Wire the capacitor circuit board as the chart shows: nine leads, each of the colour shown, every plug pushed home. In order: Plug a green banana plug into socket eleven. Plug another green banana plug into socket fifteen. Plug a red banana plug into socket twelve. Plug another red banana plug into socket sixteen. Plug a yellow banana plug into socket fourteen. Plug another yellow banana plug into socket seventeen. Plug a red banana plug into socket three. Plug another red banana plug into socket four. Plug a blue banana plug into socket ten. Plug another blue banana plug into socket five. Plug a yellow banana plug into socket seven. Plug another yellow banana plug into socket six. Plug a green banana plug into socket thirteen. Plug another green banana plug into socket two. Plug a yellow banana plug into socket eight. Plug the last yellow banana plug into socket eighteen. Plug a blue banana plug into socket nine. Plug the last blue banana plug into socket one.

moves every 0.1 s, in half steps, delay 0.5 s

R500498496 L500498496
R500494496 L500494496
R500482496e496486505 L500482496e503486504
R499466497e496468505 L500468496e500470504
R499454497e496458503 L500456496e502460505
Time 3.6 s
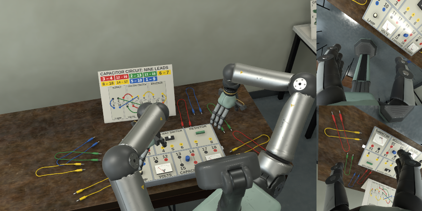C543 R570773530500600499425499434126t500425645i523574647m500574647r477574647e618681472 L483764469500600500575500566126t500576645i523426647m500426647r477426647e469677391

R502446496e494454499 L500448496e507458504
R500446496e494454499 L499446497e508458502
R500454496e496458503 L500454496e505460504
R500460496e497462505 L500462496e502462505
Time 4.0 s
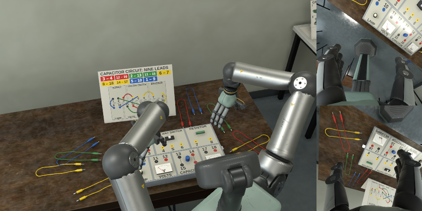C543 R570769530500600499425499434126t500425645i523574647m500574647r477574647e618677472 L483760469500600500575500566126t500576645i523426647m500426647r477426647e469673391

R499460497e496462505 L501460498e502462505
R499458497e496460505 L499460497e502462505
R500458496e496460505 L500460496e500462504
R500458496e496460503 L500458496e500462504
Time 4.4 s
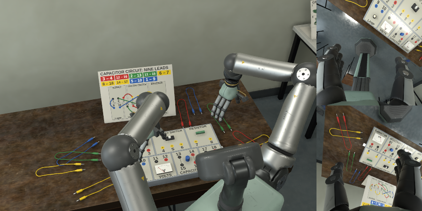C543 R570759530500600500425500434126t500425645i523574647m500574647r477574647e617670472 L483750469500600500575500566126t500576645i523426647m500426647r477426647e470666391

R500464496e497464505 L500464496e499464506
R500478496e498474508 L500478496e496474507
hold
hold
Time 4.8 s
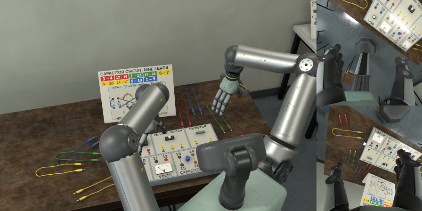C543 R570751531500600499425499434126t500425645i523574647m500574647r477574647e617661472 L483742469500600499575500566126t500576645i523426647m500426647r477426647e470657391

hold
hold
hold
hold
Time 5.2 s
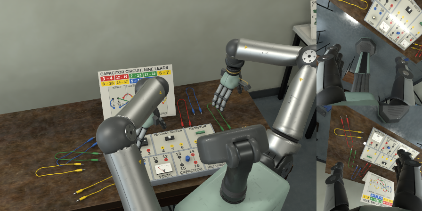C543 R570745530500600499425499434126t500425645i523574647m500574647r477574647e618653472 L483736469500600500575500566126t500576645i523426647m500426647r477426647e469649391

R502496496
R508496497502498501500
R512496497501496503500
R517498497501496503500
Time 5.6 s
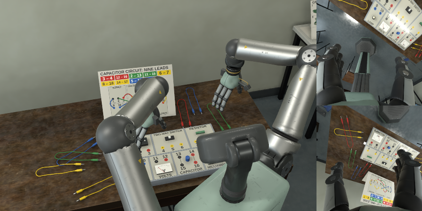C543 R570745530500600499425499434126t500425645i523574647m500574647r477574647e618653472 L483736469500600500575500566126t500576645i523426647m500426647r477426647e469649391

R521498497502494505500
R524498496502492505500
R529498496502492505500
R531500495502490505500e534518494
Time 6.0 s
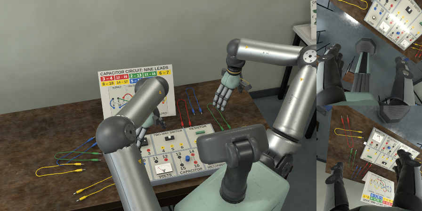C543 R571745530499600500425499433126t500425645i523574647m500574647r477574647e618653472 L483736469500600500575500566126t500576645i523426647m500426647r477426647e469649391

R532504493503488508500e541524493
R532506493502484510500e542526492
R531510491502482510500e543530490
R529514487504482511500e545534491
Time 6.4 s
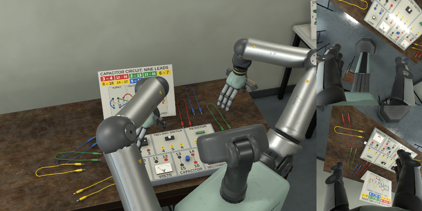C543 R576745531496600501429497430126t500425645i523574647m500574647r477574647e624655470 L483736469500600500575500566126t500576645i523426647m500426647r477426647e469649391

R525518485504480511500e545538491
R520522486504476511500e543542494
R515528483503472512500e542548496
R507530481505470513500e541554498
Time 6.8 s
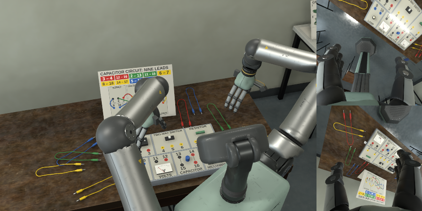C543 R583747530488599501438493422126t500425645i523574647m500574647r477574647e636661467 L483736469500600500575500566126t500576645i523426647m500426647r477426647e469649391

R498532481506468514500e538558501
R490534480506464514500e533560505
R482534478508462515500e527564509
R471534477508458515500e522566513
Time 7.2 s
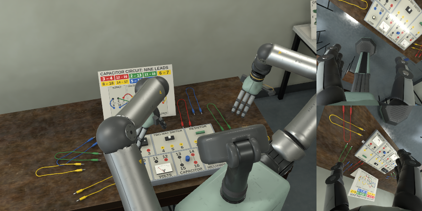C543 R587751528479598501452491413126t500425645i523574647m500574647r477574647e643668465 L483736469500600500575500566126t500576645i523426647m500426647r477426647e469649391

R461534474510456516500e513566520
R452530474513454515500e510566520
R446528474514450516500e503566526
R442522474517450515500e498562528
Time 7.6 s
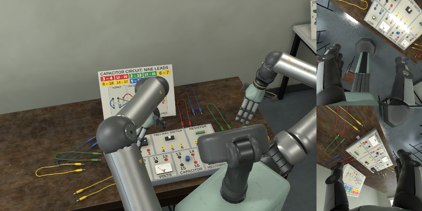C543 R586759524468595498477491403126t500425645i523574647m500574647r477574647e652680464 L483736469500600500575500566126t500576645i523426647m500426647r477426647e469649391

R435518473520448514500e488560534
R432512471520446514500e482554538 L500500496
R429508472522444513500e476544540
R428502469525444512500e472538540
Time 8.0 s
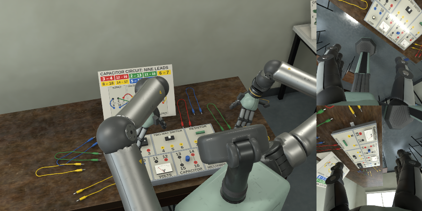C543 R576766519458591494512499401126t500425645i523574647m500574647r477574647e656694467 L483736469500600500575500566126t500576645i523426647m500426647r477426647e469649391

R432498471526444511500e467526540
R436494471527446509500e464518542
R438492472527446509500
R440486473530446508500
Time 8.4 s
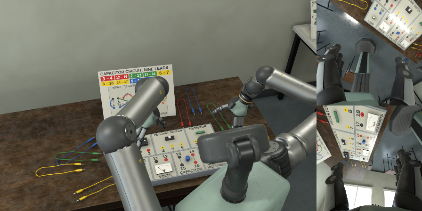C543 R562770514452587488550516415126t500425645i523574647m500574647r477574647e655707473 L483736469500600500575500566126t500576645i523426647m500426647r477426647e469649391

R446486474530446506500e459502538 Le505502504
R452484474530450503500e462492533
R454480475532448502500e459486533
R460482478530452502500e464482529
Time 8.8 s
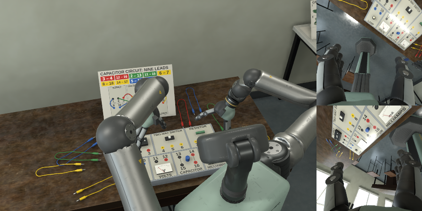C543 R545770507451586485580537453126t500425645i523574647m500574647r477574647e646714484 L483736469500600500575500566126t500576645i523426647m500426647r477426647e469649391

R467484482529456501500e466480524
R472482484529458501500e466478519
R478482487525462499500e467478517
R481484489523466498500e473474514
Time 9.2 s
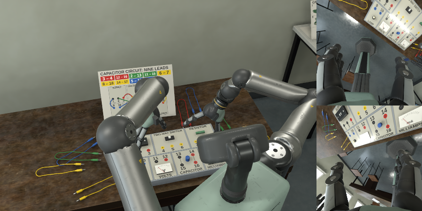C543 R536767503454588486589545491126t500425645i523574647m500574647r477574647e640714489 L483736469500600499575500566126t500576645i523426647m500426647r477426647e469649391

R485484490523470498500e475474510
R488484492521474497500e478478509
R490488493520474496500e479476507
R491490496517478497500
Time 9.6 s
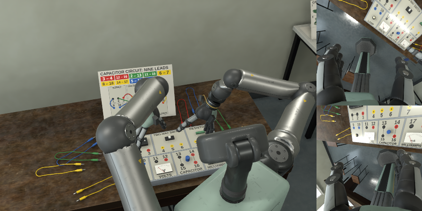C543 R529764500458590490585543530126t500425645i523574647m500574647r477574647e632709495 L483736469500600500575500566126t500576645i523426647m500426647r477426647e469648391

R495490497512484497500
R497490496511488496500
R497492496508490497500e490484502
R498494495505492498500
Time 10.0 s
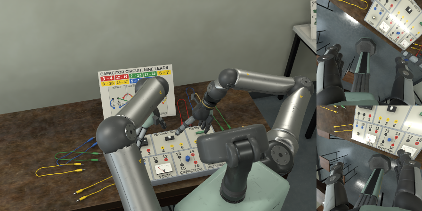C543 R526761499461592496576534555126t500425645i523574647m500574647r477574647e627704497 L483736469500600500575500566126t500576645i523426647m500426647r477426647e469648391

hold
hold
hold
R499498497
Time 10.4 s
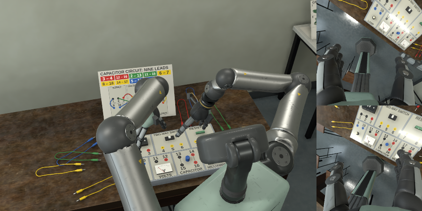C543 R525759499464593501570527567126t500425645i523574647m500574647r477574647e624701498 L483736469500600499575500566126t500576645i523426647m500426647r477426647e469649391

hold
R498496495
R499496493
hold
hold
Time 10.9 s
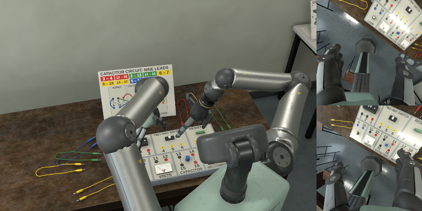C543 R525759499464593501568525569126t500425645i523574647m500574647r477574647e624699498 L483736469500600500575500566126t500576645i523426647m500426647r477426647e469649391

hold
Ri500503499r500503499
Ri500512495r500512495
Ri500518491r500518491
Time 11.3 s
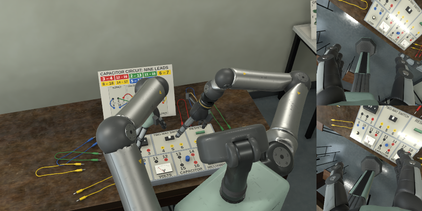C543 R525759499464593501568525569126t500425645i523574647m500574647r477574647e623699498 L483736469500600500575500566126t500576645i523426647m500426647r477426647e469649391

Ri500518490r500518490
Ri500518487r500518487
Ri500513490r500513490
hold
Ri500504496r500504496
Ri500502498r500502498
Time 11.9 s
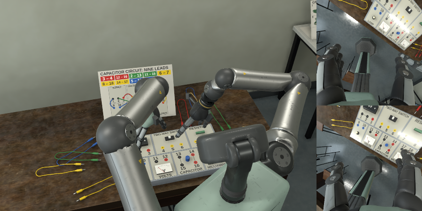C543 R525759499464593501568525569126t500425645i523584643m500574647r477584643e623699498 L483736469500600500575500566126t500576645i523426647m500426647r477426647e469649391

Li500497499r500497499
Li500489495r500489495
Li500482491r500482491
Li500481489r500481489
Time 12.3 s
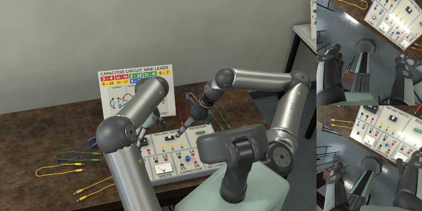C543 R525759499464593501568525569126t500424645i523600631m500574647r477600631e623699498 L483736469500600500575500566126t500576645i523426647m500426647r477426647e469649391

Li500485490r500485490
Li500489492r500489492
Li500491493r500491493
hold
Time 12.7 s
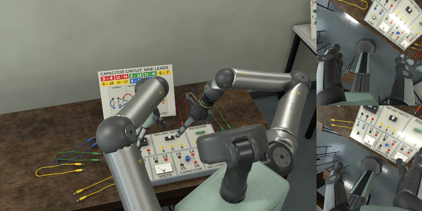C543 R525759499464593501568525569126t500424645i523602630m500574647r477602630e623699498 L483736469500600500575500566126t500576645i523423645m500426647r477423645e469649391

hold
B503498497
B510494490
B520488480
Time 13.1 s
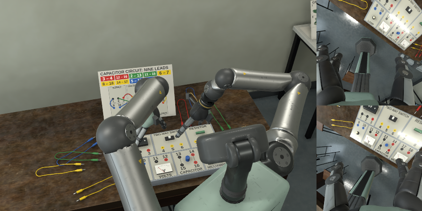C543 R525759499464593501568525569126t500424645i523602630m500574647r477602630e623699498 L483736469500600500575500566126t500576645i523403634m500426647r477403634e469649391

R499502506500500500500 B528482471
B536476463
B542472457
B546470453
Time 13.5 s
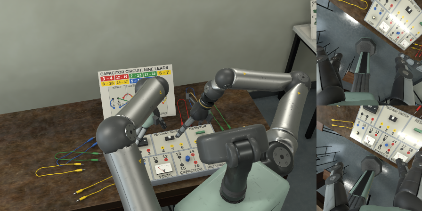C543 R525759499464593501568525568126t500424645i523602630m500574647r477602630e624699498 L484736470500600500575500566126t500576645i523398630m500426647r477398630e469649392

B549468449
B549467448
B547468450
B546469451
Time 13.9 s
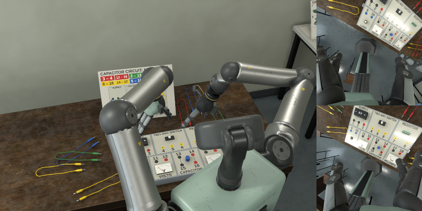C543 R533759514465593505574525563126t500424645i523602630m500574647r477602630e632699505 L490736488501600500580500560126t500576645i523398630m500426647r477398630e469649413

B541473457
B535477463
B529481469
B521487478
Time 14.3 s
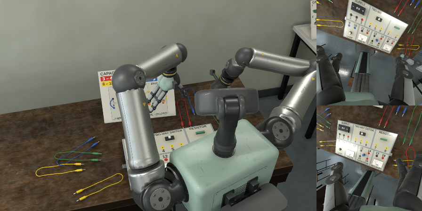C543 R556759544466593510583525549126t500424645i523602630m500574647r477602630e654699519 L508736526500600499589500545126t500576645i523398630m500426647r477398630e476649459

B512492488
hold
hold
hold
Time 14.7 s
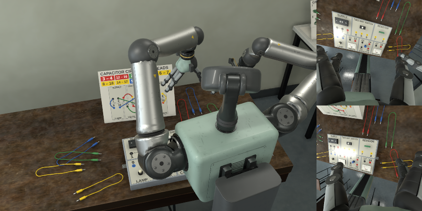C543 R574759562467593514588525539126t500424645i523602630m500574647r477602630e665699524 L525736549500600499594500534126t500576645i523398630m500426647r477398630e483648481

hold
hold
hold
hold
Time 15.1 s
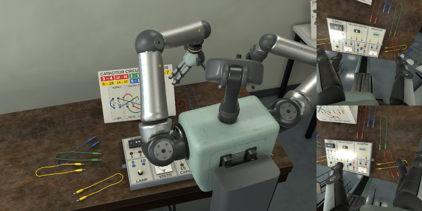C543 R581759568468593516590525535126t500424645i523602630m500574647r477602630e671699526 L532736557500600499595500530126t500576645i523398630m500426647r477398630e486648490

hold
hold
hold
R502518501496512500500t500503500m500497500 L475516488503500499500t500497500m500503500
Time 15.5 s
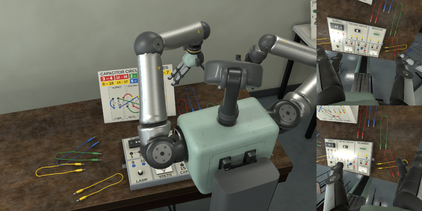C543 R581759566468593516590525536126t500424645i523602630m500574647r477602630e671699526 L531736556500600500595500531126t500576645i523398630m500426647r477398630e487649491

R505540507488526501500t500507500m500494500 L451536483504500497500t500493500m500507500
R504550511483538503500t500509500m500491500 L433546478506500496500t500491500m500510500
R502552510481546502500t500510500m500490500 L424552474509502495500t500490500m500510500
R505554507479554501500t500510500m500489500 L420556468510502494500t500490500m500510500
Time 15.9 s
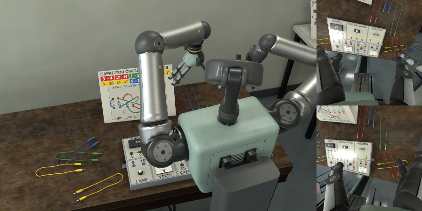C543 R581759567468593516590525536126t500424645i523602630m500574647r477602630e671699526 L531736556500600499595500530126t500576645i523398630m500426647r477398630e487649491

R505554507477560502500t500508500m500489500 L417558464512500495500t500492500m500510500
R508552506475564501500t500507499m500489499 L417560464512500495500t500493500m500511500
R507550508478562500500t500506499m500489499e485508517 L418558467514502494500t500494500m500511500e415528465
R505548509479562498500t500506499m500489499e482506518 L417558469514502494500t500494499m500511500e407542463
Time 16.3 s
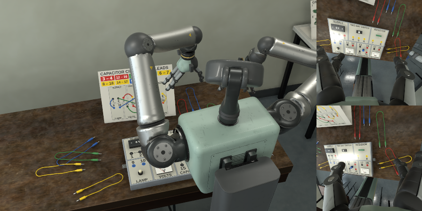C543 R582768569470594513595529512116t500432645i523602630m500566647r477602630e670702528 L520744553502600503595497530116t500568645i523398630m500435647r477398630e470651489

R505546507479564498500t500507500m500489495e481508520 L416560468514502494500t500493499m500511500e390574466
R504544506479564498500t500508500m500489490 L416560468512502493500t500492499m500511500e389590459
R503544508479564497500t500509500m500489487 L414562467512500493500t500492500m500512500e397596447
R504544506482564496500t500509497m500490489 L416560468513500495500t500491500m500512500e408598437
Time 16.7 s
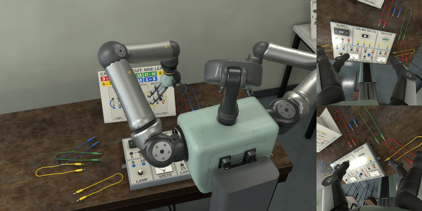C543 R583778571474596509591528470096t500441646i523602630m500554647r477602630e668704531 L505756547506599510595491529097t500560646i523398630m500445647r477398630e454655484

R505544507482564496500t500509493m500490493 L419558469512502495500t500491500m500512500e422596431
R508544506482564496500t500509491m500490497 L427552471509502495500t500491500m500512500e437592429
R508546506483564494500t500509488m500490499 L437546474508500497500t500491500m500507500e455576433
R507548508484564492500t500510489m500495500 L446540478507500499500t500490500m500506500e470560443
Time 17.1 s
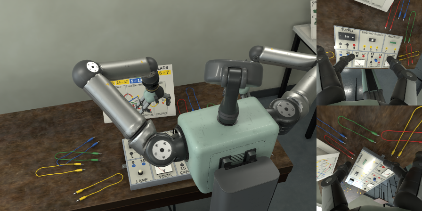C543 R585789573478597505566518427075t500447645i523602630m500540642r477602630e665706535 L487769541512597521595483526076t500552645i523398630m500458647r477398630e431669475

R506550510486564493500t500510492m500495500 L455532483t500489500m500504500e479550456
R506552510487564491500t500508496 L474518489503500499500t500488500
R509556509487564491500t500507499 Lt500488500
R507554508488558492500t500506501 Lt500497499m500506498
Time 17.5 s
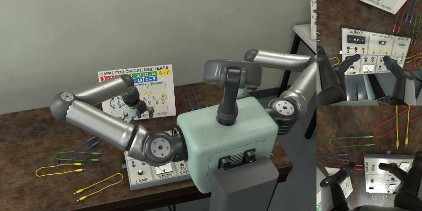C543 R586799575483598500524504403051t500459640i523602630m500527631r477602630e661709539 L469782535516594529594476524054t500543645i523398630m500472647r477398630e413690459

R506554505490552493500t500506501 Lt500491497i500502502m500517494r500502502
R505550503493542492500 Lt500497500i500499499m500499500r500499499
R503542499495532493500t500502500 Lt500496500i500499499m500501500r500499499
R501524498497518496500t500501499i500499501m500495498r500499501 Lt500499501m500491503
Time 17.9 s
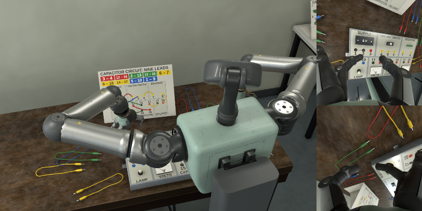C543 R588811577488599495475492404032t500470628i523602630m500520631r477602630e655714543 L460789531517593532594475523037t500532645i523398630m500478647r477398630e408701448

Rt500500499i500501499m500499500r500501499
R501498498t500501500m500499500 Li500498498r500498498
Rt500502500i500501499m500502501r500501499
L501500498
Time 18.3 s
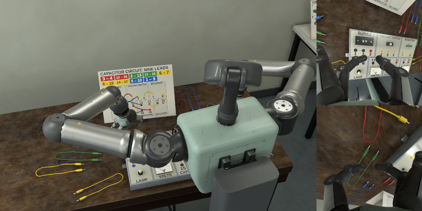C543 R589823579491599492439488422025t500476629i523602630m500519631r477602630e650720546 L460789532517593532594475523018t500524644i523399631m500488644r477399631e408701448

hold
Rt500501500
hold
L502496496
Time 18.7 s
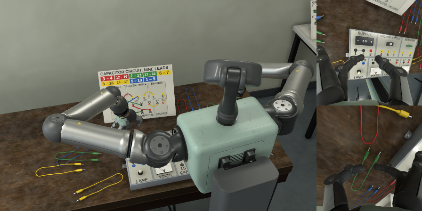C543 R589826579492599491433488427022t500478629i523603629m500518630r477603629e649722547 L460789531517593532594475523026t500523645i523399631m500480647r477399631e408701448

R504498497
hold
hold
hold
R502508496499512502500
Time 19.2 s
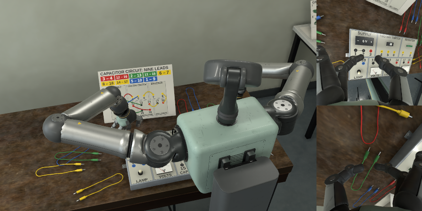C543 R589826579492599491433488427022t500479629i523603629m500519631r477603629e649722547 L460789532517593532594475523026t500523645i523399631m500479647r477399631e408701448

R502516496499528502500
R504520497499538502500
R502520496501544503500 L502498496
R502520496498544504500e512512490
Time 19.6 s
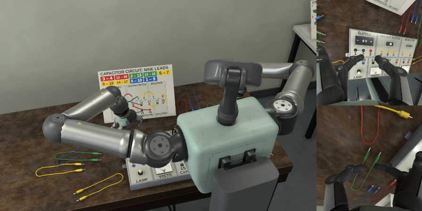C543 R589826579492599491433488427022t500479629i523603629m500519631r477603629e649722546 L460789531517593532594475523026t500523645i523399631m500479647r477399631e408701448

R502520496498540504500e508510493
R502528496499530502500e498516499
R502540496499518502500
R500546500
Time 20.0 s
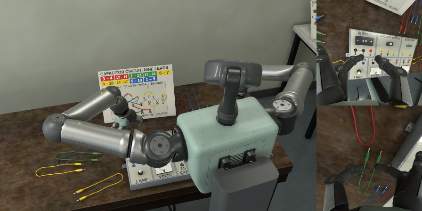C543 R589830579489599492419487443022t500479629i523603629m500519631r477603629e651725545 L460789531517593532594475523026t500523645i523399631m500479647r477399631e408701448

R501550498
R501540498
R497530496r500498502
R495520496
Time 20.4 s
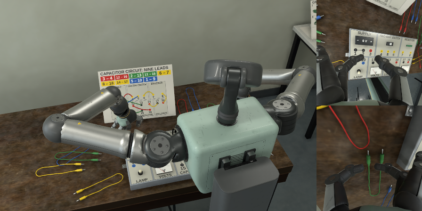C543 R590836578486599495407485467022t500479629i523603629m500519631r477603629e653728544 L460789531517593532594475523026t500523645i523399631m500479647r477399631e408701448

R494510495501500494500r500492508
hold
Rr500490510
R492502494r500487512
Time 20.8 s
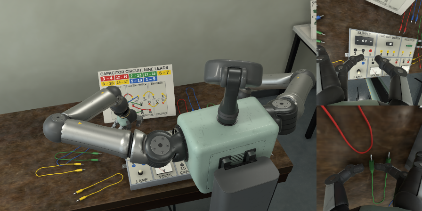C543 R591845579482598495407482469022t500479629i523603629m500519631r477610622e652733543 L461788531517593532594475523026t500523645i523399631m500479647r477399631e408701448

R492486494r500486513
R494468495
R497448496
R499434497r500492507
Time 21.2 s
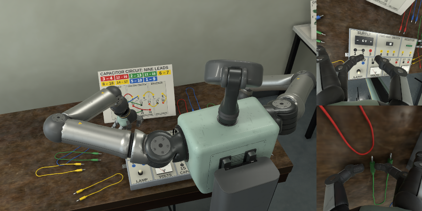C543 R591846579481598495407480469022t500479629i523603629m500519631r477610621e652733543 L460789531517593532594475523026t500523645i523399631m500479647r477399631e408701448

R501434498r500502498e506468501
R504444497r500505496e504470502
R501466498r500506495
R499488497
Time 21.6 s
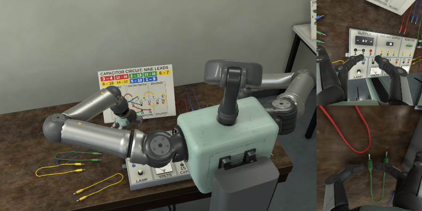C543 R590841578483598495407482469022t500479629i523603629m500519631r477600632e653732543 L460789531517593532594475523026t500523645i523399631m500479647r477399631e408701448

hold
hold
hold
hold
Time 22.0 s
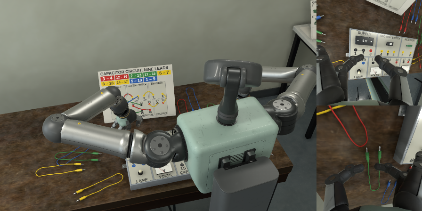C543 R590828578485599496406484468022t500479629i523603629m500519631r477600631e655725542 L460788531517593532594475523026t500523645i523399631m500479647r477399631e408701448

R499516497
R498536499500498500500
R498552499
R500558500
R501554498
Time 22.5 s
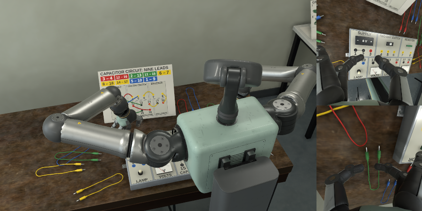C543 R590828579485599495406484468022t500479629i523603629m500519631r477602629e655725543 L460789531517593532594475523026t500523645i523399631m500479647r477399631e408701448

R501544498
R502532496r500499501
R496526494r500498502
Rr500495504
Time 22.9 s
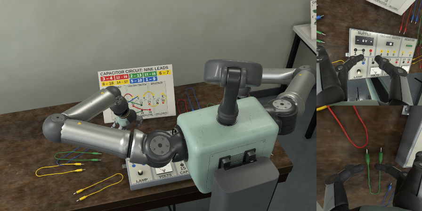C543 R589835579485599495407484468022t500479629i523603629m500519631r477602629e653728544 L460789531517593532594475523026t500523645i523399631m500479647r477399631e408701448

R494512495r500493507
R494508495r500491508
Rr500491509
R495506493t500502500m500498500r500492507
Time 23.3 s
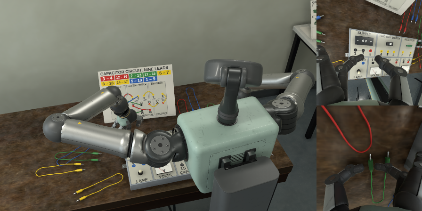C543 R590844579483598495407482468022t500479629i523603629m500519631r477607625e651732544 L460788531517593532594475523026t500523645i523399631m500479647r477399631e408701448

R492506489t500505500m500495500r500495506
R491504487r500495505
R491506487t500504500m500495500
R489506486t500503500m500495500
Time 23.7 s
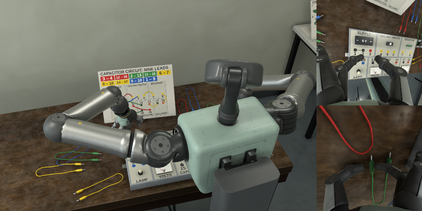C543 R590845579481598495407480468022t500479629i523603629m500519631r477608623e652733543 L460789531517593532594475523026t500523645i523399631m500479647r477399631e408701448

Rt500503500m500495500
Rt500503500m500495500
Rt500504500m500495500r500495505
Rt500504500m500495500
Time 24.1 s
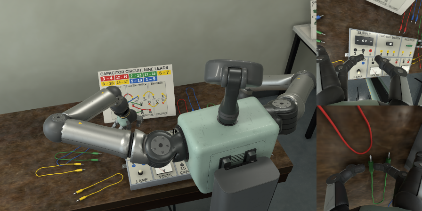C543 R590845579480598495407479469015t500482629i523603629m500515631r477608624e652733543 L460789531517593532594475523026t500523645i523399631m500479647r477399631e408701448

Rt500500499m500498499
Rt500502498i500498502m500495496r500494506
Rt500504497i500494505m500492495
R490504488t500505497m500492495r500493507
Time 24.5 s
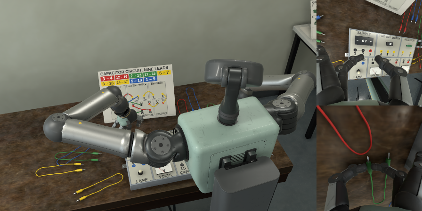C543 R590845579480598495407479470007t500486629i523603629m500510631r477608624e653733542 L460789531517593532594475523026t500523645i523399631m500479647r477399631e408701448

R490490488t500506496i500494505m500491495r500492508
R490472488i500494505r500492508
R492452489i500494505r500492507
R496434494i500493505r500492506e497464510
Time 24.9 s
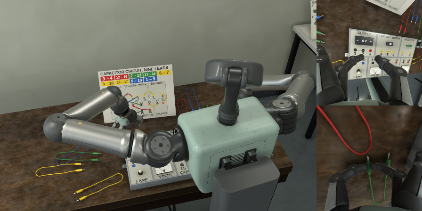C543 R590845578480598495407480470006t500486630i523603629m500509631r477608624e653733543 L460789531517593532594475523026t500523645i523399631m500479647r477399631e408701448

R501418498502496496500r500491507
R503416499502494501500
R501442498i500496502
hold
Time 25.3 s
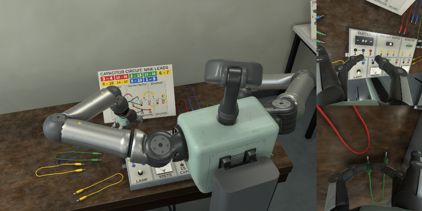C543 R589842578482598494407481469006t500486630i523596635m500509631r477601631e653732543 L460789531517593532594475523026t500523645i523399631m500479647r477399631e408701448

Ri500496502
Ri500495503
hold
hold
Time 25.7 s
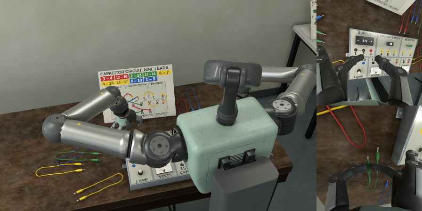C543 R588826577484599495407483466006t500486629i523589640m500509631r477589640e656724542 L460789531517593532594475523026t500523645i523399631m500479647r477399631e408701448

R501454498503490508500t500510494i500500499m500486492r500501499
R501410498505480518500t500514491i500501499m500480487
R504392497507476521500t500515490i500500499m500479485
R504396495509474522500i500497501m500478485r500497501
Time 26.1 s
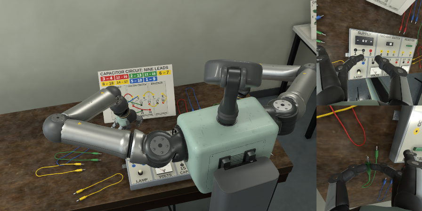C543 R589824577484599495408483466006t500486629i523584642m500509631r477589640e656723542 L460789531517593532594475523026t500523645i523399631m500479647r477399631e408701448

R502398496512472526500i500496502r500496503
R500396500514470527500t500515489r500495503
R500400500515468525500r500495503 L499500497
R501398498517468528500r500499500e533480460
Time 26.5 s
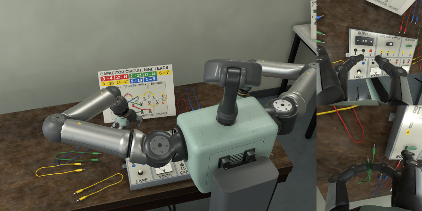C543 R588815578478597495412478459005t500486630i523582643m500509631r477589640e661720539 L460789531517593532594475523026t500523645i523399631m500479647r477399631e408701448

R502400496519468529500i500499500r500499500
R502400496522470528500
R501400498524470528500r500497501
R501398498526470528500
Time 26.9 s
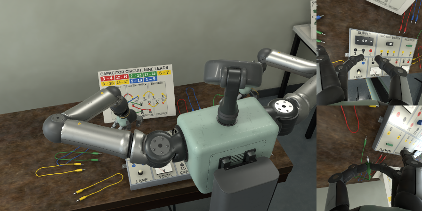C543 R588792577461592498427468439005t500486630i523579645m500509632r477586642e671715529 L460789531517593532594475523026t500523645i523399631m500479647r477399631e408701448

R501398498526474528500r500496502
R501400498527476527500
R500398500527478527500
R504400502526480524500
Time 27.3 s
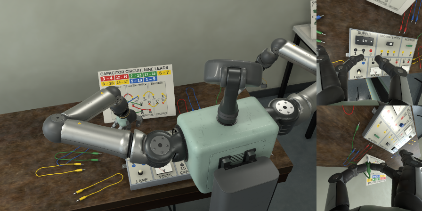C543 R588767578441581500455467417005t500486630i523577645m500509632r477583643e679712518 L460789531517593532594475523026t500523645i523399631m500479647r477399631e408701448

R514406512525482521500
R530416526523486520500
R549436542520488519500
R564460556515490514500
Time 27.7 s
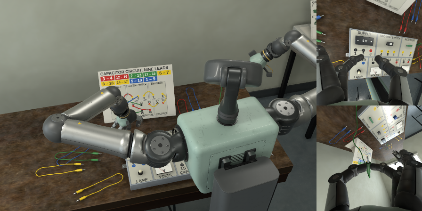C543 R588747578427569501476477406005t500486630i523577645m500509632r477579645e681711513 L460789531517593532594475523026t500523645i523399631m500479647r477399631e408701448

R570482561509494509500e475476537
R569494563e467460544
R560498556e462452546
R551500547e455442547
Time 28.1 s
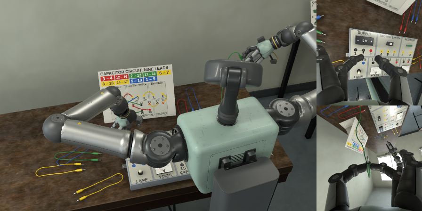C543 R591727581417555503492493401005t500486630i523577645m500509632r477579645e682710512 L460789531517593532594475523026t500523645i523399631m500479647r477399631e408701448

R540500537e457442537
R532502529e462448528
R520518514e483478512
R508538502e506510496
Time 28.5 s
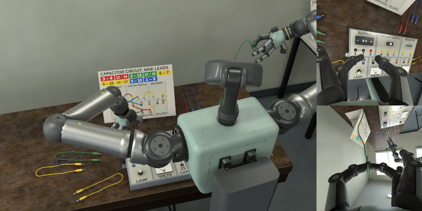C543 R606722595413549503497500400005t500486630i523577645m500509632r477579645e678705519 L460789531517593532594475523026t500523645i523399631m500479647r477399631e408701448

R502558496501498498500e515524492
R501570498502496496500e511522496 L504496500
R498582499502494496500 L519496507499498497500
R498582499503492495500 L531496515
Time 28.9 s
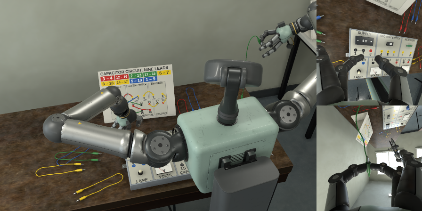C543 R616722604413549503497500400005t500486630i523577645m500509632r477579645e669694526 L460789531517593532594475523026t500523645i523399631m500479647r477399631e408701448

R498554499500494496500 L523498511
hold
R498498495501500498500 L500498496
hold
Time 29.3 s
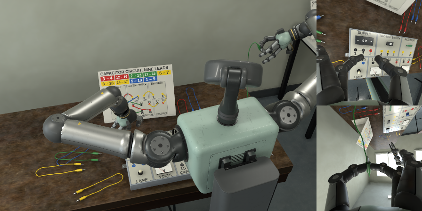C543 R617734605414551501499500400005t500486630i523577645m500509632r477579645e671697525 L460788531517593532594475523026t500523645i523399631m500479647r477399631e408701448

hold
hold
R498498499
R496498498 L498500499
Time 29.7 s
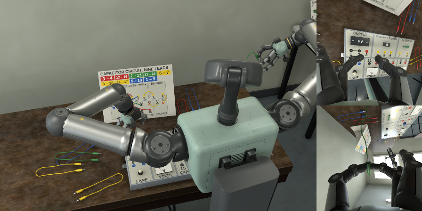C543 R617746606415553498503500400005t500486630i523577645m500509632r477579645e670700527 L465788534518593532594474524026t500523645i523399631m500479647r477399631e409699453

hold
hold
hold
hold
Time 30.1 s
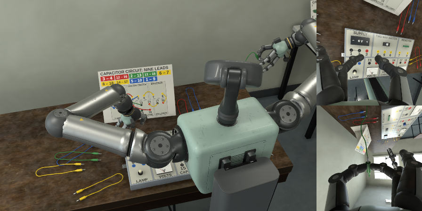C543 R617746605415553498503501400005t500486630i523577645m500509632r477579645e671700527 L465788533518593532593474524026t500523645i523399631m500479647r477399631e409700453

hold
hold
hold
hold
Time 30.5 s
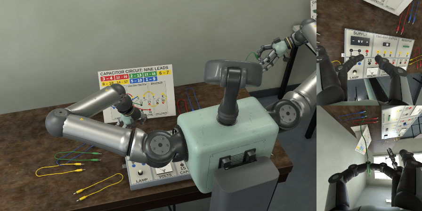C543 R617746605415553498503501400005t500486630i523577645m500509632r477579645e671700527 L465788534518593532593474524026t500523645i523399631m500479647r477399631e409700453

hold
hold
hold
hold
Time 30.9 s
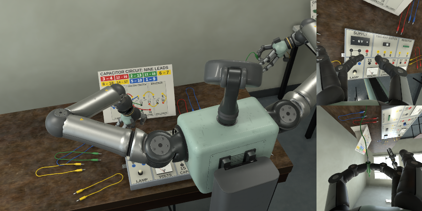C543 R617746605415553498503501400005t500486630i523577645m500509632r477579645e671700527 L465788534518593532593474524026t500523645i523399631m500479647r477399631e409700453

hold
hold
hold
hold
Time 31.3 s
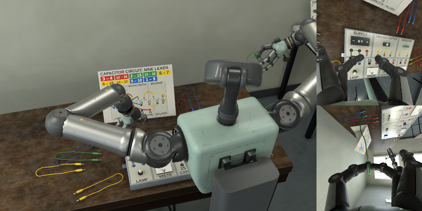C543 R617746605415553498503501400005t500486630i523577645m500509632r477579645e671700527 L465788534518593532593474524026t500523645i523399631m500479647r477399631e409700453

hold
hold
hold
Rt500516488m500479486r500499500
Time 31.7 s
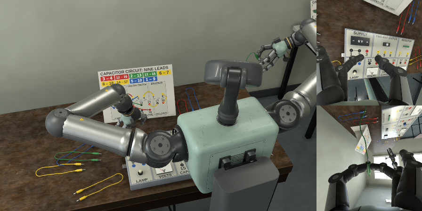C543 R617746605415553498503501400005t500486630i523577645m500509632r477579645e671700527 L465788534518593532593474524026t500523645i523399631m500479647r477399631e409700453

hold
hold
hold
Rt500514489m500477483
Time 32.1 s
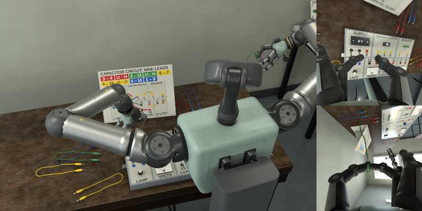C543 R617746605415553498503501400005t500486630i523577645m500509632r477579645e671700527 L465788534518593532593474524026t500523645i523399631m500479647r477399631e409700453

hold
Rt500510496m500481485
hold
Rt500510495
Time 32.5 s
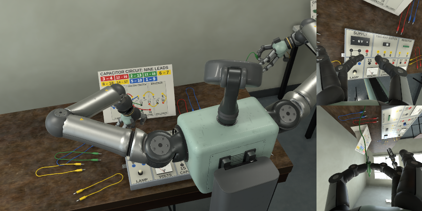C543 R617746605415553498503501400005t500487629i523577645m500510633r477577645e671700527 L465788534518593532593474524026t500523645i523399631m500479647r477399631e409700453

Rm500481486
Rt500510494
hold
Rt500508496i500495502m500484489r500495502
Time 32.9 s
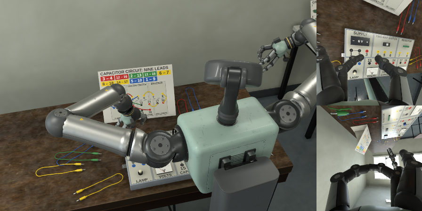C543 R617746605415553498503501400000t500492626i523577645m500504630r477577645e671700527 L465788534518593532593474524026t500523645i523399631m500479647r477399631e409700453

Rt500504498i500493503m500490493r500493503
R497506496498502499500t500502499i500495502m500493495r500495502
R491528496494504495500t500496500i500507497m500501497r500507497
R486552497486510488500t500489502i500519491m500511500r500521489
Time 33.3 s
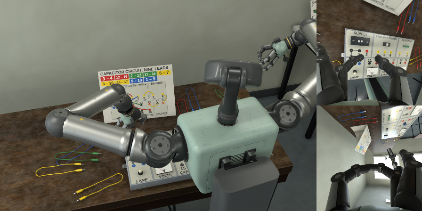C543 R617746605415553498503501400000t500493626i523577645m500504630r477577645e671700527 L465788534518593532593474524026t500523645i523399631m500479647r477399631e409700453

R481568497478516481500t500485503i500527485m500517501r500527484
R479578498474520476500t500488502i500516490
R477584498469526472500i500511492m500509501r500513490
R475588497465532467500t500497500m500503500
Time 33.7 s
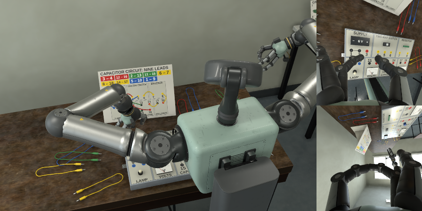C543 R616746605415553498502500400000t500492627i523572647m500504630r477572647e671700526 L465788534518593532593474524026t500523645i523399631m500479647r477399631e409700453

R474586498466536465500i500508493
R474586498468538465500i500504496m500499500
R475584497471540464500t500501501i500503497
R475582497474542463500i500503497
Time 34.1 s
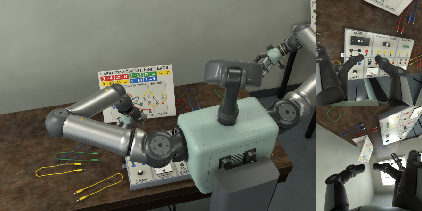C543 R613761605423563498491486401019t500481629i523596635m500518631r477596634e671704528 L465788534518593532593474524026t500523645i523399631m500479647r477399631e409700453

R475584497476546464500m500499500
R474586498479546465500t500501500
R474588498484544465500e438514545
R477588498487542467500i500504496e436518544
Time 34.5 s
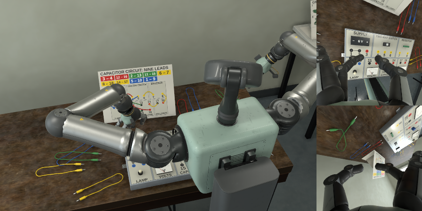C543 R608781605441580497460468414025t500478628i523600631m500521631r477602629e667707533 L465788534518593532593474524026t500523645i523399631m500479647r477399631e409700453

R479582498491538473500e440528537
R484576497493532479500e446538534
R491566496495524482500e452536525
R495548497499514488500
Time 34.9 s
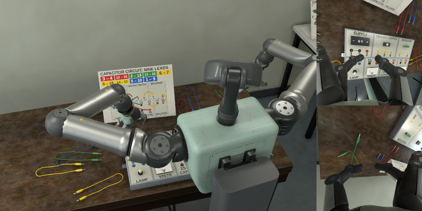C543 R603800605463593497427469440023t500479629i523600632m500520631r477602629e658711541 L465788534518593532593474524026t500523645i523399631m500479647r477399631e409700453

R499524497501506494500
R502506496501502498500
hold
hold
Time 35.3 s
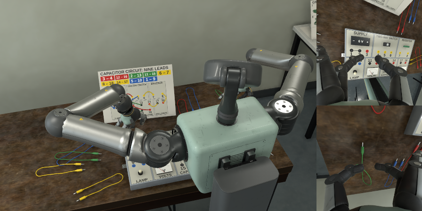C543 R599819606483598497408483466023t500479629i523600631m500519631r477602629e646717549 L464789534518593532593474524026t500523645i523399631m500479647r477399631e409700453

hold
hold
hold
hold
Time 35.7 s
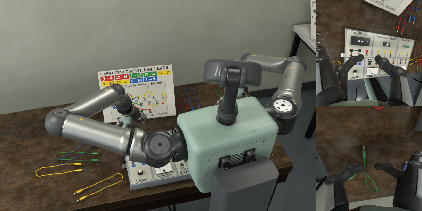C543 R598826605488599497405488472023t500479629i523600631m500519631r477602629e642720551 L464788534518593532593474524026t500523645i523399631m500479647r477399631e409699453

R503498499
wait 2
R505520494500504500500
R508544493500506500500
R511558492500508500500
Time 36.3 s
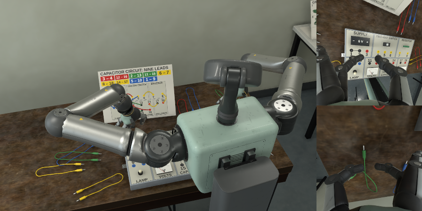C543 R598826605488599497405488472023t500479629i523600631m500519631r477602629e642720551 L464788534518593532593474524026t500523645i523399631m500479647r477399631e409699453

R507560495500508500500
R504554495
R502544496500502500500
R502532496 L499498497
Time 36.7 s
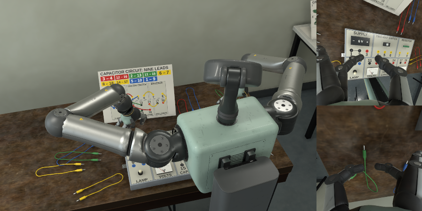C543 R599828605488599497404488473023t500479629i523600631m500519631r477602629e642721550 L464788534518593532593474524026t500523645i523399631m500479647r477399631e409699453

R500522496
R499510497
hold
R501500498
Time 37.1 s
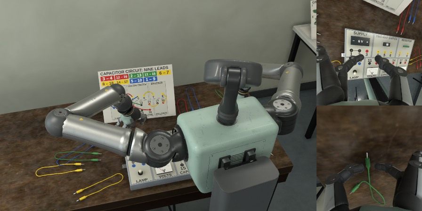C543 R600841605488599497403488478023t500479629i523600631m500519631r477602629e640728551 L465788534518593532593474524026t500523645i523399631m500479647r477399631e409699453

hold
Rt500501501i500502498m500498500
Rt500504501m500495500
Rm500495500
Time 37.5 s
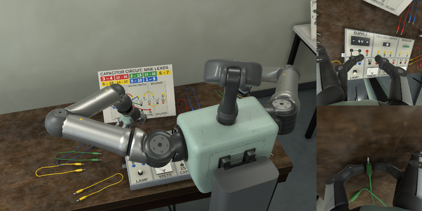C543 R600846604488599497403488478022t500479628i523600631m500519631r477602629e638732551 L464788534518593532593474524026t500523645i523399631m500479647r477399631e409699453

Ri500503497m500494500
Rt500503500m500494499
Rt500503500m500494499
Rt500503500m500495500
Rt500501500m500500501
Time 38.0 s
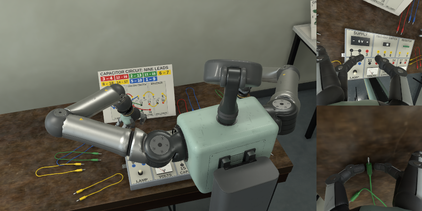C543 R601846605488599497403488478018t500481629i523599632m500517631r477602629e638732551 L464788534518593532593474524026t500523645i523399631m500479647r477399631e409699453

Rt500500499i500503497m500498498r500499501
Rt500502498i500501499m500494496r500496503
Rt500503498i500497502m500492495r500494505
Ri500495504r500494505
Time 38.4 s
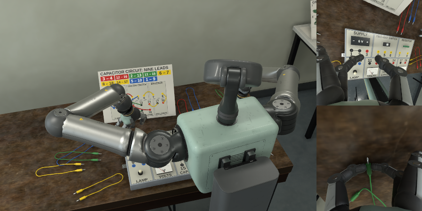C543 R600846605488599497403488478008t500485629i523599632m500510631r477602629e638732551 L464788534518593532593474524026t500523645i523399631m500479647r477399631e409699453

Rt500504498i500495504m500493496r500494505
Ri500497502m500493497r500494505
Rt500505498i500498502r500493504
Ri500498501r500493504
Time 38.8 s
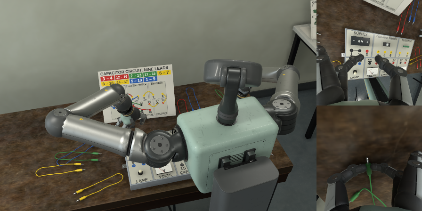C543 R600846604488599497403488478007t500485628i523598633m500510630r477600631e638732551 L464788534518593532593474524026t500523645i523399631m500479647r477399631e409699453

Ri500498501r500493504 L503498499
Rm500492496r500493504 L520496505499500497500
L536494513500500496500
R501500498r500493503 L547492518501500494500
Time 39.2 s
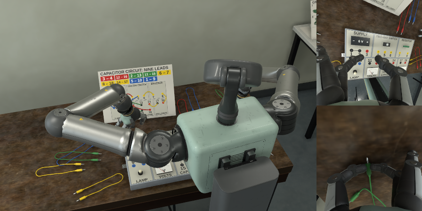C543 R600846604488599497403488478006t500485628i523591639m500509630r477593637e638732551 L464788534518593532593474524026t500523645i523399631m500479647r477399631e409699453

R501498498r500494503 L554490522499502493500
R501484498 L559490525498502490500
R501466498 L565490527499502488500
R498446495501492503500 L567488526497502488500e525490554
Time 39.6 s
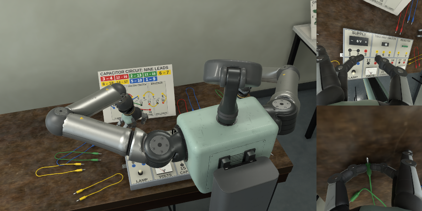C543 R600846604488599497403488478006t500486628i523585643m500509630r477585641e638732551 L467788535519593532593472524026t500523645i523399631m500479647r477399631e409699454

R492434489501484507500e520460496 L566488525498502486500e526494551
R484428479501472512500e525456494 L567488526498502486500e520500545
R471430468501462516500 L566488525499502484500e523504545
R456434458505452522500 L567488526497502483500
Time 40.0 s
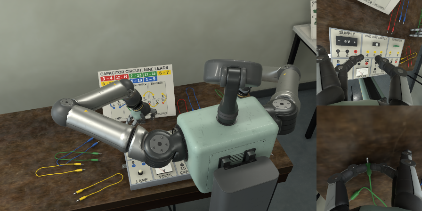C543 R601844605488599497403488478006t500486628i523584643m500509630r477579644e638731551 L479786540525592531591467523026t500523645i523399631m500479647r477399631e412697464

R447442449507444526500 L566490528497502483500
R446450447508440529500 L566490525496502485500
R443454448512440530500 L566488528496502485500
R443458448515442532500 L565488527498502486500
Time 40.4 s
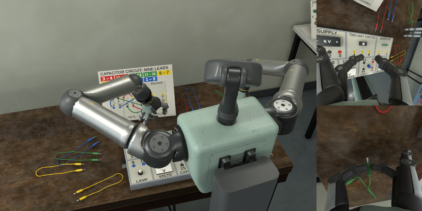C543 R598831602482598496409482463005t500486628i523584643m500509630r477578645e644723549 L494784547535589528588458523026t500523645i523399631m500479647r477399631e417696474

R444460446517442533500 L566490525498502486500
R446460447520444532500 L566490525498502486500e530510539
R446460447522448533500e515492487 L566494524498502486500e535514542
R442458445525448535500 L568500520497502488500e535518542
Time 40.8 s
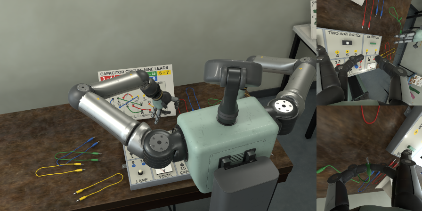C543 R586819591466594490437470428005t500486628i523584643m500509630r477578645e652717545 L509782553546585525583449523026t500523645i523399631m500479647r477399631e423698484

R440458444526452533500 L565506516499502488500e534524539
R442458445524458529500 L560514509500502491500e534524535
R445460449523466527500 L555522502499500493500
R451466454516476521500 L545526495
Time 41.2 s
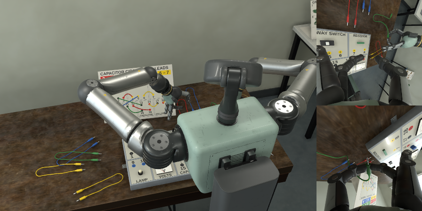C543 R574810580450585485481472406005t500486628i523584643m500509630r477578645e658716541 L524780560555580522577441523026t500523645i523399631m500479647r477399631e429700493

R459472460513482515500 L537528492
R476482477507490508500 L530528488
L523524489
R499498497 L518518491
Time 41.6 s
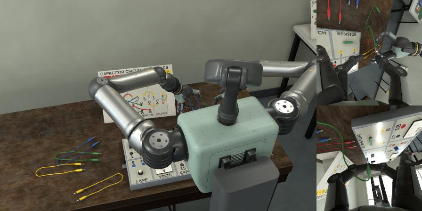C543 R559800567436574480522493403005t500486628i523584643m500509630r477578645e662715537 L540783563562576520573435523026t500523645i523399631m500479647r477399631e438705503

L514514494
L507506495
hold
hold
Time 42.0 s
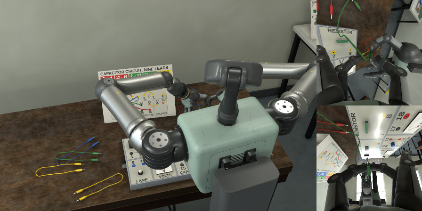C543 R554796562433571479530500405005t500486628i523584643m500509630r477578645e663716537 L548789561562576520572435523026t500523645i523399631m500479647r477399631e443710507

hold
L499498497
hold
hold
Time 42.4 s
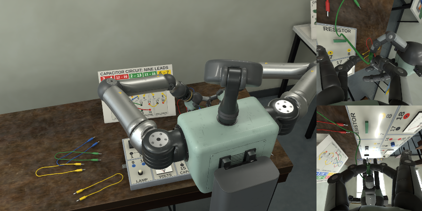C543 R554796562432570478530500405005t500486628i523584643m500509630r477578645e663716537 L550791561562576520572435523026t500523645i523399631m500479647r477399631e444711508

hold
R497498496
hold
R497498496
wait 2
L502504501
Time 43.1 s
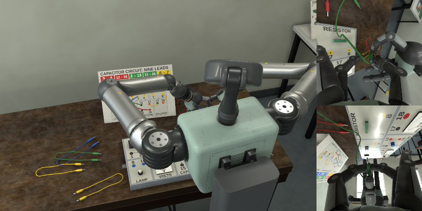C543 R554796562432570478530500405005t500486628i523584643m500509630r477578645e663716537 L550791561562576520572435523026t500523645i523399631m500479647r477399631e444711508

L505508503
L504506502
hold
hold
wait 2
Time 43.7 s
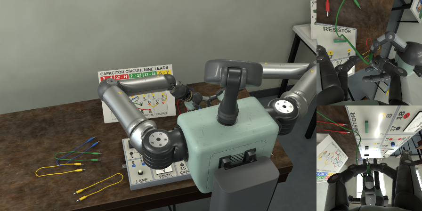C543 R554796562432571478530500405005t500486628i523584643m500509630r477578645e663716537 L550791561562576520572435523026t500523645i523399631m500479647r477399631e444711508

Lt500499500i500498498m500502500r500498498
Lt500496500m500505500
L499500497
Lt500496500i500498498m500505500r500498498
Lt500496500m500505500
Lt500496500m500505500
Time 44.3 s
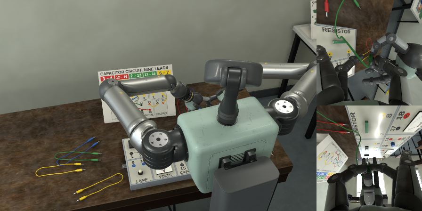C543 R554796562432571478530500405005t500486628i523584643m500509630r477578645e663716537 L551792562562576520572435523026t500523645i523399631m500479647r477399631e445712508

Lt500496500m500505500
Lt500501500m500505500
Lm500505500
Lm500503500
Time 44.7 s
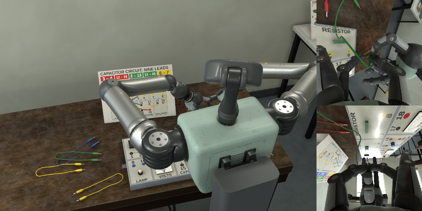C543 R554796562432571478530500405005t500486628i523584643m500509630r477578645e663716537 L551793562562576520572435523017t500519645i523400631m500485647r477400631e445712508

Lt500490496i500499499m500512494r500499499
Lt500480492i500502501m500523486r500502501
Lt500475488i500505504m500532478r500505504
Li500506505m500531479r500506505
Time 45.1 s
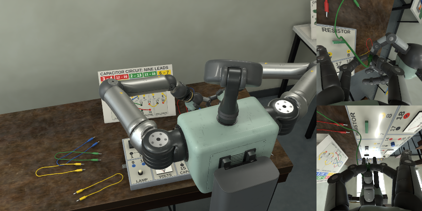C543 R554796562432571478530500405006t500486628i523584643m500509630r477578645e662716537 L551793562562576520572435523010t500518645i523400632m500490647r477400631e445712508

Lt500477489i500505503r500505503
Li500503502r500503502
Li500502502r500502502
Li500506503r500506503
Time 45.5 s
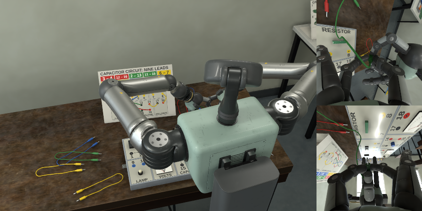C543 R554796562432570478530500405006t500486628i523584643m500509630r477578645e663716537 L551793562562576520572435523006t500516644i523403634m500493646r477403634e445712508

Li500504502r500504503
Li500501501r500501501
hold
hold
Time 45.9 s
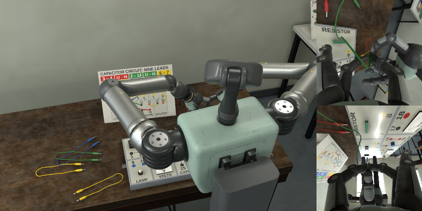C543 R554796562432571478530500405006t500486628i523584643m500509630r477578645e662716537 L551793562562576520572435523005t500515644i523409639m500493646r477409639e445712508

hold
hold
hold
hold
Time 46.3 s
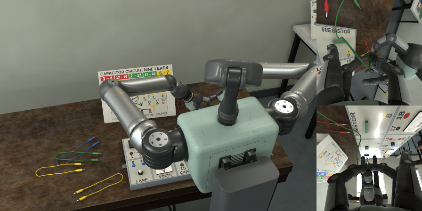C543 R554796562432571478530500405006t500486628i523584643m500509630r477578645e662716537 L551793562562576520572435523005t500515644i523415643m500493646r477414642e445712508

L496496494
hold
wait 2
Rt500502499i500503499m500496497
R501500498t500500499i500501500m500499500
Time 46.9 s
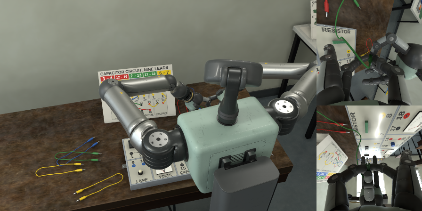C543 R554796562432571478530500405006t500486628i523584643m500509630r477578645e662716537 L551793562562576520572435523005t500515644i523413641m500493646r477413641e445712508

Rt500499500m500501500
Rt500499500i500498501
Rt500499500i500499500m500501499
Rt500498500i500501500m500501499r500502499
Rt500495500i500505497m500507500r500506497 L499498497
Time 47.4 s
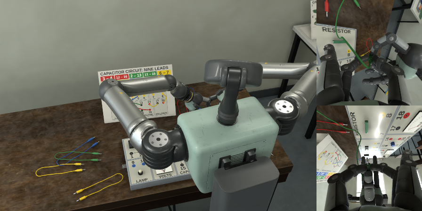C543 R554796562432570478530500405006t500486628i523585643m500509630r477578645e662716537 L551793562562576520572435523005t500515644i523413641m500493646r477413641e445712508

Rt500492501i500511493m500511500r500515492
Rt500494500i500511492m500509500r500517490
Rt500497500i500509493m500505500r500516490 Lt500480491m500528483
Rt500499500i500508494m500501500r500511492 Lt500486494i500499500m500520489r500499499
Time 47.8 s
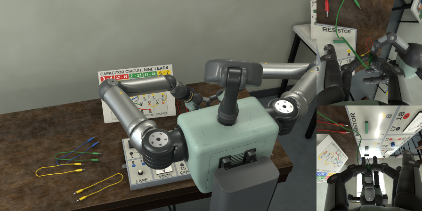C543 R554796562432571478530500405009t500485628i523583643m500511630r477578645e663716537 L550793562562576520572435523005t500515644i523413641m500493646r477413641e445712508

Ri500508494r500507494 Lt500490497m500514494
hold
Rr500502498 Li500501500
Ri500502498r500502498 Lt500490496i500502501m500515493
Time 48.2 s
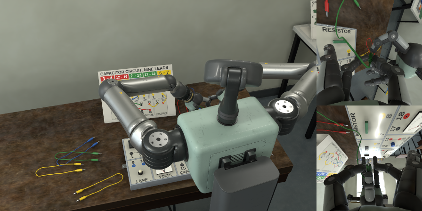C543 R554796562432571478530500405024t500478628i523593637m500520630r477593637e663716537 L551793562562576520572435523005t500515644i523413641m500493646r477413641e445712508

Li500503502
Rr500504496 Li500504502r500495497
Rr500504496
R507498499 Li500501500
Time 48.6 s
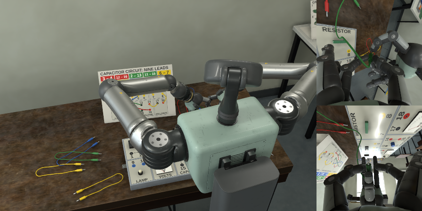C543 R554796562432571478530500405025t500478628i523601631m500520630r477599632e663716537 L551793562562576520572435523006t500516645i523413641m500492646r477416643e445712508

R524496505 Li500502501
R542496514
R551498523499500497500 Li500503501
R548506534496504489500
R534516552494510481500
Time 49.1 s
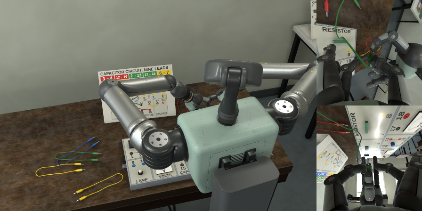C543 R554796562432570478530500405025t500478628i523601631m500520630r477599632e663716537 L551793562562576520572435523006t500516645i523417643m500491646r477414642e445712508

R516528563492514471500e443480548 Li500502501
R498536572490520462500
R486538578491526455500
R481544575491530451500
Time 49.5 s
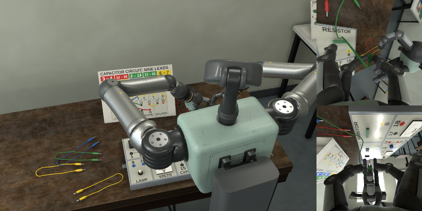C543 R564796566434572478530499404025t500478628i523601631m500520630r477599633e666715534 L551792562562576520572435523006t500516645i523420644m500491646r477411640e445712508

R479544574493530450500
R477546574497532452500
R480548568500530455500
R483550558501526462500
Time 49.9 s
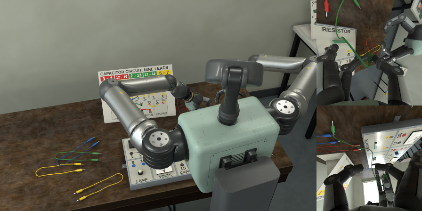C543 R567802580446582480519488402025t500478628i523601631m500520630r477599633e656712543 L551792562562576520572435523006t500516645i523422645m500491646r477411640e445712508

R486550542503520470500
R492550521504514478500
R496538507504510487500
R500520500
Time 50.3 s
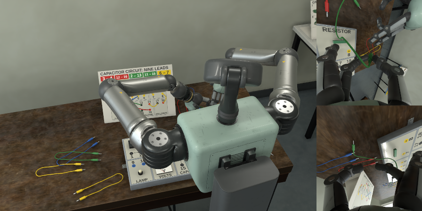C543 R564813597474595484491481402025t500478628i523601631m500520630r477599633e628712556 L550793562562576520572435523006t500516645i523422645m500491646r477411640e445712508

R502504496
hold
hold
hold
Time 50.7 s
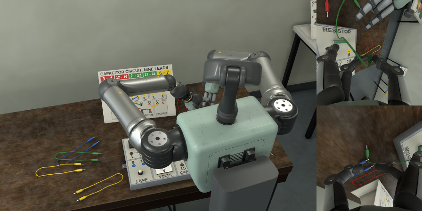C543 R562824608494599487472486405025t500478628i523601631m500520630r477599633e603718559 L550793562562576520572435523006t500516645i523422645m500491646r477411640e445712508

R494508490500512500500
R490518484500524500500
R494526484499530497500
R498532490498530499500
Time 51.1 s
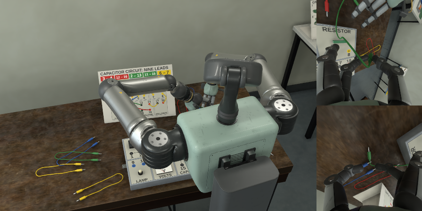C543 R562827608496599489470488406025t500478628i523601631m500520630r477599633e601721559 L551792561562576520572435523006t500516645i523422645m500491646r477411640e445712508

R499542493500522500500
R501550494500512500500
R500550496
R500546496
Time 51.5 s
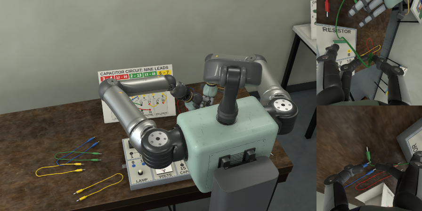C543 R561829607495599489461488409025t500478628i523601631m500520630r477599633e602722559 L550793562562576520572435523006t500516645i523422645m500491646r477411640e445712508

R500534496502500501500
R500522496
R502510496
Rt500500501
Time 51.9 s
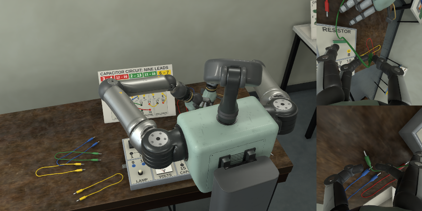C543 R560839606494599489447487416025t500478628i523601631m500520630r477599633e599732557 L550793562562576520572435523006t500516645i523422645m500491646r477411640e445712508

hold
hold
Rt500502501i500502498m500497500
R502500492t500503501m500495500
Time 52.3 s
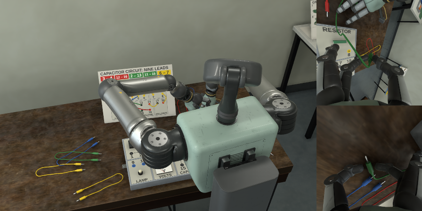C543 R560846606494599489446488416024t500478628i523601631m500520630r477599633e597736556 L550792562562576520572435523006t500516645i523422645m500491646r477411640e445712508

Rt500503501
Rt500503501i500502498m500495500
Rt500503501m500495500
Rm500495500
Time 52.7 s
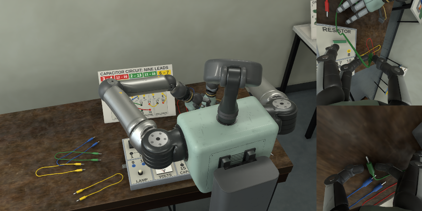C543 R560846607494599490446488416023t500479628i523601631m500520630r477599633e597736556 L550793562562576520572435523006t500516645i523422645m500491646r477411640e445712508

Rt500503501m500495500
Rt500503501m500495500
Rt500499500m500498499
Rt500502499i500501499m500495497r500502498
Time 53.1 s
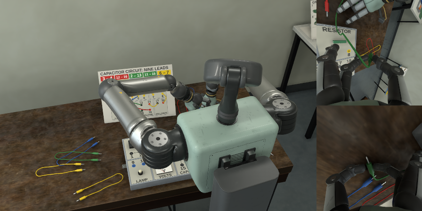C543 R560846606494599490447488416015t500482628i523600631m500515630r477599633e597735556 L550793562562576520572435523006t500516645i523422645m500491646r477411640e445712508

R501502494t500504498i500498502m500492495r500499501
R501498494t500505498i500494505m500491495r500496503
R501484494i500493505m500492496r500495504
R500466496i500493505r500494504 L496496494
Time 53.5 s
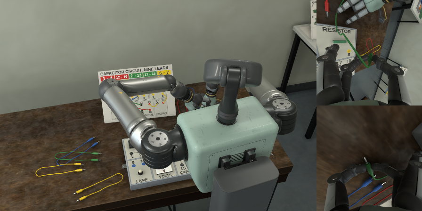C543 R560846606494599490447488416009t500485629i523600631m500511631r477599633e597735556 L550793562562576520572435523006t500516645i523422645m500491646r477411640e445712508

R502446496501498503500t500505498i500495504r500494504 L476492481496498503500
R501430494499494506500i500493504 L452488466493494505500
R498418486499488511500m500492496r500494504e541444511 L436494449488490507500
R493410474499482515500 L426504437481484511500
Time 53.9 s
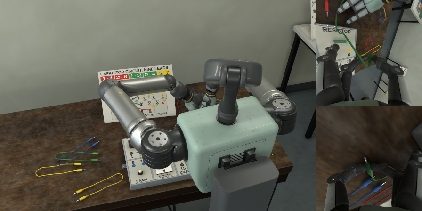C543 R560846606494599490447488416007t500485628i523597634m500509630r477596635e597735556 L550793562562576520572435523006t500516645i523422645m500491646r477411640e445712508

R483410452498476521500i500495503r500495503 L415510427473476518500t500487494m500518491
R474420430500472527500i500494503r500498501 L413514424471470524500t500485493m500521489e471468468
R468436411503468530500 L410516420470466525500t500483492m500525487e476470471
R462450395503466535500i500497501r500499500 L407516417468462529500t500481491m500528484e480470472
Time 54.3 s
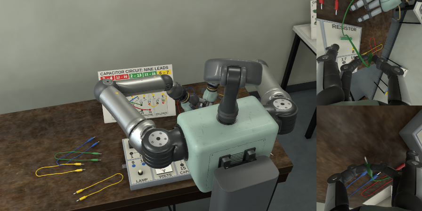C543 R560834606490599489450486415007t500485628i523588640m500509630r477589639e604728558 L543791557559578519573438528006t500516645i523422645m500491646r477411640e441710505

R458462390507466537500i500497501 L408516419469460532500t500479489m500531481e487472480
R457466388508464537500r500498501 L404518418471456532500t500478489m500532480e491478482
R457464388510464538500r500497501 L405516420475456532500e490482484
R457468388510468538500 L405522420478460532500e490488484
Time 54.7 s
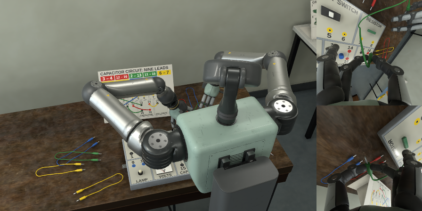C543 R555816594476596487470480407006t500485628i523582644m500509630r477584643e622716557 L524794541545588513572456553006t500515644i523422645m500491646r477411640e432705497

R458470390512472535500 L412532430481464529500
R459470398512476530500r500497501 L425544448488470525500
R463472406511480528500e522510486 L451558476490478520500
R469478422508486520500 L479564506493484514500t500481490m500529482
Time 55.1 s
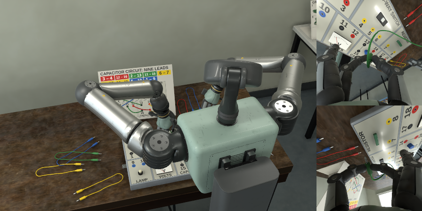C543 R546807570456588483500481402006t500485628i523578645m500509630r477583643e640716552 L504798524522598503558484580005t500514644i523422645m500492646r477411640e427699491

R474480434506490514500 L497560521497490510500t500482491i500501500m500528484
R479484447504492511500 L505546522t500485493m500523487
R489490468 L504524511t500486494m500522489r500501500
R496494485501498503500 L502506501t500489495m500518491
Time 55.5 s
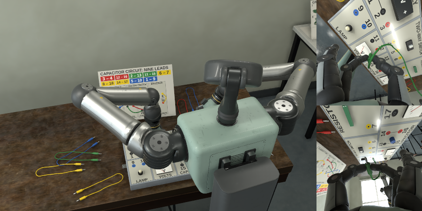C543 R537800547439577480523493403006t500485628i523578645m500509630r477579644e650720546 L486806511503600495537504593005t500514644i523422645m500492646r477411640e424700487

L500500496500500500500t500491496m500515493
Lr500504502
Li500499500r500505503
L500498500r500506503
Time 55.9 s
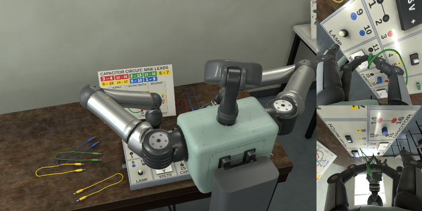C543 R532797534433571478530499405006t500485628i523578645m500509630r477578645e652721545 L485818515497600493531508595005t500514644i523424646m500491646r477411640e429707494

hold
hold
L501498498r500503501
hold
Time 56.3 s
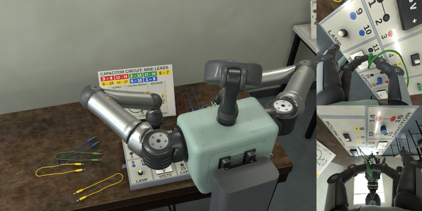C543 R531796533433571478531500405006t500485628i523578645m500509630r477578645e652721545 L485818514497600492531508595006t500515644i523423645m500491646r477414642e429708495

hold
L501500498
hold
L500508496
L501516494
L502518492
L501516494e505506504
L504516493
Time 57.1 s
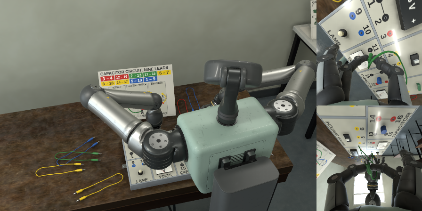C543 R531796533433571478531500405006t500485628i523578645m500509630r477578645e652721545 L485818515497600492531508595006t500515644i523422645m500491646r477422645e430708495

L507514495
L507512495
L506514496
L502510496
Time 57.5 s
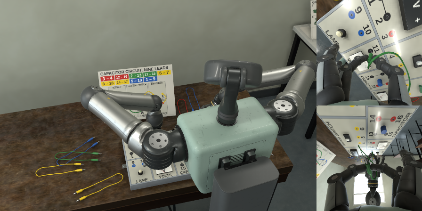C543 R531796533433571478531500405006t500485628i523578645m500509630r477578645e652721545 L485821514497600492531508595006t500515644i523422645m500491646r477422645e430710495

L498506499
hold
Lt500488495m500519490
Lt500486494m500522488
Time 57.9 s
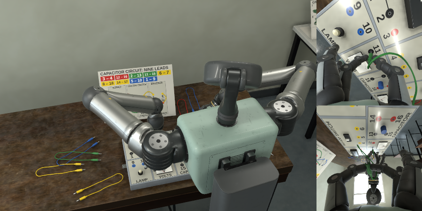C543 R531796533433571478531500405006t500485628i523578645m500509630r477578645e652722545 L487824513497600492531508595006t500515644i523422645m500491646r477422645e431712497

Lt500483493m500525486
L499502497t500480491m500529483
L498506499t500478489m500532480
L498512499
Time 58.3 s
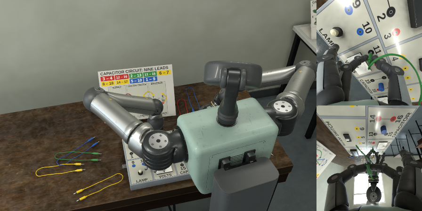C543 R531796533433571478531500405006t500485628i523578645m500509630r477578645e652722545 L487826513497600492531508595006t500515644i523422645m500491646r477422645e431713497

L498516499r500501500
L500518500
L500518500
L500518500
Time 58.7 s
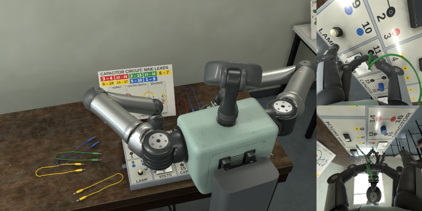C543 R531796533433571478531500405006t500485628i523578645m500509630r477578645e652722545 L487826513497600492531508595005t500515644i523422645m500492646r477422645e431713497

hold
hold
L501510498
hold
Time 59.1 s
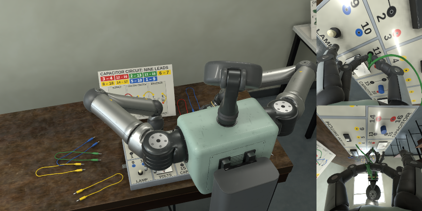C543 R531796533433571478531500405006t500485628i523578645m500509630r477578645e652722545 L487828514497600492531508595005t500514643i523422645m500491646r477423645e432714497

hold
L501504498t500490496m500517492
L501500498t500499500m500501500
Lt500501500m500500501
R499498497 Lm500501500
Lt500501499m500501499
Lt500502500i500498499m500500499r500498499
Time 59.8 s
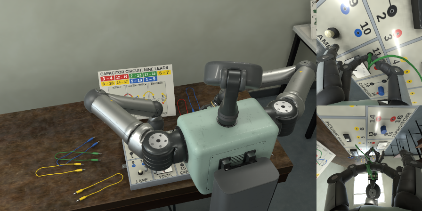C543 R531796533433571478531500405006t500485628i523578645m500509630r477578645e652722545 L487830514497600492531508595005t500513643i523422645m500491646r477423645e432715498

Lt500506500i500497499m500496499r500497499
L499496497t500510501i500487493m500490499r500488494
L499480497i500482489m500490499r500486492
L499460497t500505501i500483489m500493500r500484490
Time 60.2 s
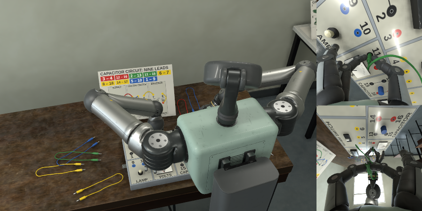C543 R531796534433571478531500405006t500485628i523578645m500509630r477578645e652722545 L487830514497600492531508595009t500515643i523422645m500488647r477423645e432715498

L501444498t500501501i500488491m500498501r500485490
L502434496501502498500t500499501i500492494r500489492
L504428500504510493500i500495496
L509428504505520485500r500498498e471456459
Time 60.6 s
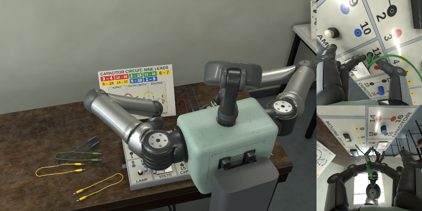C543 R531796533433571478531500405006t500485628i523578645m500509630r477578645e652722545 L487829514497600492531508595020t500521644i523415642m500483646r477416642e432715498

L515430510509528478500i500499499r500497497e466462450
L523432516513534473500e461472443
L532436525518540469500
L542440532523546467500i500498498
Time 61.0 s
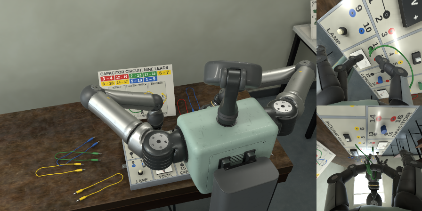C543 R531796533433571478531500405006t500485628i523578645m500509630r477578645e652722545 L487816514499600493533507594027t500524645i523400631m500479647r477399631e430708495

L547448536527546467500
L552454539530544466500
L552458539533540469500
L556460541534538472500
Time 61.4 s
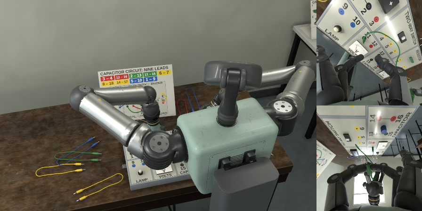C543 R531796533433571478531500405006t500485628i523578645m500509630r477578645e652722545 L491801517515599500553491584026t500523645i523399631m500479647r477400632e423700485

L558472535532532476500e497516501
L561482530528526480500
L565498518520520486500
L564516507514512489500
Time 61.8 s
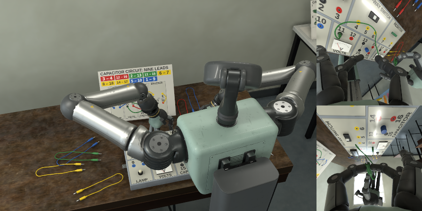C543 R531796533433571478531500405006t500485628i523578645m500509630r477578645e652722545 L502790526541591511572461557026t500523645i523399631m500479647r477400632e417701475

L555530496508506493500
L543534490
L530530488
L523522489
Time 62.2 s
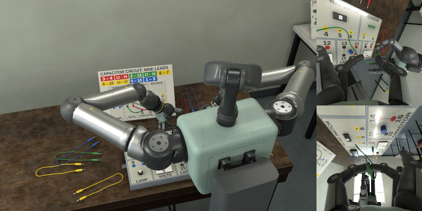C543 R531796533433571478531500405006t500485628i523578645m500509630r477578645e652722545 L516784534558579518574439529026t500523645i523399631m500479647r477400632e416705475

L512512493
L504504495
hold
hold
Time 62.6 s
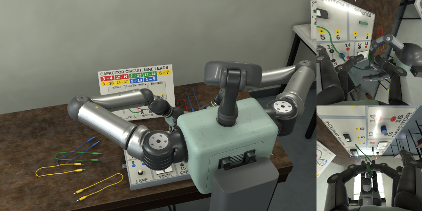C543 R531796533433571478531500405006t500485628i523578645m500509630r477578645e652722545 L527791534562576519572435523026t500523645i523399631m500479647r477400632e420711483

L500498496505494503500
L500498496511488505500
L500498496513486506500
L500498496513486506500
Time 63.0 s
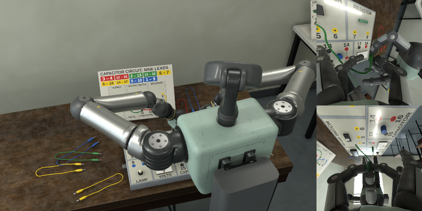C543 R531796533433571478531500405006t500485628i523578645m500509630r477578645e652722545 L529793533562576519572435523026t500523645i523399631m500479647r477400632e421713485

L502498496513486506500
L502500496513488504500e506498510
L502500496508492502500
hold
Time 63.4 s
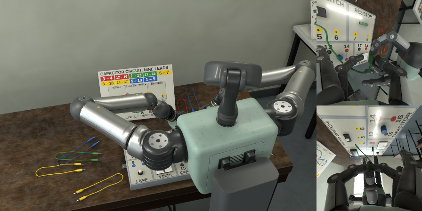C543 R531796533433571478531500405006t500485628i523578645m500509630r477578645e652722545 L529793533559576527572435524026t500523645i523399631m500479647r477400632e421713485

hold
hold
hold
hold
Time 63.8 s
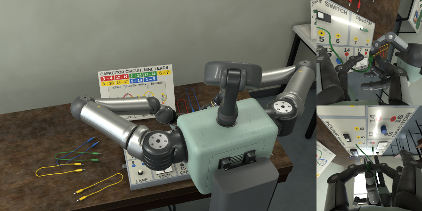C543 R531796533433571478531500405006t500485628i523578645m500509630r477578645e652722545 L529793533553575539573436525026t500523645i523399631m500479647r477400632e422713486

L496494500494508499500
L493492501486514497500
L492490503484516497500
L492490503484516497500
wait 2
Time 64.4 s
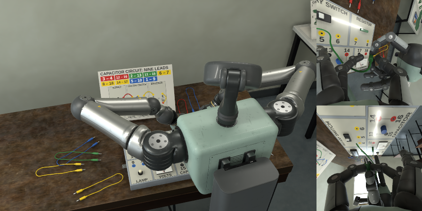C543 R531796533433571478531500405006t500485628i523578645m500509630r477578645e652722545 L529793533554576536573436525026t500523645i523399631m500479647r477400632e422713485

L500498496
hold
hold
hold
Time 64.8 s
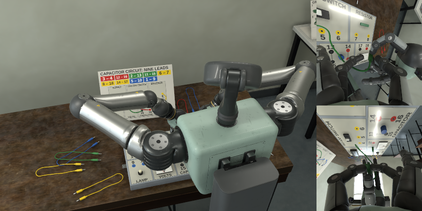C543 R531796533433571478531500405006t500485628i523578645m500509630r477578645e652722545 L528791534559578523574437524026t500523645i523399631m500479647r477400632e421710485

L498500499498500499500t500497500i500498498m500503500r500497497
Lt500495500m500505500
Lt500495500m500505500
L501500498t500495500m500505500r500497497
Lt500495500m500505500
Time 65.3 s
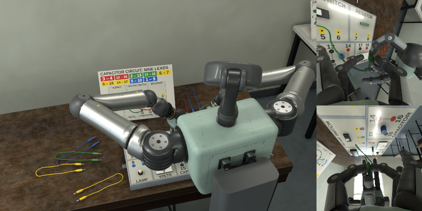C543 R531796533433571478531500405006t500485628i523578645m500509630r477578645e652722545 L528791533559578523574437524026t500523645i523399631m500479647r477400632e421710485

Lt500495500m500505500
Lt500501500m500505500
Lt500501500m500505500
Lm500505500
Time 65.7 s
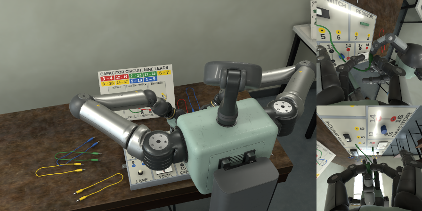C543 R531796533433571478531500405006t500485628i523578645m500509630r477578645e652722545 L527792534559578522573437525019t500519645i523400632m500483647r477401632e421710485

Lm500505500
Lt500498499m500502499
Lt500491497i500499499m500511495r500498498
Lt500487495i500503502m500516491r500502502
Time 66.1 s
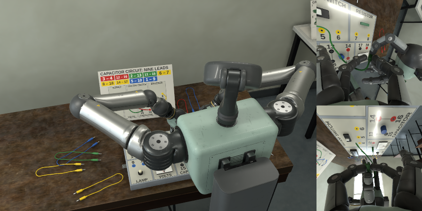C543 R531796533433571478531500405006t500485628i523578645m500509630r477578645e652722545 L528792534559578522573437525010t500516645i523400632m500488647r477401632e421710485

Li500506505r500505504
Li500507505m500517492r500506505
Lt500488495i500505503m500517492r500506504
Rt500504499m500494497 Lt500487495i500504502m500518491r500505503
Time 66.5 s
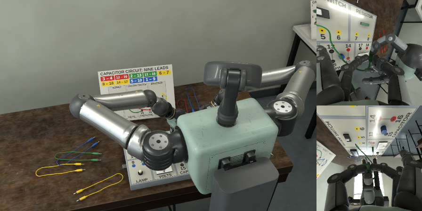C543 R531796533433571478531500405006t500485628i523578645m500509630r477578645e652722545 L527792534559578522574437525008t500517645i523400632m500492647r477401632e421710485

Rt500501499m500498499 Li500506504r500503502
R501500498t500499500m500501500 Li500507504
L499498497
Rt500499500
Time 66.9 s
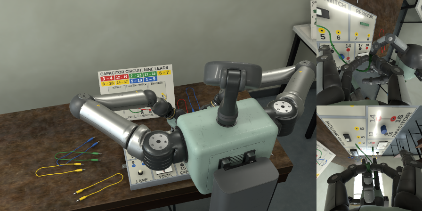C543 R531796533433571478531500405006t500485628i523578645m500509630r477578645e652722545 L528792534559578522573437525004t500515645i523407637m500493646r477405636e421710485

Rt500499500m500501500 Li500504502r500498498
Rt500496500m500503500
Rt500492500i500508496m500509499r500508496
Rt500493500i500516491r500514493 Li500503501
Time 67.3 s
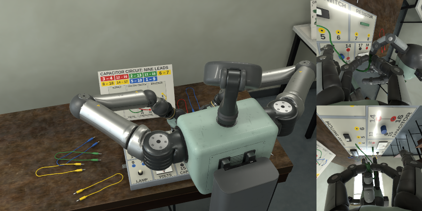C543 R531796533433571478531500405008t500485629i523578645m500510631r477578645e652722545 L527792534559578522573437525004t500515644i523413641m500493646r477414642e421710485

Rt500496500i500517490m500506500r500514492 Lt500490496m500515493
Rt500499500i500515490r500513491 Li500502501
Rt500501501i500511492r500512491
Li500501500
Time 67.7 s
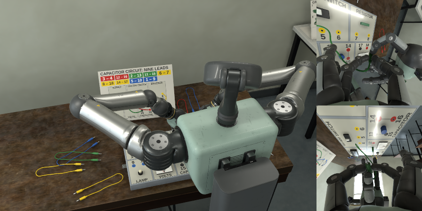C543 R531796533433571478531500405011t500483629i523578645m500512631r477578645e652722545 L527792534559578522574437525004t500515644i523419644m500493646r477415642e421710485

Rt500501500i500504497r500506495
hold
Ri500501499
Rr500501499
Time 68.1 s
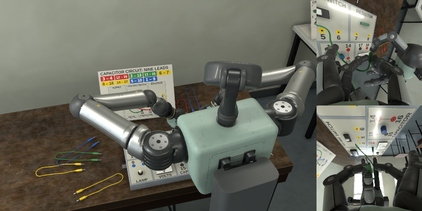C543 R531796533433571478531500405024t500477628i523595635m500519630r477592637e652722545 L527792534559578522573437525004t500515644i523422645m500493646r477416643e421710485

hold
R503498499 L498498495500502500500
R521498503 L488498479499502506500
R539496510 L476498462500504513500
R560498514499502497500 L477504451498506521500
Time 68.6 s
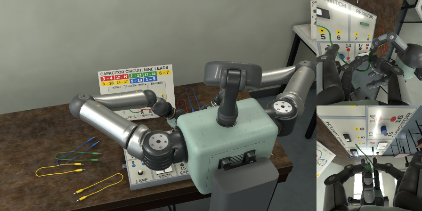C543 R531796533433571478531500405024t500478629i523601630m500519630r477602629e652722545 L527792534559578522573437525004t500515644i523423645m500493646r477416643e421710485

R573500514498504495500 L482514446497510530500
R589508510494510490500 L486518451495510533500t500489495m500517491
R601516507488516483500e554486453 L489520459494510535500t500486494m500521489
R609522500485522475500 L490520462495512533500t500485494m500522488
R614526495484528470500 L489520463493512532500t500488495m500519490r500495497
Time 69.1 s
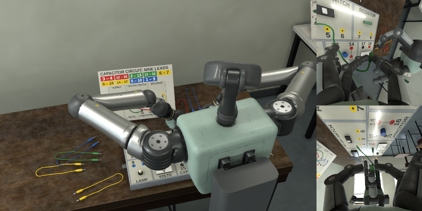C543 R535796535433571478531500405024t500478629i523601630m500519630r477602629e656721542 L524792530556580521577440524004t500515644i523423645m500493646r477416643e420708483

R614530489484532465500 L488522461493512532500t500490496m500515492
R615530487483534463500 L490524462493512532500
R615530487485538462500 L493532465491512531500
R617530488488542461500 L493540470490512533500e593496561
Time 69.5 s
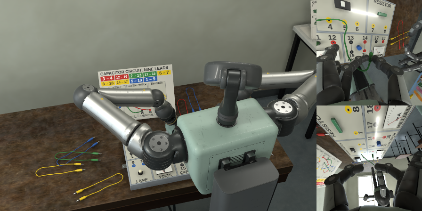C543 R554798538437575479523493403024t500478629i523601630m500520630r477602629e669719531 L521796519537592515590461519004t500515644i523423645m500493646r477416643e427701491

R617532488490542462500 L497550479490510529500e600510555
R616532490492542463500 L501554489492508525500e588528548
R612532490494538466500 L503552495495506515500e558536533
R605532489497534470500 L503542499e525534517
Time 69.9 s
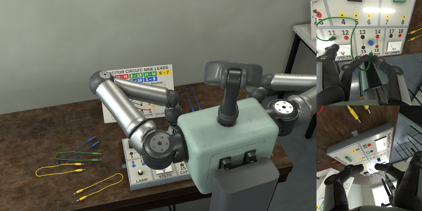C543 R580805536452586482497478402024t500478629i523601630m500520630r477602629e679719518 L518801511516598508598484511004t500514644i523423645m500493646r477413641e441696503

R595532488499530475500 L500524500
R579534489501524480500
R551544491501516485500 L499500497
R527548495501512489500
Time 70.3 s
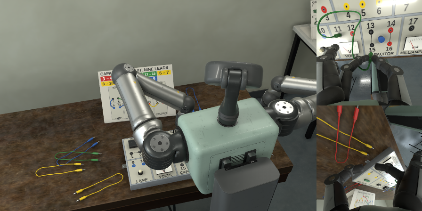C543 R609813535474596487457477413024t500478629i523601630m500520630r477602629e686720504 L518813507493600500600507503004t500514644i523423645m500493646r477412641e464700516

R511530501501506494500
R502508501
hold
L498498495
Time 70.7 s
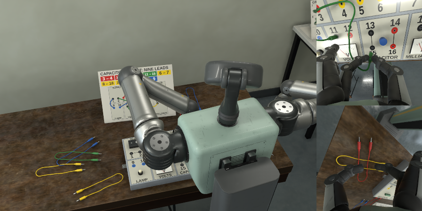C543 R629821533488599490437485424024t500478629i523601630m500520630r477602629e688720497 L518818507492600500600508502004t500514644i523423645m500493646r477412641e464703517

R498498495
hold
L498500499
L499508502
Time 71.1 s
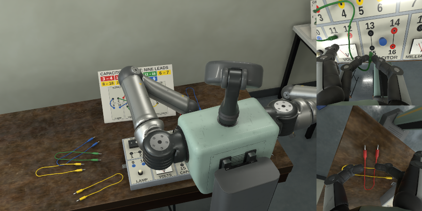C543 R631827533491599490433487427024t500478629i523601630m500520630r477602629e688720499 L518818508492600500600508502004t500514644i523423645m500493646r477412641e464703517

L501516503
L502518501
L500516500
L499514497
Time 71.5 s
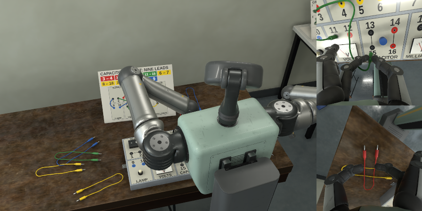C543 R631827533491599491433487427024t500478629i523601630m500520630r477602629e688720499 L518818507492600500600508502004t500514644i523423645m500493646r477412641e464703517

L499514493
L498514490
L498512490
L498510495
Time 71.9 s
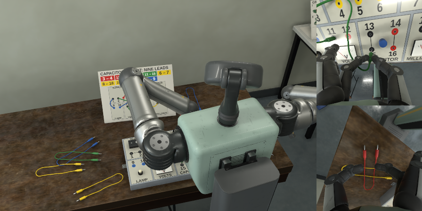C543 R631827533491599491433487427024t500478629i523601630m500520630r477602629e688720499 L518821508492600499600508502004t500514644i523423645m500493646r477412641e465705517

L498508499t500490496m500514493
Lt500502502i500475484m500495503r500485488
Lt500499502m500498503
Lt500498501
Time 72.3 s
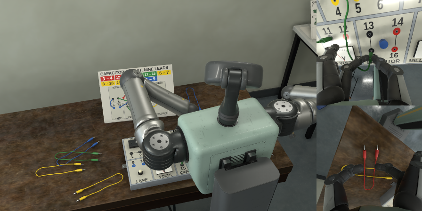C543 R631827533491599491433487427024t500478629i523601630m500520630r477602629e688720499 L518824507492600500600508502002t500514644i523423645m500494645r477412641e466708518

Lt500496500
Lt500495500
Lt500497499m500504498
L499500497t500492496i500503503m500514493r500501501
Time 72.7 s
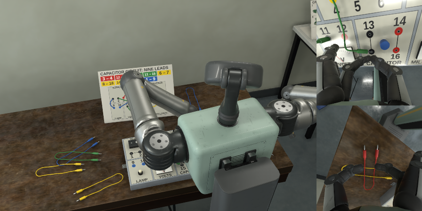C543 R631827533491599491433487427024t500478629i523601630m500520630r477602629e688720499 L518826507492600500600508502000t500511644i523418643m500498644r477410639e466710518

Lt500497498i500506505m500506497r500505504
L499498497i500505504m500504498
Lt500503500i500501501m500497500r500501501
Lt500510500i500496497m500487500r500495496
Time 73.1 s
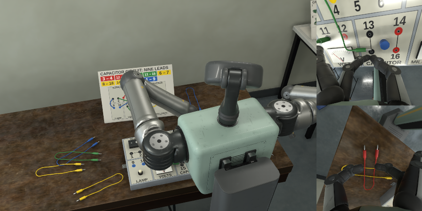C543 R631827533491599491433487427024t500478629i523601630m500520630r477602629e688720499 L518826507492600500600508502000t500510645i523398629m500495647r477399631e466710518

Lt500513500i500495496m500484500r500494495
hold
hold
Lt500503500
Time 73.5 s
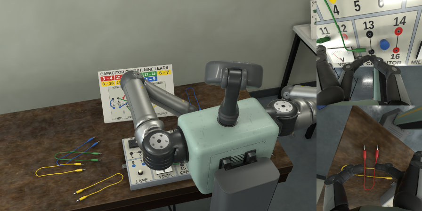C543 R631827533491599491433487427024t500478629i523601630m500520630r477602629e688720499 L518826507492600500600508502000t500510645i523402633m500496646r477403634e466710518

Lr500499499
hold
hold
hold
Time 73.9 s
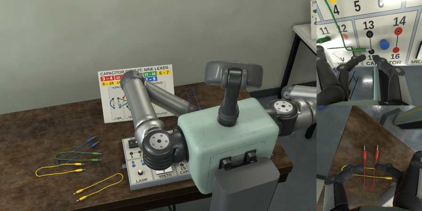C543 R631827533491599491433487427024t500478629i523601630m500520630r477602629e688720499 L518826507492600500600508502020t500520645i523398630m500482646r477399630e466710518

hold
L499492497
L499474497
L499454497
L499440497503498499500
L491428500504496495500
L472422507507494495500
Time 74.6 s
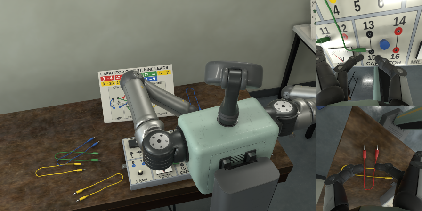C543 R631827533491599491433487427024t500478629i523601630m500520630r477602629e688720499 L518826507492600500600508502026t500523645i523398629m500479646r477399630e466710518

L450428516511494492500
L430440526512492488500
L416456530512490488500
L406468532515488487500e383490398
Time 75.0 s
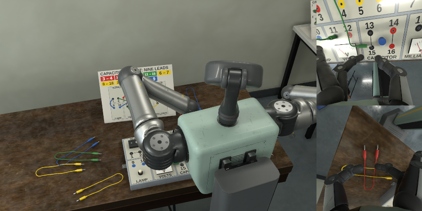C543 R631827533491599491433487427024t500478629i523601630m500520630r477602629e688720499 L518815507493600501600507503026t500523645i523398629m500479646r477399630e464703517

L405476534516488486500e391502386
L407476535516490486500
L408476533515490487500
L407478535513490486500
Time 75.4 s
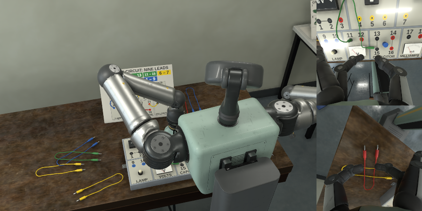C543 R631827533491599491433487427024t500478629i523601630m500520630r477602629e688720499 L507801513500600509600500509026t500523645i523398629m500479646r477399630e447692505

L410478534513490486500
L418478531510492489500
L427482527508494493500
L439484524507496495500
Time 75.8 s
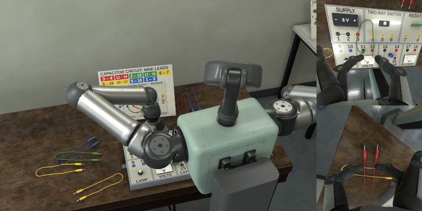C543 R631827533491599491433487427024t500478629i523601630m500520630r477602629e688720499 L487795521509597520598488517026t500523645i523398629m500479646r477399630e422692480

L455488518504496495500
L479492507
hold
L501498498
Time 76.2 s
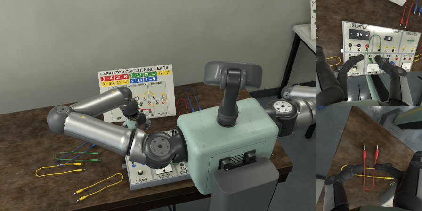C543 R631827533491599491433487427024t500478629i523601630m500520630r477602629e688720499 L468791528515594529595478522026t500523645i523398629m500479646r477399630e410699457

hold
hold
R477480493500496500500
R452460488500494500500
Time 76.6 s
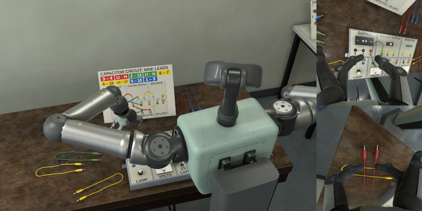C543 R631827533491599491433487427024t500478629i523601630m500520630r477602629e688720499 L460789532517593532594475523026t500523645i523398629m500479646r477399630e408702449

R435448486501490498500
R424442483501486498500
R409444480500482500500
R403452479500482500500
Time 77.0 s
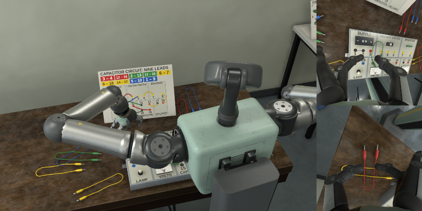C543 R631826533491599491433487426024t500478629i523601630m500520630r477602629e688720499 L460789532517593532594475523026t500523645i523398629m500479646r477399630e408701449

R427470485500486500500
R454484489500490500500
R471494490500494500500
R475496492500494500500
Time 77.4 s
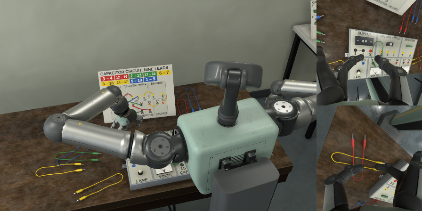C543 R613813529493599491442488419024t500478629i523601630m500520630r477602629e683719511 L460789532517593532594475523026t500523645i523398629m500479646r477399630e408701449

R474496494500494500500
R474494494500494500500e477528524
R471494495499494502500e477548520
R472496493499494502500e476534522 Le501492503
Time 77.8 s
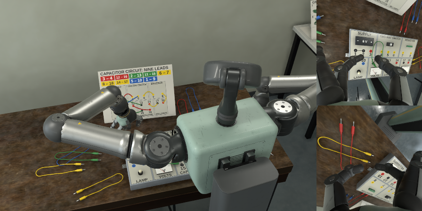C543 R601809527494599490448489415024t500478629i523601630m500520630r477602629e676719522 L460789532517593532594475523026t500523645i523398629m500479646r477399630e408701449

R453496491500490500500e449514549
R417496479502480501500e401500585
R384498472502474501500e357480606
R374498472500472500500e334452599
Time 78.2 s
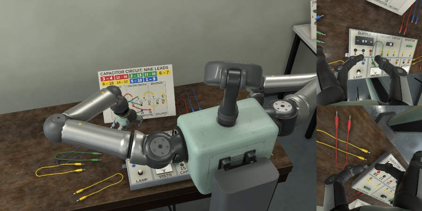C543 R595808526495599490452489413024t500478629i523601630m500520630r477602629e670721529 L460789532517593532594475523026t500523645i523398629m500479646r477399630e408701449

R371496473500470500500e324432578
R375496472500472500500e325430553
R381498471499474502500e341456525
R382498469499474502500e347464508
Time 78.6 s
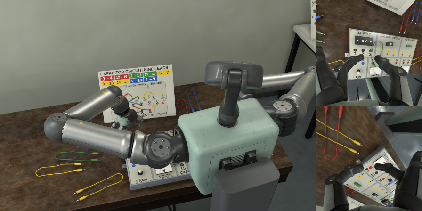C543 R582808523495599490463488408024t500478629i523601630m500520630r477602629e658726540 L460789532517593532594475523026t500523645i523398629m500479646r477399630e408701449

R383496472499474502500e357476492
R385496475499476502500e377490487
R394502475497480501500e393504481
R404506478499484502500
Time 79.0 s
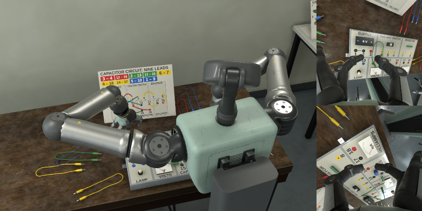C543 R554808518499599489482489402024t500478629i523601630m500520630r477602629e620713558 L459789532517593532594475523026t500523645i523398629m500479646r477399630e408700449

R428520483499488502500
R459536489499492502500
R483538494
R499520497501498503500
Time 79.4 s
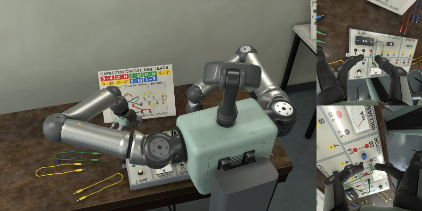C543 R528808512501599488501488401024t500478629i523601630m500520630r477602629e589708557 L460789532517593532594475523026t500523645i523398629m500479646r477399630e408701449

hold
R503498499
R501498498
hold
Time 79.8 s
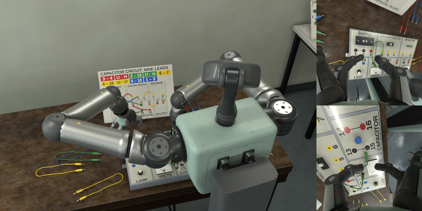C543 R514814509502599488509487401024t500478629i523601630m500520630r477602629e572712552 L459789532517593532594475523026t500523645i523398629m500479646r477399630e408700449

hold
hold
hold
R507498499
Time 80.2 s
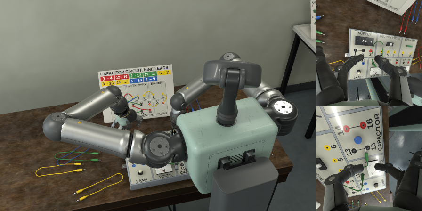C543 R514815509501599488510488401024t500478629i523601630m500520630r477602629e571713552 L460789532517593532594475523026t500523645i523398629m500479646r477399630e408700449

hold
R504500500
hold
hold
R496518498
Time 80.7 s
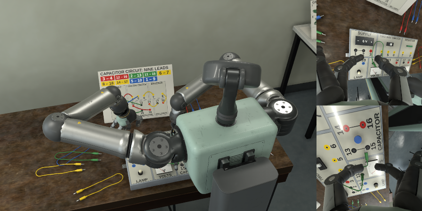C543 R514815509501599488510488401024t500478629i523601630m500520630r477602629e571713552 L460789532517593532594475523026t500523645i523398629m500479646r477399630e408700449

R491540496500502500500
R494554495
R499560497
R503556499500500500500
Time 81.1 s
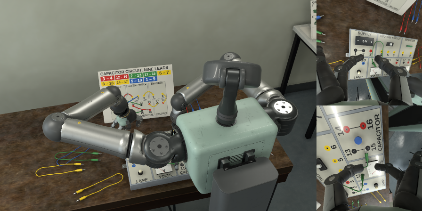C543 R515815509501599488510488401024t500478629i523601630m500520630r477602629e572714552 L460789532517593532594475523026t500523645i523398629m500479646r477399630e408700449

R503546499
R503534499
R504524497
R503512499
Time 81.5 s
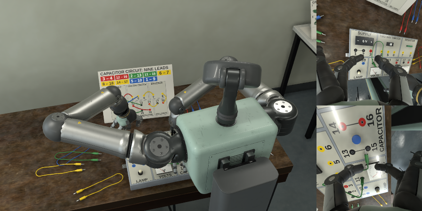C543 R513825509501599488509488401024t500478629i523601630m500520630r477602629e569721551 L460789532517593532594475523026t500523645i523398629m500479646r477399630e408700449

hold
Rt500499501
hold
hold
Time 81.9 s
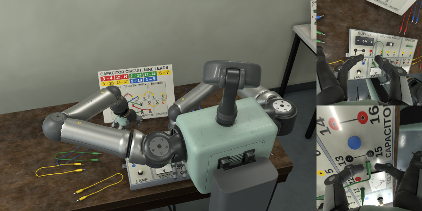C543 R513834509502599488509488401024t500478629i523601630m500520630r477602629e568726550 L460789532517593532594475523026t500523645i523398629m500479646r477399630e408700449

R504502497t500499502
R503504499
R504506497
hold
Rt500497503
hold
Rt500499502m500499500
R504502497t500503502m500495500
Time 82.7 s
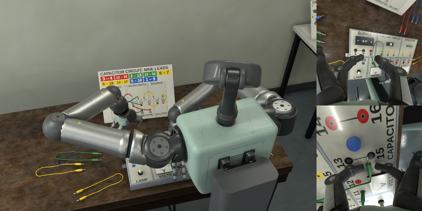C543 R513835509501599489509489401022t500480628i523601630m500520630r477602629e568727550 L460789532517593532594475523026t500523645i523398629m500479646r477399630e408700449

hold
Rt500503501m500495500
Rt500503501m500495500
Rm500495500
Rt500502501m500495500
Rt500503501m500495500
Rt500499501m500499500
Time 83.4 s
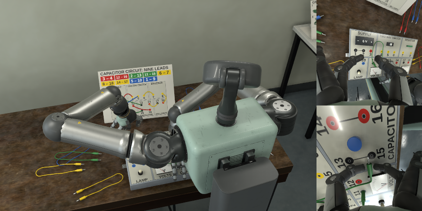C543 R513835510501599489509489401016t500482628i523601630m500516630r477602629e568727550 L460789532517593532594475523026t500523645i523398629m500479646r477399630e408700449

Rt500501500i500500499m500497498r500498502
Rt500502499i500497503m500494496r500496504
Ri500493505m500492495r500494505
R504498495t500504499i500493505m500492496r500494505e496492500 L505496498
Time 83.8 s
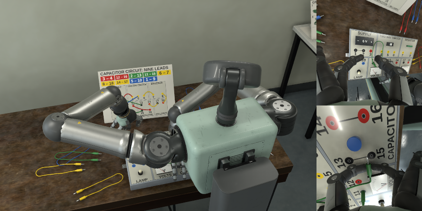C543 R513835509501599488509488401009t500484628i523601630m500511631r477602629e568727550 L460789532517593532594475523026t500523645i523398629m500479646r477399630e408700449

R504484495i500494505r500494505e497486501 L513490500499502493500
R504466497i500493504r500493505e503480504 L521482503498502486500
R503448499499500506500t500505498i500493504r500493505e517472511 L522478504498502481500
R504438502498498513500i500493504m500492497r500494504e538462518 L523482502496502480500
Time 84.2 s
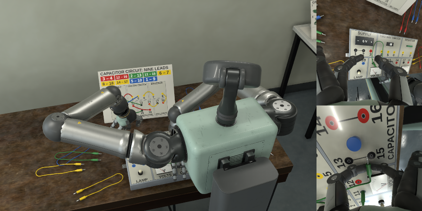C543 R513835509501599488509488401007t500485628i523598633m500510630r477600631e568727550 L460789532517593532594475523026t500523645i523398629m500479646r477399630e408700449

R499426506496494522500i500493504r500493504 L523482502495502478500
R495422511496492531500i500493504m500492496 L523484502495504478500
R490430515496492536500 L523488502495504478500
R483438521496492536500i500496502r500495502 L523490502495502478500
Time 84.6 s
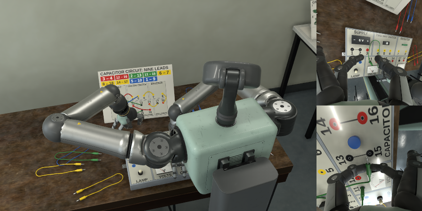C543 R513829509500599488509488401007t500485628i523588640m500509630r477591638e569723551 L463786533526592530591467523026t500523645i523398629m500479646r477399630e408701448

R475450528496492536500 L524492501495502478500
R471458532498492537500i500498501r500495502 L525496499494502479500
R467466535499494535500r500496502 L526500497494504479500
R463472540499494535500 L530504497496504480500
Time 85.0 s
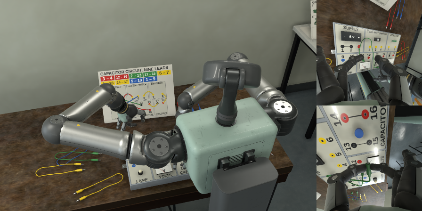C543 R511815511483597485516488402006t500485628i523582643m500509631r477585642e580716555 L467783533540588527586454522026t500523645i523398629m500479646r477399630e408701447

R457472546499494538500e554526500 L534512494498502486500
R457474548500496536500e543522499 L535518493497500492500
R461476543501496530500e528522498 L534522490
R467480535501496521500 L531524491
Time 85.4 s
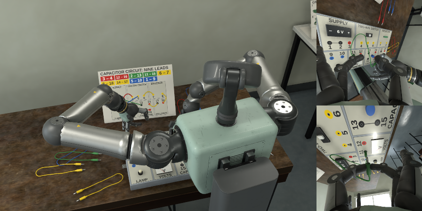C543 R505804517459589481524491403006t500485628i523579645m500509631r477580644e598716559 L472782534554581523578442523026t500523645i523398629m500479646r477399630e407704448

R481488522501498512500 L527522491
R496496505 L522520491
L520516492
L516510494
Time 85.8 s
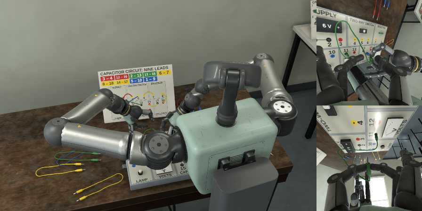C543 R494799527438576479530497404006t500485628i523578645m500509631r477578645e609720559 L479785533561576520573435524026t500523645i523398629m500479646r477399630e407707449

L511504496
hold
L503500499
hold
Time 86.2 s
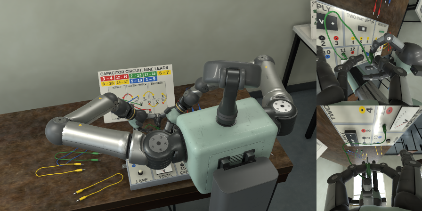C543 R490796531433571478531500405006t500485628i523578645m500509631r477578645e611723559 L484790531562576520573435524026t500523645i523398629m500479646r477399630e408708452

hold
hold
hold
hold
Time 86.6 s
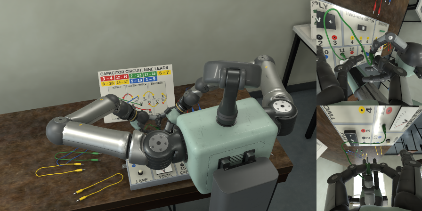C543 R490796531433571478531500405006t500485628i523578645m500509631r477578645e611723559 L486792531561576520573435524026t500523645i523398629m500479646r477399630e408709453

L505498498
hold
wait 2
L507500499500500504500
L510500498501498512500
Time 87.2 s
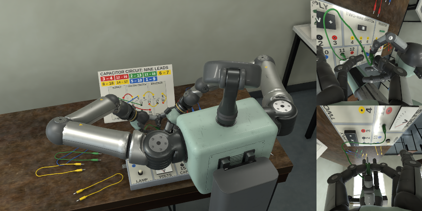C543 R490796531433571478531500405006t500485628i523578645m500509631r477578645e611723559 L486792531561576520573435524026t500523645i523398629m500479646r477399630e408709453

R503498499 L512500499499496515500
L511500501500496513500
hold
hold
L502498496499500502500
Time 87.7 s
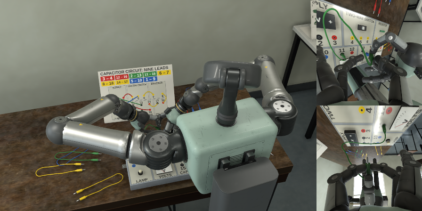C543 R490796531433571478531500405006t500485628i523578645m500509631r477578645e611723559 L486792531561577520573436524026t500523645i523398629m500479646r477399630e408709453

hold
hold
L503500499t500499500m500501500
Lt500495500m500504500
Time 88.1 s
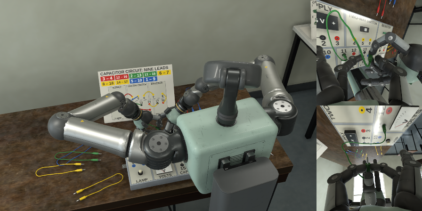C543 R490796531433571478531500405006t500485628i523578645m500509631r477578645e611723559 L488792531553582521578443525026t500523645i523398629m500479646r477399630e409707457

hold
L503498499t500495500m500504500
Lt500495500m500504500
Lt500495500m500504500
Lt500497500m500504500
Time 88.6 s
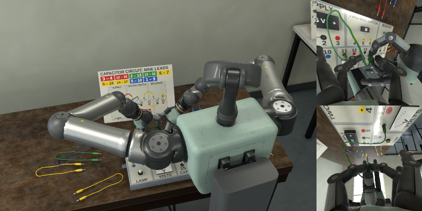C543 R490796531433571478531500405006t500485628i523578645m500509631r477578645e611723559 L488792531553582521578443525024t500522645i523398629m500480646r477399630e409707457

Lt500501500m500504500
Lm500504500
Rt500506497i500499500m500493497 Lm500504500
Lm500505500
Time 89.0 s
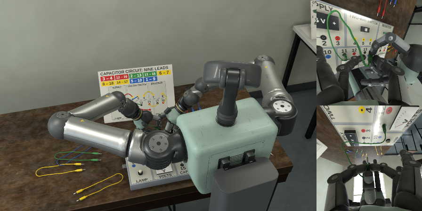C543 R490796531433571478531500405006t500485628i523578645m500509631r477578645e611723559 L488792531553582521578443525015t500517645i523398629m500484646r477399630e409707457

Lm500505500
Lt500494498i500501501m500507497r500499499
Lt500484494i500505504m500519490r500502501
Lt500476489i500506505m500529481r500505504
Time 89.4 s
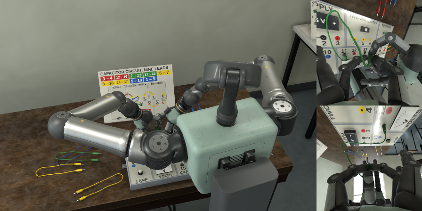C543 R490796531433571478531500405006t500485628i523578645m500509631r477578645e610723559 L488792531553582521578443525011t500517645i523398629m500489646r477399630e409707457

Lt500476488i500506505m500531480r500507506
Rt500504498m500494497 Lt500476488i500506505m500532479r500506504
Rt500501499m500498499 Li500506505r500504503
Rt500499500m500501500 Li500507505r500503502
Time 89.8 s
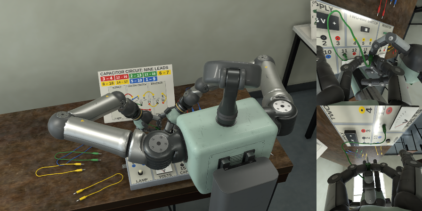C543 R490796531433571478531500405006t500485628i523577645m500509631r477578645e611723559 L488792531553582521578443525008t500517645i523398630m500492647r477399631e409707457

Li500507504r500505503
Rt500499500m500501500 Li500504503r500503502
Rt500499500m500501500 Li500505503r500503502
Rt500497500m500503500 Li500505503r500503502
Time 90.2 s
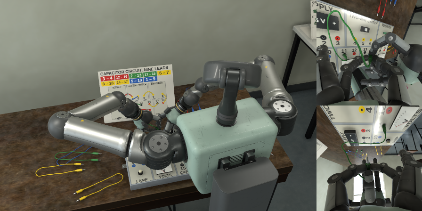C543 R490796531433571478531500405006t500485629i523577645m500509631r477578645e610723559 L488792531553582521578443525005t500515644i523405636m500492646r477408638e409707457

Rt500493500i500508496m500509500r500508496 Li500502501r500502501
Rt500492500i500516491m500509499r500515491 Li500502501
Rt500495500i500517491r500517490
Rt500499500i500516490r500516490 Li500502501r500502501
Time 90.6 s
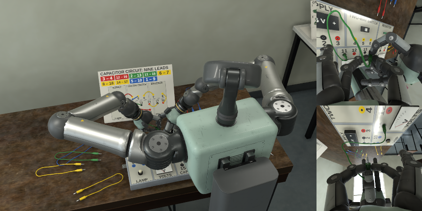C543 R490796531433571478531500405010t500484629i523577645m500511631r477578645e611723559 L488792531553582521578443525005t500515644i523411640m500492646r477412641e409707457

Ri500511492m500501500r500512492
Ri500507494r500507494
Li500502501r500502501
Ri500502498r500503497
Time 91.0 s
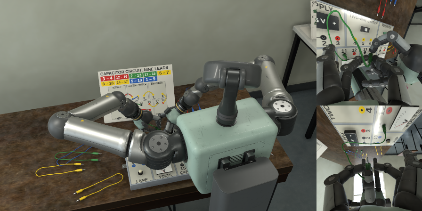C543 R490796531433571478531500405023t500478629i523587640m500518631r477587640e611723559 L488792531553582521578443525005t500515644i523415642m500492646r477414642e409707457

Ri500503497r500504496
Rr500504496 Li500502501r500502501
Rr500504496
R507500499r500504496 L504498495
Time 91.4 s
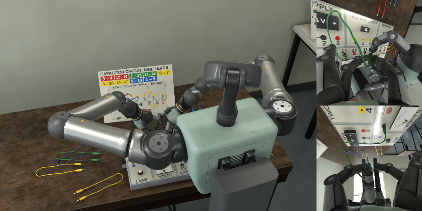C543 R490796531433571478531500405025t500478629i523600631m500520631r477600632e611723559 L488792531553582521578443525005t500515644i523417643m500492646r477416643e409707457

R522500504r500504496 L511494481498500504500e503488504
R541498511 L522492464497502510500
R561498516498502499500 L542500451497506519500
R577502515497504496500 L556510445497510525500
R591506514495506493500r500504496 L556514449496512531500
R599510511494510490500e574484481 L554514453495512533500
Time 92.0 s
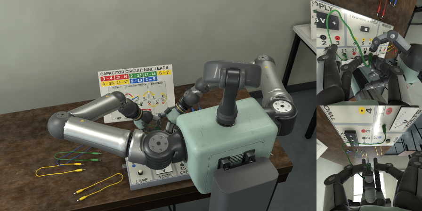C543 R491797531433571478531500405025t500478629i523600632m500520631r477598633e611723558 L488792530553582521578443526005t500515644i523419644m500492646r477418644e409707457

R609514504492514485500 L551516456494512530500
R617518497490516480500 L548516457494512530500e587458614
R621520494487518476500r500504496 L549520455491512531500
R621518494487520476500 L551524460491512531500
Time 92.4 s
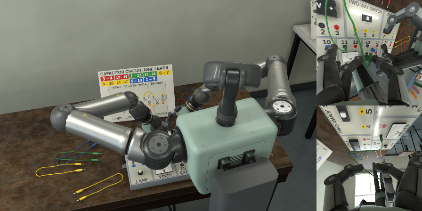C543 R505797535434572479529498404025t500478629i523600632m500520631r477598633e623722557 L496793520541590516587456522005t500515644i523419644m500492646r477419644e411702463

R621518494487524476500 L552536467490512531500
R621520494488526474500e568486453 L547548476490512529500
R622522493489528472500r500504496e564486451 L535556493493512523500
R617520493489528472500e559494448 L519558511494508517500
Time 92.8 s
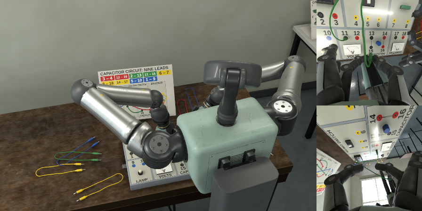C543 R529801536441578480517488402025t500478629i523600632m500520631r477598633e641719551 L507797510520598509597479515005t500515644i523419644m500492646r477419644e426694486

R617520493490528471500e555500447 L507552517496504509500
R614520494492528471500e551498447 L502540514
R614520494495530473500r500504496 L498520508
R619520494495530473500 L499506502
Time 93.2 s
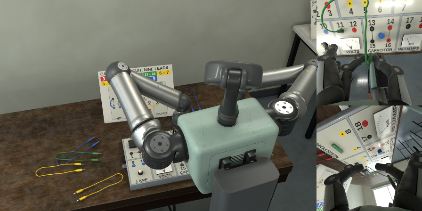C543 R556805535452586483496478403025t500478629i523600632m500520631r477598633e658717541 L517806504498600501600502506005t500515644i523419644m500492646r477419644e454692510

R622520493495528473500
R619520494498526477500
R617522493499526479500r500504497 L499500497
R610522494499522479500
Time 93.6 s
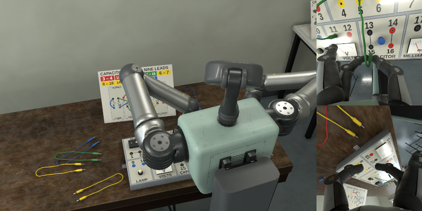C543 R582810534467593485470475408025t500478629i523600632m500520631r477597634e672716528 L519817508492600499600508503005t500515644i523419644m500492646r477419644e466700517

R597524496500518482500
R580528497502514487500r500504496
R554538495502512492500
R529542496501508494500r500504497
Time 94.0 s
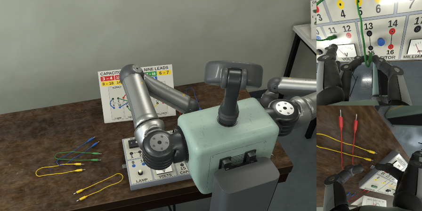C543 R609815533480597488448479417025t500478629i523600632m500520631r477597634e683719511 L519817508492600499600508503005t500515644i523419644m500492646r477419644e466701517

R510528498500504496500
hold
Rr500501499
R497498496
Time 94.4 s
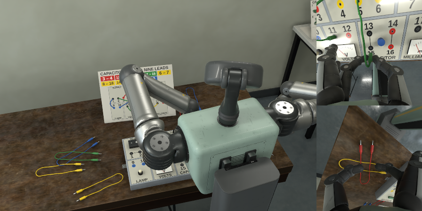C543 R629821533489599490435486425025t500478629i523600632m500520631r477600632e688720498 L519817508492600499600508504005t500515644i523419644m500492646r477419644e466701517

hold
L499498497
hold
hold
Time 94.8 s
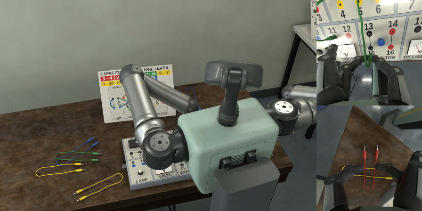C543 R631827533491599490433487427025t500478629i523600632m500520631r477603629e688721498 L519817508492600499600508504005t500515644i523419644m500492646r477419644e466701517

L496500498
R495498497 L495500497
hold
hold
hold
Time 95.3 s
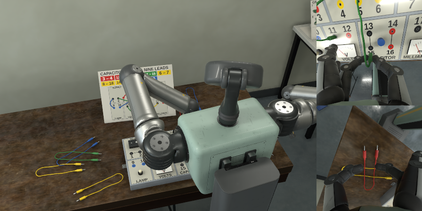C543 R631827532491599490433487427025t500478629i523600632m500520631r477602629e688721498 L519817508492600499600508503005t500515644i523419644m500492646r477419644e466701517

L498510499
L498520499
L497522501
L496520500
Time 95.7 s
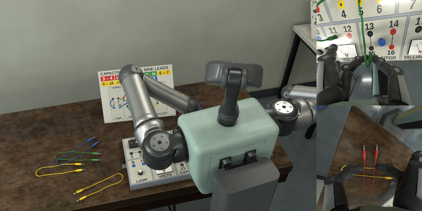C543 R631827533491599490433487427025t500478629i523600632m500520631r477602629e688721499 L519817508492600499600508504005t500515644i523419644m500492646r477419644e465701517

L496518494
L498514490
L500512491
L500512491
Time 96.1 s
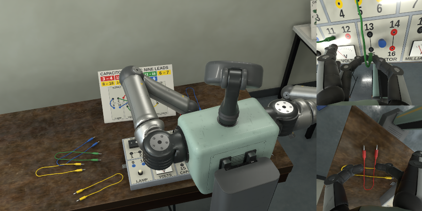C543 R631827533491599490433487427025t500478629i523600632m500520631r477602629e688721499 L519821509492600499600508503005t500515644i523419644m500492646r477419644e466704517

L498512495
L498508499
hold
hold
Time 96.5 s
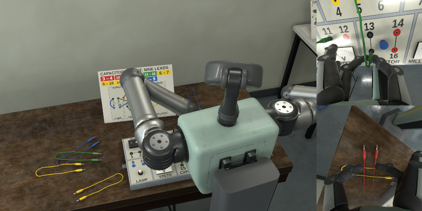C543 R631827533491599490433487427025t500478629i523600632m500520631r477602629e688721499 L518824508492600499600508503005t500515644i523419644m500492646r477419644e466706518

hold
L498506499
L499512502
L500516500
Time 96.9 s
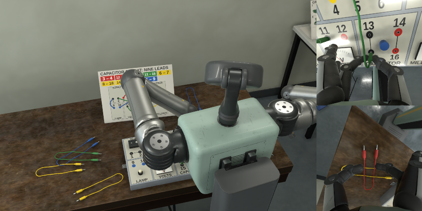C543 R631827533491599490433487427025t500478629i523600632m500520631r477602629e688721499 L519826508492600499600508504005t500515644i523419644m500492646r477419644e466708518

L501518498
L501518498
L499518497
L499514497
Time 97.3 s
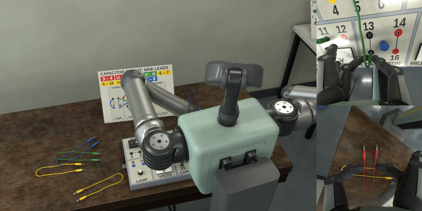C543 R631827532491599490433487427025t500478629i523600632m500520631r477602629e688721499 L518827508492600499600508504005t500515644i523419644m500492646r477419644e466709518

hold
Lt500479490m500533479r500501500
hold
hold
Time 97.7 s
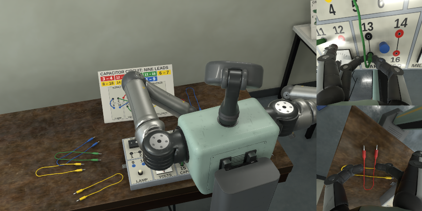C543 R631827532491599491433487427025t500478629i523600632m500520631r477602629e688721499 L519829508492600499600508503005t500514644i523419644m500491646r477419644e467711519

R503520499501504498500 L499504497t500489496m500518492
R507544499501510498500 L499500497t500499500m500501500
R507556499500512500500 L498500499t500501500m500500501
R504556500502512501500 Lm500500499
R503552499503508499500 L499500497t500501499m500500499
R501542498 Lm500500499
R499532497 L499496497t500505500i500499499m500496500r500498499e506494501
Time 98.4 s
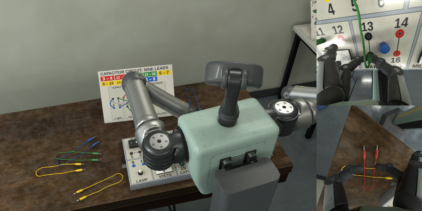C543 R631828533492599491432488428025t500478629i523600632m500520631r477602629e687721499 L519829508492600499600508503005t500514644i523419644m500491645r477420644e467711519

R500524496 L499492497t500509500i500489493m500490500r500489494e506488501
R499510497 L499480497t500508501i500484490r500484490
R499502497 L500468496t500504501r500485490
Rt500500501 L499454497i500488491m500498501r500488491
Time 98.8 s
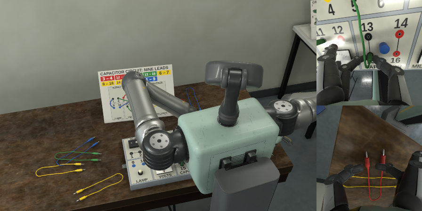C543 R633841533491599492426488434025t500478629i523600632m500520631r477602629e686722505 L519829508492600499600508504010t500516644i523419644m500489646r477420644e467711519

L499448497t500499501i500492494r500492494
Rt500500502 L499466497t500499500i500494495r500495496
Rm500499500
Lr500499499
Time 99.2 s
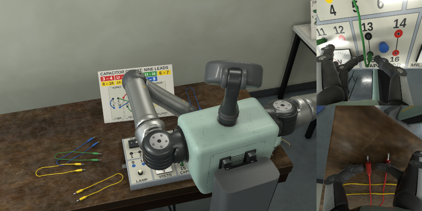C543 R633846533492599492426488434024t500478628i523600632m500520631r477602629e684723508 L519827508492600499600508503023t500522644i523411639m500481646r477411639e468709519

Rt500499502 Li500499499r500498498
hold
hold
R498502495t500500502i500503498m500498500
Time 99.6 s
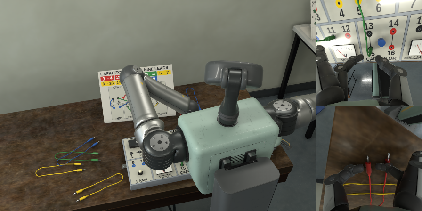C543 R633846533492599492426489434024t500479628i523600632m500520631r477602629e684723508 L519818508493600499600507503026t500523645i523399631m500479647r477398630e466702517

R501502494t500504501m500495500
hold
Rm500495500
Rt500503500m500495500
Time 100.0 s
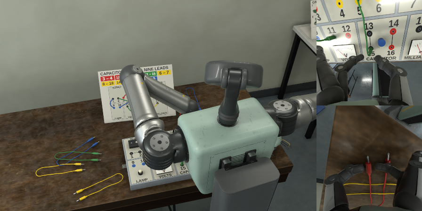C543 R633846533492599492426489434023t500479628i523600632m500520631r477602629e684723508 L519818508492600499600508504026t500523645i523398629m500479647r477399631e466702517

Rt500503500m500495500
Rm500495500
R498500495t500503501m500495501
Rt500499501m500499500
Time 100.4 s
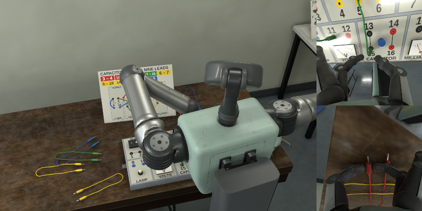C543 R633846533492599492426489434016t500482628i523602630m500516630r477602629e684723507 L519818508492600499600508504026t500523645i523398629m500479647r477399631e466702517

Rt500501499i500498502m500497497r500498502
Rt500502498i500494505m500494495r500494505
R500498496t500503498m500493495
R500482496t500504499i500494505m500493497r500494505
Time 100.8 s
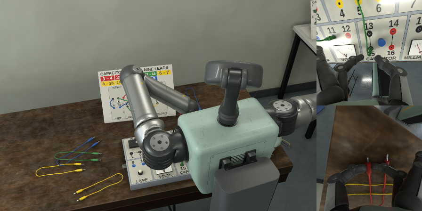C543 R633846533491599492426489434009t500485628i523602629m500511631r477602629e684723507 L519818508492600499600508503026t500523645i523398629m500479647r477399631e466702517

R499462497i500494505r500494505
R498444499i500493505r500494505 L497498496
R498432499t500505498i500493505m500493496r500493505
R494418504500500504500i500494504m500492496
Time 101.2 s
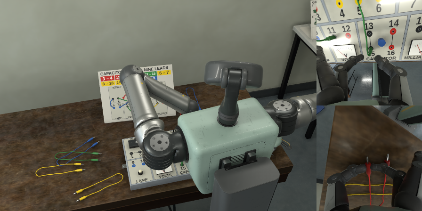C543 R633846532491599492426488434007t500485628i523599632m500509629r477599632e684723507 L519818508492600499600508503026t500523645i523398629m500479647r477399631e466702517

R492416507501498507500i500494504
R494444504
R496480500r500498501
hold
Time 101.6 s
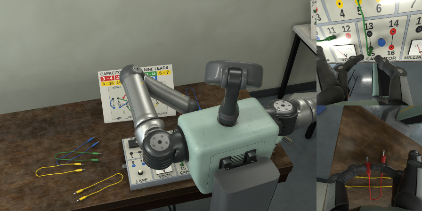C543 R633837533491599492426488434006t500485628i523592638m500509630r477593638e686722503 L519818508492600499600508504026t500523645i523398629m500479647r477399631e466702517

Rr500498501
R498494499499498502500t500506497i500500499m500491495r500497501
R493460505500494509500t500510495i500502499m500485491r500498501
R486422515502488519500t500513492i500500499m500480486r500497501 L500498496
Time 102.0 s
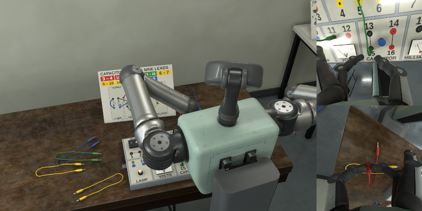C543 R632824534488599493427486433006t500485628i523585642m500509630r477588640e689720494 L519818508492600499600508504026t500523645i523398629m500479647r477399631e466702517

R483402521505484527500i500498501r500496502
R482400523506482529500t500513492i500499501m500479486r500496502
R484400523508482533500i500496502r500495502 L499500497
R483402525509482536500i500498501e505482471
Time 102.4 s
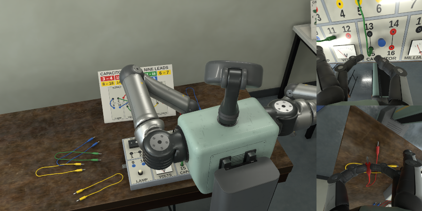C543 R632823535487599492428485432005t500486628i523584642m500509630r477585642e689720495 L519818508492600499600508504026t500523645i523398629m500479647r477399631e466702517

R481400524513480537500i500501499e504472473
R481400524515480538500i500499500e502474479
R481402524516480539500e503488484
R481400524520480541500
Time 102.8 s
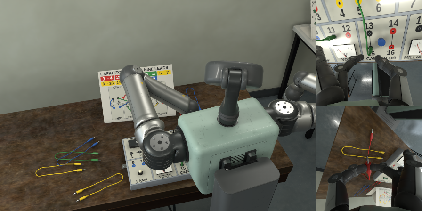C543 R627800541466594494443474422004t500486628i523585643m500508630r477581644e691719484 L519818508492600499600508503026t500523645i523398629m500479647r477399631e466702517

R481402524520482541500i500497501
R481402524520484541500
R481402524523486540500i500497501
R480402523524488538500
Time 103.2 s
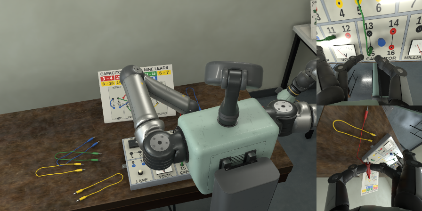C543 R624781546445583496461469413004t500486628i523583643m500508631r477578645e692715480 L519818508492600499600508503026t500523645i523398629m500479647r477399631e466702517

R480402523523490536500e499518506
R480402523524492534500
R481408531521494530500
R483412543520494528500
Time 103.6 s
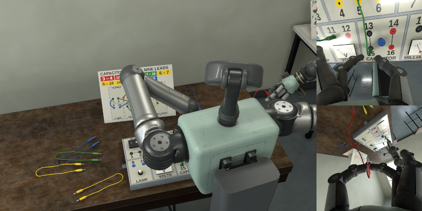C543 R620759552423564498481475405004t500486628i523579645m500508631r477578645e692714477 L519818508492600499600508503026t500523645i523398629m500479647r477399631e466702517

R486428560517496524500
R489446577514498520500
R491466591509500513500
R496484594
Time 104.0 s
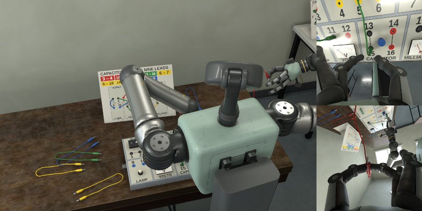C543 R615738558409542502493488401004t500486628i523578645m500508631r477578645e692717477 L519818508492600499600508503026t500523645i523398629m500479647r477399631e466702517

R498492586
R499496575
R499498557
R499500544500500500500
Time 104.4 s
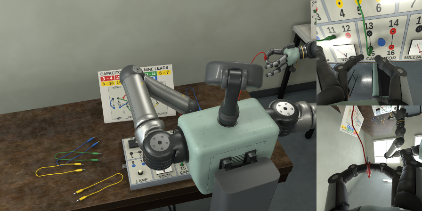C543 R613723573404527502497499400004t500486628i523578645m500508631r477578645e691717487 L519818508492600499600508504026t500523645i523398629m500479647r477399631e466702517

R498516521
R497534505
R499554497502500496500
R498568495503496495500e497504505
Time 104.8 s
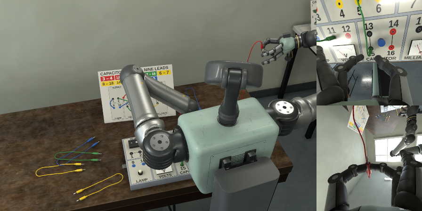C543 R613722593403526503497500400004t500486628i523578645m500508631r477578645e685714507 L519818508492600499600508503026t500523645i523398629m500479647r477399631e466702517

R497580496504490491500e485496526
R496578500505488489500
R494552499504492493500
R495520496
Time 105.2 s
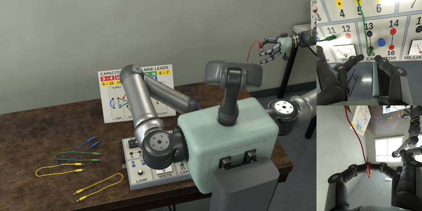C543 R613728598403526502497499400004t500486628i523578645m500508631r477578645e681714514 L519818508492600499600508503026t500523645i523398629m500479647r477399631e466702517

hold
hold
hold
hold
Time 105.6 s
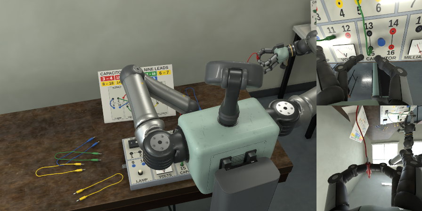C543 R613745598405532496505503400004t500486628i523578645m500508631r477578645e678714519 L519818508492600499600508503026t500523645i523398629m500479647r477399631e466702517

hold
R495498497
hold
hold
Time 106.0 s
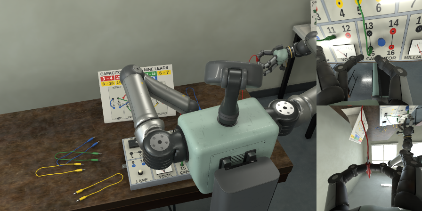C543 R613746597405532496505503400004t500486628i523578645m500508631r477578645e678714519 L519818508492600499600508503026t500523645i523398629m500479647r477399631e466702517

hold
R495534491504492493500
R491570487507482486500 L499494497
R478582481508478484500e469488541 L498474499503498499500
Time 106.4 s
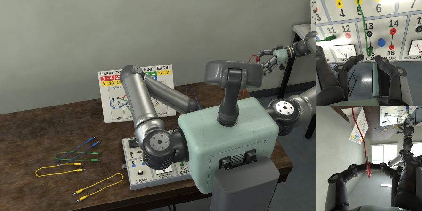C543 R613746598406532496505503400004t500486628i523578645m500508631r477578645e678714519 L519818508492600499600508504026t500523645i523398629m500479647r477399631e466702517

R468578473507478481500 L498452499506494496500
R458568459507476481500 L504434500509488491500
R449556450507474481500 L510430507512484488500
R441550447507472481500 L517438520514482485500
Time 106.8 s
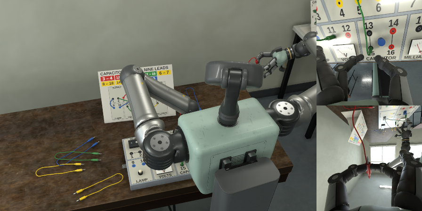C543 R613751596407536493509504401004t500486628i523578645m500508631r477578645e677714520 L519818508492600499600508503026t500523645i523398629m500479647r477399631e466702517

R438544445506472483500 L525448530515478483500
R438542445506474483500 L528458538513478482500
R438540445506472483500 L530466539513480482500e484486488
R438538445505472485500 L529474536514480480500
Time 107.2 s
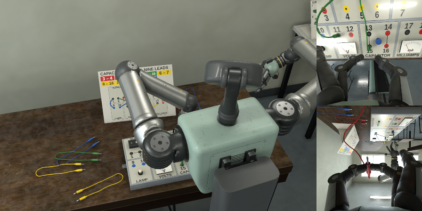C543 R606768590415548479527507404004t500486628i523578645m500508631r477578645e672713527 L520807509497600504599503510026t500523645i523397629m500479647r477399631e462695514

R435538442504474487500 L529476536512478479500
R435540442503476488500 L529478536511478478500
R439538443503478488500 L529478536512480479500
R440536444503480490500 L529478536511480477500
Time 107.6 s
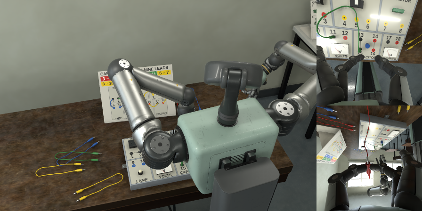C543 R592780577430561463550506414004t500486628i523578645m500508631r477578645e668713532 L527796518509598516595487527026t500523645i523397629m500479647r477399631e456688509

R445534449502482492500 L531478537511480477500
R453532455501486494500 L530478539509482478500
R460524463500490496500 L533476541510482476500
R477512478 L535478542510482476500
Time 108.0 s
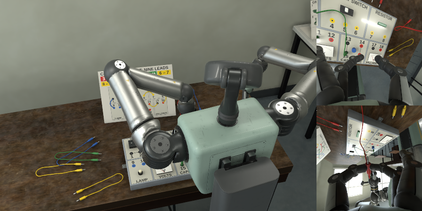C543 R580788566442567454564503424004t500486628i523578645m500508631r477578645e664714536 L533792526519595525588472539026t500523645i523397629m500479647r477399631e453689508

L541480544508482475500e497522505
L549488546508482475500e507526512
L555496547507484477500
L557512539504490482500
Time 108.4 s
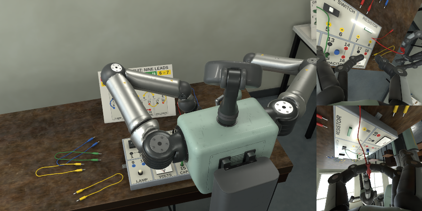C543 R568796555453571448574500433004t500486628i523578645m500508631r477578645e655717543 L541786536532587537573453549026t500523645i523397629m500479647r477399631e450693508

L551524527503494490500
R497498496 L544532515
L537532507
L526524502501500498500
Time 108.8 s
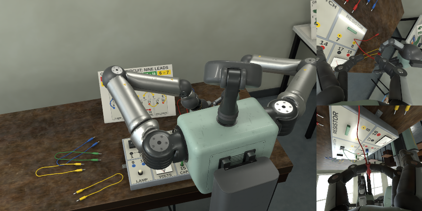C543 R567796554453571447574500433004t500486628i523578645m500508631r477578645e655717543 L550784546540580545558440555026t500523645i523397629m500479647r477399631e451697509

L518518500
L508510497
L501502498
hold
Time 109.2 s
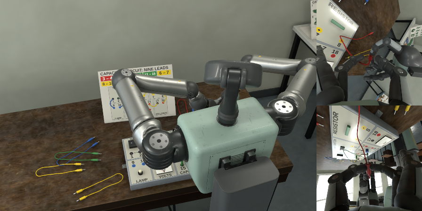C543 R567797554453571447574500433004t500486628i523578645m500508631r477578645e655717543 L562790552543577548552436556026t500523645i523397629m500479647r477399631e460707516

hold
hold
hold
hold
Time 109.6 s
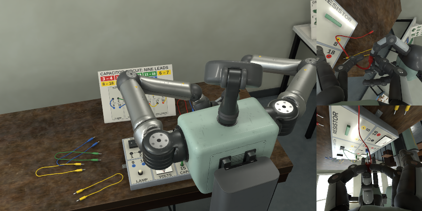C543 R567796554453571447574500433004t500486628i523578645m500508631r477578645e655717543 L565793553543576548551435556025t500523645i523397629m500479647r477399631e462709517

R499498497
hold
R500498496
hold
R499498497
Lm500502500r500498498
R499498497 L502498496m500506500
L503498495
Lm500506500
Lm500506499
Lm500506500
Lm500505500
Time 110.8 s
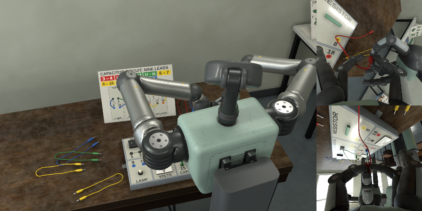C543 R568797554453571447574500433004t500486628i523578645m500508631r477578645e655717543 L565793553543576548551435556025t500523645i523397629m500480647r477400631e463709517

Lm500505500
Lm500506500
Lm500506500
Lm500501499
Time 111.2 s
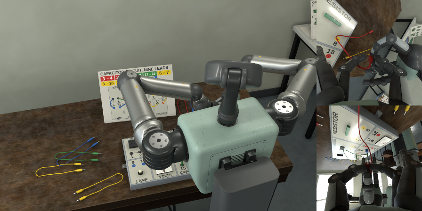C543 R568796554453571447574500433004t500486628i523578645m500508631r477578645e655717543 L565793553543576548551435556019t500523645i523397629m500486647r477400632e463709517

Lt500493498i500502502m500510495r500498499
Lt500485495i500506505m500522488r500501501
Lt500477491m500532480r500504504
Lt500478490i500506505m500533478r500506505
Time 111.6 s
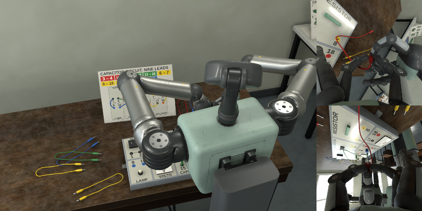C543 R568796554453571447574500433004t500486628i523578645m500508630r477578645e655717543 L565793552543576548551435556012t500523645i523397629m500493647r477400631e463709517

Lt500478490i500506505r500506505
Lt500481492i500506505m500529481r500506505
Lt500487495i500507505m500521488r500507505
Lt500491497i500506504m500515492r500506504
L500496496
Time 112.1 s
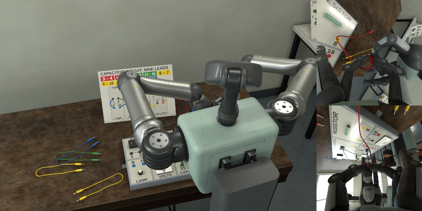C543 R568796554453571447574500433004t500486628i523578645m500508630r477578645e655717543 L565793553543576548551435556006t500519644i523402633m500496646r477401632e463709517

Lt500491497i500503502m500516492r500503502
L500496496i500503502r500503502
hold
Li500501500r500501500
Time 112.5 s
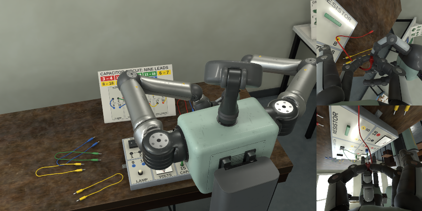C543 R568796554453571447574500433004t500486628i523578645m500508630r477578645e655717543 L565793553543576548552435556005t500518644i523408638m500496646r477408638e463709517

Lt500490497i500499499m500518491
Rt500507496m500489493 Lt500486495i500500499m500523487
Rt500499500m500499500 Lt500484493i500503501m500526484r500503502
Rm500500501 Lt500481492i500504502m500529482r500505502
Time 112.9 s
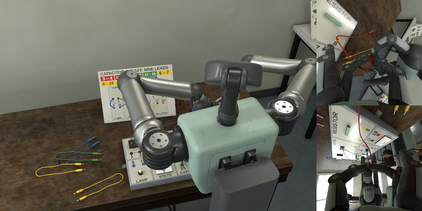C543 R568796554453571447574500433004t500487628i523578645m500508630r477578645e655717543 L565793552543576548552435556006t500519644i523413642m500495646r477413641e463709517

Rt500499500m500500499 Lt500483493i500506503m500528483
Rt500499500m500500499 Lt500489496i500507503m500519490r500503502
Rt500499500 Lt500491497i500505502m500516492r500505502
Rt500494500i500502499m500504500r500502499 Li500503501r500504502
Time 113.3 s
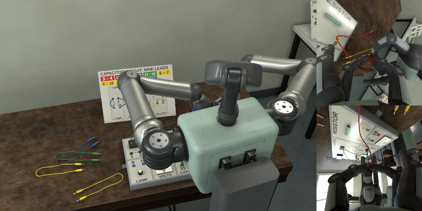C543 R568796554453571447574500433005t500486628i523578645m500509631r477578645e655717543 L565793552543576548551435556006t500518644i523414642m500495646r477414641e463709517

Rt500489502i500512494m500511500r500512494 Lm500517492r500501500
Rt500491501i500517491m500512500r500517491 Lr500501500
Rt500496500i500516490m500508500
Rt500501500i500512491m500502500r500512491
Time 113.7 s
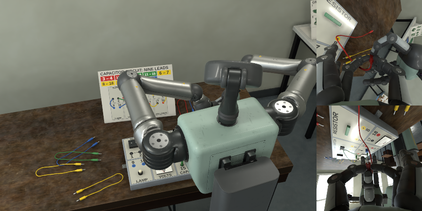C543 R568796554453571448574500433008t500485628i523578645m500511631r477578645e655717543 L565793552543576548551435556005t500518644i523421645m500495646r477419644e463709517

Rt500502500i500508493m500499500
Ri500507494r500507494
hold
Rr500506495
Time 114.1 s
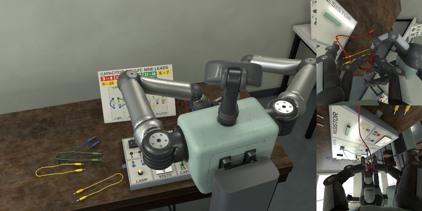C543 R568797554453571447574500433026t500477629i523591639m500520631r477591638e655717543 L565793552543576548551435556006t500518644i523423645m500495646r477422645e463709517

hold
hold
hold
R506498505
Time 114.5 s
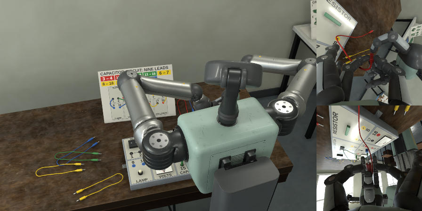C543 R568797554453571447574500433025t500478629i523601631m500520630r477598633e655717543 L565793552543576548551435556006t500519644i523423645m500495646r477423645e463709517

R518498518
R527498531
R534500544504498497500
R539506552510496494500
R537514556518492486500
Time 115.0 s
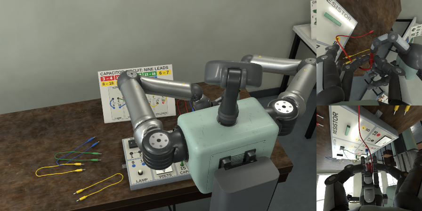C543 R568796554453571447574500433024t500478629i523602629m500520630r477602630e655717543 L565793552543576548551435556006t500519644i523423645m500495647r477423645e463709517

R532522553524490483500
R525526548526488479500
R522528542526486479500
R520528541526486479500
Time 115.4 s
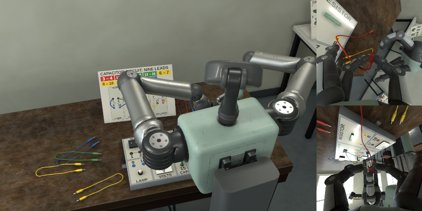C543 R576797565455573449575500434024t500478629i523602629m500520630r477602629e653715545 L565793552543576548551435556006t500519644i523423645m500495647r477423645e463709517

R517530537526488479500
R516532537525488477500
R516532537525486477500
R516532537525486477500e461494516
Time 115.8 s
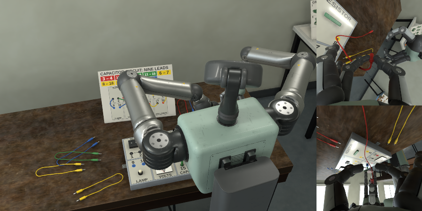C543 R583803576470587460581501441024t500478629i523602629m500520630r477602629e646711548 L565793552543576548551435556006t500519644i523423645m500495647r477423645e463709517

R516538537524488478500e459498516
R516546537522488477500
R515550529519488478500
R507550517517490484500
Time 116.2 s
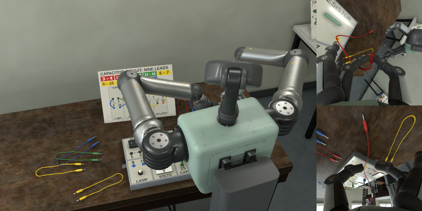C543 R587810585486595473586498448024t500478629i523602629m500520630r477602629e641710551 L565793552543576548551435556006t500519644i523423645m500495647r477423645e463709517

R502540505512494490500
R498518499505498494500
R499502497
hold
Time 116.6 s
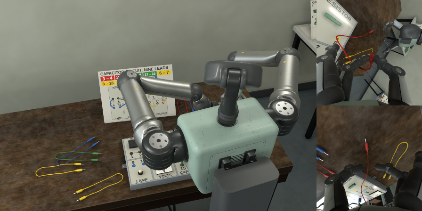C543 R591820594504599488590491456024t500478629i523602629m500520630r477602629e633710554 L565793552543576548551435556006t500519644i523423645m500495647r477423645e463709517

R500498496
hold
hold
hold
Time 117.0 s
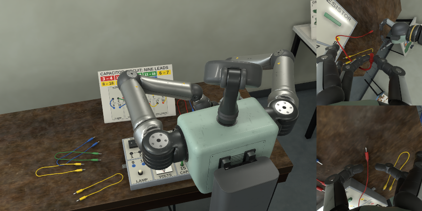C543 R592826596511599495590488459024t500478629i523602629m500520630r477602629e628714556 L565793552543576548551435556006t500519644i523423645m500495647r477423645e463709517

hold
R500520496500498500500
R500544496
R499558493500498500500
R498560495502496501500
R500554496
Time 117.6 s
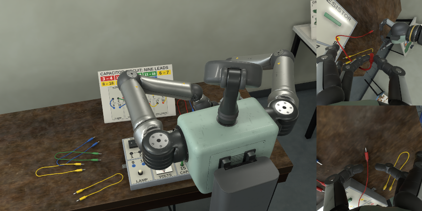C543 R592827596511599495590488459024t500478629i523602629m500520630r477602629e628714556 L565793552543576548551435556006t500519644i523423645m500495647r477423645e463709517

R499544497
R499532497500500500500
R499522497
R499510497
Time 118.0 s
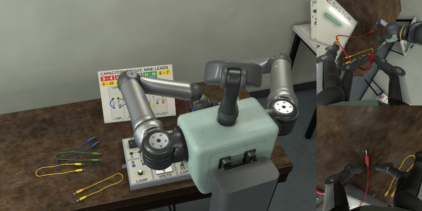C543 R592837595511599495591488461024t500478629i523602629m500520630r477602629e626719556 L565793552543576548551435556006t500519644i523423645m500495647r477423645e463709517

hold
hold
hold
Rt500498502
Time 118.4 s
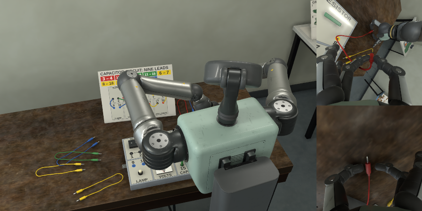C543 R592846595511599495592488462024t500478629i523602629m500520630r477602629e623725556 L565793552543576548551435556006t500519644i523423645m500495647r477423645e463709517

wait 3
Rt500497502
hold
Rt500502501m500496500
Rt500504501m500495500
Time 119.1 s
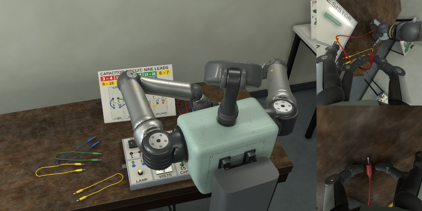C543 R592846595511599496592489462024t500479628i523602629m500520630r477602629e623726556 L565793552543576548551435556006t500519644i523423645m500495647r477423645e463709517

Rm500495500
Rt500503501m500495500
Rt500502501m500495500
Rt500502501m500495500
Rt500503501m500495500
Rt500503501m500495500
Rt500499501m500499500
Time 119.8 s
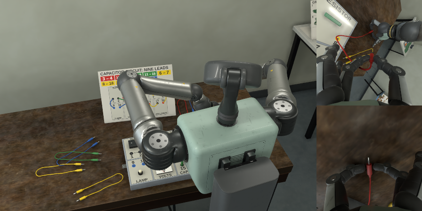C543 R592846596511599496592489462016t500482628i523602629m500516630r477602629e623726556 L565793552543576548551435556006t500519644i523423645m500495647r477423645e463709517

Rt500500499i500499501m500497498r500499500
Rt500502499i500496503m500494496r500496503 L499498497
Rt500503498i500494505m500492495r500494505
R500500496i500494505m500493496r500494505
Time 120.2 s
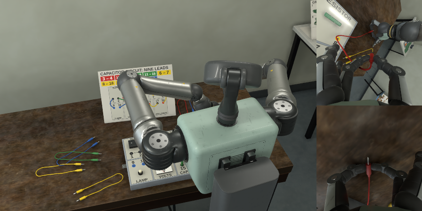C543 R592846596511599496592489462009t500484628i523602629m500511631r477602629e623726556 L565793552543576548551435556006t500519644i523423645m500495647r477423645e463709517

Rt500505499i500494505m500493497r500494505
Ri500493505r500494505
Ri500493504r500493505
Ri500493504r500493504
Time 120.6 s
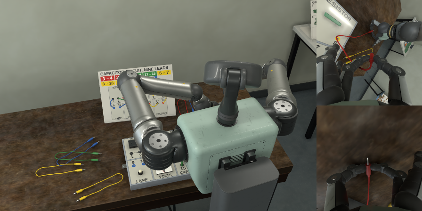C543 R592847595511599496592488462007t500484628i523600631m500509630r477600631e623726556 L565793552543576548551435556006t500519644i523423645m500495647r477423645e463709517

Ri500493504m500492496r500496503
Ri500494503r500495503
Ri500494503r500495503
Ri500495503r500498501
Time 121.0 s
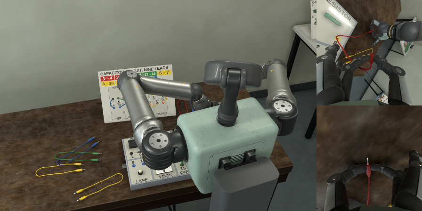C543 R592847595511599496592488462006t500485628i523591638m500509630r477592638e623726556 L565793552543576548551435556006t500519644i523423645m500495647r477423645e463709517

Rr500498501
R500490496
R500474496i500495503r500498501
R498456495501502503500 L486494484498498499500
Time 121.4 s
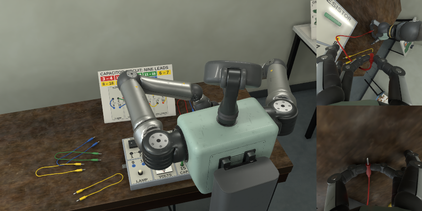C543 R592847595511599496592488462006t500485628i523585641m500509630r477587641e623726556 L565793552543576548551435556006t500519644i523423645m500495647r477423645e463709517

R496440494500506504500i500497501m500493496r500498501 L465486467496496500500
R487428485498510508500 L442488450488492501500e459476480
R475422474497514514500 L427498440479486501500
R459422460495520520500 L414508434472478502500t500489496i500499500m500519490r500499500
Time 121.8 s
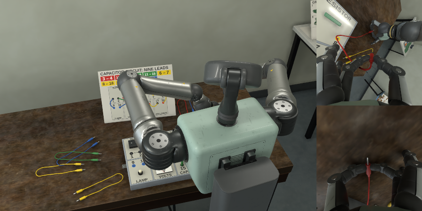C543 R592844595511599495592488462006t500485628i523581644m500509630r477584643e624725556 L565793552543576548551435556006t500519644i523423645m500495647r477423645e463709517

R445424449492528525500 L407512430465472503500t500486495m500522488
R435428437489532528500r500498501e550482480 L402514428462466506500t500484493m500525485e448480466
R431432433485536531500e550490475 L398514426458462508500t500482492m500528482e457474465
R428434429482538533500e551502474 L399514424457458510500t500480491m500531480
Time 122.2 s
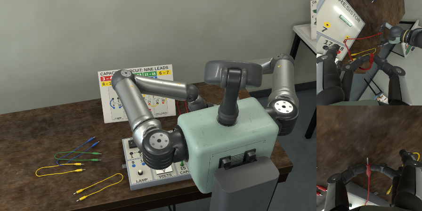C543 R590832593506600495590492457006t500485628i523578645m500509630r477583643e629719555 L556791545541579545549439563006t500519644i523423645m500495647r477423645e458706515

R426436428479538534500e551510474 L399514424458456513500t500478490m500534477
R426436428477538533500e544512473 L399516424462458515500
R425438430475536532500 L400518427465460516500
R427440431476532531500 L406532445469462518500
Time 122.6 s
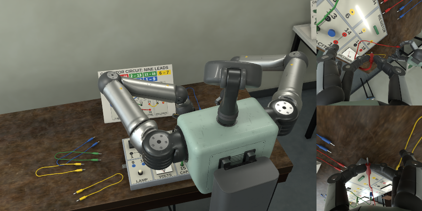C543 R577817582485598489579505438006t500485628i523578645m500509630r477582644e642713551 L536794530531590531533459585005t500518644i523422645m500496646r477422645e446702507

R428440434475528528500 L417552473474466516500
R436446440477522524500 L445562504480474514500
R441454447481516520500 L476564531486482511500t500481492i500501500m500530481
R451460454486512515500 L496556540492488507500t500479490m500532478
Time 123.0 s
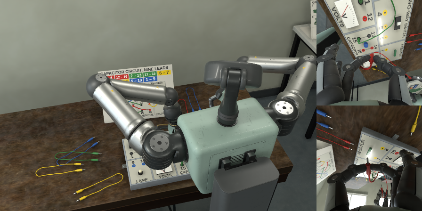C543 R561802566458589483555511417006t500485628i523578645m500509630r477581644e653714544 L514798513516598510506489599004t500518644i523422645m500496646r477422645e436699499

R461466461490508511500 L502544537t500485494i500501500m500524486r500501500e529522527
R475476474495504506500 L501526521t500488495i500501500m500520489r500502500e517512515
R487488485 L499508506502500501500t500489496m500518490r500501500
R495496493499500502500 L498500499t500490496m500517491
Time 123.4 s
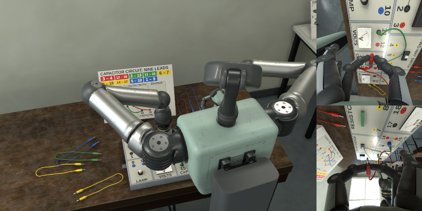C543 R546790553439576480536504407006t500485628i523578645m500509630r477581644e659718540 L499809510504600495484506599004t500518644i523422645m500496646r477422645e432704496

Li500499500r500499500
hold
Lr500499500
hold
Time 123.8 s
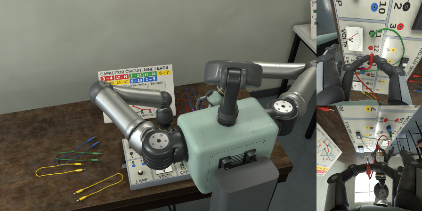C543 R538784546433571478531500405006t500485628i523578645m500509630r477581644e659718540 L499817517502600492480508598005t500518644i523424645m500496646r477424646e437709502

hold
L497510492
L495520488
L495522488
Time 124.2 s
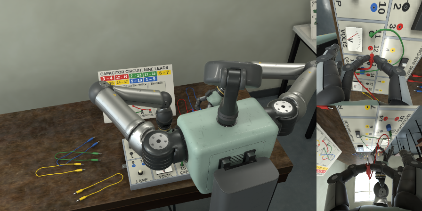C543 R538784546432570478531500405006t500485628i523578645m500509630r477581644e659719540 L499817517502600493480508598005t500519644i523423645m500496646r477423645e437709502

L496520489
Rt500505497m500494497r500499500 L501518494
L506516496
L507514499
Rr500498501 L506512501
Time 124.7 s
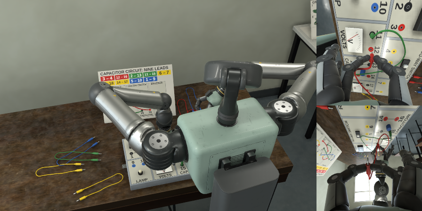C543 R538784546432570478531500405006t500485628i523578645m500509630r477581644e659719540 L499820516502600493480508598005t500519644i523423645m500496646r477422645e436711502

L501510498
L497508496
Lt500487496i500499500m500520489
Lt500485494m500523486
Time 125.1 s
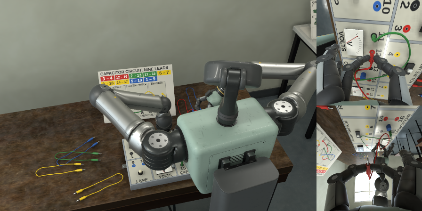C543 R538784546432570478531500405006t500485628i523578645m500509630r477580644e659719540 L499824515502600493480508598005t500519644i523423645m500496646r477422645e437715503

Lt500483493m500526484
Lt500480491m500529481
L499504497t500477489m500533477
L497508496t500478490
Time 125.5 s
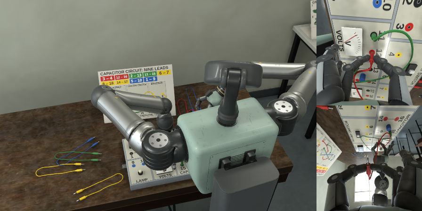C543 R538784546432570478531500405006t500485628i523578645m500509630r477578645e659719540 L499826515502600493480507598005t500519644i523423645m500496646r477422645e437716503

L496514498
L496518498
L498518499
L498520499
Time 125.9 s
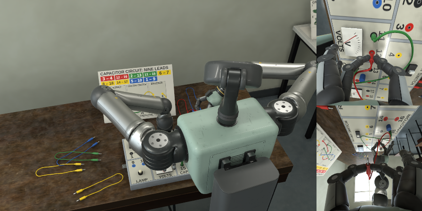C543 R538784546432570478531500405006t500485628i523578645m500509630r477578645e659719540 L499826515502600493480507598004t500518644i523422645m500496646r477422645e437716503

L498520499
hold
hold
hold
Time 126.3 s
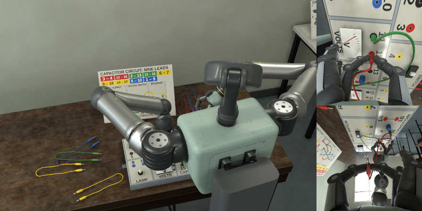C543 R538784546432570478531500405006t500485628i523578645m500509630r477578645e659719540 L499828515502600493480507598004t500518644i523422645m500496646r477422645e437717503

L498506499t500489496m500518491
L498500499t500501500m500501500
L501500498m500501500
Lt500501500m500500499
L499500497t500501500m500501499
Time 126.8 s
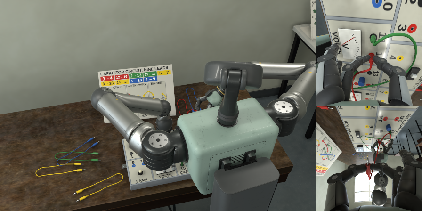C543 R538784546432570478531500405006t500485628i523578645m500509630r477578645e659719540 L499829515502600493480507598004t500517643i523422645m500496646r477422645e437718503

R500498496 Lt500501500m500500499
Lt500505500i500498499m500496499r500498499
L501496498t500510501i500487493m500489500r500487493
L501478498t500510501i500483490m500484500r500486492
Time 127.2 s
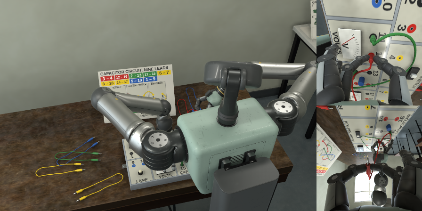C543 R538784546432570478531500405006t500485628i523578645m500509630r477578645e659719540 L499829515502600493480508598007t500519643i523422645m500494647r477422645e437718503

L499458497t500506501i500483489m500489501r500486492
L499440497t500502501i500489492r500487491e496458494
L501430498501504498500t500499500i500491493r500489491e492448489
L502426501504516493500t500498500e480450477
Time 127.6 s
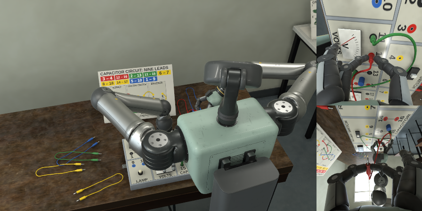C543 R538784546432570478531500405006t500485628i523578645m500509630r477578645e659719540 L499829515502600493480507598012t500521644i523421645m500491646r477422645e437718503

L505426504505528485500t500497500r500495496e475456465
Re496496503 L509428513510538480500t500497500i500498498
L514428522513544478500t500497500i500499499
L520432528519552476500t500497500
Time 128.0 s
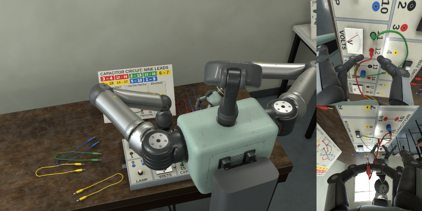C543 R538784546432570478531500405006t500485628i523578645m500509630r477578645e659719540 L499819515502600493480507598032t500528645i523403634m500479646r477404635e436712502

L524434534523556476500i500498498
L527440540526556475500
L530446544529556476500
L531450546533556478500
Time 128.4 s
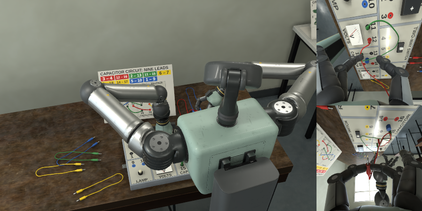C543 R538784546432570478531500405006t500485628i523578645m500509630r477578645e659718540 L501803518512599498504502600029t500526645i523398630m500479647r477397629e431702495

L532450544535554479500e488500483
L531448546536550480500e493500488
L533448545538548481500e494502490
L538452545537542484500
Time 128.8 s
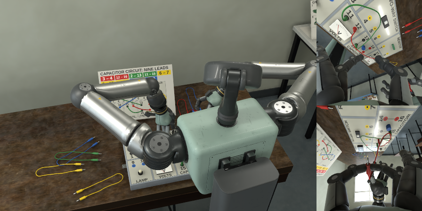C543 R538784546432570478531500405006t500485628i523578645m500509630r477578645e659718540 L506789527531595506542481589027t500523645i523399630m500479647r477397629e424698486

L544462542533534487500
L553480533527526491500
L557502519519518494500
L555520505511510496500
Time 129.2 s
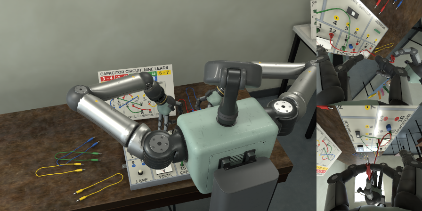C543 R538784546432570478531500405006t500485628i523578645m500509630r477578645e659718540 L515777539551585515569449552027t500523645i523399631m500479647r477397629e421698481

L546534492
L536532486
L524524487
L513514491
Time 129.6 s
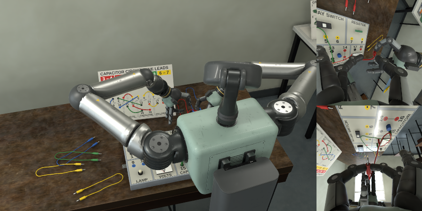C543 R538784546432570478531500405006t500485628i523578645m500509630r477578645e659718540 L524772547560578519573437528027t500523645i523399631m500479647r477397629e423699484

hold
hold
hold
hold
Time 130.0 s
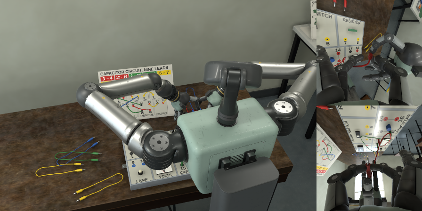C543 R538784546432570478531500405006t500485628i523578645m500509630r477578645e659718540 L534778546561577520573436524027t500523645i523399631m500479647r477397629e428703491

L500500500t500497500i500499499m500503500
L499502502t500496500m500505500
L500502500
Lt500496500i500498498m500505500
Lt500496500m500505500
L499498497t500496500m500505500
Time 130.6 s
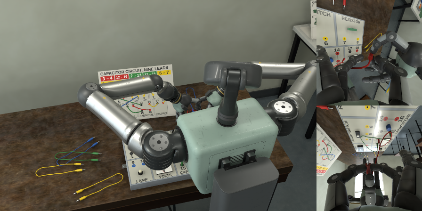C543 R538784546432570478531500405006t500485628i523578645m500509630r477578645e659718540 L535780545561577520573436524027t500523645i523399631m500479647r477397629e428704493

Lt500496500m500505500
Lt500501500m500505500
Rt500506497m500493498 Lm500505500
Lm500505500
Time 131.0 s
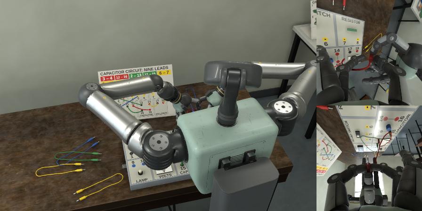C543 R538784546432570478531500405006t500485628i523578645m500509630r477578645e659718540 L535780546561577520573436524018t500519645i523400631m500484647r477397629e429704493

Lt500495499m500507497
Lt500485495i500501500m500519490r500503502
Lt500477490i500503503m500530481r500506505
Rm500492495 Lt500475488i500506505m500533478r500506505
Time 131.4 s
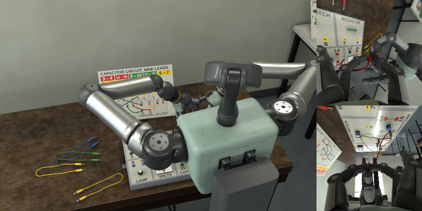C543 R538784546432570478531500405006t500485628i523578645m500509630r477578645e659718540 L535780546561577520573436524010t500517645i523400632m500489647r477397629e429704493

Li500506504r500506505
Li500506504r500506505
Rt500504498m500494497 Li500504503r500507505
Rt500501499m500498499 Li500507504r500507505
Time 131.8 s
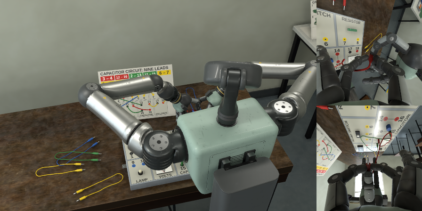C543 R538784546432570478531500405006t500486628i523578645m500509632r477578645e659718540 L535780546561577520573436524007t500517645i523401632m500492646r477398630e429704493

Rt500499500m500501500
Li500503502r500504503
Rt500499500m500501500 Li500504502
Rt500499500 Li500504502r500501500
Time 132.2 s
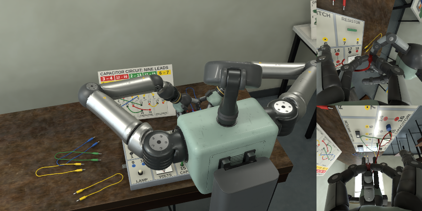C543 R538784546432570478531500405006t500486628i523578645m500509632r477578645e659718540 L535780546561577520573436524005t500515644i523409638m500492646r477405636e429704493

Rt500496500i500502499m500503500r500502499 Li500502501r500499499
Rt500492500i500509496m500509499r500509495 Li500502501
Rt500492501i500513493m500510499r500514492 Li500502501
Rt500495501i500517490m500507499r500516491
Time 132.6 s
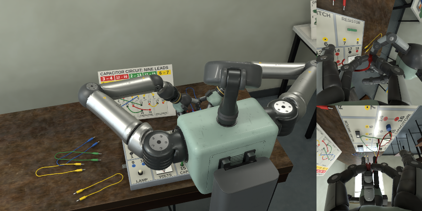C543 R538784546432570478531500405008t500485628i523578645m500511632r477578645e659718540 L535780546561577520573436524005t500515644i523415642m500492646r477412640e429704493

Rt500499500i500515490m500503499r500515490
Ri500512491r500511492
Rt500501500r500507494
Ri500504497
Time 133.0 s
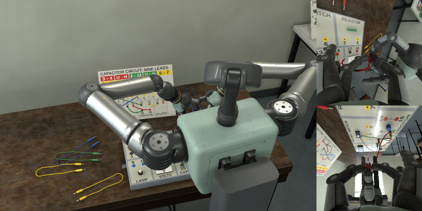C543 R538784546432570478531500405018t500481628i523582643m500516632r477582643e659718540 L535780546561577520573436524005t500515644i523417643m500492646r477416643e429704493

Ri500502498m500499500r500502498
Ri500501499r500503497
hold
hold
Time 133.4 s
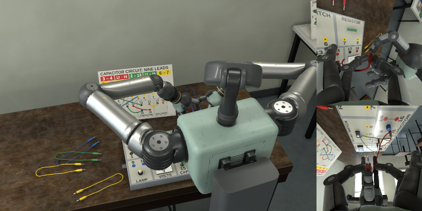C543 R538784546432570478531500405025t500478628i523598633m500521631r477598633e659718540 L535780546561577520573436524005t500515644i523419644m500492646r477416643e429704493

R503500499r500504496 L498498495
R521498503r500503497 L492498476496498503500
R539496508 L486500455493494505500e491484487
R551496509497504496500 L490512435486488511500
R556500508494508495500r500503498 L498526423480482517500
R553506506487518489500 L504536415472474524500
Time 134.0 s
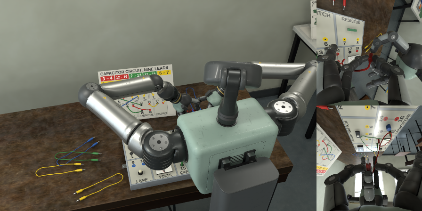C543 R538784546432570478531500405024t500478629i523602629m500520630r477600632e659718540 L535780546561577520573436524005t500515644i523419644m500492646r477416643e429704493

R549510504481526484500r500504497 L505538411470468530500
R548514501475534479500r500502498 L507540412469466532500e577468560
R550518498470542474500 L506542410469462536500e600468569
R547522494469548472500 L504548411473460538500e617478571
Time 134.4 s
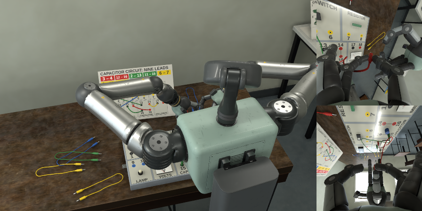C543 R547784548433571478529498404024t500478629i523602629m500520630r477599632e666717534 L533782536555582517574442534005t500515644i523419644m500492646r477416643e429701492

R545522491471552473500r500502498 L505554422478462536500
R540522491471554473500 L506566452482464533500
R538524490473556473500 L505576485485468531500
R536524491475556474500 L504568515489476523500
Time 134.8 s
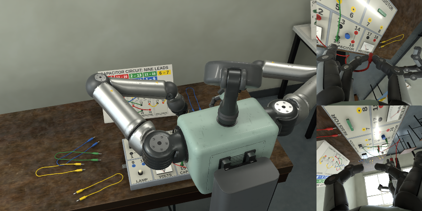C543 R557786549437575480511483402024t500478629i523602629m500520630r477603629e669717530 L534790519536593510574465558005t500515644i523419644m500492646r477416643e439697501

R533522492475556474500 L502554532495484515500
R532522489477558475500e500496500 L501542534498492508500
R533522487480558477500e503494499 L500532527
R532520489482560478500 L500516513
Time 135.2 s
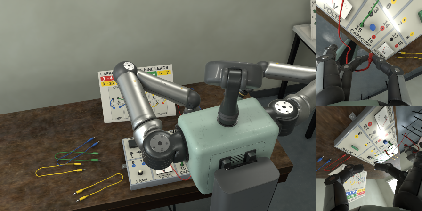C543 R569792548448584485463462415024t500478629i523602629m500520630r477601631e673717527 L535805503506600498556499583005t500515644i523419644m500492646r477416643e469699517

R535522488482560478500 L499504502
R534524490484562479500 L499500497
R533522492488562479500
R536524491490562480500
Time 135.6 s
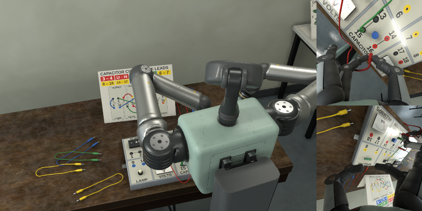C543 R576797547458590489429459443024t500478629i523602629m500520630r477601631e673717526 L535815509496600493547508588005t500515644i523419644m500492646r477416643e476705520

R537524489491562482500
R537524487493564483500
R539526488494564481500
R539528488495564482500
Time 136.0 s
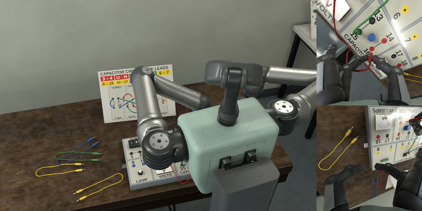C543 R584802545469595494406468487024t500478629i523602629m500520630r477601631e674718525 L535818511496600493548508588005t500515644i523419644m500492646r477416643e476706520

R538530485499560484500e501502503
R537532484502552487500
R532532485503544490500
R523538476502532492500
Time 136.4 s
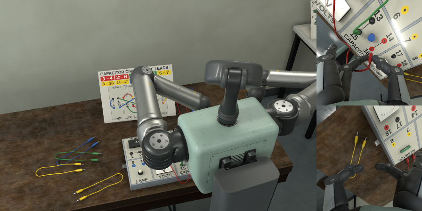C543 R592808544481598499408482534024t500478629i523602629m500520630r477601631e674719525 L535818511496600493548508588005t500515644i523419644m500492646r477416643e476706520

R510542471501522494500
R488540470
R473534469
R477520478
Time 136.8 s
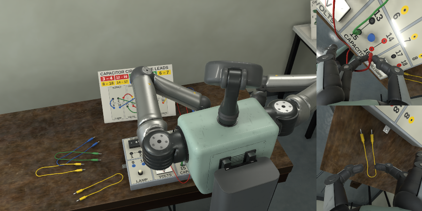C543 R601815542492600503431493572024t500478629i523602629m500520630r477601631e674720525 L535818511496600494548507588005t500515644i523419644m500492646r477416643e476706520

hold
R498498495
hold
R499498497
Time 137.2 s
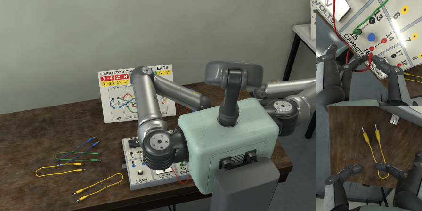C543 R604824536497600504444495583024t500478629i523602629m500520630r477601631e673724526 L536818511496600494548507588005t500515644i523419644m500492646r477416643e476706520

hold
hold
hold
hold
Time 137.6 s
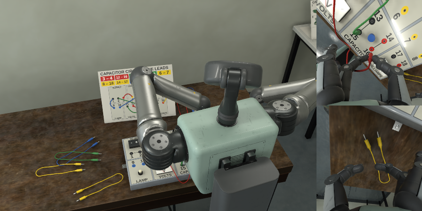C543 R601827534498600504444495583024t500478629i523602629m500520630r477601631e670726529 L535818511496600493547507588005t500515644i523419644m500492646r477416643e476706520

L499500497
hold
hold
hold
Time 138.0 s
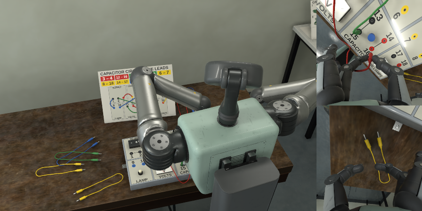C543 R601827534497600504444495583024t500478629i523602629m500520630r477601631e670726529 L536818511496600493548508588005t500515644i523419644m500492646r477416643e476706520

L496508498
L496516500
L495518502
L496516500
L499516497
L504516493
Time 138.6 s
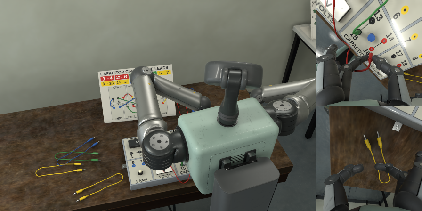C543 R601827534497600504444495583024t500478629i523602629m500520630r477601631e670726529 L535818511496600494548507588005t500515644i523419644m500492646r477416643e476706520

L505514494
L504512495
L502510496
L497506496
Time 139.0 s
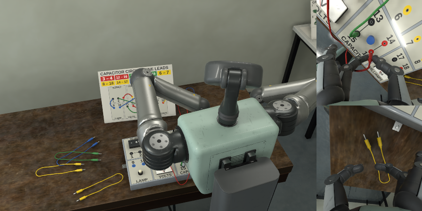C543 R601827534497600504444495583024t500478629i523602629m500520630r477601631e670726529 L535822512496600493548508588005t500515644i523419644m500492646r477416643e476709521

L496504498
hold
hold
L498508499
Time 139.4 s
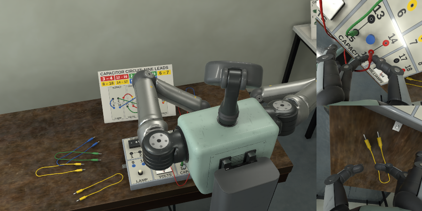C543 R601827534497600504444495583024t500478629i523602629m500520630r477601631e670726529 L536826511496600493547508588005t500515644i523419644m500492646r477416643e478712521

L498514499
L498518499
L498516499
L498518499
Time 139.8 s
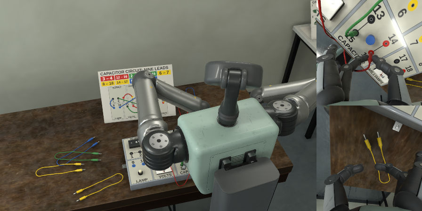C543 R601827534497600504444495583024t500478629i523602629m500520630r477601631e670726529 L536826511496600494547507588005t500515644i523419644m500492646r477416643e478712521

L498520499
hold
hold
hold
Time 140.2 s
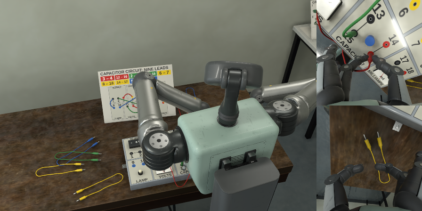C543 R601827534497600504444495583024t500478629i523602629m500520630r477601631e670726529 L536828511496600493548508588005t500514644i523419644m500492646r477416643e478714521

R481506506504502502500 L498506499t500481491i500499499m500530482r500494496
R465516512506502505500 L496500498t500492496i500490494m500514492r500493495
R463532498508502506500 L496500498t500504500i500483489m500495499r500487491
R471544477509502504500 Lt500508501i500481487m500488501
R481550466505500503500 Lt500509502m500487502
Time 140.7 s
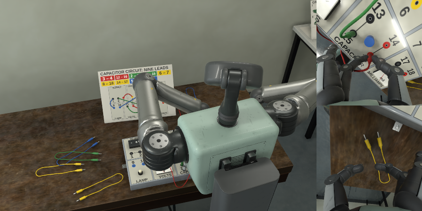C543 R601827534497600504444495583024t500478629i523602629m500520630r477601631e670726529 L536829511496600494548507588005t500514643i523419644m500491646r477416643e478715521

R489548468e488526505 L500498496t500508502i500492494m500489502r500496497
R494544477502500501500e489522504 L500496496t500504501m500496501r500496496
R495540487e492518503 L499492497t500501500r500496496
R498532495 L499480497m500501500
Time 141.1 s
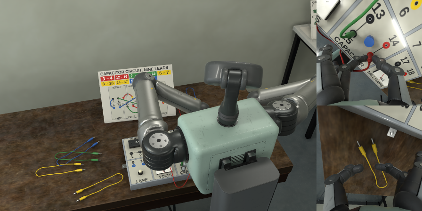C543 R595832534494599509446490583024t500478629i523602629m500520630r477601631e667729532 L536829512496600493548508588009t500515643i523408637m500489645r477410639e478715521

R499520497 L499468497r500493493
R499508497 L499454497r500492493e493464496
Rm500501500 L499448497e491458496
R498504499 L498466499r500496496e493474496
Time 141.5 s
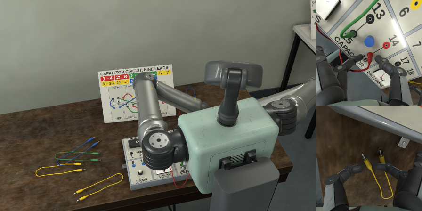C543 R593843529494599510446488583024t500478629i523602629m500520630r477601631e663735534 L536829511496600494548508588027t500523645i523397629m500478647r477403634e478715521

Rt500498503m500501501 Lr500499499e498492499
hold
L499498497r500497497
Rt500497503 Lr500497497
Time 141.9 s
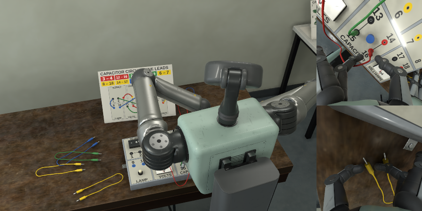C543 R593846529494599510446488583022t500480627i523602629m500519630r477601631e663737534 L536821511496600494548507588026t500523645i523397629m500479647r477400631e477710521

Rt500499502m500499500r500502498
Rt500503502m500495500
R496502498
Rt500503501m500495500
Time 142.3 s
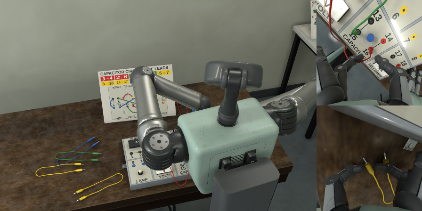C543 R593846529494599510446488583023t500480627i523602629m500520630r477601631e663737534 L536818512496600494547507588026t500523645i523397629m500479647r477399631e476706520

Rt500503501m500495500
hold
Rt500503501m500496501
Rt500503500m500496500
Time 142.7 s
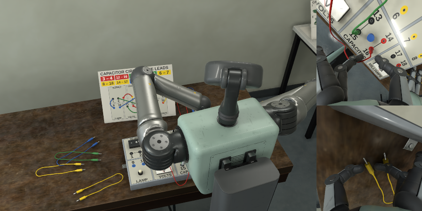C543 R593846529494599510446488583019t500481628i523602629m500517630r477600632e663737534 L536818511496600494548507588026t500523645i523397629m500479647r477399631e476706520

Rt500503500m500496500
Rt500499500m500500501
Rt500500499i500499501m500497499r500502498
R499504497t500502498i500495504m500494497r500499501
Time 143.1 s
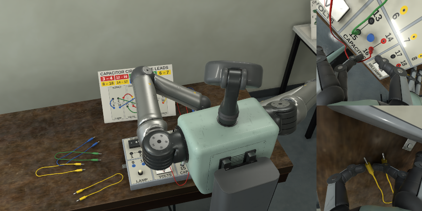C543 R593846529493599511446487583012t500484628i523602629m500514630r477600632e663737534 L536818512496600494548507588026t500523645i523397629m500479647r477399631e476706520

R501502498t500504498i500494505m500493496r500495504
R503488504i500494505m500494497r500493505
R505472512t500504498i500494505m500494498r500493505
R506452523i500493505r500493505
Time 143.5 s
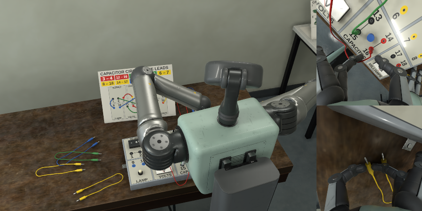C543 R593846529493599511446487583009t500485629i523602629m500512630r477600632e663737533 L536818511496600494548507588026t500523645i523397629m500479647r477399631e476706520

R509440527t500504498i500493505r500493504
R510430529499496502500i500493504m500493497r500493504
R510430529501490503500i500493504r500495503
R506454519t500505499i500493504r500494503 L499500497
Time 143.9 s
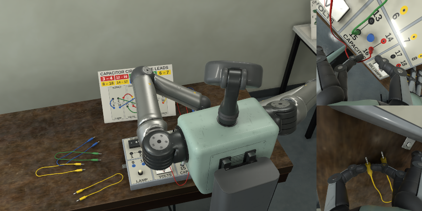C543 R593844530493599511446487583007t500486628i523597634m500510629r477594636e663737533 L536818512496600493547508588026t500523645i523397629m500479647r477399631e476706520

R503484504500498500500t500505498i500493504
Ri500493504m500493496
Rm500492496r500496502
hold
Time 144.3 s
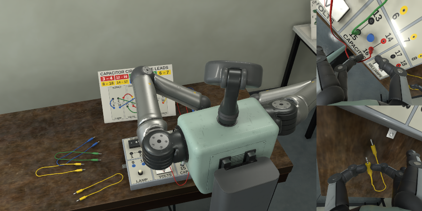C543 R595831537492599510444487582006t500486628i523588640m500510630r477586641e668730531 L536818512496600493548508588026t500523645i523397629m500479647r477399631e476706520

hold
R505462509502482505500t500508496i500501499m500487492r500501499
R509426522505464513500t500513493i500502499m500481487
R510412525507456517500t500513492i500501499m500480486r500501499
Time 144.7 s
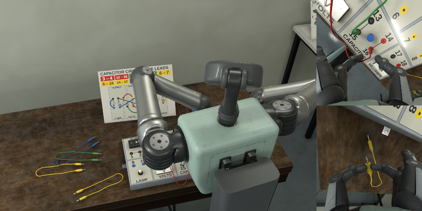C543 R596828538491599510442486581006t500486628i523581644m500510630r477581644e670727528 L536818512496600493548508588026t500523645i523397629m500479647r477399631e476706520

R506414519509452518500t500513492i500499500m500479486r500499500
R503416517513450520500
R502420514514450520500m500479485r500499501
R501426512515452519500
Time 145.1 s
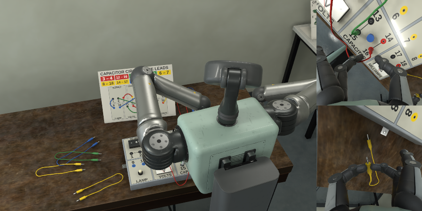C543 R596822540487599510435484575005t500487628i523579645m500510630r477579645e672725526 L535818512496600493548508588026t500523645i523397629m500479647r477399631e476706520

R499428511517454520500
R498432508522454519500e517502446 L499498497
R501434507523454520500e515506447
R501434507523456520500e510508456
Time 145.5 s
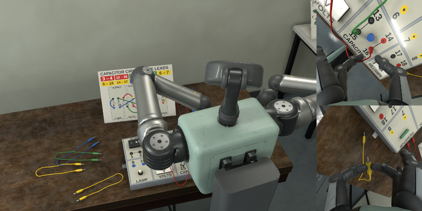C543 R598802545467594510415466541005t500487629i523578645m500510631r477578644e685718505 L536818512496600494548508588026t500523645i523397629m500479647r477399631e476706520

R499434506526456519500
R499434506531458519500
R499436506531460519500
R499436506531462519500
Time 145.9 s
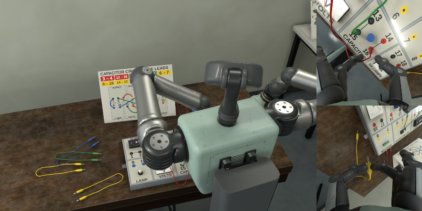C543 R597788548452587510413451508005t500487629i523578645m500510631r477578645e689718495 L536818512496600493547508588026t500523645i523397629m500479647r477399631e476706520

R498434508534462521500
R499434506536464522500
R499434506536466522500e501508485
R499434506539468521500e501514489
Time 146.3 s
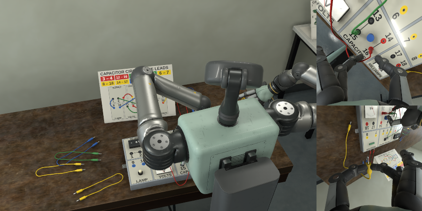C543 R597774550437577509424442470005t500487628i523578645m500510631r477578645e691719486 L536818512496600493548508588026t500523645i523397629m500479647r477399631e476706520

R498430508540468522500
R498428508541470520500
R499426511543474521500
R501420512544476524500
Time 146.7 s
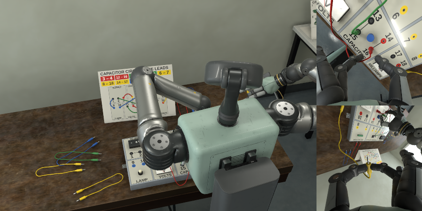C543 R597760552423564508447444437005t500487628i523578645m500510631r477578645e692720480 L536818512496600493548508588026t500523645i523397629m500479647r477399631e476706520

R506418516543478521500
R517422528541480520500
R528434543538484518500
R540454551528490516500
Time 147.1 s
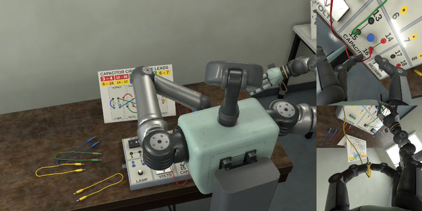C543 R597744554413549506472461412005t500487628i523578645m500510631r477578645e692722478 L536818512496600493548508588026t500523645i523397629m500479647r477399631e476706520

R546472556519494511500
R547486554
R546492551
R540496542500500500500
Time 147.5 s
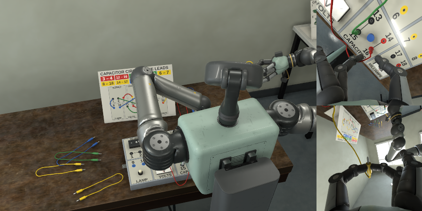C543 R600727560406533504492488401005t500487629i523578645m500510631r477578645e692721480 L536818511496600494548507588026t500523645i523397629m500479647r477399631e476706520

R528500529
R514518516
R503534504
R499526497
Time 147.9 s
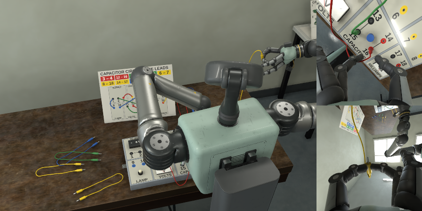C543 R611722573403526504496500400005t500487629i523578645m500510631r477578645e691718487 L536818512496600493548508588026t500523645i523397629m500479647r477399631e476706520

R498506495
hold
hold
R497498496
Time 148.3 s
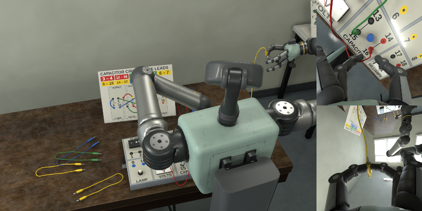C543 R616725580403526503496500400005t500487629i523578645m500510631r477578645e689716494 L536818512496600493548508588026t500523645i523397629m500479647r477399631e476706520

hold
R497516496
R497546496502498496500e500506509
R497570496503496495500e498506513
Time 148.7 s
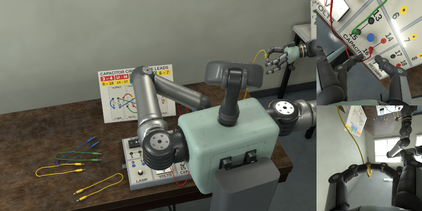C543 R616727579403526504496500400005t500487629i523578645m500510631r477578645e689716493 L536818512496600494548507588026t500523645i523397629m500479647r477399631e476706520

R496582498502494492500e495500520
R495590497502494487500e493500523
R490590497503494486500t500512493i500499501m500478484r500499500
R479586492503492486500 L497486496501502498500
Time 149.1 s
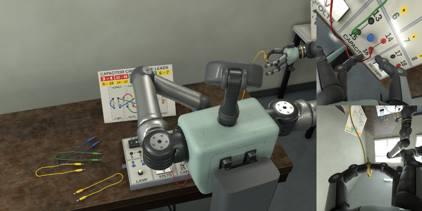C543 R616730579404526503496500400005t500487629i523578645m500510631r477578645e689716493 L536818512496600494547507588026t500523645i523397629m500479647r477399631e476706520

R466582488503492484500 L497462496503504495500
R450574484504490482500 L497442501504508491500
R438560481503490481500 L496434509504514487500
R426552477502490483500 L497436521506518483500
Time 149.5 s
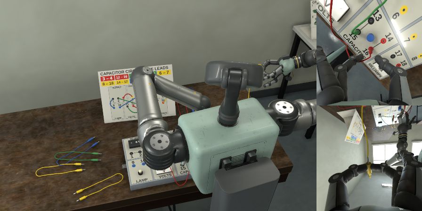C543 R616749579406533500501502400005t500487629i523578645m500510631r477578645e689717496 L536818512496600493548508588026t500523645i523397629m500479647r477399631e476706520

R420544477502490483500 L498444532508520479500
R419540478503490481500 L500454540510520480500
R418538477504490482500 L500464547511520481500e450484475
R418538476503490484500 L501472547512520479500e451496476
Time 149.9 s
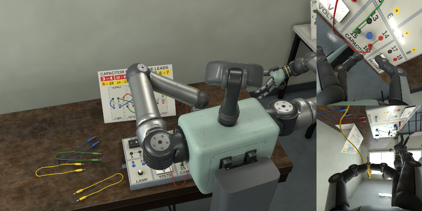C543 R606769576411545493510503400005t500487629i523577646m500509631r477577645e686718503 L536807513503600496553502585026t500523645i523397629m500479647r477399631e469699517

R419538474501490485500 L502476546512522479500e453502477
R419538474501490485500e464502560 L501478547512522479500
R418536476503492486500 L500478547513520482500
R419534478503492488500 L498480546515518483500
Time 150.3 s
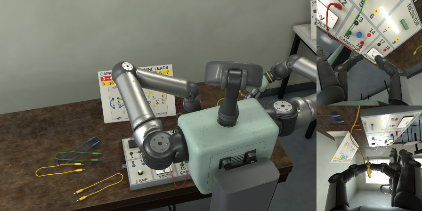C543 R590777572418555488517503401005t500487629i523577646m500509631r477577645e683719510 L536798521515599501564489576026t500523645i523397629m500479647r477399631e459695513

R425536477501492489500 L500480547516518481500
R431534477500494491500 L501480547516520481500
R439528479501496494500 L500478549518520482500
R460518487502498496500 L500476551520518483500
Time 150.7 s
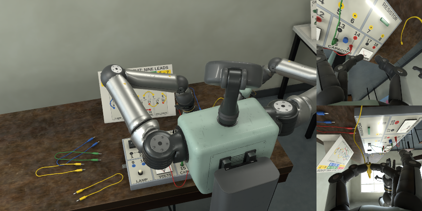C543 R571788567427566482525502403005t500487629i523577646m500509631r477577645e675720524 L537792533532595507573471562026t500523645i523397629m500479647r477399631e448695507

R483506494 L502476555520516483500
L509480560520516483500
R500496496 L518484564520516483500
L526498555516512486500e516518517
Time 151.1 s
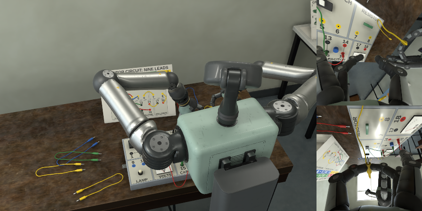C543 R557795563432570479530500405005t500487629i523577646m500509631r477577645e667722533 L537789543544589512576456548026t500523645i523397629m500479647r477399631e442697504

L537520534511508492500e527524527
L541530511e527532527
L538534494e527526522
L530528488
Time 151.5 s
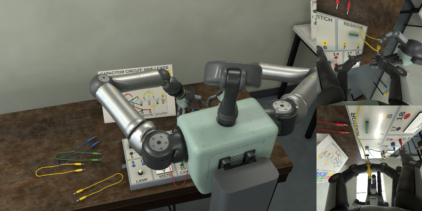C543 R554796562433571479531500405005t500487629i523577646m500509631r477577645e664723536 L538784557557581518574441531026t500523645i523397629m500479647r477399631e439701502

L521520488
L513512491
hold
L499502497
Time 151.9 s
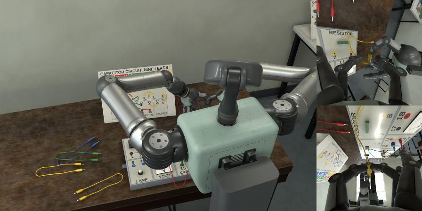C543 R554796562433571479531500405005t500487629i523577646m500509631r477577645e664723536 L547789564562576519573435523026t500523645i523397629m500479647r477399631e443706506

hold
hold
hold
hold
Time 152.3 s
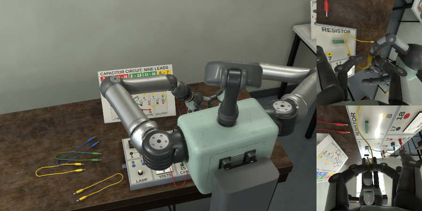C543 R554796562433571479531500405005t500487629i523577646m500509631r477577645e664723536 L551793562561576520573435524026t500523645i523397629m500479647r477399631e447709509

L495494496t500498500m500503500r500498498
L494494495t500495500m500506500
L494496495
Lt500495500m500506500
Lt500495500m500506499
L499498497t500500501m500506499
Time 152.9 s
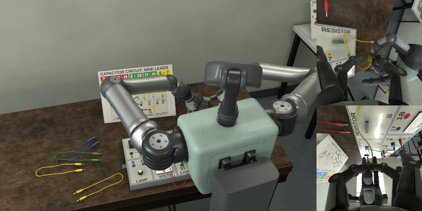C543 R554796562432571479531500405005t500487629i523577646m500509631r477577645e664724536 L551793562562576520573435524026t500523645i523397629m500479647r477399631e447710509

Lt500501500m500506500
Lm500505500
R499498497 Lm500505500
Lm500506500
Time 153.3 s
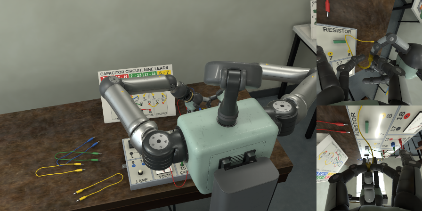C543 R554796562432571479531500405005t500487629i523577646m500509631r477577645e664724536 L550793562562576520573435524017t500519645i523397629m500484647r477400632e446709509

Lt500498499m500502499
Lt500489496i500502502m500514493r500499499
Lt500484494i500506505m500521488r500503502
Li500506505m500521489r500506505
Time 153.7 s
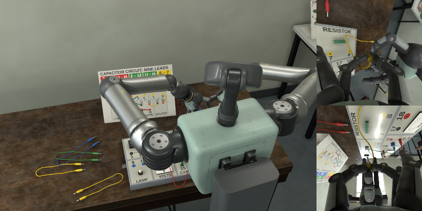C543 R554796562432571479531500405004t500487629i523577646m500509631r477577645e664724536 L550793562562576520573435524011t500519645i523397629m500490647r477400632e446709509

Lt500485494i500506505m500521489r500506505
Li500506505m500522488r500505503
Rt500509495m500483488 Lt500485494i500506505m500523488r500504503
Rt500503498m500494496 Lt500484493i500507505m500523487r500503502
R499500497t500499500m500500501 Lm500524487r500505503
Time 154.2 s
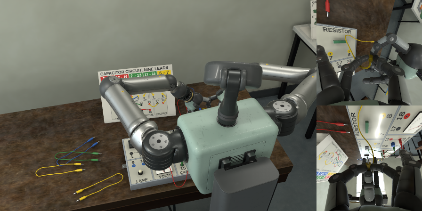C543 R554796562432571479531500405005t500487629i523577646m500509631r477577645e664723536 L550793562562576520573435524006t500517645i523401632m500493646r477403634e446709509

Rm500501500 Lt500483493m500525486r500502501
Rt500499500 Li500503502r500502501
Rt500499500m500501500 Lm500526485r500503502
Rt500497500m500503500 Lt500482492r500504502
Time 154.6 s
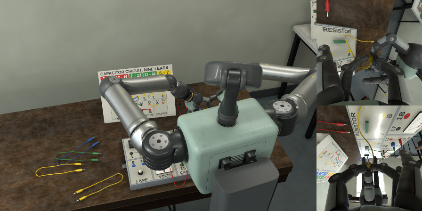C543 R554796562432571479531500405005t500487629i523577646m500509631r477577645e664724536 L550793562562576520573435524006t500516645i523407637m500493646r477409639e446709509

Rt500492500i500508496m500508499r500508496 Lm500527484
Rt500489501i500514492m500511499r500514493 Lm500528484
Rt500494500i500514492m500507500r500514492 Lt500481491m500528483r500502501
Rt500498500i500513491m500503500r500513491 Lm500529482r500503501
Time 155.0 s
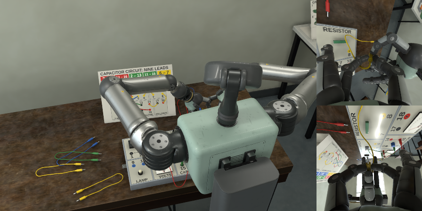C543 R554796562432571479531500405008t500486629i523577646m500511631r477577645e664724536 L550793562561576520573435524005t500516644i523412640m500493646r477413641e446709509

Ri500512491r500513491 Lt500480491
Rt500501500i500510492r500509493 Lm500530482r500503501
Rr500507495 Lt500479490m500531481r500503501
Ri500504497
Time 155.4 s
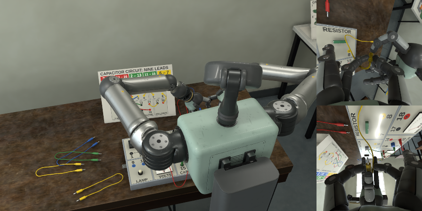C543 R554797562433571479531500405023t500478629i523586641m500519630r477586641e664724536 L550793562562576520573435524005t500516644i523413641m500493646r477417643e446709509

Rr500504496 Lm500532480
Rr500503497 Lt500478489m500532479
Lm500533479
R503498499r500502498 Lt500477489m500533478
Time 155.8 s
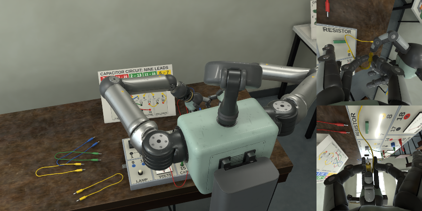C543 R554797562432571479531500405025t500478629i523600631m500520631r477599632e664724536 L550793562562576520573435524005t500516644i523413641m500493646r477421644e446709509

R519496503
R540496509
R558498513500500496500
R571504515500500491500
R576514513501500480500e508482493
R577524511502500470500
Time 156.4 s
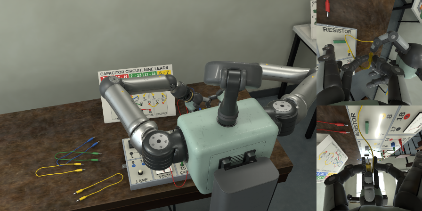C543 R554797562433571479531500405025t500478629i523602629m500520631r477600632e664724536 L550793562562576520573435524005t500516644i523413641m500493646r477422645e446709509

R570530507502500463500
R565534503503502462500
R560534500504502460500
R557538497504502460500
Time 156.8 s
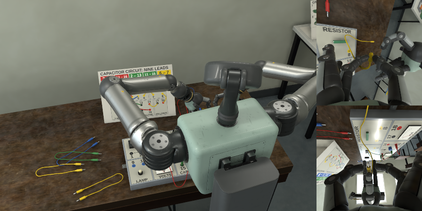C543 R566797565435573479530500405025t500478629i523602629m500520631r477599632e669722531 L551793562562576520573435524005t500516644i523413641m500493646r477422645e446709509

R556538499505502462500
R555540500505502462500
R556546499505502462500
R555554498506502465500e472502526
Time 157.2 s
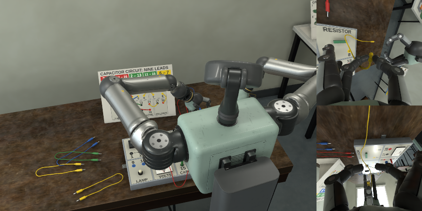C543 R583804568454587481529494404025t500478629i523602629m500520631r477599632e668719532 L550793562562576520573435524005t500516644i523413641m500493646r477422645e446709509

R538556499505502471500e470510525
R519552498504502478500e467518526
R506532496e474514521
R501508498502500496500
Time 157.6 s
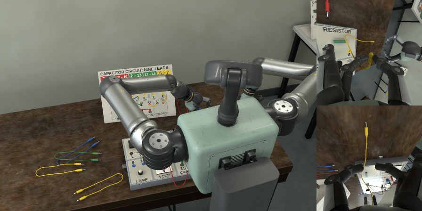C543 R598814568483597485524489404025t500478629i523602629m500520631r477599632e664719536 L550793562562576520573435524005t500516644i523413641m500493646r477422645e446709509

hold
hold
hold
hold
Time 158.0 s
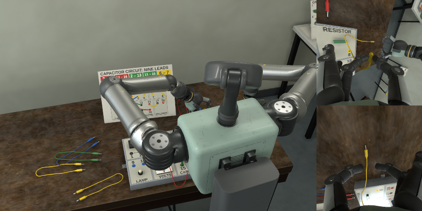C543 R606825568501599487521488403025t500478629i523602629m500520631r477599632e659721540 L550793562561576520573435524005t500516644i523413641m500493646r477422645e446709509

R497520496
R495544496500502500500
R496558494
R497558496500502500500
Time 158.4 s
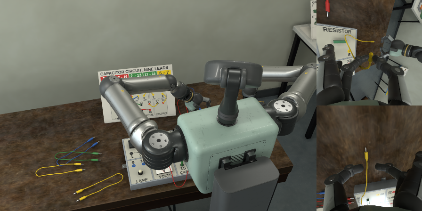C543 R606827569502599488521488403025t500478629i523602629m500520631r477599632e658721540 L550793562562576520573435524005t500516644i523413641m500493646r477422645e446709509

R499552497
R499544497
R497532496
R500520496
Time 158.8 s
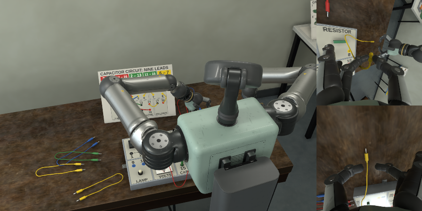C543 R606832568503599488520488403025t500478629i523602629m500520631r477599632e657724541 L550793562562576520573435524005t500516644i523413641m500493646r477422645e446709509

R500510496
hold
hold
R502500496t500501501m500498500
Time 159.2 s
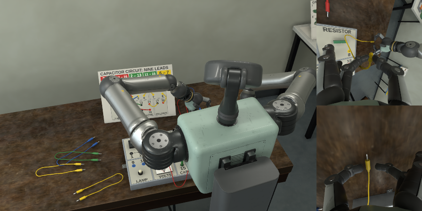C543 R606844568502599487519487403025t500478629i523602629m500520631r477599632e654729543 L550793562561576520573435524005t500516644i523413641m500493646r477422645e446709509

R505500498t500504501m500495500
hold
Rt500503501m500495500
Rt500503501m500495500
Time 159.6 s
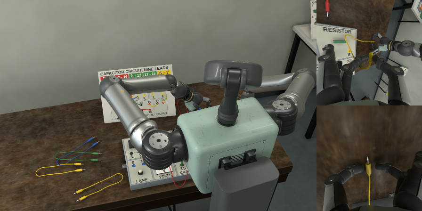C543 R606846568502599488519488403024t500479628i523602629m500520631r477599632e653731543 L550793562562576520573435524005t500516644i523413641m500493646r477422645e446709509

R501500494m500495500
Rt500503500m500495500
Rt500503500m500495500 L496496494
Rt500504500m500495500 L486492478497496501500
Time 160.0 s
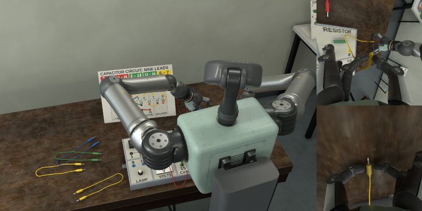C543 R606846569502599488520488403017t500482628i523602629m500516631r477599632e654731543 L550793562562576520573435524005t500516644i523413641m500493646r477422645e446709509

Rt500499500m500498499 L476490457491492505500
Rt500501499i500496503m500495496r500501499 L475496441482484509500
R500498496t500503498i500494505m500492494r500497502 L478504431476478513500
R501486498i500494505m500493495r500494505 L481510424470470516500
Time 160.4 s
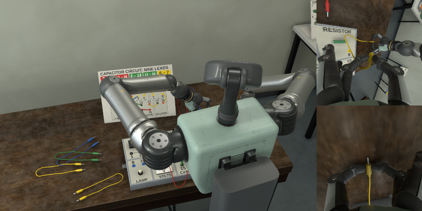C543 R606846568502599488520488403009t500485629i523602629m500511631r477599632e654731543 L550793562562576520573435524005t500516644i523413641m500493646r477422645e446709509

R501470498t500505498i500494505m500493497r500494505 L482512422468464520500
R499454497501500503500i500494505r500496503 L483512421466460524500
R495444496499500506500i500493505r500497502 L484514419467456526500
R490434488497498514500t500505498i500493504m500492497r500497502 L484514419469454527500e549476524
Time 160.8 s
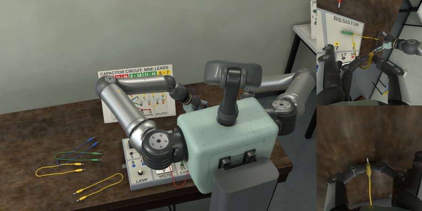C543 R606846568502599488519488403007t500485628i523600631m500510630r477599633e654731543 L546792552556581518573441536005t500516644i523413641m500493646r477422645e443706506

R481428484496498522500i500493504m500492496 L482514422471454528500e553478524
R477430480495498529500i500493504r500498501e541474467 L481522426474454530500e558488526
R469434476495496533500i500493504 L479532434479454530500
R466442474495496533500i500493504r500498501 L479546461482458527500
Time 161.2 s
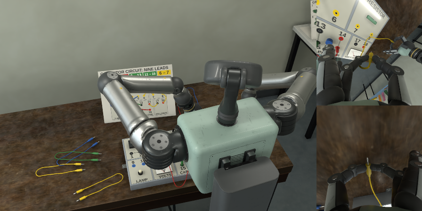C543 R606840568501599488520488403006t500485628i523594637m500509630r477591638e656728541 L542795536539591510565465567005t500516644i523413641m500493646r477422645e446702507

R465450472495498533500r500497502 L480558490486464524500
R462452473497498534500 L483560516490472520500
R462454473497498534500 L489552532495478515500
R461452470497498534500 L491540531
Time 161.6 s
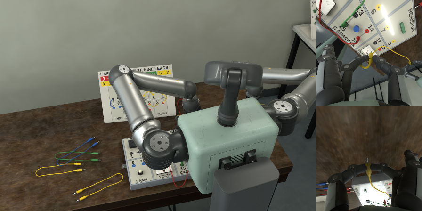C543 R602825565483597485523489403006t500486629i523585642m500509631r477588640e665723535 L538799519517599500542493591005t500516644i523413641m500493646r477422645e456698512

R460450467498498532500 L493530523
R457448465498498532500 L494518513500500500500
R456450467498498528500
R463456471498498521500
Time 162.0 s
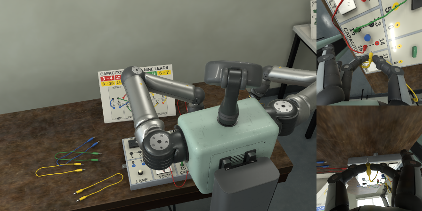C543 R592812558457588481528493404006t500486629i523579645m500509631r477585642e675721524 L534813520500600493516507598005t500516644i523413641m500493646r477422645e469706519

R471464477498498517500
R484478488
R492492494
hold
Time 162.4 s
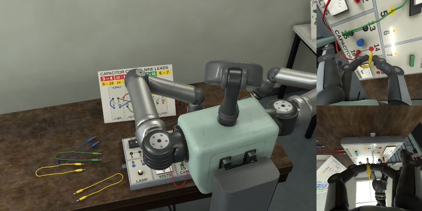C543 R584803553440577479530498405006t500486629i523579645m500509631r477585642e679720518 L533818524499600492515508599005t500516644i523413641m500493646r477422645e470709519

hold
hold
hold
L497508496
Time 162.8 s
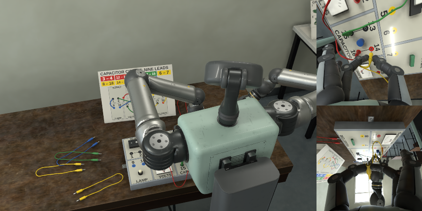C543 R579796549433571478531500405006t500486629i523579645m500509631r477585642e681720515 L533818523499600492515508599005t500516644i523413641m500493646r477422645e470709519

L495518496
R499498497 L495520496
L497516496
L500514496
L504514495
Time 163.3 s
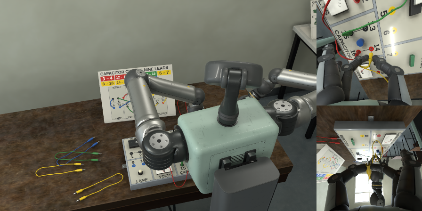C543 R579796549433571478531500405006t500486629i523579645m500509631r477585642e681720515 L533818523499600492515508599005t500516644i523413641m500493646r477422645e470709519

L506514496
L505512498
L501510498
L497508496
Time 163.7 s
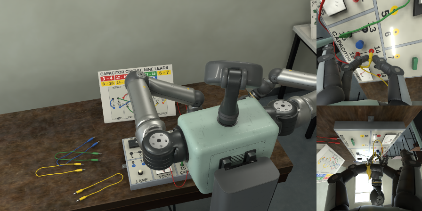C543 R579796549433571478531499405006t500486629i523579645m500509631r477585642e681720515 L532822523499600492515508599005t500516644i523413641m500493646r477422645e470712520

hold
hold
hold
L496508498
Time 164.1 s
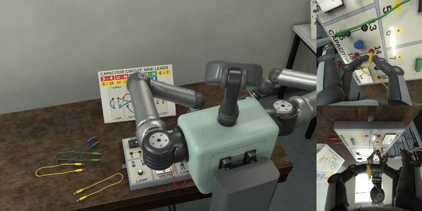C543 R579796549433571478531500405006t500486629i523579645m500509631r477585642e681720515 L534825523499600492515508599005t500516644i523413641m500493646r477422645e472714520

L494514499
L494518499
L496518498
L498518499
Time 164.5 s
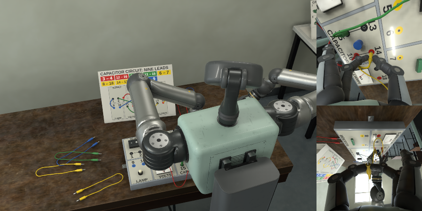C543 R579796549433571478531500405006t500486629i523579645m500509631r477585642e681720515 L534826523499600492515508599005t500515644i523413641m500493646r477422645e472715520

L498518499
L498512499
hold
L498512499
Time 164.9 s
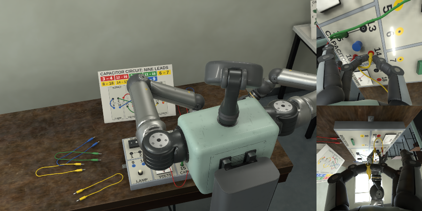C543 R579796549433571478531500405006t500486629i523579645m500509631r477585642e681720515 L533827523499600492515508599005t500515644i523413641m500493646r477422645e472716520

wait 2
L499504497t500489495m500519491e505498504
L499498497t500501500m500501500e503490504
L499498497m500500501e501494503
Lm500500499
Lt500501500m500500499
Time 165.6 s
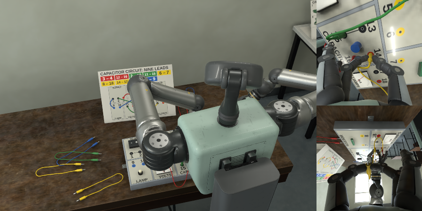C543 R579796549433571478531500405006t500486629i523579645m500509631r477585642e680720515 L533829523499600492515508599004t500515644i523413641m500492646r477422645e472717520

Lm500500499
Lt500505500i500499499m500496500r500498499
L499496497t500510501i500492494m500489500r500488494
L497478496m500489500r500483491
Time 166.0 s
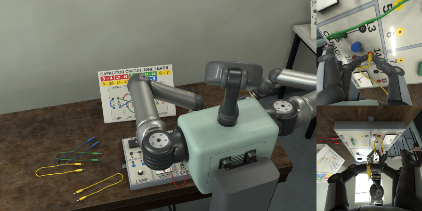C543 R579797549433571478531499405006t500486629i523579645m500509631r477585642e680720515 L533828523499600492515508599008t500516644i523413641m500490647r477422645e472715520

L497458496t500505500i500490492m500493500r500486492
L499442497t500501500i500491493r500487491
L501430498502502496500t500498500i500492494r500491493
L504426502504512491500r500493494
L508428506508524484500t500498500i500498498r500496496
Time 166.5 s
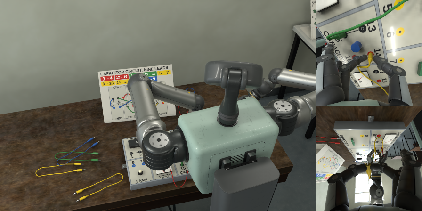C543 R579796549433571478531500405006t500486629i523579645m500509631r477585642e681720515 L533828523499600492515508599016t500520644i523412640m500486646r477419644e473715520

L515428514511534477500
L524430523515542474500i500499499r500496496
L532438534519546471500i500498498r500496496
L541444540525550468500r500496496e456484476
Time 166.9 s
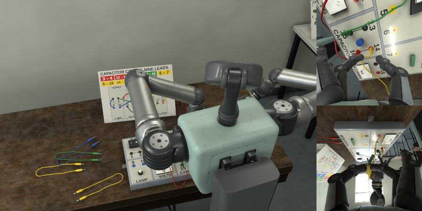C543 R579796549433571478531499405006t500486629i523579645m500509631r477585642e681720515 L533816524500600493516507599028t500525645i523400631m500479646r477401633e469708519

L545452544529552468500i500497497
L547458545533550469500
L549462546536546473500i500496496
L552464548537544474500r500496496
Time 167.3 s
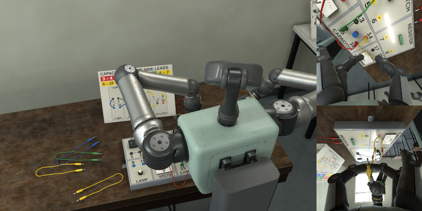C543 R579796549433571478531500405006t500486629i523579645m500509631r477585642e681720515 L538799528517599501543492590026t500523645i523400632m500479646r477401632e458698513

L554470544536538477500i500497497
L557478539532532480500
L561496525525524485500r500496496
L562514515519516489500i500497498e538526523
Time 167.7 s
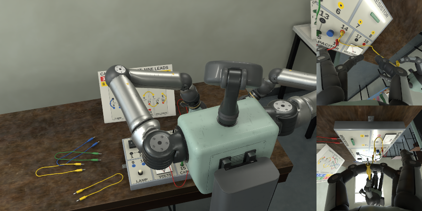C543 R579796549433571478531500405006t500486629i523579645m500509631r477585642e681720515 L547790538538592509565466568026t500523645i523400632m500479646r477401633e452697510

L554528500512508495500e536528522
L545534491i500497497r500496496e539528521
L533530487e534524517
L523524489
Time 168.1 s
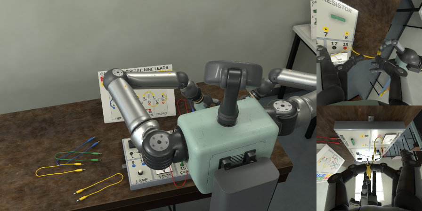C543 R579796549433571478531499405006t500486629i523579645m500509631r477585642e681720515 L560784548557580518572441535026t500523645i523400632m500479646r477402633e451702510

L511512492
Lr500494494
hold
L499500497r500496496
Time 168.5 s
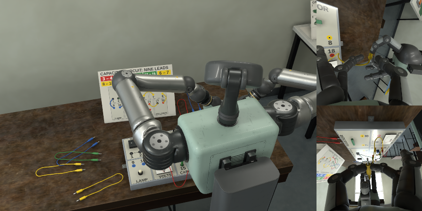C543 R579796549433571478531500405006t500486629i523579645m500509631r477585642e681720515 L572789550562576520572435523026t500523645i523398630m500479646r477402633e459707515

Lr500496496
hold
Lr500496496
hold
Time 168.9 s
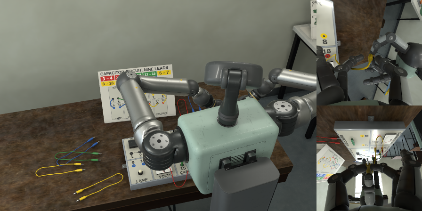C543 R579796549433571478531500405006t500486629i523579645m500509631r477585642e681721515 L576792549562576521572435524026t500523645i523397629m500479646r477402633e462710517

hold
L497498496t500498500m500502500
Lt500496500m500504500
L496498498m500504500
Lt500496500m500504500
Lt500496500m500504500
Lt500496500m500504500
Lt500496500m500504500
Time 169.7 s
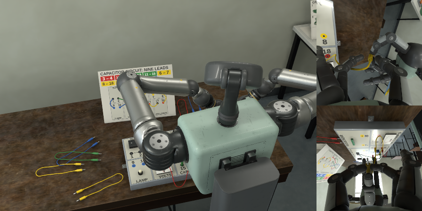C543 R579796549433571478531499405006t500486629i523579645m500509631r477585642e681721515 L576792549562576521572435524025t500522645i523397629m500480646r477402633e462710517

Lt500501500m500504500
Lm500505500
Rt500506497r500501499 Lm500505500
Lm500505500
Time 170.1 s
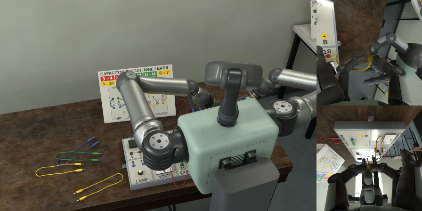C543 R579796549433571478531499405006t500486629i523579645m500509631r477585642e681721515 L576792549562576521572435524016t500518645i523397629m500485646r477402633e462710517

Lm500505500
Rm500492496r500498501 Lt500496499i500501501m500506498r500496496
Lt500486495i500505504m500519490r500498498
Lt500477490i500506505m500530480r500501501
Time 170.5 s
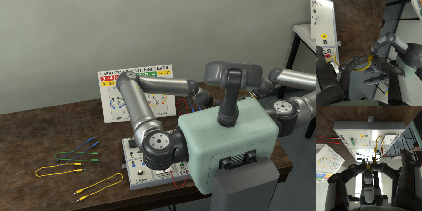C543 R579796549433571478531499405006t500486629i523579645m500509631r477585642e681721515 L576792549562576521572435524012t500518645i523397629m500489646r477402633e462710517

Rr500497501 Lt500476489i500506505m500533478r500504503
Li500506505r500505504
Rt500504498m500494497r500499500 Lt500480491i500506505m500529482r500506504
Rt500501499m500498499r500501500 Lt500486494i500507505m500521489r500507505
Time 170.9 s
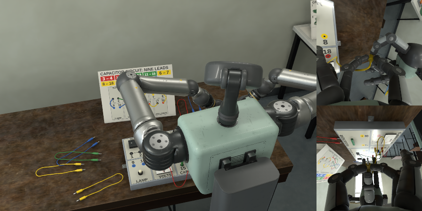C543 R579796549433571478531499405005t500486629i523579645m500509631r477585642e681721515 L576792549562576521572435524009t500519645i523397629m500492647r477402633e462710517

R499500497t500499500m500501500r500502499 Lt500490496i500507504m500515492
Li500507504r500505503
Rt500499500 Li500507504m500516492r500501500
Rt500499500m500501500 Li500507504
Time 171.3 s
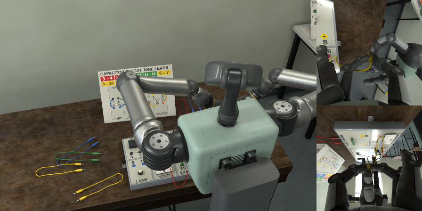C543 R579796549433571478531500405005t500486629i523579645m500509631r477581644e681721515 L576792549562576521572435524005t500516644i523404634m500494646r477406636e462710517

Rt500496500m500503500 Li500507504r500501501
Rt500492500i500508496m500509499r500507496 Lr500505502
Rt500491500i500514492m500510499r500512493 Lr500504502
Rt500495500i500514492m500507499r500513491 Lr500501500
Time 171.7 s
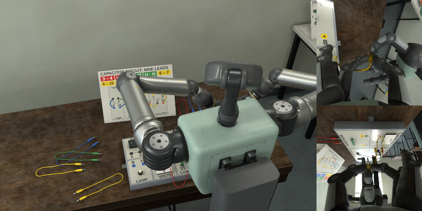C543 R579797549433571478531500405008t500485629i523579645m500511631r477583643e681721515 L576792549562576521572435524006t500516644i523413640m500493646r477414642e462710517

Rt500499500i500511493m500503500r500512491 Li500501500r500503501
Ri500507494r500508493
Ri500505496r500506495
Ri500507494 Li500501500r500504502
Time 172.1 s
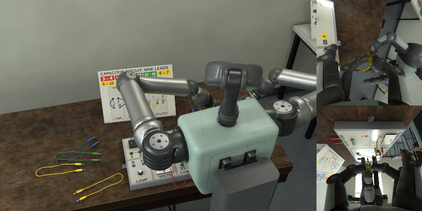C543 R579797549433571478531499405014t500482629i523581644m500514631r477584642e681721515 L576792549562576521572435524006t500516644i523420644m500493646r477414642e462710517

hold
Rr500501499
hold
Ri500501499
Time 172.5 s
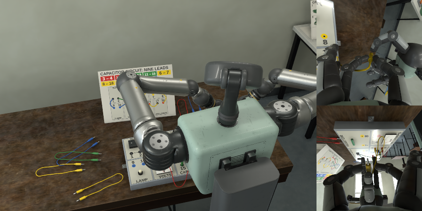C543 R579797549433571478531499405025t500477628i523595635m500520630r477599632e681721515 L576792549562576521572435524006t500516644i523422645m500493646r477419644e462710517

R503498499 L496496494
R519496503 L482494478494496504500
R533494510 L467492462486488506500
R542498518498504499500 L462498450480480510500
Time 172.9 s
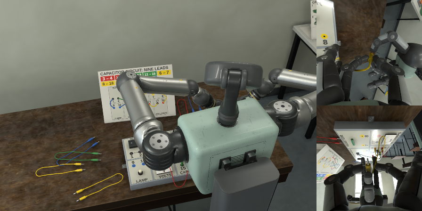C543 R579797549433571478531499405025t500478629i523602630m500520631r477602629e681721515 L576792549562576521572435524006t500516644i523423645m500493646r477422645e462710517

R539502530495508496500 L464506442472474515500t500488496m500518491
R506512538490514488500e480496532 L465510439465464521500t500486495m500521489
R465520543484522483500e461496561 L466514437464458524500t500484493m500525486
R441524543480532477500 L465518436462452528500t500482492m500528484
R431524535477540473500 L464520438464450529500t500479490m500531481
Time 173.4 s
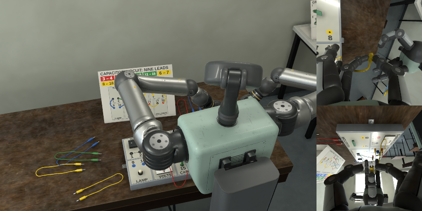C543 R583796551433571478531499405025t500478629i523602629m500520631r477602629e682720513 L572792545559578519572438530006t500516644i523423645m500493646r477423645e460708516

R429520532476546471500 L464524442469448532500t500477489m500533478
R428520529476550468500 L464534447473448533500
R432520529477552469500 L467546468477450533500
R435520528479552470500 L472554498481456531500
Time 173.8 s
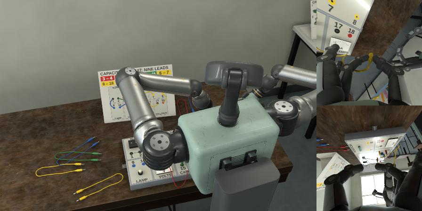C543 R585799559436574479520490403025t500478629i523603629m500520631r477602629e678720519 L564794532543589512568459561006t500516645i523423645m500493646r477423645e463703516

R434520530481556471500 L480554519485464526500t500480490m500530481
R432520529483558472500 L487552531490472520500t500486494i500502501m500522488r500501500
R434520526485558472500e404504551 L490544533497484512500t500490496m500516492
R433520527488556474500e397502547 L491536527500494504500i500501500e521516503
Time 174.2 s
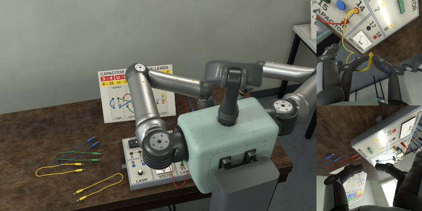C543 R568805568449585485478470407025t500478629i523603629m500520631r477602629e661722538 L555802519516599500540494591005t500516644i523423645m500493646r477423645e476703520

R430522528490556475500 L493518514i500499500
R430524528492556476500 Lr500499500
R434530526495552478500
R442536523498546481500
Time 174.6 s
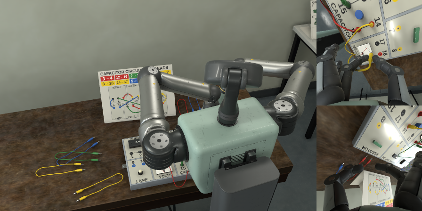C543 R556810575462592490441467427025t500478629i523603629m500520631r477602629e647723548 L551812523501600492517508598005t500516644i523423645m500493646r477423646e484708522

R459542516500536487500
R478544509501526489500 L501500498
R492530503503514495500
R496508498
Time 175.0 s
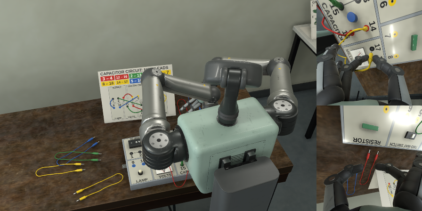C543 R540816583479598495408478466025t500478629i523603629m500520631r477602629e617726558 L550817527499600492514508599006t500516644i523423645m500493646r477423645e487710522

hold
R500498496500500500500
hold
hold
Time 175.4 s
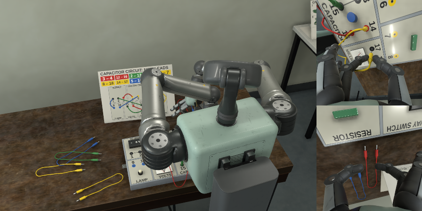C543 R533825586487599498401487489025t500478629i523603629m500520631r477602629e605730558 L550817527499600492515508599006t500516644i523423645m500493646r477423645e487710522

L496508498
L495518497
L495520497
L496518498
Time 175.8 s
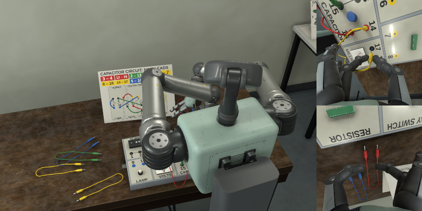C543 R533826587488599499401488490025t500478629i523603629m500520631r477602629e605731558 L550818527499600492515508599006t500516644i523423645m500493646r477423646e487710522

L499516497
L504514495
L507512495
L506512496
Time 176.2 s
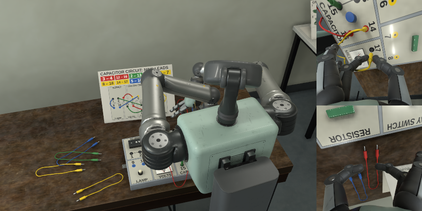C543 R532826586488599499401488490025t500478629i523603629m500520631r477602629e605731558 L550820527499600492515508599006t500516644i523423645m500493646r477423646e487712522

L501510498
L496506498
Lt500487495m500520490
L497504496t500485494m500523488
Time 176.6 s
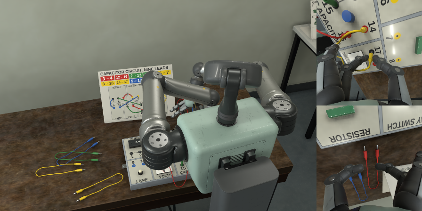C543 R532826587488599499401488490025t500478629i523603629m500520631r477602629e605731558 L550824527499600492515508599006t500516644i523423645m500493646r477423646e488714522

Lt500483492m500526485
Lt500481491m500529482
Lt500477489m500534478
L497506496t500478489
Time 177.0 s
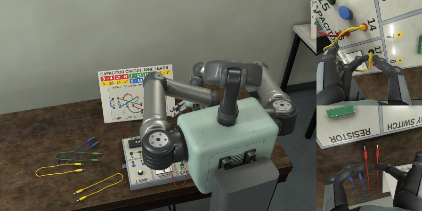C543 R533826586488599499401488490025t500478629i523603629m500520631r477602629e605731558 L551826527499600492515508599006t500516644i523423645m500493646r477423645e489716523

L495512497
L496518498
L498518499
L498518499
L498518499
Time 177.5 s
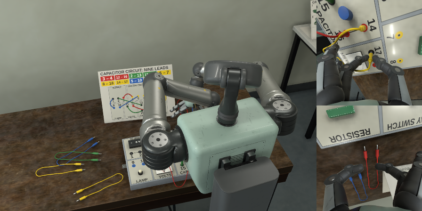C543 R532826586488599499401488490025t500478629i523603629m500520631r477602629e605731558 L550826527499600492515508599005t500515644i523423645m500493646r477423645e489716523

L499514497
L499512497
hold
hold
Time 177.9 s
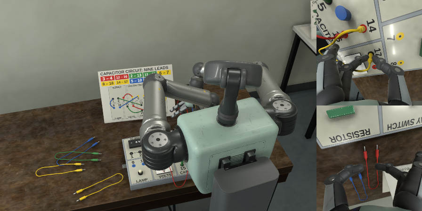C543 R532826586488599499401488490025t500478629i523603629m500520631r477602629e605731558 L550828527499600492515508599004t500515644i523423645m500493646r477423645e489717523

R501522498 L499504497t500481492i500497499m500530482r500497499
R502546496 L499500497t500492497i500488493m500514492r500488493
R504560497 L499500497t500503500i500486492m500494499r500484491
R501560498499498502500 L499500497t500507501i500481487m500487501r500479486
R500552496 Lt500508501i500487491m500486501
R501544494 Lt500508501i500489492r500491492
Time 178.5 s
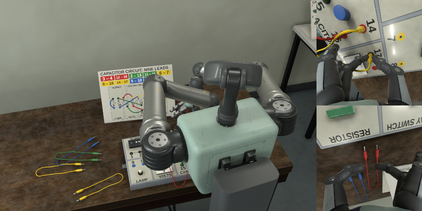C543 R532826586488599499401488490025t500478629i523603629m500520631r477602629e604731558 L550829527499600492515508599004t500515643i523423645m500493646r477423645e489718523

R500532496 L500494496t500504501m500495501
R499524497 L499490497t500501500i500496497m500499500r500498498
L499480497m500501500r500496496
R500504496 L499468497r500496496
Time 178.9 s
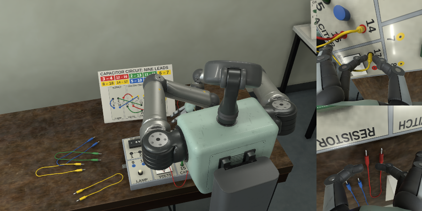C543 R533838587487599498401487490025t500478629i523603629m500520631r477602629e602737556 L550829527499600492515508599011t500517644i523409638m500488645r477407637e489718523

L499454497
Rt500500502 L496448498r500496496
L496464498r500496496
hold
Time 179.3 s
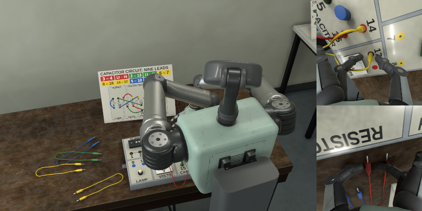C543 R533846586487599498401487490025t500478628i523603629m500520631r477602629e601742555 L550828527499600492515508599028t500523645i523398630m500478647r477401632e489718523

Rt500499502
Rt500499502
Rt500500502m500498500
Rt500503501m500495500
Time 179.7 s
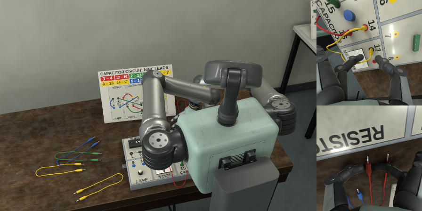C543 R533846586487599499401487490024t500479628i523603629m500520631r477602629e601742555 L550819527499600492515508599026t500523645i523398629m500479647r477401632e487712522

R497502496t500504501
R497502496500500500500m500495500
Rt500503501m500495500
Rt500502501m500495500
Rt500502501m500495500
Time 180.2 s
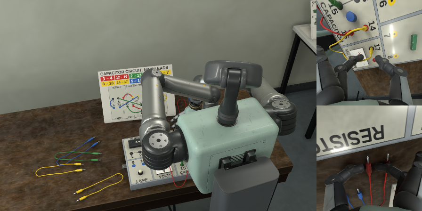C543 R533846586487599499401487490022t500480628i523603629m500519631r477602629e601742555 L550818527499600492515508599026t500523645i523398629m500479647r477401632e487711522

Rt500503501m500495500
Rt500503501m500495500
Rt500499500m500498499
Rt500501499i500497503m500495497r500497503
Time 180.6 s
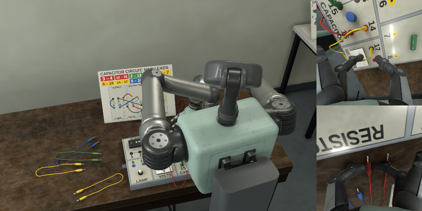C543 R533846586488599499401488490013t500483628i523603629m500514631r477602629e600742555 L550818527499600492515508599026t500523645i523397629m500479647r477401632e487711522

Rt500502498i500494505m500493495r500494505
Rt500503498i500494505m500493495r500494505
Rt500505499i500494505m500492496r500494505
Ri500494505r500494505
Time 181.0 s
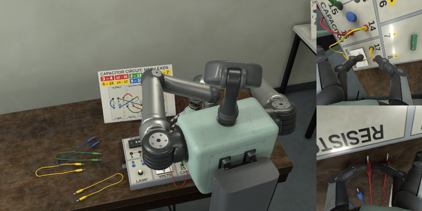C543 R533846586488599499401487490007t500485629i523603629m500510632r477602629e600742555 L550818527499600492515508599026t500523645i523398629m500479647r477401632e487711522

Rt500504499i500494505r500493505
Ri500493505r500493505
Rr500494504
Rr500494504
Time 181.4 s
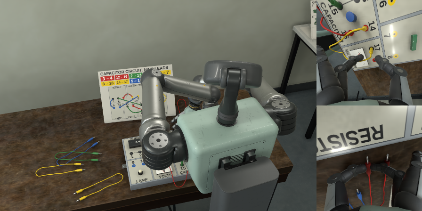C543 R533847586487599499401487490006t500485627i523597634m500509630r477597634e600742555 L550818527499600492515508599026t500523645i523397629m500479647r477401632e487711522

hold
Ri500498501
hold
R500498496
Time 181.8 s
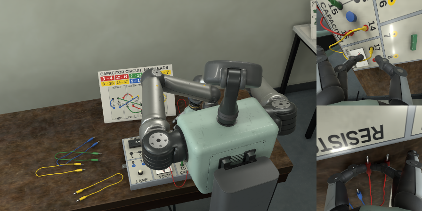C543 R533846586487599499401487490006t500486628i523590639m500509630r477590639e600742555 L550818527499600492515508599026t500523645i523397629m500479647r477401632e487711522

R500482496i500497502e495484506
R500464496e500474509
R499444497e507472508
R499430497
R498412499501496503500i500501499
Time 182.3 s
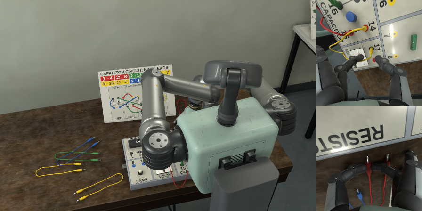C543 R533846586487599499401487490006t500486628i523587641m500509630r477585642e600742555 L550818527499600492515508599026t500523645i523397629m500479647r477401632e487711522

R502412496500492504500
R501442498498494504500
R499480497i500498501
hold
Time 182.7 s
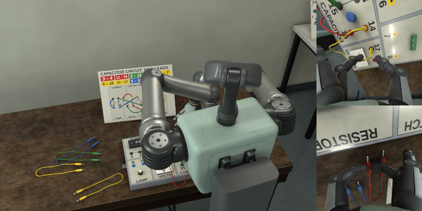C543 R533838586487599499401487490006t500486628i523585643m500509630r477585642e602737556 L550818527499600492515508599026t500523645i523397629m500479647r477401632e487711522

hold
hold
R502454496502488510500t500505497m500490494r500501499 L500498496
R505408498502474519500t500509495m500484490r500502498
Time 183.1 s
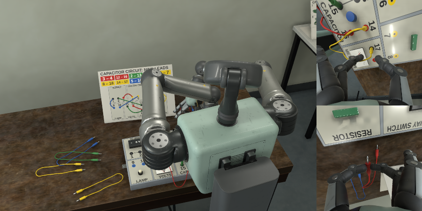C543 R533824586485599498402485486006t500486628i523585642m500509630r477585642e608729558 L550818527499600492515508599026t500523645i523397629m500479647r477401632e487711522

R509392500504468524500t500512493m500480486r500501499
R507394499503464526500i500499500r500498501e555454496 L502498496
R506394501507462528500t500513493m500480486r500495502
R506394501509462531500i500498501
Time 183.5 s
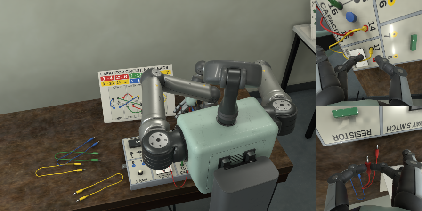C543 R533823586484599497402484484006t500486628i523583643m500509630r477585643e607729558 L550818527499600492515508599026t500523645i523397629m500479647r477401632e487711522

R507398499510460534500i500497501r500496502
R508398502512460535500r500496502
R508402502515462534500
R507402499518464536500i500498501
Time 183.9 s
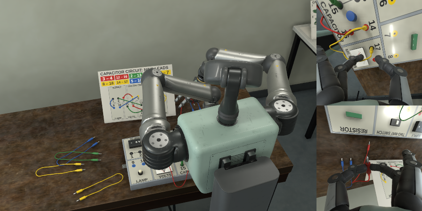C543 R534800587467594494414468460004t500486628i523582643m500508630r477585642e621720557 L551818527499600492515508599026t500523645i523397629m500479647r477401632e487711522

R505404498520464536500e543486481
R507406499522466537500e539486479
R506402501524468538500e538488481
R506402501525470539500
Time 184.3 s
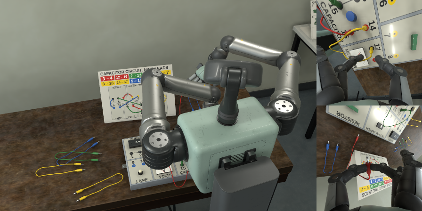C543 R536775587445583489444453432004t500487628i523579644m500508630r477579645e638713553 L550818527499600492515508599026t500523645i523397629m500479647r477401632e487711522

R507404499526472537500
R512402499528474538500
R525404499528478538500
R542412501527480536500
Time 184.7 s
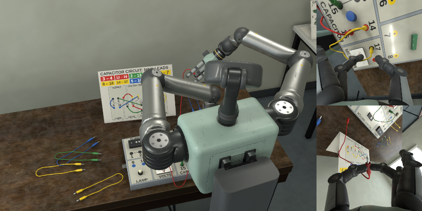C543 R537757588429569485473454415004t500487628i523578645m500508630r477578645e645711549 L550818527499600492515508599026t500523645i523398629m500479647r477401632e487711522

R567434499526484533500
R589456501526486533500
R598482499523490527500
R600494500518492522500
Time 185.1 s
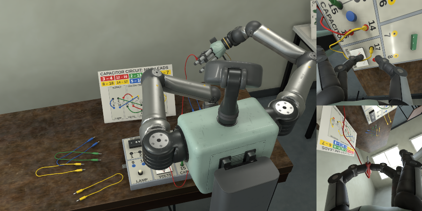C543 R539735588415550481503469405004t500487628i523578645m500508630r477578645e652710545 L550818527499600492515508599026t500523645i523397629m500479647r477401632e487711522

R600498500511494514500
R601500498
R597498498
R601498498500500500500
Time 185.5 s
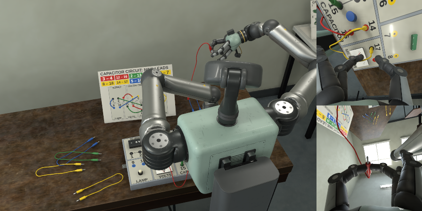C543 R556722589408532479519492402004t500487628i523578645m500508630r477578645e663712536 L550818527499600492515508599026t500523645i523397629m500479647r477401632e487711522

R598498499
R592500498
R572498498498498499500
R553496497
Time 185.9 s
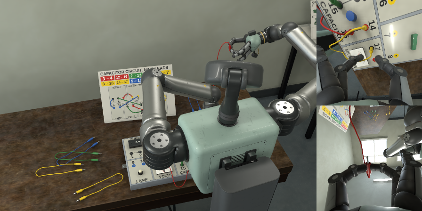C543 R578722590406526478522500403004t500487628i523578645m500508630r477578645e672713527 L550818527499600492515508599026t500523645i523398629m500479647r477401632e486711522

R544496497501500498500e482438500
R544496497e491448491
R538504494e495464493
R522522495
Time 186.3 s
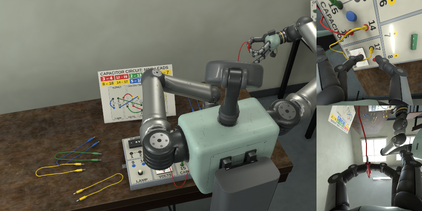C543 R602722591406525478522500403004t500487628i523578645m500508630r477578645e672703525 L550818527499600492515508599026t500523645i523397629m500479647r477401632e486711522

R505534498
R496524498
hold
hold
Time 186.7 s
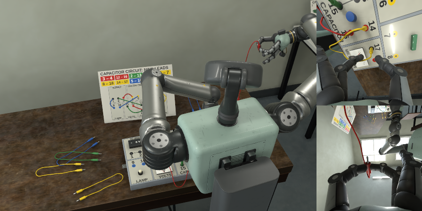C543 R611722591406525479522501403004t500487628i523578645m500508630r477578645e671695524 L550818527499600492515508599026t500523645i523397629m500479647r477401632e486711522

hold
hold
hold
hold
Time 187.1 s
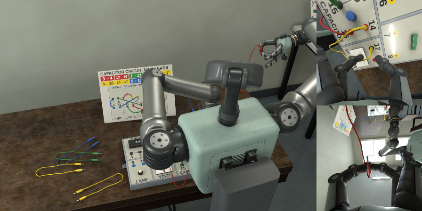C543 R613728591406526478523500403004t500487628i523578645m500508630r477578645e671695524 L550818527499600492515508599026t500523645i523397629m500479647r477401632e486711522

R497498496
hold
hold
R496528494501500498500 L497498496
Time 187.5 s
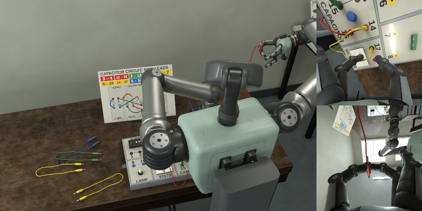C543 R613727591406526478522500403004t500487628i523578645m500508630r477578645e672695524 L550818527499600492515508599026t500523645i523397629m500479647r477401632e486711522

R495562493500500496500
R496582494501500494500 L497498496
R497586496503500490500 L499494497
R494590495504498487500 L497472496502504496500
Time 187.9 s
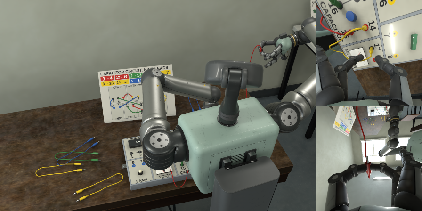C543 R613728591406526478522500403004t500487628i523578645m500508630r477578645e671695524 L550818527499600492515508599026t500523645i523397629m500479647r477401632e486711522

R486588493504498487500 L496448498504510493500
R470582488504498487500 L494436504506518487500
R460578482505498485500 L491438509508524484500e455456487
R446566478506500483500 L489446517508526484500
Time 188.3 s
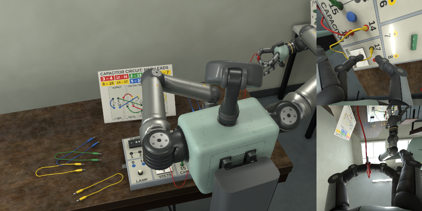C543 R613744591407530478523500403004t500487628i523578645m500508630r477578645e673702524 L550817527499600492515508599026t500523645i523397629m500479647r477401632e486711522

R434556476504500482500 L488456525509526482500
R427546476504498482500 L488464530509526482500
R421540475506498483500 L487470531511526483500
R417538473506498483500 L486474533512526484500
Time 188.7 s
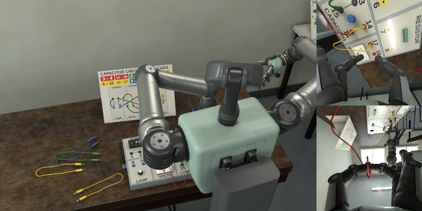C543 R609761589411539477525500403004t500487628i523578645m500508630r477578645e673707525 L550807528505600495525503597026t500523645i523397629m500479647r477401632e480705521

R418536471503498484500 L486478533514526485500
R418536471505498485500 L486480533514526485500
R418538471505498485500 L486482533515524483500
R418538471504498487500 L487482536517524484500
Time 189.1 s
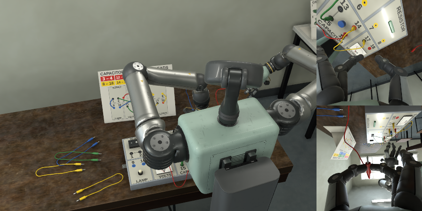C543 R592775584418552477527501404004t500487628i523578645m500508630r477578645e674712525 L547797535519598501545491589026t500523645i523397629m500479647r477401632e467698516

R418538471504498487500e460496541 L485482535516524486500
R422536473503498488500 L485482535516524486500
R427534476503500490500 L485482535519524485500
R438530476504500493500 L487482536520524486500
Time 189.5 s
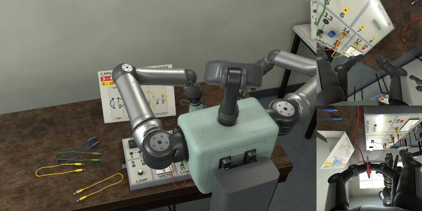C543 R576783579424561477529500404004t500487628i523578645m500508630r477578645e671713529 L545793543530595505558478578026t500523645i523397629m500479647r477401632e459698514

R450524480503500495500 L487482536520522487500
R472510489 L486480538520522487500e476504486
R489502495 L485480544522522486500e479506488
R499498497 L487480549522522486500e487506491
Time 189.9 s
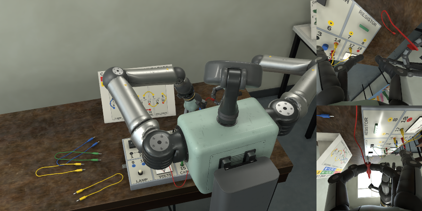C543 R557793573431569478530500405004t500487628i523578645m500508630r477578645e661713539 L542789552543590511569459560026t500523645i523397629m500479647r477401632e449699509

L492486552521520488500e496516500
L508502546518514491500
L525520530512510495500
L535532510
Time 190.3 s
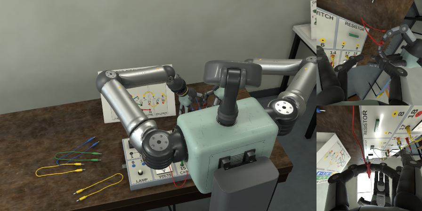C543 R550796571433571478530500405004t500487628i523578645m500508630r477578645e656714542 L539786561553584515573446543026t500523645i523397629m500479647r477401632e445700506

L536532495503500499500
L529528487
L520520487
L511510492
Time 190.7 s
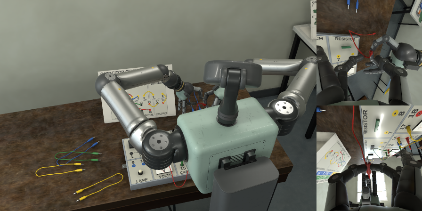C543 R550796571432571478530500405004t500487628i523578645m500508630r477578645e657714542 L540785571561577519573436525026t500523645i523397629m500479647r477401632e443703506

hold
hold
hold
hold
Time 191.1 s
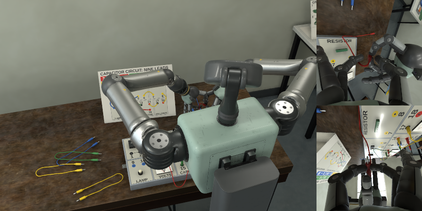C543 R551796571432570478530500405004t500487628i523578645m500508630r477578645e657714542 L547792571561576520573435523026t500523645i523397629m500479647r477401632e448708510

Rt500513492m500480487
hold
L497496496
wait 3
L497498496t500497500m500504500r500497497
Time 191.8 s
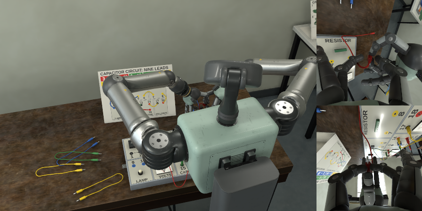C543 R550796571432571478530500405004t500487628i523578645m500508630r477578645e656714542 L548793571562576520573435523026t500523645i523397629m500479647r477401632e449709511

L494500495t500496500m500505500
Lt500496500m500505500
Lt500496500m500505500
Lt500496500m500505500r500496496
Lt500496500m500505500
L499498497t500501500m500505500
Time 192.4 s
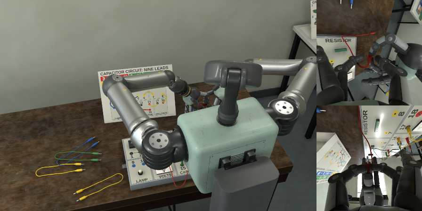C543 R550796571432571478530500405004t500487628i523578645m500508631r477578645e657714542 L548793571562576520573435523025t500523645i523397629m500479647r477401632e449709510

Lm500506500
Lm500506500
Lm500506500
Lm500502499
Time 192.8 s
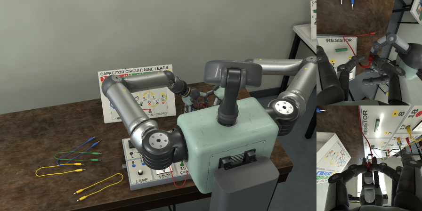C543 R550796571432571478530500405004t500487628i523578645m500508631r477578645e657714542 L548793571562576520573435523016t500519645i523397629m500485647r477402633e448709510

Lt500490497i500501501m500514493r500497497
Lt500481492i500504504m500527484r500499500
Lt500475489i500507506m500534477r500503502
Li500507506r500505504
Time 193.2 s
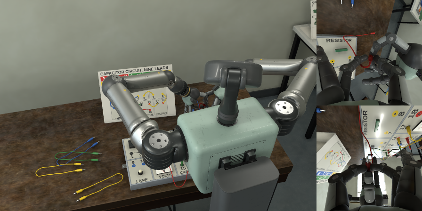C543 R550796571432571478530500405004t500487628i523578645m500508631r477578645e656714542 L548793571562576520573435523010t500519645i523397629m500491647r477402633e448709510

Li500507505r500506505
Rt500510494m500484490 Li500507505r500507505
Rt500503498m500494497
Rt500499500m500499500 Li500507504
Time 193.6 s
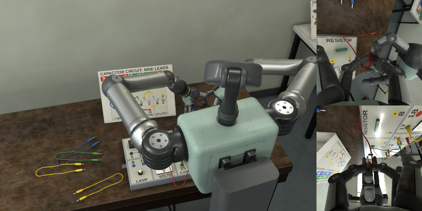C543 R550796571432570478530500405004t500487628i523578645m500508631r477578645e657714542 L548793571562576520573435523006t500517644i523400631m500493646r477402634e448709510

Rm500501500 Li500506504r500504502
Rt500499500
Rm500501500 Li500505503r500504502
R499500497t500497500m500502500 Li500502501r500505502
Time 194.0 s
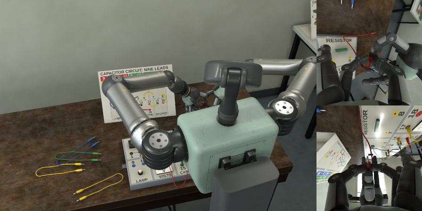C543 R550796571432570478530500405004t500487628i523578645m500508631r477578645e656714542 L548793571562576520573435523005t500516644i523408638m500493646r477409639e449709510

Rt500493500i500508496m500508499r500508496
Rt500489501i500514492m500512499r500515491 Li500501500r500505502
Rt500493500i500514492m500509499r500519488 Lr500504502
Rt500498500i500513491m500504500r500516490 Li500502501
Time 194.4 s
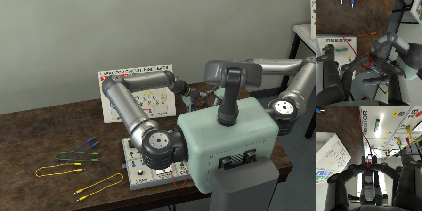C543 R551796571432571478530500405008t500485629i523578645m500510631r477578645e657714542 L548793571561576520573435523005t500516644i523414642m500493646r477414641e449709510

Rt500501500i500511492r500512492 Li500503501
Ri500509493
Rr500503497
Ri500504497 Li500503501
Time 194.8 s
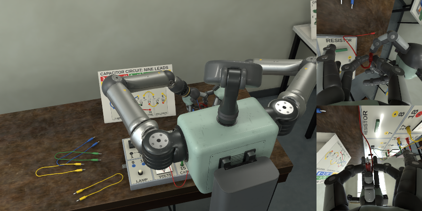C543 R551796571432571478530500405023t500478629i523586641m500518630r477587640e657715542 L548793571562576520573435523005t500516644i523417643m500493646r477420644e449709510

Rt500501500i500503498r500503497
Rr500503498
hold
R502496496r500503497
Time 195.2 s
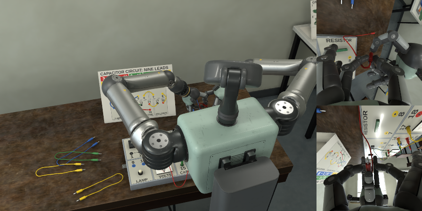C543 R551796571432571478530500405025t500478629i523599632m500521630r477601631e657715542 L548793571562576520573435523005t500516644i523420644m500493646r477422645e448709510

R517496502
R534496508r500501499
R548498512501498498500
R558502517503498495500
R565510521503498486500
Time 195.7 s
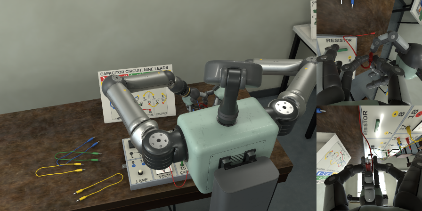C543 R551796571432571478530500405025t500478629i523603629m500520630r477601631e657715542 L548793571562576520573435523005t500516644i523422645m500493646r477422645e448709510

R566518524505496476500
R560522527508494470500e473470518 L496498498
R552528525507494468500
R548530526508494466500
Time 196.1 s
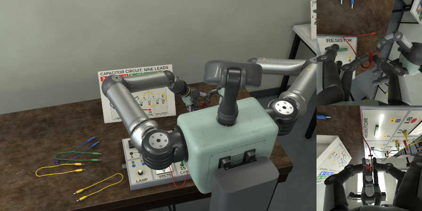C543 R557796573433571478531500405025t500478629i523603629m500520630r477603629e660714540 L548793571562576520573435523005t500516644i523422645m500493646r477422645e448709510

R545532522508494466500
R543532521508494466500e457498528
R541532520507494468500e457504528
R541534520507494468500e453502528
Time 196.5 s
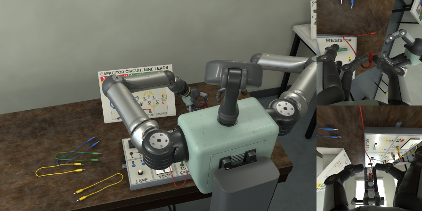C543 R572800579445581480533499406025t500478629i523603629m500520630r477603629e659710540 L548793571562576520573435523005t500516644i523422645m500493646r477422645e448709510

R540536522508494466500e453508528
R542542523507496468500e447522527
R539548521506496470500e449524526
R527552513505496476500e448524524
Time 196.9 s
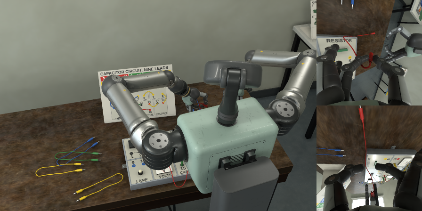C543 R583808585467593482537495407025t500478629i523603629m500520630r477603629e652707545 L547793571562576520573435523005t500516644i523422645m500493646r477422645e448709510

R511546505504496482500
R504528497
R500508496
hold
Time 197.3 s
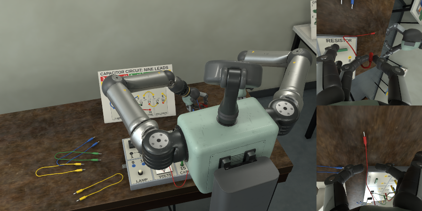C543 R593816591491599486539491408025t500478629i523603629m500520630r477603629e643709550 L548793571562576520573435523005t500516644i523422645m500493646r477422645e448709510

hold
hold
hold
hold
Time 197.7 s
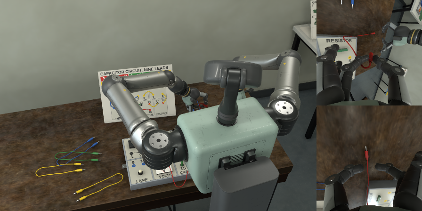C543 R598826593505599488540487409025t500478629i523603629m500520630r477603629e635713553 L547793571562576520573435523005t500516644i523422645m500493646r477422645e448709510

hold
R498496499
hold
R499498497
hold
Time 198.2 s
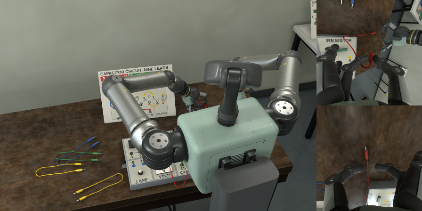C543 R598826593505599489540488409025t500478629i523603629m500520630r477603629e635713553 L548793571562576520573435523005t500516644i523422645m500493646r477422645e448709510

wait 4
R500520496501500498500e491524505
R503544495e490544502
R503560495
R502560496500498500500
R500552496
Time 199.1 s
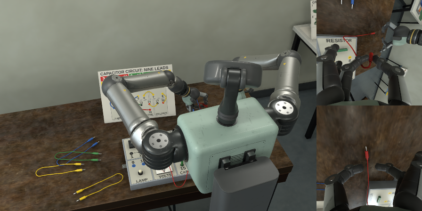C543 R598826593505599489540488409025t500478629i523603629m500520630r477603629e635713553 L548793571562576520573435523005t500516644i523422645m500493646r477422645e448709510

R497544496
R499534497
R500522496
R500510496
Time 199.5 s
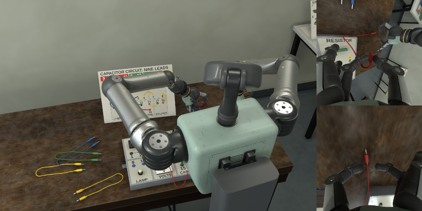C543 R598835593505599489540488409025t500478629i523603629m500520630r477603629e634720554 L548793571561576520573435523005t500516644i523422645m500493646r477422645e448709510

hold
R500502496
Rt500499502
hold
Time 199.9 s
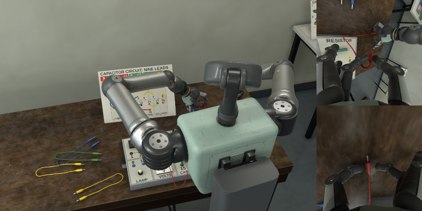C543 R598845593505599489541487410025t500478629i523603629m500520630r477603629e631727554 L548793571562576520573435523005t500516644i523422645m500493646r477422645e448709510

hold
Rt500498503
hold
Rt500497503
hold
Rt500497503
hold
Rt500502501m500496500
Rt500503501m500495500
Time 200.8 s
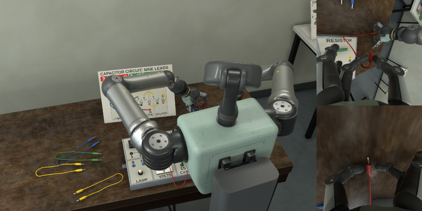C543 R598846593505599489541488409023t500479628i523603629m500520630r477603629e631727554 L548793571562576520573435523005t500516644i523422645m500493646r477422645e448709510

Rt500504501
Rm500495500
R502500492m500495500
Rt500502501m500495500
Rt500503500m500495500
Rm500495500
Rt500501500m500499500
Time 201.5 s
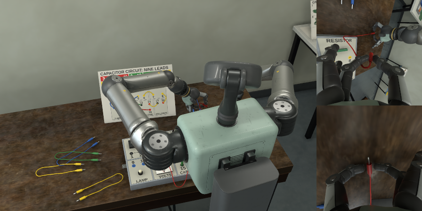C543 R598846593505599490541488409017t500482628i523603629m500516630r477603629e631727554 L547793571562576520573435523005t500516644i523422645m500493646r477422645e448709510

Rm500497498r500499501
Rt500502499i500497503m500495496r500495505
Rt500503498i500493506m500492495r500494505
Ri500492506r500494505
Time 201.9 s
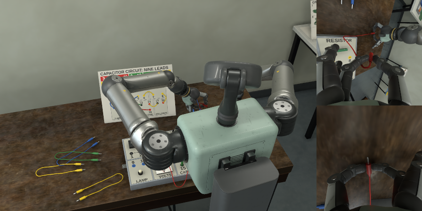C543 R598846593505599489541488410009t500484628i523603629m500511631r477603629e631727554 L548793571562576520573435523005t500516644i523422645m500493646r477422645e448709510

Rt500504499i500493506r500494505
Ri500494505m500493497r500494505
Ri500493504r500493505
hold
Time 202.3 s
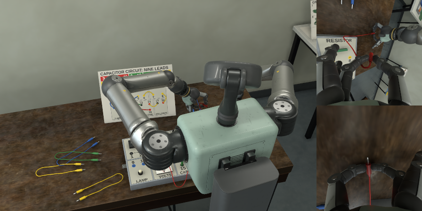C543 R598846593505599489541488410007t500485628i523601630m500510630r477600631e631727554 L548793571562576520573435523005t500516644i523422645m500493646r477422645e448709510

hold
Ri500502499r500496502
R499500497r500495503
hold
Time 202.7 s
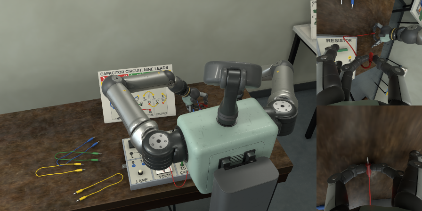C543 R598847593505599489541488410006t500486628i523594636m500509630r477595636e631727554 L548793571562576520573435523005t500516644i523422645m500493646r477422645e448709510

Rr500495503
R499488497
R499472497
R496454498t500505498m500492496r500499500 L487486494496496500500
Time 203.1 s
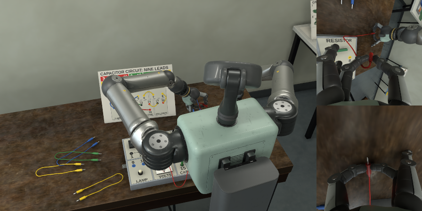C543 R598846593505599489541488410006t500486628i523585643m500509630r477588640e631727554 L548793571562576520573435523005t500516644i523422645m500493646r477422645e448709510

R495440496501502503500 L470468488491490500500
R489426495499502506500 L460456482485480499500
R483416494497502510500r500498501 L454452480477468498500
R472406493497502514500 L450452480468460498500e474470476
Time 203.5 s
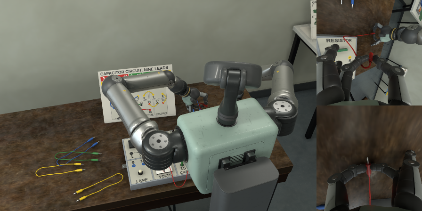C543 R599846593505599489541487410006t500486628i523589640m500509630r477583643e631727554 L548793571562576520573435523005t500516644i523422645m500493646r477422645e448709510

R460400491496504518500r500497501 L447456481463454498500
R450398489494504522500 L445462480461448499500
R440400486495504524500 L442472478461446499500
R425412485495504524500r500499500e502472496 L440480477462444499500
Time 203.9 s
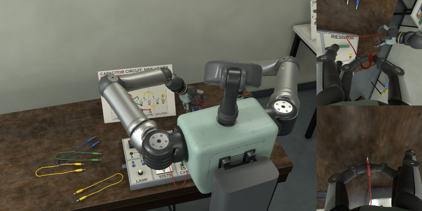C543 R597832592502599489540489409006t500486628i523589640m500509630r477582643e638718553 L541786569560578520569438538005t500516644i523423645m500493646r477422645e442705505

R410430483494504526500 L442486478465444499500
R398454481493506528500 L443492479465444499500
R387476480493506528500 L443496481464442500500
R385492480493504528500 L449496482467442499500
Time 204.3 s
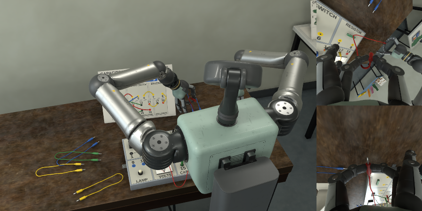C543 R589813591489598486539491408006t500486628i523589640m500509630r477579645e643711550 L531778566555582519550450571005t500516644i523423645m500493646r477422645e438700501

R383498480493504528500 L449498482467440499500
R384500479495506529500 L450500480469438500500e487496485
R384500479496506527500 L452498481470440501500e489494486
R388500479495504524500 L452498481472438502500e487496485
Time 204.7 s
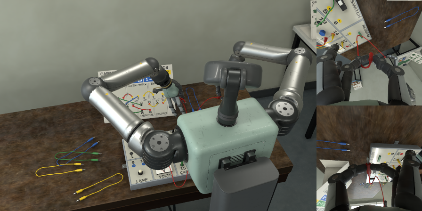C543 R569797588470594483537495407006t500486628i523589640m500509630r477578645e643708549 L518775561548586518513473595005t500516644i523423645m500493646r477422645e432700495

R393500481496504522500 L452502481473438500500
R401500483497504519500 L452508481473438500500
R414502485497504514500e452524512 L452512481475436501500
R428500487497502510500 L452516483477436502500
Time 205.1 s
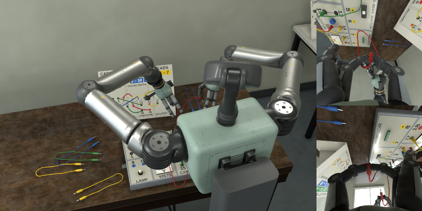C543 R544797584451585480534498406006t500486628i523589640m500509630r477578645e637715553 L506775558540590516469497595005t500516644i523423645m500493646r477422645e428699491

R444500488498502508500 L457522483479436503500
R462500490 L461528485479434503500
L464532487480436504500
L467538486482436505500e499508502
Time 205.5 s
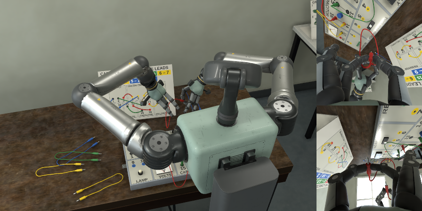C543 R517796580437575478532500405006t500486628i523589640m500509630r477578645e625723556 L494776554532594514425516564005t500516644i523423645m500493646r477422645e424700486

R504498497 L470544488485434504500e502496501
L476548486487436505500e504504506
L477552482487434505500e499524506
L480558477488432503500e501532507
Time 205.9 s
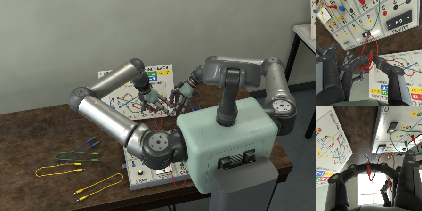C543 R506797578434571478531499405006t500486628i523589640m500509630r477578645e620726557 L485781551525596512405522524005t500516644i523423645m500493646r477422645e422703484

L483560472489434504500e498532504
R501498498 L490560466491438505500e500534504
L496558462493444505500e498532504
L503552462496452505500
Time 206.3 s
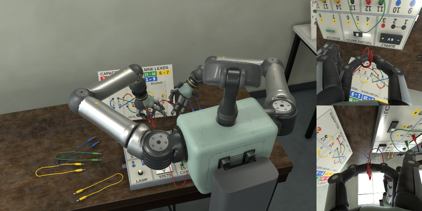C543 R506797578433571478531500405006t500486628i523589640m500509630r477578645e620726557 L478791548517598510405519474005t500516644i523423645m500493646r477422645e422704484

L508544461498462504500
L510540462499476502500
L507536468499490502500
L506524478
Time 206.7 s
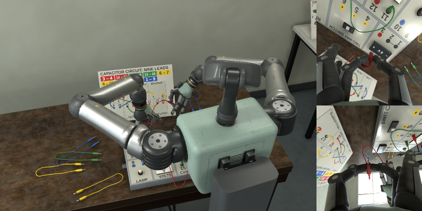C543 R506797578433571478531500405006t500486628i523589640m500509630r477578645e620726557 L474806542508599508432511427005t500516644i523423645m500493646r477422645e421712485

L504508491500500500500
hold
hold
hold
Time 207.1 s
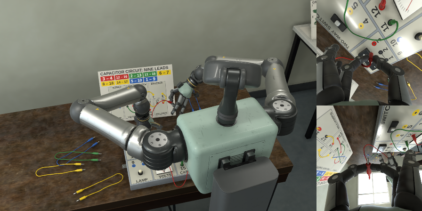C543 R506797578433571478531500405006t500486628i523589640m500509630r477578645e620726557 L475815535504600508451509413005t500516644i523423645m500493646r477422645e420717484

hold
hold
R504498497 L503498499
hold
hold
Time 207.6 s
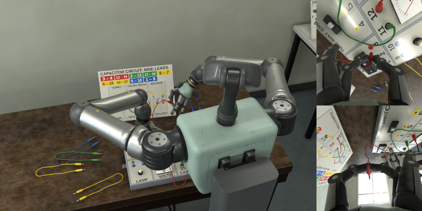C543 R506797578433571478531500405006t500486628i523589640m500509630r477578645e620726557 L476818532504600507452508412005t500516644i523423645m500493646r477422645e420719484

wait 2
L505508498
L510518498
L512520497
L508516497
L503514499
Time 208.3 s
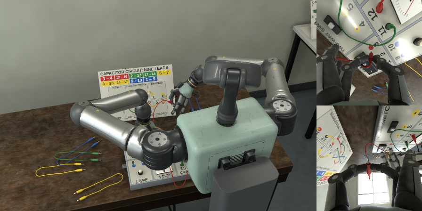C543 R507797578433571478531500405006t500486628i523589640m500509630r477578645e620726557 L476818532504600507452508413005t500516644i523423645m500493646r477422645e421719484

R501498498 L497514501
L495514502
L495512502
L498508499
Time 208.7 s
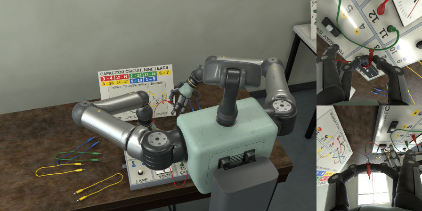C543 R507797578433571478531500405006t500486628i523589640m500509630r477578645e620726557 L478822532504600507452508413005t500516644i523423645m500493646r477422645e422721485

L502506496
L504506497
hold
hold
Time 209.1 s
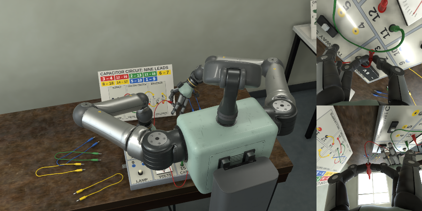C543 R507797578433571478531500405006t500486628i523589640m500509630r477578645e620726557 L477825533504600507452508412005t500516644i523423645m500493646r477422645e422723486

hold
L502508496
L503514495
L502516496
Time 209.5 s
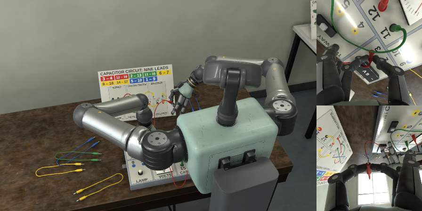C543 R507797578433571478531500405006t500486628i523589640m500509630r477578645e620726557 L477826533504600507452508412005t500516644i523423645m500493646r477422645e422724486

L500516496
L500520496
L500520496
L500516496
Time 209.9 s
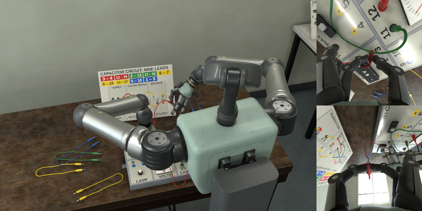C543 R507797578433571478531500405006t500486628i523589640m500509630r477578645e620726557 L477827533504600507452508412005t500516644i523423645m500493646r477422645e422724486

L500514496
hold
hold
L500506496t500481491i500497499m500530481r500498499e501498503
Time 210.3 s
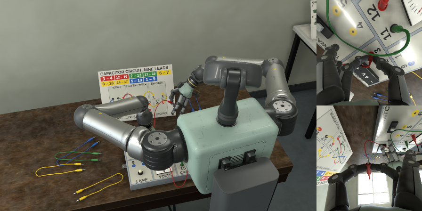C543 R507797578433571478531500405006t500486628i523589640m500509630r477578645e620726557 L477829533503600507452508413005t500516644i523423645m500493646r477422645e422726486

L500500496t500491496i500489495m500514492r500488494e501494503
R501498498 L502500496t500503500i500480488m500494499r500482489
Lt500507501i500482488m500486500r500479486
Lt500507501i500485489m500485501r500487491
Lt500507501i500491493r500491493
Lt500503501m500496501
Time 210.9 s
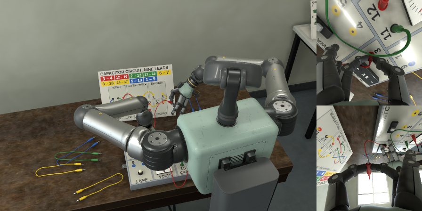C543 R507797578433571478531500405006t500486628i523589640m500509630r477578645e620726557 L477829533504600507452508413005t500516644i523422645m500493646r477422645e422725486

L501494498
L499478497m500501500
L499458497t500499500
L501442498
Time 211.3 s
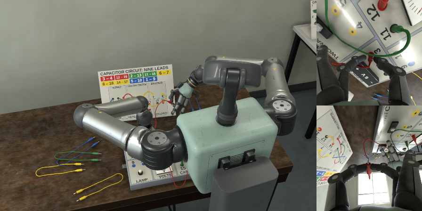C543 R507797578433571478531500405006t500486628i523589640m500509630r477578645e620726557 L477829532504600507452508413020t500520644i523402633m500483646r477401632e422725486

L503434499501504498500
L503444499501518498500
L502458501503532499500
L502462505504542497500e495472493
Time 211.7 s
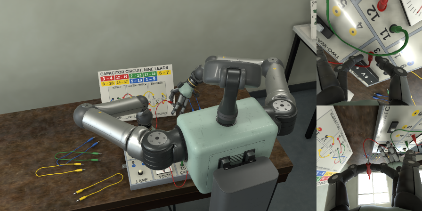C543 R507797578433571478531500405006t500486628i523589640m500509630r477578645e620726557 L477827532504600507452508412027t500523645i523397629m500478647r477398629e422724486

L504460511504552495500
L505460513509560495500
L506462516511564496500
L506464519511566496500
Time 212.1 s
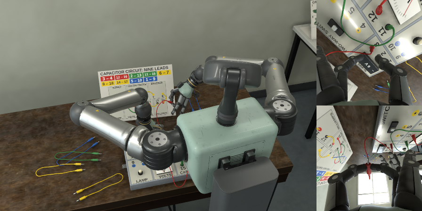C543 R507797578433571478531500405006t500486628i523589640m500509630r477578645e620726557 L477815533505600508447509416027t500523645i523397629m500479647r477398629e420718483

L506468521512564495500
L506472523513564495500
L506476523517566497500e501486498
L508478524519566498500e504484502
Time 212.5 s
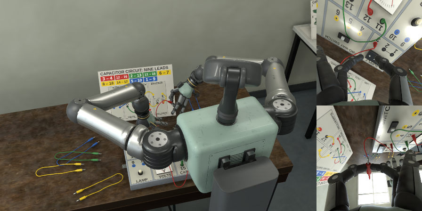C543 R507797578433571478531500405006t500486628i523589640m500509630r477578645e620725557 L478807535511599509420514442026t500523645i523397629m500479647r477398629e418713481

L508480524519564498500e505490504
L508482524519564498500e505492507
L508484524521564497500e503496504
L507486526523562498500e503492504
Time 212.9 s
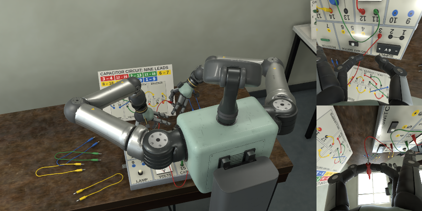C543 R507797578433571478531500405006t500486628i523589640m500509630r477578645e620725557 L479800540519598511403521488026t500523645i523397629m500479647r477398629e418710479

L507486526523562498500
L508486524525562499500
L507486526527562500500
L507486526530562499500
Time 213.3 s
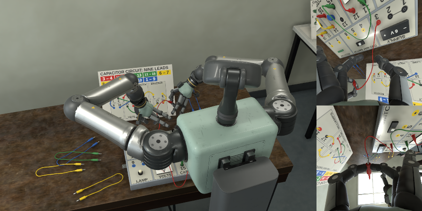C543 R507797578433571478531500405006t500486628i523589640m500509630r477578645e620726557 L480796546527595513410520538026t500523645i523397629m500479647r477398629e418707479

L510486525530560499500
L507486526531560500500
L509486527531560500500
L509486527533560501500e511486514
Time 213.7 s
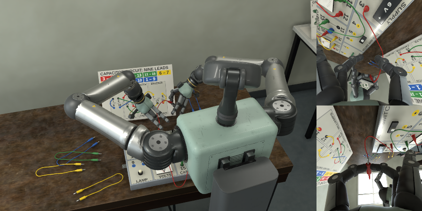C543 R507797578433571478531500405006t500486628i523589640m500509630r477578645e620726557 L482793552535593514438511578026t500523645i523397629m500479647r477398629e419705480

L509486527535558501500e513486515
L508484529537558502500
L508484529537556502500
L509484531538554501500
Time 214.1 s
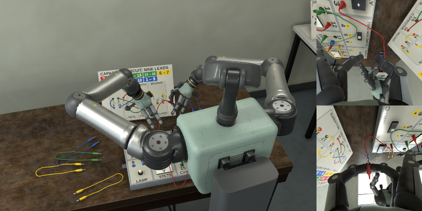C543 R507797578433571478531500405006t500486628i523589640m500509630r477578645e621726557 L484790558543589516480492598026t500523645i523397629m500479647r477398629e419705481

L512486530538554501500
L515488532538552503500
L519488534538550503500
L523492531535546501500
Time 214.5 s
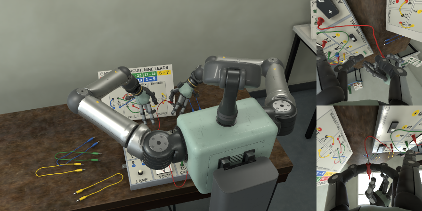C543 R507797578433571478531500405006t500486628i523589640m500509630r477578645e621726557 L486787565550585518523467592026t500523645i523397629m500479647r477398629e422702483

L524498528531538500500
L528506520526528502500
L533516510517518502500
L540528500509510500500
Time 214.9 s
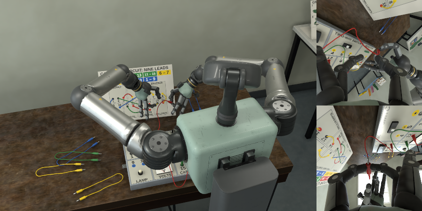C543 R507797578433571478531500405006t500486628i523589640m500509630r477578645e621726557 L488785572557580519556445562026t500523645i523397629m500479647r477398629e424701487

L542534492
L537530489
L528524489
L515512492
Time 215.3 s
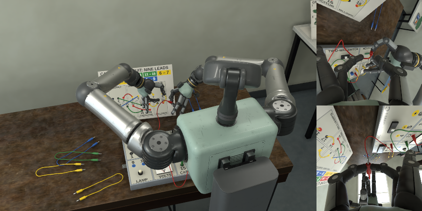C543 R507797578433571478531500405006t500486628i523589640m500509630r477578645e621726557 L493784579562576520570435529026t500523645i523397629m500479647r477398629e428701492

hold
hold
L501498498
hold
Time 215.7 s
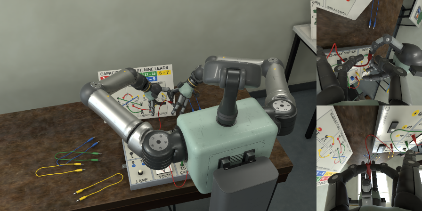C543 R507797578433571478531500405006t500486628i523589640m500509630r477578645e621726557 L502792578563575520572434523026t500523645i523397629m500479647r477398629e431706496

hold
hold
hold
hold
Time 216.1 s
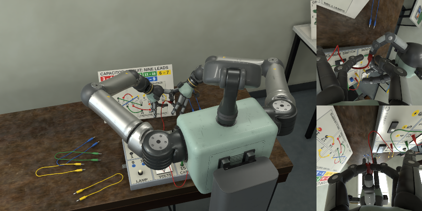C543 R507797578433571478531500405006t500486628i523589640m500509630r477578645e621726557 L503793578563575520572434524026t500523645i523397629m500479647r477398629e431706496

L502502496t500497500m500502500
L501504498t500495500m500505500
Lt500495500
Lt500495500m500505500
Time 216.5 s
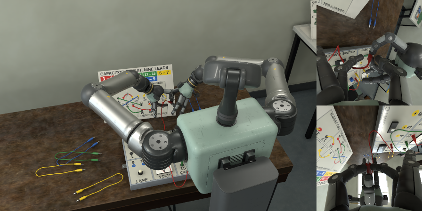C543 R507797578433571478531500405006t500486628i523589640m500509630r477578645e621726557 L503793578563575520572434524026t500523645i523397629m500479647r477398629e431707496

Lt500495500m500505500
Lt500495500m500505500
Lt500500499m500505500
Lt500501500m500505500
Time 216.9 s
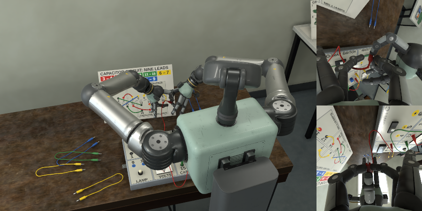C543 R507797578433571478531500405006t500486628i523589640m500509630r477578645e621726557 L503794578563575520572434524020t500519645i523397629m500482647r477398629e431707496

Lm500505500
Lm500505500
Lm500503500
Lt500490496i500502502m500513494r500501501
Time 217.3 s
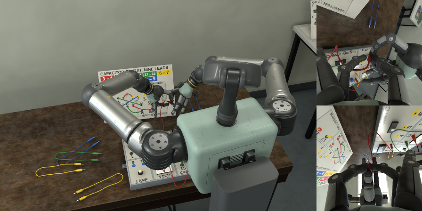C543 R507797578433571478531500405006t500486629i523589640m500509630r477578645e621726557 L504794578563575520572434524012t500516645i523397629m500487647r477398629e431707496

Lt500480492i500505504m500526485r500504503
Lt500474487i500506505m500534477r500507506
Li500506505r500507505
Li500506505m500533478r500506505
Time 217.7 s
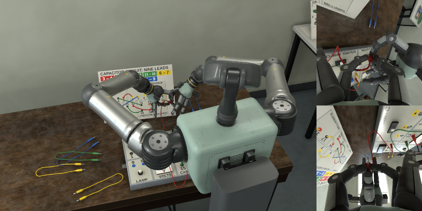C543 R507797578433571478531500405006t500486628i523589640m500509630r477578645e621726557 L503794578563575520572434524010t500518645i523397629m500491647r477398629e431707496

Rt500503498m500494496 Li500506505r500506505
Rt500501499m500498499 Li500507505r500507504
Rt500499500m500501500
Lr500505503
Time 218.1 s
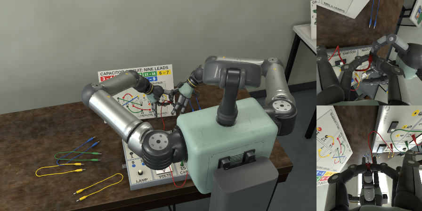C543 R507797578433571478531500405006t500486629i523589640m500509630r477578645e621726557 L504794578563575520572434524005t500516645i523402633m500493646r477402633e431707496

Rt500499500 Li500503502r500507504
Rt500499500m500501500
Rt500496500i500501499m500503500r500502499
Rt500492500i500505496m500509499r500509496 Lr500504502
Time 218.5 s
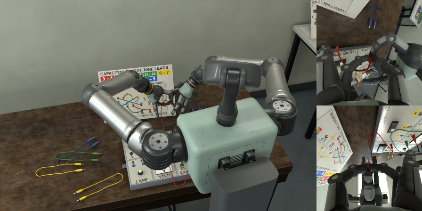C543 R507797578433571478531500405007t500485629i523589640m500510631r477578645e621726557 L504794578563575520572434524005t500515644i523410639m500493646r477412640e431707496

Ri500509493r500513493
Rt500496500i500509494r500517490
Rt500499500i500508494m500503500r500515490 Lr500502501
Ri500510492r500511492
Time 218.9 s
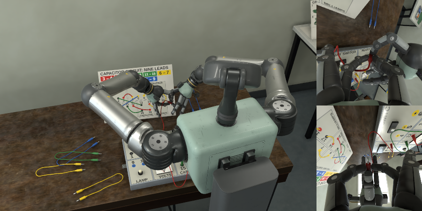C543 R507797578433571478531500405009t500484629i523589640m500511631r477578645e621726557 L503794578563575520572434524005t500515644i523412641m500492646r477417643e431707496

Ri500506495r500507494
Ri500506495
hold
hold
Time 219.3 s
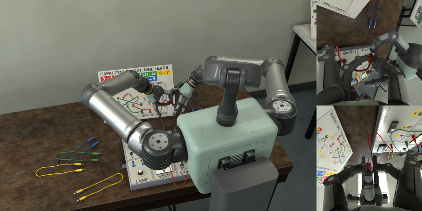C543 R507797578433571478531500405024t500478628i523594637m500519630r477593637e621726557 L503794578563575520572434524005t500515644i523413641m500492646r477420644e431707496

Rr500501499
hold
R505498498 L499498493
R521498503 L487496476501502507500
R538496510 L474494458504506515500
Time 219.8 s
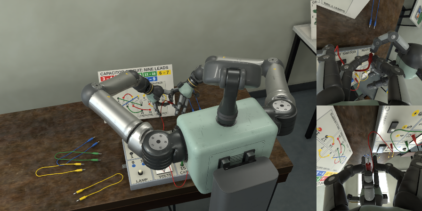C543 R507797578433571478531500405024t500478629i523602630m500520630r477602629e621726557 L503794578563575520572434524005t500515644i523413641m500492646r477421645e431707496

R549496513498502499500 L472500448505512522500e493460483
R555498516495506496500 L478510445505516527500
R551504518490514488500 L485514448505518531500
R546508520484524483500 L488514452504520533500
R543512521478532476500 L488516456502520532500e520476514
R544514524476540472500 L490518457500520531500e519488516
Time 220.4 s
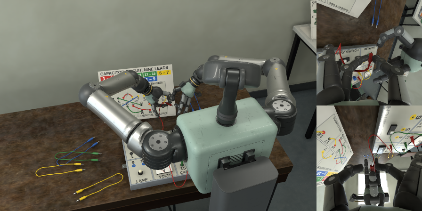C543 R512797580433571478530500405024t500478629i523602629m500520630r477602629e626725556 L499793572557579520577439520005t500515644i523413641m500492646r477421645e428701492

R540516524475546470500 L492518456498520530500e525488521
R538518523476548468500 L496520458498520530500e532480525
R537520525478550467500 L498522459498522530500t500479490m500530481r500501500
R536522522480552468500 L498526459497522530500t500485494i500501500m500522488r500502501
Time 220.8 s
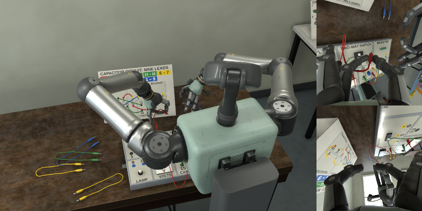C543 R522798584437575480520491402024t500478629i523602629m500520630r477602629e629724555 L496796562543589516589456508005t500515644i523413641m500492646r477421645e430695492

R534522521481556471500 L500530460495522529500t500489496m500516492e544500537
R532522522483556472500 L502536459493520528500i500501500e542520541
R531524524485556471500 L508542457493520528500i500503502e548522543
R532524525487556471500 L509546455495518524500i500505502e550524542
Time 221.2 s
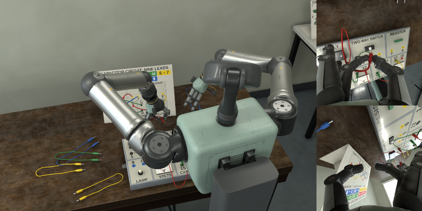C543 R531802590448584484483472406024t500478629i523602629m500520630r477602629e627723556 L494801554524597511597477493005t500515644i523413641m500492646r477421645e435691495

R535524524491556473500 L509544460497510516500
R535526524494554475500 L509538464e512532517
R531526524496546480500 L503520479i500503501r500499499e496526505
R527528522497540483500e462498506
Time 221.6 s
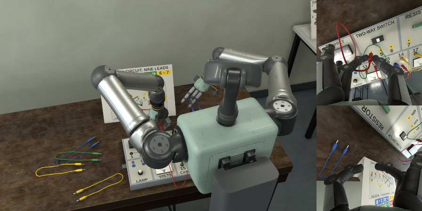C543 R539807596463592490441468426024t500478629i523602629m500520630r477602629e623723557 L493808545504600506597497478006t500516645i523415642m500492646r477423646e443691502

R525530526500530487500e462494504
R524534529502518492500
R512542526500508496500
R498544521
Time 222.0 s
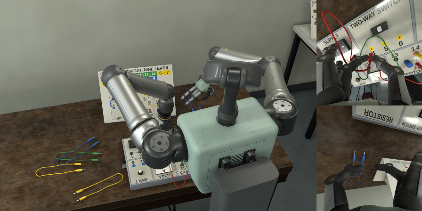C543 R547813602478598495411478460024t500478629i523602629m500520630r477602629e616724558 L495817537492600503595509469006t500516645i523420644m500492646r477423646e450696509

R495528511
R497508501502500501500
hold
hold
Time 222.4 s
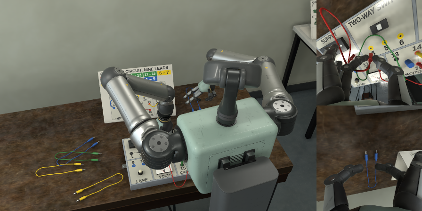C543 R553820609487599498402487482024t500478629i523602629m500520630r477602629e610725558 L495818536492600503595508469006t500516645i523422645m500492646r477422645e450698509

hold
hold
R499498497
hold
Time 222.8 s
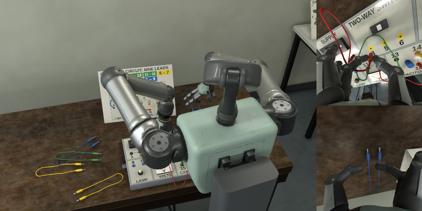C543 R552827612488599498402488483024t500478629i523602629m500520630r477602629e604728558 L495818536492600503595508469006t500516645i523422645m500492646r477422645e450698509

hold
L498500495500502500500
hold
hold
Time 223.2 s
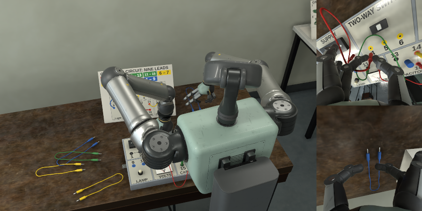C543 R552827612487599498402487483024t500478629i523602629m500520630r477602629e604728558 L495818536492600503595508469006t500516645i523422645m500492646r477422645e450698509

L501498498
hold
hold
hold
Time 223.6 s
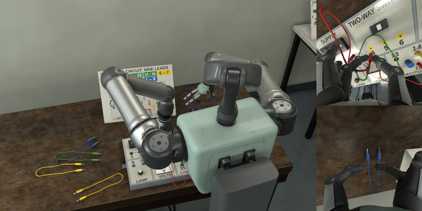C543 R552827612488599498402487483024t500478629i523602629m500520630r477602629e604728558 L495818536492600503595508469006t500516645i523422645m500492646r477422645e450698509

L499508502e496516503
L499516506e496528505
L499518506e494532504
L498514504e496528503
L498514499
L497514492
L498514490
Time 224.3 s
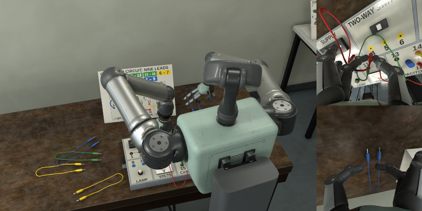C543 R552827612487599498402487483024t500478629i523602629m500520630r477602629e604728558 L495819536492600503595508468006t500516645i523422645m500492646r477422645e449701509

L498512490
L500510496
L500506500
hold
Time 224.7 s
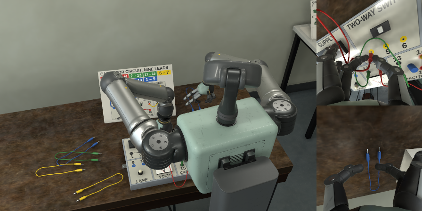C543 R552827612488599498402487483024t500478629i523602629m500520630r477602629e604728558 L495823538492600503595508468006t500516645i523422645m500492646r477422645e448704509

L501502498t500486495m500520490
Lt500484493m500523487
Lt500482492m500526485
Lt500478490m500531481
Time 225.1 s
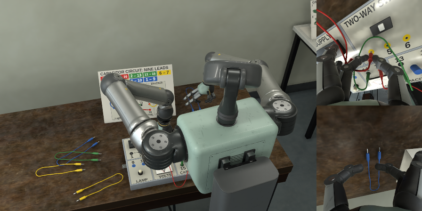C543 R552827612488599498402487483024t500478629i523602629m500520630r477602629e604728558 L494826536492600503595508469006t500516645i523422645m500492646r477422645e448706510

L500506496t500476488m500534478
L500512496
L502516496t500477488
L502518496e499528502
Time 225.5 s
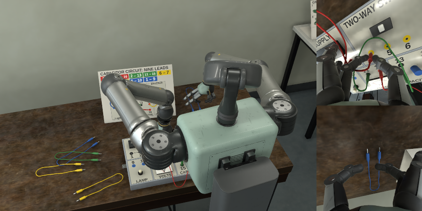C543 R552827612488599498402487483024t500478629i523602629m500520630r477602629e604728558 L494826536492600503595508468006t500515645i523422645m500492646r477422645e448707510

L500516496e492534498
L500518496e492528498
Le498522499
Re491504500
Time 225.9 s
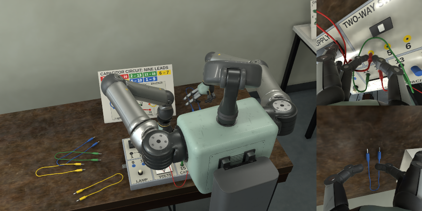C543 R552827612488599498402487483024t500478629i523602629m500520630r477602629e604728558 L494827536492600503595508468005t500515644i523422645m500492646r477422645e448707510

hold
L500510496
hold
hold
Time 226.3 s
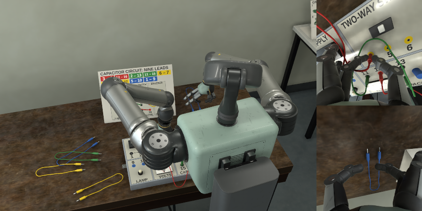C543 R552826612487599498402487483024t500478629i523602629m500520630r477602629e604728558 L495829536492600503595509469004t500514644i523422645m500492646r477422645e447711510

R491516491 L500504496t500479489m500533479
R483536489500498500500 L500500496t500485493i500494497m500524486r500494497
R488554497500494500500 L500500496t500498498i500483491m500504496r500484491
R498558508500494500500 Lt500507501i500482489m500489500r500482489
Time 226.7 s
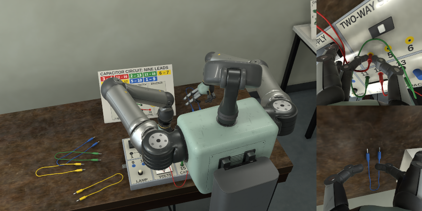C543 R552827612488599498402487483024t500478629i523602629m500520630r477602629e604728558 L495829536492600503595509469004t500514644i523422645m500492646r477422645e447712510

R504556506 Lt500509501i500485490m500487501
R504548502 L500498496t500509501m500486501r500489492
R504536497 L502494496t500506501i500494495m500489501r500492494
R501524494 L502490496t500502500i500496497r500494495
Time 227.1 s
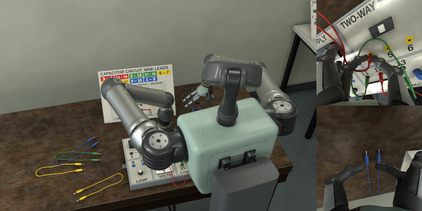C543 R551831611488599498402487483024t500478629i523602629m500520630r477602629e602731558 L495829536492600503595509469005t500514644i523421644m500491646r477421645e447712510

R501510494 L499480497i500496497
Rt500500501 L499468497i500496496m500500501r500499499
R501504494 L501456498m500503500
Rt500499502 L500450500i500497497m500504500
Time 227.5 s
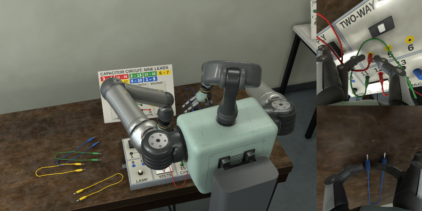C543 R551843614488599497403487480024t500478629i523602629m500520630r477602629e591739555 L495830536492600503595508468023t500521645i523404635m500481646r477403634e447712510

Rt500499503 L500466500i500497498
Rt500498503 L498486499m500502500
L501498498i500496497
Rt500498503 Li500498498m500501500
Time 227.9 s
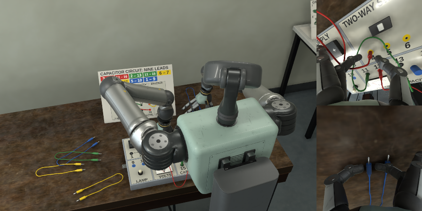C543 R551846614488599498403488480024t500479627i523602629m500520630r477602629e588741554 L495825536492600503595508468031t500523645i523400632m500474647r477398629e447709509

Rt500497504 L501500498
hold
Rt500501502m500497500 Li500498498
R499502493t500504501m500495500 Li500497497
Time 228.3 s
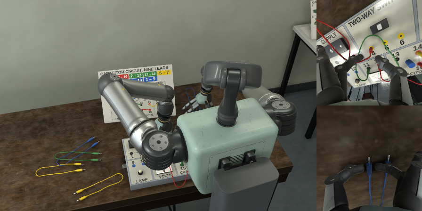C543 R551846614488599498403488480023t500480627i523602629m500520630r477602629e588742554 L495818536492600503595508469027t500523645i523399631m500478647r477397629e445704508

hold
Rm500495501
Rt500502501m500495500
Rt500502501m500495500
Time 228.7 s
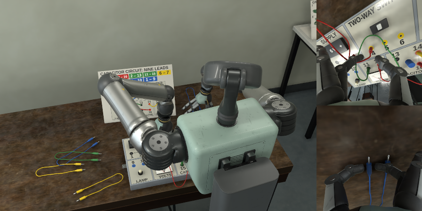C543 R551846614488599498403488480023t500480628i523602629m500520630r477602629e588742554 L495818536492600503595508468026t500523645i523400631m500479647r477397629e446704508

Rt500502501m500495500
Rt500503501m500495500
Rt500499501m500499500
Rt500500499i500499500m500497498r500499502
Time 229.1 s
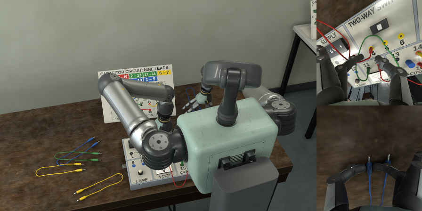C543 R551846614488599498403488480014t500483628i523602629m500515631r477602629e588741554 L495818536492600503595508468026t500523645i523400631m500479647r477397629e446705508

R500502491t500502499i500496503m500494496r500496503
Rt500503498i500494505m500492495r500494505
R501492489i500494505m500493496r500494505
R498476486t500504499i500494505m500493497r500494505
R498454486t500505499i500494505r500494505
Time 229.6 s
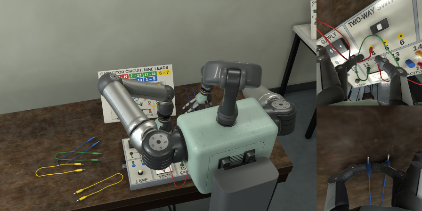C543 R551846614488599498403488480008t500485628i523602629m500510631r477602629e588741554 L495818536492600503595508468026t500523645i523400631m500479647r477397629e446704508

R498436481i500493505r500493505
R498422481499498502500i500493504m500493496r500493504
R498412481500494504500t500505498i500496503m500492496r500493504
R499424484500492504500i500495503r500493504
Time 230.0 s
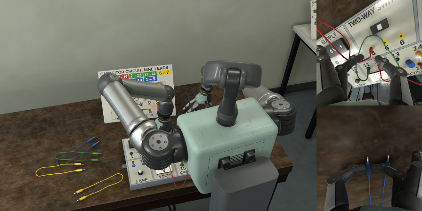C543 R550846614488599497403488480007t500485627i523597634m500509630r477598633e589741554 L495818536492600503595508468026t500523645i523400631m500479647r477397629e446704508

R501464489i500495503r500493504
R498492495i500498501r500493504
Ri500498501r500494503
hold
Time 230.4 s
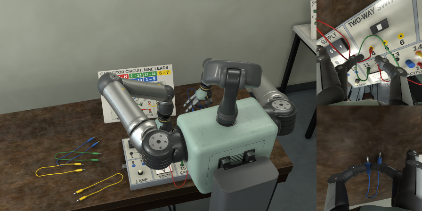C543 R550834611487599498403487479006t500485628i523589640m500509630r477590639e601733557 L495818536492600503595508468026t500523645i523400631m500479647r477397629e445704508

hold
hold
Ri500498501r500499500 L502498496
R500498496 L502498496
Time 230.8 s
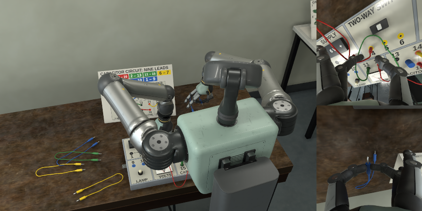C543 R549824609485599497404485476006t500486628i523584643m500509630r477582643e606728558 L495818536492600503595508469026t500523645i523400631m500479647r477397629e445704508

R500498496
hold
hold
R502454492500488509500t500509495m500487492r500503499e522474500 L499498497
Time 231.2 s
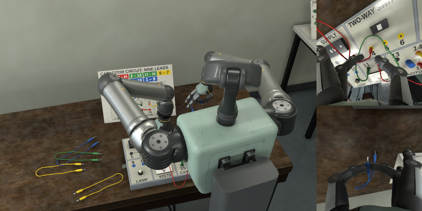C543 R549824609485599497404485476006t500486628i523584643m500509630r477578645e606728558 L495818536492600503595508468026t500523645i523400631m500479647r477397629e446704508

R504410491502476519500t500513492i500500499m500481487e553452501
R507392495503470526500t500513492m500480487r500501500
R507394495502466528500t500513492i500498500m500479486
R508392497505464531500i500497502r500498501
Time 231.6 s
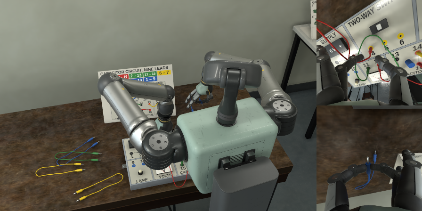C543 R549824609485599497404485476006t500486628i523582643m500509630r477577645e606728558 L495818536492600503595508468026t500523645i523400631m500479647r477397629e446704508

R507396499508462533500i500496502
R508398502510462534500
R508400502512462535500
R509402500516464537500 L499498497
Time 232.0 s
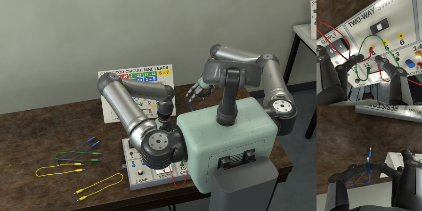C543 R550810608475597495411475462004t500487628i523582643m500509630r477580644e617720558 L495818536492600503595508468026t500523645i523400631m500479647r477397629e445704508

R509402500517466537500
R507406499519466538500e528478489
R507404499521468539500e521478488
R507406499524470538500e520484490
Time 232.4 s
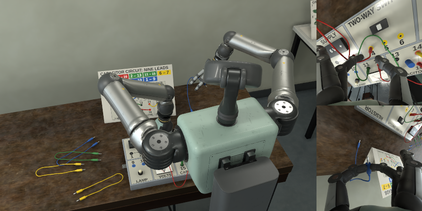C543 R551787608454588490433459438004t500487628i523578645m500508631r477578645e629713555 L495818536492600503595508468026t500523645i523400631m500479647r477397629e446704508

R505404498525472539500e516486490
R507400499527474540500
R510400498527478540500
R521402493526480537500
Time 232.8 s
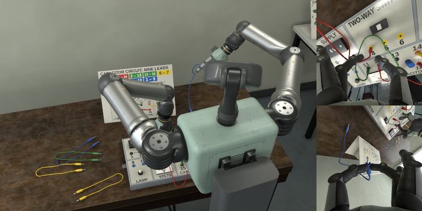C543 R553765609435574486466454418004t500487628i523577645m500508631r477578645e638708552 L495818536492600503595508468026t500523645i523400631m500479647r477397629e445704508

R537408487527482536500
R559430480524486532500
R578452472524488529500
R590476466519492525500
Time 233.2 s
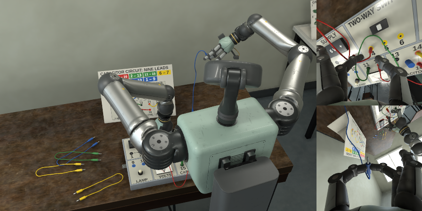C543 R554742610417553482500468405004t500487628i523577645m500508631r477578645e645704548 L495818536492600503595508468026t500523645i523400631m500479647r477397629e446704508

R596492462514494518500
R594498463506496510500
R591498464
R589498463500500500500
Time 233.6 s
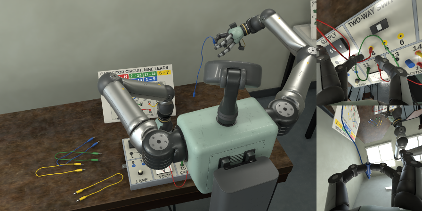C543 R562725608409537480517487402004t500487628i523577645m500508631r477578645e652704544 L495818536492600503595508468026t500523645i523400631m500479647r477397629e446704508

R586498464
R581498466
R570498472
R555498478
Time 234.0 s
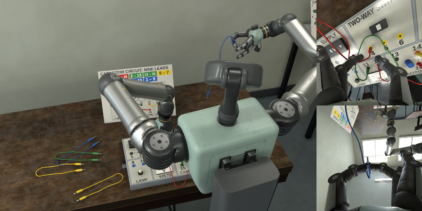C543 R584722601406526479522500402004t500487628i523577645m500508631r477578645e666706533 L495818536492600503595508468026t500523645i523400631m500479647r477397629e445704508

R542502483
R521518488
R504540493
R497558496501498498500
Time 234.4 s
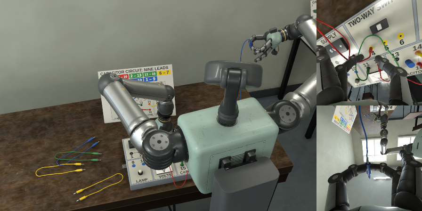C543 R603722594406525479522500402004t500487628i523577645m500508631r477578645e672700525 L495818536492600503595508469026t500523645i523400631m500479647r477397629e445704507

R499564497502498496500
R499542497500500496500
R498512495
hold
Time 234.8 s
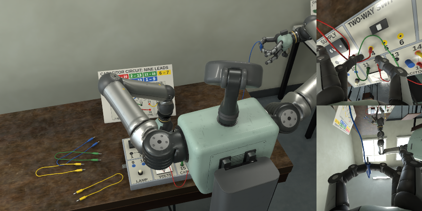C543 R613724591406526479522500402004t500487628i523577645m500508630r477578645e672694522 L495818536492600503595508468026t500523645i523400631m500479647r477397629e445704507

R498496495
hold
hold
R496498498 L498500499
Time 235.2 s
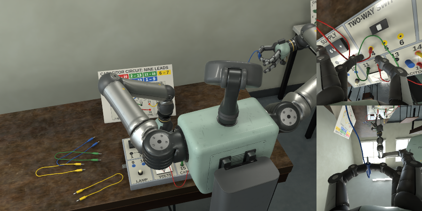C543 R613736591406527478523500403004t500487628i523577645m500508630r477578645e673699523 L495818536492600503595508468026t500523645i523400631m500479647r477397629e445704508

L496500498
hold
hold
hold
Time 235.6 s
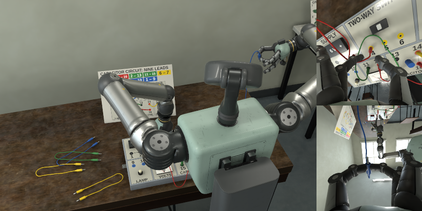C543 R613736591406528478523500403004t500487628i523577645m500508630r477578645e673699523 L495818536492600503595508468026t500523645i523400631m500479647r477397629e445704507

R497536496502500496500
R495576496504500493500 L500498496
R493592496505498489500
R487588494504498487500 L499494497
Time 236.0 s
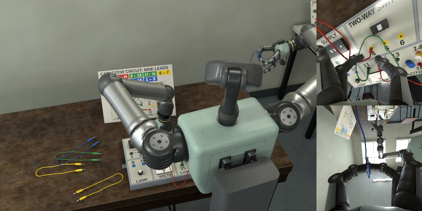C543 R613736591406528478523500403004t500487628i523577645m500508630r477578645e673699523 L495818536492600503595508469026t500523645i523400631m500479647r477397629e445704507

R474582489505498485500e496530513 L499474497502498496500
R460576482505498485500 L499452497503494495500
R444568477503500484500 L502438501503490490500
R434556475504500482500 L510434507503488484500
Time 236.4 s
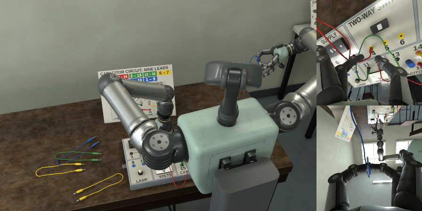C543 R612744591407531478523500403004t500487628i523577645m500508630r477578645e673702524 L495818536492600503595508469026t500523645i523400631m500479647r477397629e445704507

R426546475506498483500 L522436519505486480500
R419540474506498483500 L530444530504484478500
R417538473504498482500t500514491m500480487r500499500 L535456537503482475500
R419536474503498484500 L537466538503482475500
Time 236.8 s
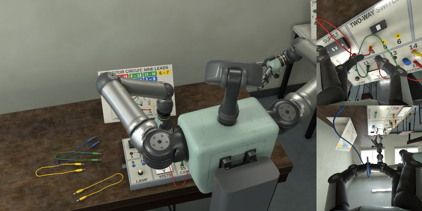C543 R607763590411540477525501403004t500487628i523577645m500508630r477578645e673708525 L495813536494600504595507471026t500523645i523400631m500479647r477397629e443701505

R419538474505498485500 L538472536502482477500
R418538471505498485500 L538476536502482477500
R418536471504498487500e468496538 L536478535502484477500
R420536472504498487500 L536478535502484474500
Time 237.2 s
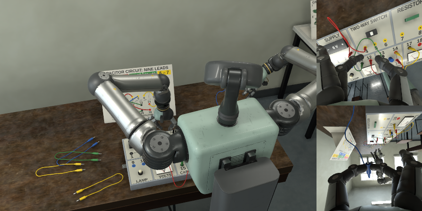C543 R592775584418552478527501404004t500487628i523577645m500508630r477578645e674712525 L500800541507599507598494481026t500523645i523400631m500479647r477397629e437697500

R422536473503498488500 L538478536502484474500
R426536475503500490500 L538478536499484475500
R435530477504500493500 L540478537499484475500
R449522482503500495500 L543476539499484475500
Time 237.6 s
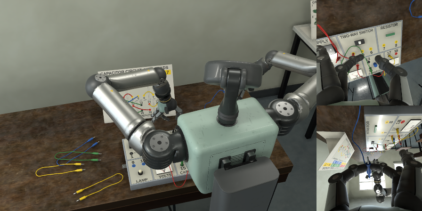C543 R574784579425562478529501404004t500487628i523577645m500509631r477577645e669713530 L509793550524597511597477494026t500523645i523400631m500479647r477397629e436699499

R472512489 L547476541497484474500
L551480541497486474500
L559490538496488476500
L565500532497488479500
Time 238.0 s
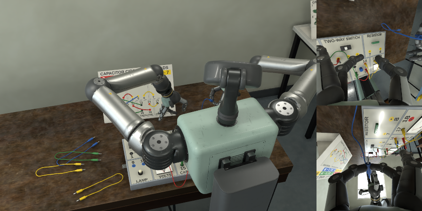C543 R557793574431569478530500405004t500487628i523577645m500509631r477577645e661714539 L517789558539591514591459506026t500523645i523400631m500479647r477397629e435703499

R500498496 L561516516498492486500e528528525
L552526503501496494500
L541528493501498498500
L532528489
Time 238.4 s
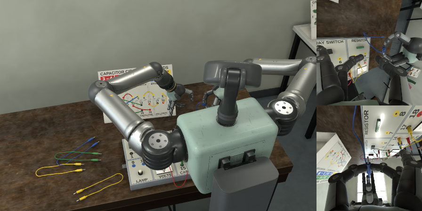C543 R550796572433571479530500405004t500487628i523577645m500509631r477577645e656715542 L528784568554582518580443518026t500523645i523400631m500479647r477397629e437709502

L521524488
L516516490
L510510494
hold
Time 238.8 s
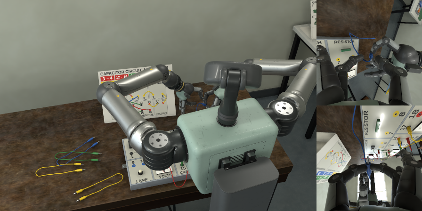C543 R550796571432571479530500405004t500487628i523577645m500509631r477577645e657715542 L541787573561576520573436523026t500523645i523400631m500479647r477397629e443715507

hold
L497498496
hold
hold
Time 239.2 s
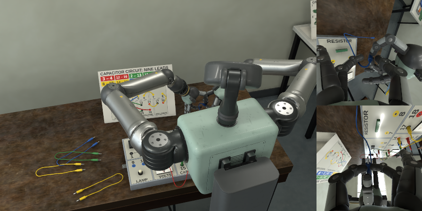C543 R550796571432571479530500405004t500487628i523577645m500509631r477577645e657715542 L547792571562576520572435524026t500523645i523400631m500479647r477397629e446719509

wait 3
L498500495505498494500
L498500495510494489500
L497500492511494487500
L499498493511494487500
hold
hold
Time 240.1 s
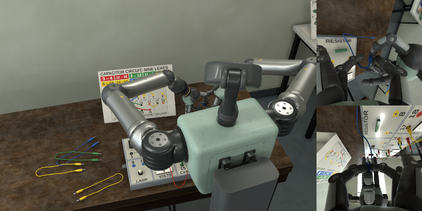C543 R550796571432571479530500405004t500487628i523577645m500509631r477577645e657715542 L548793571562576520572435524026t500523645i523400631m500479647r477397629e447719510

hold
L499500497
Lt500499500i500498498m500502500
Lt500496500m500505500
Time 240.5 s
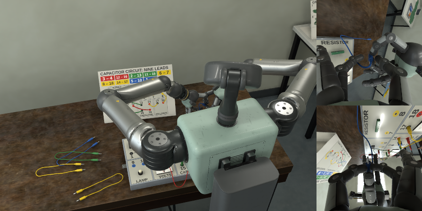C543 R550796571432571479530500405004t500487628i523577645m500509631r477577645e657715542 L548793571567569528566428522026t500523645i523400631m500479647r477397629e441724505

L497500496m500505500
Lt500496500m500505500
Lt500496500i500497497m500505500
Lt500496500m500505500
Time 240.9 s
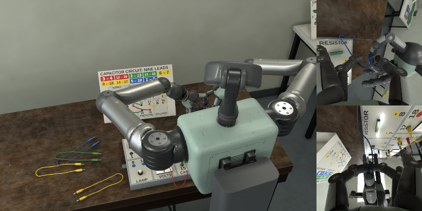C543 R551796571432571479530500405004t500487628i523577645m500509631r477577645e657715542 L548793571567568529565427522026t500523645i523400631m500479647r477397629e441725505

Lt500501500m500506500
Lm500506500
Lm500506500
Lm500506500
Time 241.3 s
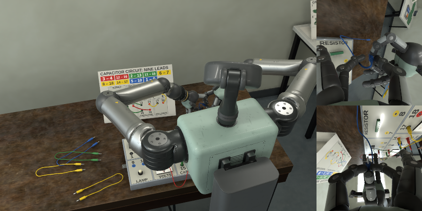C543 R550796571432571479530500405004t500487628i523577645m500509631r477577645e657715542 L548794571567568529565427522018t500520645i523401632m500484647r477397629e441725505

L499498497503500499500m500506499
Lt500495499m500507497r500501501
Lt500486495i500499499m500520489r500505504
Lt500477490i500502502m500531479r500506505
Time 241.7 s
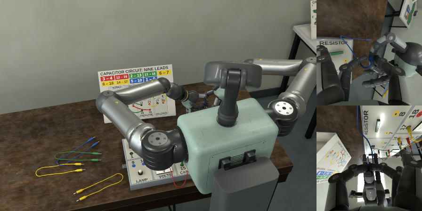C543 R550796571432571479530500405004t500487628i523577645m500509631r477577645e657715542 L548794571567568529565427522012t500519645i523401632m500489647r477397629e441725505

Lt500476489i500505504m500534477r500506505
Li500506504r500506505
Li500506504r500506505
Li500506504r500507505
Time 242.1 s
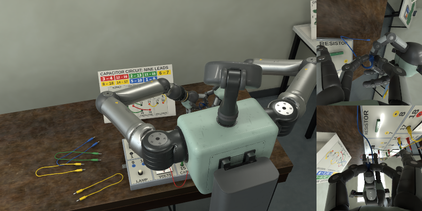C543 R551796571432571479530500405004t500487628i523577645m500509631r477577645e657715542 L548794571567568529565427521009t500520645i523401632m500493647r477397629e441725505

Li500507504r500507504
L497496496
Li500506503r500506503
Li500506503r500507504
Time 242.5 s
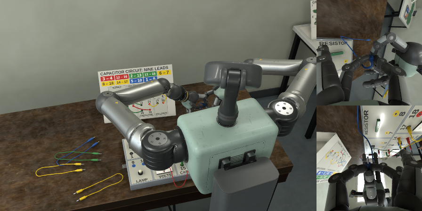C543 R550796571432571479530500405004t500487628i523577645m500509631r477577645e657715542 L548794571567568529565427521005t500517644i523407637m500494646r477405635e441725505

hold
Li500505502r500506503
hold
R499500497t500508495m500488494
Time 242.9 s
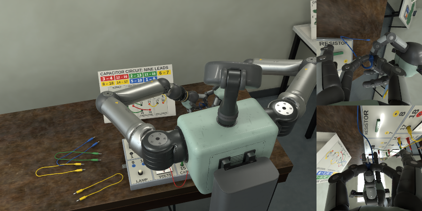C543 R550796571432571479530500405004t500487628i523577645m500509631r477577645e657715542 L548794571567568529565427521005t500517644i523414641m500494646r477412640e441725505

Rt500501500m500498500
Rt500499500m500500501
R499500497m500500499
Rt500499499m500500499
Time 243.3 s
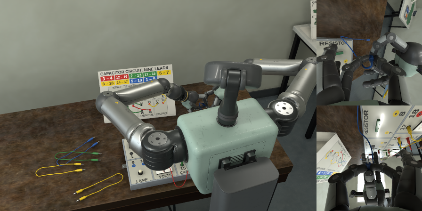C543 R550796571432571479530500405004t500487628i523577645m500509631r477577645e657715542 L548794571567568529565427521005t500517644i523420644m500494646r477419644e441725505

Rt500499499m500501499
Rt500495500m500504500
Rt500491500i500512494m500510499r500512494
Rt500489501i500517491m500512499r500514492
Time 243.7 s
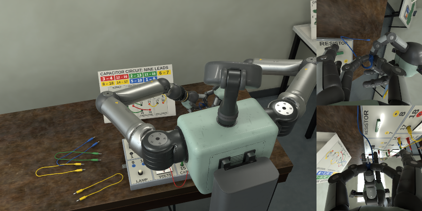C543 R550796571432571479530500405006t500486629i523577645m500510632r477577645e657715542 L548794571567568529565427521005t500517644i523422645m500494646r477421645e441725505

Rt500494500i500518489m500507499r500517490
Rt500499500i500513491m500502500r500515490
Rt500502500i500509493r500512492
Ri500506495r500507494
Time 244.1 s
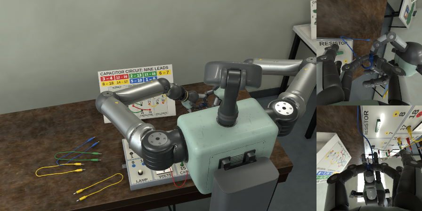C543 R551796572432571479530500405010t500484628i523577645m500511631r477577645e657715542 L548794571567568529565427521005t500517644i523422645m500494646r477421645e441725505

hold
Ri500502498r500502498
hold
Ri500503497
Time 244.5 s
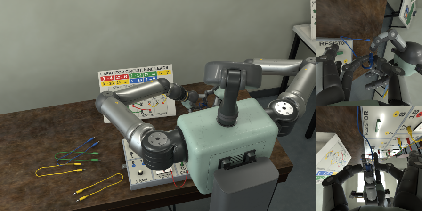C543 R550796571432571479530500405027t500476628i523596635m500521630r477595635e657715542 L548793571567568529565427521005t500517644i523422645m500494646r477421645e441725505

hold
R509496500i500503497r500504496e497490501
R526494506i500504497
R545494513501500498500
R563500517501500494500i500502498r500502498
R572504522500500487500
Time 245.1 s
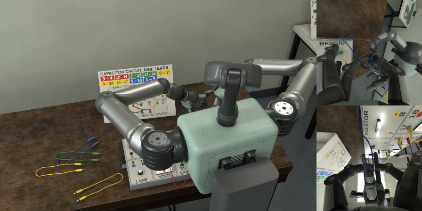C543 R550796572432571479530500405025t500478629i523600631m500520630r477600632e657715542 L548794571567568529565427521005t500517644i523422645m500494646r477421645e441725505

R577516524501500476500 L499496497
R573528520501500467500
R565532516503502462500
R557536515504502460500
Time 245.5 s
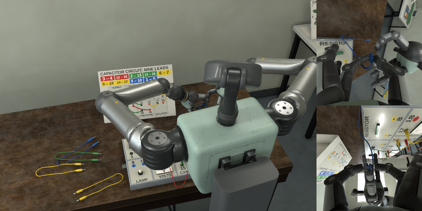C543 R556796573433571479530500405025t500478629i523602630m500520630r477600631e659714540 L548794571567568529565427521005t500517644i523422645m500494646r477421645e441725505

R552538512503502462500e463480526
R553540510503502462500e460488527
R553540510505502462500e461504525
R553544510505502462500e458510526
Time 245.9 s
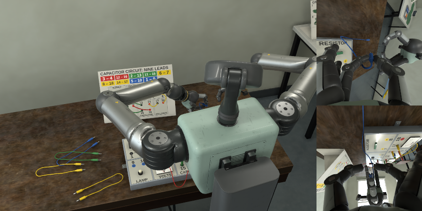C543 R573800579445581479530496405025t500478629i523603629m500520630r477599632e660711539 L548793571567568529565427521005t500517644i523422645m500494646r477421645e441725505

R555550511507502463500e464520524
R545554509507502468500e462530524
R528558502504502473500
R511548501504502482500
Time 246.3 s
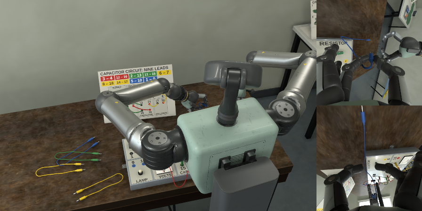C543 R586809583469594483526491404025t500478629i523603629m500520630r477599632e654707543 L548793571567568529565427521005t500517644i523422645m500494646r477421645e441725505

R501522498
R500504496
R500496496500500500500
hold
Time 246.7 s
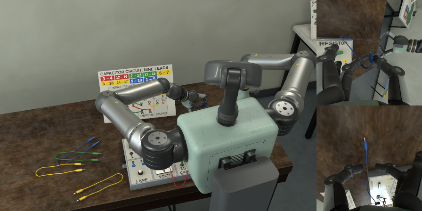C543 R599822586497599487522488403025t500478629i523603629m500520630r477599632e645713549 L548793571567568529565427521005t500517644i523422645m500494646r477421645e441725505

hold
hold
hold
hold
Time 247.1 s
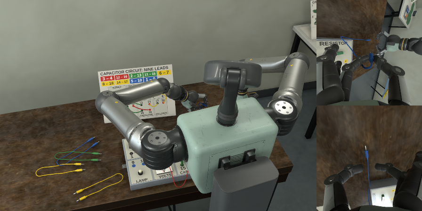C543 R600827586502599488520488403025t500478629i523603629m500520630r477599632e643714550 L548793571567568529565427521005t500517644i523422645m500494646r477421645e441725505

R499502497
R501522498501496498500
R504542497501492498500
R504556497500490500500
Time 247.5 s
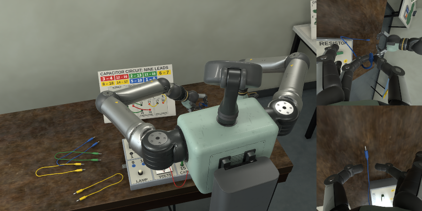C543 R600826586502599488520488403025t500478629i523603629m500520630r477599632e643714550 L548793571567568529565427521005t500517644i523422645m500494646r477421645e441725505

R504560497500490500500
R504554497
R501544498
R499532497
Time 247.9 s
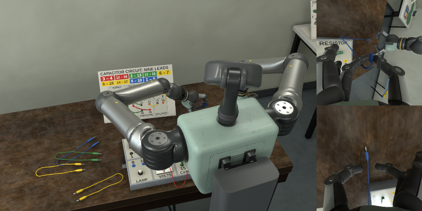C543 R600830586503599488522488403025t500478629i523603629m500520630r477599632e642715550 L548793571567568529565427521005t500517644i523422645m500494646r477421645e441725505

R498522495
R499510497
hold
hold
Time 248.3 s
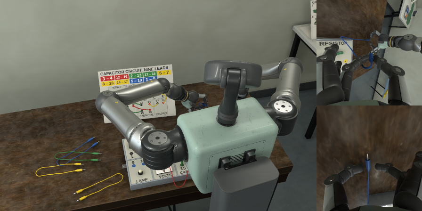C543 R602842586504599488527487405025t500478629i523603629m500520630r477599632e639722552 L548793571567568529565427521005t500517644i523422645m500494646r477421645e441725505

hold
Rt500499502
hold
hold
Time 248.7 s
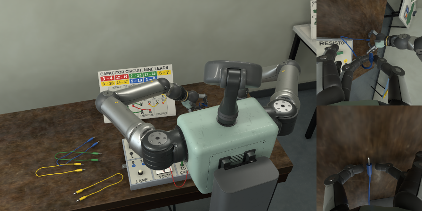C543 R601846586504599489527488405024t500479628i523603629m500520630r477599632e637725552 L548793571567568529565427521005t500517644i523422645m500494646r477421645e441725505

hold
Rt500499503
Rt500501502m500498500
Rt500504501m500495500
hold
R499504493m500495500
Rt500503500m500495500
Rt500502501m500495500
Rt500502501m500495500
Rt500503501m500495500
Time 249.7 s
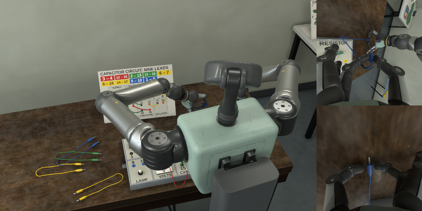C543 R601846587503599489527488404019t500481628i523603629m500517630r477599632e637725552 L548793571567568529565427521005t500517644i523422645m500494646r477421645e441725505

Rt500498501m500499500
Rt500499500i500499501m500497498
Rt500501499i500494505m500494496r500500499
Rt500503499m500493496r500496503
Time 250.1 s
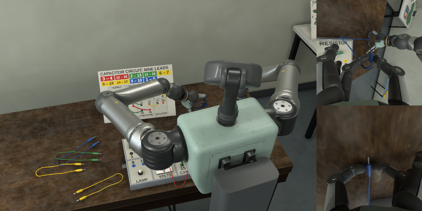C543 R601847587503599489527488404010t500484628i523603629m500512630r477599632e637725552 L548793571567568529565427521005t500517644i523422645m500494646r477421645e441725505

Ri500494505r500494505
Rt500505499i500494505m500493497r500495504
Ri500494505r500497502
Ri500493505
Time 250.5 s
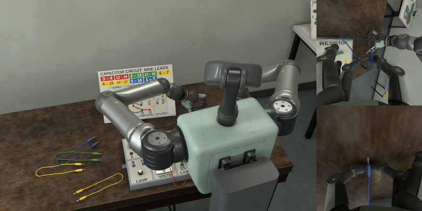C543 R601847586503599489527488405008t500484628i523602630m500510630r477599632e637726552 L548793571567568529565427521005t500517644i523422645m500494646r477421645e441725505

Rr500498501
Rr500497502
Ri500496502r500496502
hold
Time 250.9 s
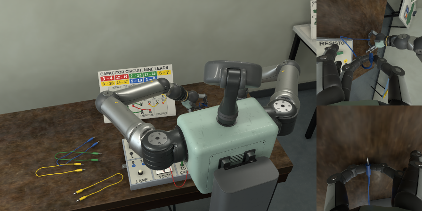C543 R601847586503599489527488405006t500485627i523595636m500509630r477592638e637726552 L548793571567568529565427521005t500517644i523422645m500494646r477421645e441725505

Ri500495503
Ri500495503r500496502
R501496494r500495503
R501482494
R499466497 L495498493498500499500
R495448497501500503500i500499500m500492496 L475492479495496502500
R488434492500498504500 L453488464492494503500
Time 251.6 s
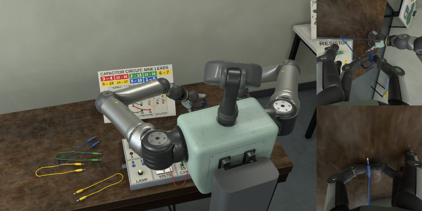C543 R601847586503599489527488405006t500486627i523586641m500509630r477586641e637726552 L548793571567568529565427521005t500517644i523422645m500494646r477421645e441725505

R473426482498500508500 L438490450485490504500
R454428471497500512500t500505498i500498501e512464493 L430500439478484505500
R433434460497500516500 L424506432471476508500
R417440455496500518500 L418508426465470512500
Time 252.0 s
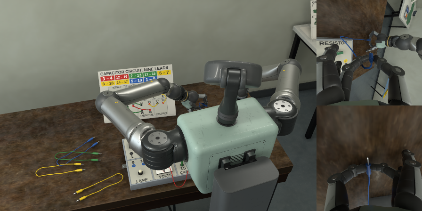C543 R601843586504599488527488405006t500486628i523582644m500509630r477581644e638724552 L548793571567568529565427521005t500517644i523422645m500494646r477421645e440725505

R411446450495500520500 L416508426460466514500
R405450449495500524500 L415510423459462516500
R404452446496500527500 L413510422460458518500e475470465
R404452446495502529500 L415510423460454518500e480468468
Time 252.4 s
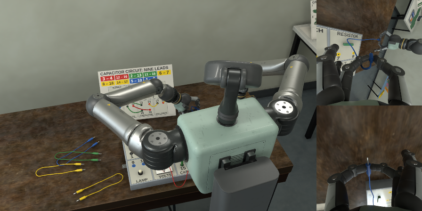C543 R596829583497599487528489405006t500486628i523581644m500509630r477581644e644716550 L535792561563573527564432535005t500517644i523422645m500494646r477421645e431722497

R404450446495502529500 L415510423463452522500e483478472
R406452447495500529500e497506501 L415510423464452523500e485484472
R404450446497500530500e494504504 L413508422468450524500e484482470
R402452445497500530500e488504505 L413510422472450526500e488480474
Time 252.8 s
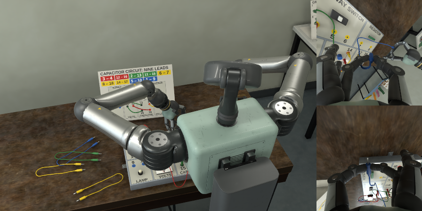C543 R576817573482597485530490405006t500486628i523579645m500509631r477581644e646713549 L517795545549585519557452567005t500517644i523422645m500494646r477421645e422718487

R404454446496500527500e481512511 L415514423474454525500e487472471
R403452448497502525500e476514513 L416518426479456525500e493458474
R407454448498502523500e471514515 L423532438482462523500e493476479
R415458452497500521500e466510515 L440544459487470518500e495506493
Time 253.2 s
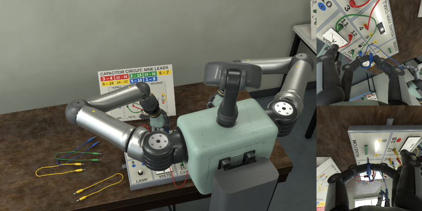C543 R554806561462591481531493405006t500486628i523579645m500509631r477581644e647714548 L498797528531595508533481593005t500517644i523422645m500494646r477421645e417713479

R423462458498500517500 L467556490491478513500e506522521
R433466463500500513500 L491560513495486511500
R446472469499500511500 L503552521496492507500
R459476475498500508500 L508536520
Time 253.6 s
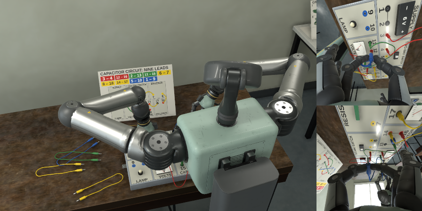C543 R532796549445581480531497405006t500486628i523579645m500509631r477581644e643716550 L478800511512599498499502600005t500517644i523422645m500494646r477421645e414706471

R478486485 L507518508
hold
hold
hold
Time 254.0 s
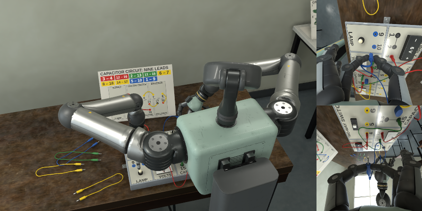C543 R515787540436574479531500405006t500486628i523579645m500509631r477581644e635717553 L470812508503600492481508598005t500517644i523422645m500494646r477421645e415710474

R503500499
hold
hold
hold
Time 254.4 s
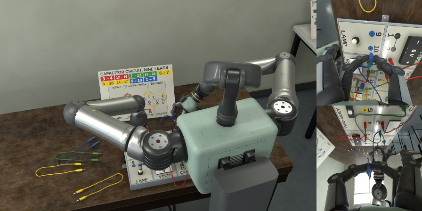C543 R508784537433571478531500405006t500486628i523579645m500509631r477581644e631718555 L471817511502600491480509597005t500517644i523422645m500494646r477421645e417712478

R504498497 L504500497
R506498496
hold
hold
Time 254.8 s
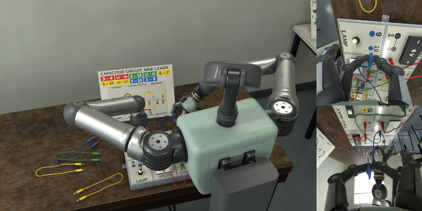C543 R509784537433571478531500405006t500486628i523579645m500509631r477581644e631718555 L471817510502600492480509598005t500517644i523422645m500494646r477421645e417712478

R501500498
hold
L500506496504500502500
R501498498 L499516493507500504500
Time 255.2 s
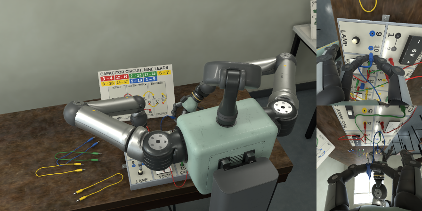C543 R509784537433571478531500405006t500486628i523579645m500509631r477581644e632718555 L471817510502600492480509598005t500517644i523422645m500494646r477421645e417713478

L498520490507500504500
L497518492507500504500
L498516495505500503500
L504516497
L509514500
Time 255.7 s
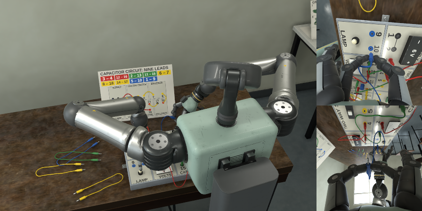C543 R509784537433571478531500405006t500486628i523579645m500509631r477581644e632718555 L471819510501600493480507598005t500517644i523422645m500494646r477421645e417713478

L511514501
L504510500
L501508498
L499504497
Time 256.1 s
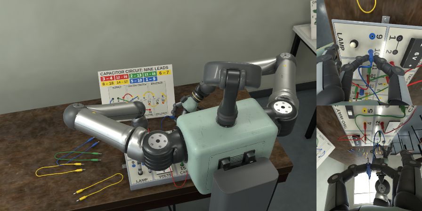C543 R509784537433571478531500405006t500486628i523579645m500509631r477581644e632718555 L470823509499600497479502598005t500517644i523422645m500494646r477421645e416716477

hold
hold
hold
L503502499
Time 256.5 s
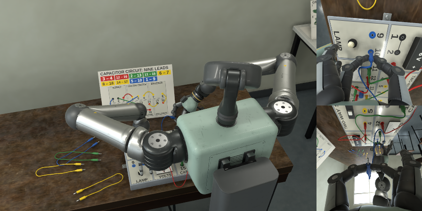C543 R509784537433571478531500405006t500486628i523579645m500509631r477581644e632718555 L471826509499600497479503598005t500517644i523422645m500494646r477421645e417718479

L503504499
L503504499
L503506499
hold
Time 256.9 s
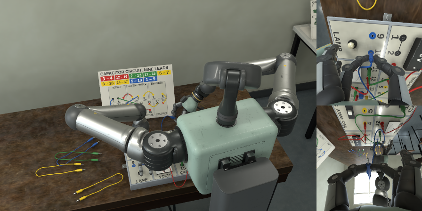C543 R509784537433571478531500405006t500486628i523579645m500509631r477581644e632718555 L471826509499600497479502598005t500517644i523422645m500494646r477421645e417718478

hold
L501502498
hold
hold
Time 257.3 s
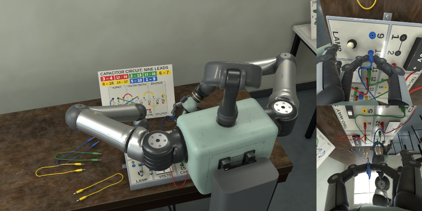C543 R509784537433571478531500405006t500486628i523579645m500509631r477581644e632718555 L471827509499600497479502598005t500517644i523422645m500494646r477421645e417718479

L499506497
L497512496
L498516499
L498520499
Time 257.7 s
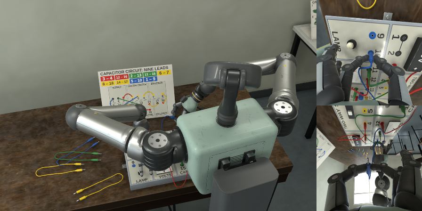C543 R509784537433571478531500405006t500486628i523579645m500509631r477581644e632718555 L471827509499600497479503598005t500517644i523422645m500494646r477421645e417719479

L498522499
L498522499
hold
L496514498
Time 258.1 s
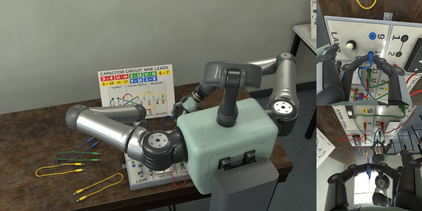C543 R509784537433571478531500405006t500486628i523579645m500509631r477581644e632718555 L471828509499600497480502598005t500517644i523422645m500494646r477421645e417719479

hold
hold
L496506498t500489496m500519491
L496500498t500501500m500501500e501494503
L496500498m500501500
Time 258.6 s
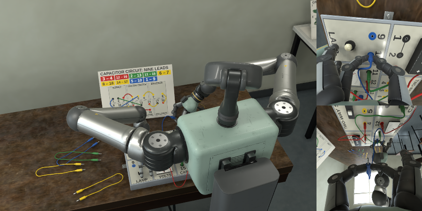C543 R509784537433571478531500405006t500486628i523579645m500509631r477581644e632718555 L471830510499600498480502598005t500516643i523422645m500493646r477421645e418721479

Lt500501500m500500499
Lt500501500m500501499
Lt500501500m500500499
Lt500505500i500498499m500497499r500498499
L501496498t500510501i500488494m500489500r500488493
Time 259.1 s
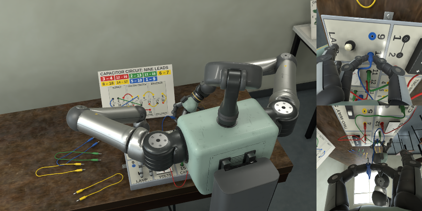C543 R509784537433571478531500405006t500486628i523579645m500509631r477581644e632718555 L471830510499600497480502598006t500516644i523422645m500492647r477421645e417720479

L502478496t500509501i500483491m500487500r500484491
L504456497t500506501m500491500r500484490
L503440499500502500500t500502501i500488491r500487491
L503430499501504498500t500499500r500492493
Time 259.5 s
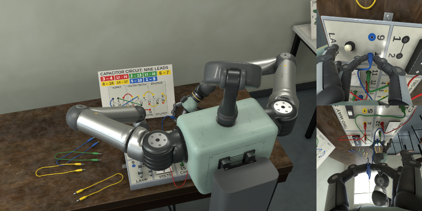C543 R509784537433571478531500405006t500486628i523579645m500509631r477581644e632718555 L471830510499600497479502598011t500518644i523422645m500490647r477421645e417720479

L504428500504514493500t500498500r500495495
L506428505504528487500t500497500i500497498m500501500r500498498e484462461
L510428512509540482500t500497500r500496496e484466455
L517428520512546479500i500496497r500496496
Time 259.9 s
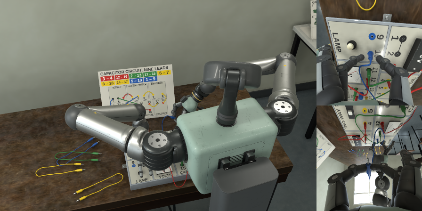C543 R509784537433571478531500405006t500486628i523579645m500509631r477581644e632718555 L471826509499600497479502598029t500526644i523406637m500479646r477407637e417717478

L523430527516552477500i500495496
L526436533519556476500
L528440538523558476500
L530446539528558476500
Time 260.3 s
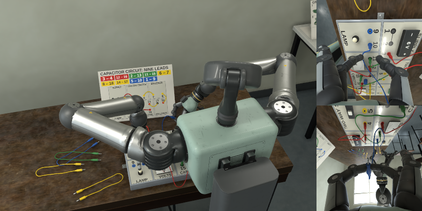C543 R509784537433571478531500405006t500486628i523579645m500509631r477581644e632718555 L471810510504600500491501600029t500525645i523404635m500478646r477402633e414709471

L532450540531556477500i500499499r500496496
L533448543533556478500e498496490
L534448544536554482500e499496497
L538448545537550483500e499496502
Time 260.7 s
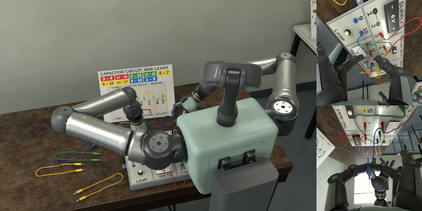C543 R509784537433571478531500405006t500486628i523579645m500509631r477581644e632718555 L477794518525597507533485593026t500523645i523399630m500479646r477402633e410705460

L542454543535542484500r500496496
L546462538531534486500
L555480529525526490500
L560500518519518494500
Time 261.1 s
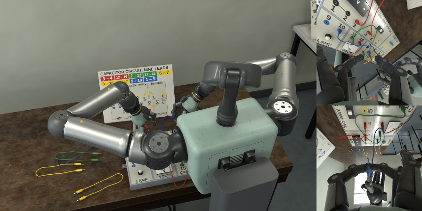C543 R509784537433571478531500405006t500486628i523579645m500509631r477581644e632718555 L484782527545588514563458566026t500523645i523398629m500479646r477402633e409705457

L556520503511510496500r500496496
L548532492
L537532487
L528526489
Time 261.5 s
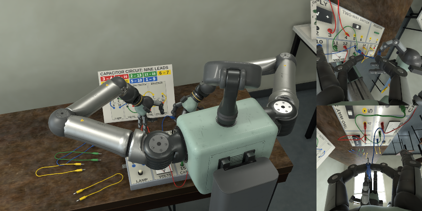C543 R509784537433571478531500405006t500486628i523579645m500509631r477581644e632718555 L493773537559579519572438532026t500523645i523397629m500479646r477402633e410705461

L514514494r500496496
L504504495
hold
hold
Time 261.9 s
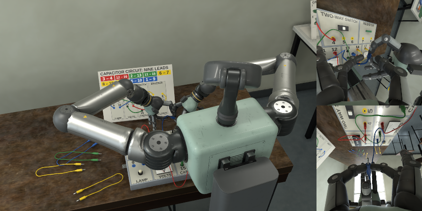C543 R509784537433571478531500405006t500486628i523579645m500509631r477581644e632718555 L504777538562576520573435523026t500523645i523397629m500479646r477403634e412707466

Lr500496497
hold
hold
L497498501503500495500r500496496
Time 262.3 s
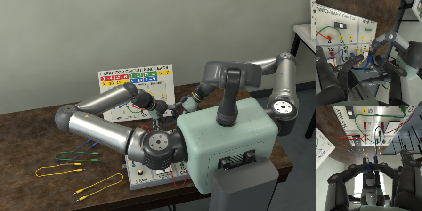C543 R509784537433571478531500405006t500486628i523579645m500509631r477581644e632718555 L507781537562576520572435523026t500523645i523397629m500479646r477403634e412709468

L490500502504500487500
L490500502503500488500r500496497
hold
hold
Lr500499499
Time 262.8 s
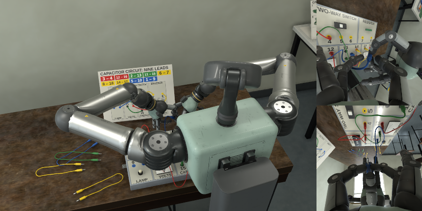C543 R509784537433571478531500405006t500486628i523579645m500509631r477581644e632718555 L507781537562576520572435523026t500523645i523397629m500479646r477401632e412709467

hold
hold
L502498496t500498500m500501500
L503498495t500496500m500504500
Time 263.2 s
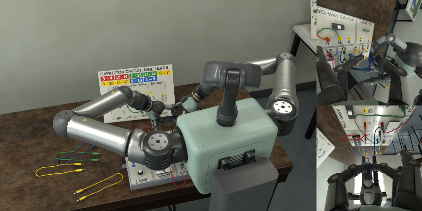C543 R509784537433571478531500405006t500486628i523579645m500509631r477581644e632718555 L505781537567571522568430522026t500523645i523397629m500479646r477399630e411711464

Lt500496500
Lt500496500m500504500
Lt500496500m500504500
Lt500496500m500504500
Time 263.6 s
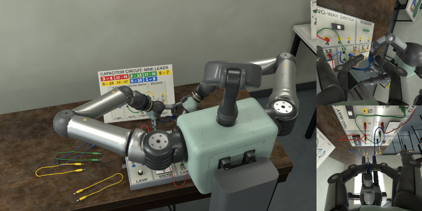C543 R509784537433571478531500405006t500486628i523579645m500509631r477581644e632718555 L506781538567571522568430522026t500523645i523397629m500479646r477398629e411711464

Lt500496500m500504500
Lt500501500m500504500
Lt500501500m500504500
Lm500504500
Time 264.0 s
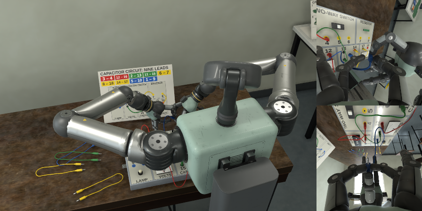C543 R509784537433571478531500405006t500486628i523579645m500509631r477581644e632718555 L506781537567571522568430522019t500519645i523397629m500483646r477398629e411711464

Lm500504500
Lm500504500
Lt500499500m500501500
Lt500490496i500503503m500514493r500503502
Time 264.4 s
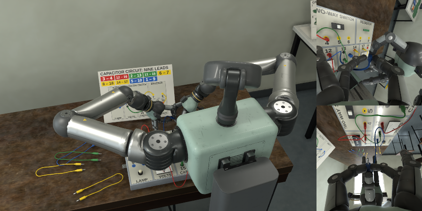C543 R509784537433571478531500405006t500486628i523579645m500509631r477581644e632718555 L506781537567571522568430522012t500517645i523397629m500487646r477398629e411711464

Lt500481492i500506505m500526485r500506505
Lt500475488i500506505m500533478r500506505
Rt500503499i500499500m500493497 Lt500477489i500506505m500532479r500506505
Rt500501500i500499500m500498499 Li500506505r500506505
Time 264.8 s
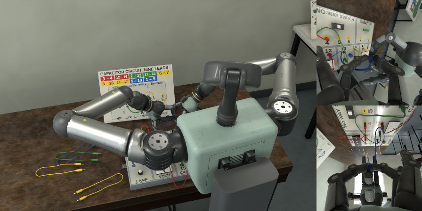C543 R509784537433571478531500405006t500486628i523579645m500509631r477581644e632718555 L506781537567571522568430522010t500518645i523397629m500491647r477398629e411711464

Rt500499500i500501500m500501500 Li500506505r500507505
Ri500501500 Li500506505r500507504
Rt500499499 Lr500506504
Rt500499499m500501499 Lr500507504
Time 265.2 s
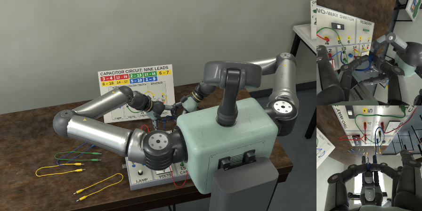C543 R509784537433571478531500405006t500486628i523579645m500509631r477581644e632718555 L506781537567571522568430522005t500515644i523403634m500492646r477403634e411711464

Rt500497500m500503500 Lr500507504
Rt500492501i500507496m500509499r500507496
Ri500513493m500509500r500512493
Rt500495501i500514492r500516490 Li500499499r500503501
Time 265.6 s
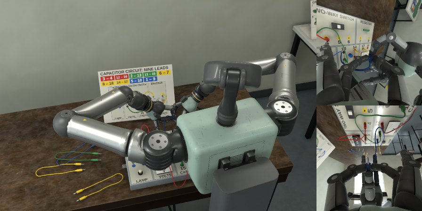C543 R509784537433571478531500405009t500485629i523580645m500511631r477581644e632718555 L506781537567571522568430522005t500515644i523409639m500492646r477411640e411711464

Rt500499500i500511492m500503500r500513490
Ri500506495r500509493 Lr500503501
Ri500506495r500507494
Ri500508494
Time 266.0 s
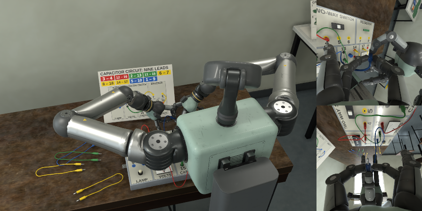C543 R509784537433571478531500405017t500481628i523582643m500516630r477584643e632718555 L506781537567571522568430522005t500515644i523412641m500492646r477418643e411711464

hold
Rr500504496
hold
Ri500501499
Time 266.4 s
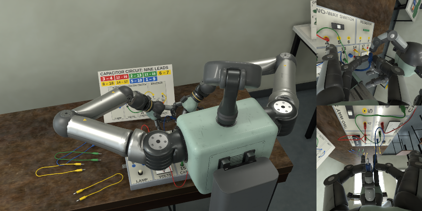C543 R509784537433571478531500405025t500478628i523595635m500520630r477597634e632718555 L506781537567571522568430522005t500515644i523415643m500492646r477421644e411711464

R505500498r500503498 L500500496
R522498504 L494506486495496502500
R541496511r500503497 L490512475488492507500e497490496
R556494516504498500500e552490481 L494522471480486513500e508484515
R565494518511494501500r500501499e555484478 L504534469473478518500
R566496524521486499500 L510544469465470525500
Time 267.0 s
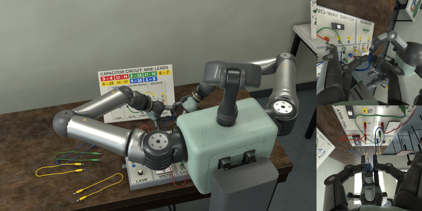C543 R509784537433571478531500405024t500478629i523602630m500520630r477600632e632718555 L506781537567571522568430522005t500515644i523416643m500492646r477421645e411711464

R566500525530478497500 L511548474464464529500
R565500527538468496500 L510548480464460533500
R566502528546462493500 L509550487465458536500
R564504529548460492500 L510550498469456536500
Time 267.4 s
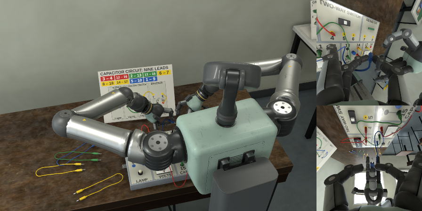C543 R516784539433571479531501405024t500478629i523603629m500520630r477602629e639717552 L504784533562576519569435532005t500515644i523416643m500492646r477422645e411710464

R562504528549456491500 L510552507473456536500
R560504527550452489500e521476484 L507550517478458536500
R557504528547452485500 L506544525483462534500
R556504527545452484500 L505540527487470527500
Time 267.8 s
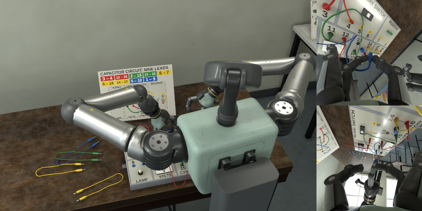C543 R531784545437576484547520414024t500478629i523603629m500520630r477603629e650713546 L505795527540591510568463564005t500515644i523416643m500492646r477422645e418707479

R557506525544452484500 L505536527492476521500
R558506526543450481500 L500534527497486512500
R559506529539450479500 L501532525500496504500e529516519
R559506529535454479500 L499518515e515504510
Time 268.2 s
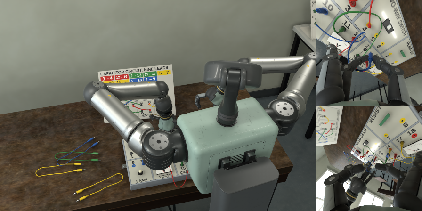C543 R545785552446584494572543446024t500478629i523603629m500520630r477603629e656709542 L506806529513599499549495587005t500515644i523416643m500492646r477422645e435706500

R559506529531460482500 L498506504
R554504526523468485500
R548504521517476488500
R528502511511486492500
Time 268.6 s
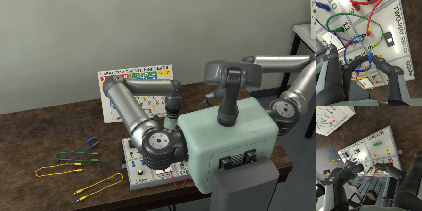C543 R558787560456590505589544492024t500478629i523603629m500520630r477603629e660706538 L507815535498600492532508594005t500515644i523416643m500492646r477422645e450710511

R508500502
hold
hold
hold
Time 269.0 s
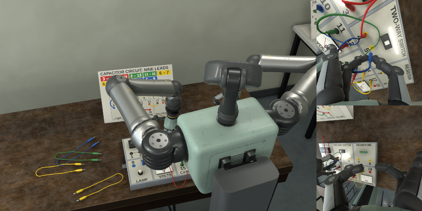C543 R571789567465593514591530529024t500478629i523603629m500520630r477603629e665706534 L507818538498600492532508594005t500515644i523416643m500492646r477422645e452711512

L499498497
hold
R499498497
hold
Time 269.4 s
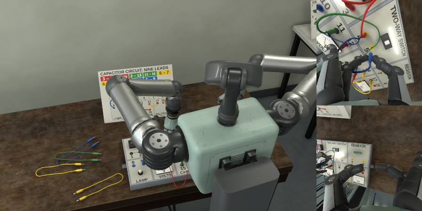C543 R575789569467593516590525536024t500478629i523603629m500520630r477603629e667706532 L507818538498600493532508594005t500515644i523416643m500492646r477422645e452711512

R495498497 L496498498
hold
L497498496
hold
hold
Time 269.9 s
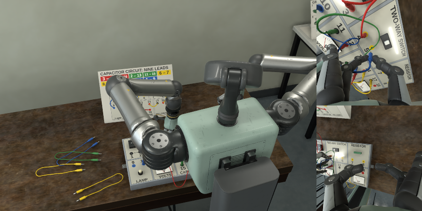C543 R575789569467593516590525536024t500478629i523603629m500520630r477603629e667706532 L507818538498600493532508594005t500515644i523416643m500492646r477422645e452710512

hold
L503510499
L506522501503500499500
R499498497 L506526501504500500500
L505524503504500500500
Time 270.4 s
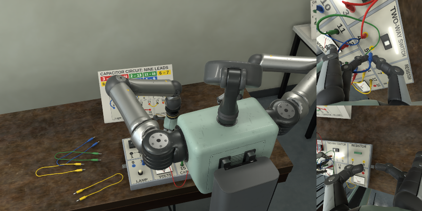C543 R575789569467593516590525536024t500478629i523603629m500520630r477603629e666706533 L507818538498600493532508594005t500515644i523416643m500492646r477422645e452710512

L504518500
L504512495
L504508495
L502506496
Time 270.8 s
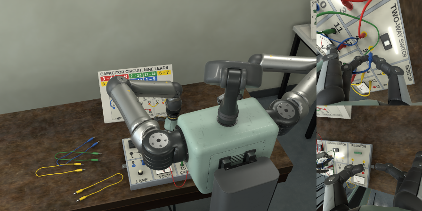C543 R575789569467593516590525536024t500478629i523603629m500520630r477603629e666706533 L508821538498600494532507595005t500515644i523416643m500492646r477422645e452712513

hold
hold
hold
L497500496
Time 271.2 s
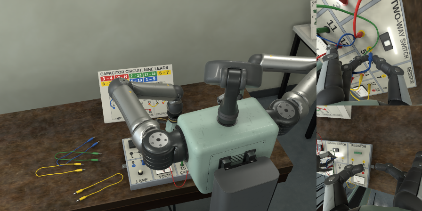C543 R575789569467593516590525536024t500478629i523603629m500520630r477603629e666706533 L509825538498600495532506595005t500515644i523416643m500492646r477422645e454715513

L490498488
L485498481
L481500475
L481500475502500501500
L481500475
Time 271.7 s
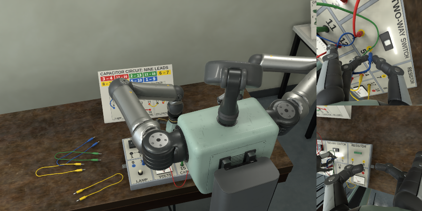C543 R575789569467593516590525536024t500478629i523603629m500520630r477603629e666706533 L510825538498600495532505595005t500515644i523416643m500492646r477422645e454715514

L485498477
L494490490
L502484501
L510480512503500499500
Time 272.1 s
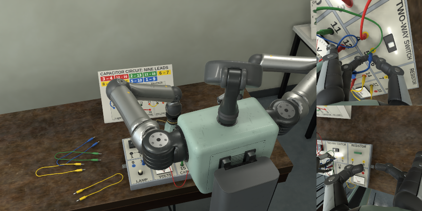C543 R575789569467593516590525536024t500478629i523603629m500520630r477603629e666706533 L507825536498600495532505595005t500515644i523416643m500492646r477422645e451715512

L512480517504500500500
L512482521504500500500
L510486520
L505492512
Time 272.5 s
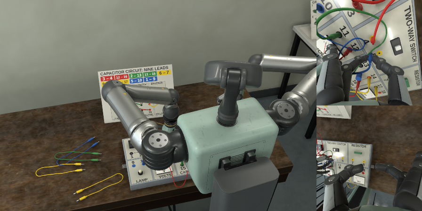C543 R575789569467593516590525536024t500478629i523603629m500520630r477603629e666706533 L504824532498600496532505595005t500515644i523416643m500492646r477422645e448715510

hold
hold
hold
L496506498499500502500
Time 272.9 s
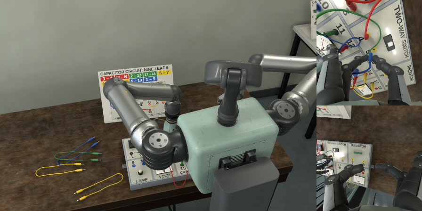C543 R575789569467593516590525536024t500478629i523603629m500520630r477603629e666706533 L507820537498600498532502595005t500515644i523416643m500492646r477422645e450712511

L495512502496500503500
L494514504495500502500
L495512502496500500500
L499512497
L503514495
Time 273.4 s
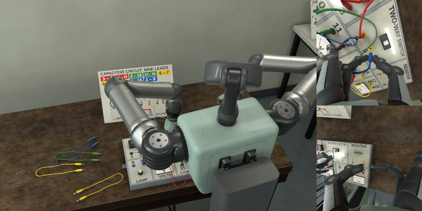C543 R575789569467593516590525536024t500478629i523603629m500520630r477603629e666706533 L508820538498600498532502595005t500515644i523416643m500492646r477422645e451712512

L505514494
L504512495
L501510498
R499498497 L498508499
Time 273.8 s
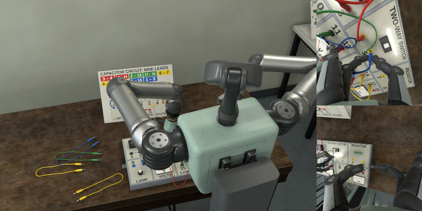C543 R575789569467593516590525536024t500478629i523603629m500520630r477603629e666706533 L507823539496600495532506595005t500515644i523416643m500492646r477422645e452714513

hold
hold
L496508498
L494514499
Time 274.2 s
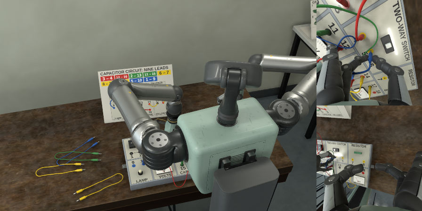C543 R575789569467593516590525536024t500478629i523603629m500520630r477603629e666706533 L508826538497600495532506595005t500515644i523416643m500492646r477422645e453716513

L494518499
L498518499
L498520499
L498520499
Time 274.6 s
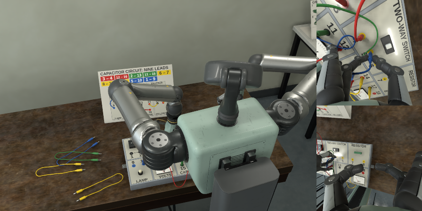C543 R575789569467593516590525536024t500478629i523603629m500520630r477603629e666706533 L508826538497600495532506595005t500515644i523416643m500492646r477422645e454716513

L498518499
L498512499
L498512499
hold
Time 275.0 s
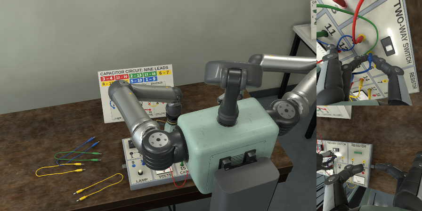C543 R575789568467593516590525536024t500478629i523603629m500520630r477603629e666706533 L507828538497600495532506595005t500514644i523416643m500492645r477422645e454718513

hold
L498506499t500482492i500494496m500530483r500498499
L498500499t500492497i500493495m500514493r500489494
L498500499t500504501i500488491m500495500r500483490
Lt500508501i500488491m500488501r500480487
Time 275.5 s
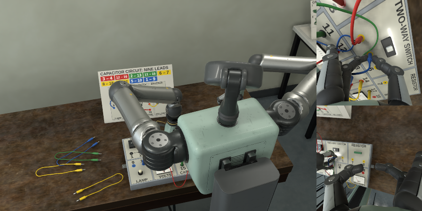C543 R575789568467593516590525536024t500478629i523603629m500520630r477603629e666706533 L507830538497600495532506595005t500514643i523416643m500491645r477422645e454719513

Lt500510501m500487501r500485489
Lt500508501m500488501
Lt500504501m500496501
L500494496i500495496
L499478497m500502500r500499499
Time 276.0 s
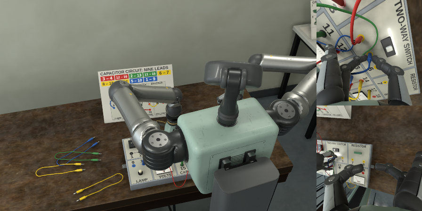C543 R575789569467593516590525536024t500478629i523603629m500520630r477603629e666706533 L507829539497600495532506595009t500515644i523411640m500488645r477410638e454719513

Re496500503 L497458496t500499500e498468499
L497440496
L495428496500504500500i500496497
L487420494505514498500
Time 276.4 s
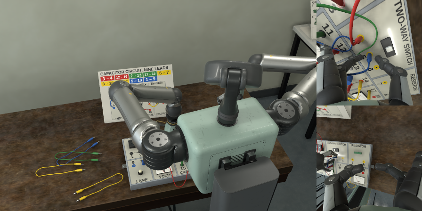C543 R575789569467593516590525536024t500478629i523603629m500520630r477603629e666706533 L507830539497600495532506595028t500523645i523406637m500477647r477398630e454719513

L474418489510526494500i500496497
L453424486515538492500i500496496
L434432485518548491500i500496496
L418448482521554493500
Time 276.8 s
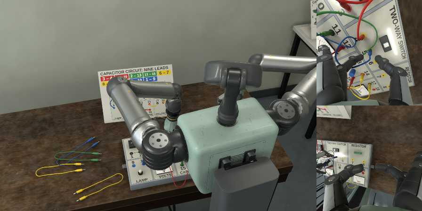C543 R575789569467593516590525536024t500478629i523603629m500520630r477603629e666706533 L507820539497600495532506595027t500523645i523405635m500479647r477398629e452713513

L405460480526558493500i500498498
L402468481527558495500e402496368
L402472481527554500500
L410474483524548501500i500498498
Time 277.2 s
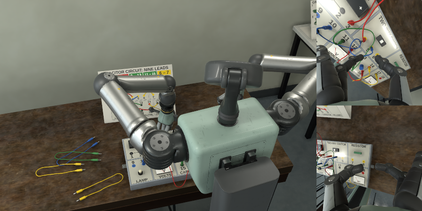C543 R575789569467593516590525536024t500478629i523603629m500520630r477603629e666706533 L498801537502600506557494582026t500523645i523402633m500479647r477398629e437699500

L418476485521540502500
L429480485516530503500i500497497
L444484491512520503500
L471492495i500495496
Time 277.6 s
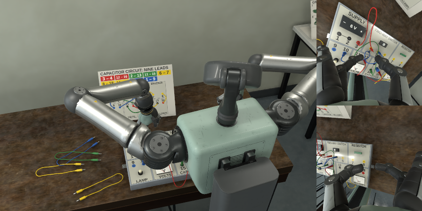C543 R574789569467593516590525536024t500478629i523603629m500520630r477603629e666706533 L480794534511597521582479553026t500523645i523403634m500479647r477398629e420697479

L492496498
L500498500500500500500
Li500496496
Li500496496
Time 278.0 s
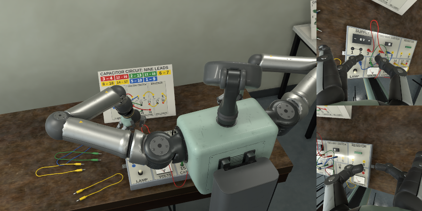C543 R574789568468593516590525536024t500478629i523603629m500520630r477603629e666706533 L463789531516593532593475526026t500523645i523405636m500479647r477398629e409702453

L502498496
hold
hold
L504498497
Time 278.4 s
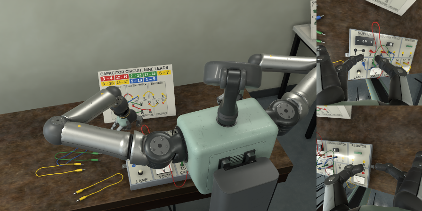C543 R574789569468593516590525536024t500478629i523603629m500520630r477603629e666706533 L460789532517593532594475523026t500523645i523401632m500479647r477398629e408704448

hold
hold
hold
Lt500503501m500498501
Lt500515505m500485504
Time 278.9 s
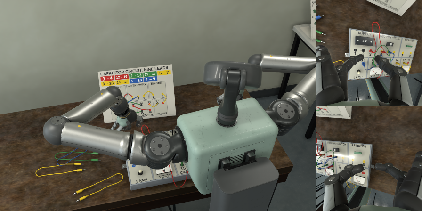C543 R574789569468593516590525536024t500478629i523603629m500520630r477603629e666706533 L460789531517593532594475523026t500523645i523401633m500479647r477398629e408704448

Lt500531505m500467504
Lt500545501m500455500
Lt500540496m500461496
Lt500528495
hold
Lt500508497
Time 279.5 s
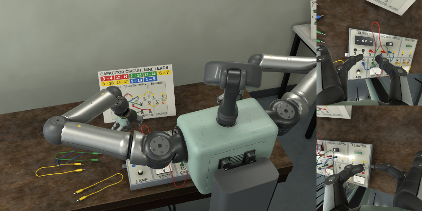C543 R574789569468593516590525536024t500478629i523603629m500520630r477603629e666706533 L460789531517593532594475523033t500526646i523401633m500475648r477398629e408704448

hold
Rt500498503m500502503 Lt500502499
Rt500488511m500513511
Rt500468518m500533517
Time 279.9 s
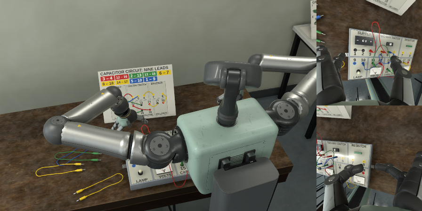C543 R574789569468593516590525536024t500478629i523603629m500520630r477603629e666706533 L460789531517593532594475523121t500568647i523401633m500430648r477398629e408704448

Rt500458515m500541514
Rt500460507m500537506
Rt500472500m500522500
Rt500484498m500513498
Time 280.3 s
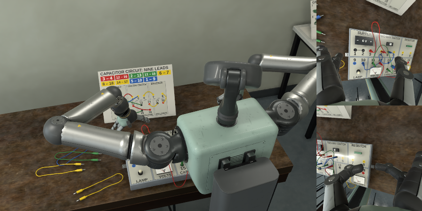C543 R574789569468593516590525536025t500478629i523603629m500521631r477603629e666706533 L460789531517593532594475523126t500575645i523401633m500427647r477398629e408704448

Rt500493498
hold
B500503500
B500514500
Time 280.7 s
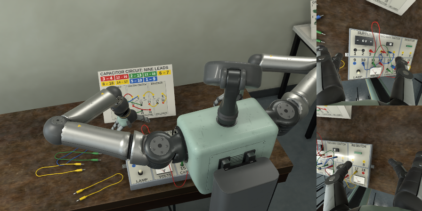C543 R574789569468593516590525536103t500440648i523603629m500561649r477603629e666706533 L460789531517593532594475523126t500576645i523401633m500427647r477398629e408704448

B500528500
L489502495 B500541500
B500551501
B499556501
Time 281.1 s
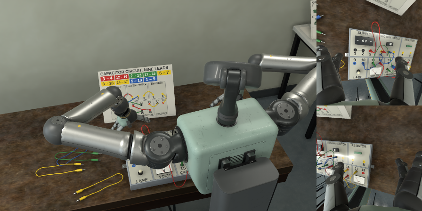C543 R574789569468593516590525536126t500426645i523603629m500573647r477603629e666706533 L460789531517593532594475523126t500576645i523401633m500427647r477398629e407704448

B499556501
B500551501
B500544501
B500531500
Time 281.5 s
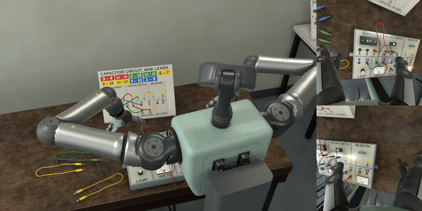C543 R566790566467593516590526535126t500425645i523603629m500574647r477603629e656706530 L452788529516593532594476523126t500576645i523401633m500427647r477398629e397704445

B500517500
R511500501499500502500
hold
hold
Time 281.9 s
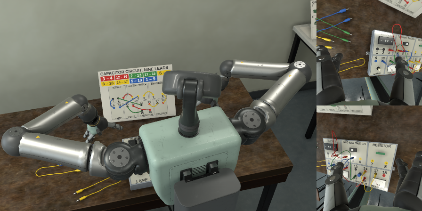C543 R540789557468593516590525536126t500425645i523603629m500574647r477603629e633706522 L426789520517593533594474524126t500576645i523401633m500427647r477398629e374704437

hold
hold
hold
hold
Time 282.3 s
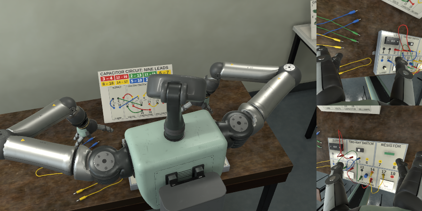C543 R531789555468593516590525536126t500425645i523603629m500574647r477603629e625707519 L417789517517593533594474524126t500576645i523401632m500427647r477398629e366703435

hold
hold
R507498499t500501500m500499500 L492510480495488497500t500498500m500501500
R509498500t500505500m500496500 L477524464490474493500t500495500m500505500
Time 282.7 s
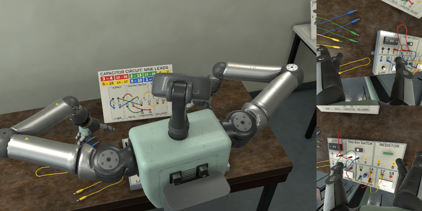C543 R533789555467593516590526536126t500425645i523603629m500574647r477603629e625706519 L419789518517593532594475524126t500576645i523401632m500427647r477398629e366704434

Rt500508500m500492500 L469532454485464490500t500492500m500508500
Rt500510500m500490500 L468534451481456489500t500490500m500510500
Rt500510499m500489499 L468536451478448489500t500489500m500510500
Rt500509499m500490499 L469536454476444490500t500491500m500511500
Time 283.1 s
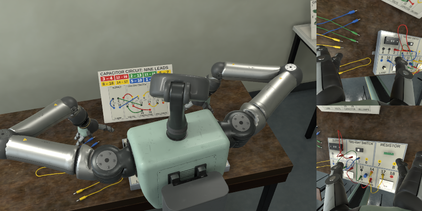C543 R532789555467593516590525536126t500425645i523603629m500574647r477603629e625706519 L418789517517593532594475524126t500576645i523401632m500427647r477398629e366704434

Rt500507500m500490500 L471534455475440492500t500493500m500511500
Rt500506500m500490500 L471532455477438493500t500494500m500511500
Rt500506500m500489500 L472530457478440496500t500494500m500511500e499504497
Rt500507500m500488500 L472530457478440496500t500493499m500511496e501500503
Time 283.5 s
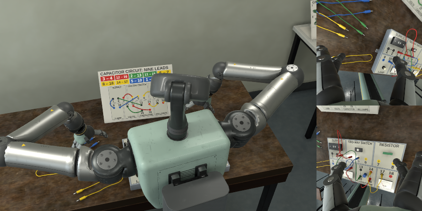C543 R534789555467593516590525536116t500432645i523603629m500566647r477603629e625707519 L413795509516595526582473550116t500568645i523401632m500435647r477398629e365708428

Rt500508500m500488500 L472530457479438498500t500492499m500511491
Rt500508500m500488500 L471534455478438500500t500492499m500511487
Rt500509500m500488500 L471536455479440503500t500492498m500510487
Rt500509500m500488500 L471538455479440503500t500491495m500510492
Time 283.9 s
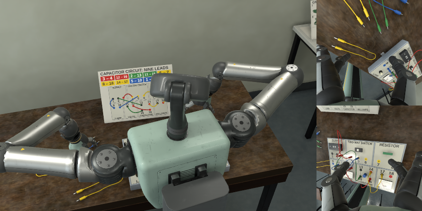C543 R534789555467593516590525536094t500441645i523603629m500553647r477603629e625707519 L406803498513598515550480585093t500559646i523401632m500448647r477398629e365711425

Rt500509500m500488500 L474540458482444505500t500491492m500510496
Rt500509500m500489500 L476542462484452506500t500490489m500510499
Rt500509500m500495500 L485546472486460506500t500490488m500505500
Rt500510500m500495500 L491546487490470506500t500490491m500505500
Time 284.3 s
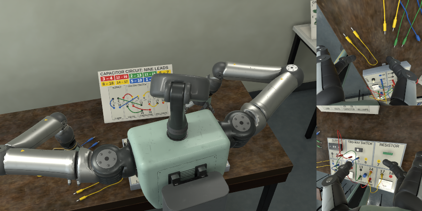C543 R533789555467593516590525536073t500449645i523603629m500539647r477603629e625707519 L399811489510599504505496600071t500551645i523401632m500463639r477398629e364712424

Rt500511500 L497528496496484505500t500492495m500504500
Rt500512500 L501508498t500493499
Rt500503499m500498499 Lt500494500
Rt500504498i500498502m500493498r500498502 Lt500493501
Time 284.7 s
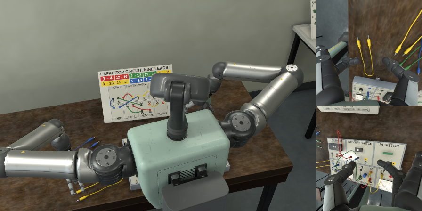C543 R533789555467593516590525536050t500458645i523603629m500526647r477603629e625707519 L393820480507599493464509593047t500539638i523401632m500474631r477398629e364715423

Rt500503499i500500499m500501500r500500501 Lt500495500
Rt500505500i500500499m500502501 Lt500496500
Ri500501499 Lt500500499m500502499
Rt500504501 Lt500497498i500498499m500508497r500502502
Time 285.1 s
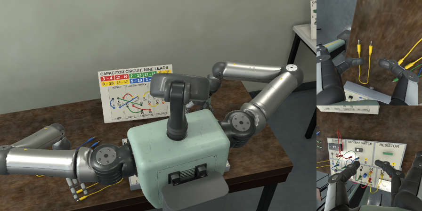C543 R533789555467593516590525536034t500469646i523603629m500521647r477603629e625707519 L392826478506599489451512586031t500529628i523401632m500480631r477398629e364717427

R503498499t500501500m500496499 Lt500498500i500496497m500501500r500500501
Rt500501500m500500499 Lt500497499i500497498m500503499r500501501
Rt500501500m500501500r500502498 Lt500499501i500498498m500496502r500499499
L501500498m500497501
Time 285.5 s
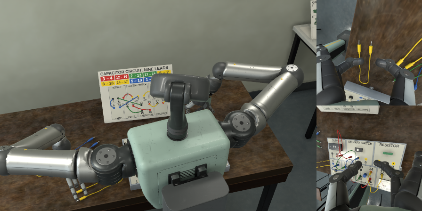C543 R533789555467593516590525536029t500473644i523601630m500520646r477603629e625707519 L392826478506599489451512586025t500523629i523401632m500480631r477398629e364717427

R501500498m500501501 Lr500499499
hold
L502510496
L504532491
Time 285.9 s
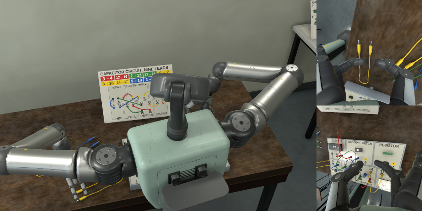C543 R534789555467593516590525536025t500476645i523603629m500519646r477601630e625707519 L392826478506599489451512586019t500521628i523398630m500484630r477398630e364717427

L505550489e502524510
L505560489501498498500e503534512
L502558492e503530512
L501550494
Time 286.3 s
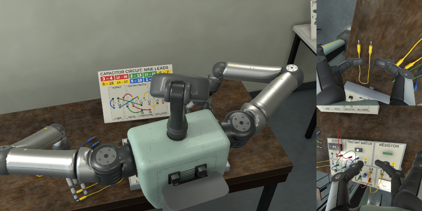C543 R534789555467593516590525536026t500477645i523603629m500521647r477601631e625707519 L392827478506599489451512586022t500521629i523398629m500481631r477397629e364717427

L502538496
L502528496
L501518498
hold
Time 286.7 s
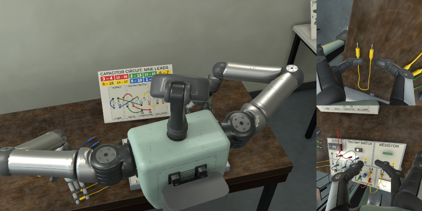C543 R534789555467593516590525536026t500477645i523603629m500521647r477601631e625707519 L393838476506599489451513586022t500521629i523398629m500481631r477397629e365723430

hold
hold
L504504497
L504506497t500502501
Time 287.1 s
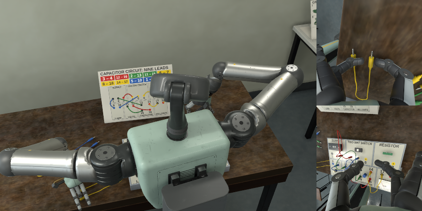C543 R534789555467593516590525536026t500477645i523603629m500521647r477601631e625707519 L393846476506599489451513586022t500521629i523398629m500481631r477397629e365725432

hold
Lt500502502
Lt500502502
hold
R501498498 Lt500500502m500501500
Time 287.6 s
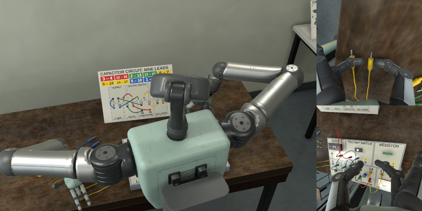C543 R534789555467593516590525536026t500477645i523603629m500521647r477601631e625707519 L392847476506599490450512586021t500520628i523398629m500481630r477397629e365726432

L502504496t500496501m500505500
L502502496
hold
Lt500497501m500504501
Lt500497501m500504501
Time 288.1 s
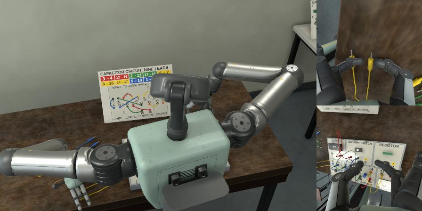C543 R534789555467593516590525536026t500477645i523603629m500521647r477601631e625707519 L392847476506599490450512586021t500520628i523398629m500481630r477397629e365726432

R497498496 Lm500504501
R481496493499498502500 Lt500497500m500504500
R461494490496498503500 Lt500501500m500505500
R446492487496500503500 Lt500499499m500502499r500501501
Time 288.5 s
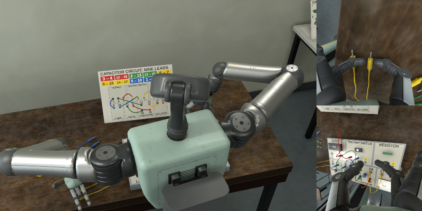C543 R534789555467593516590525536026t500477645i523603629m500521647r477601631e625707519 L392847476506599489451512586014t500517628i523398629m500485630r477397629e365726432

R438490485496500505500 Lt500497498i500504504m500504498r500504503
R432490485492498507500 Lt500495497i500506505m500506496r500506505
R428490483491498509500e455488533 L502500496i500506505r500506505
R425488481491498509500 L502486496t500495497i500506505r500506505
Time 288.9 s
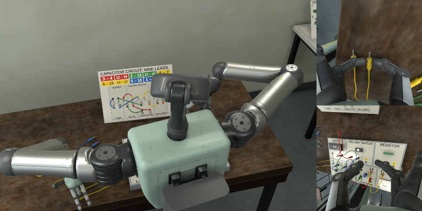C543 R532789555467593515589526537026t500477645i523603629m500521647r477601631e624706520 L393846476507599489451513586008t500514629i523398629m500488630r477397629e365726433

R425486481490498511500 L502468496t500495498i500506505r500506505
R427488480489498513500 L504450500502502496500i500507505r500507505
R429490481488498510500 L509436504504502493500m500507497r500507504
R428488483488498510500 L521428517505502489500r500507504
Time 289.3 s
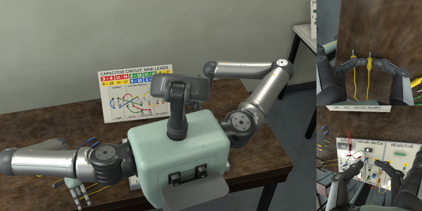C543 R519787552464592511588530536026t500477645i523603629m500521647r477601631e616705527 L393847476507599489451513586006t500514629i523400632m500490629r477401631e365726433

R426490482488498512500 L533426532508504484500i500504503r500507504
R428490483488498512500e452506521 L551430551511506477500i500505503r500507504
R428490483488498512500e453502519 L564434565516506472500i500504502r500507504
R428488483489498513500 L573438574518508467500i500501500r500506503
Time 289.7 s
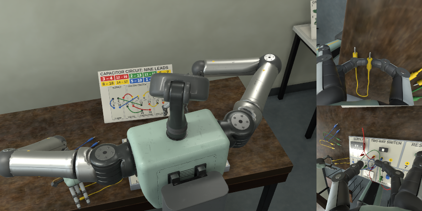C543 R502785548457590504585540534026t500477645i523603629m500521647r477601631e606703533 L393841476508599490451513586006t500513628i523407638m500490629r477407637e365723429

R427490480490498511500 L577442575520508463500i500501500e501492521
R427490480488498510500 L578444576522508464500i500503502r500503501e504492524
R427492480488498510500 L576446577524506465500
R428496478491500509500 L575448574523506467500i500504502
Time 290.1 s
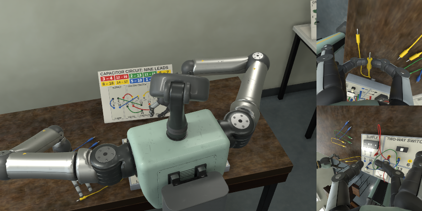C543 R486783545450587494581549531026t500477645i523603629m500521647r477601631e595704539 L400825483519598496455512588005t500513628i523412641m500490630r477416642e364720425

R433504474492500507500 L569450567520506472500i500501500
R439512470493498505500 L565454563518504477500
R449520468495498506500 L557460557514502480500i500501500
R459526466 L549466546512502486500i500503501
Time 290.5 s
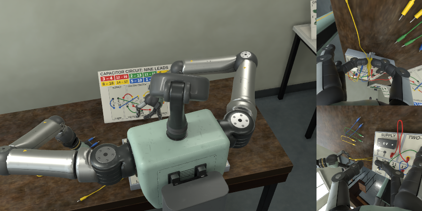C543 R467781540443581485576558527026t500477645i523603629m500521647r477601631e580707543 L418811503546588510464509593005t500513628i523416643m500490630r477422645e365718430

R471530468 L539472535507500490500
R481528471 L524482519
R488524474 L509494504
R490520480
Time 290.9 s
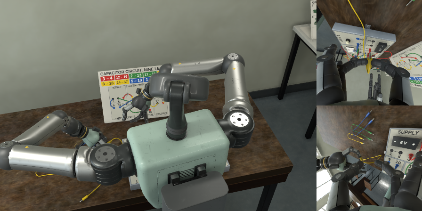C543 R454782535440578480574563525026t500477645i523603629m500521647r477601631e571710545 L431802516561577518468503595005t500513628i523419644m500490630r477423645e365719435

R493516483
R497508492
hold
hold
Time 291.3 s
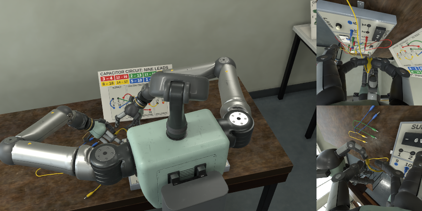C543 R446788529439577479573564524026t500477645i523603629m500521647r477601631e564715545 L439796525567571522469501595005t500513628i523421645m500490630r477423645e366720440

hold
hold
hold
R504498497 L504498497
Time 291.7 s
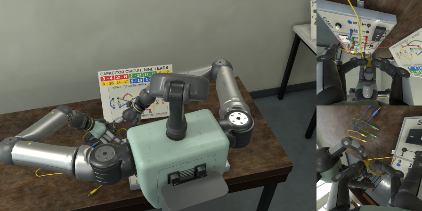C543 R443792526439577479573564524026t500477645i523603629m500521647r477601631e561718545 L439796525568570522469500595005t500513628i523421645m500490630r477423645e366720440

R505498498
hold
hold
hold
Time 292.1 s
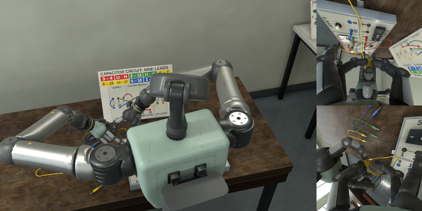C543 R444792526439576479573564524026t500477645i523603629m500521647r477601631e561718545 L439796525567570522469500595005t500513628i523421645m500490630r477423645e366720440

hold
R498496499496498505500t500503500m500496500r500502498
R496494503492496507500t500505500m500494500
R498496504495496506500t500505500
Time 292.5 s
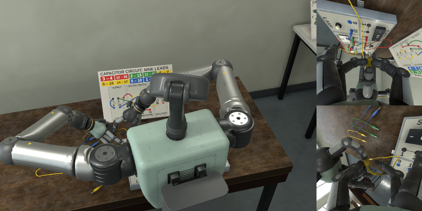C543 R444792526439576479573564524026t500477645i523603629m500521647r477601631e562718545 L439796524567570522469500595005t500513628i523421645m500490630r477423645e366720440

Rt500505500m500494500r500502498
Rt500505500m500494500
Rt500505500m500494500
Rt500505500m500494500
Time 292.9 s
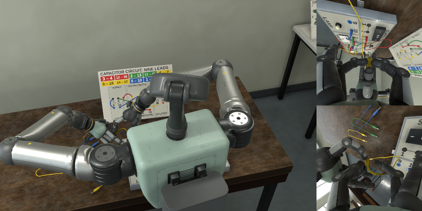C543 R443792526438575478572566524025t500478645i523603629m500520647r477601631e562718545 L439796524567570522469500595005t500513628i523421645m500490630r477423645e366720440

Rt500501500m500497499
Rt500508496i500498502m500486493r500501499
Rt500517492i500494505m500473485r500498502
Rt500524487m500466478r500495504
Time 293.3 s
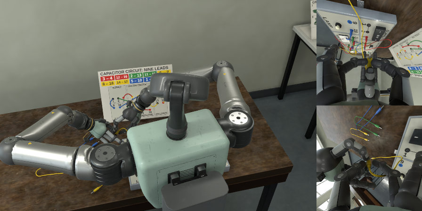C543 R443791526437573475569568523011t500484645i523603629m500513647r477600631e563720545 L439796525567570522469500595005t500513628i523421645m500490630r477423645e366720440

Rt500523488i500494505r500493505
Ri500494505r500493505
Rt500520490i500494505m500470482r500493505
Rt500514494i500493505m500478489r500493504
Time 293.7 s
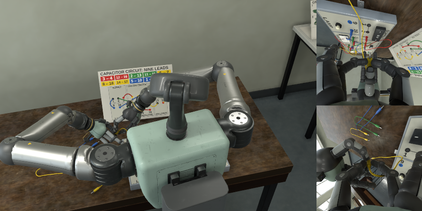C543 R443791526437573475569568523007t500486645i523602630m500510647r477600632e563720545 L439796524567570522469500595005t500513628i523421645m500490630r477423645e366720440

Rt500510496i500494504m500484493r500493504
Rt500507497i500497502m500488495r500496502
Rt500503499i500502499m500495498r500502499
Rt500500499i500504497m500499500r500505497
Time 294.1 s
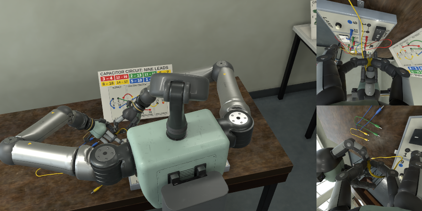C543 R443791526437573475569568524004t500487644i523596635m500509646r477593637e563720545 L440796524567570522469500595005t500513628i523421645m500490630r477423645e366720440

Rm500500499
Rt500500499m500500499
Rt500499500m500500499
Rt500498500i500500501m500502500
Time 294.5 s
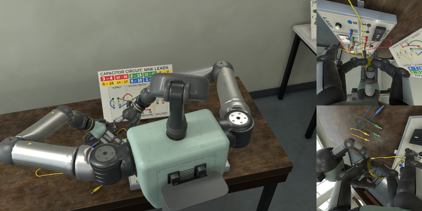C543 R443791526437573475569568524006t500486644i523589640m500509647r477586641e563720545 L439796524567571522469500595005t500513628i523421645m500490630r477423645e366720440

Rt500493500i500504498m500509500r500504497
Rt500490500i500506495m500511500r500508494
Rt500493500i500507495m500508500r500509493
Rt500497500i500507494r500508494
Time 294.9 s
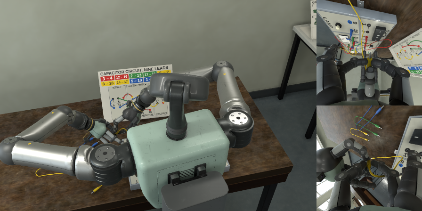C543 R443791526437573475569568524009t500484644i523592637m500511647r477590639e563720545 L439796524567570522469500595005t500513628i523421645m500490630r477423645e366720440

Rt500501500r500506496
Ri500502498
Ri500504496r500501499
Ri500504496r500501499
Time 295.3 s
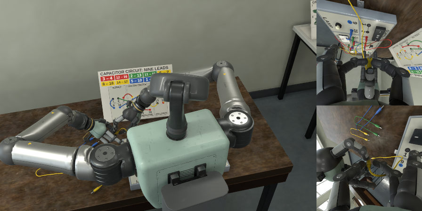C543 R443791526437573475569568524020t500480644i523595636m500518646r477593636e563720545 L439796524567570522469500595005t500513628i523421645m500490630r477423645e366720440

hold
Ri500503498
Ri500503497m500498500
R500500496t500504500m500495500
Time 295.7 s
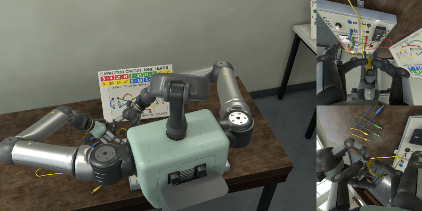C543 R443791526437573475569568523027t500477644i523599632m500521647r477602630e563720545 L439796524567570522469500595005t500513628i523421645m500490630r477423645e366720440

R499504493
R499502493m500495500
R502500496t500504501m500495500
Rt500504501m500495500
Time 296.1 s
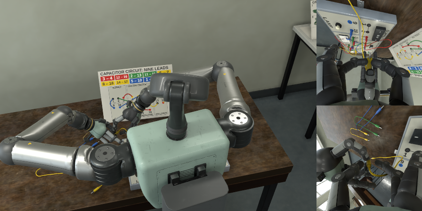C543 R443791526437573475569568523026t500478644i523601631m500521647r477601631e563720545 L439796524567570522469500595005t500513628i523421645m500490630r477423645e366720440

Rt500504500m500495500
Rt500505500m500495500
Rt500505500m500495500
Rt500504498m500494497r500501499
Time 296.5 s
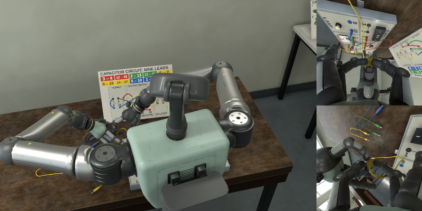C543 R442792525437573475569568523017t500481644i523602629m500516647r477601631e562720545 L439796524567570522469500595005t500513628i523421645m500490630r477423645e366720440

Rt500512494i500496503m500480490r500499501
Rt500520489i500494505m500469481r500496504
Rt500523488i500494505m500467479r500493506
Ri500494505m500467479r500492506
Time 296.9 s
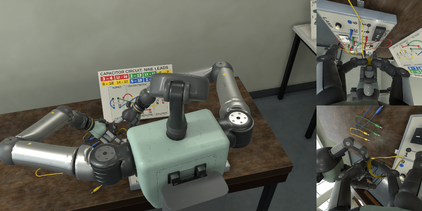C543 R442792525437573475569568523009t500485645i523602629m500512647r477601631e562720545 L439796524567570522469500595005t500513629i523421645m500490630r477423645e366720440

Ri500494505
Ri500493505r500494504
Ri500493504r500494504
Ri500493504r500493504 Lt500496498i500501500m500506497
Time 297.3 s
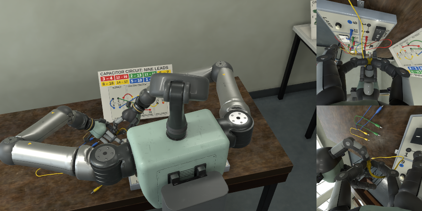C543 R442792525437573475569568524006t500486644i523598632m500510646r477599633e562720545 L440796524568570522469500595005t500513629i523421645m500490630r477423645e366720440

Ri500493504 Lt500499499m500502499
Ri500493504r500496502 Lt500501500i500499500m500499500
Ri500493504r500496502 L502500496i500499500
Ri500494503r500496502 Lt500501500m500499500
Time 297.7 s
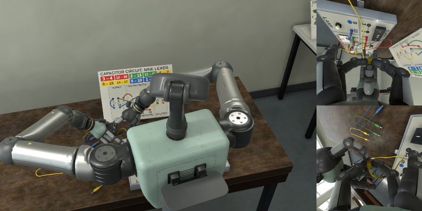C543 R442792525437573475569568524005t500487644i523591638m500510646r477591639e562720545 L440796524567570522469500595005t500513629i523421645m500490630r477423645e366720440

Lt500501500m500499500
Ri500497501r500497501 Lt500504500m500497500
Lt500508501i500492496m500493500r500492496
Rr500497501 Lt500509500i500486492m500493500r500486492
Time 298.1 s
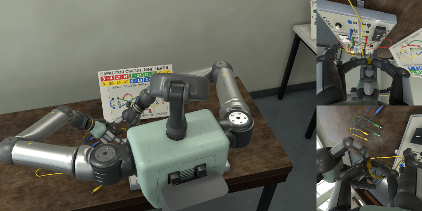C543 R442792525437573475569568524005t500487644i523583643m500510646r477584642e562720545 L439796524567570522469500595007t500514629i523421645m500489630r477423645e366720440

Lt500505500i500486492r500486492
Li500487491r500487491
Li500489492r500490493
Li500491493r500492495
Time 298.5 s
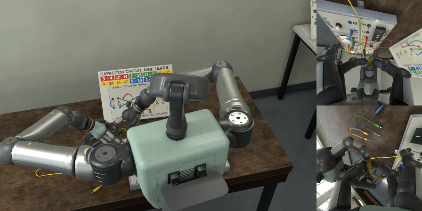C543 R442792525437573475569568523005t500487644i523578645m500510646r477580644e562720545 L439796524567570522469500595011t500516629i523421645m500487630r477423645e366720440

Lr500495497
Lr500495496
L503498499i500499499
Lr500496497
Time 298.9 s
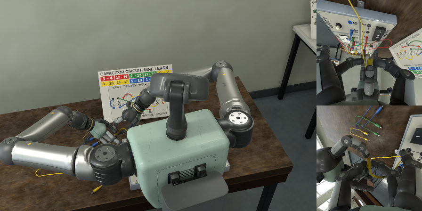C543 R442792525437573475569568523005t500487644i523577645m500510646r477578645e562720545 L439796524567570522469500595024t500522629i523405635m500481630r477407636e366720440

hold
L501498498
L486496493r500499499e497492496
L467496486i500498498e497490483
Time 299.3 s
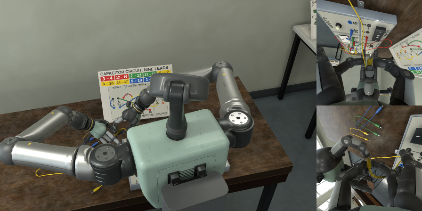C543 R442792525437573475569568523005t500487644i523577645m500510646r477578645e562720545 L439796524567570522469500595024t500522629i523398630m500481630r477400632e366720440

L451498476499500502500
L443504466496498505500
L446512451489494513500
L456522440481492520500
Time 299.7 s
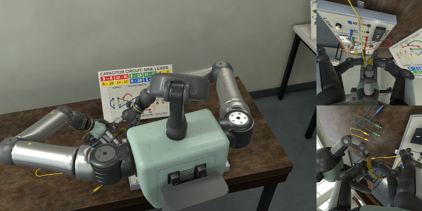C543 R442792525437573475569568523005t500487644i523577645m500510646r477578645e562720545 L438796524567571522469501595024t500522629i523399631m500481630r477397629e366719439

L468528438478490523500
L480530441477488524500
L488532443476488526500
L490532444478488527500
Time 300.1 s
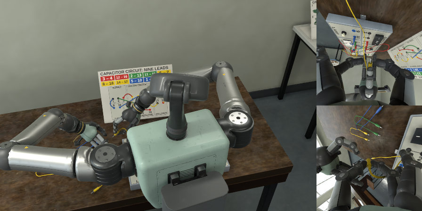C543 R442792525437573475569568524005t500487644i523577645m500510646r477578645e562720545 L427797518565573521467502594024t500522629i523399631m500481630r477397629e365718433

L491530445479488525500
L491530445481488526500
L493532445481486529500e501496521
L491536445481486529500e500496527
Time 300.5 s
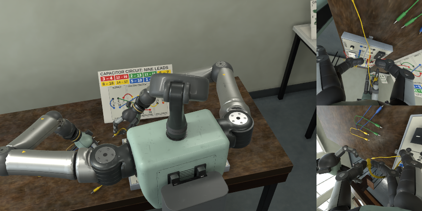C543 R442792525437573475569568523005t500487644i523577645m500510646r477578645e562720545 L420805503548587512457511590024t500522629i523399631m500481630r477397629e364717427

L491540445482486527500
L492546447485486526500
L494550462488490521500
L500550478492492516500
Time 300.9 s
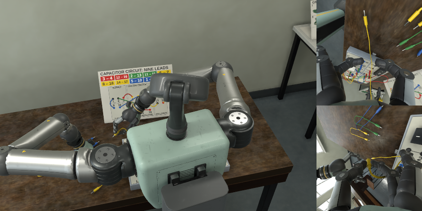C543 R442792525437573475569568523005t500487644i523577645m500510646r477578645e562720545 L417812491529596502446515583024t500522629i523399631m500481630r477397629e365717428

L502530492496496509500
L504510497
hold
hold
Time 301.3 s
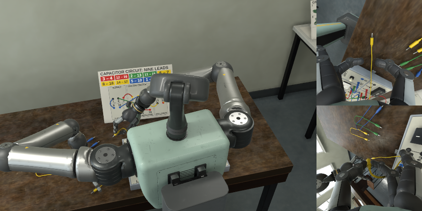C543 R442792525437573475569568523005t500487644i523577645m500510646r477578645e562720545 L414821481513599494437513576024t500522629i523399631m500480630r477397629e365718432

L501520494
L497544492500498500500
L497558492
L499558493
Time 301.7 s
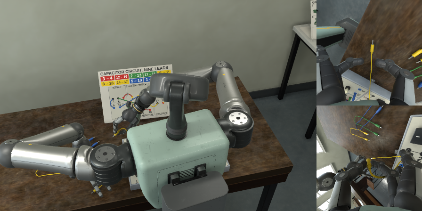C543 R442792526437573475569568523005t500487644i523577645m500510646r477578645e562720545 L414827480508599491434512574024t500522629i523399631m500480630r477397629e366721437

L500552496e506520516
L502544496e505512518
L503534499502498501500e505514513
L503522499e503512508
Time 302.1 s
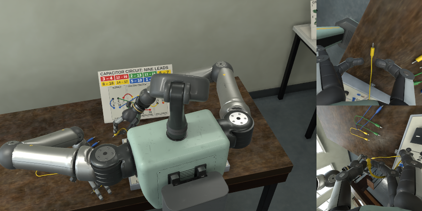C543 R442792525437573475569568523005t500487644i523577645m500510646r477578645e562720545 L414833479508599491434512574024t500522629i523399631m500480630r477397629e366723438

L503510499
Lt500500501
hold
hold
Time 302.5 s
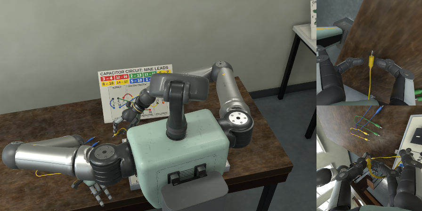C543 R442792525437573475569568524005t500487644i523577645m500510646r477578645e562720545 L413845478508599491433512574024t500522629i523399631m500480630r477397629e367727441

Lt500498501i500498498m500503500
Lt500496501m500505500
hold
Lt500497501i500498498m500505500
Lt500497501m500505500
Lm500505500
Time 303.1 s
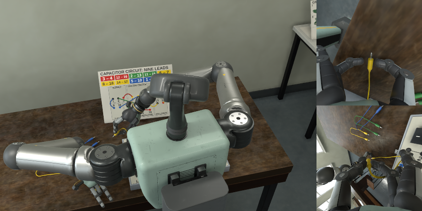C543 R442792525437573475569568523005t500487644i523577645m500510646r477578645e562720545 L413847478508599492433511573023t500521628i523399631m500481630r477397629e367729442

Lt500497501m500505500
Lt500497501m500505500
Lt500501500m500501499
Lt500500499i500499499m500504497r500503502
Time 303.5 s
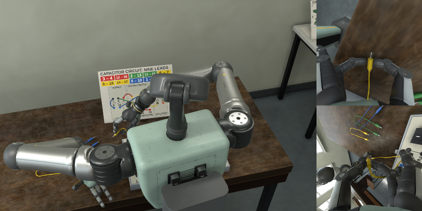C543 R442792525437573475569568523005t500487644i523577645m500510646r477578645e562720545 L413847478508599492433511573014t500517628i523400631m500486630r477397629e367729442

Lt500498498i500502502m500507495r500506505
Lt500497499i500506505r500506505
Lt500496499i500507505m500507497r500506505
Li500507505r500506505
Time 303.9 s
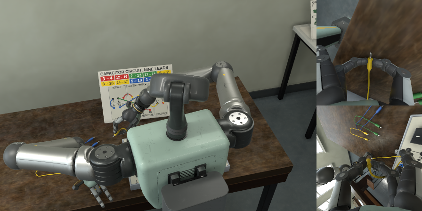C543 R442792525437573475569568523005t500487644i523577645m500510646r477578645e562720545 L413847478508599492433511573008t500515628i523400631m500490631r477397629e367729442

Lt500495499i500505504r500507505
Li500507504r500507504
Li500506504m500507497r500507504
Lr500507504
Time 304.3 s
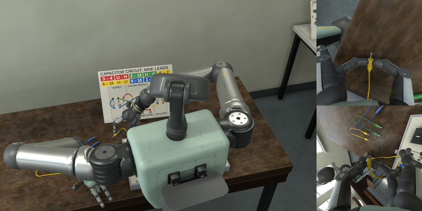C543 R442792525437573475569568523005t500487644i523577645m500510646r477578645e562720545 L413847478508599492433511573007t500515627i523403634m500491629r477403633e367729442

Li500504502r500507504
Li500502501r500507504
hold
Li500502501r500506503
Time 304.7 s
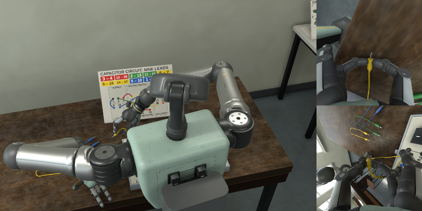C543 R442792525437573475569568524005t500487644i523577645m500510646r477578645e562720545 L413847478508599492433512573006t500515628i523413641m500491630r477412640e367729442

L502490496500500500500
L502474496
R511490501496504498500 L503456499
R528474507493510496500 L506442501501502498500t500495498i500502501m500508496r500502501
R543462512488518492500 L511426505503504495500
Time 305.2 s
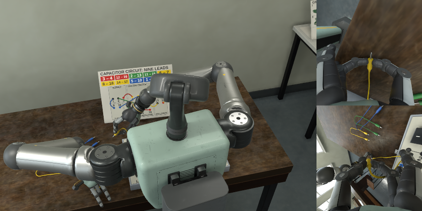C543 R442792525437573475569568524005t500487644i523577645m500510646r477578645e562720545 L413847478508599491433512573006t500515628i523416643m500491630r477416642e367729442

R551456514482526487500 L518414513504504493500
R553456515475534483500e535468497 L526406524505506489500e500484496
R556456518470540479500 L534400535507508486500
R560460523468546478500 L543398543508508484500e499456506
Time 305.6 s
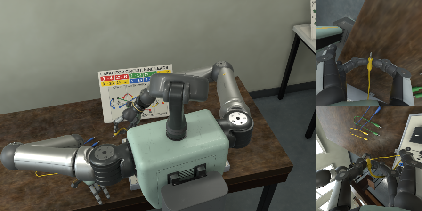C543 R443791526437573475571568521005t500487644i523577645m500510646r477578645e563720545 L413840478509599492433512573006t500515628i523418644m500491630r477421645e367727439

R561468521467550477500 L551400551511510483500e502452519
R562478519467552477500 L560412560511510481500e505466527
R561482521469552476500 L569430569511512481500
R557488519471552477500 L575452579512512479500
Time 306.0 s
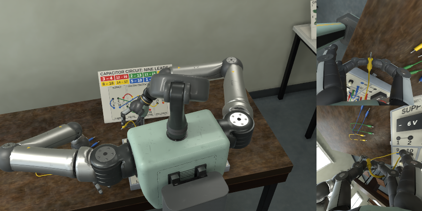C543 R454782530439576478579561494005t500487644i523577645m500510646r477578645e571715545 L418821482515599495437514577006t500514628i523419644m500491631r477422645e365721434

R556490518470554479500 L581472584515512478500
R554496517472556480500 L582488587517510479500
R552496517474556481500 L583496590517510479500e527514573
R552498517474556481500 L585500590517510479500e532514576
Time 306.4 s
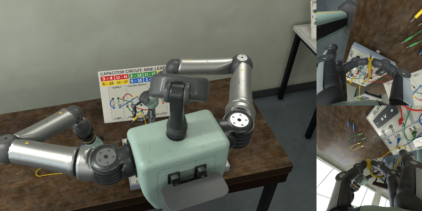C543 R467776535445581480577540450005t500487644i523577645m500510646r477578645e581710543 L429801495528596501445515582006t500514628i523419644m500491631r477422645e366713436

R552498517474556481500 L584500588519510480500
R552498517474558481500 L585502590520508481500
R550498516476558481500 L583500590518508482500
R548498515478560481500 L581502589517506484500
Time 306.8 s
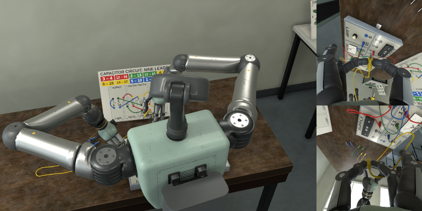C543 R479774539451586484553515416005t500487644i523577645m500510646r477578645e588710541 L447796514543590508454514588006t500514628i523419644m500491631r477422645e369712450

R548498515480560481500e514490494 L579500585516506486500e550522567
R547498514479560483500e518478491 L573500578514504489500
R549500513481560484500e519476489 L564500569511502492500
R548502512483560485500e517474488 L554502558510502494500
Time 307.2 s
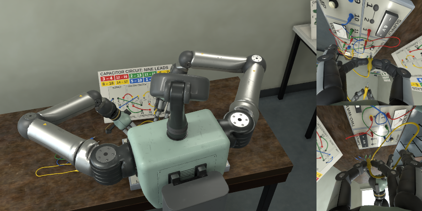C543 R492774544458590487507489401005t500487644i523577645m500510646r477578645e595709539 L468796537558580515464508593006t500514628i523419644m500491631r477422645e379718470

R547504514483562485500e514478489 L544500546507502495500
R544506515485562486500e513486491 L530498530504500495500
R544512515485562486500e511484492 L512500512
R542518514486562487500e510492494
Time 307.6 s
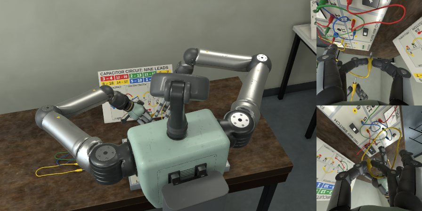C543 R501774548464593490466478409005t500487644i523577645m500510646r477578645e598706537 L482796553564574520468503595006t500514628i523419644m500491631r477422645e387721480

R540522513488562488500e507494495
R539530510489564486500e506492496
R539532512490564488500e504498497
R537538511492564489500
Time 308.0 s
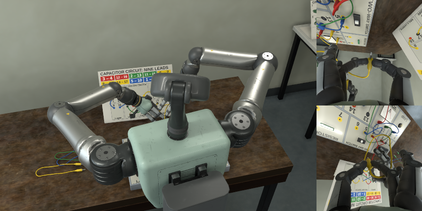C543 R512776551471595494427474438005t500487644i523577645m500510646r477578645e603702535 L491796562567571522469500595006t500514628i523419644m500491631r477422645e396723488

R535544510494564490500
R532548507494564490500
R532554502495566491500
R529556494497564492500
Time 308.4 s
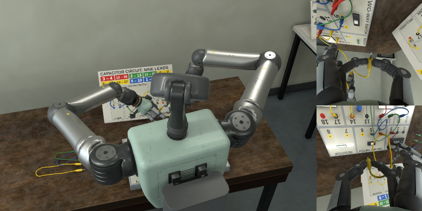C543 R521782555478598498404478481005t500487644i523577645m500510646r477578645e605700533 L491796562567571522469500595006t500514628i523419644m500491631r477422645e396724489

R529560485497564492500e498524504
R526560479499558493500
R519556471501552494500
R515552465500546496500
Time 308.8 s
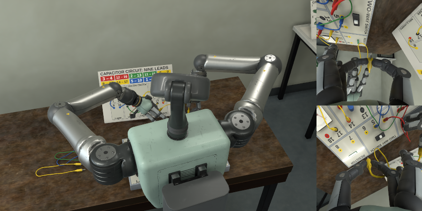C543 R529792558485599501406485530005t500487644i523577645m500510646r477578645e607704533 L491796562567571522469500595006t500514628i523419644m500491631r477422645e396724489

R509546464502538496500
R506540465501526498500
R505534467
R503524475
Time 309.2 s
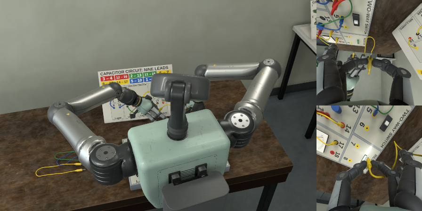C543 R535806555492600505429491570005t500487644i523577645m500510646r477578645e608710533 L491796562567571522469500595006t500514628i523419644m500491631r477422645e396724489

R501510485500500500500
R500500496
hold
hold
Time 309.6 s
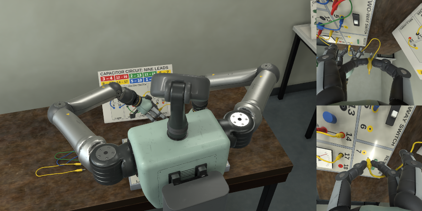C543 R537816548496600506448492585005t500487644i523577645m500510646r477578645e607716533 L491796562567571522469500595006t500514628i523419644m500491631r477422645e396724489

hold
hold
hold
R497498496 L497496496
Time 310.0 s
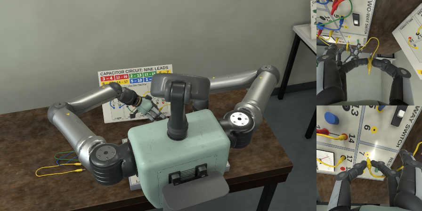C543 R538818545496600506448492585005t500487644i523577645m500510646r477578645e608718533 L491796562567571522469500595006t500514628i523419644m500491631r477422645e396724489

L495496496
R497498496
hold
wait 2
R497508496
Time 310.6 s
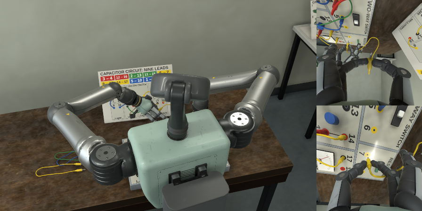C543 R537818545496600506448492585005t500487644i523577645m500510646r477578645e608718533 L491796562567571522469500595006t500514628i523419644m500491631r477422645e396724488

R495516496
R498520495
R497516496
R501514498
R504514500e495502502
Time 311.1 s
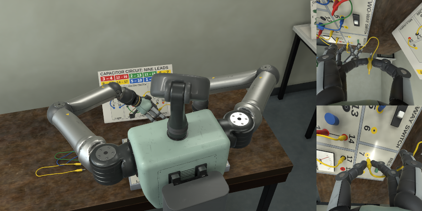C543 R537818545496600506448492585005t500487644i523577645m500510646r477578645e608718533 L491796562567571522469500595006t500514628i523419644m500491631r477422645e396724488

R508514502
R505512503
R502510496 L499500497
R497506496
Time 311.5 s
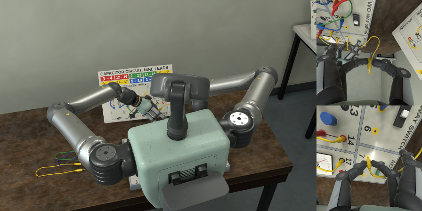C543 R537822545496600506448492585005t500487644i523577645m500510646r477578645e607720534 L491796562567571522469500595006t500514628i523419644m500491631r477422645e396724488

hold
hold
hold
R500506496
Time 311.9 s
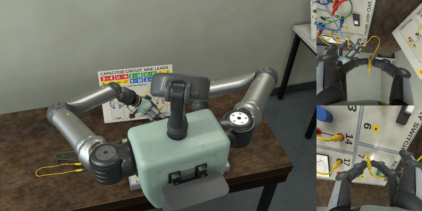C543 R538826546496600506448492585005t500487644i523577645m500510646r477578645e607721534 L491796562567571522469500595006t500514628i523419644m500491631r477422645e396724488

R500512496
R500516496
R500518496
R501516494
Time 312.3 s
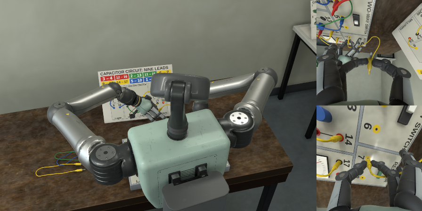C543 R538826545496600506448492585005t500487644i523577645m500510646r477578645e607721534 L491796562567571522469500595006t500514628i523419644m500491631r477422645e396724488

R503518495
hold
R500514496
hold
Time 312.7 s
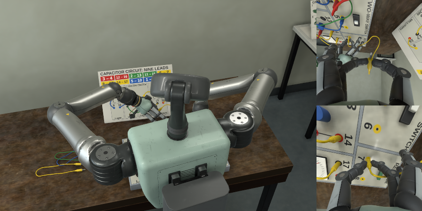C543 R538828545496600507448492585005t500487644i523577645m500510646r477578645e606722534 L491796562567571522469500595006t500514628i523419644m500491631r477422645e396724488

hold
R500504496i500501500m500467481
R500500496t500514493i500507497m500476487r500506497
R500500496t500501499i500514492m500495497r500514492
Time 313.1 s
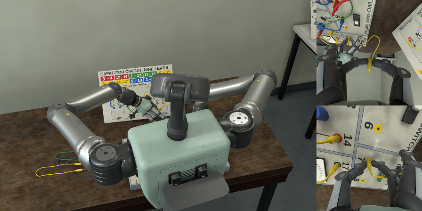C543 R538830545495600507448492585005t500487644i523577645m500510646r477578645e606723534 L491796562567571522469500595006t500514628i523419644m500491631r477422645e396724488

Rt500491501i500518489m500509500r500519489
Rt500490501i500516489m500512501r500517489
Rt500490501i500514490m500512501r500513490
Rt500494501m500507501
R499494497t500498500m500502500
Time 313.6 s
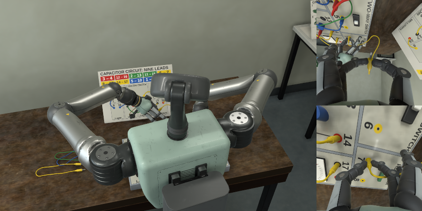C543 R538830545495600507448492585006t500487644i523581644m500510646r477580644e606723534 L491796562567571522469500595006t500514628i523419644m500491631r477422645e396724488

R499476497m500499500
R499456497
R499442497
R499434497500494500500e507466499
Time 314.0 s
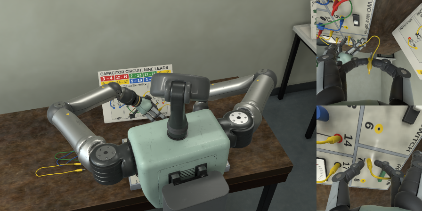C543 R538830545496600506448492585026t500478645i523601631m500521646r477600631e606723534 L491796562567571522469500595006t500514628i523419644m500491631r477422645e396724488

R499444497500482500500e506466496
R498454499499468502500
R498458499501456503500
R497454501502446505500
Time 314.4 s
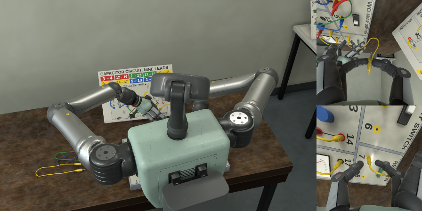C543 R538824545495600506448492585027t500477645i523603629m500521646r477602629e607721533 L491796562567571522469500595006t500514628i523419644m500491631r477422645e396724488

R496452500502440505500
R496454500502436505500
R495456502504432506500e517480488
R494458504505434507500e510480489
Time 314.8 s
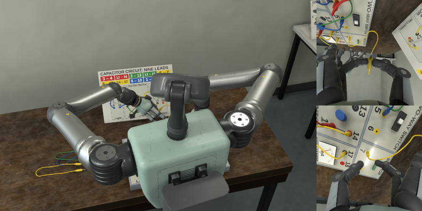C543 R538812545493600506434491574027t500477645i523603629m500521646r477602629e610715532 L490796562567571522469500595006t500514628i523419644m500491631r477422645e396724488

R494460504507434508500e512484488
R492462503507434508500e509488491
R491462505509432509500e511486492
R491464505511434510500
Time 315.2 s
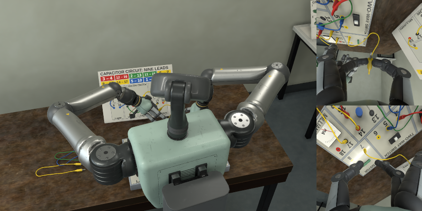C543 R537802546487599503408487537027t500477645i523603629m500521646r477602629e615711528 L491796562567571522469500595006t500514628i523419644m500491631r477422645e396724488

R488466505513436511500
R488468505513434511500
R486470506513434511500
R484470510514434512500
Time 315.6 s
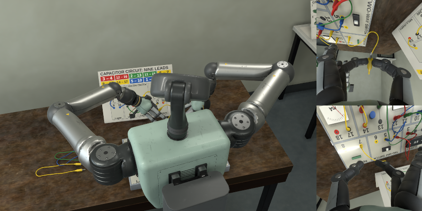C543 R536794547480598499403480486027t500477645i523603629m500521646r477602629e618707525 L491796562567571522469500595006t500514628i523419644m500491631r477422645e396724488

R481474511516436512500
R480478513518438513500e494488504
R478480514520436514500
R478482514520436514500
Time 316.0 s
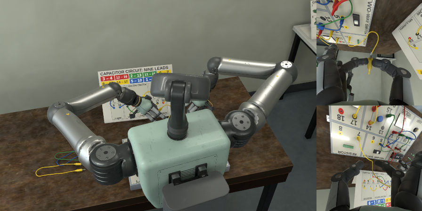C543 R533787549473596496424476440027t500477645i523603629m500521646r477602629e620705523 L491796562567571522469500595006t500514628i523419644m500491631r477422645e396724488

R475486515522438515500
R474488516522438515500
R474490516523438516500
R473492518525438517500e483492512
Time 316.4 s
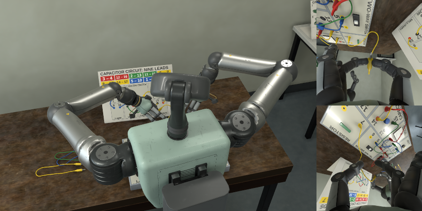C543 R529782552466594493464480409027t500477645i523603629m500521646r477602629e620704523 L491796562567571522469500595006t500514628i523419644m500491631r477422645e396724488

R473496518527440518500
R472496517527440518500
R472498517527442518500
R471500519529442519500 Lt500494497i500501500m500507497
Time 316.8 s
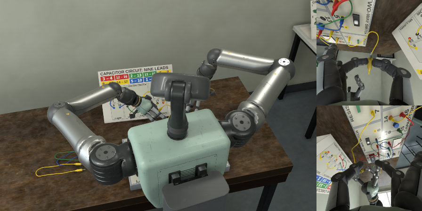C543 R524779556459591490512494401027t500477645i523603629m500521646r477602629e618703525 L491796562567571522469500595006t500514628i523419644m500491631r477422645e396724488

R470500521531442519500
R470498521531444519500
R467498522532444520500e472494517 Lt500495497i500502501m500508496
R465498521532444520500e469492518
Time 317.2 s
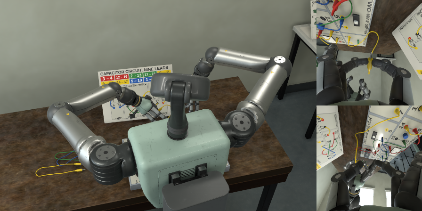C543 R518778561453587487554517418027t500477645i523603629m500521646r477602629e615702527 L491796562567571522469500595006t500514628i523419644m500491631r477422645e396724488

R464498523532446520500e466494519
R463502522532450520500
R463510511531454519500
R466518497528462516500
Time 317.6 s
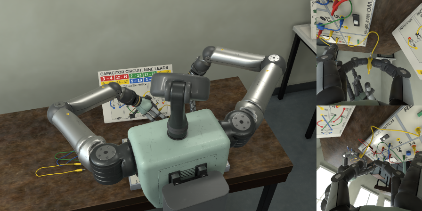C543 R511779566447583484579541454027t500477645i523603629m500521646r477602629e610702530 L491796562567571522469500595005t500514628i523421644m500491631r477422645e396724488

R471522486521472512500
R476526477515480510500
R475534470508490506500
R474538467
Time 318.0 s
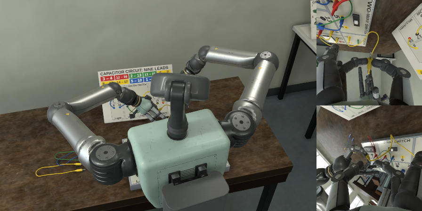C543 R503780571441578480579561504027t500477645i523603629m500521646r477602629e602701535 L490796562567571522469500595005t500514628i523422645m500491631r477422645e396724488

R477534469
R483524476
R490512484
hold
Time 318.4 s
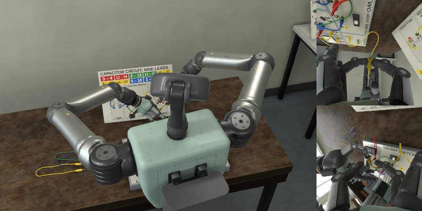C543 R497785568439576480573565523027t500477645i523603629m500521646r477602629e600703536 L491796562567571522469500595005t500514628i523422645m500491631r477422645e396724488

hold
hold
hold
hold
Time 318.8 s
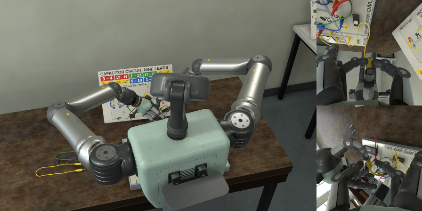C543 R493792563438576480572565524027t500477645i523603629m500521646r477602629e599707537 L490796562567571522469500595005t500514628i523422645m500491631r477422645e396724488

R502496501499500506500
R503494504497500510500t500504500m500496500 Lm500509495
R504496502498500508500
Rm500496500
Rt500504500m500496500
Rt500504500m500496500
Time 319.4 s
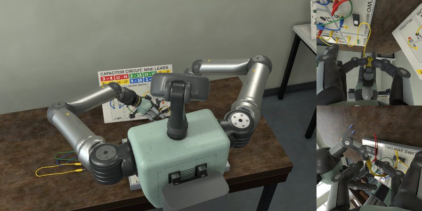C543 R493792562438576480572565523027t500477645i523603629m500521646r477602629e599708537 L491796562567571522469500595005t500514628i523422645m500491631r477422645e396724488

Rt500504500m500496500
Rt500504500m500495500
Rt500504500m500495500
Rt500502500m500495500
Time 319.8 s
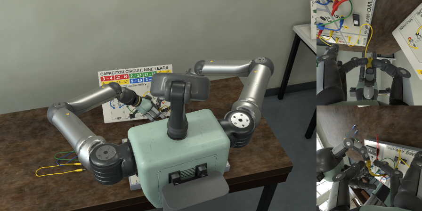C543 R494791563434572479569569523020t500480645i523603629m500518646r477602629e601710537 L491796562567571522469500595005t500514628i523422645m500491631r477422645e396724488

Rt500501500m500499500
Rt500509497i500498502m500486494r500498502
Rt500518492i500495504m500473485r500496504
Rt500524488i500492507m500465478r500494505
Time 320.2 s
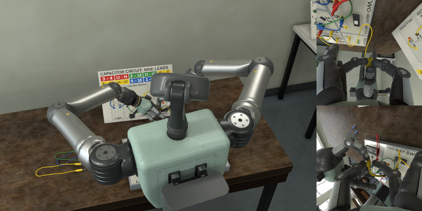C543 R493791563434572479569569523012t500484645i523603629m500513646r477602629e601710537 L490796562567571522469500595005t500514628i523422645m500491631r477422645e396724488

Rr500494505
Ri500494505r500494505
Ri500493505m500467479r500494505 Lt500497499m500507496
Rr500493505 Lt500499500m500503499
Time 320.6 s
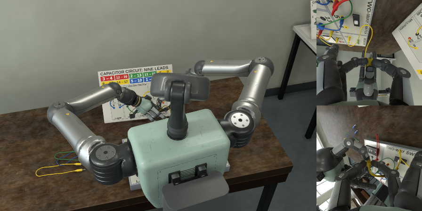C543 R493791563434572479569569523007t500486645i523602630m500510646r477602629e601710537 L491796562567571522469500595005t500514628i523422645m500491631r477422645e396724488

Rr500493505 Lt500501500m500499500
Ri500496502
Ri500496502r500495503 Lt500501499
Ri500496502r500497502 Lt500501499m500499499
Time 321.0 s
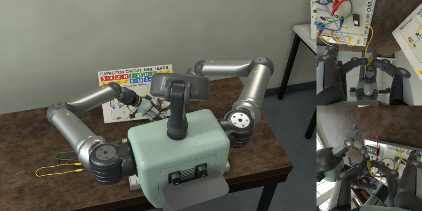C543 R493791563434572479569569523005t500487644i523593637m500510646r477595636e601710537 L491796562567571522469500595005t500514628i523422645m500491631r477422645e396724488

Ri500495503 Lt500503500m500497500
Ri500495503r500498501 Lt500507500i500492496m500491499r500492496
Rr500500499 Lt500508501i500486492m500491499r500486492
Lt500505500i500485491r500484491
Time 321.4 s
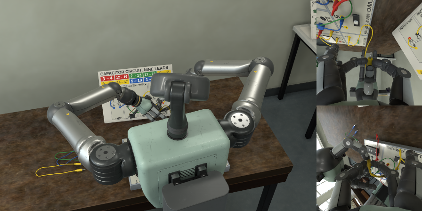C543 R493791563434572479569569523005t500487644i523588640m500510646r477588640e601710537 L491796562567571522469500595008t500515629i523422645m500489632r477422645e396724488

Ri500499500r500498501 Lt500502501i500487491m500497500r500485490
Rr500494503 Li500488491r500488491
Li500491493
Ri500498501r500496502 Li500494495r500495496
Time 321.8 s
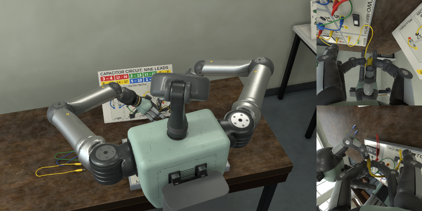C543 R493791563434572479569569523005t500487644i523582643m500510646r477585642e601710537 L491796562567571522469500595017t500519628i523419644m500484631r477419644e396724488

Ri500497501r500497501 Li500496497
hold
hold
hold
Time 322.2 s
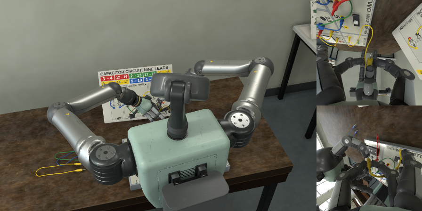C543 R493791563434572479569569523005t500487644i523581644m500510646r477582643e601710537 L491796562567571522469500595025t500522629i523403633m500480631r477401633e396724488

R504498497 L495498496
R521496494504496495500 L478496489
R537496492511492492500 L461496485
R545504486520484487500 L445496480497496501500
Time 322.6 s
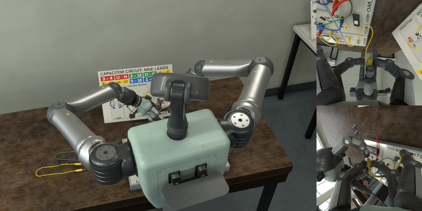C543 R493791563434572479569569523005t500487644i523578645m500510646r477578645e601710537 L491796562567571522469500595025t500522629i523397629m500480631r477398630e396724488

R544516479527478482500 L438498476493492501500
R540522477534470476500 L440500477484484501500
R541526475536464471500e478458505 L437506478473474500500
R537530474535462468500e460454509 L436510480466464501500
R535534470535458466500e446458514 L433514478460456505500
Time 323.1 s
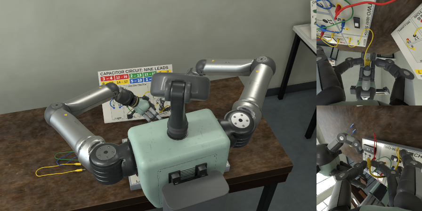C543 R498791563437575480570566527005t500487644i523577645m500510646r477578645e603708535 L486796561567571522469500595025t500522629i523397629m500480631r477398630e393723486

R527536467529456463500e435470519 L437516478460452505500
R525538463527456462500e426488524 L438518481459448507500
R517540461522458464500e427508527 L441520480459446507500
R512540461518464469500e426508524 L446518483462446506500
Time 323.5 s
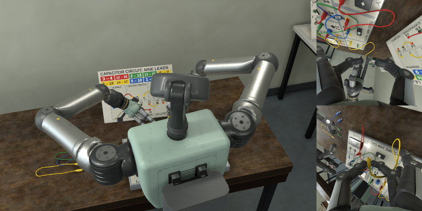C543 R508796559454588487570545556005t500487644i523578645m500510646r477578645e603701534 L473796556564574522457511590025t500522629i523397629m500480631r477398630e386722479

R510540462513470473500 L448520483463444507500
R506536465508478479500 L450518484465444507500
R506536465503488488500 L451516483467442508500
R507532468502496496500e487530509 L451516483471442510500
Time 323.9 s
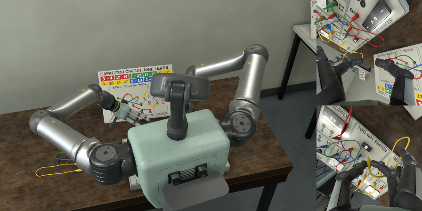C543 R516806552485599500551508586005t500487644i523578645m500510646r477578645e588695539 L457801552552583519425534557025t500522629i523397629m500480631r477398630e382722474

R505520480e497526505 L452516483472440511500
Re501512503 L452518483472438511500
L450518484475438510500
L448518483477438511500
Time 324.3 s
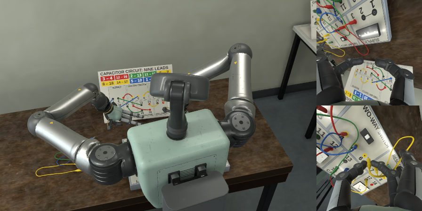C543 R518814544502600507532493594005t500487644i523578645m500510646r477578645e574697542 L445806548541590515409540509025t500522629i523397629m500480631r477398630e381722473

L446520483480436513500e502500501
L446520483482436514500e503498504
L443522481485436513500e501490503
L441524480487438514500e502492505
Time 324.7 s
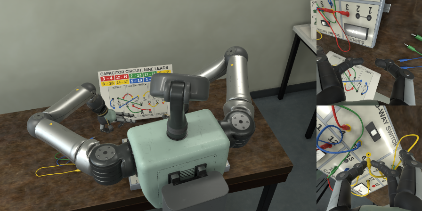C543 R519818541503600507531492595005t500487644i523578645m500510646r477578645e574700543 L435809545529595511411531466025t500522629i523397629m500480631r477398630e381723473

L443528481489442513500
L451534483492448512500
L466542488495458511500
L481544493497468510500
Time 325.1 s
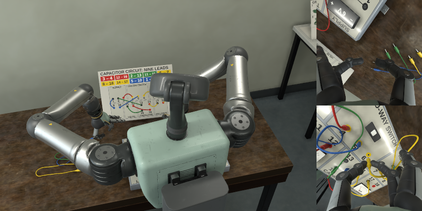C543 R518818541502600507531492595005t500487644i523578645m500510646r477578645e575700543 L421815541515599507441514420025t500522629i523397629m500480631r477398630e381723472

L495528496499484506500
R504498497 L501508498
L501500498500500500500
hold
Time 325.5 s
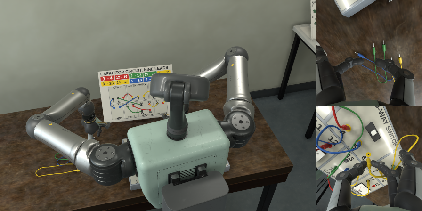C543 R518818541502600507532492595005t500487644i523578645m500510646r477578645e575700543 L410821538505600503474505403025t500522629i523397629m500480631r477398630e380724471

hold
hold
hold
L503496499
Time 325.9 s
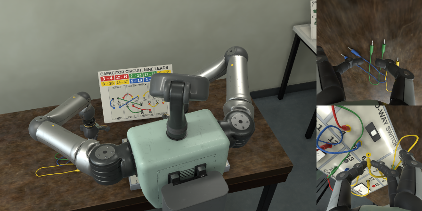C543 R518818541502600507532492595005t500487644i523578645m500510646r477578645e575700543 L407827537500600502489502401025t500522629i523397629m500480631r477398630e381727472

R503500499 L505496498
hold
hold
hold
R502508501
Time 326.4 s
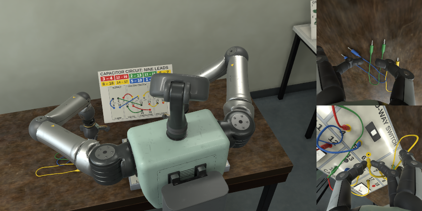C543 R518818541502600507532492595005t500487644i523578645m500510646r477578645e575700543 L407827537500600502489502401025t500522629i523397629m500480631r477398630e381727473

R501518503
R499520502
R500518500
R505516498
R508514497
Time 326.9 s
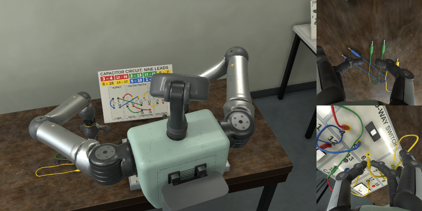C543 R519818541502600507532492595005t500487644i523578645m500510646r477578645e575700543 L407827537500600502489502401025t500522629i523397629m500480631r477398630e382727473

R509514495
R509514495e504522502
R505510498e508526502
R503508499e504524502
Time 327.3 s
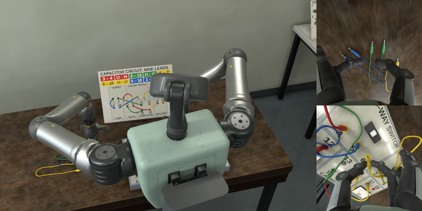C543 R518822542503600507532493595005t500487644i523578645m500510646r477578645e574703544 L407827537500600502489502401025t500522629i523397629m500480631r477398630e382727473

Re499516502
hold
hold
R503502499
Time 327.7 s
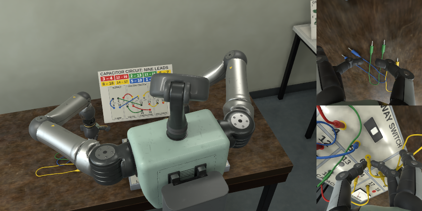C543 R520826541502600507531492595005t500487644i523578645m500510646r477578645e575706544 L407827537500600502489502401025t500522629i523397629m500480631r477398630e382727473

hold
R501506498501500498500
R502512496
R502516496
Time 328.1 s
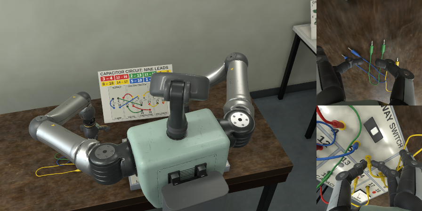C543 R520827542502600507532492595005t500487644i523578645m500510646r477578645e576709544 L407827537500600502489502401025t500522629i523397629m500480631r477398630e382727473

R504520497
R504522497
R504522497
hold
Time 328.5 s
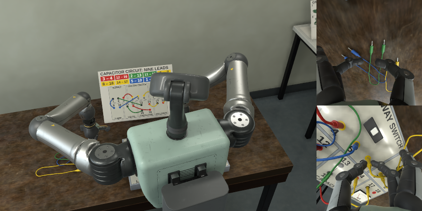C543 R519827542503600507531492595005t500487644i523578645m500510646r477578645e575709544 L407827537500600502489502401025t500522629i523397629m500480631r477398630e382727473

hold
hold
R505508498t500518491i500502499m500470483r500502499 L521518499502500501500
R505500498t500507496i500512494m500485492r500512494 L540536495504500500500
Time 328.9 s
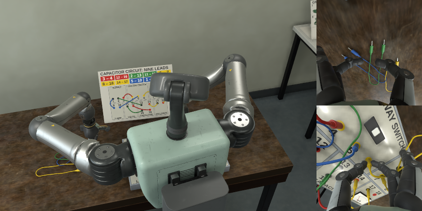C543 R519829541503600508531492595005t500488644i523578645m500510646r477578645e574711545 L407827537500600502489502401025t500522629i523397629m500480631r477398630e382727473

Rt500494500i500518490m500503499r500518490 L548550492505500498500
Rt500490501m500510501r500517490 L545556491507500499500
R504500495t500490502i500513491m500512502r500513491 L531556491
Rt500491502i500510492m500511502r500508493 L516550494
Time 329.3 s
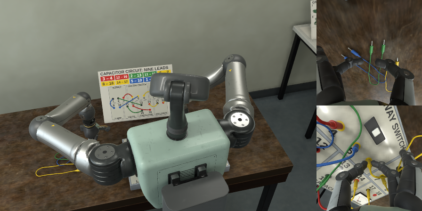C543 R519829541503600508531491595005t500488643i523578645m500511646r477578645e574711545 L407828537500600503489502401025t500522629i523397629m500480631r477398630e382727473

R501494498t500496501m500504501 L506538496
R500490500t500499500r500504496 L503528499
R501480498m500499500r500502498 L501514498
R501468498
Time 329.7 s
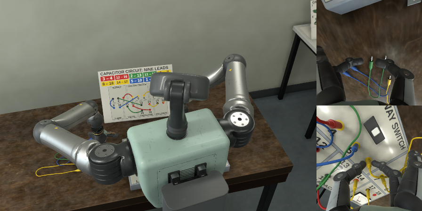C543 R519829541503600507531492595016t500482644i523594636m500515646r477595635e574711545 L417839536501600506489506401025t500522629i523397629m500480631r477398630e384734473

R501454498
R499448497r500505495
R501466498
R501490498
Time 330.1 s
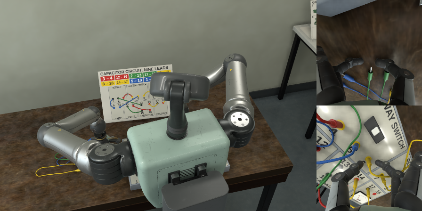C543 R519828541503600507531492595028t500477645i523602630m500522647r477598633e575710544 L418847536501600506489506401025t500522629i523397629m500480631r477398630e386739474

R501498498 Lt500500501
hold
hold
L501504498
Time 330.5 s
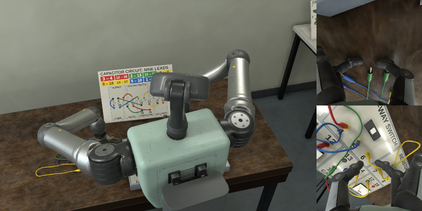C543 R519818541503600508531492595027t500477645i523602629m500522647r477597634e577704543 L418847536501600506489506401024t500522628i523397629m500480631r477398630e386739474

Rm500499499 L500506500
hold
Lt500501502
hold
L500506500503500499500
hold
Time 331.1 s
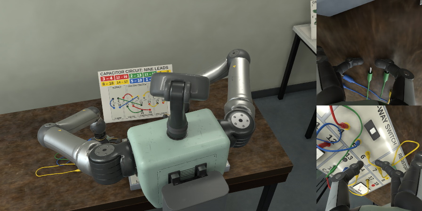C543 R519818541503600507531492595027t500477645i523602629m500521647r477598633e577704543 L418847536500600506489506401024t500521628i523397629m500480631r477398630e386739474

Lt500501503
L498504499
L488502501
Rm500501501 L475500501e496492500
L466502501
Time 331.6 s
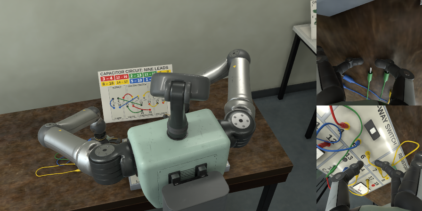C543 R520818541503600507531492595026t500477645i523602629m500520646r477598633e577704543 L418847536501600506489506401024t500521628i523397629m500480631r477398630e386739474

L466502501
L467502499
L469502500t500503503
L480504499
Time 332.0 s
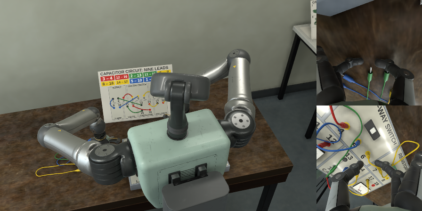C543 R520818541503600507531492595026t500477645i523602629m500521646r477598633e577704543 L417847536501600507489507401024t500521629i523397629m500480631r477398630e385738474

Lt500503502
hold
Rm500499499
Lt500503502
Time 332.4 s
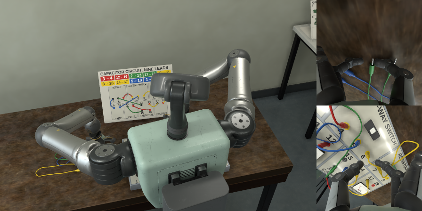C543 R520818541503600507531492595027t500477645i523602629m500522647r477598633e577704543 L411847537501600507489507401023t500521629i523397629m500480631r477398630e384738473

L495504496
Lt500504502
hold
hold
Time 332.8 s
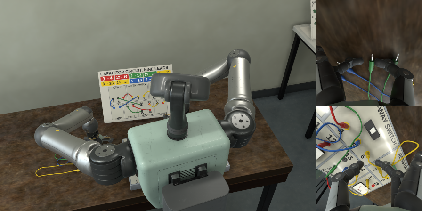C543 R520818541503600507531492595027t500477645i523602629m500522647r477598633e577704543 L409847537501600507489507401024t500521629i523397629m500480631r477398630e384737473

hold
hold
hold
hold
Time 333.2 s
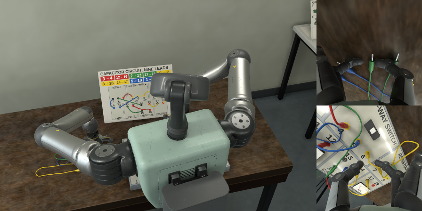C543 R520818541503600507531492595026t500477645i523602629m500521646r477598633e577704543 L409847537501600507489507401024t500521629i523397629m500480631r477398630e384737473

L491504496t500498501m500504500
L488502497t500496501m500505500
Rm500500501 L491502496m500505500
L495502497t500497501m500505500
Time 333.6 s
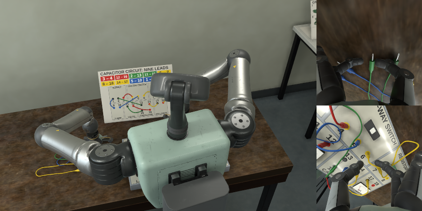C543 R520818541503600507531492595026t500477645i523602629m500521646r477598633e577704543 L409847537501600507489507401024t500522629i523397629m500480631r477398630e384737473

Lt500497501m500505500
Lm500505500
Rm500500499 Lt500497501m500505500
Lt500497501m500505500
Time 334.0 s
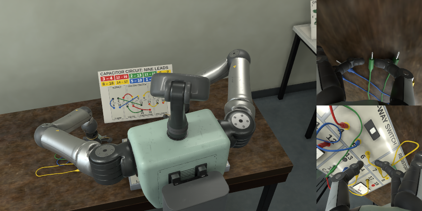C543 R520818541503600507531492595026t500477645i523602629m500521646r477598633e577704543 L407847537501600507489507401019t500519629i523397629m500483631r477398630e384737472

Lt500501500m500501499
Lt500500499i500501501m500504497r500501501
Lt500498498i500504504m500507495r500504503
L499498497t500496498i500508506m500508495r500507506
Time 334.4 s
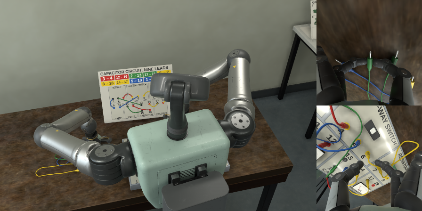C543 R519818541503600507531492595027t500477645i523602629m500521647r477598633e577704543 L407847537501600507489507401010t500516629i523397629m500488631r477398630e383737472

L499482497i500507506m500506497r500507505
L501464498t500495499i500506505m500507497r500506505
L501448498i500507505r500506505
L502436496t500495498r500507504
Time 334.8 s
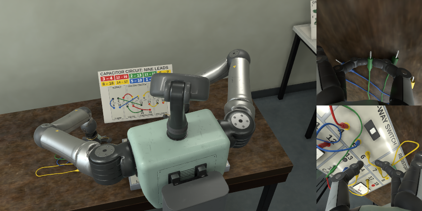C543 R519818541503600507531492595027t500477645i523602629m500521646r477598633e577704543 L407847537501600507489507401008t500516628i523398629m500490630r477398630e384737472

L500424496500504500500m500508497r500505504
L500424496501506498500i500505503m500508496r500504503e487460491
L497450496501504498500i500506503r500506503
L500482496i500506503r500503501
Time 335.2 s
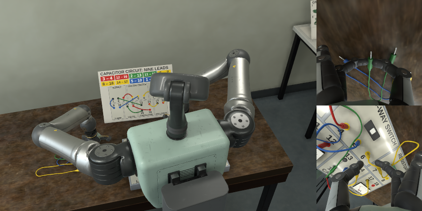C543 R519818541503600507531492595027t500477645i523602629m500521646r477598633e577704543 L407841537501600507489507401006t500515628i523406637m500491630r477406637e382734471

Li500505503r500501500
Li500505502r500503501
Lr500505503
hold
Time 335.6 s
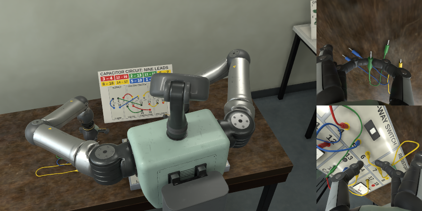C543 R519818541503600507531492595027t500477645i523602629m500521646r477598633e577704543 L406828537502600508486508401006t500515628i523412640m500491631r477411640e379728468

L499476497503510499500t500491495i500499500m500513492r500502501
R502500496 L494440495507524495500t500487493m500519487
L489412490511536492500t500487492i500501500m500520486
L483404485513544491500t500486492m500521486r500501500
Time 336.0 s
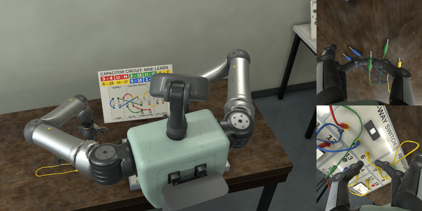C543 R519818541503600507531492595027t500477645i523602629m500521646r477598633e577704543 L406827537502600508486508401006t500515628i523420644m500491631r477417643e378727468

R502498496 L480406486518548491500i500502501r500502501
L479416488518548491500r500502501e477466447
L479418488520548492500e480466446
L479424488521548493500
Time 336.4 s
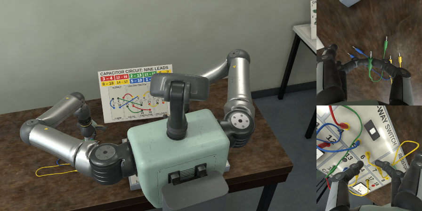C543 R519818541503600507531492595027t500477645i523602629m500521646r477598633e577704543 L405819537506599511475512404004t500514628i523419644m500492630r477420644e376724465

L479426488522548495500
L482430487524546496500
L482430487526544497500
L481432489528544498500
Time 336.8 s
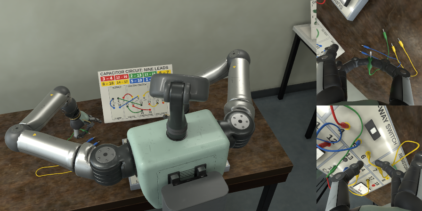C543 R519818541503600507531492595027t500477645i523602629m500521646r477598633e577704543 L401799534518596520444526421004t500513628i523421645m500492631r477421645e370716452

L483432489530544499500
L483434489530544499500
L483434489531542500500
L486434488532540502500
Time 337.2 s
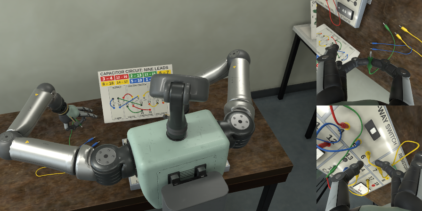C543 R519818541503600507531492595027t500477645i523602629m500521646r477598633e577704543 L396783532530591528422540452004t500513628i523422645m500492631r477422645e366712439

L484432488534538503500
L484430488537538502500
L484430488536538504500e501484485
L481428489538536505500
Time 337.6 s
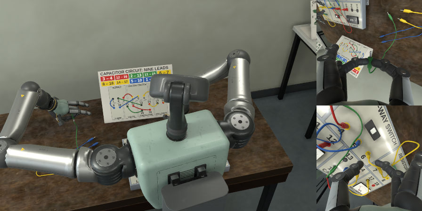C543 R519818541503600507531492595027t500477645i523602629m500521646r477598633e577704543 L392769530542584536413548490004t500513628i523422645m500492631r477422645e365711430

L481424489539534506500
L480424486539534506500
L484418479541532507500
L489414468543530508500
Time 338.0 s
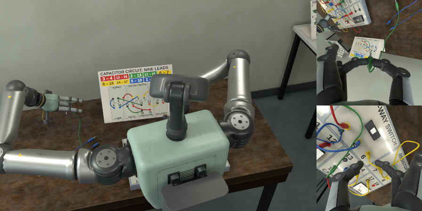C543 R519818541503600507531492595027t500477645i523602629m500521646r477598633e577704543 L388754528552574543414544528004t500513628i523422645m500492631r477422645e365710423

L500426449539526508500
L515444434535522506500
L526464424527516504500
L534482417514510503500
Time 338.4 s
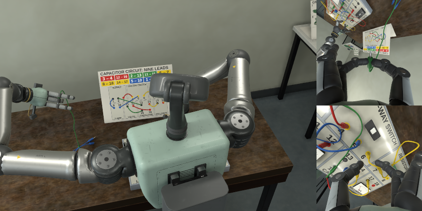C543 R519818541503600507531492595027t500477645i523602629m500521646r477598633e577704543 L383738526561563549424527560004t500513628i523422645m500492631r477422645e365707420

L542494414
L544498415
L542498418
L538500427500502500500
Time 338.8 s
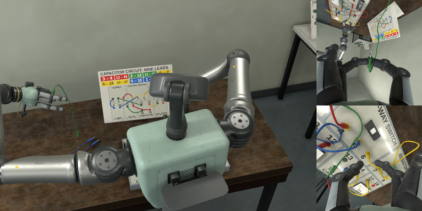C543 R519818541503600507531492595027t500477645i523602629m500521646r477598633e577704543 L383723514567552553436504577004t500513628i523422645m500492631r477422645e365709411

L532500440
L525500450e518508460
L517510466e519500465
L510530485e512496470
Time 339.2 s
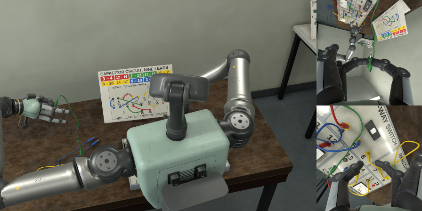C543 R519818541503600507531492595027t500477645i523602629m500521646r477598633e577704543 L392722496568550554438500578004t500513628i523422645m500492631r477422645e369716394

L506532496e507496481
hold
L503502499
hold
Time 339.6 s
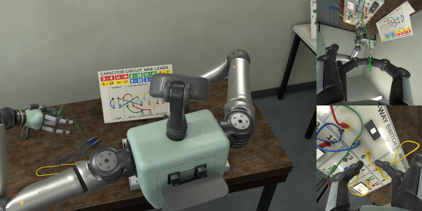C543 R519818541503600507531492595027t500477645i523602629m500521646r477598633e577704543 L397722483568550554438500579004t500513628i523422645m500492631r477422645e374721383

hold
hold
hold
hold
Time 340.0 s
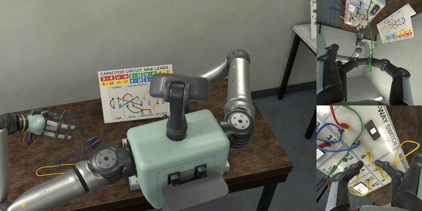C543 R519818541503600507531492595027t500477645i523602629m500521646r477598633e577704543 L398727483568550553439500579004t500513628i523422645m500492631r477422645e376721378

hold
R503498499 L504530500
R504498500 L504564500499500502500
L504582500498500504500
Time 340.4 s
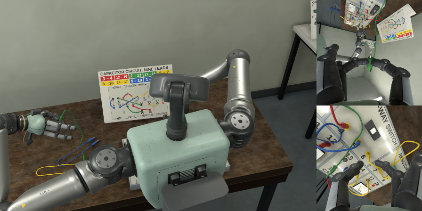C543 R519818541503600507531492595027t500477645i523602629m500521646r477598633e577704543 L398727483568550553439500579004t500513628i523422645m500492631r477422645e376721378

L504586500497500505500
R503498499 L508588502497500505500e502504492
R503494499499500502500 L513590504496502507500e499504502
R503474499498502504500 L524586514496502507500
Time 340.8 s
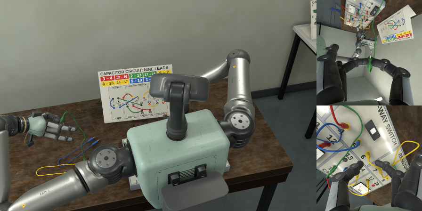C543 R519818541503600507531492595027t500477645i523602629m500521646r477598633e577704543 L398732483568550553439500579004t500513628i523422645m500492631r477422645e377721377

R503452499497504505500 L536578522495502506500
R496438498496508509500 L550566529495502506500
R486430497491514513500 L560558536496502509500
R468434493488516516500 L567548540496502509500
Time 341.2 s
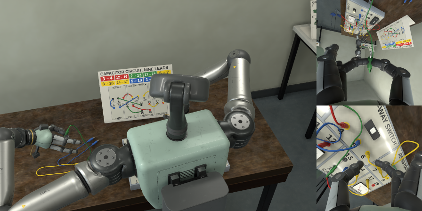C543 R520818541503600507531492595027t500477645i523602629m500521646r477598633e577704543 L399752483567553551439500580004t500513628i523422645m500492631r477422645e379721374

R453442492485518517500e506480492 L572540544496500509500
R444454492485518517500 L571540546494500508500
R441464493484518519500 L571540546495502506500
R440472491482520518500 L573538547496502507500
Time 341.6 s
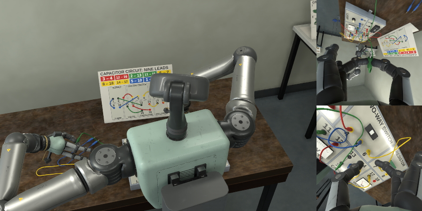C543 R518807541498600504536497593027t500477645i523602629m500521646r477598633e583699541 L407768489566558548441500581004t500513628i523422645m500492631r477422645e376721377

R444476491480520517500 L574538545496502507500
R444476491480518517500 L574538545496502507500
R446476492481518515500 L574538545497502505500
R444476491481518515500 L570536543497502505500e490498607
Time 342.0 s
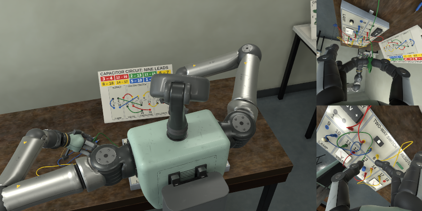C543 R505795539483598494549514586027t500477645i523603629m500521646r477598633e586695540 L424780500563564544443500582004t500513628i523422645m500492631r477422645e369719393

R444476491480518517500 L563534540497500505500
R443476490479518516500 L557528534498500504500
R443476490480516514500 L546524525
R435476486478516514500 L527512513499500502500
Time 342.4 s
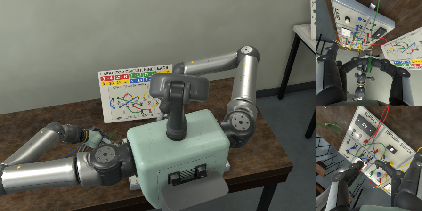C543 R494791538472595484557530576027t500477645i523603629m500521646r477598633e585698540 L437788509561568541444500583004t500513628i523422645m500492631r477422645e365719409

R428478483478516514500e471518510
R427486476479514512500e460526509 L501498498
R432496467482512509500e460534509
R445514462488508507500e465534507
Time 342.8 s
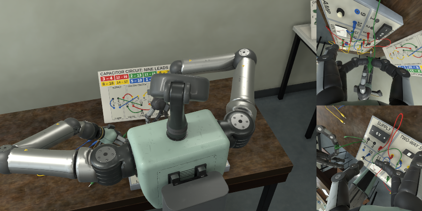C543 R480786536459588475563547562027t500477645i523603629m500521646r477598633e583702542 L451795518559570539445500584004t500513628i523422645m500492631r477422645e365719430

R461526461495504506500
R478530463
R486530464
R493524472500500500500
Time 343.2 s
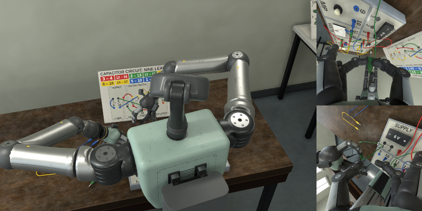C543 R462782530448578466564562545027t500477645i523603629m500521646r477598633e575709544 L453796519559571539445500583004t500513628i523422645m500492631r477422645e365720435

R495520478
R497510488
Rm500499501
hold
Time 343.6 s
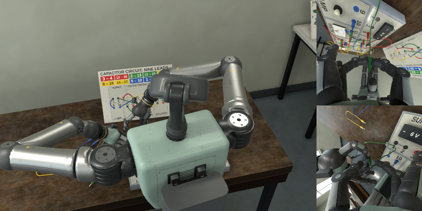C543 R456788524445576465563565542027t500477645i523603629m500522646r477598633e570713545 L452796519559571539445500583004t500513628i523422645m500492631r477422645e365720435

hold
Rm500499500
hold
hold
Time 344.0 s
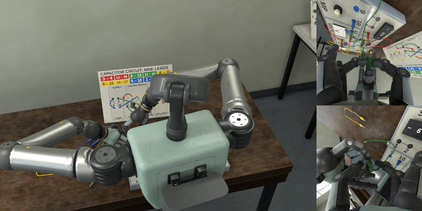C543 R454791520446576465564565542027t500477645i523603629m500522646r477598633e568716545 L452796519559571539445500583004t500513628i523422645m500492631r477422645e365720435

hold
hold
R501502498504500493500t500502500m500497499
R501506498506500487500t500505500m500494499
R499502497506500492500
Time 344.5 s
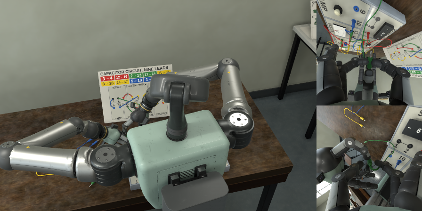C543 R455791520446576465564565542026t500477645i523603629m500521647r477598633e568716545 L452796519559571539445500583004t500513628i523422645m500492631r477422645e365720435

Rt500505500m500495500
Rt500505500m500496500
Rt500505500m500496500
Rt500505500m500495500
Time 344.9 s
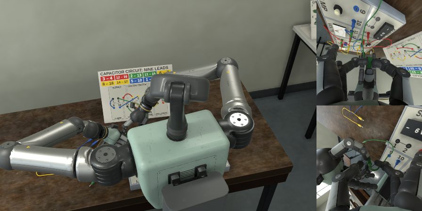C543 R455792520448578466566562543024t500478645i523603629m500520647r477598633e567715545 L453796519559571539445500583004t500513628i523422645m500492631r477422645e365720435

Rt500505500m500495500
Rt500501500m500495500
Rt500506498m500492497
R504500497t500516493i500497502m500478489r500502498
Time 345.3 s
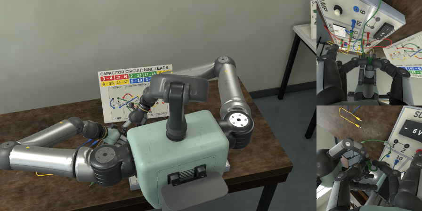C543 R454792520450580467567559544014t500483645i523603629m500514647r477598633e564714545 L452796519559571539445500583004t500513628i523422645m500492631r477422645e365720435

Rt500524488i500494505m500467480r500499501
Rt500525487i500492507m500465478r500496503
Ri500493505r500495504
Ri500495503r500495504
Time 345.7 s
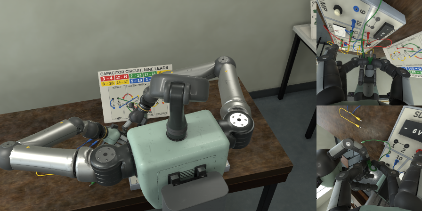C543 R454792520450580468567560544009t500485646i523603629m500512647r477598633e564714545 L452796519559571539445500583004t500513628i523422645m500492631r477422645e365720435

Ri500496503r500495504
Rt500519491i500493504m500473485
Rt500513494i500493504m500482491r500497502
Rt500512495i500496502m500483492
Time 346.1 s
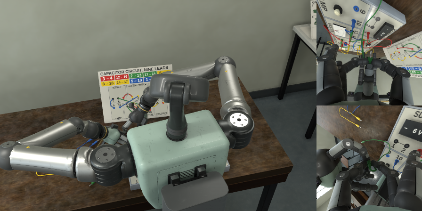C543 R454792520450580467567560544005t500487645i523594636m500510646r477595636e564714545 L453796519559571539445500583004t500513629i523422645m500492631r477422645e365720435

Ri500496502
Ri500496502
hold
hold
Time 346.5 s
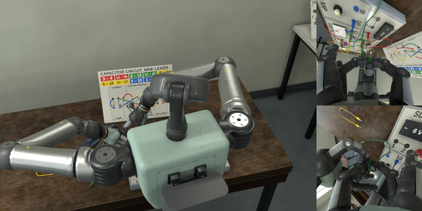C543 R454792520450580467567560544006t500487645i523587641m500510646r477589640e564714545 L452796519559571539445500583004t500513629i523422645m500492631r477422645e365720435

Ri500497501 Lt500493496m500511494
Lt500500499m500501500
L501498498t500501500m500499500
hold
R504498497 Lt500501499m500500499
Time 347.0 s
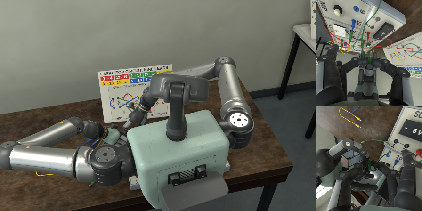C543 R454792520450580467567560544006t500486645i523581644m500510647r477587642e564714545 L452796519559571539445500583004t500513629i523422645m500492631r477422645e365720435

Lm500500499
Lt500505500i500498499m500496499r500498499
Lt500508501i500487493m500490499r500487493
Li500486492m500489499r500484491
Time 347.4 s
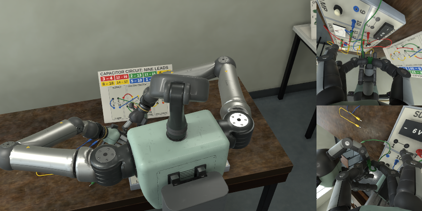C543 R454792520450580468567560544006t500486645i523578645m500510647r477587642e564714545 L452796519559571539445500583008t500515629i523422645m500489632r477422645e365720435

Lt500504500i500486492m500494500r500485491
Lt500501500i500488492r500488492
Li500490492r500491493
hold
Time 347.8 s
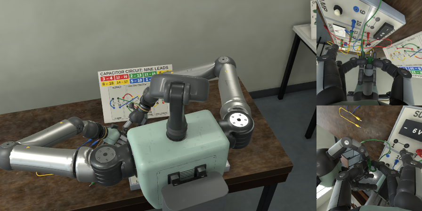C543 R455792520450580468567559544006t500487645i523578645m500510647r477587642e564714545 L452796519559571539445500583012t500517628i523421645m500487631r477421645e365720435

Lr500496496
Li500497498
Lr500498498
Li500496496r500496496
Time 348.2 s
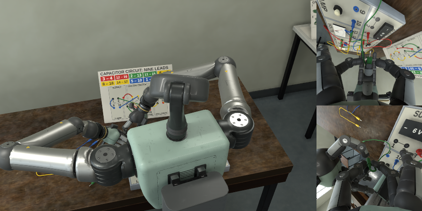C543 R455792520450580468567559544006t500487645i523578645m500510647r477587642e564714545 L452796519559571539445500583025t500522629i523403634m500479631r477402634e365720435

Li500497497r500496496
L495498493
L480498481r500496496
L465500472r500496496
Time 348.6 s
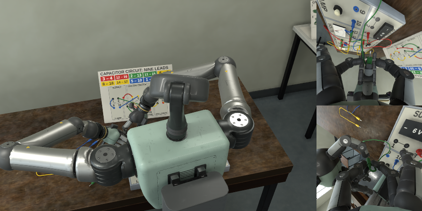C543 R455792520450580468567560544006t500487645i523578645m500510647r477587642e564714545 L452796519559571539445500583024t500522629i523401633m500480631r477401632e365720435

L452502466499500502500
L446508460491498505500e497490456
L441516458481494511500
L442524460474492516500
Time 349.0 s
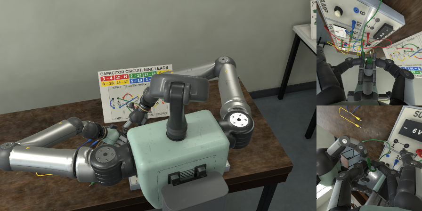C543 R455792520450580467567560544006t500487645i523578645m500510647r477587642e564714545 L451796518559571539445500584024t500522629i523398630m500480631r477401632e365720434

L449528464473490518500
L453528468472490520500
L459528471472490520500
L460530472474490521500
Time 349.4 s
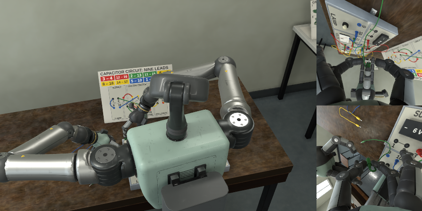C543 R454792520450580468567559544006t500487645i523578645m500510647r477587642e564713545 L438799509555576535443503582024t500522629i523398629m500480631r477401632e364719421

L460530472473488523500
L460530472473488523500
L460534472476488522500
L459540471478488523500e504496542
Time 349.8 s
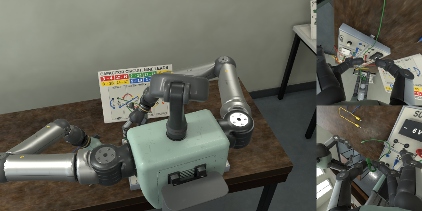C543 R455792520450580467567560544006t500487645i523578645m500510647r477587642e564714545 L428805502544587524437511577024t500522629i523398629m500480631r477401632e364718421

L459544469478488523500
L468548475481490522500
L483552485485492517500
L494538495490494511500
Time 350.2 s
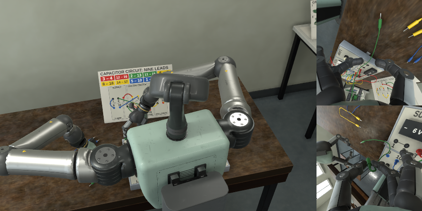C543 R455792520450580468567559544006t500487645i523578645m500510647r477587642e564714545 L418812496528596509429514569024t500522629i523398629m500480631r477401632e364717427

L499518497
hold
hold
hold
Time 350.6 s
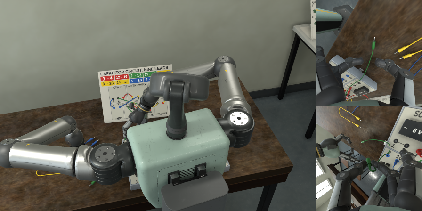C543 R455792520450580468567559544006t500487645i523578645m500510647r477587642e564713545 L409823490513599496422513561024t500522629i523398629m500480631r477401632e365718436

hold
hold
hold
hold
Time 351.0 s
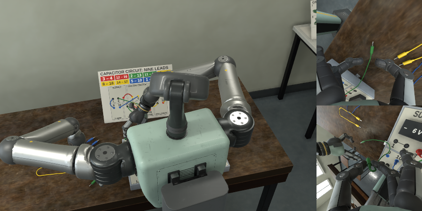C543 R455792520450580468567560544006t500487645i523578645m500510647r477587642e564713545 L408827490510599493420512559024t500522629i523398629m500480631r477401632e366720440

L503498499
hold
hold
hold
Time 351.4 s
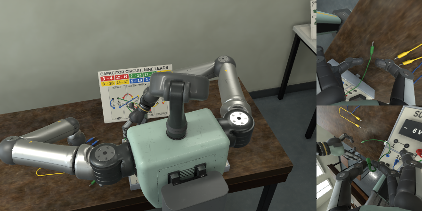C543 R455792520450580468567560544006t500487645i523578645m500510647r477587642e564713545 L408827490510599493420512559024t500522629i523398629m500480631r477401632e366720440

hold
L503498499
L503506499
L504528495500502500500
L507548495500504500500
L506560496500506500500e507522526
L504560497e510524529
L504552497502502501500e507520521
L503540499e507520517
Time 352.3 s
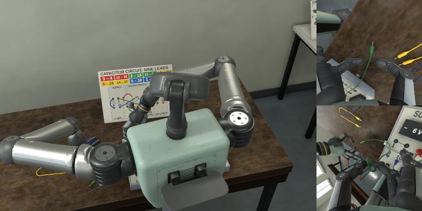C543 R455792520450580468567560544006t500487645i523578645m500510647r477587642e564713545 L408827490510599493420512559024t500522629i523398629m500480631r477401632e366720441

L502530496
L501520498
hold
hold
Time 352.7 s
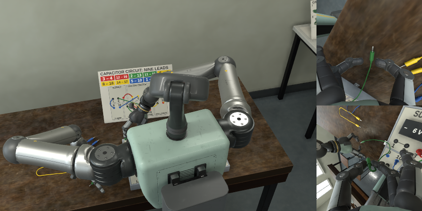C543 R455792520450580468567559544006t500487645i523578645m500510647r477587642e564713545 L409840489510599492422513562024t500522629i523398629m500480631r477401632e368725445

L503502495m500501500r500497497
L501502494t500497502m500505500
hold
L502502492t500497501m500505500
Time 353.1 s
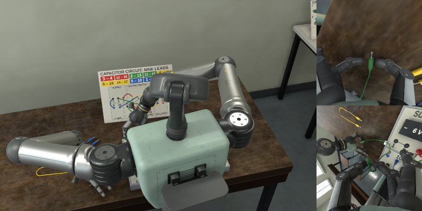C543 R455792520450580468567560544006t500487645i523578645m500510647r477587642e564713545 L409847489509599493422512562024t500521628i523398629m500480631r477401632e369728447

Lt500497501m500505500r500496496
Lm500505500
Lt500498501m500505500
Lt500497501m500505500
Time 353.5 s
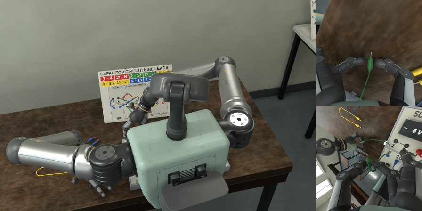C543 R455792520450580467567560544006t500487645i523578645m500510646r477587642e564714545 L409847489509599494422511562020t500520628i523398629m500482631r477401633e369728447

Lm500505500
Lt500501501m500502499
Lt500500499i500502502m500504497r500497497
L502498496t500498499i500506505m500507495r500501500
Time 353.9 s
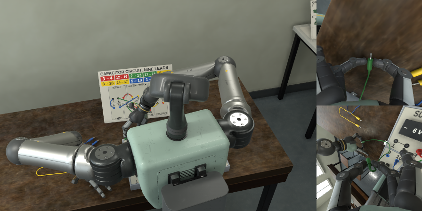C543 R455792520450580468567560544006t500487645i523578645m500510646r477587642e564714545 L409847489509599493422511562011t500516628i523398629m500488631r477402633e369728446

L502484496t500497499r500504503
R507498499 L504466497t500495499i500506505m500508496r500505504
R528492507503496499500 L504450500501502498500i500506505m500507497r500503502
R555488516508492497500 L504438500501504498500i500507505r500502501
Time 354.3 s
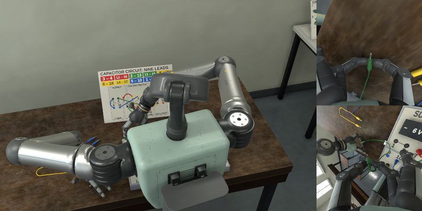C543 R455792520450580468567560544006t500487645i523578645m500510646r477587642e564714545 L409847489509599493422512562008t500516628i523398629m500490631r477402633e369728446

R579494521516486494500 L510424507503506495500t500495498i500507505
R592504521524480492500 L519414516504506491500i500507504m500508496r500504502
R601512521531472486500 L526408524505508489500i500507504r500505503e495464491
R609518522536466482500t500513494i500499500m500481491 L532402531507512486500r500506503e500462496
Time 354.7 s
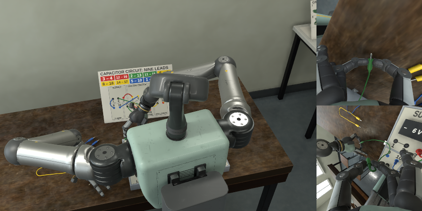C543 R455792520450580467567559544006t500487645i523578645m500510646r477587642e564714545 L409842488510599493422512562006t500515628i523404635m500491630r477409639e368727445

R613520524537460478500t500514494m500479490 L540400542508514484500i500506503r500506503e498466504
R614520522538456476500t500517493m500476488 L545404549511514483500e505468513
R615524520536454473500t500519491m500473485 L553418559513516482500i500505502r500505502
R612530512531456473500t500521490m500470483 L564432569514516480500
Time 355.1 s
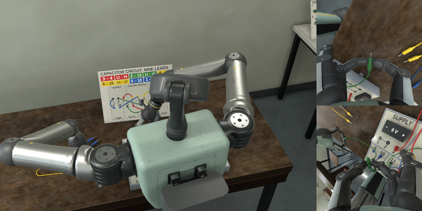C543 R476793526460589476562545564006t500487645i523578645m500510646r477587642e576706544 L412823492516599496427514566006t500515628i523413641m500491630r477413641e366718439

R592546494526462475500t500523488m500467480 L570454579515516478500i500503501r500504502
R566560474520468477500t500524487m500466478 L575476583517516479500
R535562459514474480500e437518516 L578490587519516480500
R509556453509482487500t500521489m500468481e428524516 L576498586519516480500
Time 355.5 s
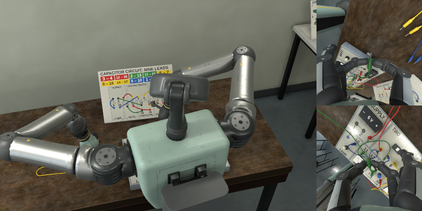C543 R498797531478597490545519587006t500487645i523577645m500510646r477587642e582699541 L420805501526596501435517574006t500515628i523418643m500491630r477418643e366713439

R500548455505490494500t500516493i500499501m500476488 L577500589520514481500
R500536464t500511495i500498501m500483492r500501499 L576500586520512481500
R502520479i500499501 L579498585520512483500
Rr500502499 L580498586520512486500e543520568
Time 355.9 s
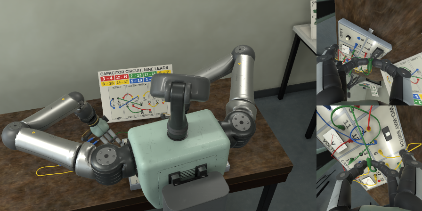C543 R516808529497600504521496598005t500488645i523577645m500510646r477587642e580697541 L436796519541591508447517583006t500515628i523422645m500491631r477422645e369711449

R504500497i500501500 L576500582518510486500e546518565
L569500578517508488500
R501498498 L563502571513506491500
L553500559511504492500
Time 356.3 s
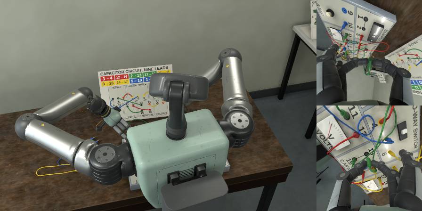C543 R516818521501600507514492599006t500487645i523576646m500511647r477586642e569703544 L453796539555582514459512591006t500515628i523422645m500491631r477423646e375715464

L543498548510502494500
L537498538506500496500
L521498521
L506500505503500499500
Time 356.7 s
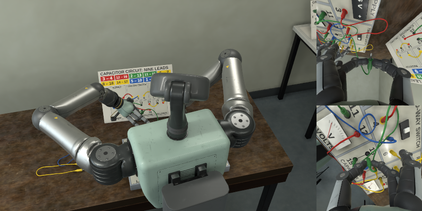C543 R516818520501600507514493599006t500487645i523577646m500511647r477587642e568704544 L469796558564575519467504594006t500515628i523422645m500491631r477423646e385719478

hold
hold
hold
hold
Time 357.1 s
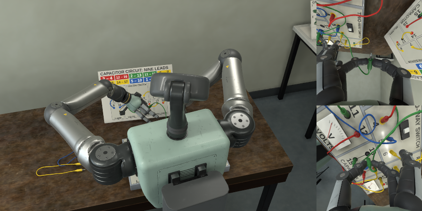C543 R516818520501600507514493599006t500487645i523577646m500511647r477587641e568704544 L478796568567571521469500595006t500515628i523422645m500491631r477423646e394722487

hold
hold
R499498497501500498500 Lt500494497m500507497
L500498496
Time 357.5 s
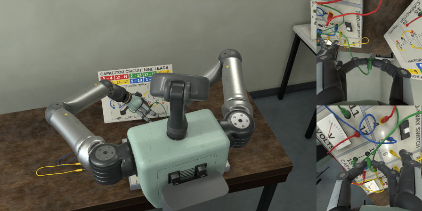C543 R516818520501600507514493599006t500487645i523577646m500511647r477587641e568704544 L478796568567571522469500595006t500515628i523422645m500491631r477423646e394723487

hold
L499498497
R501500498
hold
R499504497502500501500
R497512496504500502500
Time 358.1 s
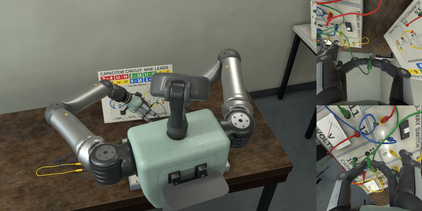C543 R516818520502600508514492599006t500487645i523577646m500511647r477587641e567704544 L479796568567571522469500595006t500514628i523422645m500491631r477423646e394723487

R497518496504500500500
R497520496504500500500
R499518497
R504514497
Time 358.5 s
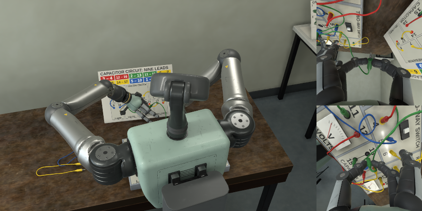C543 R516818520502600508514492599006t500487645i523577646m500511647r477587641e567704544 L478796568567571522469500595006t500514628i523422645m500491631r477423646e394723487

R508514497
R511514496
R506512496
R501508498
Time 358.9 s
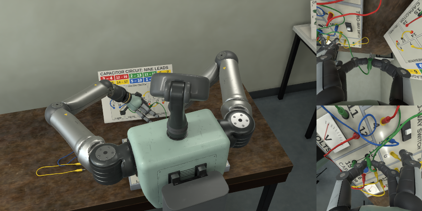C543 R516822520501599510514490598006t500487645i523577646m500511647r477587641e565707545 L478796568567571522469500595006t500514628i523422645m500491631r477423646e394723487

R498506499t500513495m500481491
Rt500515494m500477489r500502499
Rt500517492m500474486
Rt500519491m500471484 Lt500495497m500509495
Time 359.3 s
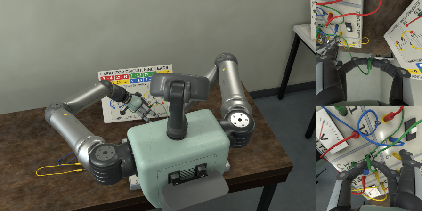C543 R517825520501599511514489598006t500487645i523577646m500511647r477587641e565710545 L478796568567571522469500595006t500514628i523422645m500491631r477423646e394723487

Rt500521489m500468481
R500506496t500523488m500465478
R500510496
R500516496
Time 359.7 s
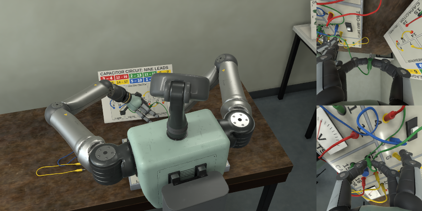C543 R517826520501599511514489598006t500487645i523577646m500511647r477587641e565710545 L478796568567571522469500595006t500514628i523422645m500491631r477423646e394723487

R500518496
R502518496
R502520496
R502518496
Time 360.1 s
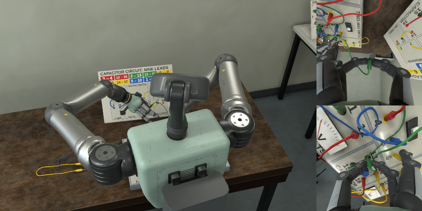C543 R516826520501599511514489598005t500488644i523577646m500511646r477589640e565711545 L478796568567571522469500595005t500514628i523422645m500491631r477423646e394723487

R500512496
hold
hold
R501506498t500519490i500503498m500469482r500501499
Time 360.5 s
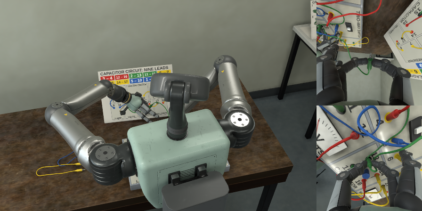C543 R516828520501599511514489598005t500488644i523577646m500511646r477589640e564712545 L478796568567571522469500595005t500514628i523422645m500491631r477423646e394723487

R501500498t500508496i500512493m500484492r500506495
Rt500494500i500514492m500503499r500510492
R500502496t500489501i500518489m500510500r500513490
Rt500489501i500516489m500511501
Rt500489501i500512491m500511501
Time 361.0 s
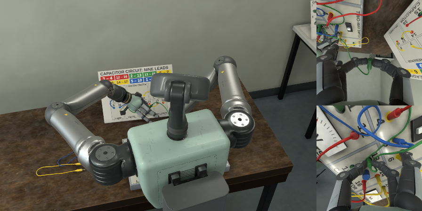C543 R516829520501599511514489598005t500489644i523577646m500511646r477589640e564713545 L478796568567571522469500595005t500514628i523422645m500491631r477423646e394723487

Rt500491501i500506495
R504496497m500505501
R504478497
R504458497m500501501
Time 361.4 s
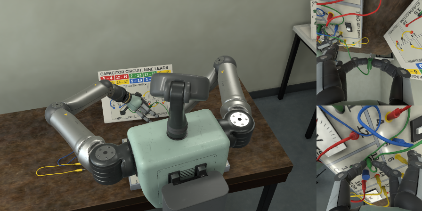C543 R516829520501599511514489598019t500481644i523596634m500518646r477601631e564713545 L478796568567571522469500595005t500514628i523422645m500491631r477423646e394723487

R502438496m500498500e513452495
R500426500501504503500t500499500m500496499e521440493
R495416511497514510500t500503500e551438487
R490412524492524516500t500504500e587444482
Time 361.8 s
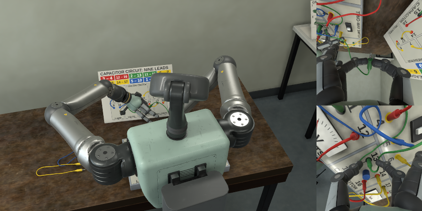C543 R516829520501599511514489598032t500475645i523602630m500524647r477603629e564713545 L478796568567571522469500595005t500514628i523422645m500491631r477423646e394723487

R484418546486532524500m500499500e606466474
R477426565483540530500
R469442581478546532500
R465454590473550532500
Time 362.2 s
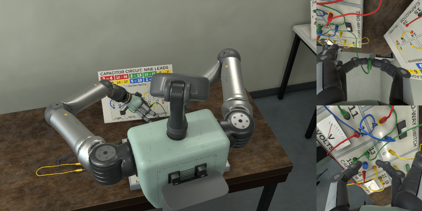C543 R516815520499599511517490598032t500473645i523602629m500523647r477603629e567703544 L478796568567571522469500595005t500514628i523422645m500491631r477423646e394723487

R461462592469550532500
R462464591467548531500
R462464591465546530500e512524499
R460464592463544526500
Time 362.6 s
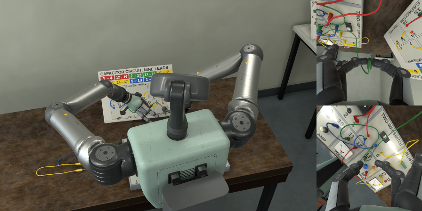C543 R511798532482598502543506590027t500477645i523602629m500521646r477603629e588695539 L478796568567571522469500595005t500514628i523422645m500491631r477423646e394723487

R459466589464538523500
R457472579469532518500
R449492559475524515500
R442512536481516511500
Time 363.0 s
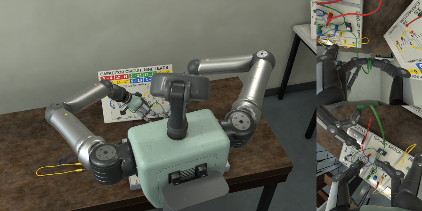C543 R502789552459591490567537564026t500477645i523602629m500521646r477603629e600701536 L478796568567571522469500595005t500514628i523422645m500491631r477423646e394723487

R451528500
R465536476499504502500
R477532469
R485524475
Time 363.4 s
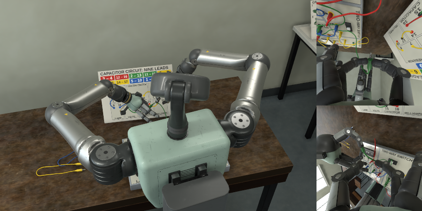C543 R493783571442579482573561531026t500477645i523602629m500521646r477603629e597705538 L479796568567571522469500595005t500514628i523422645m500491631r477423646e394723487

R492514485
hold
hold
R500498496
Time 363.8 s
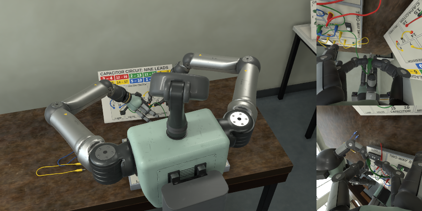C543 R483790571438576480572565523026t500477645i523602629m500521646r477603629e589712541 L478796568567571522469500595005t500514628i523422645m500491631r477423646e394723487

hold
L500498496
hold
hold
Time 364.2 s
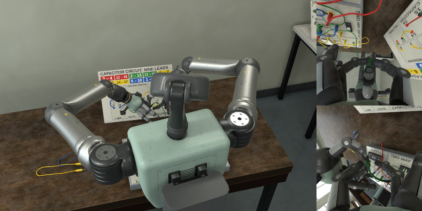C543 R481792569438576481572565523026t500477645i523602629m500521646r477603629e588714542 L478796568567571522469500595005t500514628i523422645m500491631r477423646e394723487

R498494499503500490500t500504500m500497500
R497490501506498483500t500505500m500495500
R497490501504498487500t500505500
Rt500505500m500495500
Rt500505500m500495500
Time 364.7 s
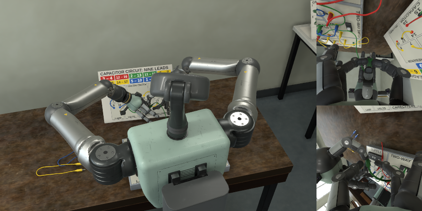C543 R481792569438576481572565523026t500477645i523602629m500521646r477603629e589714542 L478796568567571522469500595005t500514628i523422645m500491631r477423646e394723487

Rt500505500m500495500
Rt500505500m500495500
Rt500501500m500495500
Rt500505498m500493497
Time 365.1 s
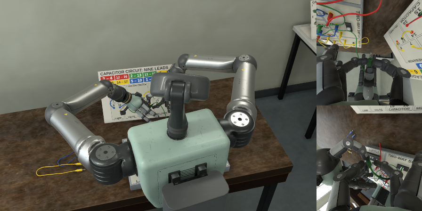C543 R481791570444581482577558526019t500481645i523602629m500517647r477603629e585710543 L478796568567571522469500595005t500514628i523422645m500491631r477423646e394723487

Rt500514494i500496503m500480490r500497502
Rt500522489i500494505m500470482r500494505
Rt500524487i500494505m500468480r500494505
Rt500524487i500494505m500468480r500494505
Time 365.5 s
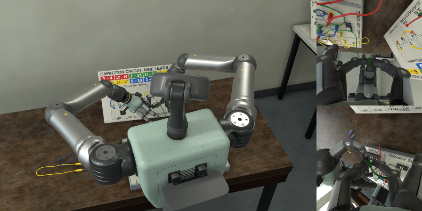C543 R481791570445581482577558526010t500485645i523602629m500513647r477603629e584710543 L478796568567571522469500595005t500514628i523422645m500491631r477423646e394723487

Ri500494505r500494505
Rt500523488i500493505r500493505
Ri500493504r500493505
Lt500497498m500507496
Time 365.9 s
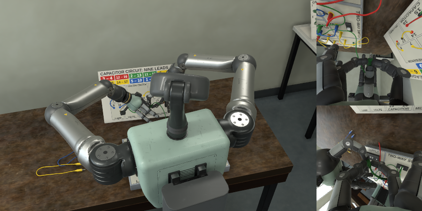C543 R481791570445581482577558526006t500486645i523599632m500510646r477600632e584710543 L478796568567571522469500595005t500514628i523422645m500491631r477423646e394723487

Ri500494503r500496503 Lt500499500m500503499
Ri500493504r500498501 Lt500501500m500499500
hold
Ri500493503r500501499 Lt500501499
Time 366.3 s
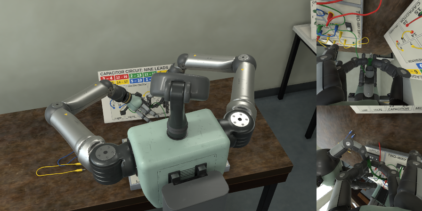C543 R481791570445581482577558526006t500487644i523593637m500510646r477593637e584710543 L479796568567571522469500595005t500514628i523422645m500491631r477423646e394723487

Lm500499499
Lt500503500m500497500
Lt500507500i500492496m500491499r500492496
Lt500507501i500486493r500486492
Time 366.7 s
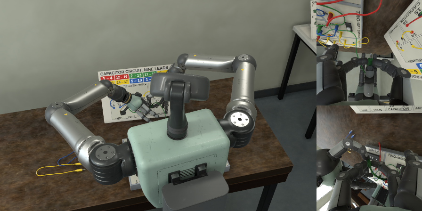C543 R481791570445581482577558526006t500487644i523585642m500510646r477588641e584710543 L478796568567571522469500595007t500515629i523422645m500490632r477423646e394723487

Li500486492r500483490
Lt500502501i500484490r500487491
Li500488491r500489492
Li500491493r500491493
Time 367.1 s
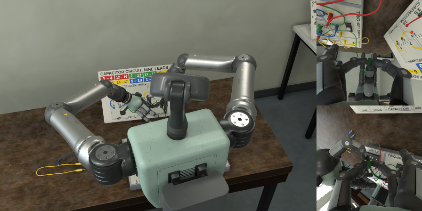C543 R481791570445581482577558526006t500487644i523578645m500510646r477584643e584710543 L478796568567571522469500595010t500516628i523422645m500488631r477423646e394723487

hold
Lr500496497
hold
Li500499499
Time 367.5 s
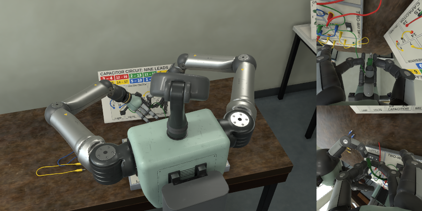C543 R481791570445581482577558526006t500487644i523578645m500510646r477584643e584710543 L478796568567571522469500595024t500522629i523407637m500481631r477407637e394723487

hold
R498498495 L497500496
R494498479502500496500 L482498491
R489500463506498492500 L463498484
R474508447511494483500 L451496478502502501500
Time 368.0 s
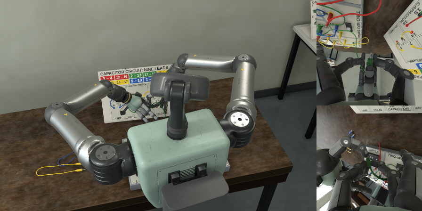C543 R481791570445581482577558526006t500487644i523578645m500510646r477584643e584710543 L478796568567571522469500595024t500522629i523398630m500480631r477397629e394723487

R463518440512492475500 L443496472505504504500
R458522440513492473500 L441494467511510510500
R463522444516492472500 L442494463519518516500e470468470
R468524447514490471500 L447492458525526521500
R474524449514490471500 L449490453530530526500
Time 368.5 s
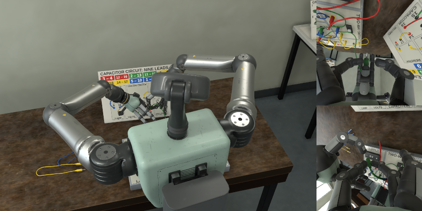C543 R480791566447583483579556527006t500487644i523578645m500510646r477584643e584709543 L475796567567571522469500595024t500522629i523398629m500480631r477397629e392723485

R478530449512490470500 L451488449532536531500
R480532450512490470500 L452488448531538533500
R481538448512490470500 L454490449530540535500
R484546446511490472500 L454492449530542535500
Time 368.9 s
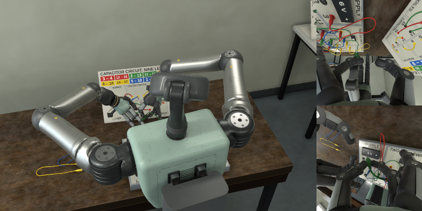C543 R473796554465593490586536537006t500487644i523578645m500510646r477584643e568705544 L462796560564573523477489597024t500522629i523398629m500480631r477397629e384718477

R490550448510492476500 L456490449527544536500
R496548454507494481500e425522472 L458490448524546536500
R501540461503496490500e453522482 L460490449524546536500
R504532469e474520489 L458490448522546537500
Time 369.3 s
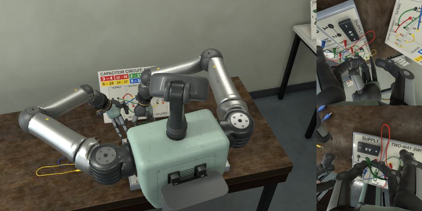C543 R468803544487599497588513546005t500487644i523578645m500510646r477584643e546702542 L450794550553580526507465593024t500522629i523398629m500480631r477397629e378710467

R504516482500500500500 L458490448518544536500
R503504495 L456490449516544535500
L454490449514540531500
L456490449509534527500
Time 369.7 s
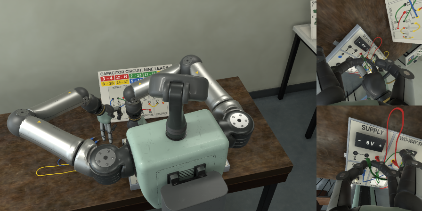C543 R465814533505600504585493552005t500487644i523578645m500510646r477584643e526706536 L439792539540587528547454575024t500522629i523398629m500480631r477397629e373704458

L462492455505526522500
L469494463503520517500
L485496477502512510500
L495496491e498512495
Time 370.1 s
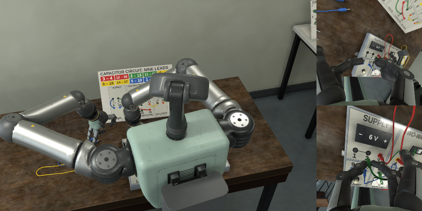C543 R465818529507600504585492552005t500487644i523578645m500510646r477584643e523708535 L429790528526591531580461546024t500522629i523398629m500480631r477397629e370699447

hold
hold
hold
hold
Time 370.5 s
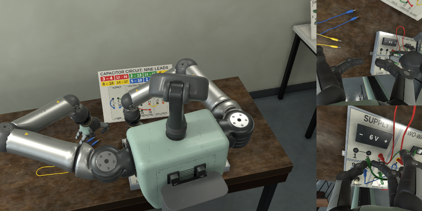C543 R465818529507600504585492552005t500487644i523578645m500510646r477585643e523708535 L419789519518593531593474525024t500522629i523398629m500480631r477397629e367700437

hold
hold
L505498498
R505498498
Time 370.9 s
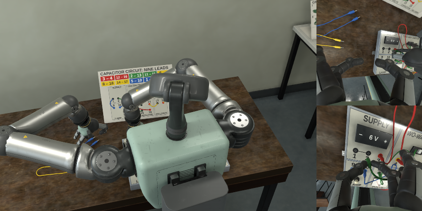C543 R465818530507600504585492552005t500487644i523578645m500510646r477585643e523708535 L418789518517593531594475523024t500522629i523398629m500480631r477397629e367701436

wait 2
R503498499
hold
R502502501501500498500
R502512505502500496500
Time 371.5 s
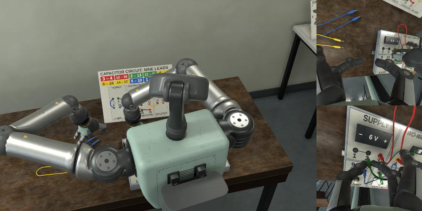C543 R465818529507600504585492552005t500487644i523578645m500510646r477585643e523708535 L419789518517593531594475524024t500522629i523398629m500480631r477397629e367701436

R502518505502500496500
R502516505502500496500
R504514502
R506516496
R508514493
R506512492
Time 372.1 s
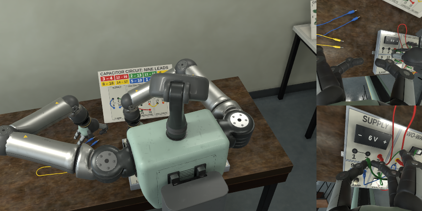C543 R465819530508600505585490552005t500487644i523578645m500510646r477585643e522709535 L419789518517593531594475524024t500522629i523398629m500480631r477397629e367701436

R505510494
R504510497
R502506501
hold
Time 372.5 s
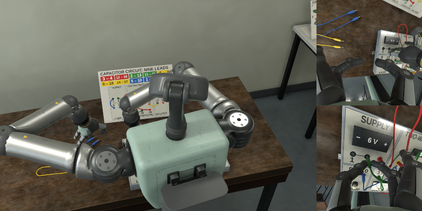C543 R465823531510599505585488552005t500487644i523578645m500510646r477585643e520711534 L419789518517593531594475524024t500522629i523398629m500480631r477397629e367701436

hold
hold
R501508498
R501514498
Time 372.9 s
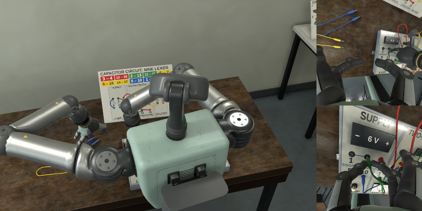C543 R466826530510599506585489552005t500487644i523578645m500510646r477585643e520713534 L419789518517593531594475524024t500522629i523398629m500480631r477397629e367701436

R501518498
R501516498
R502518496
R504520497
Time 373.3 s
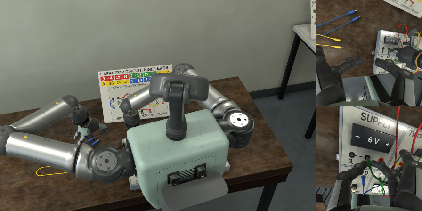C543 R466826530510599506585489552005t500487644i523578645m500510646r477585643e520713534 L419789518517593531594475524024t500522629i523398629m500480631r477397629e367701436

R503516499
hold
hold
R503510499
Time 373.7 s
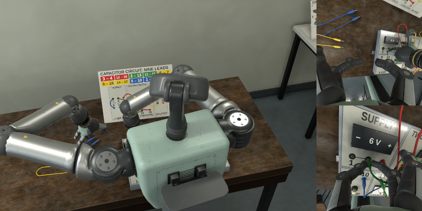C543 R465828530510599506585488552005t500488644i523578645m500510645r477585643e519715533 L419789517517593531594475524024t500522629i523398629m500480631r477397629e367701436

R505508498
hold
R505510498
R505514498
R505516498
hold
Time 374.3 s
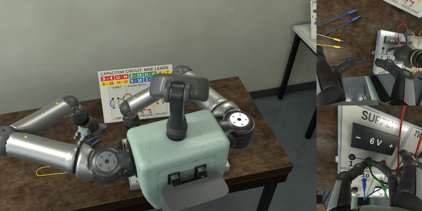C543 R465829530510599506585488552005t500488644i523578645m500511645r477585643e519716533 L419789517517593531594475524024t500522629i523398629m500480631r477397629e367701436

R505516498
hold
hold
L496504498497486496500
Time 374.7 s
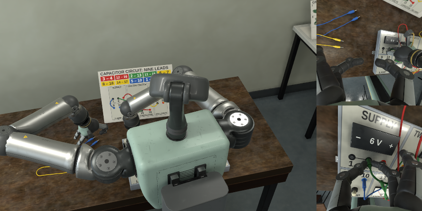C543 R465829530510599506585488552005t500488644i523578645m500511645r477585643e519716533 L419789517517593531594475524024t500522629i523398629m500480631r477397629e367701436

L488512497495472491500
L484516497492460489500
L482518496489452486500
L482518496488444483500
L482518496488440483500
L483518494487436485500e498504499
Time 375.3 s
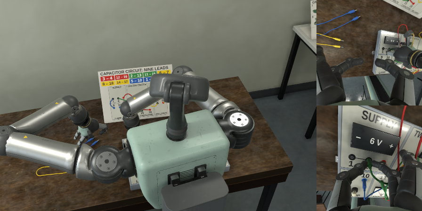C543 R465829530510599506585489552005t500488644i523578645m500511645r477585643e519716533 L418789517516594531593475528024t500522629i523398629m500480631r477397629e367701436

L485516495487436485500e499504502
L486516497488434483500e499506502
L486516497488436483500e499506502
L484516497488436483500e502506505
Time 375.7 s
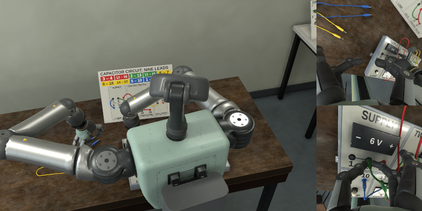C543 R465829530510599506585489552005t500488644i523578645m500511645r477585643e519716533 L413794516515594530570468565024t500522629i523398629m500480631r477397629e366705434

L487514496487436485500
L488514497489436486500
L488514497489434486500
L487514496489434486500
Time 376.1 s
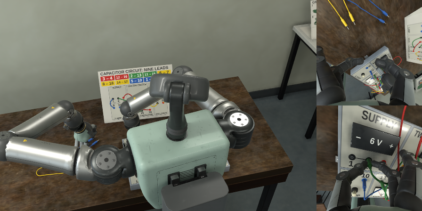C543 R465829530510599506585489552005t500488644i523578645m500511645r477585643e519716533 L410797515513595528532469589024t500522629i523398629m500480631r477397629e366706434

L487512496491434487500
L488512497491434487500e499502502
L488514497491434487500e500502504
L488514497491434487500e499504502
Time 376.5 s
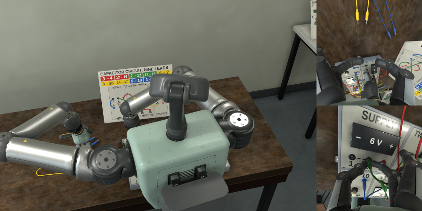C543 R465829530510599506585489552005t500488643i523578645m500511645r477585643e519716533 L406801514511596525476478594024t500522629i523398629m500480631r477397629e366708434

L488512497491434487500
L487512498492434489500
L487514498492434489500
L488514497492434489500
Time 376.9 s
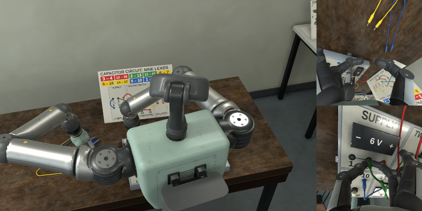C543 R465829530510599506585489552005t500488643i523578645m500511645r477585643e519716533 L403804513509597523436488576024t500522629i523398629m500480631r477397629e366709434

L487514496494432490500
L488514497494434490500e500506504
L488514497495434488500e500502504
L488514497495434488500
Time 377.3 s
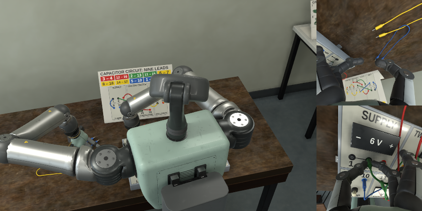C543 R465829530510599506585489552005t500488643i523578645m500511645r477585643e519716533 L400807513507597521407499536024t500522629i523398629m500480631r477397629e366710435

L487516496494432490500
L487516496495434493500
L488516497495434491500
L488518497495434491500
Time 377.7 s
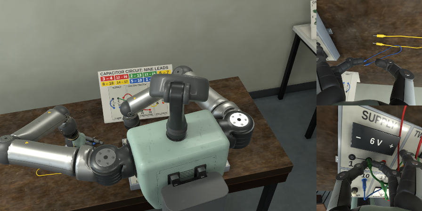C543 R465829530510599506585489552005t500488643i523578645m500511645r477585643e519716533 L397811512505598519401507486024t500522629i523398629m500480631r477397629e366712436

Re498512499 L487520496497432492500e501506507
L488522497496434494500
L487522498496436494500
L492524498496440494500
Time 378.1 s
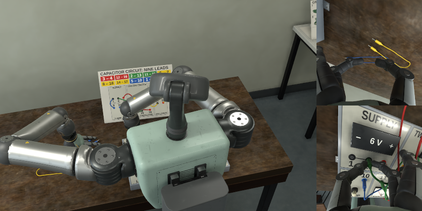C543 R465829530510599506585489552005t500488643i523578645m500511645r477585643e519715533 L393814511502599517422512439024t500522629i523398629m500480631r477397629e366714437

L495524497498446495500
L498522499500456496500
L502518501499468497500
L504512502498482499500
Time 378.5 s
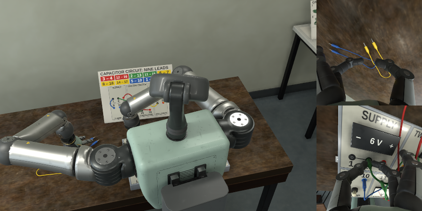C543 R465829530510599506585489552005t500488643i523578645m500511645r477585642e519716533 L390819510501599515463514408024t500522629i523398629m500480631r477397629e366716438

L503504499500494500500
hold
hold
hold
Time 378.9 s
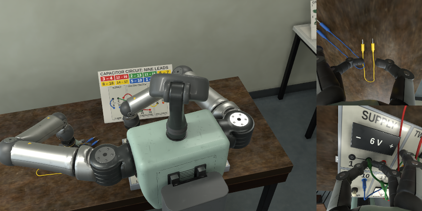C543 R465829530510599506585489552005t500488643i523578645m500511645r477585642e519716533 L388825510499599513506513401024t500522629i523398629m500480631r477397629e366720440

hold
hold
L504500502
L503500504
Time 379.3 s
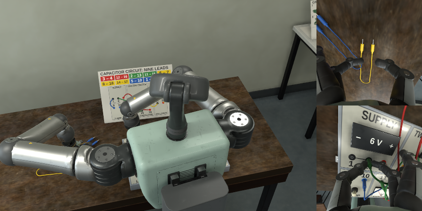C543 R465829530510599506585489552005t500488643i523578645m500511645r477585642e519715533 L388826510499599512511512401024t500522629i523398629m500480631r477397629e366720440

hold
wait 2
R507506499t500519491i500502499m500470484r500503498 L503522499
R507500499t500507496i500512494m500485493r500511492 L505546503500498500500e506516521
R505500498t500494500i500516491m500503500r500517487 L507560504500496500500e508520529
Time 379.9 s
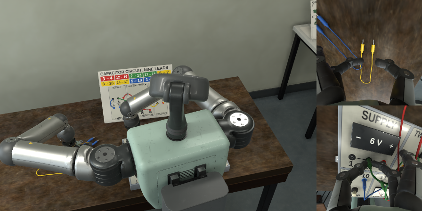C543 R465829530510599506585489552005t500488643i523578645m500511645r477585642e519716533 L388826510499599512511512401024t500522629i523398629m500480631r477397629e366720440

Rt500490501i500519488m500510502 L507560504500496500500e508520529
Rt500489501i500515489m500512502r500511491 L505554498e507522521
R504498497i500510492r500507494 L504544497e507522517
R503494499t500496501m500504501r500504496 L504532497
R503492499t500499500r500504496 L504524497
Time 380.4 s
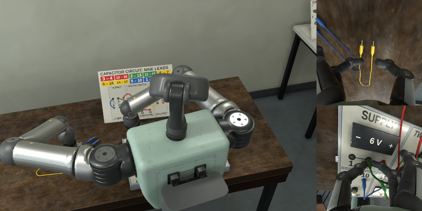C543 R465829530510599506585489552006t500487644i523581643m500511645r477586642e519715533 L388832510499599512512512401024t500522629i523398629m500480631r477397629e367722442

R503480499t500501500m500499500r500503497 L503512499
R503468499r500502498
R503456499 Lt500500501
R503450499
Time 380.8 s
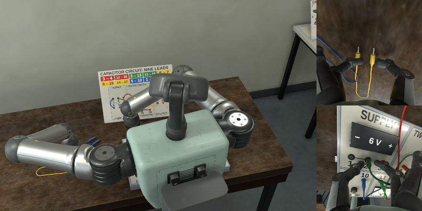C543 R466829530510599505585489552026t500478645i523600631m500521647r477599633e519715534 L389844511499599512513512402024t500522629i523398629m500480631r477397629e368726447

R503464499r500503498
R503488499
Rr500504496 Lt500500502
Rr500504497
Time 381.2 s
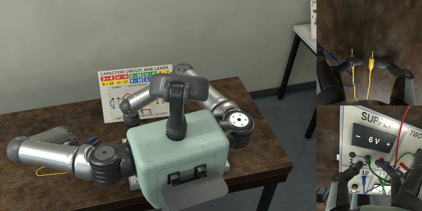C543 R466824530510599506585489552027t500477645i523602629m500522647r477598633e521711534 L389847510499599512513512402024t500522628i523398629m500480631r477397629e369728448

Ri500501500
hold
Lt500501502
hold
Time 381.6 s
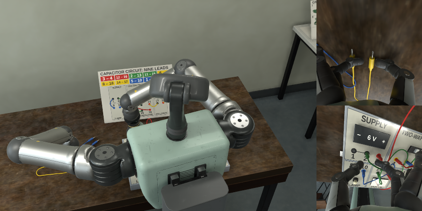C543 R466818530510599505585489552027t500477645i523602629m500521647r477599632e522708534 L389847510499599512513512402023t500521628i523398629m500480631r477397629e369728448

hold
hold
Lt500501503
Lt500499501m500502500
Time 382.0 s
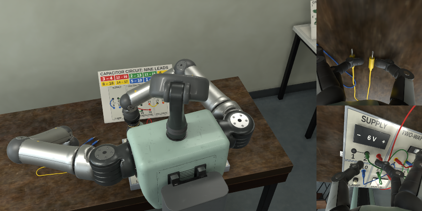C543 R466818530510599505585489552027t500477645i523603629m500521647r477602630e521708534 L389847510499599512513512402023t500521628i523398629m500480631r477397629e369728448

L504502500t500496501m500505500
L506502501
Lm500505500
Ri500501499 Lt500497500m500505500
Lt500497500
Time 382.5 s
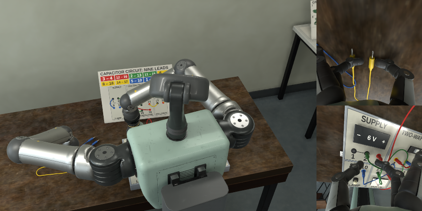C543 R466818530510599505585489552027t500477645i523602629m500521647r477602629e521708534 L389847510499599512513512402023t500521629i523398629m500480631r477397629e369728448

Lt500497500m500504500
Lt500496500m500504500
Lt500496500m500504500
Lt500501500m500500501
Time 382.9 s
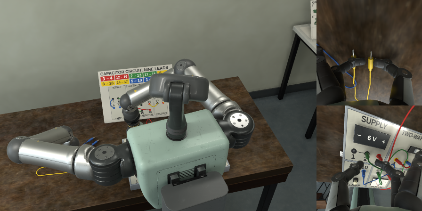C543 R466818530510599505585489552027t500477645i523602629m500521647r477602629e521708534 L390847511499599512513512402014t500518629i523398629m500485630r477397629e369728448

Lt500499498i500502502m500503498r500501501
Li500505505m500504497r500504503
Ri500500499 L504498497t500497498i500506505m500505497r500505504
L502482496t500497499i500506505m500504499r500505504
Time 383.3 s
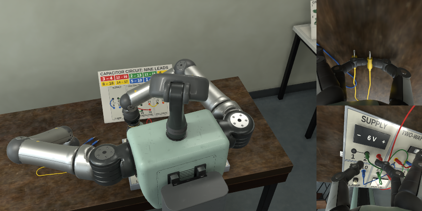C543 R466818530510599505585489552027t500477645i523603629m500521647r477602629e521708534 L390847511498599513513513402008t500515629i523398629m500489630r477397629e369728448

Ri500500499 L501462498r500506505
Ri500501499 L503444499t500497499m500504499r500506505
Ri500501500 L502434496i500499499m500505498r500506504
L496426498500504500500t500496499r500502502
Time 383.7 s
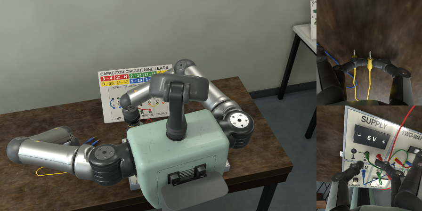C543 R466818530510599505585489552027t500477645i523603629m500521647r477602629e522708534 L390847511498599513513513402007t500515628i523400631m500490629r477400631e369728447

L496432500501506498500t500497499i500499499
Ri500499501 L498460499r500502501
L501486498498502499500r500501500
hold
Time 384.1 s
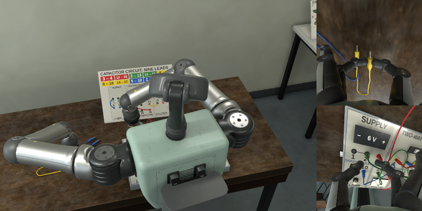C543 R466818530510599505585489552027t500477645i523602629m500521647r477602629e522708534 L390838511499599512513512402006t500514628i523407637m500490630r477406637e368725445

Li500496497r500502501
L501490498503504499500i500495496r500501500
L496462498504520495500i500494495r500499499e495482482
L492436498506534492500i500494495r500496498
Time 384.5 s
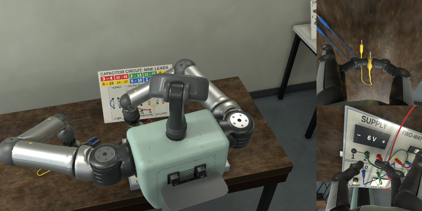C543 R466818530510599505585489552027t500477645i523602629m500521647r477602629e522708534 L389827511500599513511512401006t500514629i523410639m500490630r477410639e366720440

L487424498510542489500i500493495r500495497
R504498497 L486424497512548488500
L487430500514550489500
L486434502516550490500
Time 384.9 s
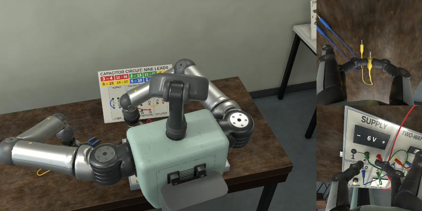C543 R466818530510599505585489552027t500477645i523602630m500521647r477602629e522708534 L388826511501599513507513401006t500514629i523409639m500490630r477411639e366720439

L487440500518548491500
L487440498520548490500
L487442498520548490500
L487444498522546491500
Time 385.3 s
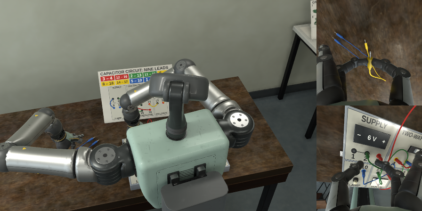C543 R466818530510599505585489552027t500477645i523602630m500521647r477602629e521708534 L385810511515597519476522405006t500514629i523405635m500490630r477406636e365715430

L489446499526546493500
L489446499528544493500
L489446499528544493500
L489448499529542494500
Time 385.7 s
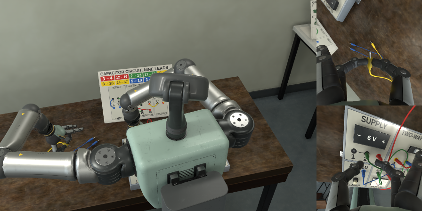C543 R466818530510599505585489552027t500477645i523602630m500521647r477602629e522708534 L382797512530592524446537424006t500514629i523403634m500490630r477406636e364714422

L491450500531542495500
L489448499533542496500e499486511
L490448497536540495500e501484512
L489448499538538496500
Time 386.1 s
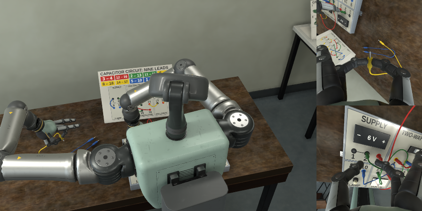C543 R466818530510599505585489552027t500477645i523602630m500521647r477602629e522708534 L379785512544585529428553455006t500514629i523403634m500490630r477406636e364713418

L491450500538536496500
L492448498538534496500
L491446500539534497500
L489446499541532498500e503470530
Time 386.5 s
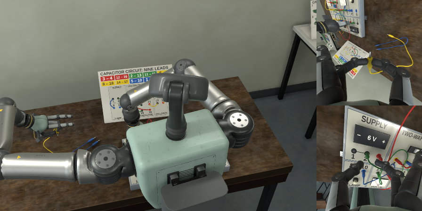C543 R466818530510599505585489552027t500477645i523602630m500521647r477602629e522708534 L376774512557576532422562493006t500514629i523403634m500490630r477406636e365711418

L491446500544530497500e503464526
L490442497546526498500e506466525
L490440497549524500500e506466516
L490440497549520500500e504472506
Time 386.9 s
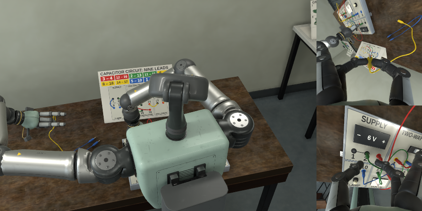C543 R466818530510599505585489552027t500477645i523602630m500521647r477602629e522708534 L373763512569564535427561532006t500514629i523403634m500490630r477406636e365709421

L488436497551516500500
L488432497551514500500t500496498m500506497
L495428493551512500500
L505428489544512501500t500495498m500508496r500501501
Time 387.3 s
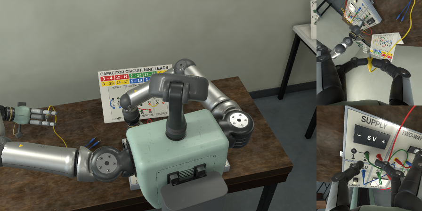C543 R466818530510599505585489552027t500477645i523602630m500521647r477602629e522708534 L370751513578550539439545565006t500514629i523403634m500490630r477406636e366702425

L521436479535512501500i500501500r500502501
L540448473522510500500t500494497m500509495r500503502
L561466461508508497500m500510494r500503502
L574480454499508497500
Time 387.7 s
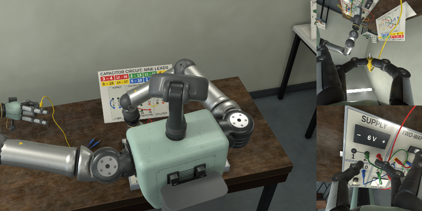C543 R466818530510599505585489552027t500477645i523602630m500521647r477602629e522708534 L367734513583532546449512585006t500514629i523403634m500490630r477406636e366698422

L576490455495508497500t500493496i500497498m500512493r500502502
L567496464496506500500
L554500471497504501500t500492495i500497498m500513492r500503502
L542498478497504501500t500491495i500499499m500514492r500501500
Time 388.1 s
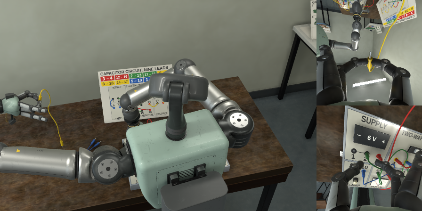C543 R466818530510599505585489552027t500477645i523602630m500521647r477602629e522708534 L373724508586524545455496589006t500514629i523407637m500491630r477408637e366698416

L524498487
Lt500490494i500501501m500515490r500502501
Li500503502m500516489r500504502
Lt500489494i500504503m500517489r500505503
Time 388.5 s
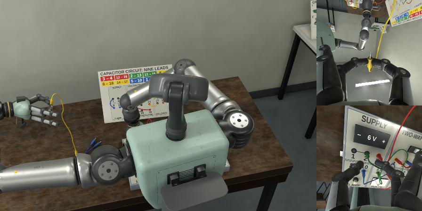C543 R466818530510599505585489552027t500477645i523602630m500521647r477602629e522708534 L387722500588524540459499591005t500514629i523406637m500491630r477409639e366710404

hold
Lt500488493i500503502m500518488r500503502
L506496496t500488492i500501500m500519486r500503502
hold
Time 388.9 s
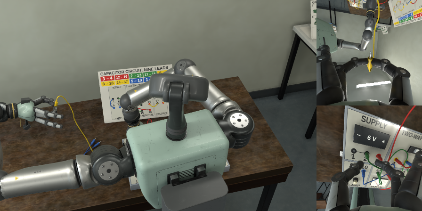C543 R466818530510599505585489552027t500477645i523602630m500521647r477602629e522708534 L391722498589525539460500592005t500514629i523406636m500491630r477412640e367715401

Lt500487491i500502501m500521485r500503501
Lt500486491i500506503
hold
Li500506503m500522484r500502501
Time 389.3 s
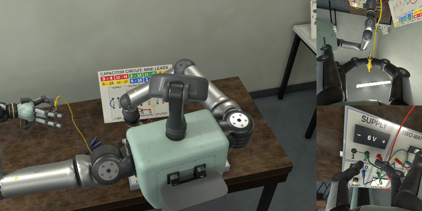C543 R466818530510599505585489552027t500477645i523602630m500521647r477602629e522708534 L391722497589525539460500592005t500513629i523410640m500491631r477416642e367715401

L504510497i500506503r500502501
L503530499
L503548499499502502500
L503564499498502504500
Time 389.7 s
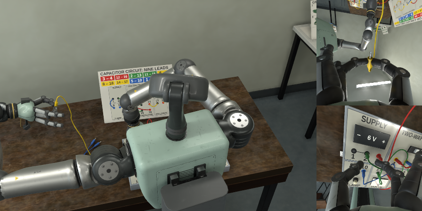C543 R466818530510599505585489552027t500477645i523602630m500521647r477602629e522708534 L391722497589525539460500592005t500513629i523414641m500491631r477420644e367715401

L504576500497500505500
L504584500497500510500
L506588501497502512500
L511590501496502513500
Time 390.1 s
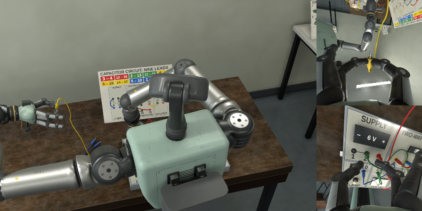C543 R466818530510599505585489552027t500477645i523602630m500521647r477602629e522708534 L391726497589525539460500592005t500513629i523420644m500491631r477421645e367716401

R503488499 L522586506496502513500
R503470499500502504500 L535580510495502515500
R504458500497504510500 L549570513494500517500
R506456501494506517500 L565562518494500517500
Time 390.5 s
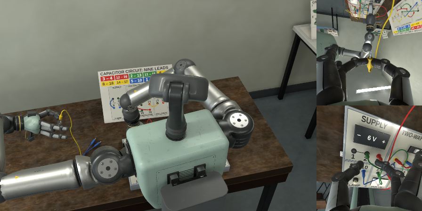C543 R466818530510599505585489552027t500477645i523602630m500521647r477602629e522708534 L391744498588530537461500592005t500513629i523421645m500491631r477421645e367717401

R506456501492506521500 L574550521495502515500
R506460501493506523500 L582542524494502517500e493492528
R504464500493506523500 L581538526494500517500e495496533
R503466499491506522500 L582538524495502515500
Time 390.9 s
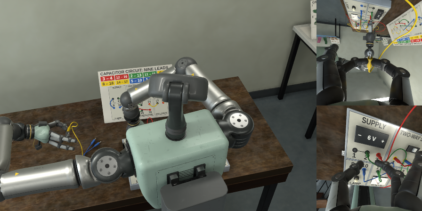C543 R465814530508600505585491551027t500477645i523602630m500521647r477602629e523706535 L396764499585540534464499593005t500513629i523421645m500491631r477421645e366717402

R502468501490506524500 L582538524495502515500
R504470502490506524500 L583538527495502515500
R504470500489506522500 L585536526495502515500
R504470500489506522500 L585536526495500515500
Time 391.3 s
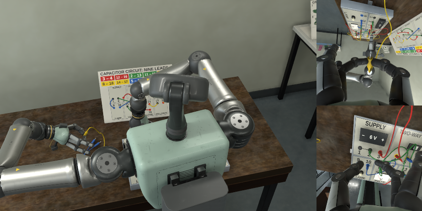C543 R466805530492600500588507547026t500477645i523602630m500521647r477602629e537702540 L412775505580552530465499594005t500513629i523421645m500491631r477421645e366716405

R503468499489506523500 L582538524496500513500
R503468499489506523500 L577536524497502510500
R503470499489506522500 L570532521498502508500
R501468498489506522500 L558526517498500508500
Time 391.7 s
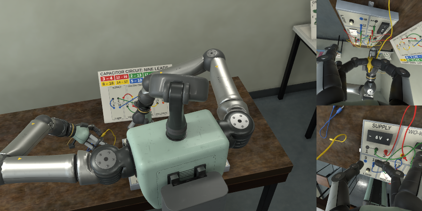C543 R465799530475597494587525542026t500477645i523602630m500521647r477602629e552703543 L429784510575561526468500595005t500513629i523421645m500491631r477421645e365714416

R499466497489506523500 L541518511e511496550
R496464494489506523500
R490474484490504520500
R482490473490502515500
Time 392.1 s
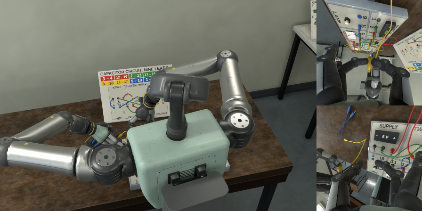C543 R465791530457589487583545534026t500477645i523602630m500521647r477602629e568706545 L448794517569569522469500595005t500513629i523421645m500491631r477421645e366713437

R476506471492502512500
R475520470
R480526472
R485524475 L503498499
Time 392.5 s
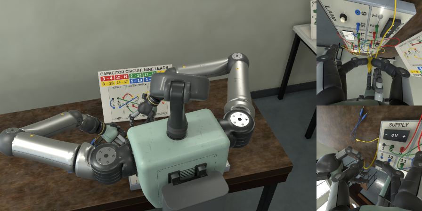C543 R464785530444581483576559527026t500477645i523602630m500521647r477602629e577709544 L453796518567571522469500595005t500513629i523421645m500491631r477421645e367712443

R491522478
R492518480e481504502
R495510488e485504504
R498502495e493502501
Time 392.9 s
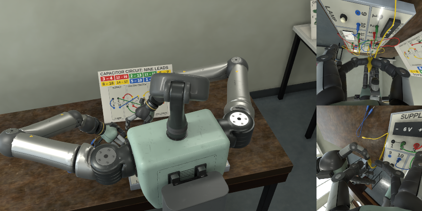C543 R458787523439576480573565524026t500477645i523602630m500521647r477602629e577714544 L453796518567570522469500595005t500513629i523421645m500491631r477421645e367712443

hold
hold
hold
Rm500499499
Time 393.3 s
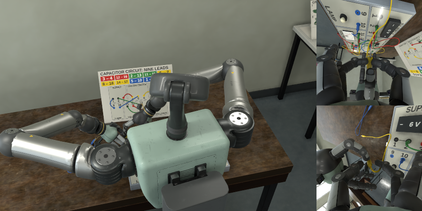C543 R455792519439576480573565524026t500477645i523602630m500521647r477602629e573717545 L453796518567570522469500595005t500513629i523421645m500491631r477421645e367712443

hold
hold
Rm500501500
L501500498
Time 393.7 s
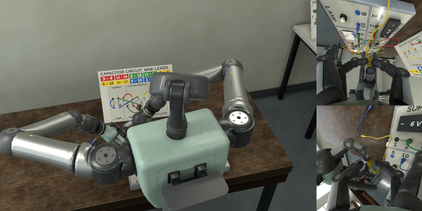C543 R455792519439576480573565524026t500477645i523602630m500521647r477602629e572717545 L453796518567570522469500595005t500513629i523421645m500491631r477421645e367712443

L500500500
hold
hold
hold
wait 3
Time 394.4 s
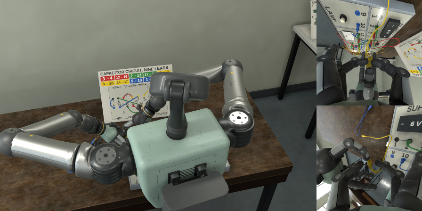C543 R455792519439576480573565524026t500477645i523602630m500521646r477602629e572717545 L452796518567570522469500595005t500513629i523421645m500491631r477421645e367712443

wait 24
R504502500499500506500
R506504501497500510500t500504500m500497500
R507502499498502508500t500505500
Rm500496500
Rt500505500m500496501
Rt500505500
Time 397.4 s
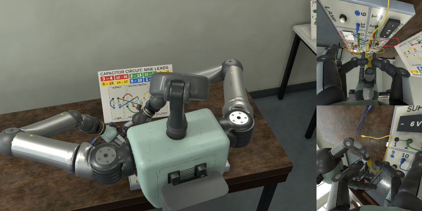C543 R455792519438576480572565524026t500477645i523602630m500521646r477602629e573718545 L452796518567570522469500595005t500513629i523421645m500491631r477421645e367712443

Rt500505500m500496500
Rt500505500m500494500
Rt500499500
Rm500495500
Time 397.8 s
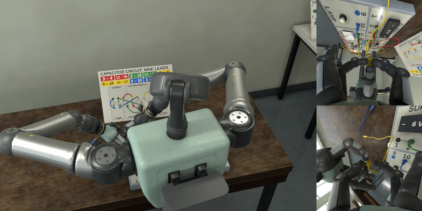C543 R456792519435573479569568522020t500481645i523602630m500518646r477602629e575720545 L453796518567570522469500595005t500513629i523421645m500491631r477421645e367712443

Rm500494500
Rt500510496i500498501m500487494r500498502
Rt500520492i500494505m500475486r500494505
Rt500527487i500494505m500466477
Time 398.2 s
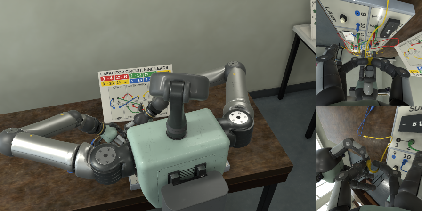C543 R455792519435573479569568522012t500485645i523602630m500514647r477602629e575720545 L452796518567570522469500595005t500513629i523421645m500491631r477421645e367712443

Ri500494505m500467479r500494505
Ri500494505r500494505
Ri500493505r500494505 Lt500490494i500501500m500517488
Ri500493504r500493505 Lt500496498m500506497
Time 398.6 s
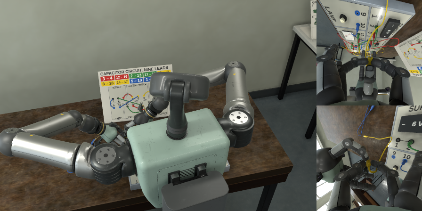C543 R456792519435573479569568522009t500484645i523602630m500510647r477602629e575720544 L452796518567570522469500595005t500513629i523421645m500491631r477421645e367712443

Ri500493504 Lt500501500i500499500m500500501
Ri500493504 Li500499500m500499500
Ri500493504r500498501 Lt500501500
Ri500493504r500497501 Lt500501500m500499499
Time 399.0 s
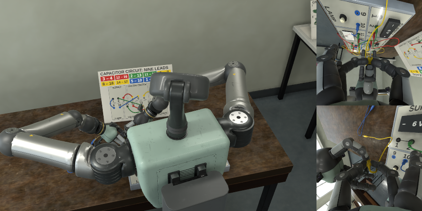C543 R456792519435573479569568522005t500486645i523595636m500509646r477596635e575720545 L453796518567570522469500595005t500513629i523421645m500491631r477421645e367712443

Lt500504500m500497500
Ri500496502r500496502 Lt500508500i500492496m500492499r500492496
Rr500494503 Lt500510500i500486492m500491500r500486492
Lt500505500i500483489r500486492
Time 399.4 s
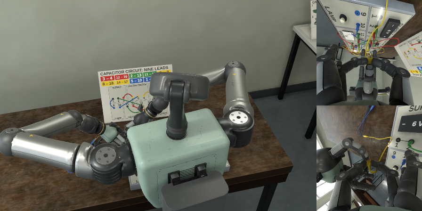C543 R456792519435573479569568522005t500487645i523586641m500509646r477589640e575720545 L452796518567570522469500595007t500514630i523421645m500490632r477421645e367712443

Lt500502499i500485489r500487491
Ri500499500r500496502 Li500489492r500489492
Lt500499500i500493495r500491493
hold
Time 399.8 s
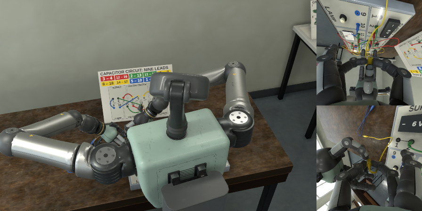C543 R456792519435573479569568522005t500487645i523579645m500509646r477585642e575720545 L452796518567570522469500595016t500519630i523417643m500485631r477418643e367712443

Li500499499r500497497
hold
Li500498498
hold
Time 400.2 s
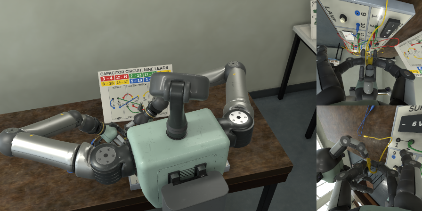C543 R456792519435573479569568522005t500487645i523578645m500509646r477580644e575720545 L452796518567570522469500595025t500522629i523401632m500480631r477404634e367712443

hold
hold
L499498497
L484496492
L467496486
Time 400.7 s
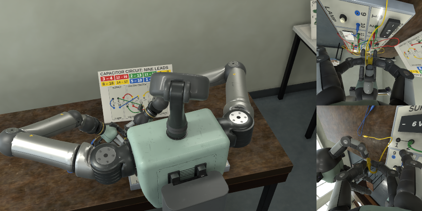C543 R456792519435573479569568522005t500487645i523578645m500509646r477578645e575720545 L452796518567570522469500595024t500522629i523399631m500480631r477398629e367712443

L451498483499500502500
L439500479497502505500
L430508479496504513500
L421516484491504522500
L426524488488504530500
L431528491487506531500e505492527
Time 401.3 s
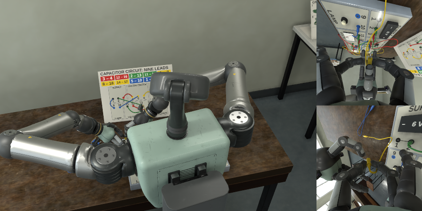C543 R456792519435573479569568522005t500487645i523578645m500509646r477578645e575720545 L447796517567571522469500595024t500522629i523399631m500480631r477398629e366712437

L438530494487506531500
L440532495486506533500
L443532494486506533500
L443534494486506533500
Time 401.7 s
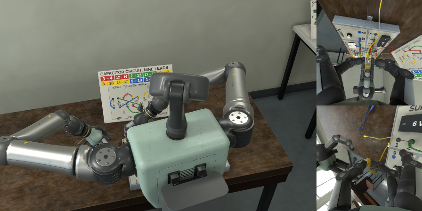C543 R456792519435573479569568522005t500487645i523578645m500509646r477578645e575720545 L433798513561577519471500596024t500522629i523399631m500480631r477398629e365711433

L445534495486506533500e516504554
L443538494486506533500
L443544494485506531500
R503498499 L446548496487506527500
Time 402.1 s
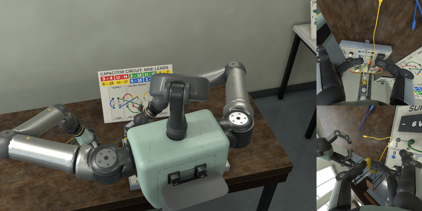C543 R456792519435573479569568522005t500487645i523578645m500509646r477578645e576720545 L417805512542590508475503597024t500522629i523399631m500480631r477398629e367709439

L464550496491504522500
L486546497495504515500
L496528498497502510500e510522525
Le503520508
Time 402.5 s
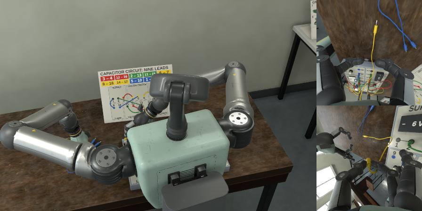C543 R456792519435573479569568522005t500487645i523578645m500509646r477578645e576720545 L402815510517598495478509597024t500522629i523399631m500480631r477398629e370709452

L501500498
hold
L503498499500500500500
hold
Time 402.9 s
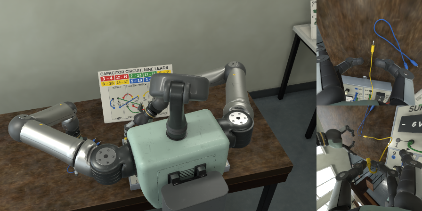C543 R456792519435573479569568522005t500487645i523578645m500509646r477578645e576720545 L395825509504599488480512597024t500522629i523399631m500480631r477398629e373711459

L504500500
L505522498
L506544496
L504558495
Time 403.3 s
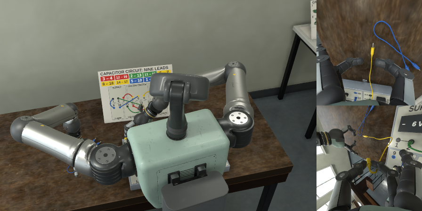C543 R456792519435573479569568522005t500487645i523578645m500509646r477578645e576720545 L394826509502599488480512597024t500522629i523399631m500480631r477398629e373714459

L504560497501498498500
L504554497
L504546497
L504534497
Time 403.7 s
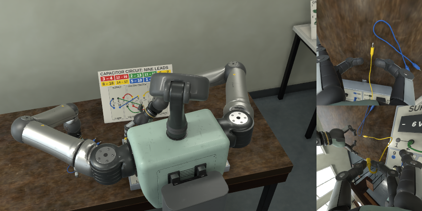C543 R456792519435573479569568522005t500487645i523578645m500509646r477578645e576720545 L395828510502599488480512597024t500522629i523399631m500480631r477398629e373715460

L503522499
L503510499
hold
L502502496
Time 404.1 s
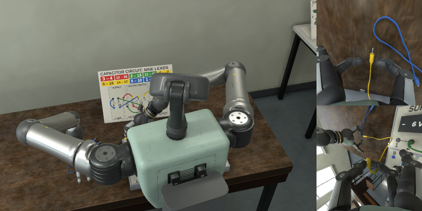C543 R456792519435573479569568522005t500487645i523578645m500509646r477578645e576720544 L395841509503599488479513597024t500522629i523399631m500480631r477398629e375722463

Lt500501501
Lt500500501i500498498m500502500
Lt500496501m500505500
L502500496m500505500
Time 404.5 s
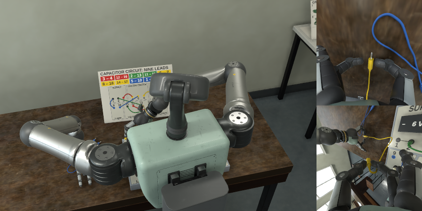C543 R456792519435573479569568522005t500487645i523578645m500509646r477578645e576720545 L396847509503599488479512597023t500521628i523399631m500480631r477398629e376725465

Lm500506500
Lt500497501m500506500
Lm500506500
Lt500497501m500506500
Lt500497500m500506499
Lt500501500m500502499
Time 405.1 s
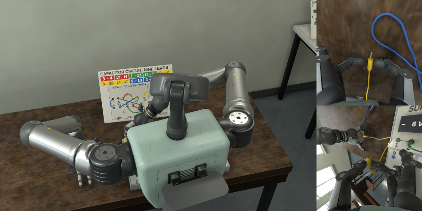C543 R456792519435573479569568522005t500487645i523578645m500509646r477578645e576720545 L396847510503599489479512597016t500518628i523400631m500484631r477398629e376725464

Lt500499498i500499499m500505496r500501501
Lt500497498i500503502m500507495r500503503
Lt500496498i500506505m500507495r500506505
L502498496t500495498i500507505m500508496r500506505
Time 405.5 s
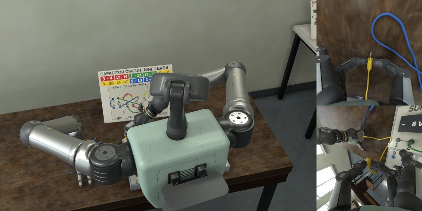C543 R456792519435573479569568522005t500487645i523578645m500509646r477578645e576720545 L396847510503599489479512597009t500516629i523400632m500489631r477398629e376725464

Li500505503r500506505
Li500504502r500506505
Li500506504r500507505
Li500507504r500507504
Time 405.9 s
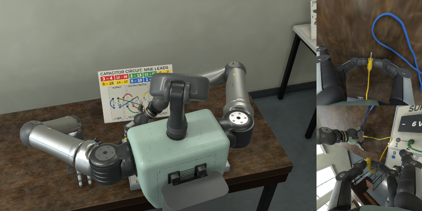C543 R456792519435573479569568522005t500487645i523578645m500509646r477578645e576720545 L396847509503599488479512597007t500516628i523403634m500491630r477399630e376725465

Li500507504r500507504
Li500504502r500507504
Li500504502r500507504
Li500504502r500507504
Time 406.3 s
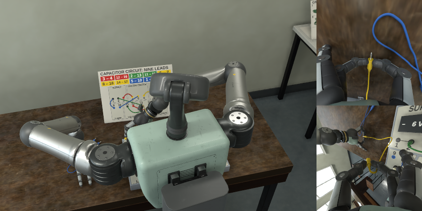C543 R456792519435573479569568522005t500487645i523578645m500509646r477578645e576720545 L396847509503599488479512597006t500515628i523410639m500492630r477405636e376725464

Lr500507503
L503496499
L503484499
L501468498i500504502
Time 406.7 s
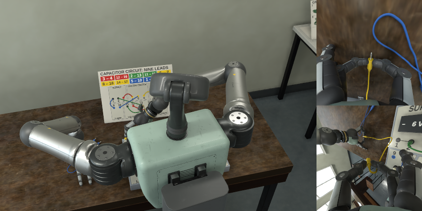C543 R456792519435573479569568522005t500487645i523578645m500509646r477578645e576720545 L396847509503599488479512597006t500515628i523416642m500492630r477414641e376725464

L504450497
L507436499501500498500e492466489
Re497502501 L513424500503500495500e490460484
L524414501504500493500e489460477
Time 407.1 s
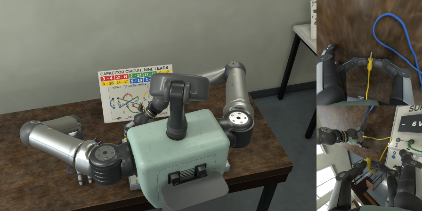C543 R456792519435573479569568522005t500487645i523578645m500509646r477578645e576720545 L396846509503599488480513597006t500515628i523418643m500492630r477421644e376725465

L537404502504498491500e493458479
L547398505503498490500
L556396508504498487500
R507500499 L563396508505496485500
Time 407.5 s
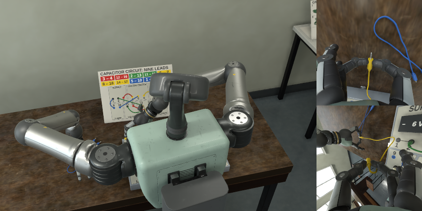C543 R456792519435573479569568522005t500487645i523578645m500509646r477578645e576720545 L397833509505599489480512597006t500515628i523421645m500492630r477422645e373717460

R528492507499500497500 L563398508505496485500
R556486514498502495500 L567402508505498485500
R577490520497506492500e561478490 L580414510506498483500
R591500524495508487500e564476482 L593430514506496483500e503488508
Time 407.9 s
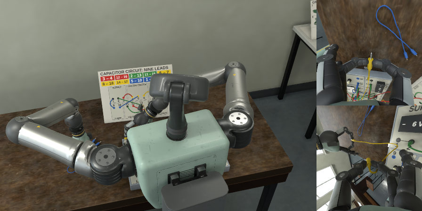C543 R456792519435573479569568522005t500487645i523578645m500509646r477578645e576721545 L404814511511599492479510597006t500515628i523421645m500492630r477422645e371710455

R604506529494512481500e566476479 L606454516506496483500e509486522
R614508531494514477500 L614474518507498481500
R613506533494516475500 L616488519509498482500
R616510532493518472500 L618498518508496479500
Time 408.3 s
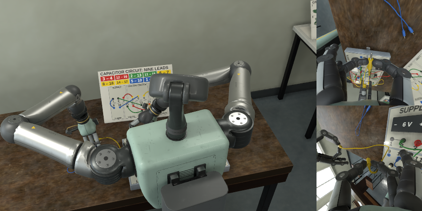C543 R463791522437575480572567521005t500487645i523578645m500509646r477578645e581719544 L419792513523597498477507597006t500515628i523421645m500492630r477422645e370704451

R616508532493520470500 L616500519508496479500
R617508530493522468500e542476474 L617500520510496480500e526518553
R614508531495524469500e534476476 L617500520509496482500
R614510531498524468500e533480478 L616500519509496482500
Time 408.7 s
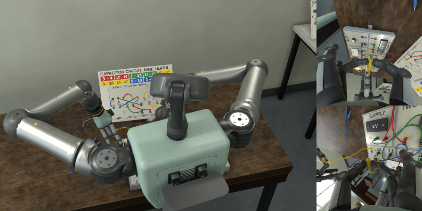C543 R486792529446582482582556511005t500487645i523578645m500509646r477578645e596714539 L442783517535594504476505597006t500515628i523421645m500492630r477422645e372701455

R616510532500524469500 L617502520509496482500
R614508531500526469500 L616502519508498484500
R616508532502526470500 L617500520508498484500
R616510532503524470500 L616500519508496484500e557528561
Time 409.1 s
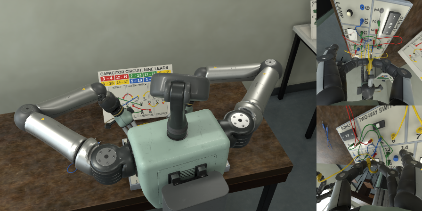C543 R512795536462591485593538494005t500487645i523578645m500509646r477578645e609710532 L468783522547587510473503596006t500515628i523421645m500492630r477422645e377705465

R616512532502522472500e520486481 L612500517507496486500e562526559
R609516531503522475500e515486483 L606500516506498487500e565526554
R583536525504518478500 L593500514505498489500e563526549
R548556517504514482500 L581498513504498491500e557520539
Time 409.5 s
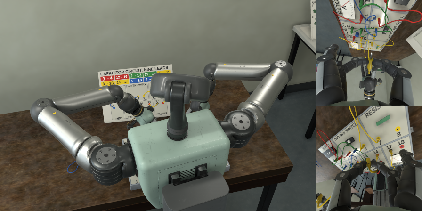C543 R537797543481598490596516476005t500487645i523578645m500509646r477578645e617707526 L494783527557580515472502596006t500515628i523421645m500492630r477422645e386710479

R503564504505510485500 L564500511
R470556494505508489500 L547500508502500496500
R461544490 L525498503
R465534490501502498500 L506498496
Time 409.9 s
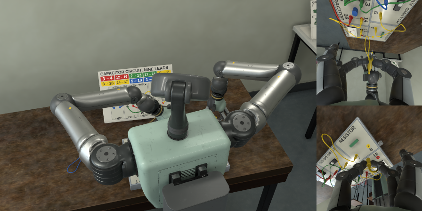C543 R562801551497600494592500460005t500487645i523578645m500509646r477578645e623706521 L518783531565574520470501595006t500515628i523421645m500492630r477422645e400715492

R479518492 Lt500495498i500501500m500507497
hold
hold
hold
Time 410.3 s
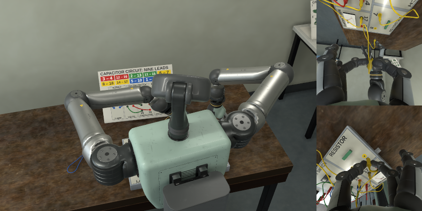C543 R562814552506600496588492453005t500487645i523578645m500509646r477578645e618709526 L532783534567571521469501595006t500515628i523421645m500492630r477422645e411718499

L498500499501498498500
hold
R497498496
hold
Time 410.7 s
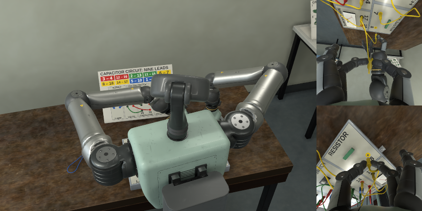C543 R559818551507600496588492453005t500487645i523578645m500509646r477578645e613711529 L532783533567571521469501595006t500515628i523422645m500491631r477422645e412719499

hold
R497498496 L497498496
L495498496
hold
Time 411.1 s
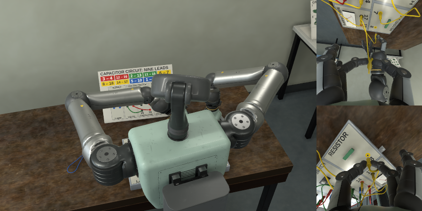C543 R559818551507600496588492453005t500487645i523578645m500509646r477578645e613711529 L532784534568570522469501595006t500515628i523422645m500491631r477422645e412719499

R497498496
hold
hold
R499508497
R500516496
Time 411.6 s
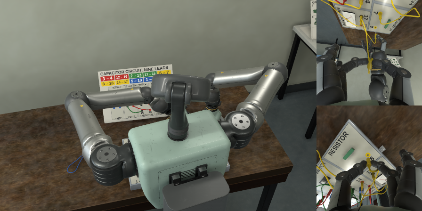C543 R558818551507600496588492453005t500487645i523578645m500509646r477578645e613711529 L532784534567570522469500595006t500515628i523422645m500491631r477422645e411719499

R502518496
R499516497
R496514494
R495514491
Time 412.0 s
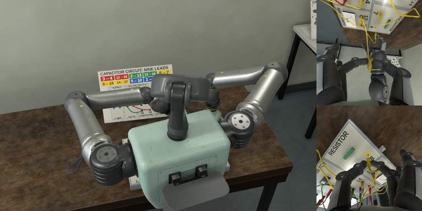C543 R558818551507600496588492453005t500487645i523578645m500509646r477578645e613711529 L532783534567570522469500595006t500515628i523422645m500491631r477422645e411719499

R496514489
R495512491
R495508496
R498506499
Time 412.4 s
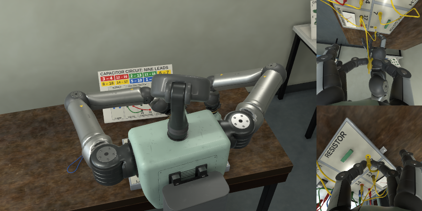C543 R558822551507600496588492453005t500487645i523578645m500509646r477578645e613713530 L532784534567570522469500595006t500515628i523422645m500491631r477422645e411719499

R501504498
hold
hold
R501506498
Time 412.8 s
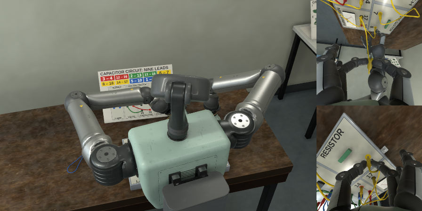C543 R558825549507600496588492453005t500487645i523578645m500509646r477578645e612715531 L532783534567570522469500595006t500515628i523422645m500491631r477422645e411719499

R500512500
R500518500
R498516499
R499518497
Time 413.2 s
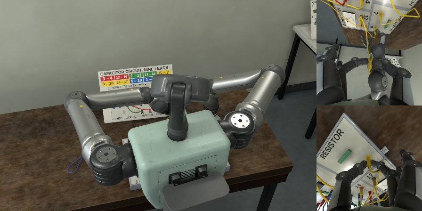C543 R558826550507600496588492453005t500487644i523578645m500509646r477578645e612715531 L532783533567570522469500595006t500515628i523422645m500491631r477422645e411719499

R499520497
hold
hold
hold
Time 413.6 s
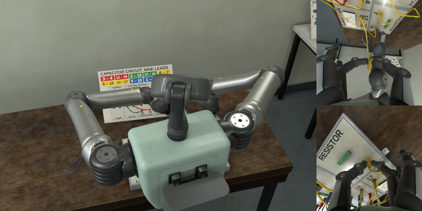C543 R558828550507600496588492453005t500487644i523578645m500510646r477578645e611716531 L532783533567570522469500595006t500515628i523422645m500491631r477422645e411719499

hold
R501508498
hold
R503512499
R503514499
R503516499
hold
R503516499
hold
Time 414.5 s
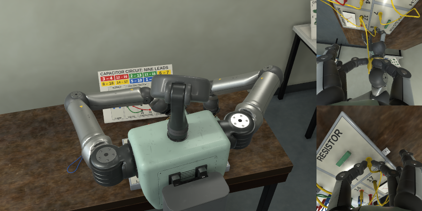C543 R558829550507600496588492453005t500488644i523578645m500511646r477578645e611717531 L532783533568570522469500595006t500515628i523422645m500491631r477422645e411719499

hold
R504508497t500519491i500502499m500469482r500502499
R504500497t500507496i500512494m500484492r500512494
Rt500494500i500522487m500503499r500514492
R501502498t500490501i500518489m500510500r500521486
R501500498t500489501i500512491m500512501
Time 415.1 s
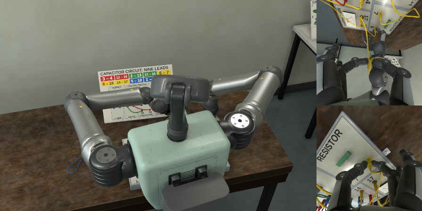C543 R558829550507600496588492453005t500488643i523578645m500511646r477578645e611717532 L532783533568570522469500595006t500515628i523422645m500491631r477422645e411719499

Rt500491502i500507494r500511491
Rt500496501m500504501
R497494496
R497478496t500501500m500499500r500503497
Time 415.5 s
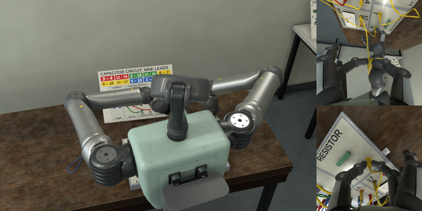C543 R558829550507600496588492453007t500486643i523588640m500511645r477587641e611717531 L532784534568570522468501595006t500515628i523422645m500491631r477422645e411719499

R499458497r500503498
R499438497
R500426496499496502500r500503497
R495424496497488512500
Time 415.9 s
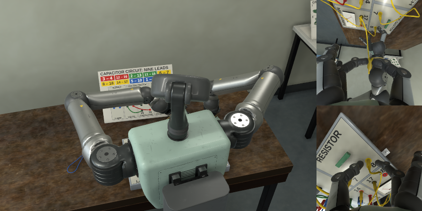C543 R558829550507600496588492453028t500477645i523602630m500522647r477600632e611717531 L532783534567570522469500595006t500515628i523422645m500491631r477422645e411719499

R494422495494478522500r500501499e542474465
R494420495495470529500
R490416493494464535500
R485418490495460542500
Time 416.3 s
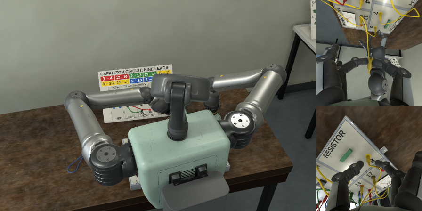C543 R558821550507600496588493453027t500477645i523602629m500522647r477601631e613714530 L532783534567570522469501595006t500515628i523422645m500491631r477422645e411719499

R476414490499456548500
R472416489503456548500
R469418487508458548500
R466426483509464545500
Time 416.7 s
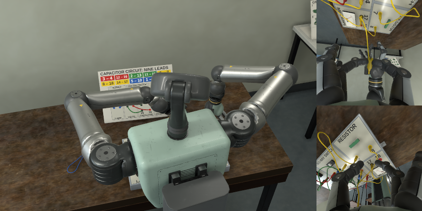C543 R557804550493600493594505467026t500477645i523602629m500521646r477603629e623708521 L532783534568570522469500595006t500515628i523422645m500491631r477422645e411719499

R464434478508470539500
R458456468507478530500
R453482459506486521500
R458510457504494511500
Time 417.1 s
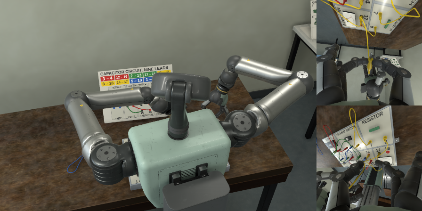C543 R552786548463592486593537498026t500477645i523602629m500521646r477603629e634709509 L532783534567570522469500595006t500515628i523422645m500491631r477422645e411719499

R468530460
R476532466
R483526476
R491514487500500500500
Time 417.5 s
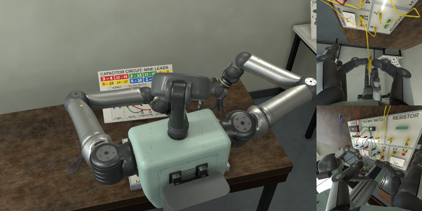C543 R542772542441578480575562522026t500477645i523602629m500521646r477603629e639712502 L532783534567570522469500595006t500515628i523422645m500491631r477422645e411719499

hold
hold
hold
hold
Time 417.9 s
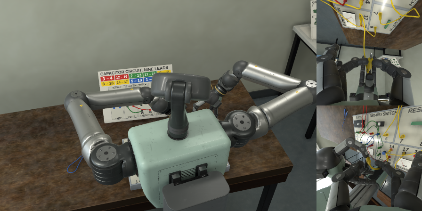C543 R536777535439577480573564524026t500477645i523602629m500521646r477603629e639713502 L532783533567570522469500595006t500515628i523422645m500491631r477422645e411719499

hold
R494500499t500503500m500498500
R490502502t500505500m500495500
Rt500505500
Rt500505500m500495500
Rt500505500m500495500
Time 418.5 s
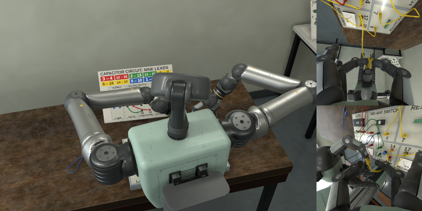C543 R535779534439577480573564524026t500477645i523602629m500521646r477603629e639714502 L532783533567570522469500595006t500515628i523422645m500491631r477422645e411719499

Rt500505500m500495500
Rt500505500m500495500
Rt500499500m500495500
Rt500499500m500495500
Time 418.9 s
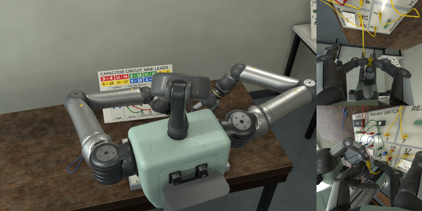C543 R534779535439577480573564524018t500481645i523602629m500517646r477603629e638713503 L532784534567570522469500595006t500515628i523422645m500491631r477422645e411719499

Rt500506498m500492497r500499501
Rt500516494i500497503m500480490r500495504
Rt500525488i500494505m500469481r500494505
Rt500526487m500467479r500494505
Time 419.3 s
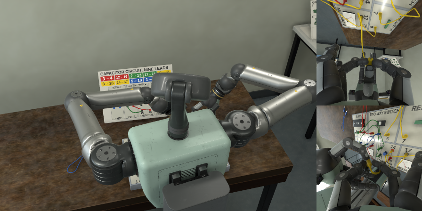C543 R534779534439577480573564524010t500485645i523602629m500513647r477603629e638713503 L532784533567570522469500595006t500515628i523422645m500491631r477422645e411719499

Ri500494505r500494505 Lt500495498m500509495
Ri500494505r500494505 L497498496
Ri500494505r500493505
Ri500494504r500493504 Lt500496498m500507496
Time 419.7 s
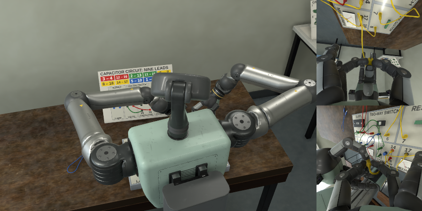C543 R534779534439577480573564524006t500486645i523601630m500510646r477600631e638713503 L532784534568570522469500595006t500515628i523422645m500491631r477422645e411719499

Ri500496503r500494504 Lt500499499m500502499
Rr500493504 Lt500501500m500499500
Rr500493504 L497498496
Rr500496502 Lt500501500
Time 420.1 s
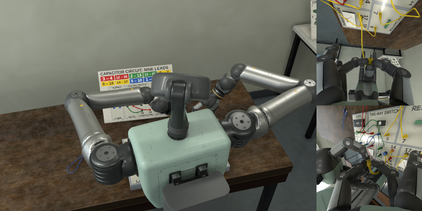C543 R534779534439577480573564524005t500487645i523594636m500510646r477594637e638713503 L532784534567570522469500595005t500515629i523422645m500492631r477422645e411719499

Rr500497502 Lm500499499
Rr500497501 Lt500503499i500498499m500497499r500498499
Lt500508500i500491495m500491499r500491496
Lt500509501i500486492m500490500r500486493
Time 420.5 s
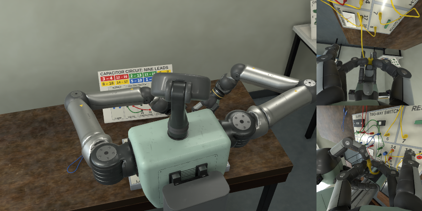C543 R534779534439577480573564524005t500487645i523588641m500510646r477585642e638713503 L532783534567570522469500595008t500516629i523422645m500490632r477422645e411719499

Rr500498501 Lt500505500i500486492m500493500r500483490
Lt500501500i500488492r500485490
Lt500498500i500490493r500489491
Li500492494r500493494
Li500494496
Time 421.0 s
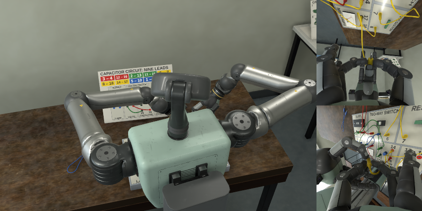C543 R534779534439577480573564524005t500487645i523589640m500510646r477580644e638713503 L532783533567570522469500595014t500518628i523420644m500487631r477420644e411719499

Li500496497r500497498
hold
Li500499499
hold
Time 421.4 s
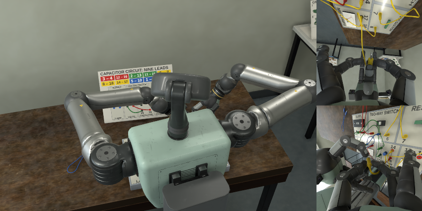C543 R534779534439577480573564524005t500487645i523589640m500510646r477578645e638713503 L532783533567570522469500595024t500522629i523403633m500480631r477401632e411719499

R502500496 L495498496
R522504500504496495500 L478498489
R545512504510494489500 L461496485
R554524504514492480500 L444496482497498501500
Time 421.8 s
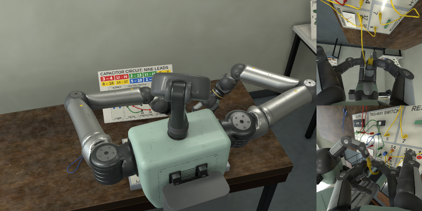C543 R534779534439577480573564524005t500487645i523589640m500510646r477578645e638713503 L532783534567570522469500595023t500521629i523398630m500480631r477397629e411719499

R552534503519488476500 L435498484493494501500
R546538502520486472500 L430504488485484499500
R542540501519484469500 L427508495476474499500
R540538500517484470500e488488521 L420514503469464500500
R538536499517484470500e484484523 L420518508463458502500
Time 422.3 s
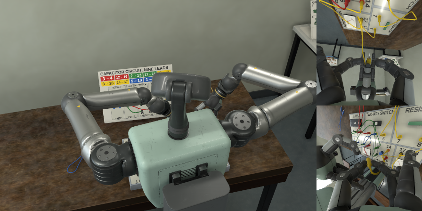C543 R539781535442579481575561528005t500487645i523589640m500510646r477578645e639714501 L528783532567570522468500595023t500521629i523397629m500480631r477397629e407719496

R534536499517484470500 L421520511462454501500e473490478
R534542494517484470500 L423520516460450500500e478492481
R530548493515484469500 L428520516462448501500
R524554487513484469500 L430522515461446503500
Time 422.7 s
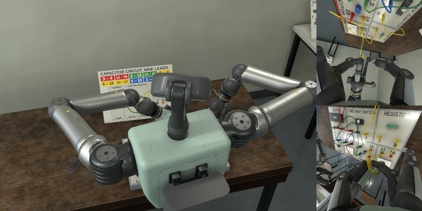C543 R550789536461591488581540543005t500487645i523589640m500510646r477578645e639714502 L512784530565573522457511590023t500521629i523397629m500480631r477397629e396719489

R511560481512486470500 L433520514463444502500
R502564477510488476500 L435518515466444501500
R495558473507492486500 L436518513467442504500
R492544476503496495500 L440518513469444505500
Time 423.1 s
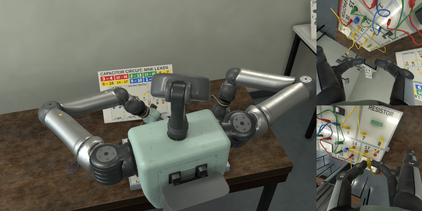C543 R560800537485599497581514558005t500487645i523589640m500510646r477578645e634711509 L493790534556580521427536559023t500521629i523397629m500480631r477397629e388718482

R494524484 L443516512471442504500
L441516511472440502500e497496501
L441518511474438503500
L443518512476440504500
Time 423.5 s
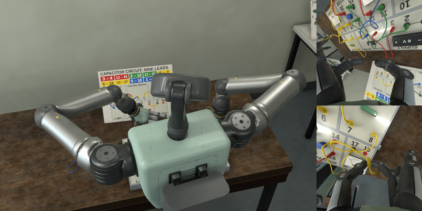C543 R563812534504600504575495565005t500487645i523589640m500510646r477578645e627712518 L480794537547586519412544518023t500521629i523397629m500480631r477397629e387719480

L443518512478440505500
L442516514479438506500
L443518512481438506500
L441518511482436505500
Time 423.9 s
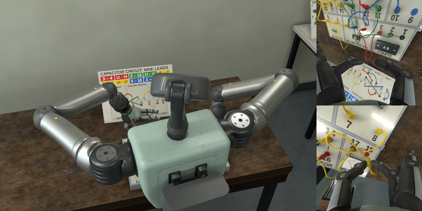C543 R562818531506600505574492567005t500487645i523589640m500510646r477578645e623714521 L467798540537591517414541469023t500521629i523397629m500480631r477397629e386719479

L440516513484438506500
L438518514486438506500e506500505
L438520514488436505500
L436520513490434506500e508496511
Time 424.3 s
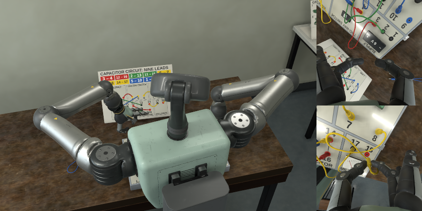C543 R562818531506600505574492567005t500487645i523589640m500510646r477578645e623714521 L454803543526595516438529428023t500521629i523397629m500480631r477397629e386720479

L433520514492436507500e509488513
Re493496505 L430520515494436508500e510496512
L428522516496436509500
L425526517498438508500
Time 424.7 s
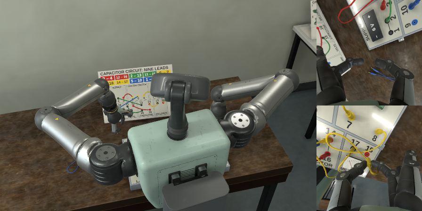C543 R562818531506600505574492567005t500487645i523589640m500510646r477578645e623714521 L439808547514598513484515402023t500521629i523397629m500480631r477397629e387722480

L426534515499444506500
L433536514499452506500
L454544508501460507500
L478544505502470505500
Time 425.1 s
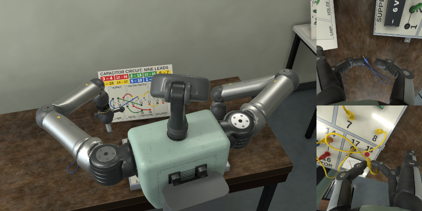C543 R562818531506600505574492567005t500487645i523589640m500510646r477578645e623714521 L426812550504599511526510404023t500521629i523397629m500480631r477397629e388721481

L491528500503484504500
L498508499
hold
L502498496500500500500
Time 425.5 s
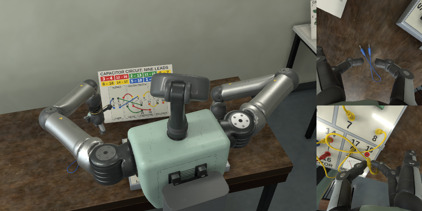C543 R562818531506600505574492567005t500487645i523589640m500510646r477578645e623714522 L408821555494599508566510426023t500521629i523397629m500480631r477397629e390726483

hold
hold
hold
hold
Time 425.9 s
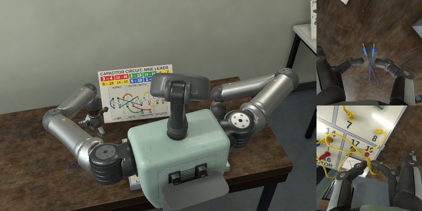C543 R562818531506600505574492567005t500487645i523589640m500510646r477578645e623714521 L406826555491599509574513433023t500521629i523397629m500480631r477397629e391729484

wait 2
R496508498
R496516500
R496516500
R496514498
R500514496
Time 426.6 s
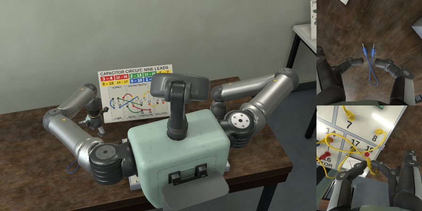C543 R562818531506600505574492567005t500487645i523589640m500510646r477578645e623714522 L407826555491599508574513433023t500521629i523397629m500480631r477397629e391729484

R504514493
R504512491
R504512491
R503510495
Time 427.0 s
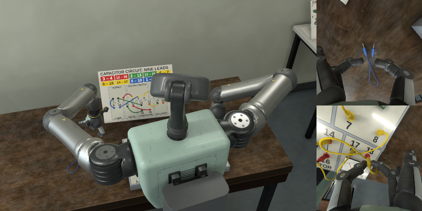C543 R562821531506600505574492567005t500487645i523589640m500510646r477578645e622715523 L407826555491599508574513433023t500521629i523397629m500480631r477397629e391729484

R498506499
R497504501
R498502499
hold
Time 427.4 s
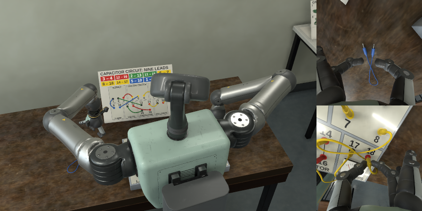C543 R562824530506600505574492567005t500487645i523589640m500510646r477578645e622716523 L407826555491599508574513433023t500521629i523397629m500480631r477397629e391729484

hold
R499506497
R499512497
R499518497
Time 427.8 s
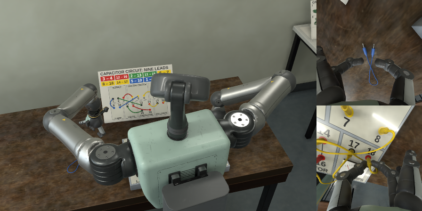C543 R562826530506600505574492567005t500488645i523589640m500510646r477578645e622717523 L407826555491599508574513433023t500521629i523397629m500480631r477397629e391729484

R497518496
R497518496
R499518497
R501516498500500500500e500518500
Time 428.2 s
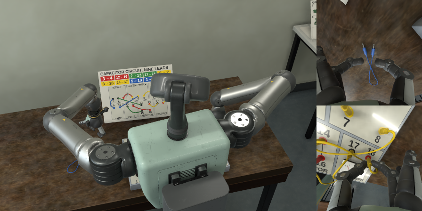C543 R562826530506600505574492567005t500488645i523589640m500510646r477578645e621717523 L407826555491599508574513433023t500521629i523397629m500480631r477397629e392729484

Re499518497
R499510497
hold
hold
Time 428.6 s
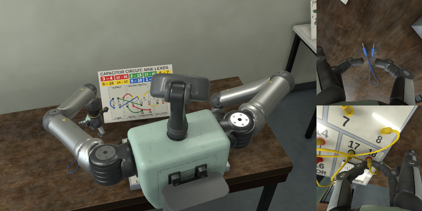C543 R562828530506600505574492567005t500489644i523589640m500511646r477578645e621718524 L407826555491599509574513433023t500521629i523397629m500480631r477397629e392729484

hold
R498508499
R496506498
hold
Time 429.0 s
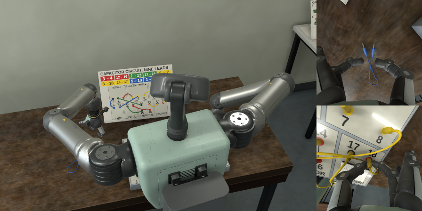C543 R562829530506600506574492567005t500489644i523589640m500511646r477578645e621720523 L407826555491599509574513433023t500521629i523397629m500480631r477397629e392729484

R495510497
R495512497
R494516499
hold
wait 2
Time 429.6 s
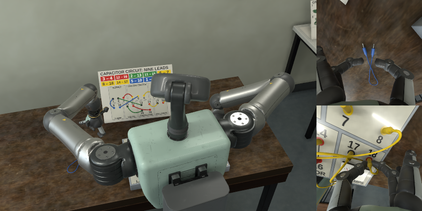C543 R562829530506600506574492567005t500489644i523589640m500511646r477578645e621720524 L407826555491599508574513433023t500521629i523397629m500480631r477397629e392729484

R496506498t500518491i500501499m500468483r500502499 L495524496
R496500498t500506496i500504497m500483492r500512494 L491548491502502501500
R496500500t500492501i500508494m500501499r500514492 L488562488503502504500e501526494
Rt500488502i500510493m500508501r500521486 L488562488503502504500e505524498
Rt500487502m500510501 L494558490
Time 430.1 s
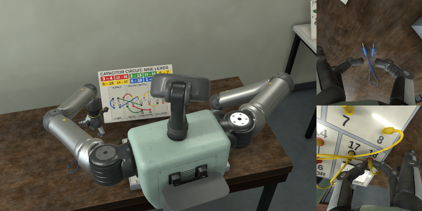C543 R561830530506600506574491567005t500490643i523589640m500513646r477578645e620721524 L407826555491599509574513433023t500521629i523397629m500480631r477397629e392729484

Rt500489501i500504497m500509501 L498548495502500501500
R500496496t500492500i500505495m500504500r500504496 L500534496
R502490496t500494500i500506495m500500501r500502498 L500524496
R501480498t500499500i500504496m500498500
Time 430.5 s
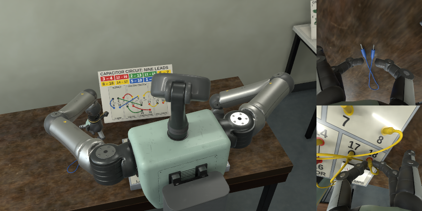C543 R561829530506600505574492567007t500488643i523590640m500513646r477587641e620721524 L405835554489599509573514433023t500521629i523397629m500480631r477397629e392733483

R499468497t500502500 L499506497m500498502
R498454499t500503500i500504497r500504496 L498502499
R499448497
R499466497 Lm500498501
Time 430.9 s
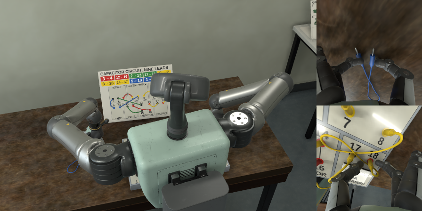C543 R561829530506600505574492567029t500476645i523598633m500523647r477601630e620721524 L404846553489599510572515433023t500521629i523397629m500480631r477397629e394738483

R498488499t500501500r500502498 Lt500501501
hold
Lm500498502
hold
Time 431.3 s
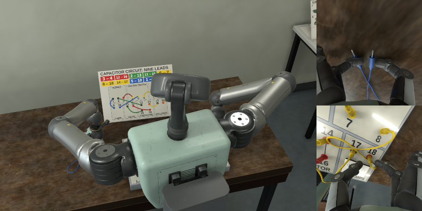C543 R561823530506600506574492567028t500476645i523599632m500521647r477600632e622718523 L405847553488599510572515433022t500521629i523397629m500481630r477397629e394739483

hold
L502502501t500497501m500502501
L505502503t500495500m500504500
Lm500505500
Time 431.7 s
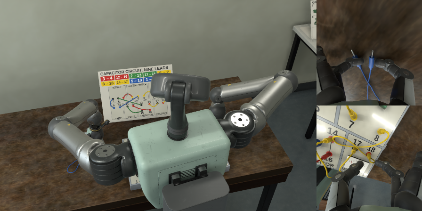C543 R561819530506600505574492567026t500477645i523603629m500521647r477599632e623716522 L405847553488599510572515433023t500521629i523397629m500481630r477397629e394739483

Lm500505500
L498500499t500498500m500505500
Lt500498500m500505500
Lt500497500m500505500
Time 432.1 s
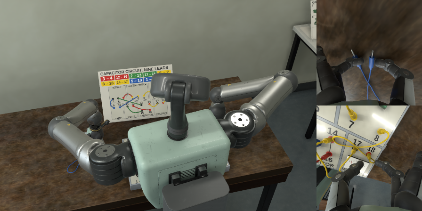C543 R561819530506600505574492567026t500477645i523603629m500521647r477599632e623716522 L405847553488599510572516433022t500521629i523397629m500481630r477397629e394739483

Lt500497500m500504500
Lt500501500m500501500
Lt500499499i500502502m500503498r500501501
Li500505504m500504497r500504503
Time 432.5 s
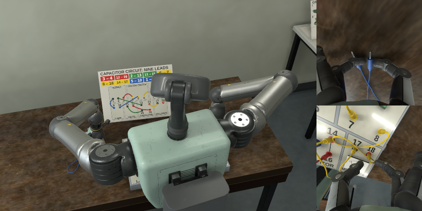C543 R561819530506600505574492567026t500477645i523603629m500521647r477599632e623716522 L405847553489599510572515433012t500516628i523397629m500487630r477397629e395739484

L500498496t500497499i500506505m500505498r500505505
L500482496i500505504r500505504
L499464497i500506505r500506505
L498444499t500496498i500506504r500506504
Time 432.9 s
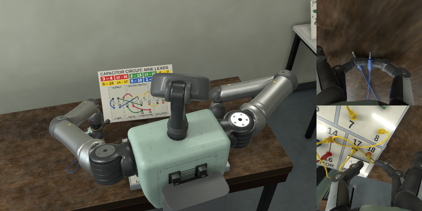C543 R561819530506600505574492567026t500477645i523603629m500521647r477599632e623716522 L405847554488599510572515433008t500515629i523397629m500489631r477397629e395739484

L500434496500502500500i500504503m500505498
L500426496501506498500i500501501e484458497
L498430495499510497500t500496498i500503502m500506497r500505503
L497456496t500495498m500507497r500506504
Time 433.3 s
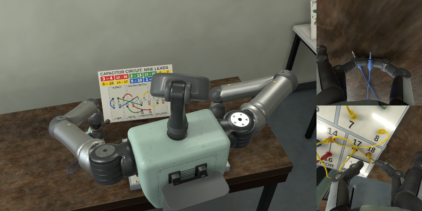C543 R561819530506600505574492567026t500477645i523603629m500521647r477599632e623716522 L405845553488599510572515433006t500515629i523403634m500491630r477403633e394737483

L502484496i500502502m500508496r500507504
Lt500494497i500504502r500507504
Li500505503m500509495r500507504
hold
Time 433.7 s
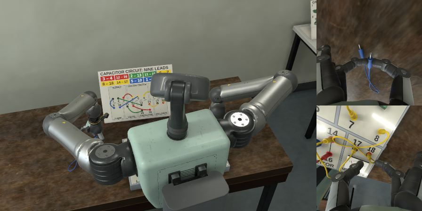C543 R561819530506600505574492567026t500477645i523603629m500521647r477599632e623716522 L405832553489599511571515431006t500514629i523407637m500491630r477408637e390731482

Li500505503r500505502
L497486496499508497500t500492496i500502501m500512493r500501500
L496460494499526493500t500491495i500500499m500513492r500497498
R500498496 L495440493501540489500m500514492r500495497
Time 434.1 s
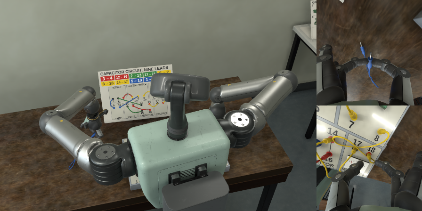C543 R561819530506600505574492567026t500477645i523603629m500521647r477599632e623716522 L405827553490599511569515429006t500514629i523412640m500491631r477416642e389728481

L495434491502548487500t500490494m500515491r500495498
L495434488503552486500
R501498498 L494438490504554487500t500489493m500516489
L494442490506554487500e484468479
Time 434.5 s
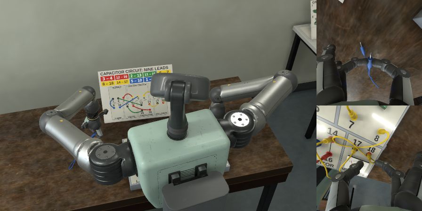C543 R561819530506600505574492567026t500477645i523603629m500521647r477599632e623716522 L405826553491599511568514428006t500514629i523416643m500491631r477421645e388728481

L495446491508552488500t500488493i500501501m500518488r500502501e485468481
L494448490510552489500
L495450488512552488500t500487492i500502502m500519487r500503501
L495452488513552486500
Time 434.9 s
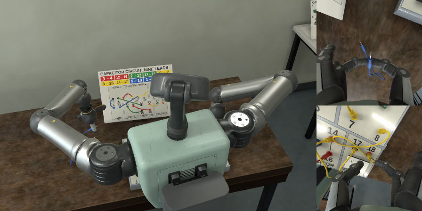C543 R561819529506600505574492567026t500477645i523603629m500521647r477599632e623716522 L404813552504599513540510409005t500514629i523416641m500491631r477415642e382721475

L494452490515552487500t500487491i500503502m500520486r500503501
L494454490517550488500t500486491i500502501m500521485r500502501
L495456488519548489500
L495456491520548490500t500486490i500501500m500522484r500502501
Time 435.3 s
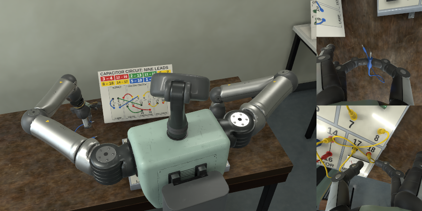C543 R561819530506600505574492567026t500477645i523603629m500521647r477599632e623716522 L403801551518597514502514401005t500514629i523416642m500491631r477416642e378714469

L495454491523550489500i500502501r500502501
L496456489525550490500e502478496
L495458491525546490500i500503501r500502501e500478496
L495456491528544489500
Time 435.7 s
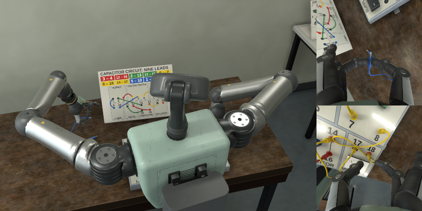C543 R561819530506600505574492567026t500477645i523603629m500521647r477599632e623716522 L402791549533593515466526410005t500514629i523418644m500491631r477419643e376711464

L495458491529544487500
L494458490530544488500
L496458489534544490500
L496458489534542490500
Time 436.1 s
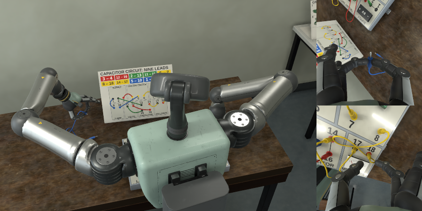C543 R561819530506600505574492567026t500477645i523603629m500521647r477599632e623716522 L401781547546587516439544434005t500514629i523420644m500491631r477421644e374707461

L496456489536540491500
L497458492536538491500
L495456491537538489500
L498456490539538488500
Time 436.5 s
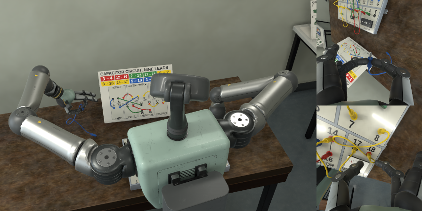C543 R561819530506600505574492567026t500477645i523603629m500521647r477599632e623716522 L400772546559579516427561468005t500514629i523422645m500491631r477422645e374703460

L498456490541534489500
L496454489543532490500
L496454489543532490500
L497454488543530490500
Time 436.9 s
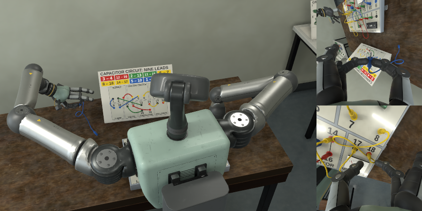C543 R561819530506600505574492567026t500477645i523603629m500521647r477599632e623716522 L399763545570570516428569508005t500514629i523422645m500491631r477422645e374700459

L496450489546530489500
L496450489546528489500
L497446488547526490500
L497444483548524488500
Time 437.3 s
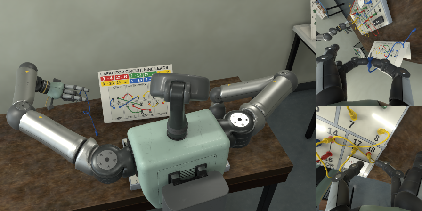C543 R561819530506600505574492567026t500477645i523603629m500521647r477599632e623716522 L398753543580558516442566547005t500514629i523422645m500491631r477422645e375696458

L495444478548522488500
L494444471546518489500
L495448460543516490500
L498458450536514491500
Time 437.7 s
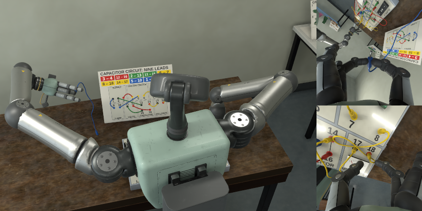C543 R561819530506600505574492567026t500477645i523603629m500521647r477599632e623716522 L397742541587546515461549578005t500514629i523422645m500491631r477422645e376692457

L499468439524508492500
L500478445513504495500
L502490470507502499500
hold
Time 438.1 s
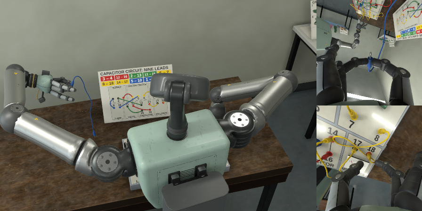C543 R561819530506600505574492567026t500477645i523603629m500521647r477599632e623716522 L396730537593534514478519596005t500514629i523422645m500491631r477422645e373692450

L502500501
hold
hold
hold
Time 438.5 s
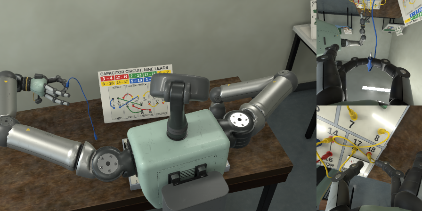C543 R561818529506600505574492567026t500477645i523603629m500521647r477599632e623716522 L396722525596526514486500599005t500514629i523422645m500491631r477422645e369693436

hold
R504498497 L504496495
L504496495m500521485
hold
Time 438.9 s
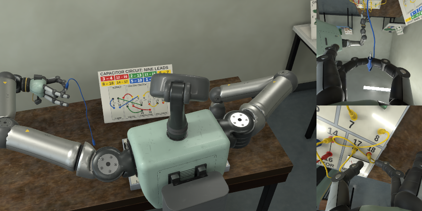C543 R561819530506600505574492567026t500477645i523603629m500521647r477599632e623716522 L396722526596526514486500599005t500514629i523422645m500491631r477422645e369693436

hold
R500500500 L505498467
L506498438
L504498433
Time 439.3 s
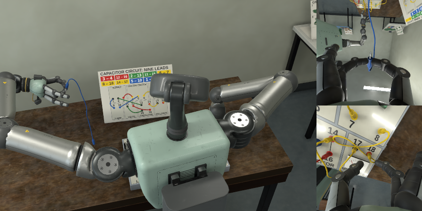C543 R561818529506600505574492567026t500477645i523603629m500521647r477599632e623716522 L396722525596526514486500599005t500514629i523422645m500491631r477422645e369693436

R502498496 L501502447
L501518471
R502496501 L504540493
R502478501499502502500 L504560502496500503500
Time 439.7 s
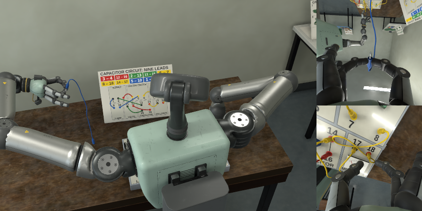C543 R561819530506600505574492567026t500477645i523603629m500521647r477599632e623716522 L396722523596526514486500599005t500514629i523422645m500491631r477422645e368693433

R500458500500502504500 L502572501497500505500
R496442498499502506500 L502580496498498508500
R487436498498504508500 L503584495499496511500e496522522
R468438502497506510500 L506588496498496513500e494528526
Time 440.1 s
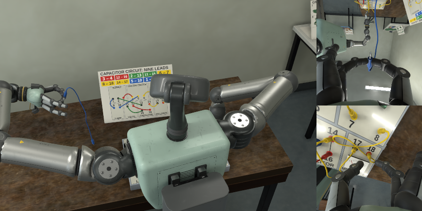C543 R561818529506600506574492567026t500477645i523603629m500521647r477599632e623716522 L396723512596525514485499599005t500514629i523422645m500491631r477422645e368693423

R448446506494508513500e480462517 L514590503497496512500e495540520
R433458510493508514500e470458525 L526586511496496513500e492546512
R428468511492508516500e470470525 L539580512497496516500
R427474509492508516500 L556568512496494518500
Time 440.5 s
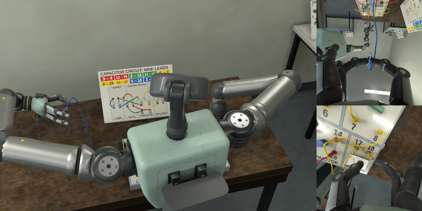C543 R560811530503600505575494566026t500477645i523603629m500521647r477599632e626714519 L397739513595529514485501599005t500514629i523422645m500491631r477422645e367696425

R425478508493510519500 L569556514496494518500
R427480509492510521500 L576544517498494517500
R427480509490510520500 L583538521498494517500
R424480510490510520500 L584538523496492518500
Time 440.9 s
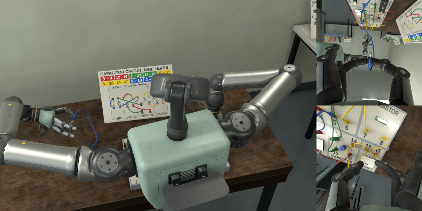C543 R550799531494600502579503562026t500477645i523603629m500521647r477599632e623707521 L400759513591538516482502598005t500514629i523422645m500491631r477422645e365705428

R425480512490510520500 L584538523497492516500
R425480512490510520500 L584538523497494516500
R427480509490510520500 L582536523497494514500e507494550
R425480508489510519500 L583536521499494515500e512494557
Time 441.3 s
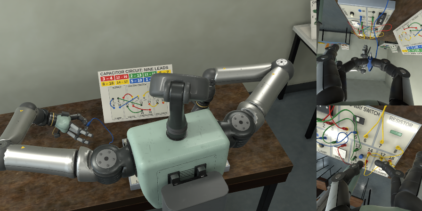C543 R533794534481598497582517555026t500477645i523603629m500521647r477599632e617704526 L413773517585549517479502598005t500514629i523422645m500491631r477422645e365710427

R425480508489510519500 L583536521497494514500
R424480510489510519500 L582536520498496513500
R427482509489508517500 L573534520499496511500
R424480510489508517500 L565530516499496506500
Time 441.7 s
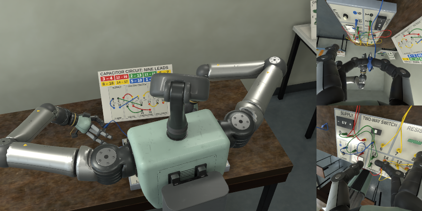C543 R515790536468594491582533547026t500477645i523603629m500521647r477599632e611705531 L431782522578560519474502597005t500514629i523422645m500491631r477422645e365712433

R425482508490508515500 L552524512500498504500
R422484504490506515500 L529514505
R422490500491506513500 L509502500
R425500490493506510500
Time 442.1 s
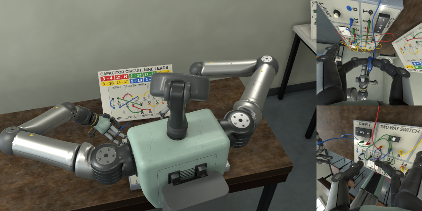C543 R498786538454588486580547537026t500477645i523603629m500521647r477599632e604707535 L448791527571568521471501596005t500514629i523422645m500491631r477422645e368712446

R434512481496504509500
R448524475497502505500
R464530473
R476530472
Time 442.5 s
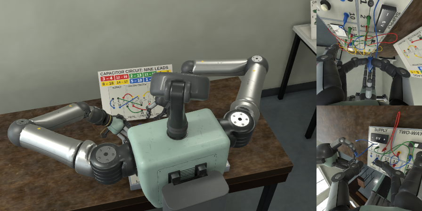C543 R481782541444581482576559529026t500477645i523603629m500521647r477599632e595710539 L459797530568571521470501595005t500514629i523422645m500491631r477422645e371714456

R484526474
R488522479
R493516483
R496508489
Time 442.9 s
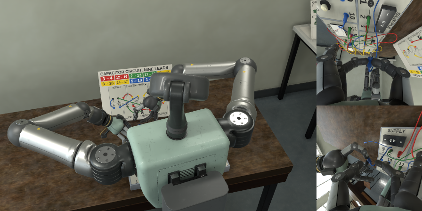C543 R466785538439577480573564524026t500477645i523603629m500521647r477599632e584715543 L459796530568570521470500595005t500514629i523422645m500491631r477422645e371714456

hold
hold
hold
hold
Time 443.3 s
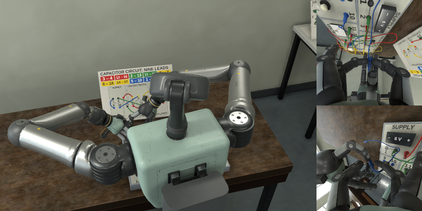C543 R461791533439577480573564524026t500477645i523603629m500521647r477599632e580719544 L459796530568571521470500595005t500514629i523422645m500491631r477422645e371714456

hold
R503500499 L502500501
Re497496501
R503498499499500502500 Le502498505
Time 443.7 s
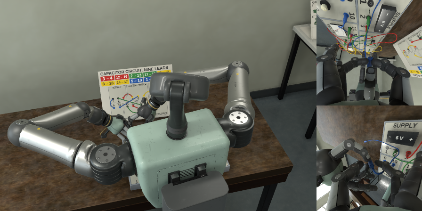C543 R461792532439577480573564524026t500477645i523603629m500521647r477599632e579720544 L459796530568570521470500595005t500514629i523422645m500491631r477422645e371714456

Rm500501500
hold
hold
hold
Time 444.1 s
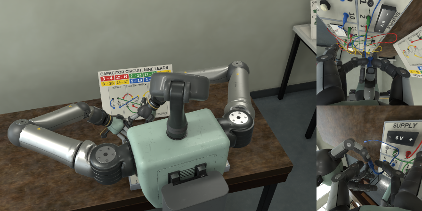C543 R461792532439577480573564524026t500477645i523603629m500521647r477599632e579720544 L459797531568570521470500595005t500514629i523422645m500491631r477422645e371714456

Rm500499500
hold
hold
hold
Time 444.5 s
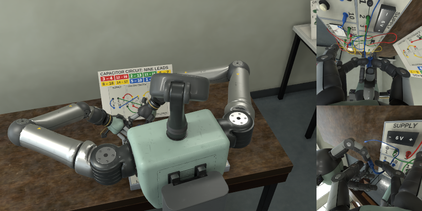C543 R461792532438576480572565524027t500477645i523603629m500522647r477599632e579719544 L459797531568570521470500595005t500514629i523422645m500491631r477422645e371714456

Lt500485489m500521486
hold
hold
hold
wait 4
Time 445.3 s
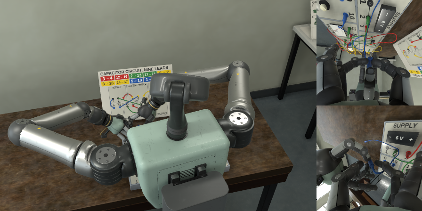C543 R461792532438576480572565524026t500477645i523603629m500521647r477599632e579719544 L459797531568570521470500595005t500514629i523422645m500491631r477422645e371714456

hold
hold
hold
hold
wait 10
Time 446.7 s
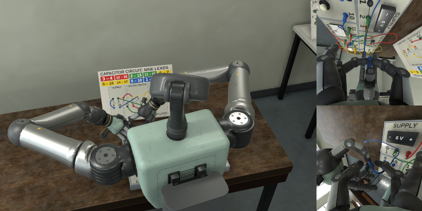C543 R461792532438576480572565524026t500477645i523603629m500521647r477599632e579719544 L459797531568570521470500595005t500514629i523422645m500491631r477422645e371714456

hold
hold
hold
hold
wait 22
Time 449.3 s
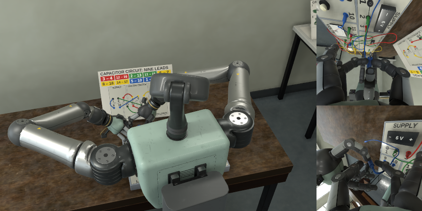C543 R461792532438576480572565524026t500477645i523603629m500521647r477599632e579719544 L459797531568570521470500595005t500513629i523422645m500491631r477422645e371714456

hold
hold
hold
hold
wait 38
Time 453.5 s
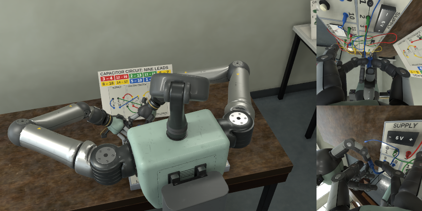C543 R461792532438576480572565524026t500477645i523603629m500521647r477599632e579719544 L459797531568570521470500595005t500513629i523422645m500491631r477422645e371714456

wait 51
R505502498498500508500
R509504500497500514500
R512504499496500518500
R512504499494500517500
L503498499
hold
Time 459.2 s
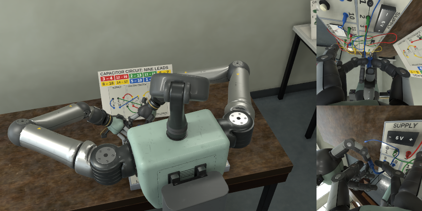C543 R461792532438576480572565524026t500477645i523603629m500521647r477599632e581720544 L459797531568570521470500595005t500513629i523422645m500491631r477422645e371714456

hold
hold
hold
hold
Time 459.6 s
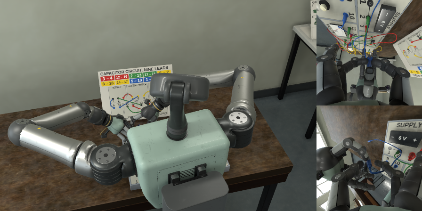C543 R462793532430568477564573521026t500477645i523603629m500521647r477599632e586725542 L459797531568570521470500595005t500513629i523422645m500491631r477422645e371714456

R504498497501502503500t500503500m500496500
Rt500504500m500495500
Rt500504500m500495500
Rt500504500m500495500
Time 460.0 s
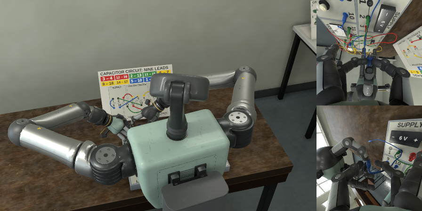C543 R462793532429567477564574521026t500477645i523603629m500521647r477599632e587725542 L459797531568570521470500595005t500513629i523422645m500491631r477422645e371714456

Rt500504500m500495500
Rt500504500m500495500
Rt500504500m500494500
Rt500499500m500494500
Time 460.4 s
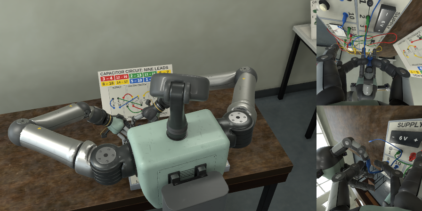C543 R462793532429566478563575520022t500479645i523603629m500518647r477599632e588726542 L459797531568570521470500595005t500513629i523422645m500491631r477422645e371714456

R503498499t500499500m500494500
Rt500505498i500499501m500492496
Rt500516494i500494505m500479488r500500499
Rt500524489m500468479r500497502
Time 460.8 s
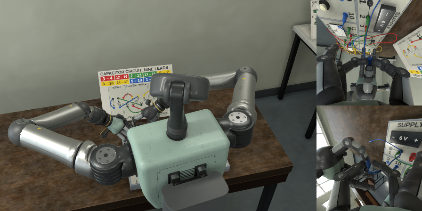C543 R462793532429566478563575521012t500483645i523603629m500513647r477599632e588726542 L459797531568570521470500595005t500513629i523422645m500491631r477422645e371714456

Rt500525488i500494505m500466478r500495504
Ri500494505r500495503
Ri500494505r500497502
Ri500493505r500498501
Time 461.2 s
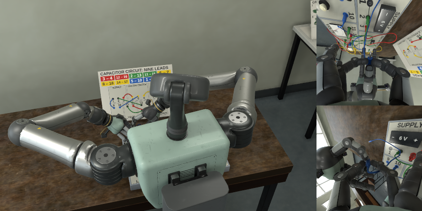C543 R463793532429566478563575521009t500483645i523603629m500509648r477599632e588726541 L459796531568570521470500595005t500513629i523422645m500491631r477422645e371714456

Ri500493504 Lt500489492m500517490
Ri500494504r500502499 Lt500496497m500506497
Ri500493504 Lt500501500m500500501
Ri500493504 Lm500499500
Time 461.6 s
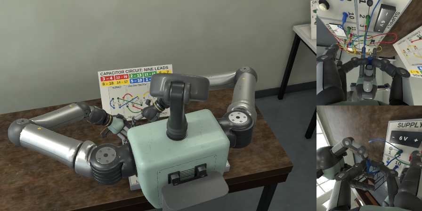C543 R462793532429566478563575521005t500486644i523596634m500509646r477592638e588726542 L459796531568570521470500595005t500513629i523422645m500491631r477422645e371714456

Ri500495502 Lt500501500
Ri500496502 L501500498t500501500m500498500
Ri500497501 Lt500504500m500496500
Ri500496502 Lt500508500i500492496m500492500r500492496
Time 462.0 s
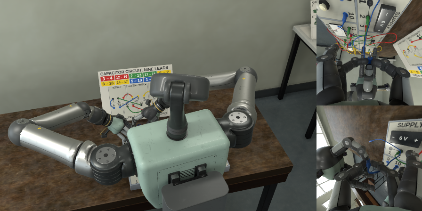C543 R462793532429566478563575521005t500486644i523588640m500509646r477585642e588726542 L459797531568570521470500595005t500514629i523422645m500491631r477422645e372714456

Lt500510500i500484491m500491499r500484491
Lt500506499i500483490r500483490
Lt500501499i500484490r500484490
Lt500499500i500490493r500490492
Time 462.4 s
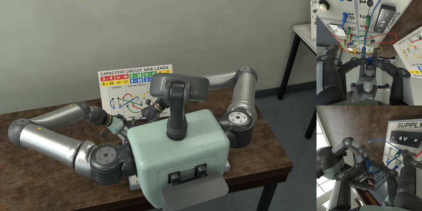C543 R462793532429566478563575521005t500486644i523581644m500509646r477588640e588726542 L459797531568571521470500595008t500515629i523422645m500489632r477422645e371714456

Li500493494r500493494
Li500496497
Lr500497498
hold
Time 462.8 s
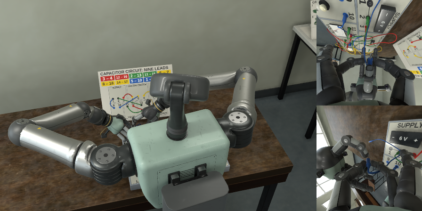C543 R462793532429566478563575521005t500486644i523578645m500509646r477588640e588726542 L459797531568570521470500595024t500523629i523410638m500481631r477410638e371714456

hold
hold
L497498496
L482496491
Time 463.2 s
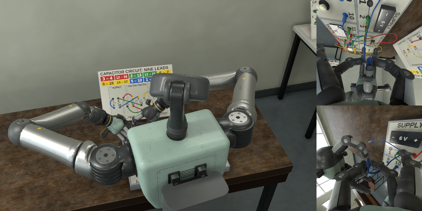C543 R462793532429566478563575521005t500486644i523578645m500509646r477588640e588726542 L459797531568570521470500595024t500522629i523399631m500480631r477399630e371714456

L461494483499498502500
L443494479498498504500
L432500476494498508500
L426512475488498516500e496480485
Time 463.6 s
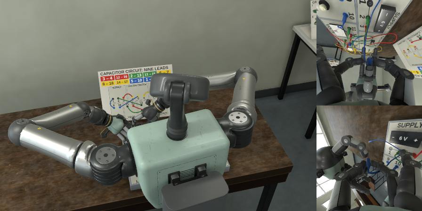C543 R462793532429566478563575521005t500486644i523578645m500509646r477588640e588726542 L459797531568570521470500595024t500522629i523398629m500480631r477397629e371714456

L425522477481496524500e503472504
L435530479479496530500
L442534483478494532500
L448536483478494532500
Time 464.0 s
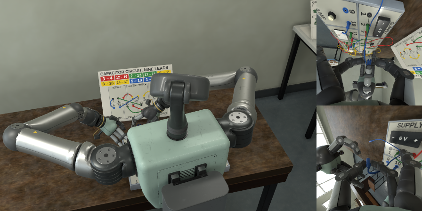C543 R462793532429566478563575521005t500486644i523578645m500509646r477588640e588726542 L449796528566572521468501595024t500522629i523398629m500480631r477398629e369713450

L450538484479494534500
L454540484482494533500
L454542484482492533500
L451550483482492533500e524514552
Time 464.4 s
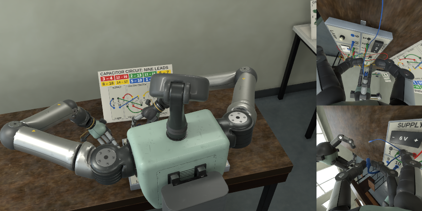C543 R462793532429566478563575521005t500486644i523578645m500509646r477588640e588726542 L433802523551585512465507593024t500522629i523398629m500480631r477398629e369709448

L452554485484494532500
L467558490487494527500
L483554494490496520500
L495532496497498512500
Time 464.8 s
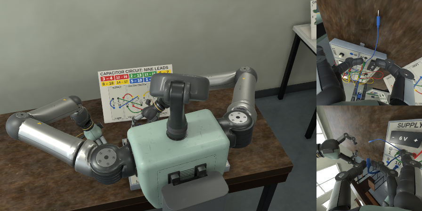C543 R462793532429566478563575521005t500486644i523578645m500509646r477588640e588726542 L420812519526596499457513589024t500522629i523398629m500480631r477398629e373706459

L500510496
hold
hold
hold
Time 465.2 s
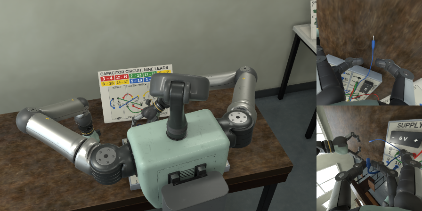C543 R462793532429566478563575521005t500486644i523578645m500509646r477588640e588725542 L412824517509599490451513586024t500522629i523398629m500480631r477398629e377709466

hold
L499522497500496500500
L497546492500492500500
L496560489498490499500
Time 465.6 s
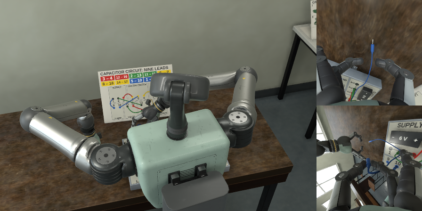C543 R463793532429566478563575521005t500486644i523578645m500509646r477588640e588725541 L411827516506599490451512586024t500522629i523398629m500480631r477398629e379712469

L495560491500490500500
L499556493
L500546496500498500500
L501534498500498500500e506536505
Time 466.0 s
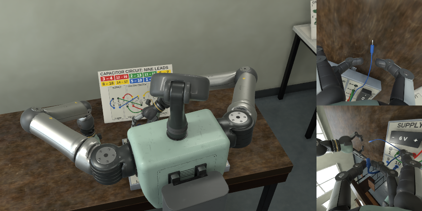C543 R463793532429566478563575521005t500486644i523578645m500509646r477588640e588726541 L411832515506599489448512585024t500522629i523398629m500480631r477398629e379715470

L503522499
L502512496
hold
hold
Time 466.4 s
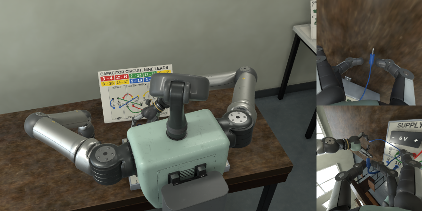C543 R462793532429566478563575521005t500486644i523578645m500509646r477588640e588725542 L410843514507599489444513582024t500522629i523398629m500480631r477398629e380721471

hold
R501496489495504496500 L502502496t500498501m500504500
R501492480488510492500 L502500496t500497501m500505500
R493496474482520487500 Lt500497501m500505500
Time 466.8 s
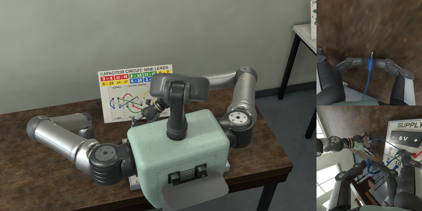C543 R462793532429566478563575521005t500486644i523578645m500509646r477588640e588726541 L410847515507599490444512582023t500521628i523398629m500480631r477398629e380726471

R485502472476528481500 Lt500497501m500505500
R479504470472536475500 Lt500497501m500505500
R478506467468542471500 Lt500497501m500505500
R479506470465546472500 Lt500497501m500505500
R480506472467548473500e438494508 Lt500497501m500505500
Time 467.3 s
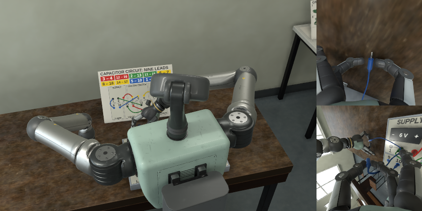C543 R462792530430568478566574515005t500486644i523578645m500509646r477589640e587725542 L410847515507599490444512582020t500520628i523398629m500482631r477398629e380726471

R483506472468550471500e435492506 L503500495500500500500t500501500m500502499
R481506471468552469500e431490504 Lt500499499i500502502m500504497r500501501
R481506475472554471500e435494501 L500502496t500497498i500505505m500507495r500505504
R483504476474554472500 L500498496i500506505m500507495r500508506
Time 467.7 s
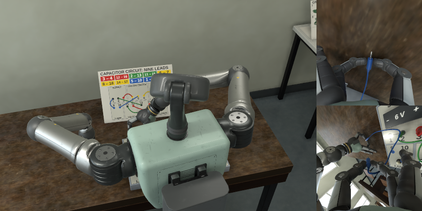C543 R458794524437575480578560482005t500486644i523578645m500509646r477589640e578725544 L410847515507599490444512582011t500516628i523398629m500488631r477398629e380726471

R484506474474556472500 L502484496t500495498i500507505m500508496
R485508475477556473500 L503466499i500506505r500506505
R488510474479558474500 L502448501503502495500i500507505r500507504
R489512472480560472500 L501434503506504487500i500507504r500507504
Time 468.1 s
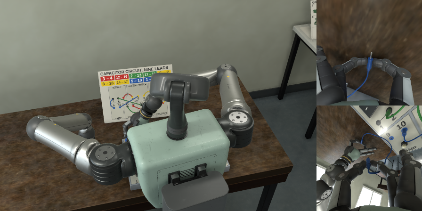C543 R454796518447583482573533441005t500486644i523578645m500509646r477589640e565724545 L410847515507599490444512582008t500516629i523398630m500490631r477398630e380726471

R490516475482560473500 L499426506510508480500i500506504r500507504
R492518476485560475500e437494483 L496424513515510474500i500506504r500507504
R499522479487560476500e445476484 L493430519517510470500i500507504r500507504
R504524482489560477500e448472483 L493436523518510469500i500504502r500507504
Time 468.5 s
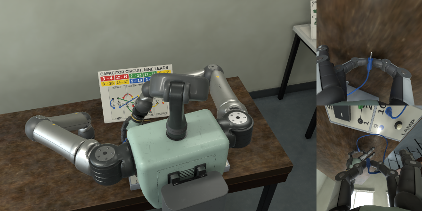C543 R450798513460591486541504409005t500486644i523578645m500509646r477589640e547724544 L410843514507599490444513582006t500515628i523406636m500491630r477406636e378722469

R511526487492562476500e455484483 L494442526519510469500r500506503
R515528492494560477500e460486482 L495444529521510470500i500502501
R521530497494558479500e471484486 L493444528521510470500
R522524500497550483500e474478489 L494442530521508470500
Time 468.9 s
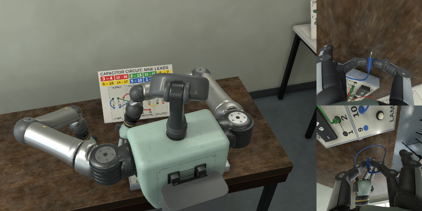C543 R448802508472595489501488401005t500486644i523578645m500509646r477589640e537724541 L409829517520598497450513585006t500515628i523412641m500491630r477414641e373717460

R522524500498542486500e478480489 L493442532521508470500
R521522502499532488500e484486492 L493440532522508473500
R524526505501518494500 L493442532519506478500
R529528505 L496450527514504485500
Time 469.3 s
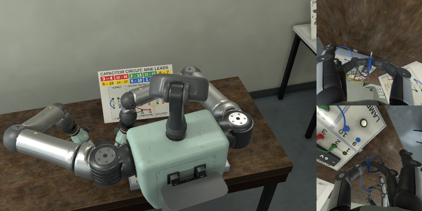C543 R450808506485599492455486412005t500486644i523578645m500509646r477589640e527720537 L408816523542590508459511591006t500515628i523417643m500491630r477421645e369715449

R521518502500502500500 L501468516506502492500
L504486506
hold
hold
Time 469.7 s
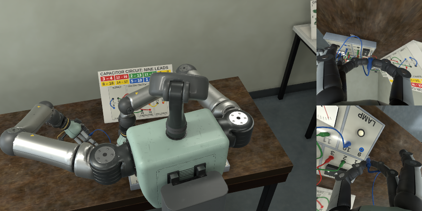C543 R454814506494600494428492431005t500486644i523578645m500509646r477589640e523715535 L406803530561577518467504594006t500515628i523419644m500491630r477422645e368714446

R501498498
hold
hold
hold
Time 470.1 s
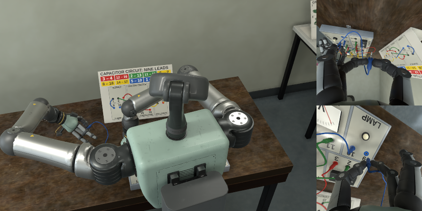C543 R458818507495600495425492434005t500486644i523578645m500509646r477589640e525718536 L405796535567571521469501595006t500515628i523419644m500491630r477422645e368714446

R508508497
R511518496
R512520497
R512518499
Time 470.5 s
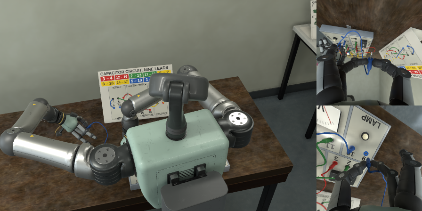C543 R457818507495600495425493434005t500486644i523578645m500509646r477589640e525718536 L405796534567571521469501595006t500515628i523419644m500491630r477422645e368714446

R506516501
R500514504
R496514503
R496514503
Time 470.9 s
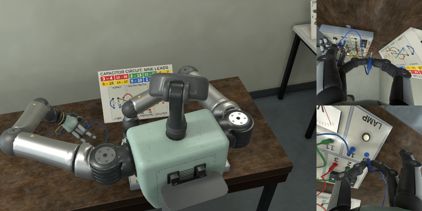C543 R458820507495600495425492434005t500486644i523578645m500509646r477589640e525719537 L405796534567571521469501595006t500515628i523419644m500491630r477422645e368714446

R500510500
R504506497
hold
hold
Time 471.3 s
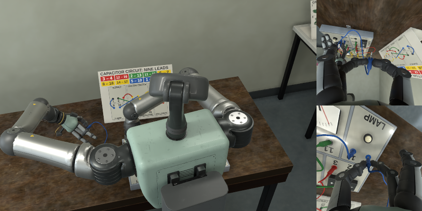C543 R459824508495600495426493434005t500486644i523578645m500509646r477589640e525722537 L405796534567571521469501595006t500515628i523419644m500491630r477422645e368714446

hold
hold
hold
R504506500
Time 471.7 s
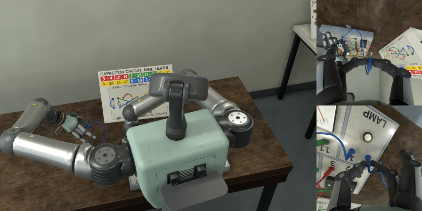C543 R458826508495600495425492434005t500486644i523578645m500509646r477589640e525723536 L405796534567571521469501595006t500515628i523419644m500491630r477422645e368714446

R504512500
R504518500e495506497
R504518500
R504516500
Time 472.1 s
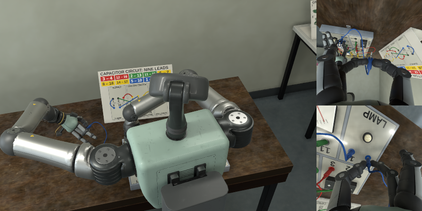C543 R458826508495600495425492434005t500486644i523578645m500509646r477589640e525723536 L405796534567571521469501595006t500515628i523419644m500491630r477422645e368714446

R504518500
R505518498500500500500
hold
Lt500495497i500501500m500507497
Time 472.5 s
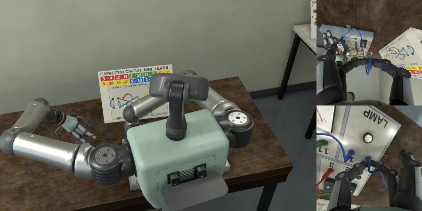C543 R459828508495600495426492434005t500486644i523578645m500509646r477589640e525724536 L405796534567571521469501595006t500515628i523419644m500491630r477422645e368715446

hold
hold
Lt500495497i500502501
R506508501
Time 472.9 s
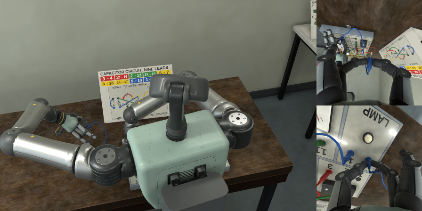C543 R458830508494600495426492434005t500487644i523578645m500509646r477589640e524725536 L405796534567571521469501595006t500515628i523419644m500491630r477422645e368715446

hold
R504512500
R504514500 L503498499
R505514498
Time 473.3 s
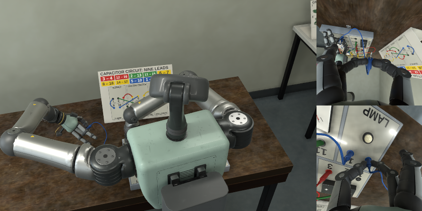C543 R458830508494600495426492434005t500487644i523578645m500509646r477589640e524725536 L405796534567571521469501595006t500514628i523420644m500491631r477422645e368715446

R505516498
hold
hold
R505508498t500521490m500466479
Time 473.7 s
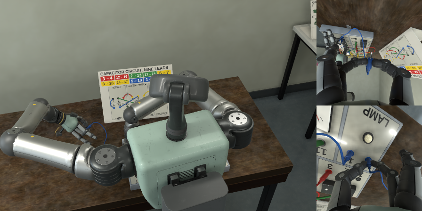C543 R458830508494600495426492434005t500487644i523578645m500509646r477589640e525725536 L405796534567571521469501595006t500514628i523422645m500491631r477422645e368715446

R506500501t500514493i500507497m500476486r500504497
R504500500t500501499i500514492m500495496r500508494
Rt500492501i500523485m500510500r500513490
Rt500490501i500518487m500512500r500513490
R505500498t500490501i500512491m500512501
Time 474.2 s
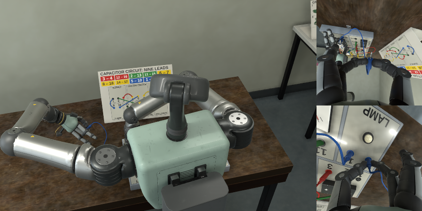C543 R458830508494600495426492434005t500487644i523578645m500509646r477589640e524725536 L405796534567571521469501595006t500514628i523422645m500491631r477422645e368715446

Rt500494501m500507501r500504496
R503496499t500498501m500502501r500503497
R503478499i500501499m500499500r500503497
R503458499t500501500 Lt500495498m500508495
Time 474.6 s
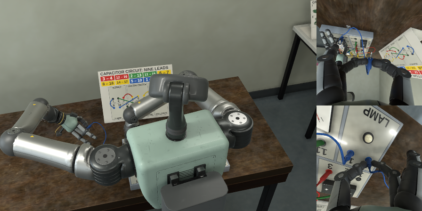C543 R459830508494600495426492434012t500484644i523595636m500514646r477596635e525725536 L405796534567571521469501595006t500514628i523422645m500491631r477422645e368715446

R503442499
R503434499499496502500
R499438502500484504500r500504496
R498446504501472507500e514458507
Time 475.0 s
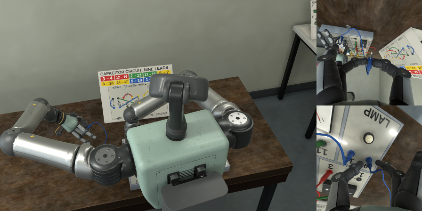C543 R459829508494600495425492434028t500477645i523602629m500522647r477599632e525725536 L405796534567571521469501595006t500514628i523422645m500491631r477422645e368715446

R494448508501462512500e519458507
R488448514502452514500e522460506
R482450518503444517500e521460503
R479454521505442518500e521466503
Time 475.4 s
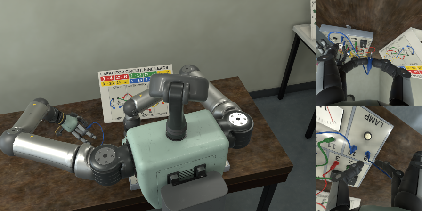C543 R459817508493600494428491432027t500477645i523601630m500522647r477600632e527718537 L405796534567571521469501595006t500514628i523422645m500491631r477422645e368715446

R475458523507438521500
R474466525509438522500
R473472529512440521500
R473476529514440522500
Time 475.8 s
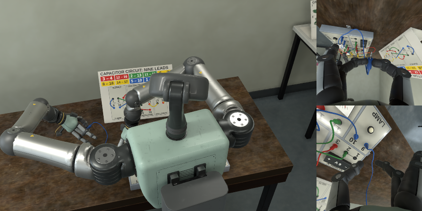C543 R456806511487599492454487412027t500477645i523601630m500521646r477600631e531709539 L405797534567571521469501595006t500514628i523422645m500491631r477422645e368714446

R473480529515440523500
R472482526515440523500
R472480526518442522500e504482497
R473480527520444523500
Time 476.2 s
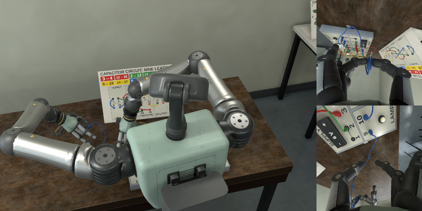C543 R450797516476596489500489401027t500477645i523601630m500521646r477600631e536702540 L405796534567571521469501595006t500514628i523422645m500491631r477422645e368714446

R472480526522442524500
R471482528521442526500
R472480531523444525500
R472480531525446526500
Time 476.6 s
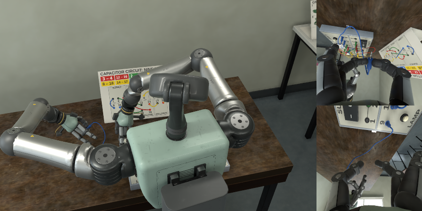C543 R442793524464592486549506413027t500477645i523601630m500521646r477600631e538698539 L405796535567571521469501595006t500514628i523422645m500491631r477422645e368714446

R470478530527446527500
R467480531529448527500
R463480531530450526500
R461480530530452526500e475500492
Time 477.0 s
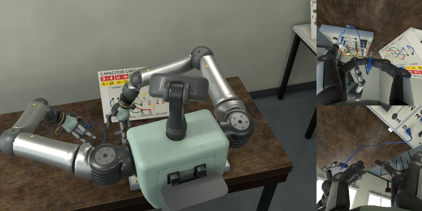C543 R435789529456588483575526440027t500477645i523601630m500521646r477600631e539696539 L405796534567571521469501595006t500514628i523422645m500491631r477422645e368714446

R458484526526458524500e473504491
R457494519523466520500
R457506506517476515500
R462516490513484511500
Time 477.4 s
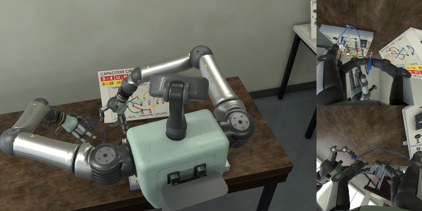C543 R428785537446582481584550481027t500477645i523601630m500521646r477600631e538695539 L405796534567571521469501595006t500514628i523422645m500491631r477422645e368714446

R467528477
R475534470
R481532471
R487524476502500501500
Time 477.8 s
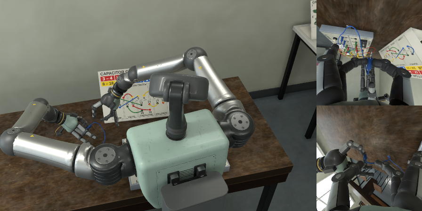C543 R417783542440577479576563516027t500477645i523601630m500521646r477600631e532696537 L405796534567571521469501595006t500514628i523422645m500491631r477422645e368714446

R496510489
hold
R504498497
R504498497
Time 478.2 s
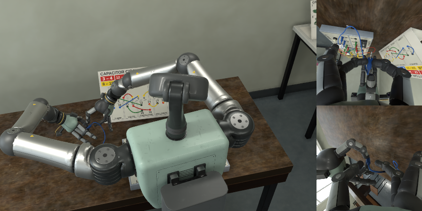C543 R409790536438576479572565523027t500477645i523601630m500521646r477600631e524702534 L405796534567571521469501595006t500514628i523422645m500491631r477422645e368714446

hold
hold
hold
hold
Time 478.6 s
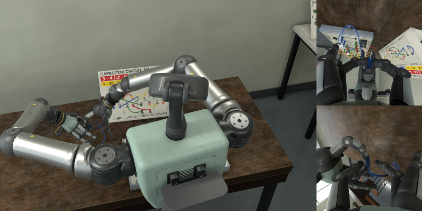C543 R408792535438576479572565523027t500477645i523601630m500521646r477600631e523703534 L405796534567571521469501595006t500514628i523422645m500491631r477422645e368714446

R501496498505504498500t500501500r500503498
R500494500511510496500t500504500m500496500
R501496498508508497500t500505500m500495500
Rt500505500
Rt500505500m500495500
Rt500505500m500495500
Rt500505500m500495500
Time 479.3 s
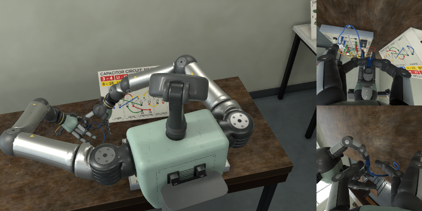C543 R408792535438577481573564523026t500477645i523601630m500521646r477600631e522702534 L405796535567571521469501595006t500514628i523422645m500491631r477422645e368714446

Rt500505500m500495500
Rt500499500m500495500
Rt500502499m500498499
R503498499t500511495i500499500m500485493r500497502
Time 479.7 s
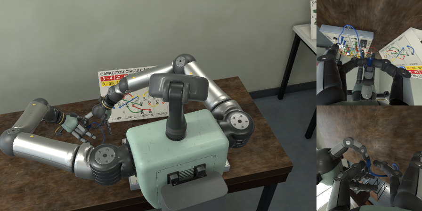C543 R408792535439578486575563523015t500483645i523601630m500516646r477602629e521701533 L405796534567571521469501595006t500514628i523422645m500491631r477422645e368714446

Rt500521491i500497503m500473485r500494505
Rt500526487i500494505m500466479r500494505
Ri500494505r500494505
Ri500493505r500494505
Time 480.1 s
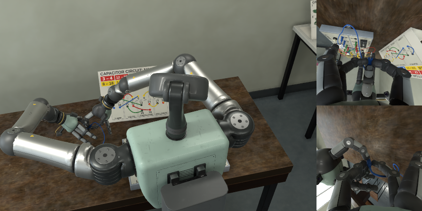C543 R408791536439578486574563523009t500485645i523601630m500512647r477603629e521701533 L405796534567571521469501595006t500514628i523422645m500491631r477422645e368714446

Rt500523488r500493505
Ri500496503r500493504 Lt500497499m500507496
Ri500495503r500493504 Lt500499500m500502499
Rr500493504 L502498496t500501500m500499500
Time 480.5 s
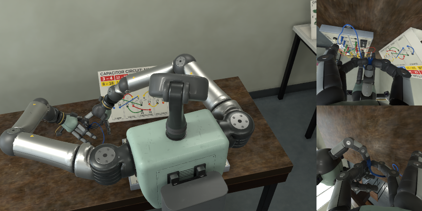C543 R408791536439578486574563523005t500487645i523597634m500510646r477598633e521701533 L405796535567571521469501595006t500514628i523422645m500491631r477422645e368714446

Ri500498501r500493504
Ri500497501r500493504 Lt500501499
Ri500497502r500494503 Lt500501499m500499499
Ri500496502 Lt500503500m500497500
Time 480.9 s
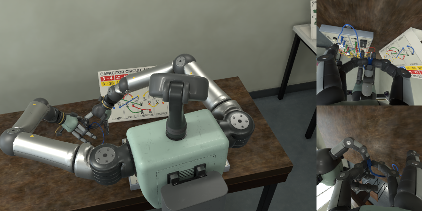C543 R408791535439578486574563523005t500488645i523591639m500510646r477590639e521701533 L405796535567571521469501595006t500514628i523422645m500491631r477422645e368714446

Ri500496502r500497501 L503498499t500507500i500492496m500491500r500492496
Ri500498501 Lt500509501i500486492m500491500r500485491
Ri500498501 Lt500505501i500481488r500484490
Lt500501500i500485489r500485490
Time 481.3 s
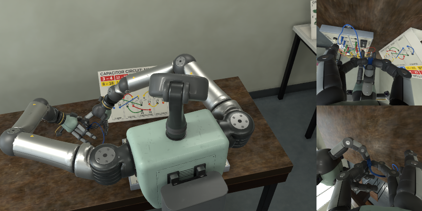C543 R408792536439578486575563523005t500488644i523586641m500510646r477582643e521701533 L405796534567571521469501595009t500516629i523422645m500490631r477422645e368714446

Li500489491r500488492
Li500493495r500492494
hold
Li500498498r500498498
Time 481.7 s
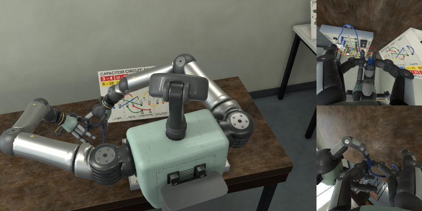C543 R408791536439578486575563523005t500488644i523582644m500510646r477578645e521701533 L405797534567571521469501595020t500521628i523416642m500483631r477416642e368714446

hold
Li500499499
hold
R506496496 L499498497
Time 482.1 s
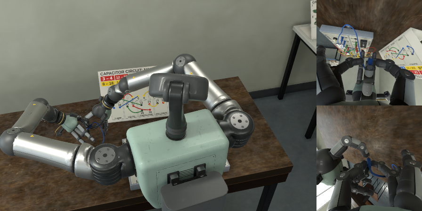C543 R408791536439578486575563523005t500488644i523581644m500510646r477578645e521701533 L405797534567571521469501595025t500522628i523400631m500480631r477400631e368714446

R520492496496506498500 L484498492
R533490496492512494500 L467496486502500501500
R538496490485522490500 L461492479504502502500
R538502485478530487500 L467490473508506506500
R538508485473540482500 L487488471516514512500
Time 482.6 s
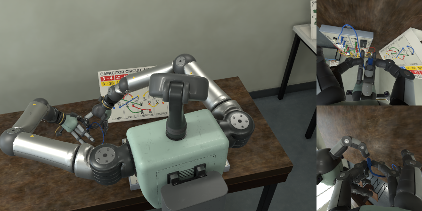C543 R408791536439578486575563523005t500488644i523581644m500510646r477578645e521701533 L405797534567571521469501595025t500522628i523397629m500480631r477398629e368714446

R539510484470546479500 L510488476523522520500
R539510484470550479500 L527488477529530527500
R538510485470552479500e499508502 L532488480533536532500
R536510486470554479500e496508500 L533490483534542535500
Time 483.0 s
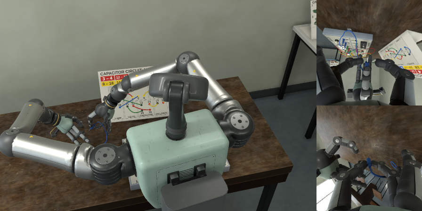C543 R413791535441579487579561512005t500488644i523581644m500510646r477578645e525699535 L398796532567571522469499595025t500522628i523397629m500480631r477398629e367714444

R534510485473556478500 L534490485535544537500
R531512486473556478500 L534490485533546536500
R530512488475556479500 L532492485531546537500e503482495
R529512490477556478500 L531492486528548538500
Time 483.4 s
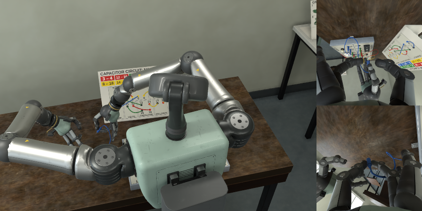C543 R421793532448585488584547472005t500488644i523581644m500510646r477578645e529700537 L398794527560576524486480597025t500522628i523397629m500480631r477398629e366711436

R532512489479558479500 L533490487525550539500
R532514489481560480500 L534492485523550540500
R531514491481560480500 L536492486521548539500
R529516492484560479500 L536490486517544537500
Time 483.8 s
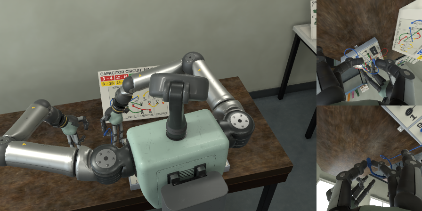C543 R428796529458590489568524431005t500488644i523581644m500510646r477578645e530702537 L404792524547584528526457586025t500522628i523397629m500480631r477398629e365709430

R529518494486560480500 L534492485513542533500
R530520493487562480500e488514497 L531492486509534527500
R531520495489562481500e488518497 L526492488506524519500
R530524497492562480500e485524495 L517494493504514511500
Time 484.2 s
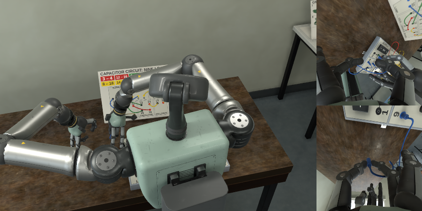C543 R434799527468594491534502406005t500488644i523581644m500510646r477578645e529706538 L410791521532590530568456559025t500522628i523397629m500480631r477398629e365705430

R532526498492560480500e487526496
R530528499493554483500e489526495
R528526502496548485500e490522497 L503498499500500500500
R527526504499540488500e493510496 Le502494505
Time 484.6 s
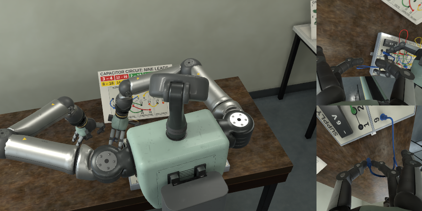C543 R441803526478597492487489401005t500488644i523581644m500510646r477578645e527710537 L417789519519593532591471530025t500522628i523397629m500480631r477398629e366702434

R523524502500530491500e492500498
R528526502500518496500e504506502
R530528503e514512507
R521518503500502500500
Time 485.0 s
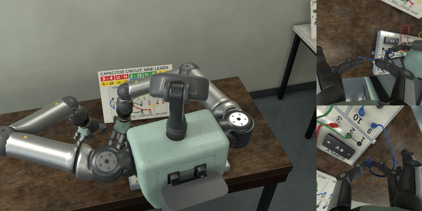C543 R448810526490599494440489420005t500488644i523581644m500510646r477578645e525717537 L419789518517593532594475524025t500522628i523397629m500480631r477398629e367702435

hold
R503498499
hold
hold
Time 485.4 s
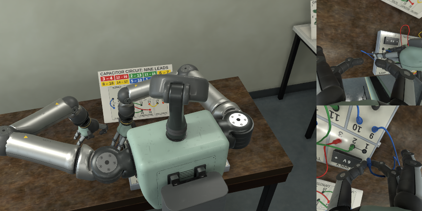C543 R452815527494600495426492433005t500488644i523581644m500510646r477578645e526717537 L419789518517593532594475524025t500522628i523397629m500480631r477398629e367701435

hold
hold
hold
hold
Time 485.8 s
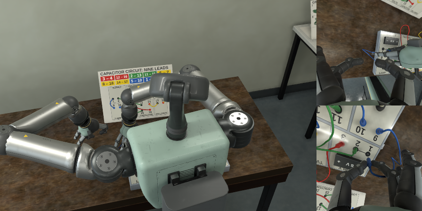C543 R455818528494600495425492434005t500488644i523581644m500510646r477578645e527718538 L419789518517593532594475524025t500522628i523397629m500480631r477398629e367700435

L504498497
hold
hold
hold
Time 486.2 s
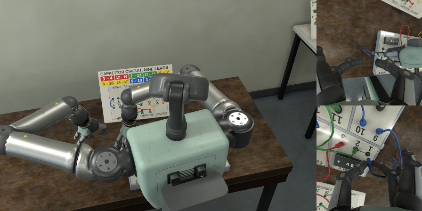C543 R455818528494600495425492434005t500488644i523581644m500510646r477578645e527718538 L419789518517593532594475524025t500522628i523397629m500480631r477398629e367700435

R504508495
R505518494
R504520495
R504516497
R501514498
R499514502
R498514504
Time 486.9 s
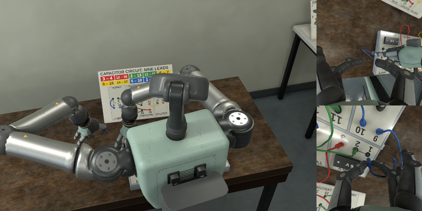C543 R455819527494600495425492434005t500488644i523581644m500510646r477578645e527718538 L419789518517593532594475524025t500522628i523397629m500480631r477398629e367700435

R498512504
R500510500
R504506497
hold
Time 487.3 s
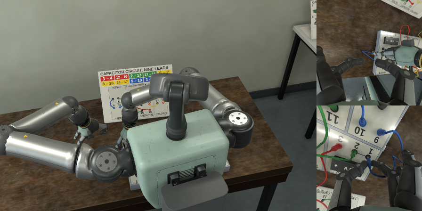C543 R454824527494600495425492434005t500488644i523581644m500510646r477578645e526722537 L419789518517593532594475524025t500522628i523397629m500480631r477398629e367700435

R504502497
hold
L503498499
hold
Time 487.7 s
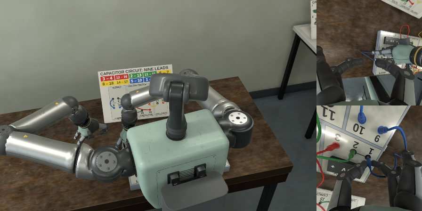C543 R454826528494600495425492434005t500488644i523581644m500510646r477578645e525723536 L419789518517593532594475524025t500522628i523397629m500480631r477398629e367700435

R504506500
R506512501
R506518501
R506518501
R507518499
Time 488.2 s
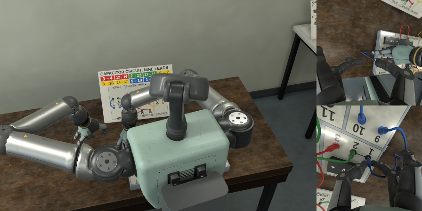C543 R454826528494600495425492434005t500488644i523581644m500510646r477578645e525723536 L419789518517593532594475524025t500522628i523397629m500480631r477398629e367700435

R507518499
R506518501
hold
hold
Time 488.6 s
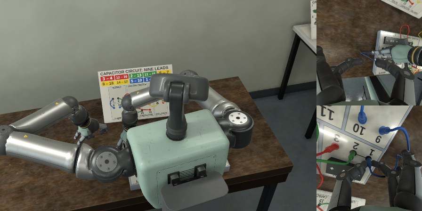C543 R454828528494600495425492434005t500488644i523581644m500511646r477578645e525724536 L419789518517593532594475524025t500522628i523397629m500480631r477398629e367700435

R507510499
R507508499
hold
R510510498
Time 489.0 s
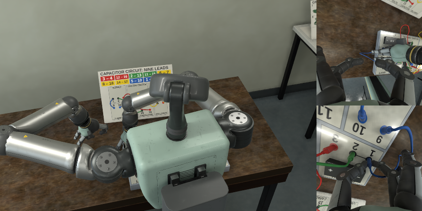C543 R454829528494600495425492434005t500488644i523581644m500511646r477578645e526725536 L419789518517593532594475524025t500522628i523397629m500480631r477398629e367700436

R510514498
R508516497
hold
R508516497
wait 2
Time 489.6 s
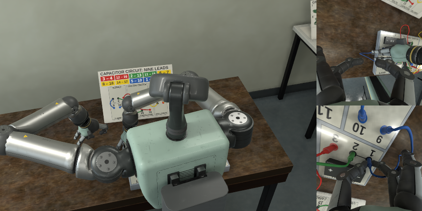C543 R454829528493600495425492434005t500488644i523581644m500511646r477578645e526725537 L419789518517593532594475524025t500522628i523397629m500480631r477398629e367700436

R508508497t500519490i500501499m500470483r500503499
R508500497t500508496i500510494m500485493r500512494
R508500497t500494500i500517489m500503499r500518490
Rt500489501i500518487m500510501r500514492
Rt500488501i500513490m500511501r500513491
Ri500508494m500510501r500508494
Rt500496501m500504501
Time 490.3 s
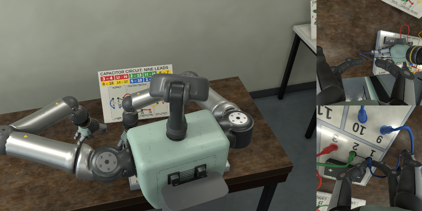C543 R454829528494600495425492434005t500489644i523581644m500511646r477578645e526726536 L419789518517593532594475524025t500522628i523397629m500480631r477398629e367700436

R502494501t500499500m500500501r500504496
R502478501m500498500
R503460499t500501500
R504442497
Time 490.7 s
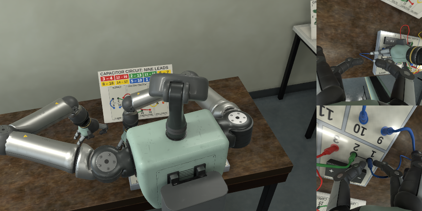C543 R455830528494600495425492434020t500481644i523598632m500518646r477596635e526726537 L419789518517593532594475524025t500522628i523397629m500480631r477398629e367700435

R505432498500496500500e506456505 Le499500502
R511432501501484503500e514452507
R516436503505474504500e522452509
R526440506506462505500
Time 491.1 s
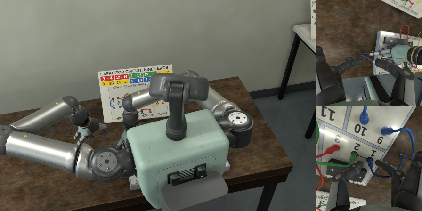C543 R455828528494600495425492434028t500477645i523603629m500522647r477601630e526725537 L419789518517593532594475524025t500522628i523397629m500480631r477398629e367700435

R539444510508454506500
R553452515510446507500
R562460519510440507500
R565474521511438505500
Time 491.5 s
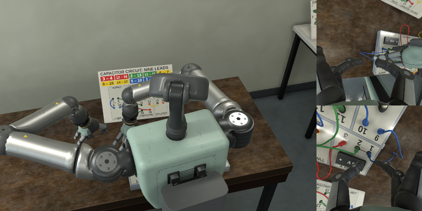C543 R456813528493600496431492428026t500477645i523603629m500521647r477602629e531713539 L419789518517593532594475524025t500522628i523397629m500480631r477398629e367701435

R565484521513436506500e568468507
R562488519513438506500
R560488518513438504500
R560490518516436503500
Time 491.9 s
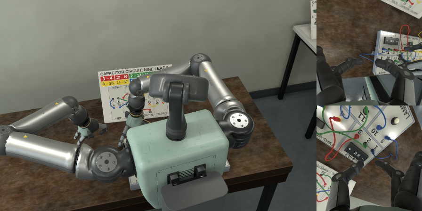C543 R465802531489599499462495408026t500477645i523603629m500521647r477602629e544703542 L419789518517593532594475524025t500522628i523397629m500480631r477398629e367700435

R560490518518438504500
R560490518516438503500
R558490517516438503500e565482490
R558490517519438503500
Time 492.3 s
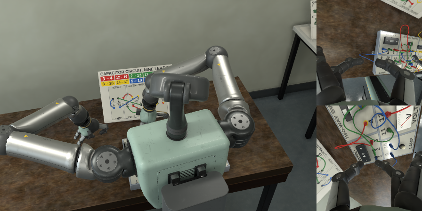C543 R477798536485599501503502400026t500477645i523603629m500521647r477602629e556698543 L419789518517593532594475524025t500522628i523397629m500480631r477398629e367700435

R558490517520438501500
R560490518520440501500
R562490519520440501500
R565490521521438499500e576496472
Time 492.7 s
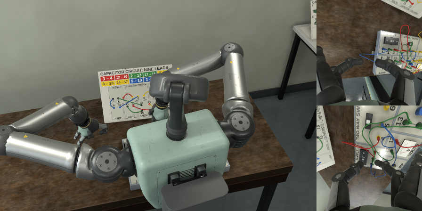C543 R489796540481598505548514414026t500477645i523603629m500521647r477602629e571695542 L419789518517593532594475524025t500522628i523397629m500480631r477398629e367700435

R566488519522440500500
R568486520523440498500e586524466
R570488521523442498500e581528462
R572490522521448497500e577528457
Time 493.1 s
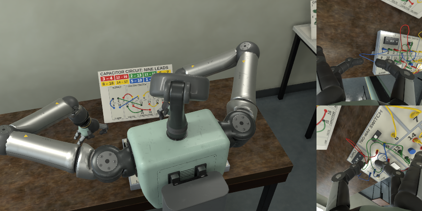C543 R502794544476597509581525447026t500477645i523603629m500521647r477602629e586692539 L419789518517593532594475524025t500522628i523397629m500480631r477398629e367700435

R567488522519454498500e573534456
R560490518514464498500e560534460
R553492515511474496500e543522467
R530494508508484497500e522510482
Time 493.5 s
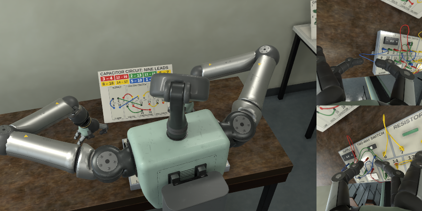C543 R515792549471595513595530493026t500477645i523603629m500521647r477602629e605694531 L419789518517593532594475524025t500522628i523397629m500480631r477398629e367700435

Re504500495
R499498497500500500500
hold
R501498498
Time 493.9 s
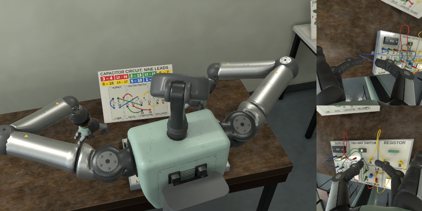C543 R530790554467593515592527530026t500477645i523603629m500521647r477602629e621700521 L419789518517593532594475524025t500522628i523397629m500480631r477398629e367700435

hold
hold
hold
hold
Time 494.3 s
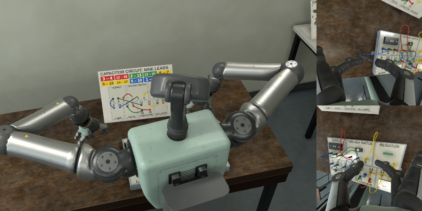C543 R533789555467593516589525537026t500477645i523603629m500521647r477602629e624702519 L419789518517593532594475524025t500522628i523397629m500480631r477398629e367700435

hold
hold
hold
hold
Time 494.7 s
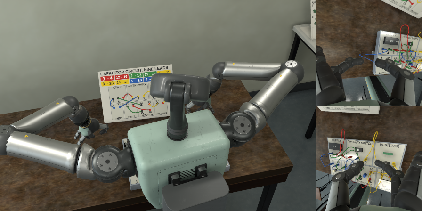C543 R533789555467593516590526537026t500477645i523603629m500521647r477602629e624702519 L419789518517593532594475524025t500522628i523397629m500480631r477398629e367700435

hold
hold
hold
hold
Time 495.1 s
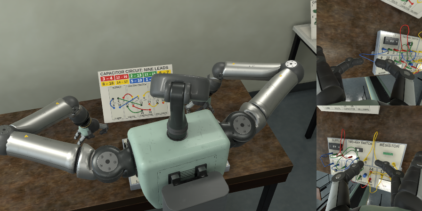C543 R533789555467593516590525536026t500477645i523603629m500521647r477602629e624702519 L419789518517593532594475524025t500522628i523397629m500480631r477398629e367700435

hold
hold
hold
hold
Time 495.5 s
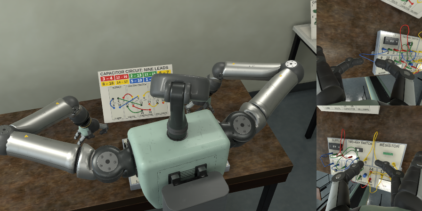C543 R533789555467593516590525536026t500477645i523603629m500521647r477602629e624702519 L419789518517593532594475524025t500522628i523397629m500480631r477398629e367700435

done
